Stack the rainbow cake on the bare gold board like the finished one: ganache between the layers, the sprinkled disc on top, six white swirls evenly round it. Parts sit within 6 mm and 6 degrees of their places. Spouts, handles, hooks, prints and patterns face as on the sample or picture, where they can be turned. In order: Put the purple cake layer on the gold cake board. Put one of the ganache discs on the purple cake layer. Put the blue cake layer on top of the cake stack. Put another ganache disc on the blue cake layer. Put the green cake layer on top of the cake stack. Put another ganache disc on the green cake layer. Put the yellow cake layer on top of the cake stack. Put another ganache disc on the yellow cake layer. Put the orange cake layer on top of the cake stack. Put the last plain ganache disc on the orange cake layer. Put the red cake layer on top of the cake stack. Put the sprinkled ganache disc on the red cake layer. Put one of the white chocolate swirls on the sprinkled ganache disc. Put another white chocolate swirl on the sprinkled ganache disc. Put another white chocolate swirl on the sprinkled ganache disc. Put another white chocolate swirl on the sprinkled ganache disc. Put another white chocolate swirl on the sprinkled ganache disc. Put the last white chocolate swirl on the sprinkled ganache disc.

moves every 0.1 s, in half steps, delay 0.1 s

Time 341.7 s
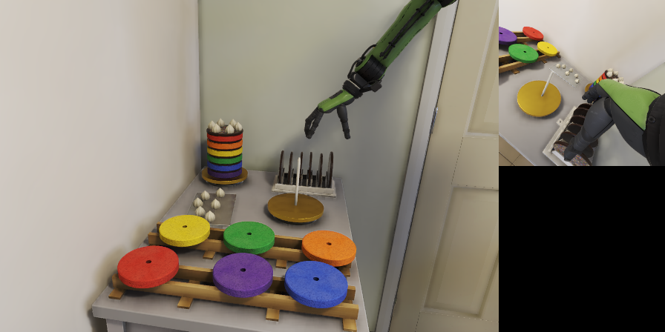C520 R564574518500600500400500499096t515488623i521606624m504606625r487607622e633469524

hold
Rt500499499i500502499
Rt500492497i500509496m500505498r500503499
Rt499485492i500518490m500514492r500509495
Rt501480487i500521486m500516489r500516490
Rt501483487i500517488m500515488r500517488
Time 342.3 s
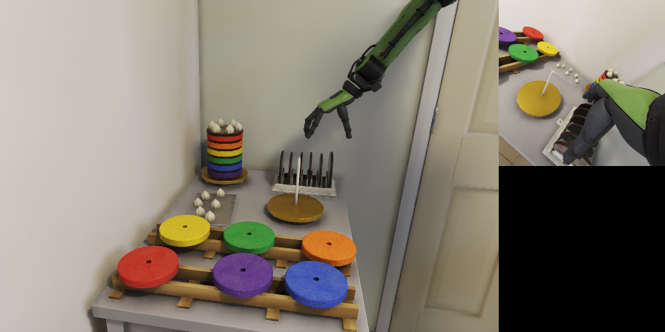C520 R564574518500600500400500499096t515481620i521612622m504612623r487610620e633469524

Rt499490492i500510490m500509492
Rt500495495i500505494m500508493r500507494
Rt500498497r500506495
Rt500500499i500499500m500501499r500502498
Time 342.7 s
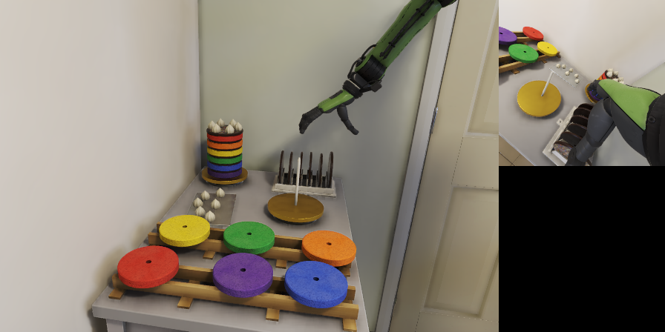C520 R564574518500600500400500499096t515465608i521629608m504627611r487627608e633469524

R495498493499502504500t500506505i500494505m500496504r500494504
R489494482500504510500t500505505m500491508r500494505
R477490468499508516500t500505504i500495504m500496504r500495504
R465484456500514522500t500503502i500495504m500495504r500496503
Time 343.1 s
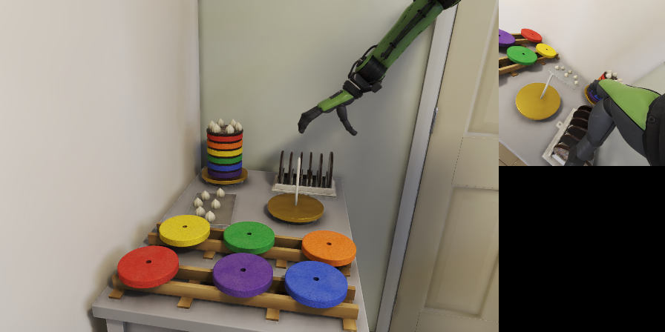C520 R562574516497600500400497501096t515468611i521625611m504625613r487625610e635471523

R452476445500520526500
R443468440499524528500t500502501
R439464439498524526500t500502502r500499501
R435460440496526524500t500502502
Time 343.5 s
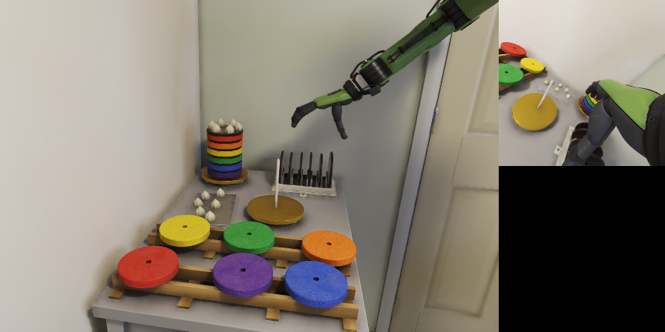C520 R554570507481598501403481512096t515471613i521620615m504621616r487621612e646487519

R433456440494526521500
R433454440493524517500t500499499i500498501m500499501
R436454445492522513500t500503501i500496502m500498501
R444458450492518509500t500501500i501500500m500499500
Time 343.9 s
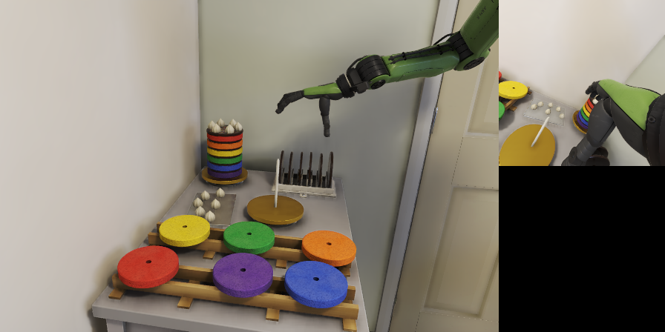C520 R538559492464593503413465534096t515473615i521620615m504620617r487621613e647512505

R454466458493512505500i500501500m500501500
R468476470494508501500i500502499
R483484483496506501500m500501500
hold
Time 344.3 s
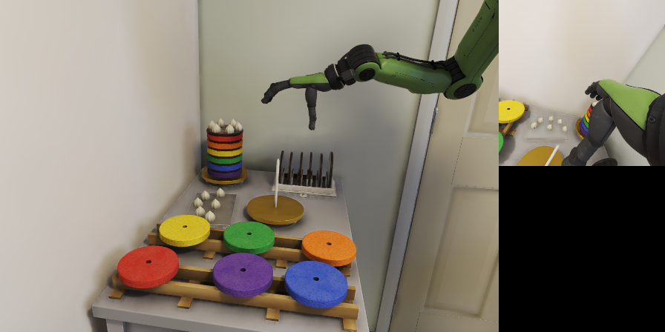C520 R527552483461592502418464545096t515474615i521619616m504620617r487621613e638527491

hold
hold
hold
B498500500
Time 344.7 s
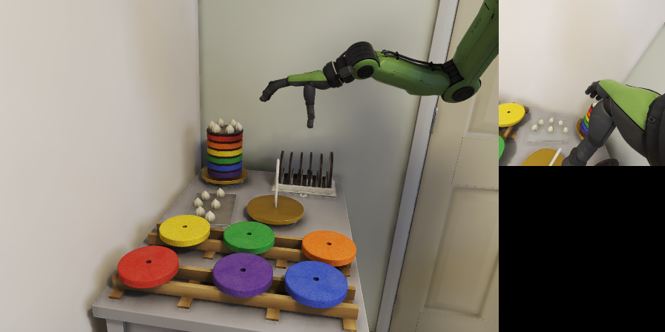C520 R527551482461592502419464546096t515474615i521619616m504620617r487621613e637528490

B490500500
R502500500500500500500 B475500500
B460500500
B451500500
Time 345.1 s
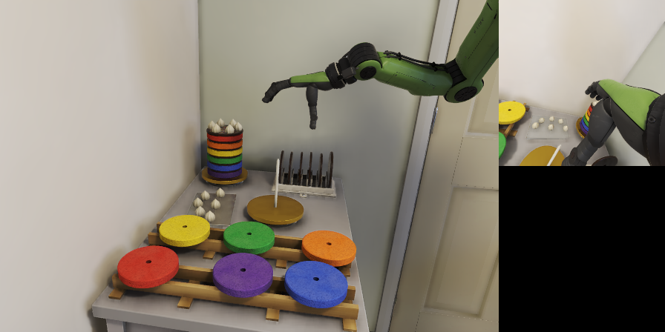C520 R530552482461592502418465546096t515474615i521619616m504620617r487621613e642528490

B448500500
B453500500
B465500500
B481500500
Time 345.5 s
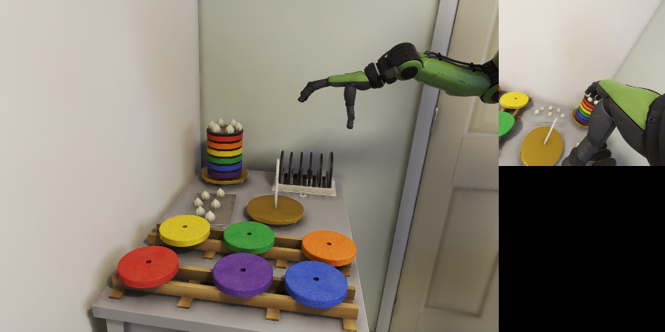C520 R554550482460592502419464546096t515474615i521619616m504620617r487621613e663528490

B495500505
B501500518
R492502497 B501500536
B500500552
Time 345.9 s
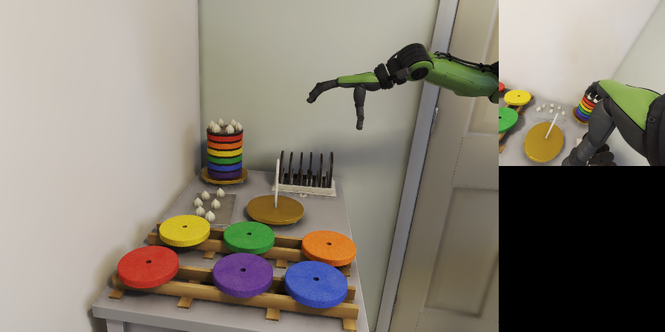C520 R556551480460592501418464544096t515474615i521619616m504620617r487620613e666528490

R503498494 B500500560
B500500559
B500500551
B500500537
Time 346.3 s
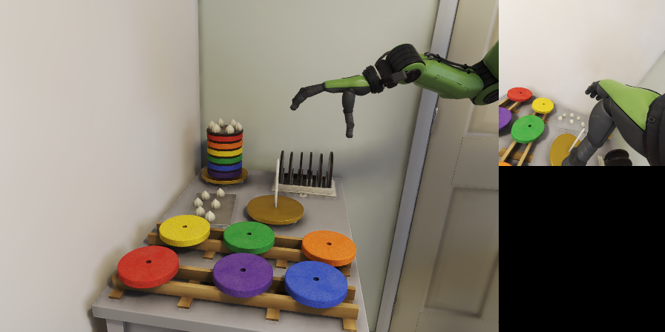C520 R544551457461592494411464530096t515474615i521619616m504620617r487620613e650528485

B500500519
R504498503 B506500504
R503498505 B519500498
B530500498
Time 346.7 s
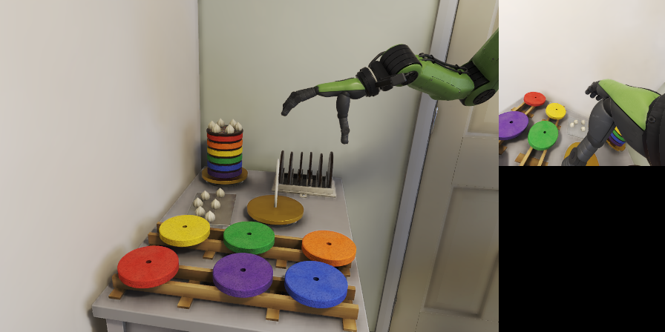C520 R539551446462592491410464523096t515474615i521619616m504620617r487620613e643528483

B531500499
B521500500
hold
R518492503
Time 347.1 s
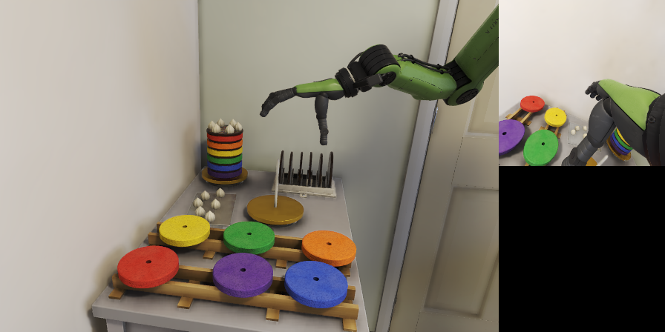C520 R526552444462592492409465523096t515474615i521619616m504620617r487620613e632528480

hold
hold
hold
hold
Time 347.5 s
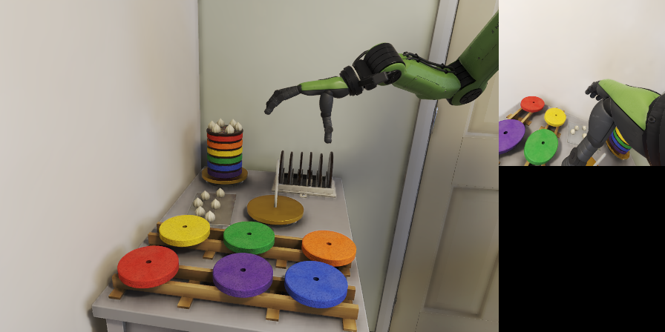C520 R530550445461592491410464523096t515474615i521619616m504620617r487620613e633528480

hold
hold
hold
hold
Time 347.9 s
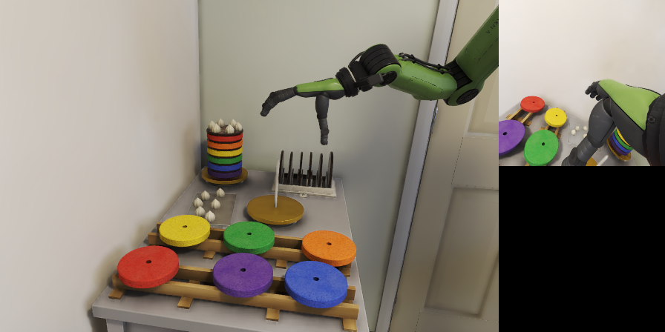C520 R528551444461592491410464523096t515474615i521619616m504620617r487620613e632528480

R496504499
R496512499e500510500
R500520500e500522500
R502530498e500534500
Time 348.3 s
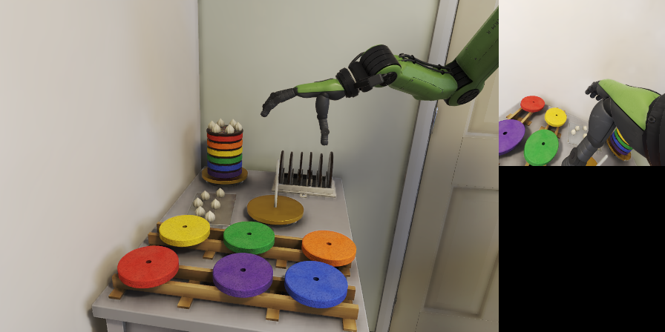C520 R528552444462592492410464523096t515474615i521619616m504620617r487620613e632529480

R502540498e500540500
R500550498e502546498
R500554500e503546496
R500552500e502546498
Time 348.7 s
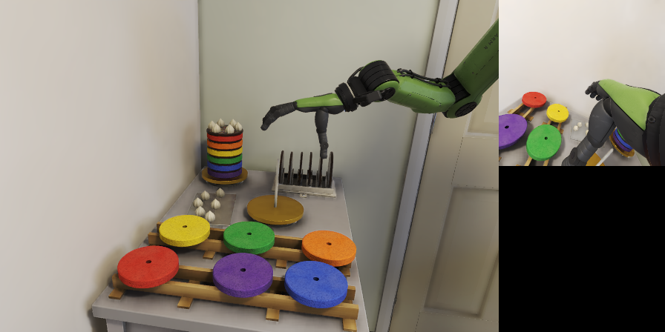C520 R528559444462592491410464523096t515474615i521619616m504620617r487620613e633537480

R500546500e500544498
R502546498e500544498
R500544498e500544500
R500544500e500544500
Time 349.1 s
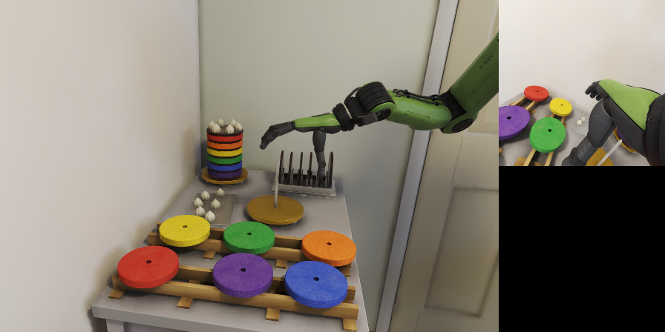C520 R528572444462592491409465523096t515474615i521619616m504620617r487620613e633548480

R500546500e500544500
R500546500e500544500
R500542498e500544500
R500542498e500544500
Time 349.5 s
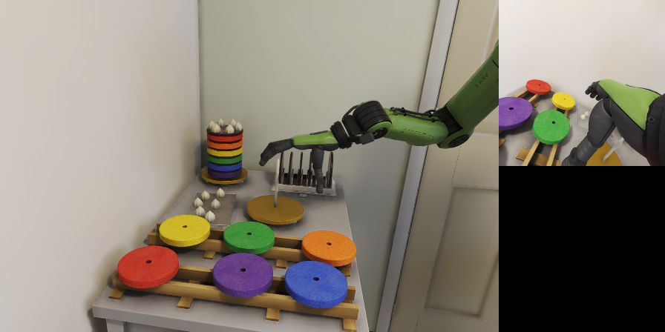C520 R528582444462592491409465523096t515474615i521619616m504620617r487620613e633558480

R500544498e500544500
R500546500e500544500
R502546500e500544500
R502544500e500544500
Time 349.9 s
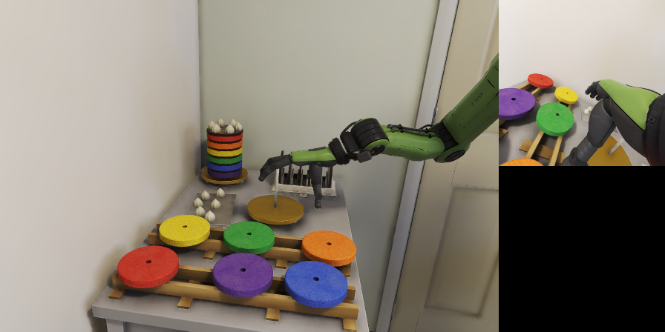C520 R528591444462592491409465523096t515474615i521619616m504620617r487620613e633568480

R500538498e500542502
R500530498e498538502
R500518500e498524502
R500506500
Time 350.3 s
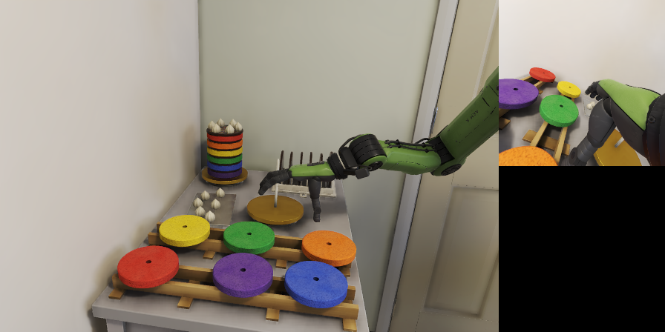C520 R528600444462592491410464523096t515474615i521619616m504620617r487620613e633577480

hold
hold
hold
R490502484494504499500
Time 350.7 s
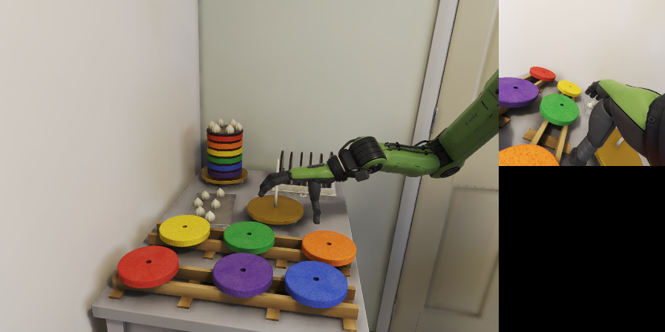C520 R528600444461592491410464523096t515474615i521619616m504620617r487620613e632578480

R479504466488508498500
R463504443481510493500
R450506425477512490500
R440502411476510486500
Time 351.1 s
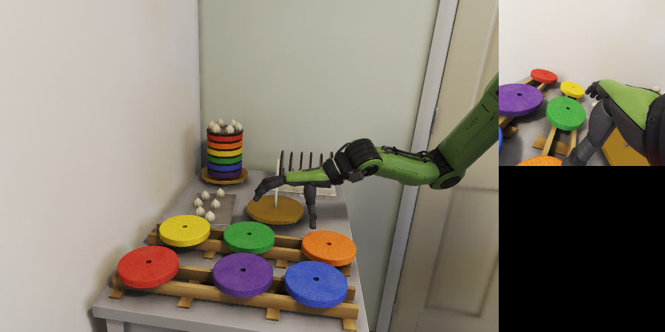C520 R524601437463592486410469531096t515474615i521619616m504620617r487620613e628584469

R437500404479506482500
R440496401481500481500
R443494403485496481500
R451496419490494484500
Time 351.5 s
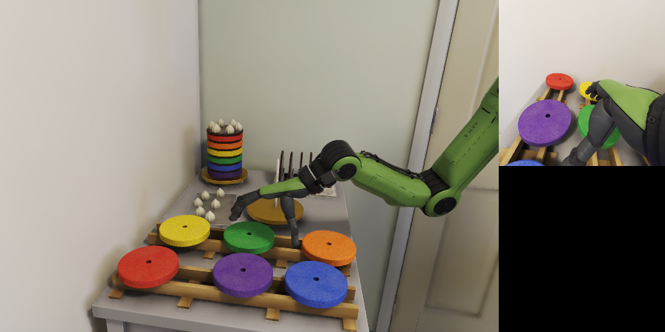C520 R511601416474592472409486539096t515474615i521619616m504620617r487620613e612588443

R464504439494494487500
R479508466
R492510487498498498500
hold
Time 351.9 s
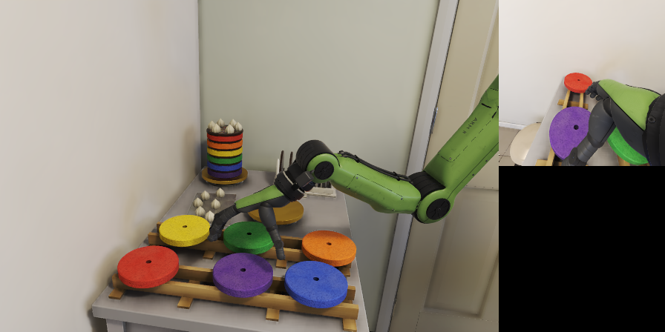C520 R503602402485593466407498536096t515474615i521619616m504620617r487620613e601584430

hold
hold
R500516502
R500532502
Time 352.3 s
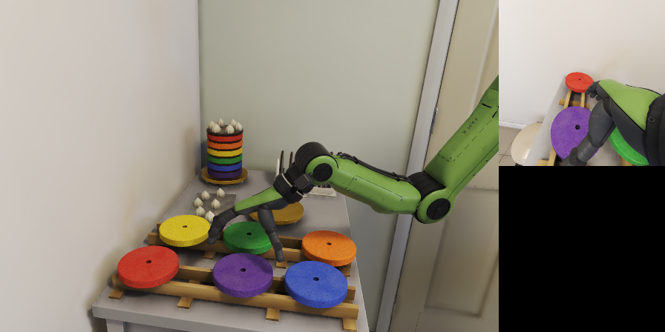C520 R503603402485593466406498535096t515474615i521619616m504620617r487620613e601584429

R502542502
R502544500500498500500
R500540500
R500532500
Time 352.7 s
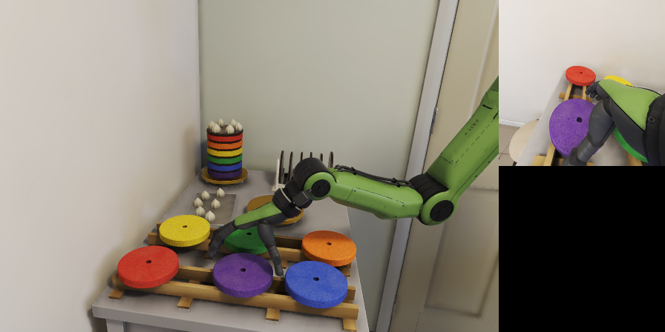C520 R503612402485593466406498534096t515474615i521619616m504620617r487620613e603585430

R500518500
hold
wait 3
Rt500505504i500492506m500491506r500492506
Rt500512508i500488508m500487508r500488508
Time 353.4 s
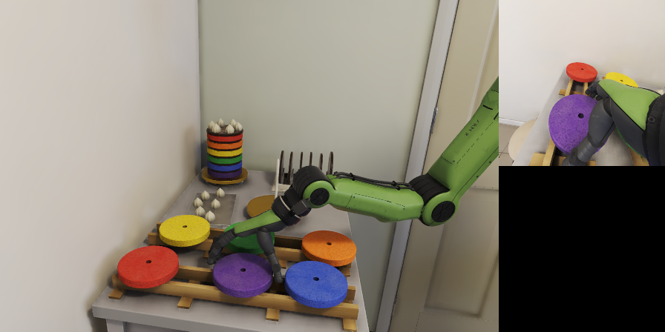C520 R503615402485593466406498534096t515474615i521619616m504620617r487620613e604585430

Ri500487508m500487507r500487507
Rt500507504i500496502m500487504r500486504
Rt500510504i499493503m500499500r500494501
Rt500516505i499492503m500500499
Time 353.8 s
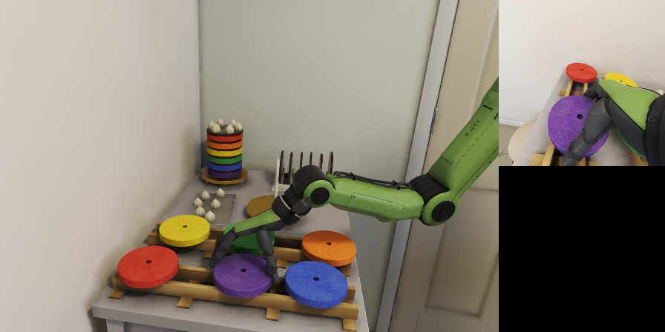C520 R503615402485593466406498534096t516479620i521612621m504609624r487604621e603585430

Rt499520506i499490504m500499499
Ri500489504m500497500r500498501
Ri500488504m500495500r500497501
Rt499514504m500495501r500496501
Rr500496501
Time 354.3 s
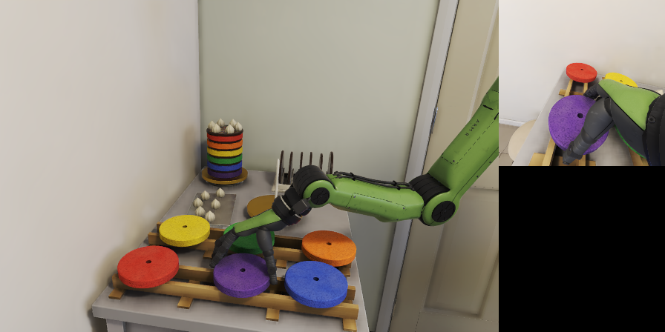C520 R503615402485593466406498534096t515484622i521611622m504609623r487604621e604585430

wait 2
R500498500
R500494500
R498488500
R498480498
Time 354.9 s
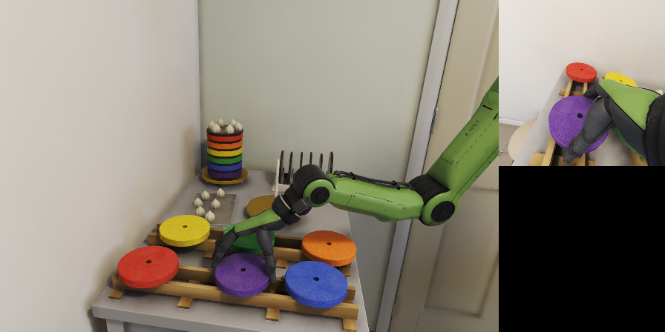C520 R503614402486593466406498534096t515486622i521609623m504608624r487603622e604585430

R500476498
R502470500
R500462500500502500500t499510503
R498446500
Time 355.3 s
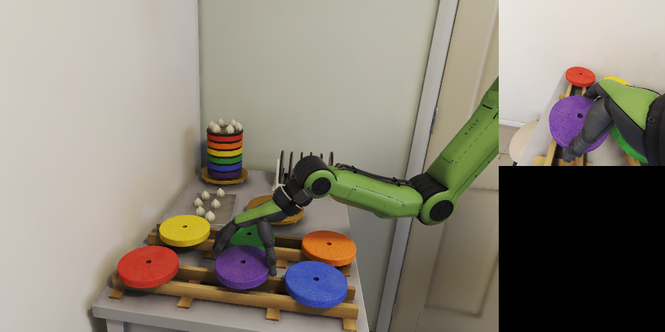C520 R503610402485593466406498535096t515486622i521609623m504608624r487603622e603585430

R498426502500502500500
R497414504500504500500
R493410505500504498500
R492420501500504498500
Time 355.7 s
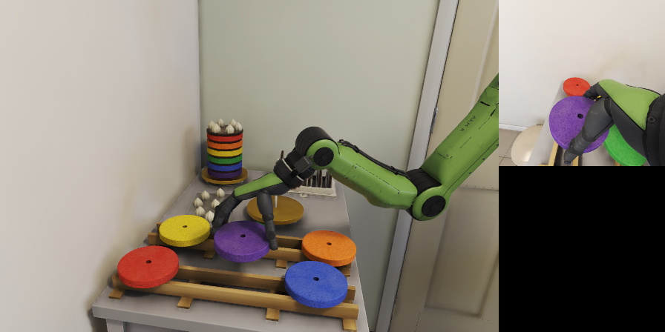C520 R502593403485593466407498537096t514485622i521608623m504608624r487603622e598582430

R493442495498502498500t501510503i500493502
R497466493
R499484496
hold
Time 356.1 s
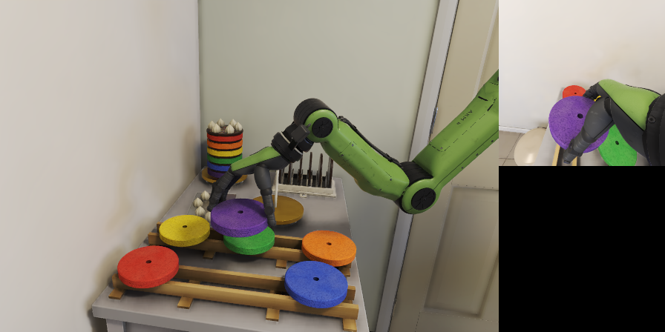C520 R501582402485593466408500539096t515486622i521608623m504607624r487602622e591577428

hold
B500500499
B500500491
B500500475
R502500502 B500500458
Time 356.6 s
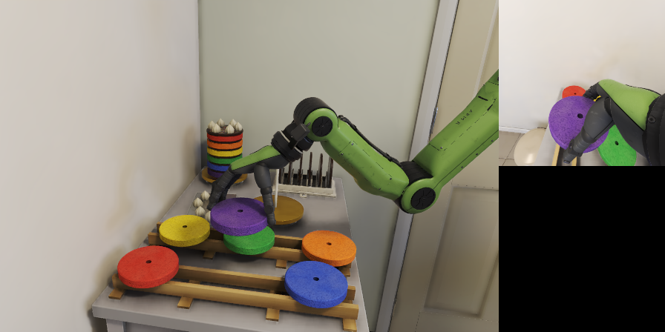C520 R501582403485593466408500539096t515486622i521608623m504607624r487602622e591577428

B500500445
R501498504498502500500 B500500437
Rr500497501 B500500435
R502498500500500500500 B500500438
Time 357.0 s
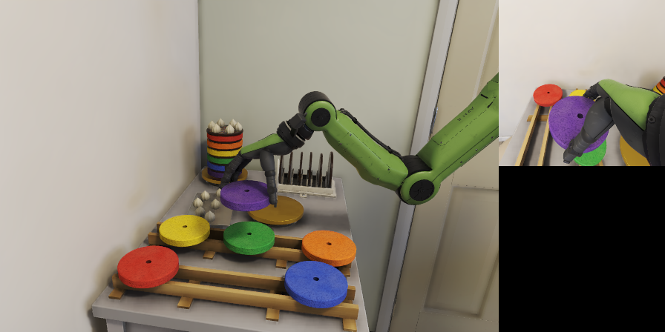C520 R505582430480593468416500554096t515486622i521608623m504607624r487602622e598577441

B500500446
R500500498 B500500458
B500500475
B500500491
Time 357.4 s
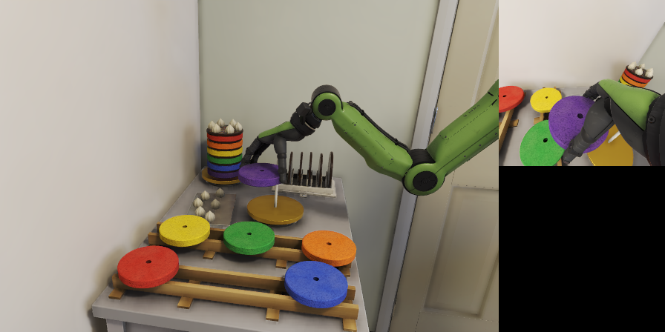C520 R513582457475593472426500567096t515486622i521608623m504607624r488602622e606577452

R497498495
hold
hold
hold
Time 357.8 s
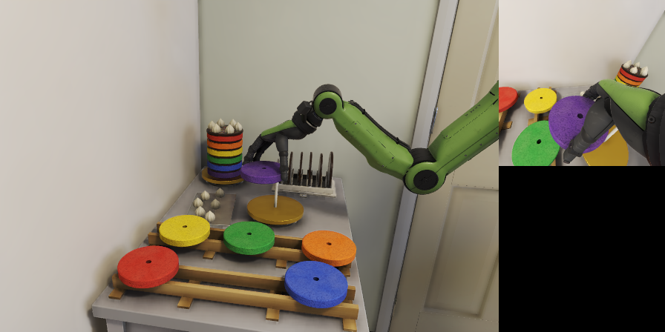C520 R514581459474593472427500568096t515486622i521608623m504607624r488602622e607577453

R506488511500506502500
R512474524499512504500
R523466544499518504500
R530464562499524504500
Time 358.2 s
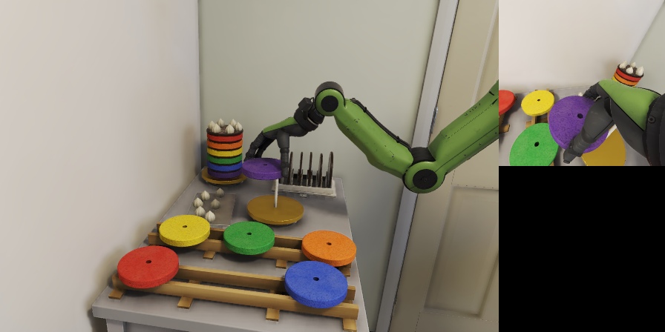C520 R515580461473592473428500570096t515486622i521608623m504607624r488602622e607577455

R534472575502528502500
R533482579502528500500
R526498565502522498500
R518512548502514498500
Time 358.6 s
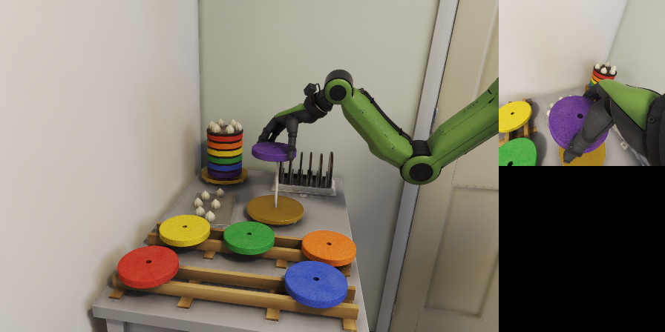C520 R522573477466592480445498583096t515486622i521608623m504607624r488602622e611575466

R510516526502508498500i500495502m499497501
R504510511
hold
hold
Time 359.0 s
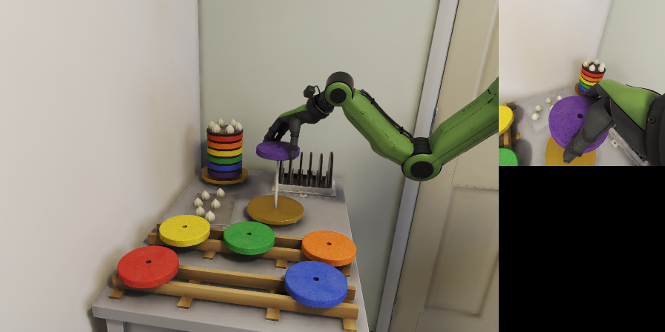C520 R524575484465592483451497587096t515486622i521609623m503607624r487602622e614576470

hold
R502510498
R502520498
R502524498500500498500
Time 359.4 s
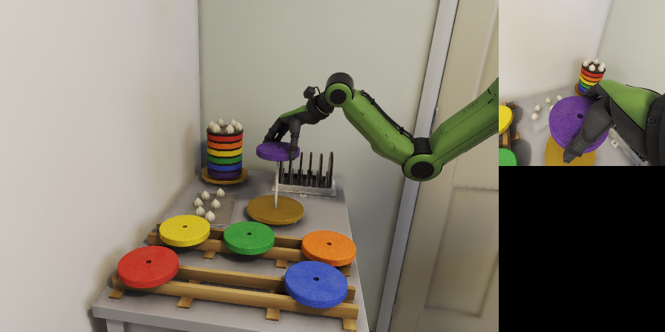C520 R524576484465592483450497587096t515486622i521609623m503607624r487602622e615576470

R500522500
R498520500500498500500
R500518498
R502512498
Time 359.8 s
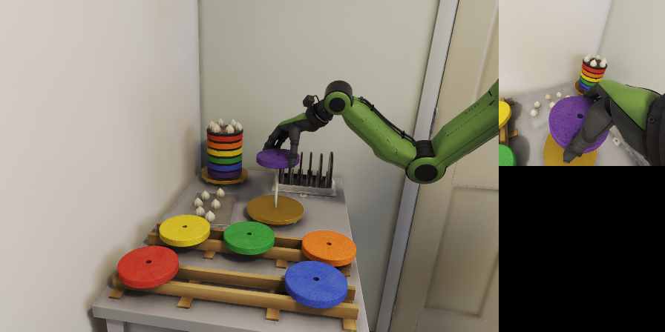C520 R524581484466592483450498586096t515486622i521609623m503607624r487602622e617577470

hold
hold
Rt499510502m501497500
R500502500
R500518500
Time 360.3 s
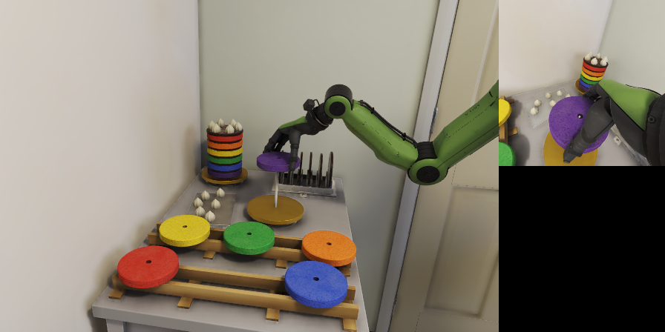C520 R525583484466592482450498586096t515486622i521609623m503607624r487602622e618578469

R500540500500498502500
R500562500500496502500
R500576500500496502500
R500584500500496502500
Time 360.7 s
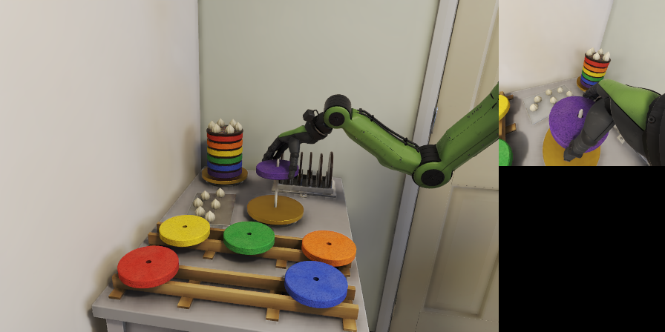C520 R524591484465592482448497586096t515488622i521609623m504607624r487602622e621580469

R500582500499494504500
R500572500
R502560500500496502500
R502544500
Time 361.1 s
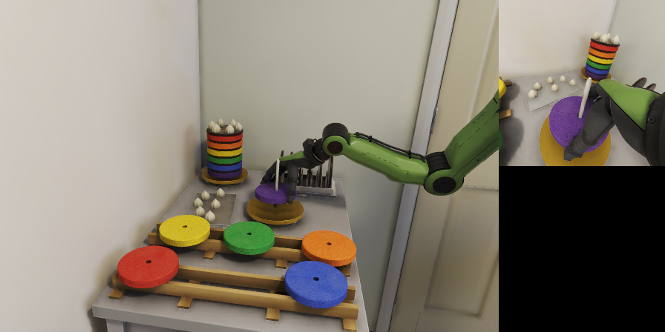C520 R524609484465591480445497584096t515488623i521609623m504607624r487602622e627584467

R500530500500498500500
R500514500
hold
hold
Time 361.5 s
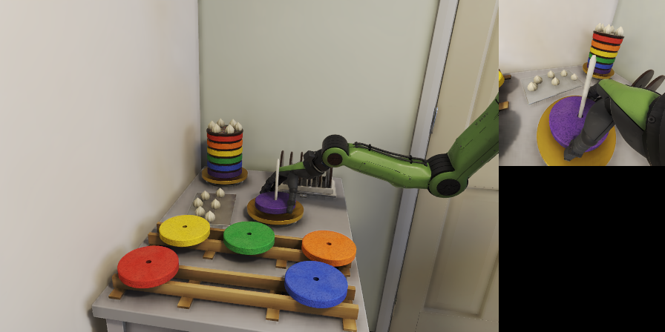C520 R525615484464591480444496582096t515488623i522608623m504607624r488602622e629585466

R498510498t499506502i499496502
Rt500502500i500499500m500499500r500499500
Rt500499500i500501499m500501499r500501500
Rt500499500i500503498m500503498r500503500
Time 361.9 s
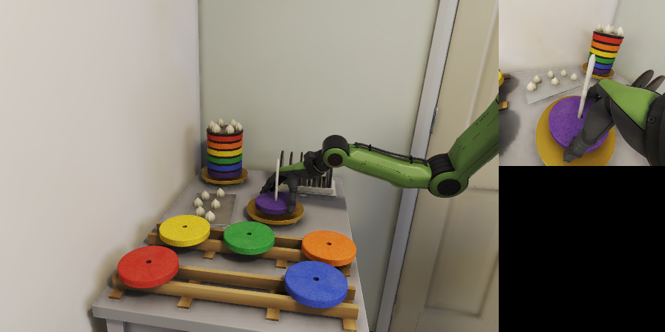C520 R525615484464591480443496582096t515486622i522608623m504607624r489602622e629585466

R499508496t500499500i500504498m500504498r499504500
Rt500498499i500505497m500505497r499505499
Rt500491495i500511493m500512493r498512494
Rt501486490m500511493r497512493
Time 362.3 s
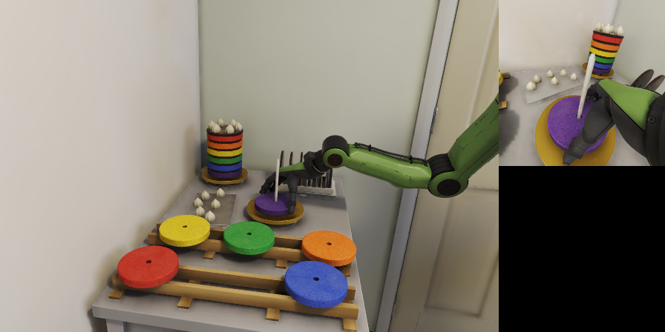C520 R525615484464591480444496582096t515483621i522612621m504611622r490605622e629585466

Rt499490493i499504497m500507497r497511493
Rt499498497m500500501r499508495
Rt500503502r500503498
Rm500499501
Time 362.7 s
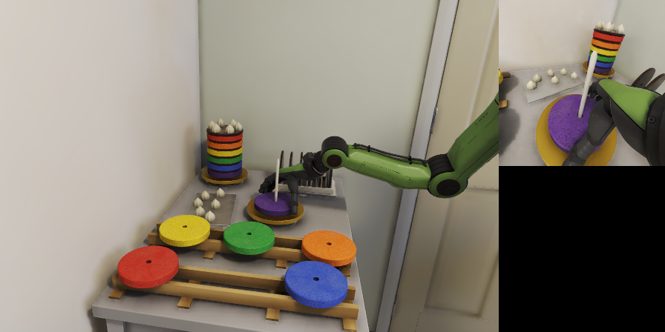C520 R525616484465591479444497583096t515473614i521619616m504620617r487620613e629585466

hold
Rt500501500
R500496500
R500484500
R500472500500502500500
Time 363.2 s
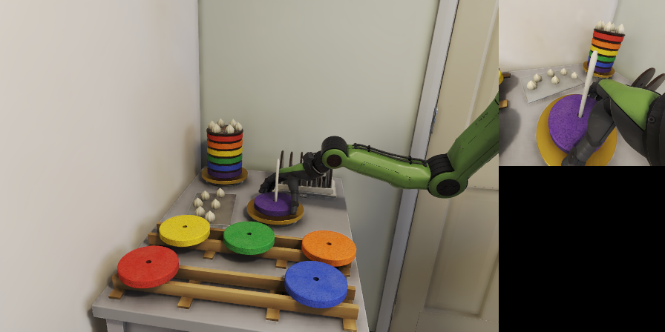C520 R524616484465591479444497583096t515475616i521619616m504619618r487620613e629585466

R500466500
R500468500500502500500
R500480500500502500500
hold
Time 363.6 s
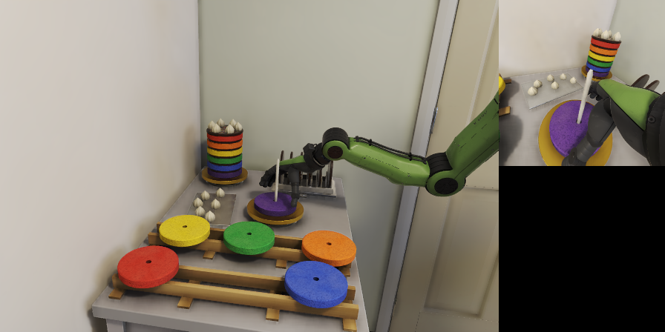C520 R524609484464591480445497583096t515475616i521619616m504619618r487620613e628584467

hold
hold
R509484508502500498500t500506504i500492505m500491505r500493505
R517470517507500495500t500512507i500488507m500488507r500489507
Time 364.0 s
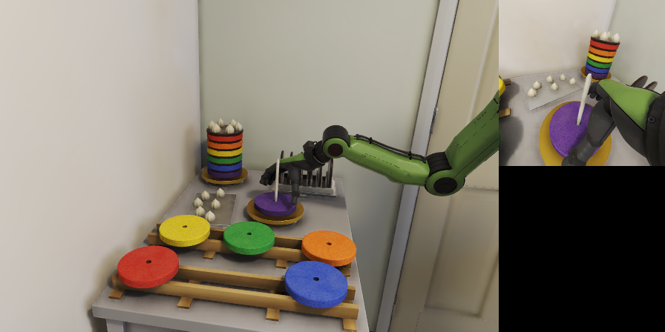C520 R525608484464591480445497584096t515475616i521619616m504619618r487620613e628584467

R523470532518492487500i500488507m500488506r500489507
R525478545530482479500i500489506m500488504r500488504
R517484554535474475500t500509503i500490503m500489501r500489502
R509492556537470474500t500512502i500491502m500489501r500490501
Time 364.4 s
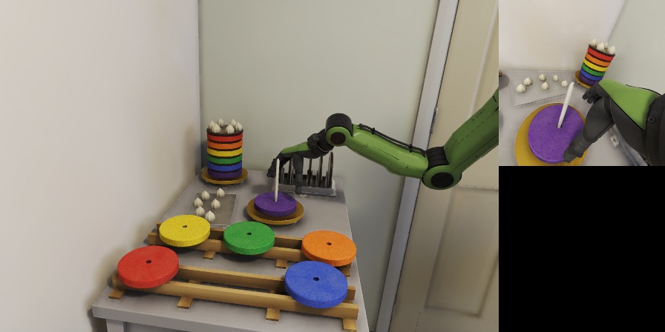C520 R530603492476597493437490577096t515486622i521604624m504604625r487605621e628582472

R502490561539468474500i500489500m500488500r500487500
R499486565539468476500t500505500i500488500m500488500r500487500
R495482566537468476500t500506500i500489500m500488500r500488500
R492476570537468476500t500512500i500488500m500488500r500487500
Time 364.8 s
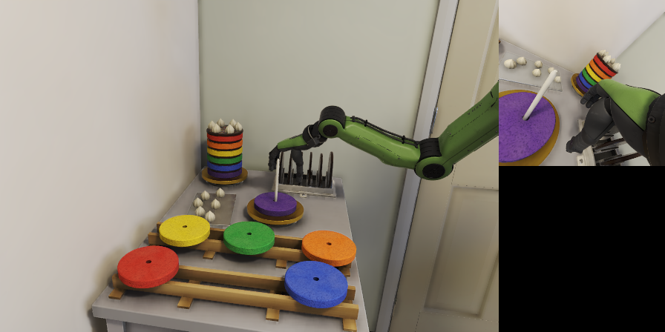C520 R531601505492599514421485559078t515498624i521591625m504591625r487592621e625578478

R492470570537470476500t500513500i500489500m500488500r500488500
R495466568537470476500t500512500i500489500m500488500r500488500
R497464564537470476500t500511500i500488500m500488500r500488500
R498468559534472477500t500511500i500488500m500488500r500488500
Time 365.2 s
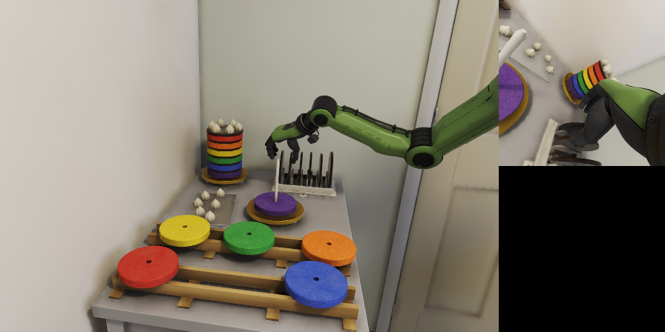C520 R530595521504591540407488535051t515510624i521578626m504576625r487577621e621572483

R500478547526478480500t500510500i500489500m500495500r500495500
R502488535521482483500t500510500i500494500m500495500r500495500
R503500519512488490500i500499500m500499500
R503506507505496495500t500503499i500496499m500496499
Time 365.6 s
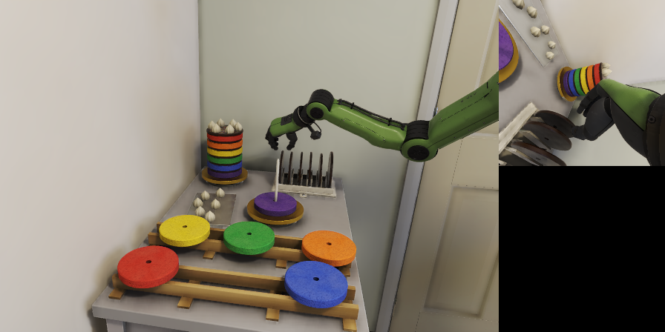C520 R530589533508579561401499515025t515524624i521564626m504565625r487566622e619568486

Rt500502500i500499500m500499500
R500500500t500502500i500498500m500499500
Rt500507499i500497499m500499500
Rt500501500i501500500m500499500
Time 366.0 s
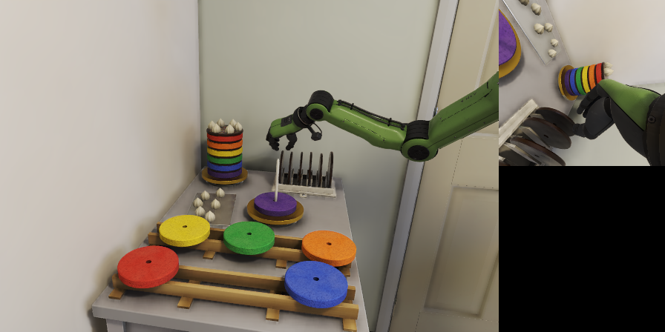C520 R530590533509578561401500514020t515527624i521563625m504563625r487564622e619568486

R500502500t500505499i500498499m500499499
R500516498500500500500t500500501i500503501m500501500
R500532498498500500500
R500542500496500499500
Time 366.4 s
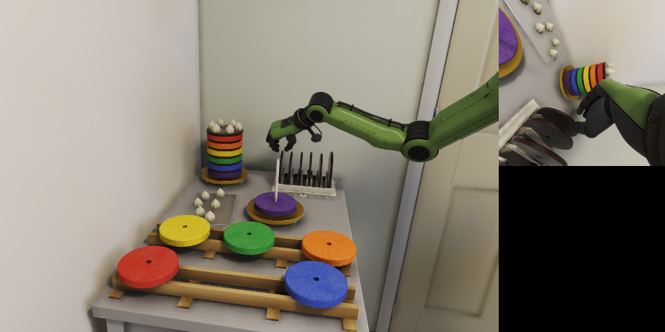C520 R530592533509579561401500514016t515531624i521562625m504563625r487564622e619568486

R500542500
R500540500498500502500
R500532500498500502500
R500518500
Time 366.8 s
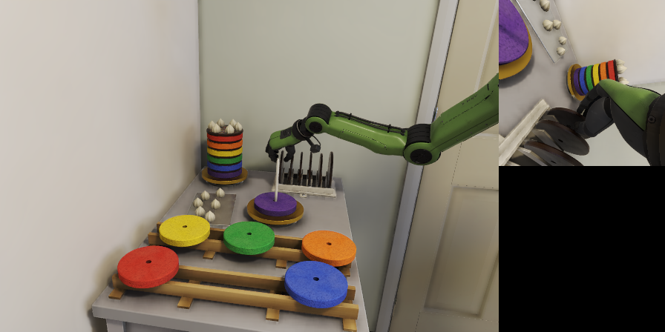C520 R530601533508580559401500514018t515530625i521564626m504563625r487564622e620570485

hold
R500502498
hold
hold
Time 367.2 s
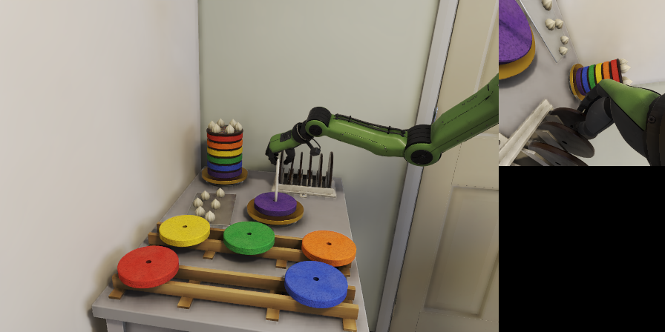C520 R530603533508581559401500514018t515530625i521564626m504563625r487564622e620571484

hold
Rt500506500i500494500m500496501r500495500
hold
Rt500506500i500493500m500495500r500495500
Rt500506499i500493499m500494499r500495500
Rt500505500i500493500m500494500r500495500
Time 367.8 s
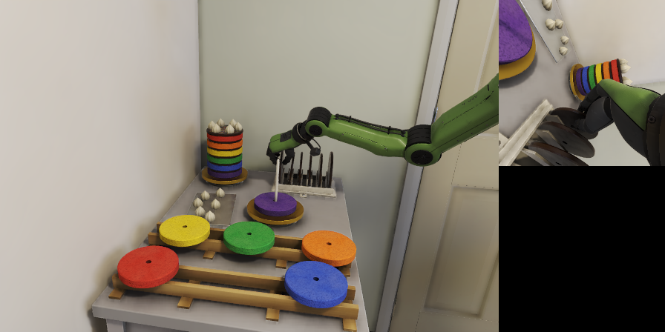C520 R530603533508581559401500514008t515536625i521558626m504559626r487559622e620571484

Rt500500499i500498500m500495500r500495500
Rt500503499i500497499m500500499r500493500
Rt501508497i500495497m500500498
Rt501511497i500498498m500500499
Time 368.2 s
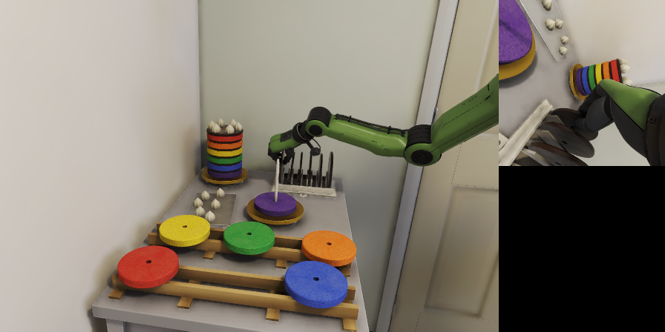C520 R530603533508581559401500514004t515535625i521553626m504554626r487553622e620571484

Ri500499499
Rt501510497i500499498
hold
R500498500
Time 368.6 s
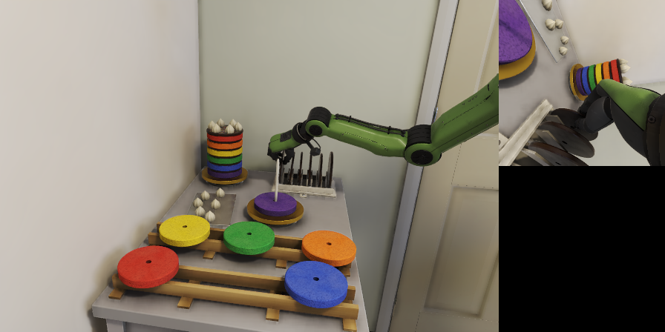C520 R530603533508581559401500514003t515536625i521553626m504554625r487551622e620571484

hold
R498488500i499496499
R498474500502500500500r501497499
R498456498504500501500
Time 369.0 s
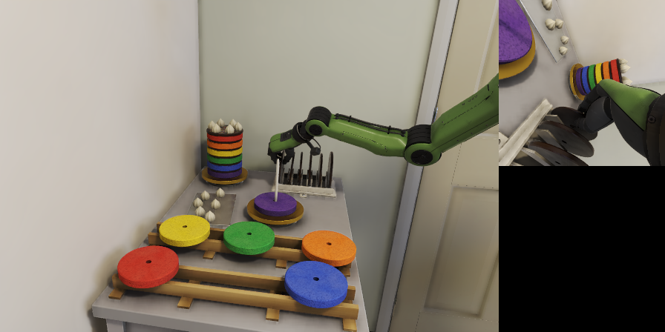C520 R530602533508580559401500514002t515537624i521554625m504555625r487552623e620570484

R501438496504500499500r501496498
R497426491509494497500
R495424483517482493500
R496432477525472486500
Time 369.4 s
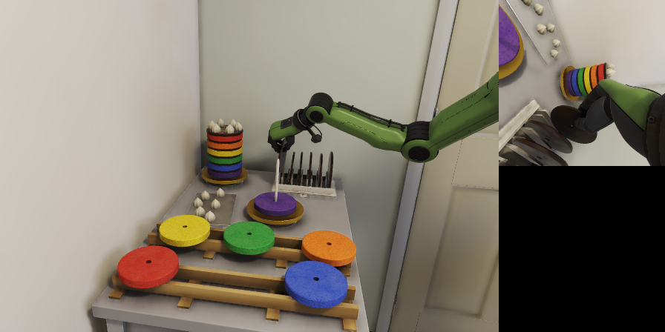C520 R530589532508578562401500512002t516537624i521555626m504555625r488550622e619568486

R498440473532464481500
R506452475536462478500
R515460480539462476500
R522470488539466474500
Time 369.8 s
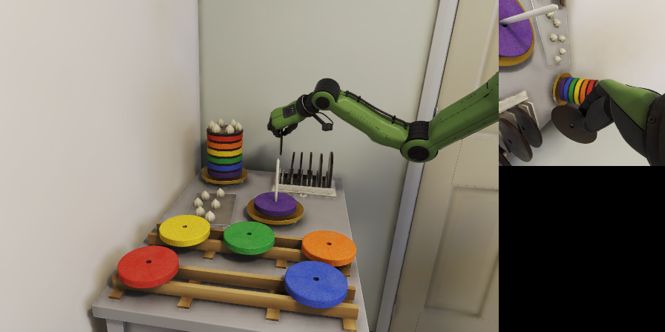C520 R529576528499561579402514488002t516537624i521555626m504554625r488550622e619569486

R526478492537470474500
R525486496530476477500
R520492499521484481500
R514498500512490488500t499508498i500494498r500499499
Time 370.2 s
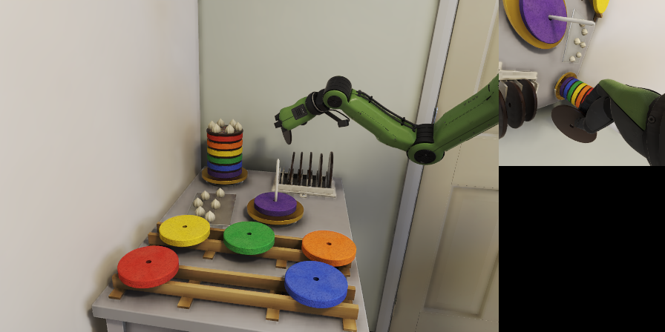C520 R534570526488539591411536473002t516537624i521555626m504554625r488550622e624571487

hold
hold
R500498500500500500500
hold
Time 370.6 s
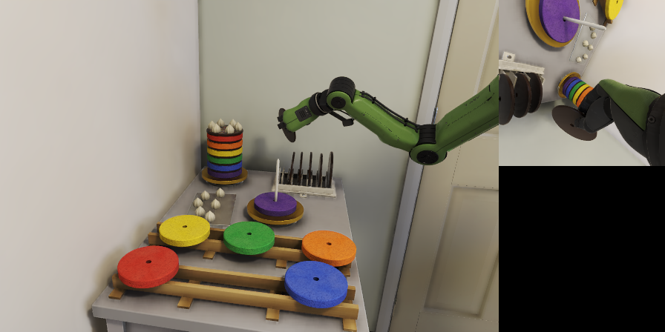C520 R535569526486535593414543471002t516538625i521555626m504555625r487551622e626571488

B500500504
B500500518
B500500536
R496500497 B500500552
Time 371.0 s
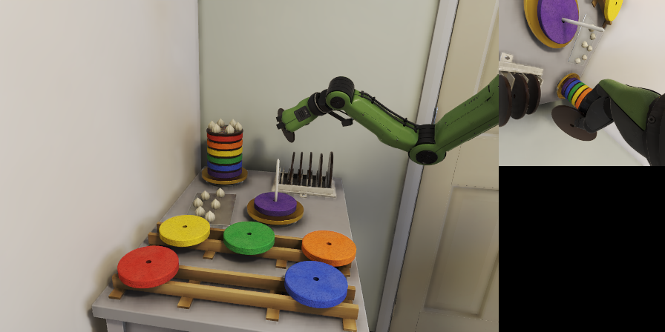C520 R533569524485535592415543470002t516538625i521555626m504555625r487551622e624571487

R497500495 B500500559
B500500560
B500500552
B500500538
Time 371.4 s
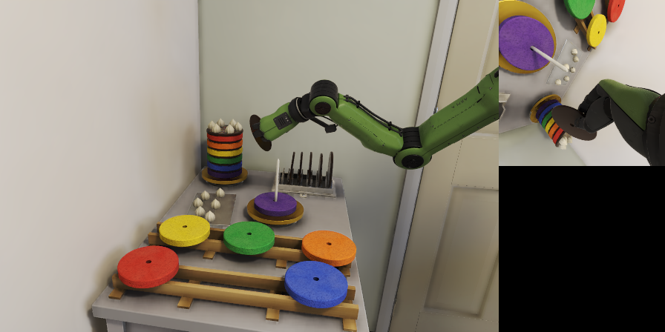C520 R513569498469535588421543456002t516538625i521555626m504555625r487551622e609571477

R502498502 B500500520
hold
R502500502
R502500502
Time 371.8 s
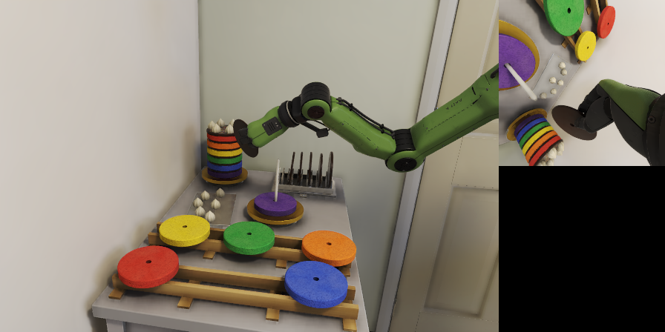C520 R505569486463535586425543450002t516538625i521555626m504555625r487551622e603571472

hold
hold
hold
R509500497507494497500
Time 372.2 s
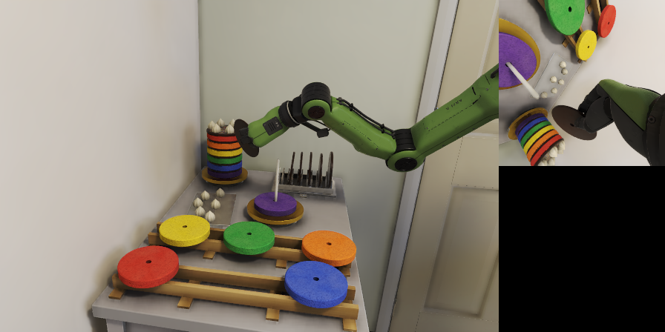C520 R506569487463535586425543450002t516538625i521555626m504555625r487551622e603571473

R517502493515488492500
R530504489527480486500
R541504487536472482500
R547506488540470480500t498507498i500495498
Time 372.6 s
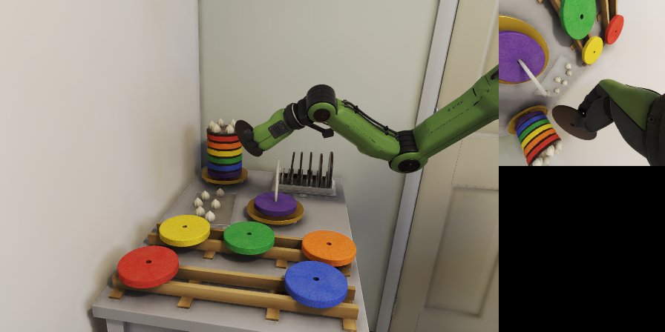C520 R509570485457527586432553449002t516538625i521555626m504555625r487551622e606572474

R546506490542468479500
R546504492544468477500
R544504493545470475500
R541504495545470475500
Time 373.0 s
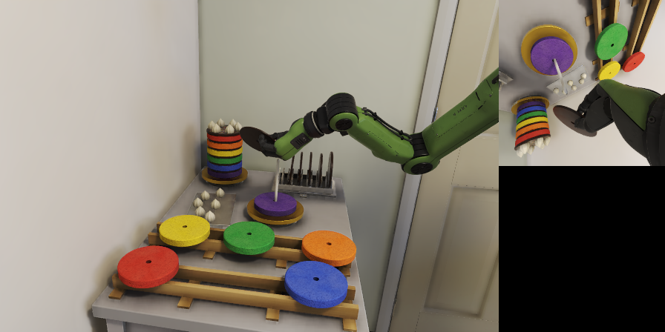C520 R518570482440509579454577456003t515537625i521554626m504555625r487551622e616575478

R541504497545470475500
R539504498544470477500
R537506498542470477500
R533508499542470477500
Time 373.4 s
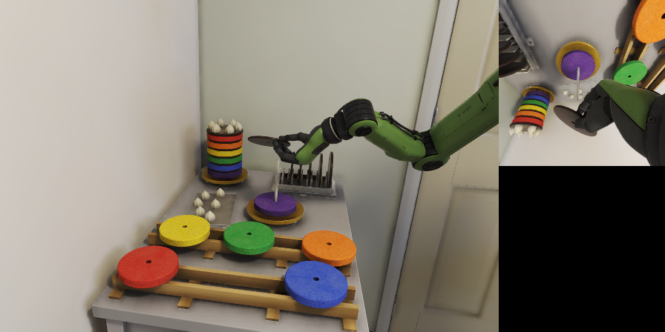C520 R527571481423498564479595478003t515537625i521554626m504554625r487551622e625574484

R528510501540472476500
R522514502534476481500
R518516501525480486500
R510514500513488492500
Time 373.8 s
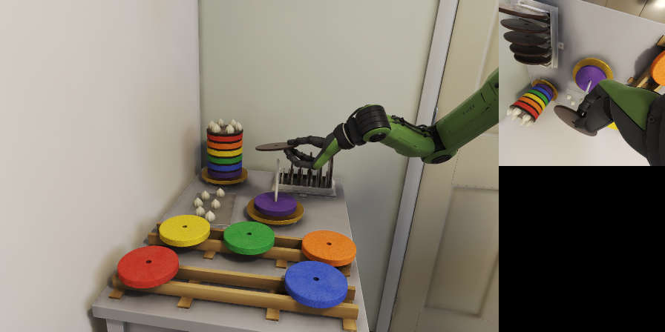C520 R532573480412496547496600501003t515537625i521554626m504555625r487551622e632571490

R504510501505494497500t499509497
R500506500
hold
R500500500500500500500
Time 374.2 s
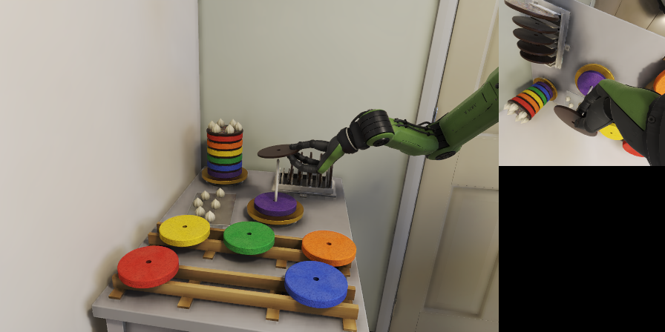C520 R534576480408497539501599510002t515537625i521555626m504555625r487551622e635569492

hold
R500500500
R502510500500496500500
R504522501500492500500
R504526503500492500500
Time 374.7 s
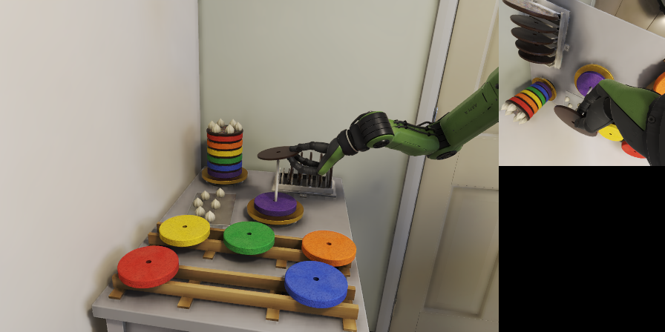C520 R534578480407497537501599511002t515537625i521555626m504555625r487551622e636569492

R504526503500492500500
R502524502500492500500
R502522502500492500500
R502514502
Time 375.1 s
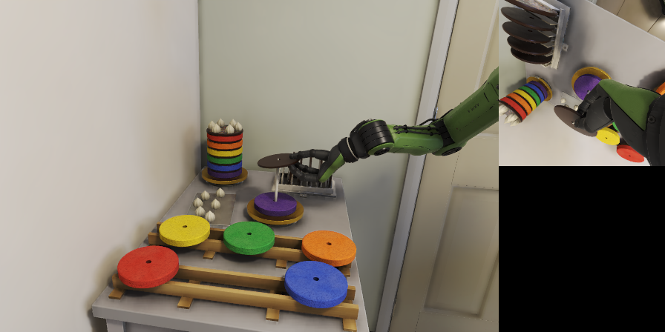C520 R534583480405497531500599510002t515537625i521555626m504555625r487551622e640567495

R500504500500498500500
hold
hold
hold
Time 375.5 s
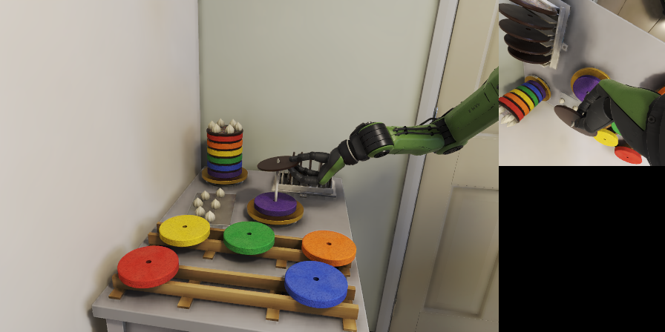C520 R534585480405497530500599511002t515537625i521555626m504555625r487551622e641566496

hold
R500512498499506496500
R499528496496512489500
R495548493495516483500t500508497
R495562493491518478500
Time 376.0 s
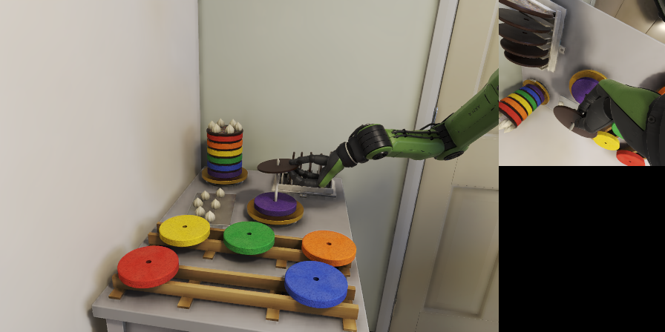C520 R534588480406501534504600509002t515537625i521555626m504555625r487551622e640571491

R493564491490518478500
R495558493491516480500
R499548496494508487500
R500536498
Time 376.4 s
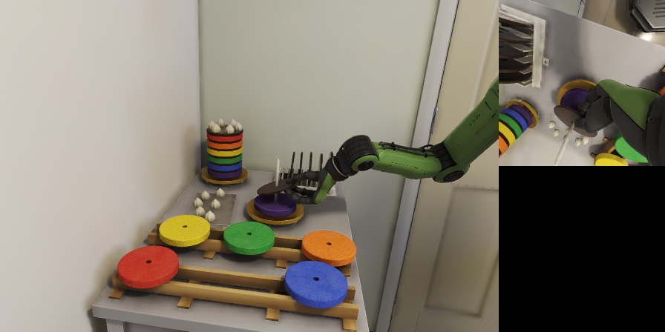C520 R533602479413518545521598501002t515537624i521555626m504555625r487551622e635581478

R502518500498498500500
hold
hold
hold
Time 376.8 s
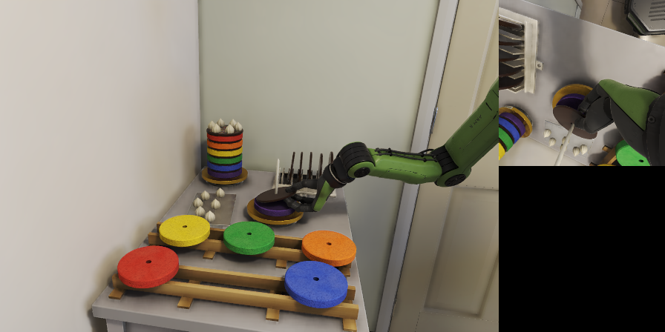C520 R533607479413520545523597499002t515537624i521555626m504554624r487551622e635582476

Rt500504499i500498499r500499500
R500500500t500499500i500499500r500499500
Rt500498500i500502500m500502500r500502500
Rt500497500i500503500m500503500r500504500
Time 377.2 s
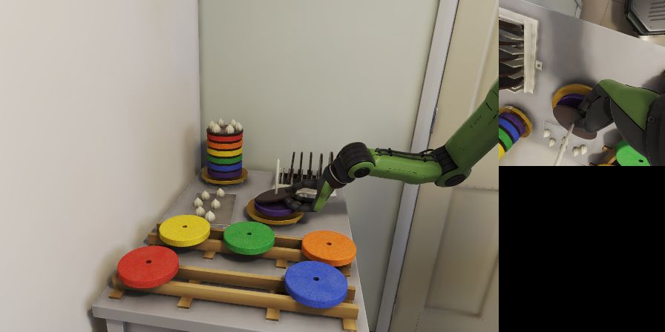C520 R533607479413521545523597499004t516536625i521555626m504553624r487551622e635582476

Rt500497500i500504500m500505501r500505500
Rt500496500i500506500m500508501r500508500
Rm500510502r500508500
Rm500511502r500507500
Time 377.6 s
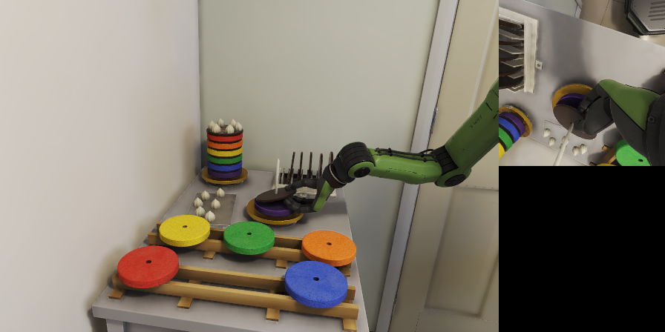C520 R533607479413520545522597499011t515532625i521560626m504555623r487557622e635582476

Rm499512503
Rm499512503
R506504501500500498500m499513503
R514502498m499513503
R521502497500498498500m499512503
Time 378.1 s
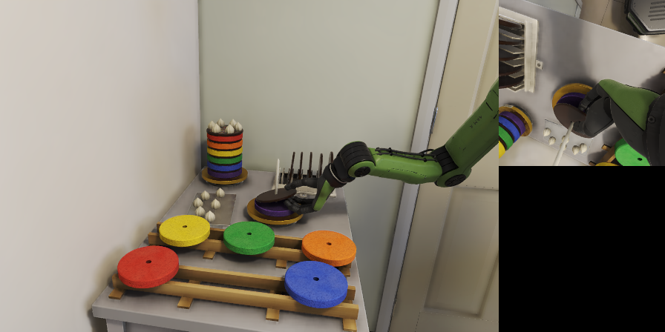C520 R534606479413520545522597499015t516531625i521562626m504559624r487563622e635582476

R525502498m500511503
R525504496500496500500m500509502
R523502494m500503501
R523492496502496502500m500498500
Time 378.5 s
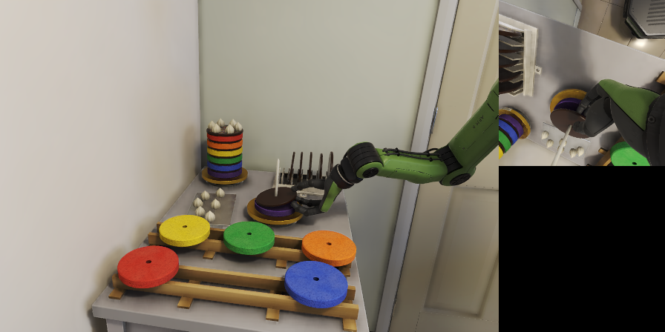C520 R538607477413521544523597499020t516531625i521563626m504569627r487563622e639582477

R518474499503494505500m500493499
R512466500505494507500t499501500m500492498
R510464500503494509500
R506472501503496507500
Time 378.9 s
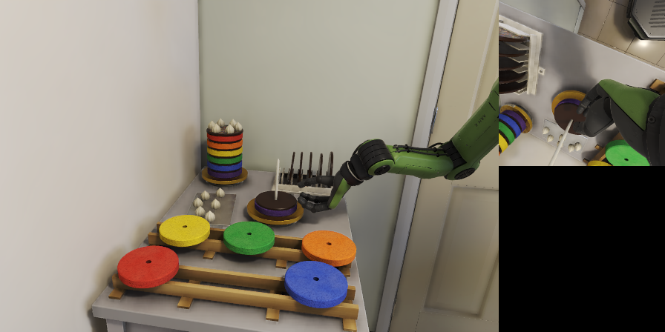C520 R542602477410517540520598502018t515531625i521563626m504565626r487563622e643579482

R504486501
R500496500
hold
hold
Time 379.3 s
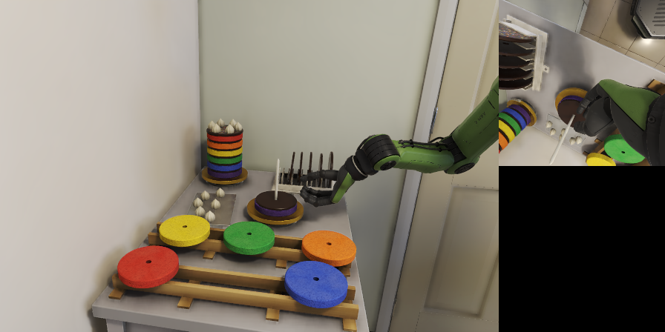C520 R543598476409514539517598504016t515532625i521563626m504563625r487563622e644576485

R499490496493508503500t500492500i500508500m500508500r500508500
R500482488487518504500t500483500i500516500m500514500r500514500
R498482477477526504500t500476500i500522500m500520500r500520500
R497486469468534507500t500473500i500526500m500524501r500525500
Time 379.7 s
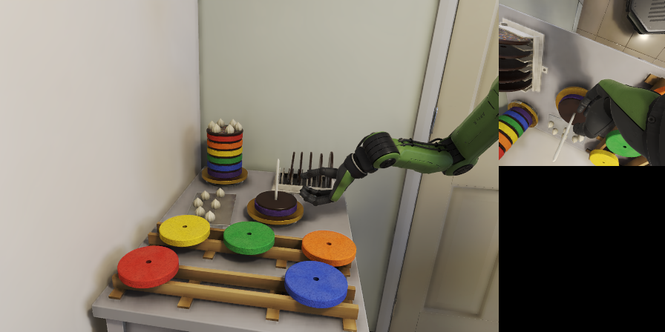C520 R543597476411515544515599498030t515525625i521570626m504569625r487570622e643578483

R496488463462540508500t500473499i499523500m500527500r501524501
R497492459460542509500t500474495i500526494m500527497r501522498
R495494455458542509500t501478492i500525489m501528490r500525493
R496496453458542509500t502481490i500517491r500523489
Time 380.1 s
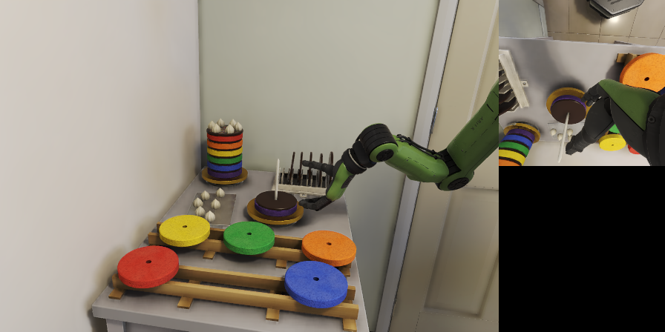C520 R543594470423522560507596473087t515495625i521598626m503597626r488596623e635584472

R494498452460540507500t499487493i500512493m500512493
R494498450460542507500m500505497
R495498448460542507500t499498498r500502499
R495498446460542507500
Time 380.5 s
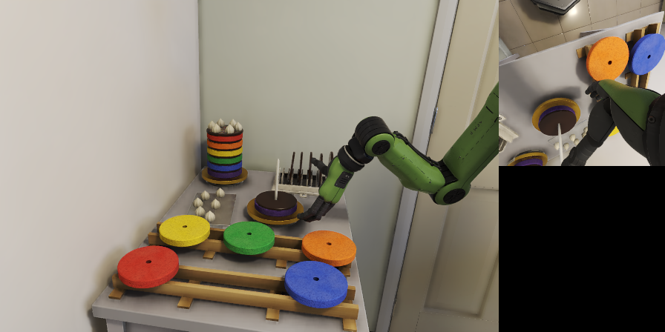C520 R543594459445541573485581443096t515473615i521620615m504621616r488622612e627588460

R493500446460542507500
R493502446460542507500
R493502446460542507500
R495500444461542506500
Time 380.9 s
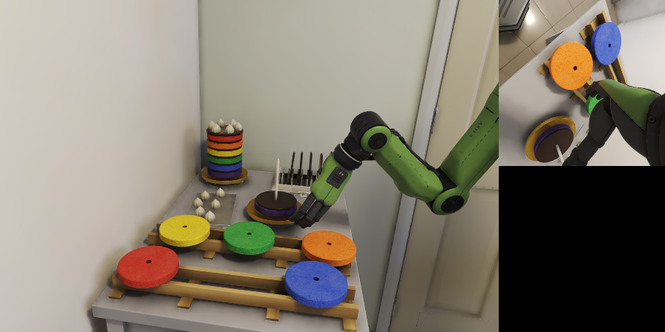C520 R542595447466561571460559430096t514473614i521621615m504622616r488622612e621589449

R495502444461542506500
R493504446461542506500
R493504446461542506500
R493504446463542504500
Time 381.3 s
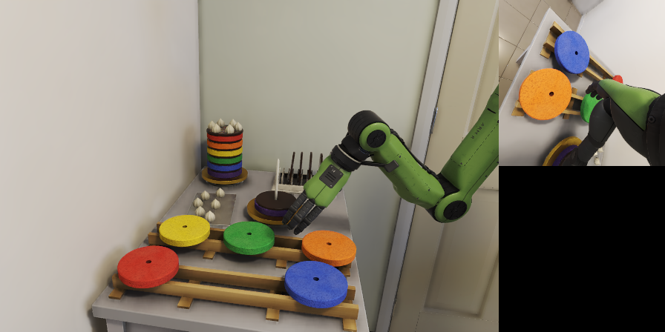C520 R541596435484580558435536433096t514473614i521621615m504622616r488622612e618590441

R493506448461542504500
R493506448461542506500
R495506448461542506500
R496506449461542504500
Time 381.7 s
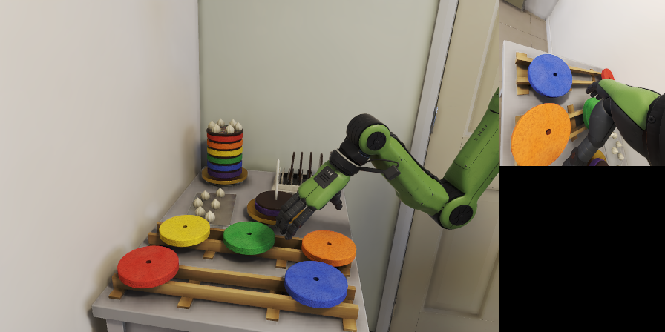C520 R540598423497593536415516450096t514473614i521621615m504622616r488622612e617590434

R496508451461542504500
R496508453459540503500
R496508453459540503500
R497508455459540503500
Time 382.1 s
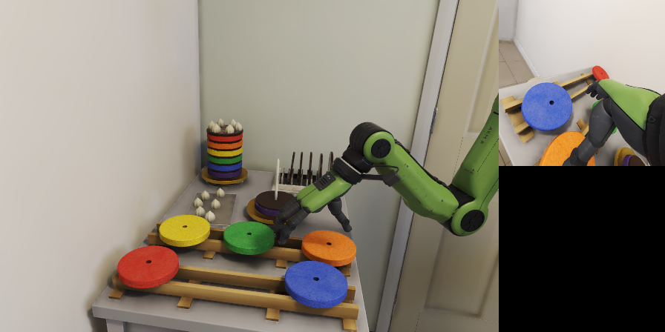C520 R539600411501600506403502476096t514473614i521621615m504622616r488622612e621591429

R499506459459538503500
R500508464461536504500
R501508470465530502500
R502510476473522502500
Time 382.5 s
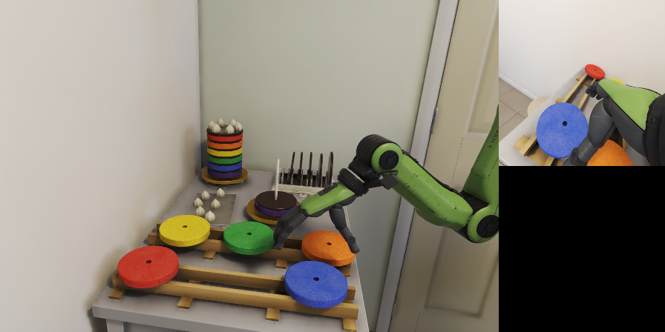C520 R538601401496597476400497506096t514473614i521621615m504622616r488622612e627592425

R502508486484514501500
R501508494492506501500
R500504498
hold
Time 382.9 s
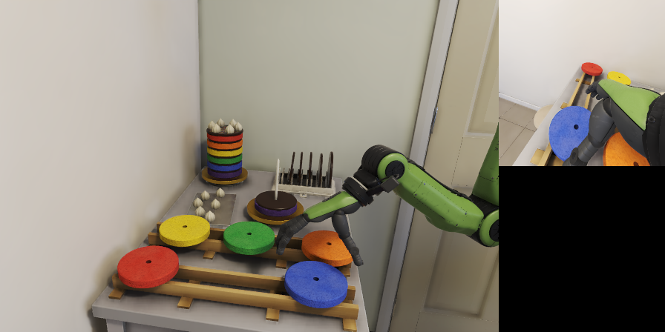C520 R539603397491593464402498518096t514473614i521621615m504622616r488622612e631593423

hold
R500514500500500500500
R498530500
R498542500
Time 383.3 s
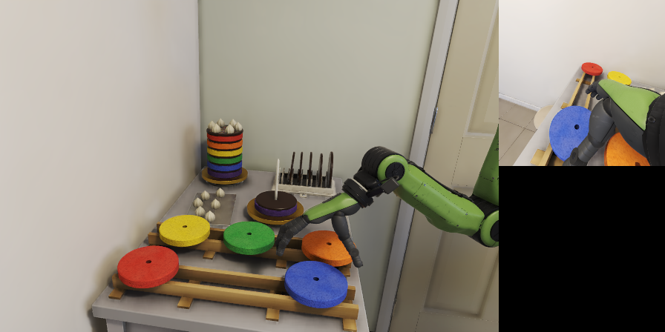C520 R539604397491593464402498518096t514473614i521621615m504622616r488622612e632593423

R500544500
R500540500500502500500
R500532500
R500520500
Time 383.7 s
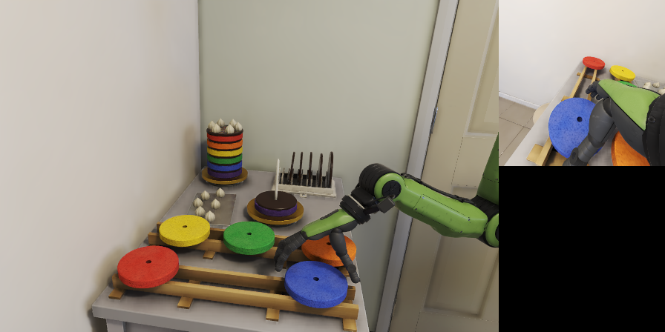C520 R538613397491593464402498518096t514473614i521621615m504622616r488622612e635594424

hold
hold
hold
Rt501505504i500491506m500491506r500491506
Rt501512507i500488508m500488508r500488508
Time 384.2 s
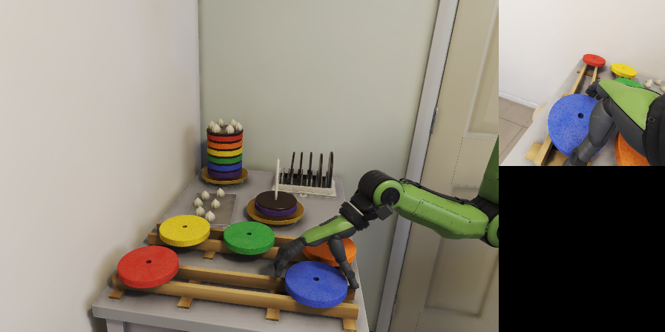C520 R538616397491593464402498519096t514473614i521621615m504622616r488622612e636594424

Ri500487508m500488508r500488508
Rt500504503i500487506m500487505r500488505
Rt500494496i500499500m500485503r500488502
Rt501497497i499495502m499497500r500496501
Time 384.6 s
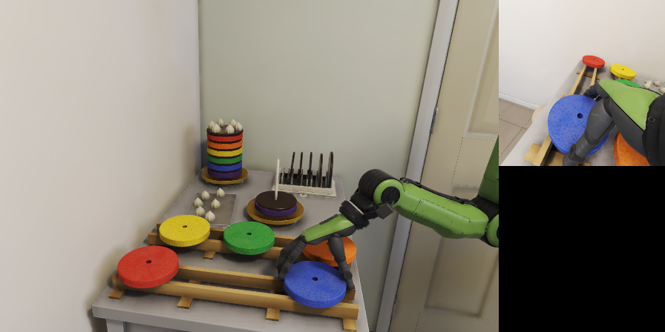C520 R538615397490593464402497519096t514478618i522611622m505611623r488606621e636594424

Rt501505501i499495502
Rt500509503i499492503m499499500
Rt500509504i500491503m499497501
Ri500490504m499495502r500499500
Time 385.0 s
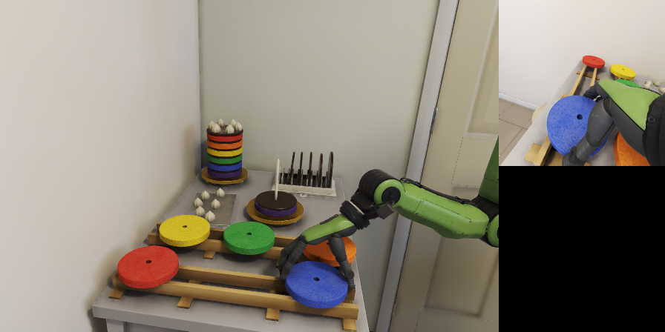C520 R538615397490593464402497519096t515480618i521609623m505610623r488605622e636594424

Ri499489504m499494502
Rt499503501
R502504498
R502502498
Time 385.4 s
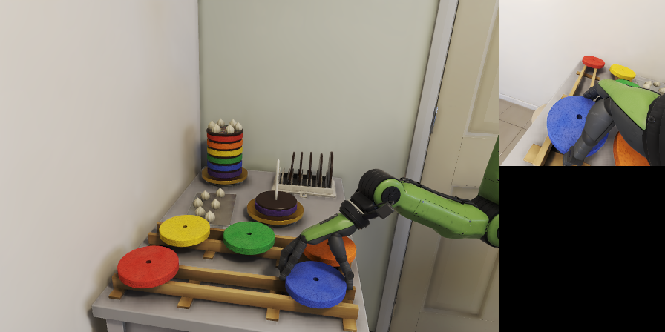C520 R538615397490593464402496519096t515481619i521608623m505608624r488604622e636594424

R502498498
R502492498
R502484498t500504501i499492502m500499500
R500476498
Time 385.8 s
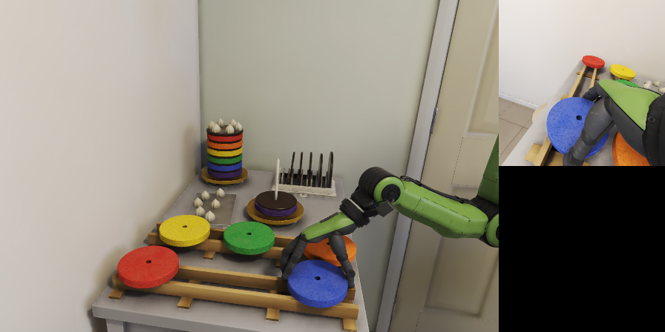C520 R538614397491593464402498519096t515481619i521606624m504605625r488604622e636594424

R500470502
R500464510500502500500t500506502i500494502m500495501r500497500
R496458534500510500500t500509503i501499500m500495501r500496500
R493456566500522500500
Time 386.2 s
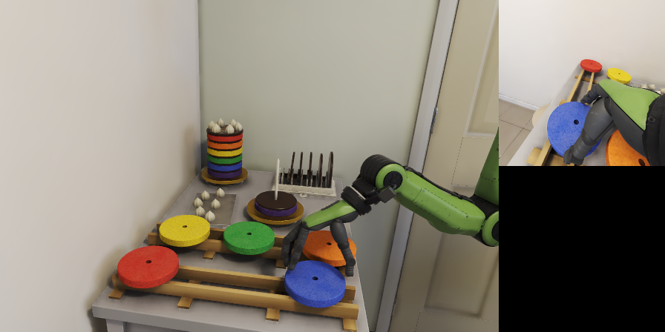C520 R538607399490593464402498520096t515486620i520595627m504603625r488602622e633594424

R491452588500532500500t500497500i501506498m500497500
R490448598500536500500t500501502i500504498
R488448595500538500500t500504503
R492468558500524500500t500508503
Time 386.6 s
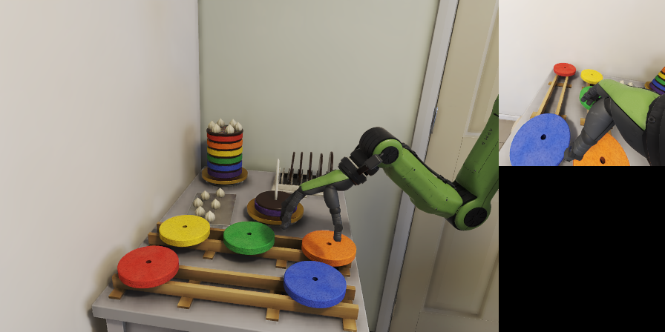C520 R536596418482593467410498543096t515488622i521599626m504599625r488600622e628593439

R497490520t500501500i500498501m500498500
Rt500501500i500500501m499500500
Rt500502500i500498500m500499500
R501502494500498500500t500495499i500508498m500508500r500506500
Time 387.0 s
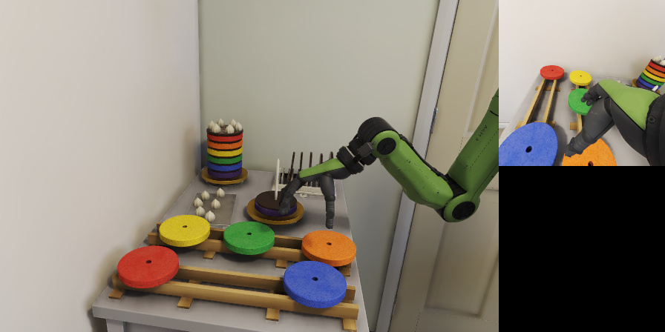C520 R535593423479592468413498549090t515493624i521598626m504598625r488600622e625591446

R503506482500492500500t500485494i500516493m500517495r500515495
R504514464500486500500t500481492i500518492m500519492r500521490
R504524442500478500500t499484491i500512492
R504528428500472500500t498491494i500510493m500509494
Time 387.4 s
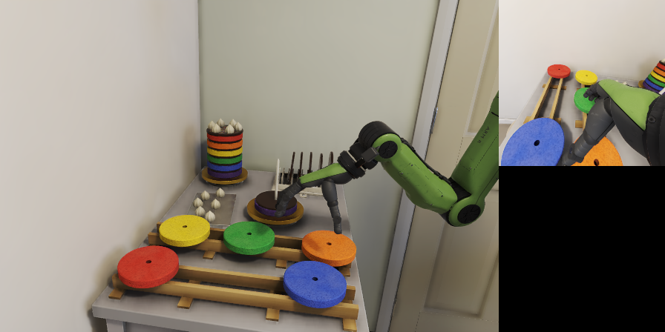C520 R536595417482592467410498543096t515478618i521613619m504615620r488617615e626592442

R505524422500470500500t497496497i500506496
R506520426500472500500t501499499i500504498
R508518439500478500500
R507518457500486500500
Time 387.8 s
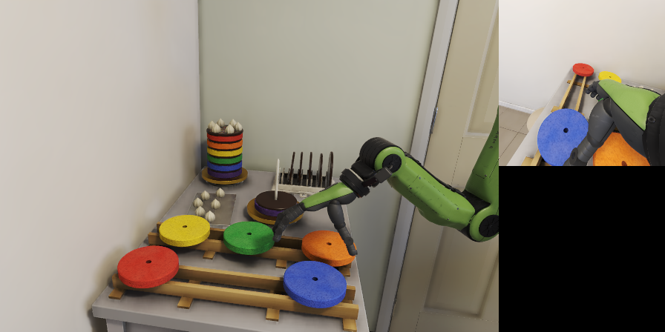C520 R537601401489593464403498523096t514472614i521621614m504621616r488622612e629593428

R504514478
R501508492500498500500
hold
hold
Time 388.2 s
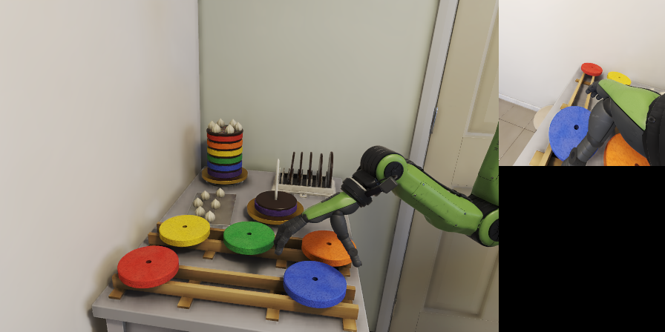C520 R538603397491593464402498518096t515472614i521621614m504622615r488622612e631593423

R500514500
R500530498
R500542500
R500546500
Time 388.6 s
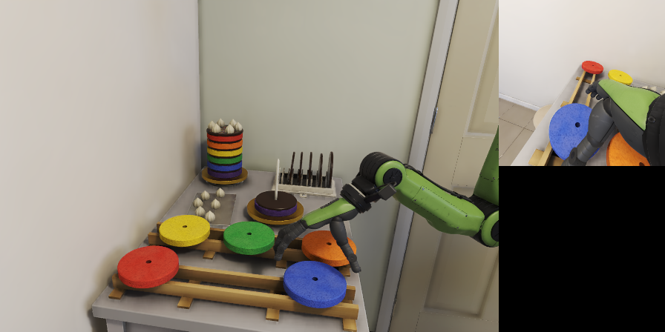C520 R538607397491593464402498518096t515472614i521621614m504622615r488622612e632593423

R500540500500502500500
R500532500
R500518500
R500506500
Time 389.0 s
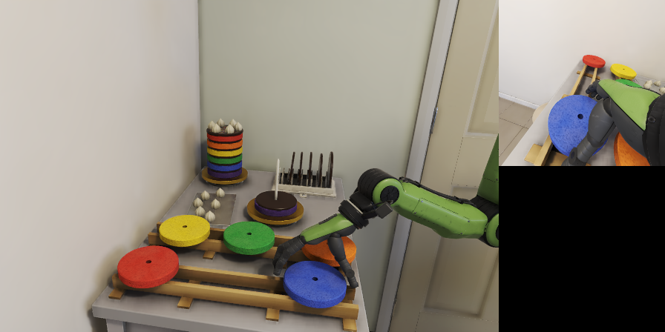C520 R538616397491593464402498519096t515472614i521621614m504622615r488622612e635594424

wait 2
Rt500506504i500492506m500492506r500492506
Rt500512507i500488508m500488508r500489508
Rt500512507i500487508m500488508r500488508
Rt500505503i500486506m500487505r500487505
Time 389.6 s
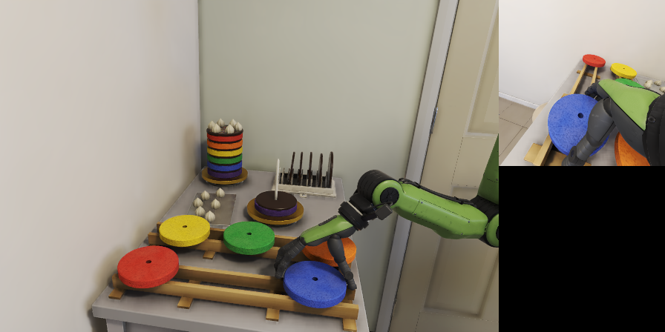C520 R538616397491593464402498519096t515477617i521615619m504616620r488616617e636594424

Rt500494495i500498500m500486503r500487503
Rt500501500i500495502m500498500r500496501
Rt501518507i500496502m499500500
Rt500522509i499492503m499499500
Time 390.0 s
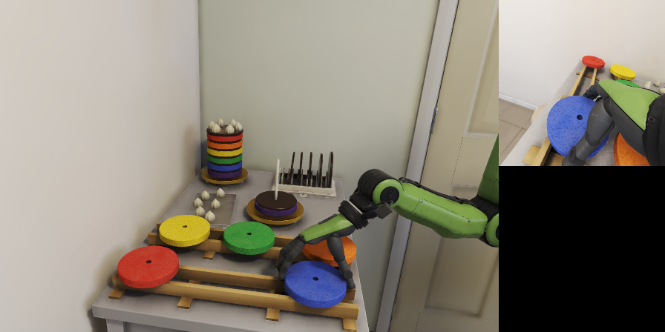C520 R537615397490593464402496519096t515476617i521610622m505609624r488602622e636594424

Ri499490503m499496501
Rt500516505i499488504m500494501
hold
Rt500514504
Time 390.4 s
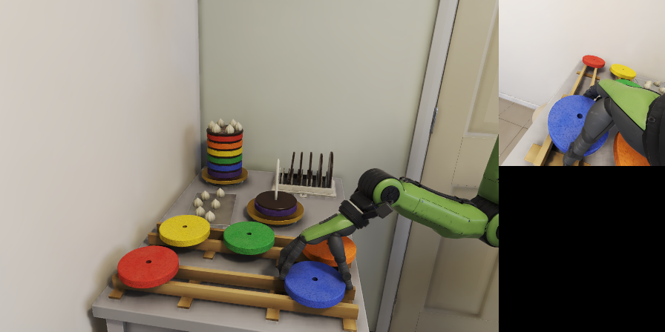C520 R538615397491593464402497519096t514482621i521610622m504610623r488605622e635594424

hold
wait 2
R500502498
R500498498
R500492498
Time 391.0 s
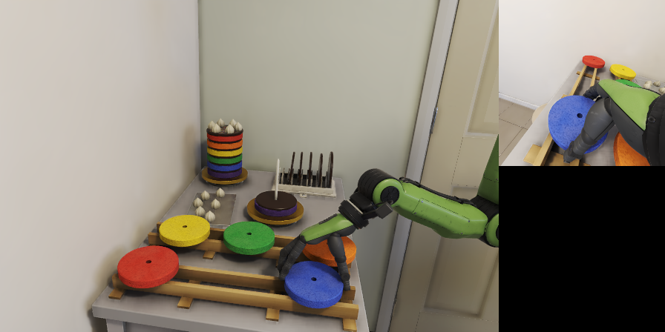C520 R538615397490593464402497519096t515486622i521609623m505609623r488605622e635594424

R500482498
R500474498500500500500
R499468504t500509503i500490503m500496501
R500464512500504500500
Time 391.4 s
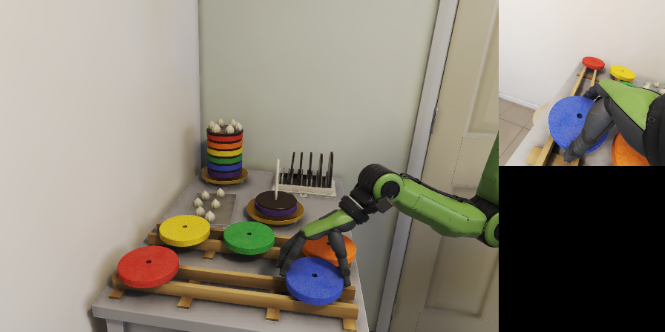C520 R538612397491593464402498519096t514486622i521608623m505608624r488605622e634594424

R496458534500512500500
R491456563498522498500
R489454587498532498500
R487450599498538498500
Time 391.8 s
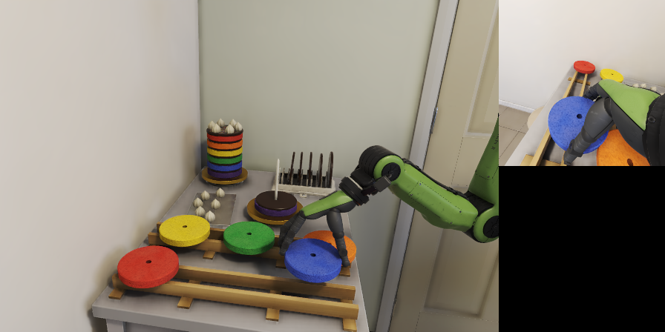C520 R537603404488593464404498528096t514485622i521607624m505607624r488605622e630593430

R487444601500540500500
R485442599500542500500
R483446599500544500500
R483448601500546500500
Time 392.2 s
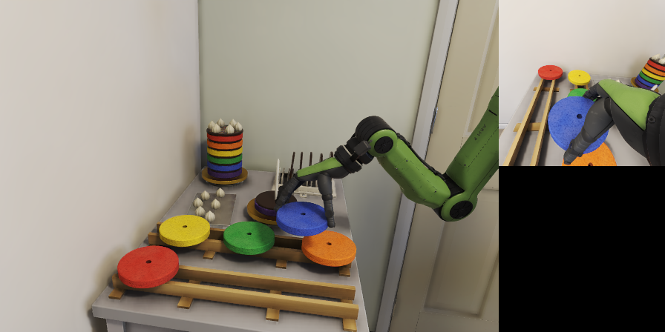C520 R534591426478592468416499555096t514485622i521607624m505606624r488605622e623590448

R483450601500546500500
R481454600502546500500
R481460602502548500500
R482464605502548500500
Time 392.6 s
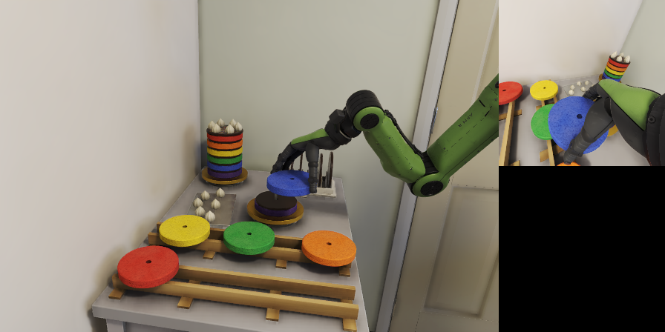C520 R529581448469592477440499580096t514485622i521607624m505606624r488605622e613582464

R484468605502546498500
R487474603502546498500
R490482594502540500500
R495492578502532500500
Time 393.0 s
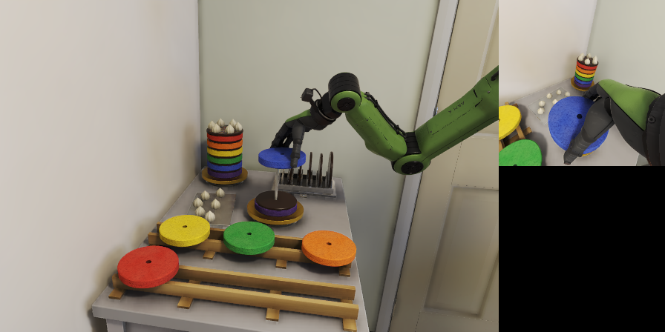C520 R525574471464593490472499596096t514485622i521607624m505606624r488605622e607572475

R499500555502522500500
R501506529502512500500
R502506511
hold
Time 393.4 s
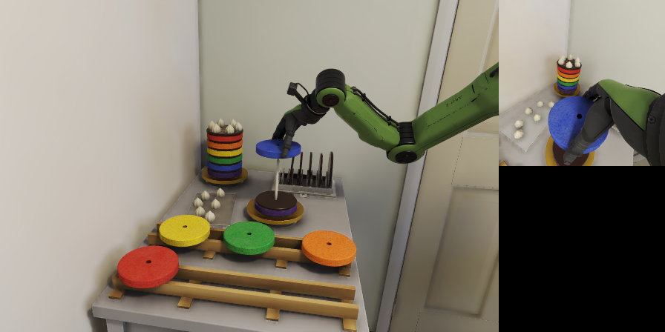C520 R524574483462593498490498599096t514485622i521607624m505606624r488605622e606568480

hold
R500500500
hold
R500506500500500502500
R502516498499500504500
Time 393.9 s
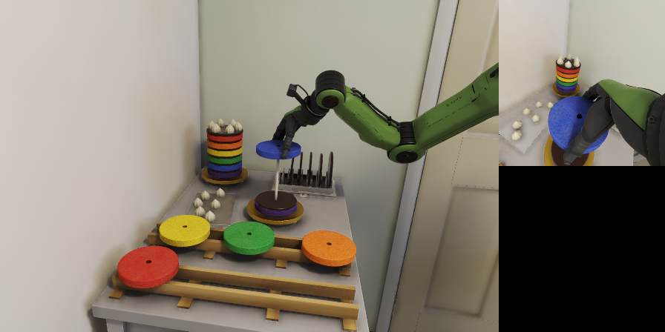C520 R525574484462593498490498599096t514485622i521607624m505606624r488605622e606568480

R504524499499500506500
R502526498
R500524500500498502500
R500524500500496500500
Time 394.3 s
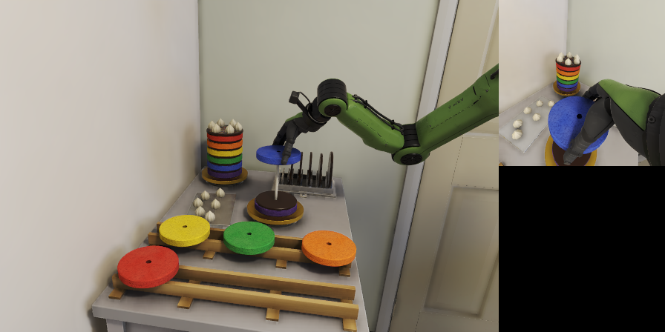C520 R525579484459591498490498599096t514485622i521607624m505606624r488605622e610570481

R500518498
R500508498
hold
hold
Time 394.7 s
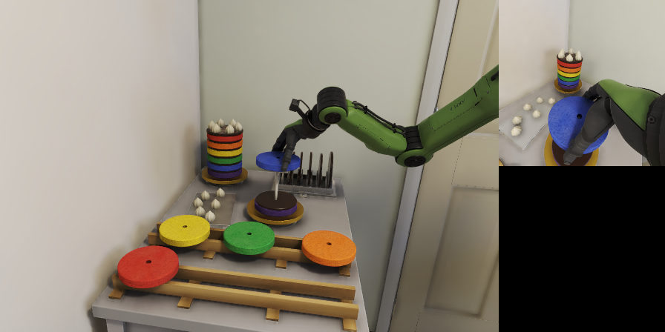C520 R525583484459591497488498599096t514485622i521607624m505606624r488605622e612571481

hold
R500522500500496500500
R500548500500494500500
R500570500498490502500t501510503i499491503
R500582502498486502500
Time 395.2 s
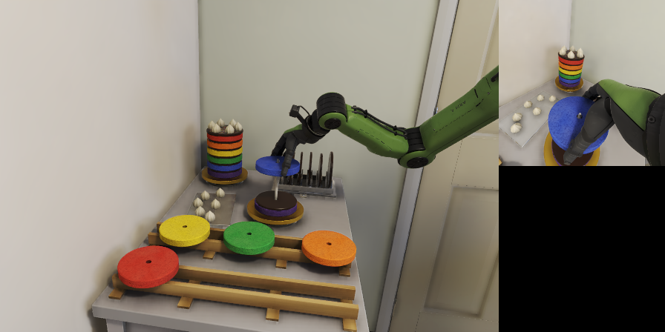C520 R525588484460591496486498599096t514485622i521607624m505606624r488605622e614572481

R502580502498486502500
R502568500498486502500
R500552500500488500500
R500536500500492500500
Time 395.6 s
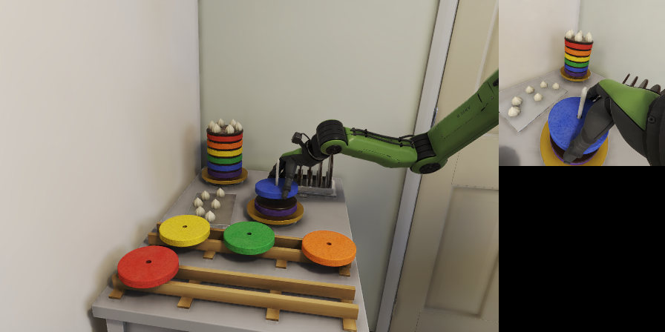C520 R525605484459591491476499597096t515485622i521607624m504606624r488605622e622576481

R500518500
hold
hold
hold
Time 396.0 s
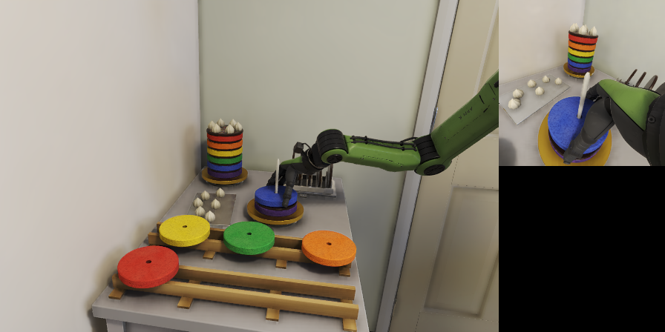C520 R525609484460591489472499596096t515485622i521607624m505606624r488605622e624576480

Rt500508502i499493502
Rt500503501i500498501m500499500
Rt500499500i500501500m500501500r500501500
Rt500498499i500503499m500503500r500503500
Rt500496498i500505497m500504499r500504499
Rt500496497i500504497m500505498r500505498
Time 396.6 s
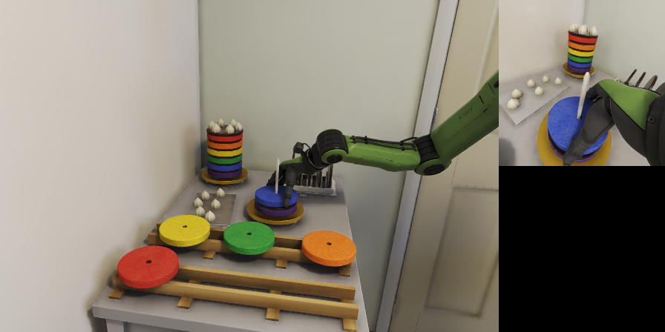C520 R525610484460591490472499596096t514482621i522608623m505607624r488606621e624576481

Rt500491494i499511492m500511493r500513492
Rt503491493i499513490m500511493
Rt502495496m499508495
Rt498499499i500503497m499503498
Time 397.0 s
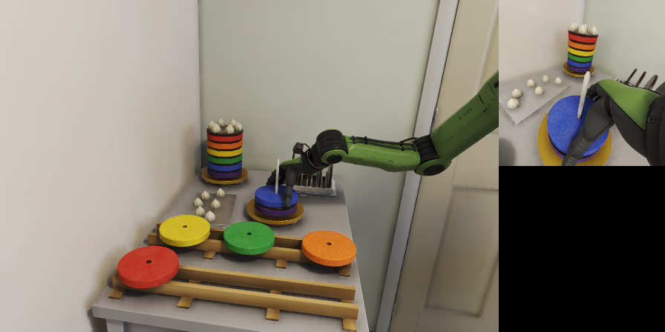C520 R525610484460591489472499596096t515473615i521617618m505617619r488618615e624576480

Rt498502501i500499501
Rt499502501i500497502
hold
hold
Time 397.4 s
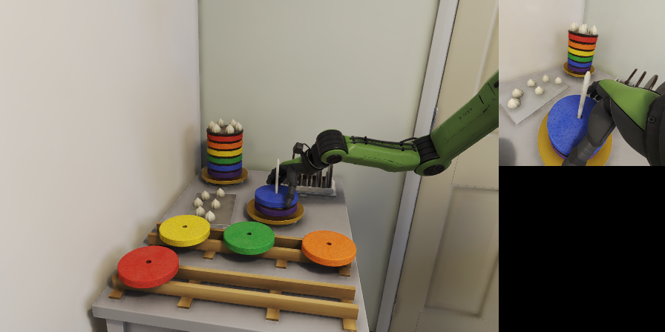C520 R525610484460591489472499596096t515474615i521619615m504620617r488620613e624576480

R500498498
R500484498500504500500
R500470498500506500500
R500466500500508500500
R502470500500508500500
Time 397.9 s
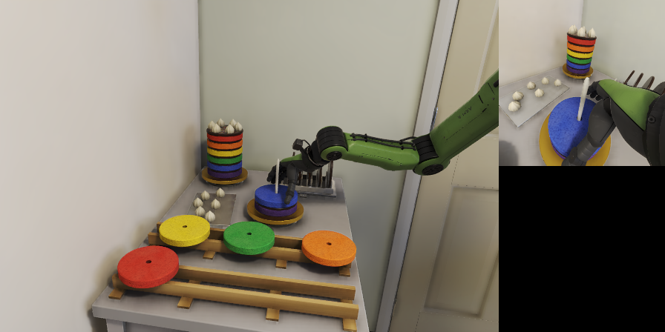C520 R525606484459591490475499597096t515474615i521619615m504620617r488620613e623576480

R500480498
hold
R500500500
hold
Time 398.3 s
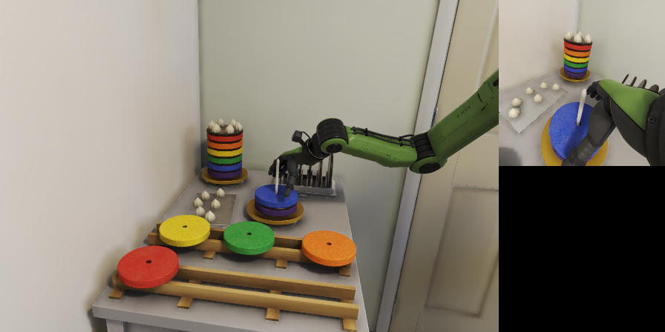C520 R525602484459591492478499598096t515474615i521619615m504620617r488620613e621575481

R502498500t500502502i500498502m500496503r500495503
R511486504505502497500t500511507i500490507m500488508r500487508
R520474512510500491500t500511507
R527474521519490481500t500510505i500488507m500487505r500488505
R530480529527478472500t500509504i500488505m500487502r500488502
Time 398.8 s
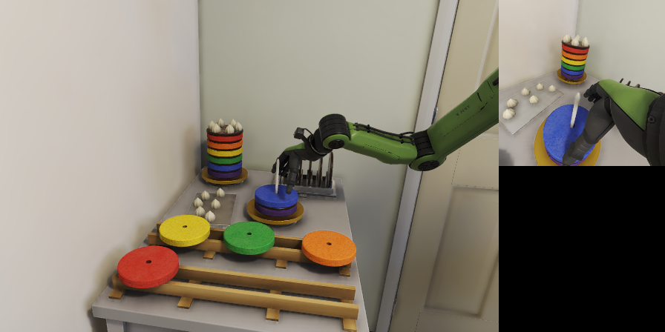C520 R528599486463593496477495597096t515483621i521610622m504609624r488609621e621574482

R526486537532470469500t500514503i500488503m500488501r500489500
R520492538534466467500i500490501m500487500r500488500
R518494539532464465500t500513501i501488500m500488500r500488500
R515496543532464465500i501489500m500488500r500487500
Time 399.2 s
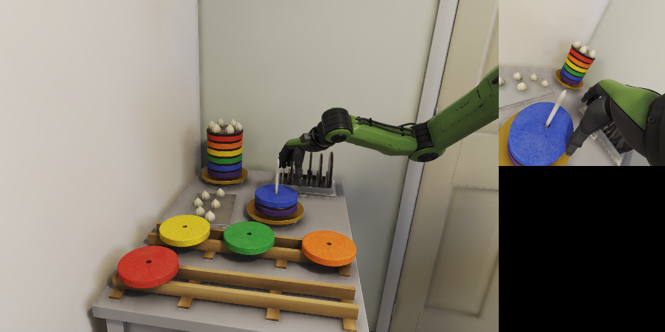C520 R534596494486598514453481586083t515496625i520596625m504594625r488594621e623570488

R511496544532462467500i500488500m500488500r500488500
R508496546532462467500t500504498i500489500m500488500r500488500
R508494548534464467500t500508499i500489500m500488500r500488500
R506492550534464467500t500510500i500488500m500488500r500488500
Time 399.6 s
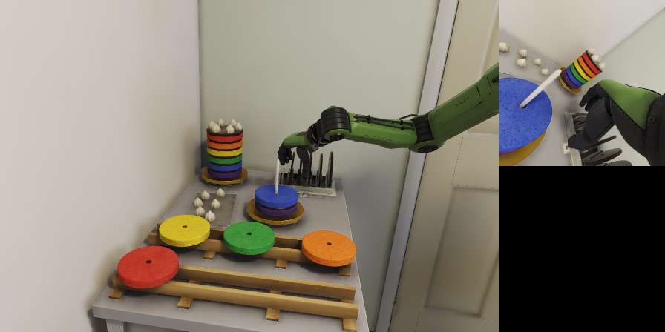C520 R537595505504593536426478564060t515505624i521581626m504579625r488579622e625565493

R503490553534464467500t500512500i500488500m500488500r500488500
R501488557534466467500t500512500i500487500m500493500r500495500
R498486559534468469500t500511500i500494500m500495500r500495500
R498486559532470469500t500511500i500495500m500497500
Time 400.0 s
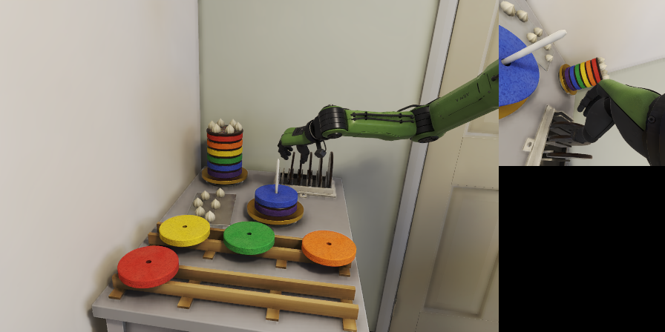C520 R538593518513579561408486537032t515519624i521566626m504566625r488567622e626559499

R499492553527476472500t500502500m500499500
R503500541520482479500t500504499i500495499m500497499
R504506523510488488500t500503500i500499500m500499500
R503508507505494495500t500504500i500498500m500499500
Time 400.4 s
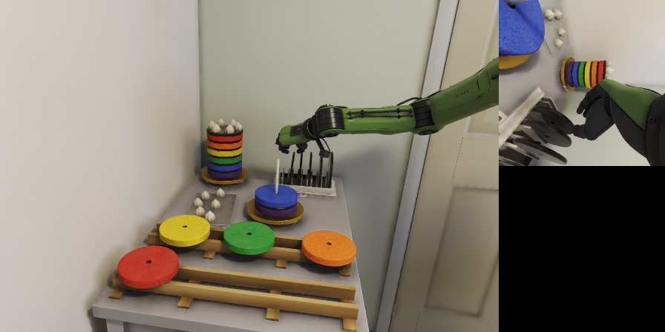C520 R538591528514564575402498520024t515525624i521563626m504564625r488564622e627555502

Rt501508499i500497499m500499500
Rt500501500i500501500m500500501
R500500500500500502500t500501500m500501500
R500500500m500501500
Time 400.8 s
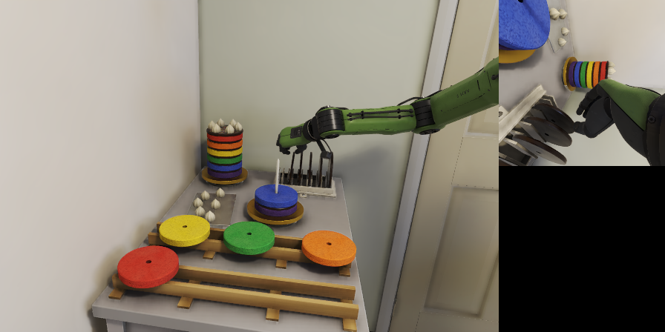C520 R539592530514563577402500518016t516531624i521561625m504563626r488564622e628554502

hold
R500502498
R500516498496500499500
R502530498494500501500
R502536500492500501500
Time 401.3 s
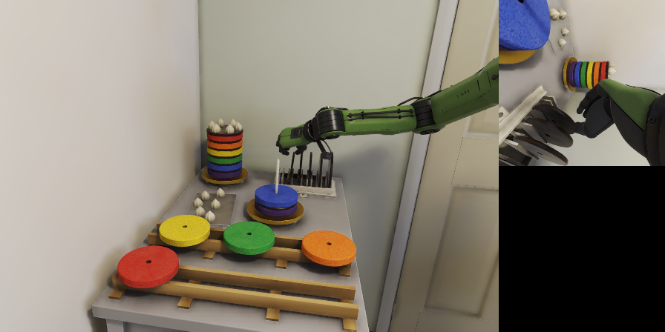C520 R539593529513564576402500517018t515530624i521563625m504563625r488564622e628555502

R502540500492500501500
R500536500492500501500
R500530500494500501500
R500518500
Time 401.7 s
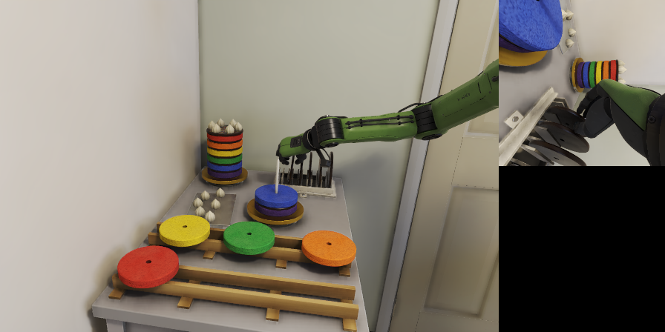C520 R539602529513568572402500518018t515530624i521563625m504563625r488564622e629558500

hold
hold
hold
Rt500504500i500495500m500495500r500495500
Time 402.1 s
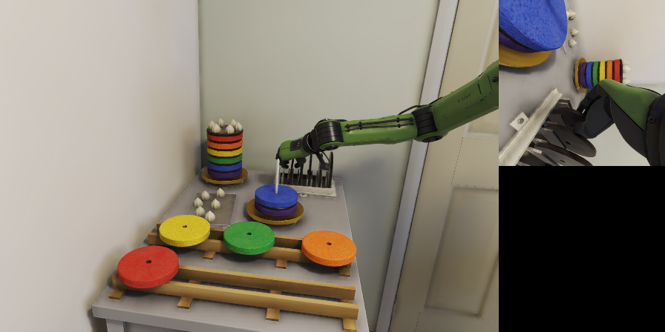C520 R539604530513569571402500518018t515530624i521563625m504563625r488564622e629559499

hold
Rt500504500i500494500m500495500r500495500
Rt500504500i500494500m500495500r500495500
Ri500494500m500495500r500495500
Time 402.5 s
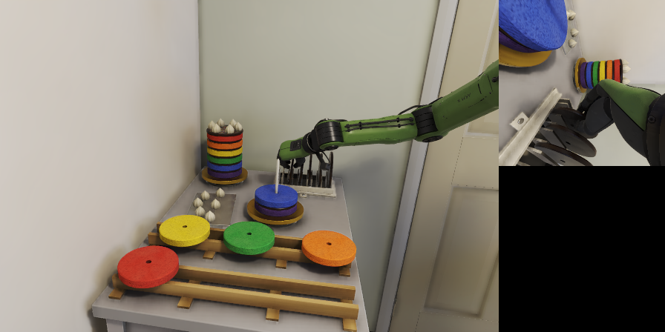C520 R539604530513569571402500518009t515534624i521557626m504558625r488559622e629559499

Rt500504500i500494500m500495500r500495500
Rt500499500i500499499m500495500r500495500
Rt500504499i499496498m500500499r500494500
Rt501508497i499495497m500500498
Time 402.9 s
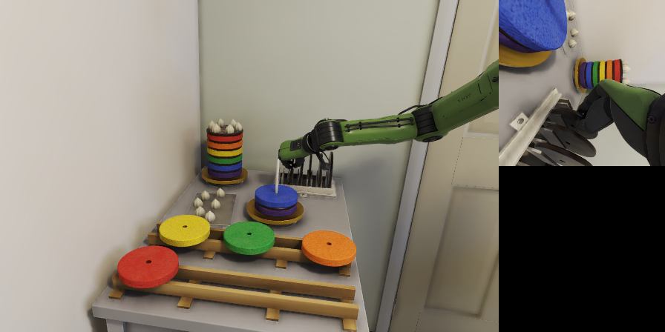C520 R539604529513569571402500518004t515534625i521554626m504553626r488553622e629559499

Rt501509497m500501499
Rt501509498i500496499m500499500r500498499
Rt500508498r500497499
hold
R500498500
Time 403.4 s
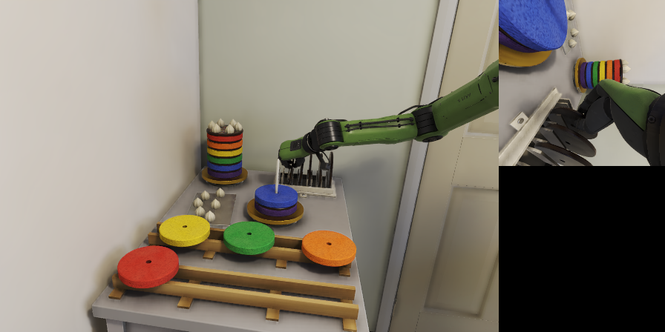C520 R539604529513569571402500517002t515536624i521553626m504553625r487551622e629559500

R500490498502500500500
R500476498504500501500
R498458498508500499500
R499442496511500498500
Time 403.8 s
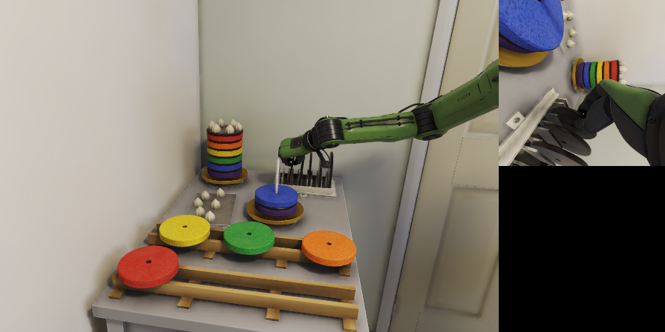C520 R539601529513567573402500517002t515536624i521553626m504553625r487551623e629558500

R496436487515494494500r501496498
R492440474518482489500
R488450463521470483500
R489466458524462476500
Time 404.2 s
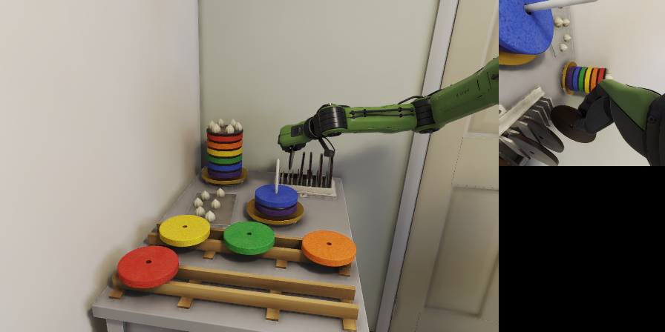C520 R537587526509558581400504508002t516536624i521554626m504553625r487549622e628554503

R493480456527458472500
R497486459529458470500
R500488464529460470500
R502492466532462469500
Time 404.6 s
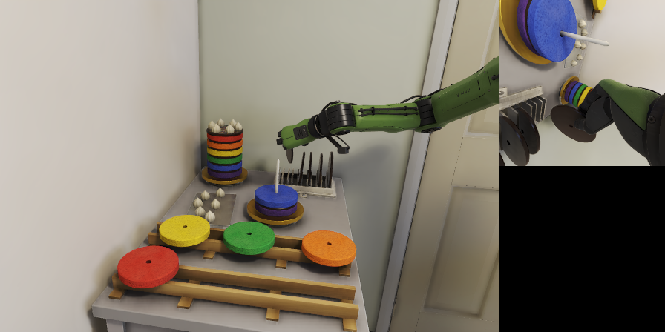C520 R535582517492539592406527481002t516536624i521554626m504553625r487549622e629553503

R503496468532464469500
R503496468532466469500
R505496468534466467500
R505498470536464468500
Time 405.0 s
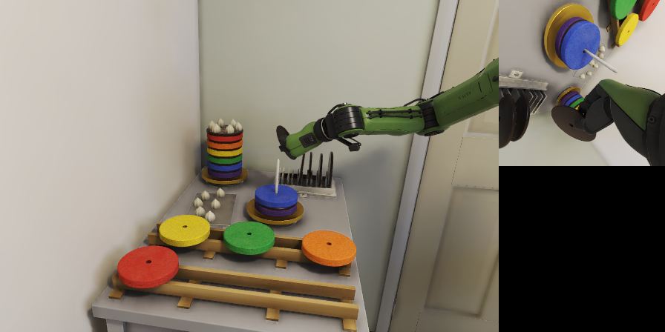C520 R535580510474521594423554467002t516536624i521554626m504553625r487549622e631555502

R505498470536464469500
R505496468534466469500
R505496468536468469500
R504496466536466469500
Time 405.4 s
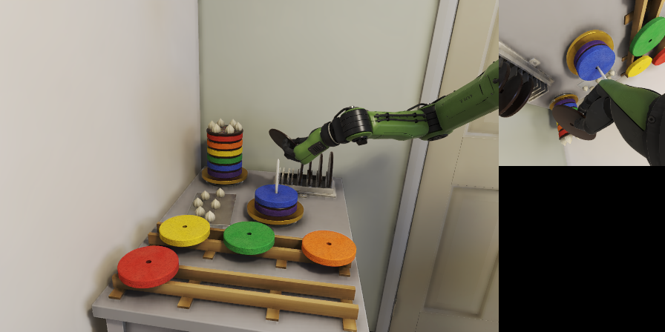C520 R535579503452505588448579467002t516536624i521554626m504553625r487549622e633558501

R504494466535466471500
R504494464535466471500
R502492462535466471500t499508497r500499500
R499490459535466473500
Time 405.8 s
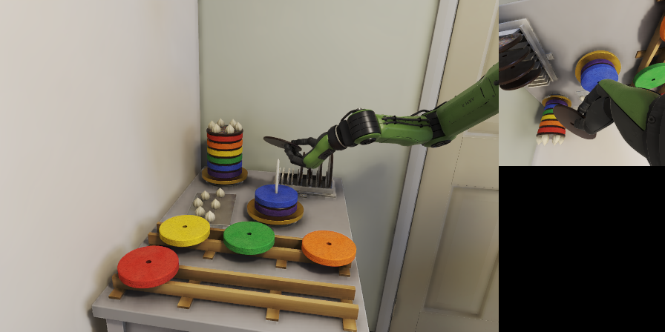C520 R535578495431497573475595480002t516536624i521554626m504553625r487549622e634562498

R499490457535464475500
R499490455534464477500
R498490461530468481500
R497492467523474486500
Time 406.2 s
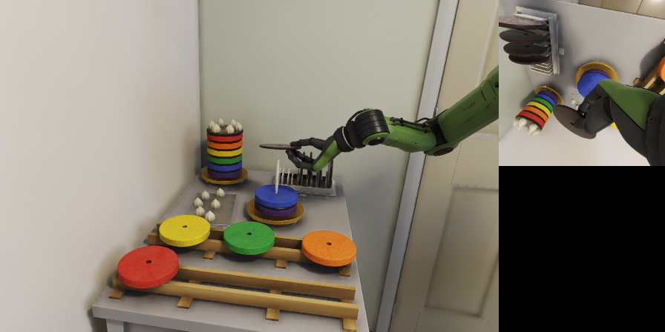C520 R534576485414496551495600500002t515536624i521554626m504553625r487549622e634567494

R498498475516480490500t499508498r501498499
R500502488509488495500
R501502496
R500502500500498500500
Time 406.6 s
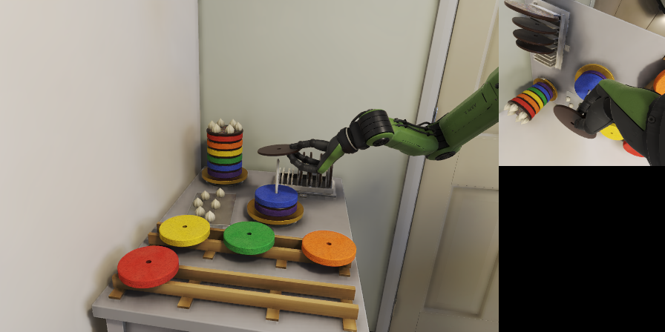C520 R534576480408497539501599511003t515536624i521554626m504553625r488549622e635569492

hold
hold
R500498500
hold
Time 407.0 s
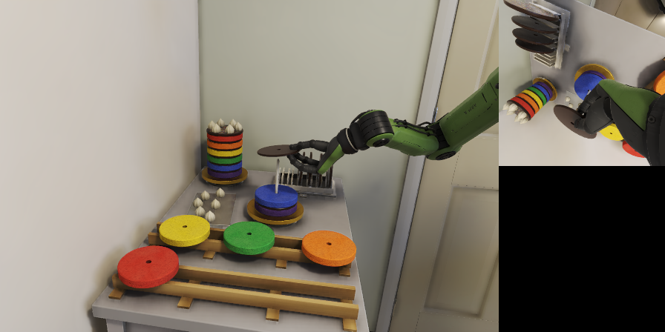C520 R534576480408497539501599510002t515536624i521554626m504553625r488549622e635569492

hold
R500498498
hold
R500498500
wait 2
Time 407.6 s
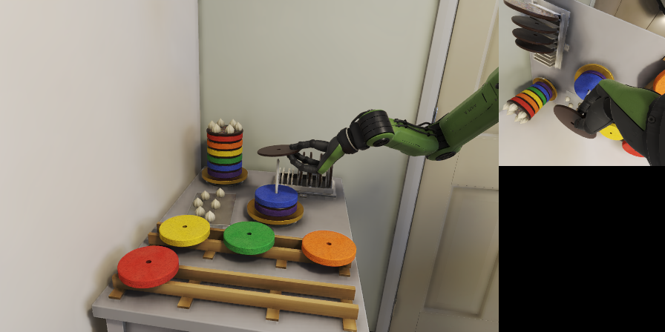C520 R534576480408497539501599510002t515536624i521554626m504553625r488549622e635569492

R502512500500496500500
R502526502500492500500
R501528504500490500500
R501526504500490500500
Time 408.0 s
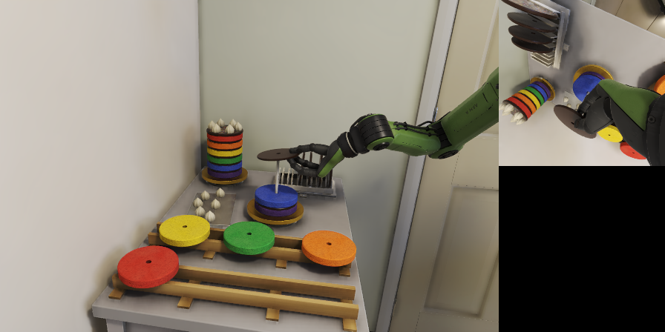C520 R534580480407497535500599510003t515536625i521554626m504553625r488549622e637569493

R502526502500490500500
R502524502500492500500
hold
R500504500500498500500
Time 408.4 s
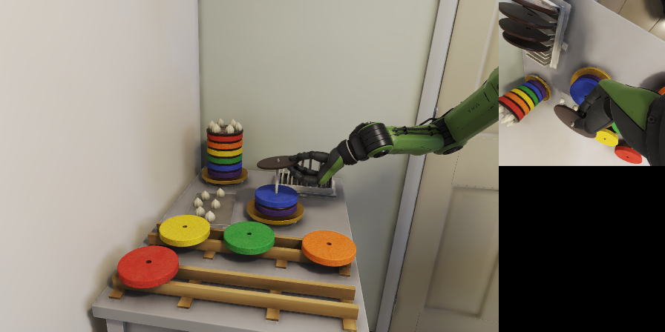C520 R534585481405497530500599511003t515536625i521554626m504553625r488549622e641566496

hold
hold
R500506498499506496500
R499516494497514491500
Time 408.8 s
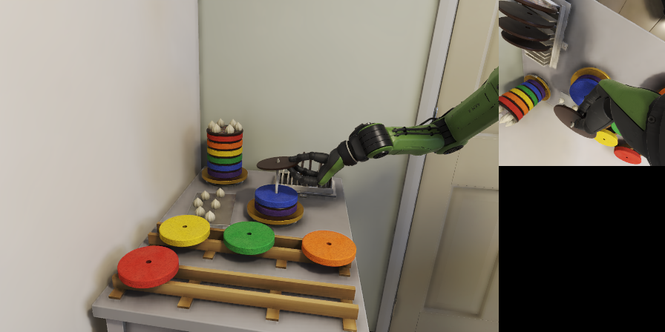C520 R534585481404497529500599511003t515536625i521554626m504553625r488549622e641566496

R494528489493520483500
R492538488490526476500
R492540488490524476500
R493536491489518480500
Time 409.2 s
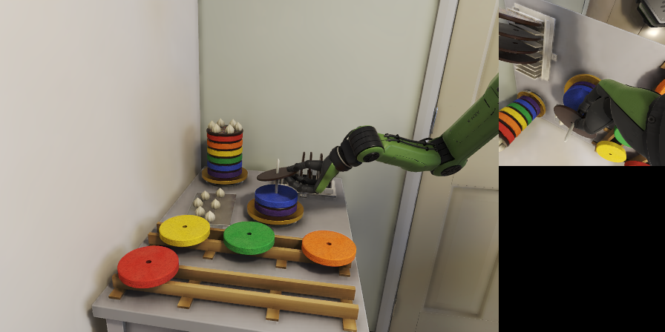C520 R533593479411512544515599503003t515536625i521554626m504553625r488549622e635577483

R499532496494510489500
R500528500497502495500
R502516500
hold
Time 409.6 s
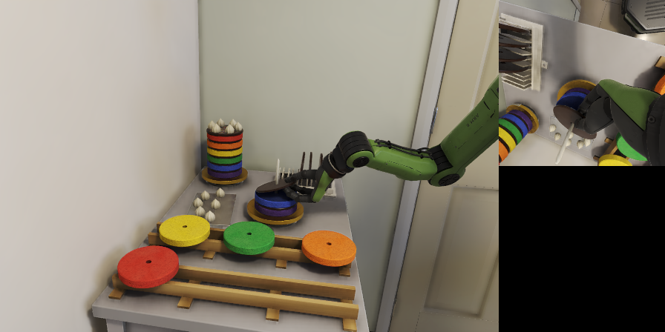C520 R533600479415521549523597498002t515536624i521554626m504553625r488549622e631582475

hold
R498500500
Rt499506498i500497499r500499500
Rt500502500i500499500r500499500
Rt500499500i500501500m500501500r500501500
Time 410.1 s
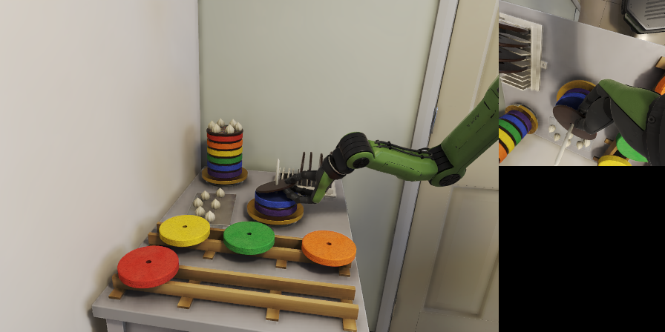C520 R533600479415521549523597498003t515536624i521554626m504553625r488549622e632582475

Rt500498500i500502500m500503500r500502500
Rt500497500i500503500m500504500r500504500
R500500500t500496500i500504500m500505501r500504500
Ri500507500m500510501r500509499
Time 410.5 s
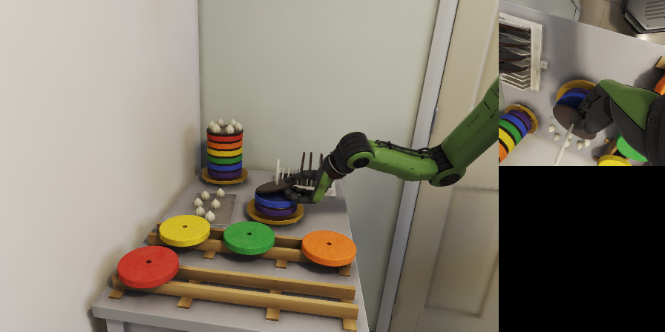C520 R533600478415521549523597498007t516533625i521557626m504554624r488552622e632582475

Ri500505499m500511501
Rm500511501r500508500
Rt500501500m500511502
hold
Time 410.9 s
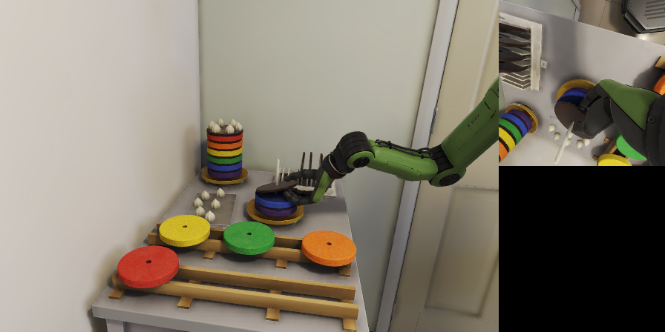C520 R533600478415520548522597498015t516531625i521562625m504559623r488561621e631582475

R508502499m500510503
R517500495500498500500m499510503r500501500
R523502494m499510503
R525502494500496498500
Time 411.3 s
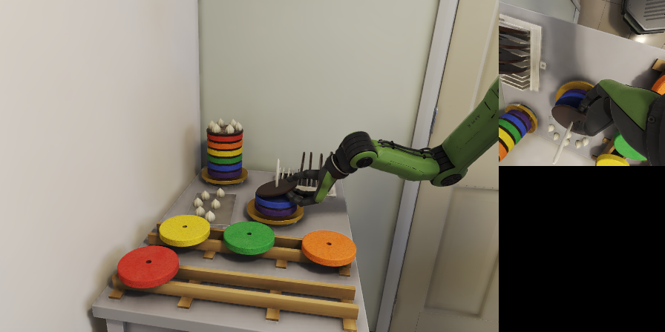C520 R535599477414520548522597498017t516532625i521563625m504564625r488563622e633582476

R526502492m500506502
R524498492500496500500i500499500m500496499
R521484495501494504500m500493498
R516470499505494507500m500493498
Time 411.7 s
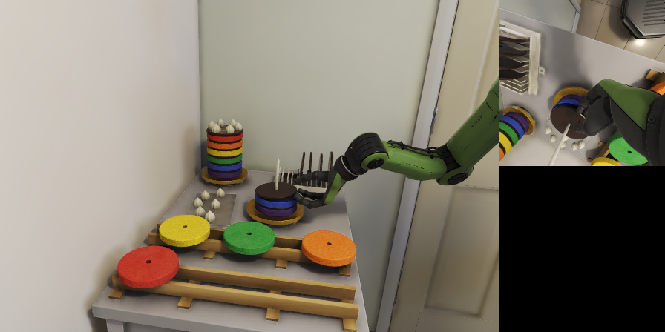C520 R539600476414521546523597499020t516532625i521563625m504570627r488563622e637581477

R512464500505494509500
R508466499503496509500m500498500
R504478499
hold
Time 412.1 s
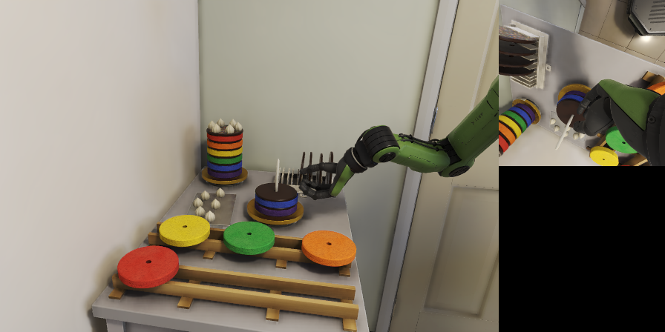C520 R542592475411514543517599503016t516532625i521562625m504563625r488563622e640578483

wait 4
R500500502
hold
hold
hold
R499492496496508501500t499492499i500508500m500508500r500508500
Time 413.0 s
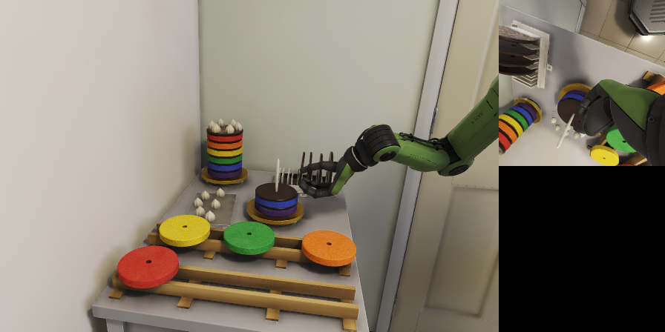C520 R542592475411514543517599503016t516532625i521562625m504562625r488563622e640577484

R496484489487516504500t499484499i500516500m500514500r500513500
R489488482476526508500t500476500i500523500m500520500r500520500
R484494477467534513500t500473500i500526500m500523500r500524500
R480500474461538516500t501475500i500523500m500527500r500523501
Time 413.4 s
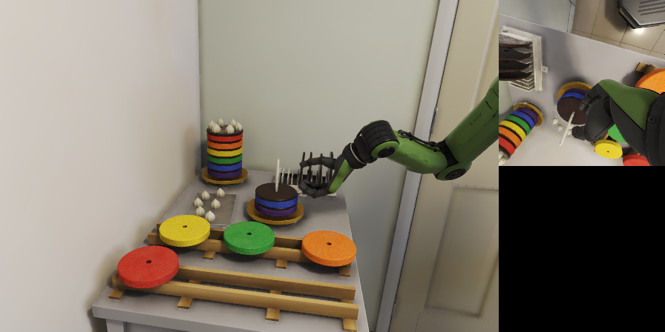C520 R541590474416516551513599491043t515518624i521577626m504575625r488576622e636580479

R478506474459540517500t500475496i500525496m500527498r500523498
R478508474459542515500t500477493i499522492m500529491r500525493
R476508472459542515500t499480490i500521489m501518492r500524489
R474506471459542515500t500486492i500513492m501512493
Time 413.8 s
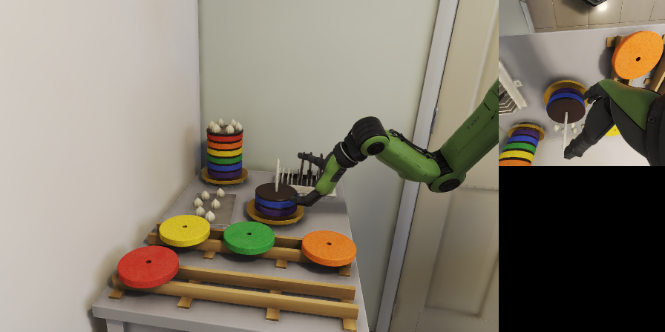C520 R537591469432525569494592461096t515486622i521608622m503609623r488606620e628584469

R476506474459542515500t498493495
R476506474461542516500t500497498m500503498r500502499
R476508476461542516500
R476506476461542516500
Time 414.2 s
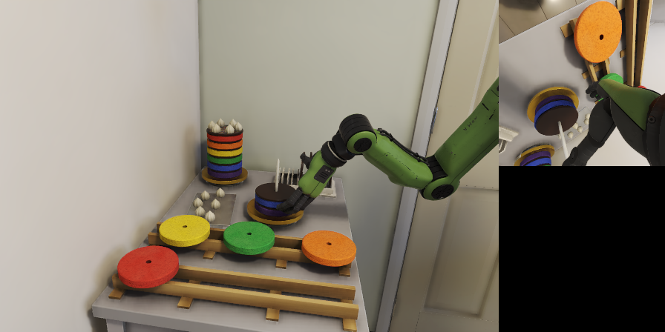C520 R533593464452541578468574441096t514473614i521621614m504621616r487622612e621585462

R476506476461544516500
R475504478461544514500
R477504478463544514500
R477504480463544516500
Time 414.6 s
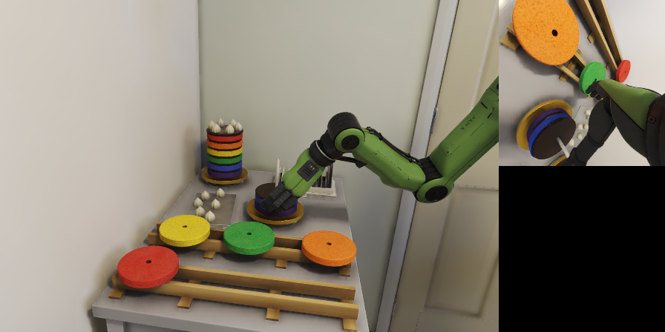C520 R528595459472559576440551438096t515472614i521621614m504621616r487622612e614585457

R477506482463544516500
R477504482463544514500
R477504480463544514500
R475504482463544516500
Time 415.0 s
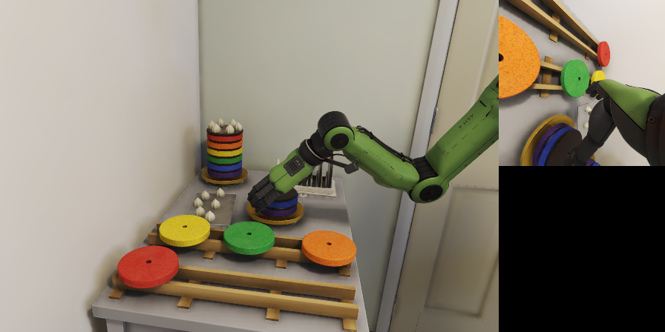C520 R524597455489577563416527452096t515472614i521621614m504622616r487622612e610584454

R476504484463544516500
R476502484463544514500
R476504484463544514500
R476504484463544516500
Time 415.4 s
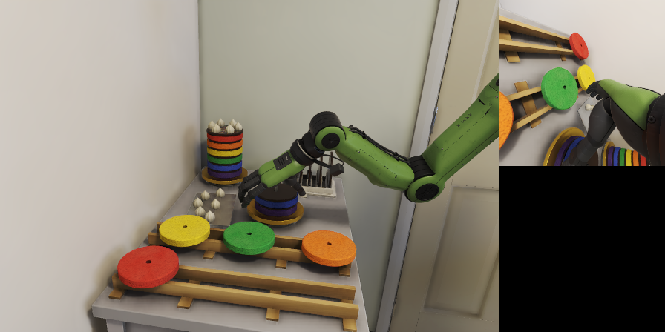C520 R519598450497591542403507479096t515472614i521621614m504622616r487622612e607582453

R476504484463542516500
R478502484463542514500
R479504482461544514500
R479506482461542516500
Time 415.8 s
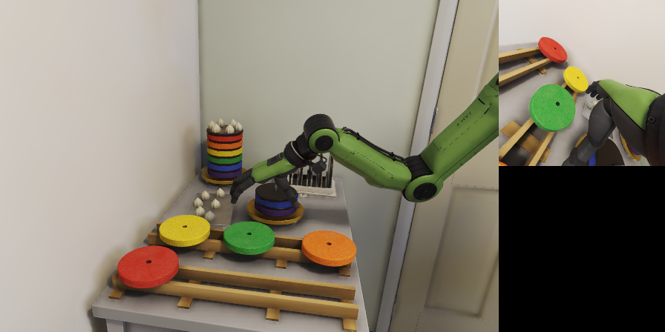C520 R514599446496598519400495507096t515472614i521621614m504622616r487622612e605582452

R479506482461542516500
R481508483461540514500
R481508481461538514500
R485510483466532510500
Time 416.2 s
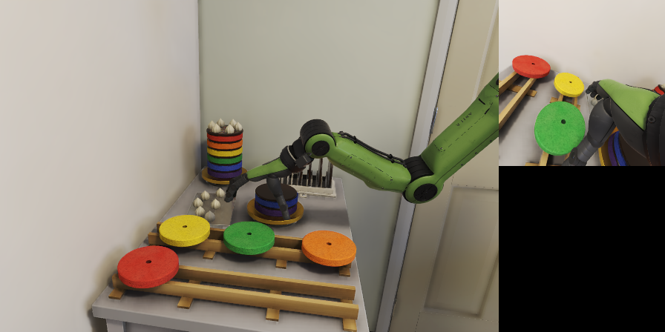C520 R508600441486598488410492544096t515472614i521621614m504622616r487622612e605582450

R490510486474524508500
R495510491485514506500
R499510496491506503500
hold
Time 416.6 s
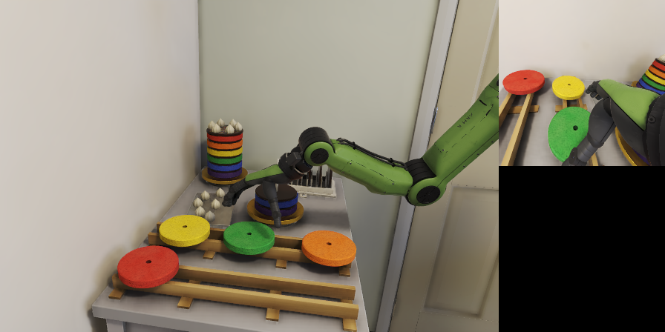C520 R506603437476593473421497561096t515472614i521621614m504622616r487622612e606583449

hold
hold
R500514500
R500530500500498500500
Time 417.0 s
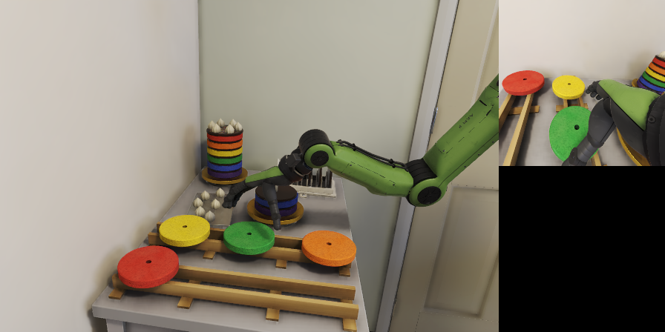C520 R505603437476593472421498561096t515472614i521621614m504622616r487622612e606583449

R500540500
R500544502500498500500
R500540500500496500500
R500532500
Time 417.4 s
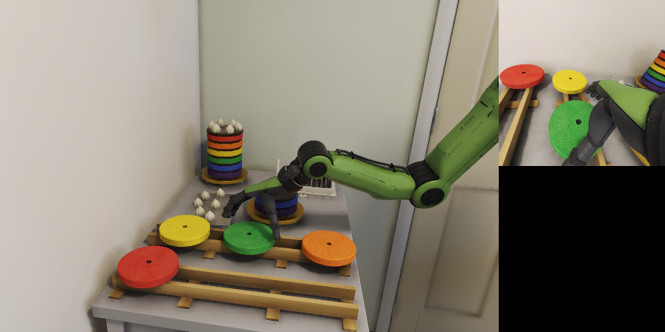C520 R505611437476593471420498560096t515472614i521621614m504622616r487622612e608584448

R500518500
hold
hold
hold
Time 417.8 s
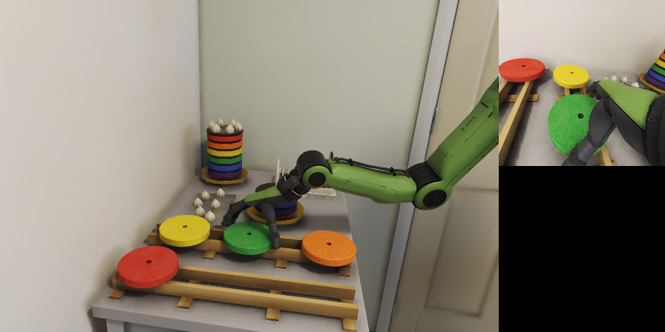C520 R505616437476593471419498559096t515472614i521621614m504622616r487622612e609585448

Rt500506504i500492506m500492506r500491506
Rt500512507i500488508m500488508r500488508
Ri500487508m500488507r500488508
Rt500505503i500486506m500487505r500488505
Rt500497497i500496501m500499499r500495502
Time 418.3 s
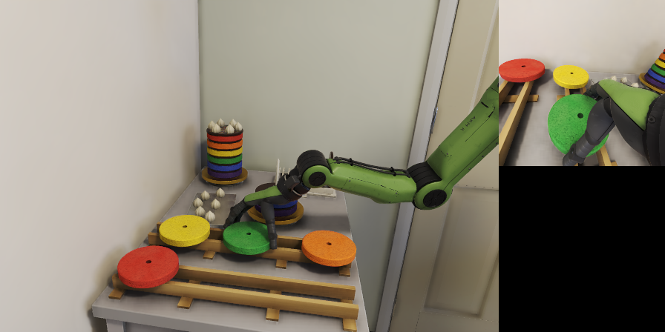C520 R505615437476593471419498559096t515479619i522613621m504612623r488610620e609585448

Rt501501499i499496501m500500499
Rt501508502i499497501m500500499
Rt501511504i499496501m500498501
Ri500495502m500496501r500499500
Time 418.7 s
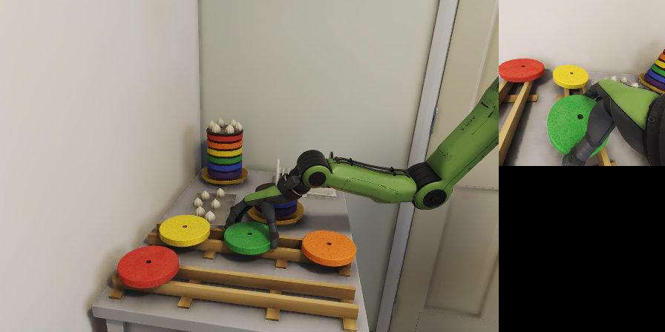C520 R505615437476593471419498559096t515479617i521610622m504611622r488606621e609585448

Rt499506502i500492503m500495502r500498500
Rt498504501m500494502
Ri499491503
hold
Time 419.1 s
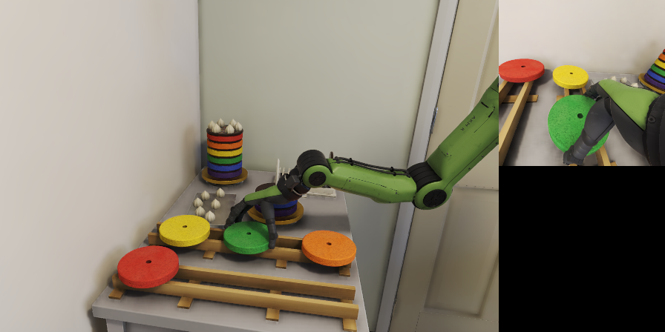C520 R505615437476593471419497559096t515484620i521610622m504610623r488604621e609585448

Rt500504501i500490504m500493502r500498500
R500500498t500506502
R500498498
R501496496
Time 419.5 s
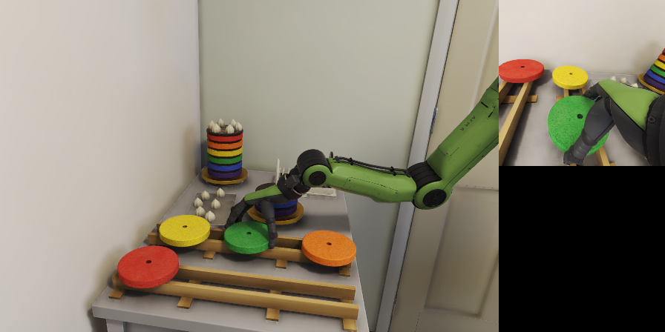C520 R505615437476593471420497559096t515484620i522609623m504608624r488603621e609585449

R499490496
R499482496500500500500
R500476498500502500500
R500470500
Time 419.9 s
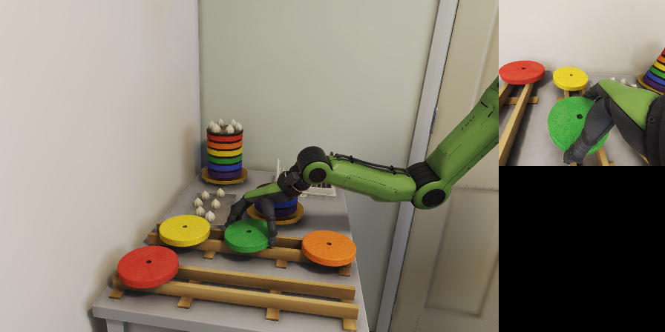C520 R505613437476593471420498560096t515485621i522608623m504607624r488603621e609585448

R502464502500504500500
R505456517500510500500
R515448541498518498500
R525438559498526498500
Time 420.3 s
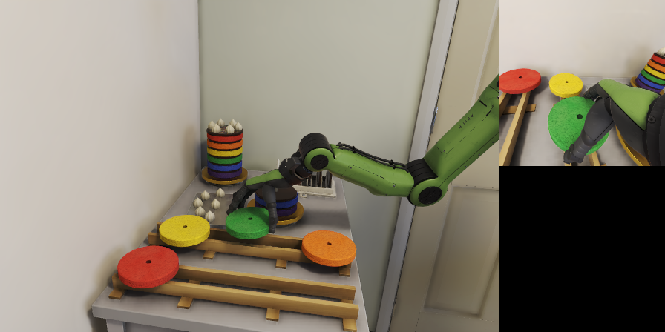C520 R506604440475593473423498564096t515485621i522607624m504607624r488603621e608584450

R529426568498530500500
R533416568500534502500
R535412567499536504500
R537420569499538504500
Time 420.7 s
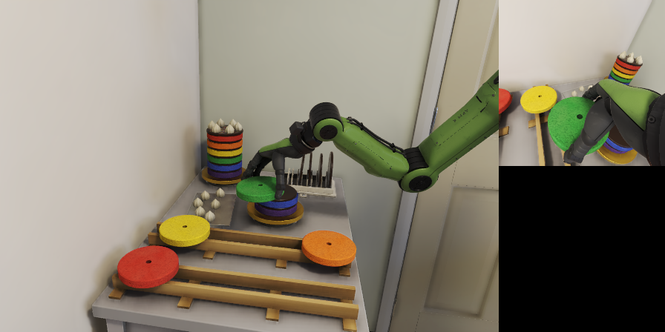C520 R513588454468592479441498581096t515485621i521607624m504607625r488603621e607580461

R536430573500542502500t500506501i499494502r500499500
R535446579498544500500
R533464583500544498500
R527482578501540496500
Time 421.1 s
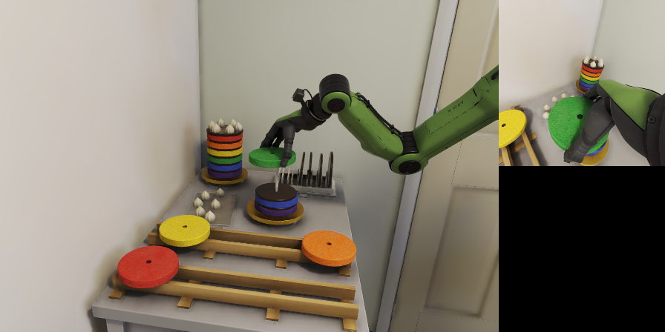C520 R520574471462592489469498595096t515486621i521608623m504607625r488602621e605573472

R522496564501532496500
R515504545503522496500
R508506524
R505506509
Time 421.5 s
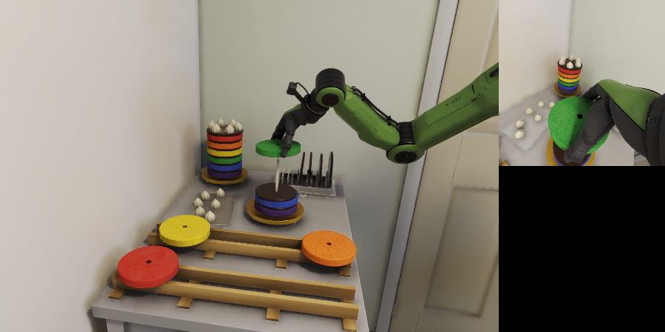C520 R524574483462593498489498599096t515486621i521608623m504607625r488602621e606568479

hold
R500500500500500500500
hold
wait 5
R502510498501498506500
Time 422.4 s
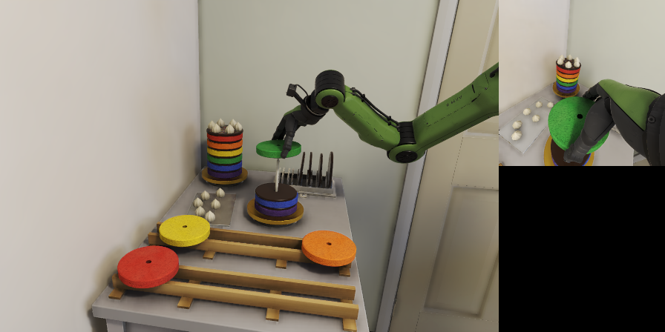C520 R524574484463593498490498599096t515486621i521608624m504607625r488602621e606568480

R504522499502496511500
R504528499503494509500t499504501i501494502m500496501
R502526498501494504500
R500526500500496502500
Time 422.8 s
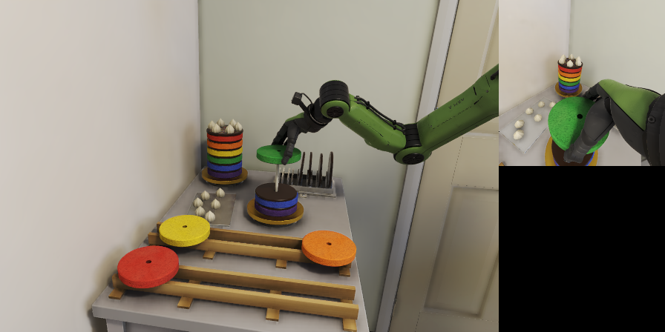C520 R525578484458591498487496599096t515486621i521607624m504607625r488602621e611569482

R498524500
R500514498500498500500
hold
hold
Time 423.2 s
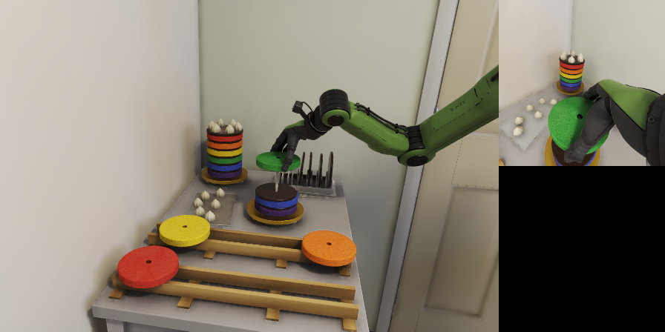C520 R525583484457590497485496599096t514486621i522607624m504607625r488602621e614571482

hold
R498516500500496500500
R498536500500494502500
R502556502500490502500
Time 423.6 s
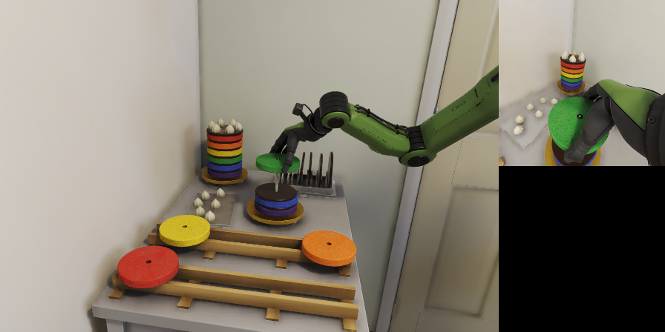C520 R524586484457590497483495598096t514486621i522607624m504607625r488602621e615571482

R502564502500488502500
R500560500500488502500
R500550500500490502500
R500538500500492500500
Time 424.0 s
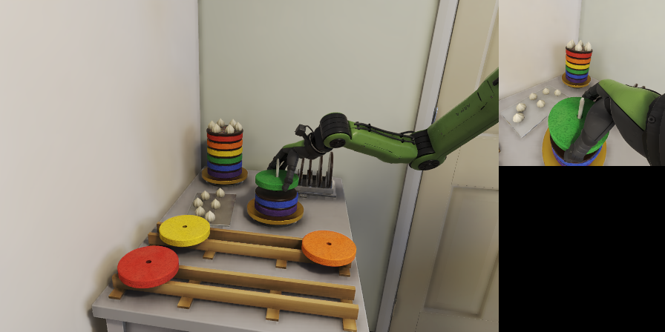C520 R524598484456590493475495597096t514486621i522607624m504606625r488602621e621574483

R500526500500494500500
R500514500500496500500
Rt500505501i499495502m500496501
hold
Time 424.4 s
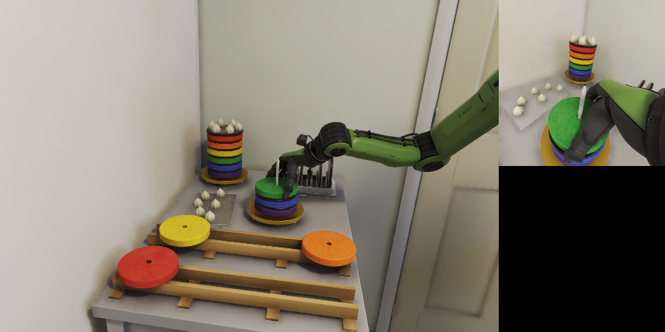C520 R524603484456590491471495596096t515486621i522607624m504606625r488602621e624575483

Rt500507501i498493502m500493501r500498500
Rt500505501i499494502m500495501
Rt500501500i500498500m500498500r500499500
Rt500499499i501501499m500501499r500502500
Rt500498499i500503499m500503499r500503500
Rt500497498i500505498m500504498r500505500
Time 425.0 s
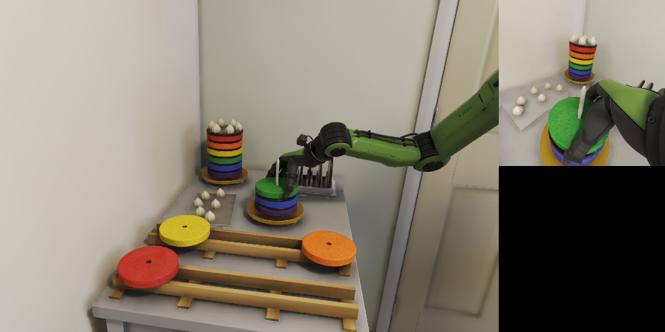C520 R525603484457590491471495596096t515485620i522607623m504607624r488602621e624575483

R500500498t500496498i500505497m500505497r500505500
Rt500490496i500506495m500511494r500514493
Rt501491496i499511492m500509494r500511494
Rt502495497i499510492r500509495
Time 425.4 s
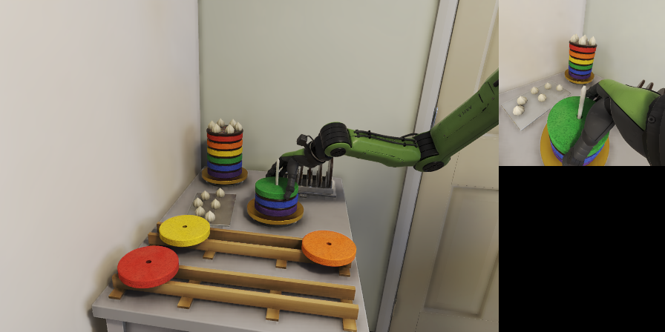C520 R525603484457590491471495596096t515477617i522613621m504616620r488612618e624575483

Rt499499499i500504497r500506497
R500498500
R500484500500504500500i500498501
R500470500500508500500
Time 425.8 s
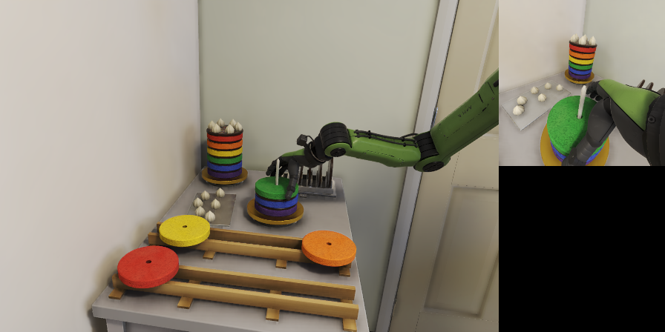C520 R525603484457590491471495596096t515475616i521620616m504619617r487620614e624575483

R500466498500508500500
R500468498500506500500
R500480500500504500500
hold
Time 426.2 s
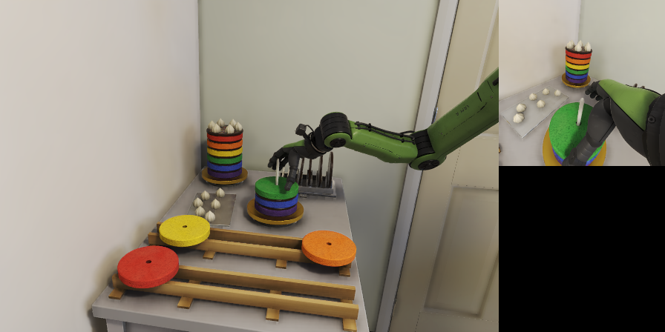C520 R525596484456590494476495597096t514475616i521619616m504619617r487620614e622573483

hold
hold
R511486506505502497500t501507504i500493505m500493505r500490506
R526474515510504491500t501512507i500490507m500489507r500487508
R537476531521496481500i500489507m500489507r500487507
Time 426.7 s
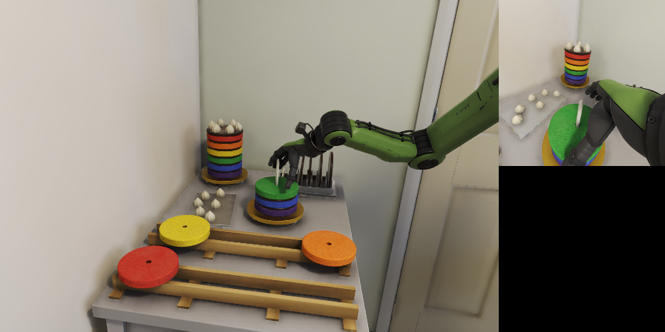C520 R525595485457590495477495597096t515476616i521618617m504618618r488619615e621573484

R542484542531484471500i500488506m500488505r500487503
R539492547536476466500t500510503i500487504m500488502r500487501
R534498548537472464500t500513502i500489502m500489501r500488500
R529500547537470464500i500489500m500489499r500488500
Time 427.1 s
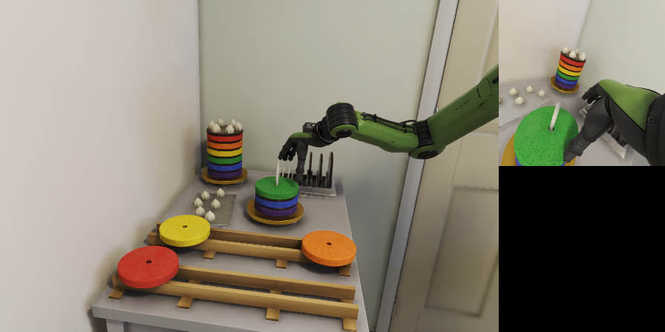C520 R533591492471595509469482593096t515486622i521605624m504605625r488603622e624567491

R525500547535468463500t500505500i500490499m500488500r500488500
R521500546535468463500t499508500i500489500m500488500r500488500
R519498546535466463500t499512500i500488500m500488500r500488500
R513496545533466461500t500512500i500487500m500488500r500488500
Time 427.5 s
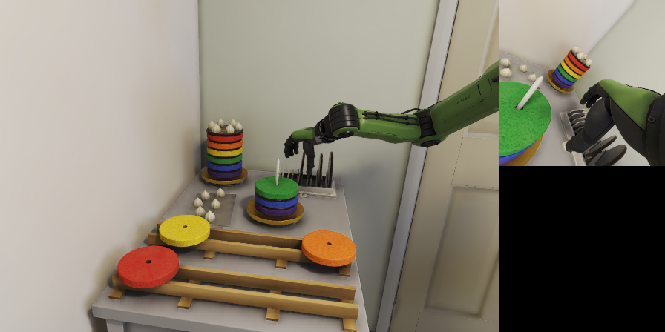C520 R541591505496594533438472573074t515499624i521588625m504588625r488585622e628561498

R511496544533466461500t500511500i500488500m500488500r500488500
R509498544533466461500t500510500i500488500m500488500r500488500
R508496548533466461500t500510500i500488500m500488500r500493500
R507498552531470461500t500510500i500495500m500493500r500495500
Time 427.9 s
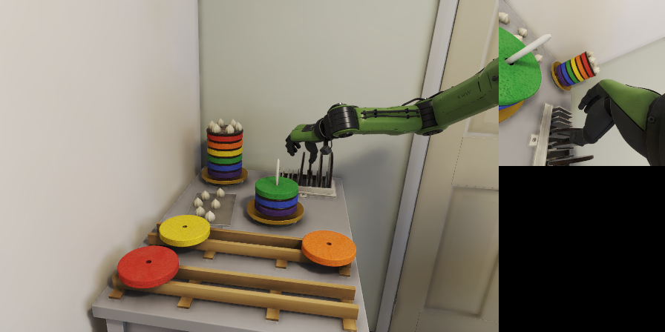C520 R544590516510582557415478547044t515514625i521573625m504573625r488570622e630554503

R505502552529472462500t500511500i500494500m500495500r500496500
R506510546523476469500t500505500i500499500m500499500
R510514538518480479500t501504499i500494499m500497499
R509514522510486488500t500503500i500498500m500498500
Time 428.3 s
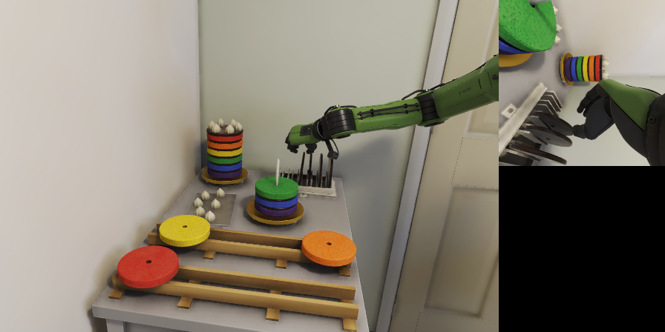C520 R546590527516563576403496525025t515526625i521565626m504565625r488564622e632549506

R505510507503492496500t500504500i500498500m500499500
Rt500509498i500497499m500499500
R498500498t500502500i500499500
R498500500500500500500i500501500
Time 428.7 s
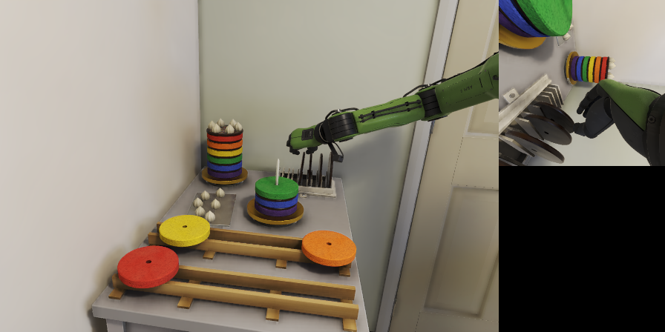C520 R547592530514559579402500517018t515530624i521562625m504564625r488564622e634546508

R500500500
R500502498
R501514496496500501500
R501528494492500501500
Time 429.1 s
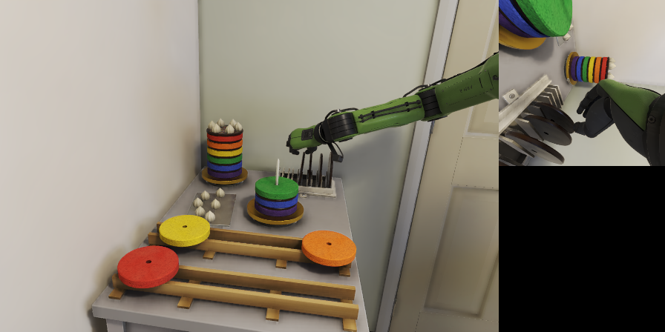C520 R547592530514559579402500517018t515530624i521563625m504563625r488564622e633546508

R501536496492500501500
R500538500489500502500
R500538500491500503500
R502532500492500501500
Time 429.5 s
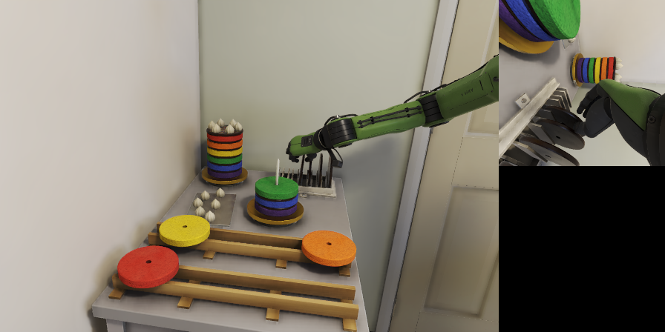C520 R547600530513564575402500517018t515530624i521563625m504563625r488564622e635550506

R500518500
hold
hold
hold
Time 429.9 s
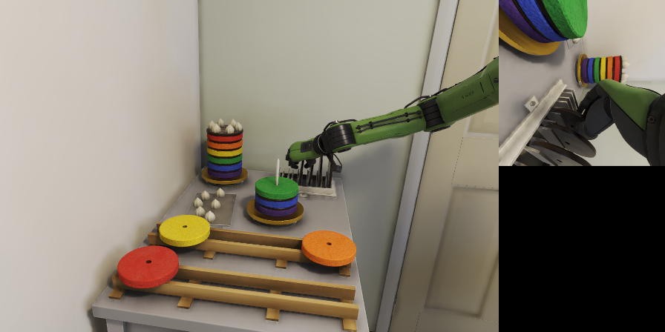C520 R547604530513567573402500517017t515530624i521563625m504563625r488564622e635553505

Rt500505500i500496500m500496500r500495500
hold
Rt500505500i500496500m500496500r500494500
Rt500505500i500495500m500496500r500494500
Rt500504500m500496500r500495500
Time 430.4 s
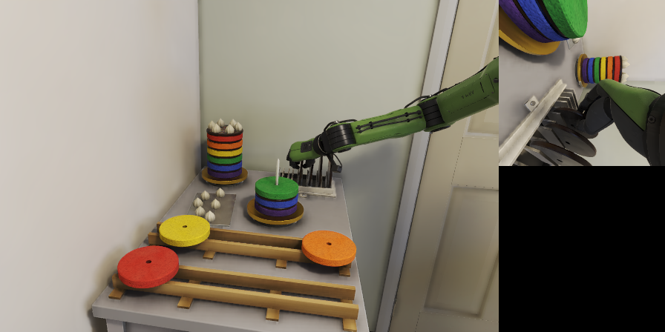C520 R547604530513567573402500517008t515535624i521559625m504559625r488558622e635553505

Rt500504500i500495500m500496500r500494500
Rt500499500i500499500m500495500
Rm500495500r500499499
Rt500504499i500498500m500501500r500498499
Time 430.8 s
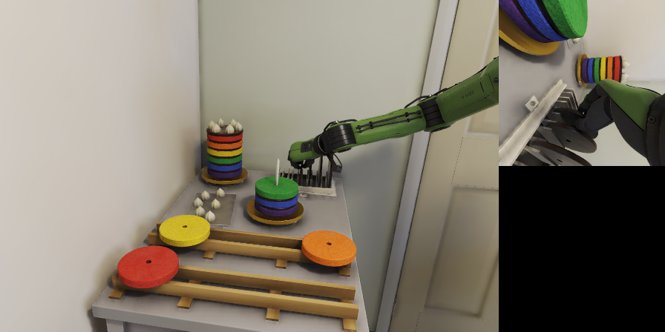C520 R547604530513567573402500517004t515535625i521555626m504554625r487553622e635553505

Rt501511497i500496499m500501499r500498499
Rt501513496i500495498r500499500
Rt501510497m500498499r500498499
Ri499495498
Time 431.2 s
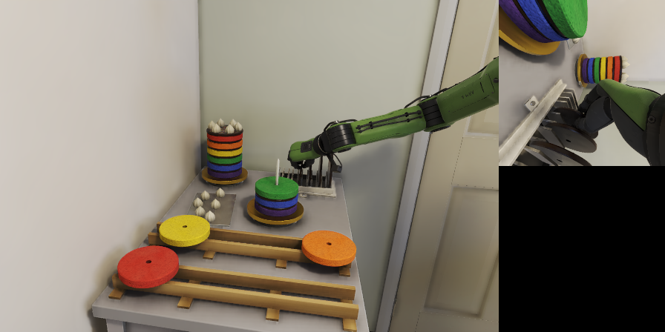C520 R547604530513567573402500517002t515538624i521555625m504555625r487553622e635553505

Rr501497499
hold
R500498498
R500488498502500500500
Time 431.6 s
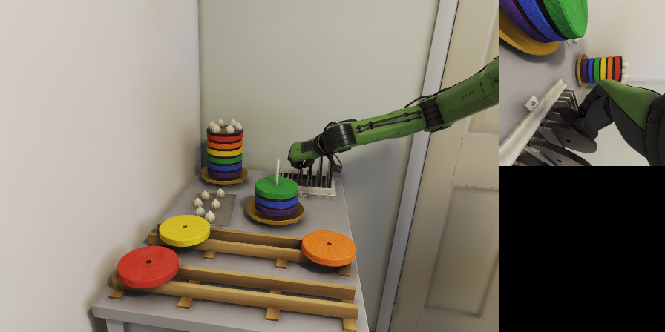C520 R547604530513567573402500517002t515538624i521555625m504554625r488553622e635553505

R500476498506500501500
R498458498508500499500
R499442494512500498500
R496438489517494493500
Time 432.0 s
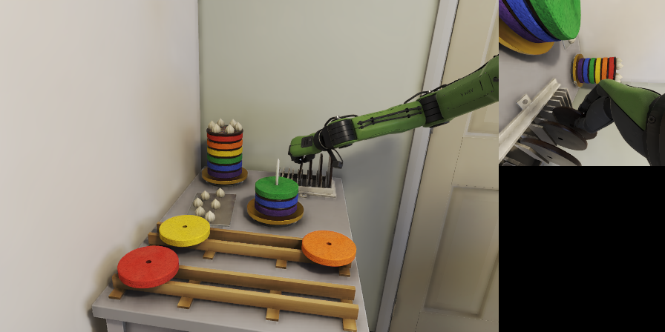C520 R547598529513563576401500517002t515538624i521555625m504554625r488553622e635550506

R493446483519484485500
R488460474522472477500
R488476465523464469500
R488488463524460467500
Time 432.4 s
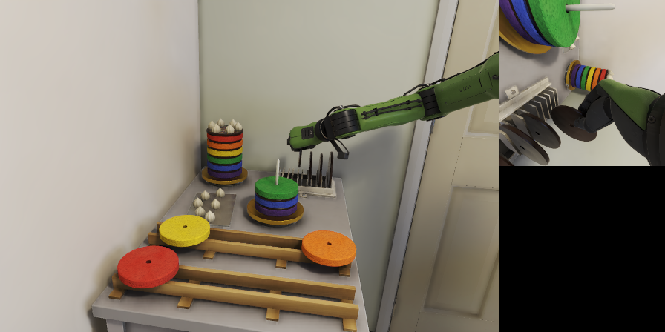C520 R545588526509552585401508506002t515538624i520555625m504554625r488552622e633546508

R488494462524460467500
R490494462526462468500
R492494462528462468500
R494494464528462468500t500508498
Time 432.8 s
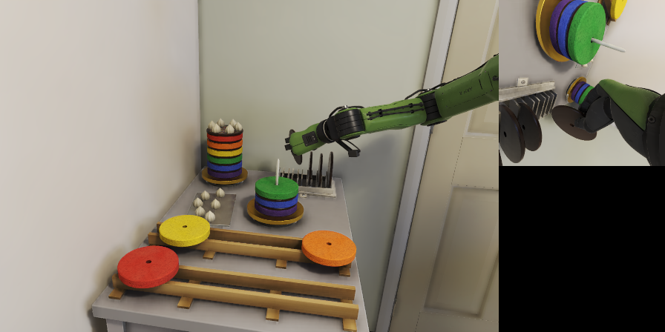C520 R542585517491533594410537478002t515538624i520555625m504554625r488552622e633549506

R494494463530462468500
R494492463530462468500
R494492463531464471500
R494490463531464471500
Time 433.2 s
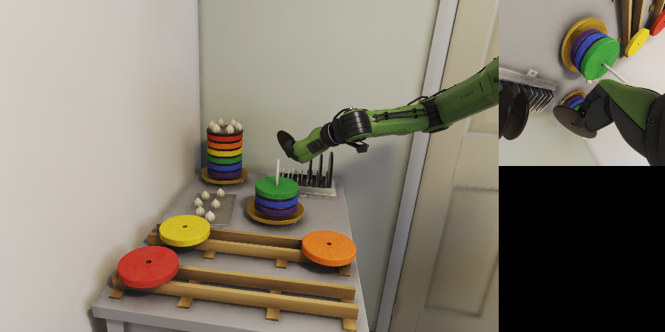C520 R539583509469516594430563466002t515538625i520555625m504554625r488552622e634554504

R494490461533464471500
R494490461533464471500
R494488461533464473500
R494486461535464473500
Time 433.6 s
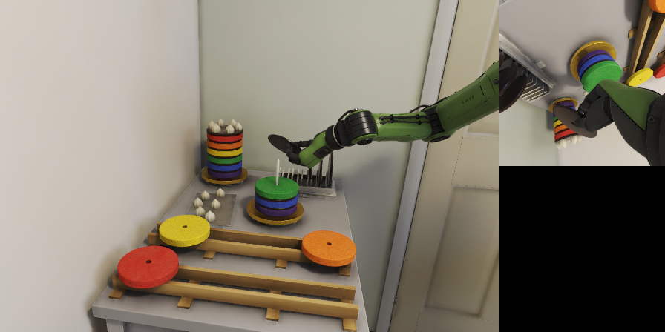C520 R537580500447504585455584468002t515537625i520555625m504554625r488551622e634559500

R496486461535464473500
R496488461535464475500
R497486459535464475500
R496486461534466477500
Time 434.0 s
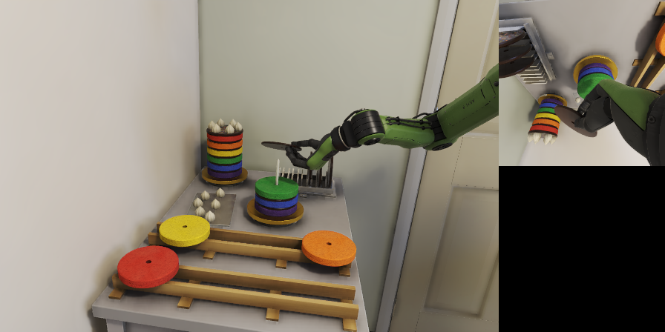C520 R535577491426497567480597483002t515537625i520555625m504554625r488551622e634564497

R496488461534466477500
R498492465532468481500
R498496473525474486500
R499500484518482491500
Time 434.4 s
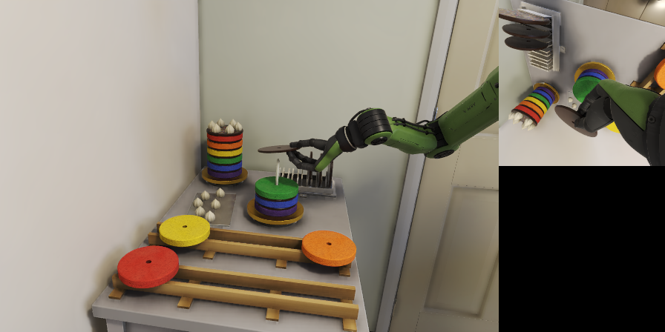C520 R534575482411496546497600504002t515537625i520555625m504554625r488551621e634568493

R499504492511488494500
R501504496
hold
Rt499509497
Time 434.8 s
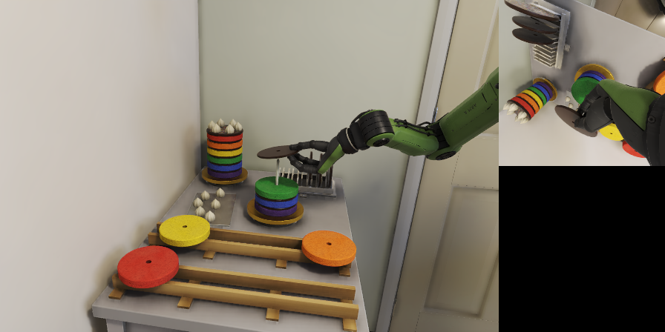C520 R534576480408497539501599511002t515537625i520555625m504554625r488551621e635569492

hold
hold
R502510502500496500500
R501522504500494500500
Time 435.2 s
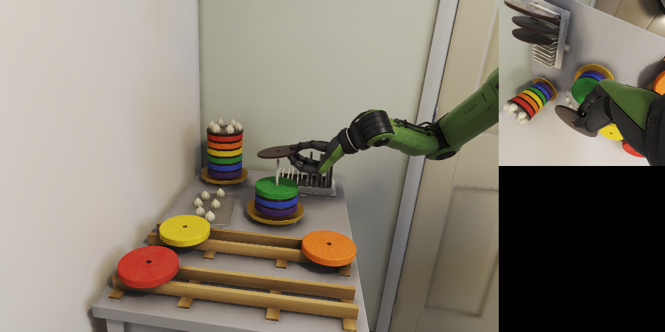C520 R534576480408497538501599510002t515537625i520555625m504554625r488551621e635569492

R503526505500492500500
R504526503500492500500
R502524502500492500500
R500520502500492500500
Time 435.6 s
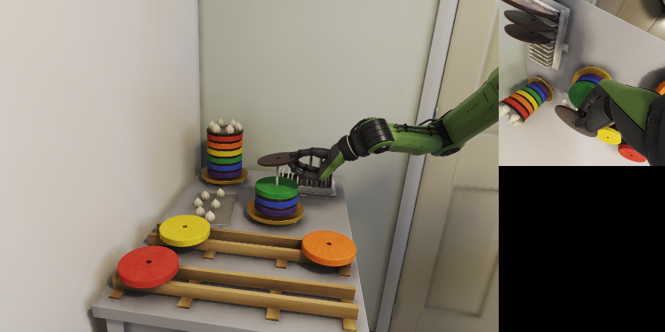C520 R534582481406497533500599511002t515537625i520555625m504554625r488551621e639567495

R502512502
R502504500
hold
hold
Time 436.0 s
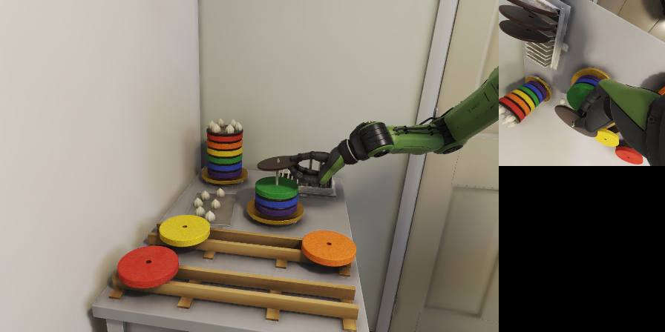C520 R535584481405497531500599511002t515537625i520555625m504554625r488551621e641566496

R499502496498506498500
R497506493497514491500
R493514491495524483500
R492518487490530478500
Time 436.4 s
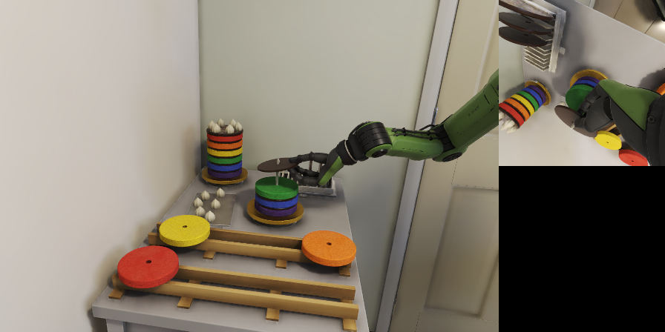C520 R534586480407502537505599509002t515537625i520555625m504554625r488551621e639570492

R492518487488528478500
R491518490489522480500
R496522497494512489500
R500524500497502495500
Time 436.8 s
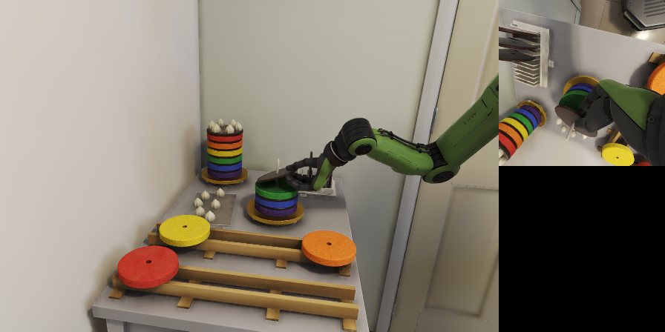C520 R533591478417520553522598498002t515537625i520555625m504554625r488551621e628580477

R502516500
hold
hold
Rt499506498i500496499
Rt500502500i500499500m500500499r500499500
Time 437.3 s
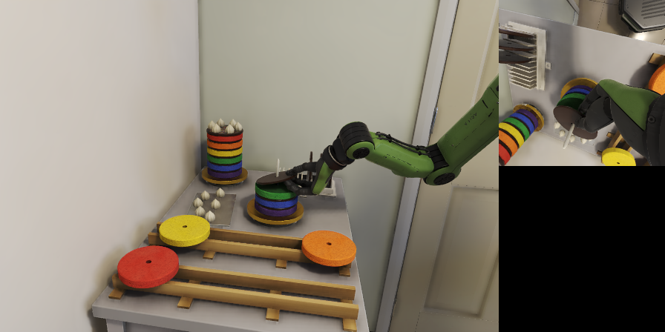C520 R533594479417521552523597497002t515538625i520555625m504554625r488551621e628581475

Rt500499500i500501500m500501500r500501500
Rt500498500i500502500m500503500r500503500
Rt500497500i500503500m500504501r500504500
Rt500496500i500504500m500506501r500505500
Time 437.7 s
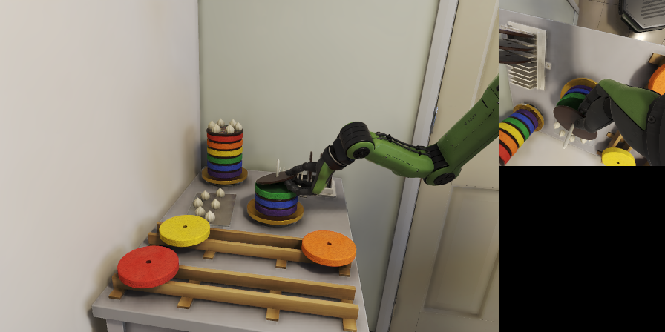C520 R533594478417521552523597497004t515536625i521557626m504554624r488552621e628581475

Rt500495500i500505500m500509501r500508500
Rt500497499m500510501r500508500
Rm500510501
Rm500510502
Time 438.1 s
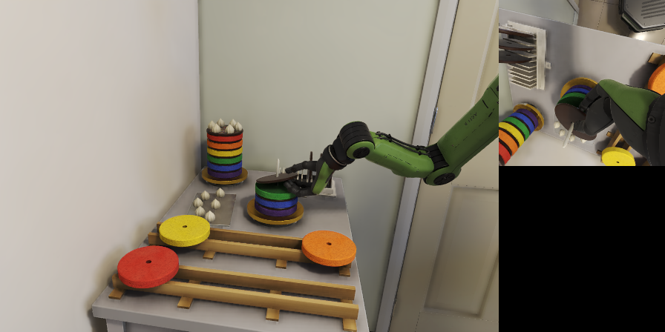C520 R533593478417521552522597497013t515531625i521562626m504558624r488560621e628581475

R502504502m499510502
R510502500m499510503
R517500495m499510503
R521502493500498500500m500509503
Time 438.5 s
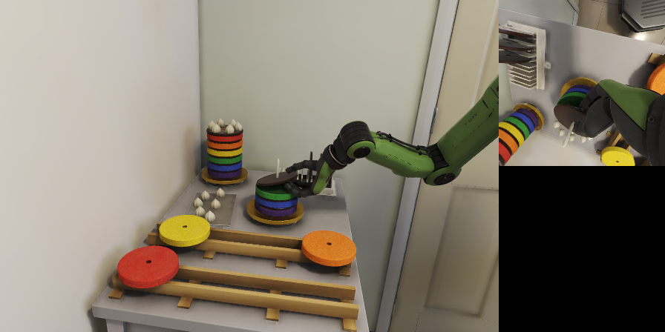C520 R534593478417521552522597497016t515531624i521562626m504561624r488563622e628581475

R523502494502496500500
R525502494m500506502
R522496491500496500500i501499499m500497499
R519484493502496502500m500493498
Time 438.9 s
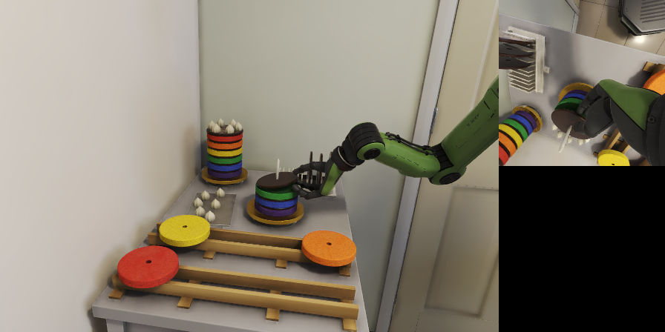C520 R538594476416521551523597498020t515531624i521563626m504570627r488563622e633581477

R515470496503496507500
R512464500505496509500
R508466499505496507500
R504478499503498505500m500499500
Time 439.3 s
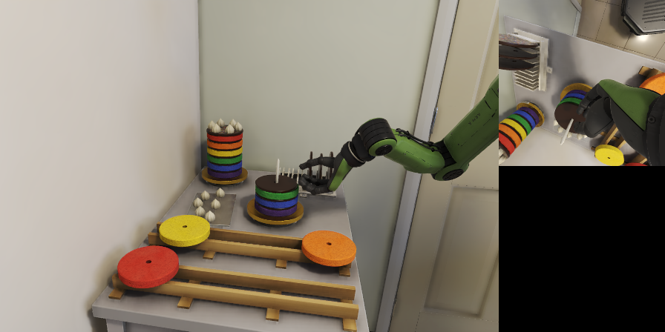C520 R542588475414516548519598501016t515531624i522562625m504563625r488563622e636579481

hold
hold
hold
hold
R498486500496508501500t500495500i499506500m500505500r500505500
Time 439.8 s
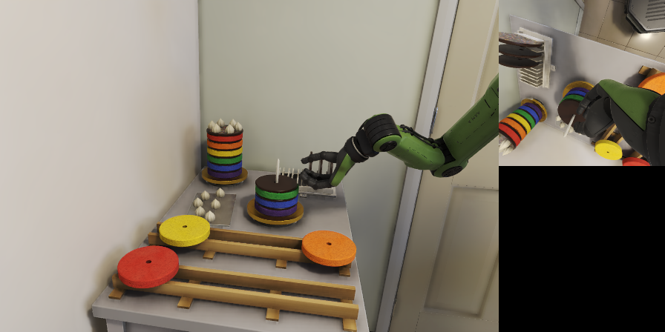C520 R542585475413514548517599502016t515531624i522562625m504562625r488563622e636578482

R494472497491516505500t500487500i499514500m500514500r500510500
R486472489480526511500t500479500i500522500m500517500r500517500
R478480486469534515500t500474500i500525500m500521500r500522501
R472490485462540518500t500473500i500526500m500524501r500528500
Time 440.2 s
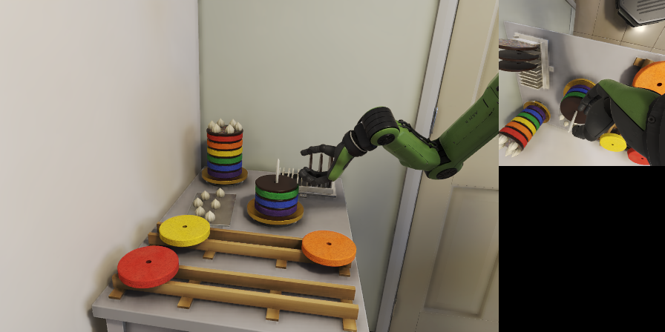C520 R541581475419515556512599492040t515520624i521575625m504574625r488573622e630579479

R468496483460540520500t500475498i500526497m500527499r500524499
R465500480460540520500t500476493i500526492m500530493r500527493
R463502478460540520500t504478490i500518491m500525490r500524490
R462502475460540520500t500485491i500513492
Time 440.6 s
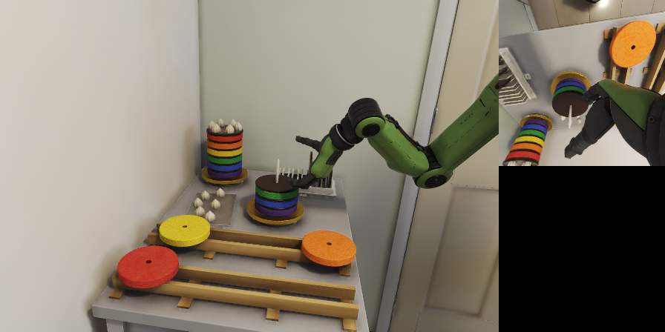C520 R535580472436523573491593463096t515488623i521608622m504606624r488604621e620581470

R460502475458540519500
R456502474459542517500
R454502472459542517500
R452502472461540518500
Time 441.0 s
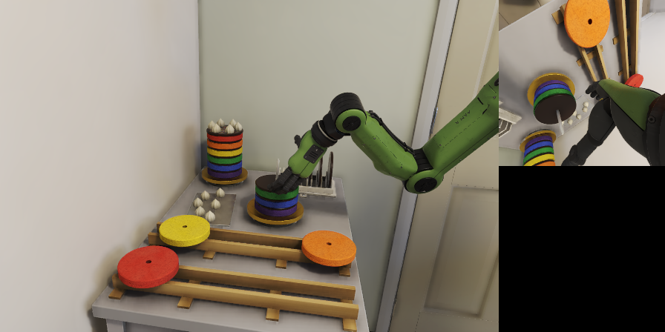C520 R527581467456539581464575444096t515473614i521621615m504622616r488622612e609581461

R452500472461540516500
R452496474461542516500
R449494475461542514500
R451492478465540512500
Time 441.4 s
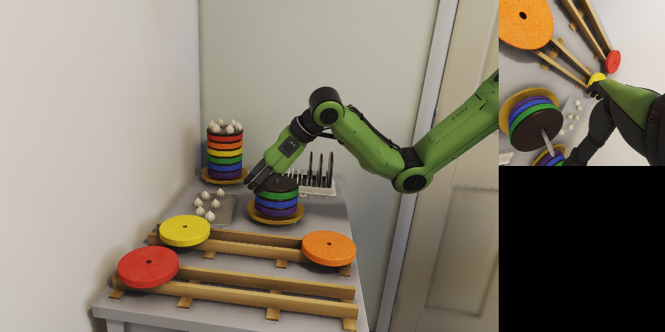C520 R517582461476559577438551441096t514473614i521621615m504622616r488622612e599577455

R456490482470536511500
R468492486476528508500
R479494492485520506500
R489496496491510505500
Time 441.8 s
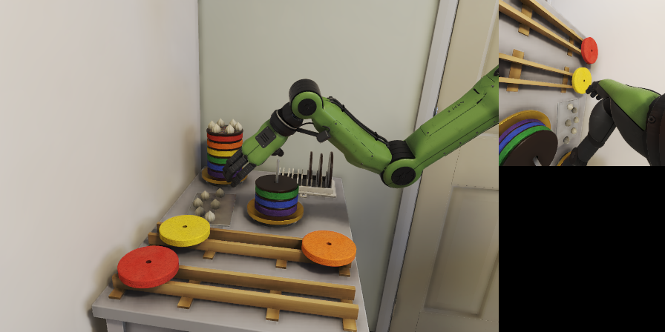C520 R508581457490575566419533451096t514473614i521621615m504622616r488622612e591572450

hold
hold
hold
R500504500
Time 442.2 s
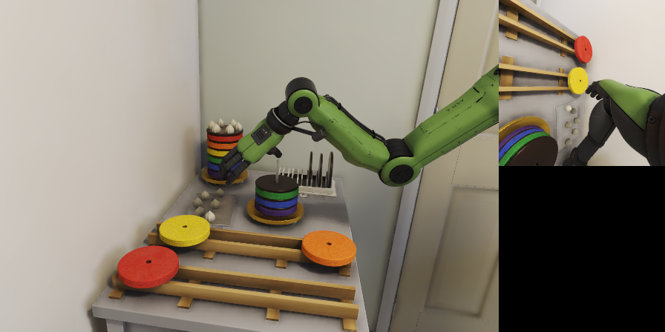C520 R507580457492577564417530454096t514473614i521621615m504622616r488622612e590571450

R500516500e500516500
R502532500e500534500
R502546500e500544500
R500552500e504546501
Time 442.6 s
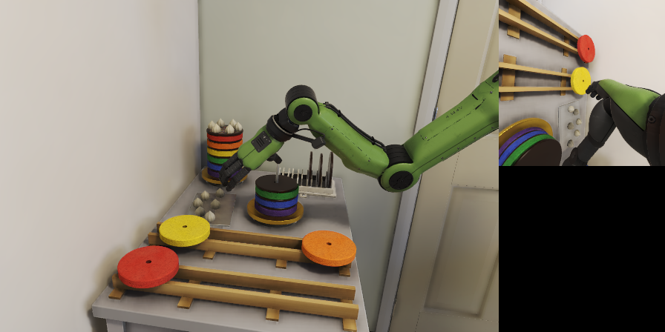C520 R507585457492577564417530453096t514473614i521621615m504622616r488622612e590575450

R500548500e502544500
R500540500e498540500
R500538500e498540500
R500538500e498540500
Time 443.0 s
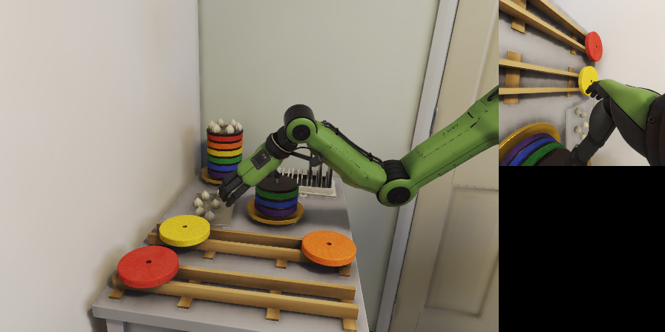C520 R507596457492577564417530453096t514473614i521621615m504622616r488622612e591584450

R500526500e494534499
hold
hold
hold
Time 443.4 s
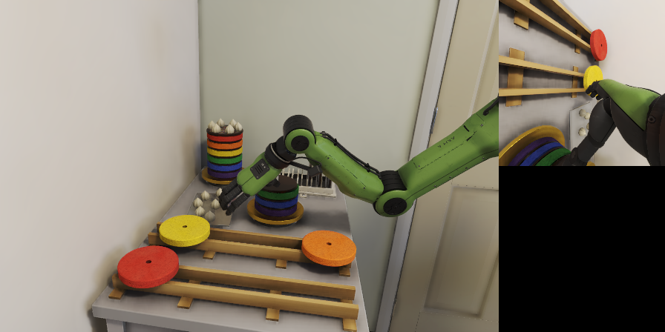C520 R507600457492577564417530453096t514473614i521621615m504622616r488622612e590591450

hold
hold
R492502499495506503500
R483502495489516506500
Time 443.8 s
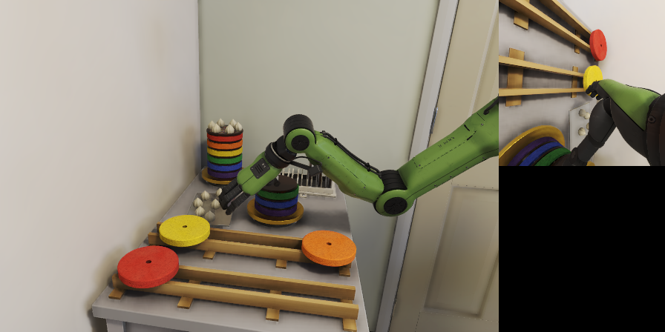C520 R507600457492577563416529454096t514473614i521621615m504622616r488622612e590591450

R473504493480526509500
R463506490474532512500
R455508488469538515500
R451506488467540517500
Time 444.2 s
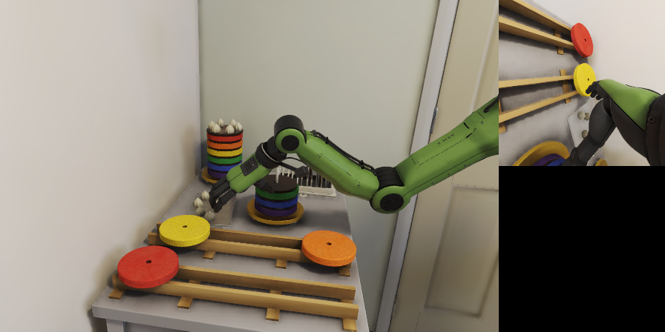C520 R500601455498586551406516468096t514473614i521621615m504622616r488622612e587589449

R452504486465540516500
R452502486465540514500
R452500486465540514500
R452500486465540516500
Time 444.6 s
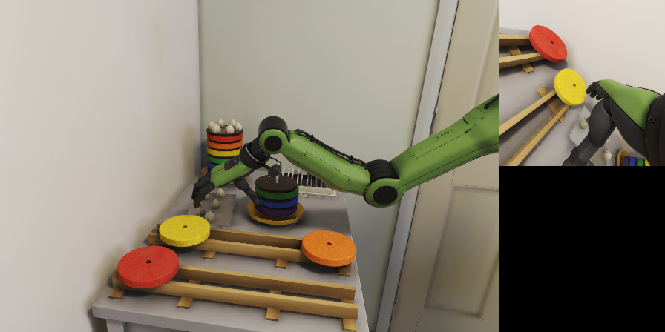C520 R489603451500596527400501497096t514473614i521621615m504622616r488622612e582583447

R452498486465540516500
R452498486463538516500
R454496486463538514500
R456496486463538514500
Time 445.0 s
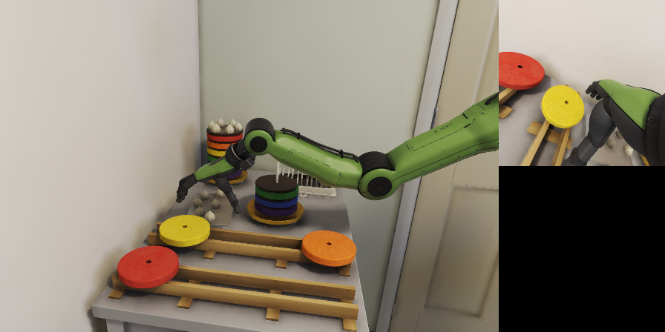C520 R479603447493600501404493528096t514473614i521621615m504622616r488622612e577578444

R455494488463538514500
R459498489465534512500
R467502490472528511500
R477506492478522509500
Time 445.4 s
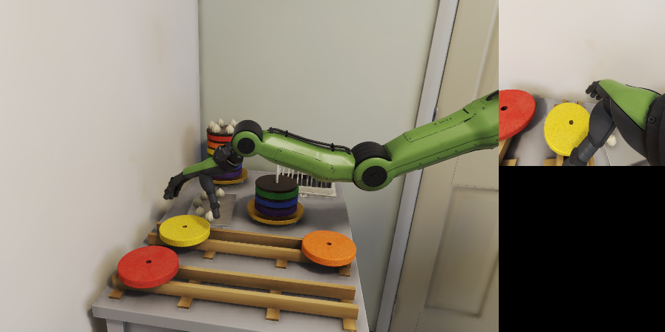C520 R470602444482596480415495552096t514473614i521621615m504622616r488622612e572571442

R487506496487512504500
R494506499496504501500
R500504500498502502500
R502502500
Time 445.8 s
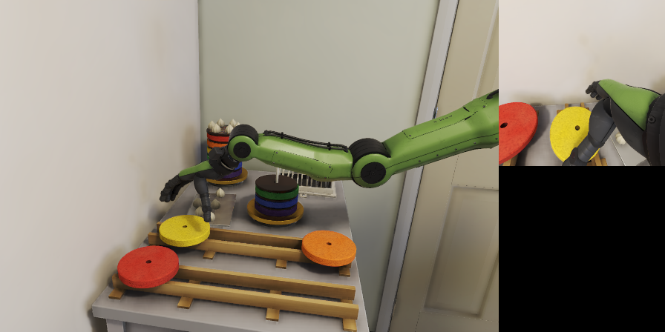C520 R466603442476593472421498561096t514473614i521621615m504622616r488622612e571569441

hold
hold
R500516500
R500530500
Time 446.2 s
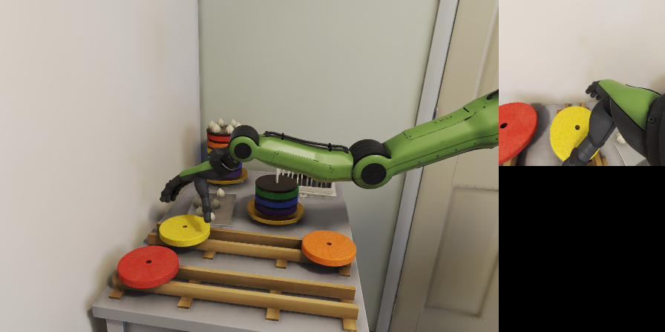C520 R466603443475593471421498561096t514473614i521621615m504622616r488622612e571569441

R500542500500498500500
R500542500
R502540500
R502530500
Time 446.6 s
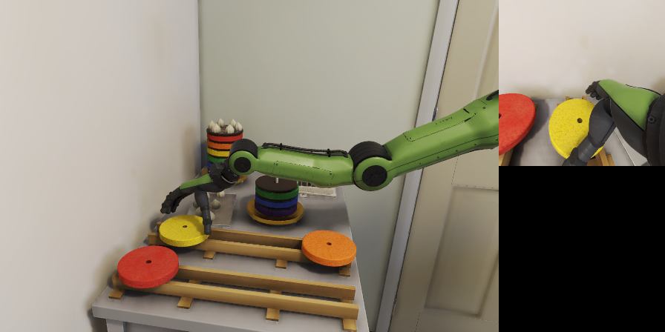C520 R466612443476593471421498561096t514473614i521621615m504622616r488622612e572570441

R500518500
hold
hold
hold
Rt501505504i500491506m500491506r500492506
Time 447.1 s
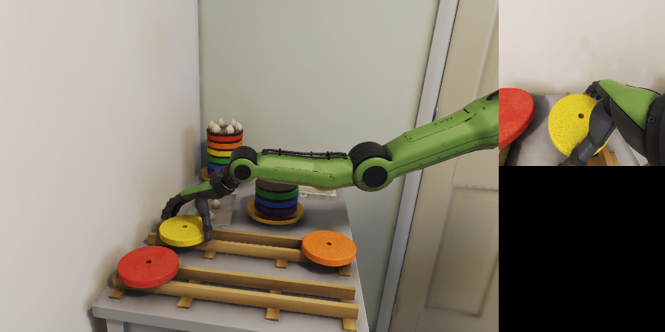C520 R466616443475593471420498561096t514473614i521621615m504622616r488622612e572571441

Rt501512507i500488508m500487508r500488508
Ri500487508m500487508r500487508
Rt500506504i500487506m500487504r500487505
Rt500496497i500496502m500498500r500494502
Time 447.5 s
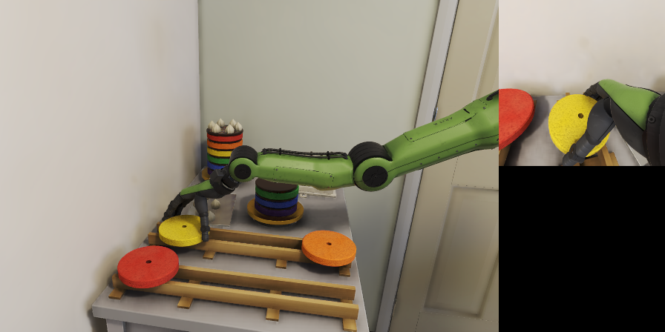C520 R466615443475592471420498561096t515480619i521613621m504612623r488609620e572571441

Rt500500498i499495501m500499499
Rt501507501i499495501m500500499
Rt501511503m500498500
Rm500497501
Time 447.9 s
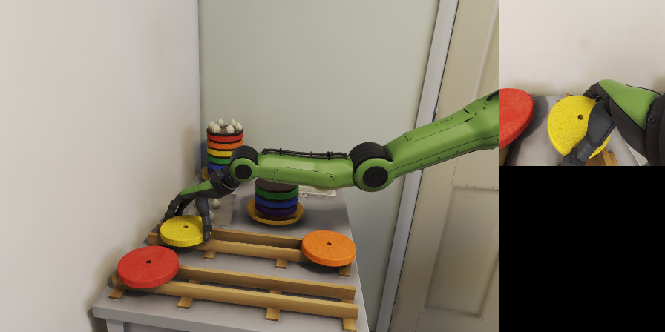C520 R466615443475592471420497561096t515480618i521609622m504611622r488605622e572571441

Rt499506502i500493502m500495501
Rt498503501i500492503r500498500
Rm500495502r500499500
Rt499503501i500492503m500494502r500499500
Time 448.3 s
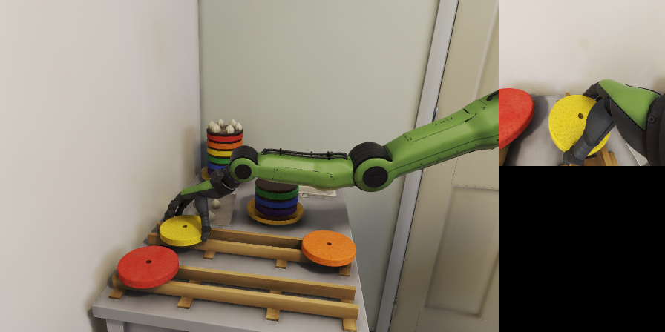C520 R466615443475592471420497561096t515484619i521610622m504610622r488605621e572571441

Rt500505502i500492503m500494502r500498500
R501500496
R501498496t500506502i499492503m500493502r500498500
R499494496
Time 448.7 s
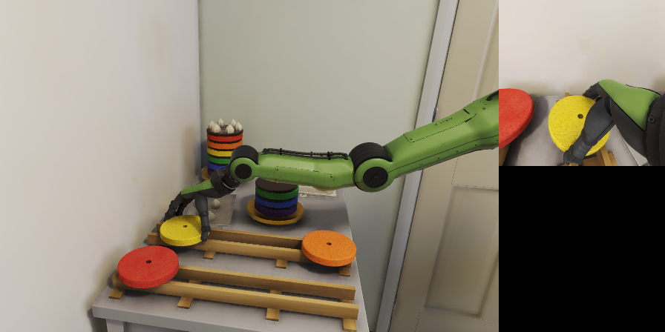C520 R466615443475593471421497561096t515484620i522609623m504609623r488603621e572571441

R499488496i499491503r500497501
R499480496
R498472498
R502464502
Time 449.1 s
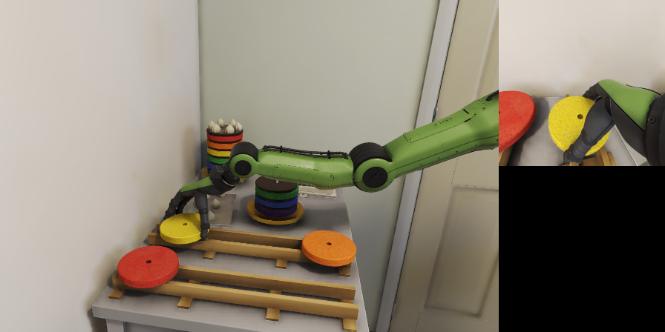C520 R466612442476593471421498561096t515485621i521607623m504607625r488602622e572571441

R507458505500502500500
R520454512500506500500
R539448521500510498500t499505501i500494502
R555444525500512498500
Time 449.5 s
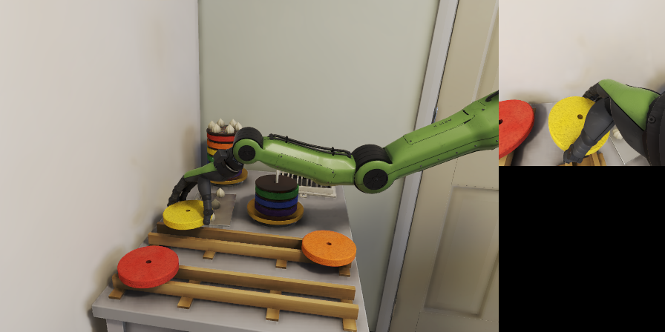C520 R469603445475593472423498563096t515485621i521606624m504606625r488601622e573573443

R561444522500512500500
R556452518500510500500
R545464512500508500500
R527478507
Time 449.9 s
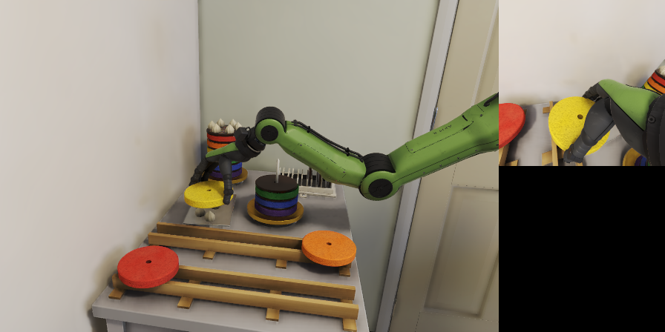C520 R481592450472593475429497570096t515486621i521606624m504606625r488601622e579580449

R512492502500502498500
hold
hold
Ri500495502m499498501
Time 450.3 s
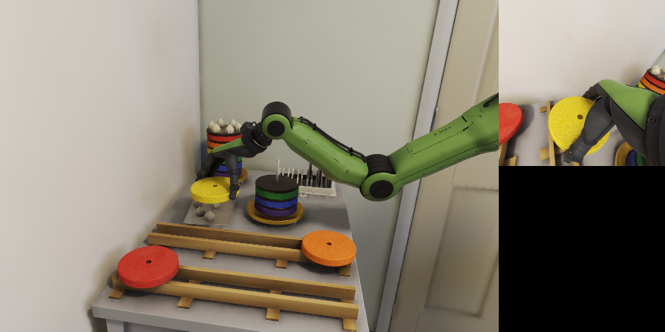C520 R484590450472593476430498571096t515486621i521606624m504606625r488601622e581581450

hold
R500494498t499507502i500493503m499495501r500498500
R500480498e500484500
R500464500e500466500
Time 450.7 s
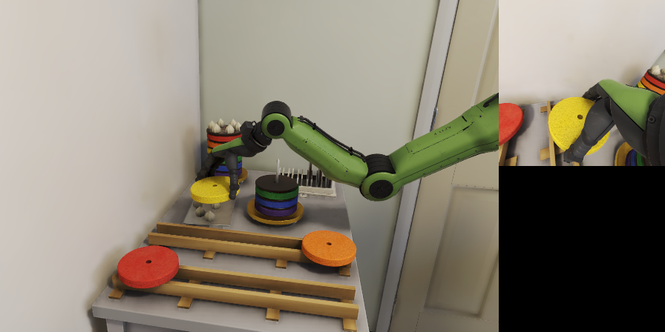C520 R484590450473593476430498571096t515485621i521606624m503605625r488600622e581581450

R500456500e500458500
R500462500e502462500
R500474500e502472500
Re502488500
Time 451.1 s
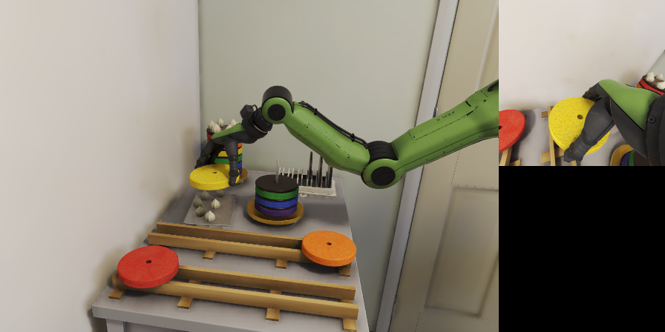C520 R484582450472593476430497571096t515486621i521606624m503605625r488600622e580573450

hold
Rm501496500r500497501
hold
hold
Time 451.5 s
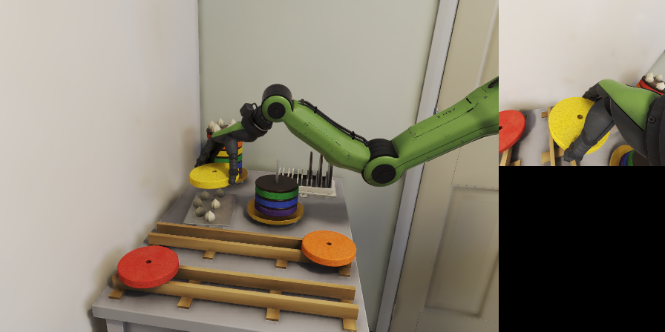C520 R484581450472593476430498571096t515487622i521606624m504605625r488600622e581571450

Rr500499500 B500500497
B500500486
B500500468
R502498502 B500500453
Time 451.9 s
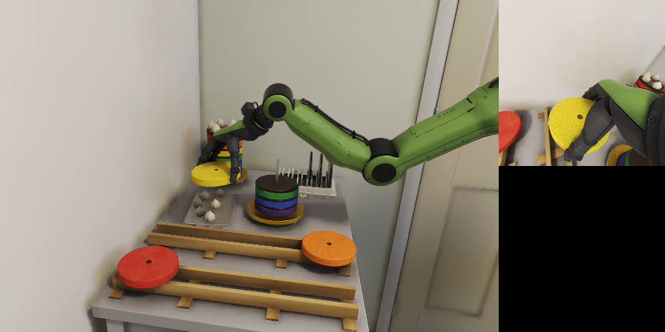C520 R485581455472593477431498573096t515487622i521606624m504605625r488600622e581571451

R503498505 B500500448
B500500456
B500500472
hold
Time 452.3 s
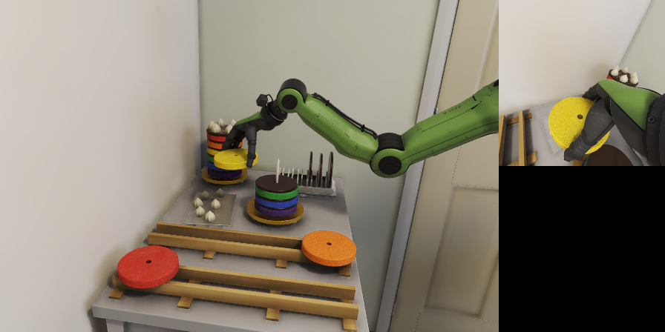C520 R496581481469593481443498582096t515487622i521606624m504605625r488600622e591571464

R497498493
hold
hold
R502500502
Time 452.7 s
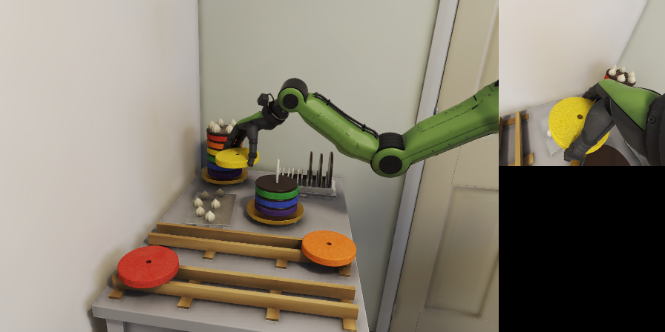C520 R496580481469593481443498582096t515487622i521606624m504605625r488600622e592571465

hold
hold
hold
R516492503500504500500
R534484506500508502500
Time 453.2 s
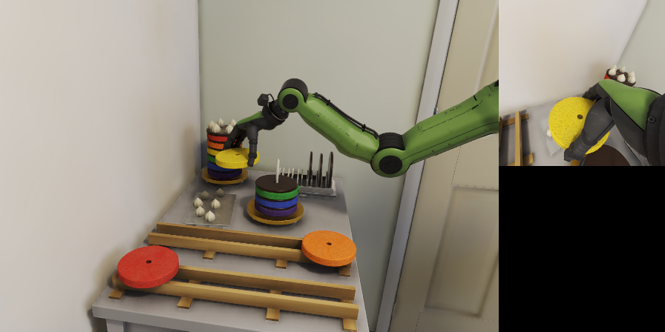C520 R496581481469593481443498582096t515487622i521606624m504605625r488600622e592571465

R556476507497514504500
R574472508497520504500
R584472506497522504500
R586478504497522504500
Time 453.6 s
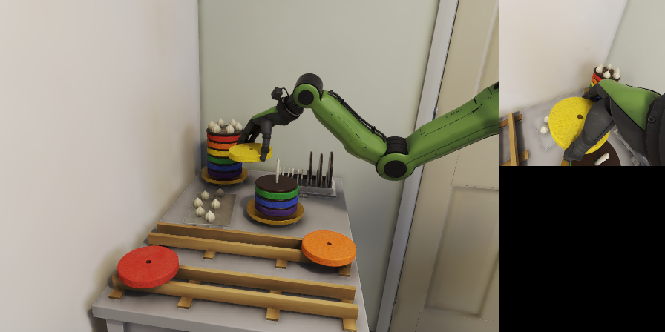C520 R507576483465592483452497588096t515487622i521606624m504605625r488600622e598576469

R573494502497518504500
R555508501499512504500
R531512499500508502500t499504501m500496501r500498500
R510508500
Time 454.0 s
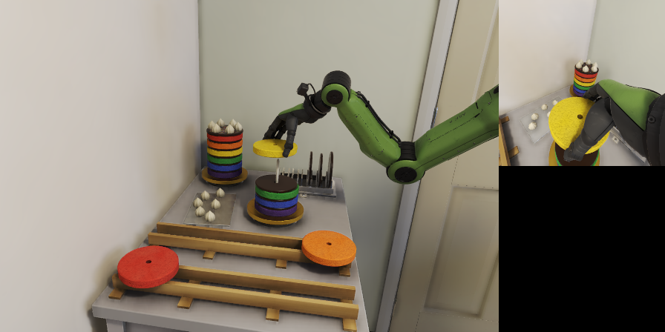C520 R523574484459590487464497593096t515487622i521606624m504605625r488600622e608580475

R500504498
hold
R500500498
hold
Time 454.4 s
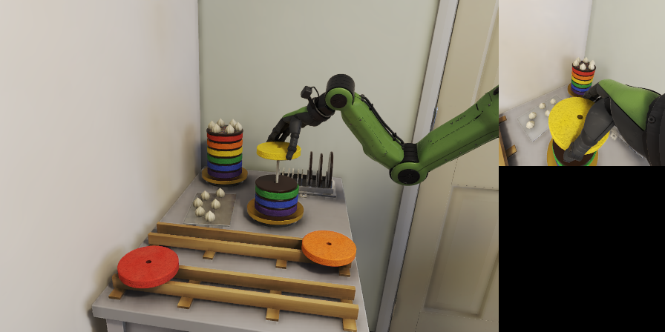C520 R524575484459590487465497594096t515486622i521605624m504605625r488600622e609581475

R500502500
R500510500
R500518500500498500500
R500522500
R500522500
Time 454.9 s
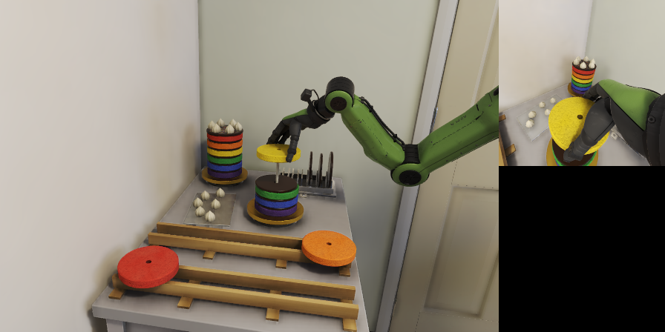C520 R524578484459590487465497594096t515487622i521605624m504605625r488600622e610582475

R500520500
R500518498500498500500
R500512500
hold
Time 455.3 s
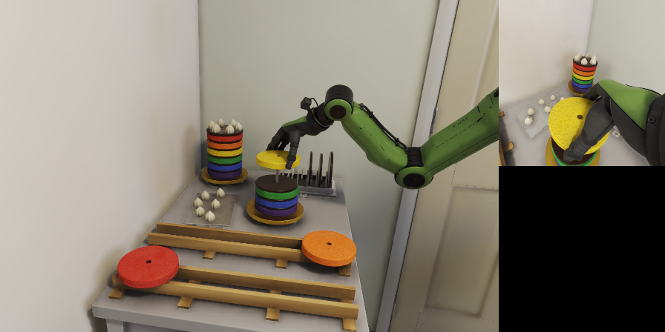C520 R524582484459590487464497593096t515487622i521605624m504605625r488600622e613584475

hold
hold
R500518500
R500538500500498500500
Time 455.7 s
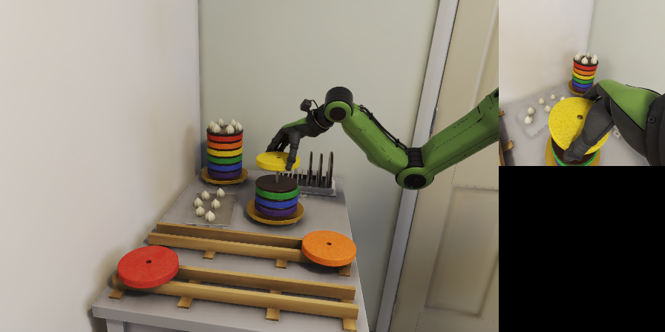C520 R524583484459590487464497593096t515487622i521605624m504605625r488600622e613584475

R500550500500496500500
R500548500500496500500
R500542500
R500530500500498500500
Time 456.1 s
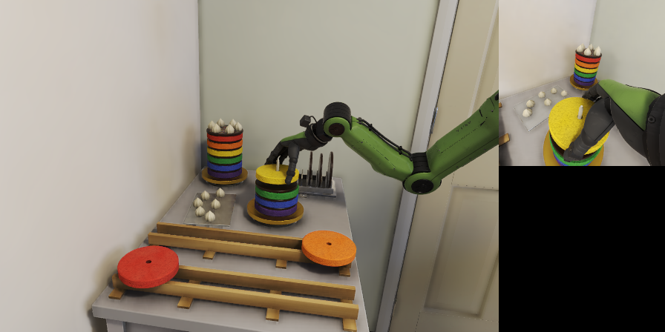C520 R524594484460590486461497592096t515487622i521605624m504605625r487600622e618587475

R500516500
hold
R500504498t499504500m499496500r500497501
hold
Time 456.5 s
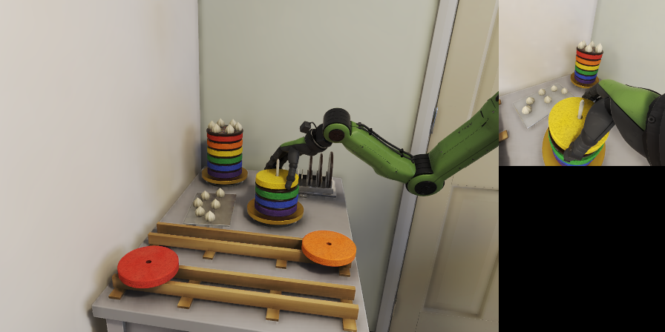C520 R524596484460590486461497592096t515487622i521605624m504605625r488600622e620588475

Rt499503500i500495501m500497500r500498501
Rt500501500i500499500m500499500r500499500
Rt500499500i500501499m501501500r500501500
Rt500498500i500503499m500503500r500503500
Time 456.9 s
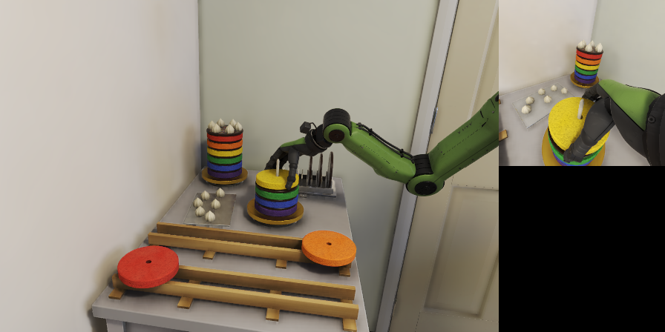C520 R524597484460590486461497592096t515486621i521605624m504605625r488600622e620588475

Rt500497499i500504498m500504499r500504500
R498500498500500500500t500496498i500505498m500505498r500505500
Rt500491494i500510493m500511493r500517492
Rt499491494i500509494m500511493
R500500500t498495497m500508495
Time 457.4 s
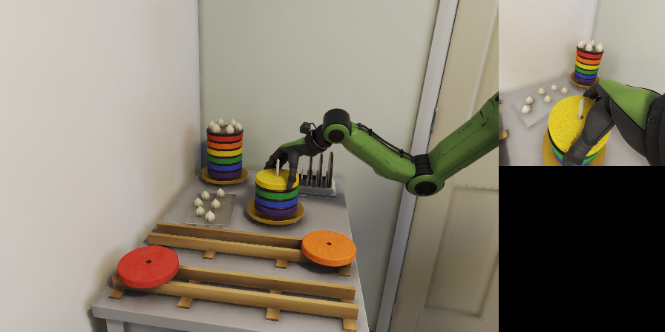C520 R524597484460590485461498592096t515480619i522612621m504612622r488608621e620588474

Rt500499499r499504497
R500496500
R500484500t501500500
R500470498500502500500
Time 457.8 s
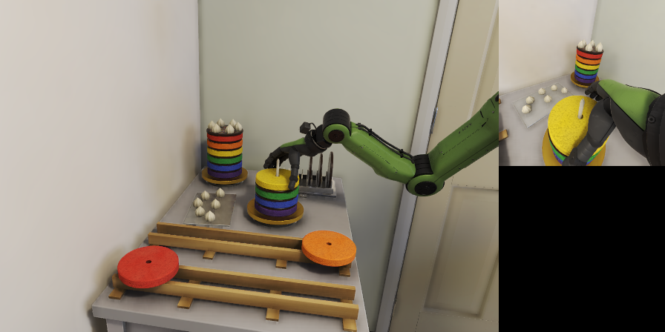C520 R524597484460590485461497592096t515475615i522618616m504619618r487619614e620588474

R500466498500504500500
R500468500
R500480500
hold
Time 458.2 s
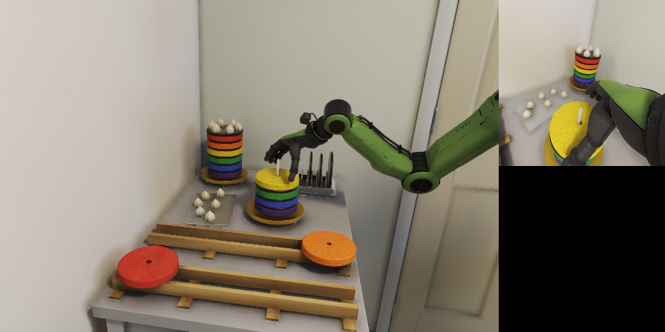C520 R524590484460590486462497593096t515475616i522618616m504619618r487620614e617587475

hold
hold
hold
R511488508503502496500t500502501i499497502m500495503r500496503
R521476518509500493500t500511507i499489508m500487508r500489507
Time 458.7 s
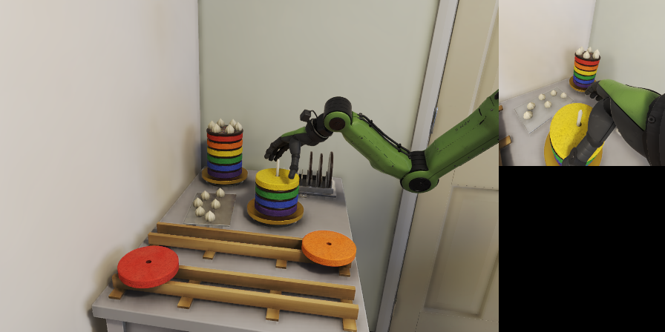C520 R525589484460591486462497593096t515475616i522618616m504619618r487619614e616586475

R529478533521492485500t500512507r500488507
R533488546528484476500i500488506m500488504r500488505
R534496552533478471500t500509503i500487503m500487501r500488502
R533502554536474469500t500513502i500489502m500488500r500489501
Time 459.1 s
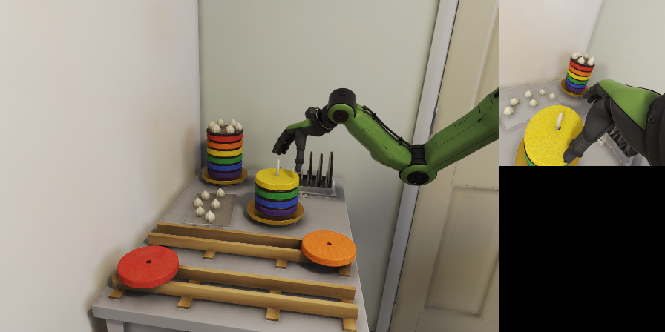C520 R532585493473596500454487588096t515486622i521606624m504605625r487606621e617583480

R531506554536472468500t500511502i500491501m500487501r500487500
R529508554536472468500t500506500i500487500m500487500r500488500
R530510552536470468500t500505500i500487500m500488500r500488500
R530512550536470469500t500511500i500488500m500488500r500488500
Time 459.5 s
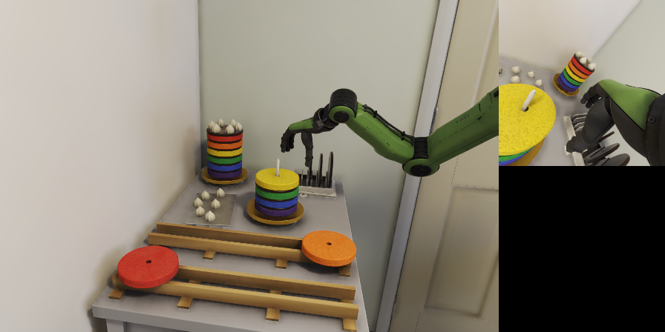C520 R539587505494597523433479571076t515498624i521590625m504588625r487590621e622580488

R529512547536470469500t500512500i500488500m500488500r500488500
R529510545534470467500t500512500i500488500m500488500r500488500
R527510543534468467500t500511500i500488500m500488500r500488500
R526510541536468469500t500511500i500488500m500488500r500488500
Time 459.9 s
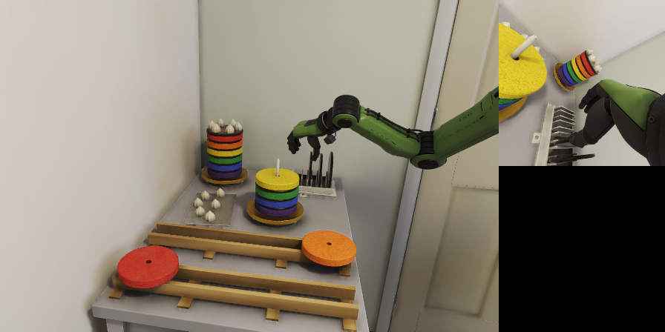C520 R546589517509587548414482548048t515511624i521575625m504573625r487575622e630577495

R526508541534470469500t500511500i500493500m500495500r500495500
R526506539531472471500t500511500i500495500m500496500r500495500
R520506536526478476500t500511500i500497500m500498500r500497500
R515508531519484481500t501502499i500496499m500497499
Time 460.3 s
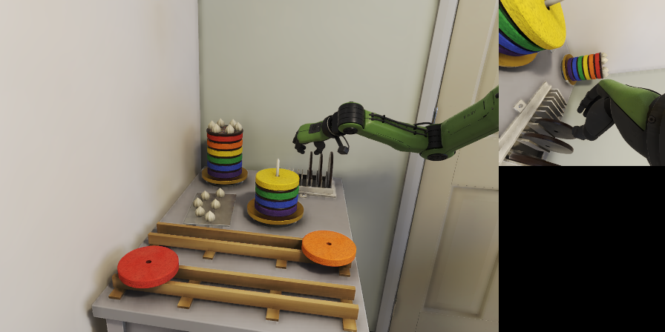C520 R552590527513570570403494524026t515524625i521565625m504565626r487566622e638573501

R509508520512490488500t500502500i500499500m500499500
R503508509t500503500i500499500m500499500
R502506502t500509498i500497499m500498499
R500502498500500500500t500501500i501500500m500500499
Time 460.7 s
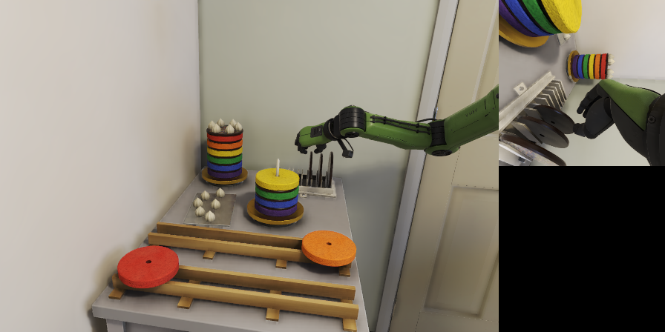C520 R554592531514564576402500518019t515529624i521563625m504563625r487564622e642570504

Rt500500501m500501500
Rt500497501i500502501
R500502500
R500516502498500502500
R501530504496500501500
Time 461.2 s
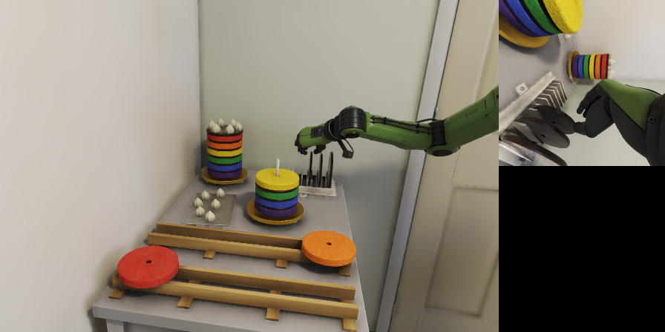C520 R553592531513564576402500517018t515530624i521563626m504563625r487564622e642570504

R501538504494500501500
R500540502494500501500
R500540502494500501500
R500534500494500501500
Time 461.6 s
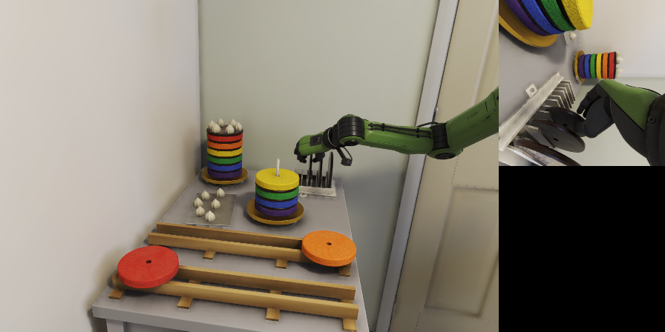C520 R554601531513567573402500517018t515530624i521563626m504563625r487564622e644572502

R500518500
hold
R500500500
hold
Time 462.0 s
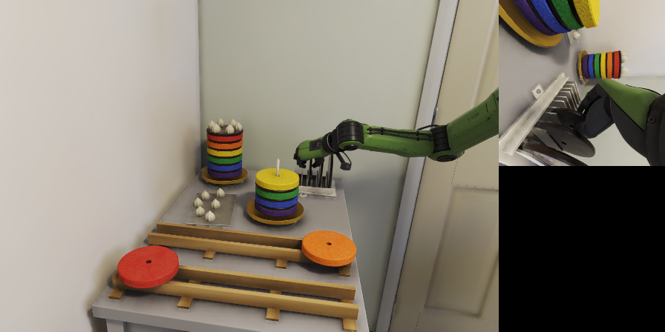C520 R554604531513569571402500517018t515530624i521563626m504563625r487564622e644574501

Rt500504500i500495500m500496500r500496500
Rt500505500r500495500
Rt500505500i500494500m500495500r500495500
Rt500505500i500494500m500495500r500495500
Rt500505500i500494500m500495500r500495500
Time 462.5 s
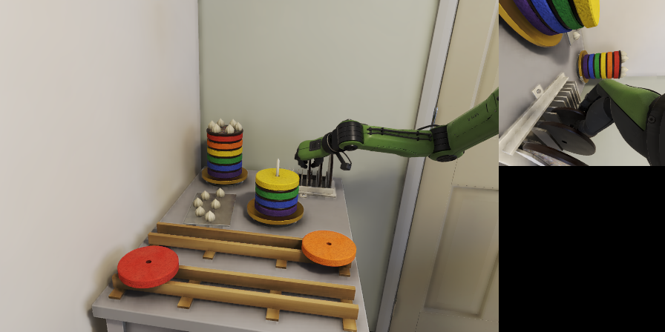C520 R554604532513569571402500517009t515534624i521558626m504559625r487559622e644574501

Rt500505500i500494500m500495500r500495500
Rt500499500m500495500r500494500
Rt500504499i500497499m500499500r500499499
Rt501509497i500495498m500500499r500498499
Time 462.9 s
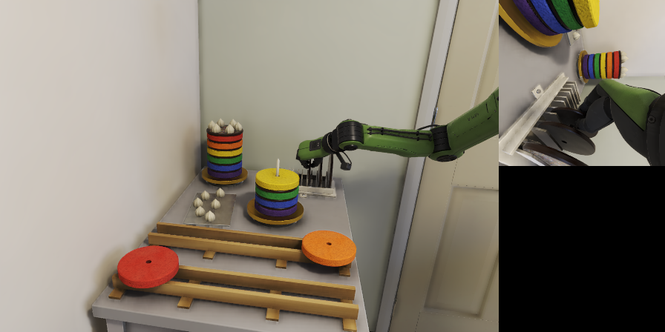C520 R554604531513569571402500517004t515534625i521553626m504554626r487554622e644574501

Rt501512497
Rt501512497i500495498m500499499r501500500
Rt501510497m500498499r501499500
Ri499494498
R500498500
R500494500
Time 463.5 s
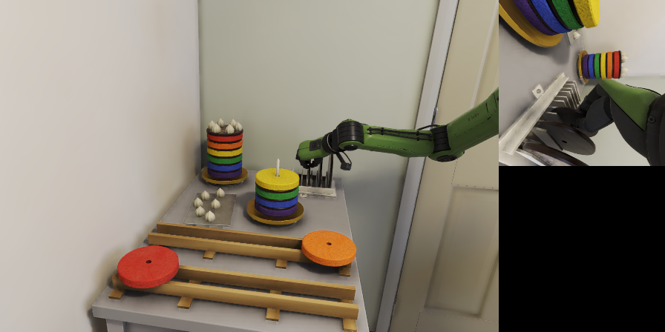C520 R554604531513569571402500517002t515537625i522553626m504554625r488555622e644574501

R498482498502500500500
R498466498506500499500
R499446496509500497500
R499434494513498496500
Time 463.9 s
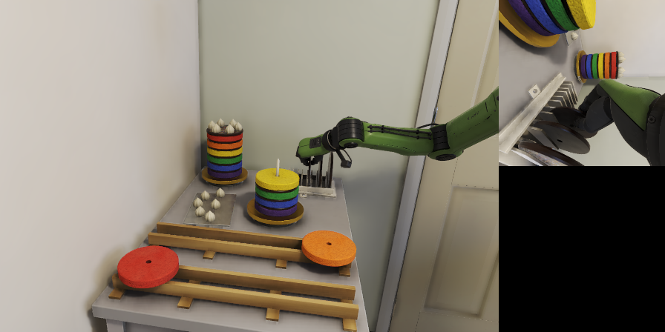C520 R554601531513567573402500517002t515537625i521553626m504554625r488555622e644573502

R496444487516488490500
R491458478519476483500
R491474470524466476500
R490486466527460470500
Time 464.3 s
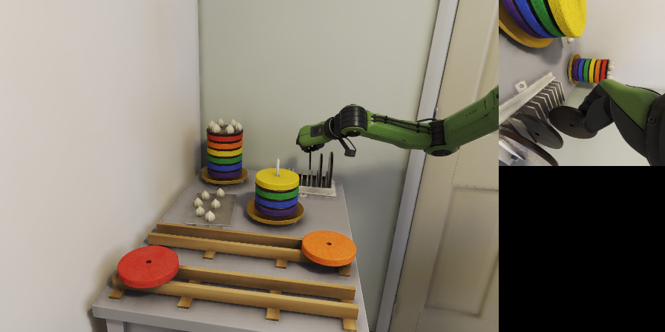C520 R552589529510558581401506508002t515537625i521553626m504554625r488554622e642571503

R488494463528458468500
R488496462527458470500
R490496462529460470500
R491496460531460471500
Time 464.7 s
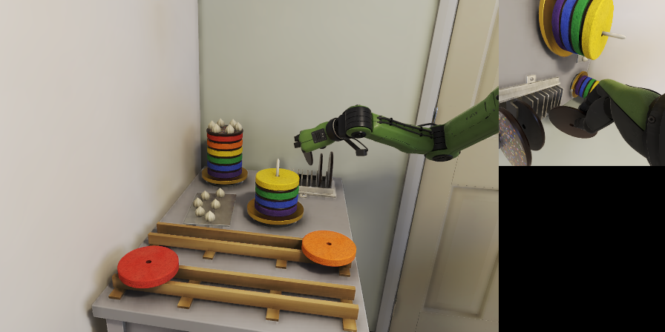C520 R549586521494539592406529481002t515537625i521553626m504554625r488554622e642574501

R488494462531460471500
R488494462533462471500
R489492460533462471500
R491490460533462473500
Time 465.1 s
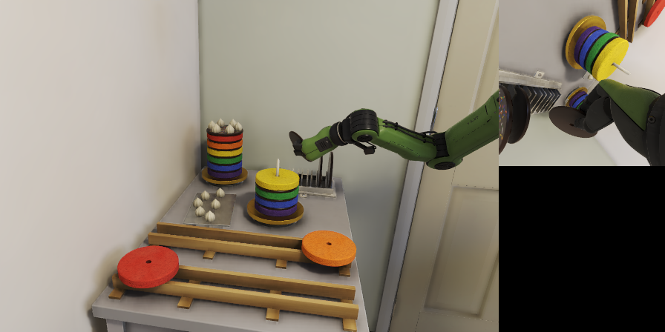C520 R546584513472521594424555465002t515537625i521553626m504554625r488554622e642579496

R491490460535462473500
R491490460535464473500
R489488460535464473500
R487488459537464474500
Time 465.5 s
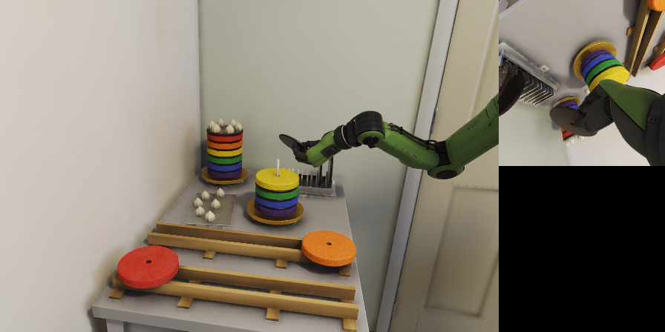C520 R543581504449506586448577464002t515537625i521553626m504554625r488554622e641584491

R487486459537464476500
R489486460537464476500t500509498m500499500r500498499
R489486458539464476500
R487486457539464476500
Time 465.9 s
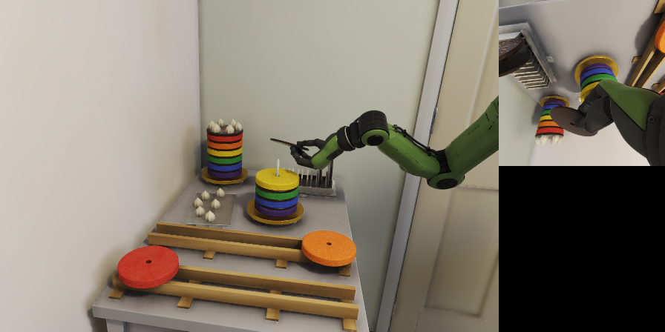C520 R539578494428496569473593477002t515537625i521553626m504554625r488554622e638589484

R487486459537466476500
R486488461534466477500
R487492467529472483500
R490496476522478488500
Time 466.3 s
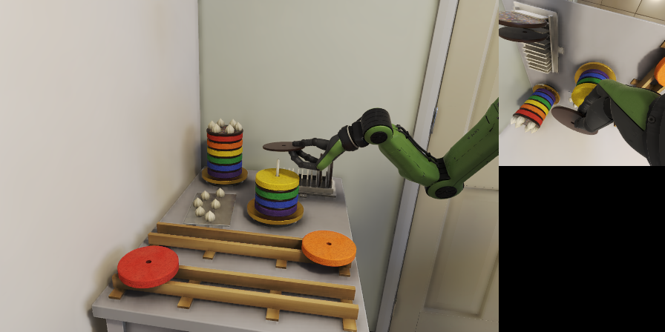C520 R536576484412495546494600499002t515537625i521553626m504554625r488554622e635592477

R494502485513486492500
R499506494507492495500
R500504498
hold
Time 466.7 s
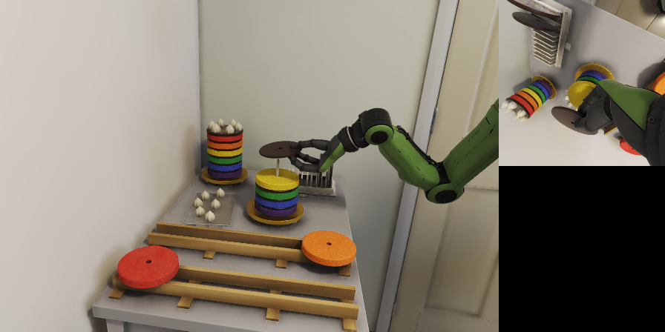C520 R534576480406497535500599510002t515537625i521553626m504554625r488553622e633594474

hold
R496514499500498500500
R494528499500496500500
R498530500500496500500
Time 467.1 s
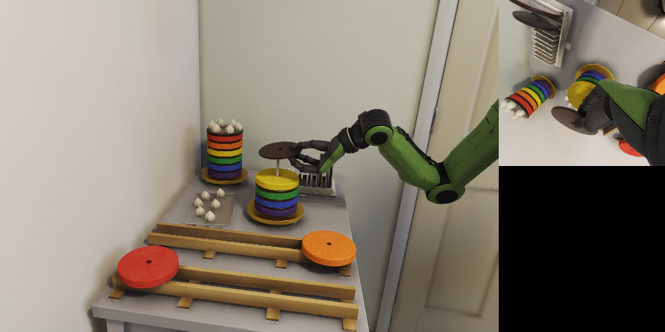C520 R534577480406497534500599511002t515537625i521553626m504554625r488553622e634594474

R500526500
R502526500500496500500
R500524500
R500514500
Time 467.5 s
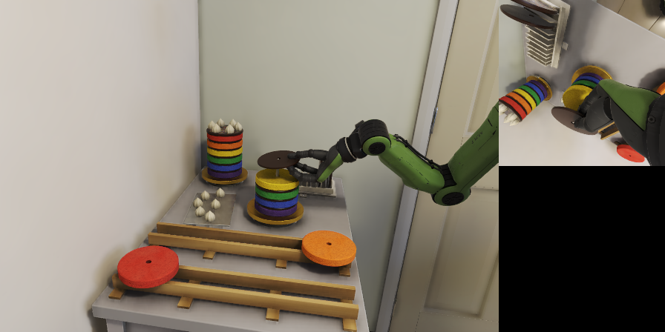C520 R533583480405497532500599511002t515537625i521553626m504554625r488553622e638595474

R500504500
Rt499510497r500501500
hold
hold
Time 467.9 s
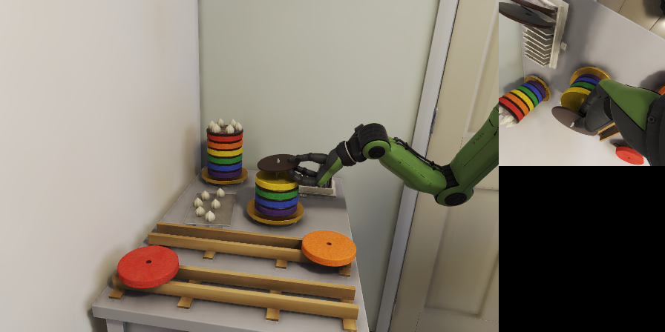C520 R533585480405497531500599511002t515536625i521553626m504553625r488553621e639595474

R500502500497504493500
R498502498496508487500
R495504495493512481500
R495504495490514476500
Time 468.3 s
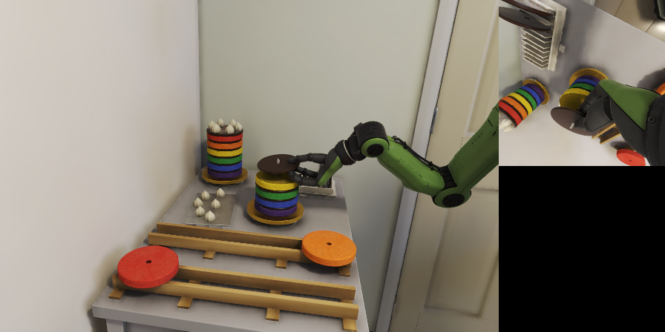C520 R533586480406502534505599509002t515537625i521553626m504554625r488554622e636595472

R494502497491512478500
R496502497493508483500
hold
R500500500498502498500
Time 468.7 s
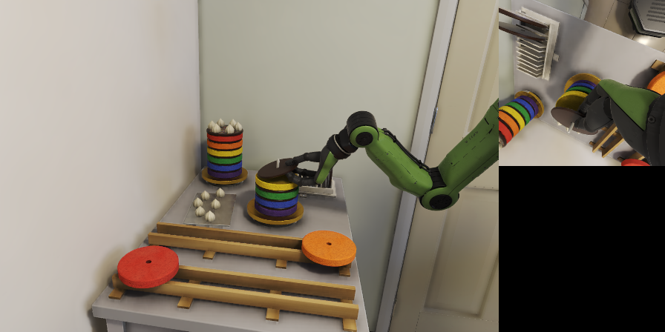C520 R532587479411519541522598501002t515537625i521553626m504554625r488554622e625595466

hold
hold
Rt500505499i500497499
Rt501500500i500499500
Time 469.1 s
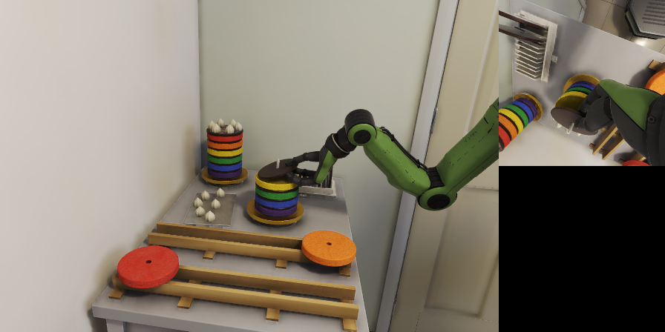C520 R532587479411521541523597500002t515537625i521553626m504554625r488554622e624594466

Rt500498500i500502500m500502500r500502500
Rt500497500i500503500m500503500r500503500
Rt499497499i500505500m500505500r500505500
Rt500494499i500510499m500509500r500508500
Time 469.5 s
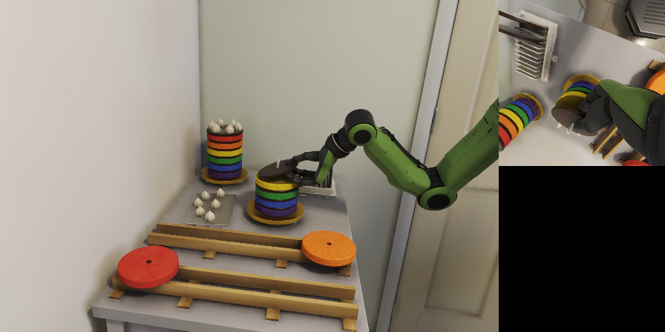C520 R532587479411521541523597500006t515534626i521556626m504554625r488557622e624594466

Rt500497499i500507499m500511501r500506500
Ri500504499m500512501
Rt500501500m500512502
Ri500499500
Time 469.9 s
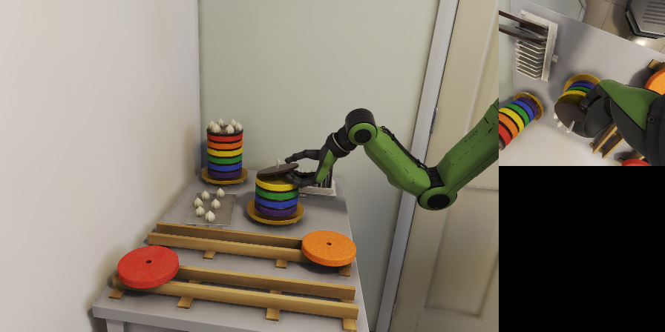C520 R532587479411520541522597500016t515530624i521563625m504559623r488563622e624594466

R506506501m500511503
R515504496m500511503
R521504493m500511504
R524504492m500510503
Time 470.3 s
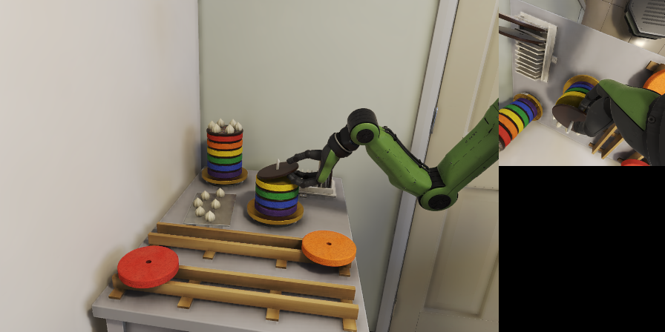C520 R534586478411520541522597500017t515531625i521563626m504564624r488563622e625595466

R526504492500498498500
R526502492m499505501
R522492491502498502500m500495500
R517478493503498507500m500491499
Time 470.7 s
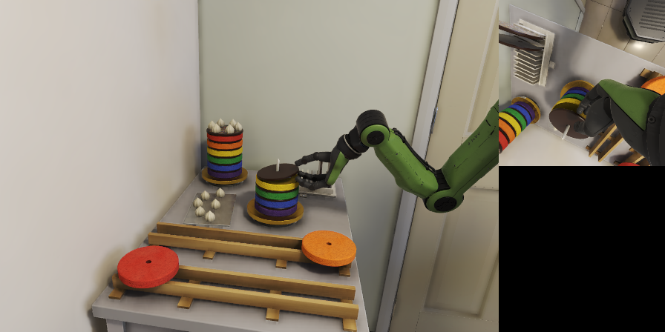C520 R540587476411521541523597500021t515531625i521563626m504572627r488563622e629596466

R515468496503498509500m500492498
R511464498505498509500
R506470499m500498499
R502484498502500502500
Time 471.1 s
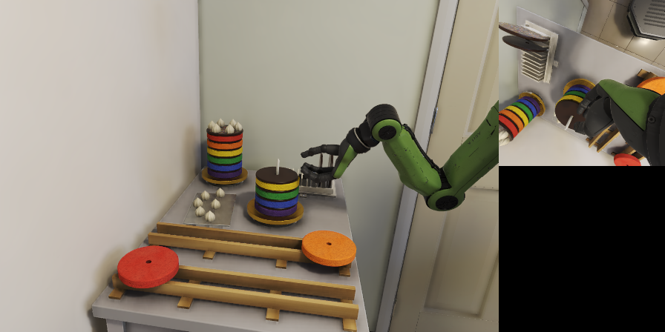C520 R542580476409515539517598503017t515531625i521562625m504563625r488563622e631596468

hold
R500500500
hold
R501498496496502501500t500492500i500508500m500508500r500508500
R504494490489508502500t500484500i500517500m500517500r500514500
R505496481477518502500t500477500i500523500m500524500r500521500
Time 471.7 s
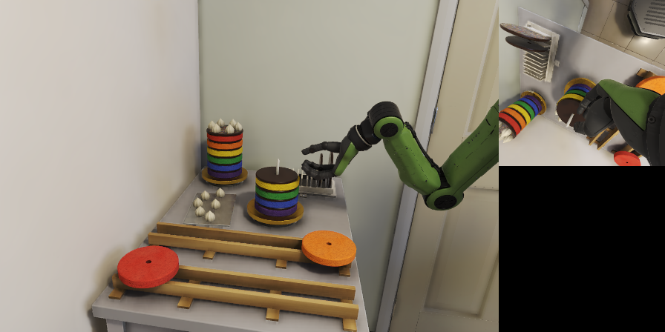C520 R543579475409514540516599502019t515530625i521564625m504564625r488565622e630595468

R507504473467526505500t500474500i500526500m500526500r500524500
R508512467458532507500t501475500i500523500m500523501r500524501
R508518465456536507500t500474495i500526495m500527496r500522498
R508520465455538505500t500477492i500526489m500523493r500526492
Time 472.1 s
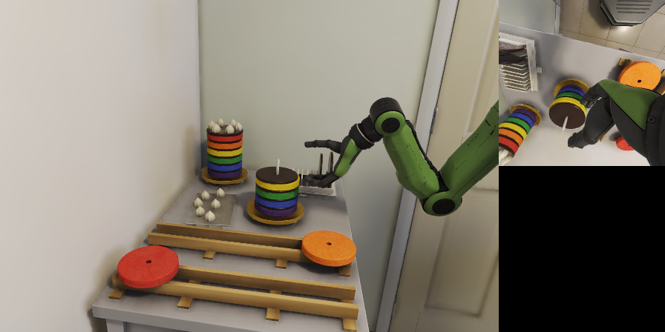C520 R544580470417522552511597477079t515500625i521594626m504594626r488593622e625597461

R504520464455540505500t502479490m500521490r500518492
R502518464457542505500i500511493m500512493
R504518466459542505500t499493495r500507495
R504518466459544505500t498498498r500505497
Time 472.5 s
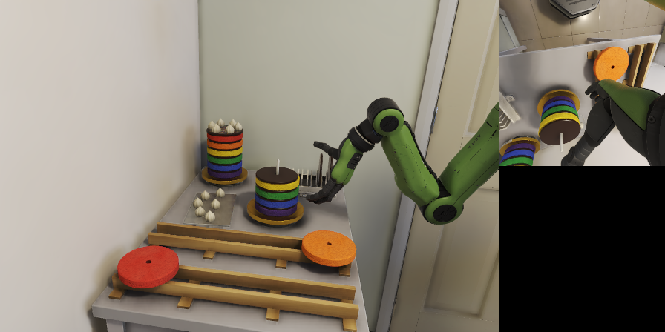C520 R546585463434538565495584445096t517474616i521619616m504620617r487617615e622597453

R502516466461544506500
R500514465461544506500
R500514465461544506500
R499514467463546506500
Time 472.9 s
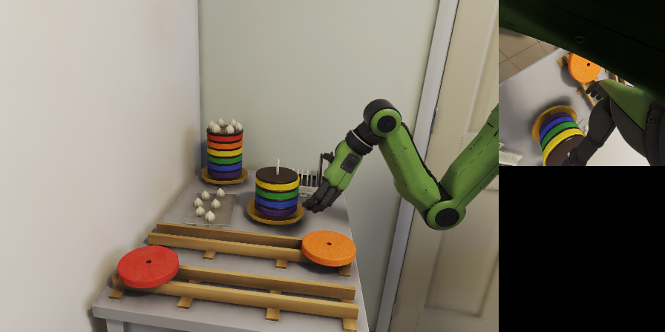C520 R547588457452554569474566430096t515472614i521621615m504622616r487622612e619598446

R499514467463546504500
R499514467463546504500
R500512465463546506500
R499512467463546506500
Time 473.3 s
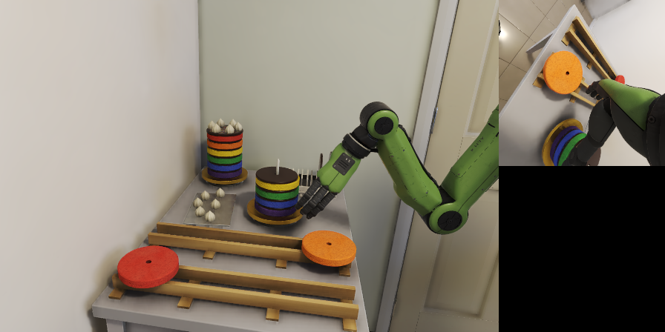C520 R548593449476574562443541429096t515472614i521621615m504622616r487622612e618598442

R499512467463546504500
R499512467463546504500
R501514468463546504500
R502514466463546504500
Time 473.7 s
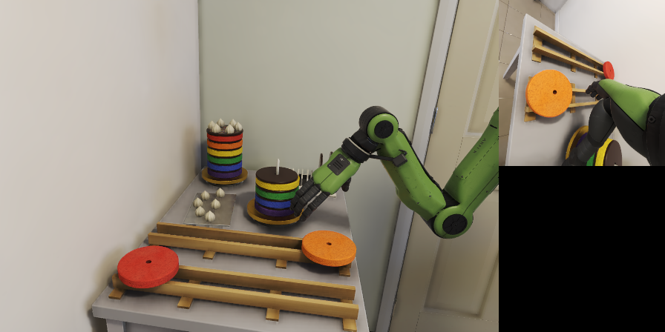C520 R549596441492589545419520445096t515472614i521621615m504622616r487622612e619598438

R504512466463546506500
R503512468463544506500
R505514468463542504500
R507514471467538503500
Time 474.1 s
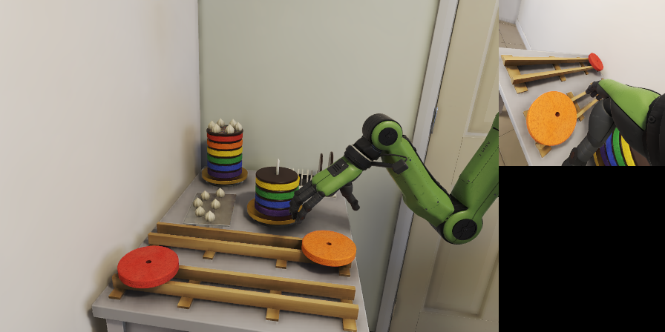C520 R550599433500598519404505473096t515472614i521621615m504622616r487622612e624600435

R508514477473532502500
R507512483479522503500
R504512490489512502500
R501508496
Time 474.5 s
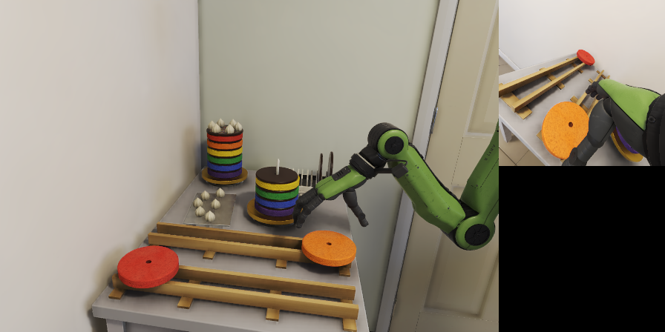C520 R551602427500600498400500496096t515472614i521621615m504622616r487622612e629602432

hold
R500500500500500500500
hold
hold
R500516500
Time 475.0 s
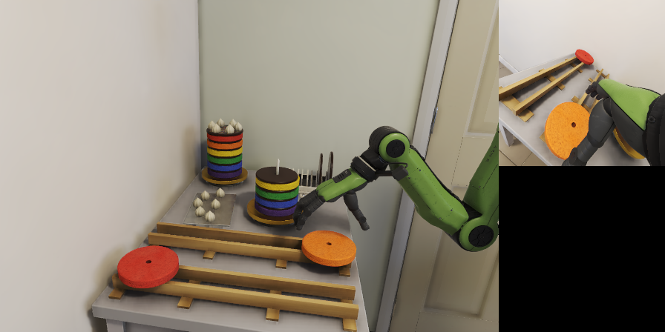C520 R551603427500600496400499498096t515472614i521621615m504622616r487622612e631602432

R500532500
R500540500
R500542500
R500540500
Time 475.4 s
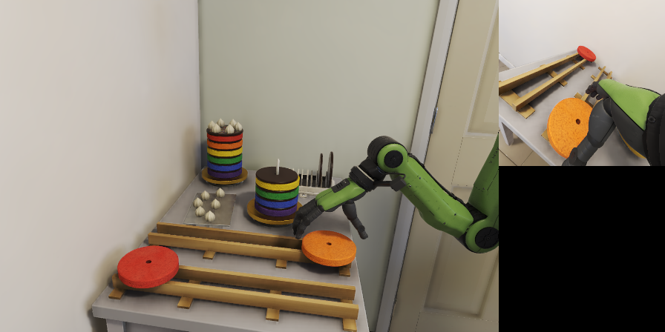C520 R551610427500600497400500498096t515472614i521621615m504622616r487622612e634603432

R500534500
R500518500
R500506500
hold
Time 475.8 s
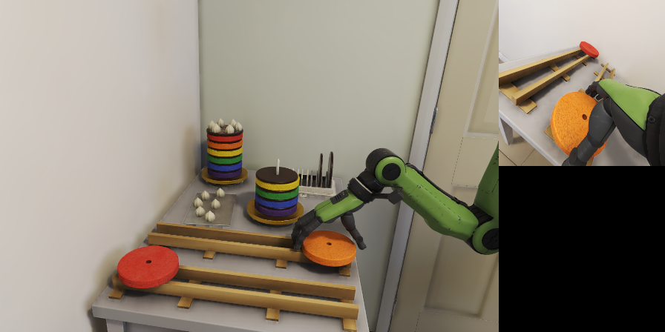C520 R551616427500600497400499498096t515472614i521621615m504622616r487622612e638604432

hold
Rt500504502i500496503m500495503r500496503
Rt500512507i500488508m500488508r500488508
Ri500488508m500488508
Rt500507504i500487507m500488506r500488506
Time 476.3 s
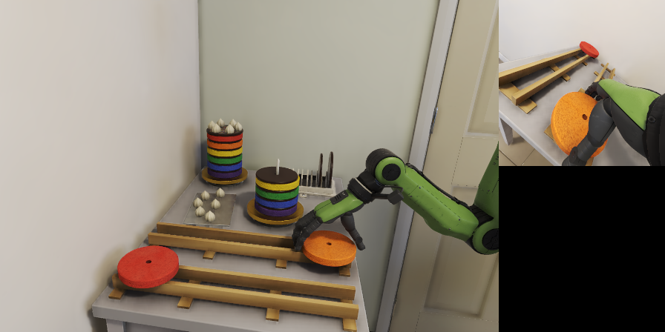C520 R551616427500600497400499498096t515476616i521617618m504617619r487618615e638604432

Rt501498498i500496501m500500499r500494503
Rt501501499i499494501m500501498
Rt500507502i499494501m500501498
Rt499510504m500498501
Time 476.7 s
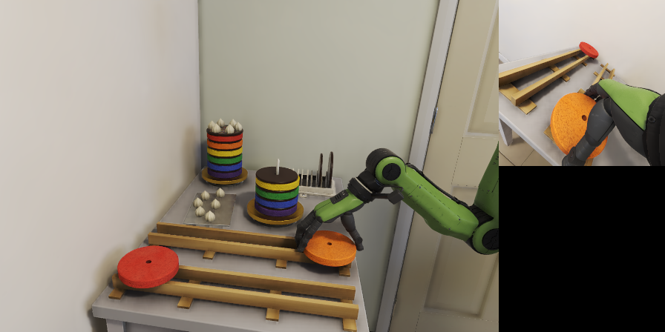C520 R551616427499600497400499498096t515477617i521611621m504612622r487607621e639604432

Rt499509504i500495503m500496502
Ri500493503r500499500
Ri500491504m500496501r500498501
Rt500504501r500497501
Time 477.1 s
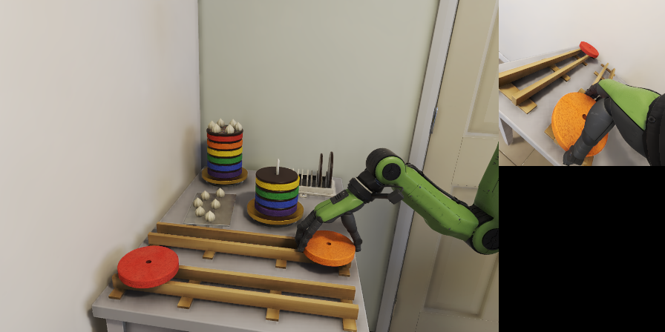C520 R551616427499600497400499498096t515483620i521611621m504611623r487607621e638604432

Rr500497501
R500502500
hold
R500500500t499504501i500489504m500495502
R500496500t498506501i500490504
R500490500
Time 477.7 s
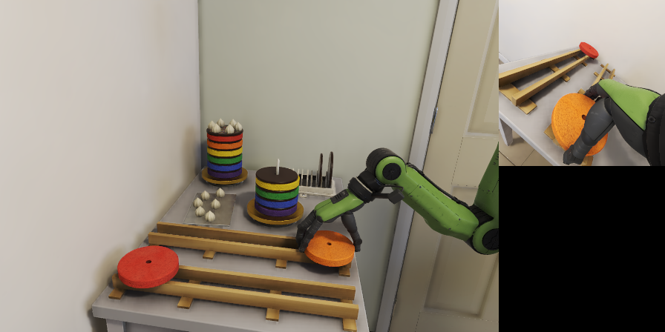C520 R551615427499600497400499498096t515484620i521609623m504608624r488604622e638604432

R500486500
R500478500
R500472502t500506502
R497464506500504500500
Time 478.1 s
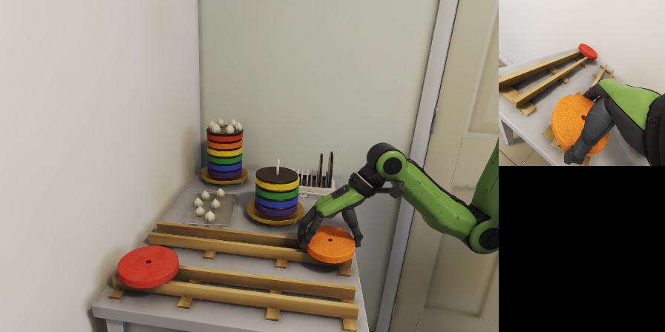C520 R551612427500600497400499498096t514485620i521608623m504607624r488604622e637604432

R491456515500508498500
R480446537500516498500
R468436559502528498500
R461428573502534500500
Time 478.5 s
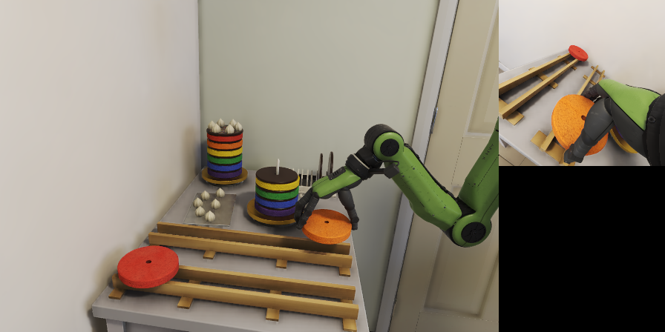C520 R548601433500600497400500507096t514485621i521608623m504607625r488604622e629602436

R456424578502536502500
R454426581502536502500
R451430585502536500500
R448438591502536500500
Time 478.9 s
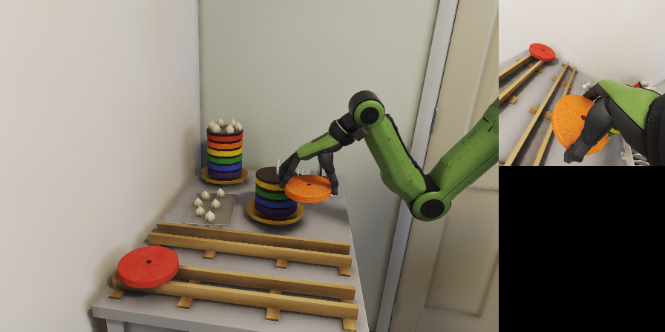C520 R538586450498600498406499534096t514486621i521608623m504607625r487604622e612593450

R450446595502538502500
R453456598500538502500
R459468597500536500500
R470482584500530500500
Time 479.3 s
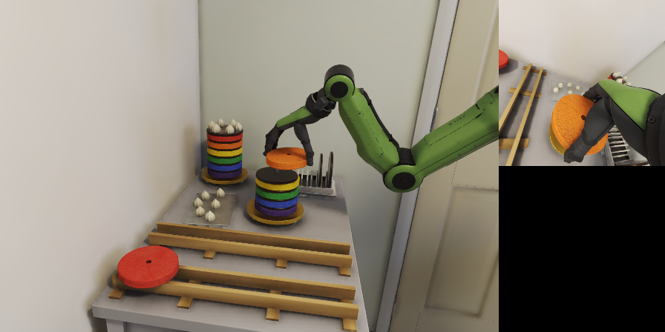C520 R527575470498600498419499559096t514486621i521608623m504607625r488604622e600581463

R478496567500524500500
R489504541500514500500
R497506518
R499504506502502502500
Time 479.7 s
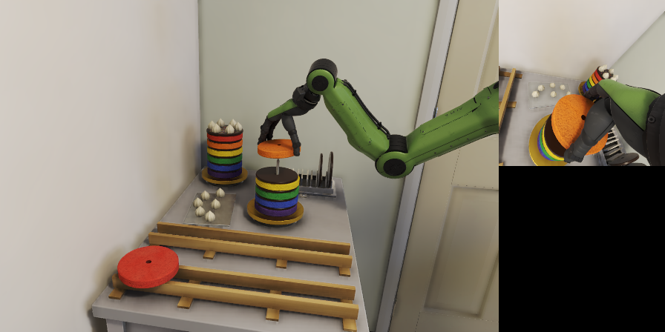C520 R523574482498600497429501570096t514486621i521608623m504607625r487604622e597574470

hold
hold
hold
R502512498501502506500
R502524500500506510500t501505501
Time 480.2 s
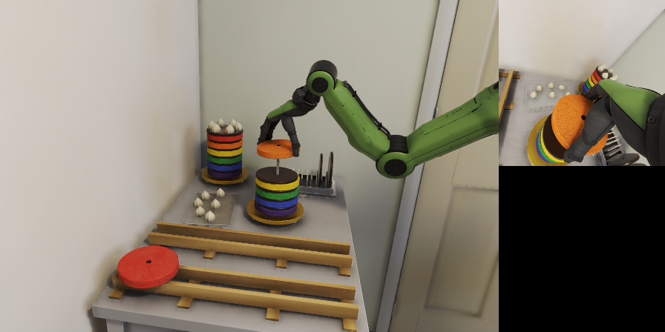C520 R523575483497600498429500571096t514486621i521608623m504606625r487604622e598575471

R502526500499504508500
R500524500499502504500
R500526498
R500524498
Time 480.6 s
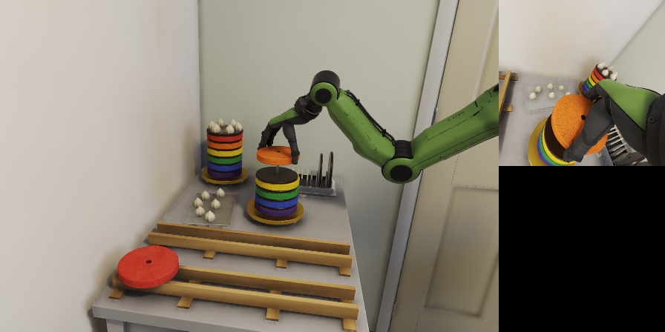C520 R523580483492600497431496573096t515486621i521608623m504606625r487604622e602579471

R500514500
hold
hold
R500514498504494501500
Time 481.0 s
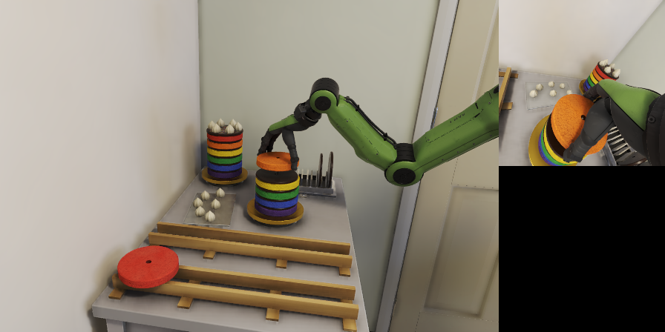C520 R523583483492600497431496573096t516486621i521608623m504606625r487604622e604580471

R500530498506490499500t498505501i500493503
R502534500504492499500
R500528500502496500500
R500516498
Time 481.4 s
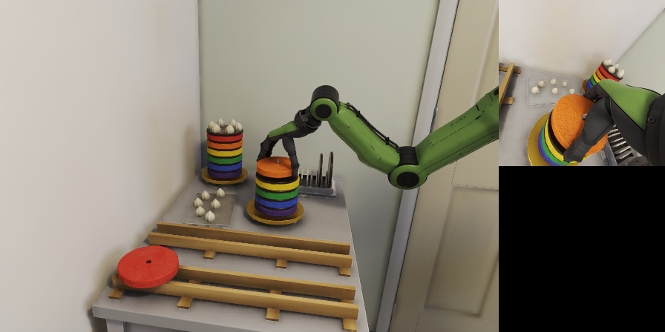C520 R523588483492600500428494569096t515486621i522608623m504606625r487604622e607582471

hold
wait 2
R500502502t500502500i500497501m500499500
Rt501500500i500501500m500500501
Rt500498499i500502499m500502500r500502500
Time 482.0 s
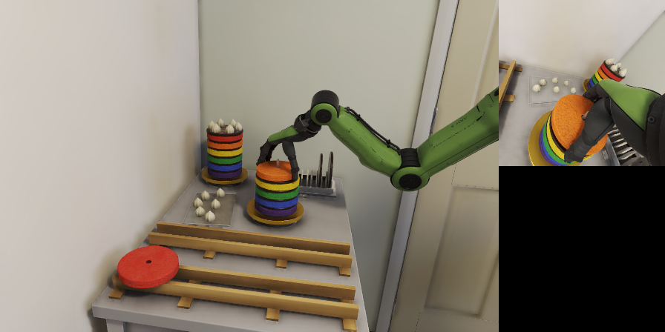C520 R523590483492600500427494568096t514486621i522608623m504606625r487604622e608583471

Rt500498498i500503498m500503499r500503499
Rt499497498i500505497m500504498r500505498
R502500500t500494497i500510493m500511493r500511494
Rt502490495i499513491m500511493r500509494
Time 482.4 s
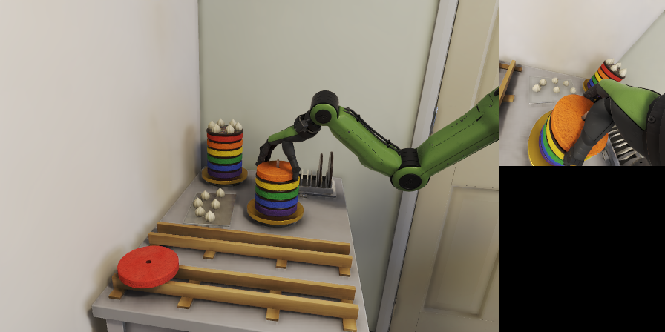C520 R523591483492600500427494568096t514482619i522609623m504609624r487607622e608583471

Ri499509493r500508495
Rt500497498i499503497r500506496
Rt499501500
R500490500t499502501i500498501
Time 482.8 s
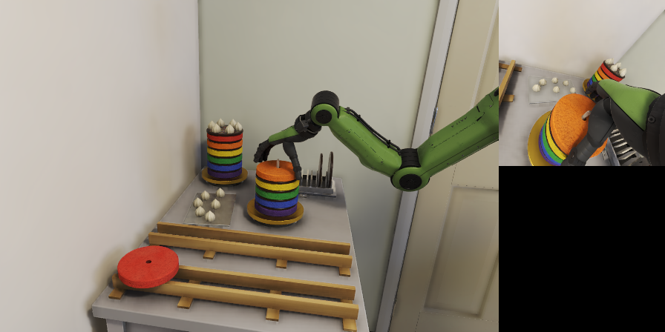C520 R523591483492600500427494568096t516473614i521621615m504620617r487617615e608583471

R500476500i500499501
R498466500500502500500
R500466500
R500474500
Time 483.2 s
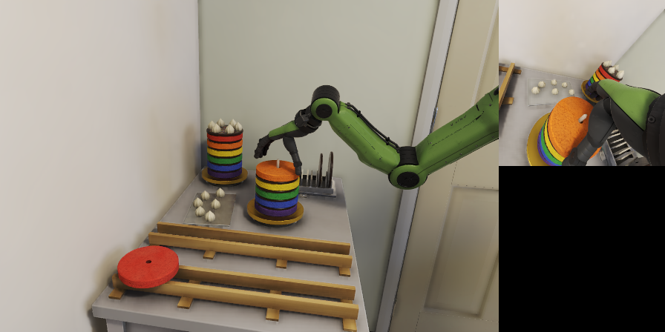C520 R523586483492600500428494569096t515475615i521619616m504620617r487620614e606582471

hold
hold
R500500498
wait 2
R511486510502502498500t500502502i500496503m500496503r500496503
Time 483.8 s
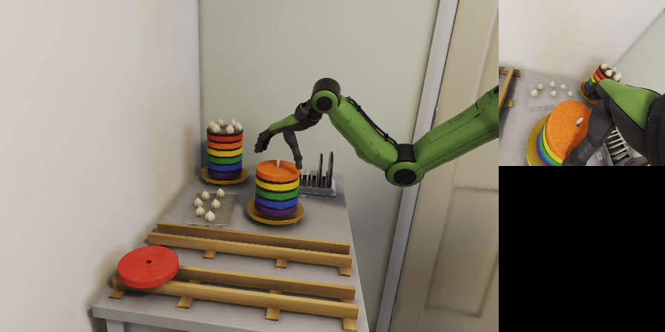C520 R523583483492600500428494569096t515475615i521619616m504620617r487620614e604580471

R524476524509502495500t500511507i500488508m500488508r500488507
R542482542520494489500t500512507i500487508m500488508r500488507
R555498556529486483500i500485506m500487505r500488505
R560512563536480480500t500510504i500485503m500486502r500489502
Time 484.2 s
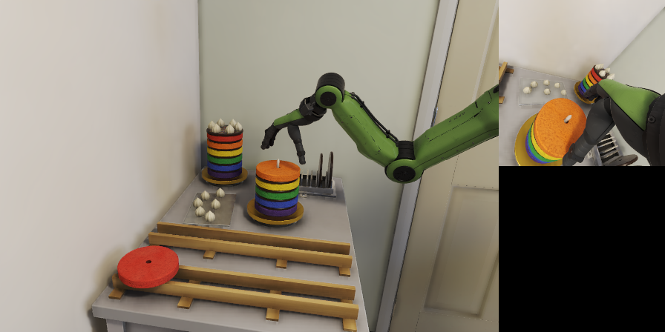C520 R527580487494600505428492569096t515480619i521613621m504613622r487613618e606579475

R560522563540476476500t500513502m500487500r500489501
R558526565540474476500i500488500m500488500r500487500
R556528564540474476500t500508500i500489500m500488500r500488500
R556528564540474476500t500512500i500489500m500488500r500488500
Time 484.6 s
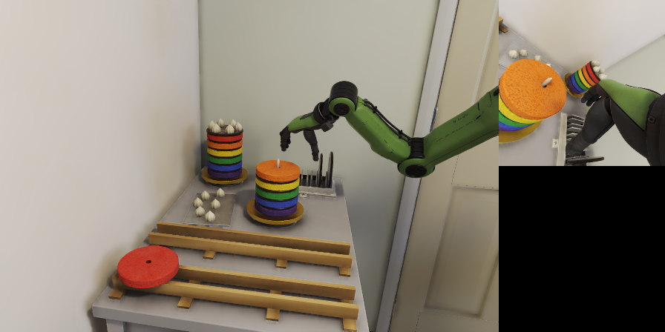C520 R542584503508593536415488551082t515497624i521594626m504595625r487596622e620580487

R556528564540476478500t500513500i500488500m500488500r500488500
R554522564538478478500t500513500i500488500m500488500r500488500
R552518562536478478500t500511500i500488500m500488500r500488500
R542516550528482478500t500511500i500488500m500488500r500488500
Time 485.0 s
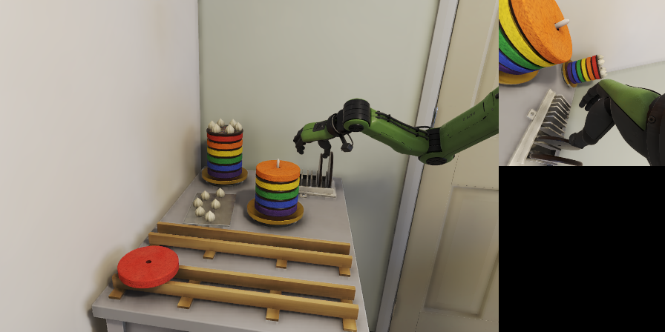C520 R554589519513576564405491530054t515510624i521578626m504580625r487581621e639574500

R531514534521486481500t500510500i500489500m500488500r500488500
R517512519512492488500t500510500i500494500m500495500r500493500
R507508507505496497500t500510500i500496500m500495500r500495500
R500504500500498500500t501501500i500497500m500498500r500497500
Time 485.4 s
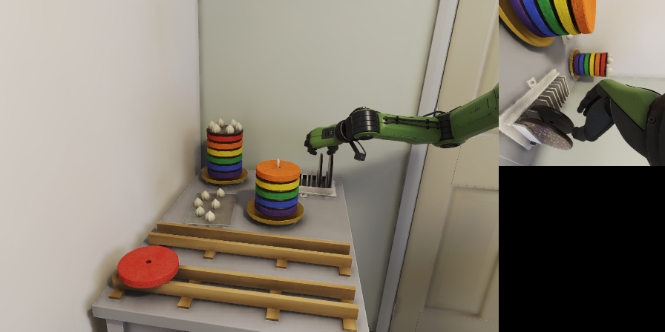C520 R562591527514562577402500518028t515522624i521565626m504566625r487567622e648565508

Rt501505499i500494499m500495499
Rt500501500i500499500m500499500
Rt500506499i500498499m500499499
R500502500t500502500i500503500m500501500
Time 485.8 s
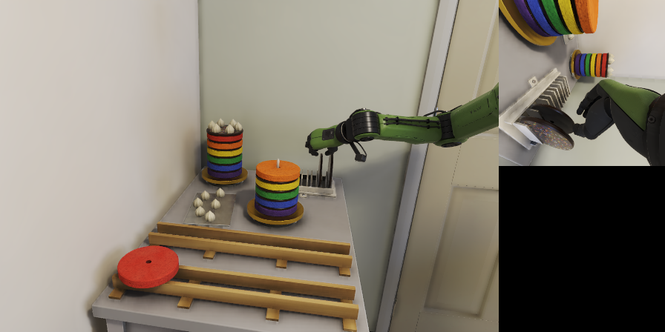C520 R562592527514562578402500517019t515528624i521561625m504562625r488564622e649565508

R500516500496500499500t500503500i500500499m500499500
R500530500494500501500t500505499i500497500m500498500
R500538500492500501500t500501500i500500501m500501500
R500540500492500501500t500499501i500502501
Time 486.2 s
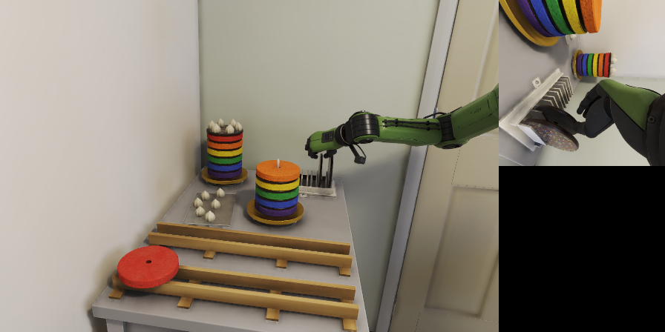C520 R562595528514564576402500518015t515532624i521561625m504562625r488564622e650566507

R500538502493500503500m500502500
R500532502493500503500
R500520500
R500506498
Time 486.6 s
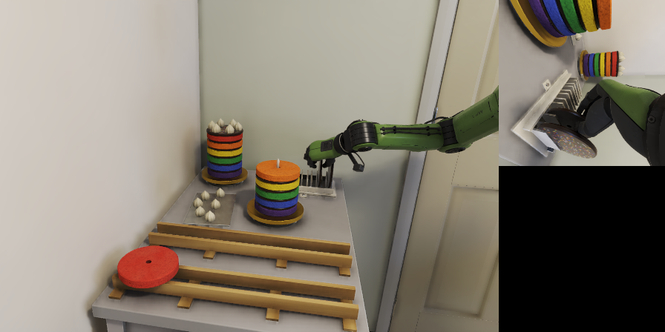C520 R562603528513568572402500518018t515531625i521563626m504564625r488564622e651569506

hold
hold
Rt500506500i500495500m500497501r500496500
Ri500494500m500496501r500495500
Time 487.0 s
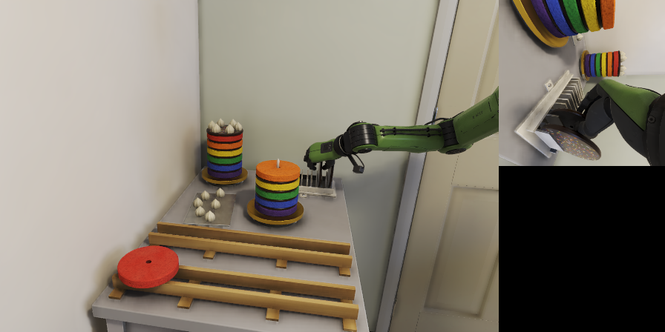C520 R562604528513568572402500518018t515531625i521563626m504564625r487564622e651569505

Rt500507499i500494499m500495500r500495500
Rt500506500i500494500m500494500r500495500
Rt500505500i500495500m500494500r500495500
Rt500499500i500495500m500495500r500499500
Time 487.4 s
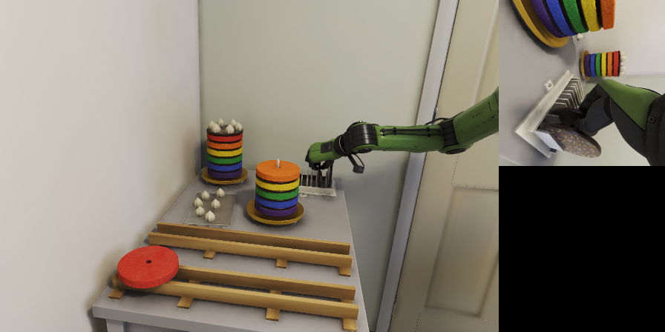C520 R562604528513568572402500518005t515537625i521556626m504558626r487558622e651569505

Rt500500499i500500499r500501500
Rt500509498i500496499m500499499r500499499
Rt501514496i500496498
Rm500499499
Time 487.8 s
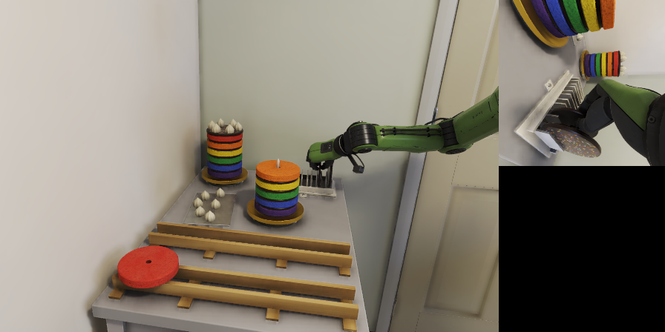C520 R562604528513568572402500518003t515537625i521555626m504556626r487557621e651569505

Rt501511497i500495498
Ri499494498m500497498
Rt501509497
R500498500
R500494500
R498482498504500499500
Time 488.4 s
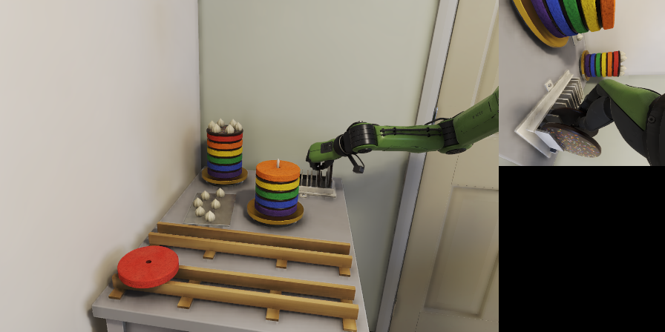C520 R562604528513568572402500518002t515538625i521554626m504556625r487557621e651569505

R498466498506500499500
R499446496511500498500
R499434494515498496500
R494440485518486489500
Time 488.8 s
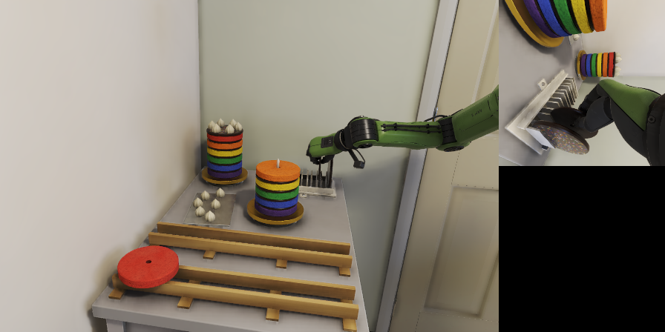C520 R561597527513565575402500518002t515538625i521555626m504556625r487556621e650567507

R492456476521474481500
R489472470523466473500
R485482467525462470500
R484488465526460468500
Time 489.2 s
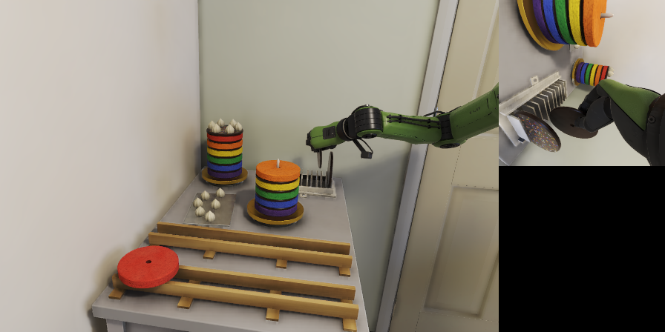C520 R559587523507551586401512501002t515539625i521555626m504556625r487556621e648566507

R484488463528460468500
R484490463528460468500
R486490465529460470500
R483490467529462470500
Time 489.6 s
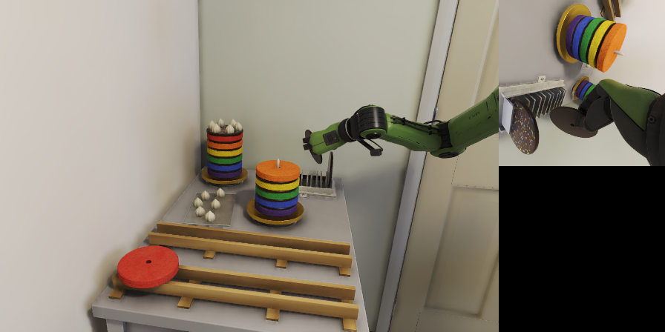C520 R555583516490533594410537477002t515539625i521555626m504556625r487556621e646573503

R484490465531462471500
R482490464531462471500
R482490464533462473500
R480488464533462473500
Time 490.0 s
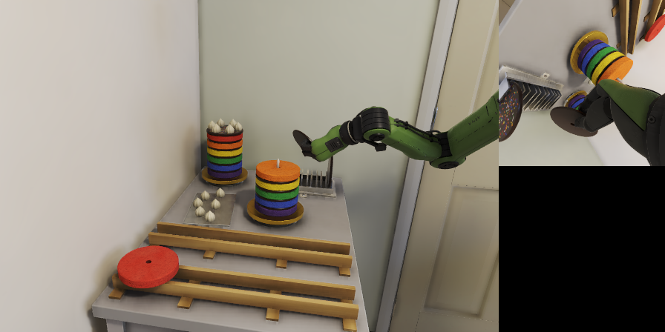C520 R551581508468516593430562465002t515538625i521555626m504556625r487556621e644579497

R482488464535464473500
R480490464535464473500
R480490464537464474500
R480488464537462476500
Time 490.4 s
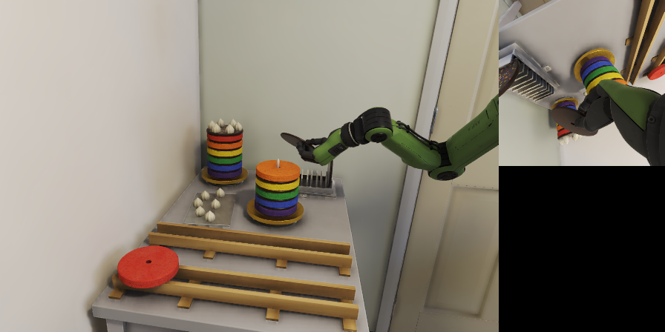C520 R545578500445503583454583467002t515538625i521555626m504556625r487556621e641585490

R480488462537464476500
R478490462537464476500t500510497m500498500
R478492462537464476500
R480494462536464478500
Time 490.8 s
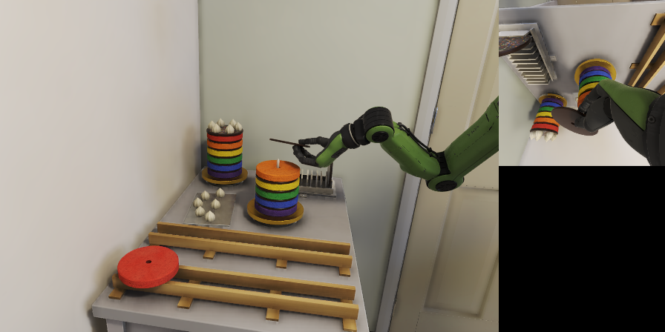C520 R540576491424495564479596482002t515538625i521555626m504556625r487556621e637589483

R482496464534466479500
R485498469529470483500
R488502476525476486500
R492506487516486490500
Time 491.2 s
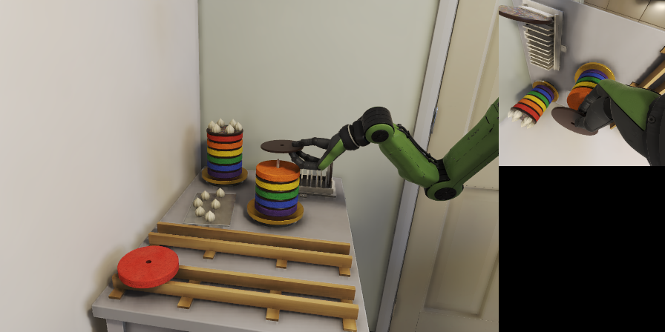C520 R535575482409495542496600503002t515538625i521555626m504556626r487556621e634593476

R497508495507494497500
hold
R500502498500500500500
hold
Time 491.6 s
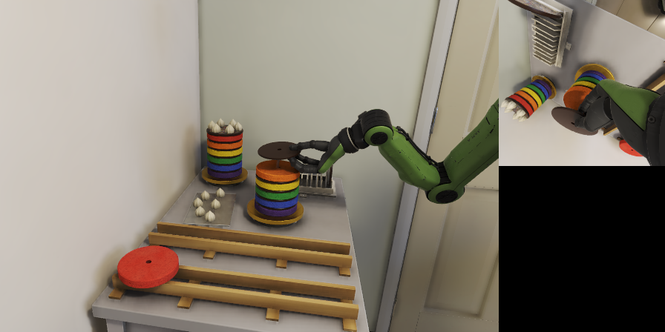C520 R534576480406496535500599510002t515538625i521555626m504556626r487556621e634594474

hold
R498512500500498500500
R498522500
R498520500497502493500
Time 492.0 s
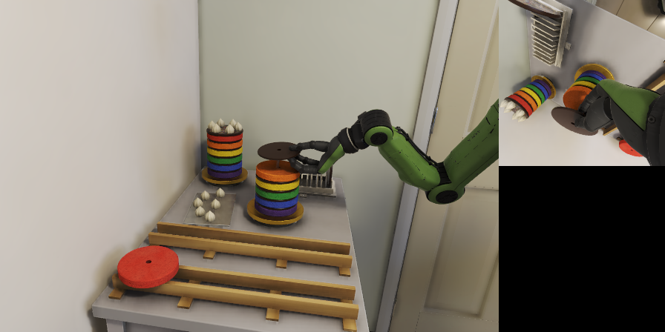C520 R534577480406497534500599510002t515538625i521555626m504556626r487556621e634594474

R496512497494506485500
R494506497491510478500
R494504497490514474500
R494502497490512478500
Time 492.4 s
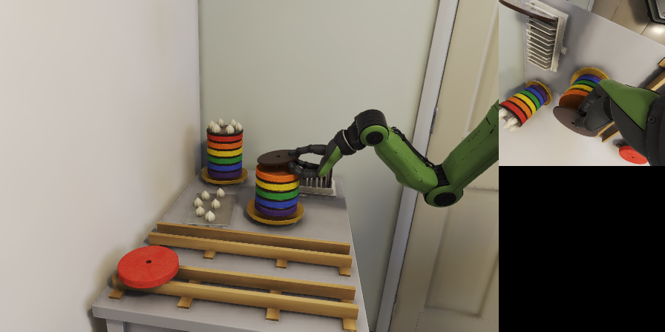C520 R533580480408507538510599506001t515538625i521554626m504554625r487556621e629594470

R496500497492508485500
R498500500495504491500
R500500500
R500500500500500500500
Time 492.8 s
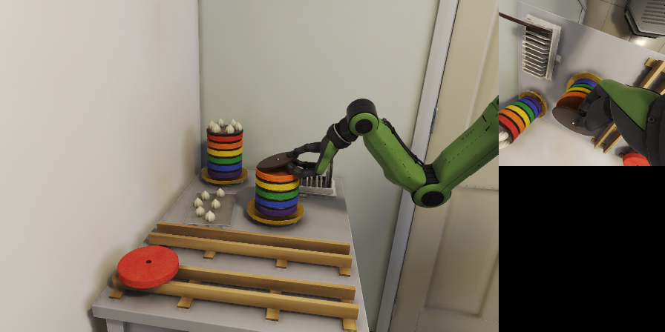C520 R533581479412520543523597500001t515538625i521555626m504554625r487556621e620593466

hold
Rt499508498i500496499m500500499
Rt500503500i500499500m500500499
Rt500499500i500501500m500501500r500501500
Rt500498500i500502500m500502501r500503500
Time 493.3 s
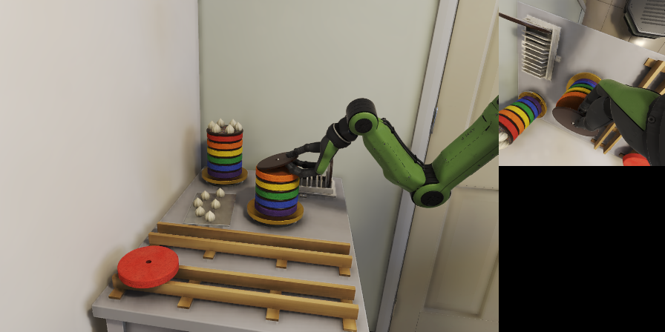C520 R533581479412521543523597500002t515537626i521555626m504554625r487556621e620593466

Rt500497499i500503499m500504500r500504500
Rt500496499i500504499m500506500r500505500
Rt500494499i500506499m500510500r500506500
Rt500496499i500505500m500511501r500503500
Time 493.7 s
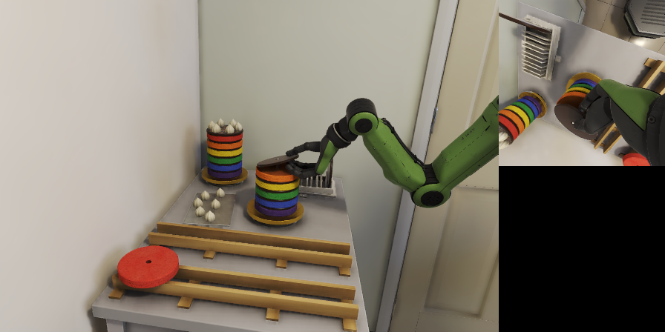C520 R533581479412521543523597500008t515534625i521559625m504555624r487560621e620593466

Rt500498500m500511502
Rm500511502
R502504502m500511503
R510502500t500501500i500499500m500511503r500500501
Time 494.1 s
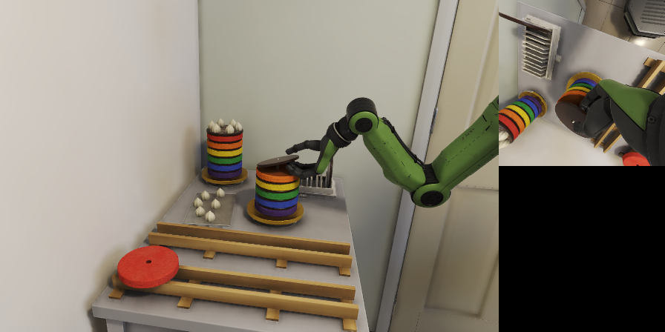C520 R533580479412520543522597500016t515531625i521563625m504560623r487563621e620592466

R519502495i500499500m499511503
R523502494
R526502492m499508502
R526502492m500506502
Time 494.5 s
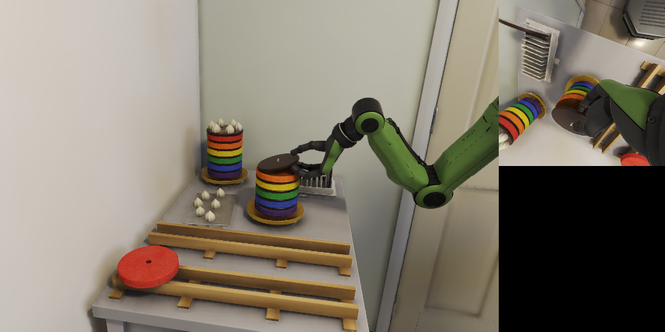C520 R536580478412521543523597500018t515531624i521563625m504566625r487563622e622593466

R524498492502498500500m500498500
R519486493502498502500m500493499
R515472494503498507500m500492499
R511464496505498509500
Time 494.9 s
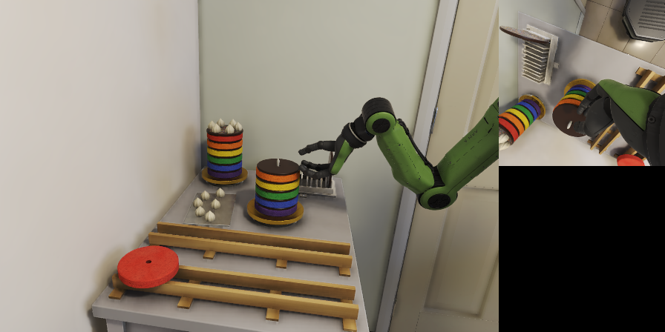C520 R541578476411519542521598501018t515531624i521562625m504566626r487563622e625594467

R509464497505498509500
R504476499
hold
hold
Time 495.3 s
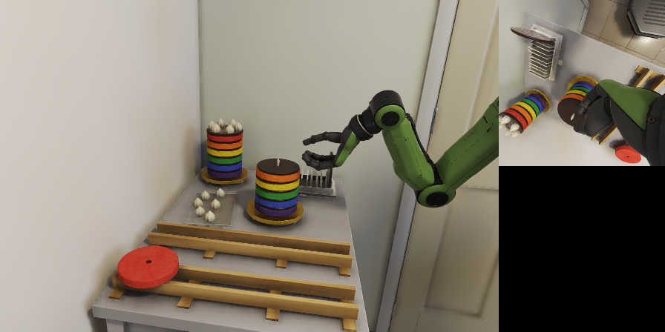C520 R543572476410514541517599503016t515531624i521562625m504562626r487563622e625593468

hold
hold
R500484502497506504500t500496500i500504500m500504500r500504500
R499468506491512507500t500488500i500512500m500512500r500513500
R496464511484524513500t500480500i500520500m500516500r500519500
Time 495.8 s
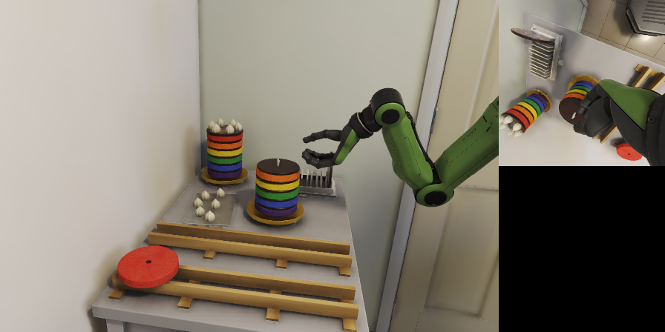C520 R543570476411513544515599501020t515530625i521564625m504564626r487565622e624593468

R493468515474532520500t500475500i500525500m500520500r500524500
R493476519469538525500t500473500i500527500m500523500r501520500
R492484521467540527500t500475498i500520499m500527499r500527498
R490490521467540527500t500476493i500525492m500530493r500528493
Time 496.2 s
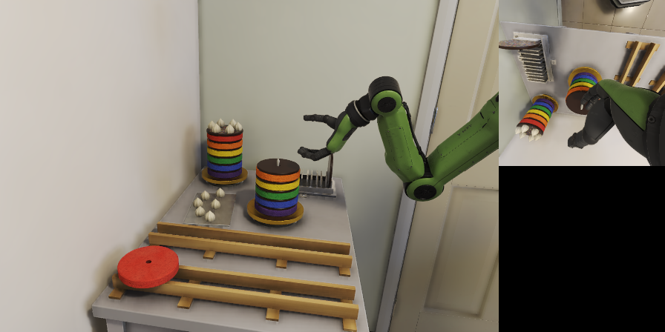C520 R542564480422510562497598480078t515500625i521595626m504590626r488592622e617590470

R490492521467538527500t500479491i500522489m500525490r500526490
R490496521467538527500t499483491i500518490m500515492
R488498520467538529500t498490494m500509495
R489502518467538529500t499495497
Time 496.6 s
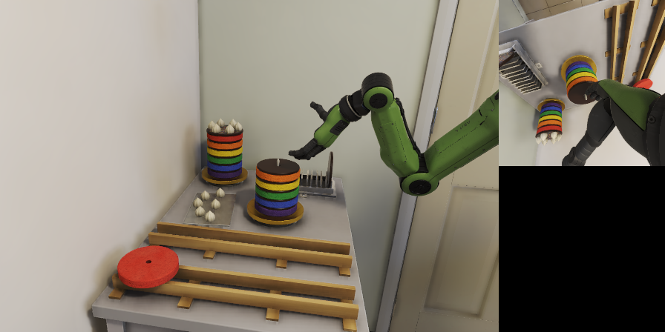C520 R540562486441514580469587462096t515475616i521619615m504618617r488621613e615587472

R489502518465538529500t501498499r500501499
R487502518465536527500
R485504520467536529500
R485506520467536529500
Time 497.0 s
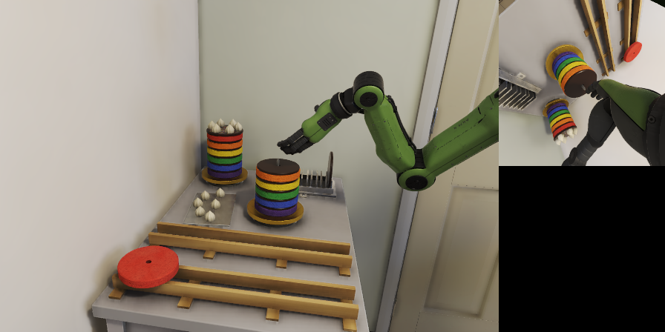C520 R538563491461526589440566455096t515472614i521621614m503622616r488622612e614585475

R485506520467536529500
R483504517467534527500
R485504518472528524500
R488502512479522519500
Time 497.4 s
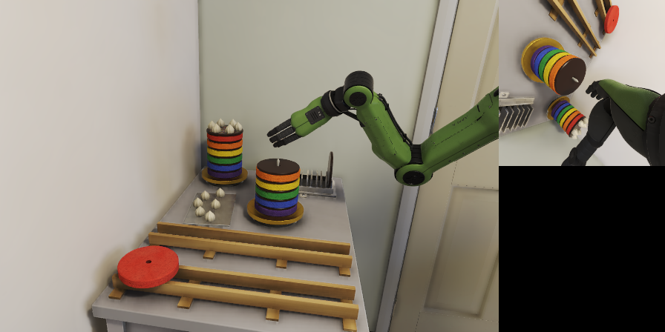C520 R535565495478542588417540460096t515472614i521621614m503622616r488622612e613583478

R492502509486514512500
R497502504493508507500
hold
R500500500
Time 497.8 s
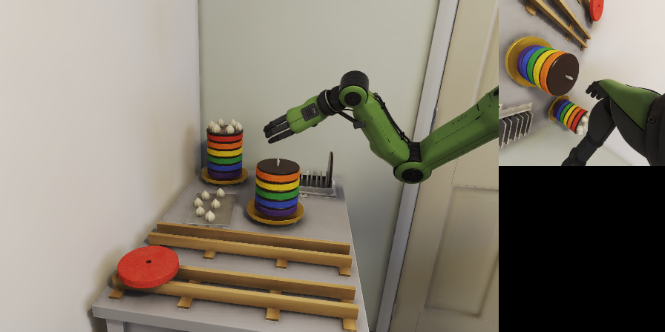C520 R534566497483548586411529466096t515472614i521621614m503622616r488622612e613582479

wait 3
B500500503
B500500511
B500500524
R499500496 B500500537
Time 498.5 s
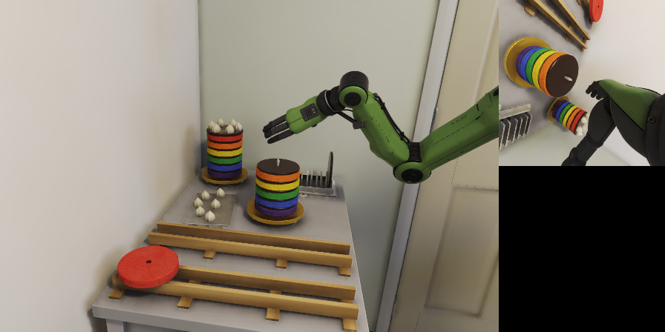C520 R533566495481548586411529464096t515472614i521621614m503622616r488622612e612582479

B500500548
R498498498 B500500557
R498498498 B500500565
R498500498500498500500 B500500571
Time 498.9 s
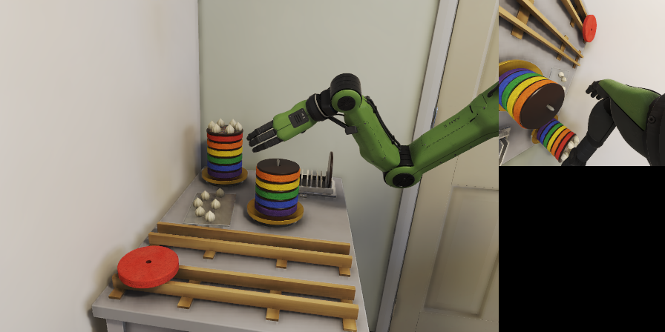C520 R520566475470548582417529452096t515472614i521621614m503622616r488622612e601582470

B500500574
R500500498 B500500575
B500500576
R502498500500500500500 B500500574
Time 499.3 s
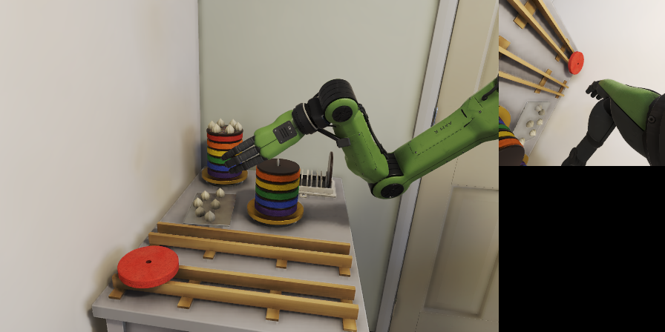C520 R507566444454548575428530437096t515472614i521621614m503622616r488622612e586582452

B500500569
R500500500 B500500563
B500500555
B500500544
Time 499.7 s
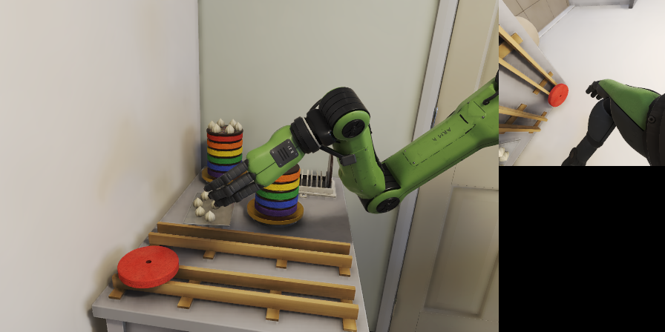C520 R500566403437548562445530422096t515472614i521621614m503622616r488622612e575582433

B500500533
R502500502 B500500521
B500500509
R500500502500500500500
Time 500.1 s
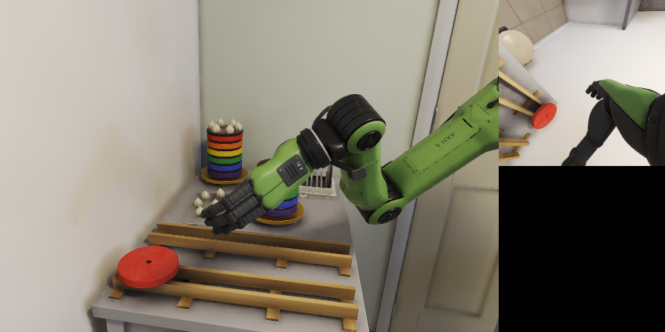C520 R500566385431548555454530416096t515472614i521621614m503622616r488622612e572582422

R500500502
hold
hold
R491504503494506499500
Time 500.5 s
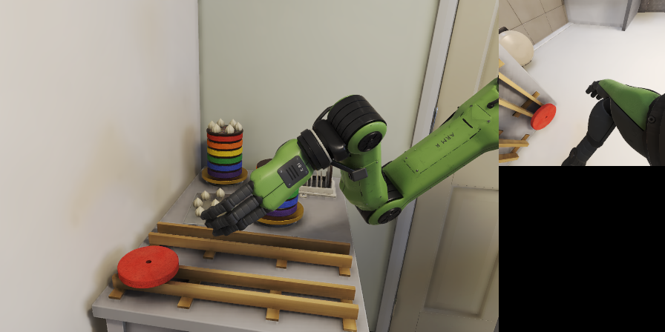C520 R500566385431548555454530416096t515472614i521621614m503622616r488622612e572582422

R482508509486516500500
R469514515476526498500
R461520518468532497500
R456522521464538498500
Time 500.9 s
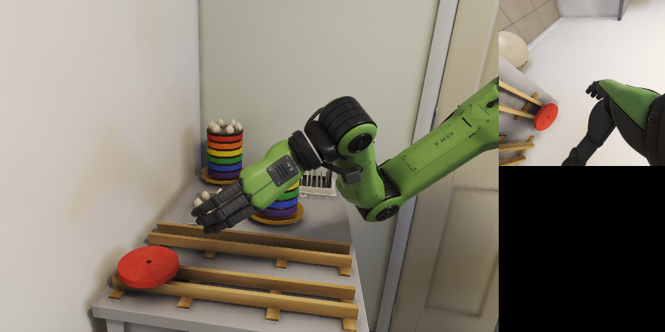C520 R496568387438554557445522419096t515472614i521621614m503622616r488622612e571580424

R456522521462540500500
R456524521460540499500
R454524521460540499500
R454524521460540499500
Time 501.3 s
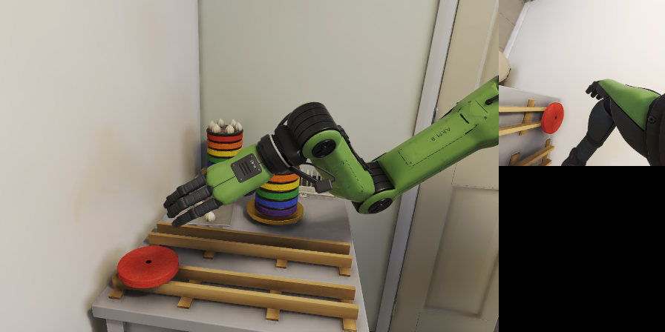C520 R487574391455571554424501435096t515472614i521621614m503622616r488622612e568577426

R456524521459540501500
R456524521459540501500
R456524523459542501500
R458522521459542503500
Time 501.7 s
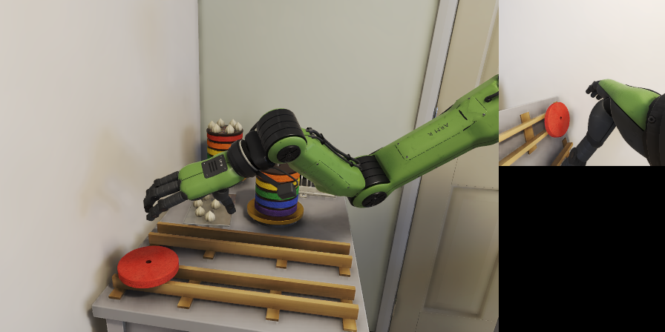C520 R478580396471586541408486464096t515472614i521621614m503622616r488622612e565574426

R460524522461540504500
R460524522461540504500
R462526522461542504500
R464526520461542504500
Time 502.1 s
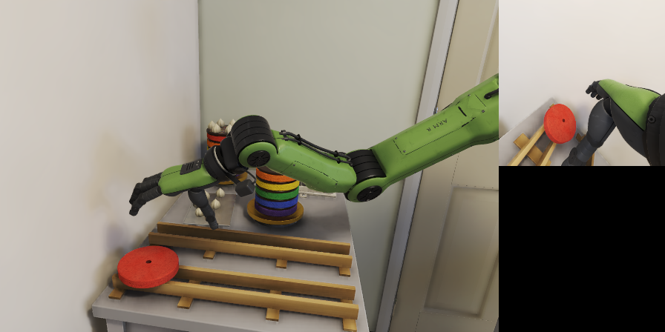C520 R469586400479595521402479500096t515472614i521621614m503622616r488622612e562570425

R464528520461542504500
R466530521461542506500
R468532521461542506500
R472532520463542504500
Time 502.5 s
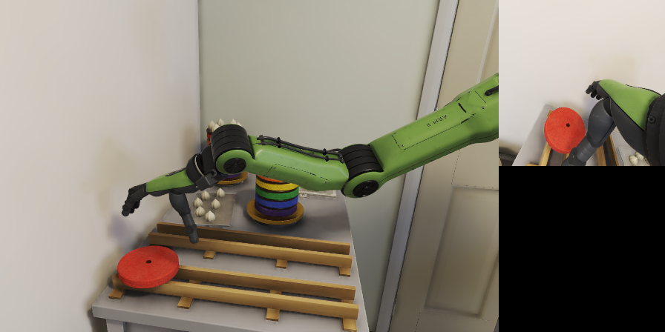C520 R461592403480598498409482537096t515472614i521621614m503622616r488622612e560567423

R477534516465540502500
R482534511471532503500
R488530508477524502500
R495522505488514502500
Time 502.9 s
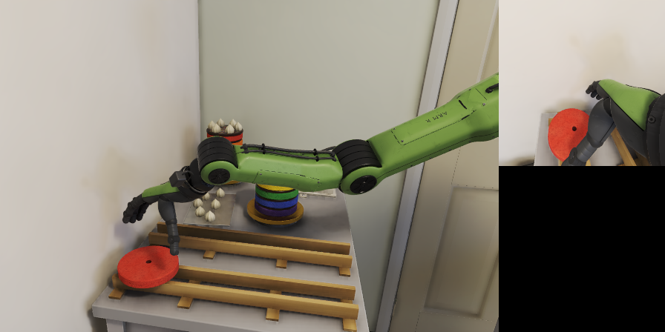C520 R455600406475594479424494565096t515472614i521621614m503622616r488622612e557564421

R497514504494506501500
hold
hold
hold
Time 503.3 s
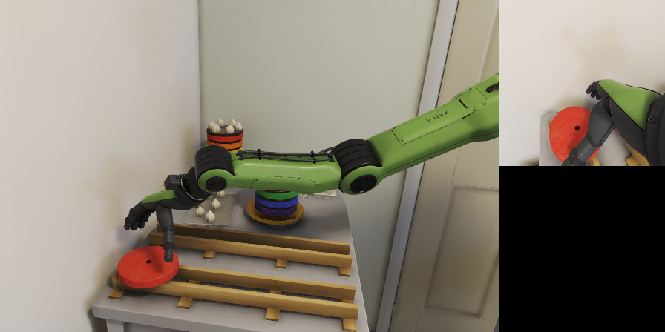C520 R454603407472593475429498570096t515472614i521621614m503622616r488622612e557563420

R502516500500498500500
R502532500500496500500
R502542500500496500500
R500542500500496500500
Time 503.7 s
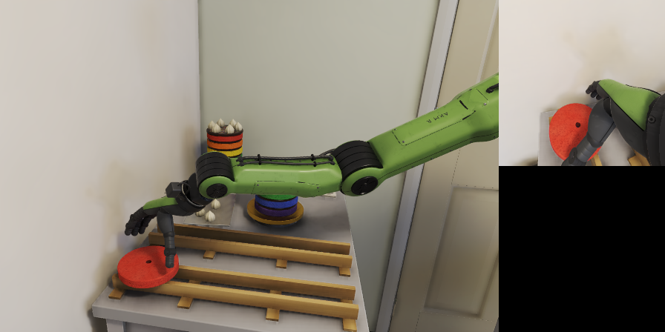C520 R454608406473593474428498569096t515472614i521621614m503622616r488622612e558564420

R500540500500494500500
R500530500
R502518500500498500500
hold
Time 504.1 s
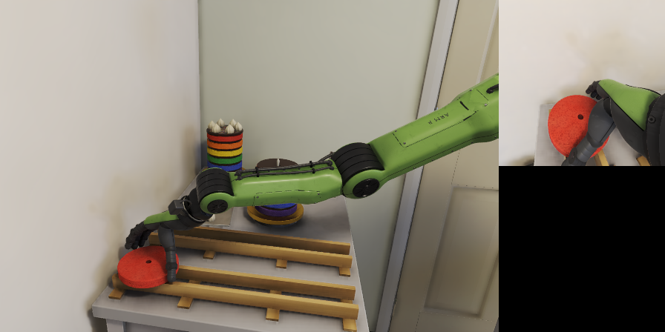C520 R454616407473593473426498567096t515472614i521621614m503622616r488622612e558565418

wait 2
Rt500506504i500493506m501492506r500492506
Rt500512507i500489508m501488508r500488508
Ri500487508m500488508r500488508
Rt500503502i500485507m500487505r500487505
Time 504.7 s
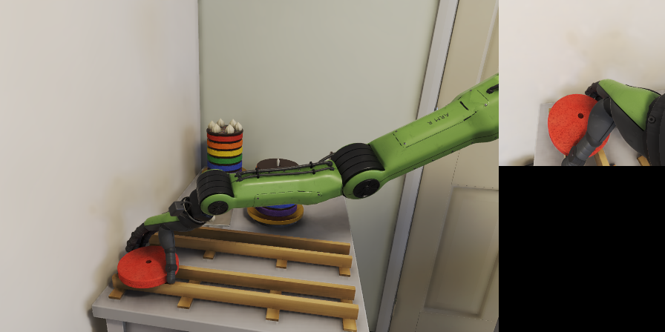C520 R454616406474593473426498567096t515476617i521616619m504616620r488616616e558565418

Rt500497497i500495502m500500499r500494503
Rt500502499i500495501m500501498
Rt500509502i499495501m500502498
Rt500512505m500498501
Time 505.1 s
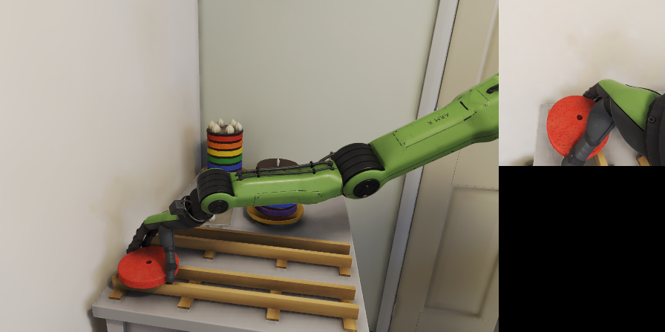C520 R454615407473593474426497567096t515476617i522610623m504610623r488606622e558565419

Rt500512504i499494502m500495502r500498500
Rt500509503i499493502
hold
hold
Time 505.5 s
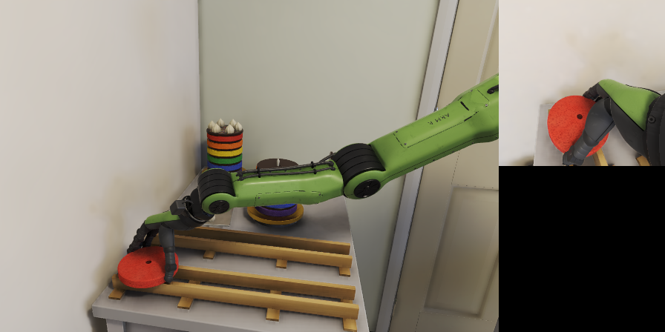C520 R454615407473593474426497567096t516483620i522610622m504608624r488604622e558566419

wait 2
R498504500
R498500500
R498496498
R498492498
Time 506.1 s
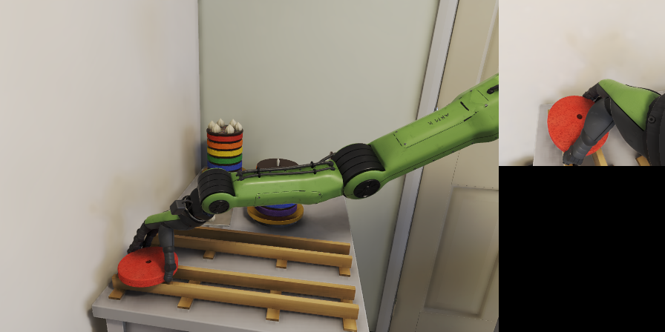C520 R454615407473593474426497567096t516484620i521609623m504607624r488604622e558566419

R498486498498502500500
R500478498500504500500
R502472498t500508502i499495502m500495502r500496500
R500466498500504500500m500494502
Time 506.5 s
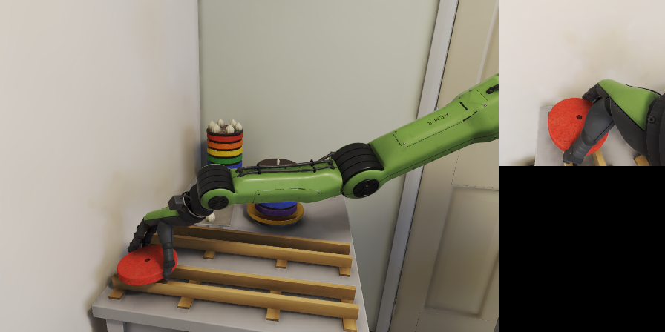C520 R454612407473593474427498568096t515485620i521606624m504607624r488604622e558565419

R509470483500500500500
R527482458500494498500
R542492442502490498500
R549490439502488498500t498505501i500497501m501493501r500497501
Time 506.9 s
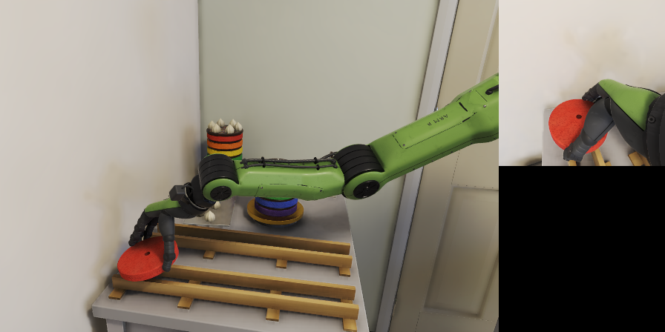C520 R457607402474593474426498568096t516488621i521604625m504607625r488602622e559567420

R545486449502490500500
R535486463500492500500
R522492477
hold
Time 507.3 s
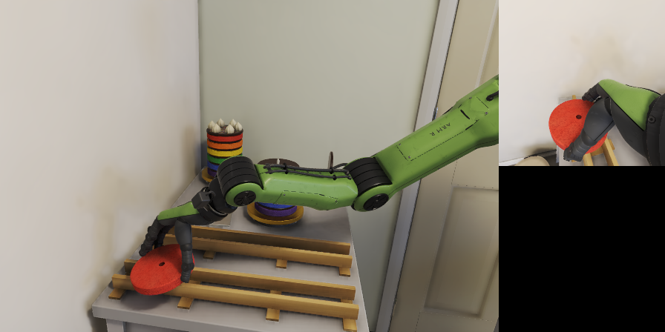C520 R466604392475593474422497562096t516488621i521604625m504606625r488601622e564574421

hold
Rt497504501
hold
hold
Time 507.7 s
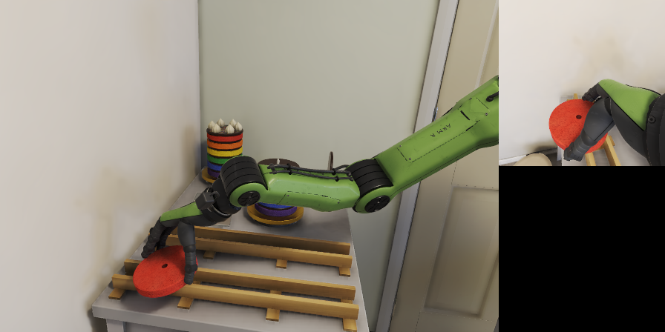C520 R467604391476593474421497562096t515488622i521604625m504606625r488601622e565574421

Rt499508502i500496501m501492501
R500490500e500492500
R502478500e500480500
R502462500e500466502
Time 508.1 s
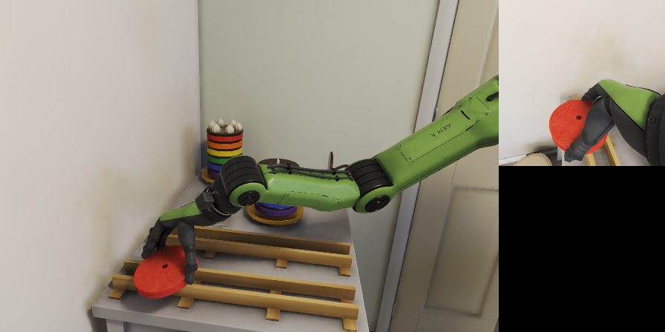C520 R467603391476593474421497562096t514487622i521602625m504606626r488601622e565574420

R502452500e500458500
R500444500e498454500
R500450500t500507502r500497501e498456500
R500454500e500458500
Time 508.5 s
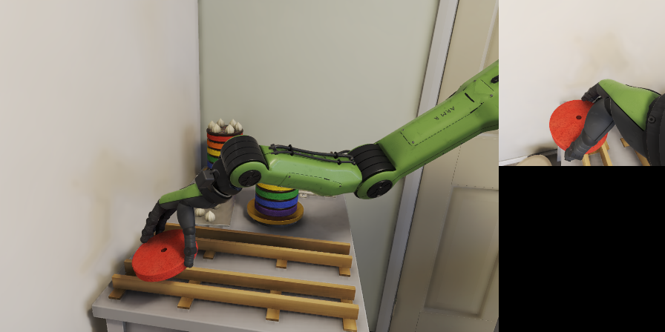C520 R467593391476593474421497562096t514488622i521602625m504606626r488601622e564565421

R500458500e500458500
R502458500e500458500
R502456500t501509502i499497501m501491500r500499500e500458500
R502456500e500458500
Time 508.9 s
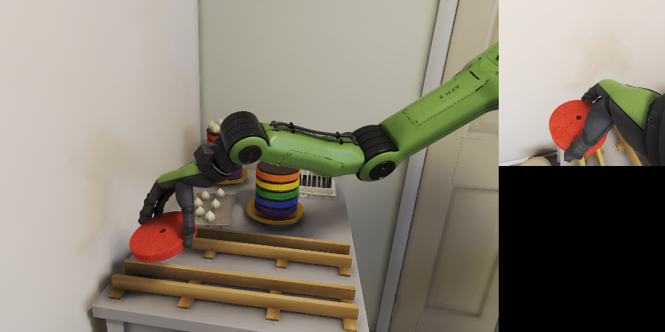C520 R467584391476593474421497562096t515487622i521601625m504605626r487600623e564555421

R500456500e500458500
R500464500e502460500
R500476500t498507501r500497501e502468500
hold
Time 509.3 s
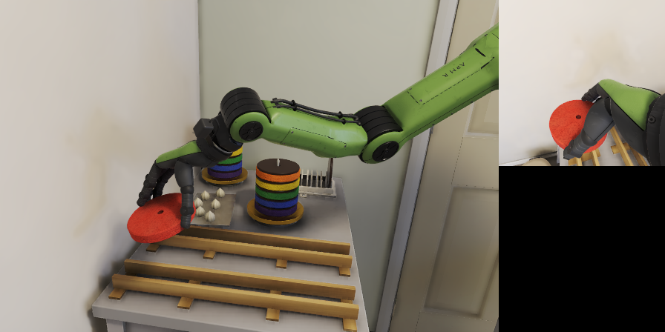C520 R467574391476593474421497562096t516489623i521602626m504606625r487601622e564546421

hold
Rt497506501m502490501r501498500
hold
hold
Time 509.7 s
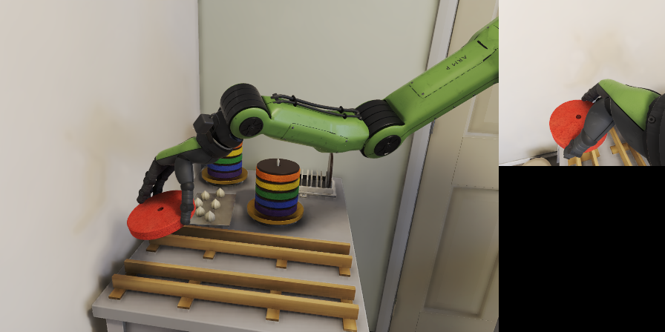C520 R467574391476593474421497562096t516489623i521602626m504606625r487601623e565544421

hold
B500500494
B500500483
Rt498505501m501490501r500497501 B500500470
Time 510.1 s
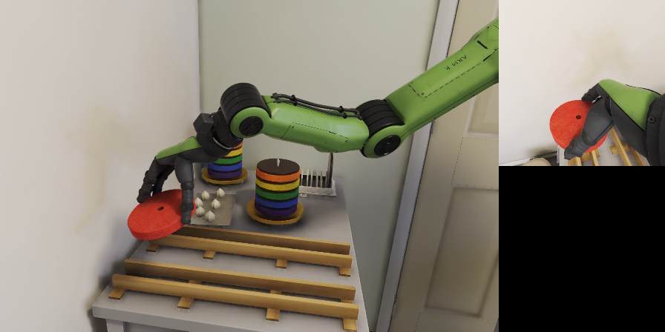C520 R467574392476593474422497562096t515489623i521601626m504605625r488601622e565544421

R501498504 B500500459
B500500450
B500500442
R500498500500500500500 B500500435
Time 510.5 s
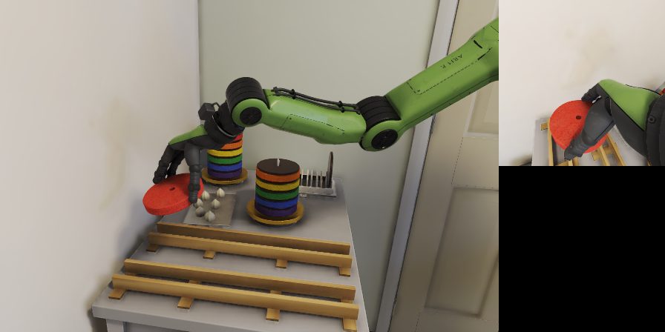C520 R468573416473593477429497571096t515488623i521601626m504605626r488600623e569544433

Rt499506501r500499500 B500500429
B500500426
R502500500 B500500423
B500500422
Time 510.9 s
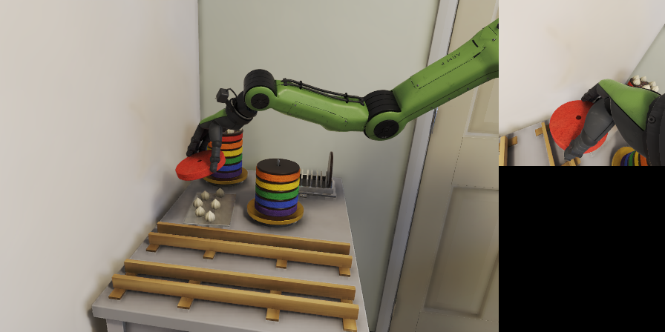C520 R477573458469593483446497584096t515488623i521601626m504605626r488601622e579544454

R502498500 B500500423
B500500427
B500500432
R500498498 B500500438
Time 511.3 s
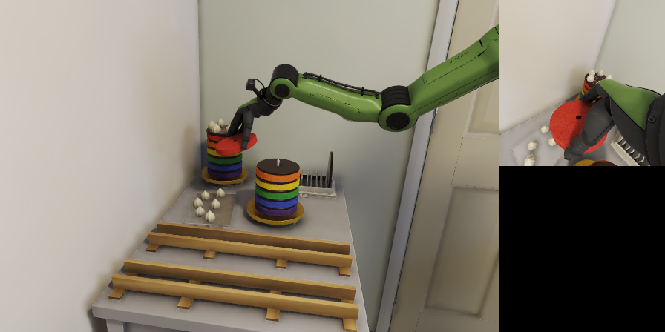C520 R498574501466593491467497594096t515489623i521601626m504605626r488601622e596544474

B500500445
B500500454
R500498498 B500500464
B500500475
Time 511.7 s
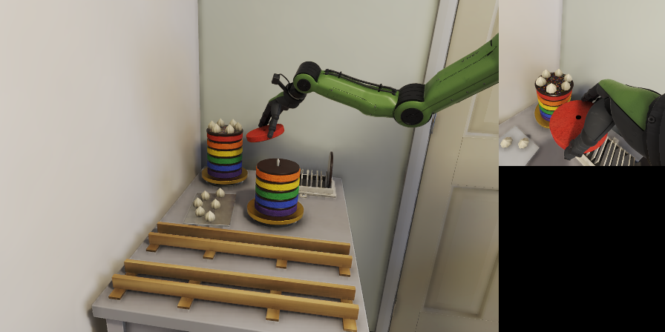C520 R519574529464593497483497599096t515489623i521601626m504605626r488601622e611544485

R499498496 B500500486
R497498495
hold
hold
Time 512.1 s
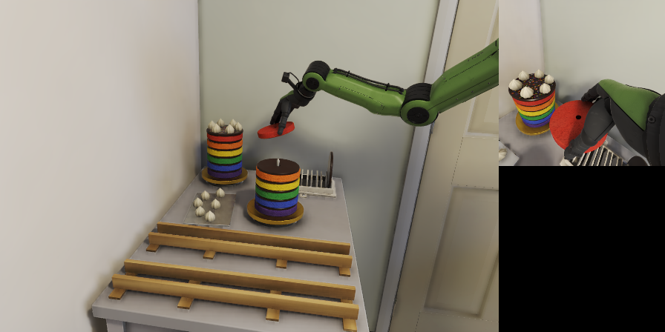C520 R526573536464593498488497599096t515489623i521601626m504605626r488601622e615544488

hold
hold
R496502477500496502500
R490506452499490504500
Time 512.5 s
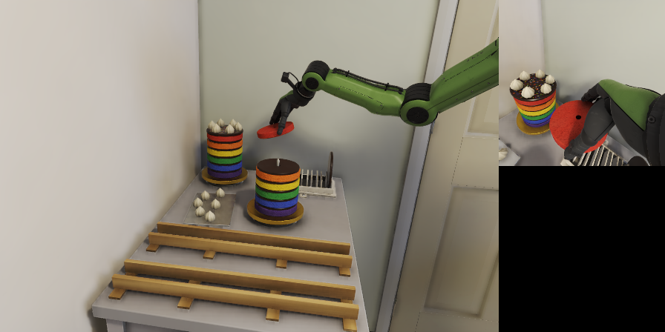C520 R525573536464593498488497599096t515489623i521601626m504605626r488601622e615544488

R487508421501482506500
R487508398501478508500
R491504385498476512500t500505501m500490501r499498500
R494500377497474516500
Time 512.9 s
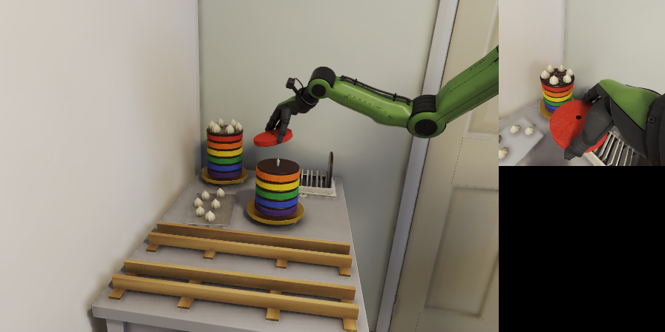C520 R522575517460591493474496597096t515489623i521601626m504605626r488601622e619550483

R502496379497476520500
R509494386494478521500r500497501
R514496403492482521500
R515500425492488521500
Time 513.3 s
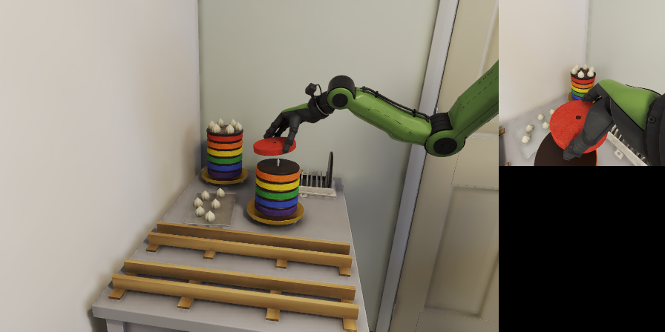C520 R523574492449584483459493591096t516489623i521601626m503605626r487600622e627560475

R509504457493494515500
R503508482497498508500t497505500r501499500
hold
R499502496500500502500
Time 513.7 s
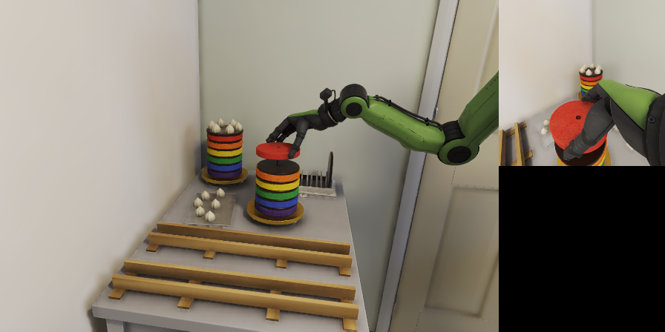C520 R525575484442578478456493589096t515489623i521600626m503605626r487600623e634565471

hold
R502500498500500500500
hold
R500508500502498498500
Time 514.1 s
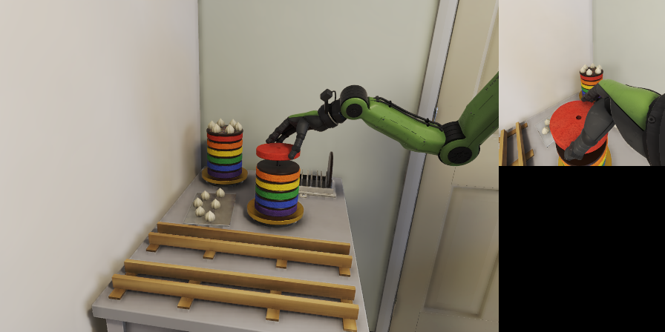C520 R525575484442578477456493589096t515489622i521600626m503605626r488600622e634565471

R500516500504494499500
R500520498
R500522498
R500522500500498500500
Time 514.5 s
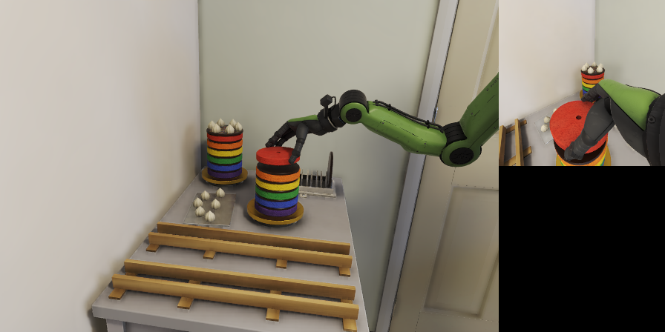C520 R525578484443579477453491588096t515489622i521600626m503605626r488600622e635565470

R500518500
R500510500
hold
hold
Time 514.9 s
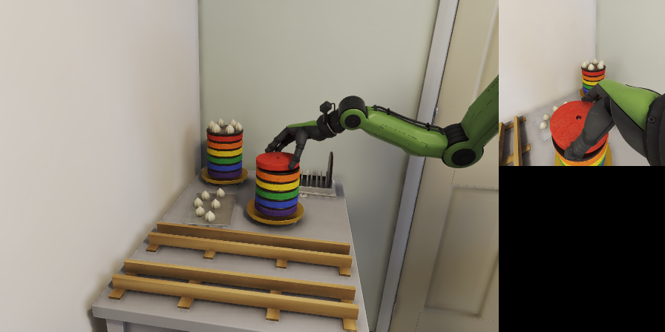C520 R525582484443579477453492588096t515489622i521600626m503605626r488600622e636566470

hold
R500502500502498500500
R500506500502498502500
hold
hold
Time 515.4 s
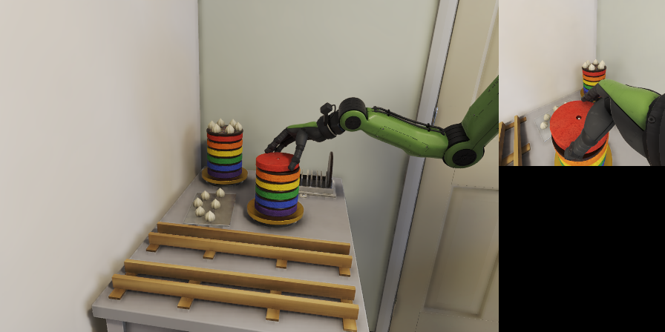C520 R525582484442578477452490587096t515489622i521600626m504605626r488600622e637566470

hold
Rt500505501m501491500r500498500
R500502498t500504501m501493500
Rt500501500i500499500m500498500r500499500
Rt500499500i500501500m500501500r500501500
Rt499498499i500502499m500502499r500502500
Rt500497498i500504498m500503498r500504500
Rt500497498i500505498m500504498r500504500
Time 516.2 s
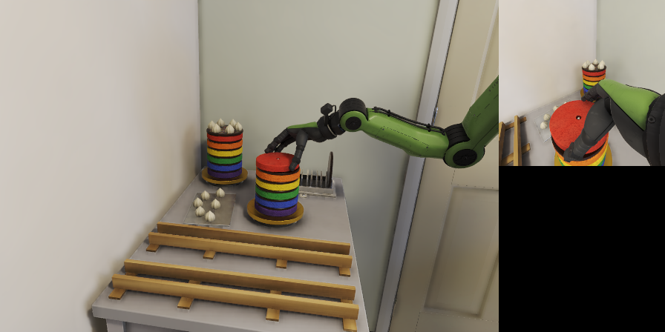C520 R525582484442578477452490587096t515486622i521601626m504607625r488602622e637566470

Rt500491495i500519490m500511493r500513494
Rt500490496i499517490m500511493
Rt500493497i500511493m500508495
Rt500497498r500507496
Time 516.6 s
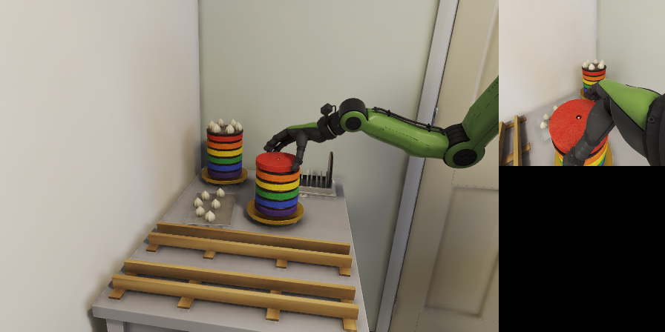C520 R525583484443578477452491587096t515478617i521616618m504616619r488613618e637566470

R500496500r500505497
R500484500500502500500
R500470500
R500466498500502500500
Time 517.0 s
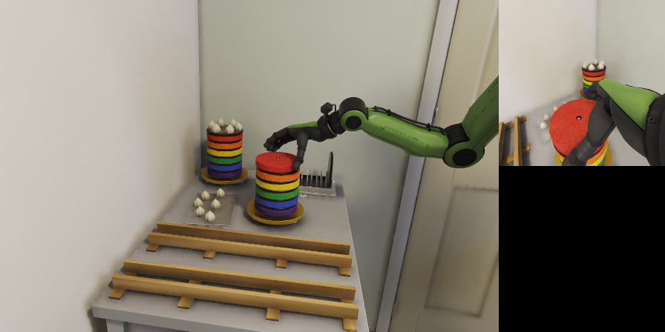C520 R525581484442578477452491587096t515475616i521619616m504619617r487619614e637566470

R500468500500502500500
R498480500500502500500
hold
hold
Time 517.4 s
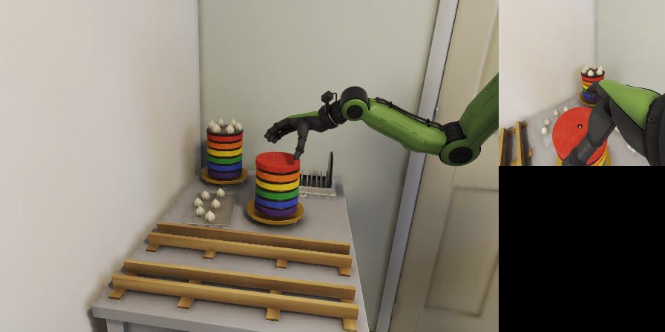C520 R525575484442578478454490588096t515475616i521619616m504619617r487620614e635565471

hold
R511490508505500497500t500502502i500497503m500496503r500496503
R522480516512498490500t500511507i500489508m500488508r500488508
R530482527523494484500t500512507i500488508m500488508r500488507
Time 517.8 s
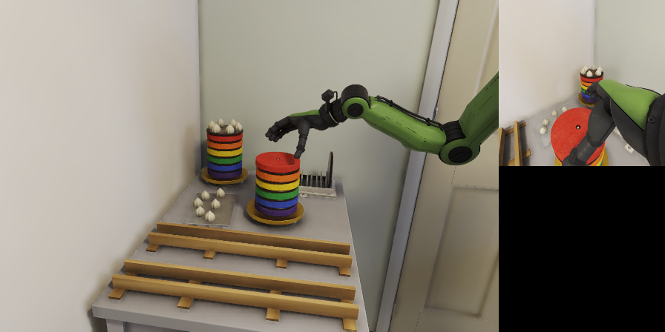C520 R526574485444580480454489588096t515476617i521618617m504617619r488618615e635565472

R534490536532488477500t500509505i500484507m500487505r500487505
R541500543538484470500t500510503i500484503m500486501r500487502
R543506546540482466500t500513502m500488500r500488501
R545510546538480466500i500490500m500489500r500488500
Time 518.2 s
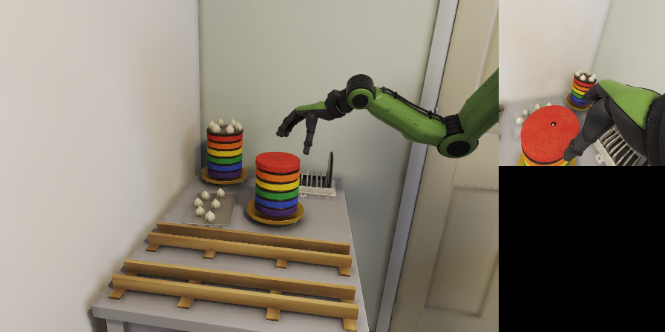C520 R535573494461592497442479579094t515490623i521598626m504600625r488601622e637562478

R547512546538480468500t500505500i500488500m500488500r500489500
R549516547538478468500t500509500i500487500m500488500r500489500
R551520549538476468500t500512500i500488500m500488500r500488500
R553524549536476468500t500512500i500488500m500488500r500488500
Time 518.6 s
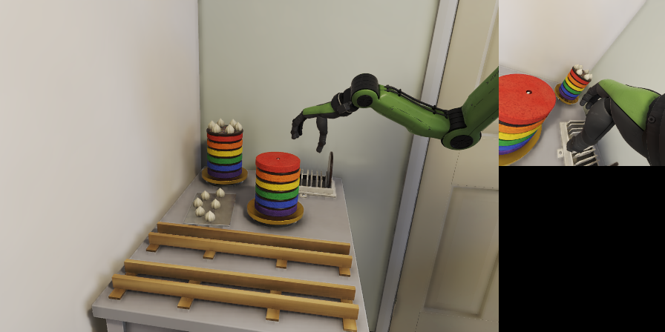C520 R547576505484597520425475561068t515502624i521584625m504585625r488586622e643559485

R556526550536476468500t500511500i500488500m500488500r500488500
R558528550534476467500t500511500i500488500m500488500r500488500
R556530550532476469500t500511500i500490500m500488500r500488500
R555528548532476467500t500510500i500495500m500495500r500494500
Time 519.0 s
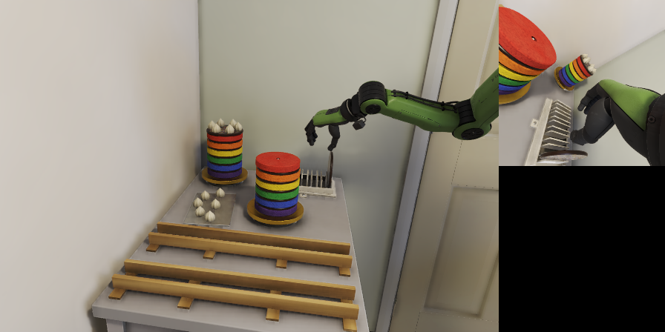C520 R560582517501590544410482539039t515516624i521569625m504571626r488571622e653554493

R549522545530476468500t500510500i500496500m500496500r500496500
R536516537523480473500t500501500
R524514526518484479500t501505499i500495499m500496499
R512510514510490488500t500502500i500499500m500499500
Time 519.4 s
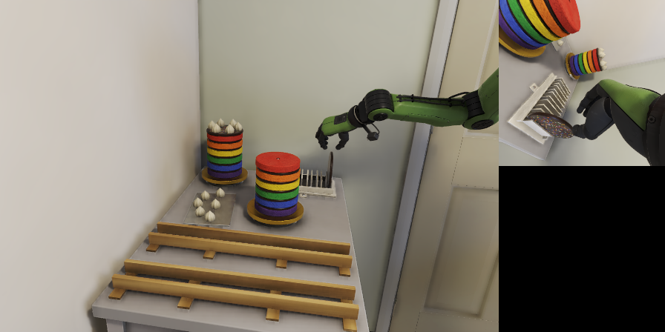C520 R570586527511578562402497521025t515524624i521564625m504565626r488566622e661548499

R505508507503496494500t501507499i500498499m500499499
R502504502t500502500i500502500m500501500
R500502498500498500500t500502500i499500500m500499500
R500500498t500505499i500498500m500498500
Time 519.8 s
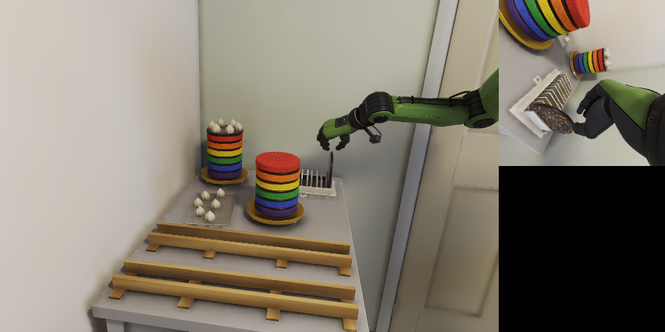C520 R571587529512576564402500518019t515529624i521563625m504564625r488565622e662548500

Rt500501500i500501500m501500500
R500502500t500499500m500501500
R500520500496502501500i500503501
R500540500494502501500
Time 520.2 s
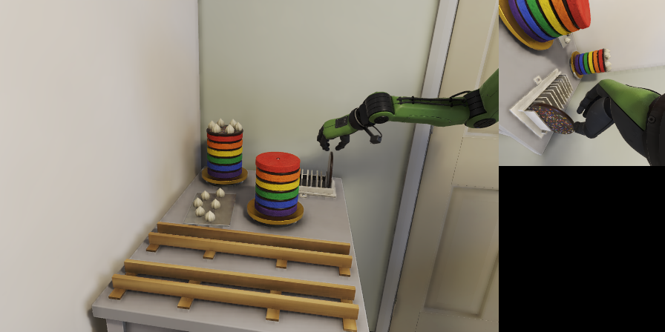C520 R571588529511576564401500517018t515530624i521564625m504564625r488565622e663547500

R500548502492500501500
R500550502491500503500
R502548502493500503500
R502542500494500501500
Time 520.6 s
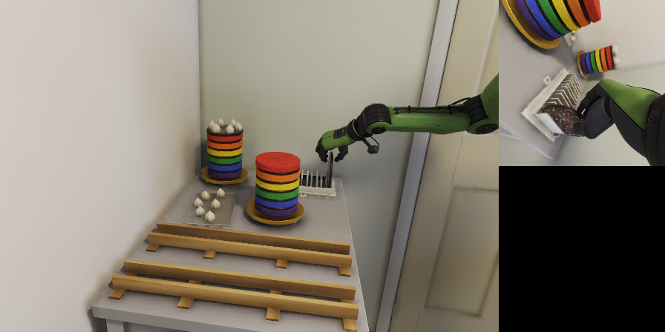C520 R571599529511580559402500518020t515529624i521565626m504564625r488565622e663551496

R500524500
hold
R500500498
R500500498
Rt500503500i500495499m500496500r500495500
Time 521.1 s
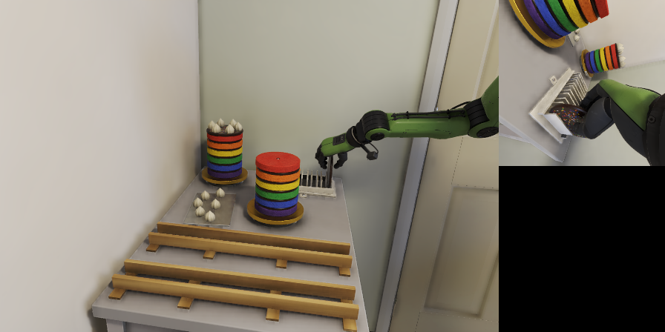C520 R571603529511581558402500518020t515529624i521565626m504564625r488565622e663553494

Rt500504500i500494499r500494500
R500500500i500494500m500495500r500494500
Rt500503500i500496500m500495500r500494500
Rt500503500i500496500m500495500r500494500
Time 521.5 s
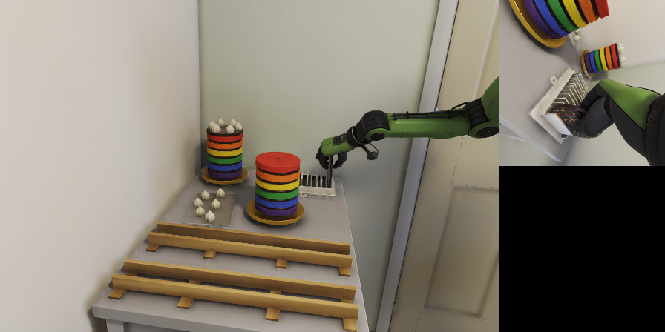C520 R571603529511581558402500518011t515533624i521559625m504559625r488559622e663553494

Ri500495500m500495500r500494500
Rt500503500i500496500m500495500r500494499
Rt500498500i500495500m500495500
Rt500502499i500499499m500500499r500499499
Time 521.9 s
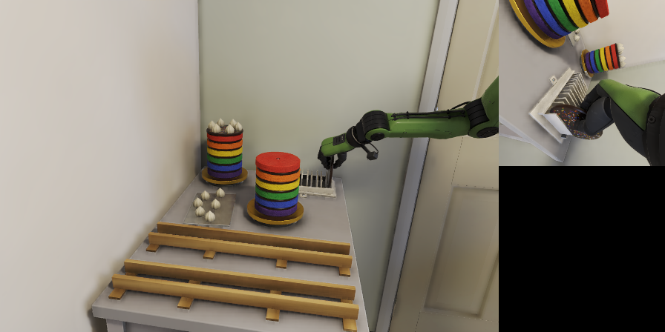C520 R571603529511581558402500518005t515534624i521554626m504554626r487553622e663553494

Rt500508498i500498499m500500499r500499500
Rt500510498r500499500
Ri500498499m500499499
Ri500496499m500497499r501497499
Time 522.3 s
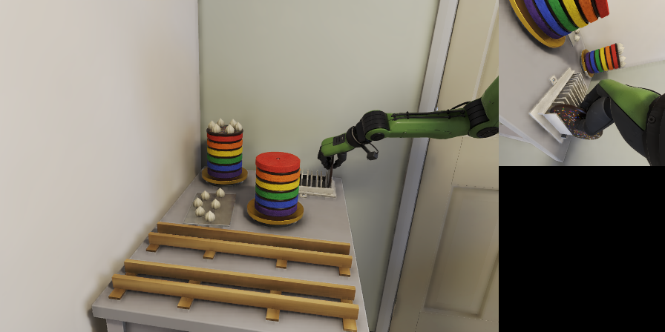C520 R571603529511581558402500518004t515535624i521554625m504554625r487553622e663553494

R500498500
R500494500
R500482500502500500500
R498468498504500501500
R499450496508500499500
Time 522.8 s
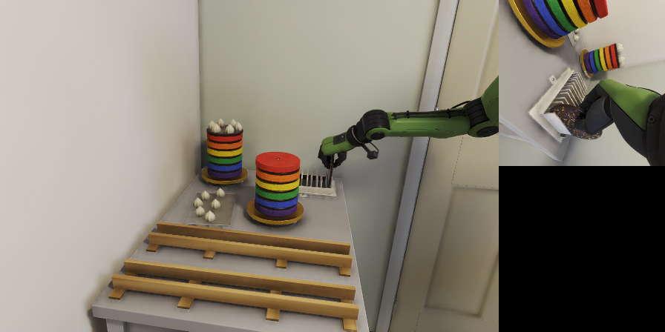C520 R571602529511581558402500518003t515535624i521553625m504553625r488552622e663552495

R499436494511498498500
R494438489515488492500
R487450480521476485500
R482466473524464480500
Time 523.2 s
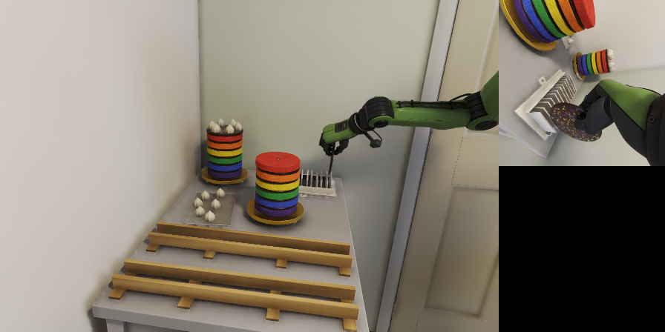C520 R570590528510576565401501514003t516535624i521554626m504553625r488551622e663549499

R481480468526458478500
R483486467526456476500
R483488467528456476500
R483490467530456477500
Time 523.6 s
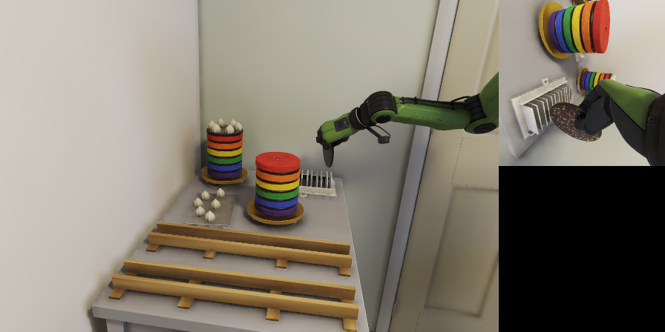C520 R566584522500561579403518486003t516535624i521554626m504553625r488551622e662551496

R485490467530456477500
R485490467532456477500
R486490465532458479500
R484488465534458479500
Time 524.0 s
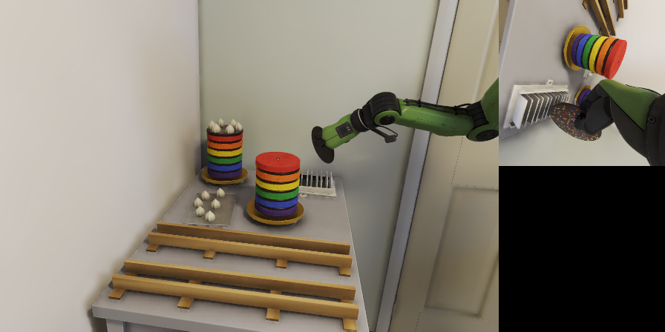C520 R562581515480543588417540462003t516535624i521554626m504553625r488551622e661555492

R485488467534460477500
R486486465536460478500
R484486465536460480500
R484486465536460480500
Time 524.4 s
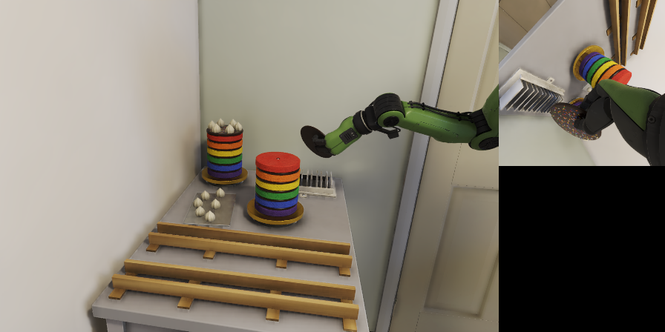C520 R558577508458525587439564453003t516535624i521554626m504553625r488551622e661560486

R484484465538460480500
R484484465538462482500
R484482465538462482500
R482480462538462480500
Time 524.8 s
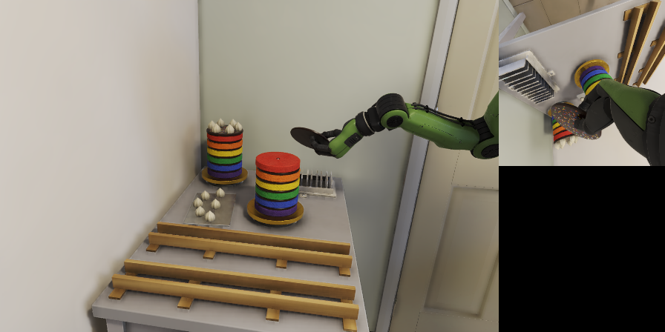C520 R554574501439512578460581457003t516535624i521554626m504553625r488551622e659563480

R482480462540462480500
R480480462539462482500
R480480460539462482500
R480478462537464484500
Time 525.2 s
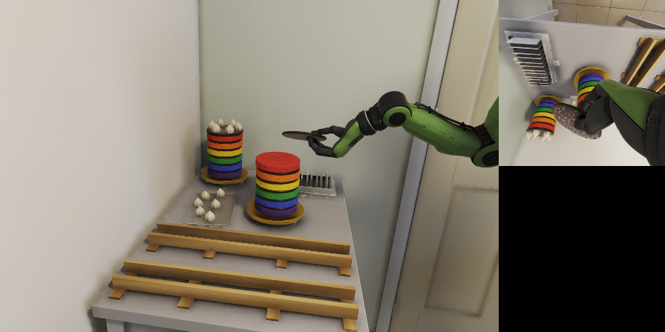C520 R548569491418501557486596478003t516535624i521554626m504553625r488551622e657567473

R482480464535466486500
R485486469531470487500
R488490476524476490500
R492496487515486494500
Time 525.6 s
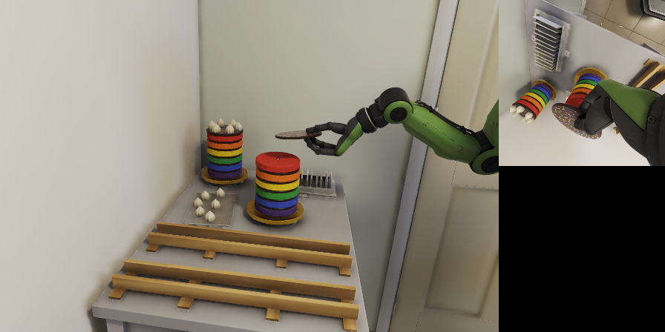C520 R544566482406499534500600502003t516535624i521554626m504553625r488551622e653569468

R497502493507492497500
R498504498
hold
hold
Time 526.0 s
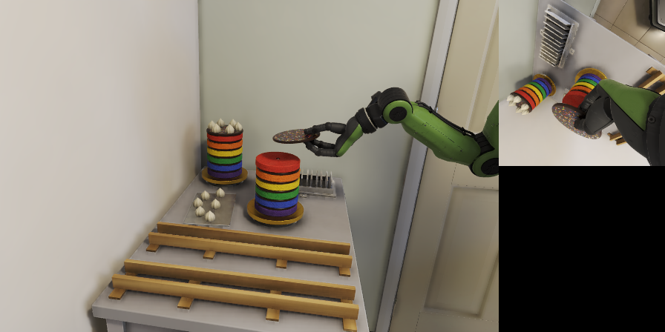C520 R543565480404500527503600509003t516535624i521554626m504553625r488551622e652570466

hold
R502516500500498500500
R502532500
R502542500500496500500
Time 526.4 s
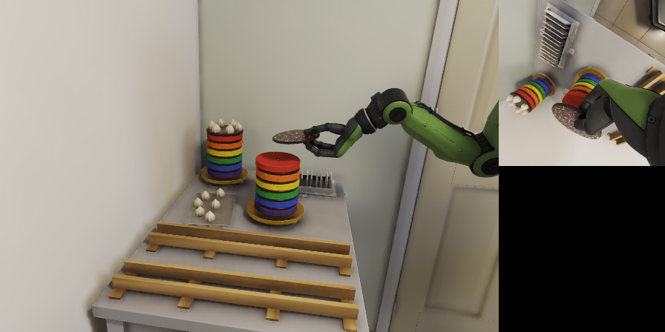C520 R543567480404500527503600510003t516535624i521554626m504553625r488551622e653570466

R500542500
R500538500499500496500
R500532498497502491500
R501530496498502489500
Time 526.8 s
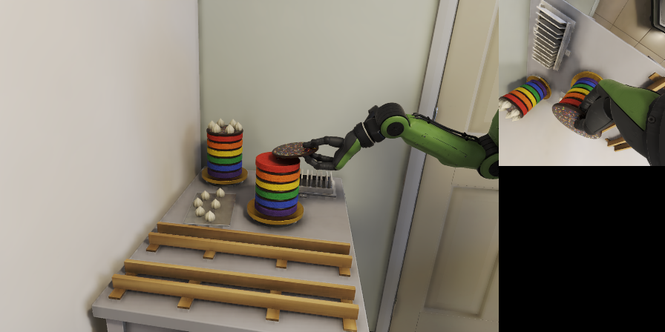C520 R543576480403501525504600509003t516535624i521554626m504553625r488551622e656571464

R499526496498502489500
R498514498
hold
R502502500500500498500
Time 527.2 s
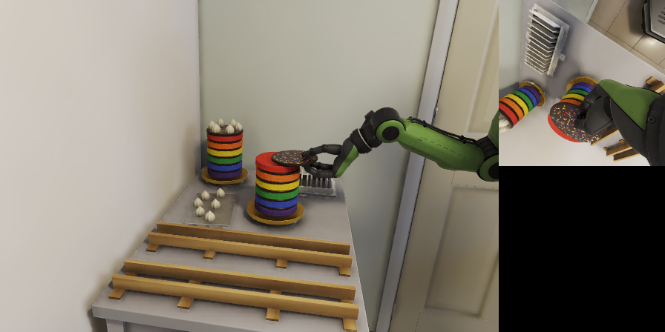C520 R543581479404508526510599507003t516535624i521554626m504553625r488551622e654571462

hold
hold
Rt501505499i499497499m501499500
Rt500502500i500499500m500499500r500499500
Rt500499500i500501500m500501500r500501500
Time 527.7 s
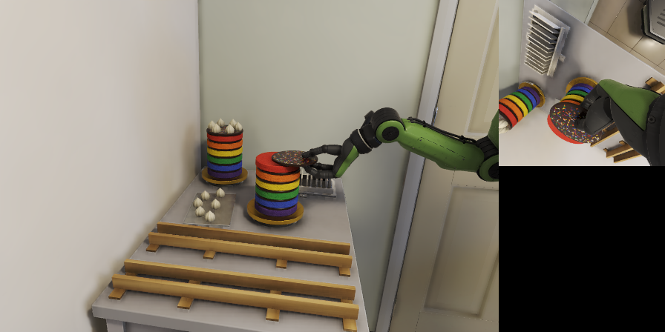C520 R543582479404509526511599507003t516536624i521554626m504553625r488551622e654571462

Rt500498500i500502500m499502500r500502500
Rt500496500i500503500m500504500r500504500
Rt500495500i500504500m500504500r500504500
Rt500495500i500511500m500509500r500511500
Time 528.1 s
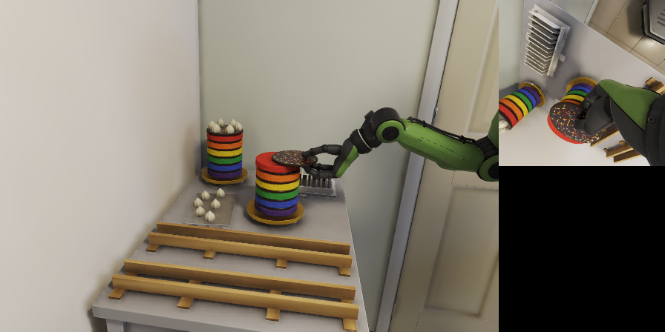C520 R543582480404509526511599507008t516533625i521557626m503555625r488553622e654571462

Rt499498500i500510499r500508499
Rt499499500i500505499r500508500
hold
R502500498i500498500m501501500
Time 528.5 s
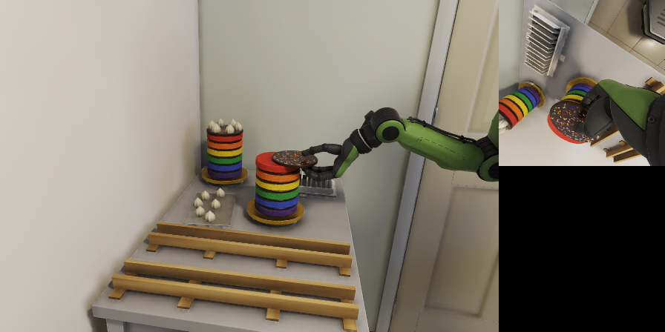C520 R543581479404509526511599507021t515529625i521567625m503564625r488563621e654571462

R518500499
R538500500
R551498500
R555496501
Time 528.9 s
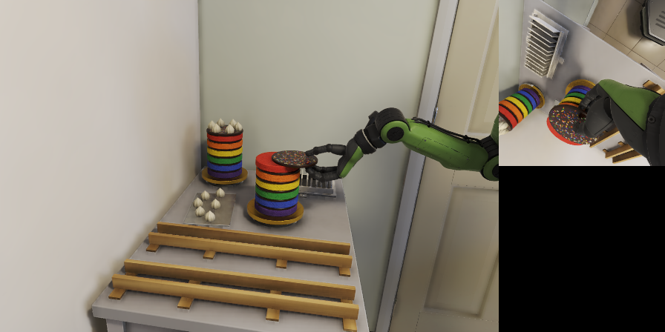C520 R547582479404509526511599508021t515529625i521565625m504565625r488565622e658571463

R540486501500502500500
R520478499
R500480502500504500500
R485486504
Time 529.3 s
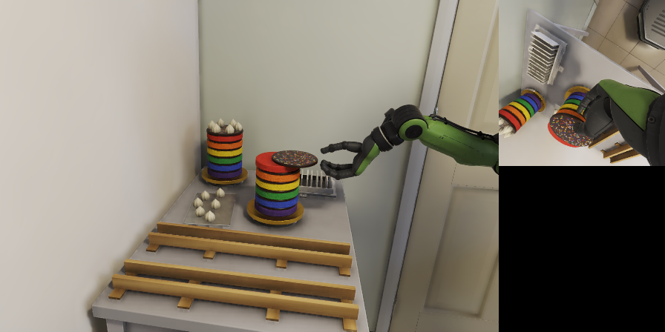C520 R556579479404509527511599507021t515529625i521565625m504565625r488565622e666569467

R475492504
R471498505
R469498505500502500500
R469500505
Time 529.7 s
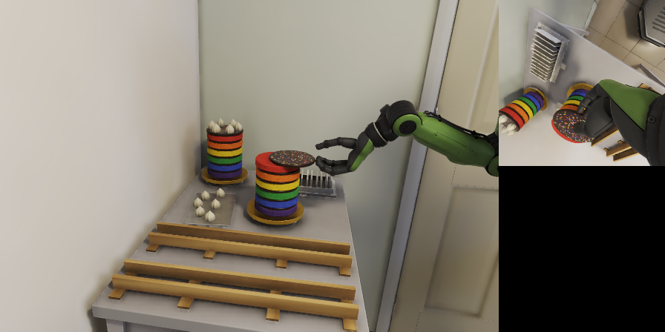C520 R551577480405509529511599507021t515529625i521565625m504565625r488565622e661570466

R473500504
R479500503
R481500503
R483500503
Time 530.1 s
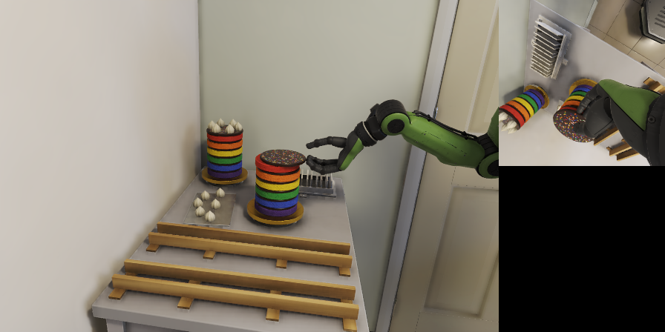C520 R545577481405509529511599507021t515529625i521565625m504564625r488565622e655570465

R489500502m499500500
hold
hold
hold
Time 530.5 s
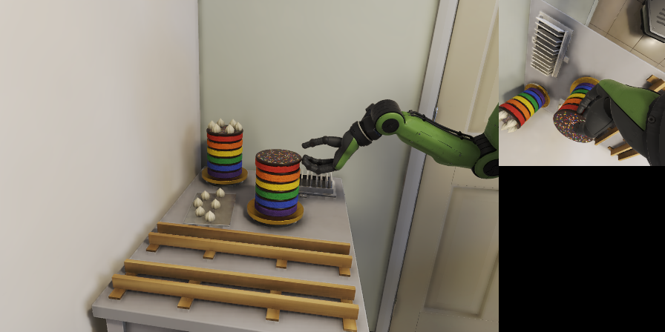C520 R543577482405509529511599507020t515529625i521565625m503564625r488565622e653570465

hold
R516494499498502502500t500496500i500504500m501504500r500504500
R530490501496506501500t500493500i500507500m501507500r500507500
R528492515489516504500t500494500
R519496530480528509500
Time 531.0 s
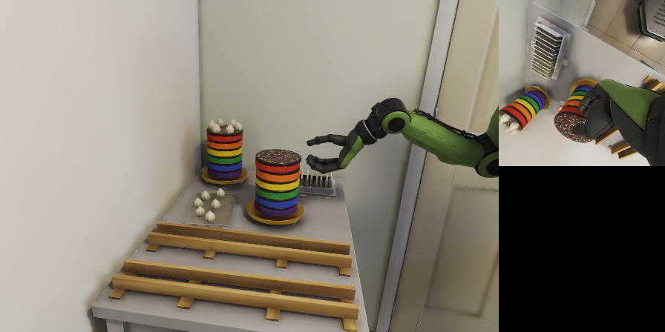C520 R547576482406509533511599504030t515524625i521569625m504569625r488570622e655570466

R516500539472538511500
R515502545470544511500
R514502547469546513500
R515502545471546515500
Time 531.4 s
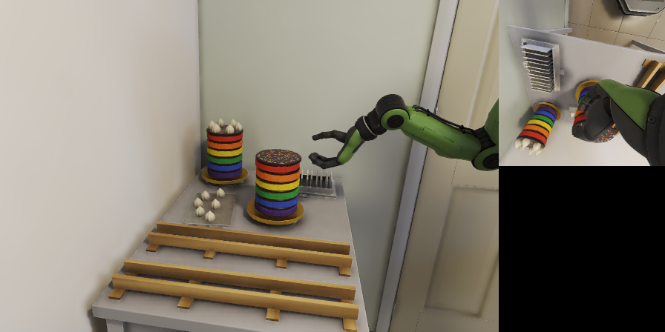C520 R551576492418510557500598482034t515523625i521572625m504571625r488572622e656568472

R517502543471546517500
R517502543471546517500
R517504543473546518500
R515502541472546520500
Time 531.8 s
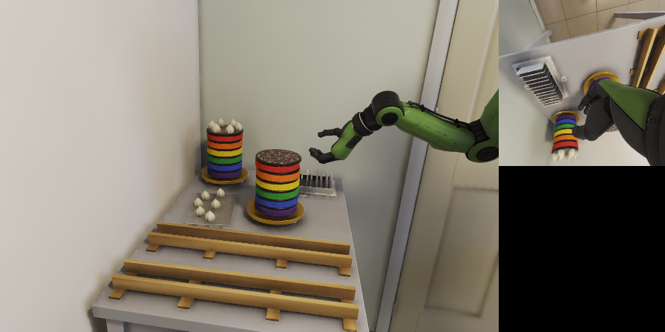C520 R556577503441516579478591465034t515523625i521572625m504571625r488572622e655565478

R516502539472548520500
R516502539474548520500
R514500539476546522500
R514502539476548524500
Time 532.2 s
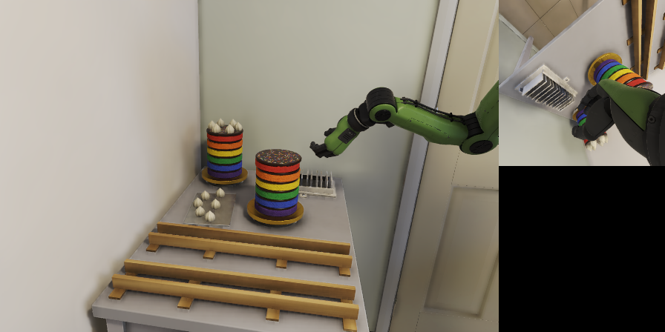C520 R560577512468526591451578461034t515523625i521572625m504571625r488572622e654561484

R512502537476548524500
R512500537478548525500
R510498534480546525500
R510498534481546527500
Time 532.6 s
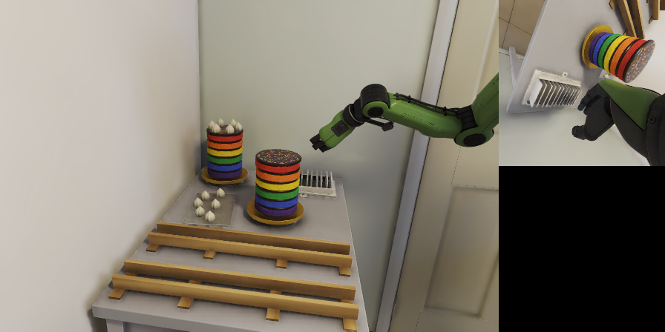C520 R564578520496539592426560471034t515523625i521572625m504571625r488572622e652558489

R509500532482544525500
R507500530484538522500
R505498521489530518500
R504498515494520513500
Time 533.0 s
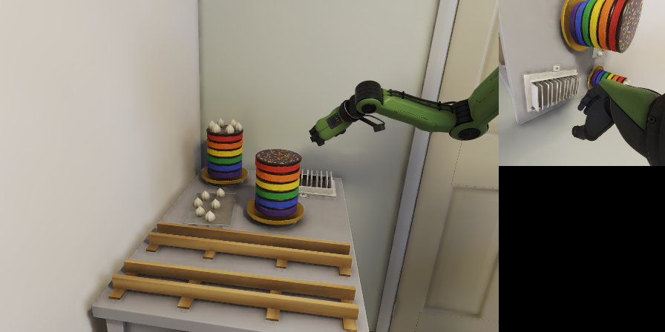C520 R566579527515551585410543491034t515523625i521572625m504571625r488572622e651554493

R503498507497510508500
hold
hold
hold
B500500495
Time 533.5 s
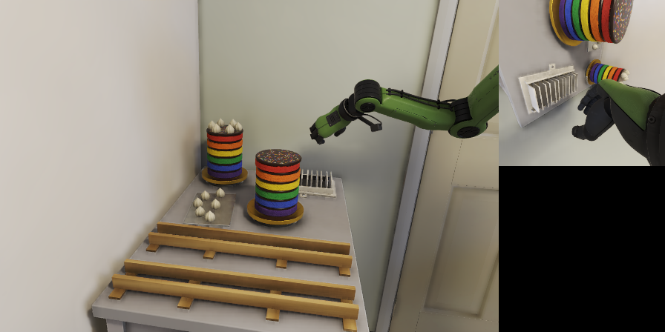C520 R567579528519554582408538496034t515523625i521572625m504571625r488572622e651553494

B500500483
B500500472
R502500502 B500500472
B501500484
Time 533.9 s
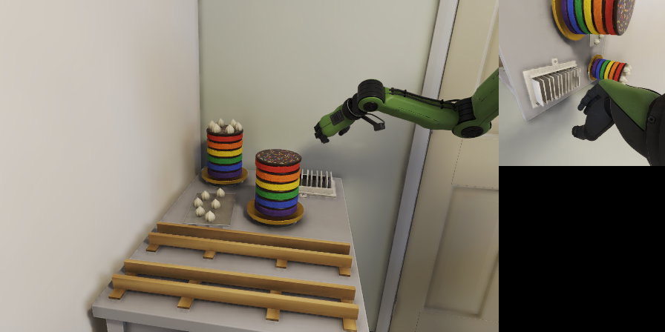C520 R573579532522553582408538500034t515523625i521572625m504571625r488572622e655553495

R498500498 B507500496
B520500501
R494500499 B536500502
B548500501
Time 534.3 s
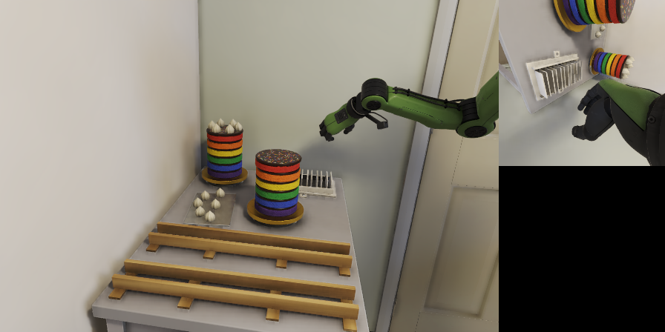C520 R575578536524554581407538502034t515523625i521572625m504571625r488572622e654553496

B554500501
B556500500
B552500500
B544500500
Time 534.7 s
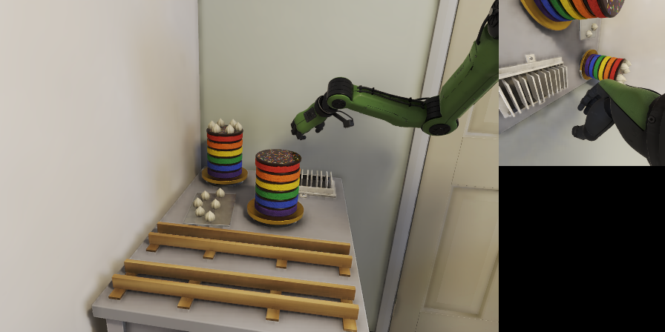C520 R550579539524553581408538502034t515523625i521572625m504571625r488572622e632553499

B532500500
B517500500
B504500504
B499500515
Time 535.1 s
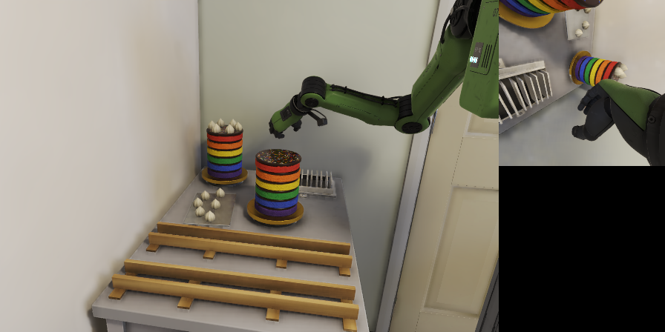C520 R535579542525553581408539502034t515523625i521572625m504571625r488572622e617553501

B499500530
R494500497 B500500544
B500500556
B500500565
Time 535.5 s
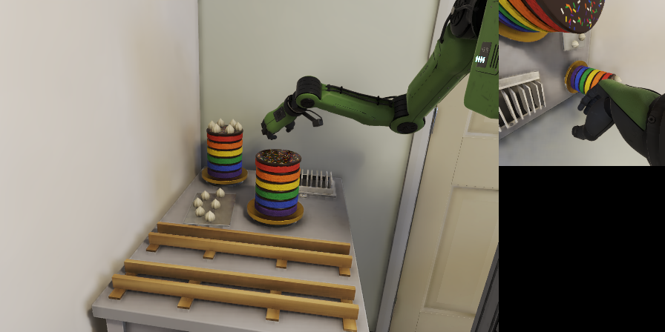C520 R526578533518554583408538495034t515523625i521572625m504571625r488572622e610553500

R502498498 B500500570
B500500571
B500500570
B500500566
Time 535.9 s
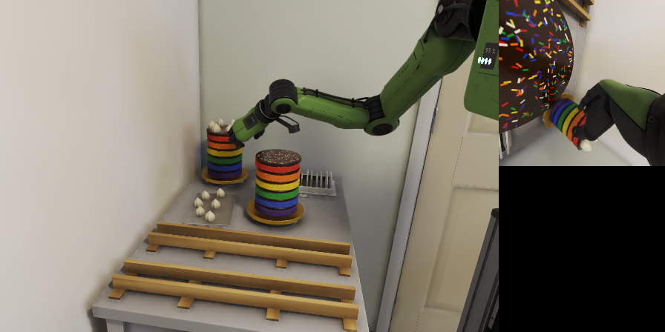C520 R500578509500554584411538476034t515523625i521572625m504571625r488572622e589553493

B500500559
B500500548
B500500535
B500500521
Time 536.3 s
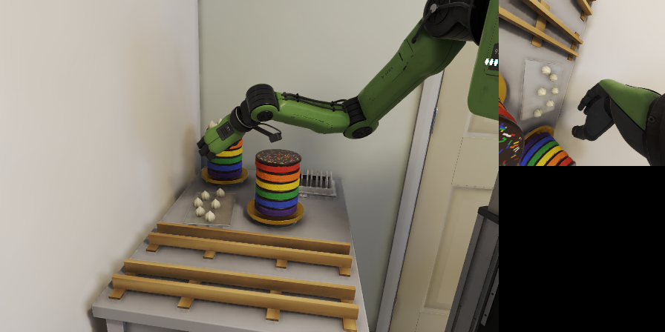C520 R482579483485554583417538460034t515523625i521572625m504571625r488572622e573553484

R502500502
hold
hold
hold
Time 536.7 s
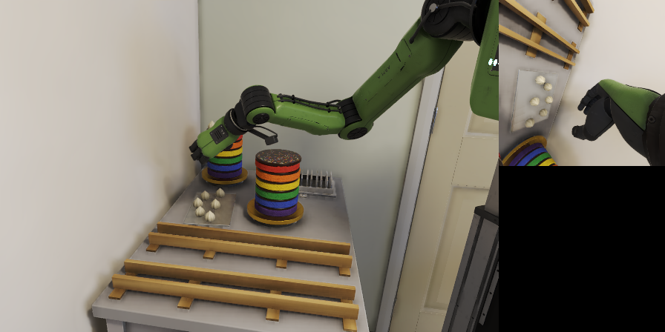C520 R480579478482553583418538457034t515523625i521572625m504571625r488572622e570553482

hold
R499504506496508501500
R499510516491520505500
R497516528485532508500
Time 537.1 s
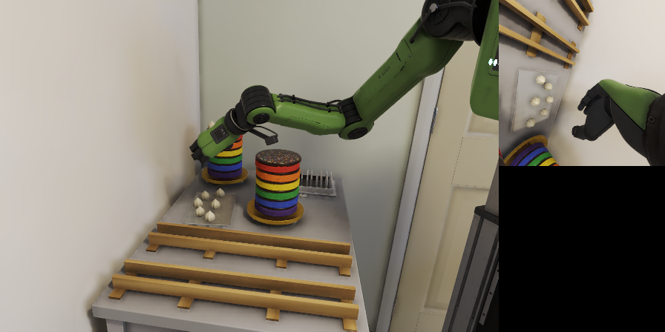C520 R480579478484554582417538459034t515523625i521572625m504571625r488572622e570553482

R496522534480540509500
R498524536478548510500
R498524536478550512500
R498524536479552515500
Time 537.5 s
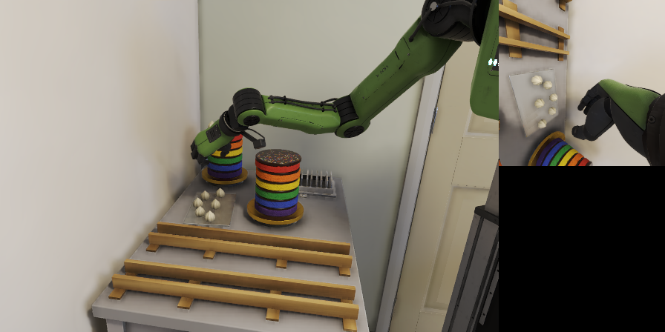C520 R480584485503565576406527481034t515523625i521572625m504571625r488572622e567552482

R498522536479552517500
R498520534481552517500
R499520532481552519500
R499520530483552519500
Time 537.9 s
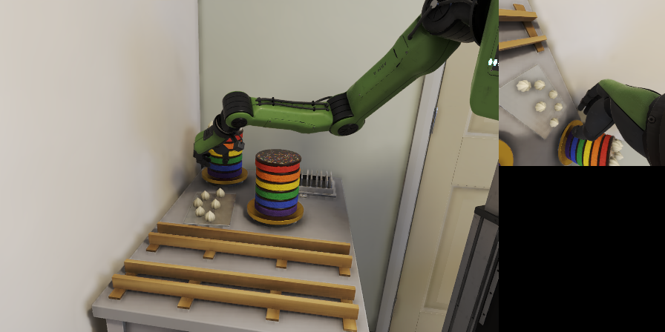C520 R480590492522578559402516516034t515523625i521572625m504571625r488572622e564550481

R499518530485552520500
R499516528485552520500
R499516528486552520500
R500518526488552522500
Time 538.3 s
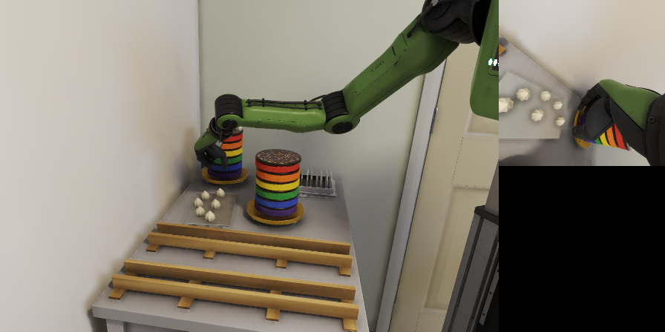C520 R480594498529588538415506552034t515523625i521572625m504571625r488572622e560549480

R500516526488554522500
R502516525490554523500
R502516525492554523500
R504516523492554521500
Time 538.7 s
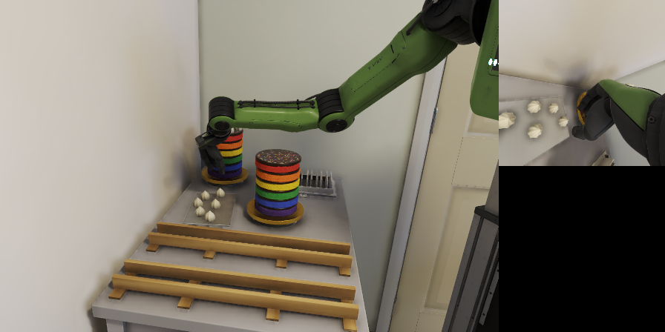C520 R480598503525595518442500581034t515523625i521572625m504571625r488572622e557548479

R504516523494554521500
R505518521496552522500
R505518519496552522500
R507518517498552522500
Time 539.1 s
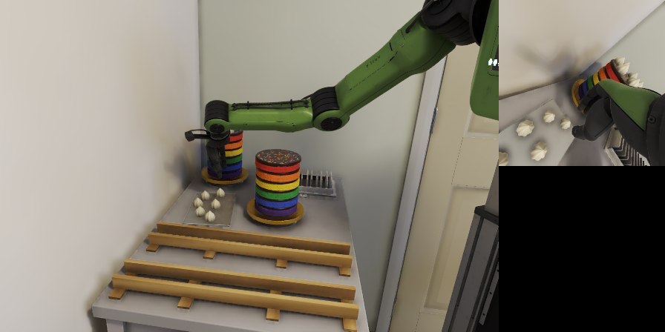C520 R480603507514599505479498598034t515523625i521572625m504571625r488572622e553546477

R508518515498550522500
R508522513499542518500
R507520509500530514500
R505516505501516508500
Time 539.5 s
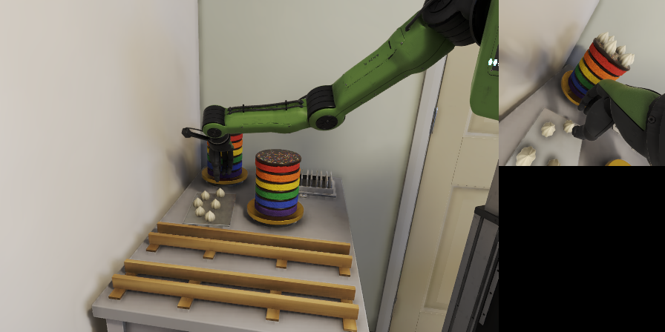C520 R481607511499600501516499599034t515523625i521572625m504571625r488572622e550545475

R504512503501504504500
hold
R500502500
hold
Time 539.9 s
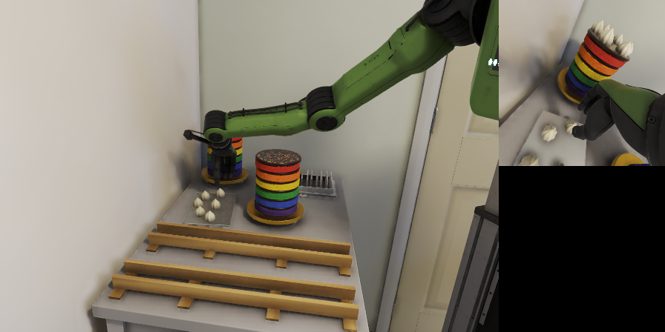C520 R481610511495600501523500597034t515523625i521572625m504571625r488572622e550546474

R500500498500500500500
R500502498500498500500t500498500i500501500m500502500r500502500
R500512500500490500500
R500524500500482500500
R500536500500474500500
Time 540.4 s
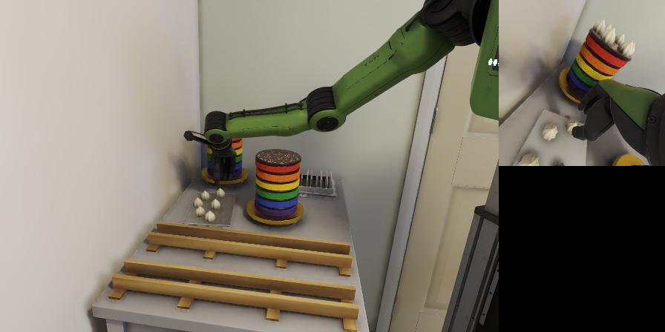C520 R481611511495600501519500598036t515521625i521572625m504573625r488573622e551546474

R498542500500468500500
R498538500500472500500
R500528500500480500500
R500514498500490500500
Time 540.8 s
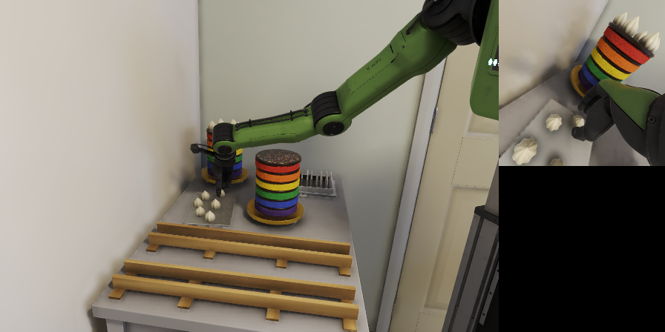C520 R481619511495600500499500600037t515521625i521573625m504573625r488574622e554549475

R500504498
hold
R500500500
Rt500505500i500496500m500496500r500495500
Rt500506500i500495500m500495500
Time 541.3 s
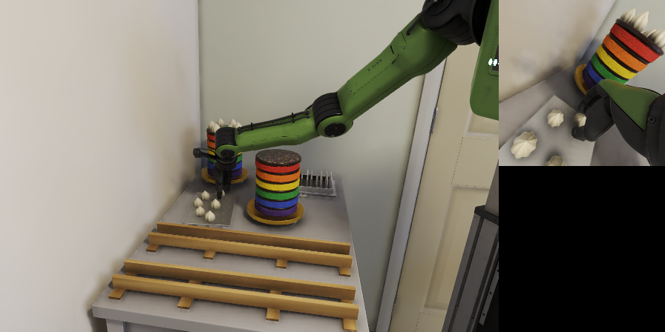C520 R481621511495600500494500600037t515521625i521572625m504573625r488574622e555550475

Rr500494500
Rt500505500i500495500m500495500r500494500
Rt500505500i500495500m500495500r500494500
Rt500505500i500495500r500494500
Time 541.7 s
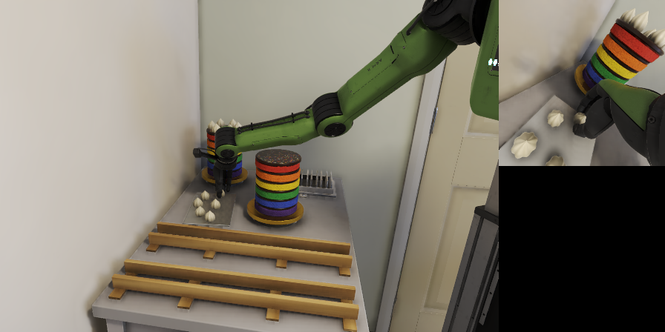C520 R481621511495600500494500600024t515528625i521566625m504567625r488566622e555550474

Rt500501500i500499500m499500500r500495500
Rt501505498i499498499m500499499
hold
R500498500500502500500t500506498i500496499m500497499r500498500
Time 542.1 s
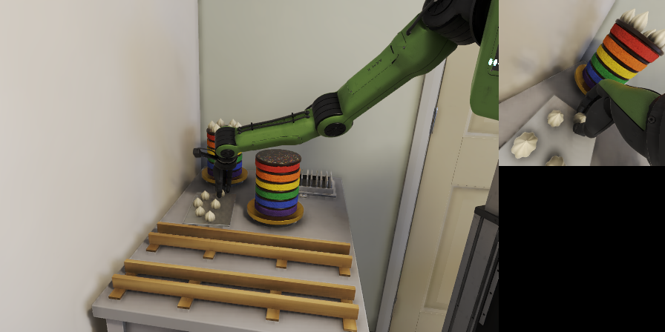C520 R481621511495600500494500600022t515529624i521565625m504566625r488560622e555550474

R500492500500504500500t500505499
R500486500500508500500
R500480500500514500500
R500474500500520500500
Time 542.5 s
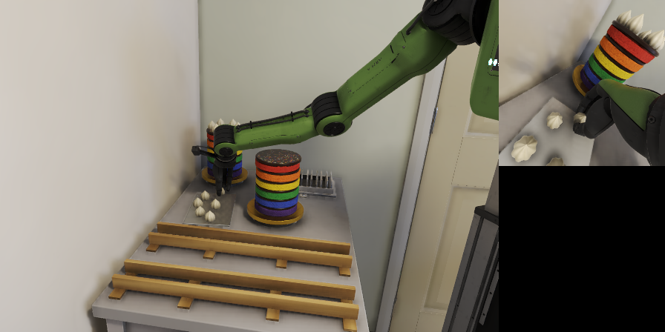C520 R481619511495600500499500600021t515529624i522564625m504565625r488559622e555549475

R497466495500520500500
R488456476500502498500
R476448451501480496500
R473442431501464496500
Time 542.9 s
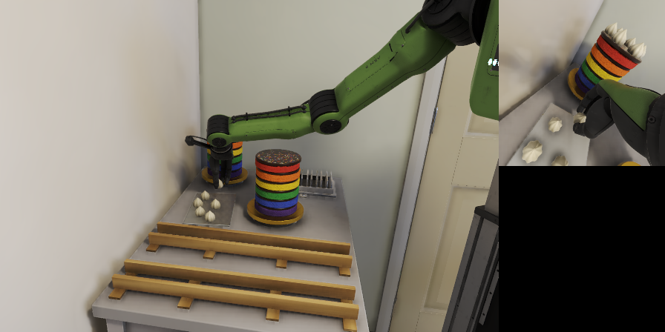C520 R480613509495600500507500600021t515529624i522564625m504565625r488559622e553548474

R476440417501458496500
R481440408501456496500
R486438404501456496500
R494438402501456496500
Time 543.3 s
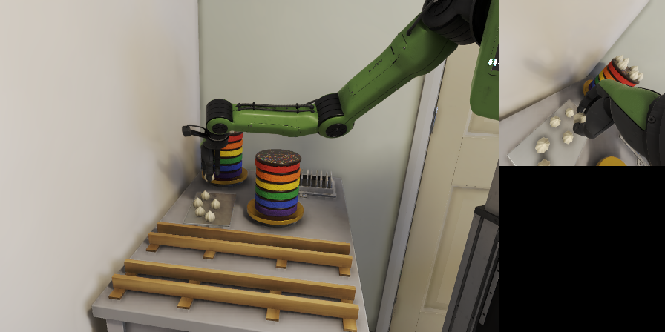C520 R474598490499600500474499596021t515529624i522564625m504565625r488559622e556550475

R500438403501456496500
R508440402501458496500
R515438401500458498500
R521436402500458500500
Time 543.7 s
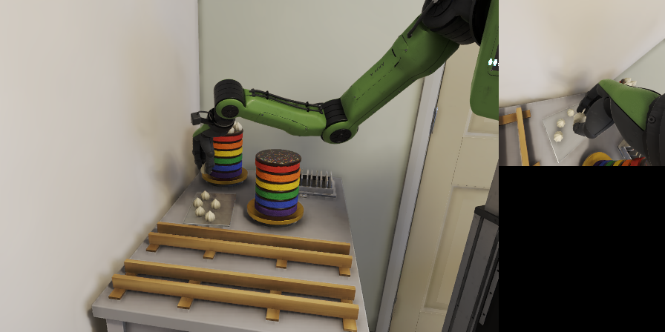C520 R476584469501600501444500583021t515529624i522564625m504565625r488559622e558553472

R526438405500460502500
R529440414500464502500
R529446424500468502500
R524458441500476502500t499505499
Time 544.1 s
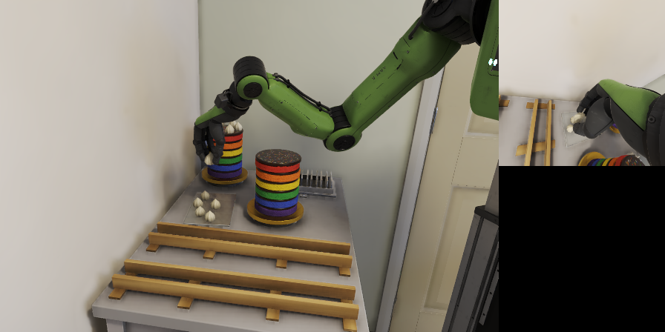C520 R482570450499600501422498563021t515529624i522564625m504565625r488559622e559556467

R517472458498484502500
R510486479500492500500
R503498492500496500500
hold
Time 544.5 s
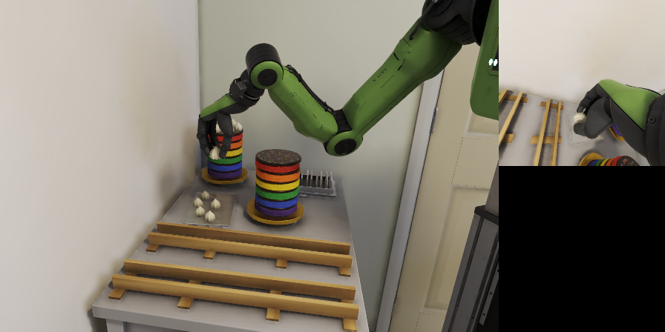C520 R485565443498600501416498554021t514528624i522564625m504565625r488559622e558558463

hold
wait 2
R498500500
hold
hold
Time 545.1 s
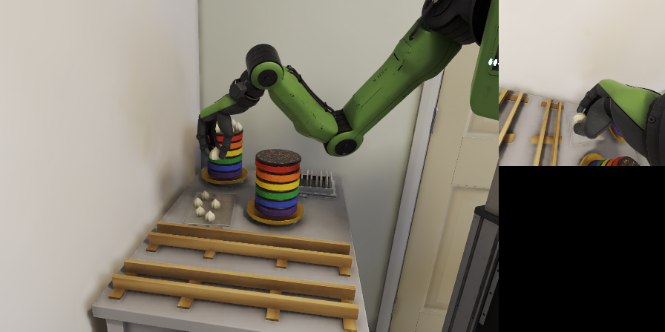C520 R485565442498600501416498554021t514528624i522564625m504565625r488559622e559558463

hold
B500500497
B500500488
B500500474
B500500460
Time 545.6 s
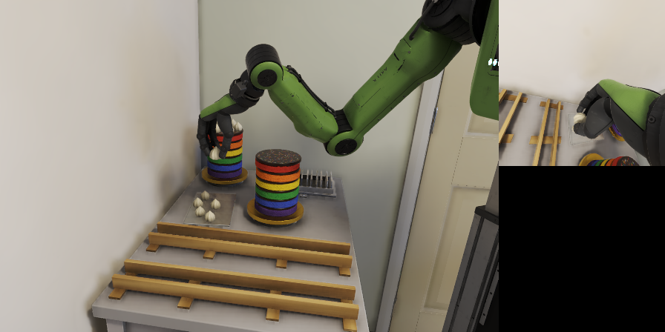C520 R485565444498600501416498555021t514528624i522564625m504565625r488559622e559558464

R502500502 B500500449
R502500502500502500500 B500500440
B500500433
B500500428
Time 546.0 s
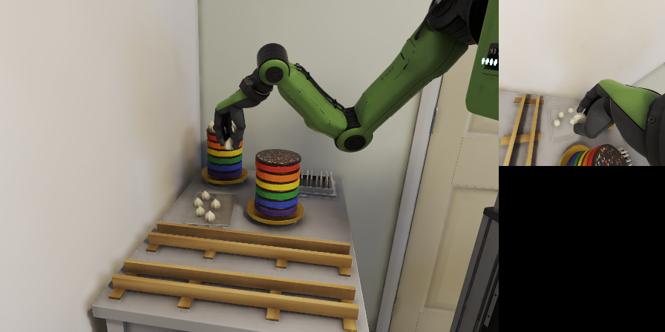C520 R493565465498600501426498567021t514528624i522564625m504565625r488559622e570558474

B500500425
R502498500 B500500426
B500500429
B500500434
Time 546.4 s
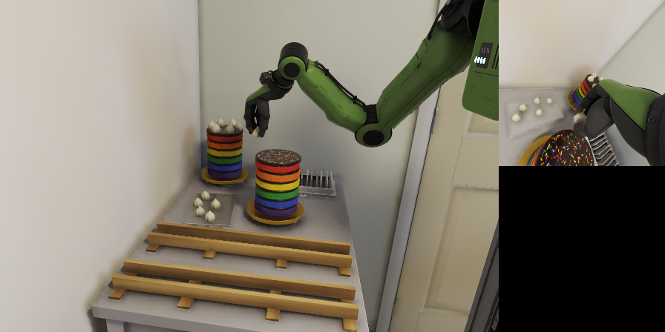C520 R511565494498600501443498582021t514528624i522564625m504565625r488559622e587558486

B500500441
B500500451
R498500500 B500500463
B500500475
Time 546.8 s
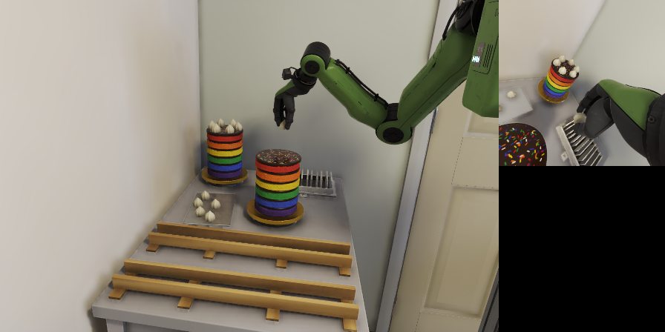C520 R531565515498600502458498591021t514528624i522564625m504565625r488559622e604558492

R498500498t501506499 B500500489
R498500498
R498500498
hold
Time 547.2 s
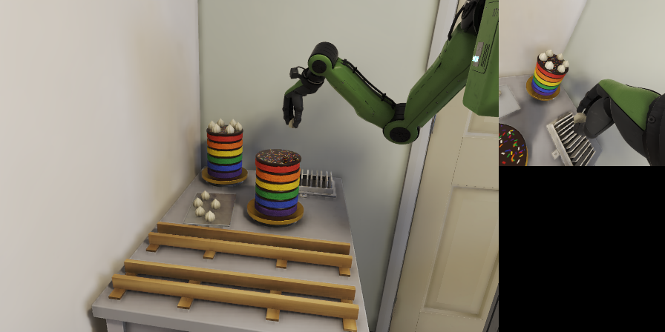C520 R536565519498600502463498593021t514529624i522564625m504565625r488559622e608558493

hold
hold
R497500479498492500500
R494502452498482500500
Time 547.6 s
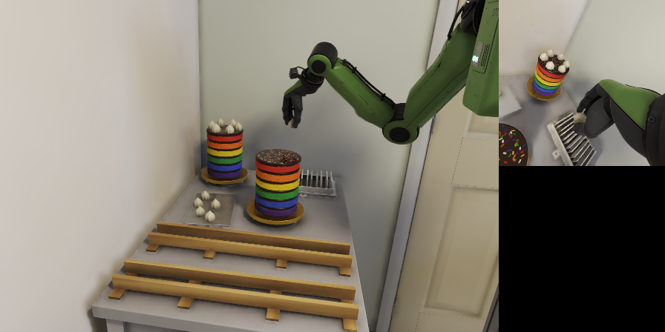C520 R536565519498600502462498593021t515529624i522564625m504565625r488559622e608558493

R491504423496472501500
R492504403494462501500
R496502392496456501500
R498502394495454503500
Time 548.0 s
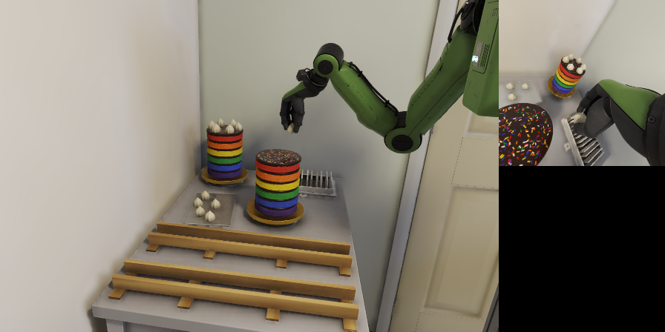C520 R534566504498600498444500583021t515529624i522564625m504565625r488559622e607563484

R499508409497460504500
R501514431498468502500
R501516460500480500500
R499514484
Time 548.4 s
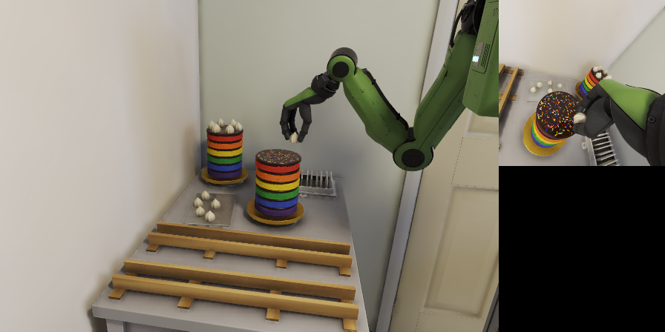C520 R534567484497600496422500563021t515529624i522564625m504565625r488559622e608570470

R499508496498498500500
hold
hold
hold
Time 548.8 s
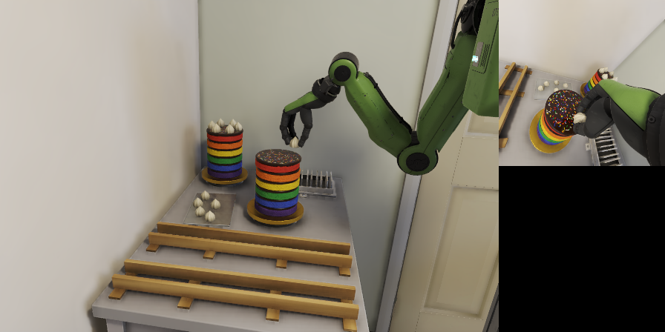C520 R534569482497600496420501560021t515529624i522564625m504565625r488559622e609571467

R500516498500498502500
R501530496500496502500
R503534496500496500500
R502528498
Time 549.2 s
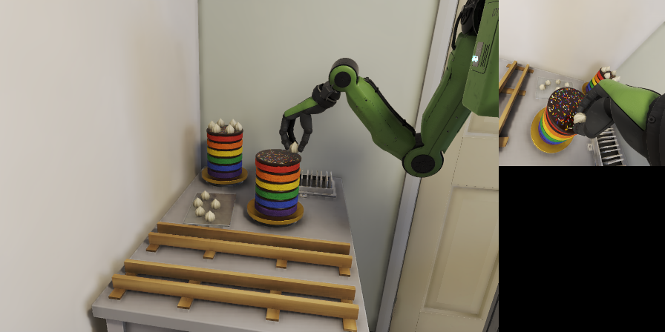C520 R534573482497600496419500559021t515529624i522564625m504565625r488559622e612571466

R500516500
hold
hold
hold
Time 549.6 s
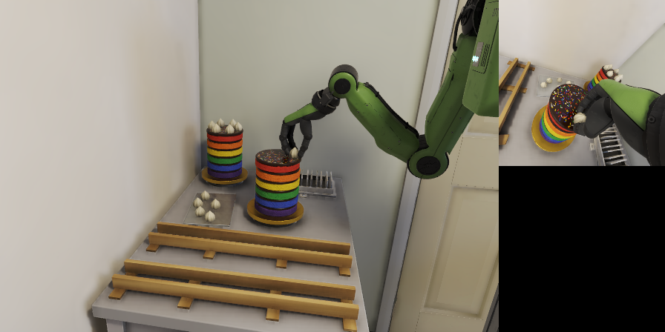C520 R534577482497600496418500558021t515529624i522564625m504565625r488559622e615572465

hold
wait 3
Rt500503500i500499500m500499500
Rt500499500i500499500m500499500
Rt500498500i500502500m500502500r500502500
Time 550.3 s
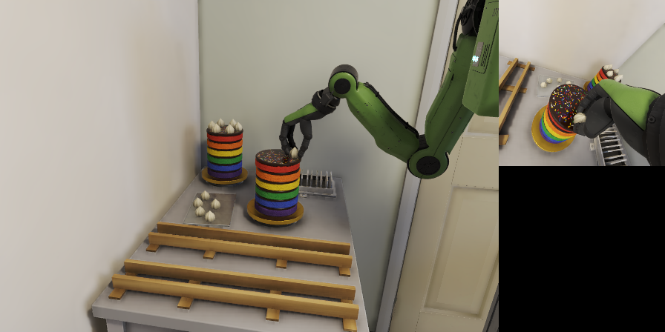C520 R534576482497600496418500558021t515529625i522564625m504566625r488559622e615572465

Rt500497500i500503500m500503500r500503500
Rt500497500i500504500m500505500r500505500
Rt500495500i500505500m500505500r500509500
Rm500503500r500509500
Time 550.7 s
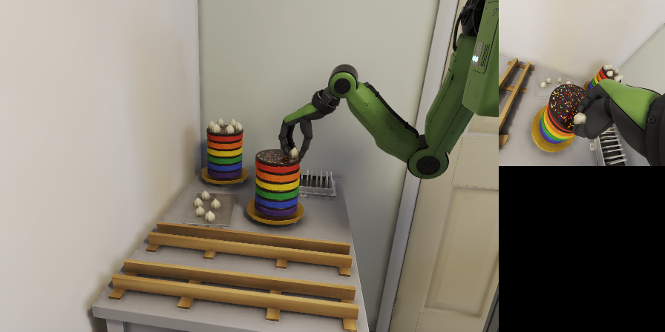C520 R534576482497600496418500558028t514525625i522568626m504569625r488563622e615572465

Rr500508500
Rt501500500i499501500
hold
R500488500
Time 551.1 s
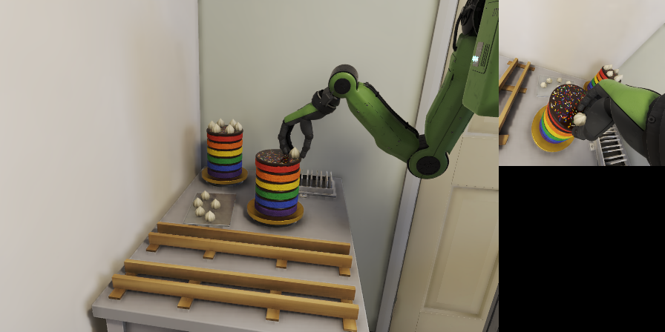C520 R534576482497600496418500558034t515522625i521571625m504571625r488572622e615572465

R500468500500502500500
R506456515502508498500
R511458540505516497500
R515472569507526493500
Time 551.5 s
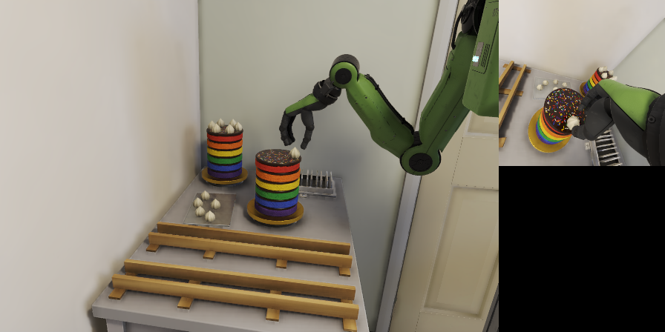C520 R535569484497600497421500561034t515523625i521571625m504571625r488572622e611571468

R516488598508534489500
R514496608509538485500
R511502603507534483500
R508502585505528485500
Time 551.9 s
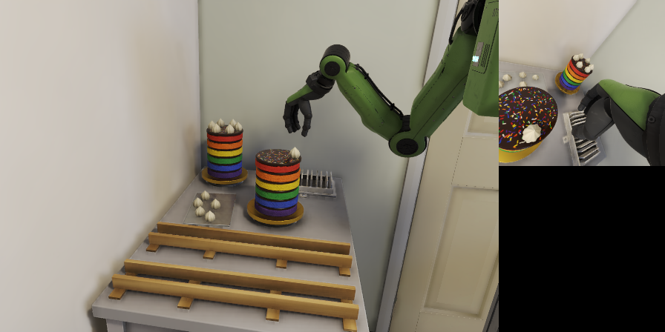C520 R538567505506600502439502579034t515523625i521571625m504571625r488572622e609564484

R508502562504522490500
R508500538503514494500
R505500517
hold
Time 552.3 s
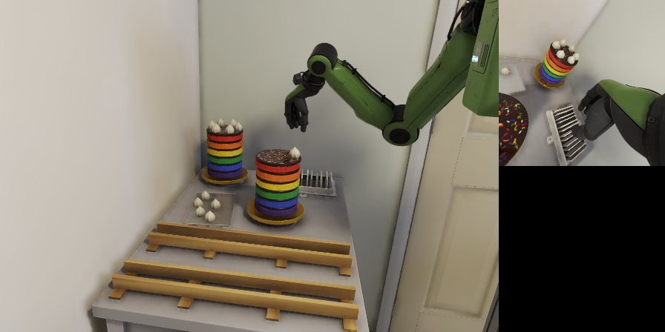C520 R540568517514599502451505587033t515523625i521571625m504571625r488572622e607559492

hold
hold
B500500503
B500500511
B500500524
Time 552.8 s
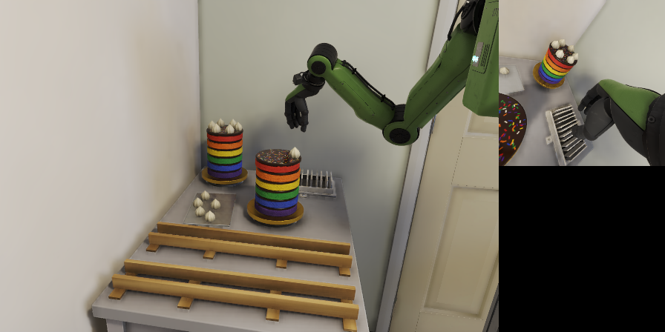C520 R540568517514599503451504587033t515523625i521571625m504571625r488572622e607559492

R498498498 B500500536
B500500547
R496500497 B500500557
B500500565
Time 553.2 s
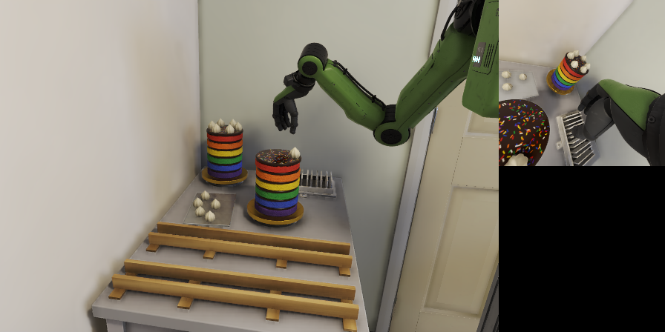C520 R529567507513599504442504582033t515523625i521571625m504571625r488572622e598559489

B500500570
R500498498500500500500 B500500574
B500500576
B500500576
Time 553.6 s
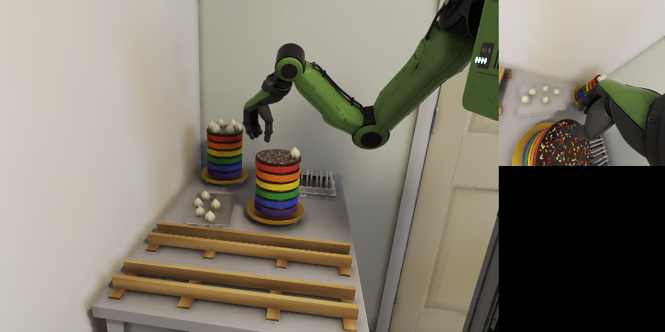C520 R508567483512599507426504568033t515523625i521571625m504571625r488572622e580559480

B500500574
B500500569
R500500500 B500500563
B500500555
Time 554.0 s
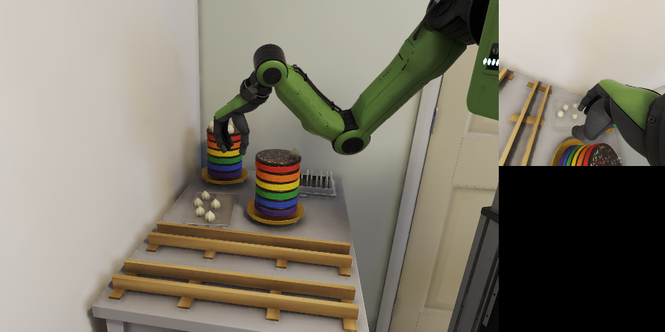C520 R493567453510599509413504550033t515523625i521571625m504571625r488572622e563559467

B500500546
B500500534
B500500523
R502500502 B500500510
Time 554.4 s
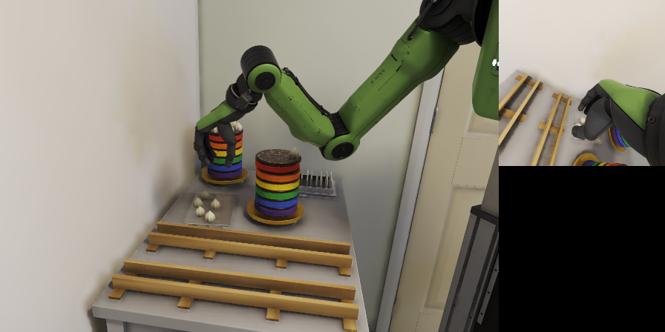C520 R487567433509599511407504537033t515523625i521571625m504571625r488572622e554559456

hold
hold
hold
R500500500500500500500
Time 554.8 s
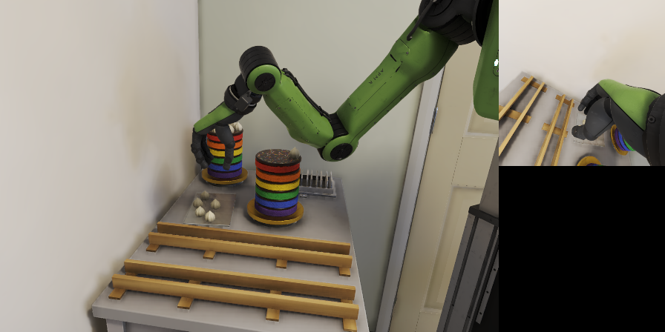C520 R486567431509599511406504535033t515523625i521571625m504571625r488572622e553559455

hold
hold
R492514513500506498500
R481532527503514494500
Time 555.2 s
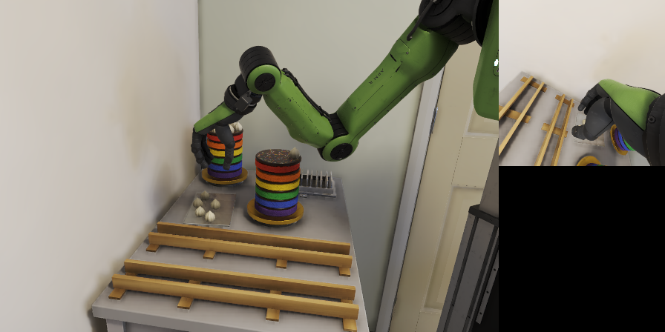C520 R486567431509599511406504535033t515523625i521571625m504571625r488572622e554559455

R470550548504522490500
R463564565506528489500
R462570579506532491500
R465568589505536493500
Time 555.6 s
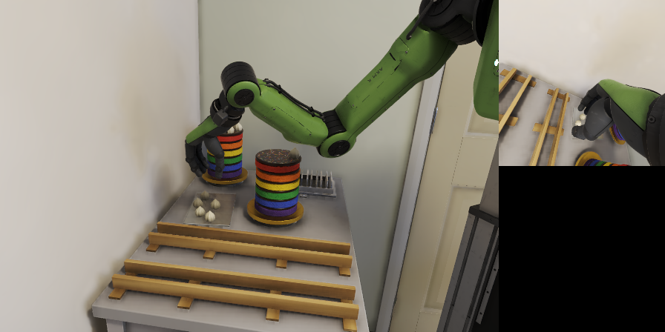C520 R481578440517598512413509549033t515523625i521571625m504571625r488572622e552557458

R470564596507536497500
R475560601506536499500
R478556604506538501500
R482550608506540503500
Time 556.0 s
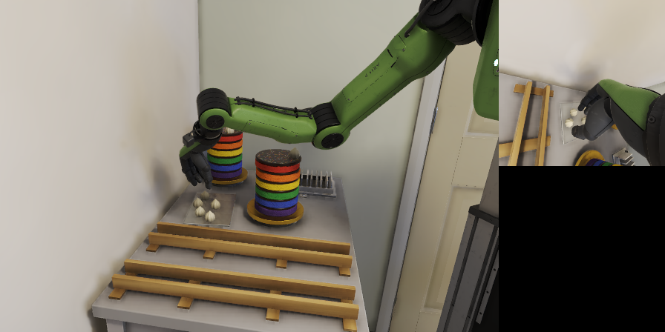C520 R474592460524597510430510571033t515523625i521571625m504571625r488572622e550553462

R487544611505540507500
R491538612505538509500
R494532610504536511500
R496528607504534515500
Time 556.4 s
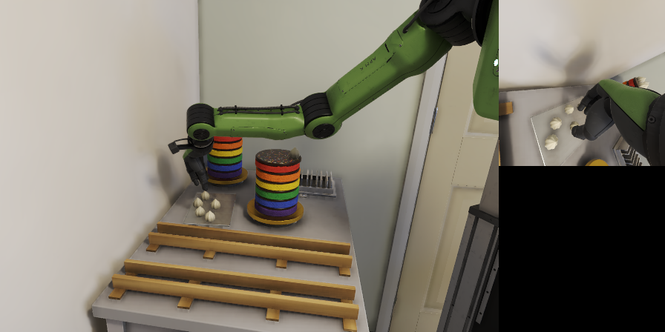C520 R471603484524597506454506589033t515523625i521571625m504571625r488572622e545548466

R499524589504528515500
R501520567502520514500
R500516538
R499510516501500504500
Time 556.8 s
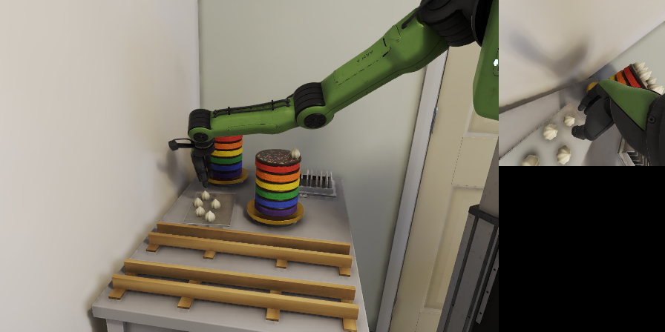C520 R470609503515599503473501596033t515523625i521571625m504571625r488572622e541542468

hold
hold
hold
R500500500
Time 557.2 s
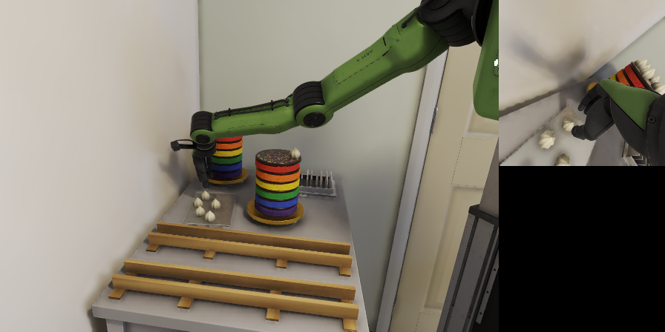C520 R470610505513599504473500596033t515523625i521571625m504571625r488572622e541542468

R500502500500498500500t500498500i500502500m500502500r500502500
R500512500500492500500
R500526498500486500500
R501538496500480500500
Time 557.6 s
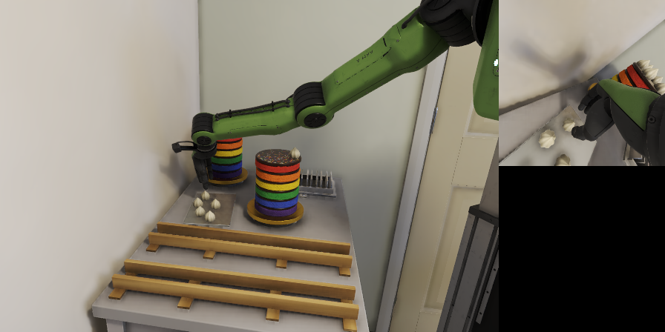C520 R470612506513599504470500595037t515521625i521572625m503573625r488574622e542543468

R500542498500474500500
R500536498500476500500
R500526498500484500500
R502516498500492500500
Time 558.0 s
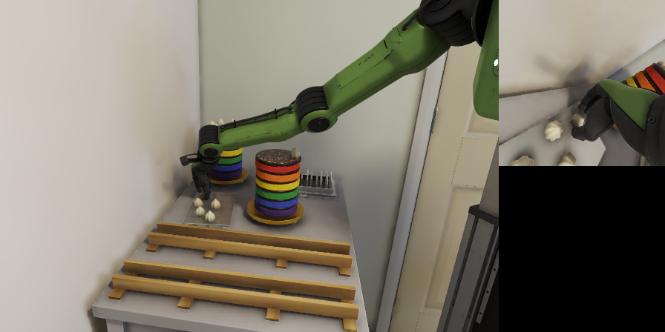C520 R470620505513599506454500589037t515521625i521573625m503573625r488574622e544545467

hold
R500500500
hold
Rt500506500i500495500m501496500r500495500
Rm501495500r500494500
Rt500506500i500495500m500495500r500494500
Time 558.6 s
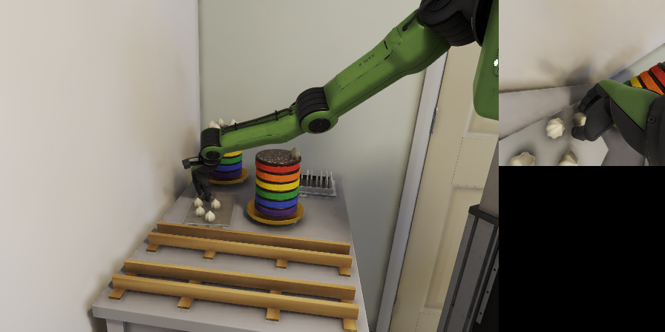C520 R470621505513599507452500588036t515522625i521572625m504573625r488573622e544545467

Rt500505500i500495500m500495500r500494500
Rt500505500i500495500m500495500r500494500
Rt500505500i500494500m500495500r500494500
Rt500500499i500500499m500495500r500494500
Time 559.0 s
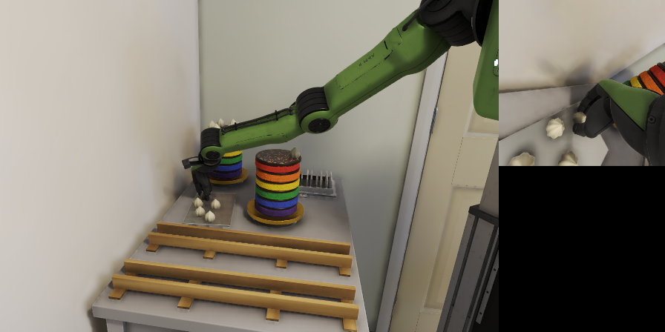C520 R470621505513599507452500588023t515528625i521566626m504566625r488565622e544545467

Rt500506498i500497499m500499499
Ri500497499
R500498500
R500494500500504500500
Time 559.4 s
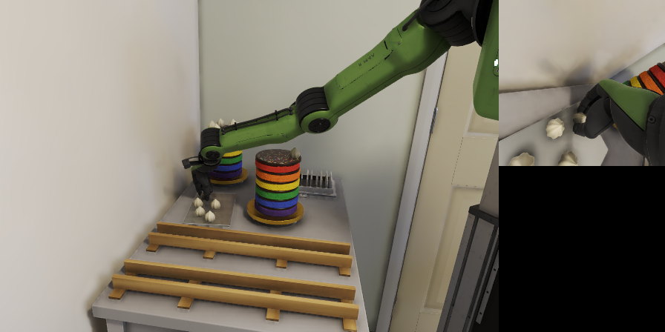C520 R470621505513599507452500588022t515528624i521565626m504565625r488559622e544545467

R500488500500508500500t501505499i500496499
R500482500500510502500
R500474500500514500500
R498466498500516500500
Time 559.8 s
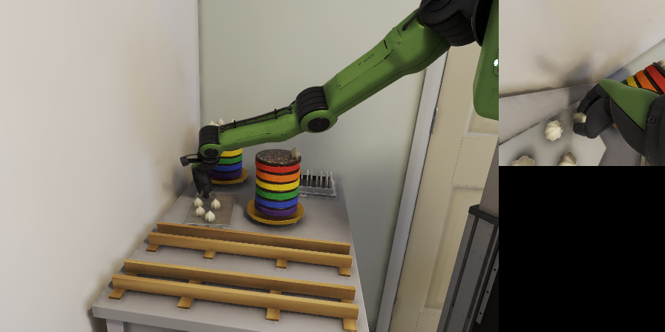C520 R470620505513599506456500590022t515529624i521565626m504566625r488559622e544545468

R487460480502500500500
R478456460504482499500
R474454435503468496500
R472454414503460494500
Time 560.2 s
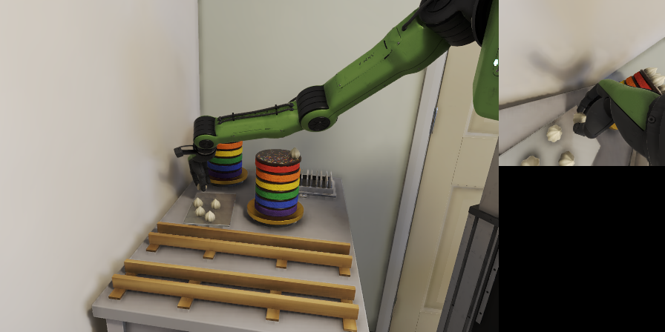C520 R467611501513599508457499590022t515529624i521565626m504566625r488559622e544545469

R478456401503456496500
R483458396500458498500
R490460391498460498500
R497462388498462498500
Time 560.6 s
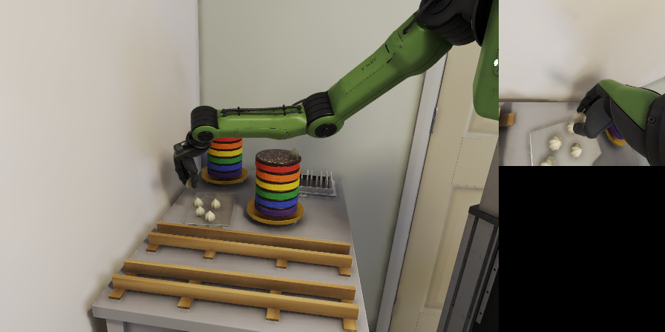C520 R462601481512598513431499572022t515529624i521565626m504566625r488559622e548549467

R503464387496462499500
R507462388496464501500
R509464396496468501500
R511468409496474501500
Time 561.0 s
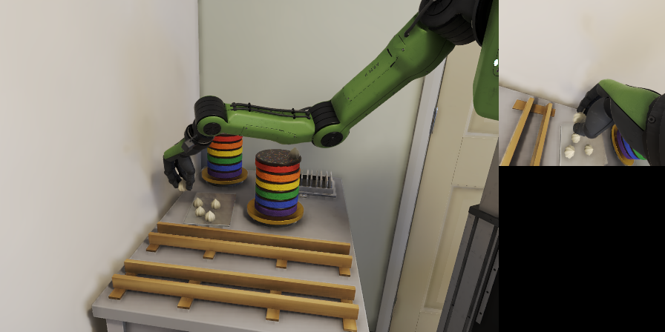C520 R463592457508599515413500550022t515529624i521565626m504566625r488559622e550554462

R510476429496480501500
R506484450496486501500
R502492474
hold
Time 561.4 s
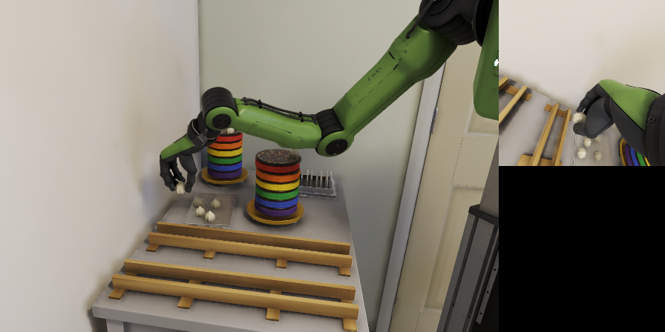C520 R465587442505599513406500535022t515529624i521565626m504566625r488559622e551557457

hold
hold
hold
B500500494
Rt502505499 B500500484
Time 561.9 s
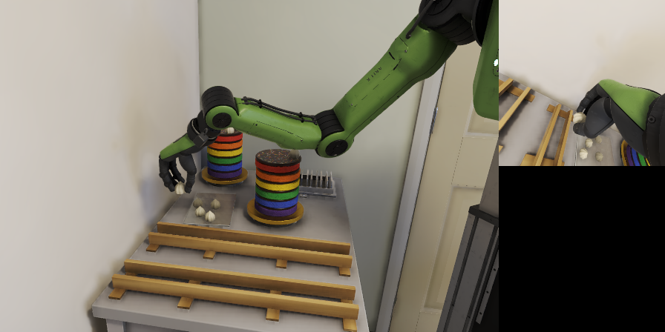C520 R465586441505599512406500534022t515529624i521565626m504566625r488559622e551557456

B500500471
R502500502 B500500460
B500500450
R502500502 B500500442
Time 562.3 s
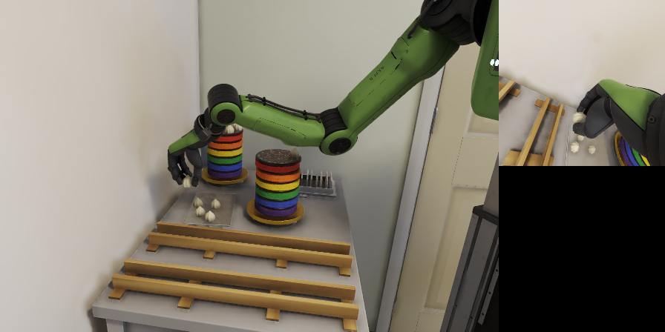C520 R468586453506599512409500542022t516528624i521565626m504566625r488559622e556557462

B500500436
B500500430
R502498500500500500500 B500500426
B500500422
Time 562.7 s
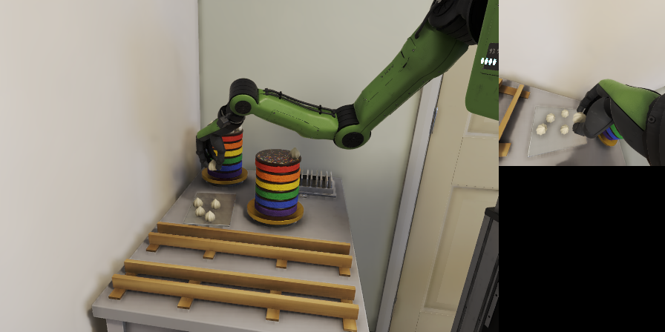C520 R482586484508599511419500558022t516528624i521565626m504565625r488559622e569557476

B500500422
B500500423
R500500500 B500500426
B500500431
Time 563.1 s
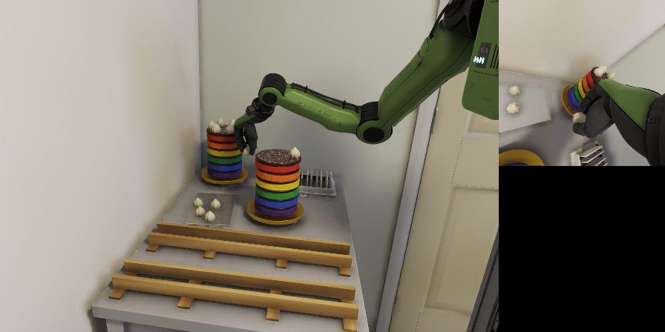C520 R506586516510599509435500576022t516528624i521565626m504565625r488559622e589557488

B500500438
B500500446
B500500454
R498500498 B500500464
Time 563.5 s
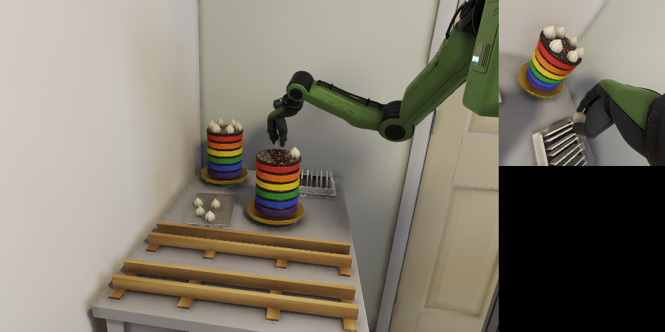C520 R531586538512599507451500587022t516528624i521565626m504565625r488559622e607557495

B500500476
B500500488
R498498498
hold
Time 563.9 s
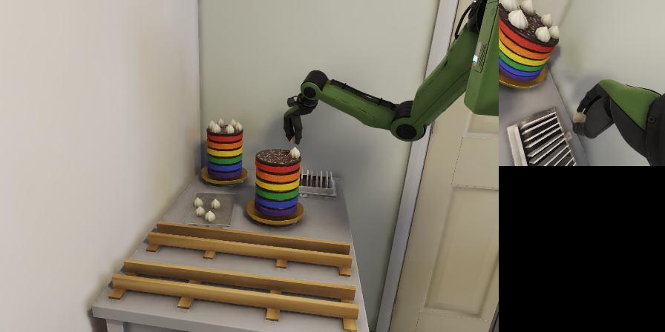C520 R542586546512599506458500591022t516528624i521565626m504565625r488559622e614557496

hold
hold
Rt500505499m500498500
hold
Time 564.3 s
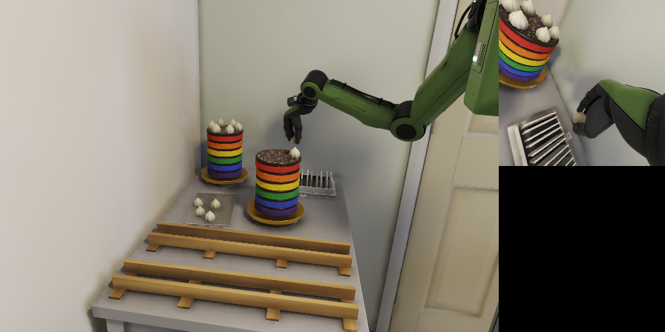C520 R542586546512599506458500591022t516528624i521565626m504565625r488559622e614557496

hold
R490492484500492498500
R481482466500484498500
R473474443499474496500
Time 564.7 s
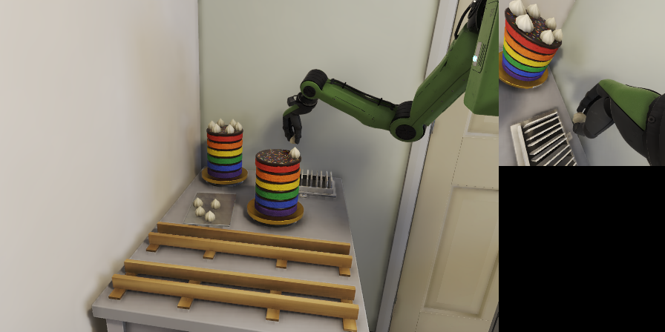C520 R540585543513599506454500589022t515528624i521565626m504565626r488559622e614557496

R469468422499466494500
R467464407499462496500
R468464399498460498500
R473464394498458498500
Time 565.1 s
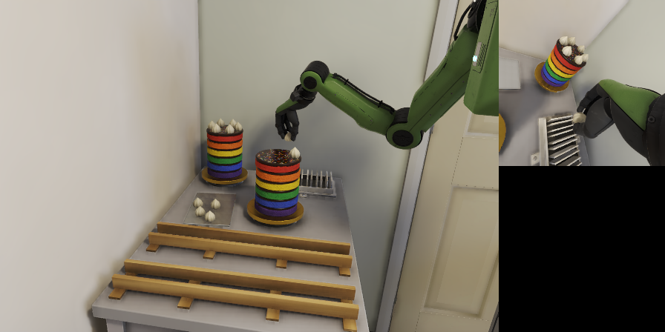C520 R534578526514599509433503574022t515528624i521565626m504565626r488559622e609560489

R479464395498458500500
R485468394500460502500
R491472399499462504500
R494480416499468504500
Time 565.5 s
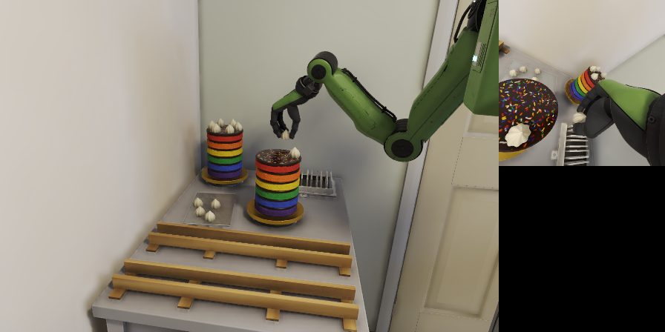C520 R530570504510599512413502550022t515528624i521565626m504565626r488559622e604565477

R497490435499476504500
R499502459498486502500
R499506482
hold
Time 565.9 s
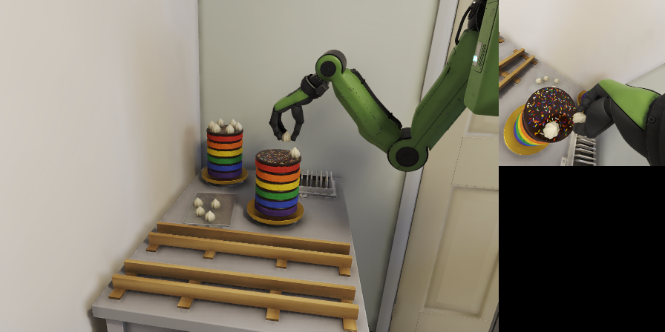C520 R529569492505599513407500536022t515528624i521565626m504565626r488559622e603568467

R500502498500500500500
hold
hold
R500516500
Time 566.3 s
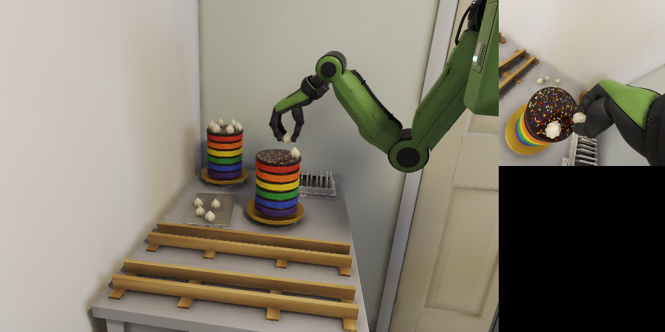C520 R529569492505599513406500535022t515528624i521565626m504565626r488559622e603569466

R502532500
R502536498500498500500
R502530498
R500516500
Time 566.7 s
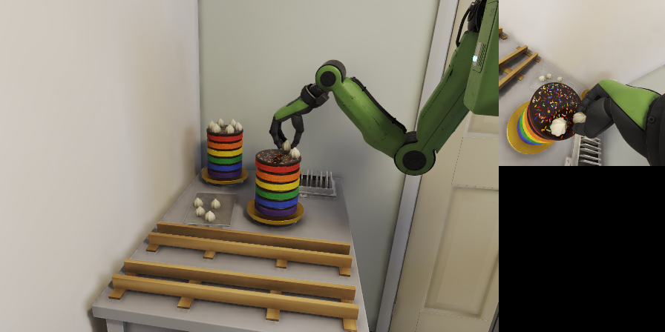C520 R530575492505599513406501535022t515528624i521565626m504565626r488559622e607570465

hold
R500502500
hold
hold
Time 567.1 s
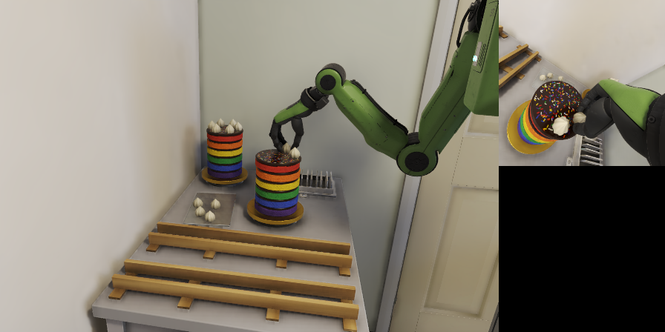C520 R530577492505599513406500535022t515528624i521565625m504565625r488559622e608570465

R500500500
Rt500503500i500498500m500499500
Rt500499500i500499500m500499500
Rt500499500i500502500m500502500r500502500
Rt500497500i500503500m500503500r500503500
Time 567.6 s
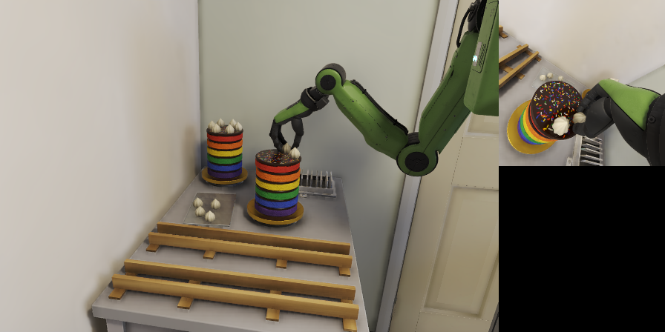C520 R530577492505599513406500535022t515528625i521565626m504565626r488559622e608570465

Rt500497500i500505500m500505500r500505500
Rt500495500i500505500m500505500r500509500
Rt500497500r500509500
Rr500508500
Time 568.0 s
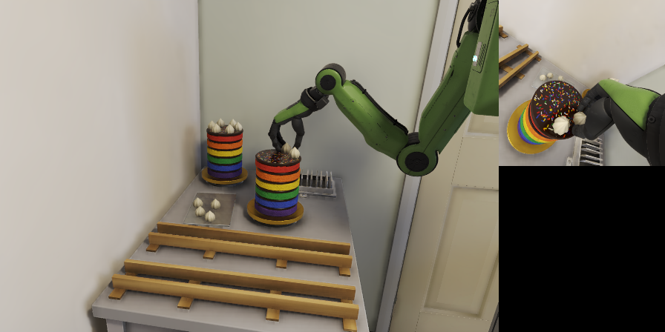C520 R530577492505599513406500535032t515523625i521570626m504570626r488566622e608570465

hold
hold
R500490500
R500470500500502500500
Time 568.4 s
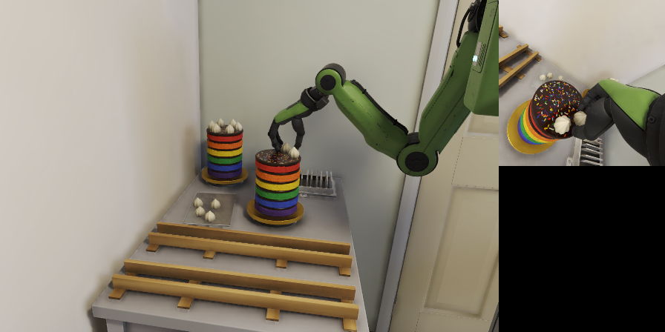C520 R530577492505599513406501535034t515522625i521571626m504571626r488572622e608570465

R502460514500508500500
R504466537501516496500
R507488566501526492500
R511512593500534490500
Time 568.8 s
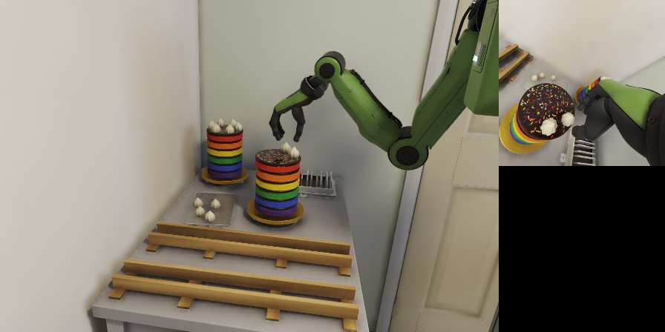C520 R531570497508599513409502542034t515522625i521571626m504571626r488572622e604568469

R516526608502540490500
R522530611501542492500
R526528610501542492500
R532526609503542494500
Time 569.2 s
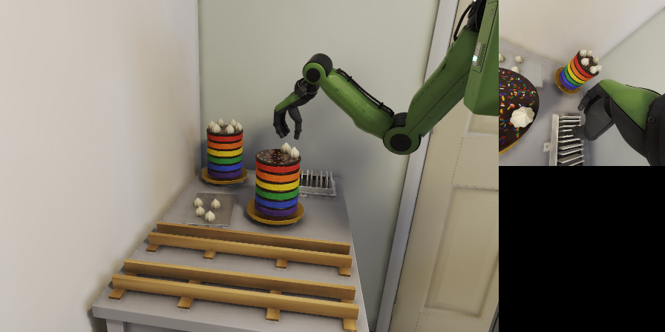C520 R535575520519598509427508568034t515522625i521571626m504571626r488572622e606563484

R535522603503540494500
R535518595503536496500
R531514578502530498500
R527510555502522498500
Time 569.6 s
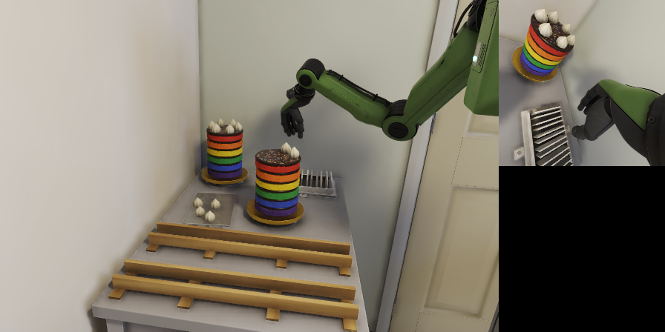C520 R542580541524597504450509586034t515522625i521571626m504571626r488572622e608556495

R517504531502512498500
R508502513
hold
hold
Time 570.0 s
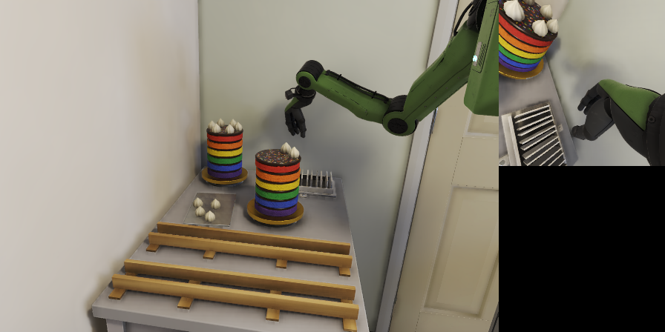C520 R545581547525597502457509590034t515522625i521571626m504571626r488572622e609554499

hold
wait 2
B500500506
B500500516
B500500529
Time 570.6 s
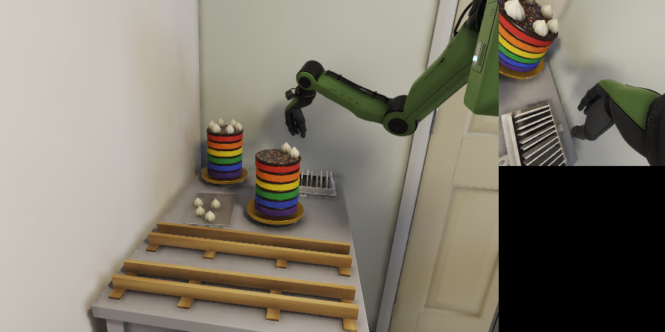C520 R544581547525597503456509590034t515522625i521571626m504571626r488572622e609554498

R496498497 B500500539
B500500549
R498500498 B500500558
B500500565
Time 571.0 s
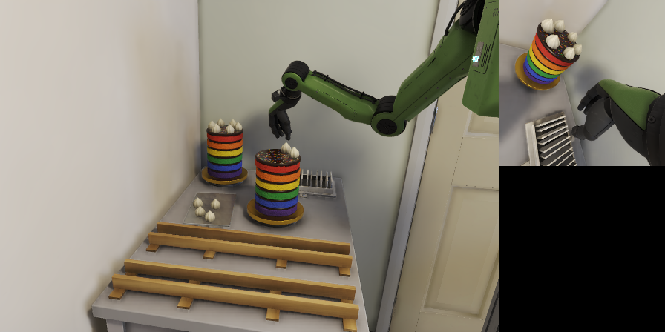C520 R531581538525597505449509585034t515522625i521571626m504571626r488572622e598554495

R500500498500500500500 B500500570
B500500574
B500500577
B500500578
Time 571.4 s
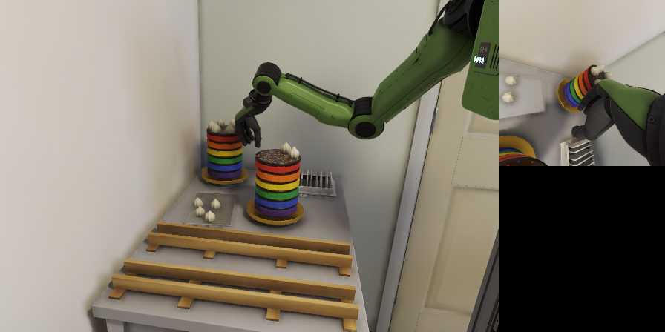C520 R502581511523597510430509571034t515522625i521571626m504571626r488572622e579554486

R498500498 B500500576
B500500574
B500500569
B500500562
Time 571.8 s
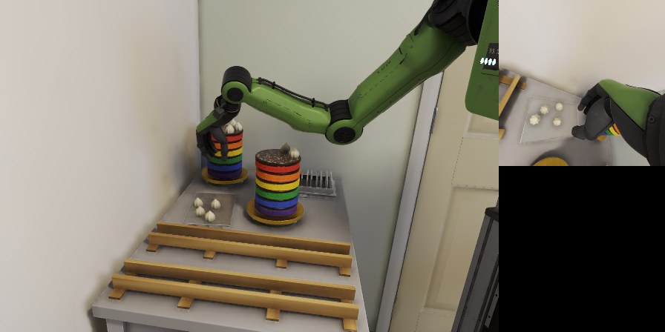C520 R482581482520597515417509555034t515522625i521571626m504571626r488572622e560554472

R502498500 B500500554
B500500545
R502500502 B500500535
B500500524
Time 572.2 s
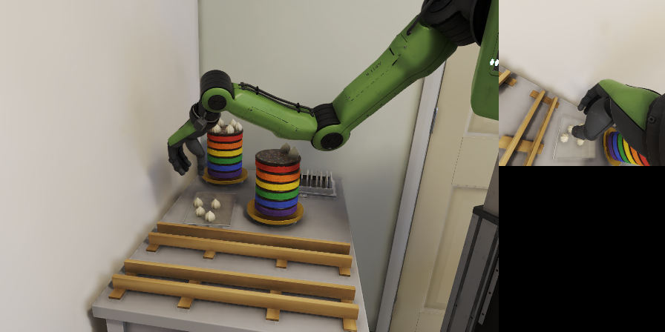C520 R468581451517597519408509538034t515522625i521571626m504571626r488572622e549554459

B500500512
R500500502
hold
hold
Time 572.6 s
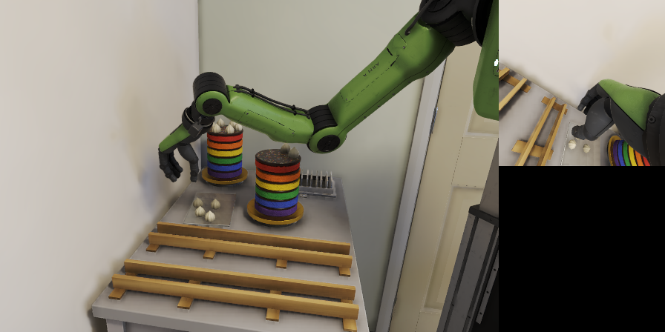C520 R466581444516597520406509534034t515522625i521571626m504571626r488572622e546554455

hold
hold
R498510514500508500500
R494520534500516500500
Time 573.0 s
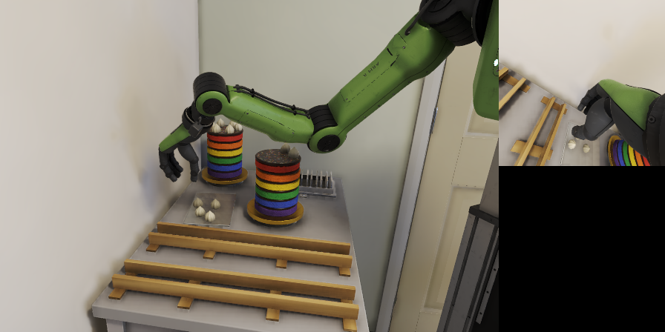C520 R466581444516597520406509534034t515522625i521571626m504571626r488572622e546554455

R493534556500526502500
R494544574499534504500
R496548586499540504500
R496548595501542506500
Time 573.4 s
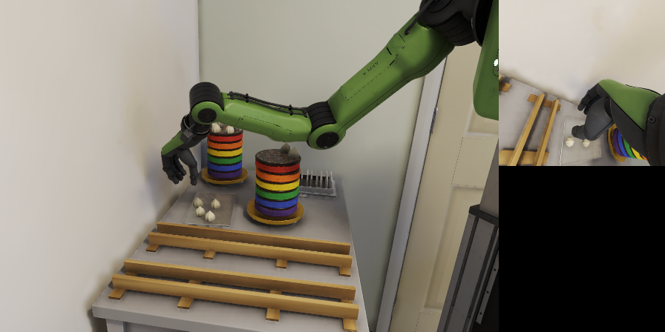C520 R465588455519597516414508551034t515522625i521571626m504571626r488572622e547552459

R498548595501542508500
R502546596500542510500
R504544594500540510500
R507544588500536510500
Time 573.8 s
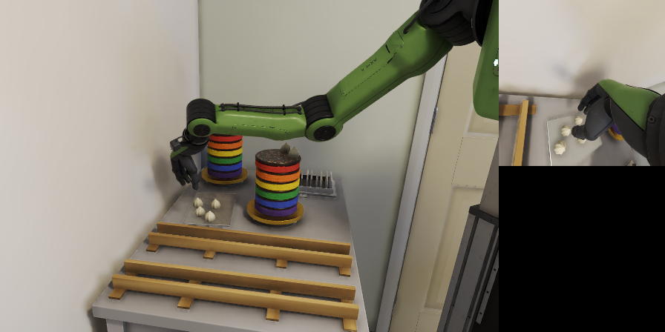C520 R464599476517598510434504575034t515522625i521571626m504571626r488572622e546549465

R508540570501524508500
R510536550501514506500
R508524528501504504500
R504512511
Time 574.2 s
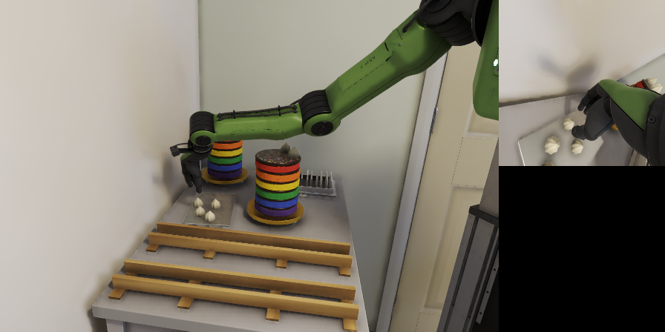C520 R466608491513599506450501587034t515522625i521571626m504571626r488572622e545547467

hold
hold
hold
R500512500500494500500t500498500i500501500m500502500r500501499
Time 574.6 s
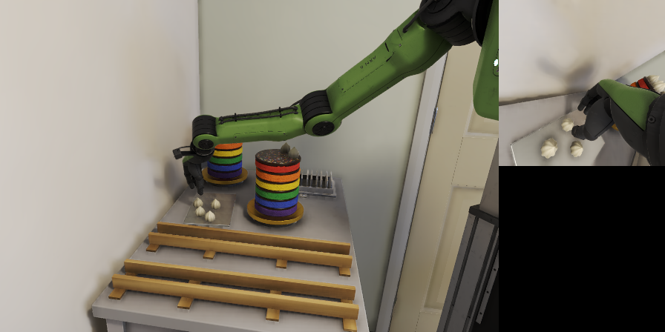C520 R466610493512599507450500587034t515522625i521571626m504571626r488572622e546547467

R500526500500486500500
R500538498500480500500i500501500r500501500
R498542498500478502500
R498538498500482502500
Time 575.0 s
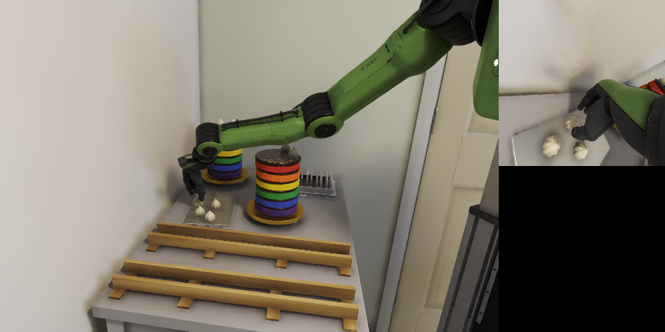C520 R466616493512599508441500581037t515521625i521572626m504573626r488573622e547548467

R500528498500486500500
R500514498
hold
R502500500
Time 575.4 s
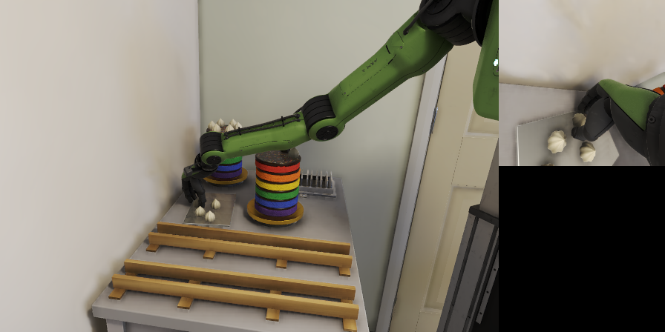C520 R466621492511599509434500575037t515521625i521573626m504573626r488573622e548550466

hold
Rt500506500i500495500m500495500r500495500
Rt500507500i500494500m500494500
Ri500494500m500494500r500494500
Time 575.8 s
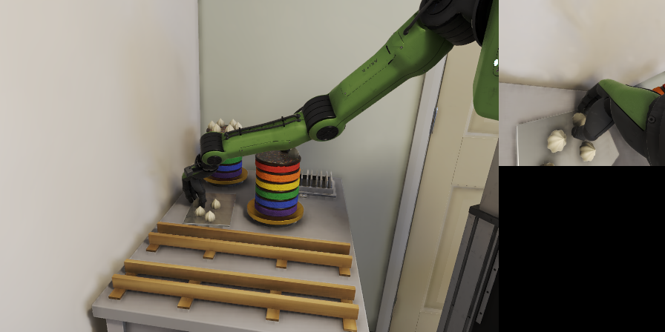C520 R466621492511599509434500575033t515523625i521570626m504571626r488571622e548550466

Rt500506500i500494500m500494500r500494500
Rt500505500i500494500m500494500r500494500
Rt500500499i500498500m500494500r500494500
Rt500503499i499497499m500499499r500493500
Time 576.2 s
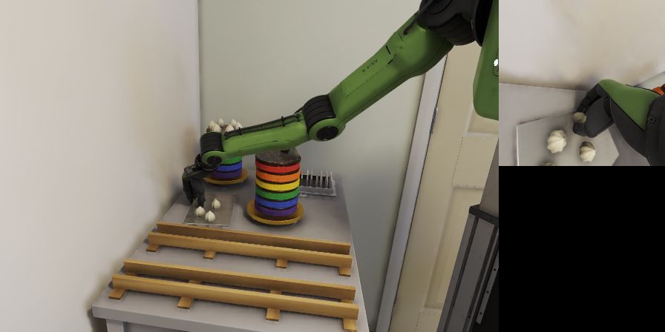C520 R466621492510599509434500575022t515528625i522565626m504564626r488564622e548550466

Rt501508498i499495499m500499499
Rm500500499
R500498500i500496499
R500494500500502500500t500506499
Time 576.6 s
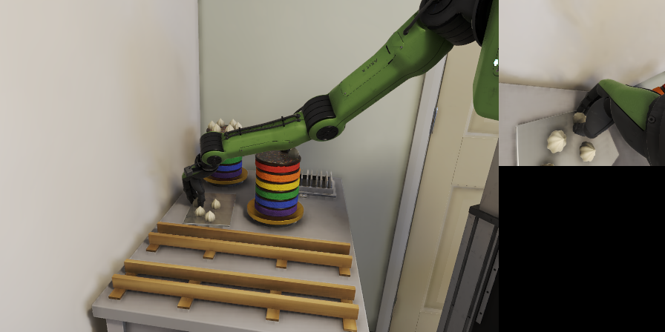C520 R466621492511599509434500575021t515528625i521565626m504564625r488558622e548550466

R500488500500506500500
R500482500500508500500
R498472500500512500500
R499466496500514500500
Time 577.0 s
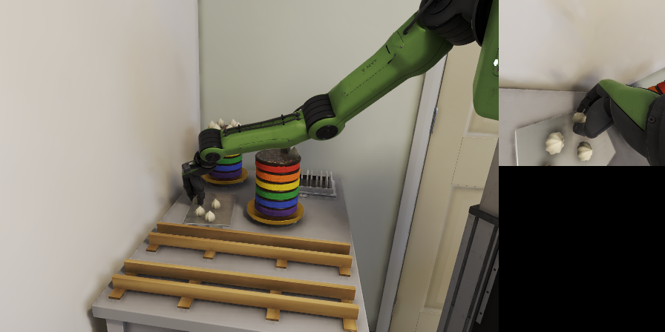C520 R466618493511599509438500578022t515528625i521565626m504564625r488558622e548549467

R494460475500504500500
R490458450500492500500
R489452423500480498500
R490448405500470498500
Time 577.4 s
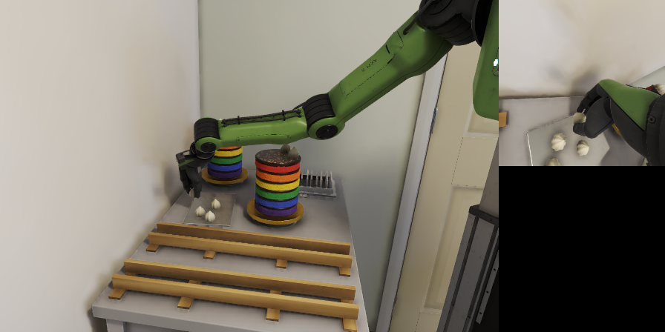C520 R464609485511599509438500578022t515528625i521565626m504564625r488558622e548549467

R493444397500466498500
R499442398500464500500
R505438399500464500500
R508434404502464500500
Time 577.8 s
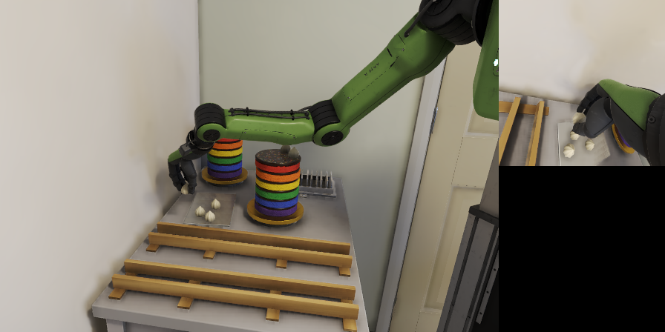C520 R463597464508599512420500560022t515528625i521565626m504564625r488558622e550553465

R509436412502466500500
R509440424502472500500
R508452442500478500500
R505466460500486500500
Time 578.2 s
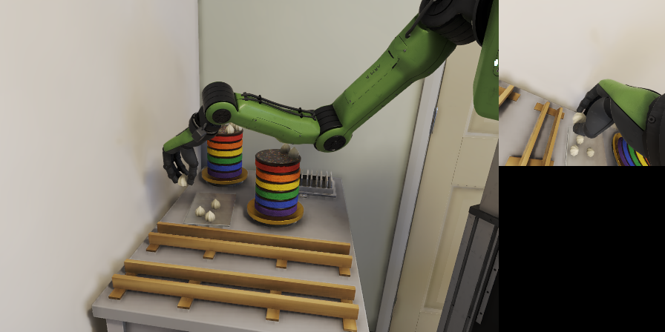C520 R465584448505599515409498541022t515528625i521565626m504564625r488558622e551555461

R503484480500492500500
hold
R500500498
hold
hold
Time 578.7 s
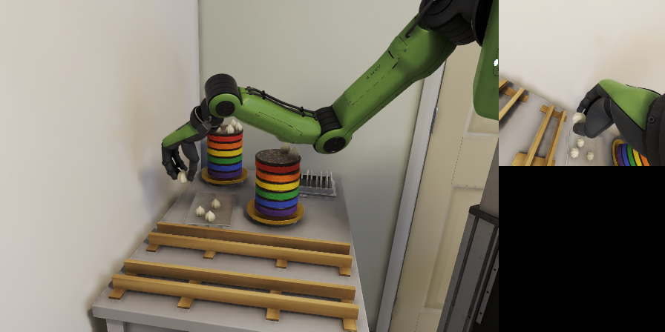C520 R466580443504599516406498534022t515528625i521565626m504564625r488558622e550555459

hold
B500500497
B500500488
B500500474
R502500502 B500500461
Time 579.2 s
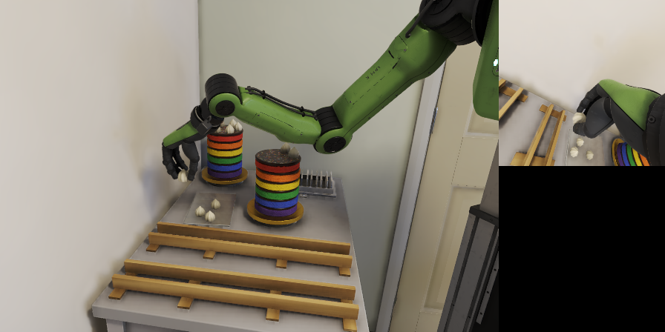C520 R466580445504599516407498536022t515528625i521565626m504564625r488558622e551555460

R501500504 B500500449
R501500504500502500500 B500500440
B500500432
B500500429
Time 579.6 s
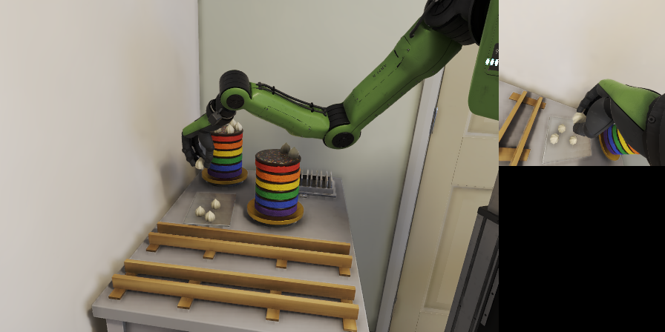C520 R475580469506599515413498550022t515528625i521565626m504564625r488558622e561555471

B500500426
B500500426
B500500428
B500500434
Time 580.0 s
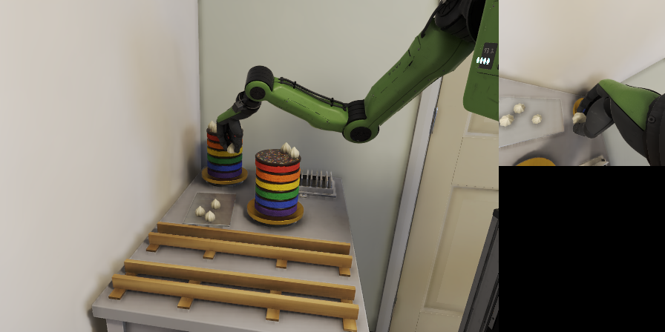C520 R494580502510599513426498568022t515528625i521565626m504564625r488558622e578555485

B500500442
B500500452
B500500463
R498500498 B500500475
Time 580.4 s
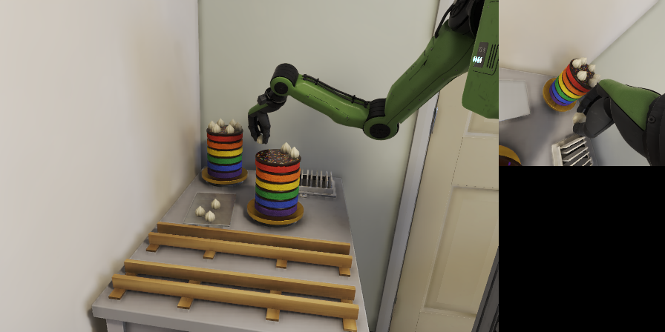C520 R515580525512599511440498580022t515528625i521565626m504564625r488558622e594555493

B500500488
R498498498
hold
hold
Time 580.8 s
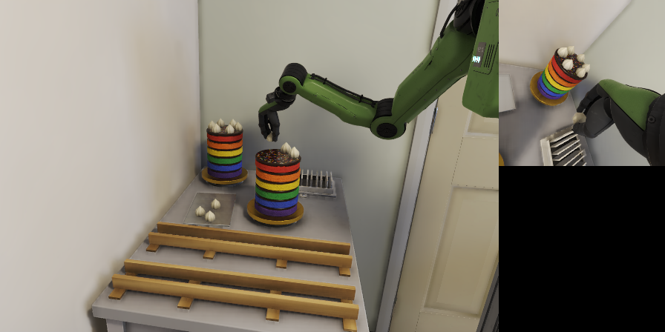C520 R521580530512599510444498583022t515528625i521565626m504564625r488558622e599555494

R500500500
hold
hold
R493490483500494500500
R487480459500486500500
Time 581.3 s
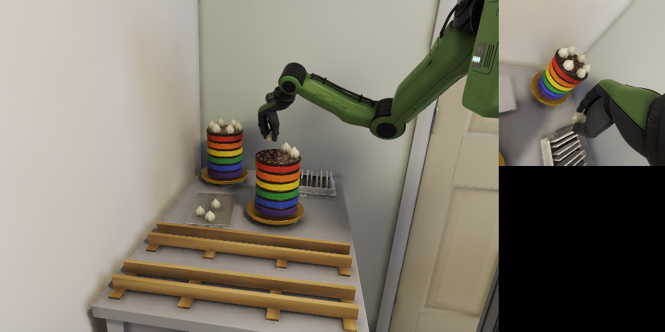C520 R520580530512599510443498582022t515528625i521565626m504564625r488558622e598555494

R485472433500476500500
R486466413500468500500
R493466397498464500500
R501470389498462500500
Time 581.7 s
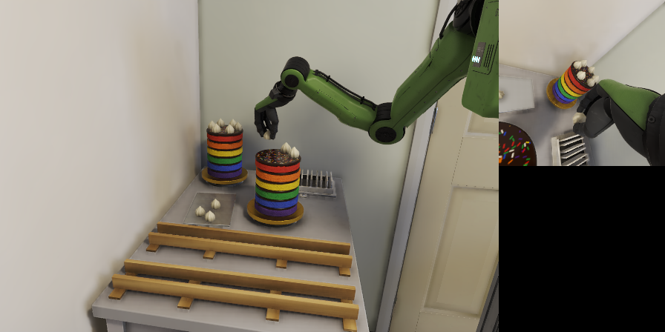C520 R517574517510599512430498572022t515528625i521565626m504564625r488558622e596558489

R511474386498460500500
R521478388498460498500
R530484392498460498500
R537492399498462500500
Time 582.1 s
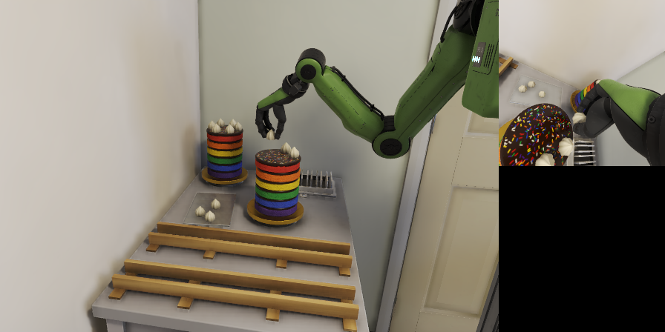C520 R519568493506599514412499548022t515528625i521565626m504564625r488558622e596565477

R537502415498470500500
R531510436496478497500
R516514464498486498500
R505512485
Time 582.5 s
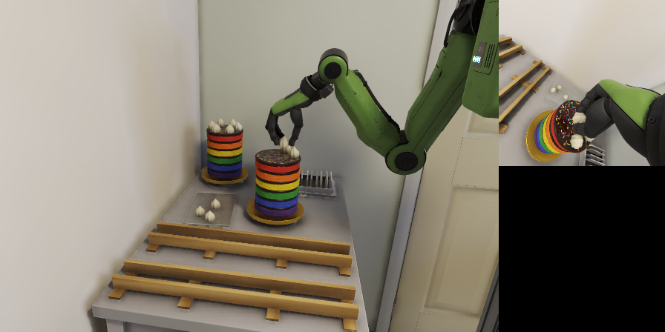C520 R527568475504599514404500526022t515528625i521565626m504564625r488558622e601570464

R501508494498498500500
hold
hold
hold
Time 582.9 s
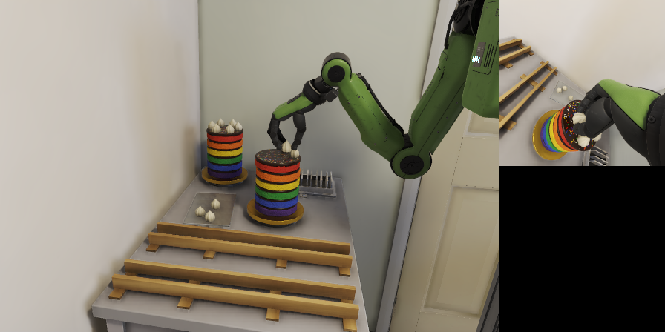C520 R528569473503599514403500523022t515528625i521565626m504564625r488558622e603571462

R502516500
R502532500
R502534500500498500500
R502528500
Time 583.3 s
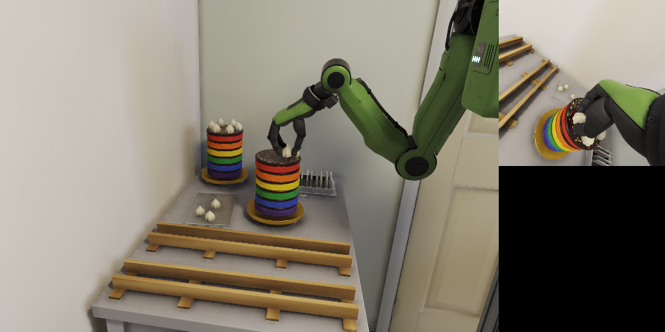C520 R528574473504599513403500523022t515528625i521565626m504564625r488558622e605572462

R500516500
hold
hold
R500500500t500505499i500496499
Rt500502500i500499500m500499500
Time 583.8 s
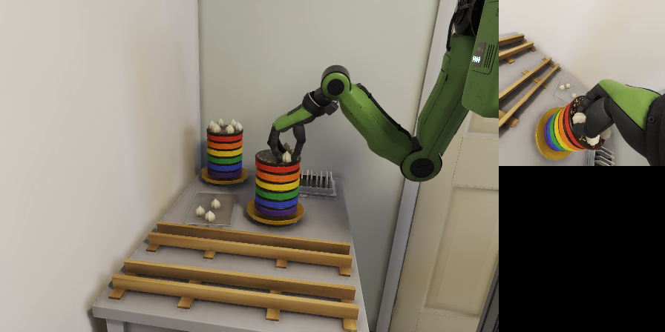C520 R528577473503599514403500522022t515528625i521565626m504564625r488558622e608572461

Rt500499500i500501500m500501500r500501500
Rt500498500i500502500m500502500r500503500
Rt500497500i500504500m500504500r500504500
Rt500496500i500505500m500505500r500505500
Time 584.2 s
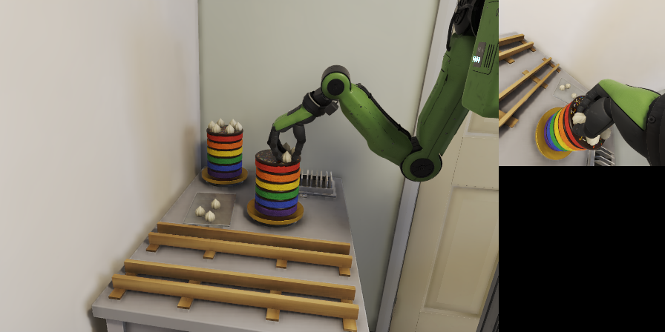C520 R528577473503599514403500522024t514526625i521566626m504565626r488559622e608572461

Rt500495500i500505500m500505500r500509500
Rt501497500r500509500
Rr500508500
hold
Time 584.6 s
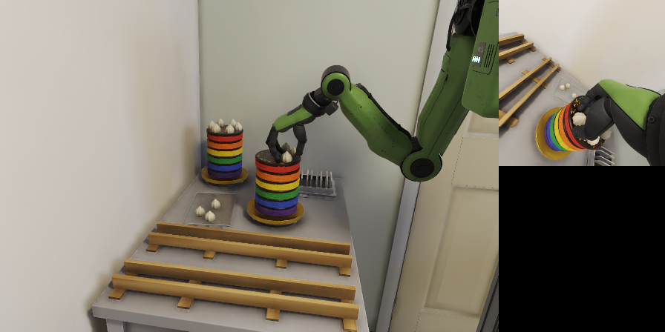C520 R528577473503599514403500522034t514522625i521572626m504571626r488568622e608572461

Ri500499499
Rt500501499
R500498498
R500482498
R500464502500502500500
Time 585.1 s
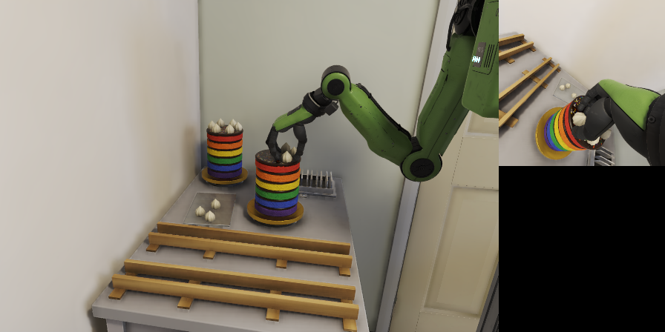C520 R528577473503599513403500522033t515523624i521571625m504571626r488572622e608572461

R499456518500510500500
R498456536502518498500
R498468562503530496500
R498484587503540496500
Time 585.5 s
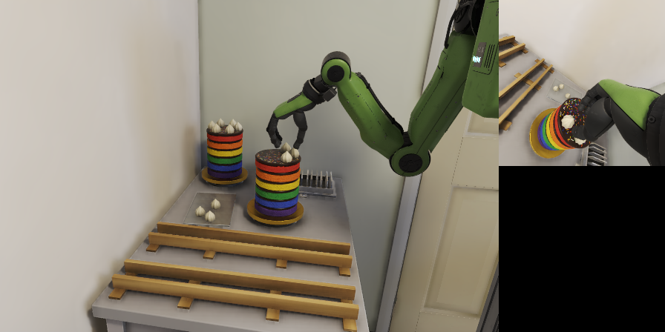C520 R528568476505599514404500529033t515523624i521571625m504571626r488572622e602570466

R500492597503546496500
R502496598503546496500
R504500596502548498500
R509504593502548498500
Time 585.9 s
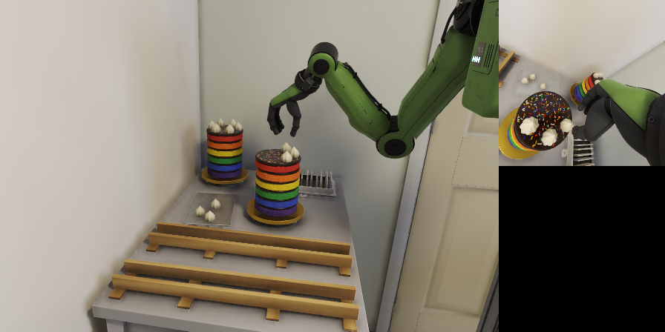C520 R528566496512599512419502559033t515523624i521571625m504571626r488572622e599563482

R510506583500544498500
R510506571500538500500
R507506552500528500500
R506504536500520500500
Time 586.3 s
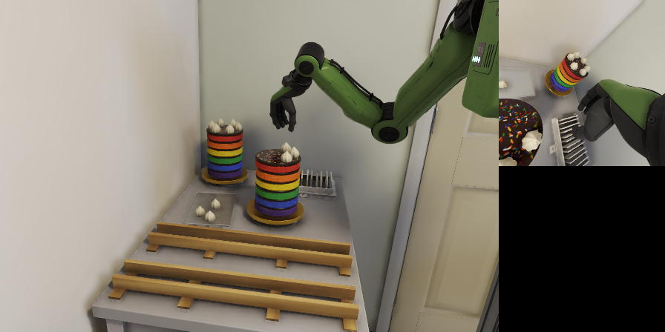C520 R530567514516598508443503582033t515523624i521571625m504571626r488572622e599557492

R505502519
hold
R502500500500500500500
hold
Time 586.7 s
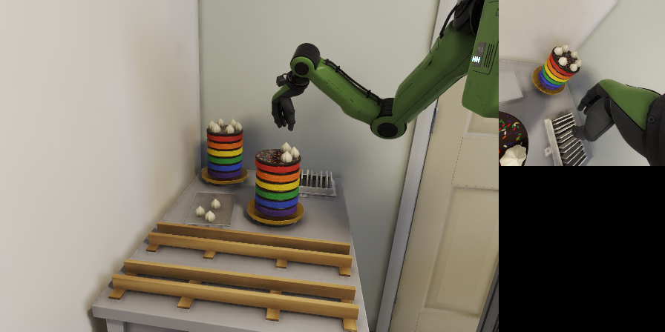C520 R531568519517598506451503587033t515523624i521571625m504571626r488572622e599555495

hold
B500500507
B500500519
B500500533
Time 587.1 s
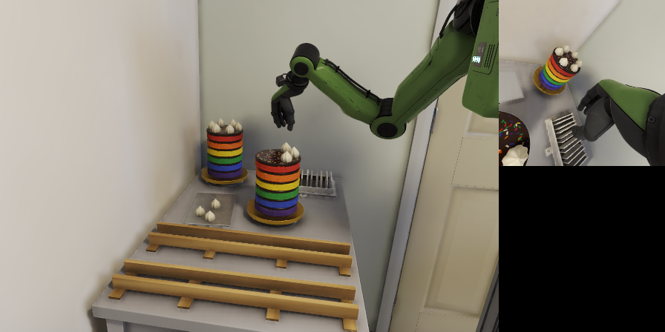C520 R530568518517598506451503587033t515523624i521571625m504571626r488572622e599555495

R499500496 B500500546
B500500556
R498500498 B500500564
B500500570
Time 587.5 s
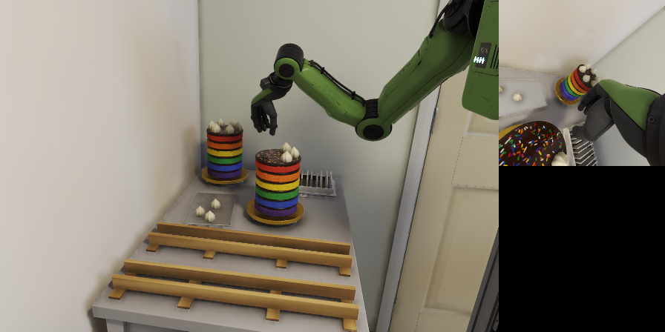C520 R516568504516598508439503580033t515523624i521571625m504571626r488572622e587555489

B500500574
B500500575
B500500572
B500500568
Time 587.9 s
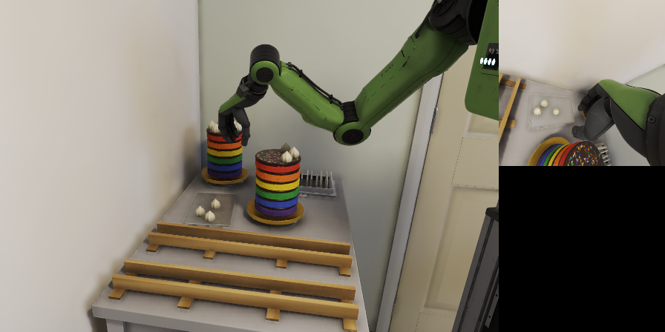C520 R493568472514598512422503562033t515523624i521571625m504571626r488572622e568555477

B500500562
B500500553
B500500542
B500500530
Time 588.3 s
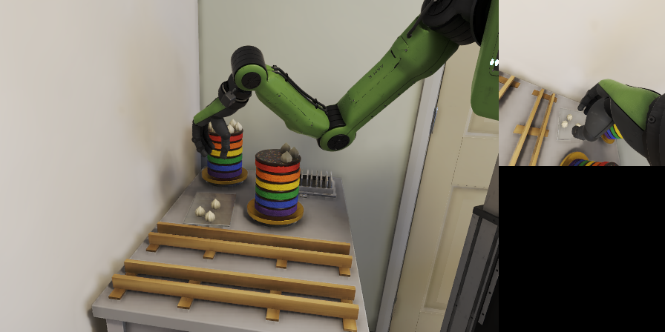C520 R483568446511598514412503547033t515523624i521571625m504571626r488572622e554555464

B500500517
R502500502
hold
hold
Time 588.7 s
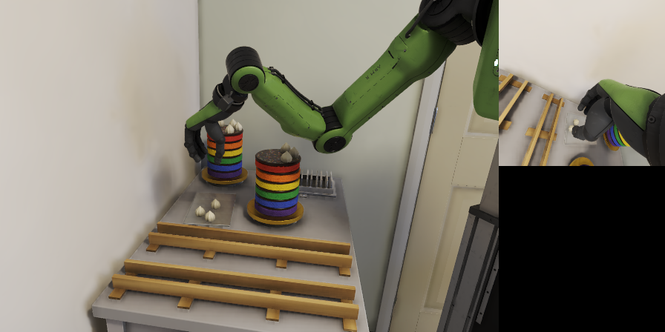C520 R481568440511598515410503543033t515523624i521571625m504571626r488572622e551555459

hold
hold
R494512511498510498500
R489528527499520496500
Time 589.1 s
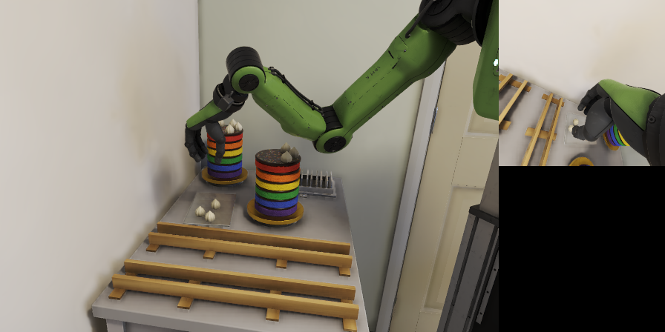C520 R481568440511598515410503544033t515523624i521571625m504571626r488572622e551555460

R482546544497532495500
R480560557497544495500
R480564568497550495500
R483564574498552498500
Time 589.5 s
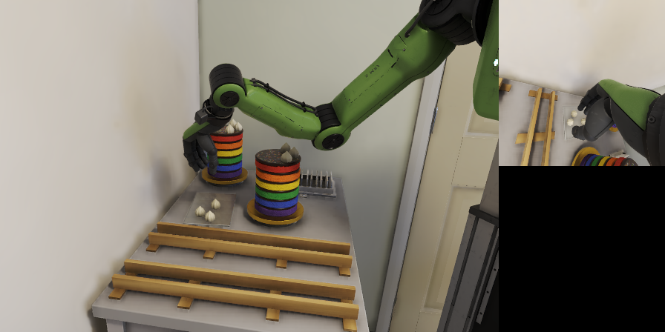C520 R478577449517598509423508563033t515523624i521571625m504571626r488572622e550554461

R489562579500554500500
R494560582502554502500
R502556584504554503500
R506554584505554505500
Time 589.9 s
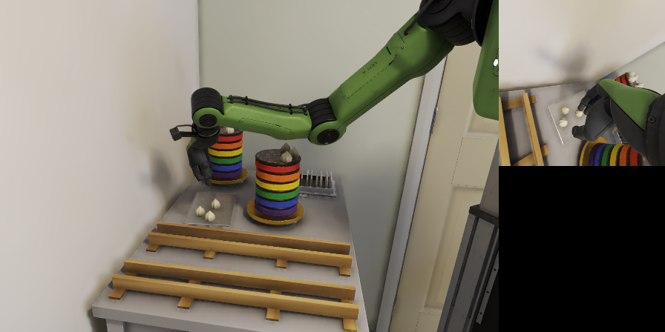C520 R475593467520598500459508591033t515523624i521571625m504571626r488572622e548551463

R512554587507552505500
R516552584509546506500
R518550572509530508500
R515542555507514507500
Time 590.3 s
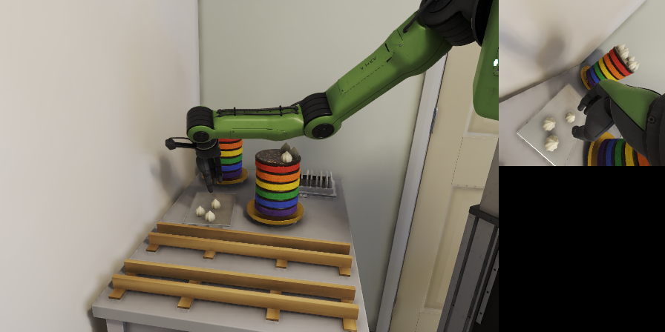C520 R477605485516599498494503600033t515523624i521571625m504571626r488572622e545548465

R511526532
R506512511502496500500
R502504500
hold
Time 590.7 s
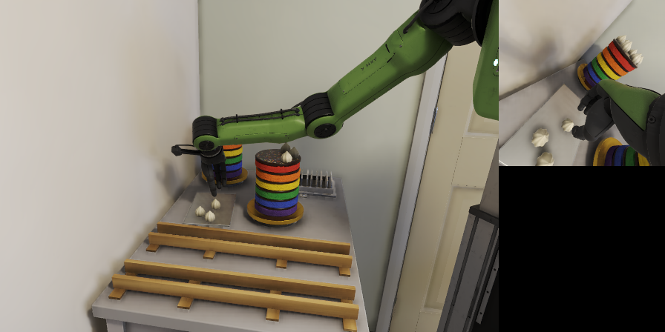C520 R479610491514599500496500600033t515523624i521571625m504571626r488572622e547549467

hold
R500506498500492500500t500498500i500502500m500502499r500502500
R500514498500482500500
R500524498500472500500m500502500
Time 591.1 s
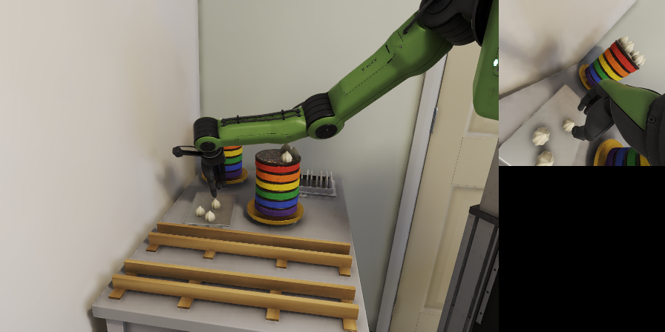C520 R479611491514599501492500600035t515522624i521572625m504572625r488573622e548549467

R500532498500466500500
R500536498500464500500
R498534498500466502500
R500526498500474502500
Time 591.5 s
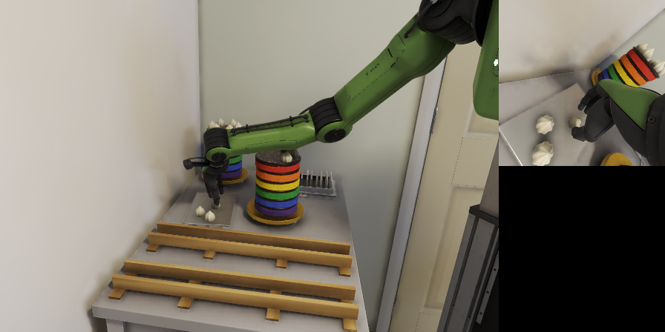C520 R479618491514599505467500594037t515521624i521573625m504574625r488574622e553552469

R500518498500482500500
R500510498
hold
hold
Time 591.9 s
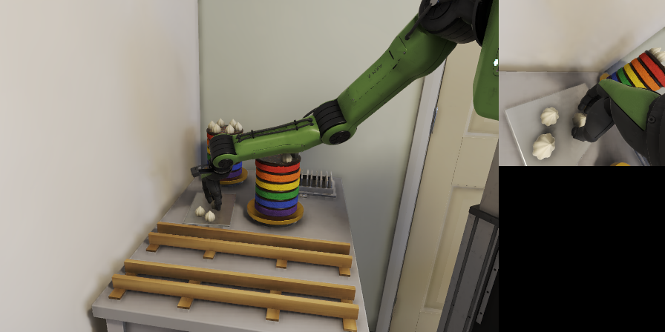C520 R479621491513599506457500590037t515521624i521573625m504574625r488574622e556553470

hold
Rt500504500i500496500m500495500r500494500
hold
Rt500504500i500496500m500495500r500494500
Rt500503500i500496500m500495500r500494500
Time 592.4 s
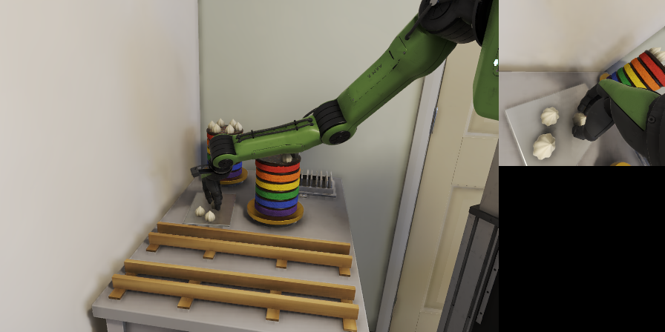C520 R479621491513599506457500590030t515524624i521569625m504569625r488569622e556553470

Rt500503500i500496500m500495500r500494500
Rt500503500i500496500m500495500r500494500
Rt500503500i500496500m500495500r500494500
Rt500499500i500496500m500499500r500494500
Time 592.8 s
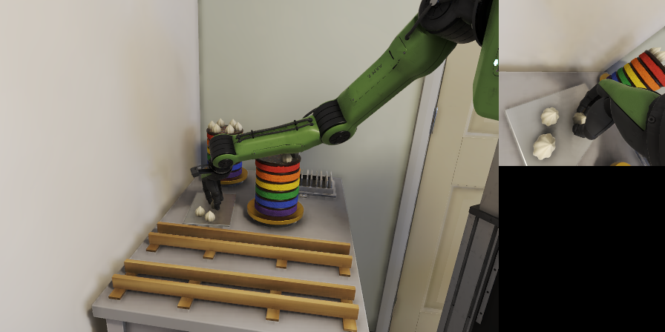C520 R479621491513599506457500590023t515527624i521565625m504564626r488562622e556553470

Ri500495500r500494500
Rt500504499i500499499m500498499r500499499
R500498500t500507499
R500496500500502500500r500502500
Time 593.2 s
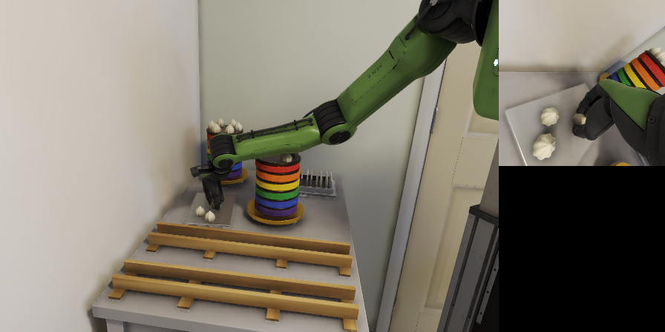C520 R479621491513599506457500590022t515526624i521563625m504563625r488556621e556553470

R500492500500506500500
R500486500500512500500t500504499i499498500m501497499
R498482500500516500500
R500476500500522500500
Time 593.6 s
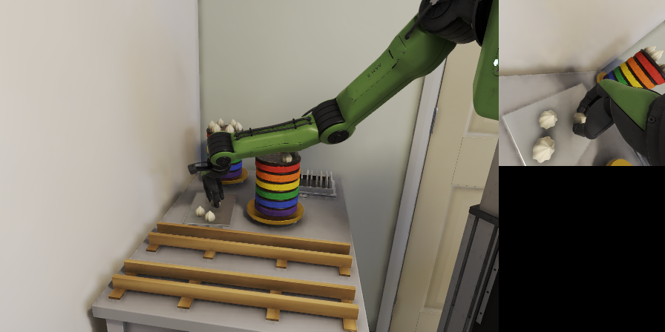C520 R479620491513599505461500592021t515527624i521564625m504564626r488558622e555553470

R497470491500518500500
R492460472500506500500
R490450452498490498500
R487442433498472498500
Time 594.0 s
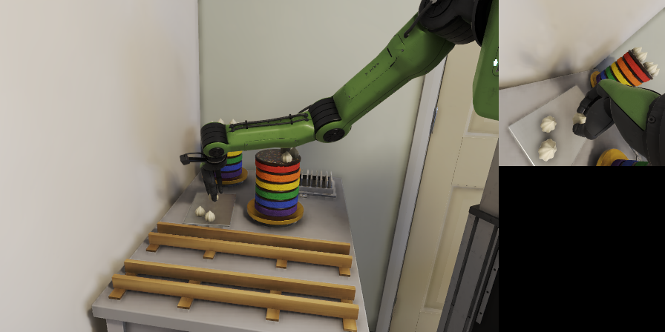C520 R478612487513599504470500596022t515527624i521564625m504563626r488558622e552552469

R488438429500464500500
R493438436502464500500
R494446450502470500500
R496460465502480500500
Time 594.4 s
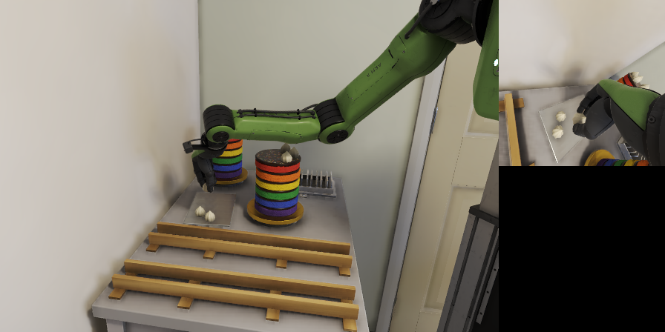C520 R476598473512599508447500585022t515527624i521564625m504563626r488558622e555553470

R496476477500488500500
R498490489
hold
hold
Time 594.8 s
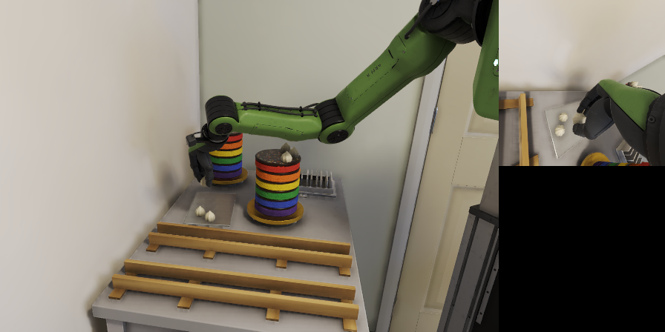C520 R475594469511599509441499581022t515527624i521564625m504563626r488558622e555553470

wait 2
B500500497
B500500487
B500500472
R502500502 B500500457
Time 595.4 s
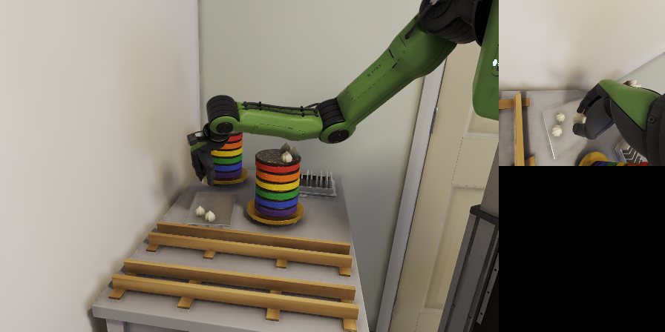C520 R477594473512599509443499582022t515527624i521564625m504563626r488558622e556553471

B500500445
R502500502 B500500437
B500500431
R502500500 B500500428
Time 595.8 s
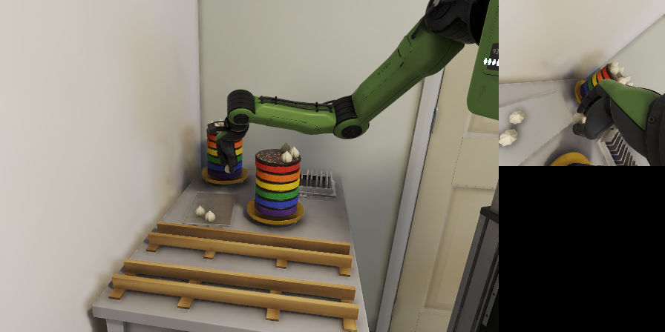C520 R492594499513599507458499591022t515527624i521564625m504563626r488558622e568553482

B500500428
R502498500500500500500 B500500432
R500498500 B500500439
B500500448
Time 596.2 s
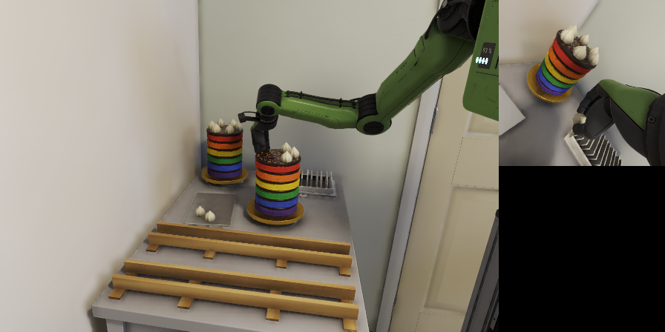C520 R516594526514599504479499598022t515527624i521564625m504563626r488558622e587553494

B500500460
B500500473
R498500498 B500500487
R496498497
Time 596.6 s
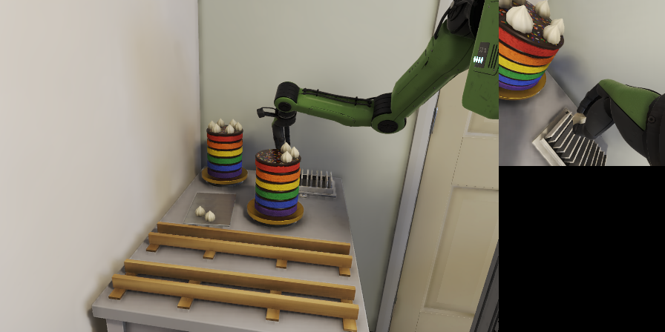C520 R531594538514599502490499599022t515527624i521564625m504563626r488558622e599553498

R498498498
hold
hold
hold
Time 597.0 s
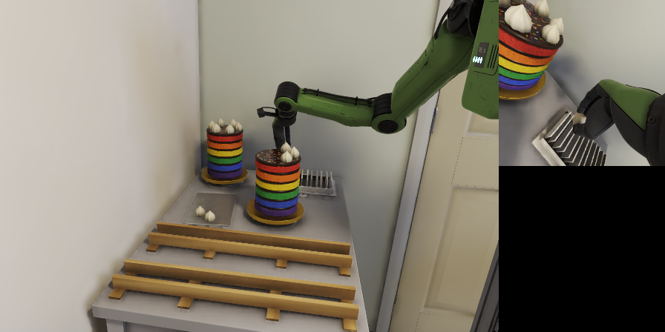C520 R531594538514599502490500599022t515527624i521564625m504563626r488558622e600553498

R494488487500492498500
R486476473499484496500
R477462454499474496500
R472454436497466495500
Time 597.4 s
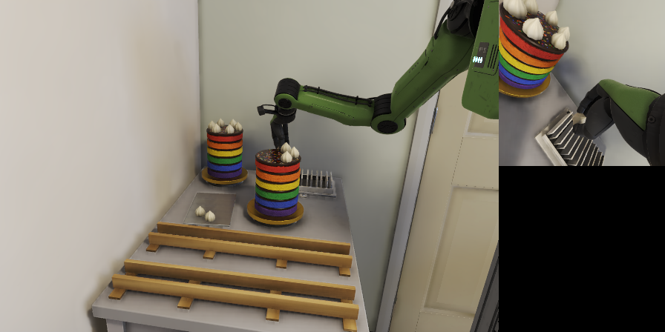C520 R529590534516599503481500598022t515527624i521564625m504563626r488558622e599553498

R471448422497460495500
R472446414496456497500
R475448411498456500500
R479452409498458502500
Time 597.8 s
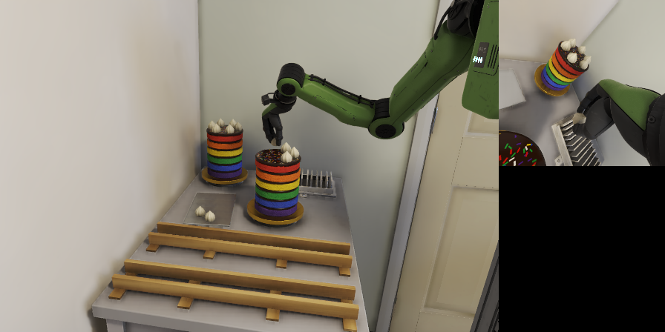C520 R523579517517598506452503588022t515527624i521564625m504563626r488558622e597555494

R483454410497458504500
R486460414499460504500
R490474427499468504500
R493486444499474506500
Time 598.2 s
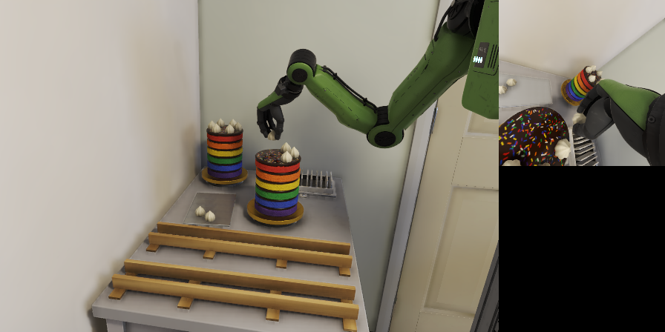C520 R519569499512599510428501569022t515527624i521564625m504563626r488558622e594559487

R495498467499484504500
R496506485
R499506496498498500500
hold
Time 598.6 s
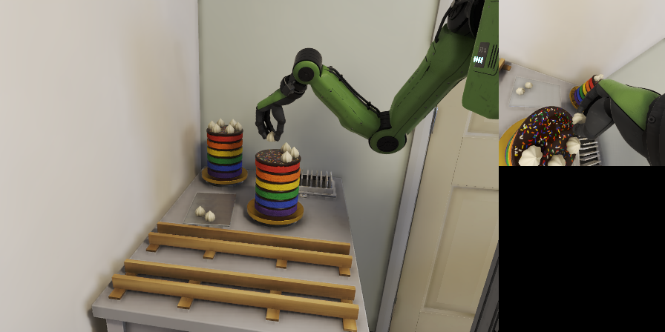C520 R518569493508599511421500562022t515527624i521564625m504563626r488558622e594562483

hold
hold
R500516500500498500500
R500532500500496500500
R500536500500496500500
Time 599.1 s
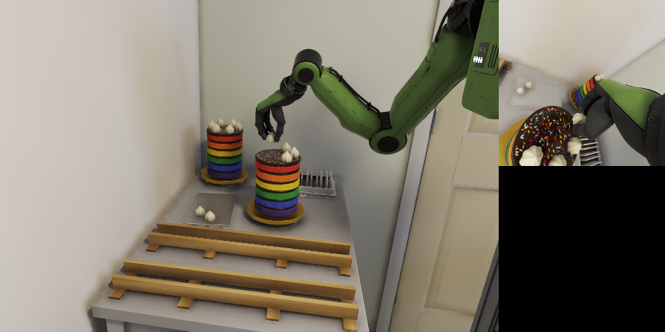C520 R518570493508599511421500561022t515527624i521564625m504563626r488558622e595562482

R500530500500496500500
R500516500
hold
hold
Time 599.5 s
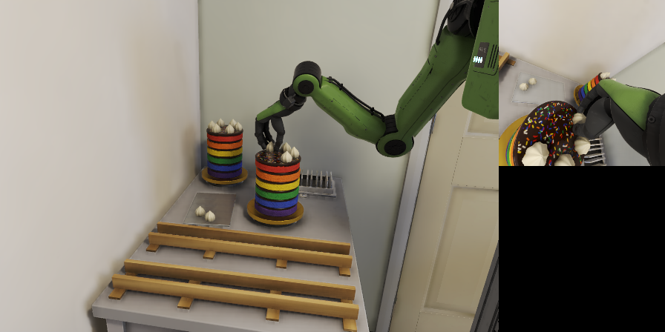C520 R518577493508599511419500559022t515527624i521564625m504563626r488558622e599564481

Rt500503500i500499500m500498500
Rt500501500m500499500
Rt500499500i500501500m500501500r500501500
Rt500498500i500502500m500502500r500503500
Rt500497500i500504500m500504500r500504500
Rt500496500i500505500m500505500r500505500
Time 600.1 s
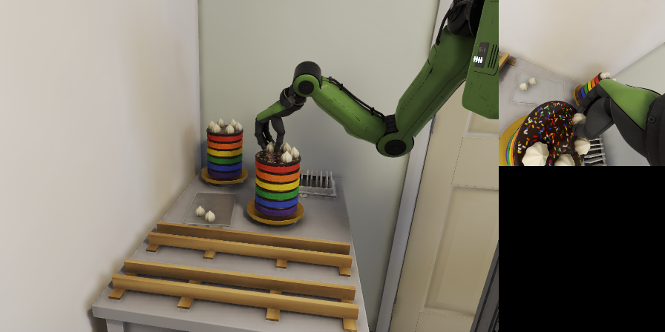C520 R518577493508599511419500559024t515526624i521565625m504564626r488559622e599564481

Ri500505500m500506500r500509500
Rt500499500r500510500
hold
hold
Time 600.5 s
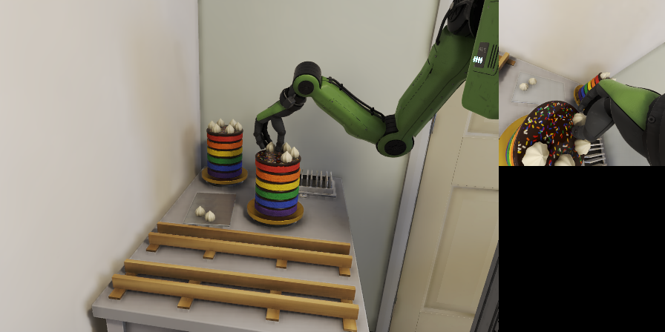C520 R518577493508599511419500559033t515522624i521570625m504571626r488568622e599564481

R500498498m500500499
R500480498500502500500
R499460504500508500500
R500454522502516500500
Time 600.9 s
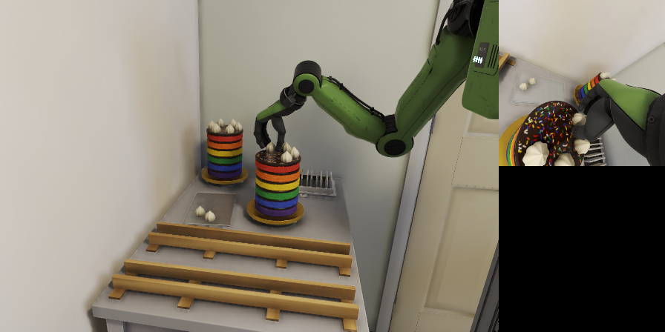C520 R519575493508599511419500559033t515523624i521571625m504571625r488572622e598564482

R505462545502524498500
R507486576504536499500
R510508599504544501500
R513522606503548505500
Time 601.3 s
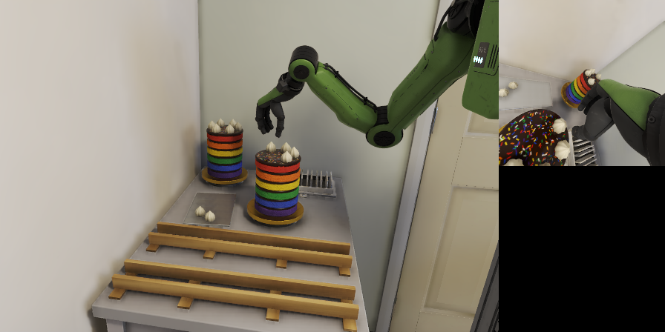C520 R519568502511599511432499573033t515523624i521571625m504571625r488572622e594558488

R515528602503548507500
R516534588502546511500
R512534571502540512500
R508530548500530512500
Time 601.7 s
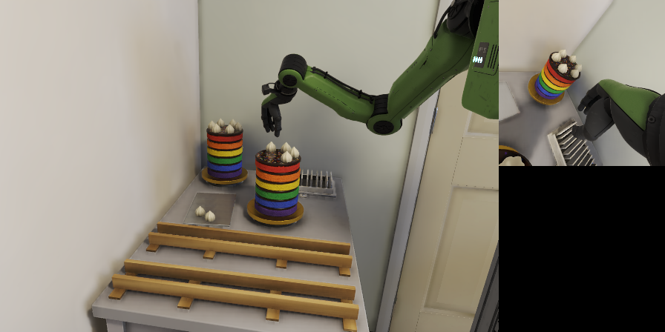C520 R522574524510599509462496592033t515523624i521571625m504571625r488572622e597553497

R506522527498520510500
R504512511499510506500
hold
R502500500500500500500
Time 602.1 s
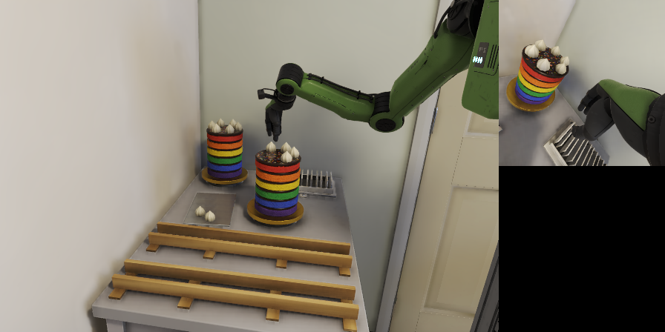C520 R523579531504600507478494597033t515523624i521571625m504571625r488572622e598552499

hold
hold
B500500507
B500500519
R498498498 B500500533
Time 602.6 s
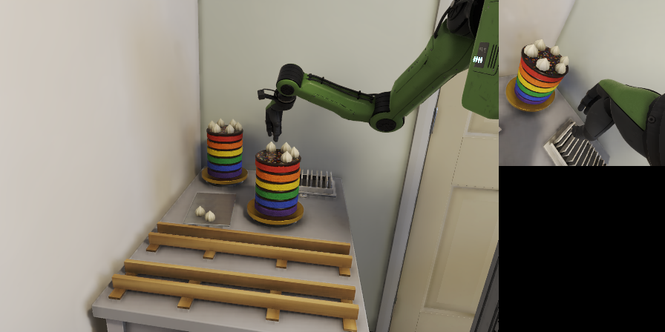C520 R522579530504600507478494597033t515523624i521571625m504571625r488572622e598552499

B500500545
B500500555
R498500498 B500500563
B500500570
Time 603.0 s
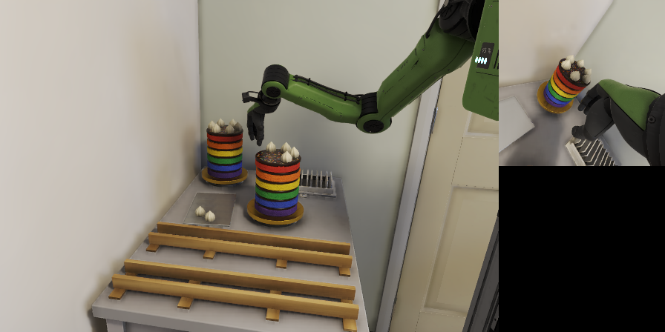C520 R506579515503600507466494594033t515523624i521571625m504571625r488572622e585552494

B500500574
B500500574
B500500573
B500500570
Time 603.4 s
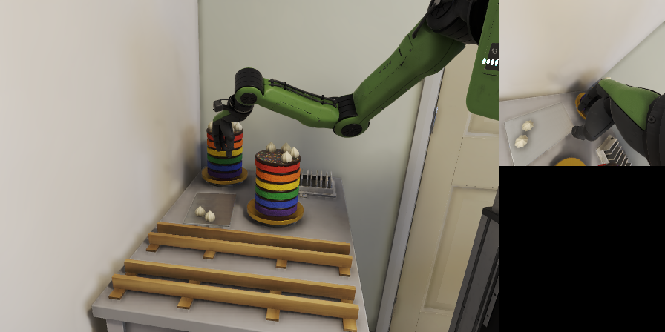C520 R487579489502600508448494586033t515523624i521571625m504571625r488572622e566552481

B500500564
B500500554
B500500544
B500500532
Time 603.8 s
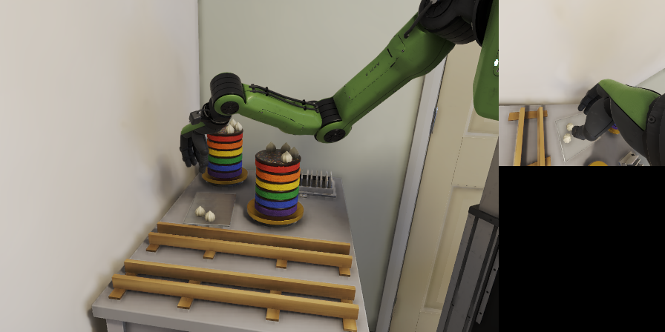C520 R470579455500600508431494572033t515523624i521571625m504571625r488572622e551552467

B500500519
R502500502
hold
hold
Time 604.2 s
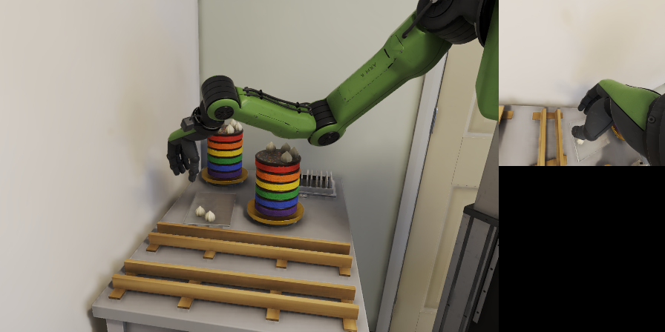C520 R467579444499600508426494567033t515523624i521571625m504571625r488572622e547552462

hold
hold
R503516509498508498500
R505534519497518495500
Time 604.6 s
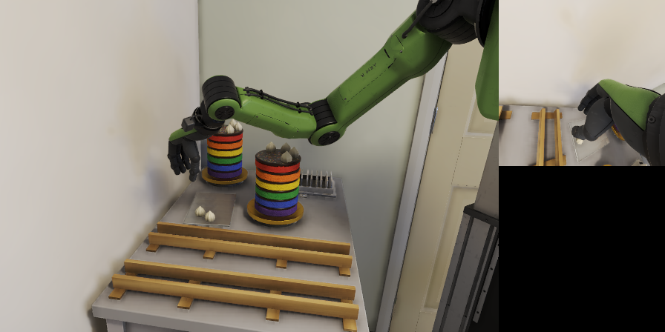C520 R467579445499600508426494567033t515523624i521571625m504571625r488572622e547552462

R511556532495528491500
R515570543496540489500
R518576552495548491500
R517572554497552493500
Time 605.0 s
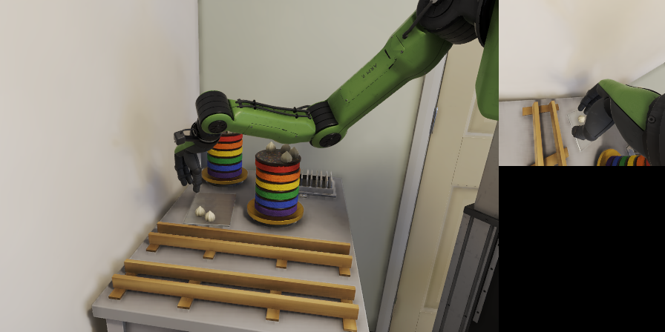C520 R470591451507600504442500581033t515523624i521571625m504571625r488572622e548553461

R517564556498554498500
R513552555500556500500
R509540556503558505500
R505528556505558507500
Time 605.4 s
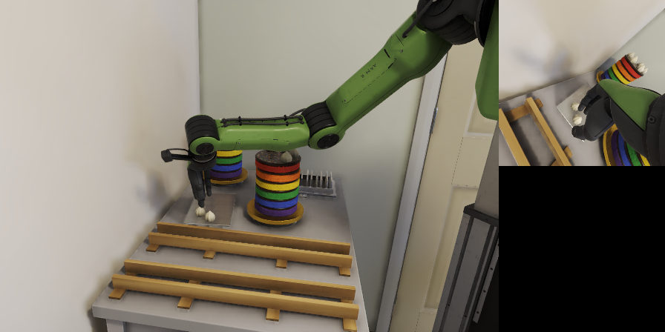C520 R473604461510599500474503597033t515523624i521571625m504571625r488572622e545552458

R499514553504556511500
R494506550506554513500
R488500545506540515500
R486500534504524515500
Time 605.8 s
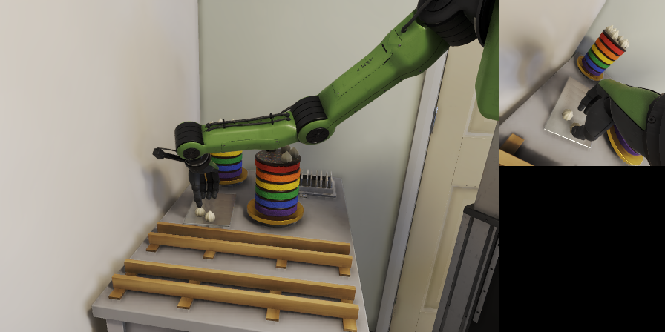C520 R472609474502600500522500598033t515523624i521571625m504571625r488572622e539548455

R490502521502508511500
R497502508501498504500
hold
hold
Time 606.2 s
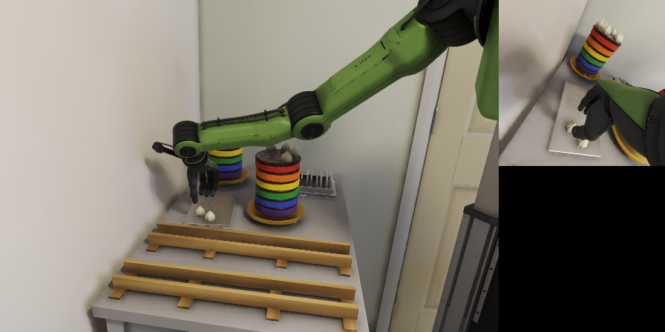C520 R470610479495600502532500595033t515523624i521571625m504571625r488572622e537546456

R500506500500490500500t500498500i500502500m500502500r500502500
R498514502500480500500
R497522504500470500500
R495530503500460500500
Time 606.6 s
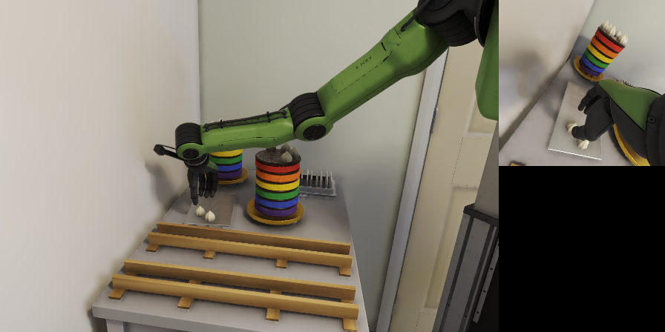C520 R470611479495600501524500597036t515521624i521572625m504573625r488573622e539547457

R495534503500458500500
R496534501500462500500
R496528499500470502500
R498522498500480502500
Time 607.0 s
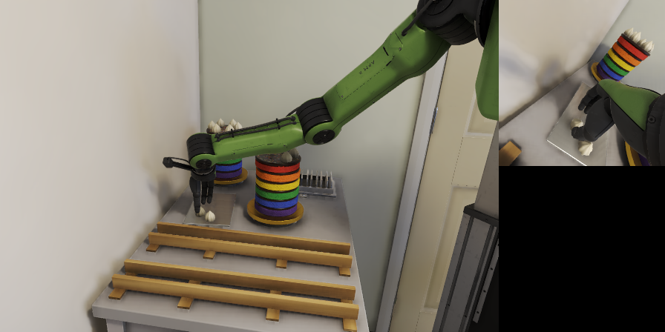C520 R469618480495600500495500600037t515521624i521573625m504573625r488574622e545551460

R500512500500490500500
hold
hold
Rt500505500i500496500m500496500r500495500
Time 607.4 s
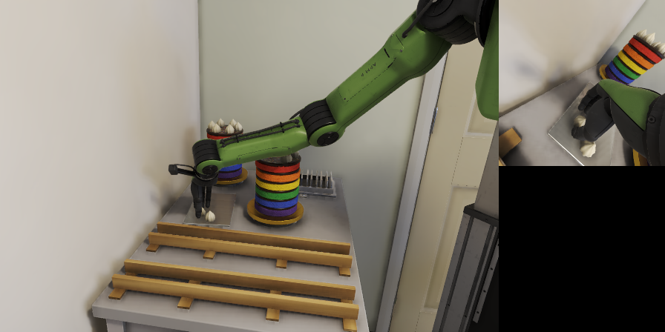C520 R469621480495600499485500599037t515521624i521573625m504573625r488574622e546552461

Ri500495500r500494500
Rt500505500i500495500m500496500r500494500
Rt500505500i500495500m500496500r500494500
Rt500504500i500495500m500496500r500494500
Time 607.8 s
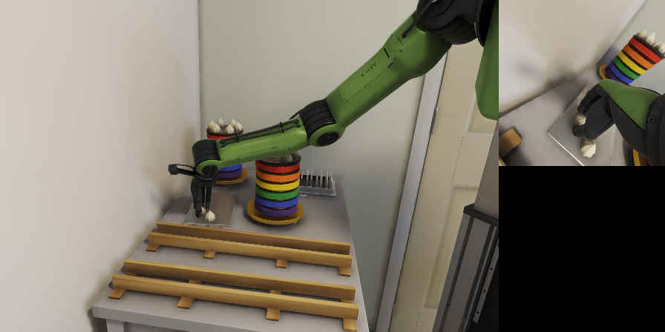C520 R469621480495600499485500599029t515525624i521568625m504569625r488568622e546552461

Rt500504500i500495500m500496500r500494500
Rt500499500i500494500m500498500r500494500
Rt500499500i500494500m500501500r500494500
Ri500494500r500494500
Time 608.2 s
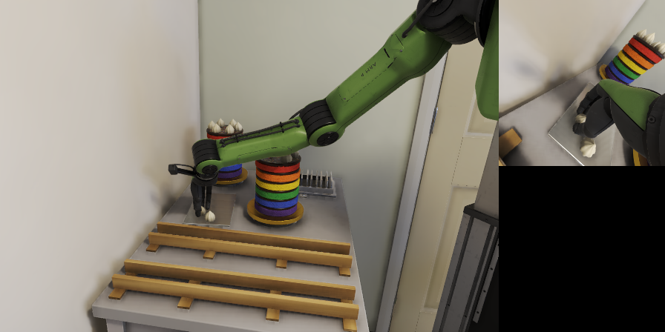C520 R469621480495600499485500599022t515528625i521562626m504566625r488561622e546552461

Rt500505499i500499499m500499500r500499500
Rt500508499i500499499
R500498498500502500500t500506499i500499499m500497500r500501500
R500494498500506500500
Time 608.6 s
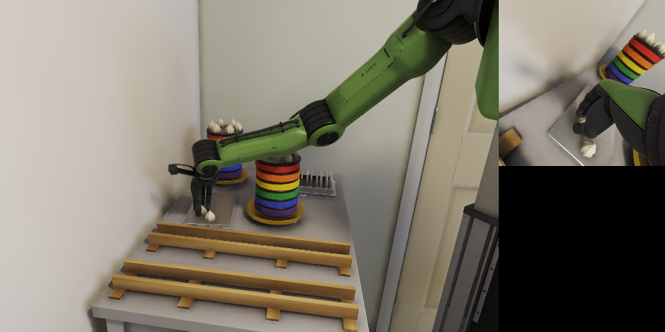C520 R468621480495600499485500599018t515530624i521559625m504566625r488558622e546552461

R500488500500510500500m500496499r500499500
R502484500500514500500t500503499i500498500
R502480500500520500500
R500474498500522500500r500499500
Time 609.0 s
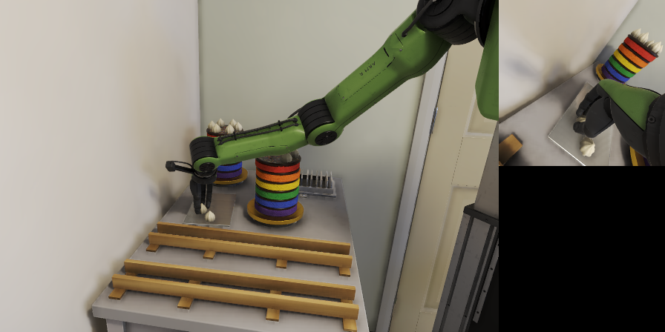C520 R469619480495600500492500600016t515531624i521558625m504566626r488557622e545551460

R496466485
R495460469500498498500
R494452450500480498500
R497446435500464498500
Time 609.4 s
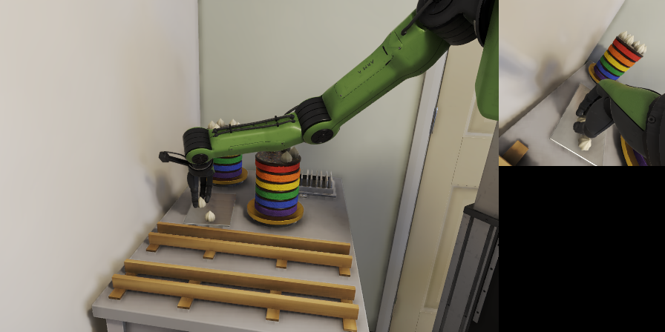C520 R468612477495600500501500600016t515531624i521557625m504565626r488557622e543550460

R502444425500458498500
R505444424500458498500
R506448428500462498500
R509452437500468498500
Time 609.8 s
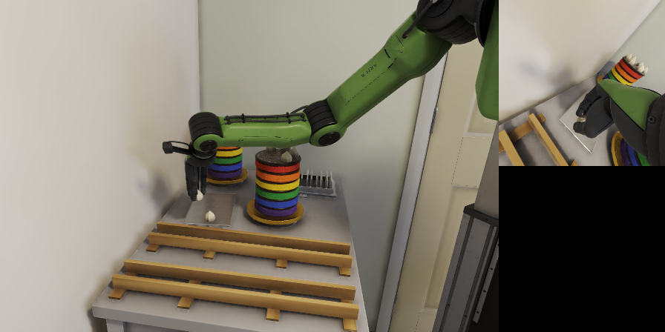C520 R468600462496600500472499596016t515531624i521557625m504565626r488556622e548552462

R508462453500476500500
R506474466500484500500
R503486482500492500500
hold
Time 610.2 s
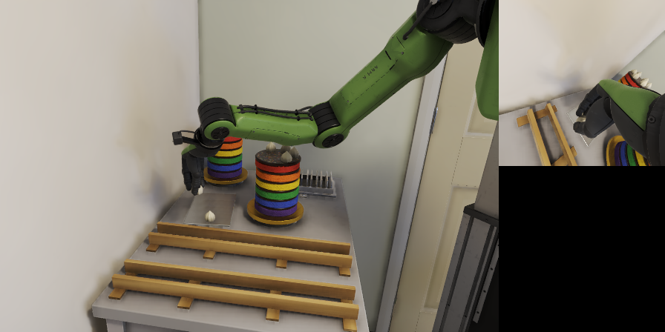C520 R470591451497600499454499589016t515531624i521557625m504565626r488556622e550553462

hold
hold
hold
R500496498
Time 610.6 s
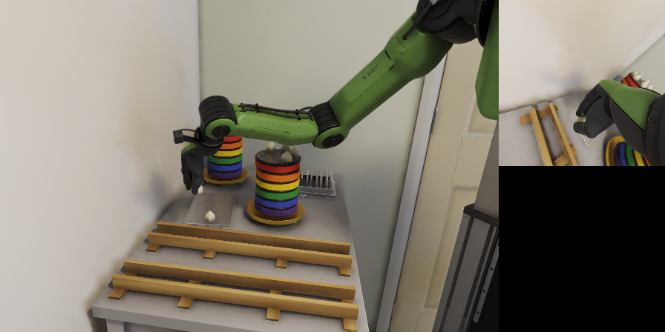C520 R470591451497600499453499588016t515531624i521557625m504565626r488556622e550553462

R500482498e498482498
R500466500e500466500
R500456500e500458500
R502460500e500460500
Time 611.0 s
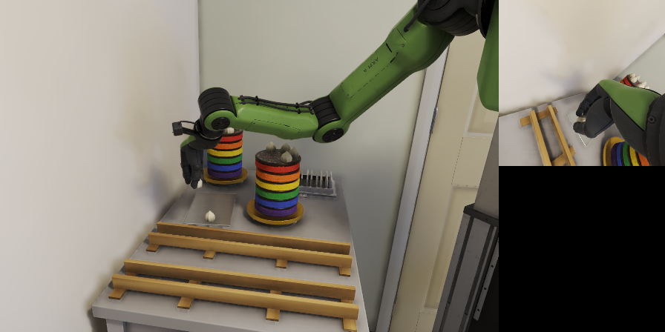C520 R470585450496600499453499589016t515531624i521557625m504565626r488556622e549550462

R500472500e502468498
Re502484498
hold
hold
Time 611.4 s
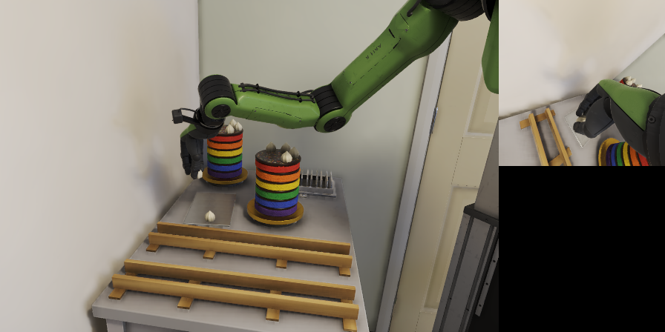C520 R470581451497600499453499589016t515531624i521557625m504565626r488556622e549543462

hold
hold
B500500498
B500500489
B500500474
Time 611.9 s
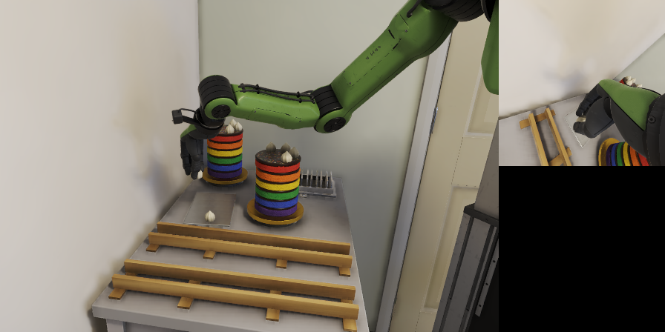C520 R470581451497600499454499589016t515531624i521557625m504565626r488556622e549544462

R502500502 B500500459
B500500446
R502500502 B500500436
B500500431
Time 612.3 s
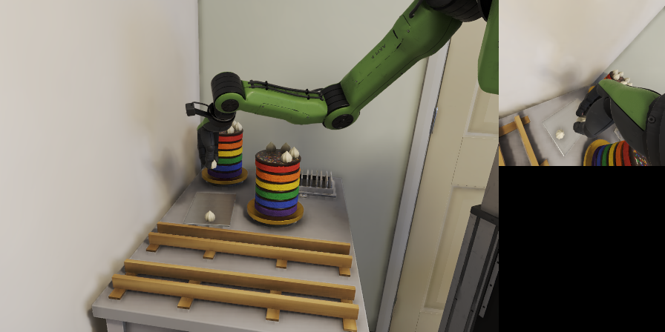C520 R479581473497600500466499594016t515531624i521557625m504565626r488556622e557544471

B500500431
B500500434
B500500441
B500500451
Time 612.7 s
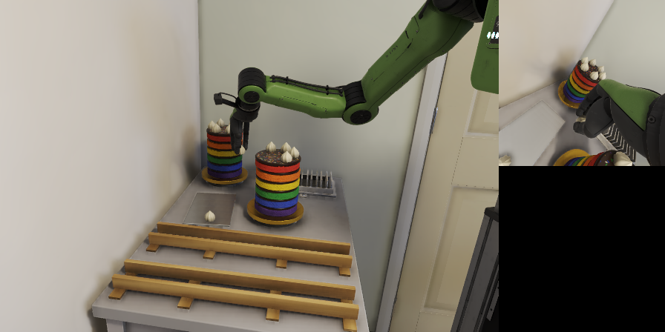C520 R497581502497600501486499599016t515531624i521557625m504565626r488556622e574544485

B500500465
B500500480
R498498498
hold
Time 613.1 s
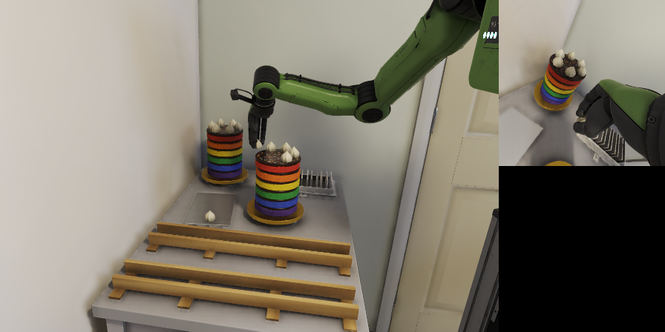C520 R507581515496600501496499600016t515531624i521557625m504565626r488556622e584544491

hold
hold
hold
R497490483500494500500
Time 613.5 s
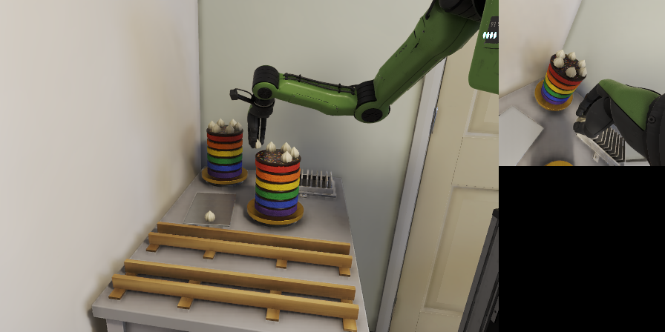C520 R506581514496600501495499600016t515531624i521557625m504565626r488556622e583544491

R494478464500484502500
R496466440500474502500
R501458421500466502500
R511456409500460502500
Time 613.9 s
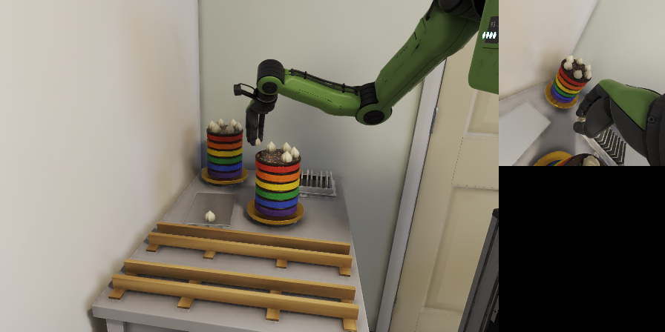C520 R506575504495600500481499598016t515531624i521557625m504565626r488556622e584545490

R522462404500458500500
R530472404498458500500
R538482409498458500500
R537496425498464498500
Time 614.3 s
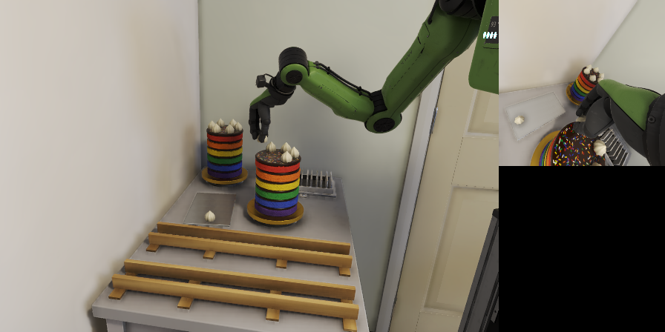C520 R511567484495600498451499587016t515531624i521557625m504565626r488556622e589549486

R531508446498472498500
R517514468498482500500
R506512487500492500500
hold
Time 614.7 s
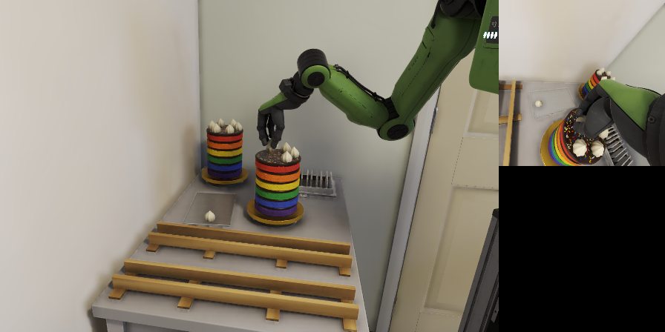C520 R517569475496600497436500577016t515531624i521557625m504565626r488556622e597553483

R498504498
R498502498500500500500
hold
R500502500
R502514500500498500500
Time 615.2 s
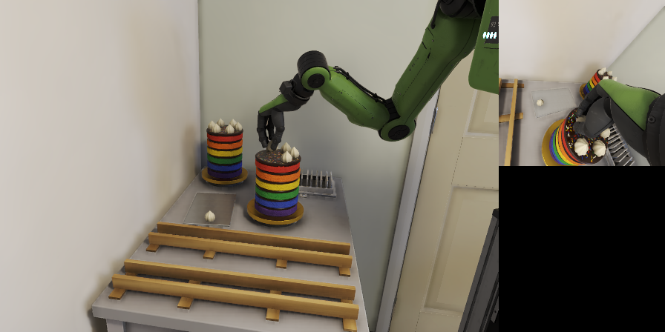C520 R517569474496600497435500576016t515531624i521557625m504565626r488556622e597553482

R504528501500494500500
R504532501500492500500
R502526500500494500500
R502516500
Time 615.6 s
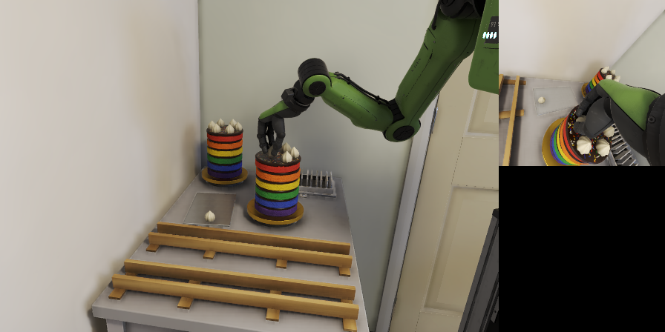C520 R517574475496600497433500574016t515531624i521557625m504565626r488556622e601554483

hold
hold
hold
R493500493500494500500
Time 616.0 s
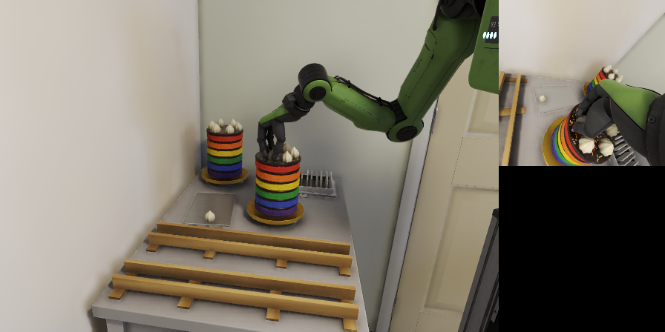C520 R517576475496600496432500573016t515531624i521557625m504565626r488556622e602554483

R486502486500488500500
R490502488
hold
hold
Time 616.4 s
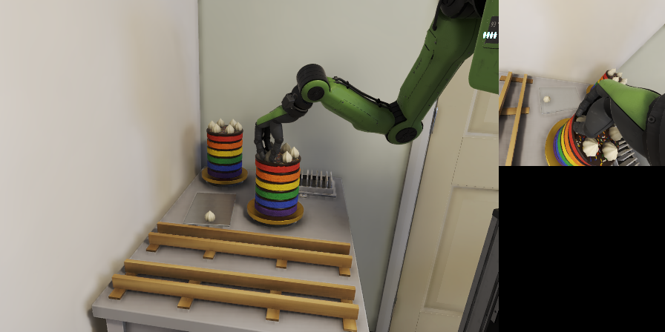C520 R516576473496600496428500570016t515531624i521557625m504565626r488556622e601555481

R500500500
Rt499503499
Rt500501500m500499500
Rt500499500i500501500m500501500r500501500
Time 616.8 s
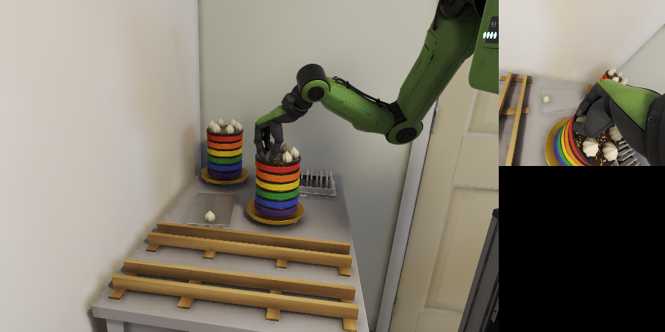C520 R516576473496600496428500570016t515530624i521557625m504565626r488556622e601555481

Rt500498500i500503500m500502500r500503500
Rt500497500i500504500m500504500r500504500
Rt500496500i500505500m500505500r500505500
Rt500494500i500511500m500505500r500508499
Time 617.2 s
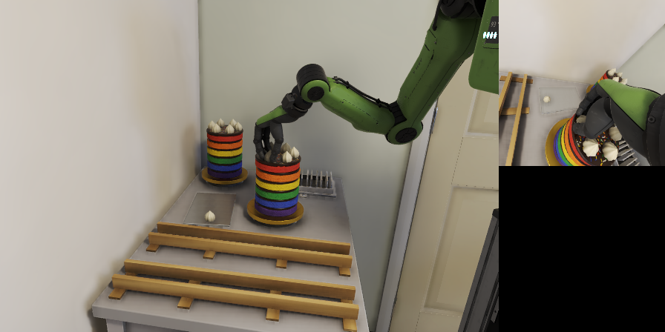C520 R516576473496600496428500570021t515528624i521560625m504568626r488560622e601555481

Ri500510500m500502499r500509499
Rr500510500
hold
hold
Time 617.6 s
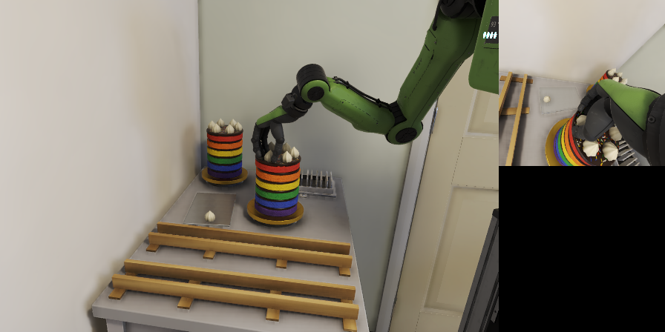C520 R516577473496600496428500570033t515523624i521570625m504571625r488570621e601555481

Rr500501500
R500498500
R500482500500504500500
R497464504500508500500
R491454517502514498500
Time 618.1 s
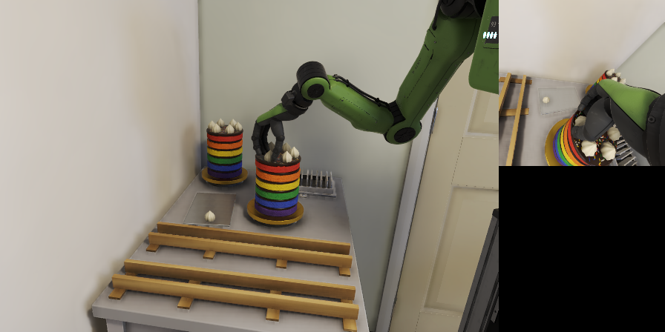C520 R516574473496600496430500571034t515522624i521571625m504571625r488572622e600555481

R483452532505518497500
R473464552507522495500
R471480566509522493500
R476492561507518493500
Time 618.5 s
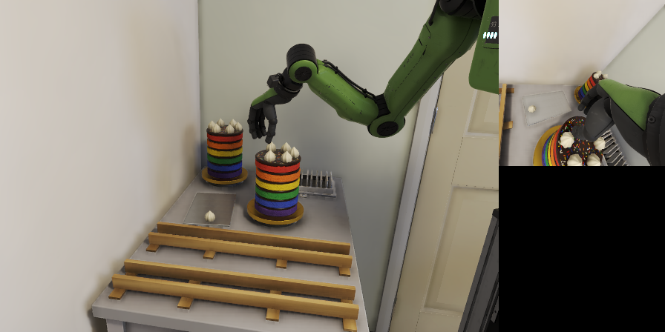C520 R511565482499600501441499580034t515522624i521571625m504571625r488572622e591551483

R484498544505514497500
R494498523502508498500
hold
hold
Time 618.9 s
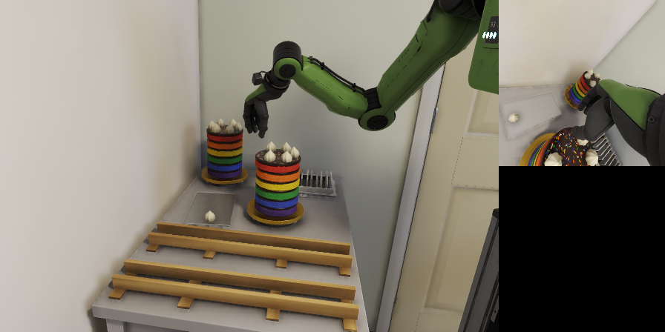C520 R508565490502600503448498585034t515522624i521571625m504571625r488572622e586548486

hold
hold
B500500508
B500500522
B500500539
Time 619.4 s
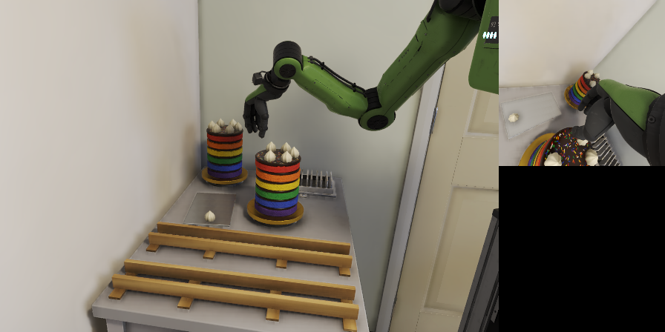C520 R508565489502600503447498585034t515522624i521571625m504571625r488572622e585548486

R497500495 B500500552
B500500562
B500500568
B500500570
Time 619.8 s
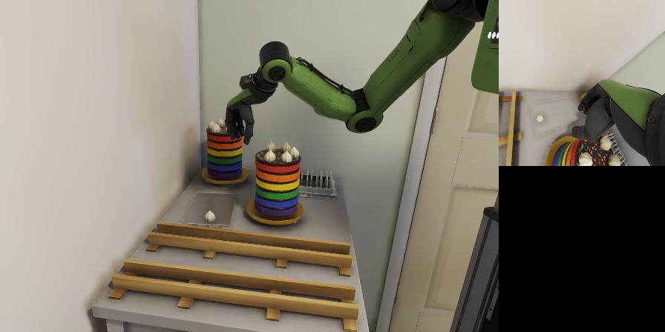C520 R496565469501600503435498576034t515522624i521571625m504571625r488572622e573548478

B500500568
B500500561
B500500551
B500500539
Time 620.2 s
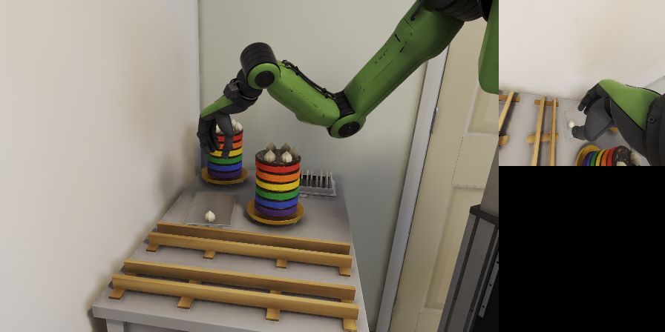C520 R485565440501600504421498561034t515522624i521571625m504571625r488572622e558548465

B500500525
R502500502
hold
hold
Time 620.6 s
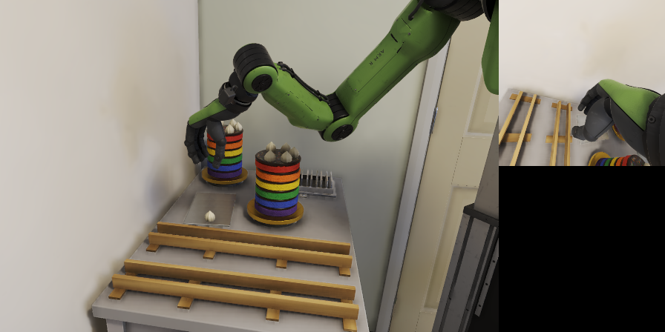C520 R482565428500600504416498554034t515522624i521571625m504571625r488572622e553548459

hold
hold
R500502500
R496516511500506498500
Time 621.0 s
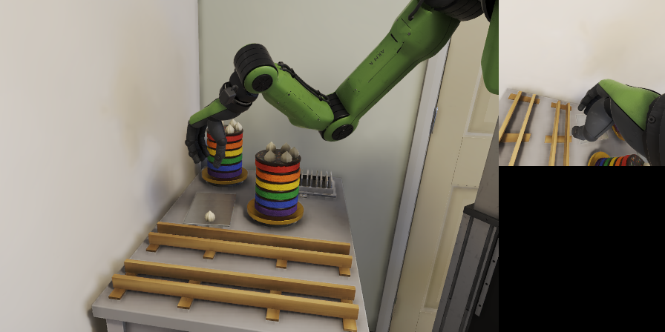C520 R482565429500600504416498555034t515522624i521571625m504571625r488572622e553548459

R489534527501514494500
R484556546502524490500
R481572562504532489500
R484582572504536490500
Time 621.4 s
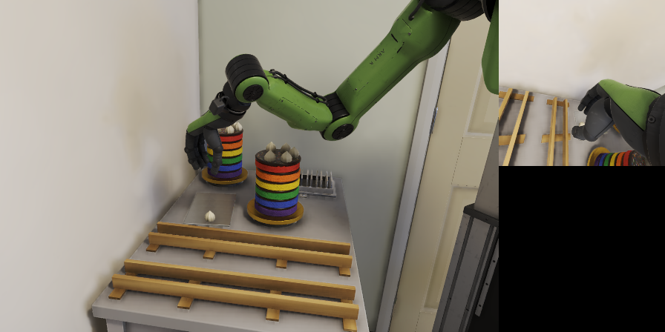C520 R480572434505600504422501563034t515522624i521571625m504571625r488572622e553547460

R487584579503538492500
R492582584505538495500
R495576588505538497500
R497574589506534499500
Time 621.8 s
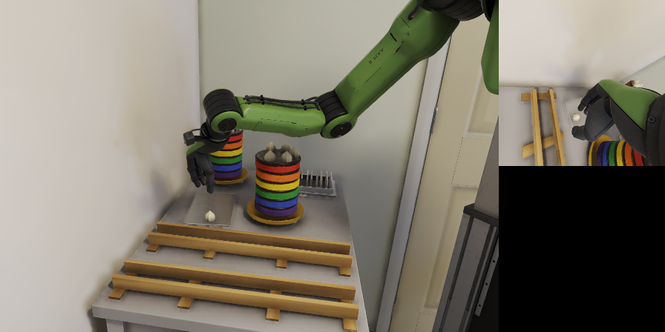C520 R477591451513599504443504582034t515522624i521571625m504571625r488572622e553546461

R499570587506528501500
R502560571504512503500
R502548549503496505500
R504528527501490504500
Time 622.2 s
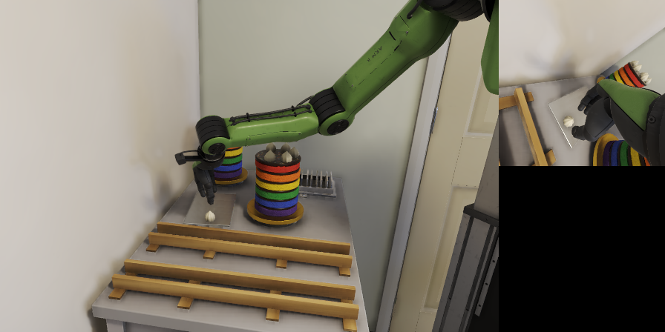C520 R477606469514599505460501592034t515522624i521571625m504571625r488572622e552545462

R503510509502492502500
R502502500500494500500
hold
R500500500500500500500
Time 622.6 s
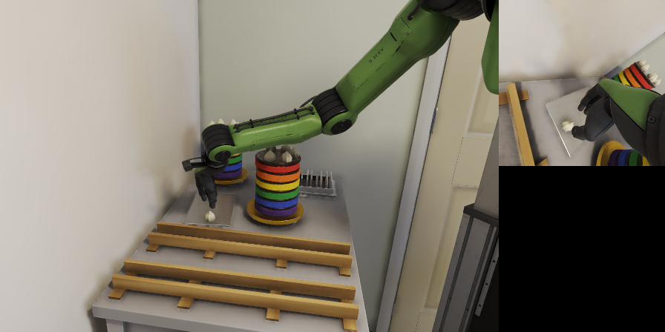C520 R477610472512599506455500589034t515522624i521571625m504571625r488572622e554545464

hold
R500500498500498500500t500498500i500502500m500502500r500501500
R500504498500492500500
R500512498500484500500r500501500
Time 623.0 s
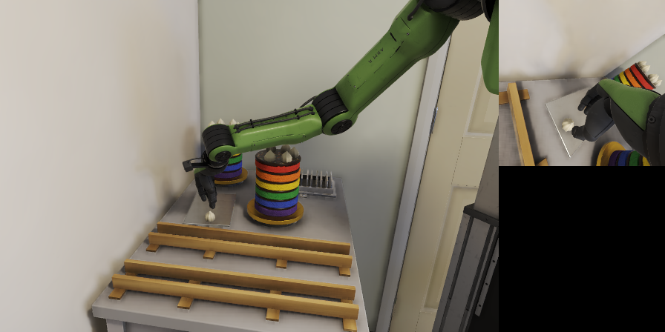C520 R477610472512599507454500589035t515522624i521572625m504572625r487573622e554545464

R500522498500474500500
R502532498500466500500
R502536498500464500500
R500534498500466500500
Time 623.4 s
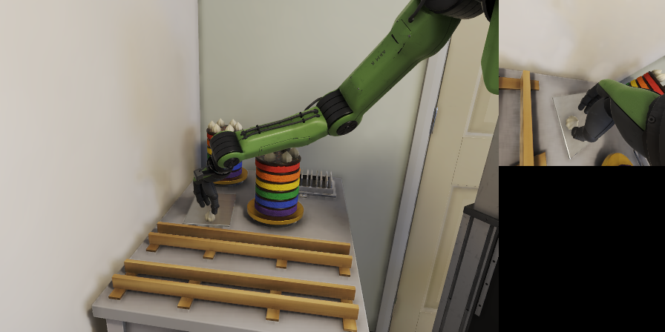C520 R477616472511599509436500577037t515521624i521573625m504573625r487573622e557546466

R500528498500472500500
R500520498500482502500
R500510498500492502500
R500502500500498500500
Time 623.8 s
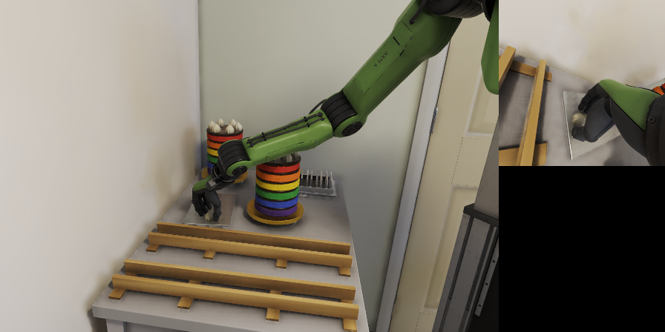C520 R477621472509599511423500564037t515521624i521573625m504573625r487573622e560547467

R500500500
hold
Rt500504500i500497500m500497500r500496500
Rt500505500i500496500m500496500r500495500
Ri500496500r500495500
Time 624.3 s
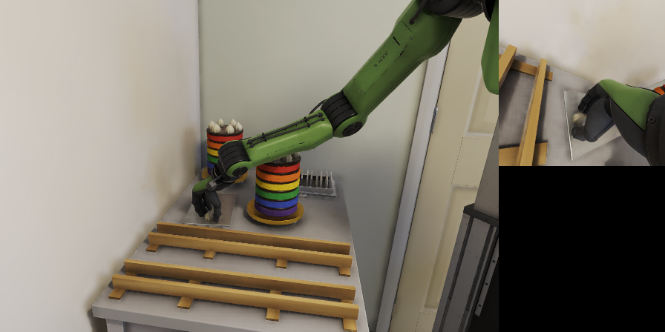C520 R477621472509599511423500564034t515522624i521571625m504572625r487571622e560547467

Rt500504500i500496500m500496500r500495500
Rt500503500i500496500m500496500r500495500
Rt500503500i500496500m500496500r500495500
Rt500503500i500496500m500496500r500495500
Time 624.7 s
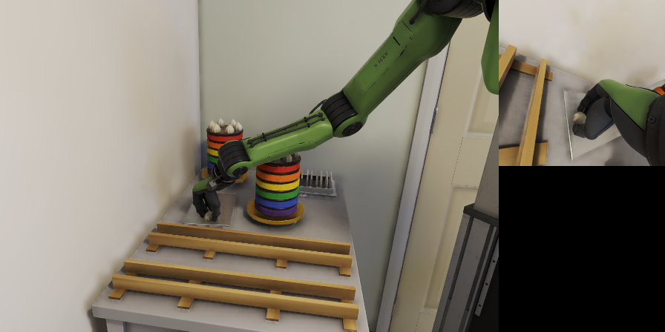C520 R477621472509599511423500564025t515527624i521566625m504567625r487565622e560547467

Rt500501500i500496500m500496500r500495500
Rt500499500i500501500m500499500r500495500
Rt500504499i500499499m500501500r500499500
Rt500505499
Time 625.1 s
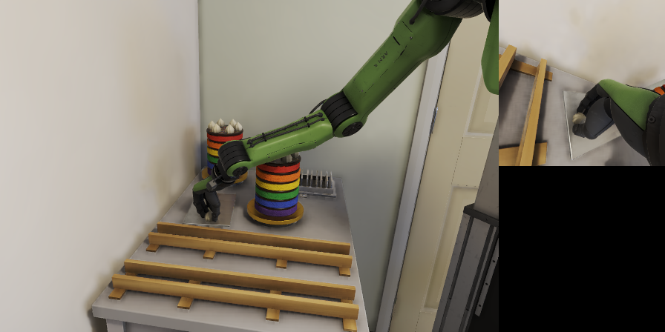C520 R477621472509599511423500564023t515526624i521565625m504564625r487559622e560547467

R500496500500502500500t500506499i500497500m501500500
R500492500500504500500t500504500i500497500m500498500
R500488500500510500500
R500482500500516500500m500498499
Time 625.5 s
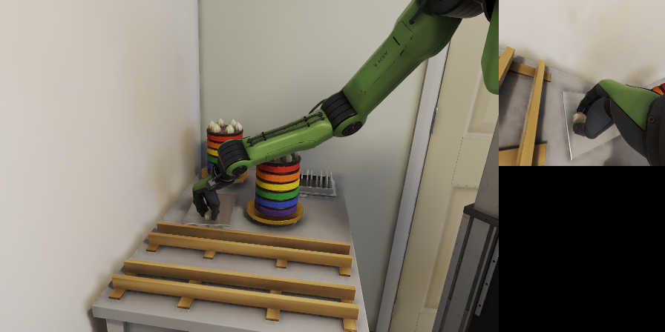C520 R477620472509599511425500566022t515528624i521565626m504565625r487560622e560547467

R498474500500522500500t501504499
R497468493500524500500t501505499i500496499m500497499r500498500
R488458465498508498500
R479448432499486496500
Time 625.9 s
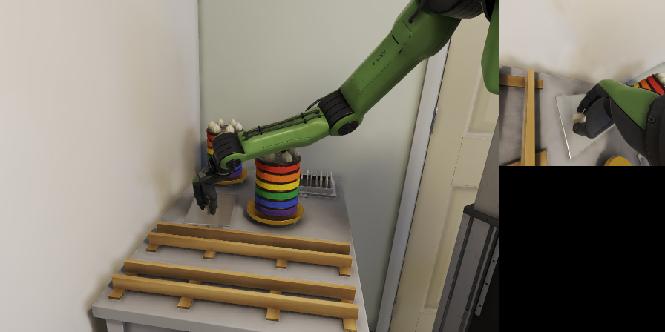C520 R477614471511599509436500576021t515528625i521565626m504565625r487559622e558546466

R477440409499470496500
R476438401498462498500
R481436397498458498500
R485436396498458498500
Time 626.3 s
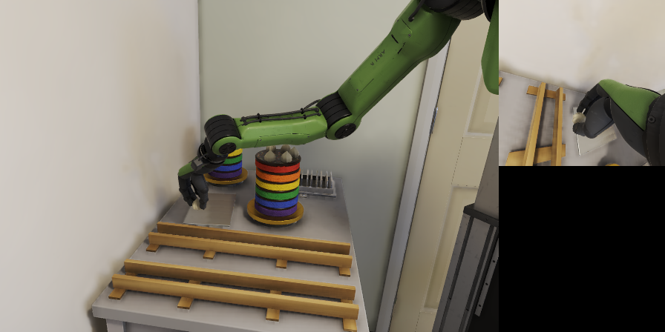C520 R472601451511599510420503559021t515528625i521564625m504564625r487558622e555547462

R487432396498458500500
R491432397498460500500
R495428398498460502500
R499428400499460504500
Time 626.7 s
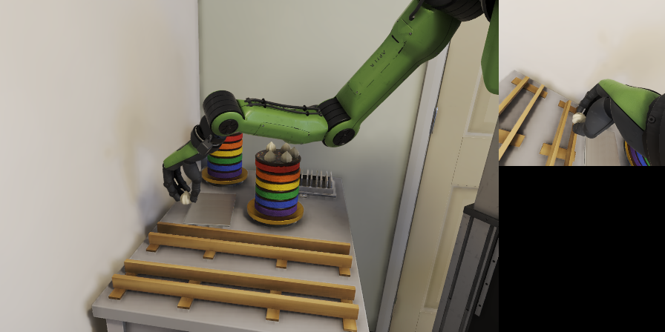C520 R469586429508599512405504532021t515528625i521564625m504564625r487558622e553549454

R501430409499462504500
R501438419499468504500
R502452438500476502500
R503468458500484502500
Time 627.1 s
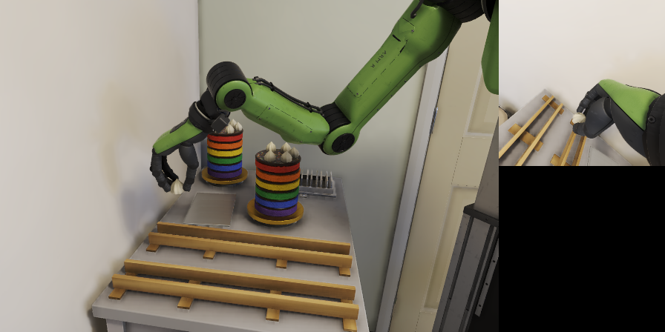C520 R469571411501599513400501505021t515528625i521564625m504564625r487558622e550551444

R502484478500492502500
hold
R500500498
hold
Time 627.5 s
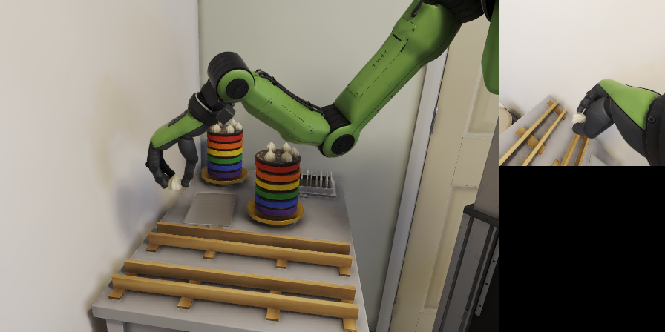C520 R469568407500599513400500500021t515528625i521564625m504564625r487558622e549551440

R500500498500500500500
hold
hold
R502500498
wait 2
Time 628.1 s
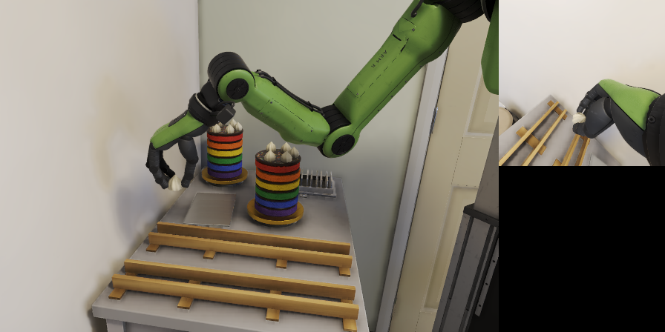C520 R469568407500599513400500499021t515528625i521564625m504564625r487558622e549551440

hold
B500500497
B500500489
B500500476
R500500502 B500500463
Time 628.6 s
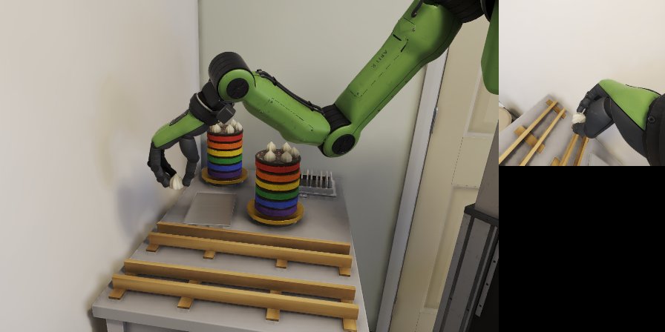C520 R469568410500599513400500502021t515528625i521564625m504564625r487558622e549551441

B500500452
R502500502 B500500443
R502500502 B500500436
B500500430
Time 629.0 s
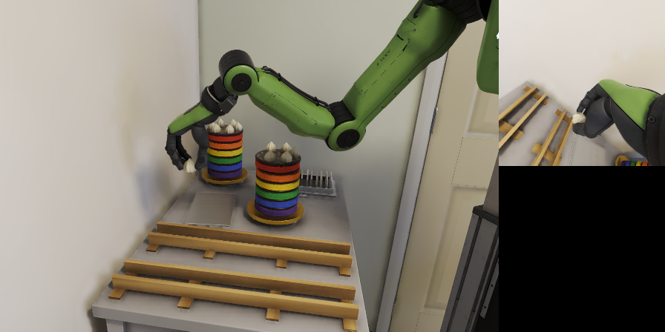C520 R473568435502599513401500517021t515528625i521564625m504564625r487558622e556551452

B500500426
B500500423
B500500424
B500500427
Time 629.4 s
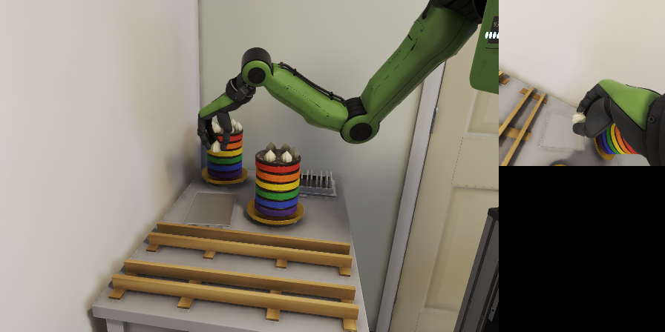C520 R485568470505599512408500539021t515528625i521564625m504564625r487558622e569551467

R500500500500502500500 B500500431
B500500437
R500498500500500500500 B500500446
R500498498 B500500456
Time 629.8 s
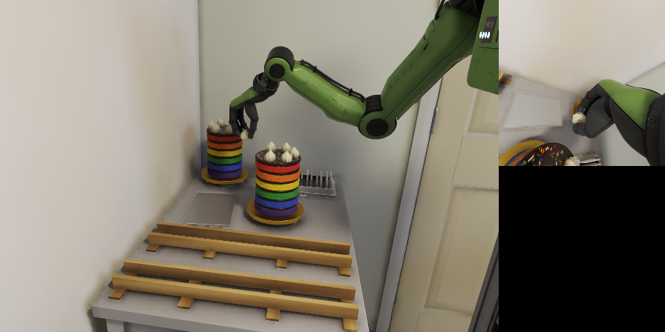C520 R502569498507599510418500557021t515528625i521564625m504564625r487558622e585551479

B500500467
R498500498 B500500478
hold
hold
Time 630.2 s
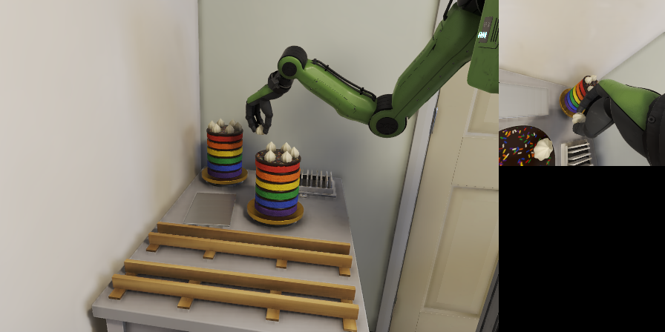C520 R512568509508599509423500564021t515528625i521564625m504564625r487558622e593551483

R498500498
hold
hold
hold
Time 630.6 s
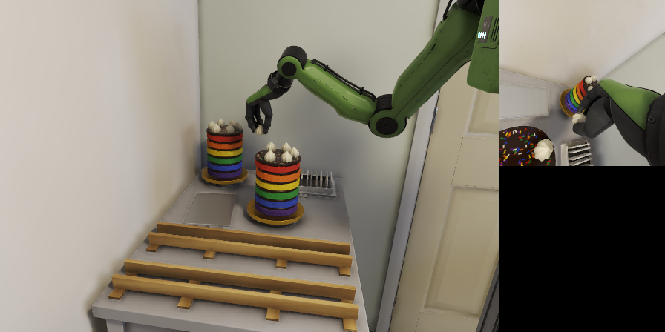C520 R511568509508599509423500564021t515528625i521564625m504564625r487558622e593551483

R497492479500490500500
R496486453502480500500
R499486423502468500500
R504490405502462498500
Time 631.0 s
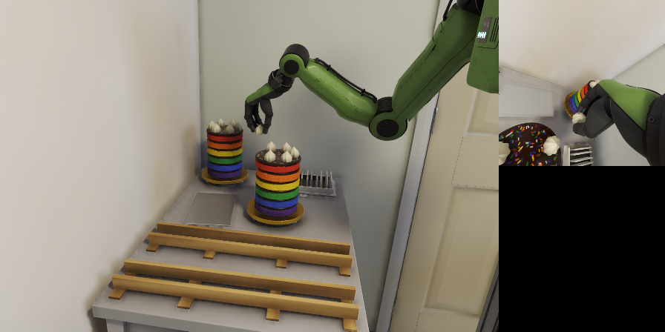C520 R511567502507599511417500556021t515528625i521564625m504564625r487558622e593552481

R507502410500464498500
R508514428500470498500
R505518456500482500500
R501518482500492500500
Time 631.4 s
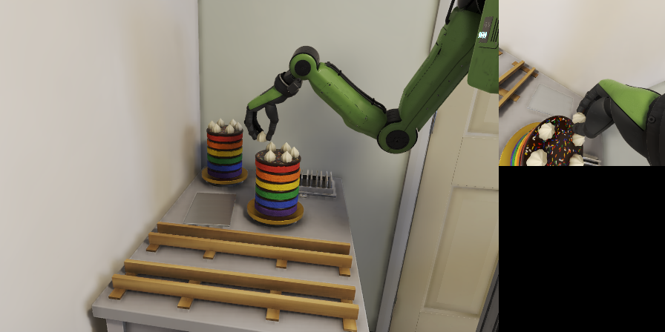C520 R512568485505599513406500533021t515528625i521564625m504564625r487558622e595557469

R499510494
hold
R500500498
hold
R500502500
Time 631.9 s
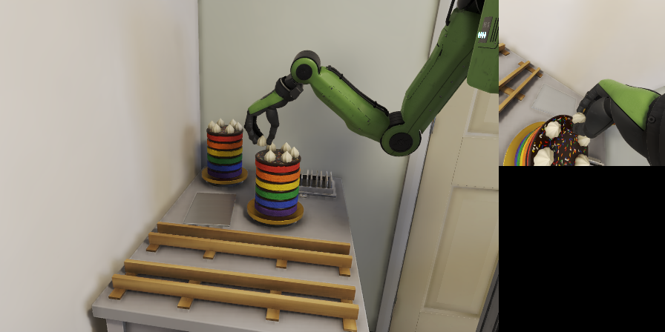C520 R512569484504599513405500531021t515528625i521564625m504564625r487558622e596558467

R500516500500500500500
R502530498500498500500
R502532498
R500528498500498500500
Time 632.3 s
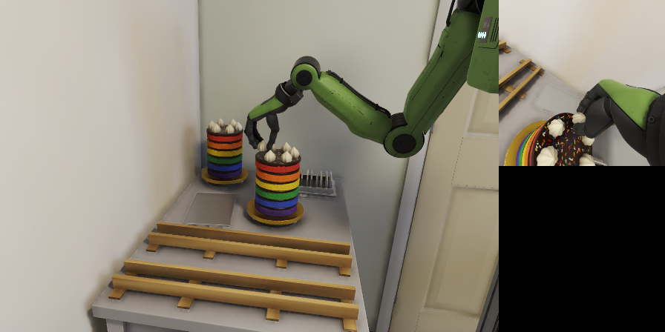C520 R512574484504599513405500531021t515528625i521564625m504564625r487558622e598559467

R500518498
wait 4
R500500502
hold
hold
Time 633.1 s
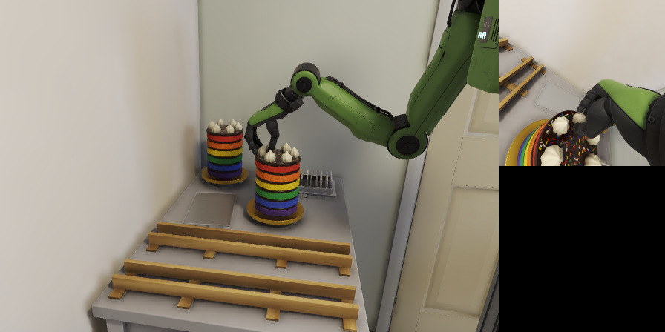C520 R513577484504599513405500530021t515528625i521564625m504564625r487558622e600560466

hold
Rt500503499i500498500m500499500
Rt499500500i500499500m500499500
Rt500498500i500502500m500502500r500502500
Rt500497500i500503500m500503500r500503500
Rt500496500i500505500m500505500r500505500
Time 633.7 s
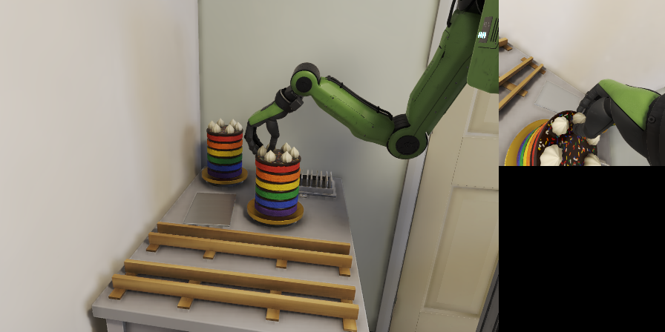C520 R512577484504599513405500530024t515526625i522565626m504565625r487559622e600560466

Rt500495500i500505500m500505500r500509500
Rt500497500m500504500r500509500
Rr500508500
hold
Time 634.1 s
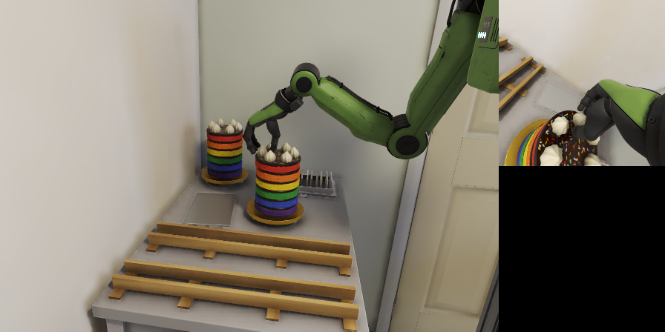C520 R513577484504599513405500530033t515522625i522570626m504570625r487567622e600560466

R500500500
R500490500
R500472500500502500500
R502450498500504500500
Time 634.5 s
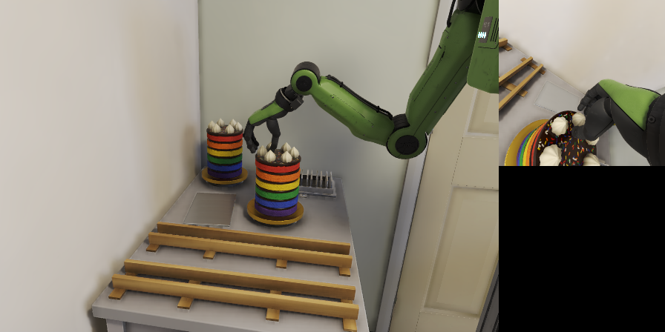C520 R513575484504599513405500530034t515522625i522571626m504571625r487571622e600560466

R507434497500504500500
R520426491500504500500i499500500
R537428486500504502500
R552434480
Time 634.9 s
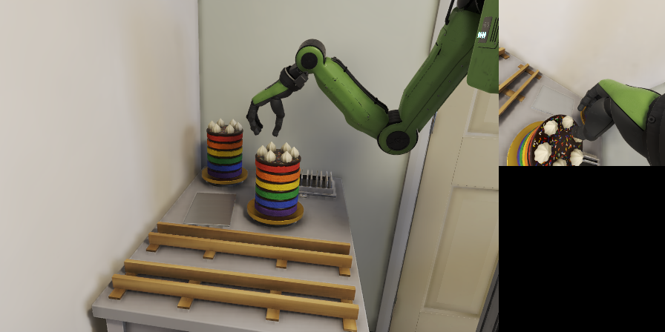C520 R516561482504599513406500533034t515522625i521571626m504571625r487571622e595558468

R561444478502502502500t500501500
R556458479
R543472483
R528486491500500500500
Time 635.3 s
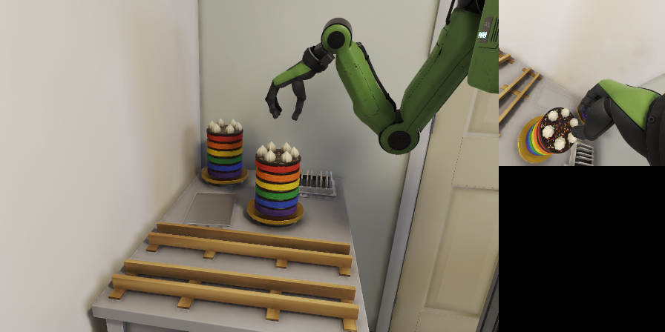C520 R527550478502599514406497534033t515522625i521571626m504571625r487571622e596558469

R511496496
R502500498
hold
hold
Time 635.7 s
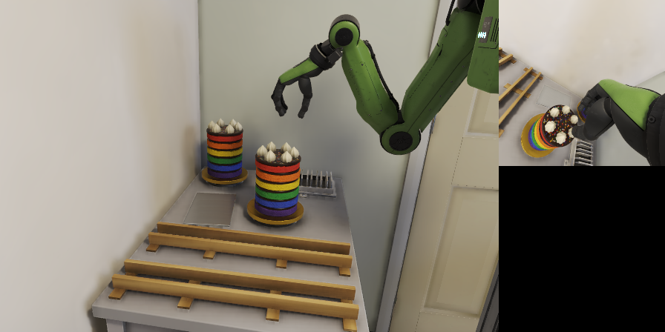C520 R530549477502599514406497534033t515523625i521571626m504571625r487571622e597558469

hold
hold
hold
hold
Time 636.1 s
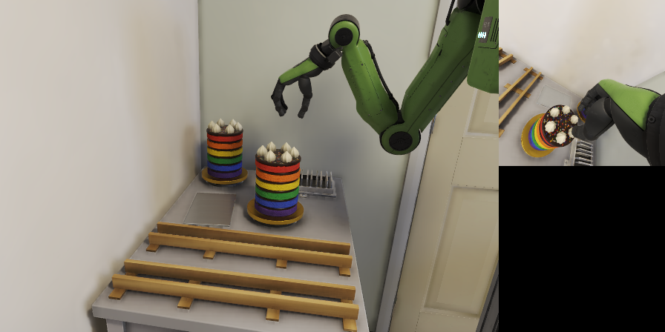C520 R530549477502599514406497534033t515523625i521571626m504571625r487571622e597558469

hold
hold
hold
hold
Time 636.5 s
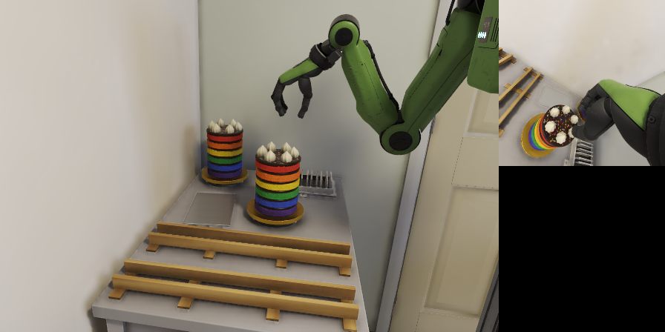C520 R530549477502599514406497534033t515523625i521571626m504571625r487571622e597558469

done
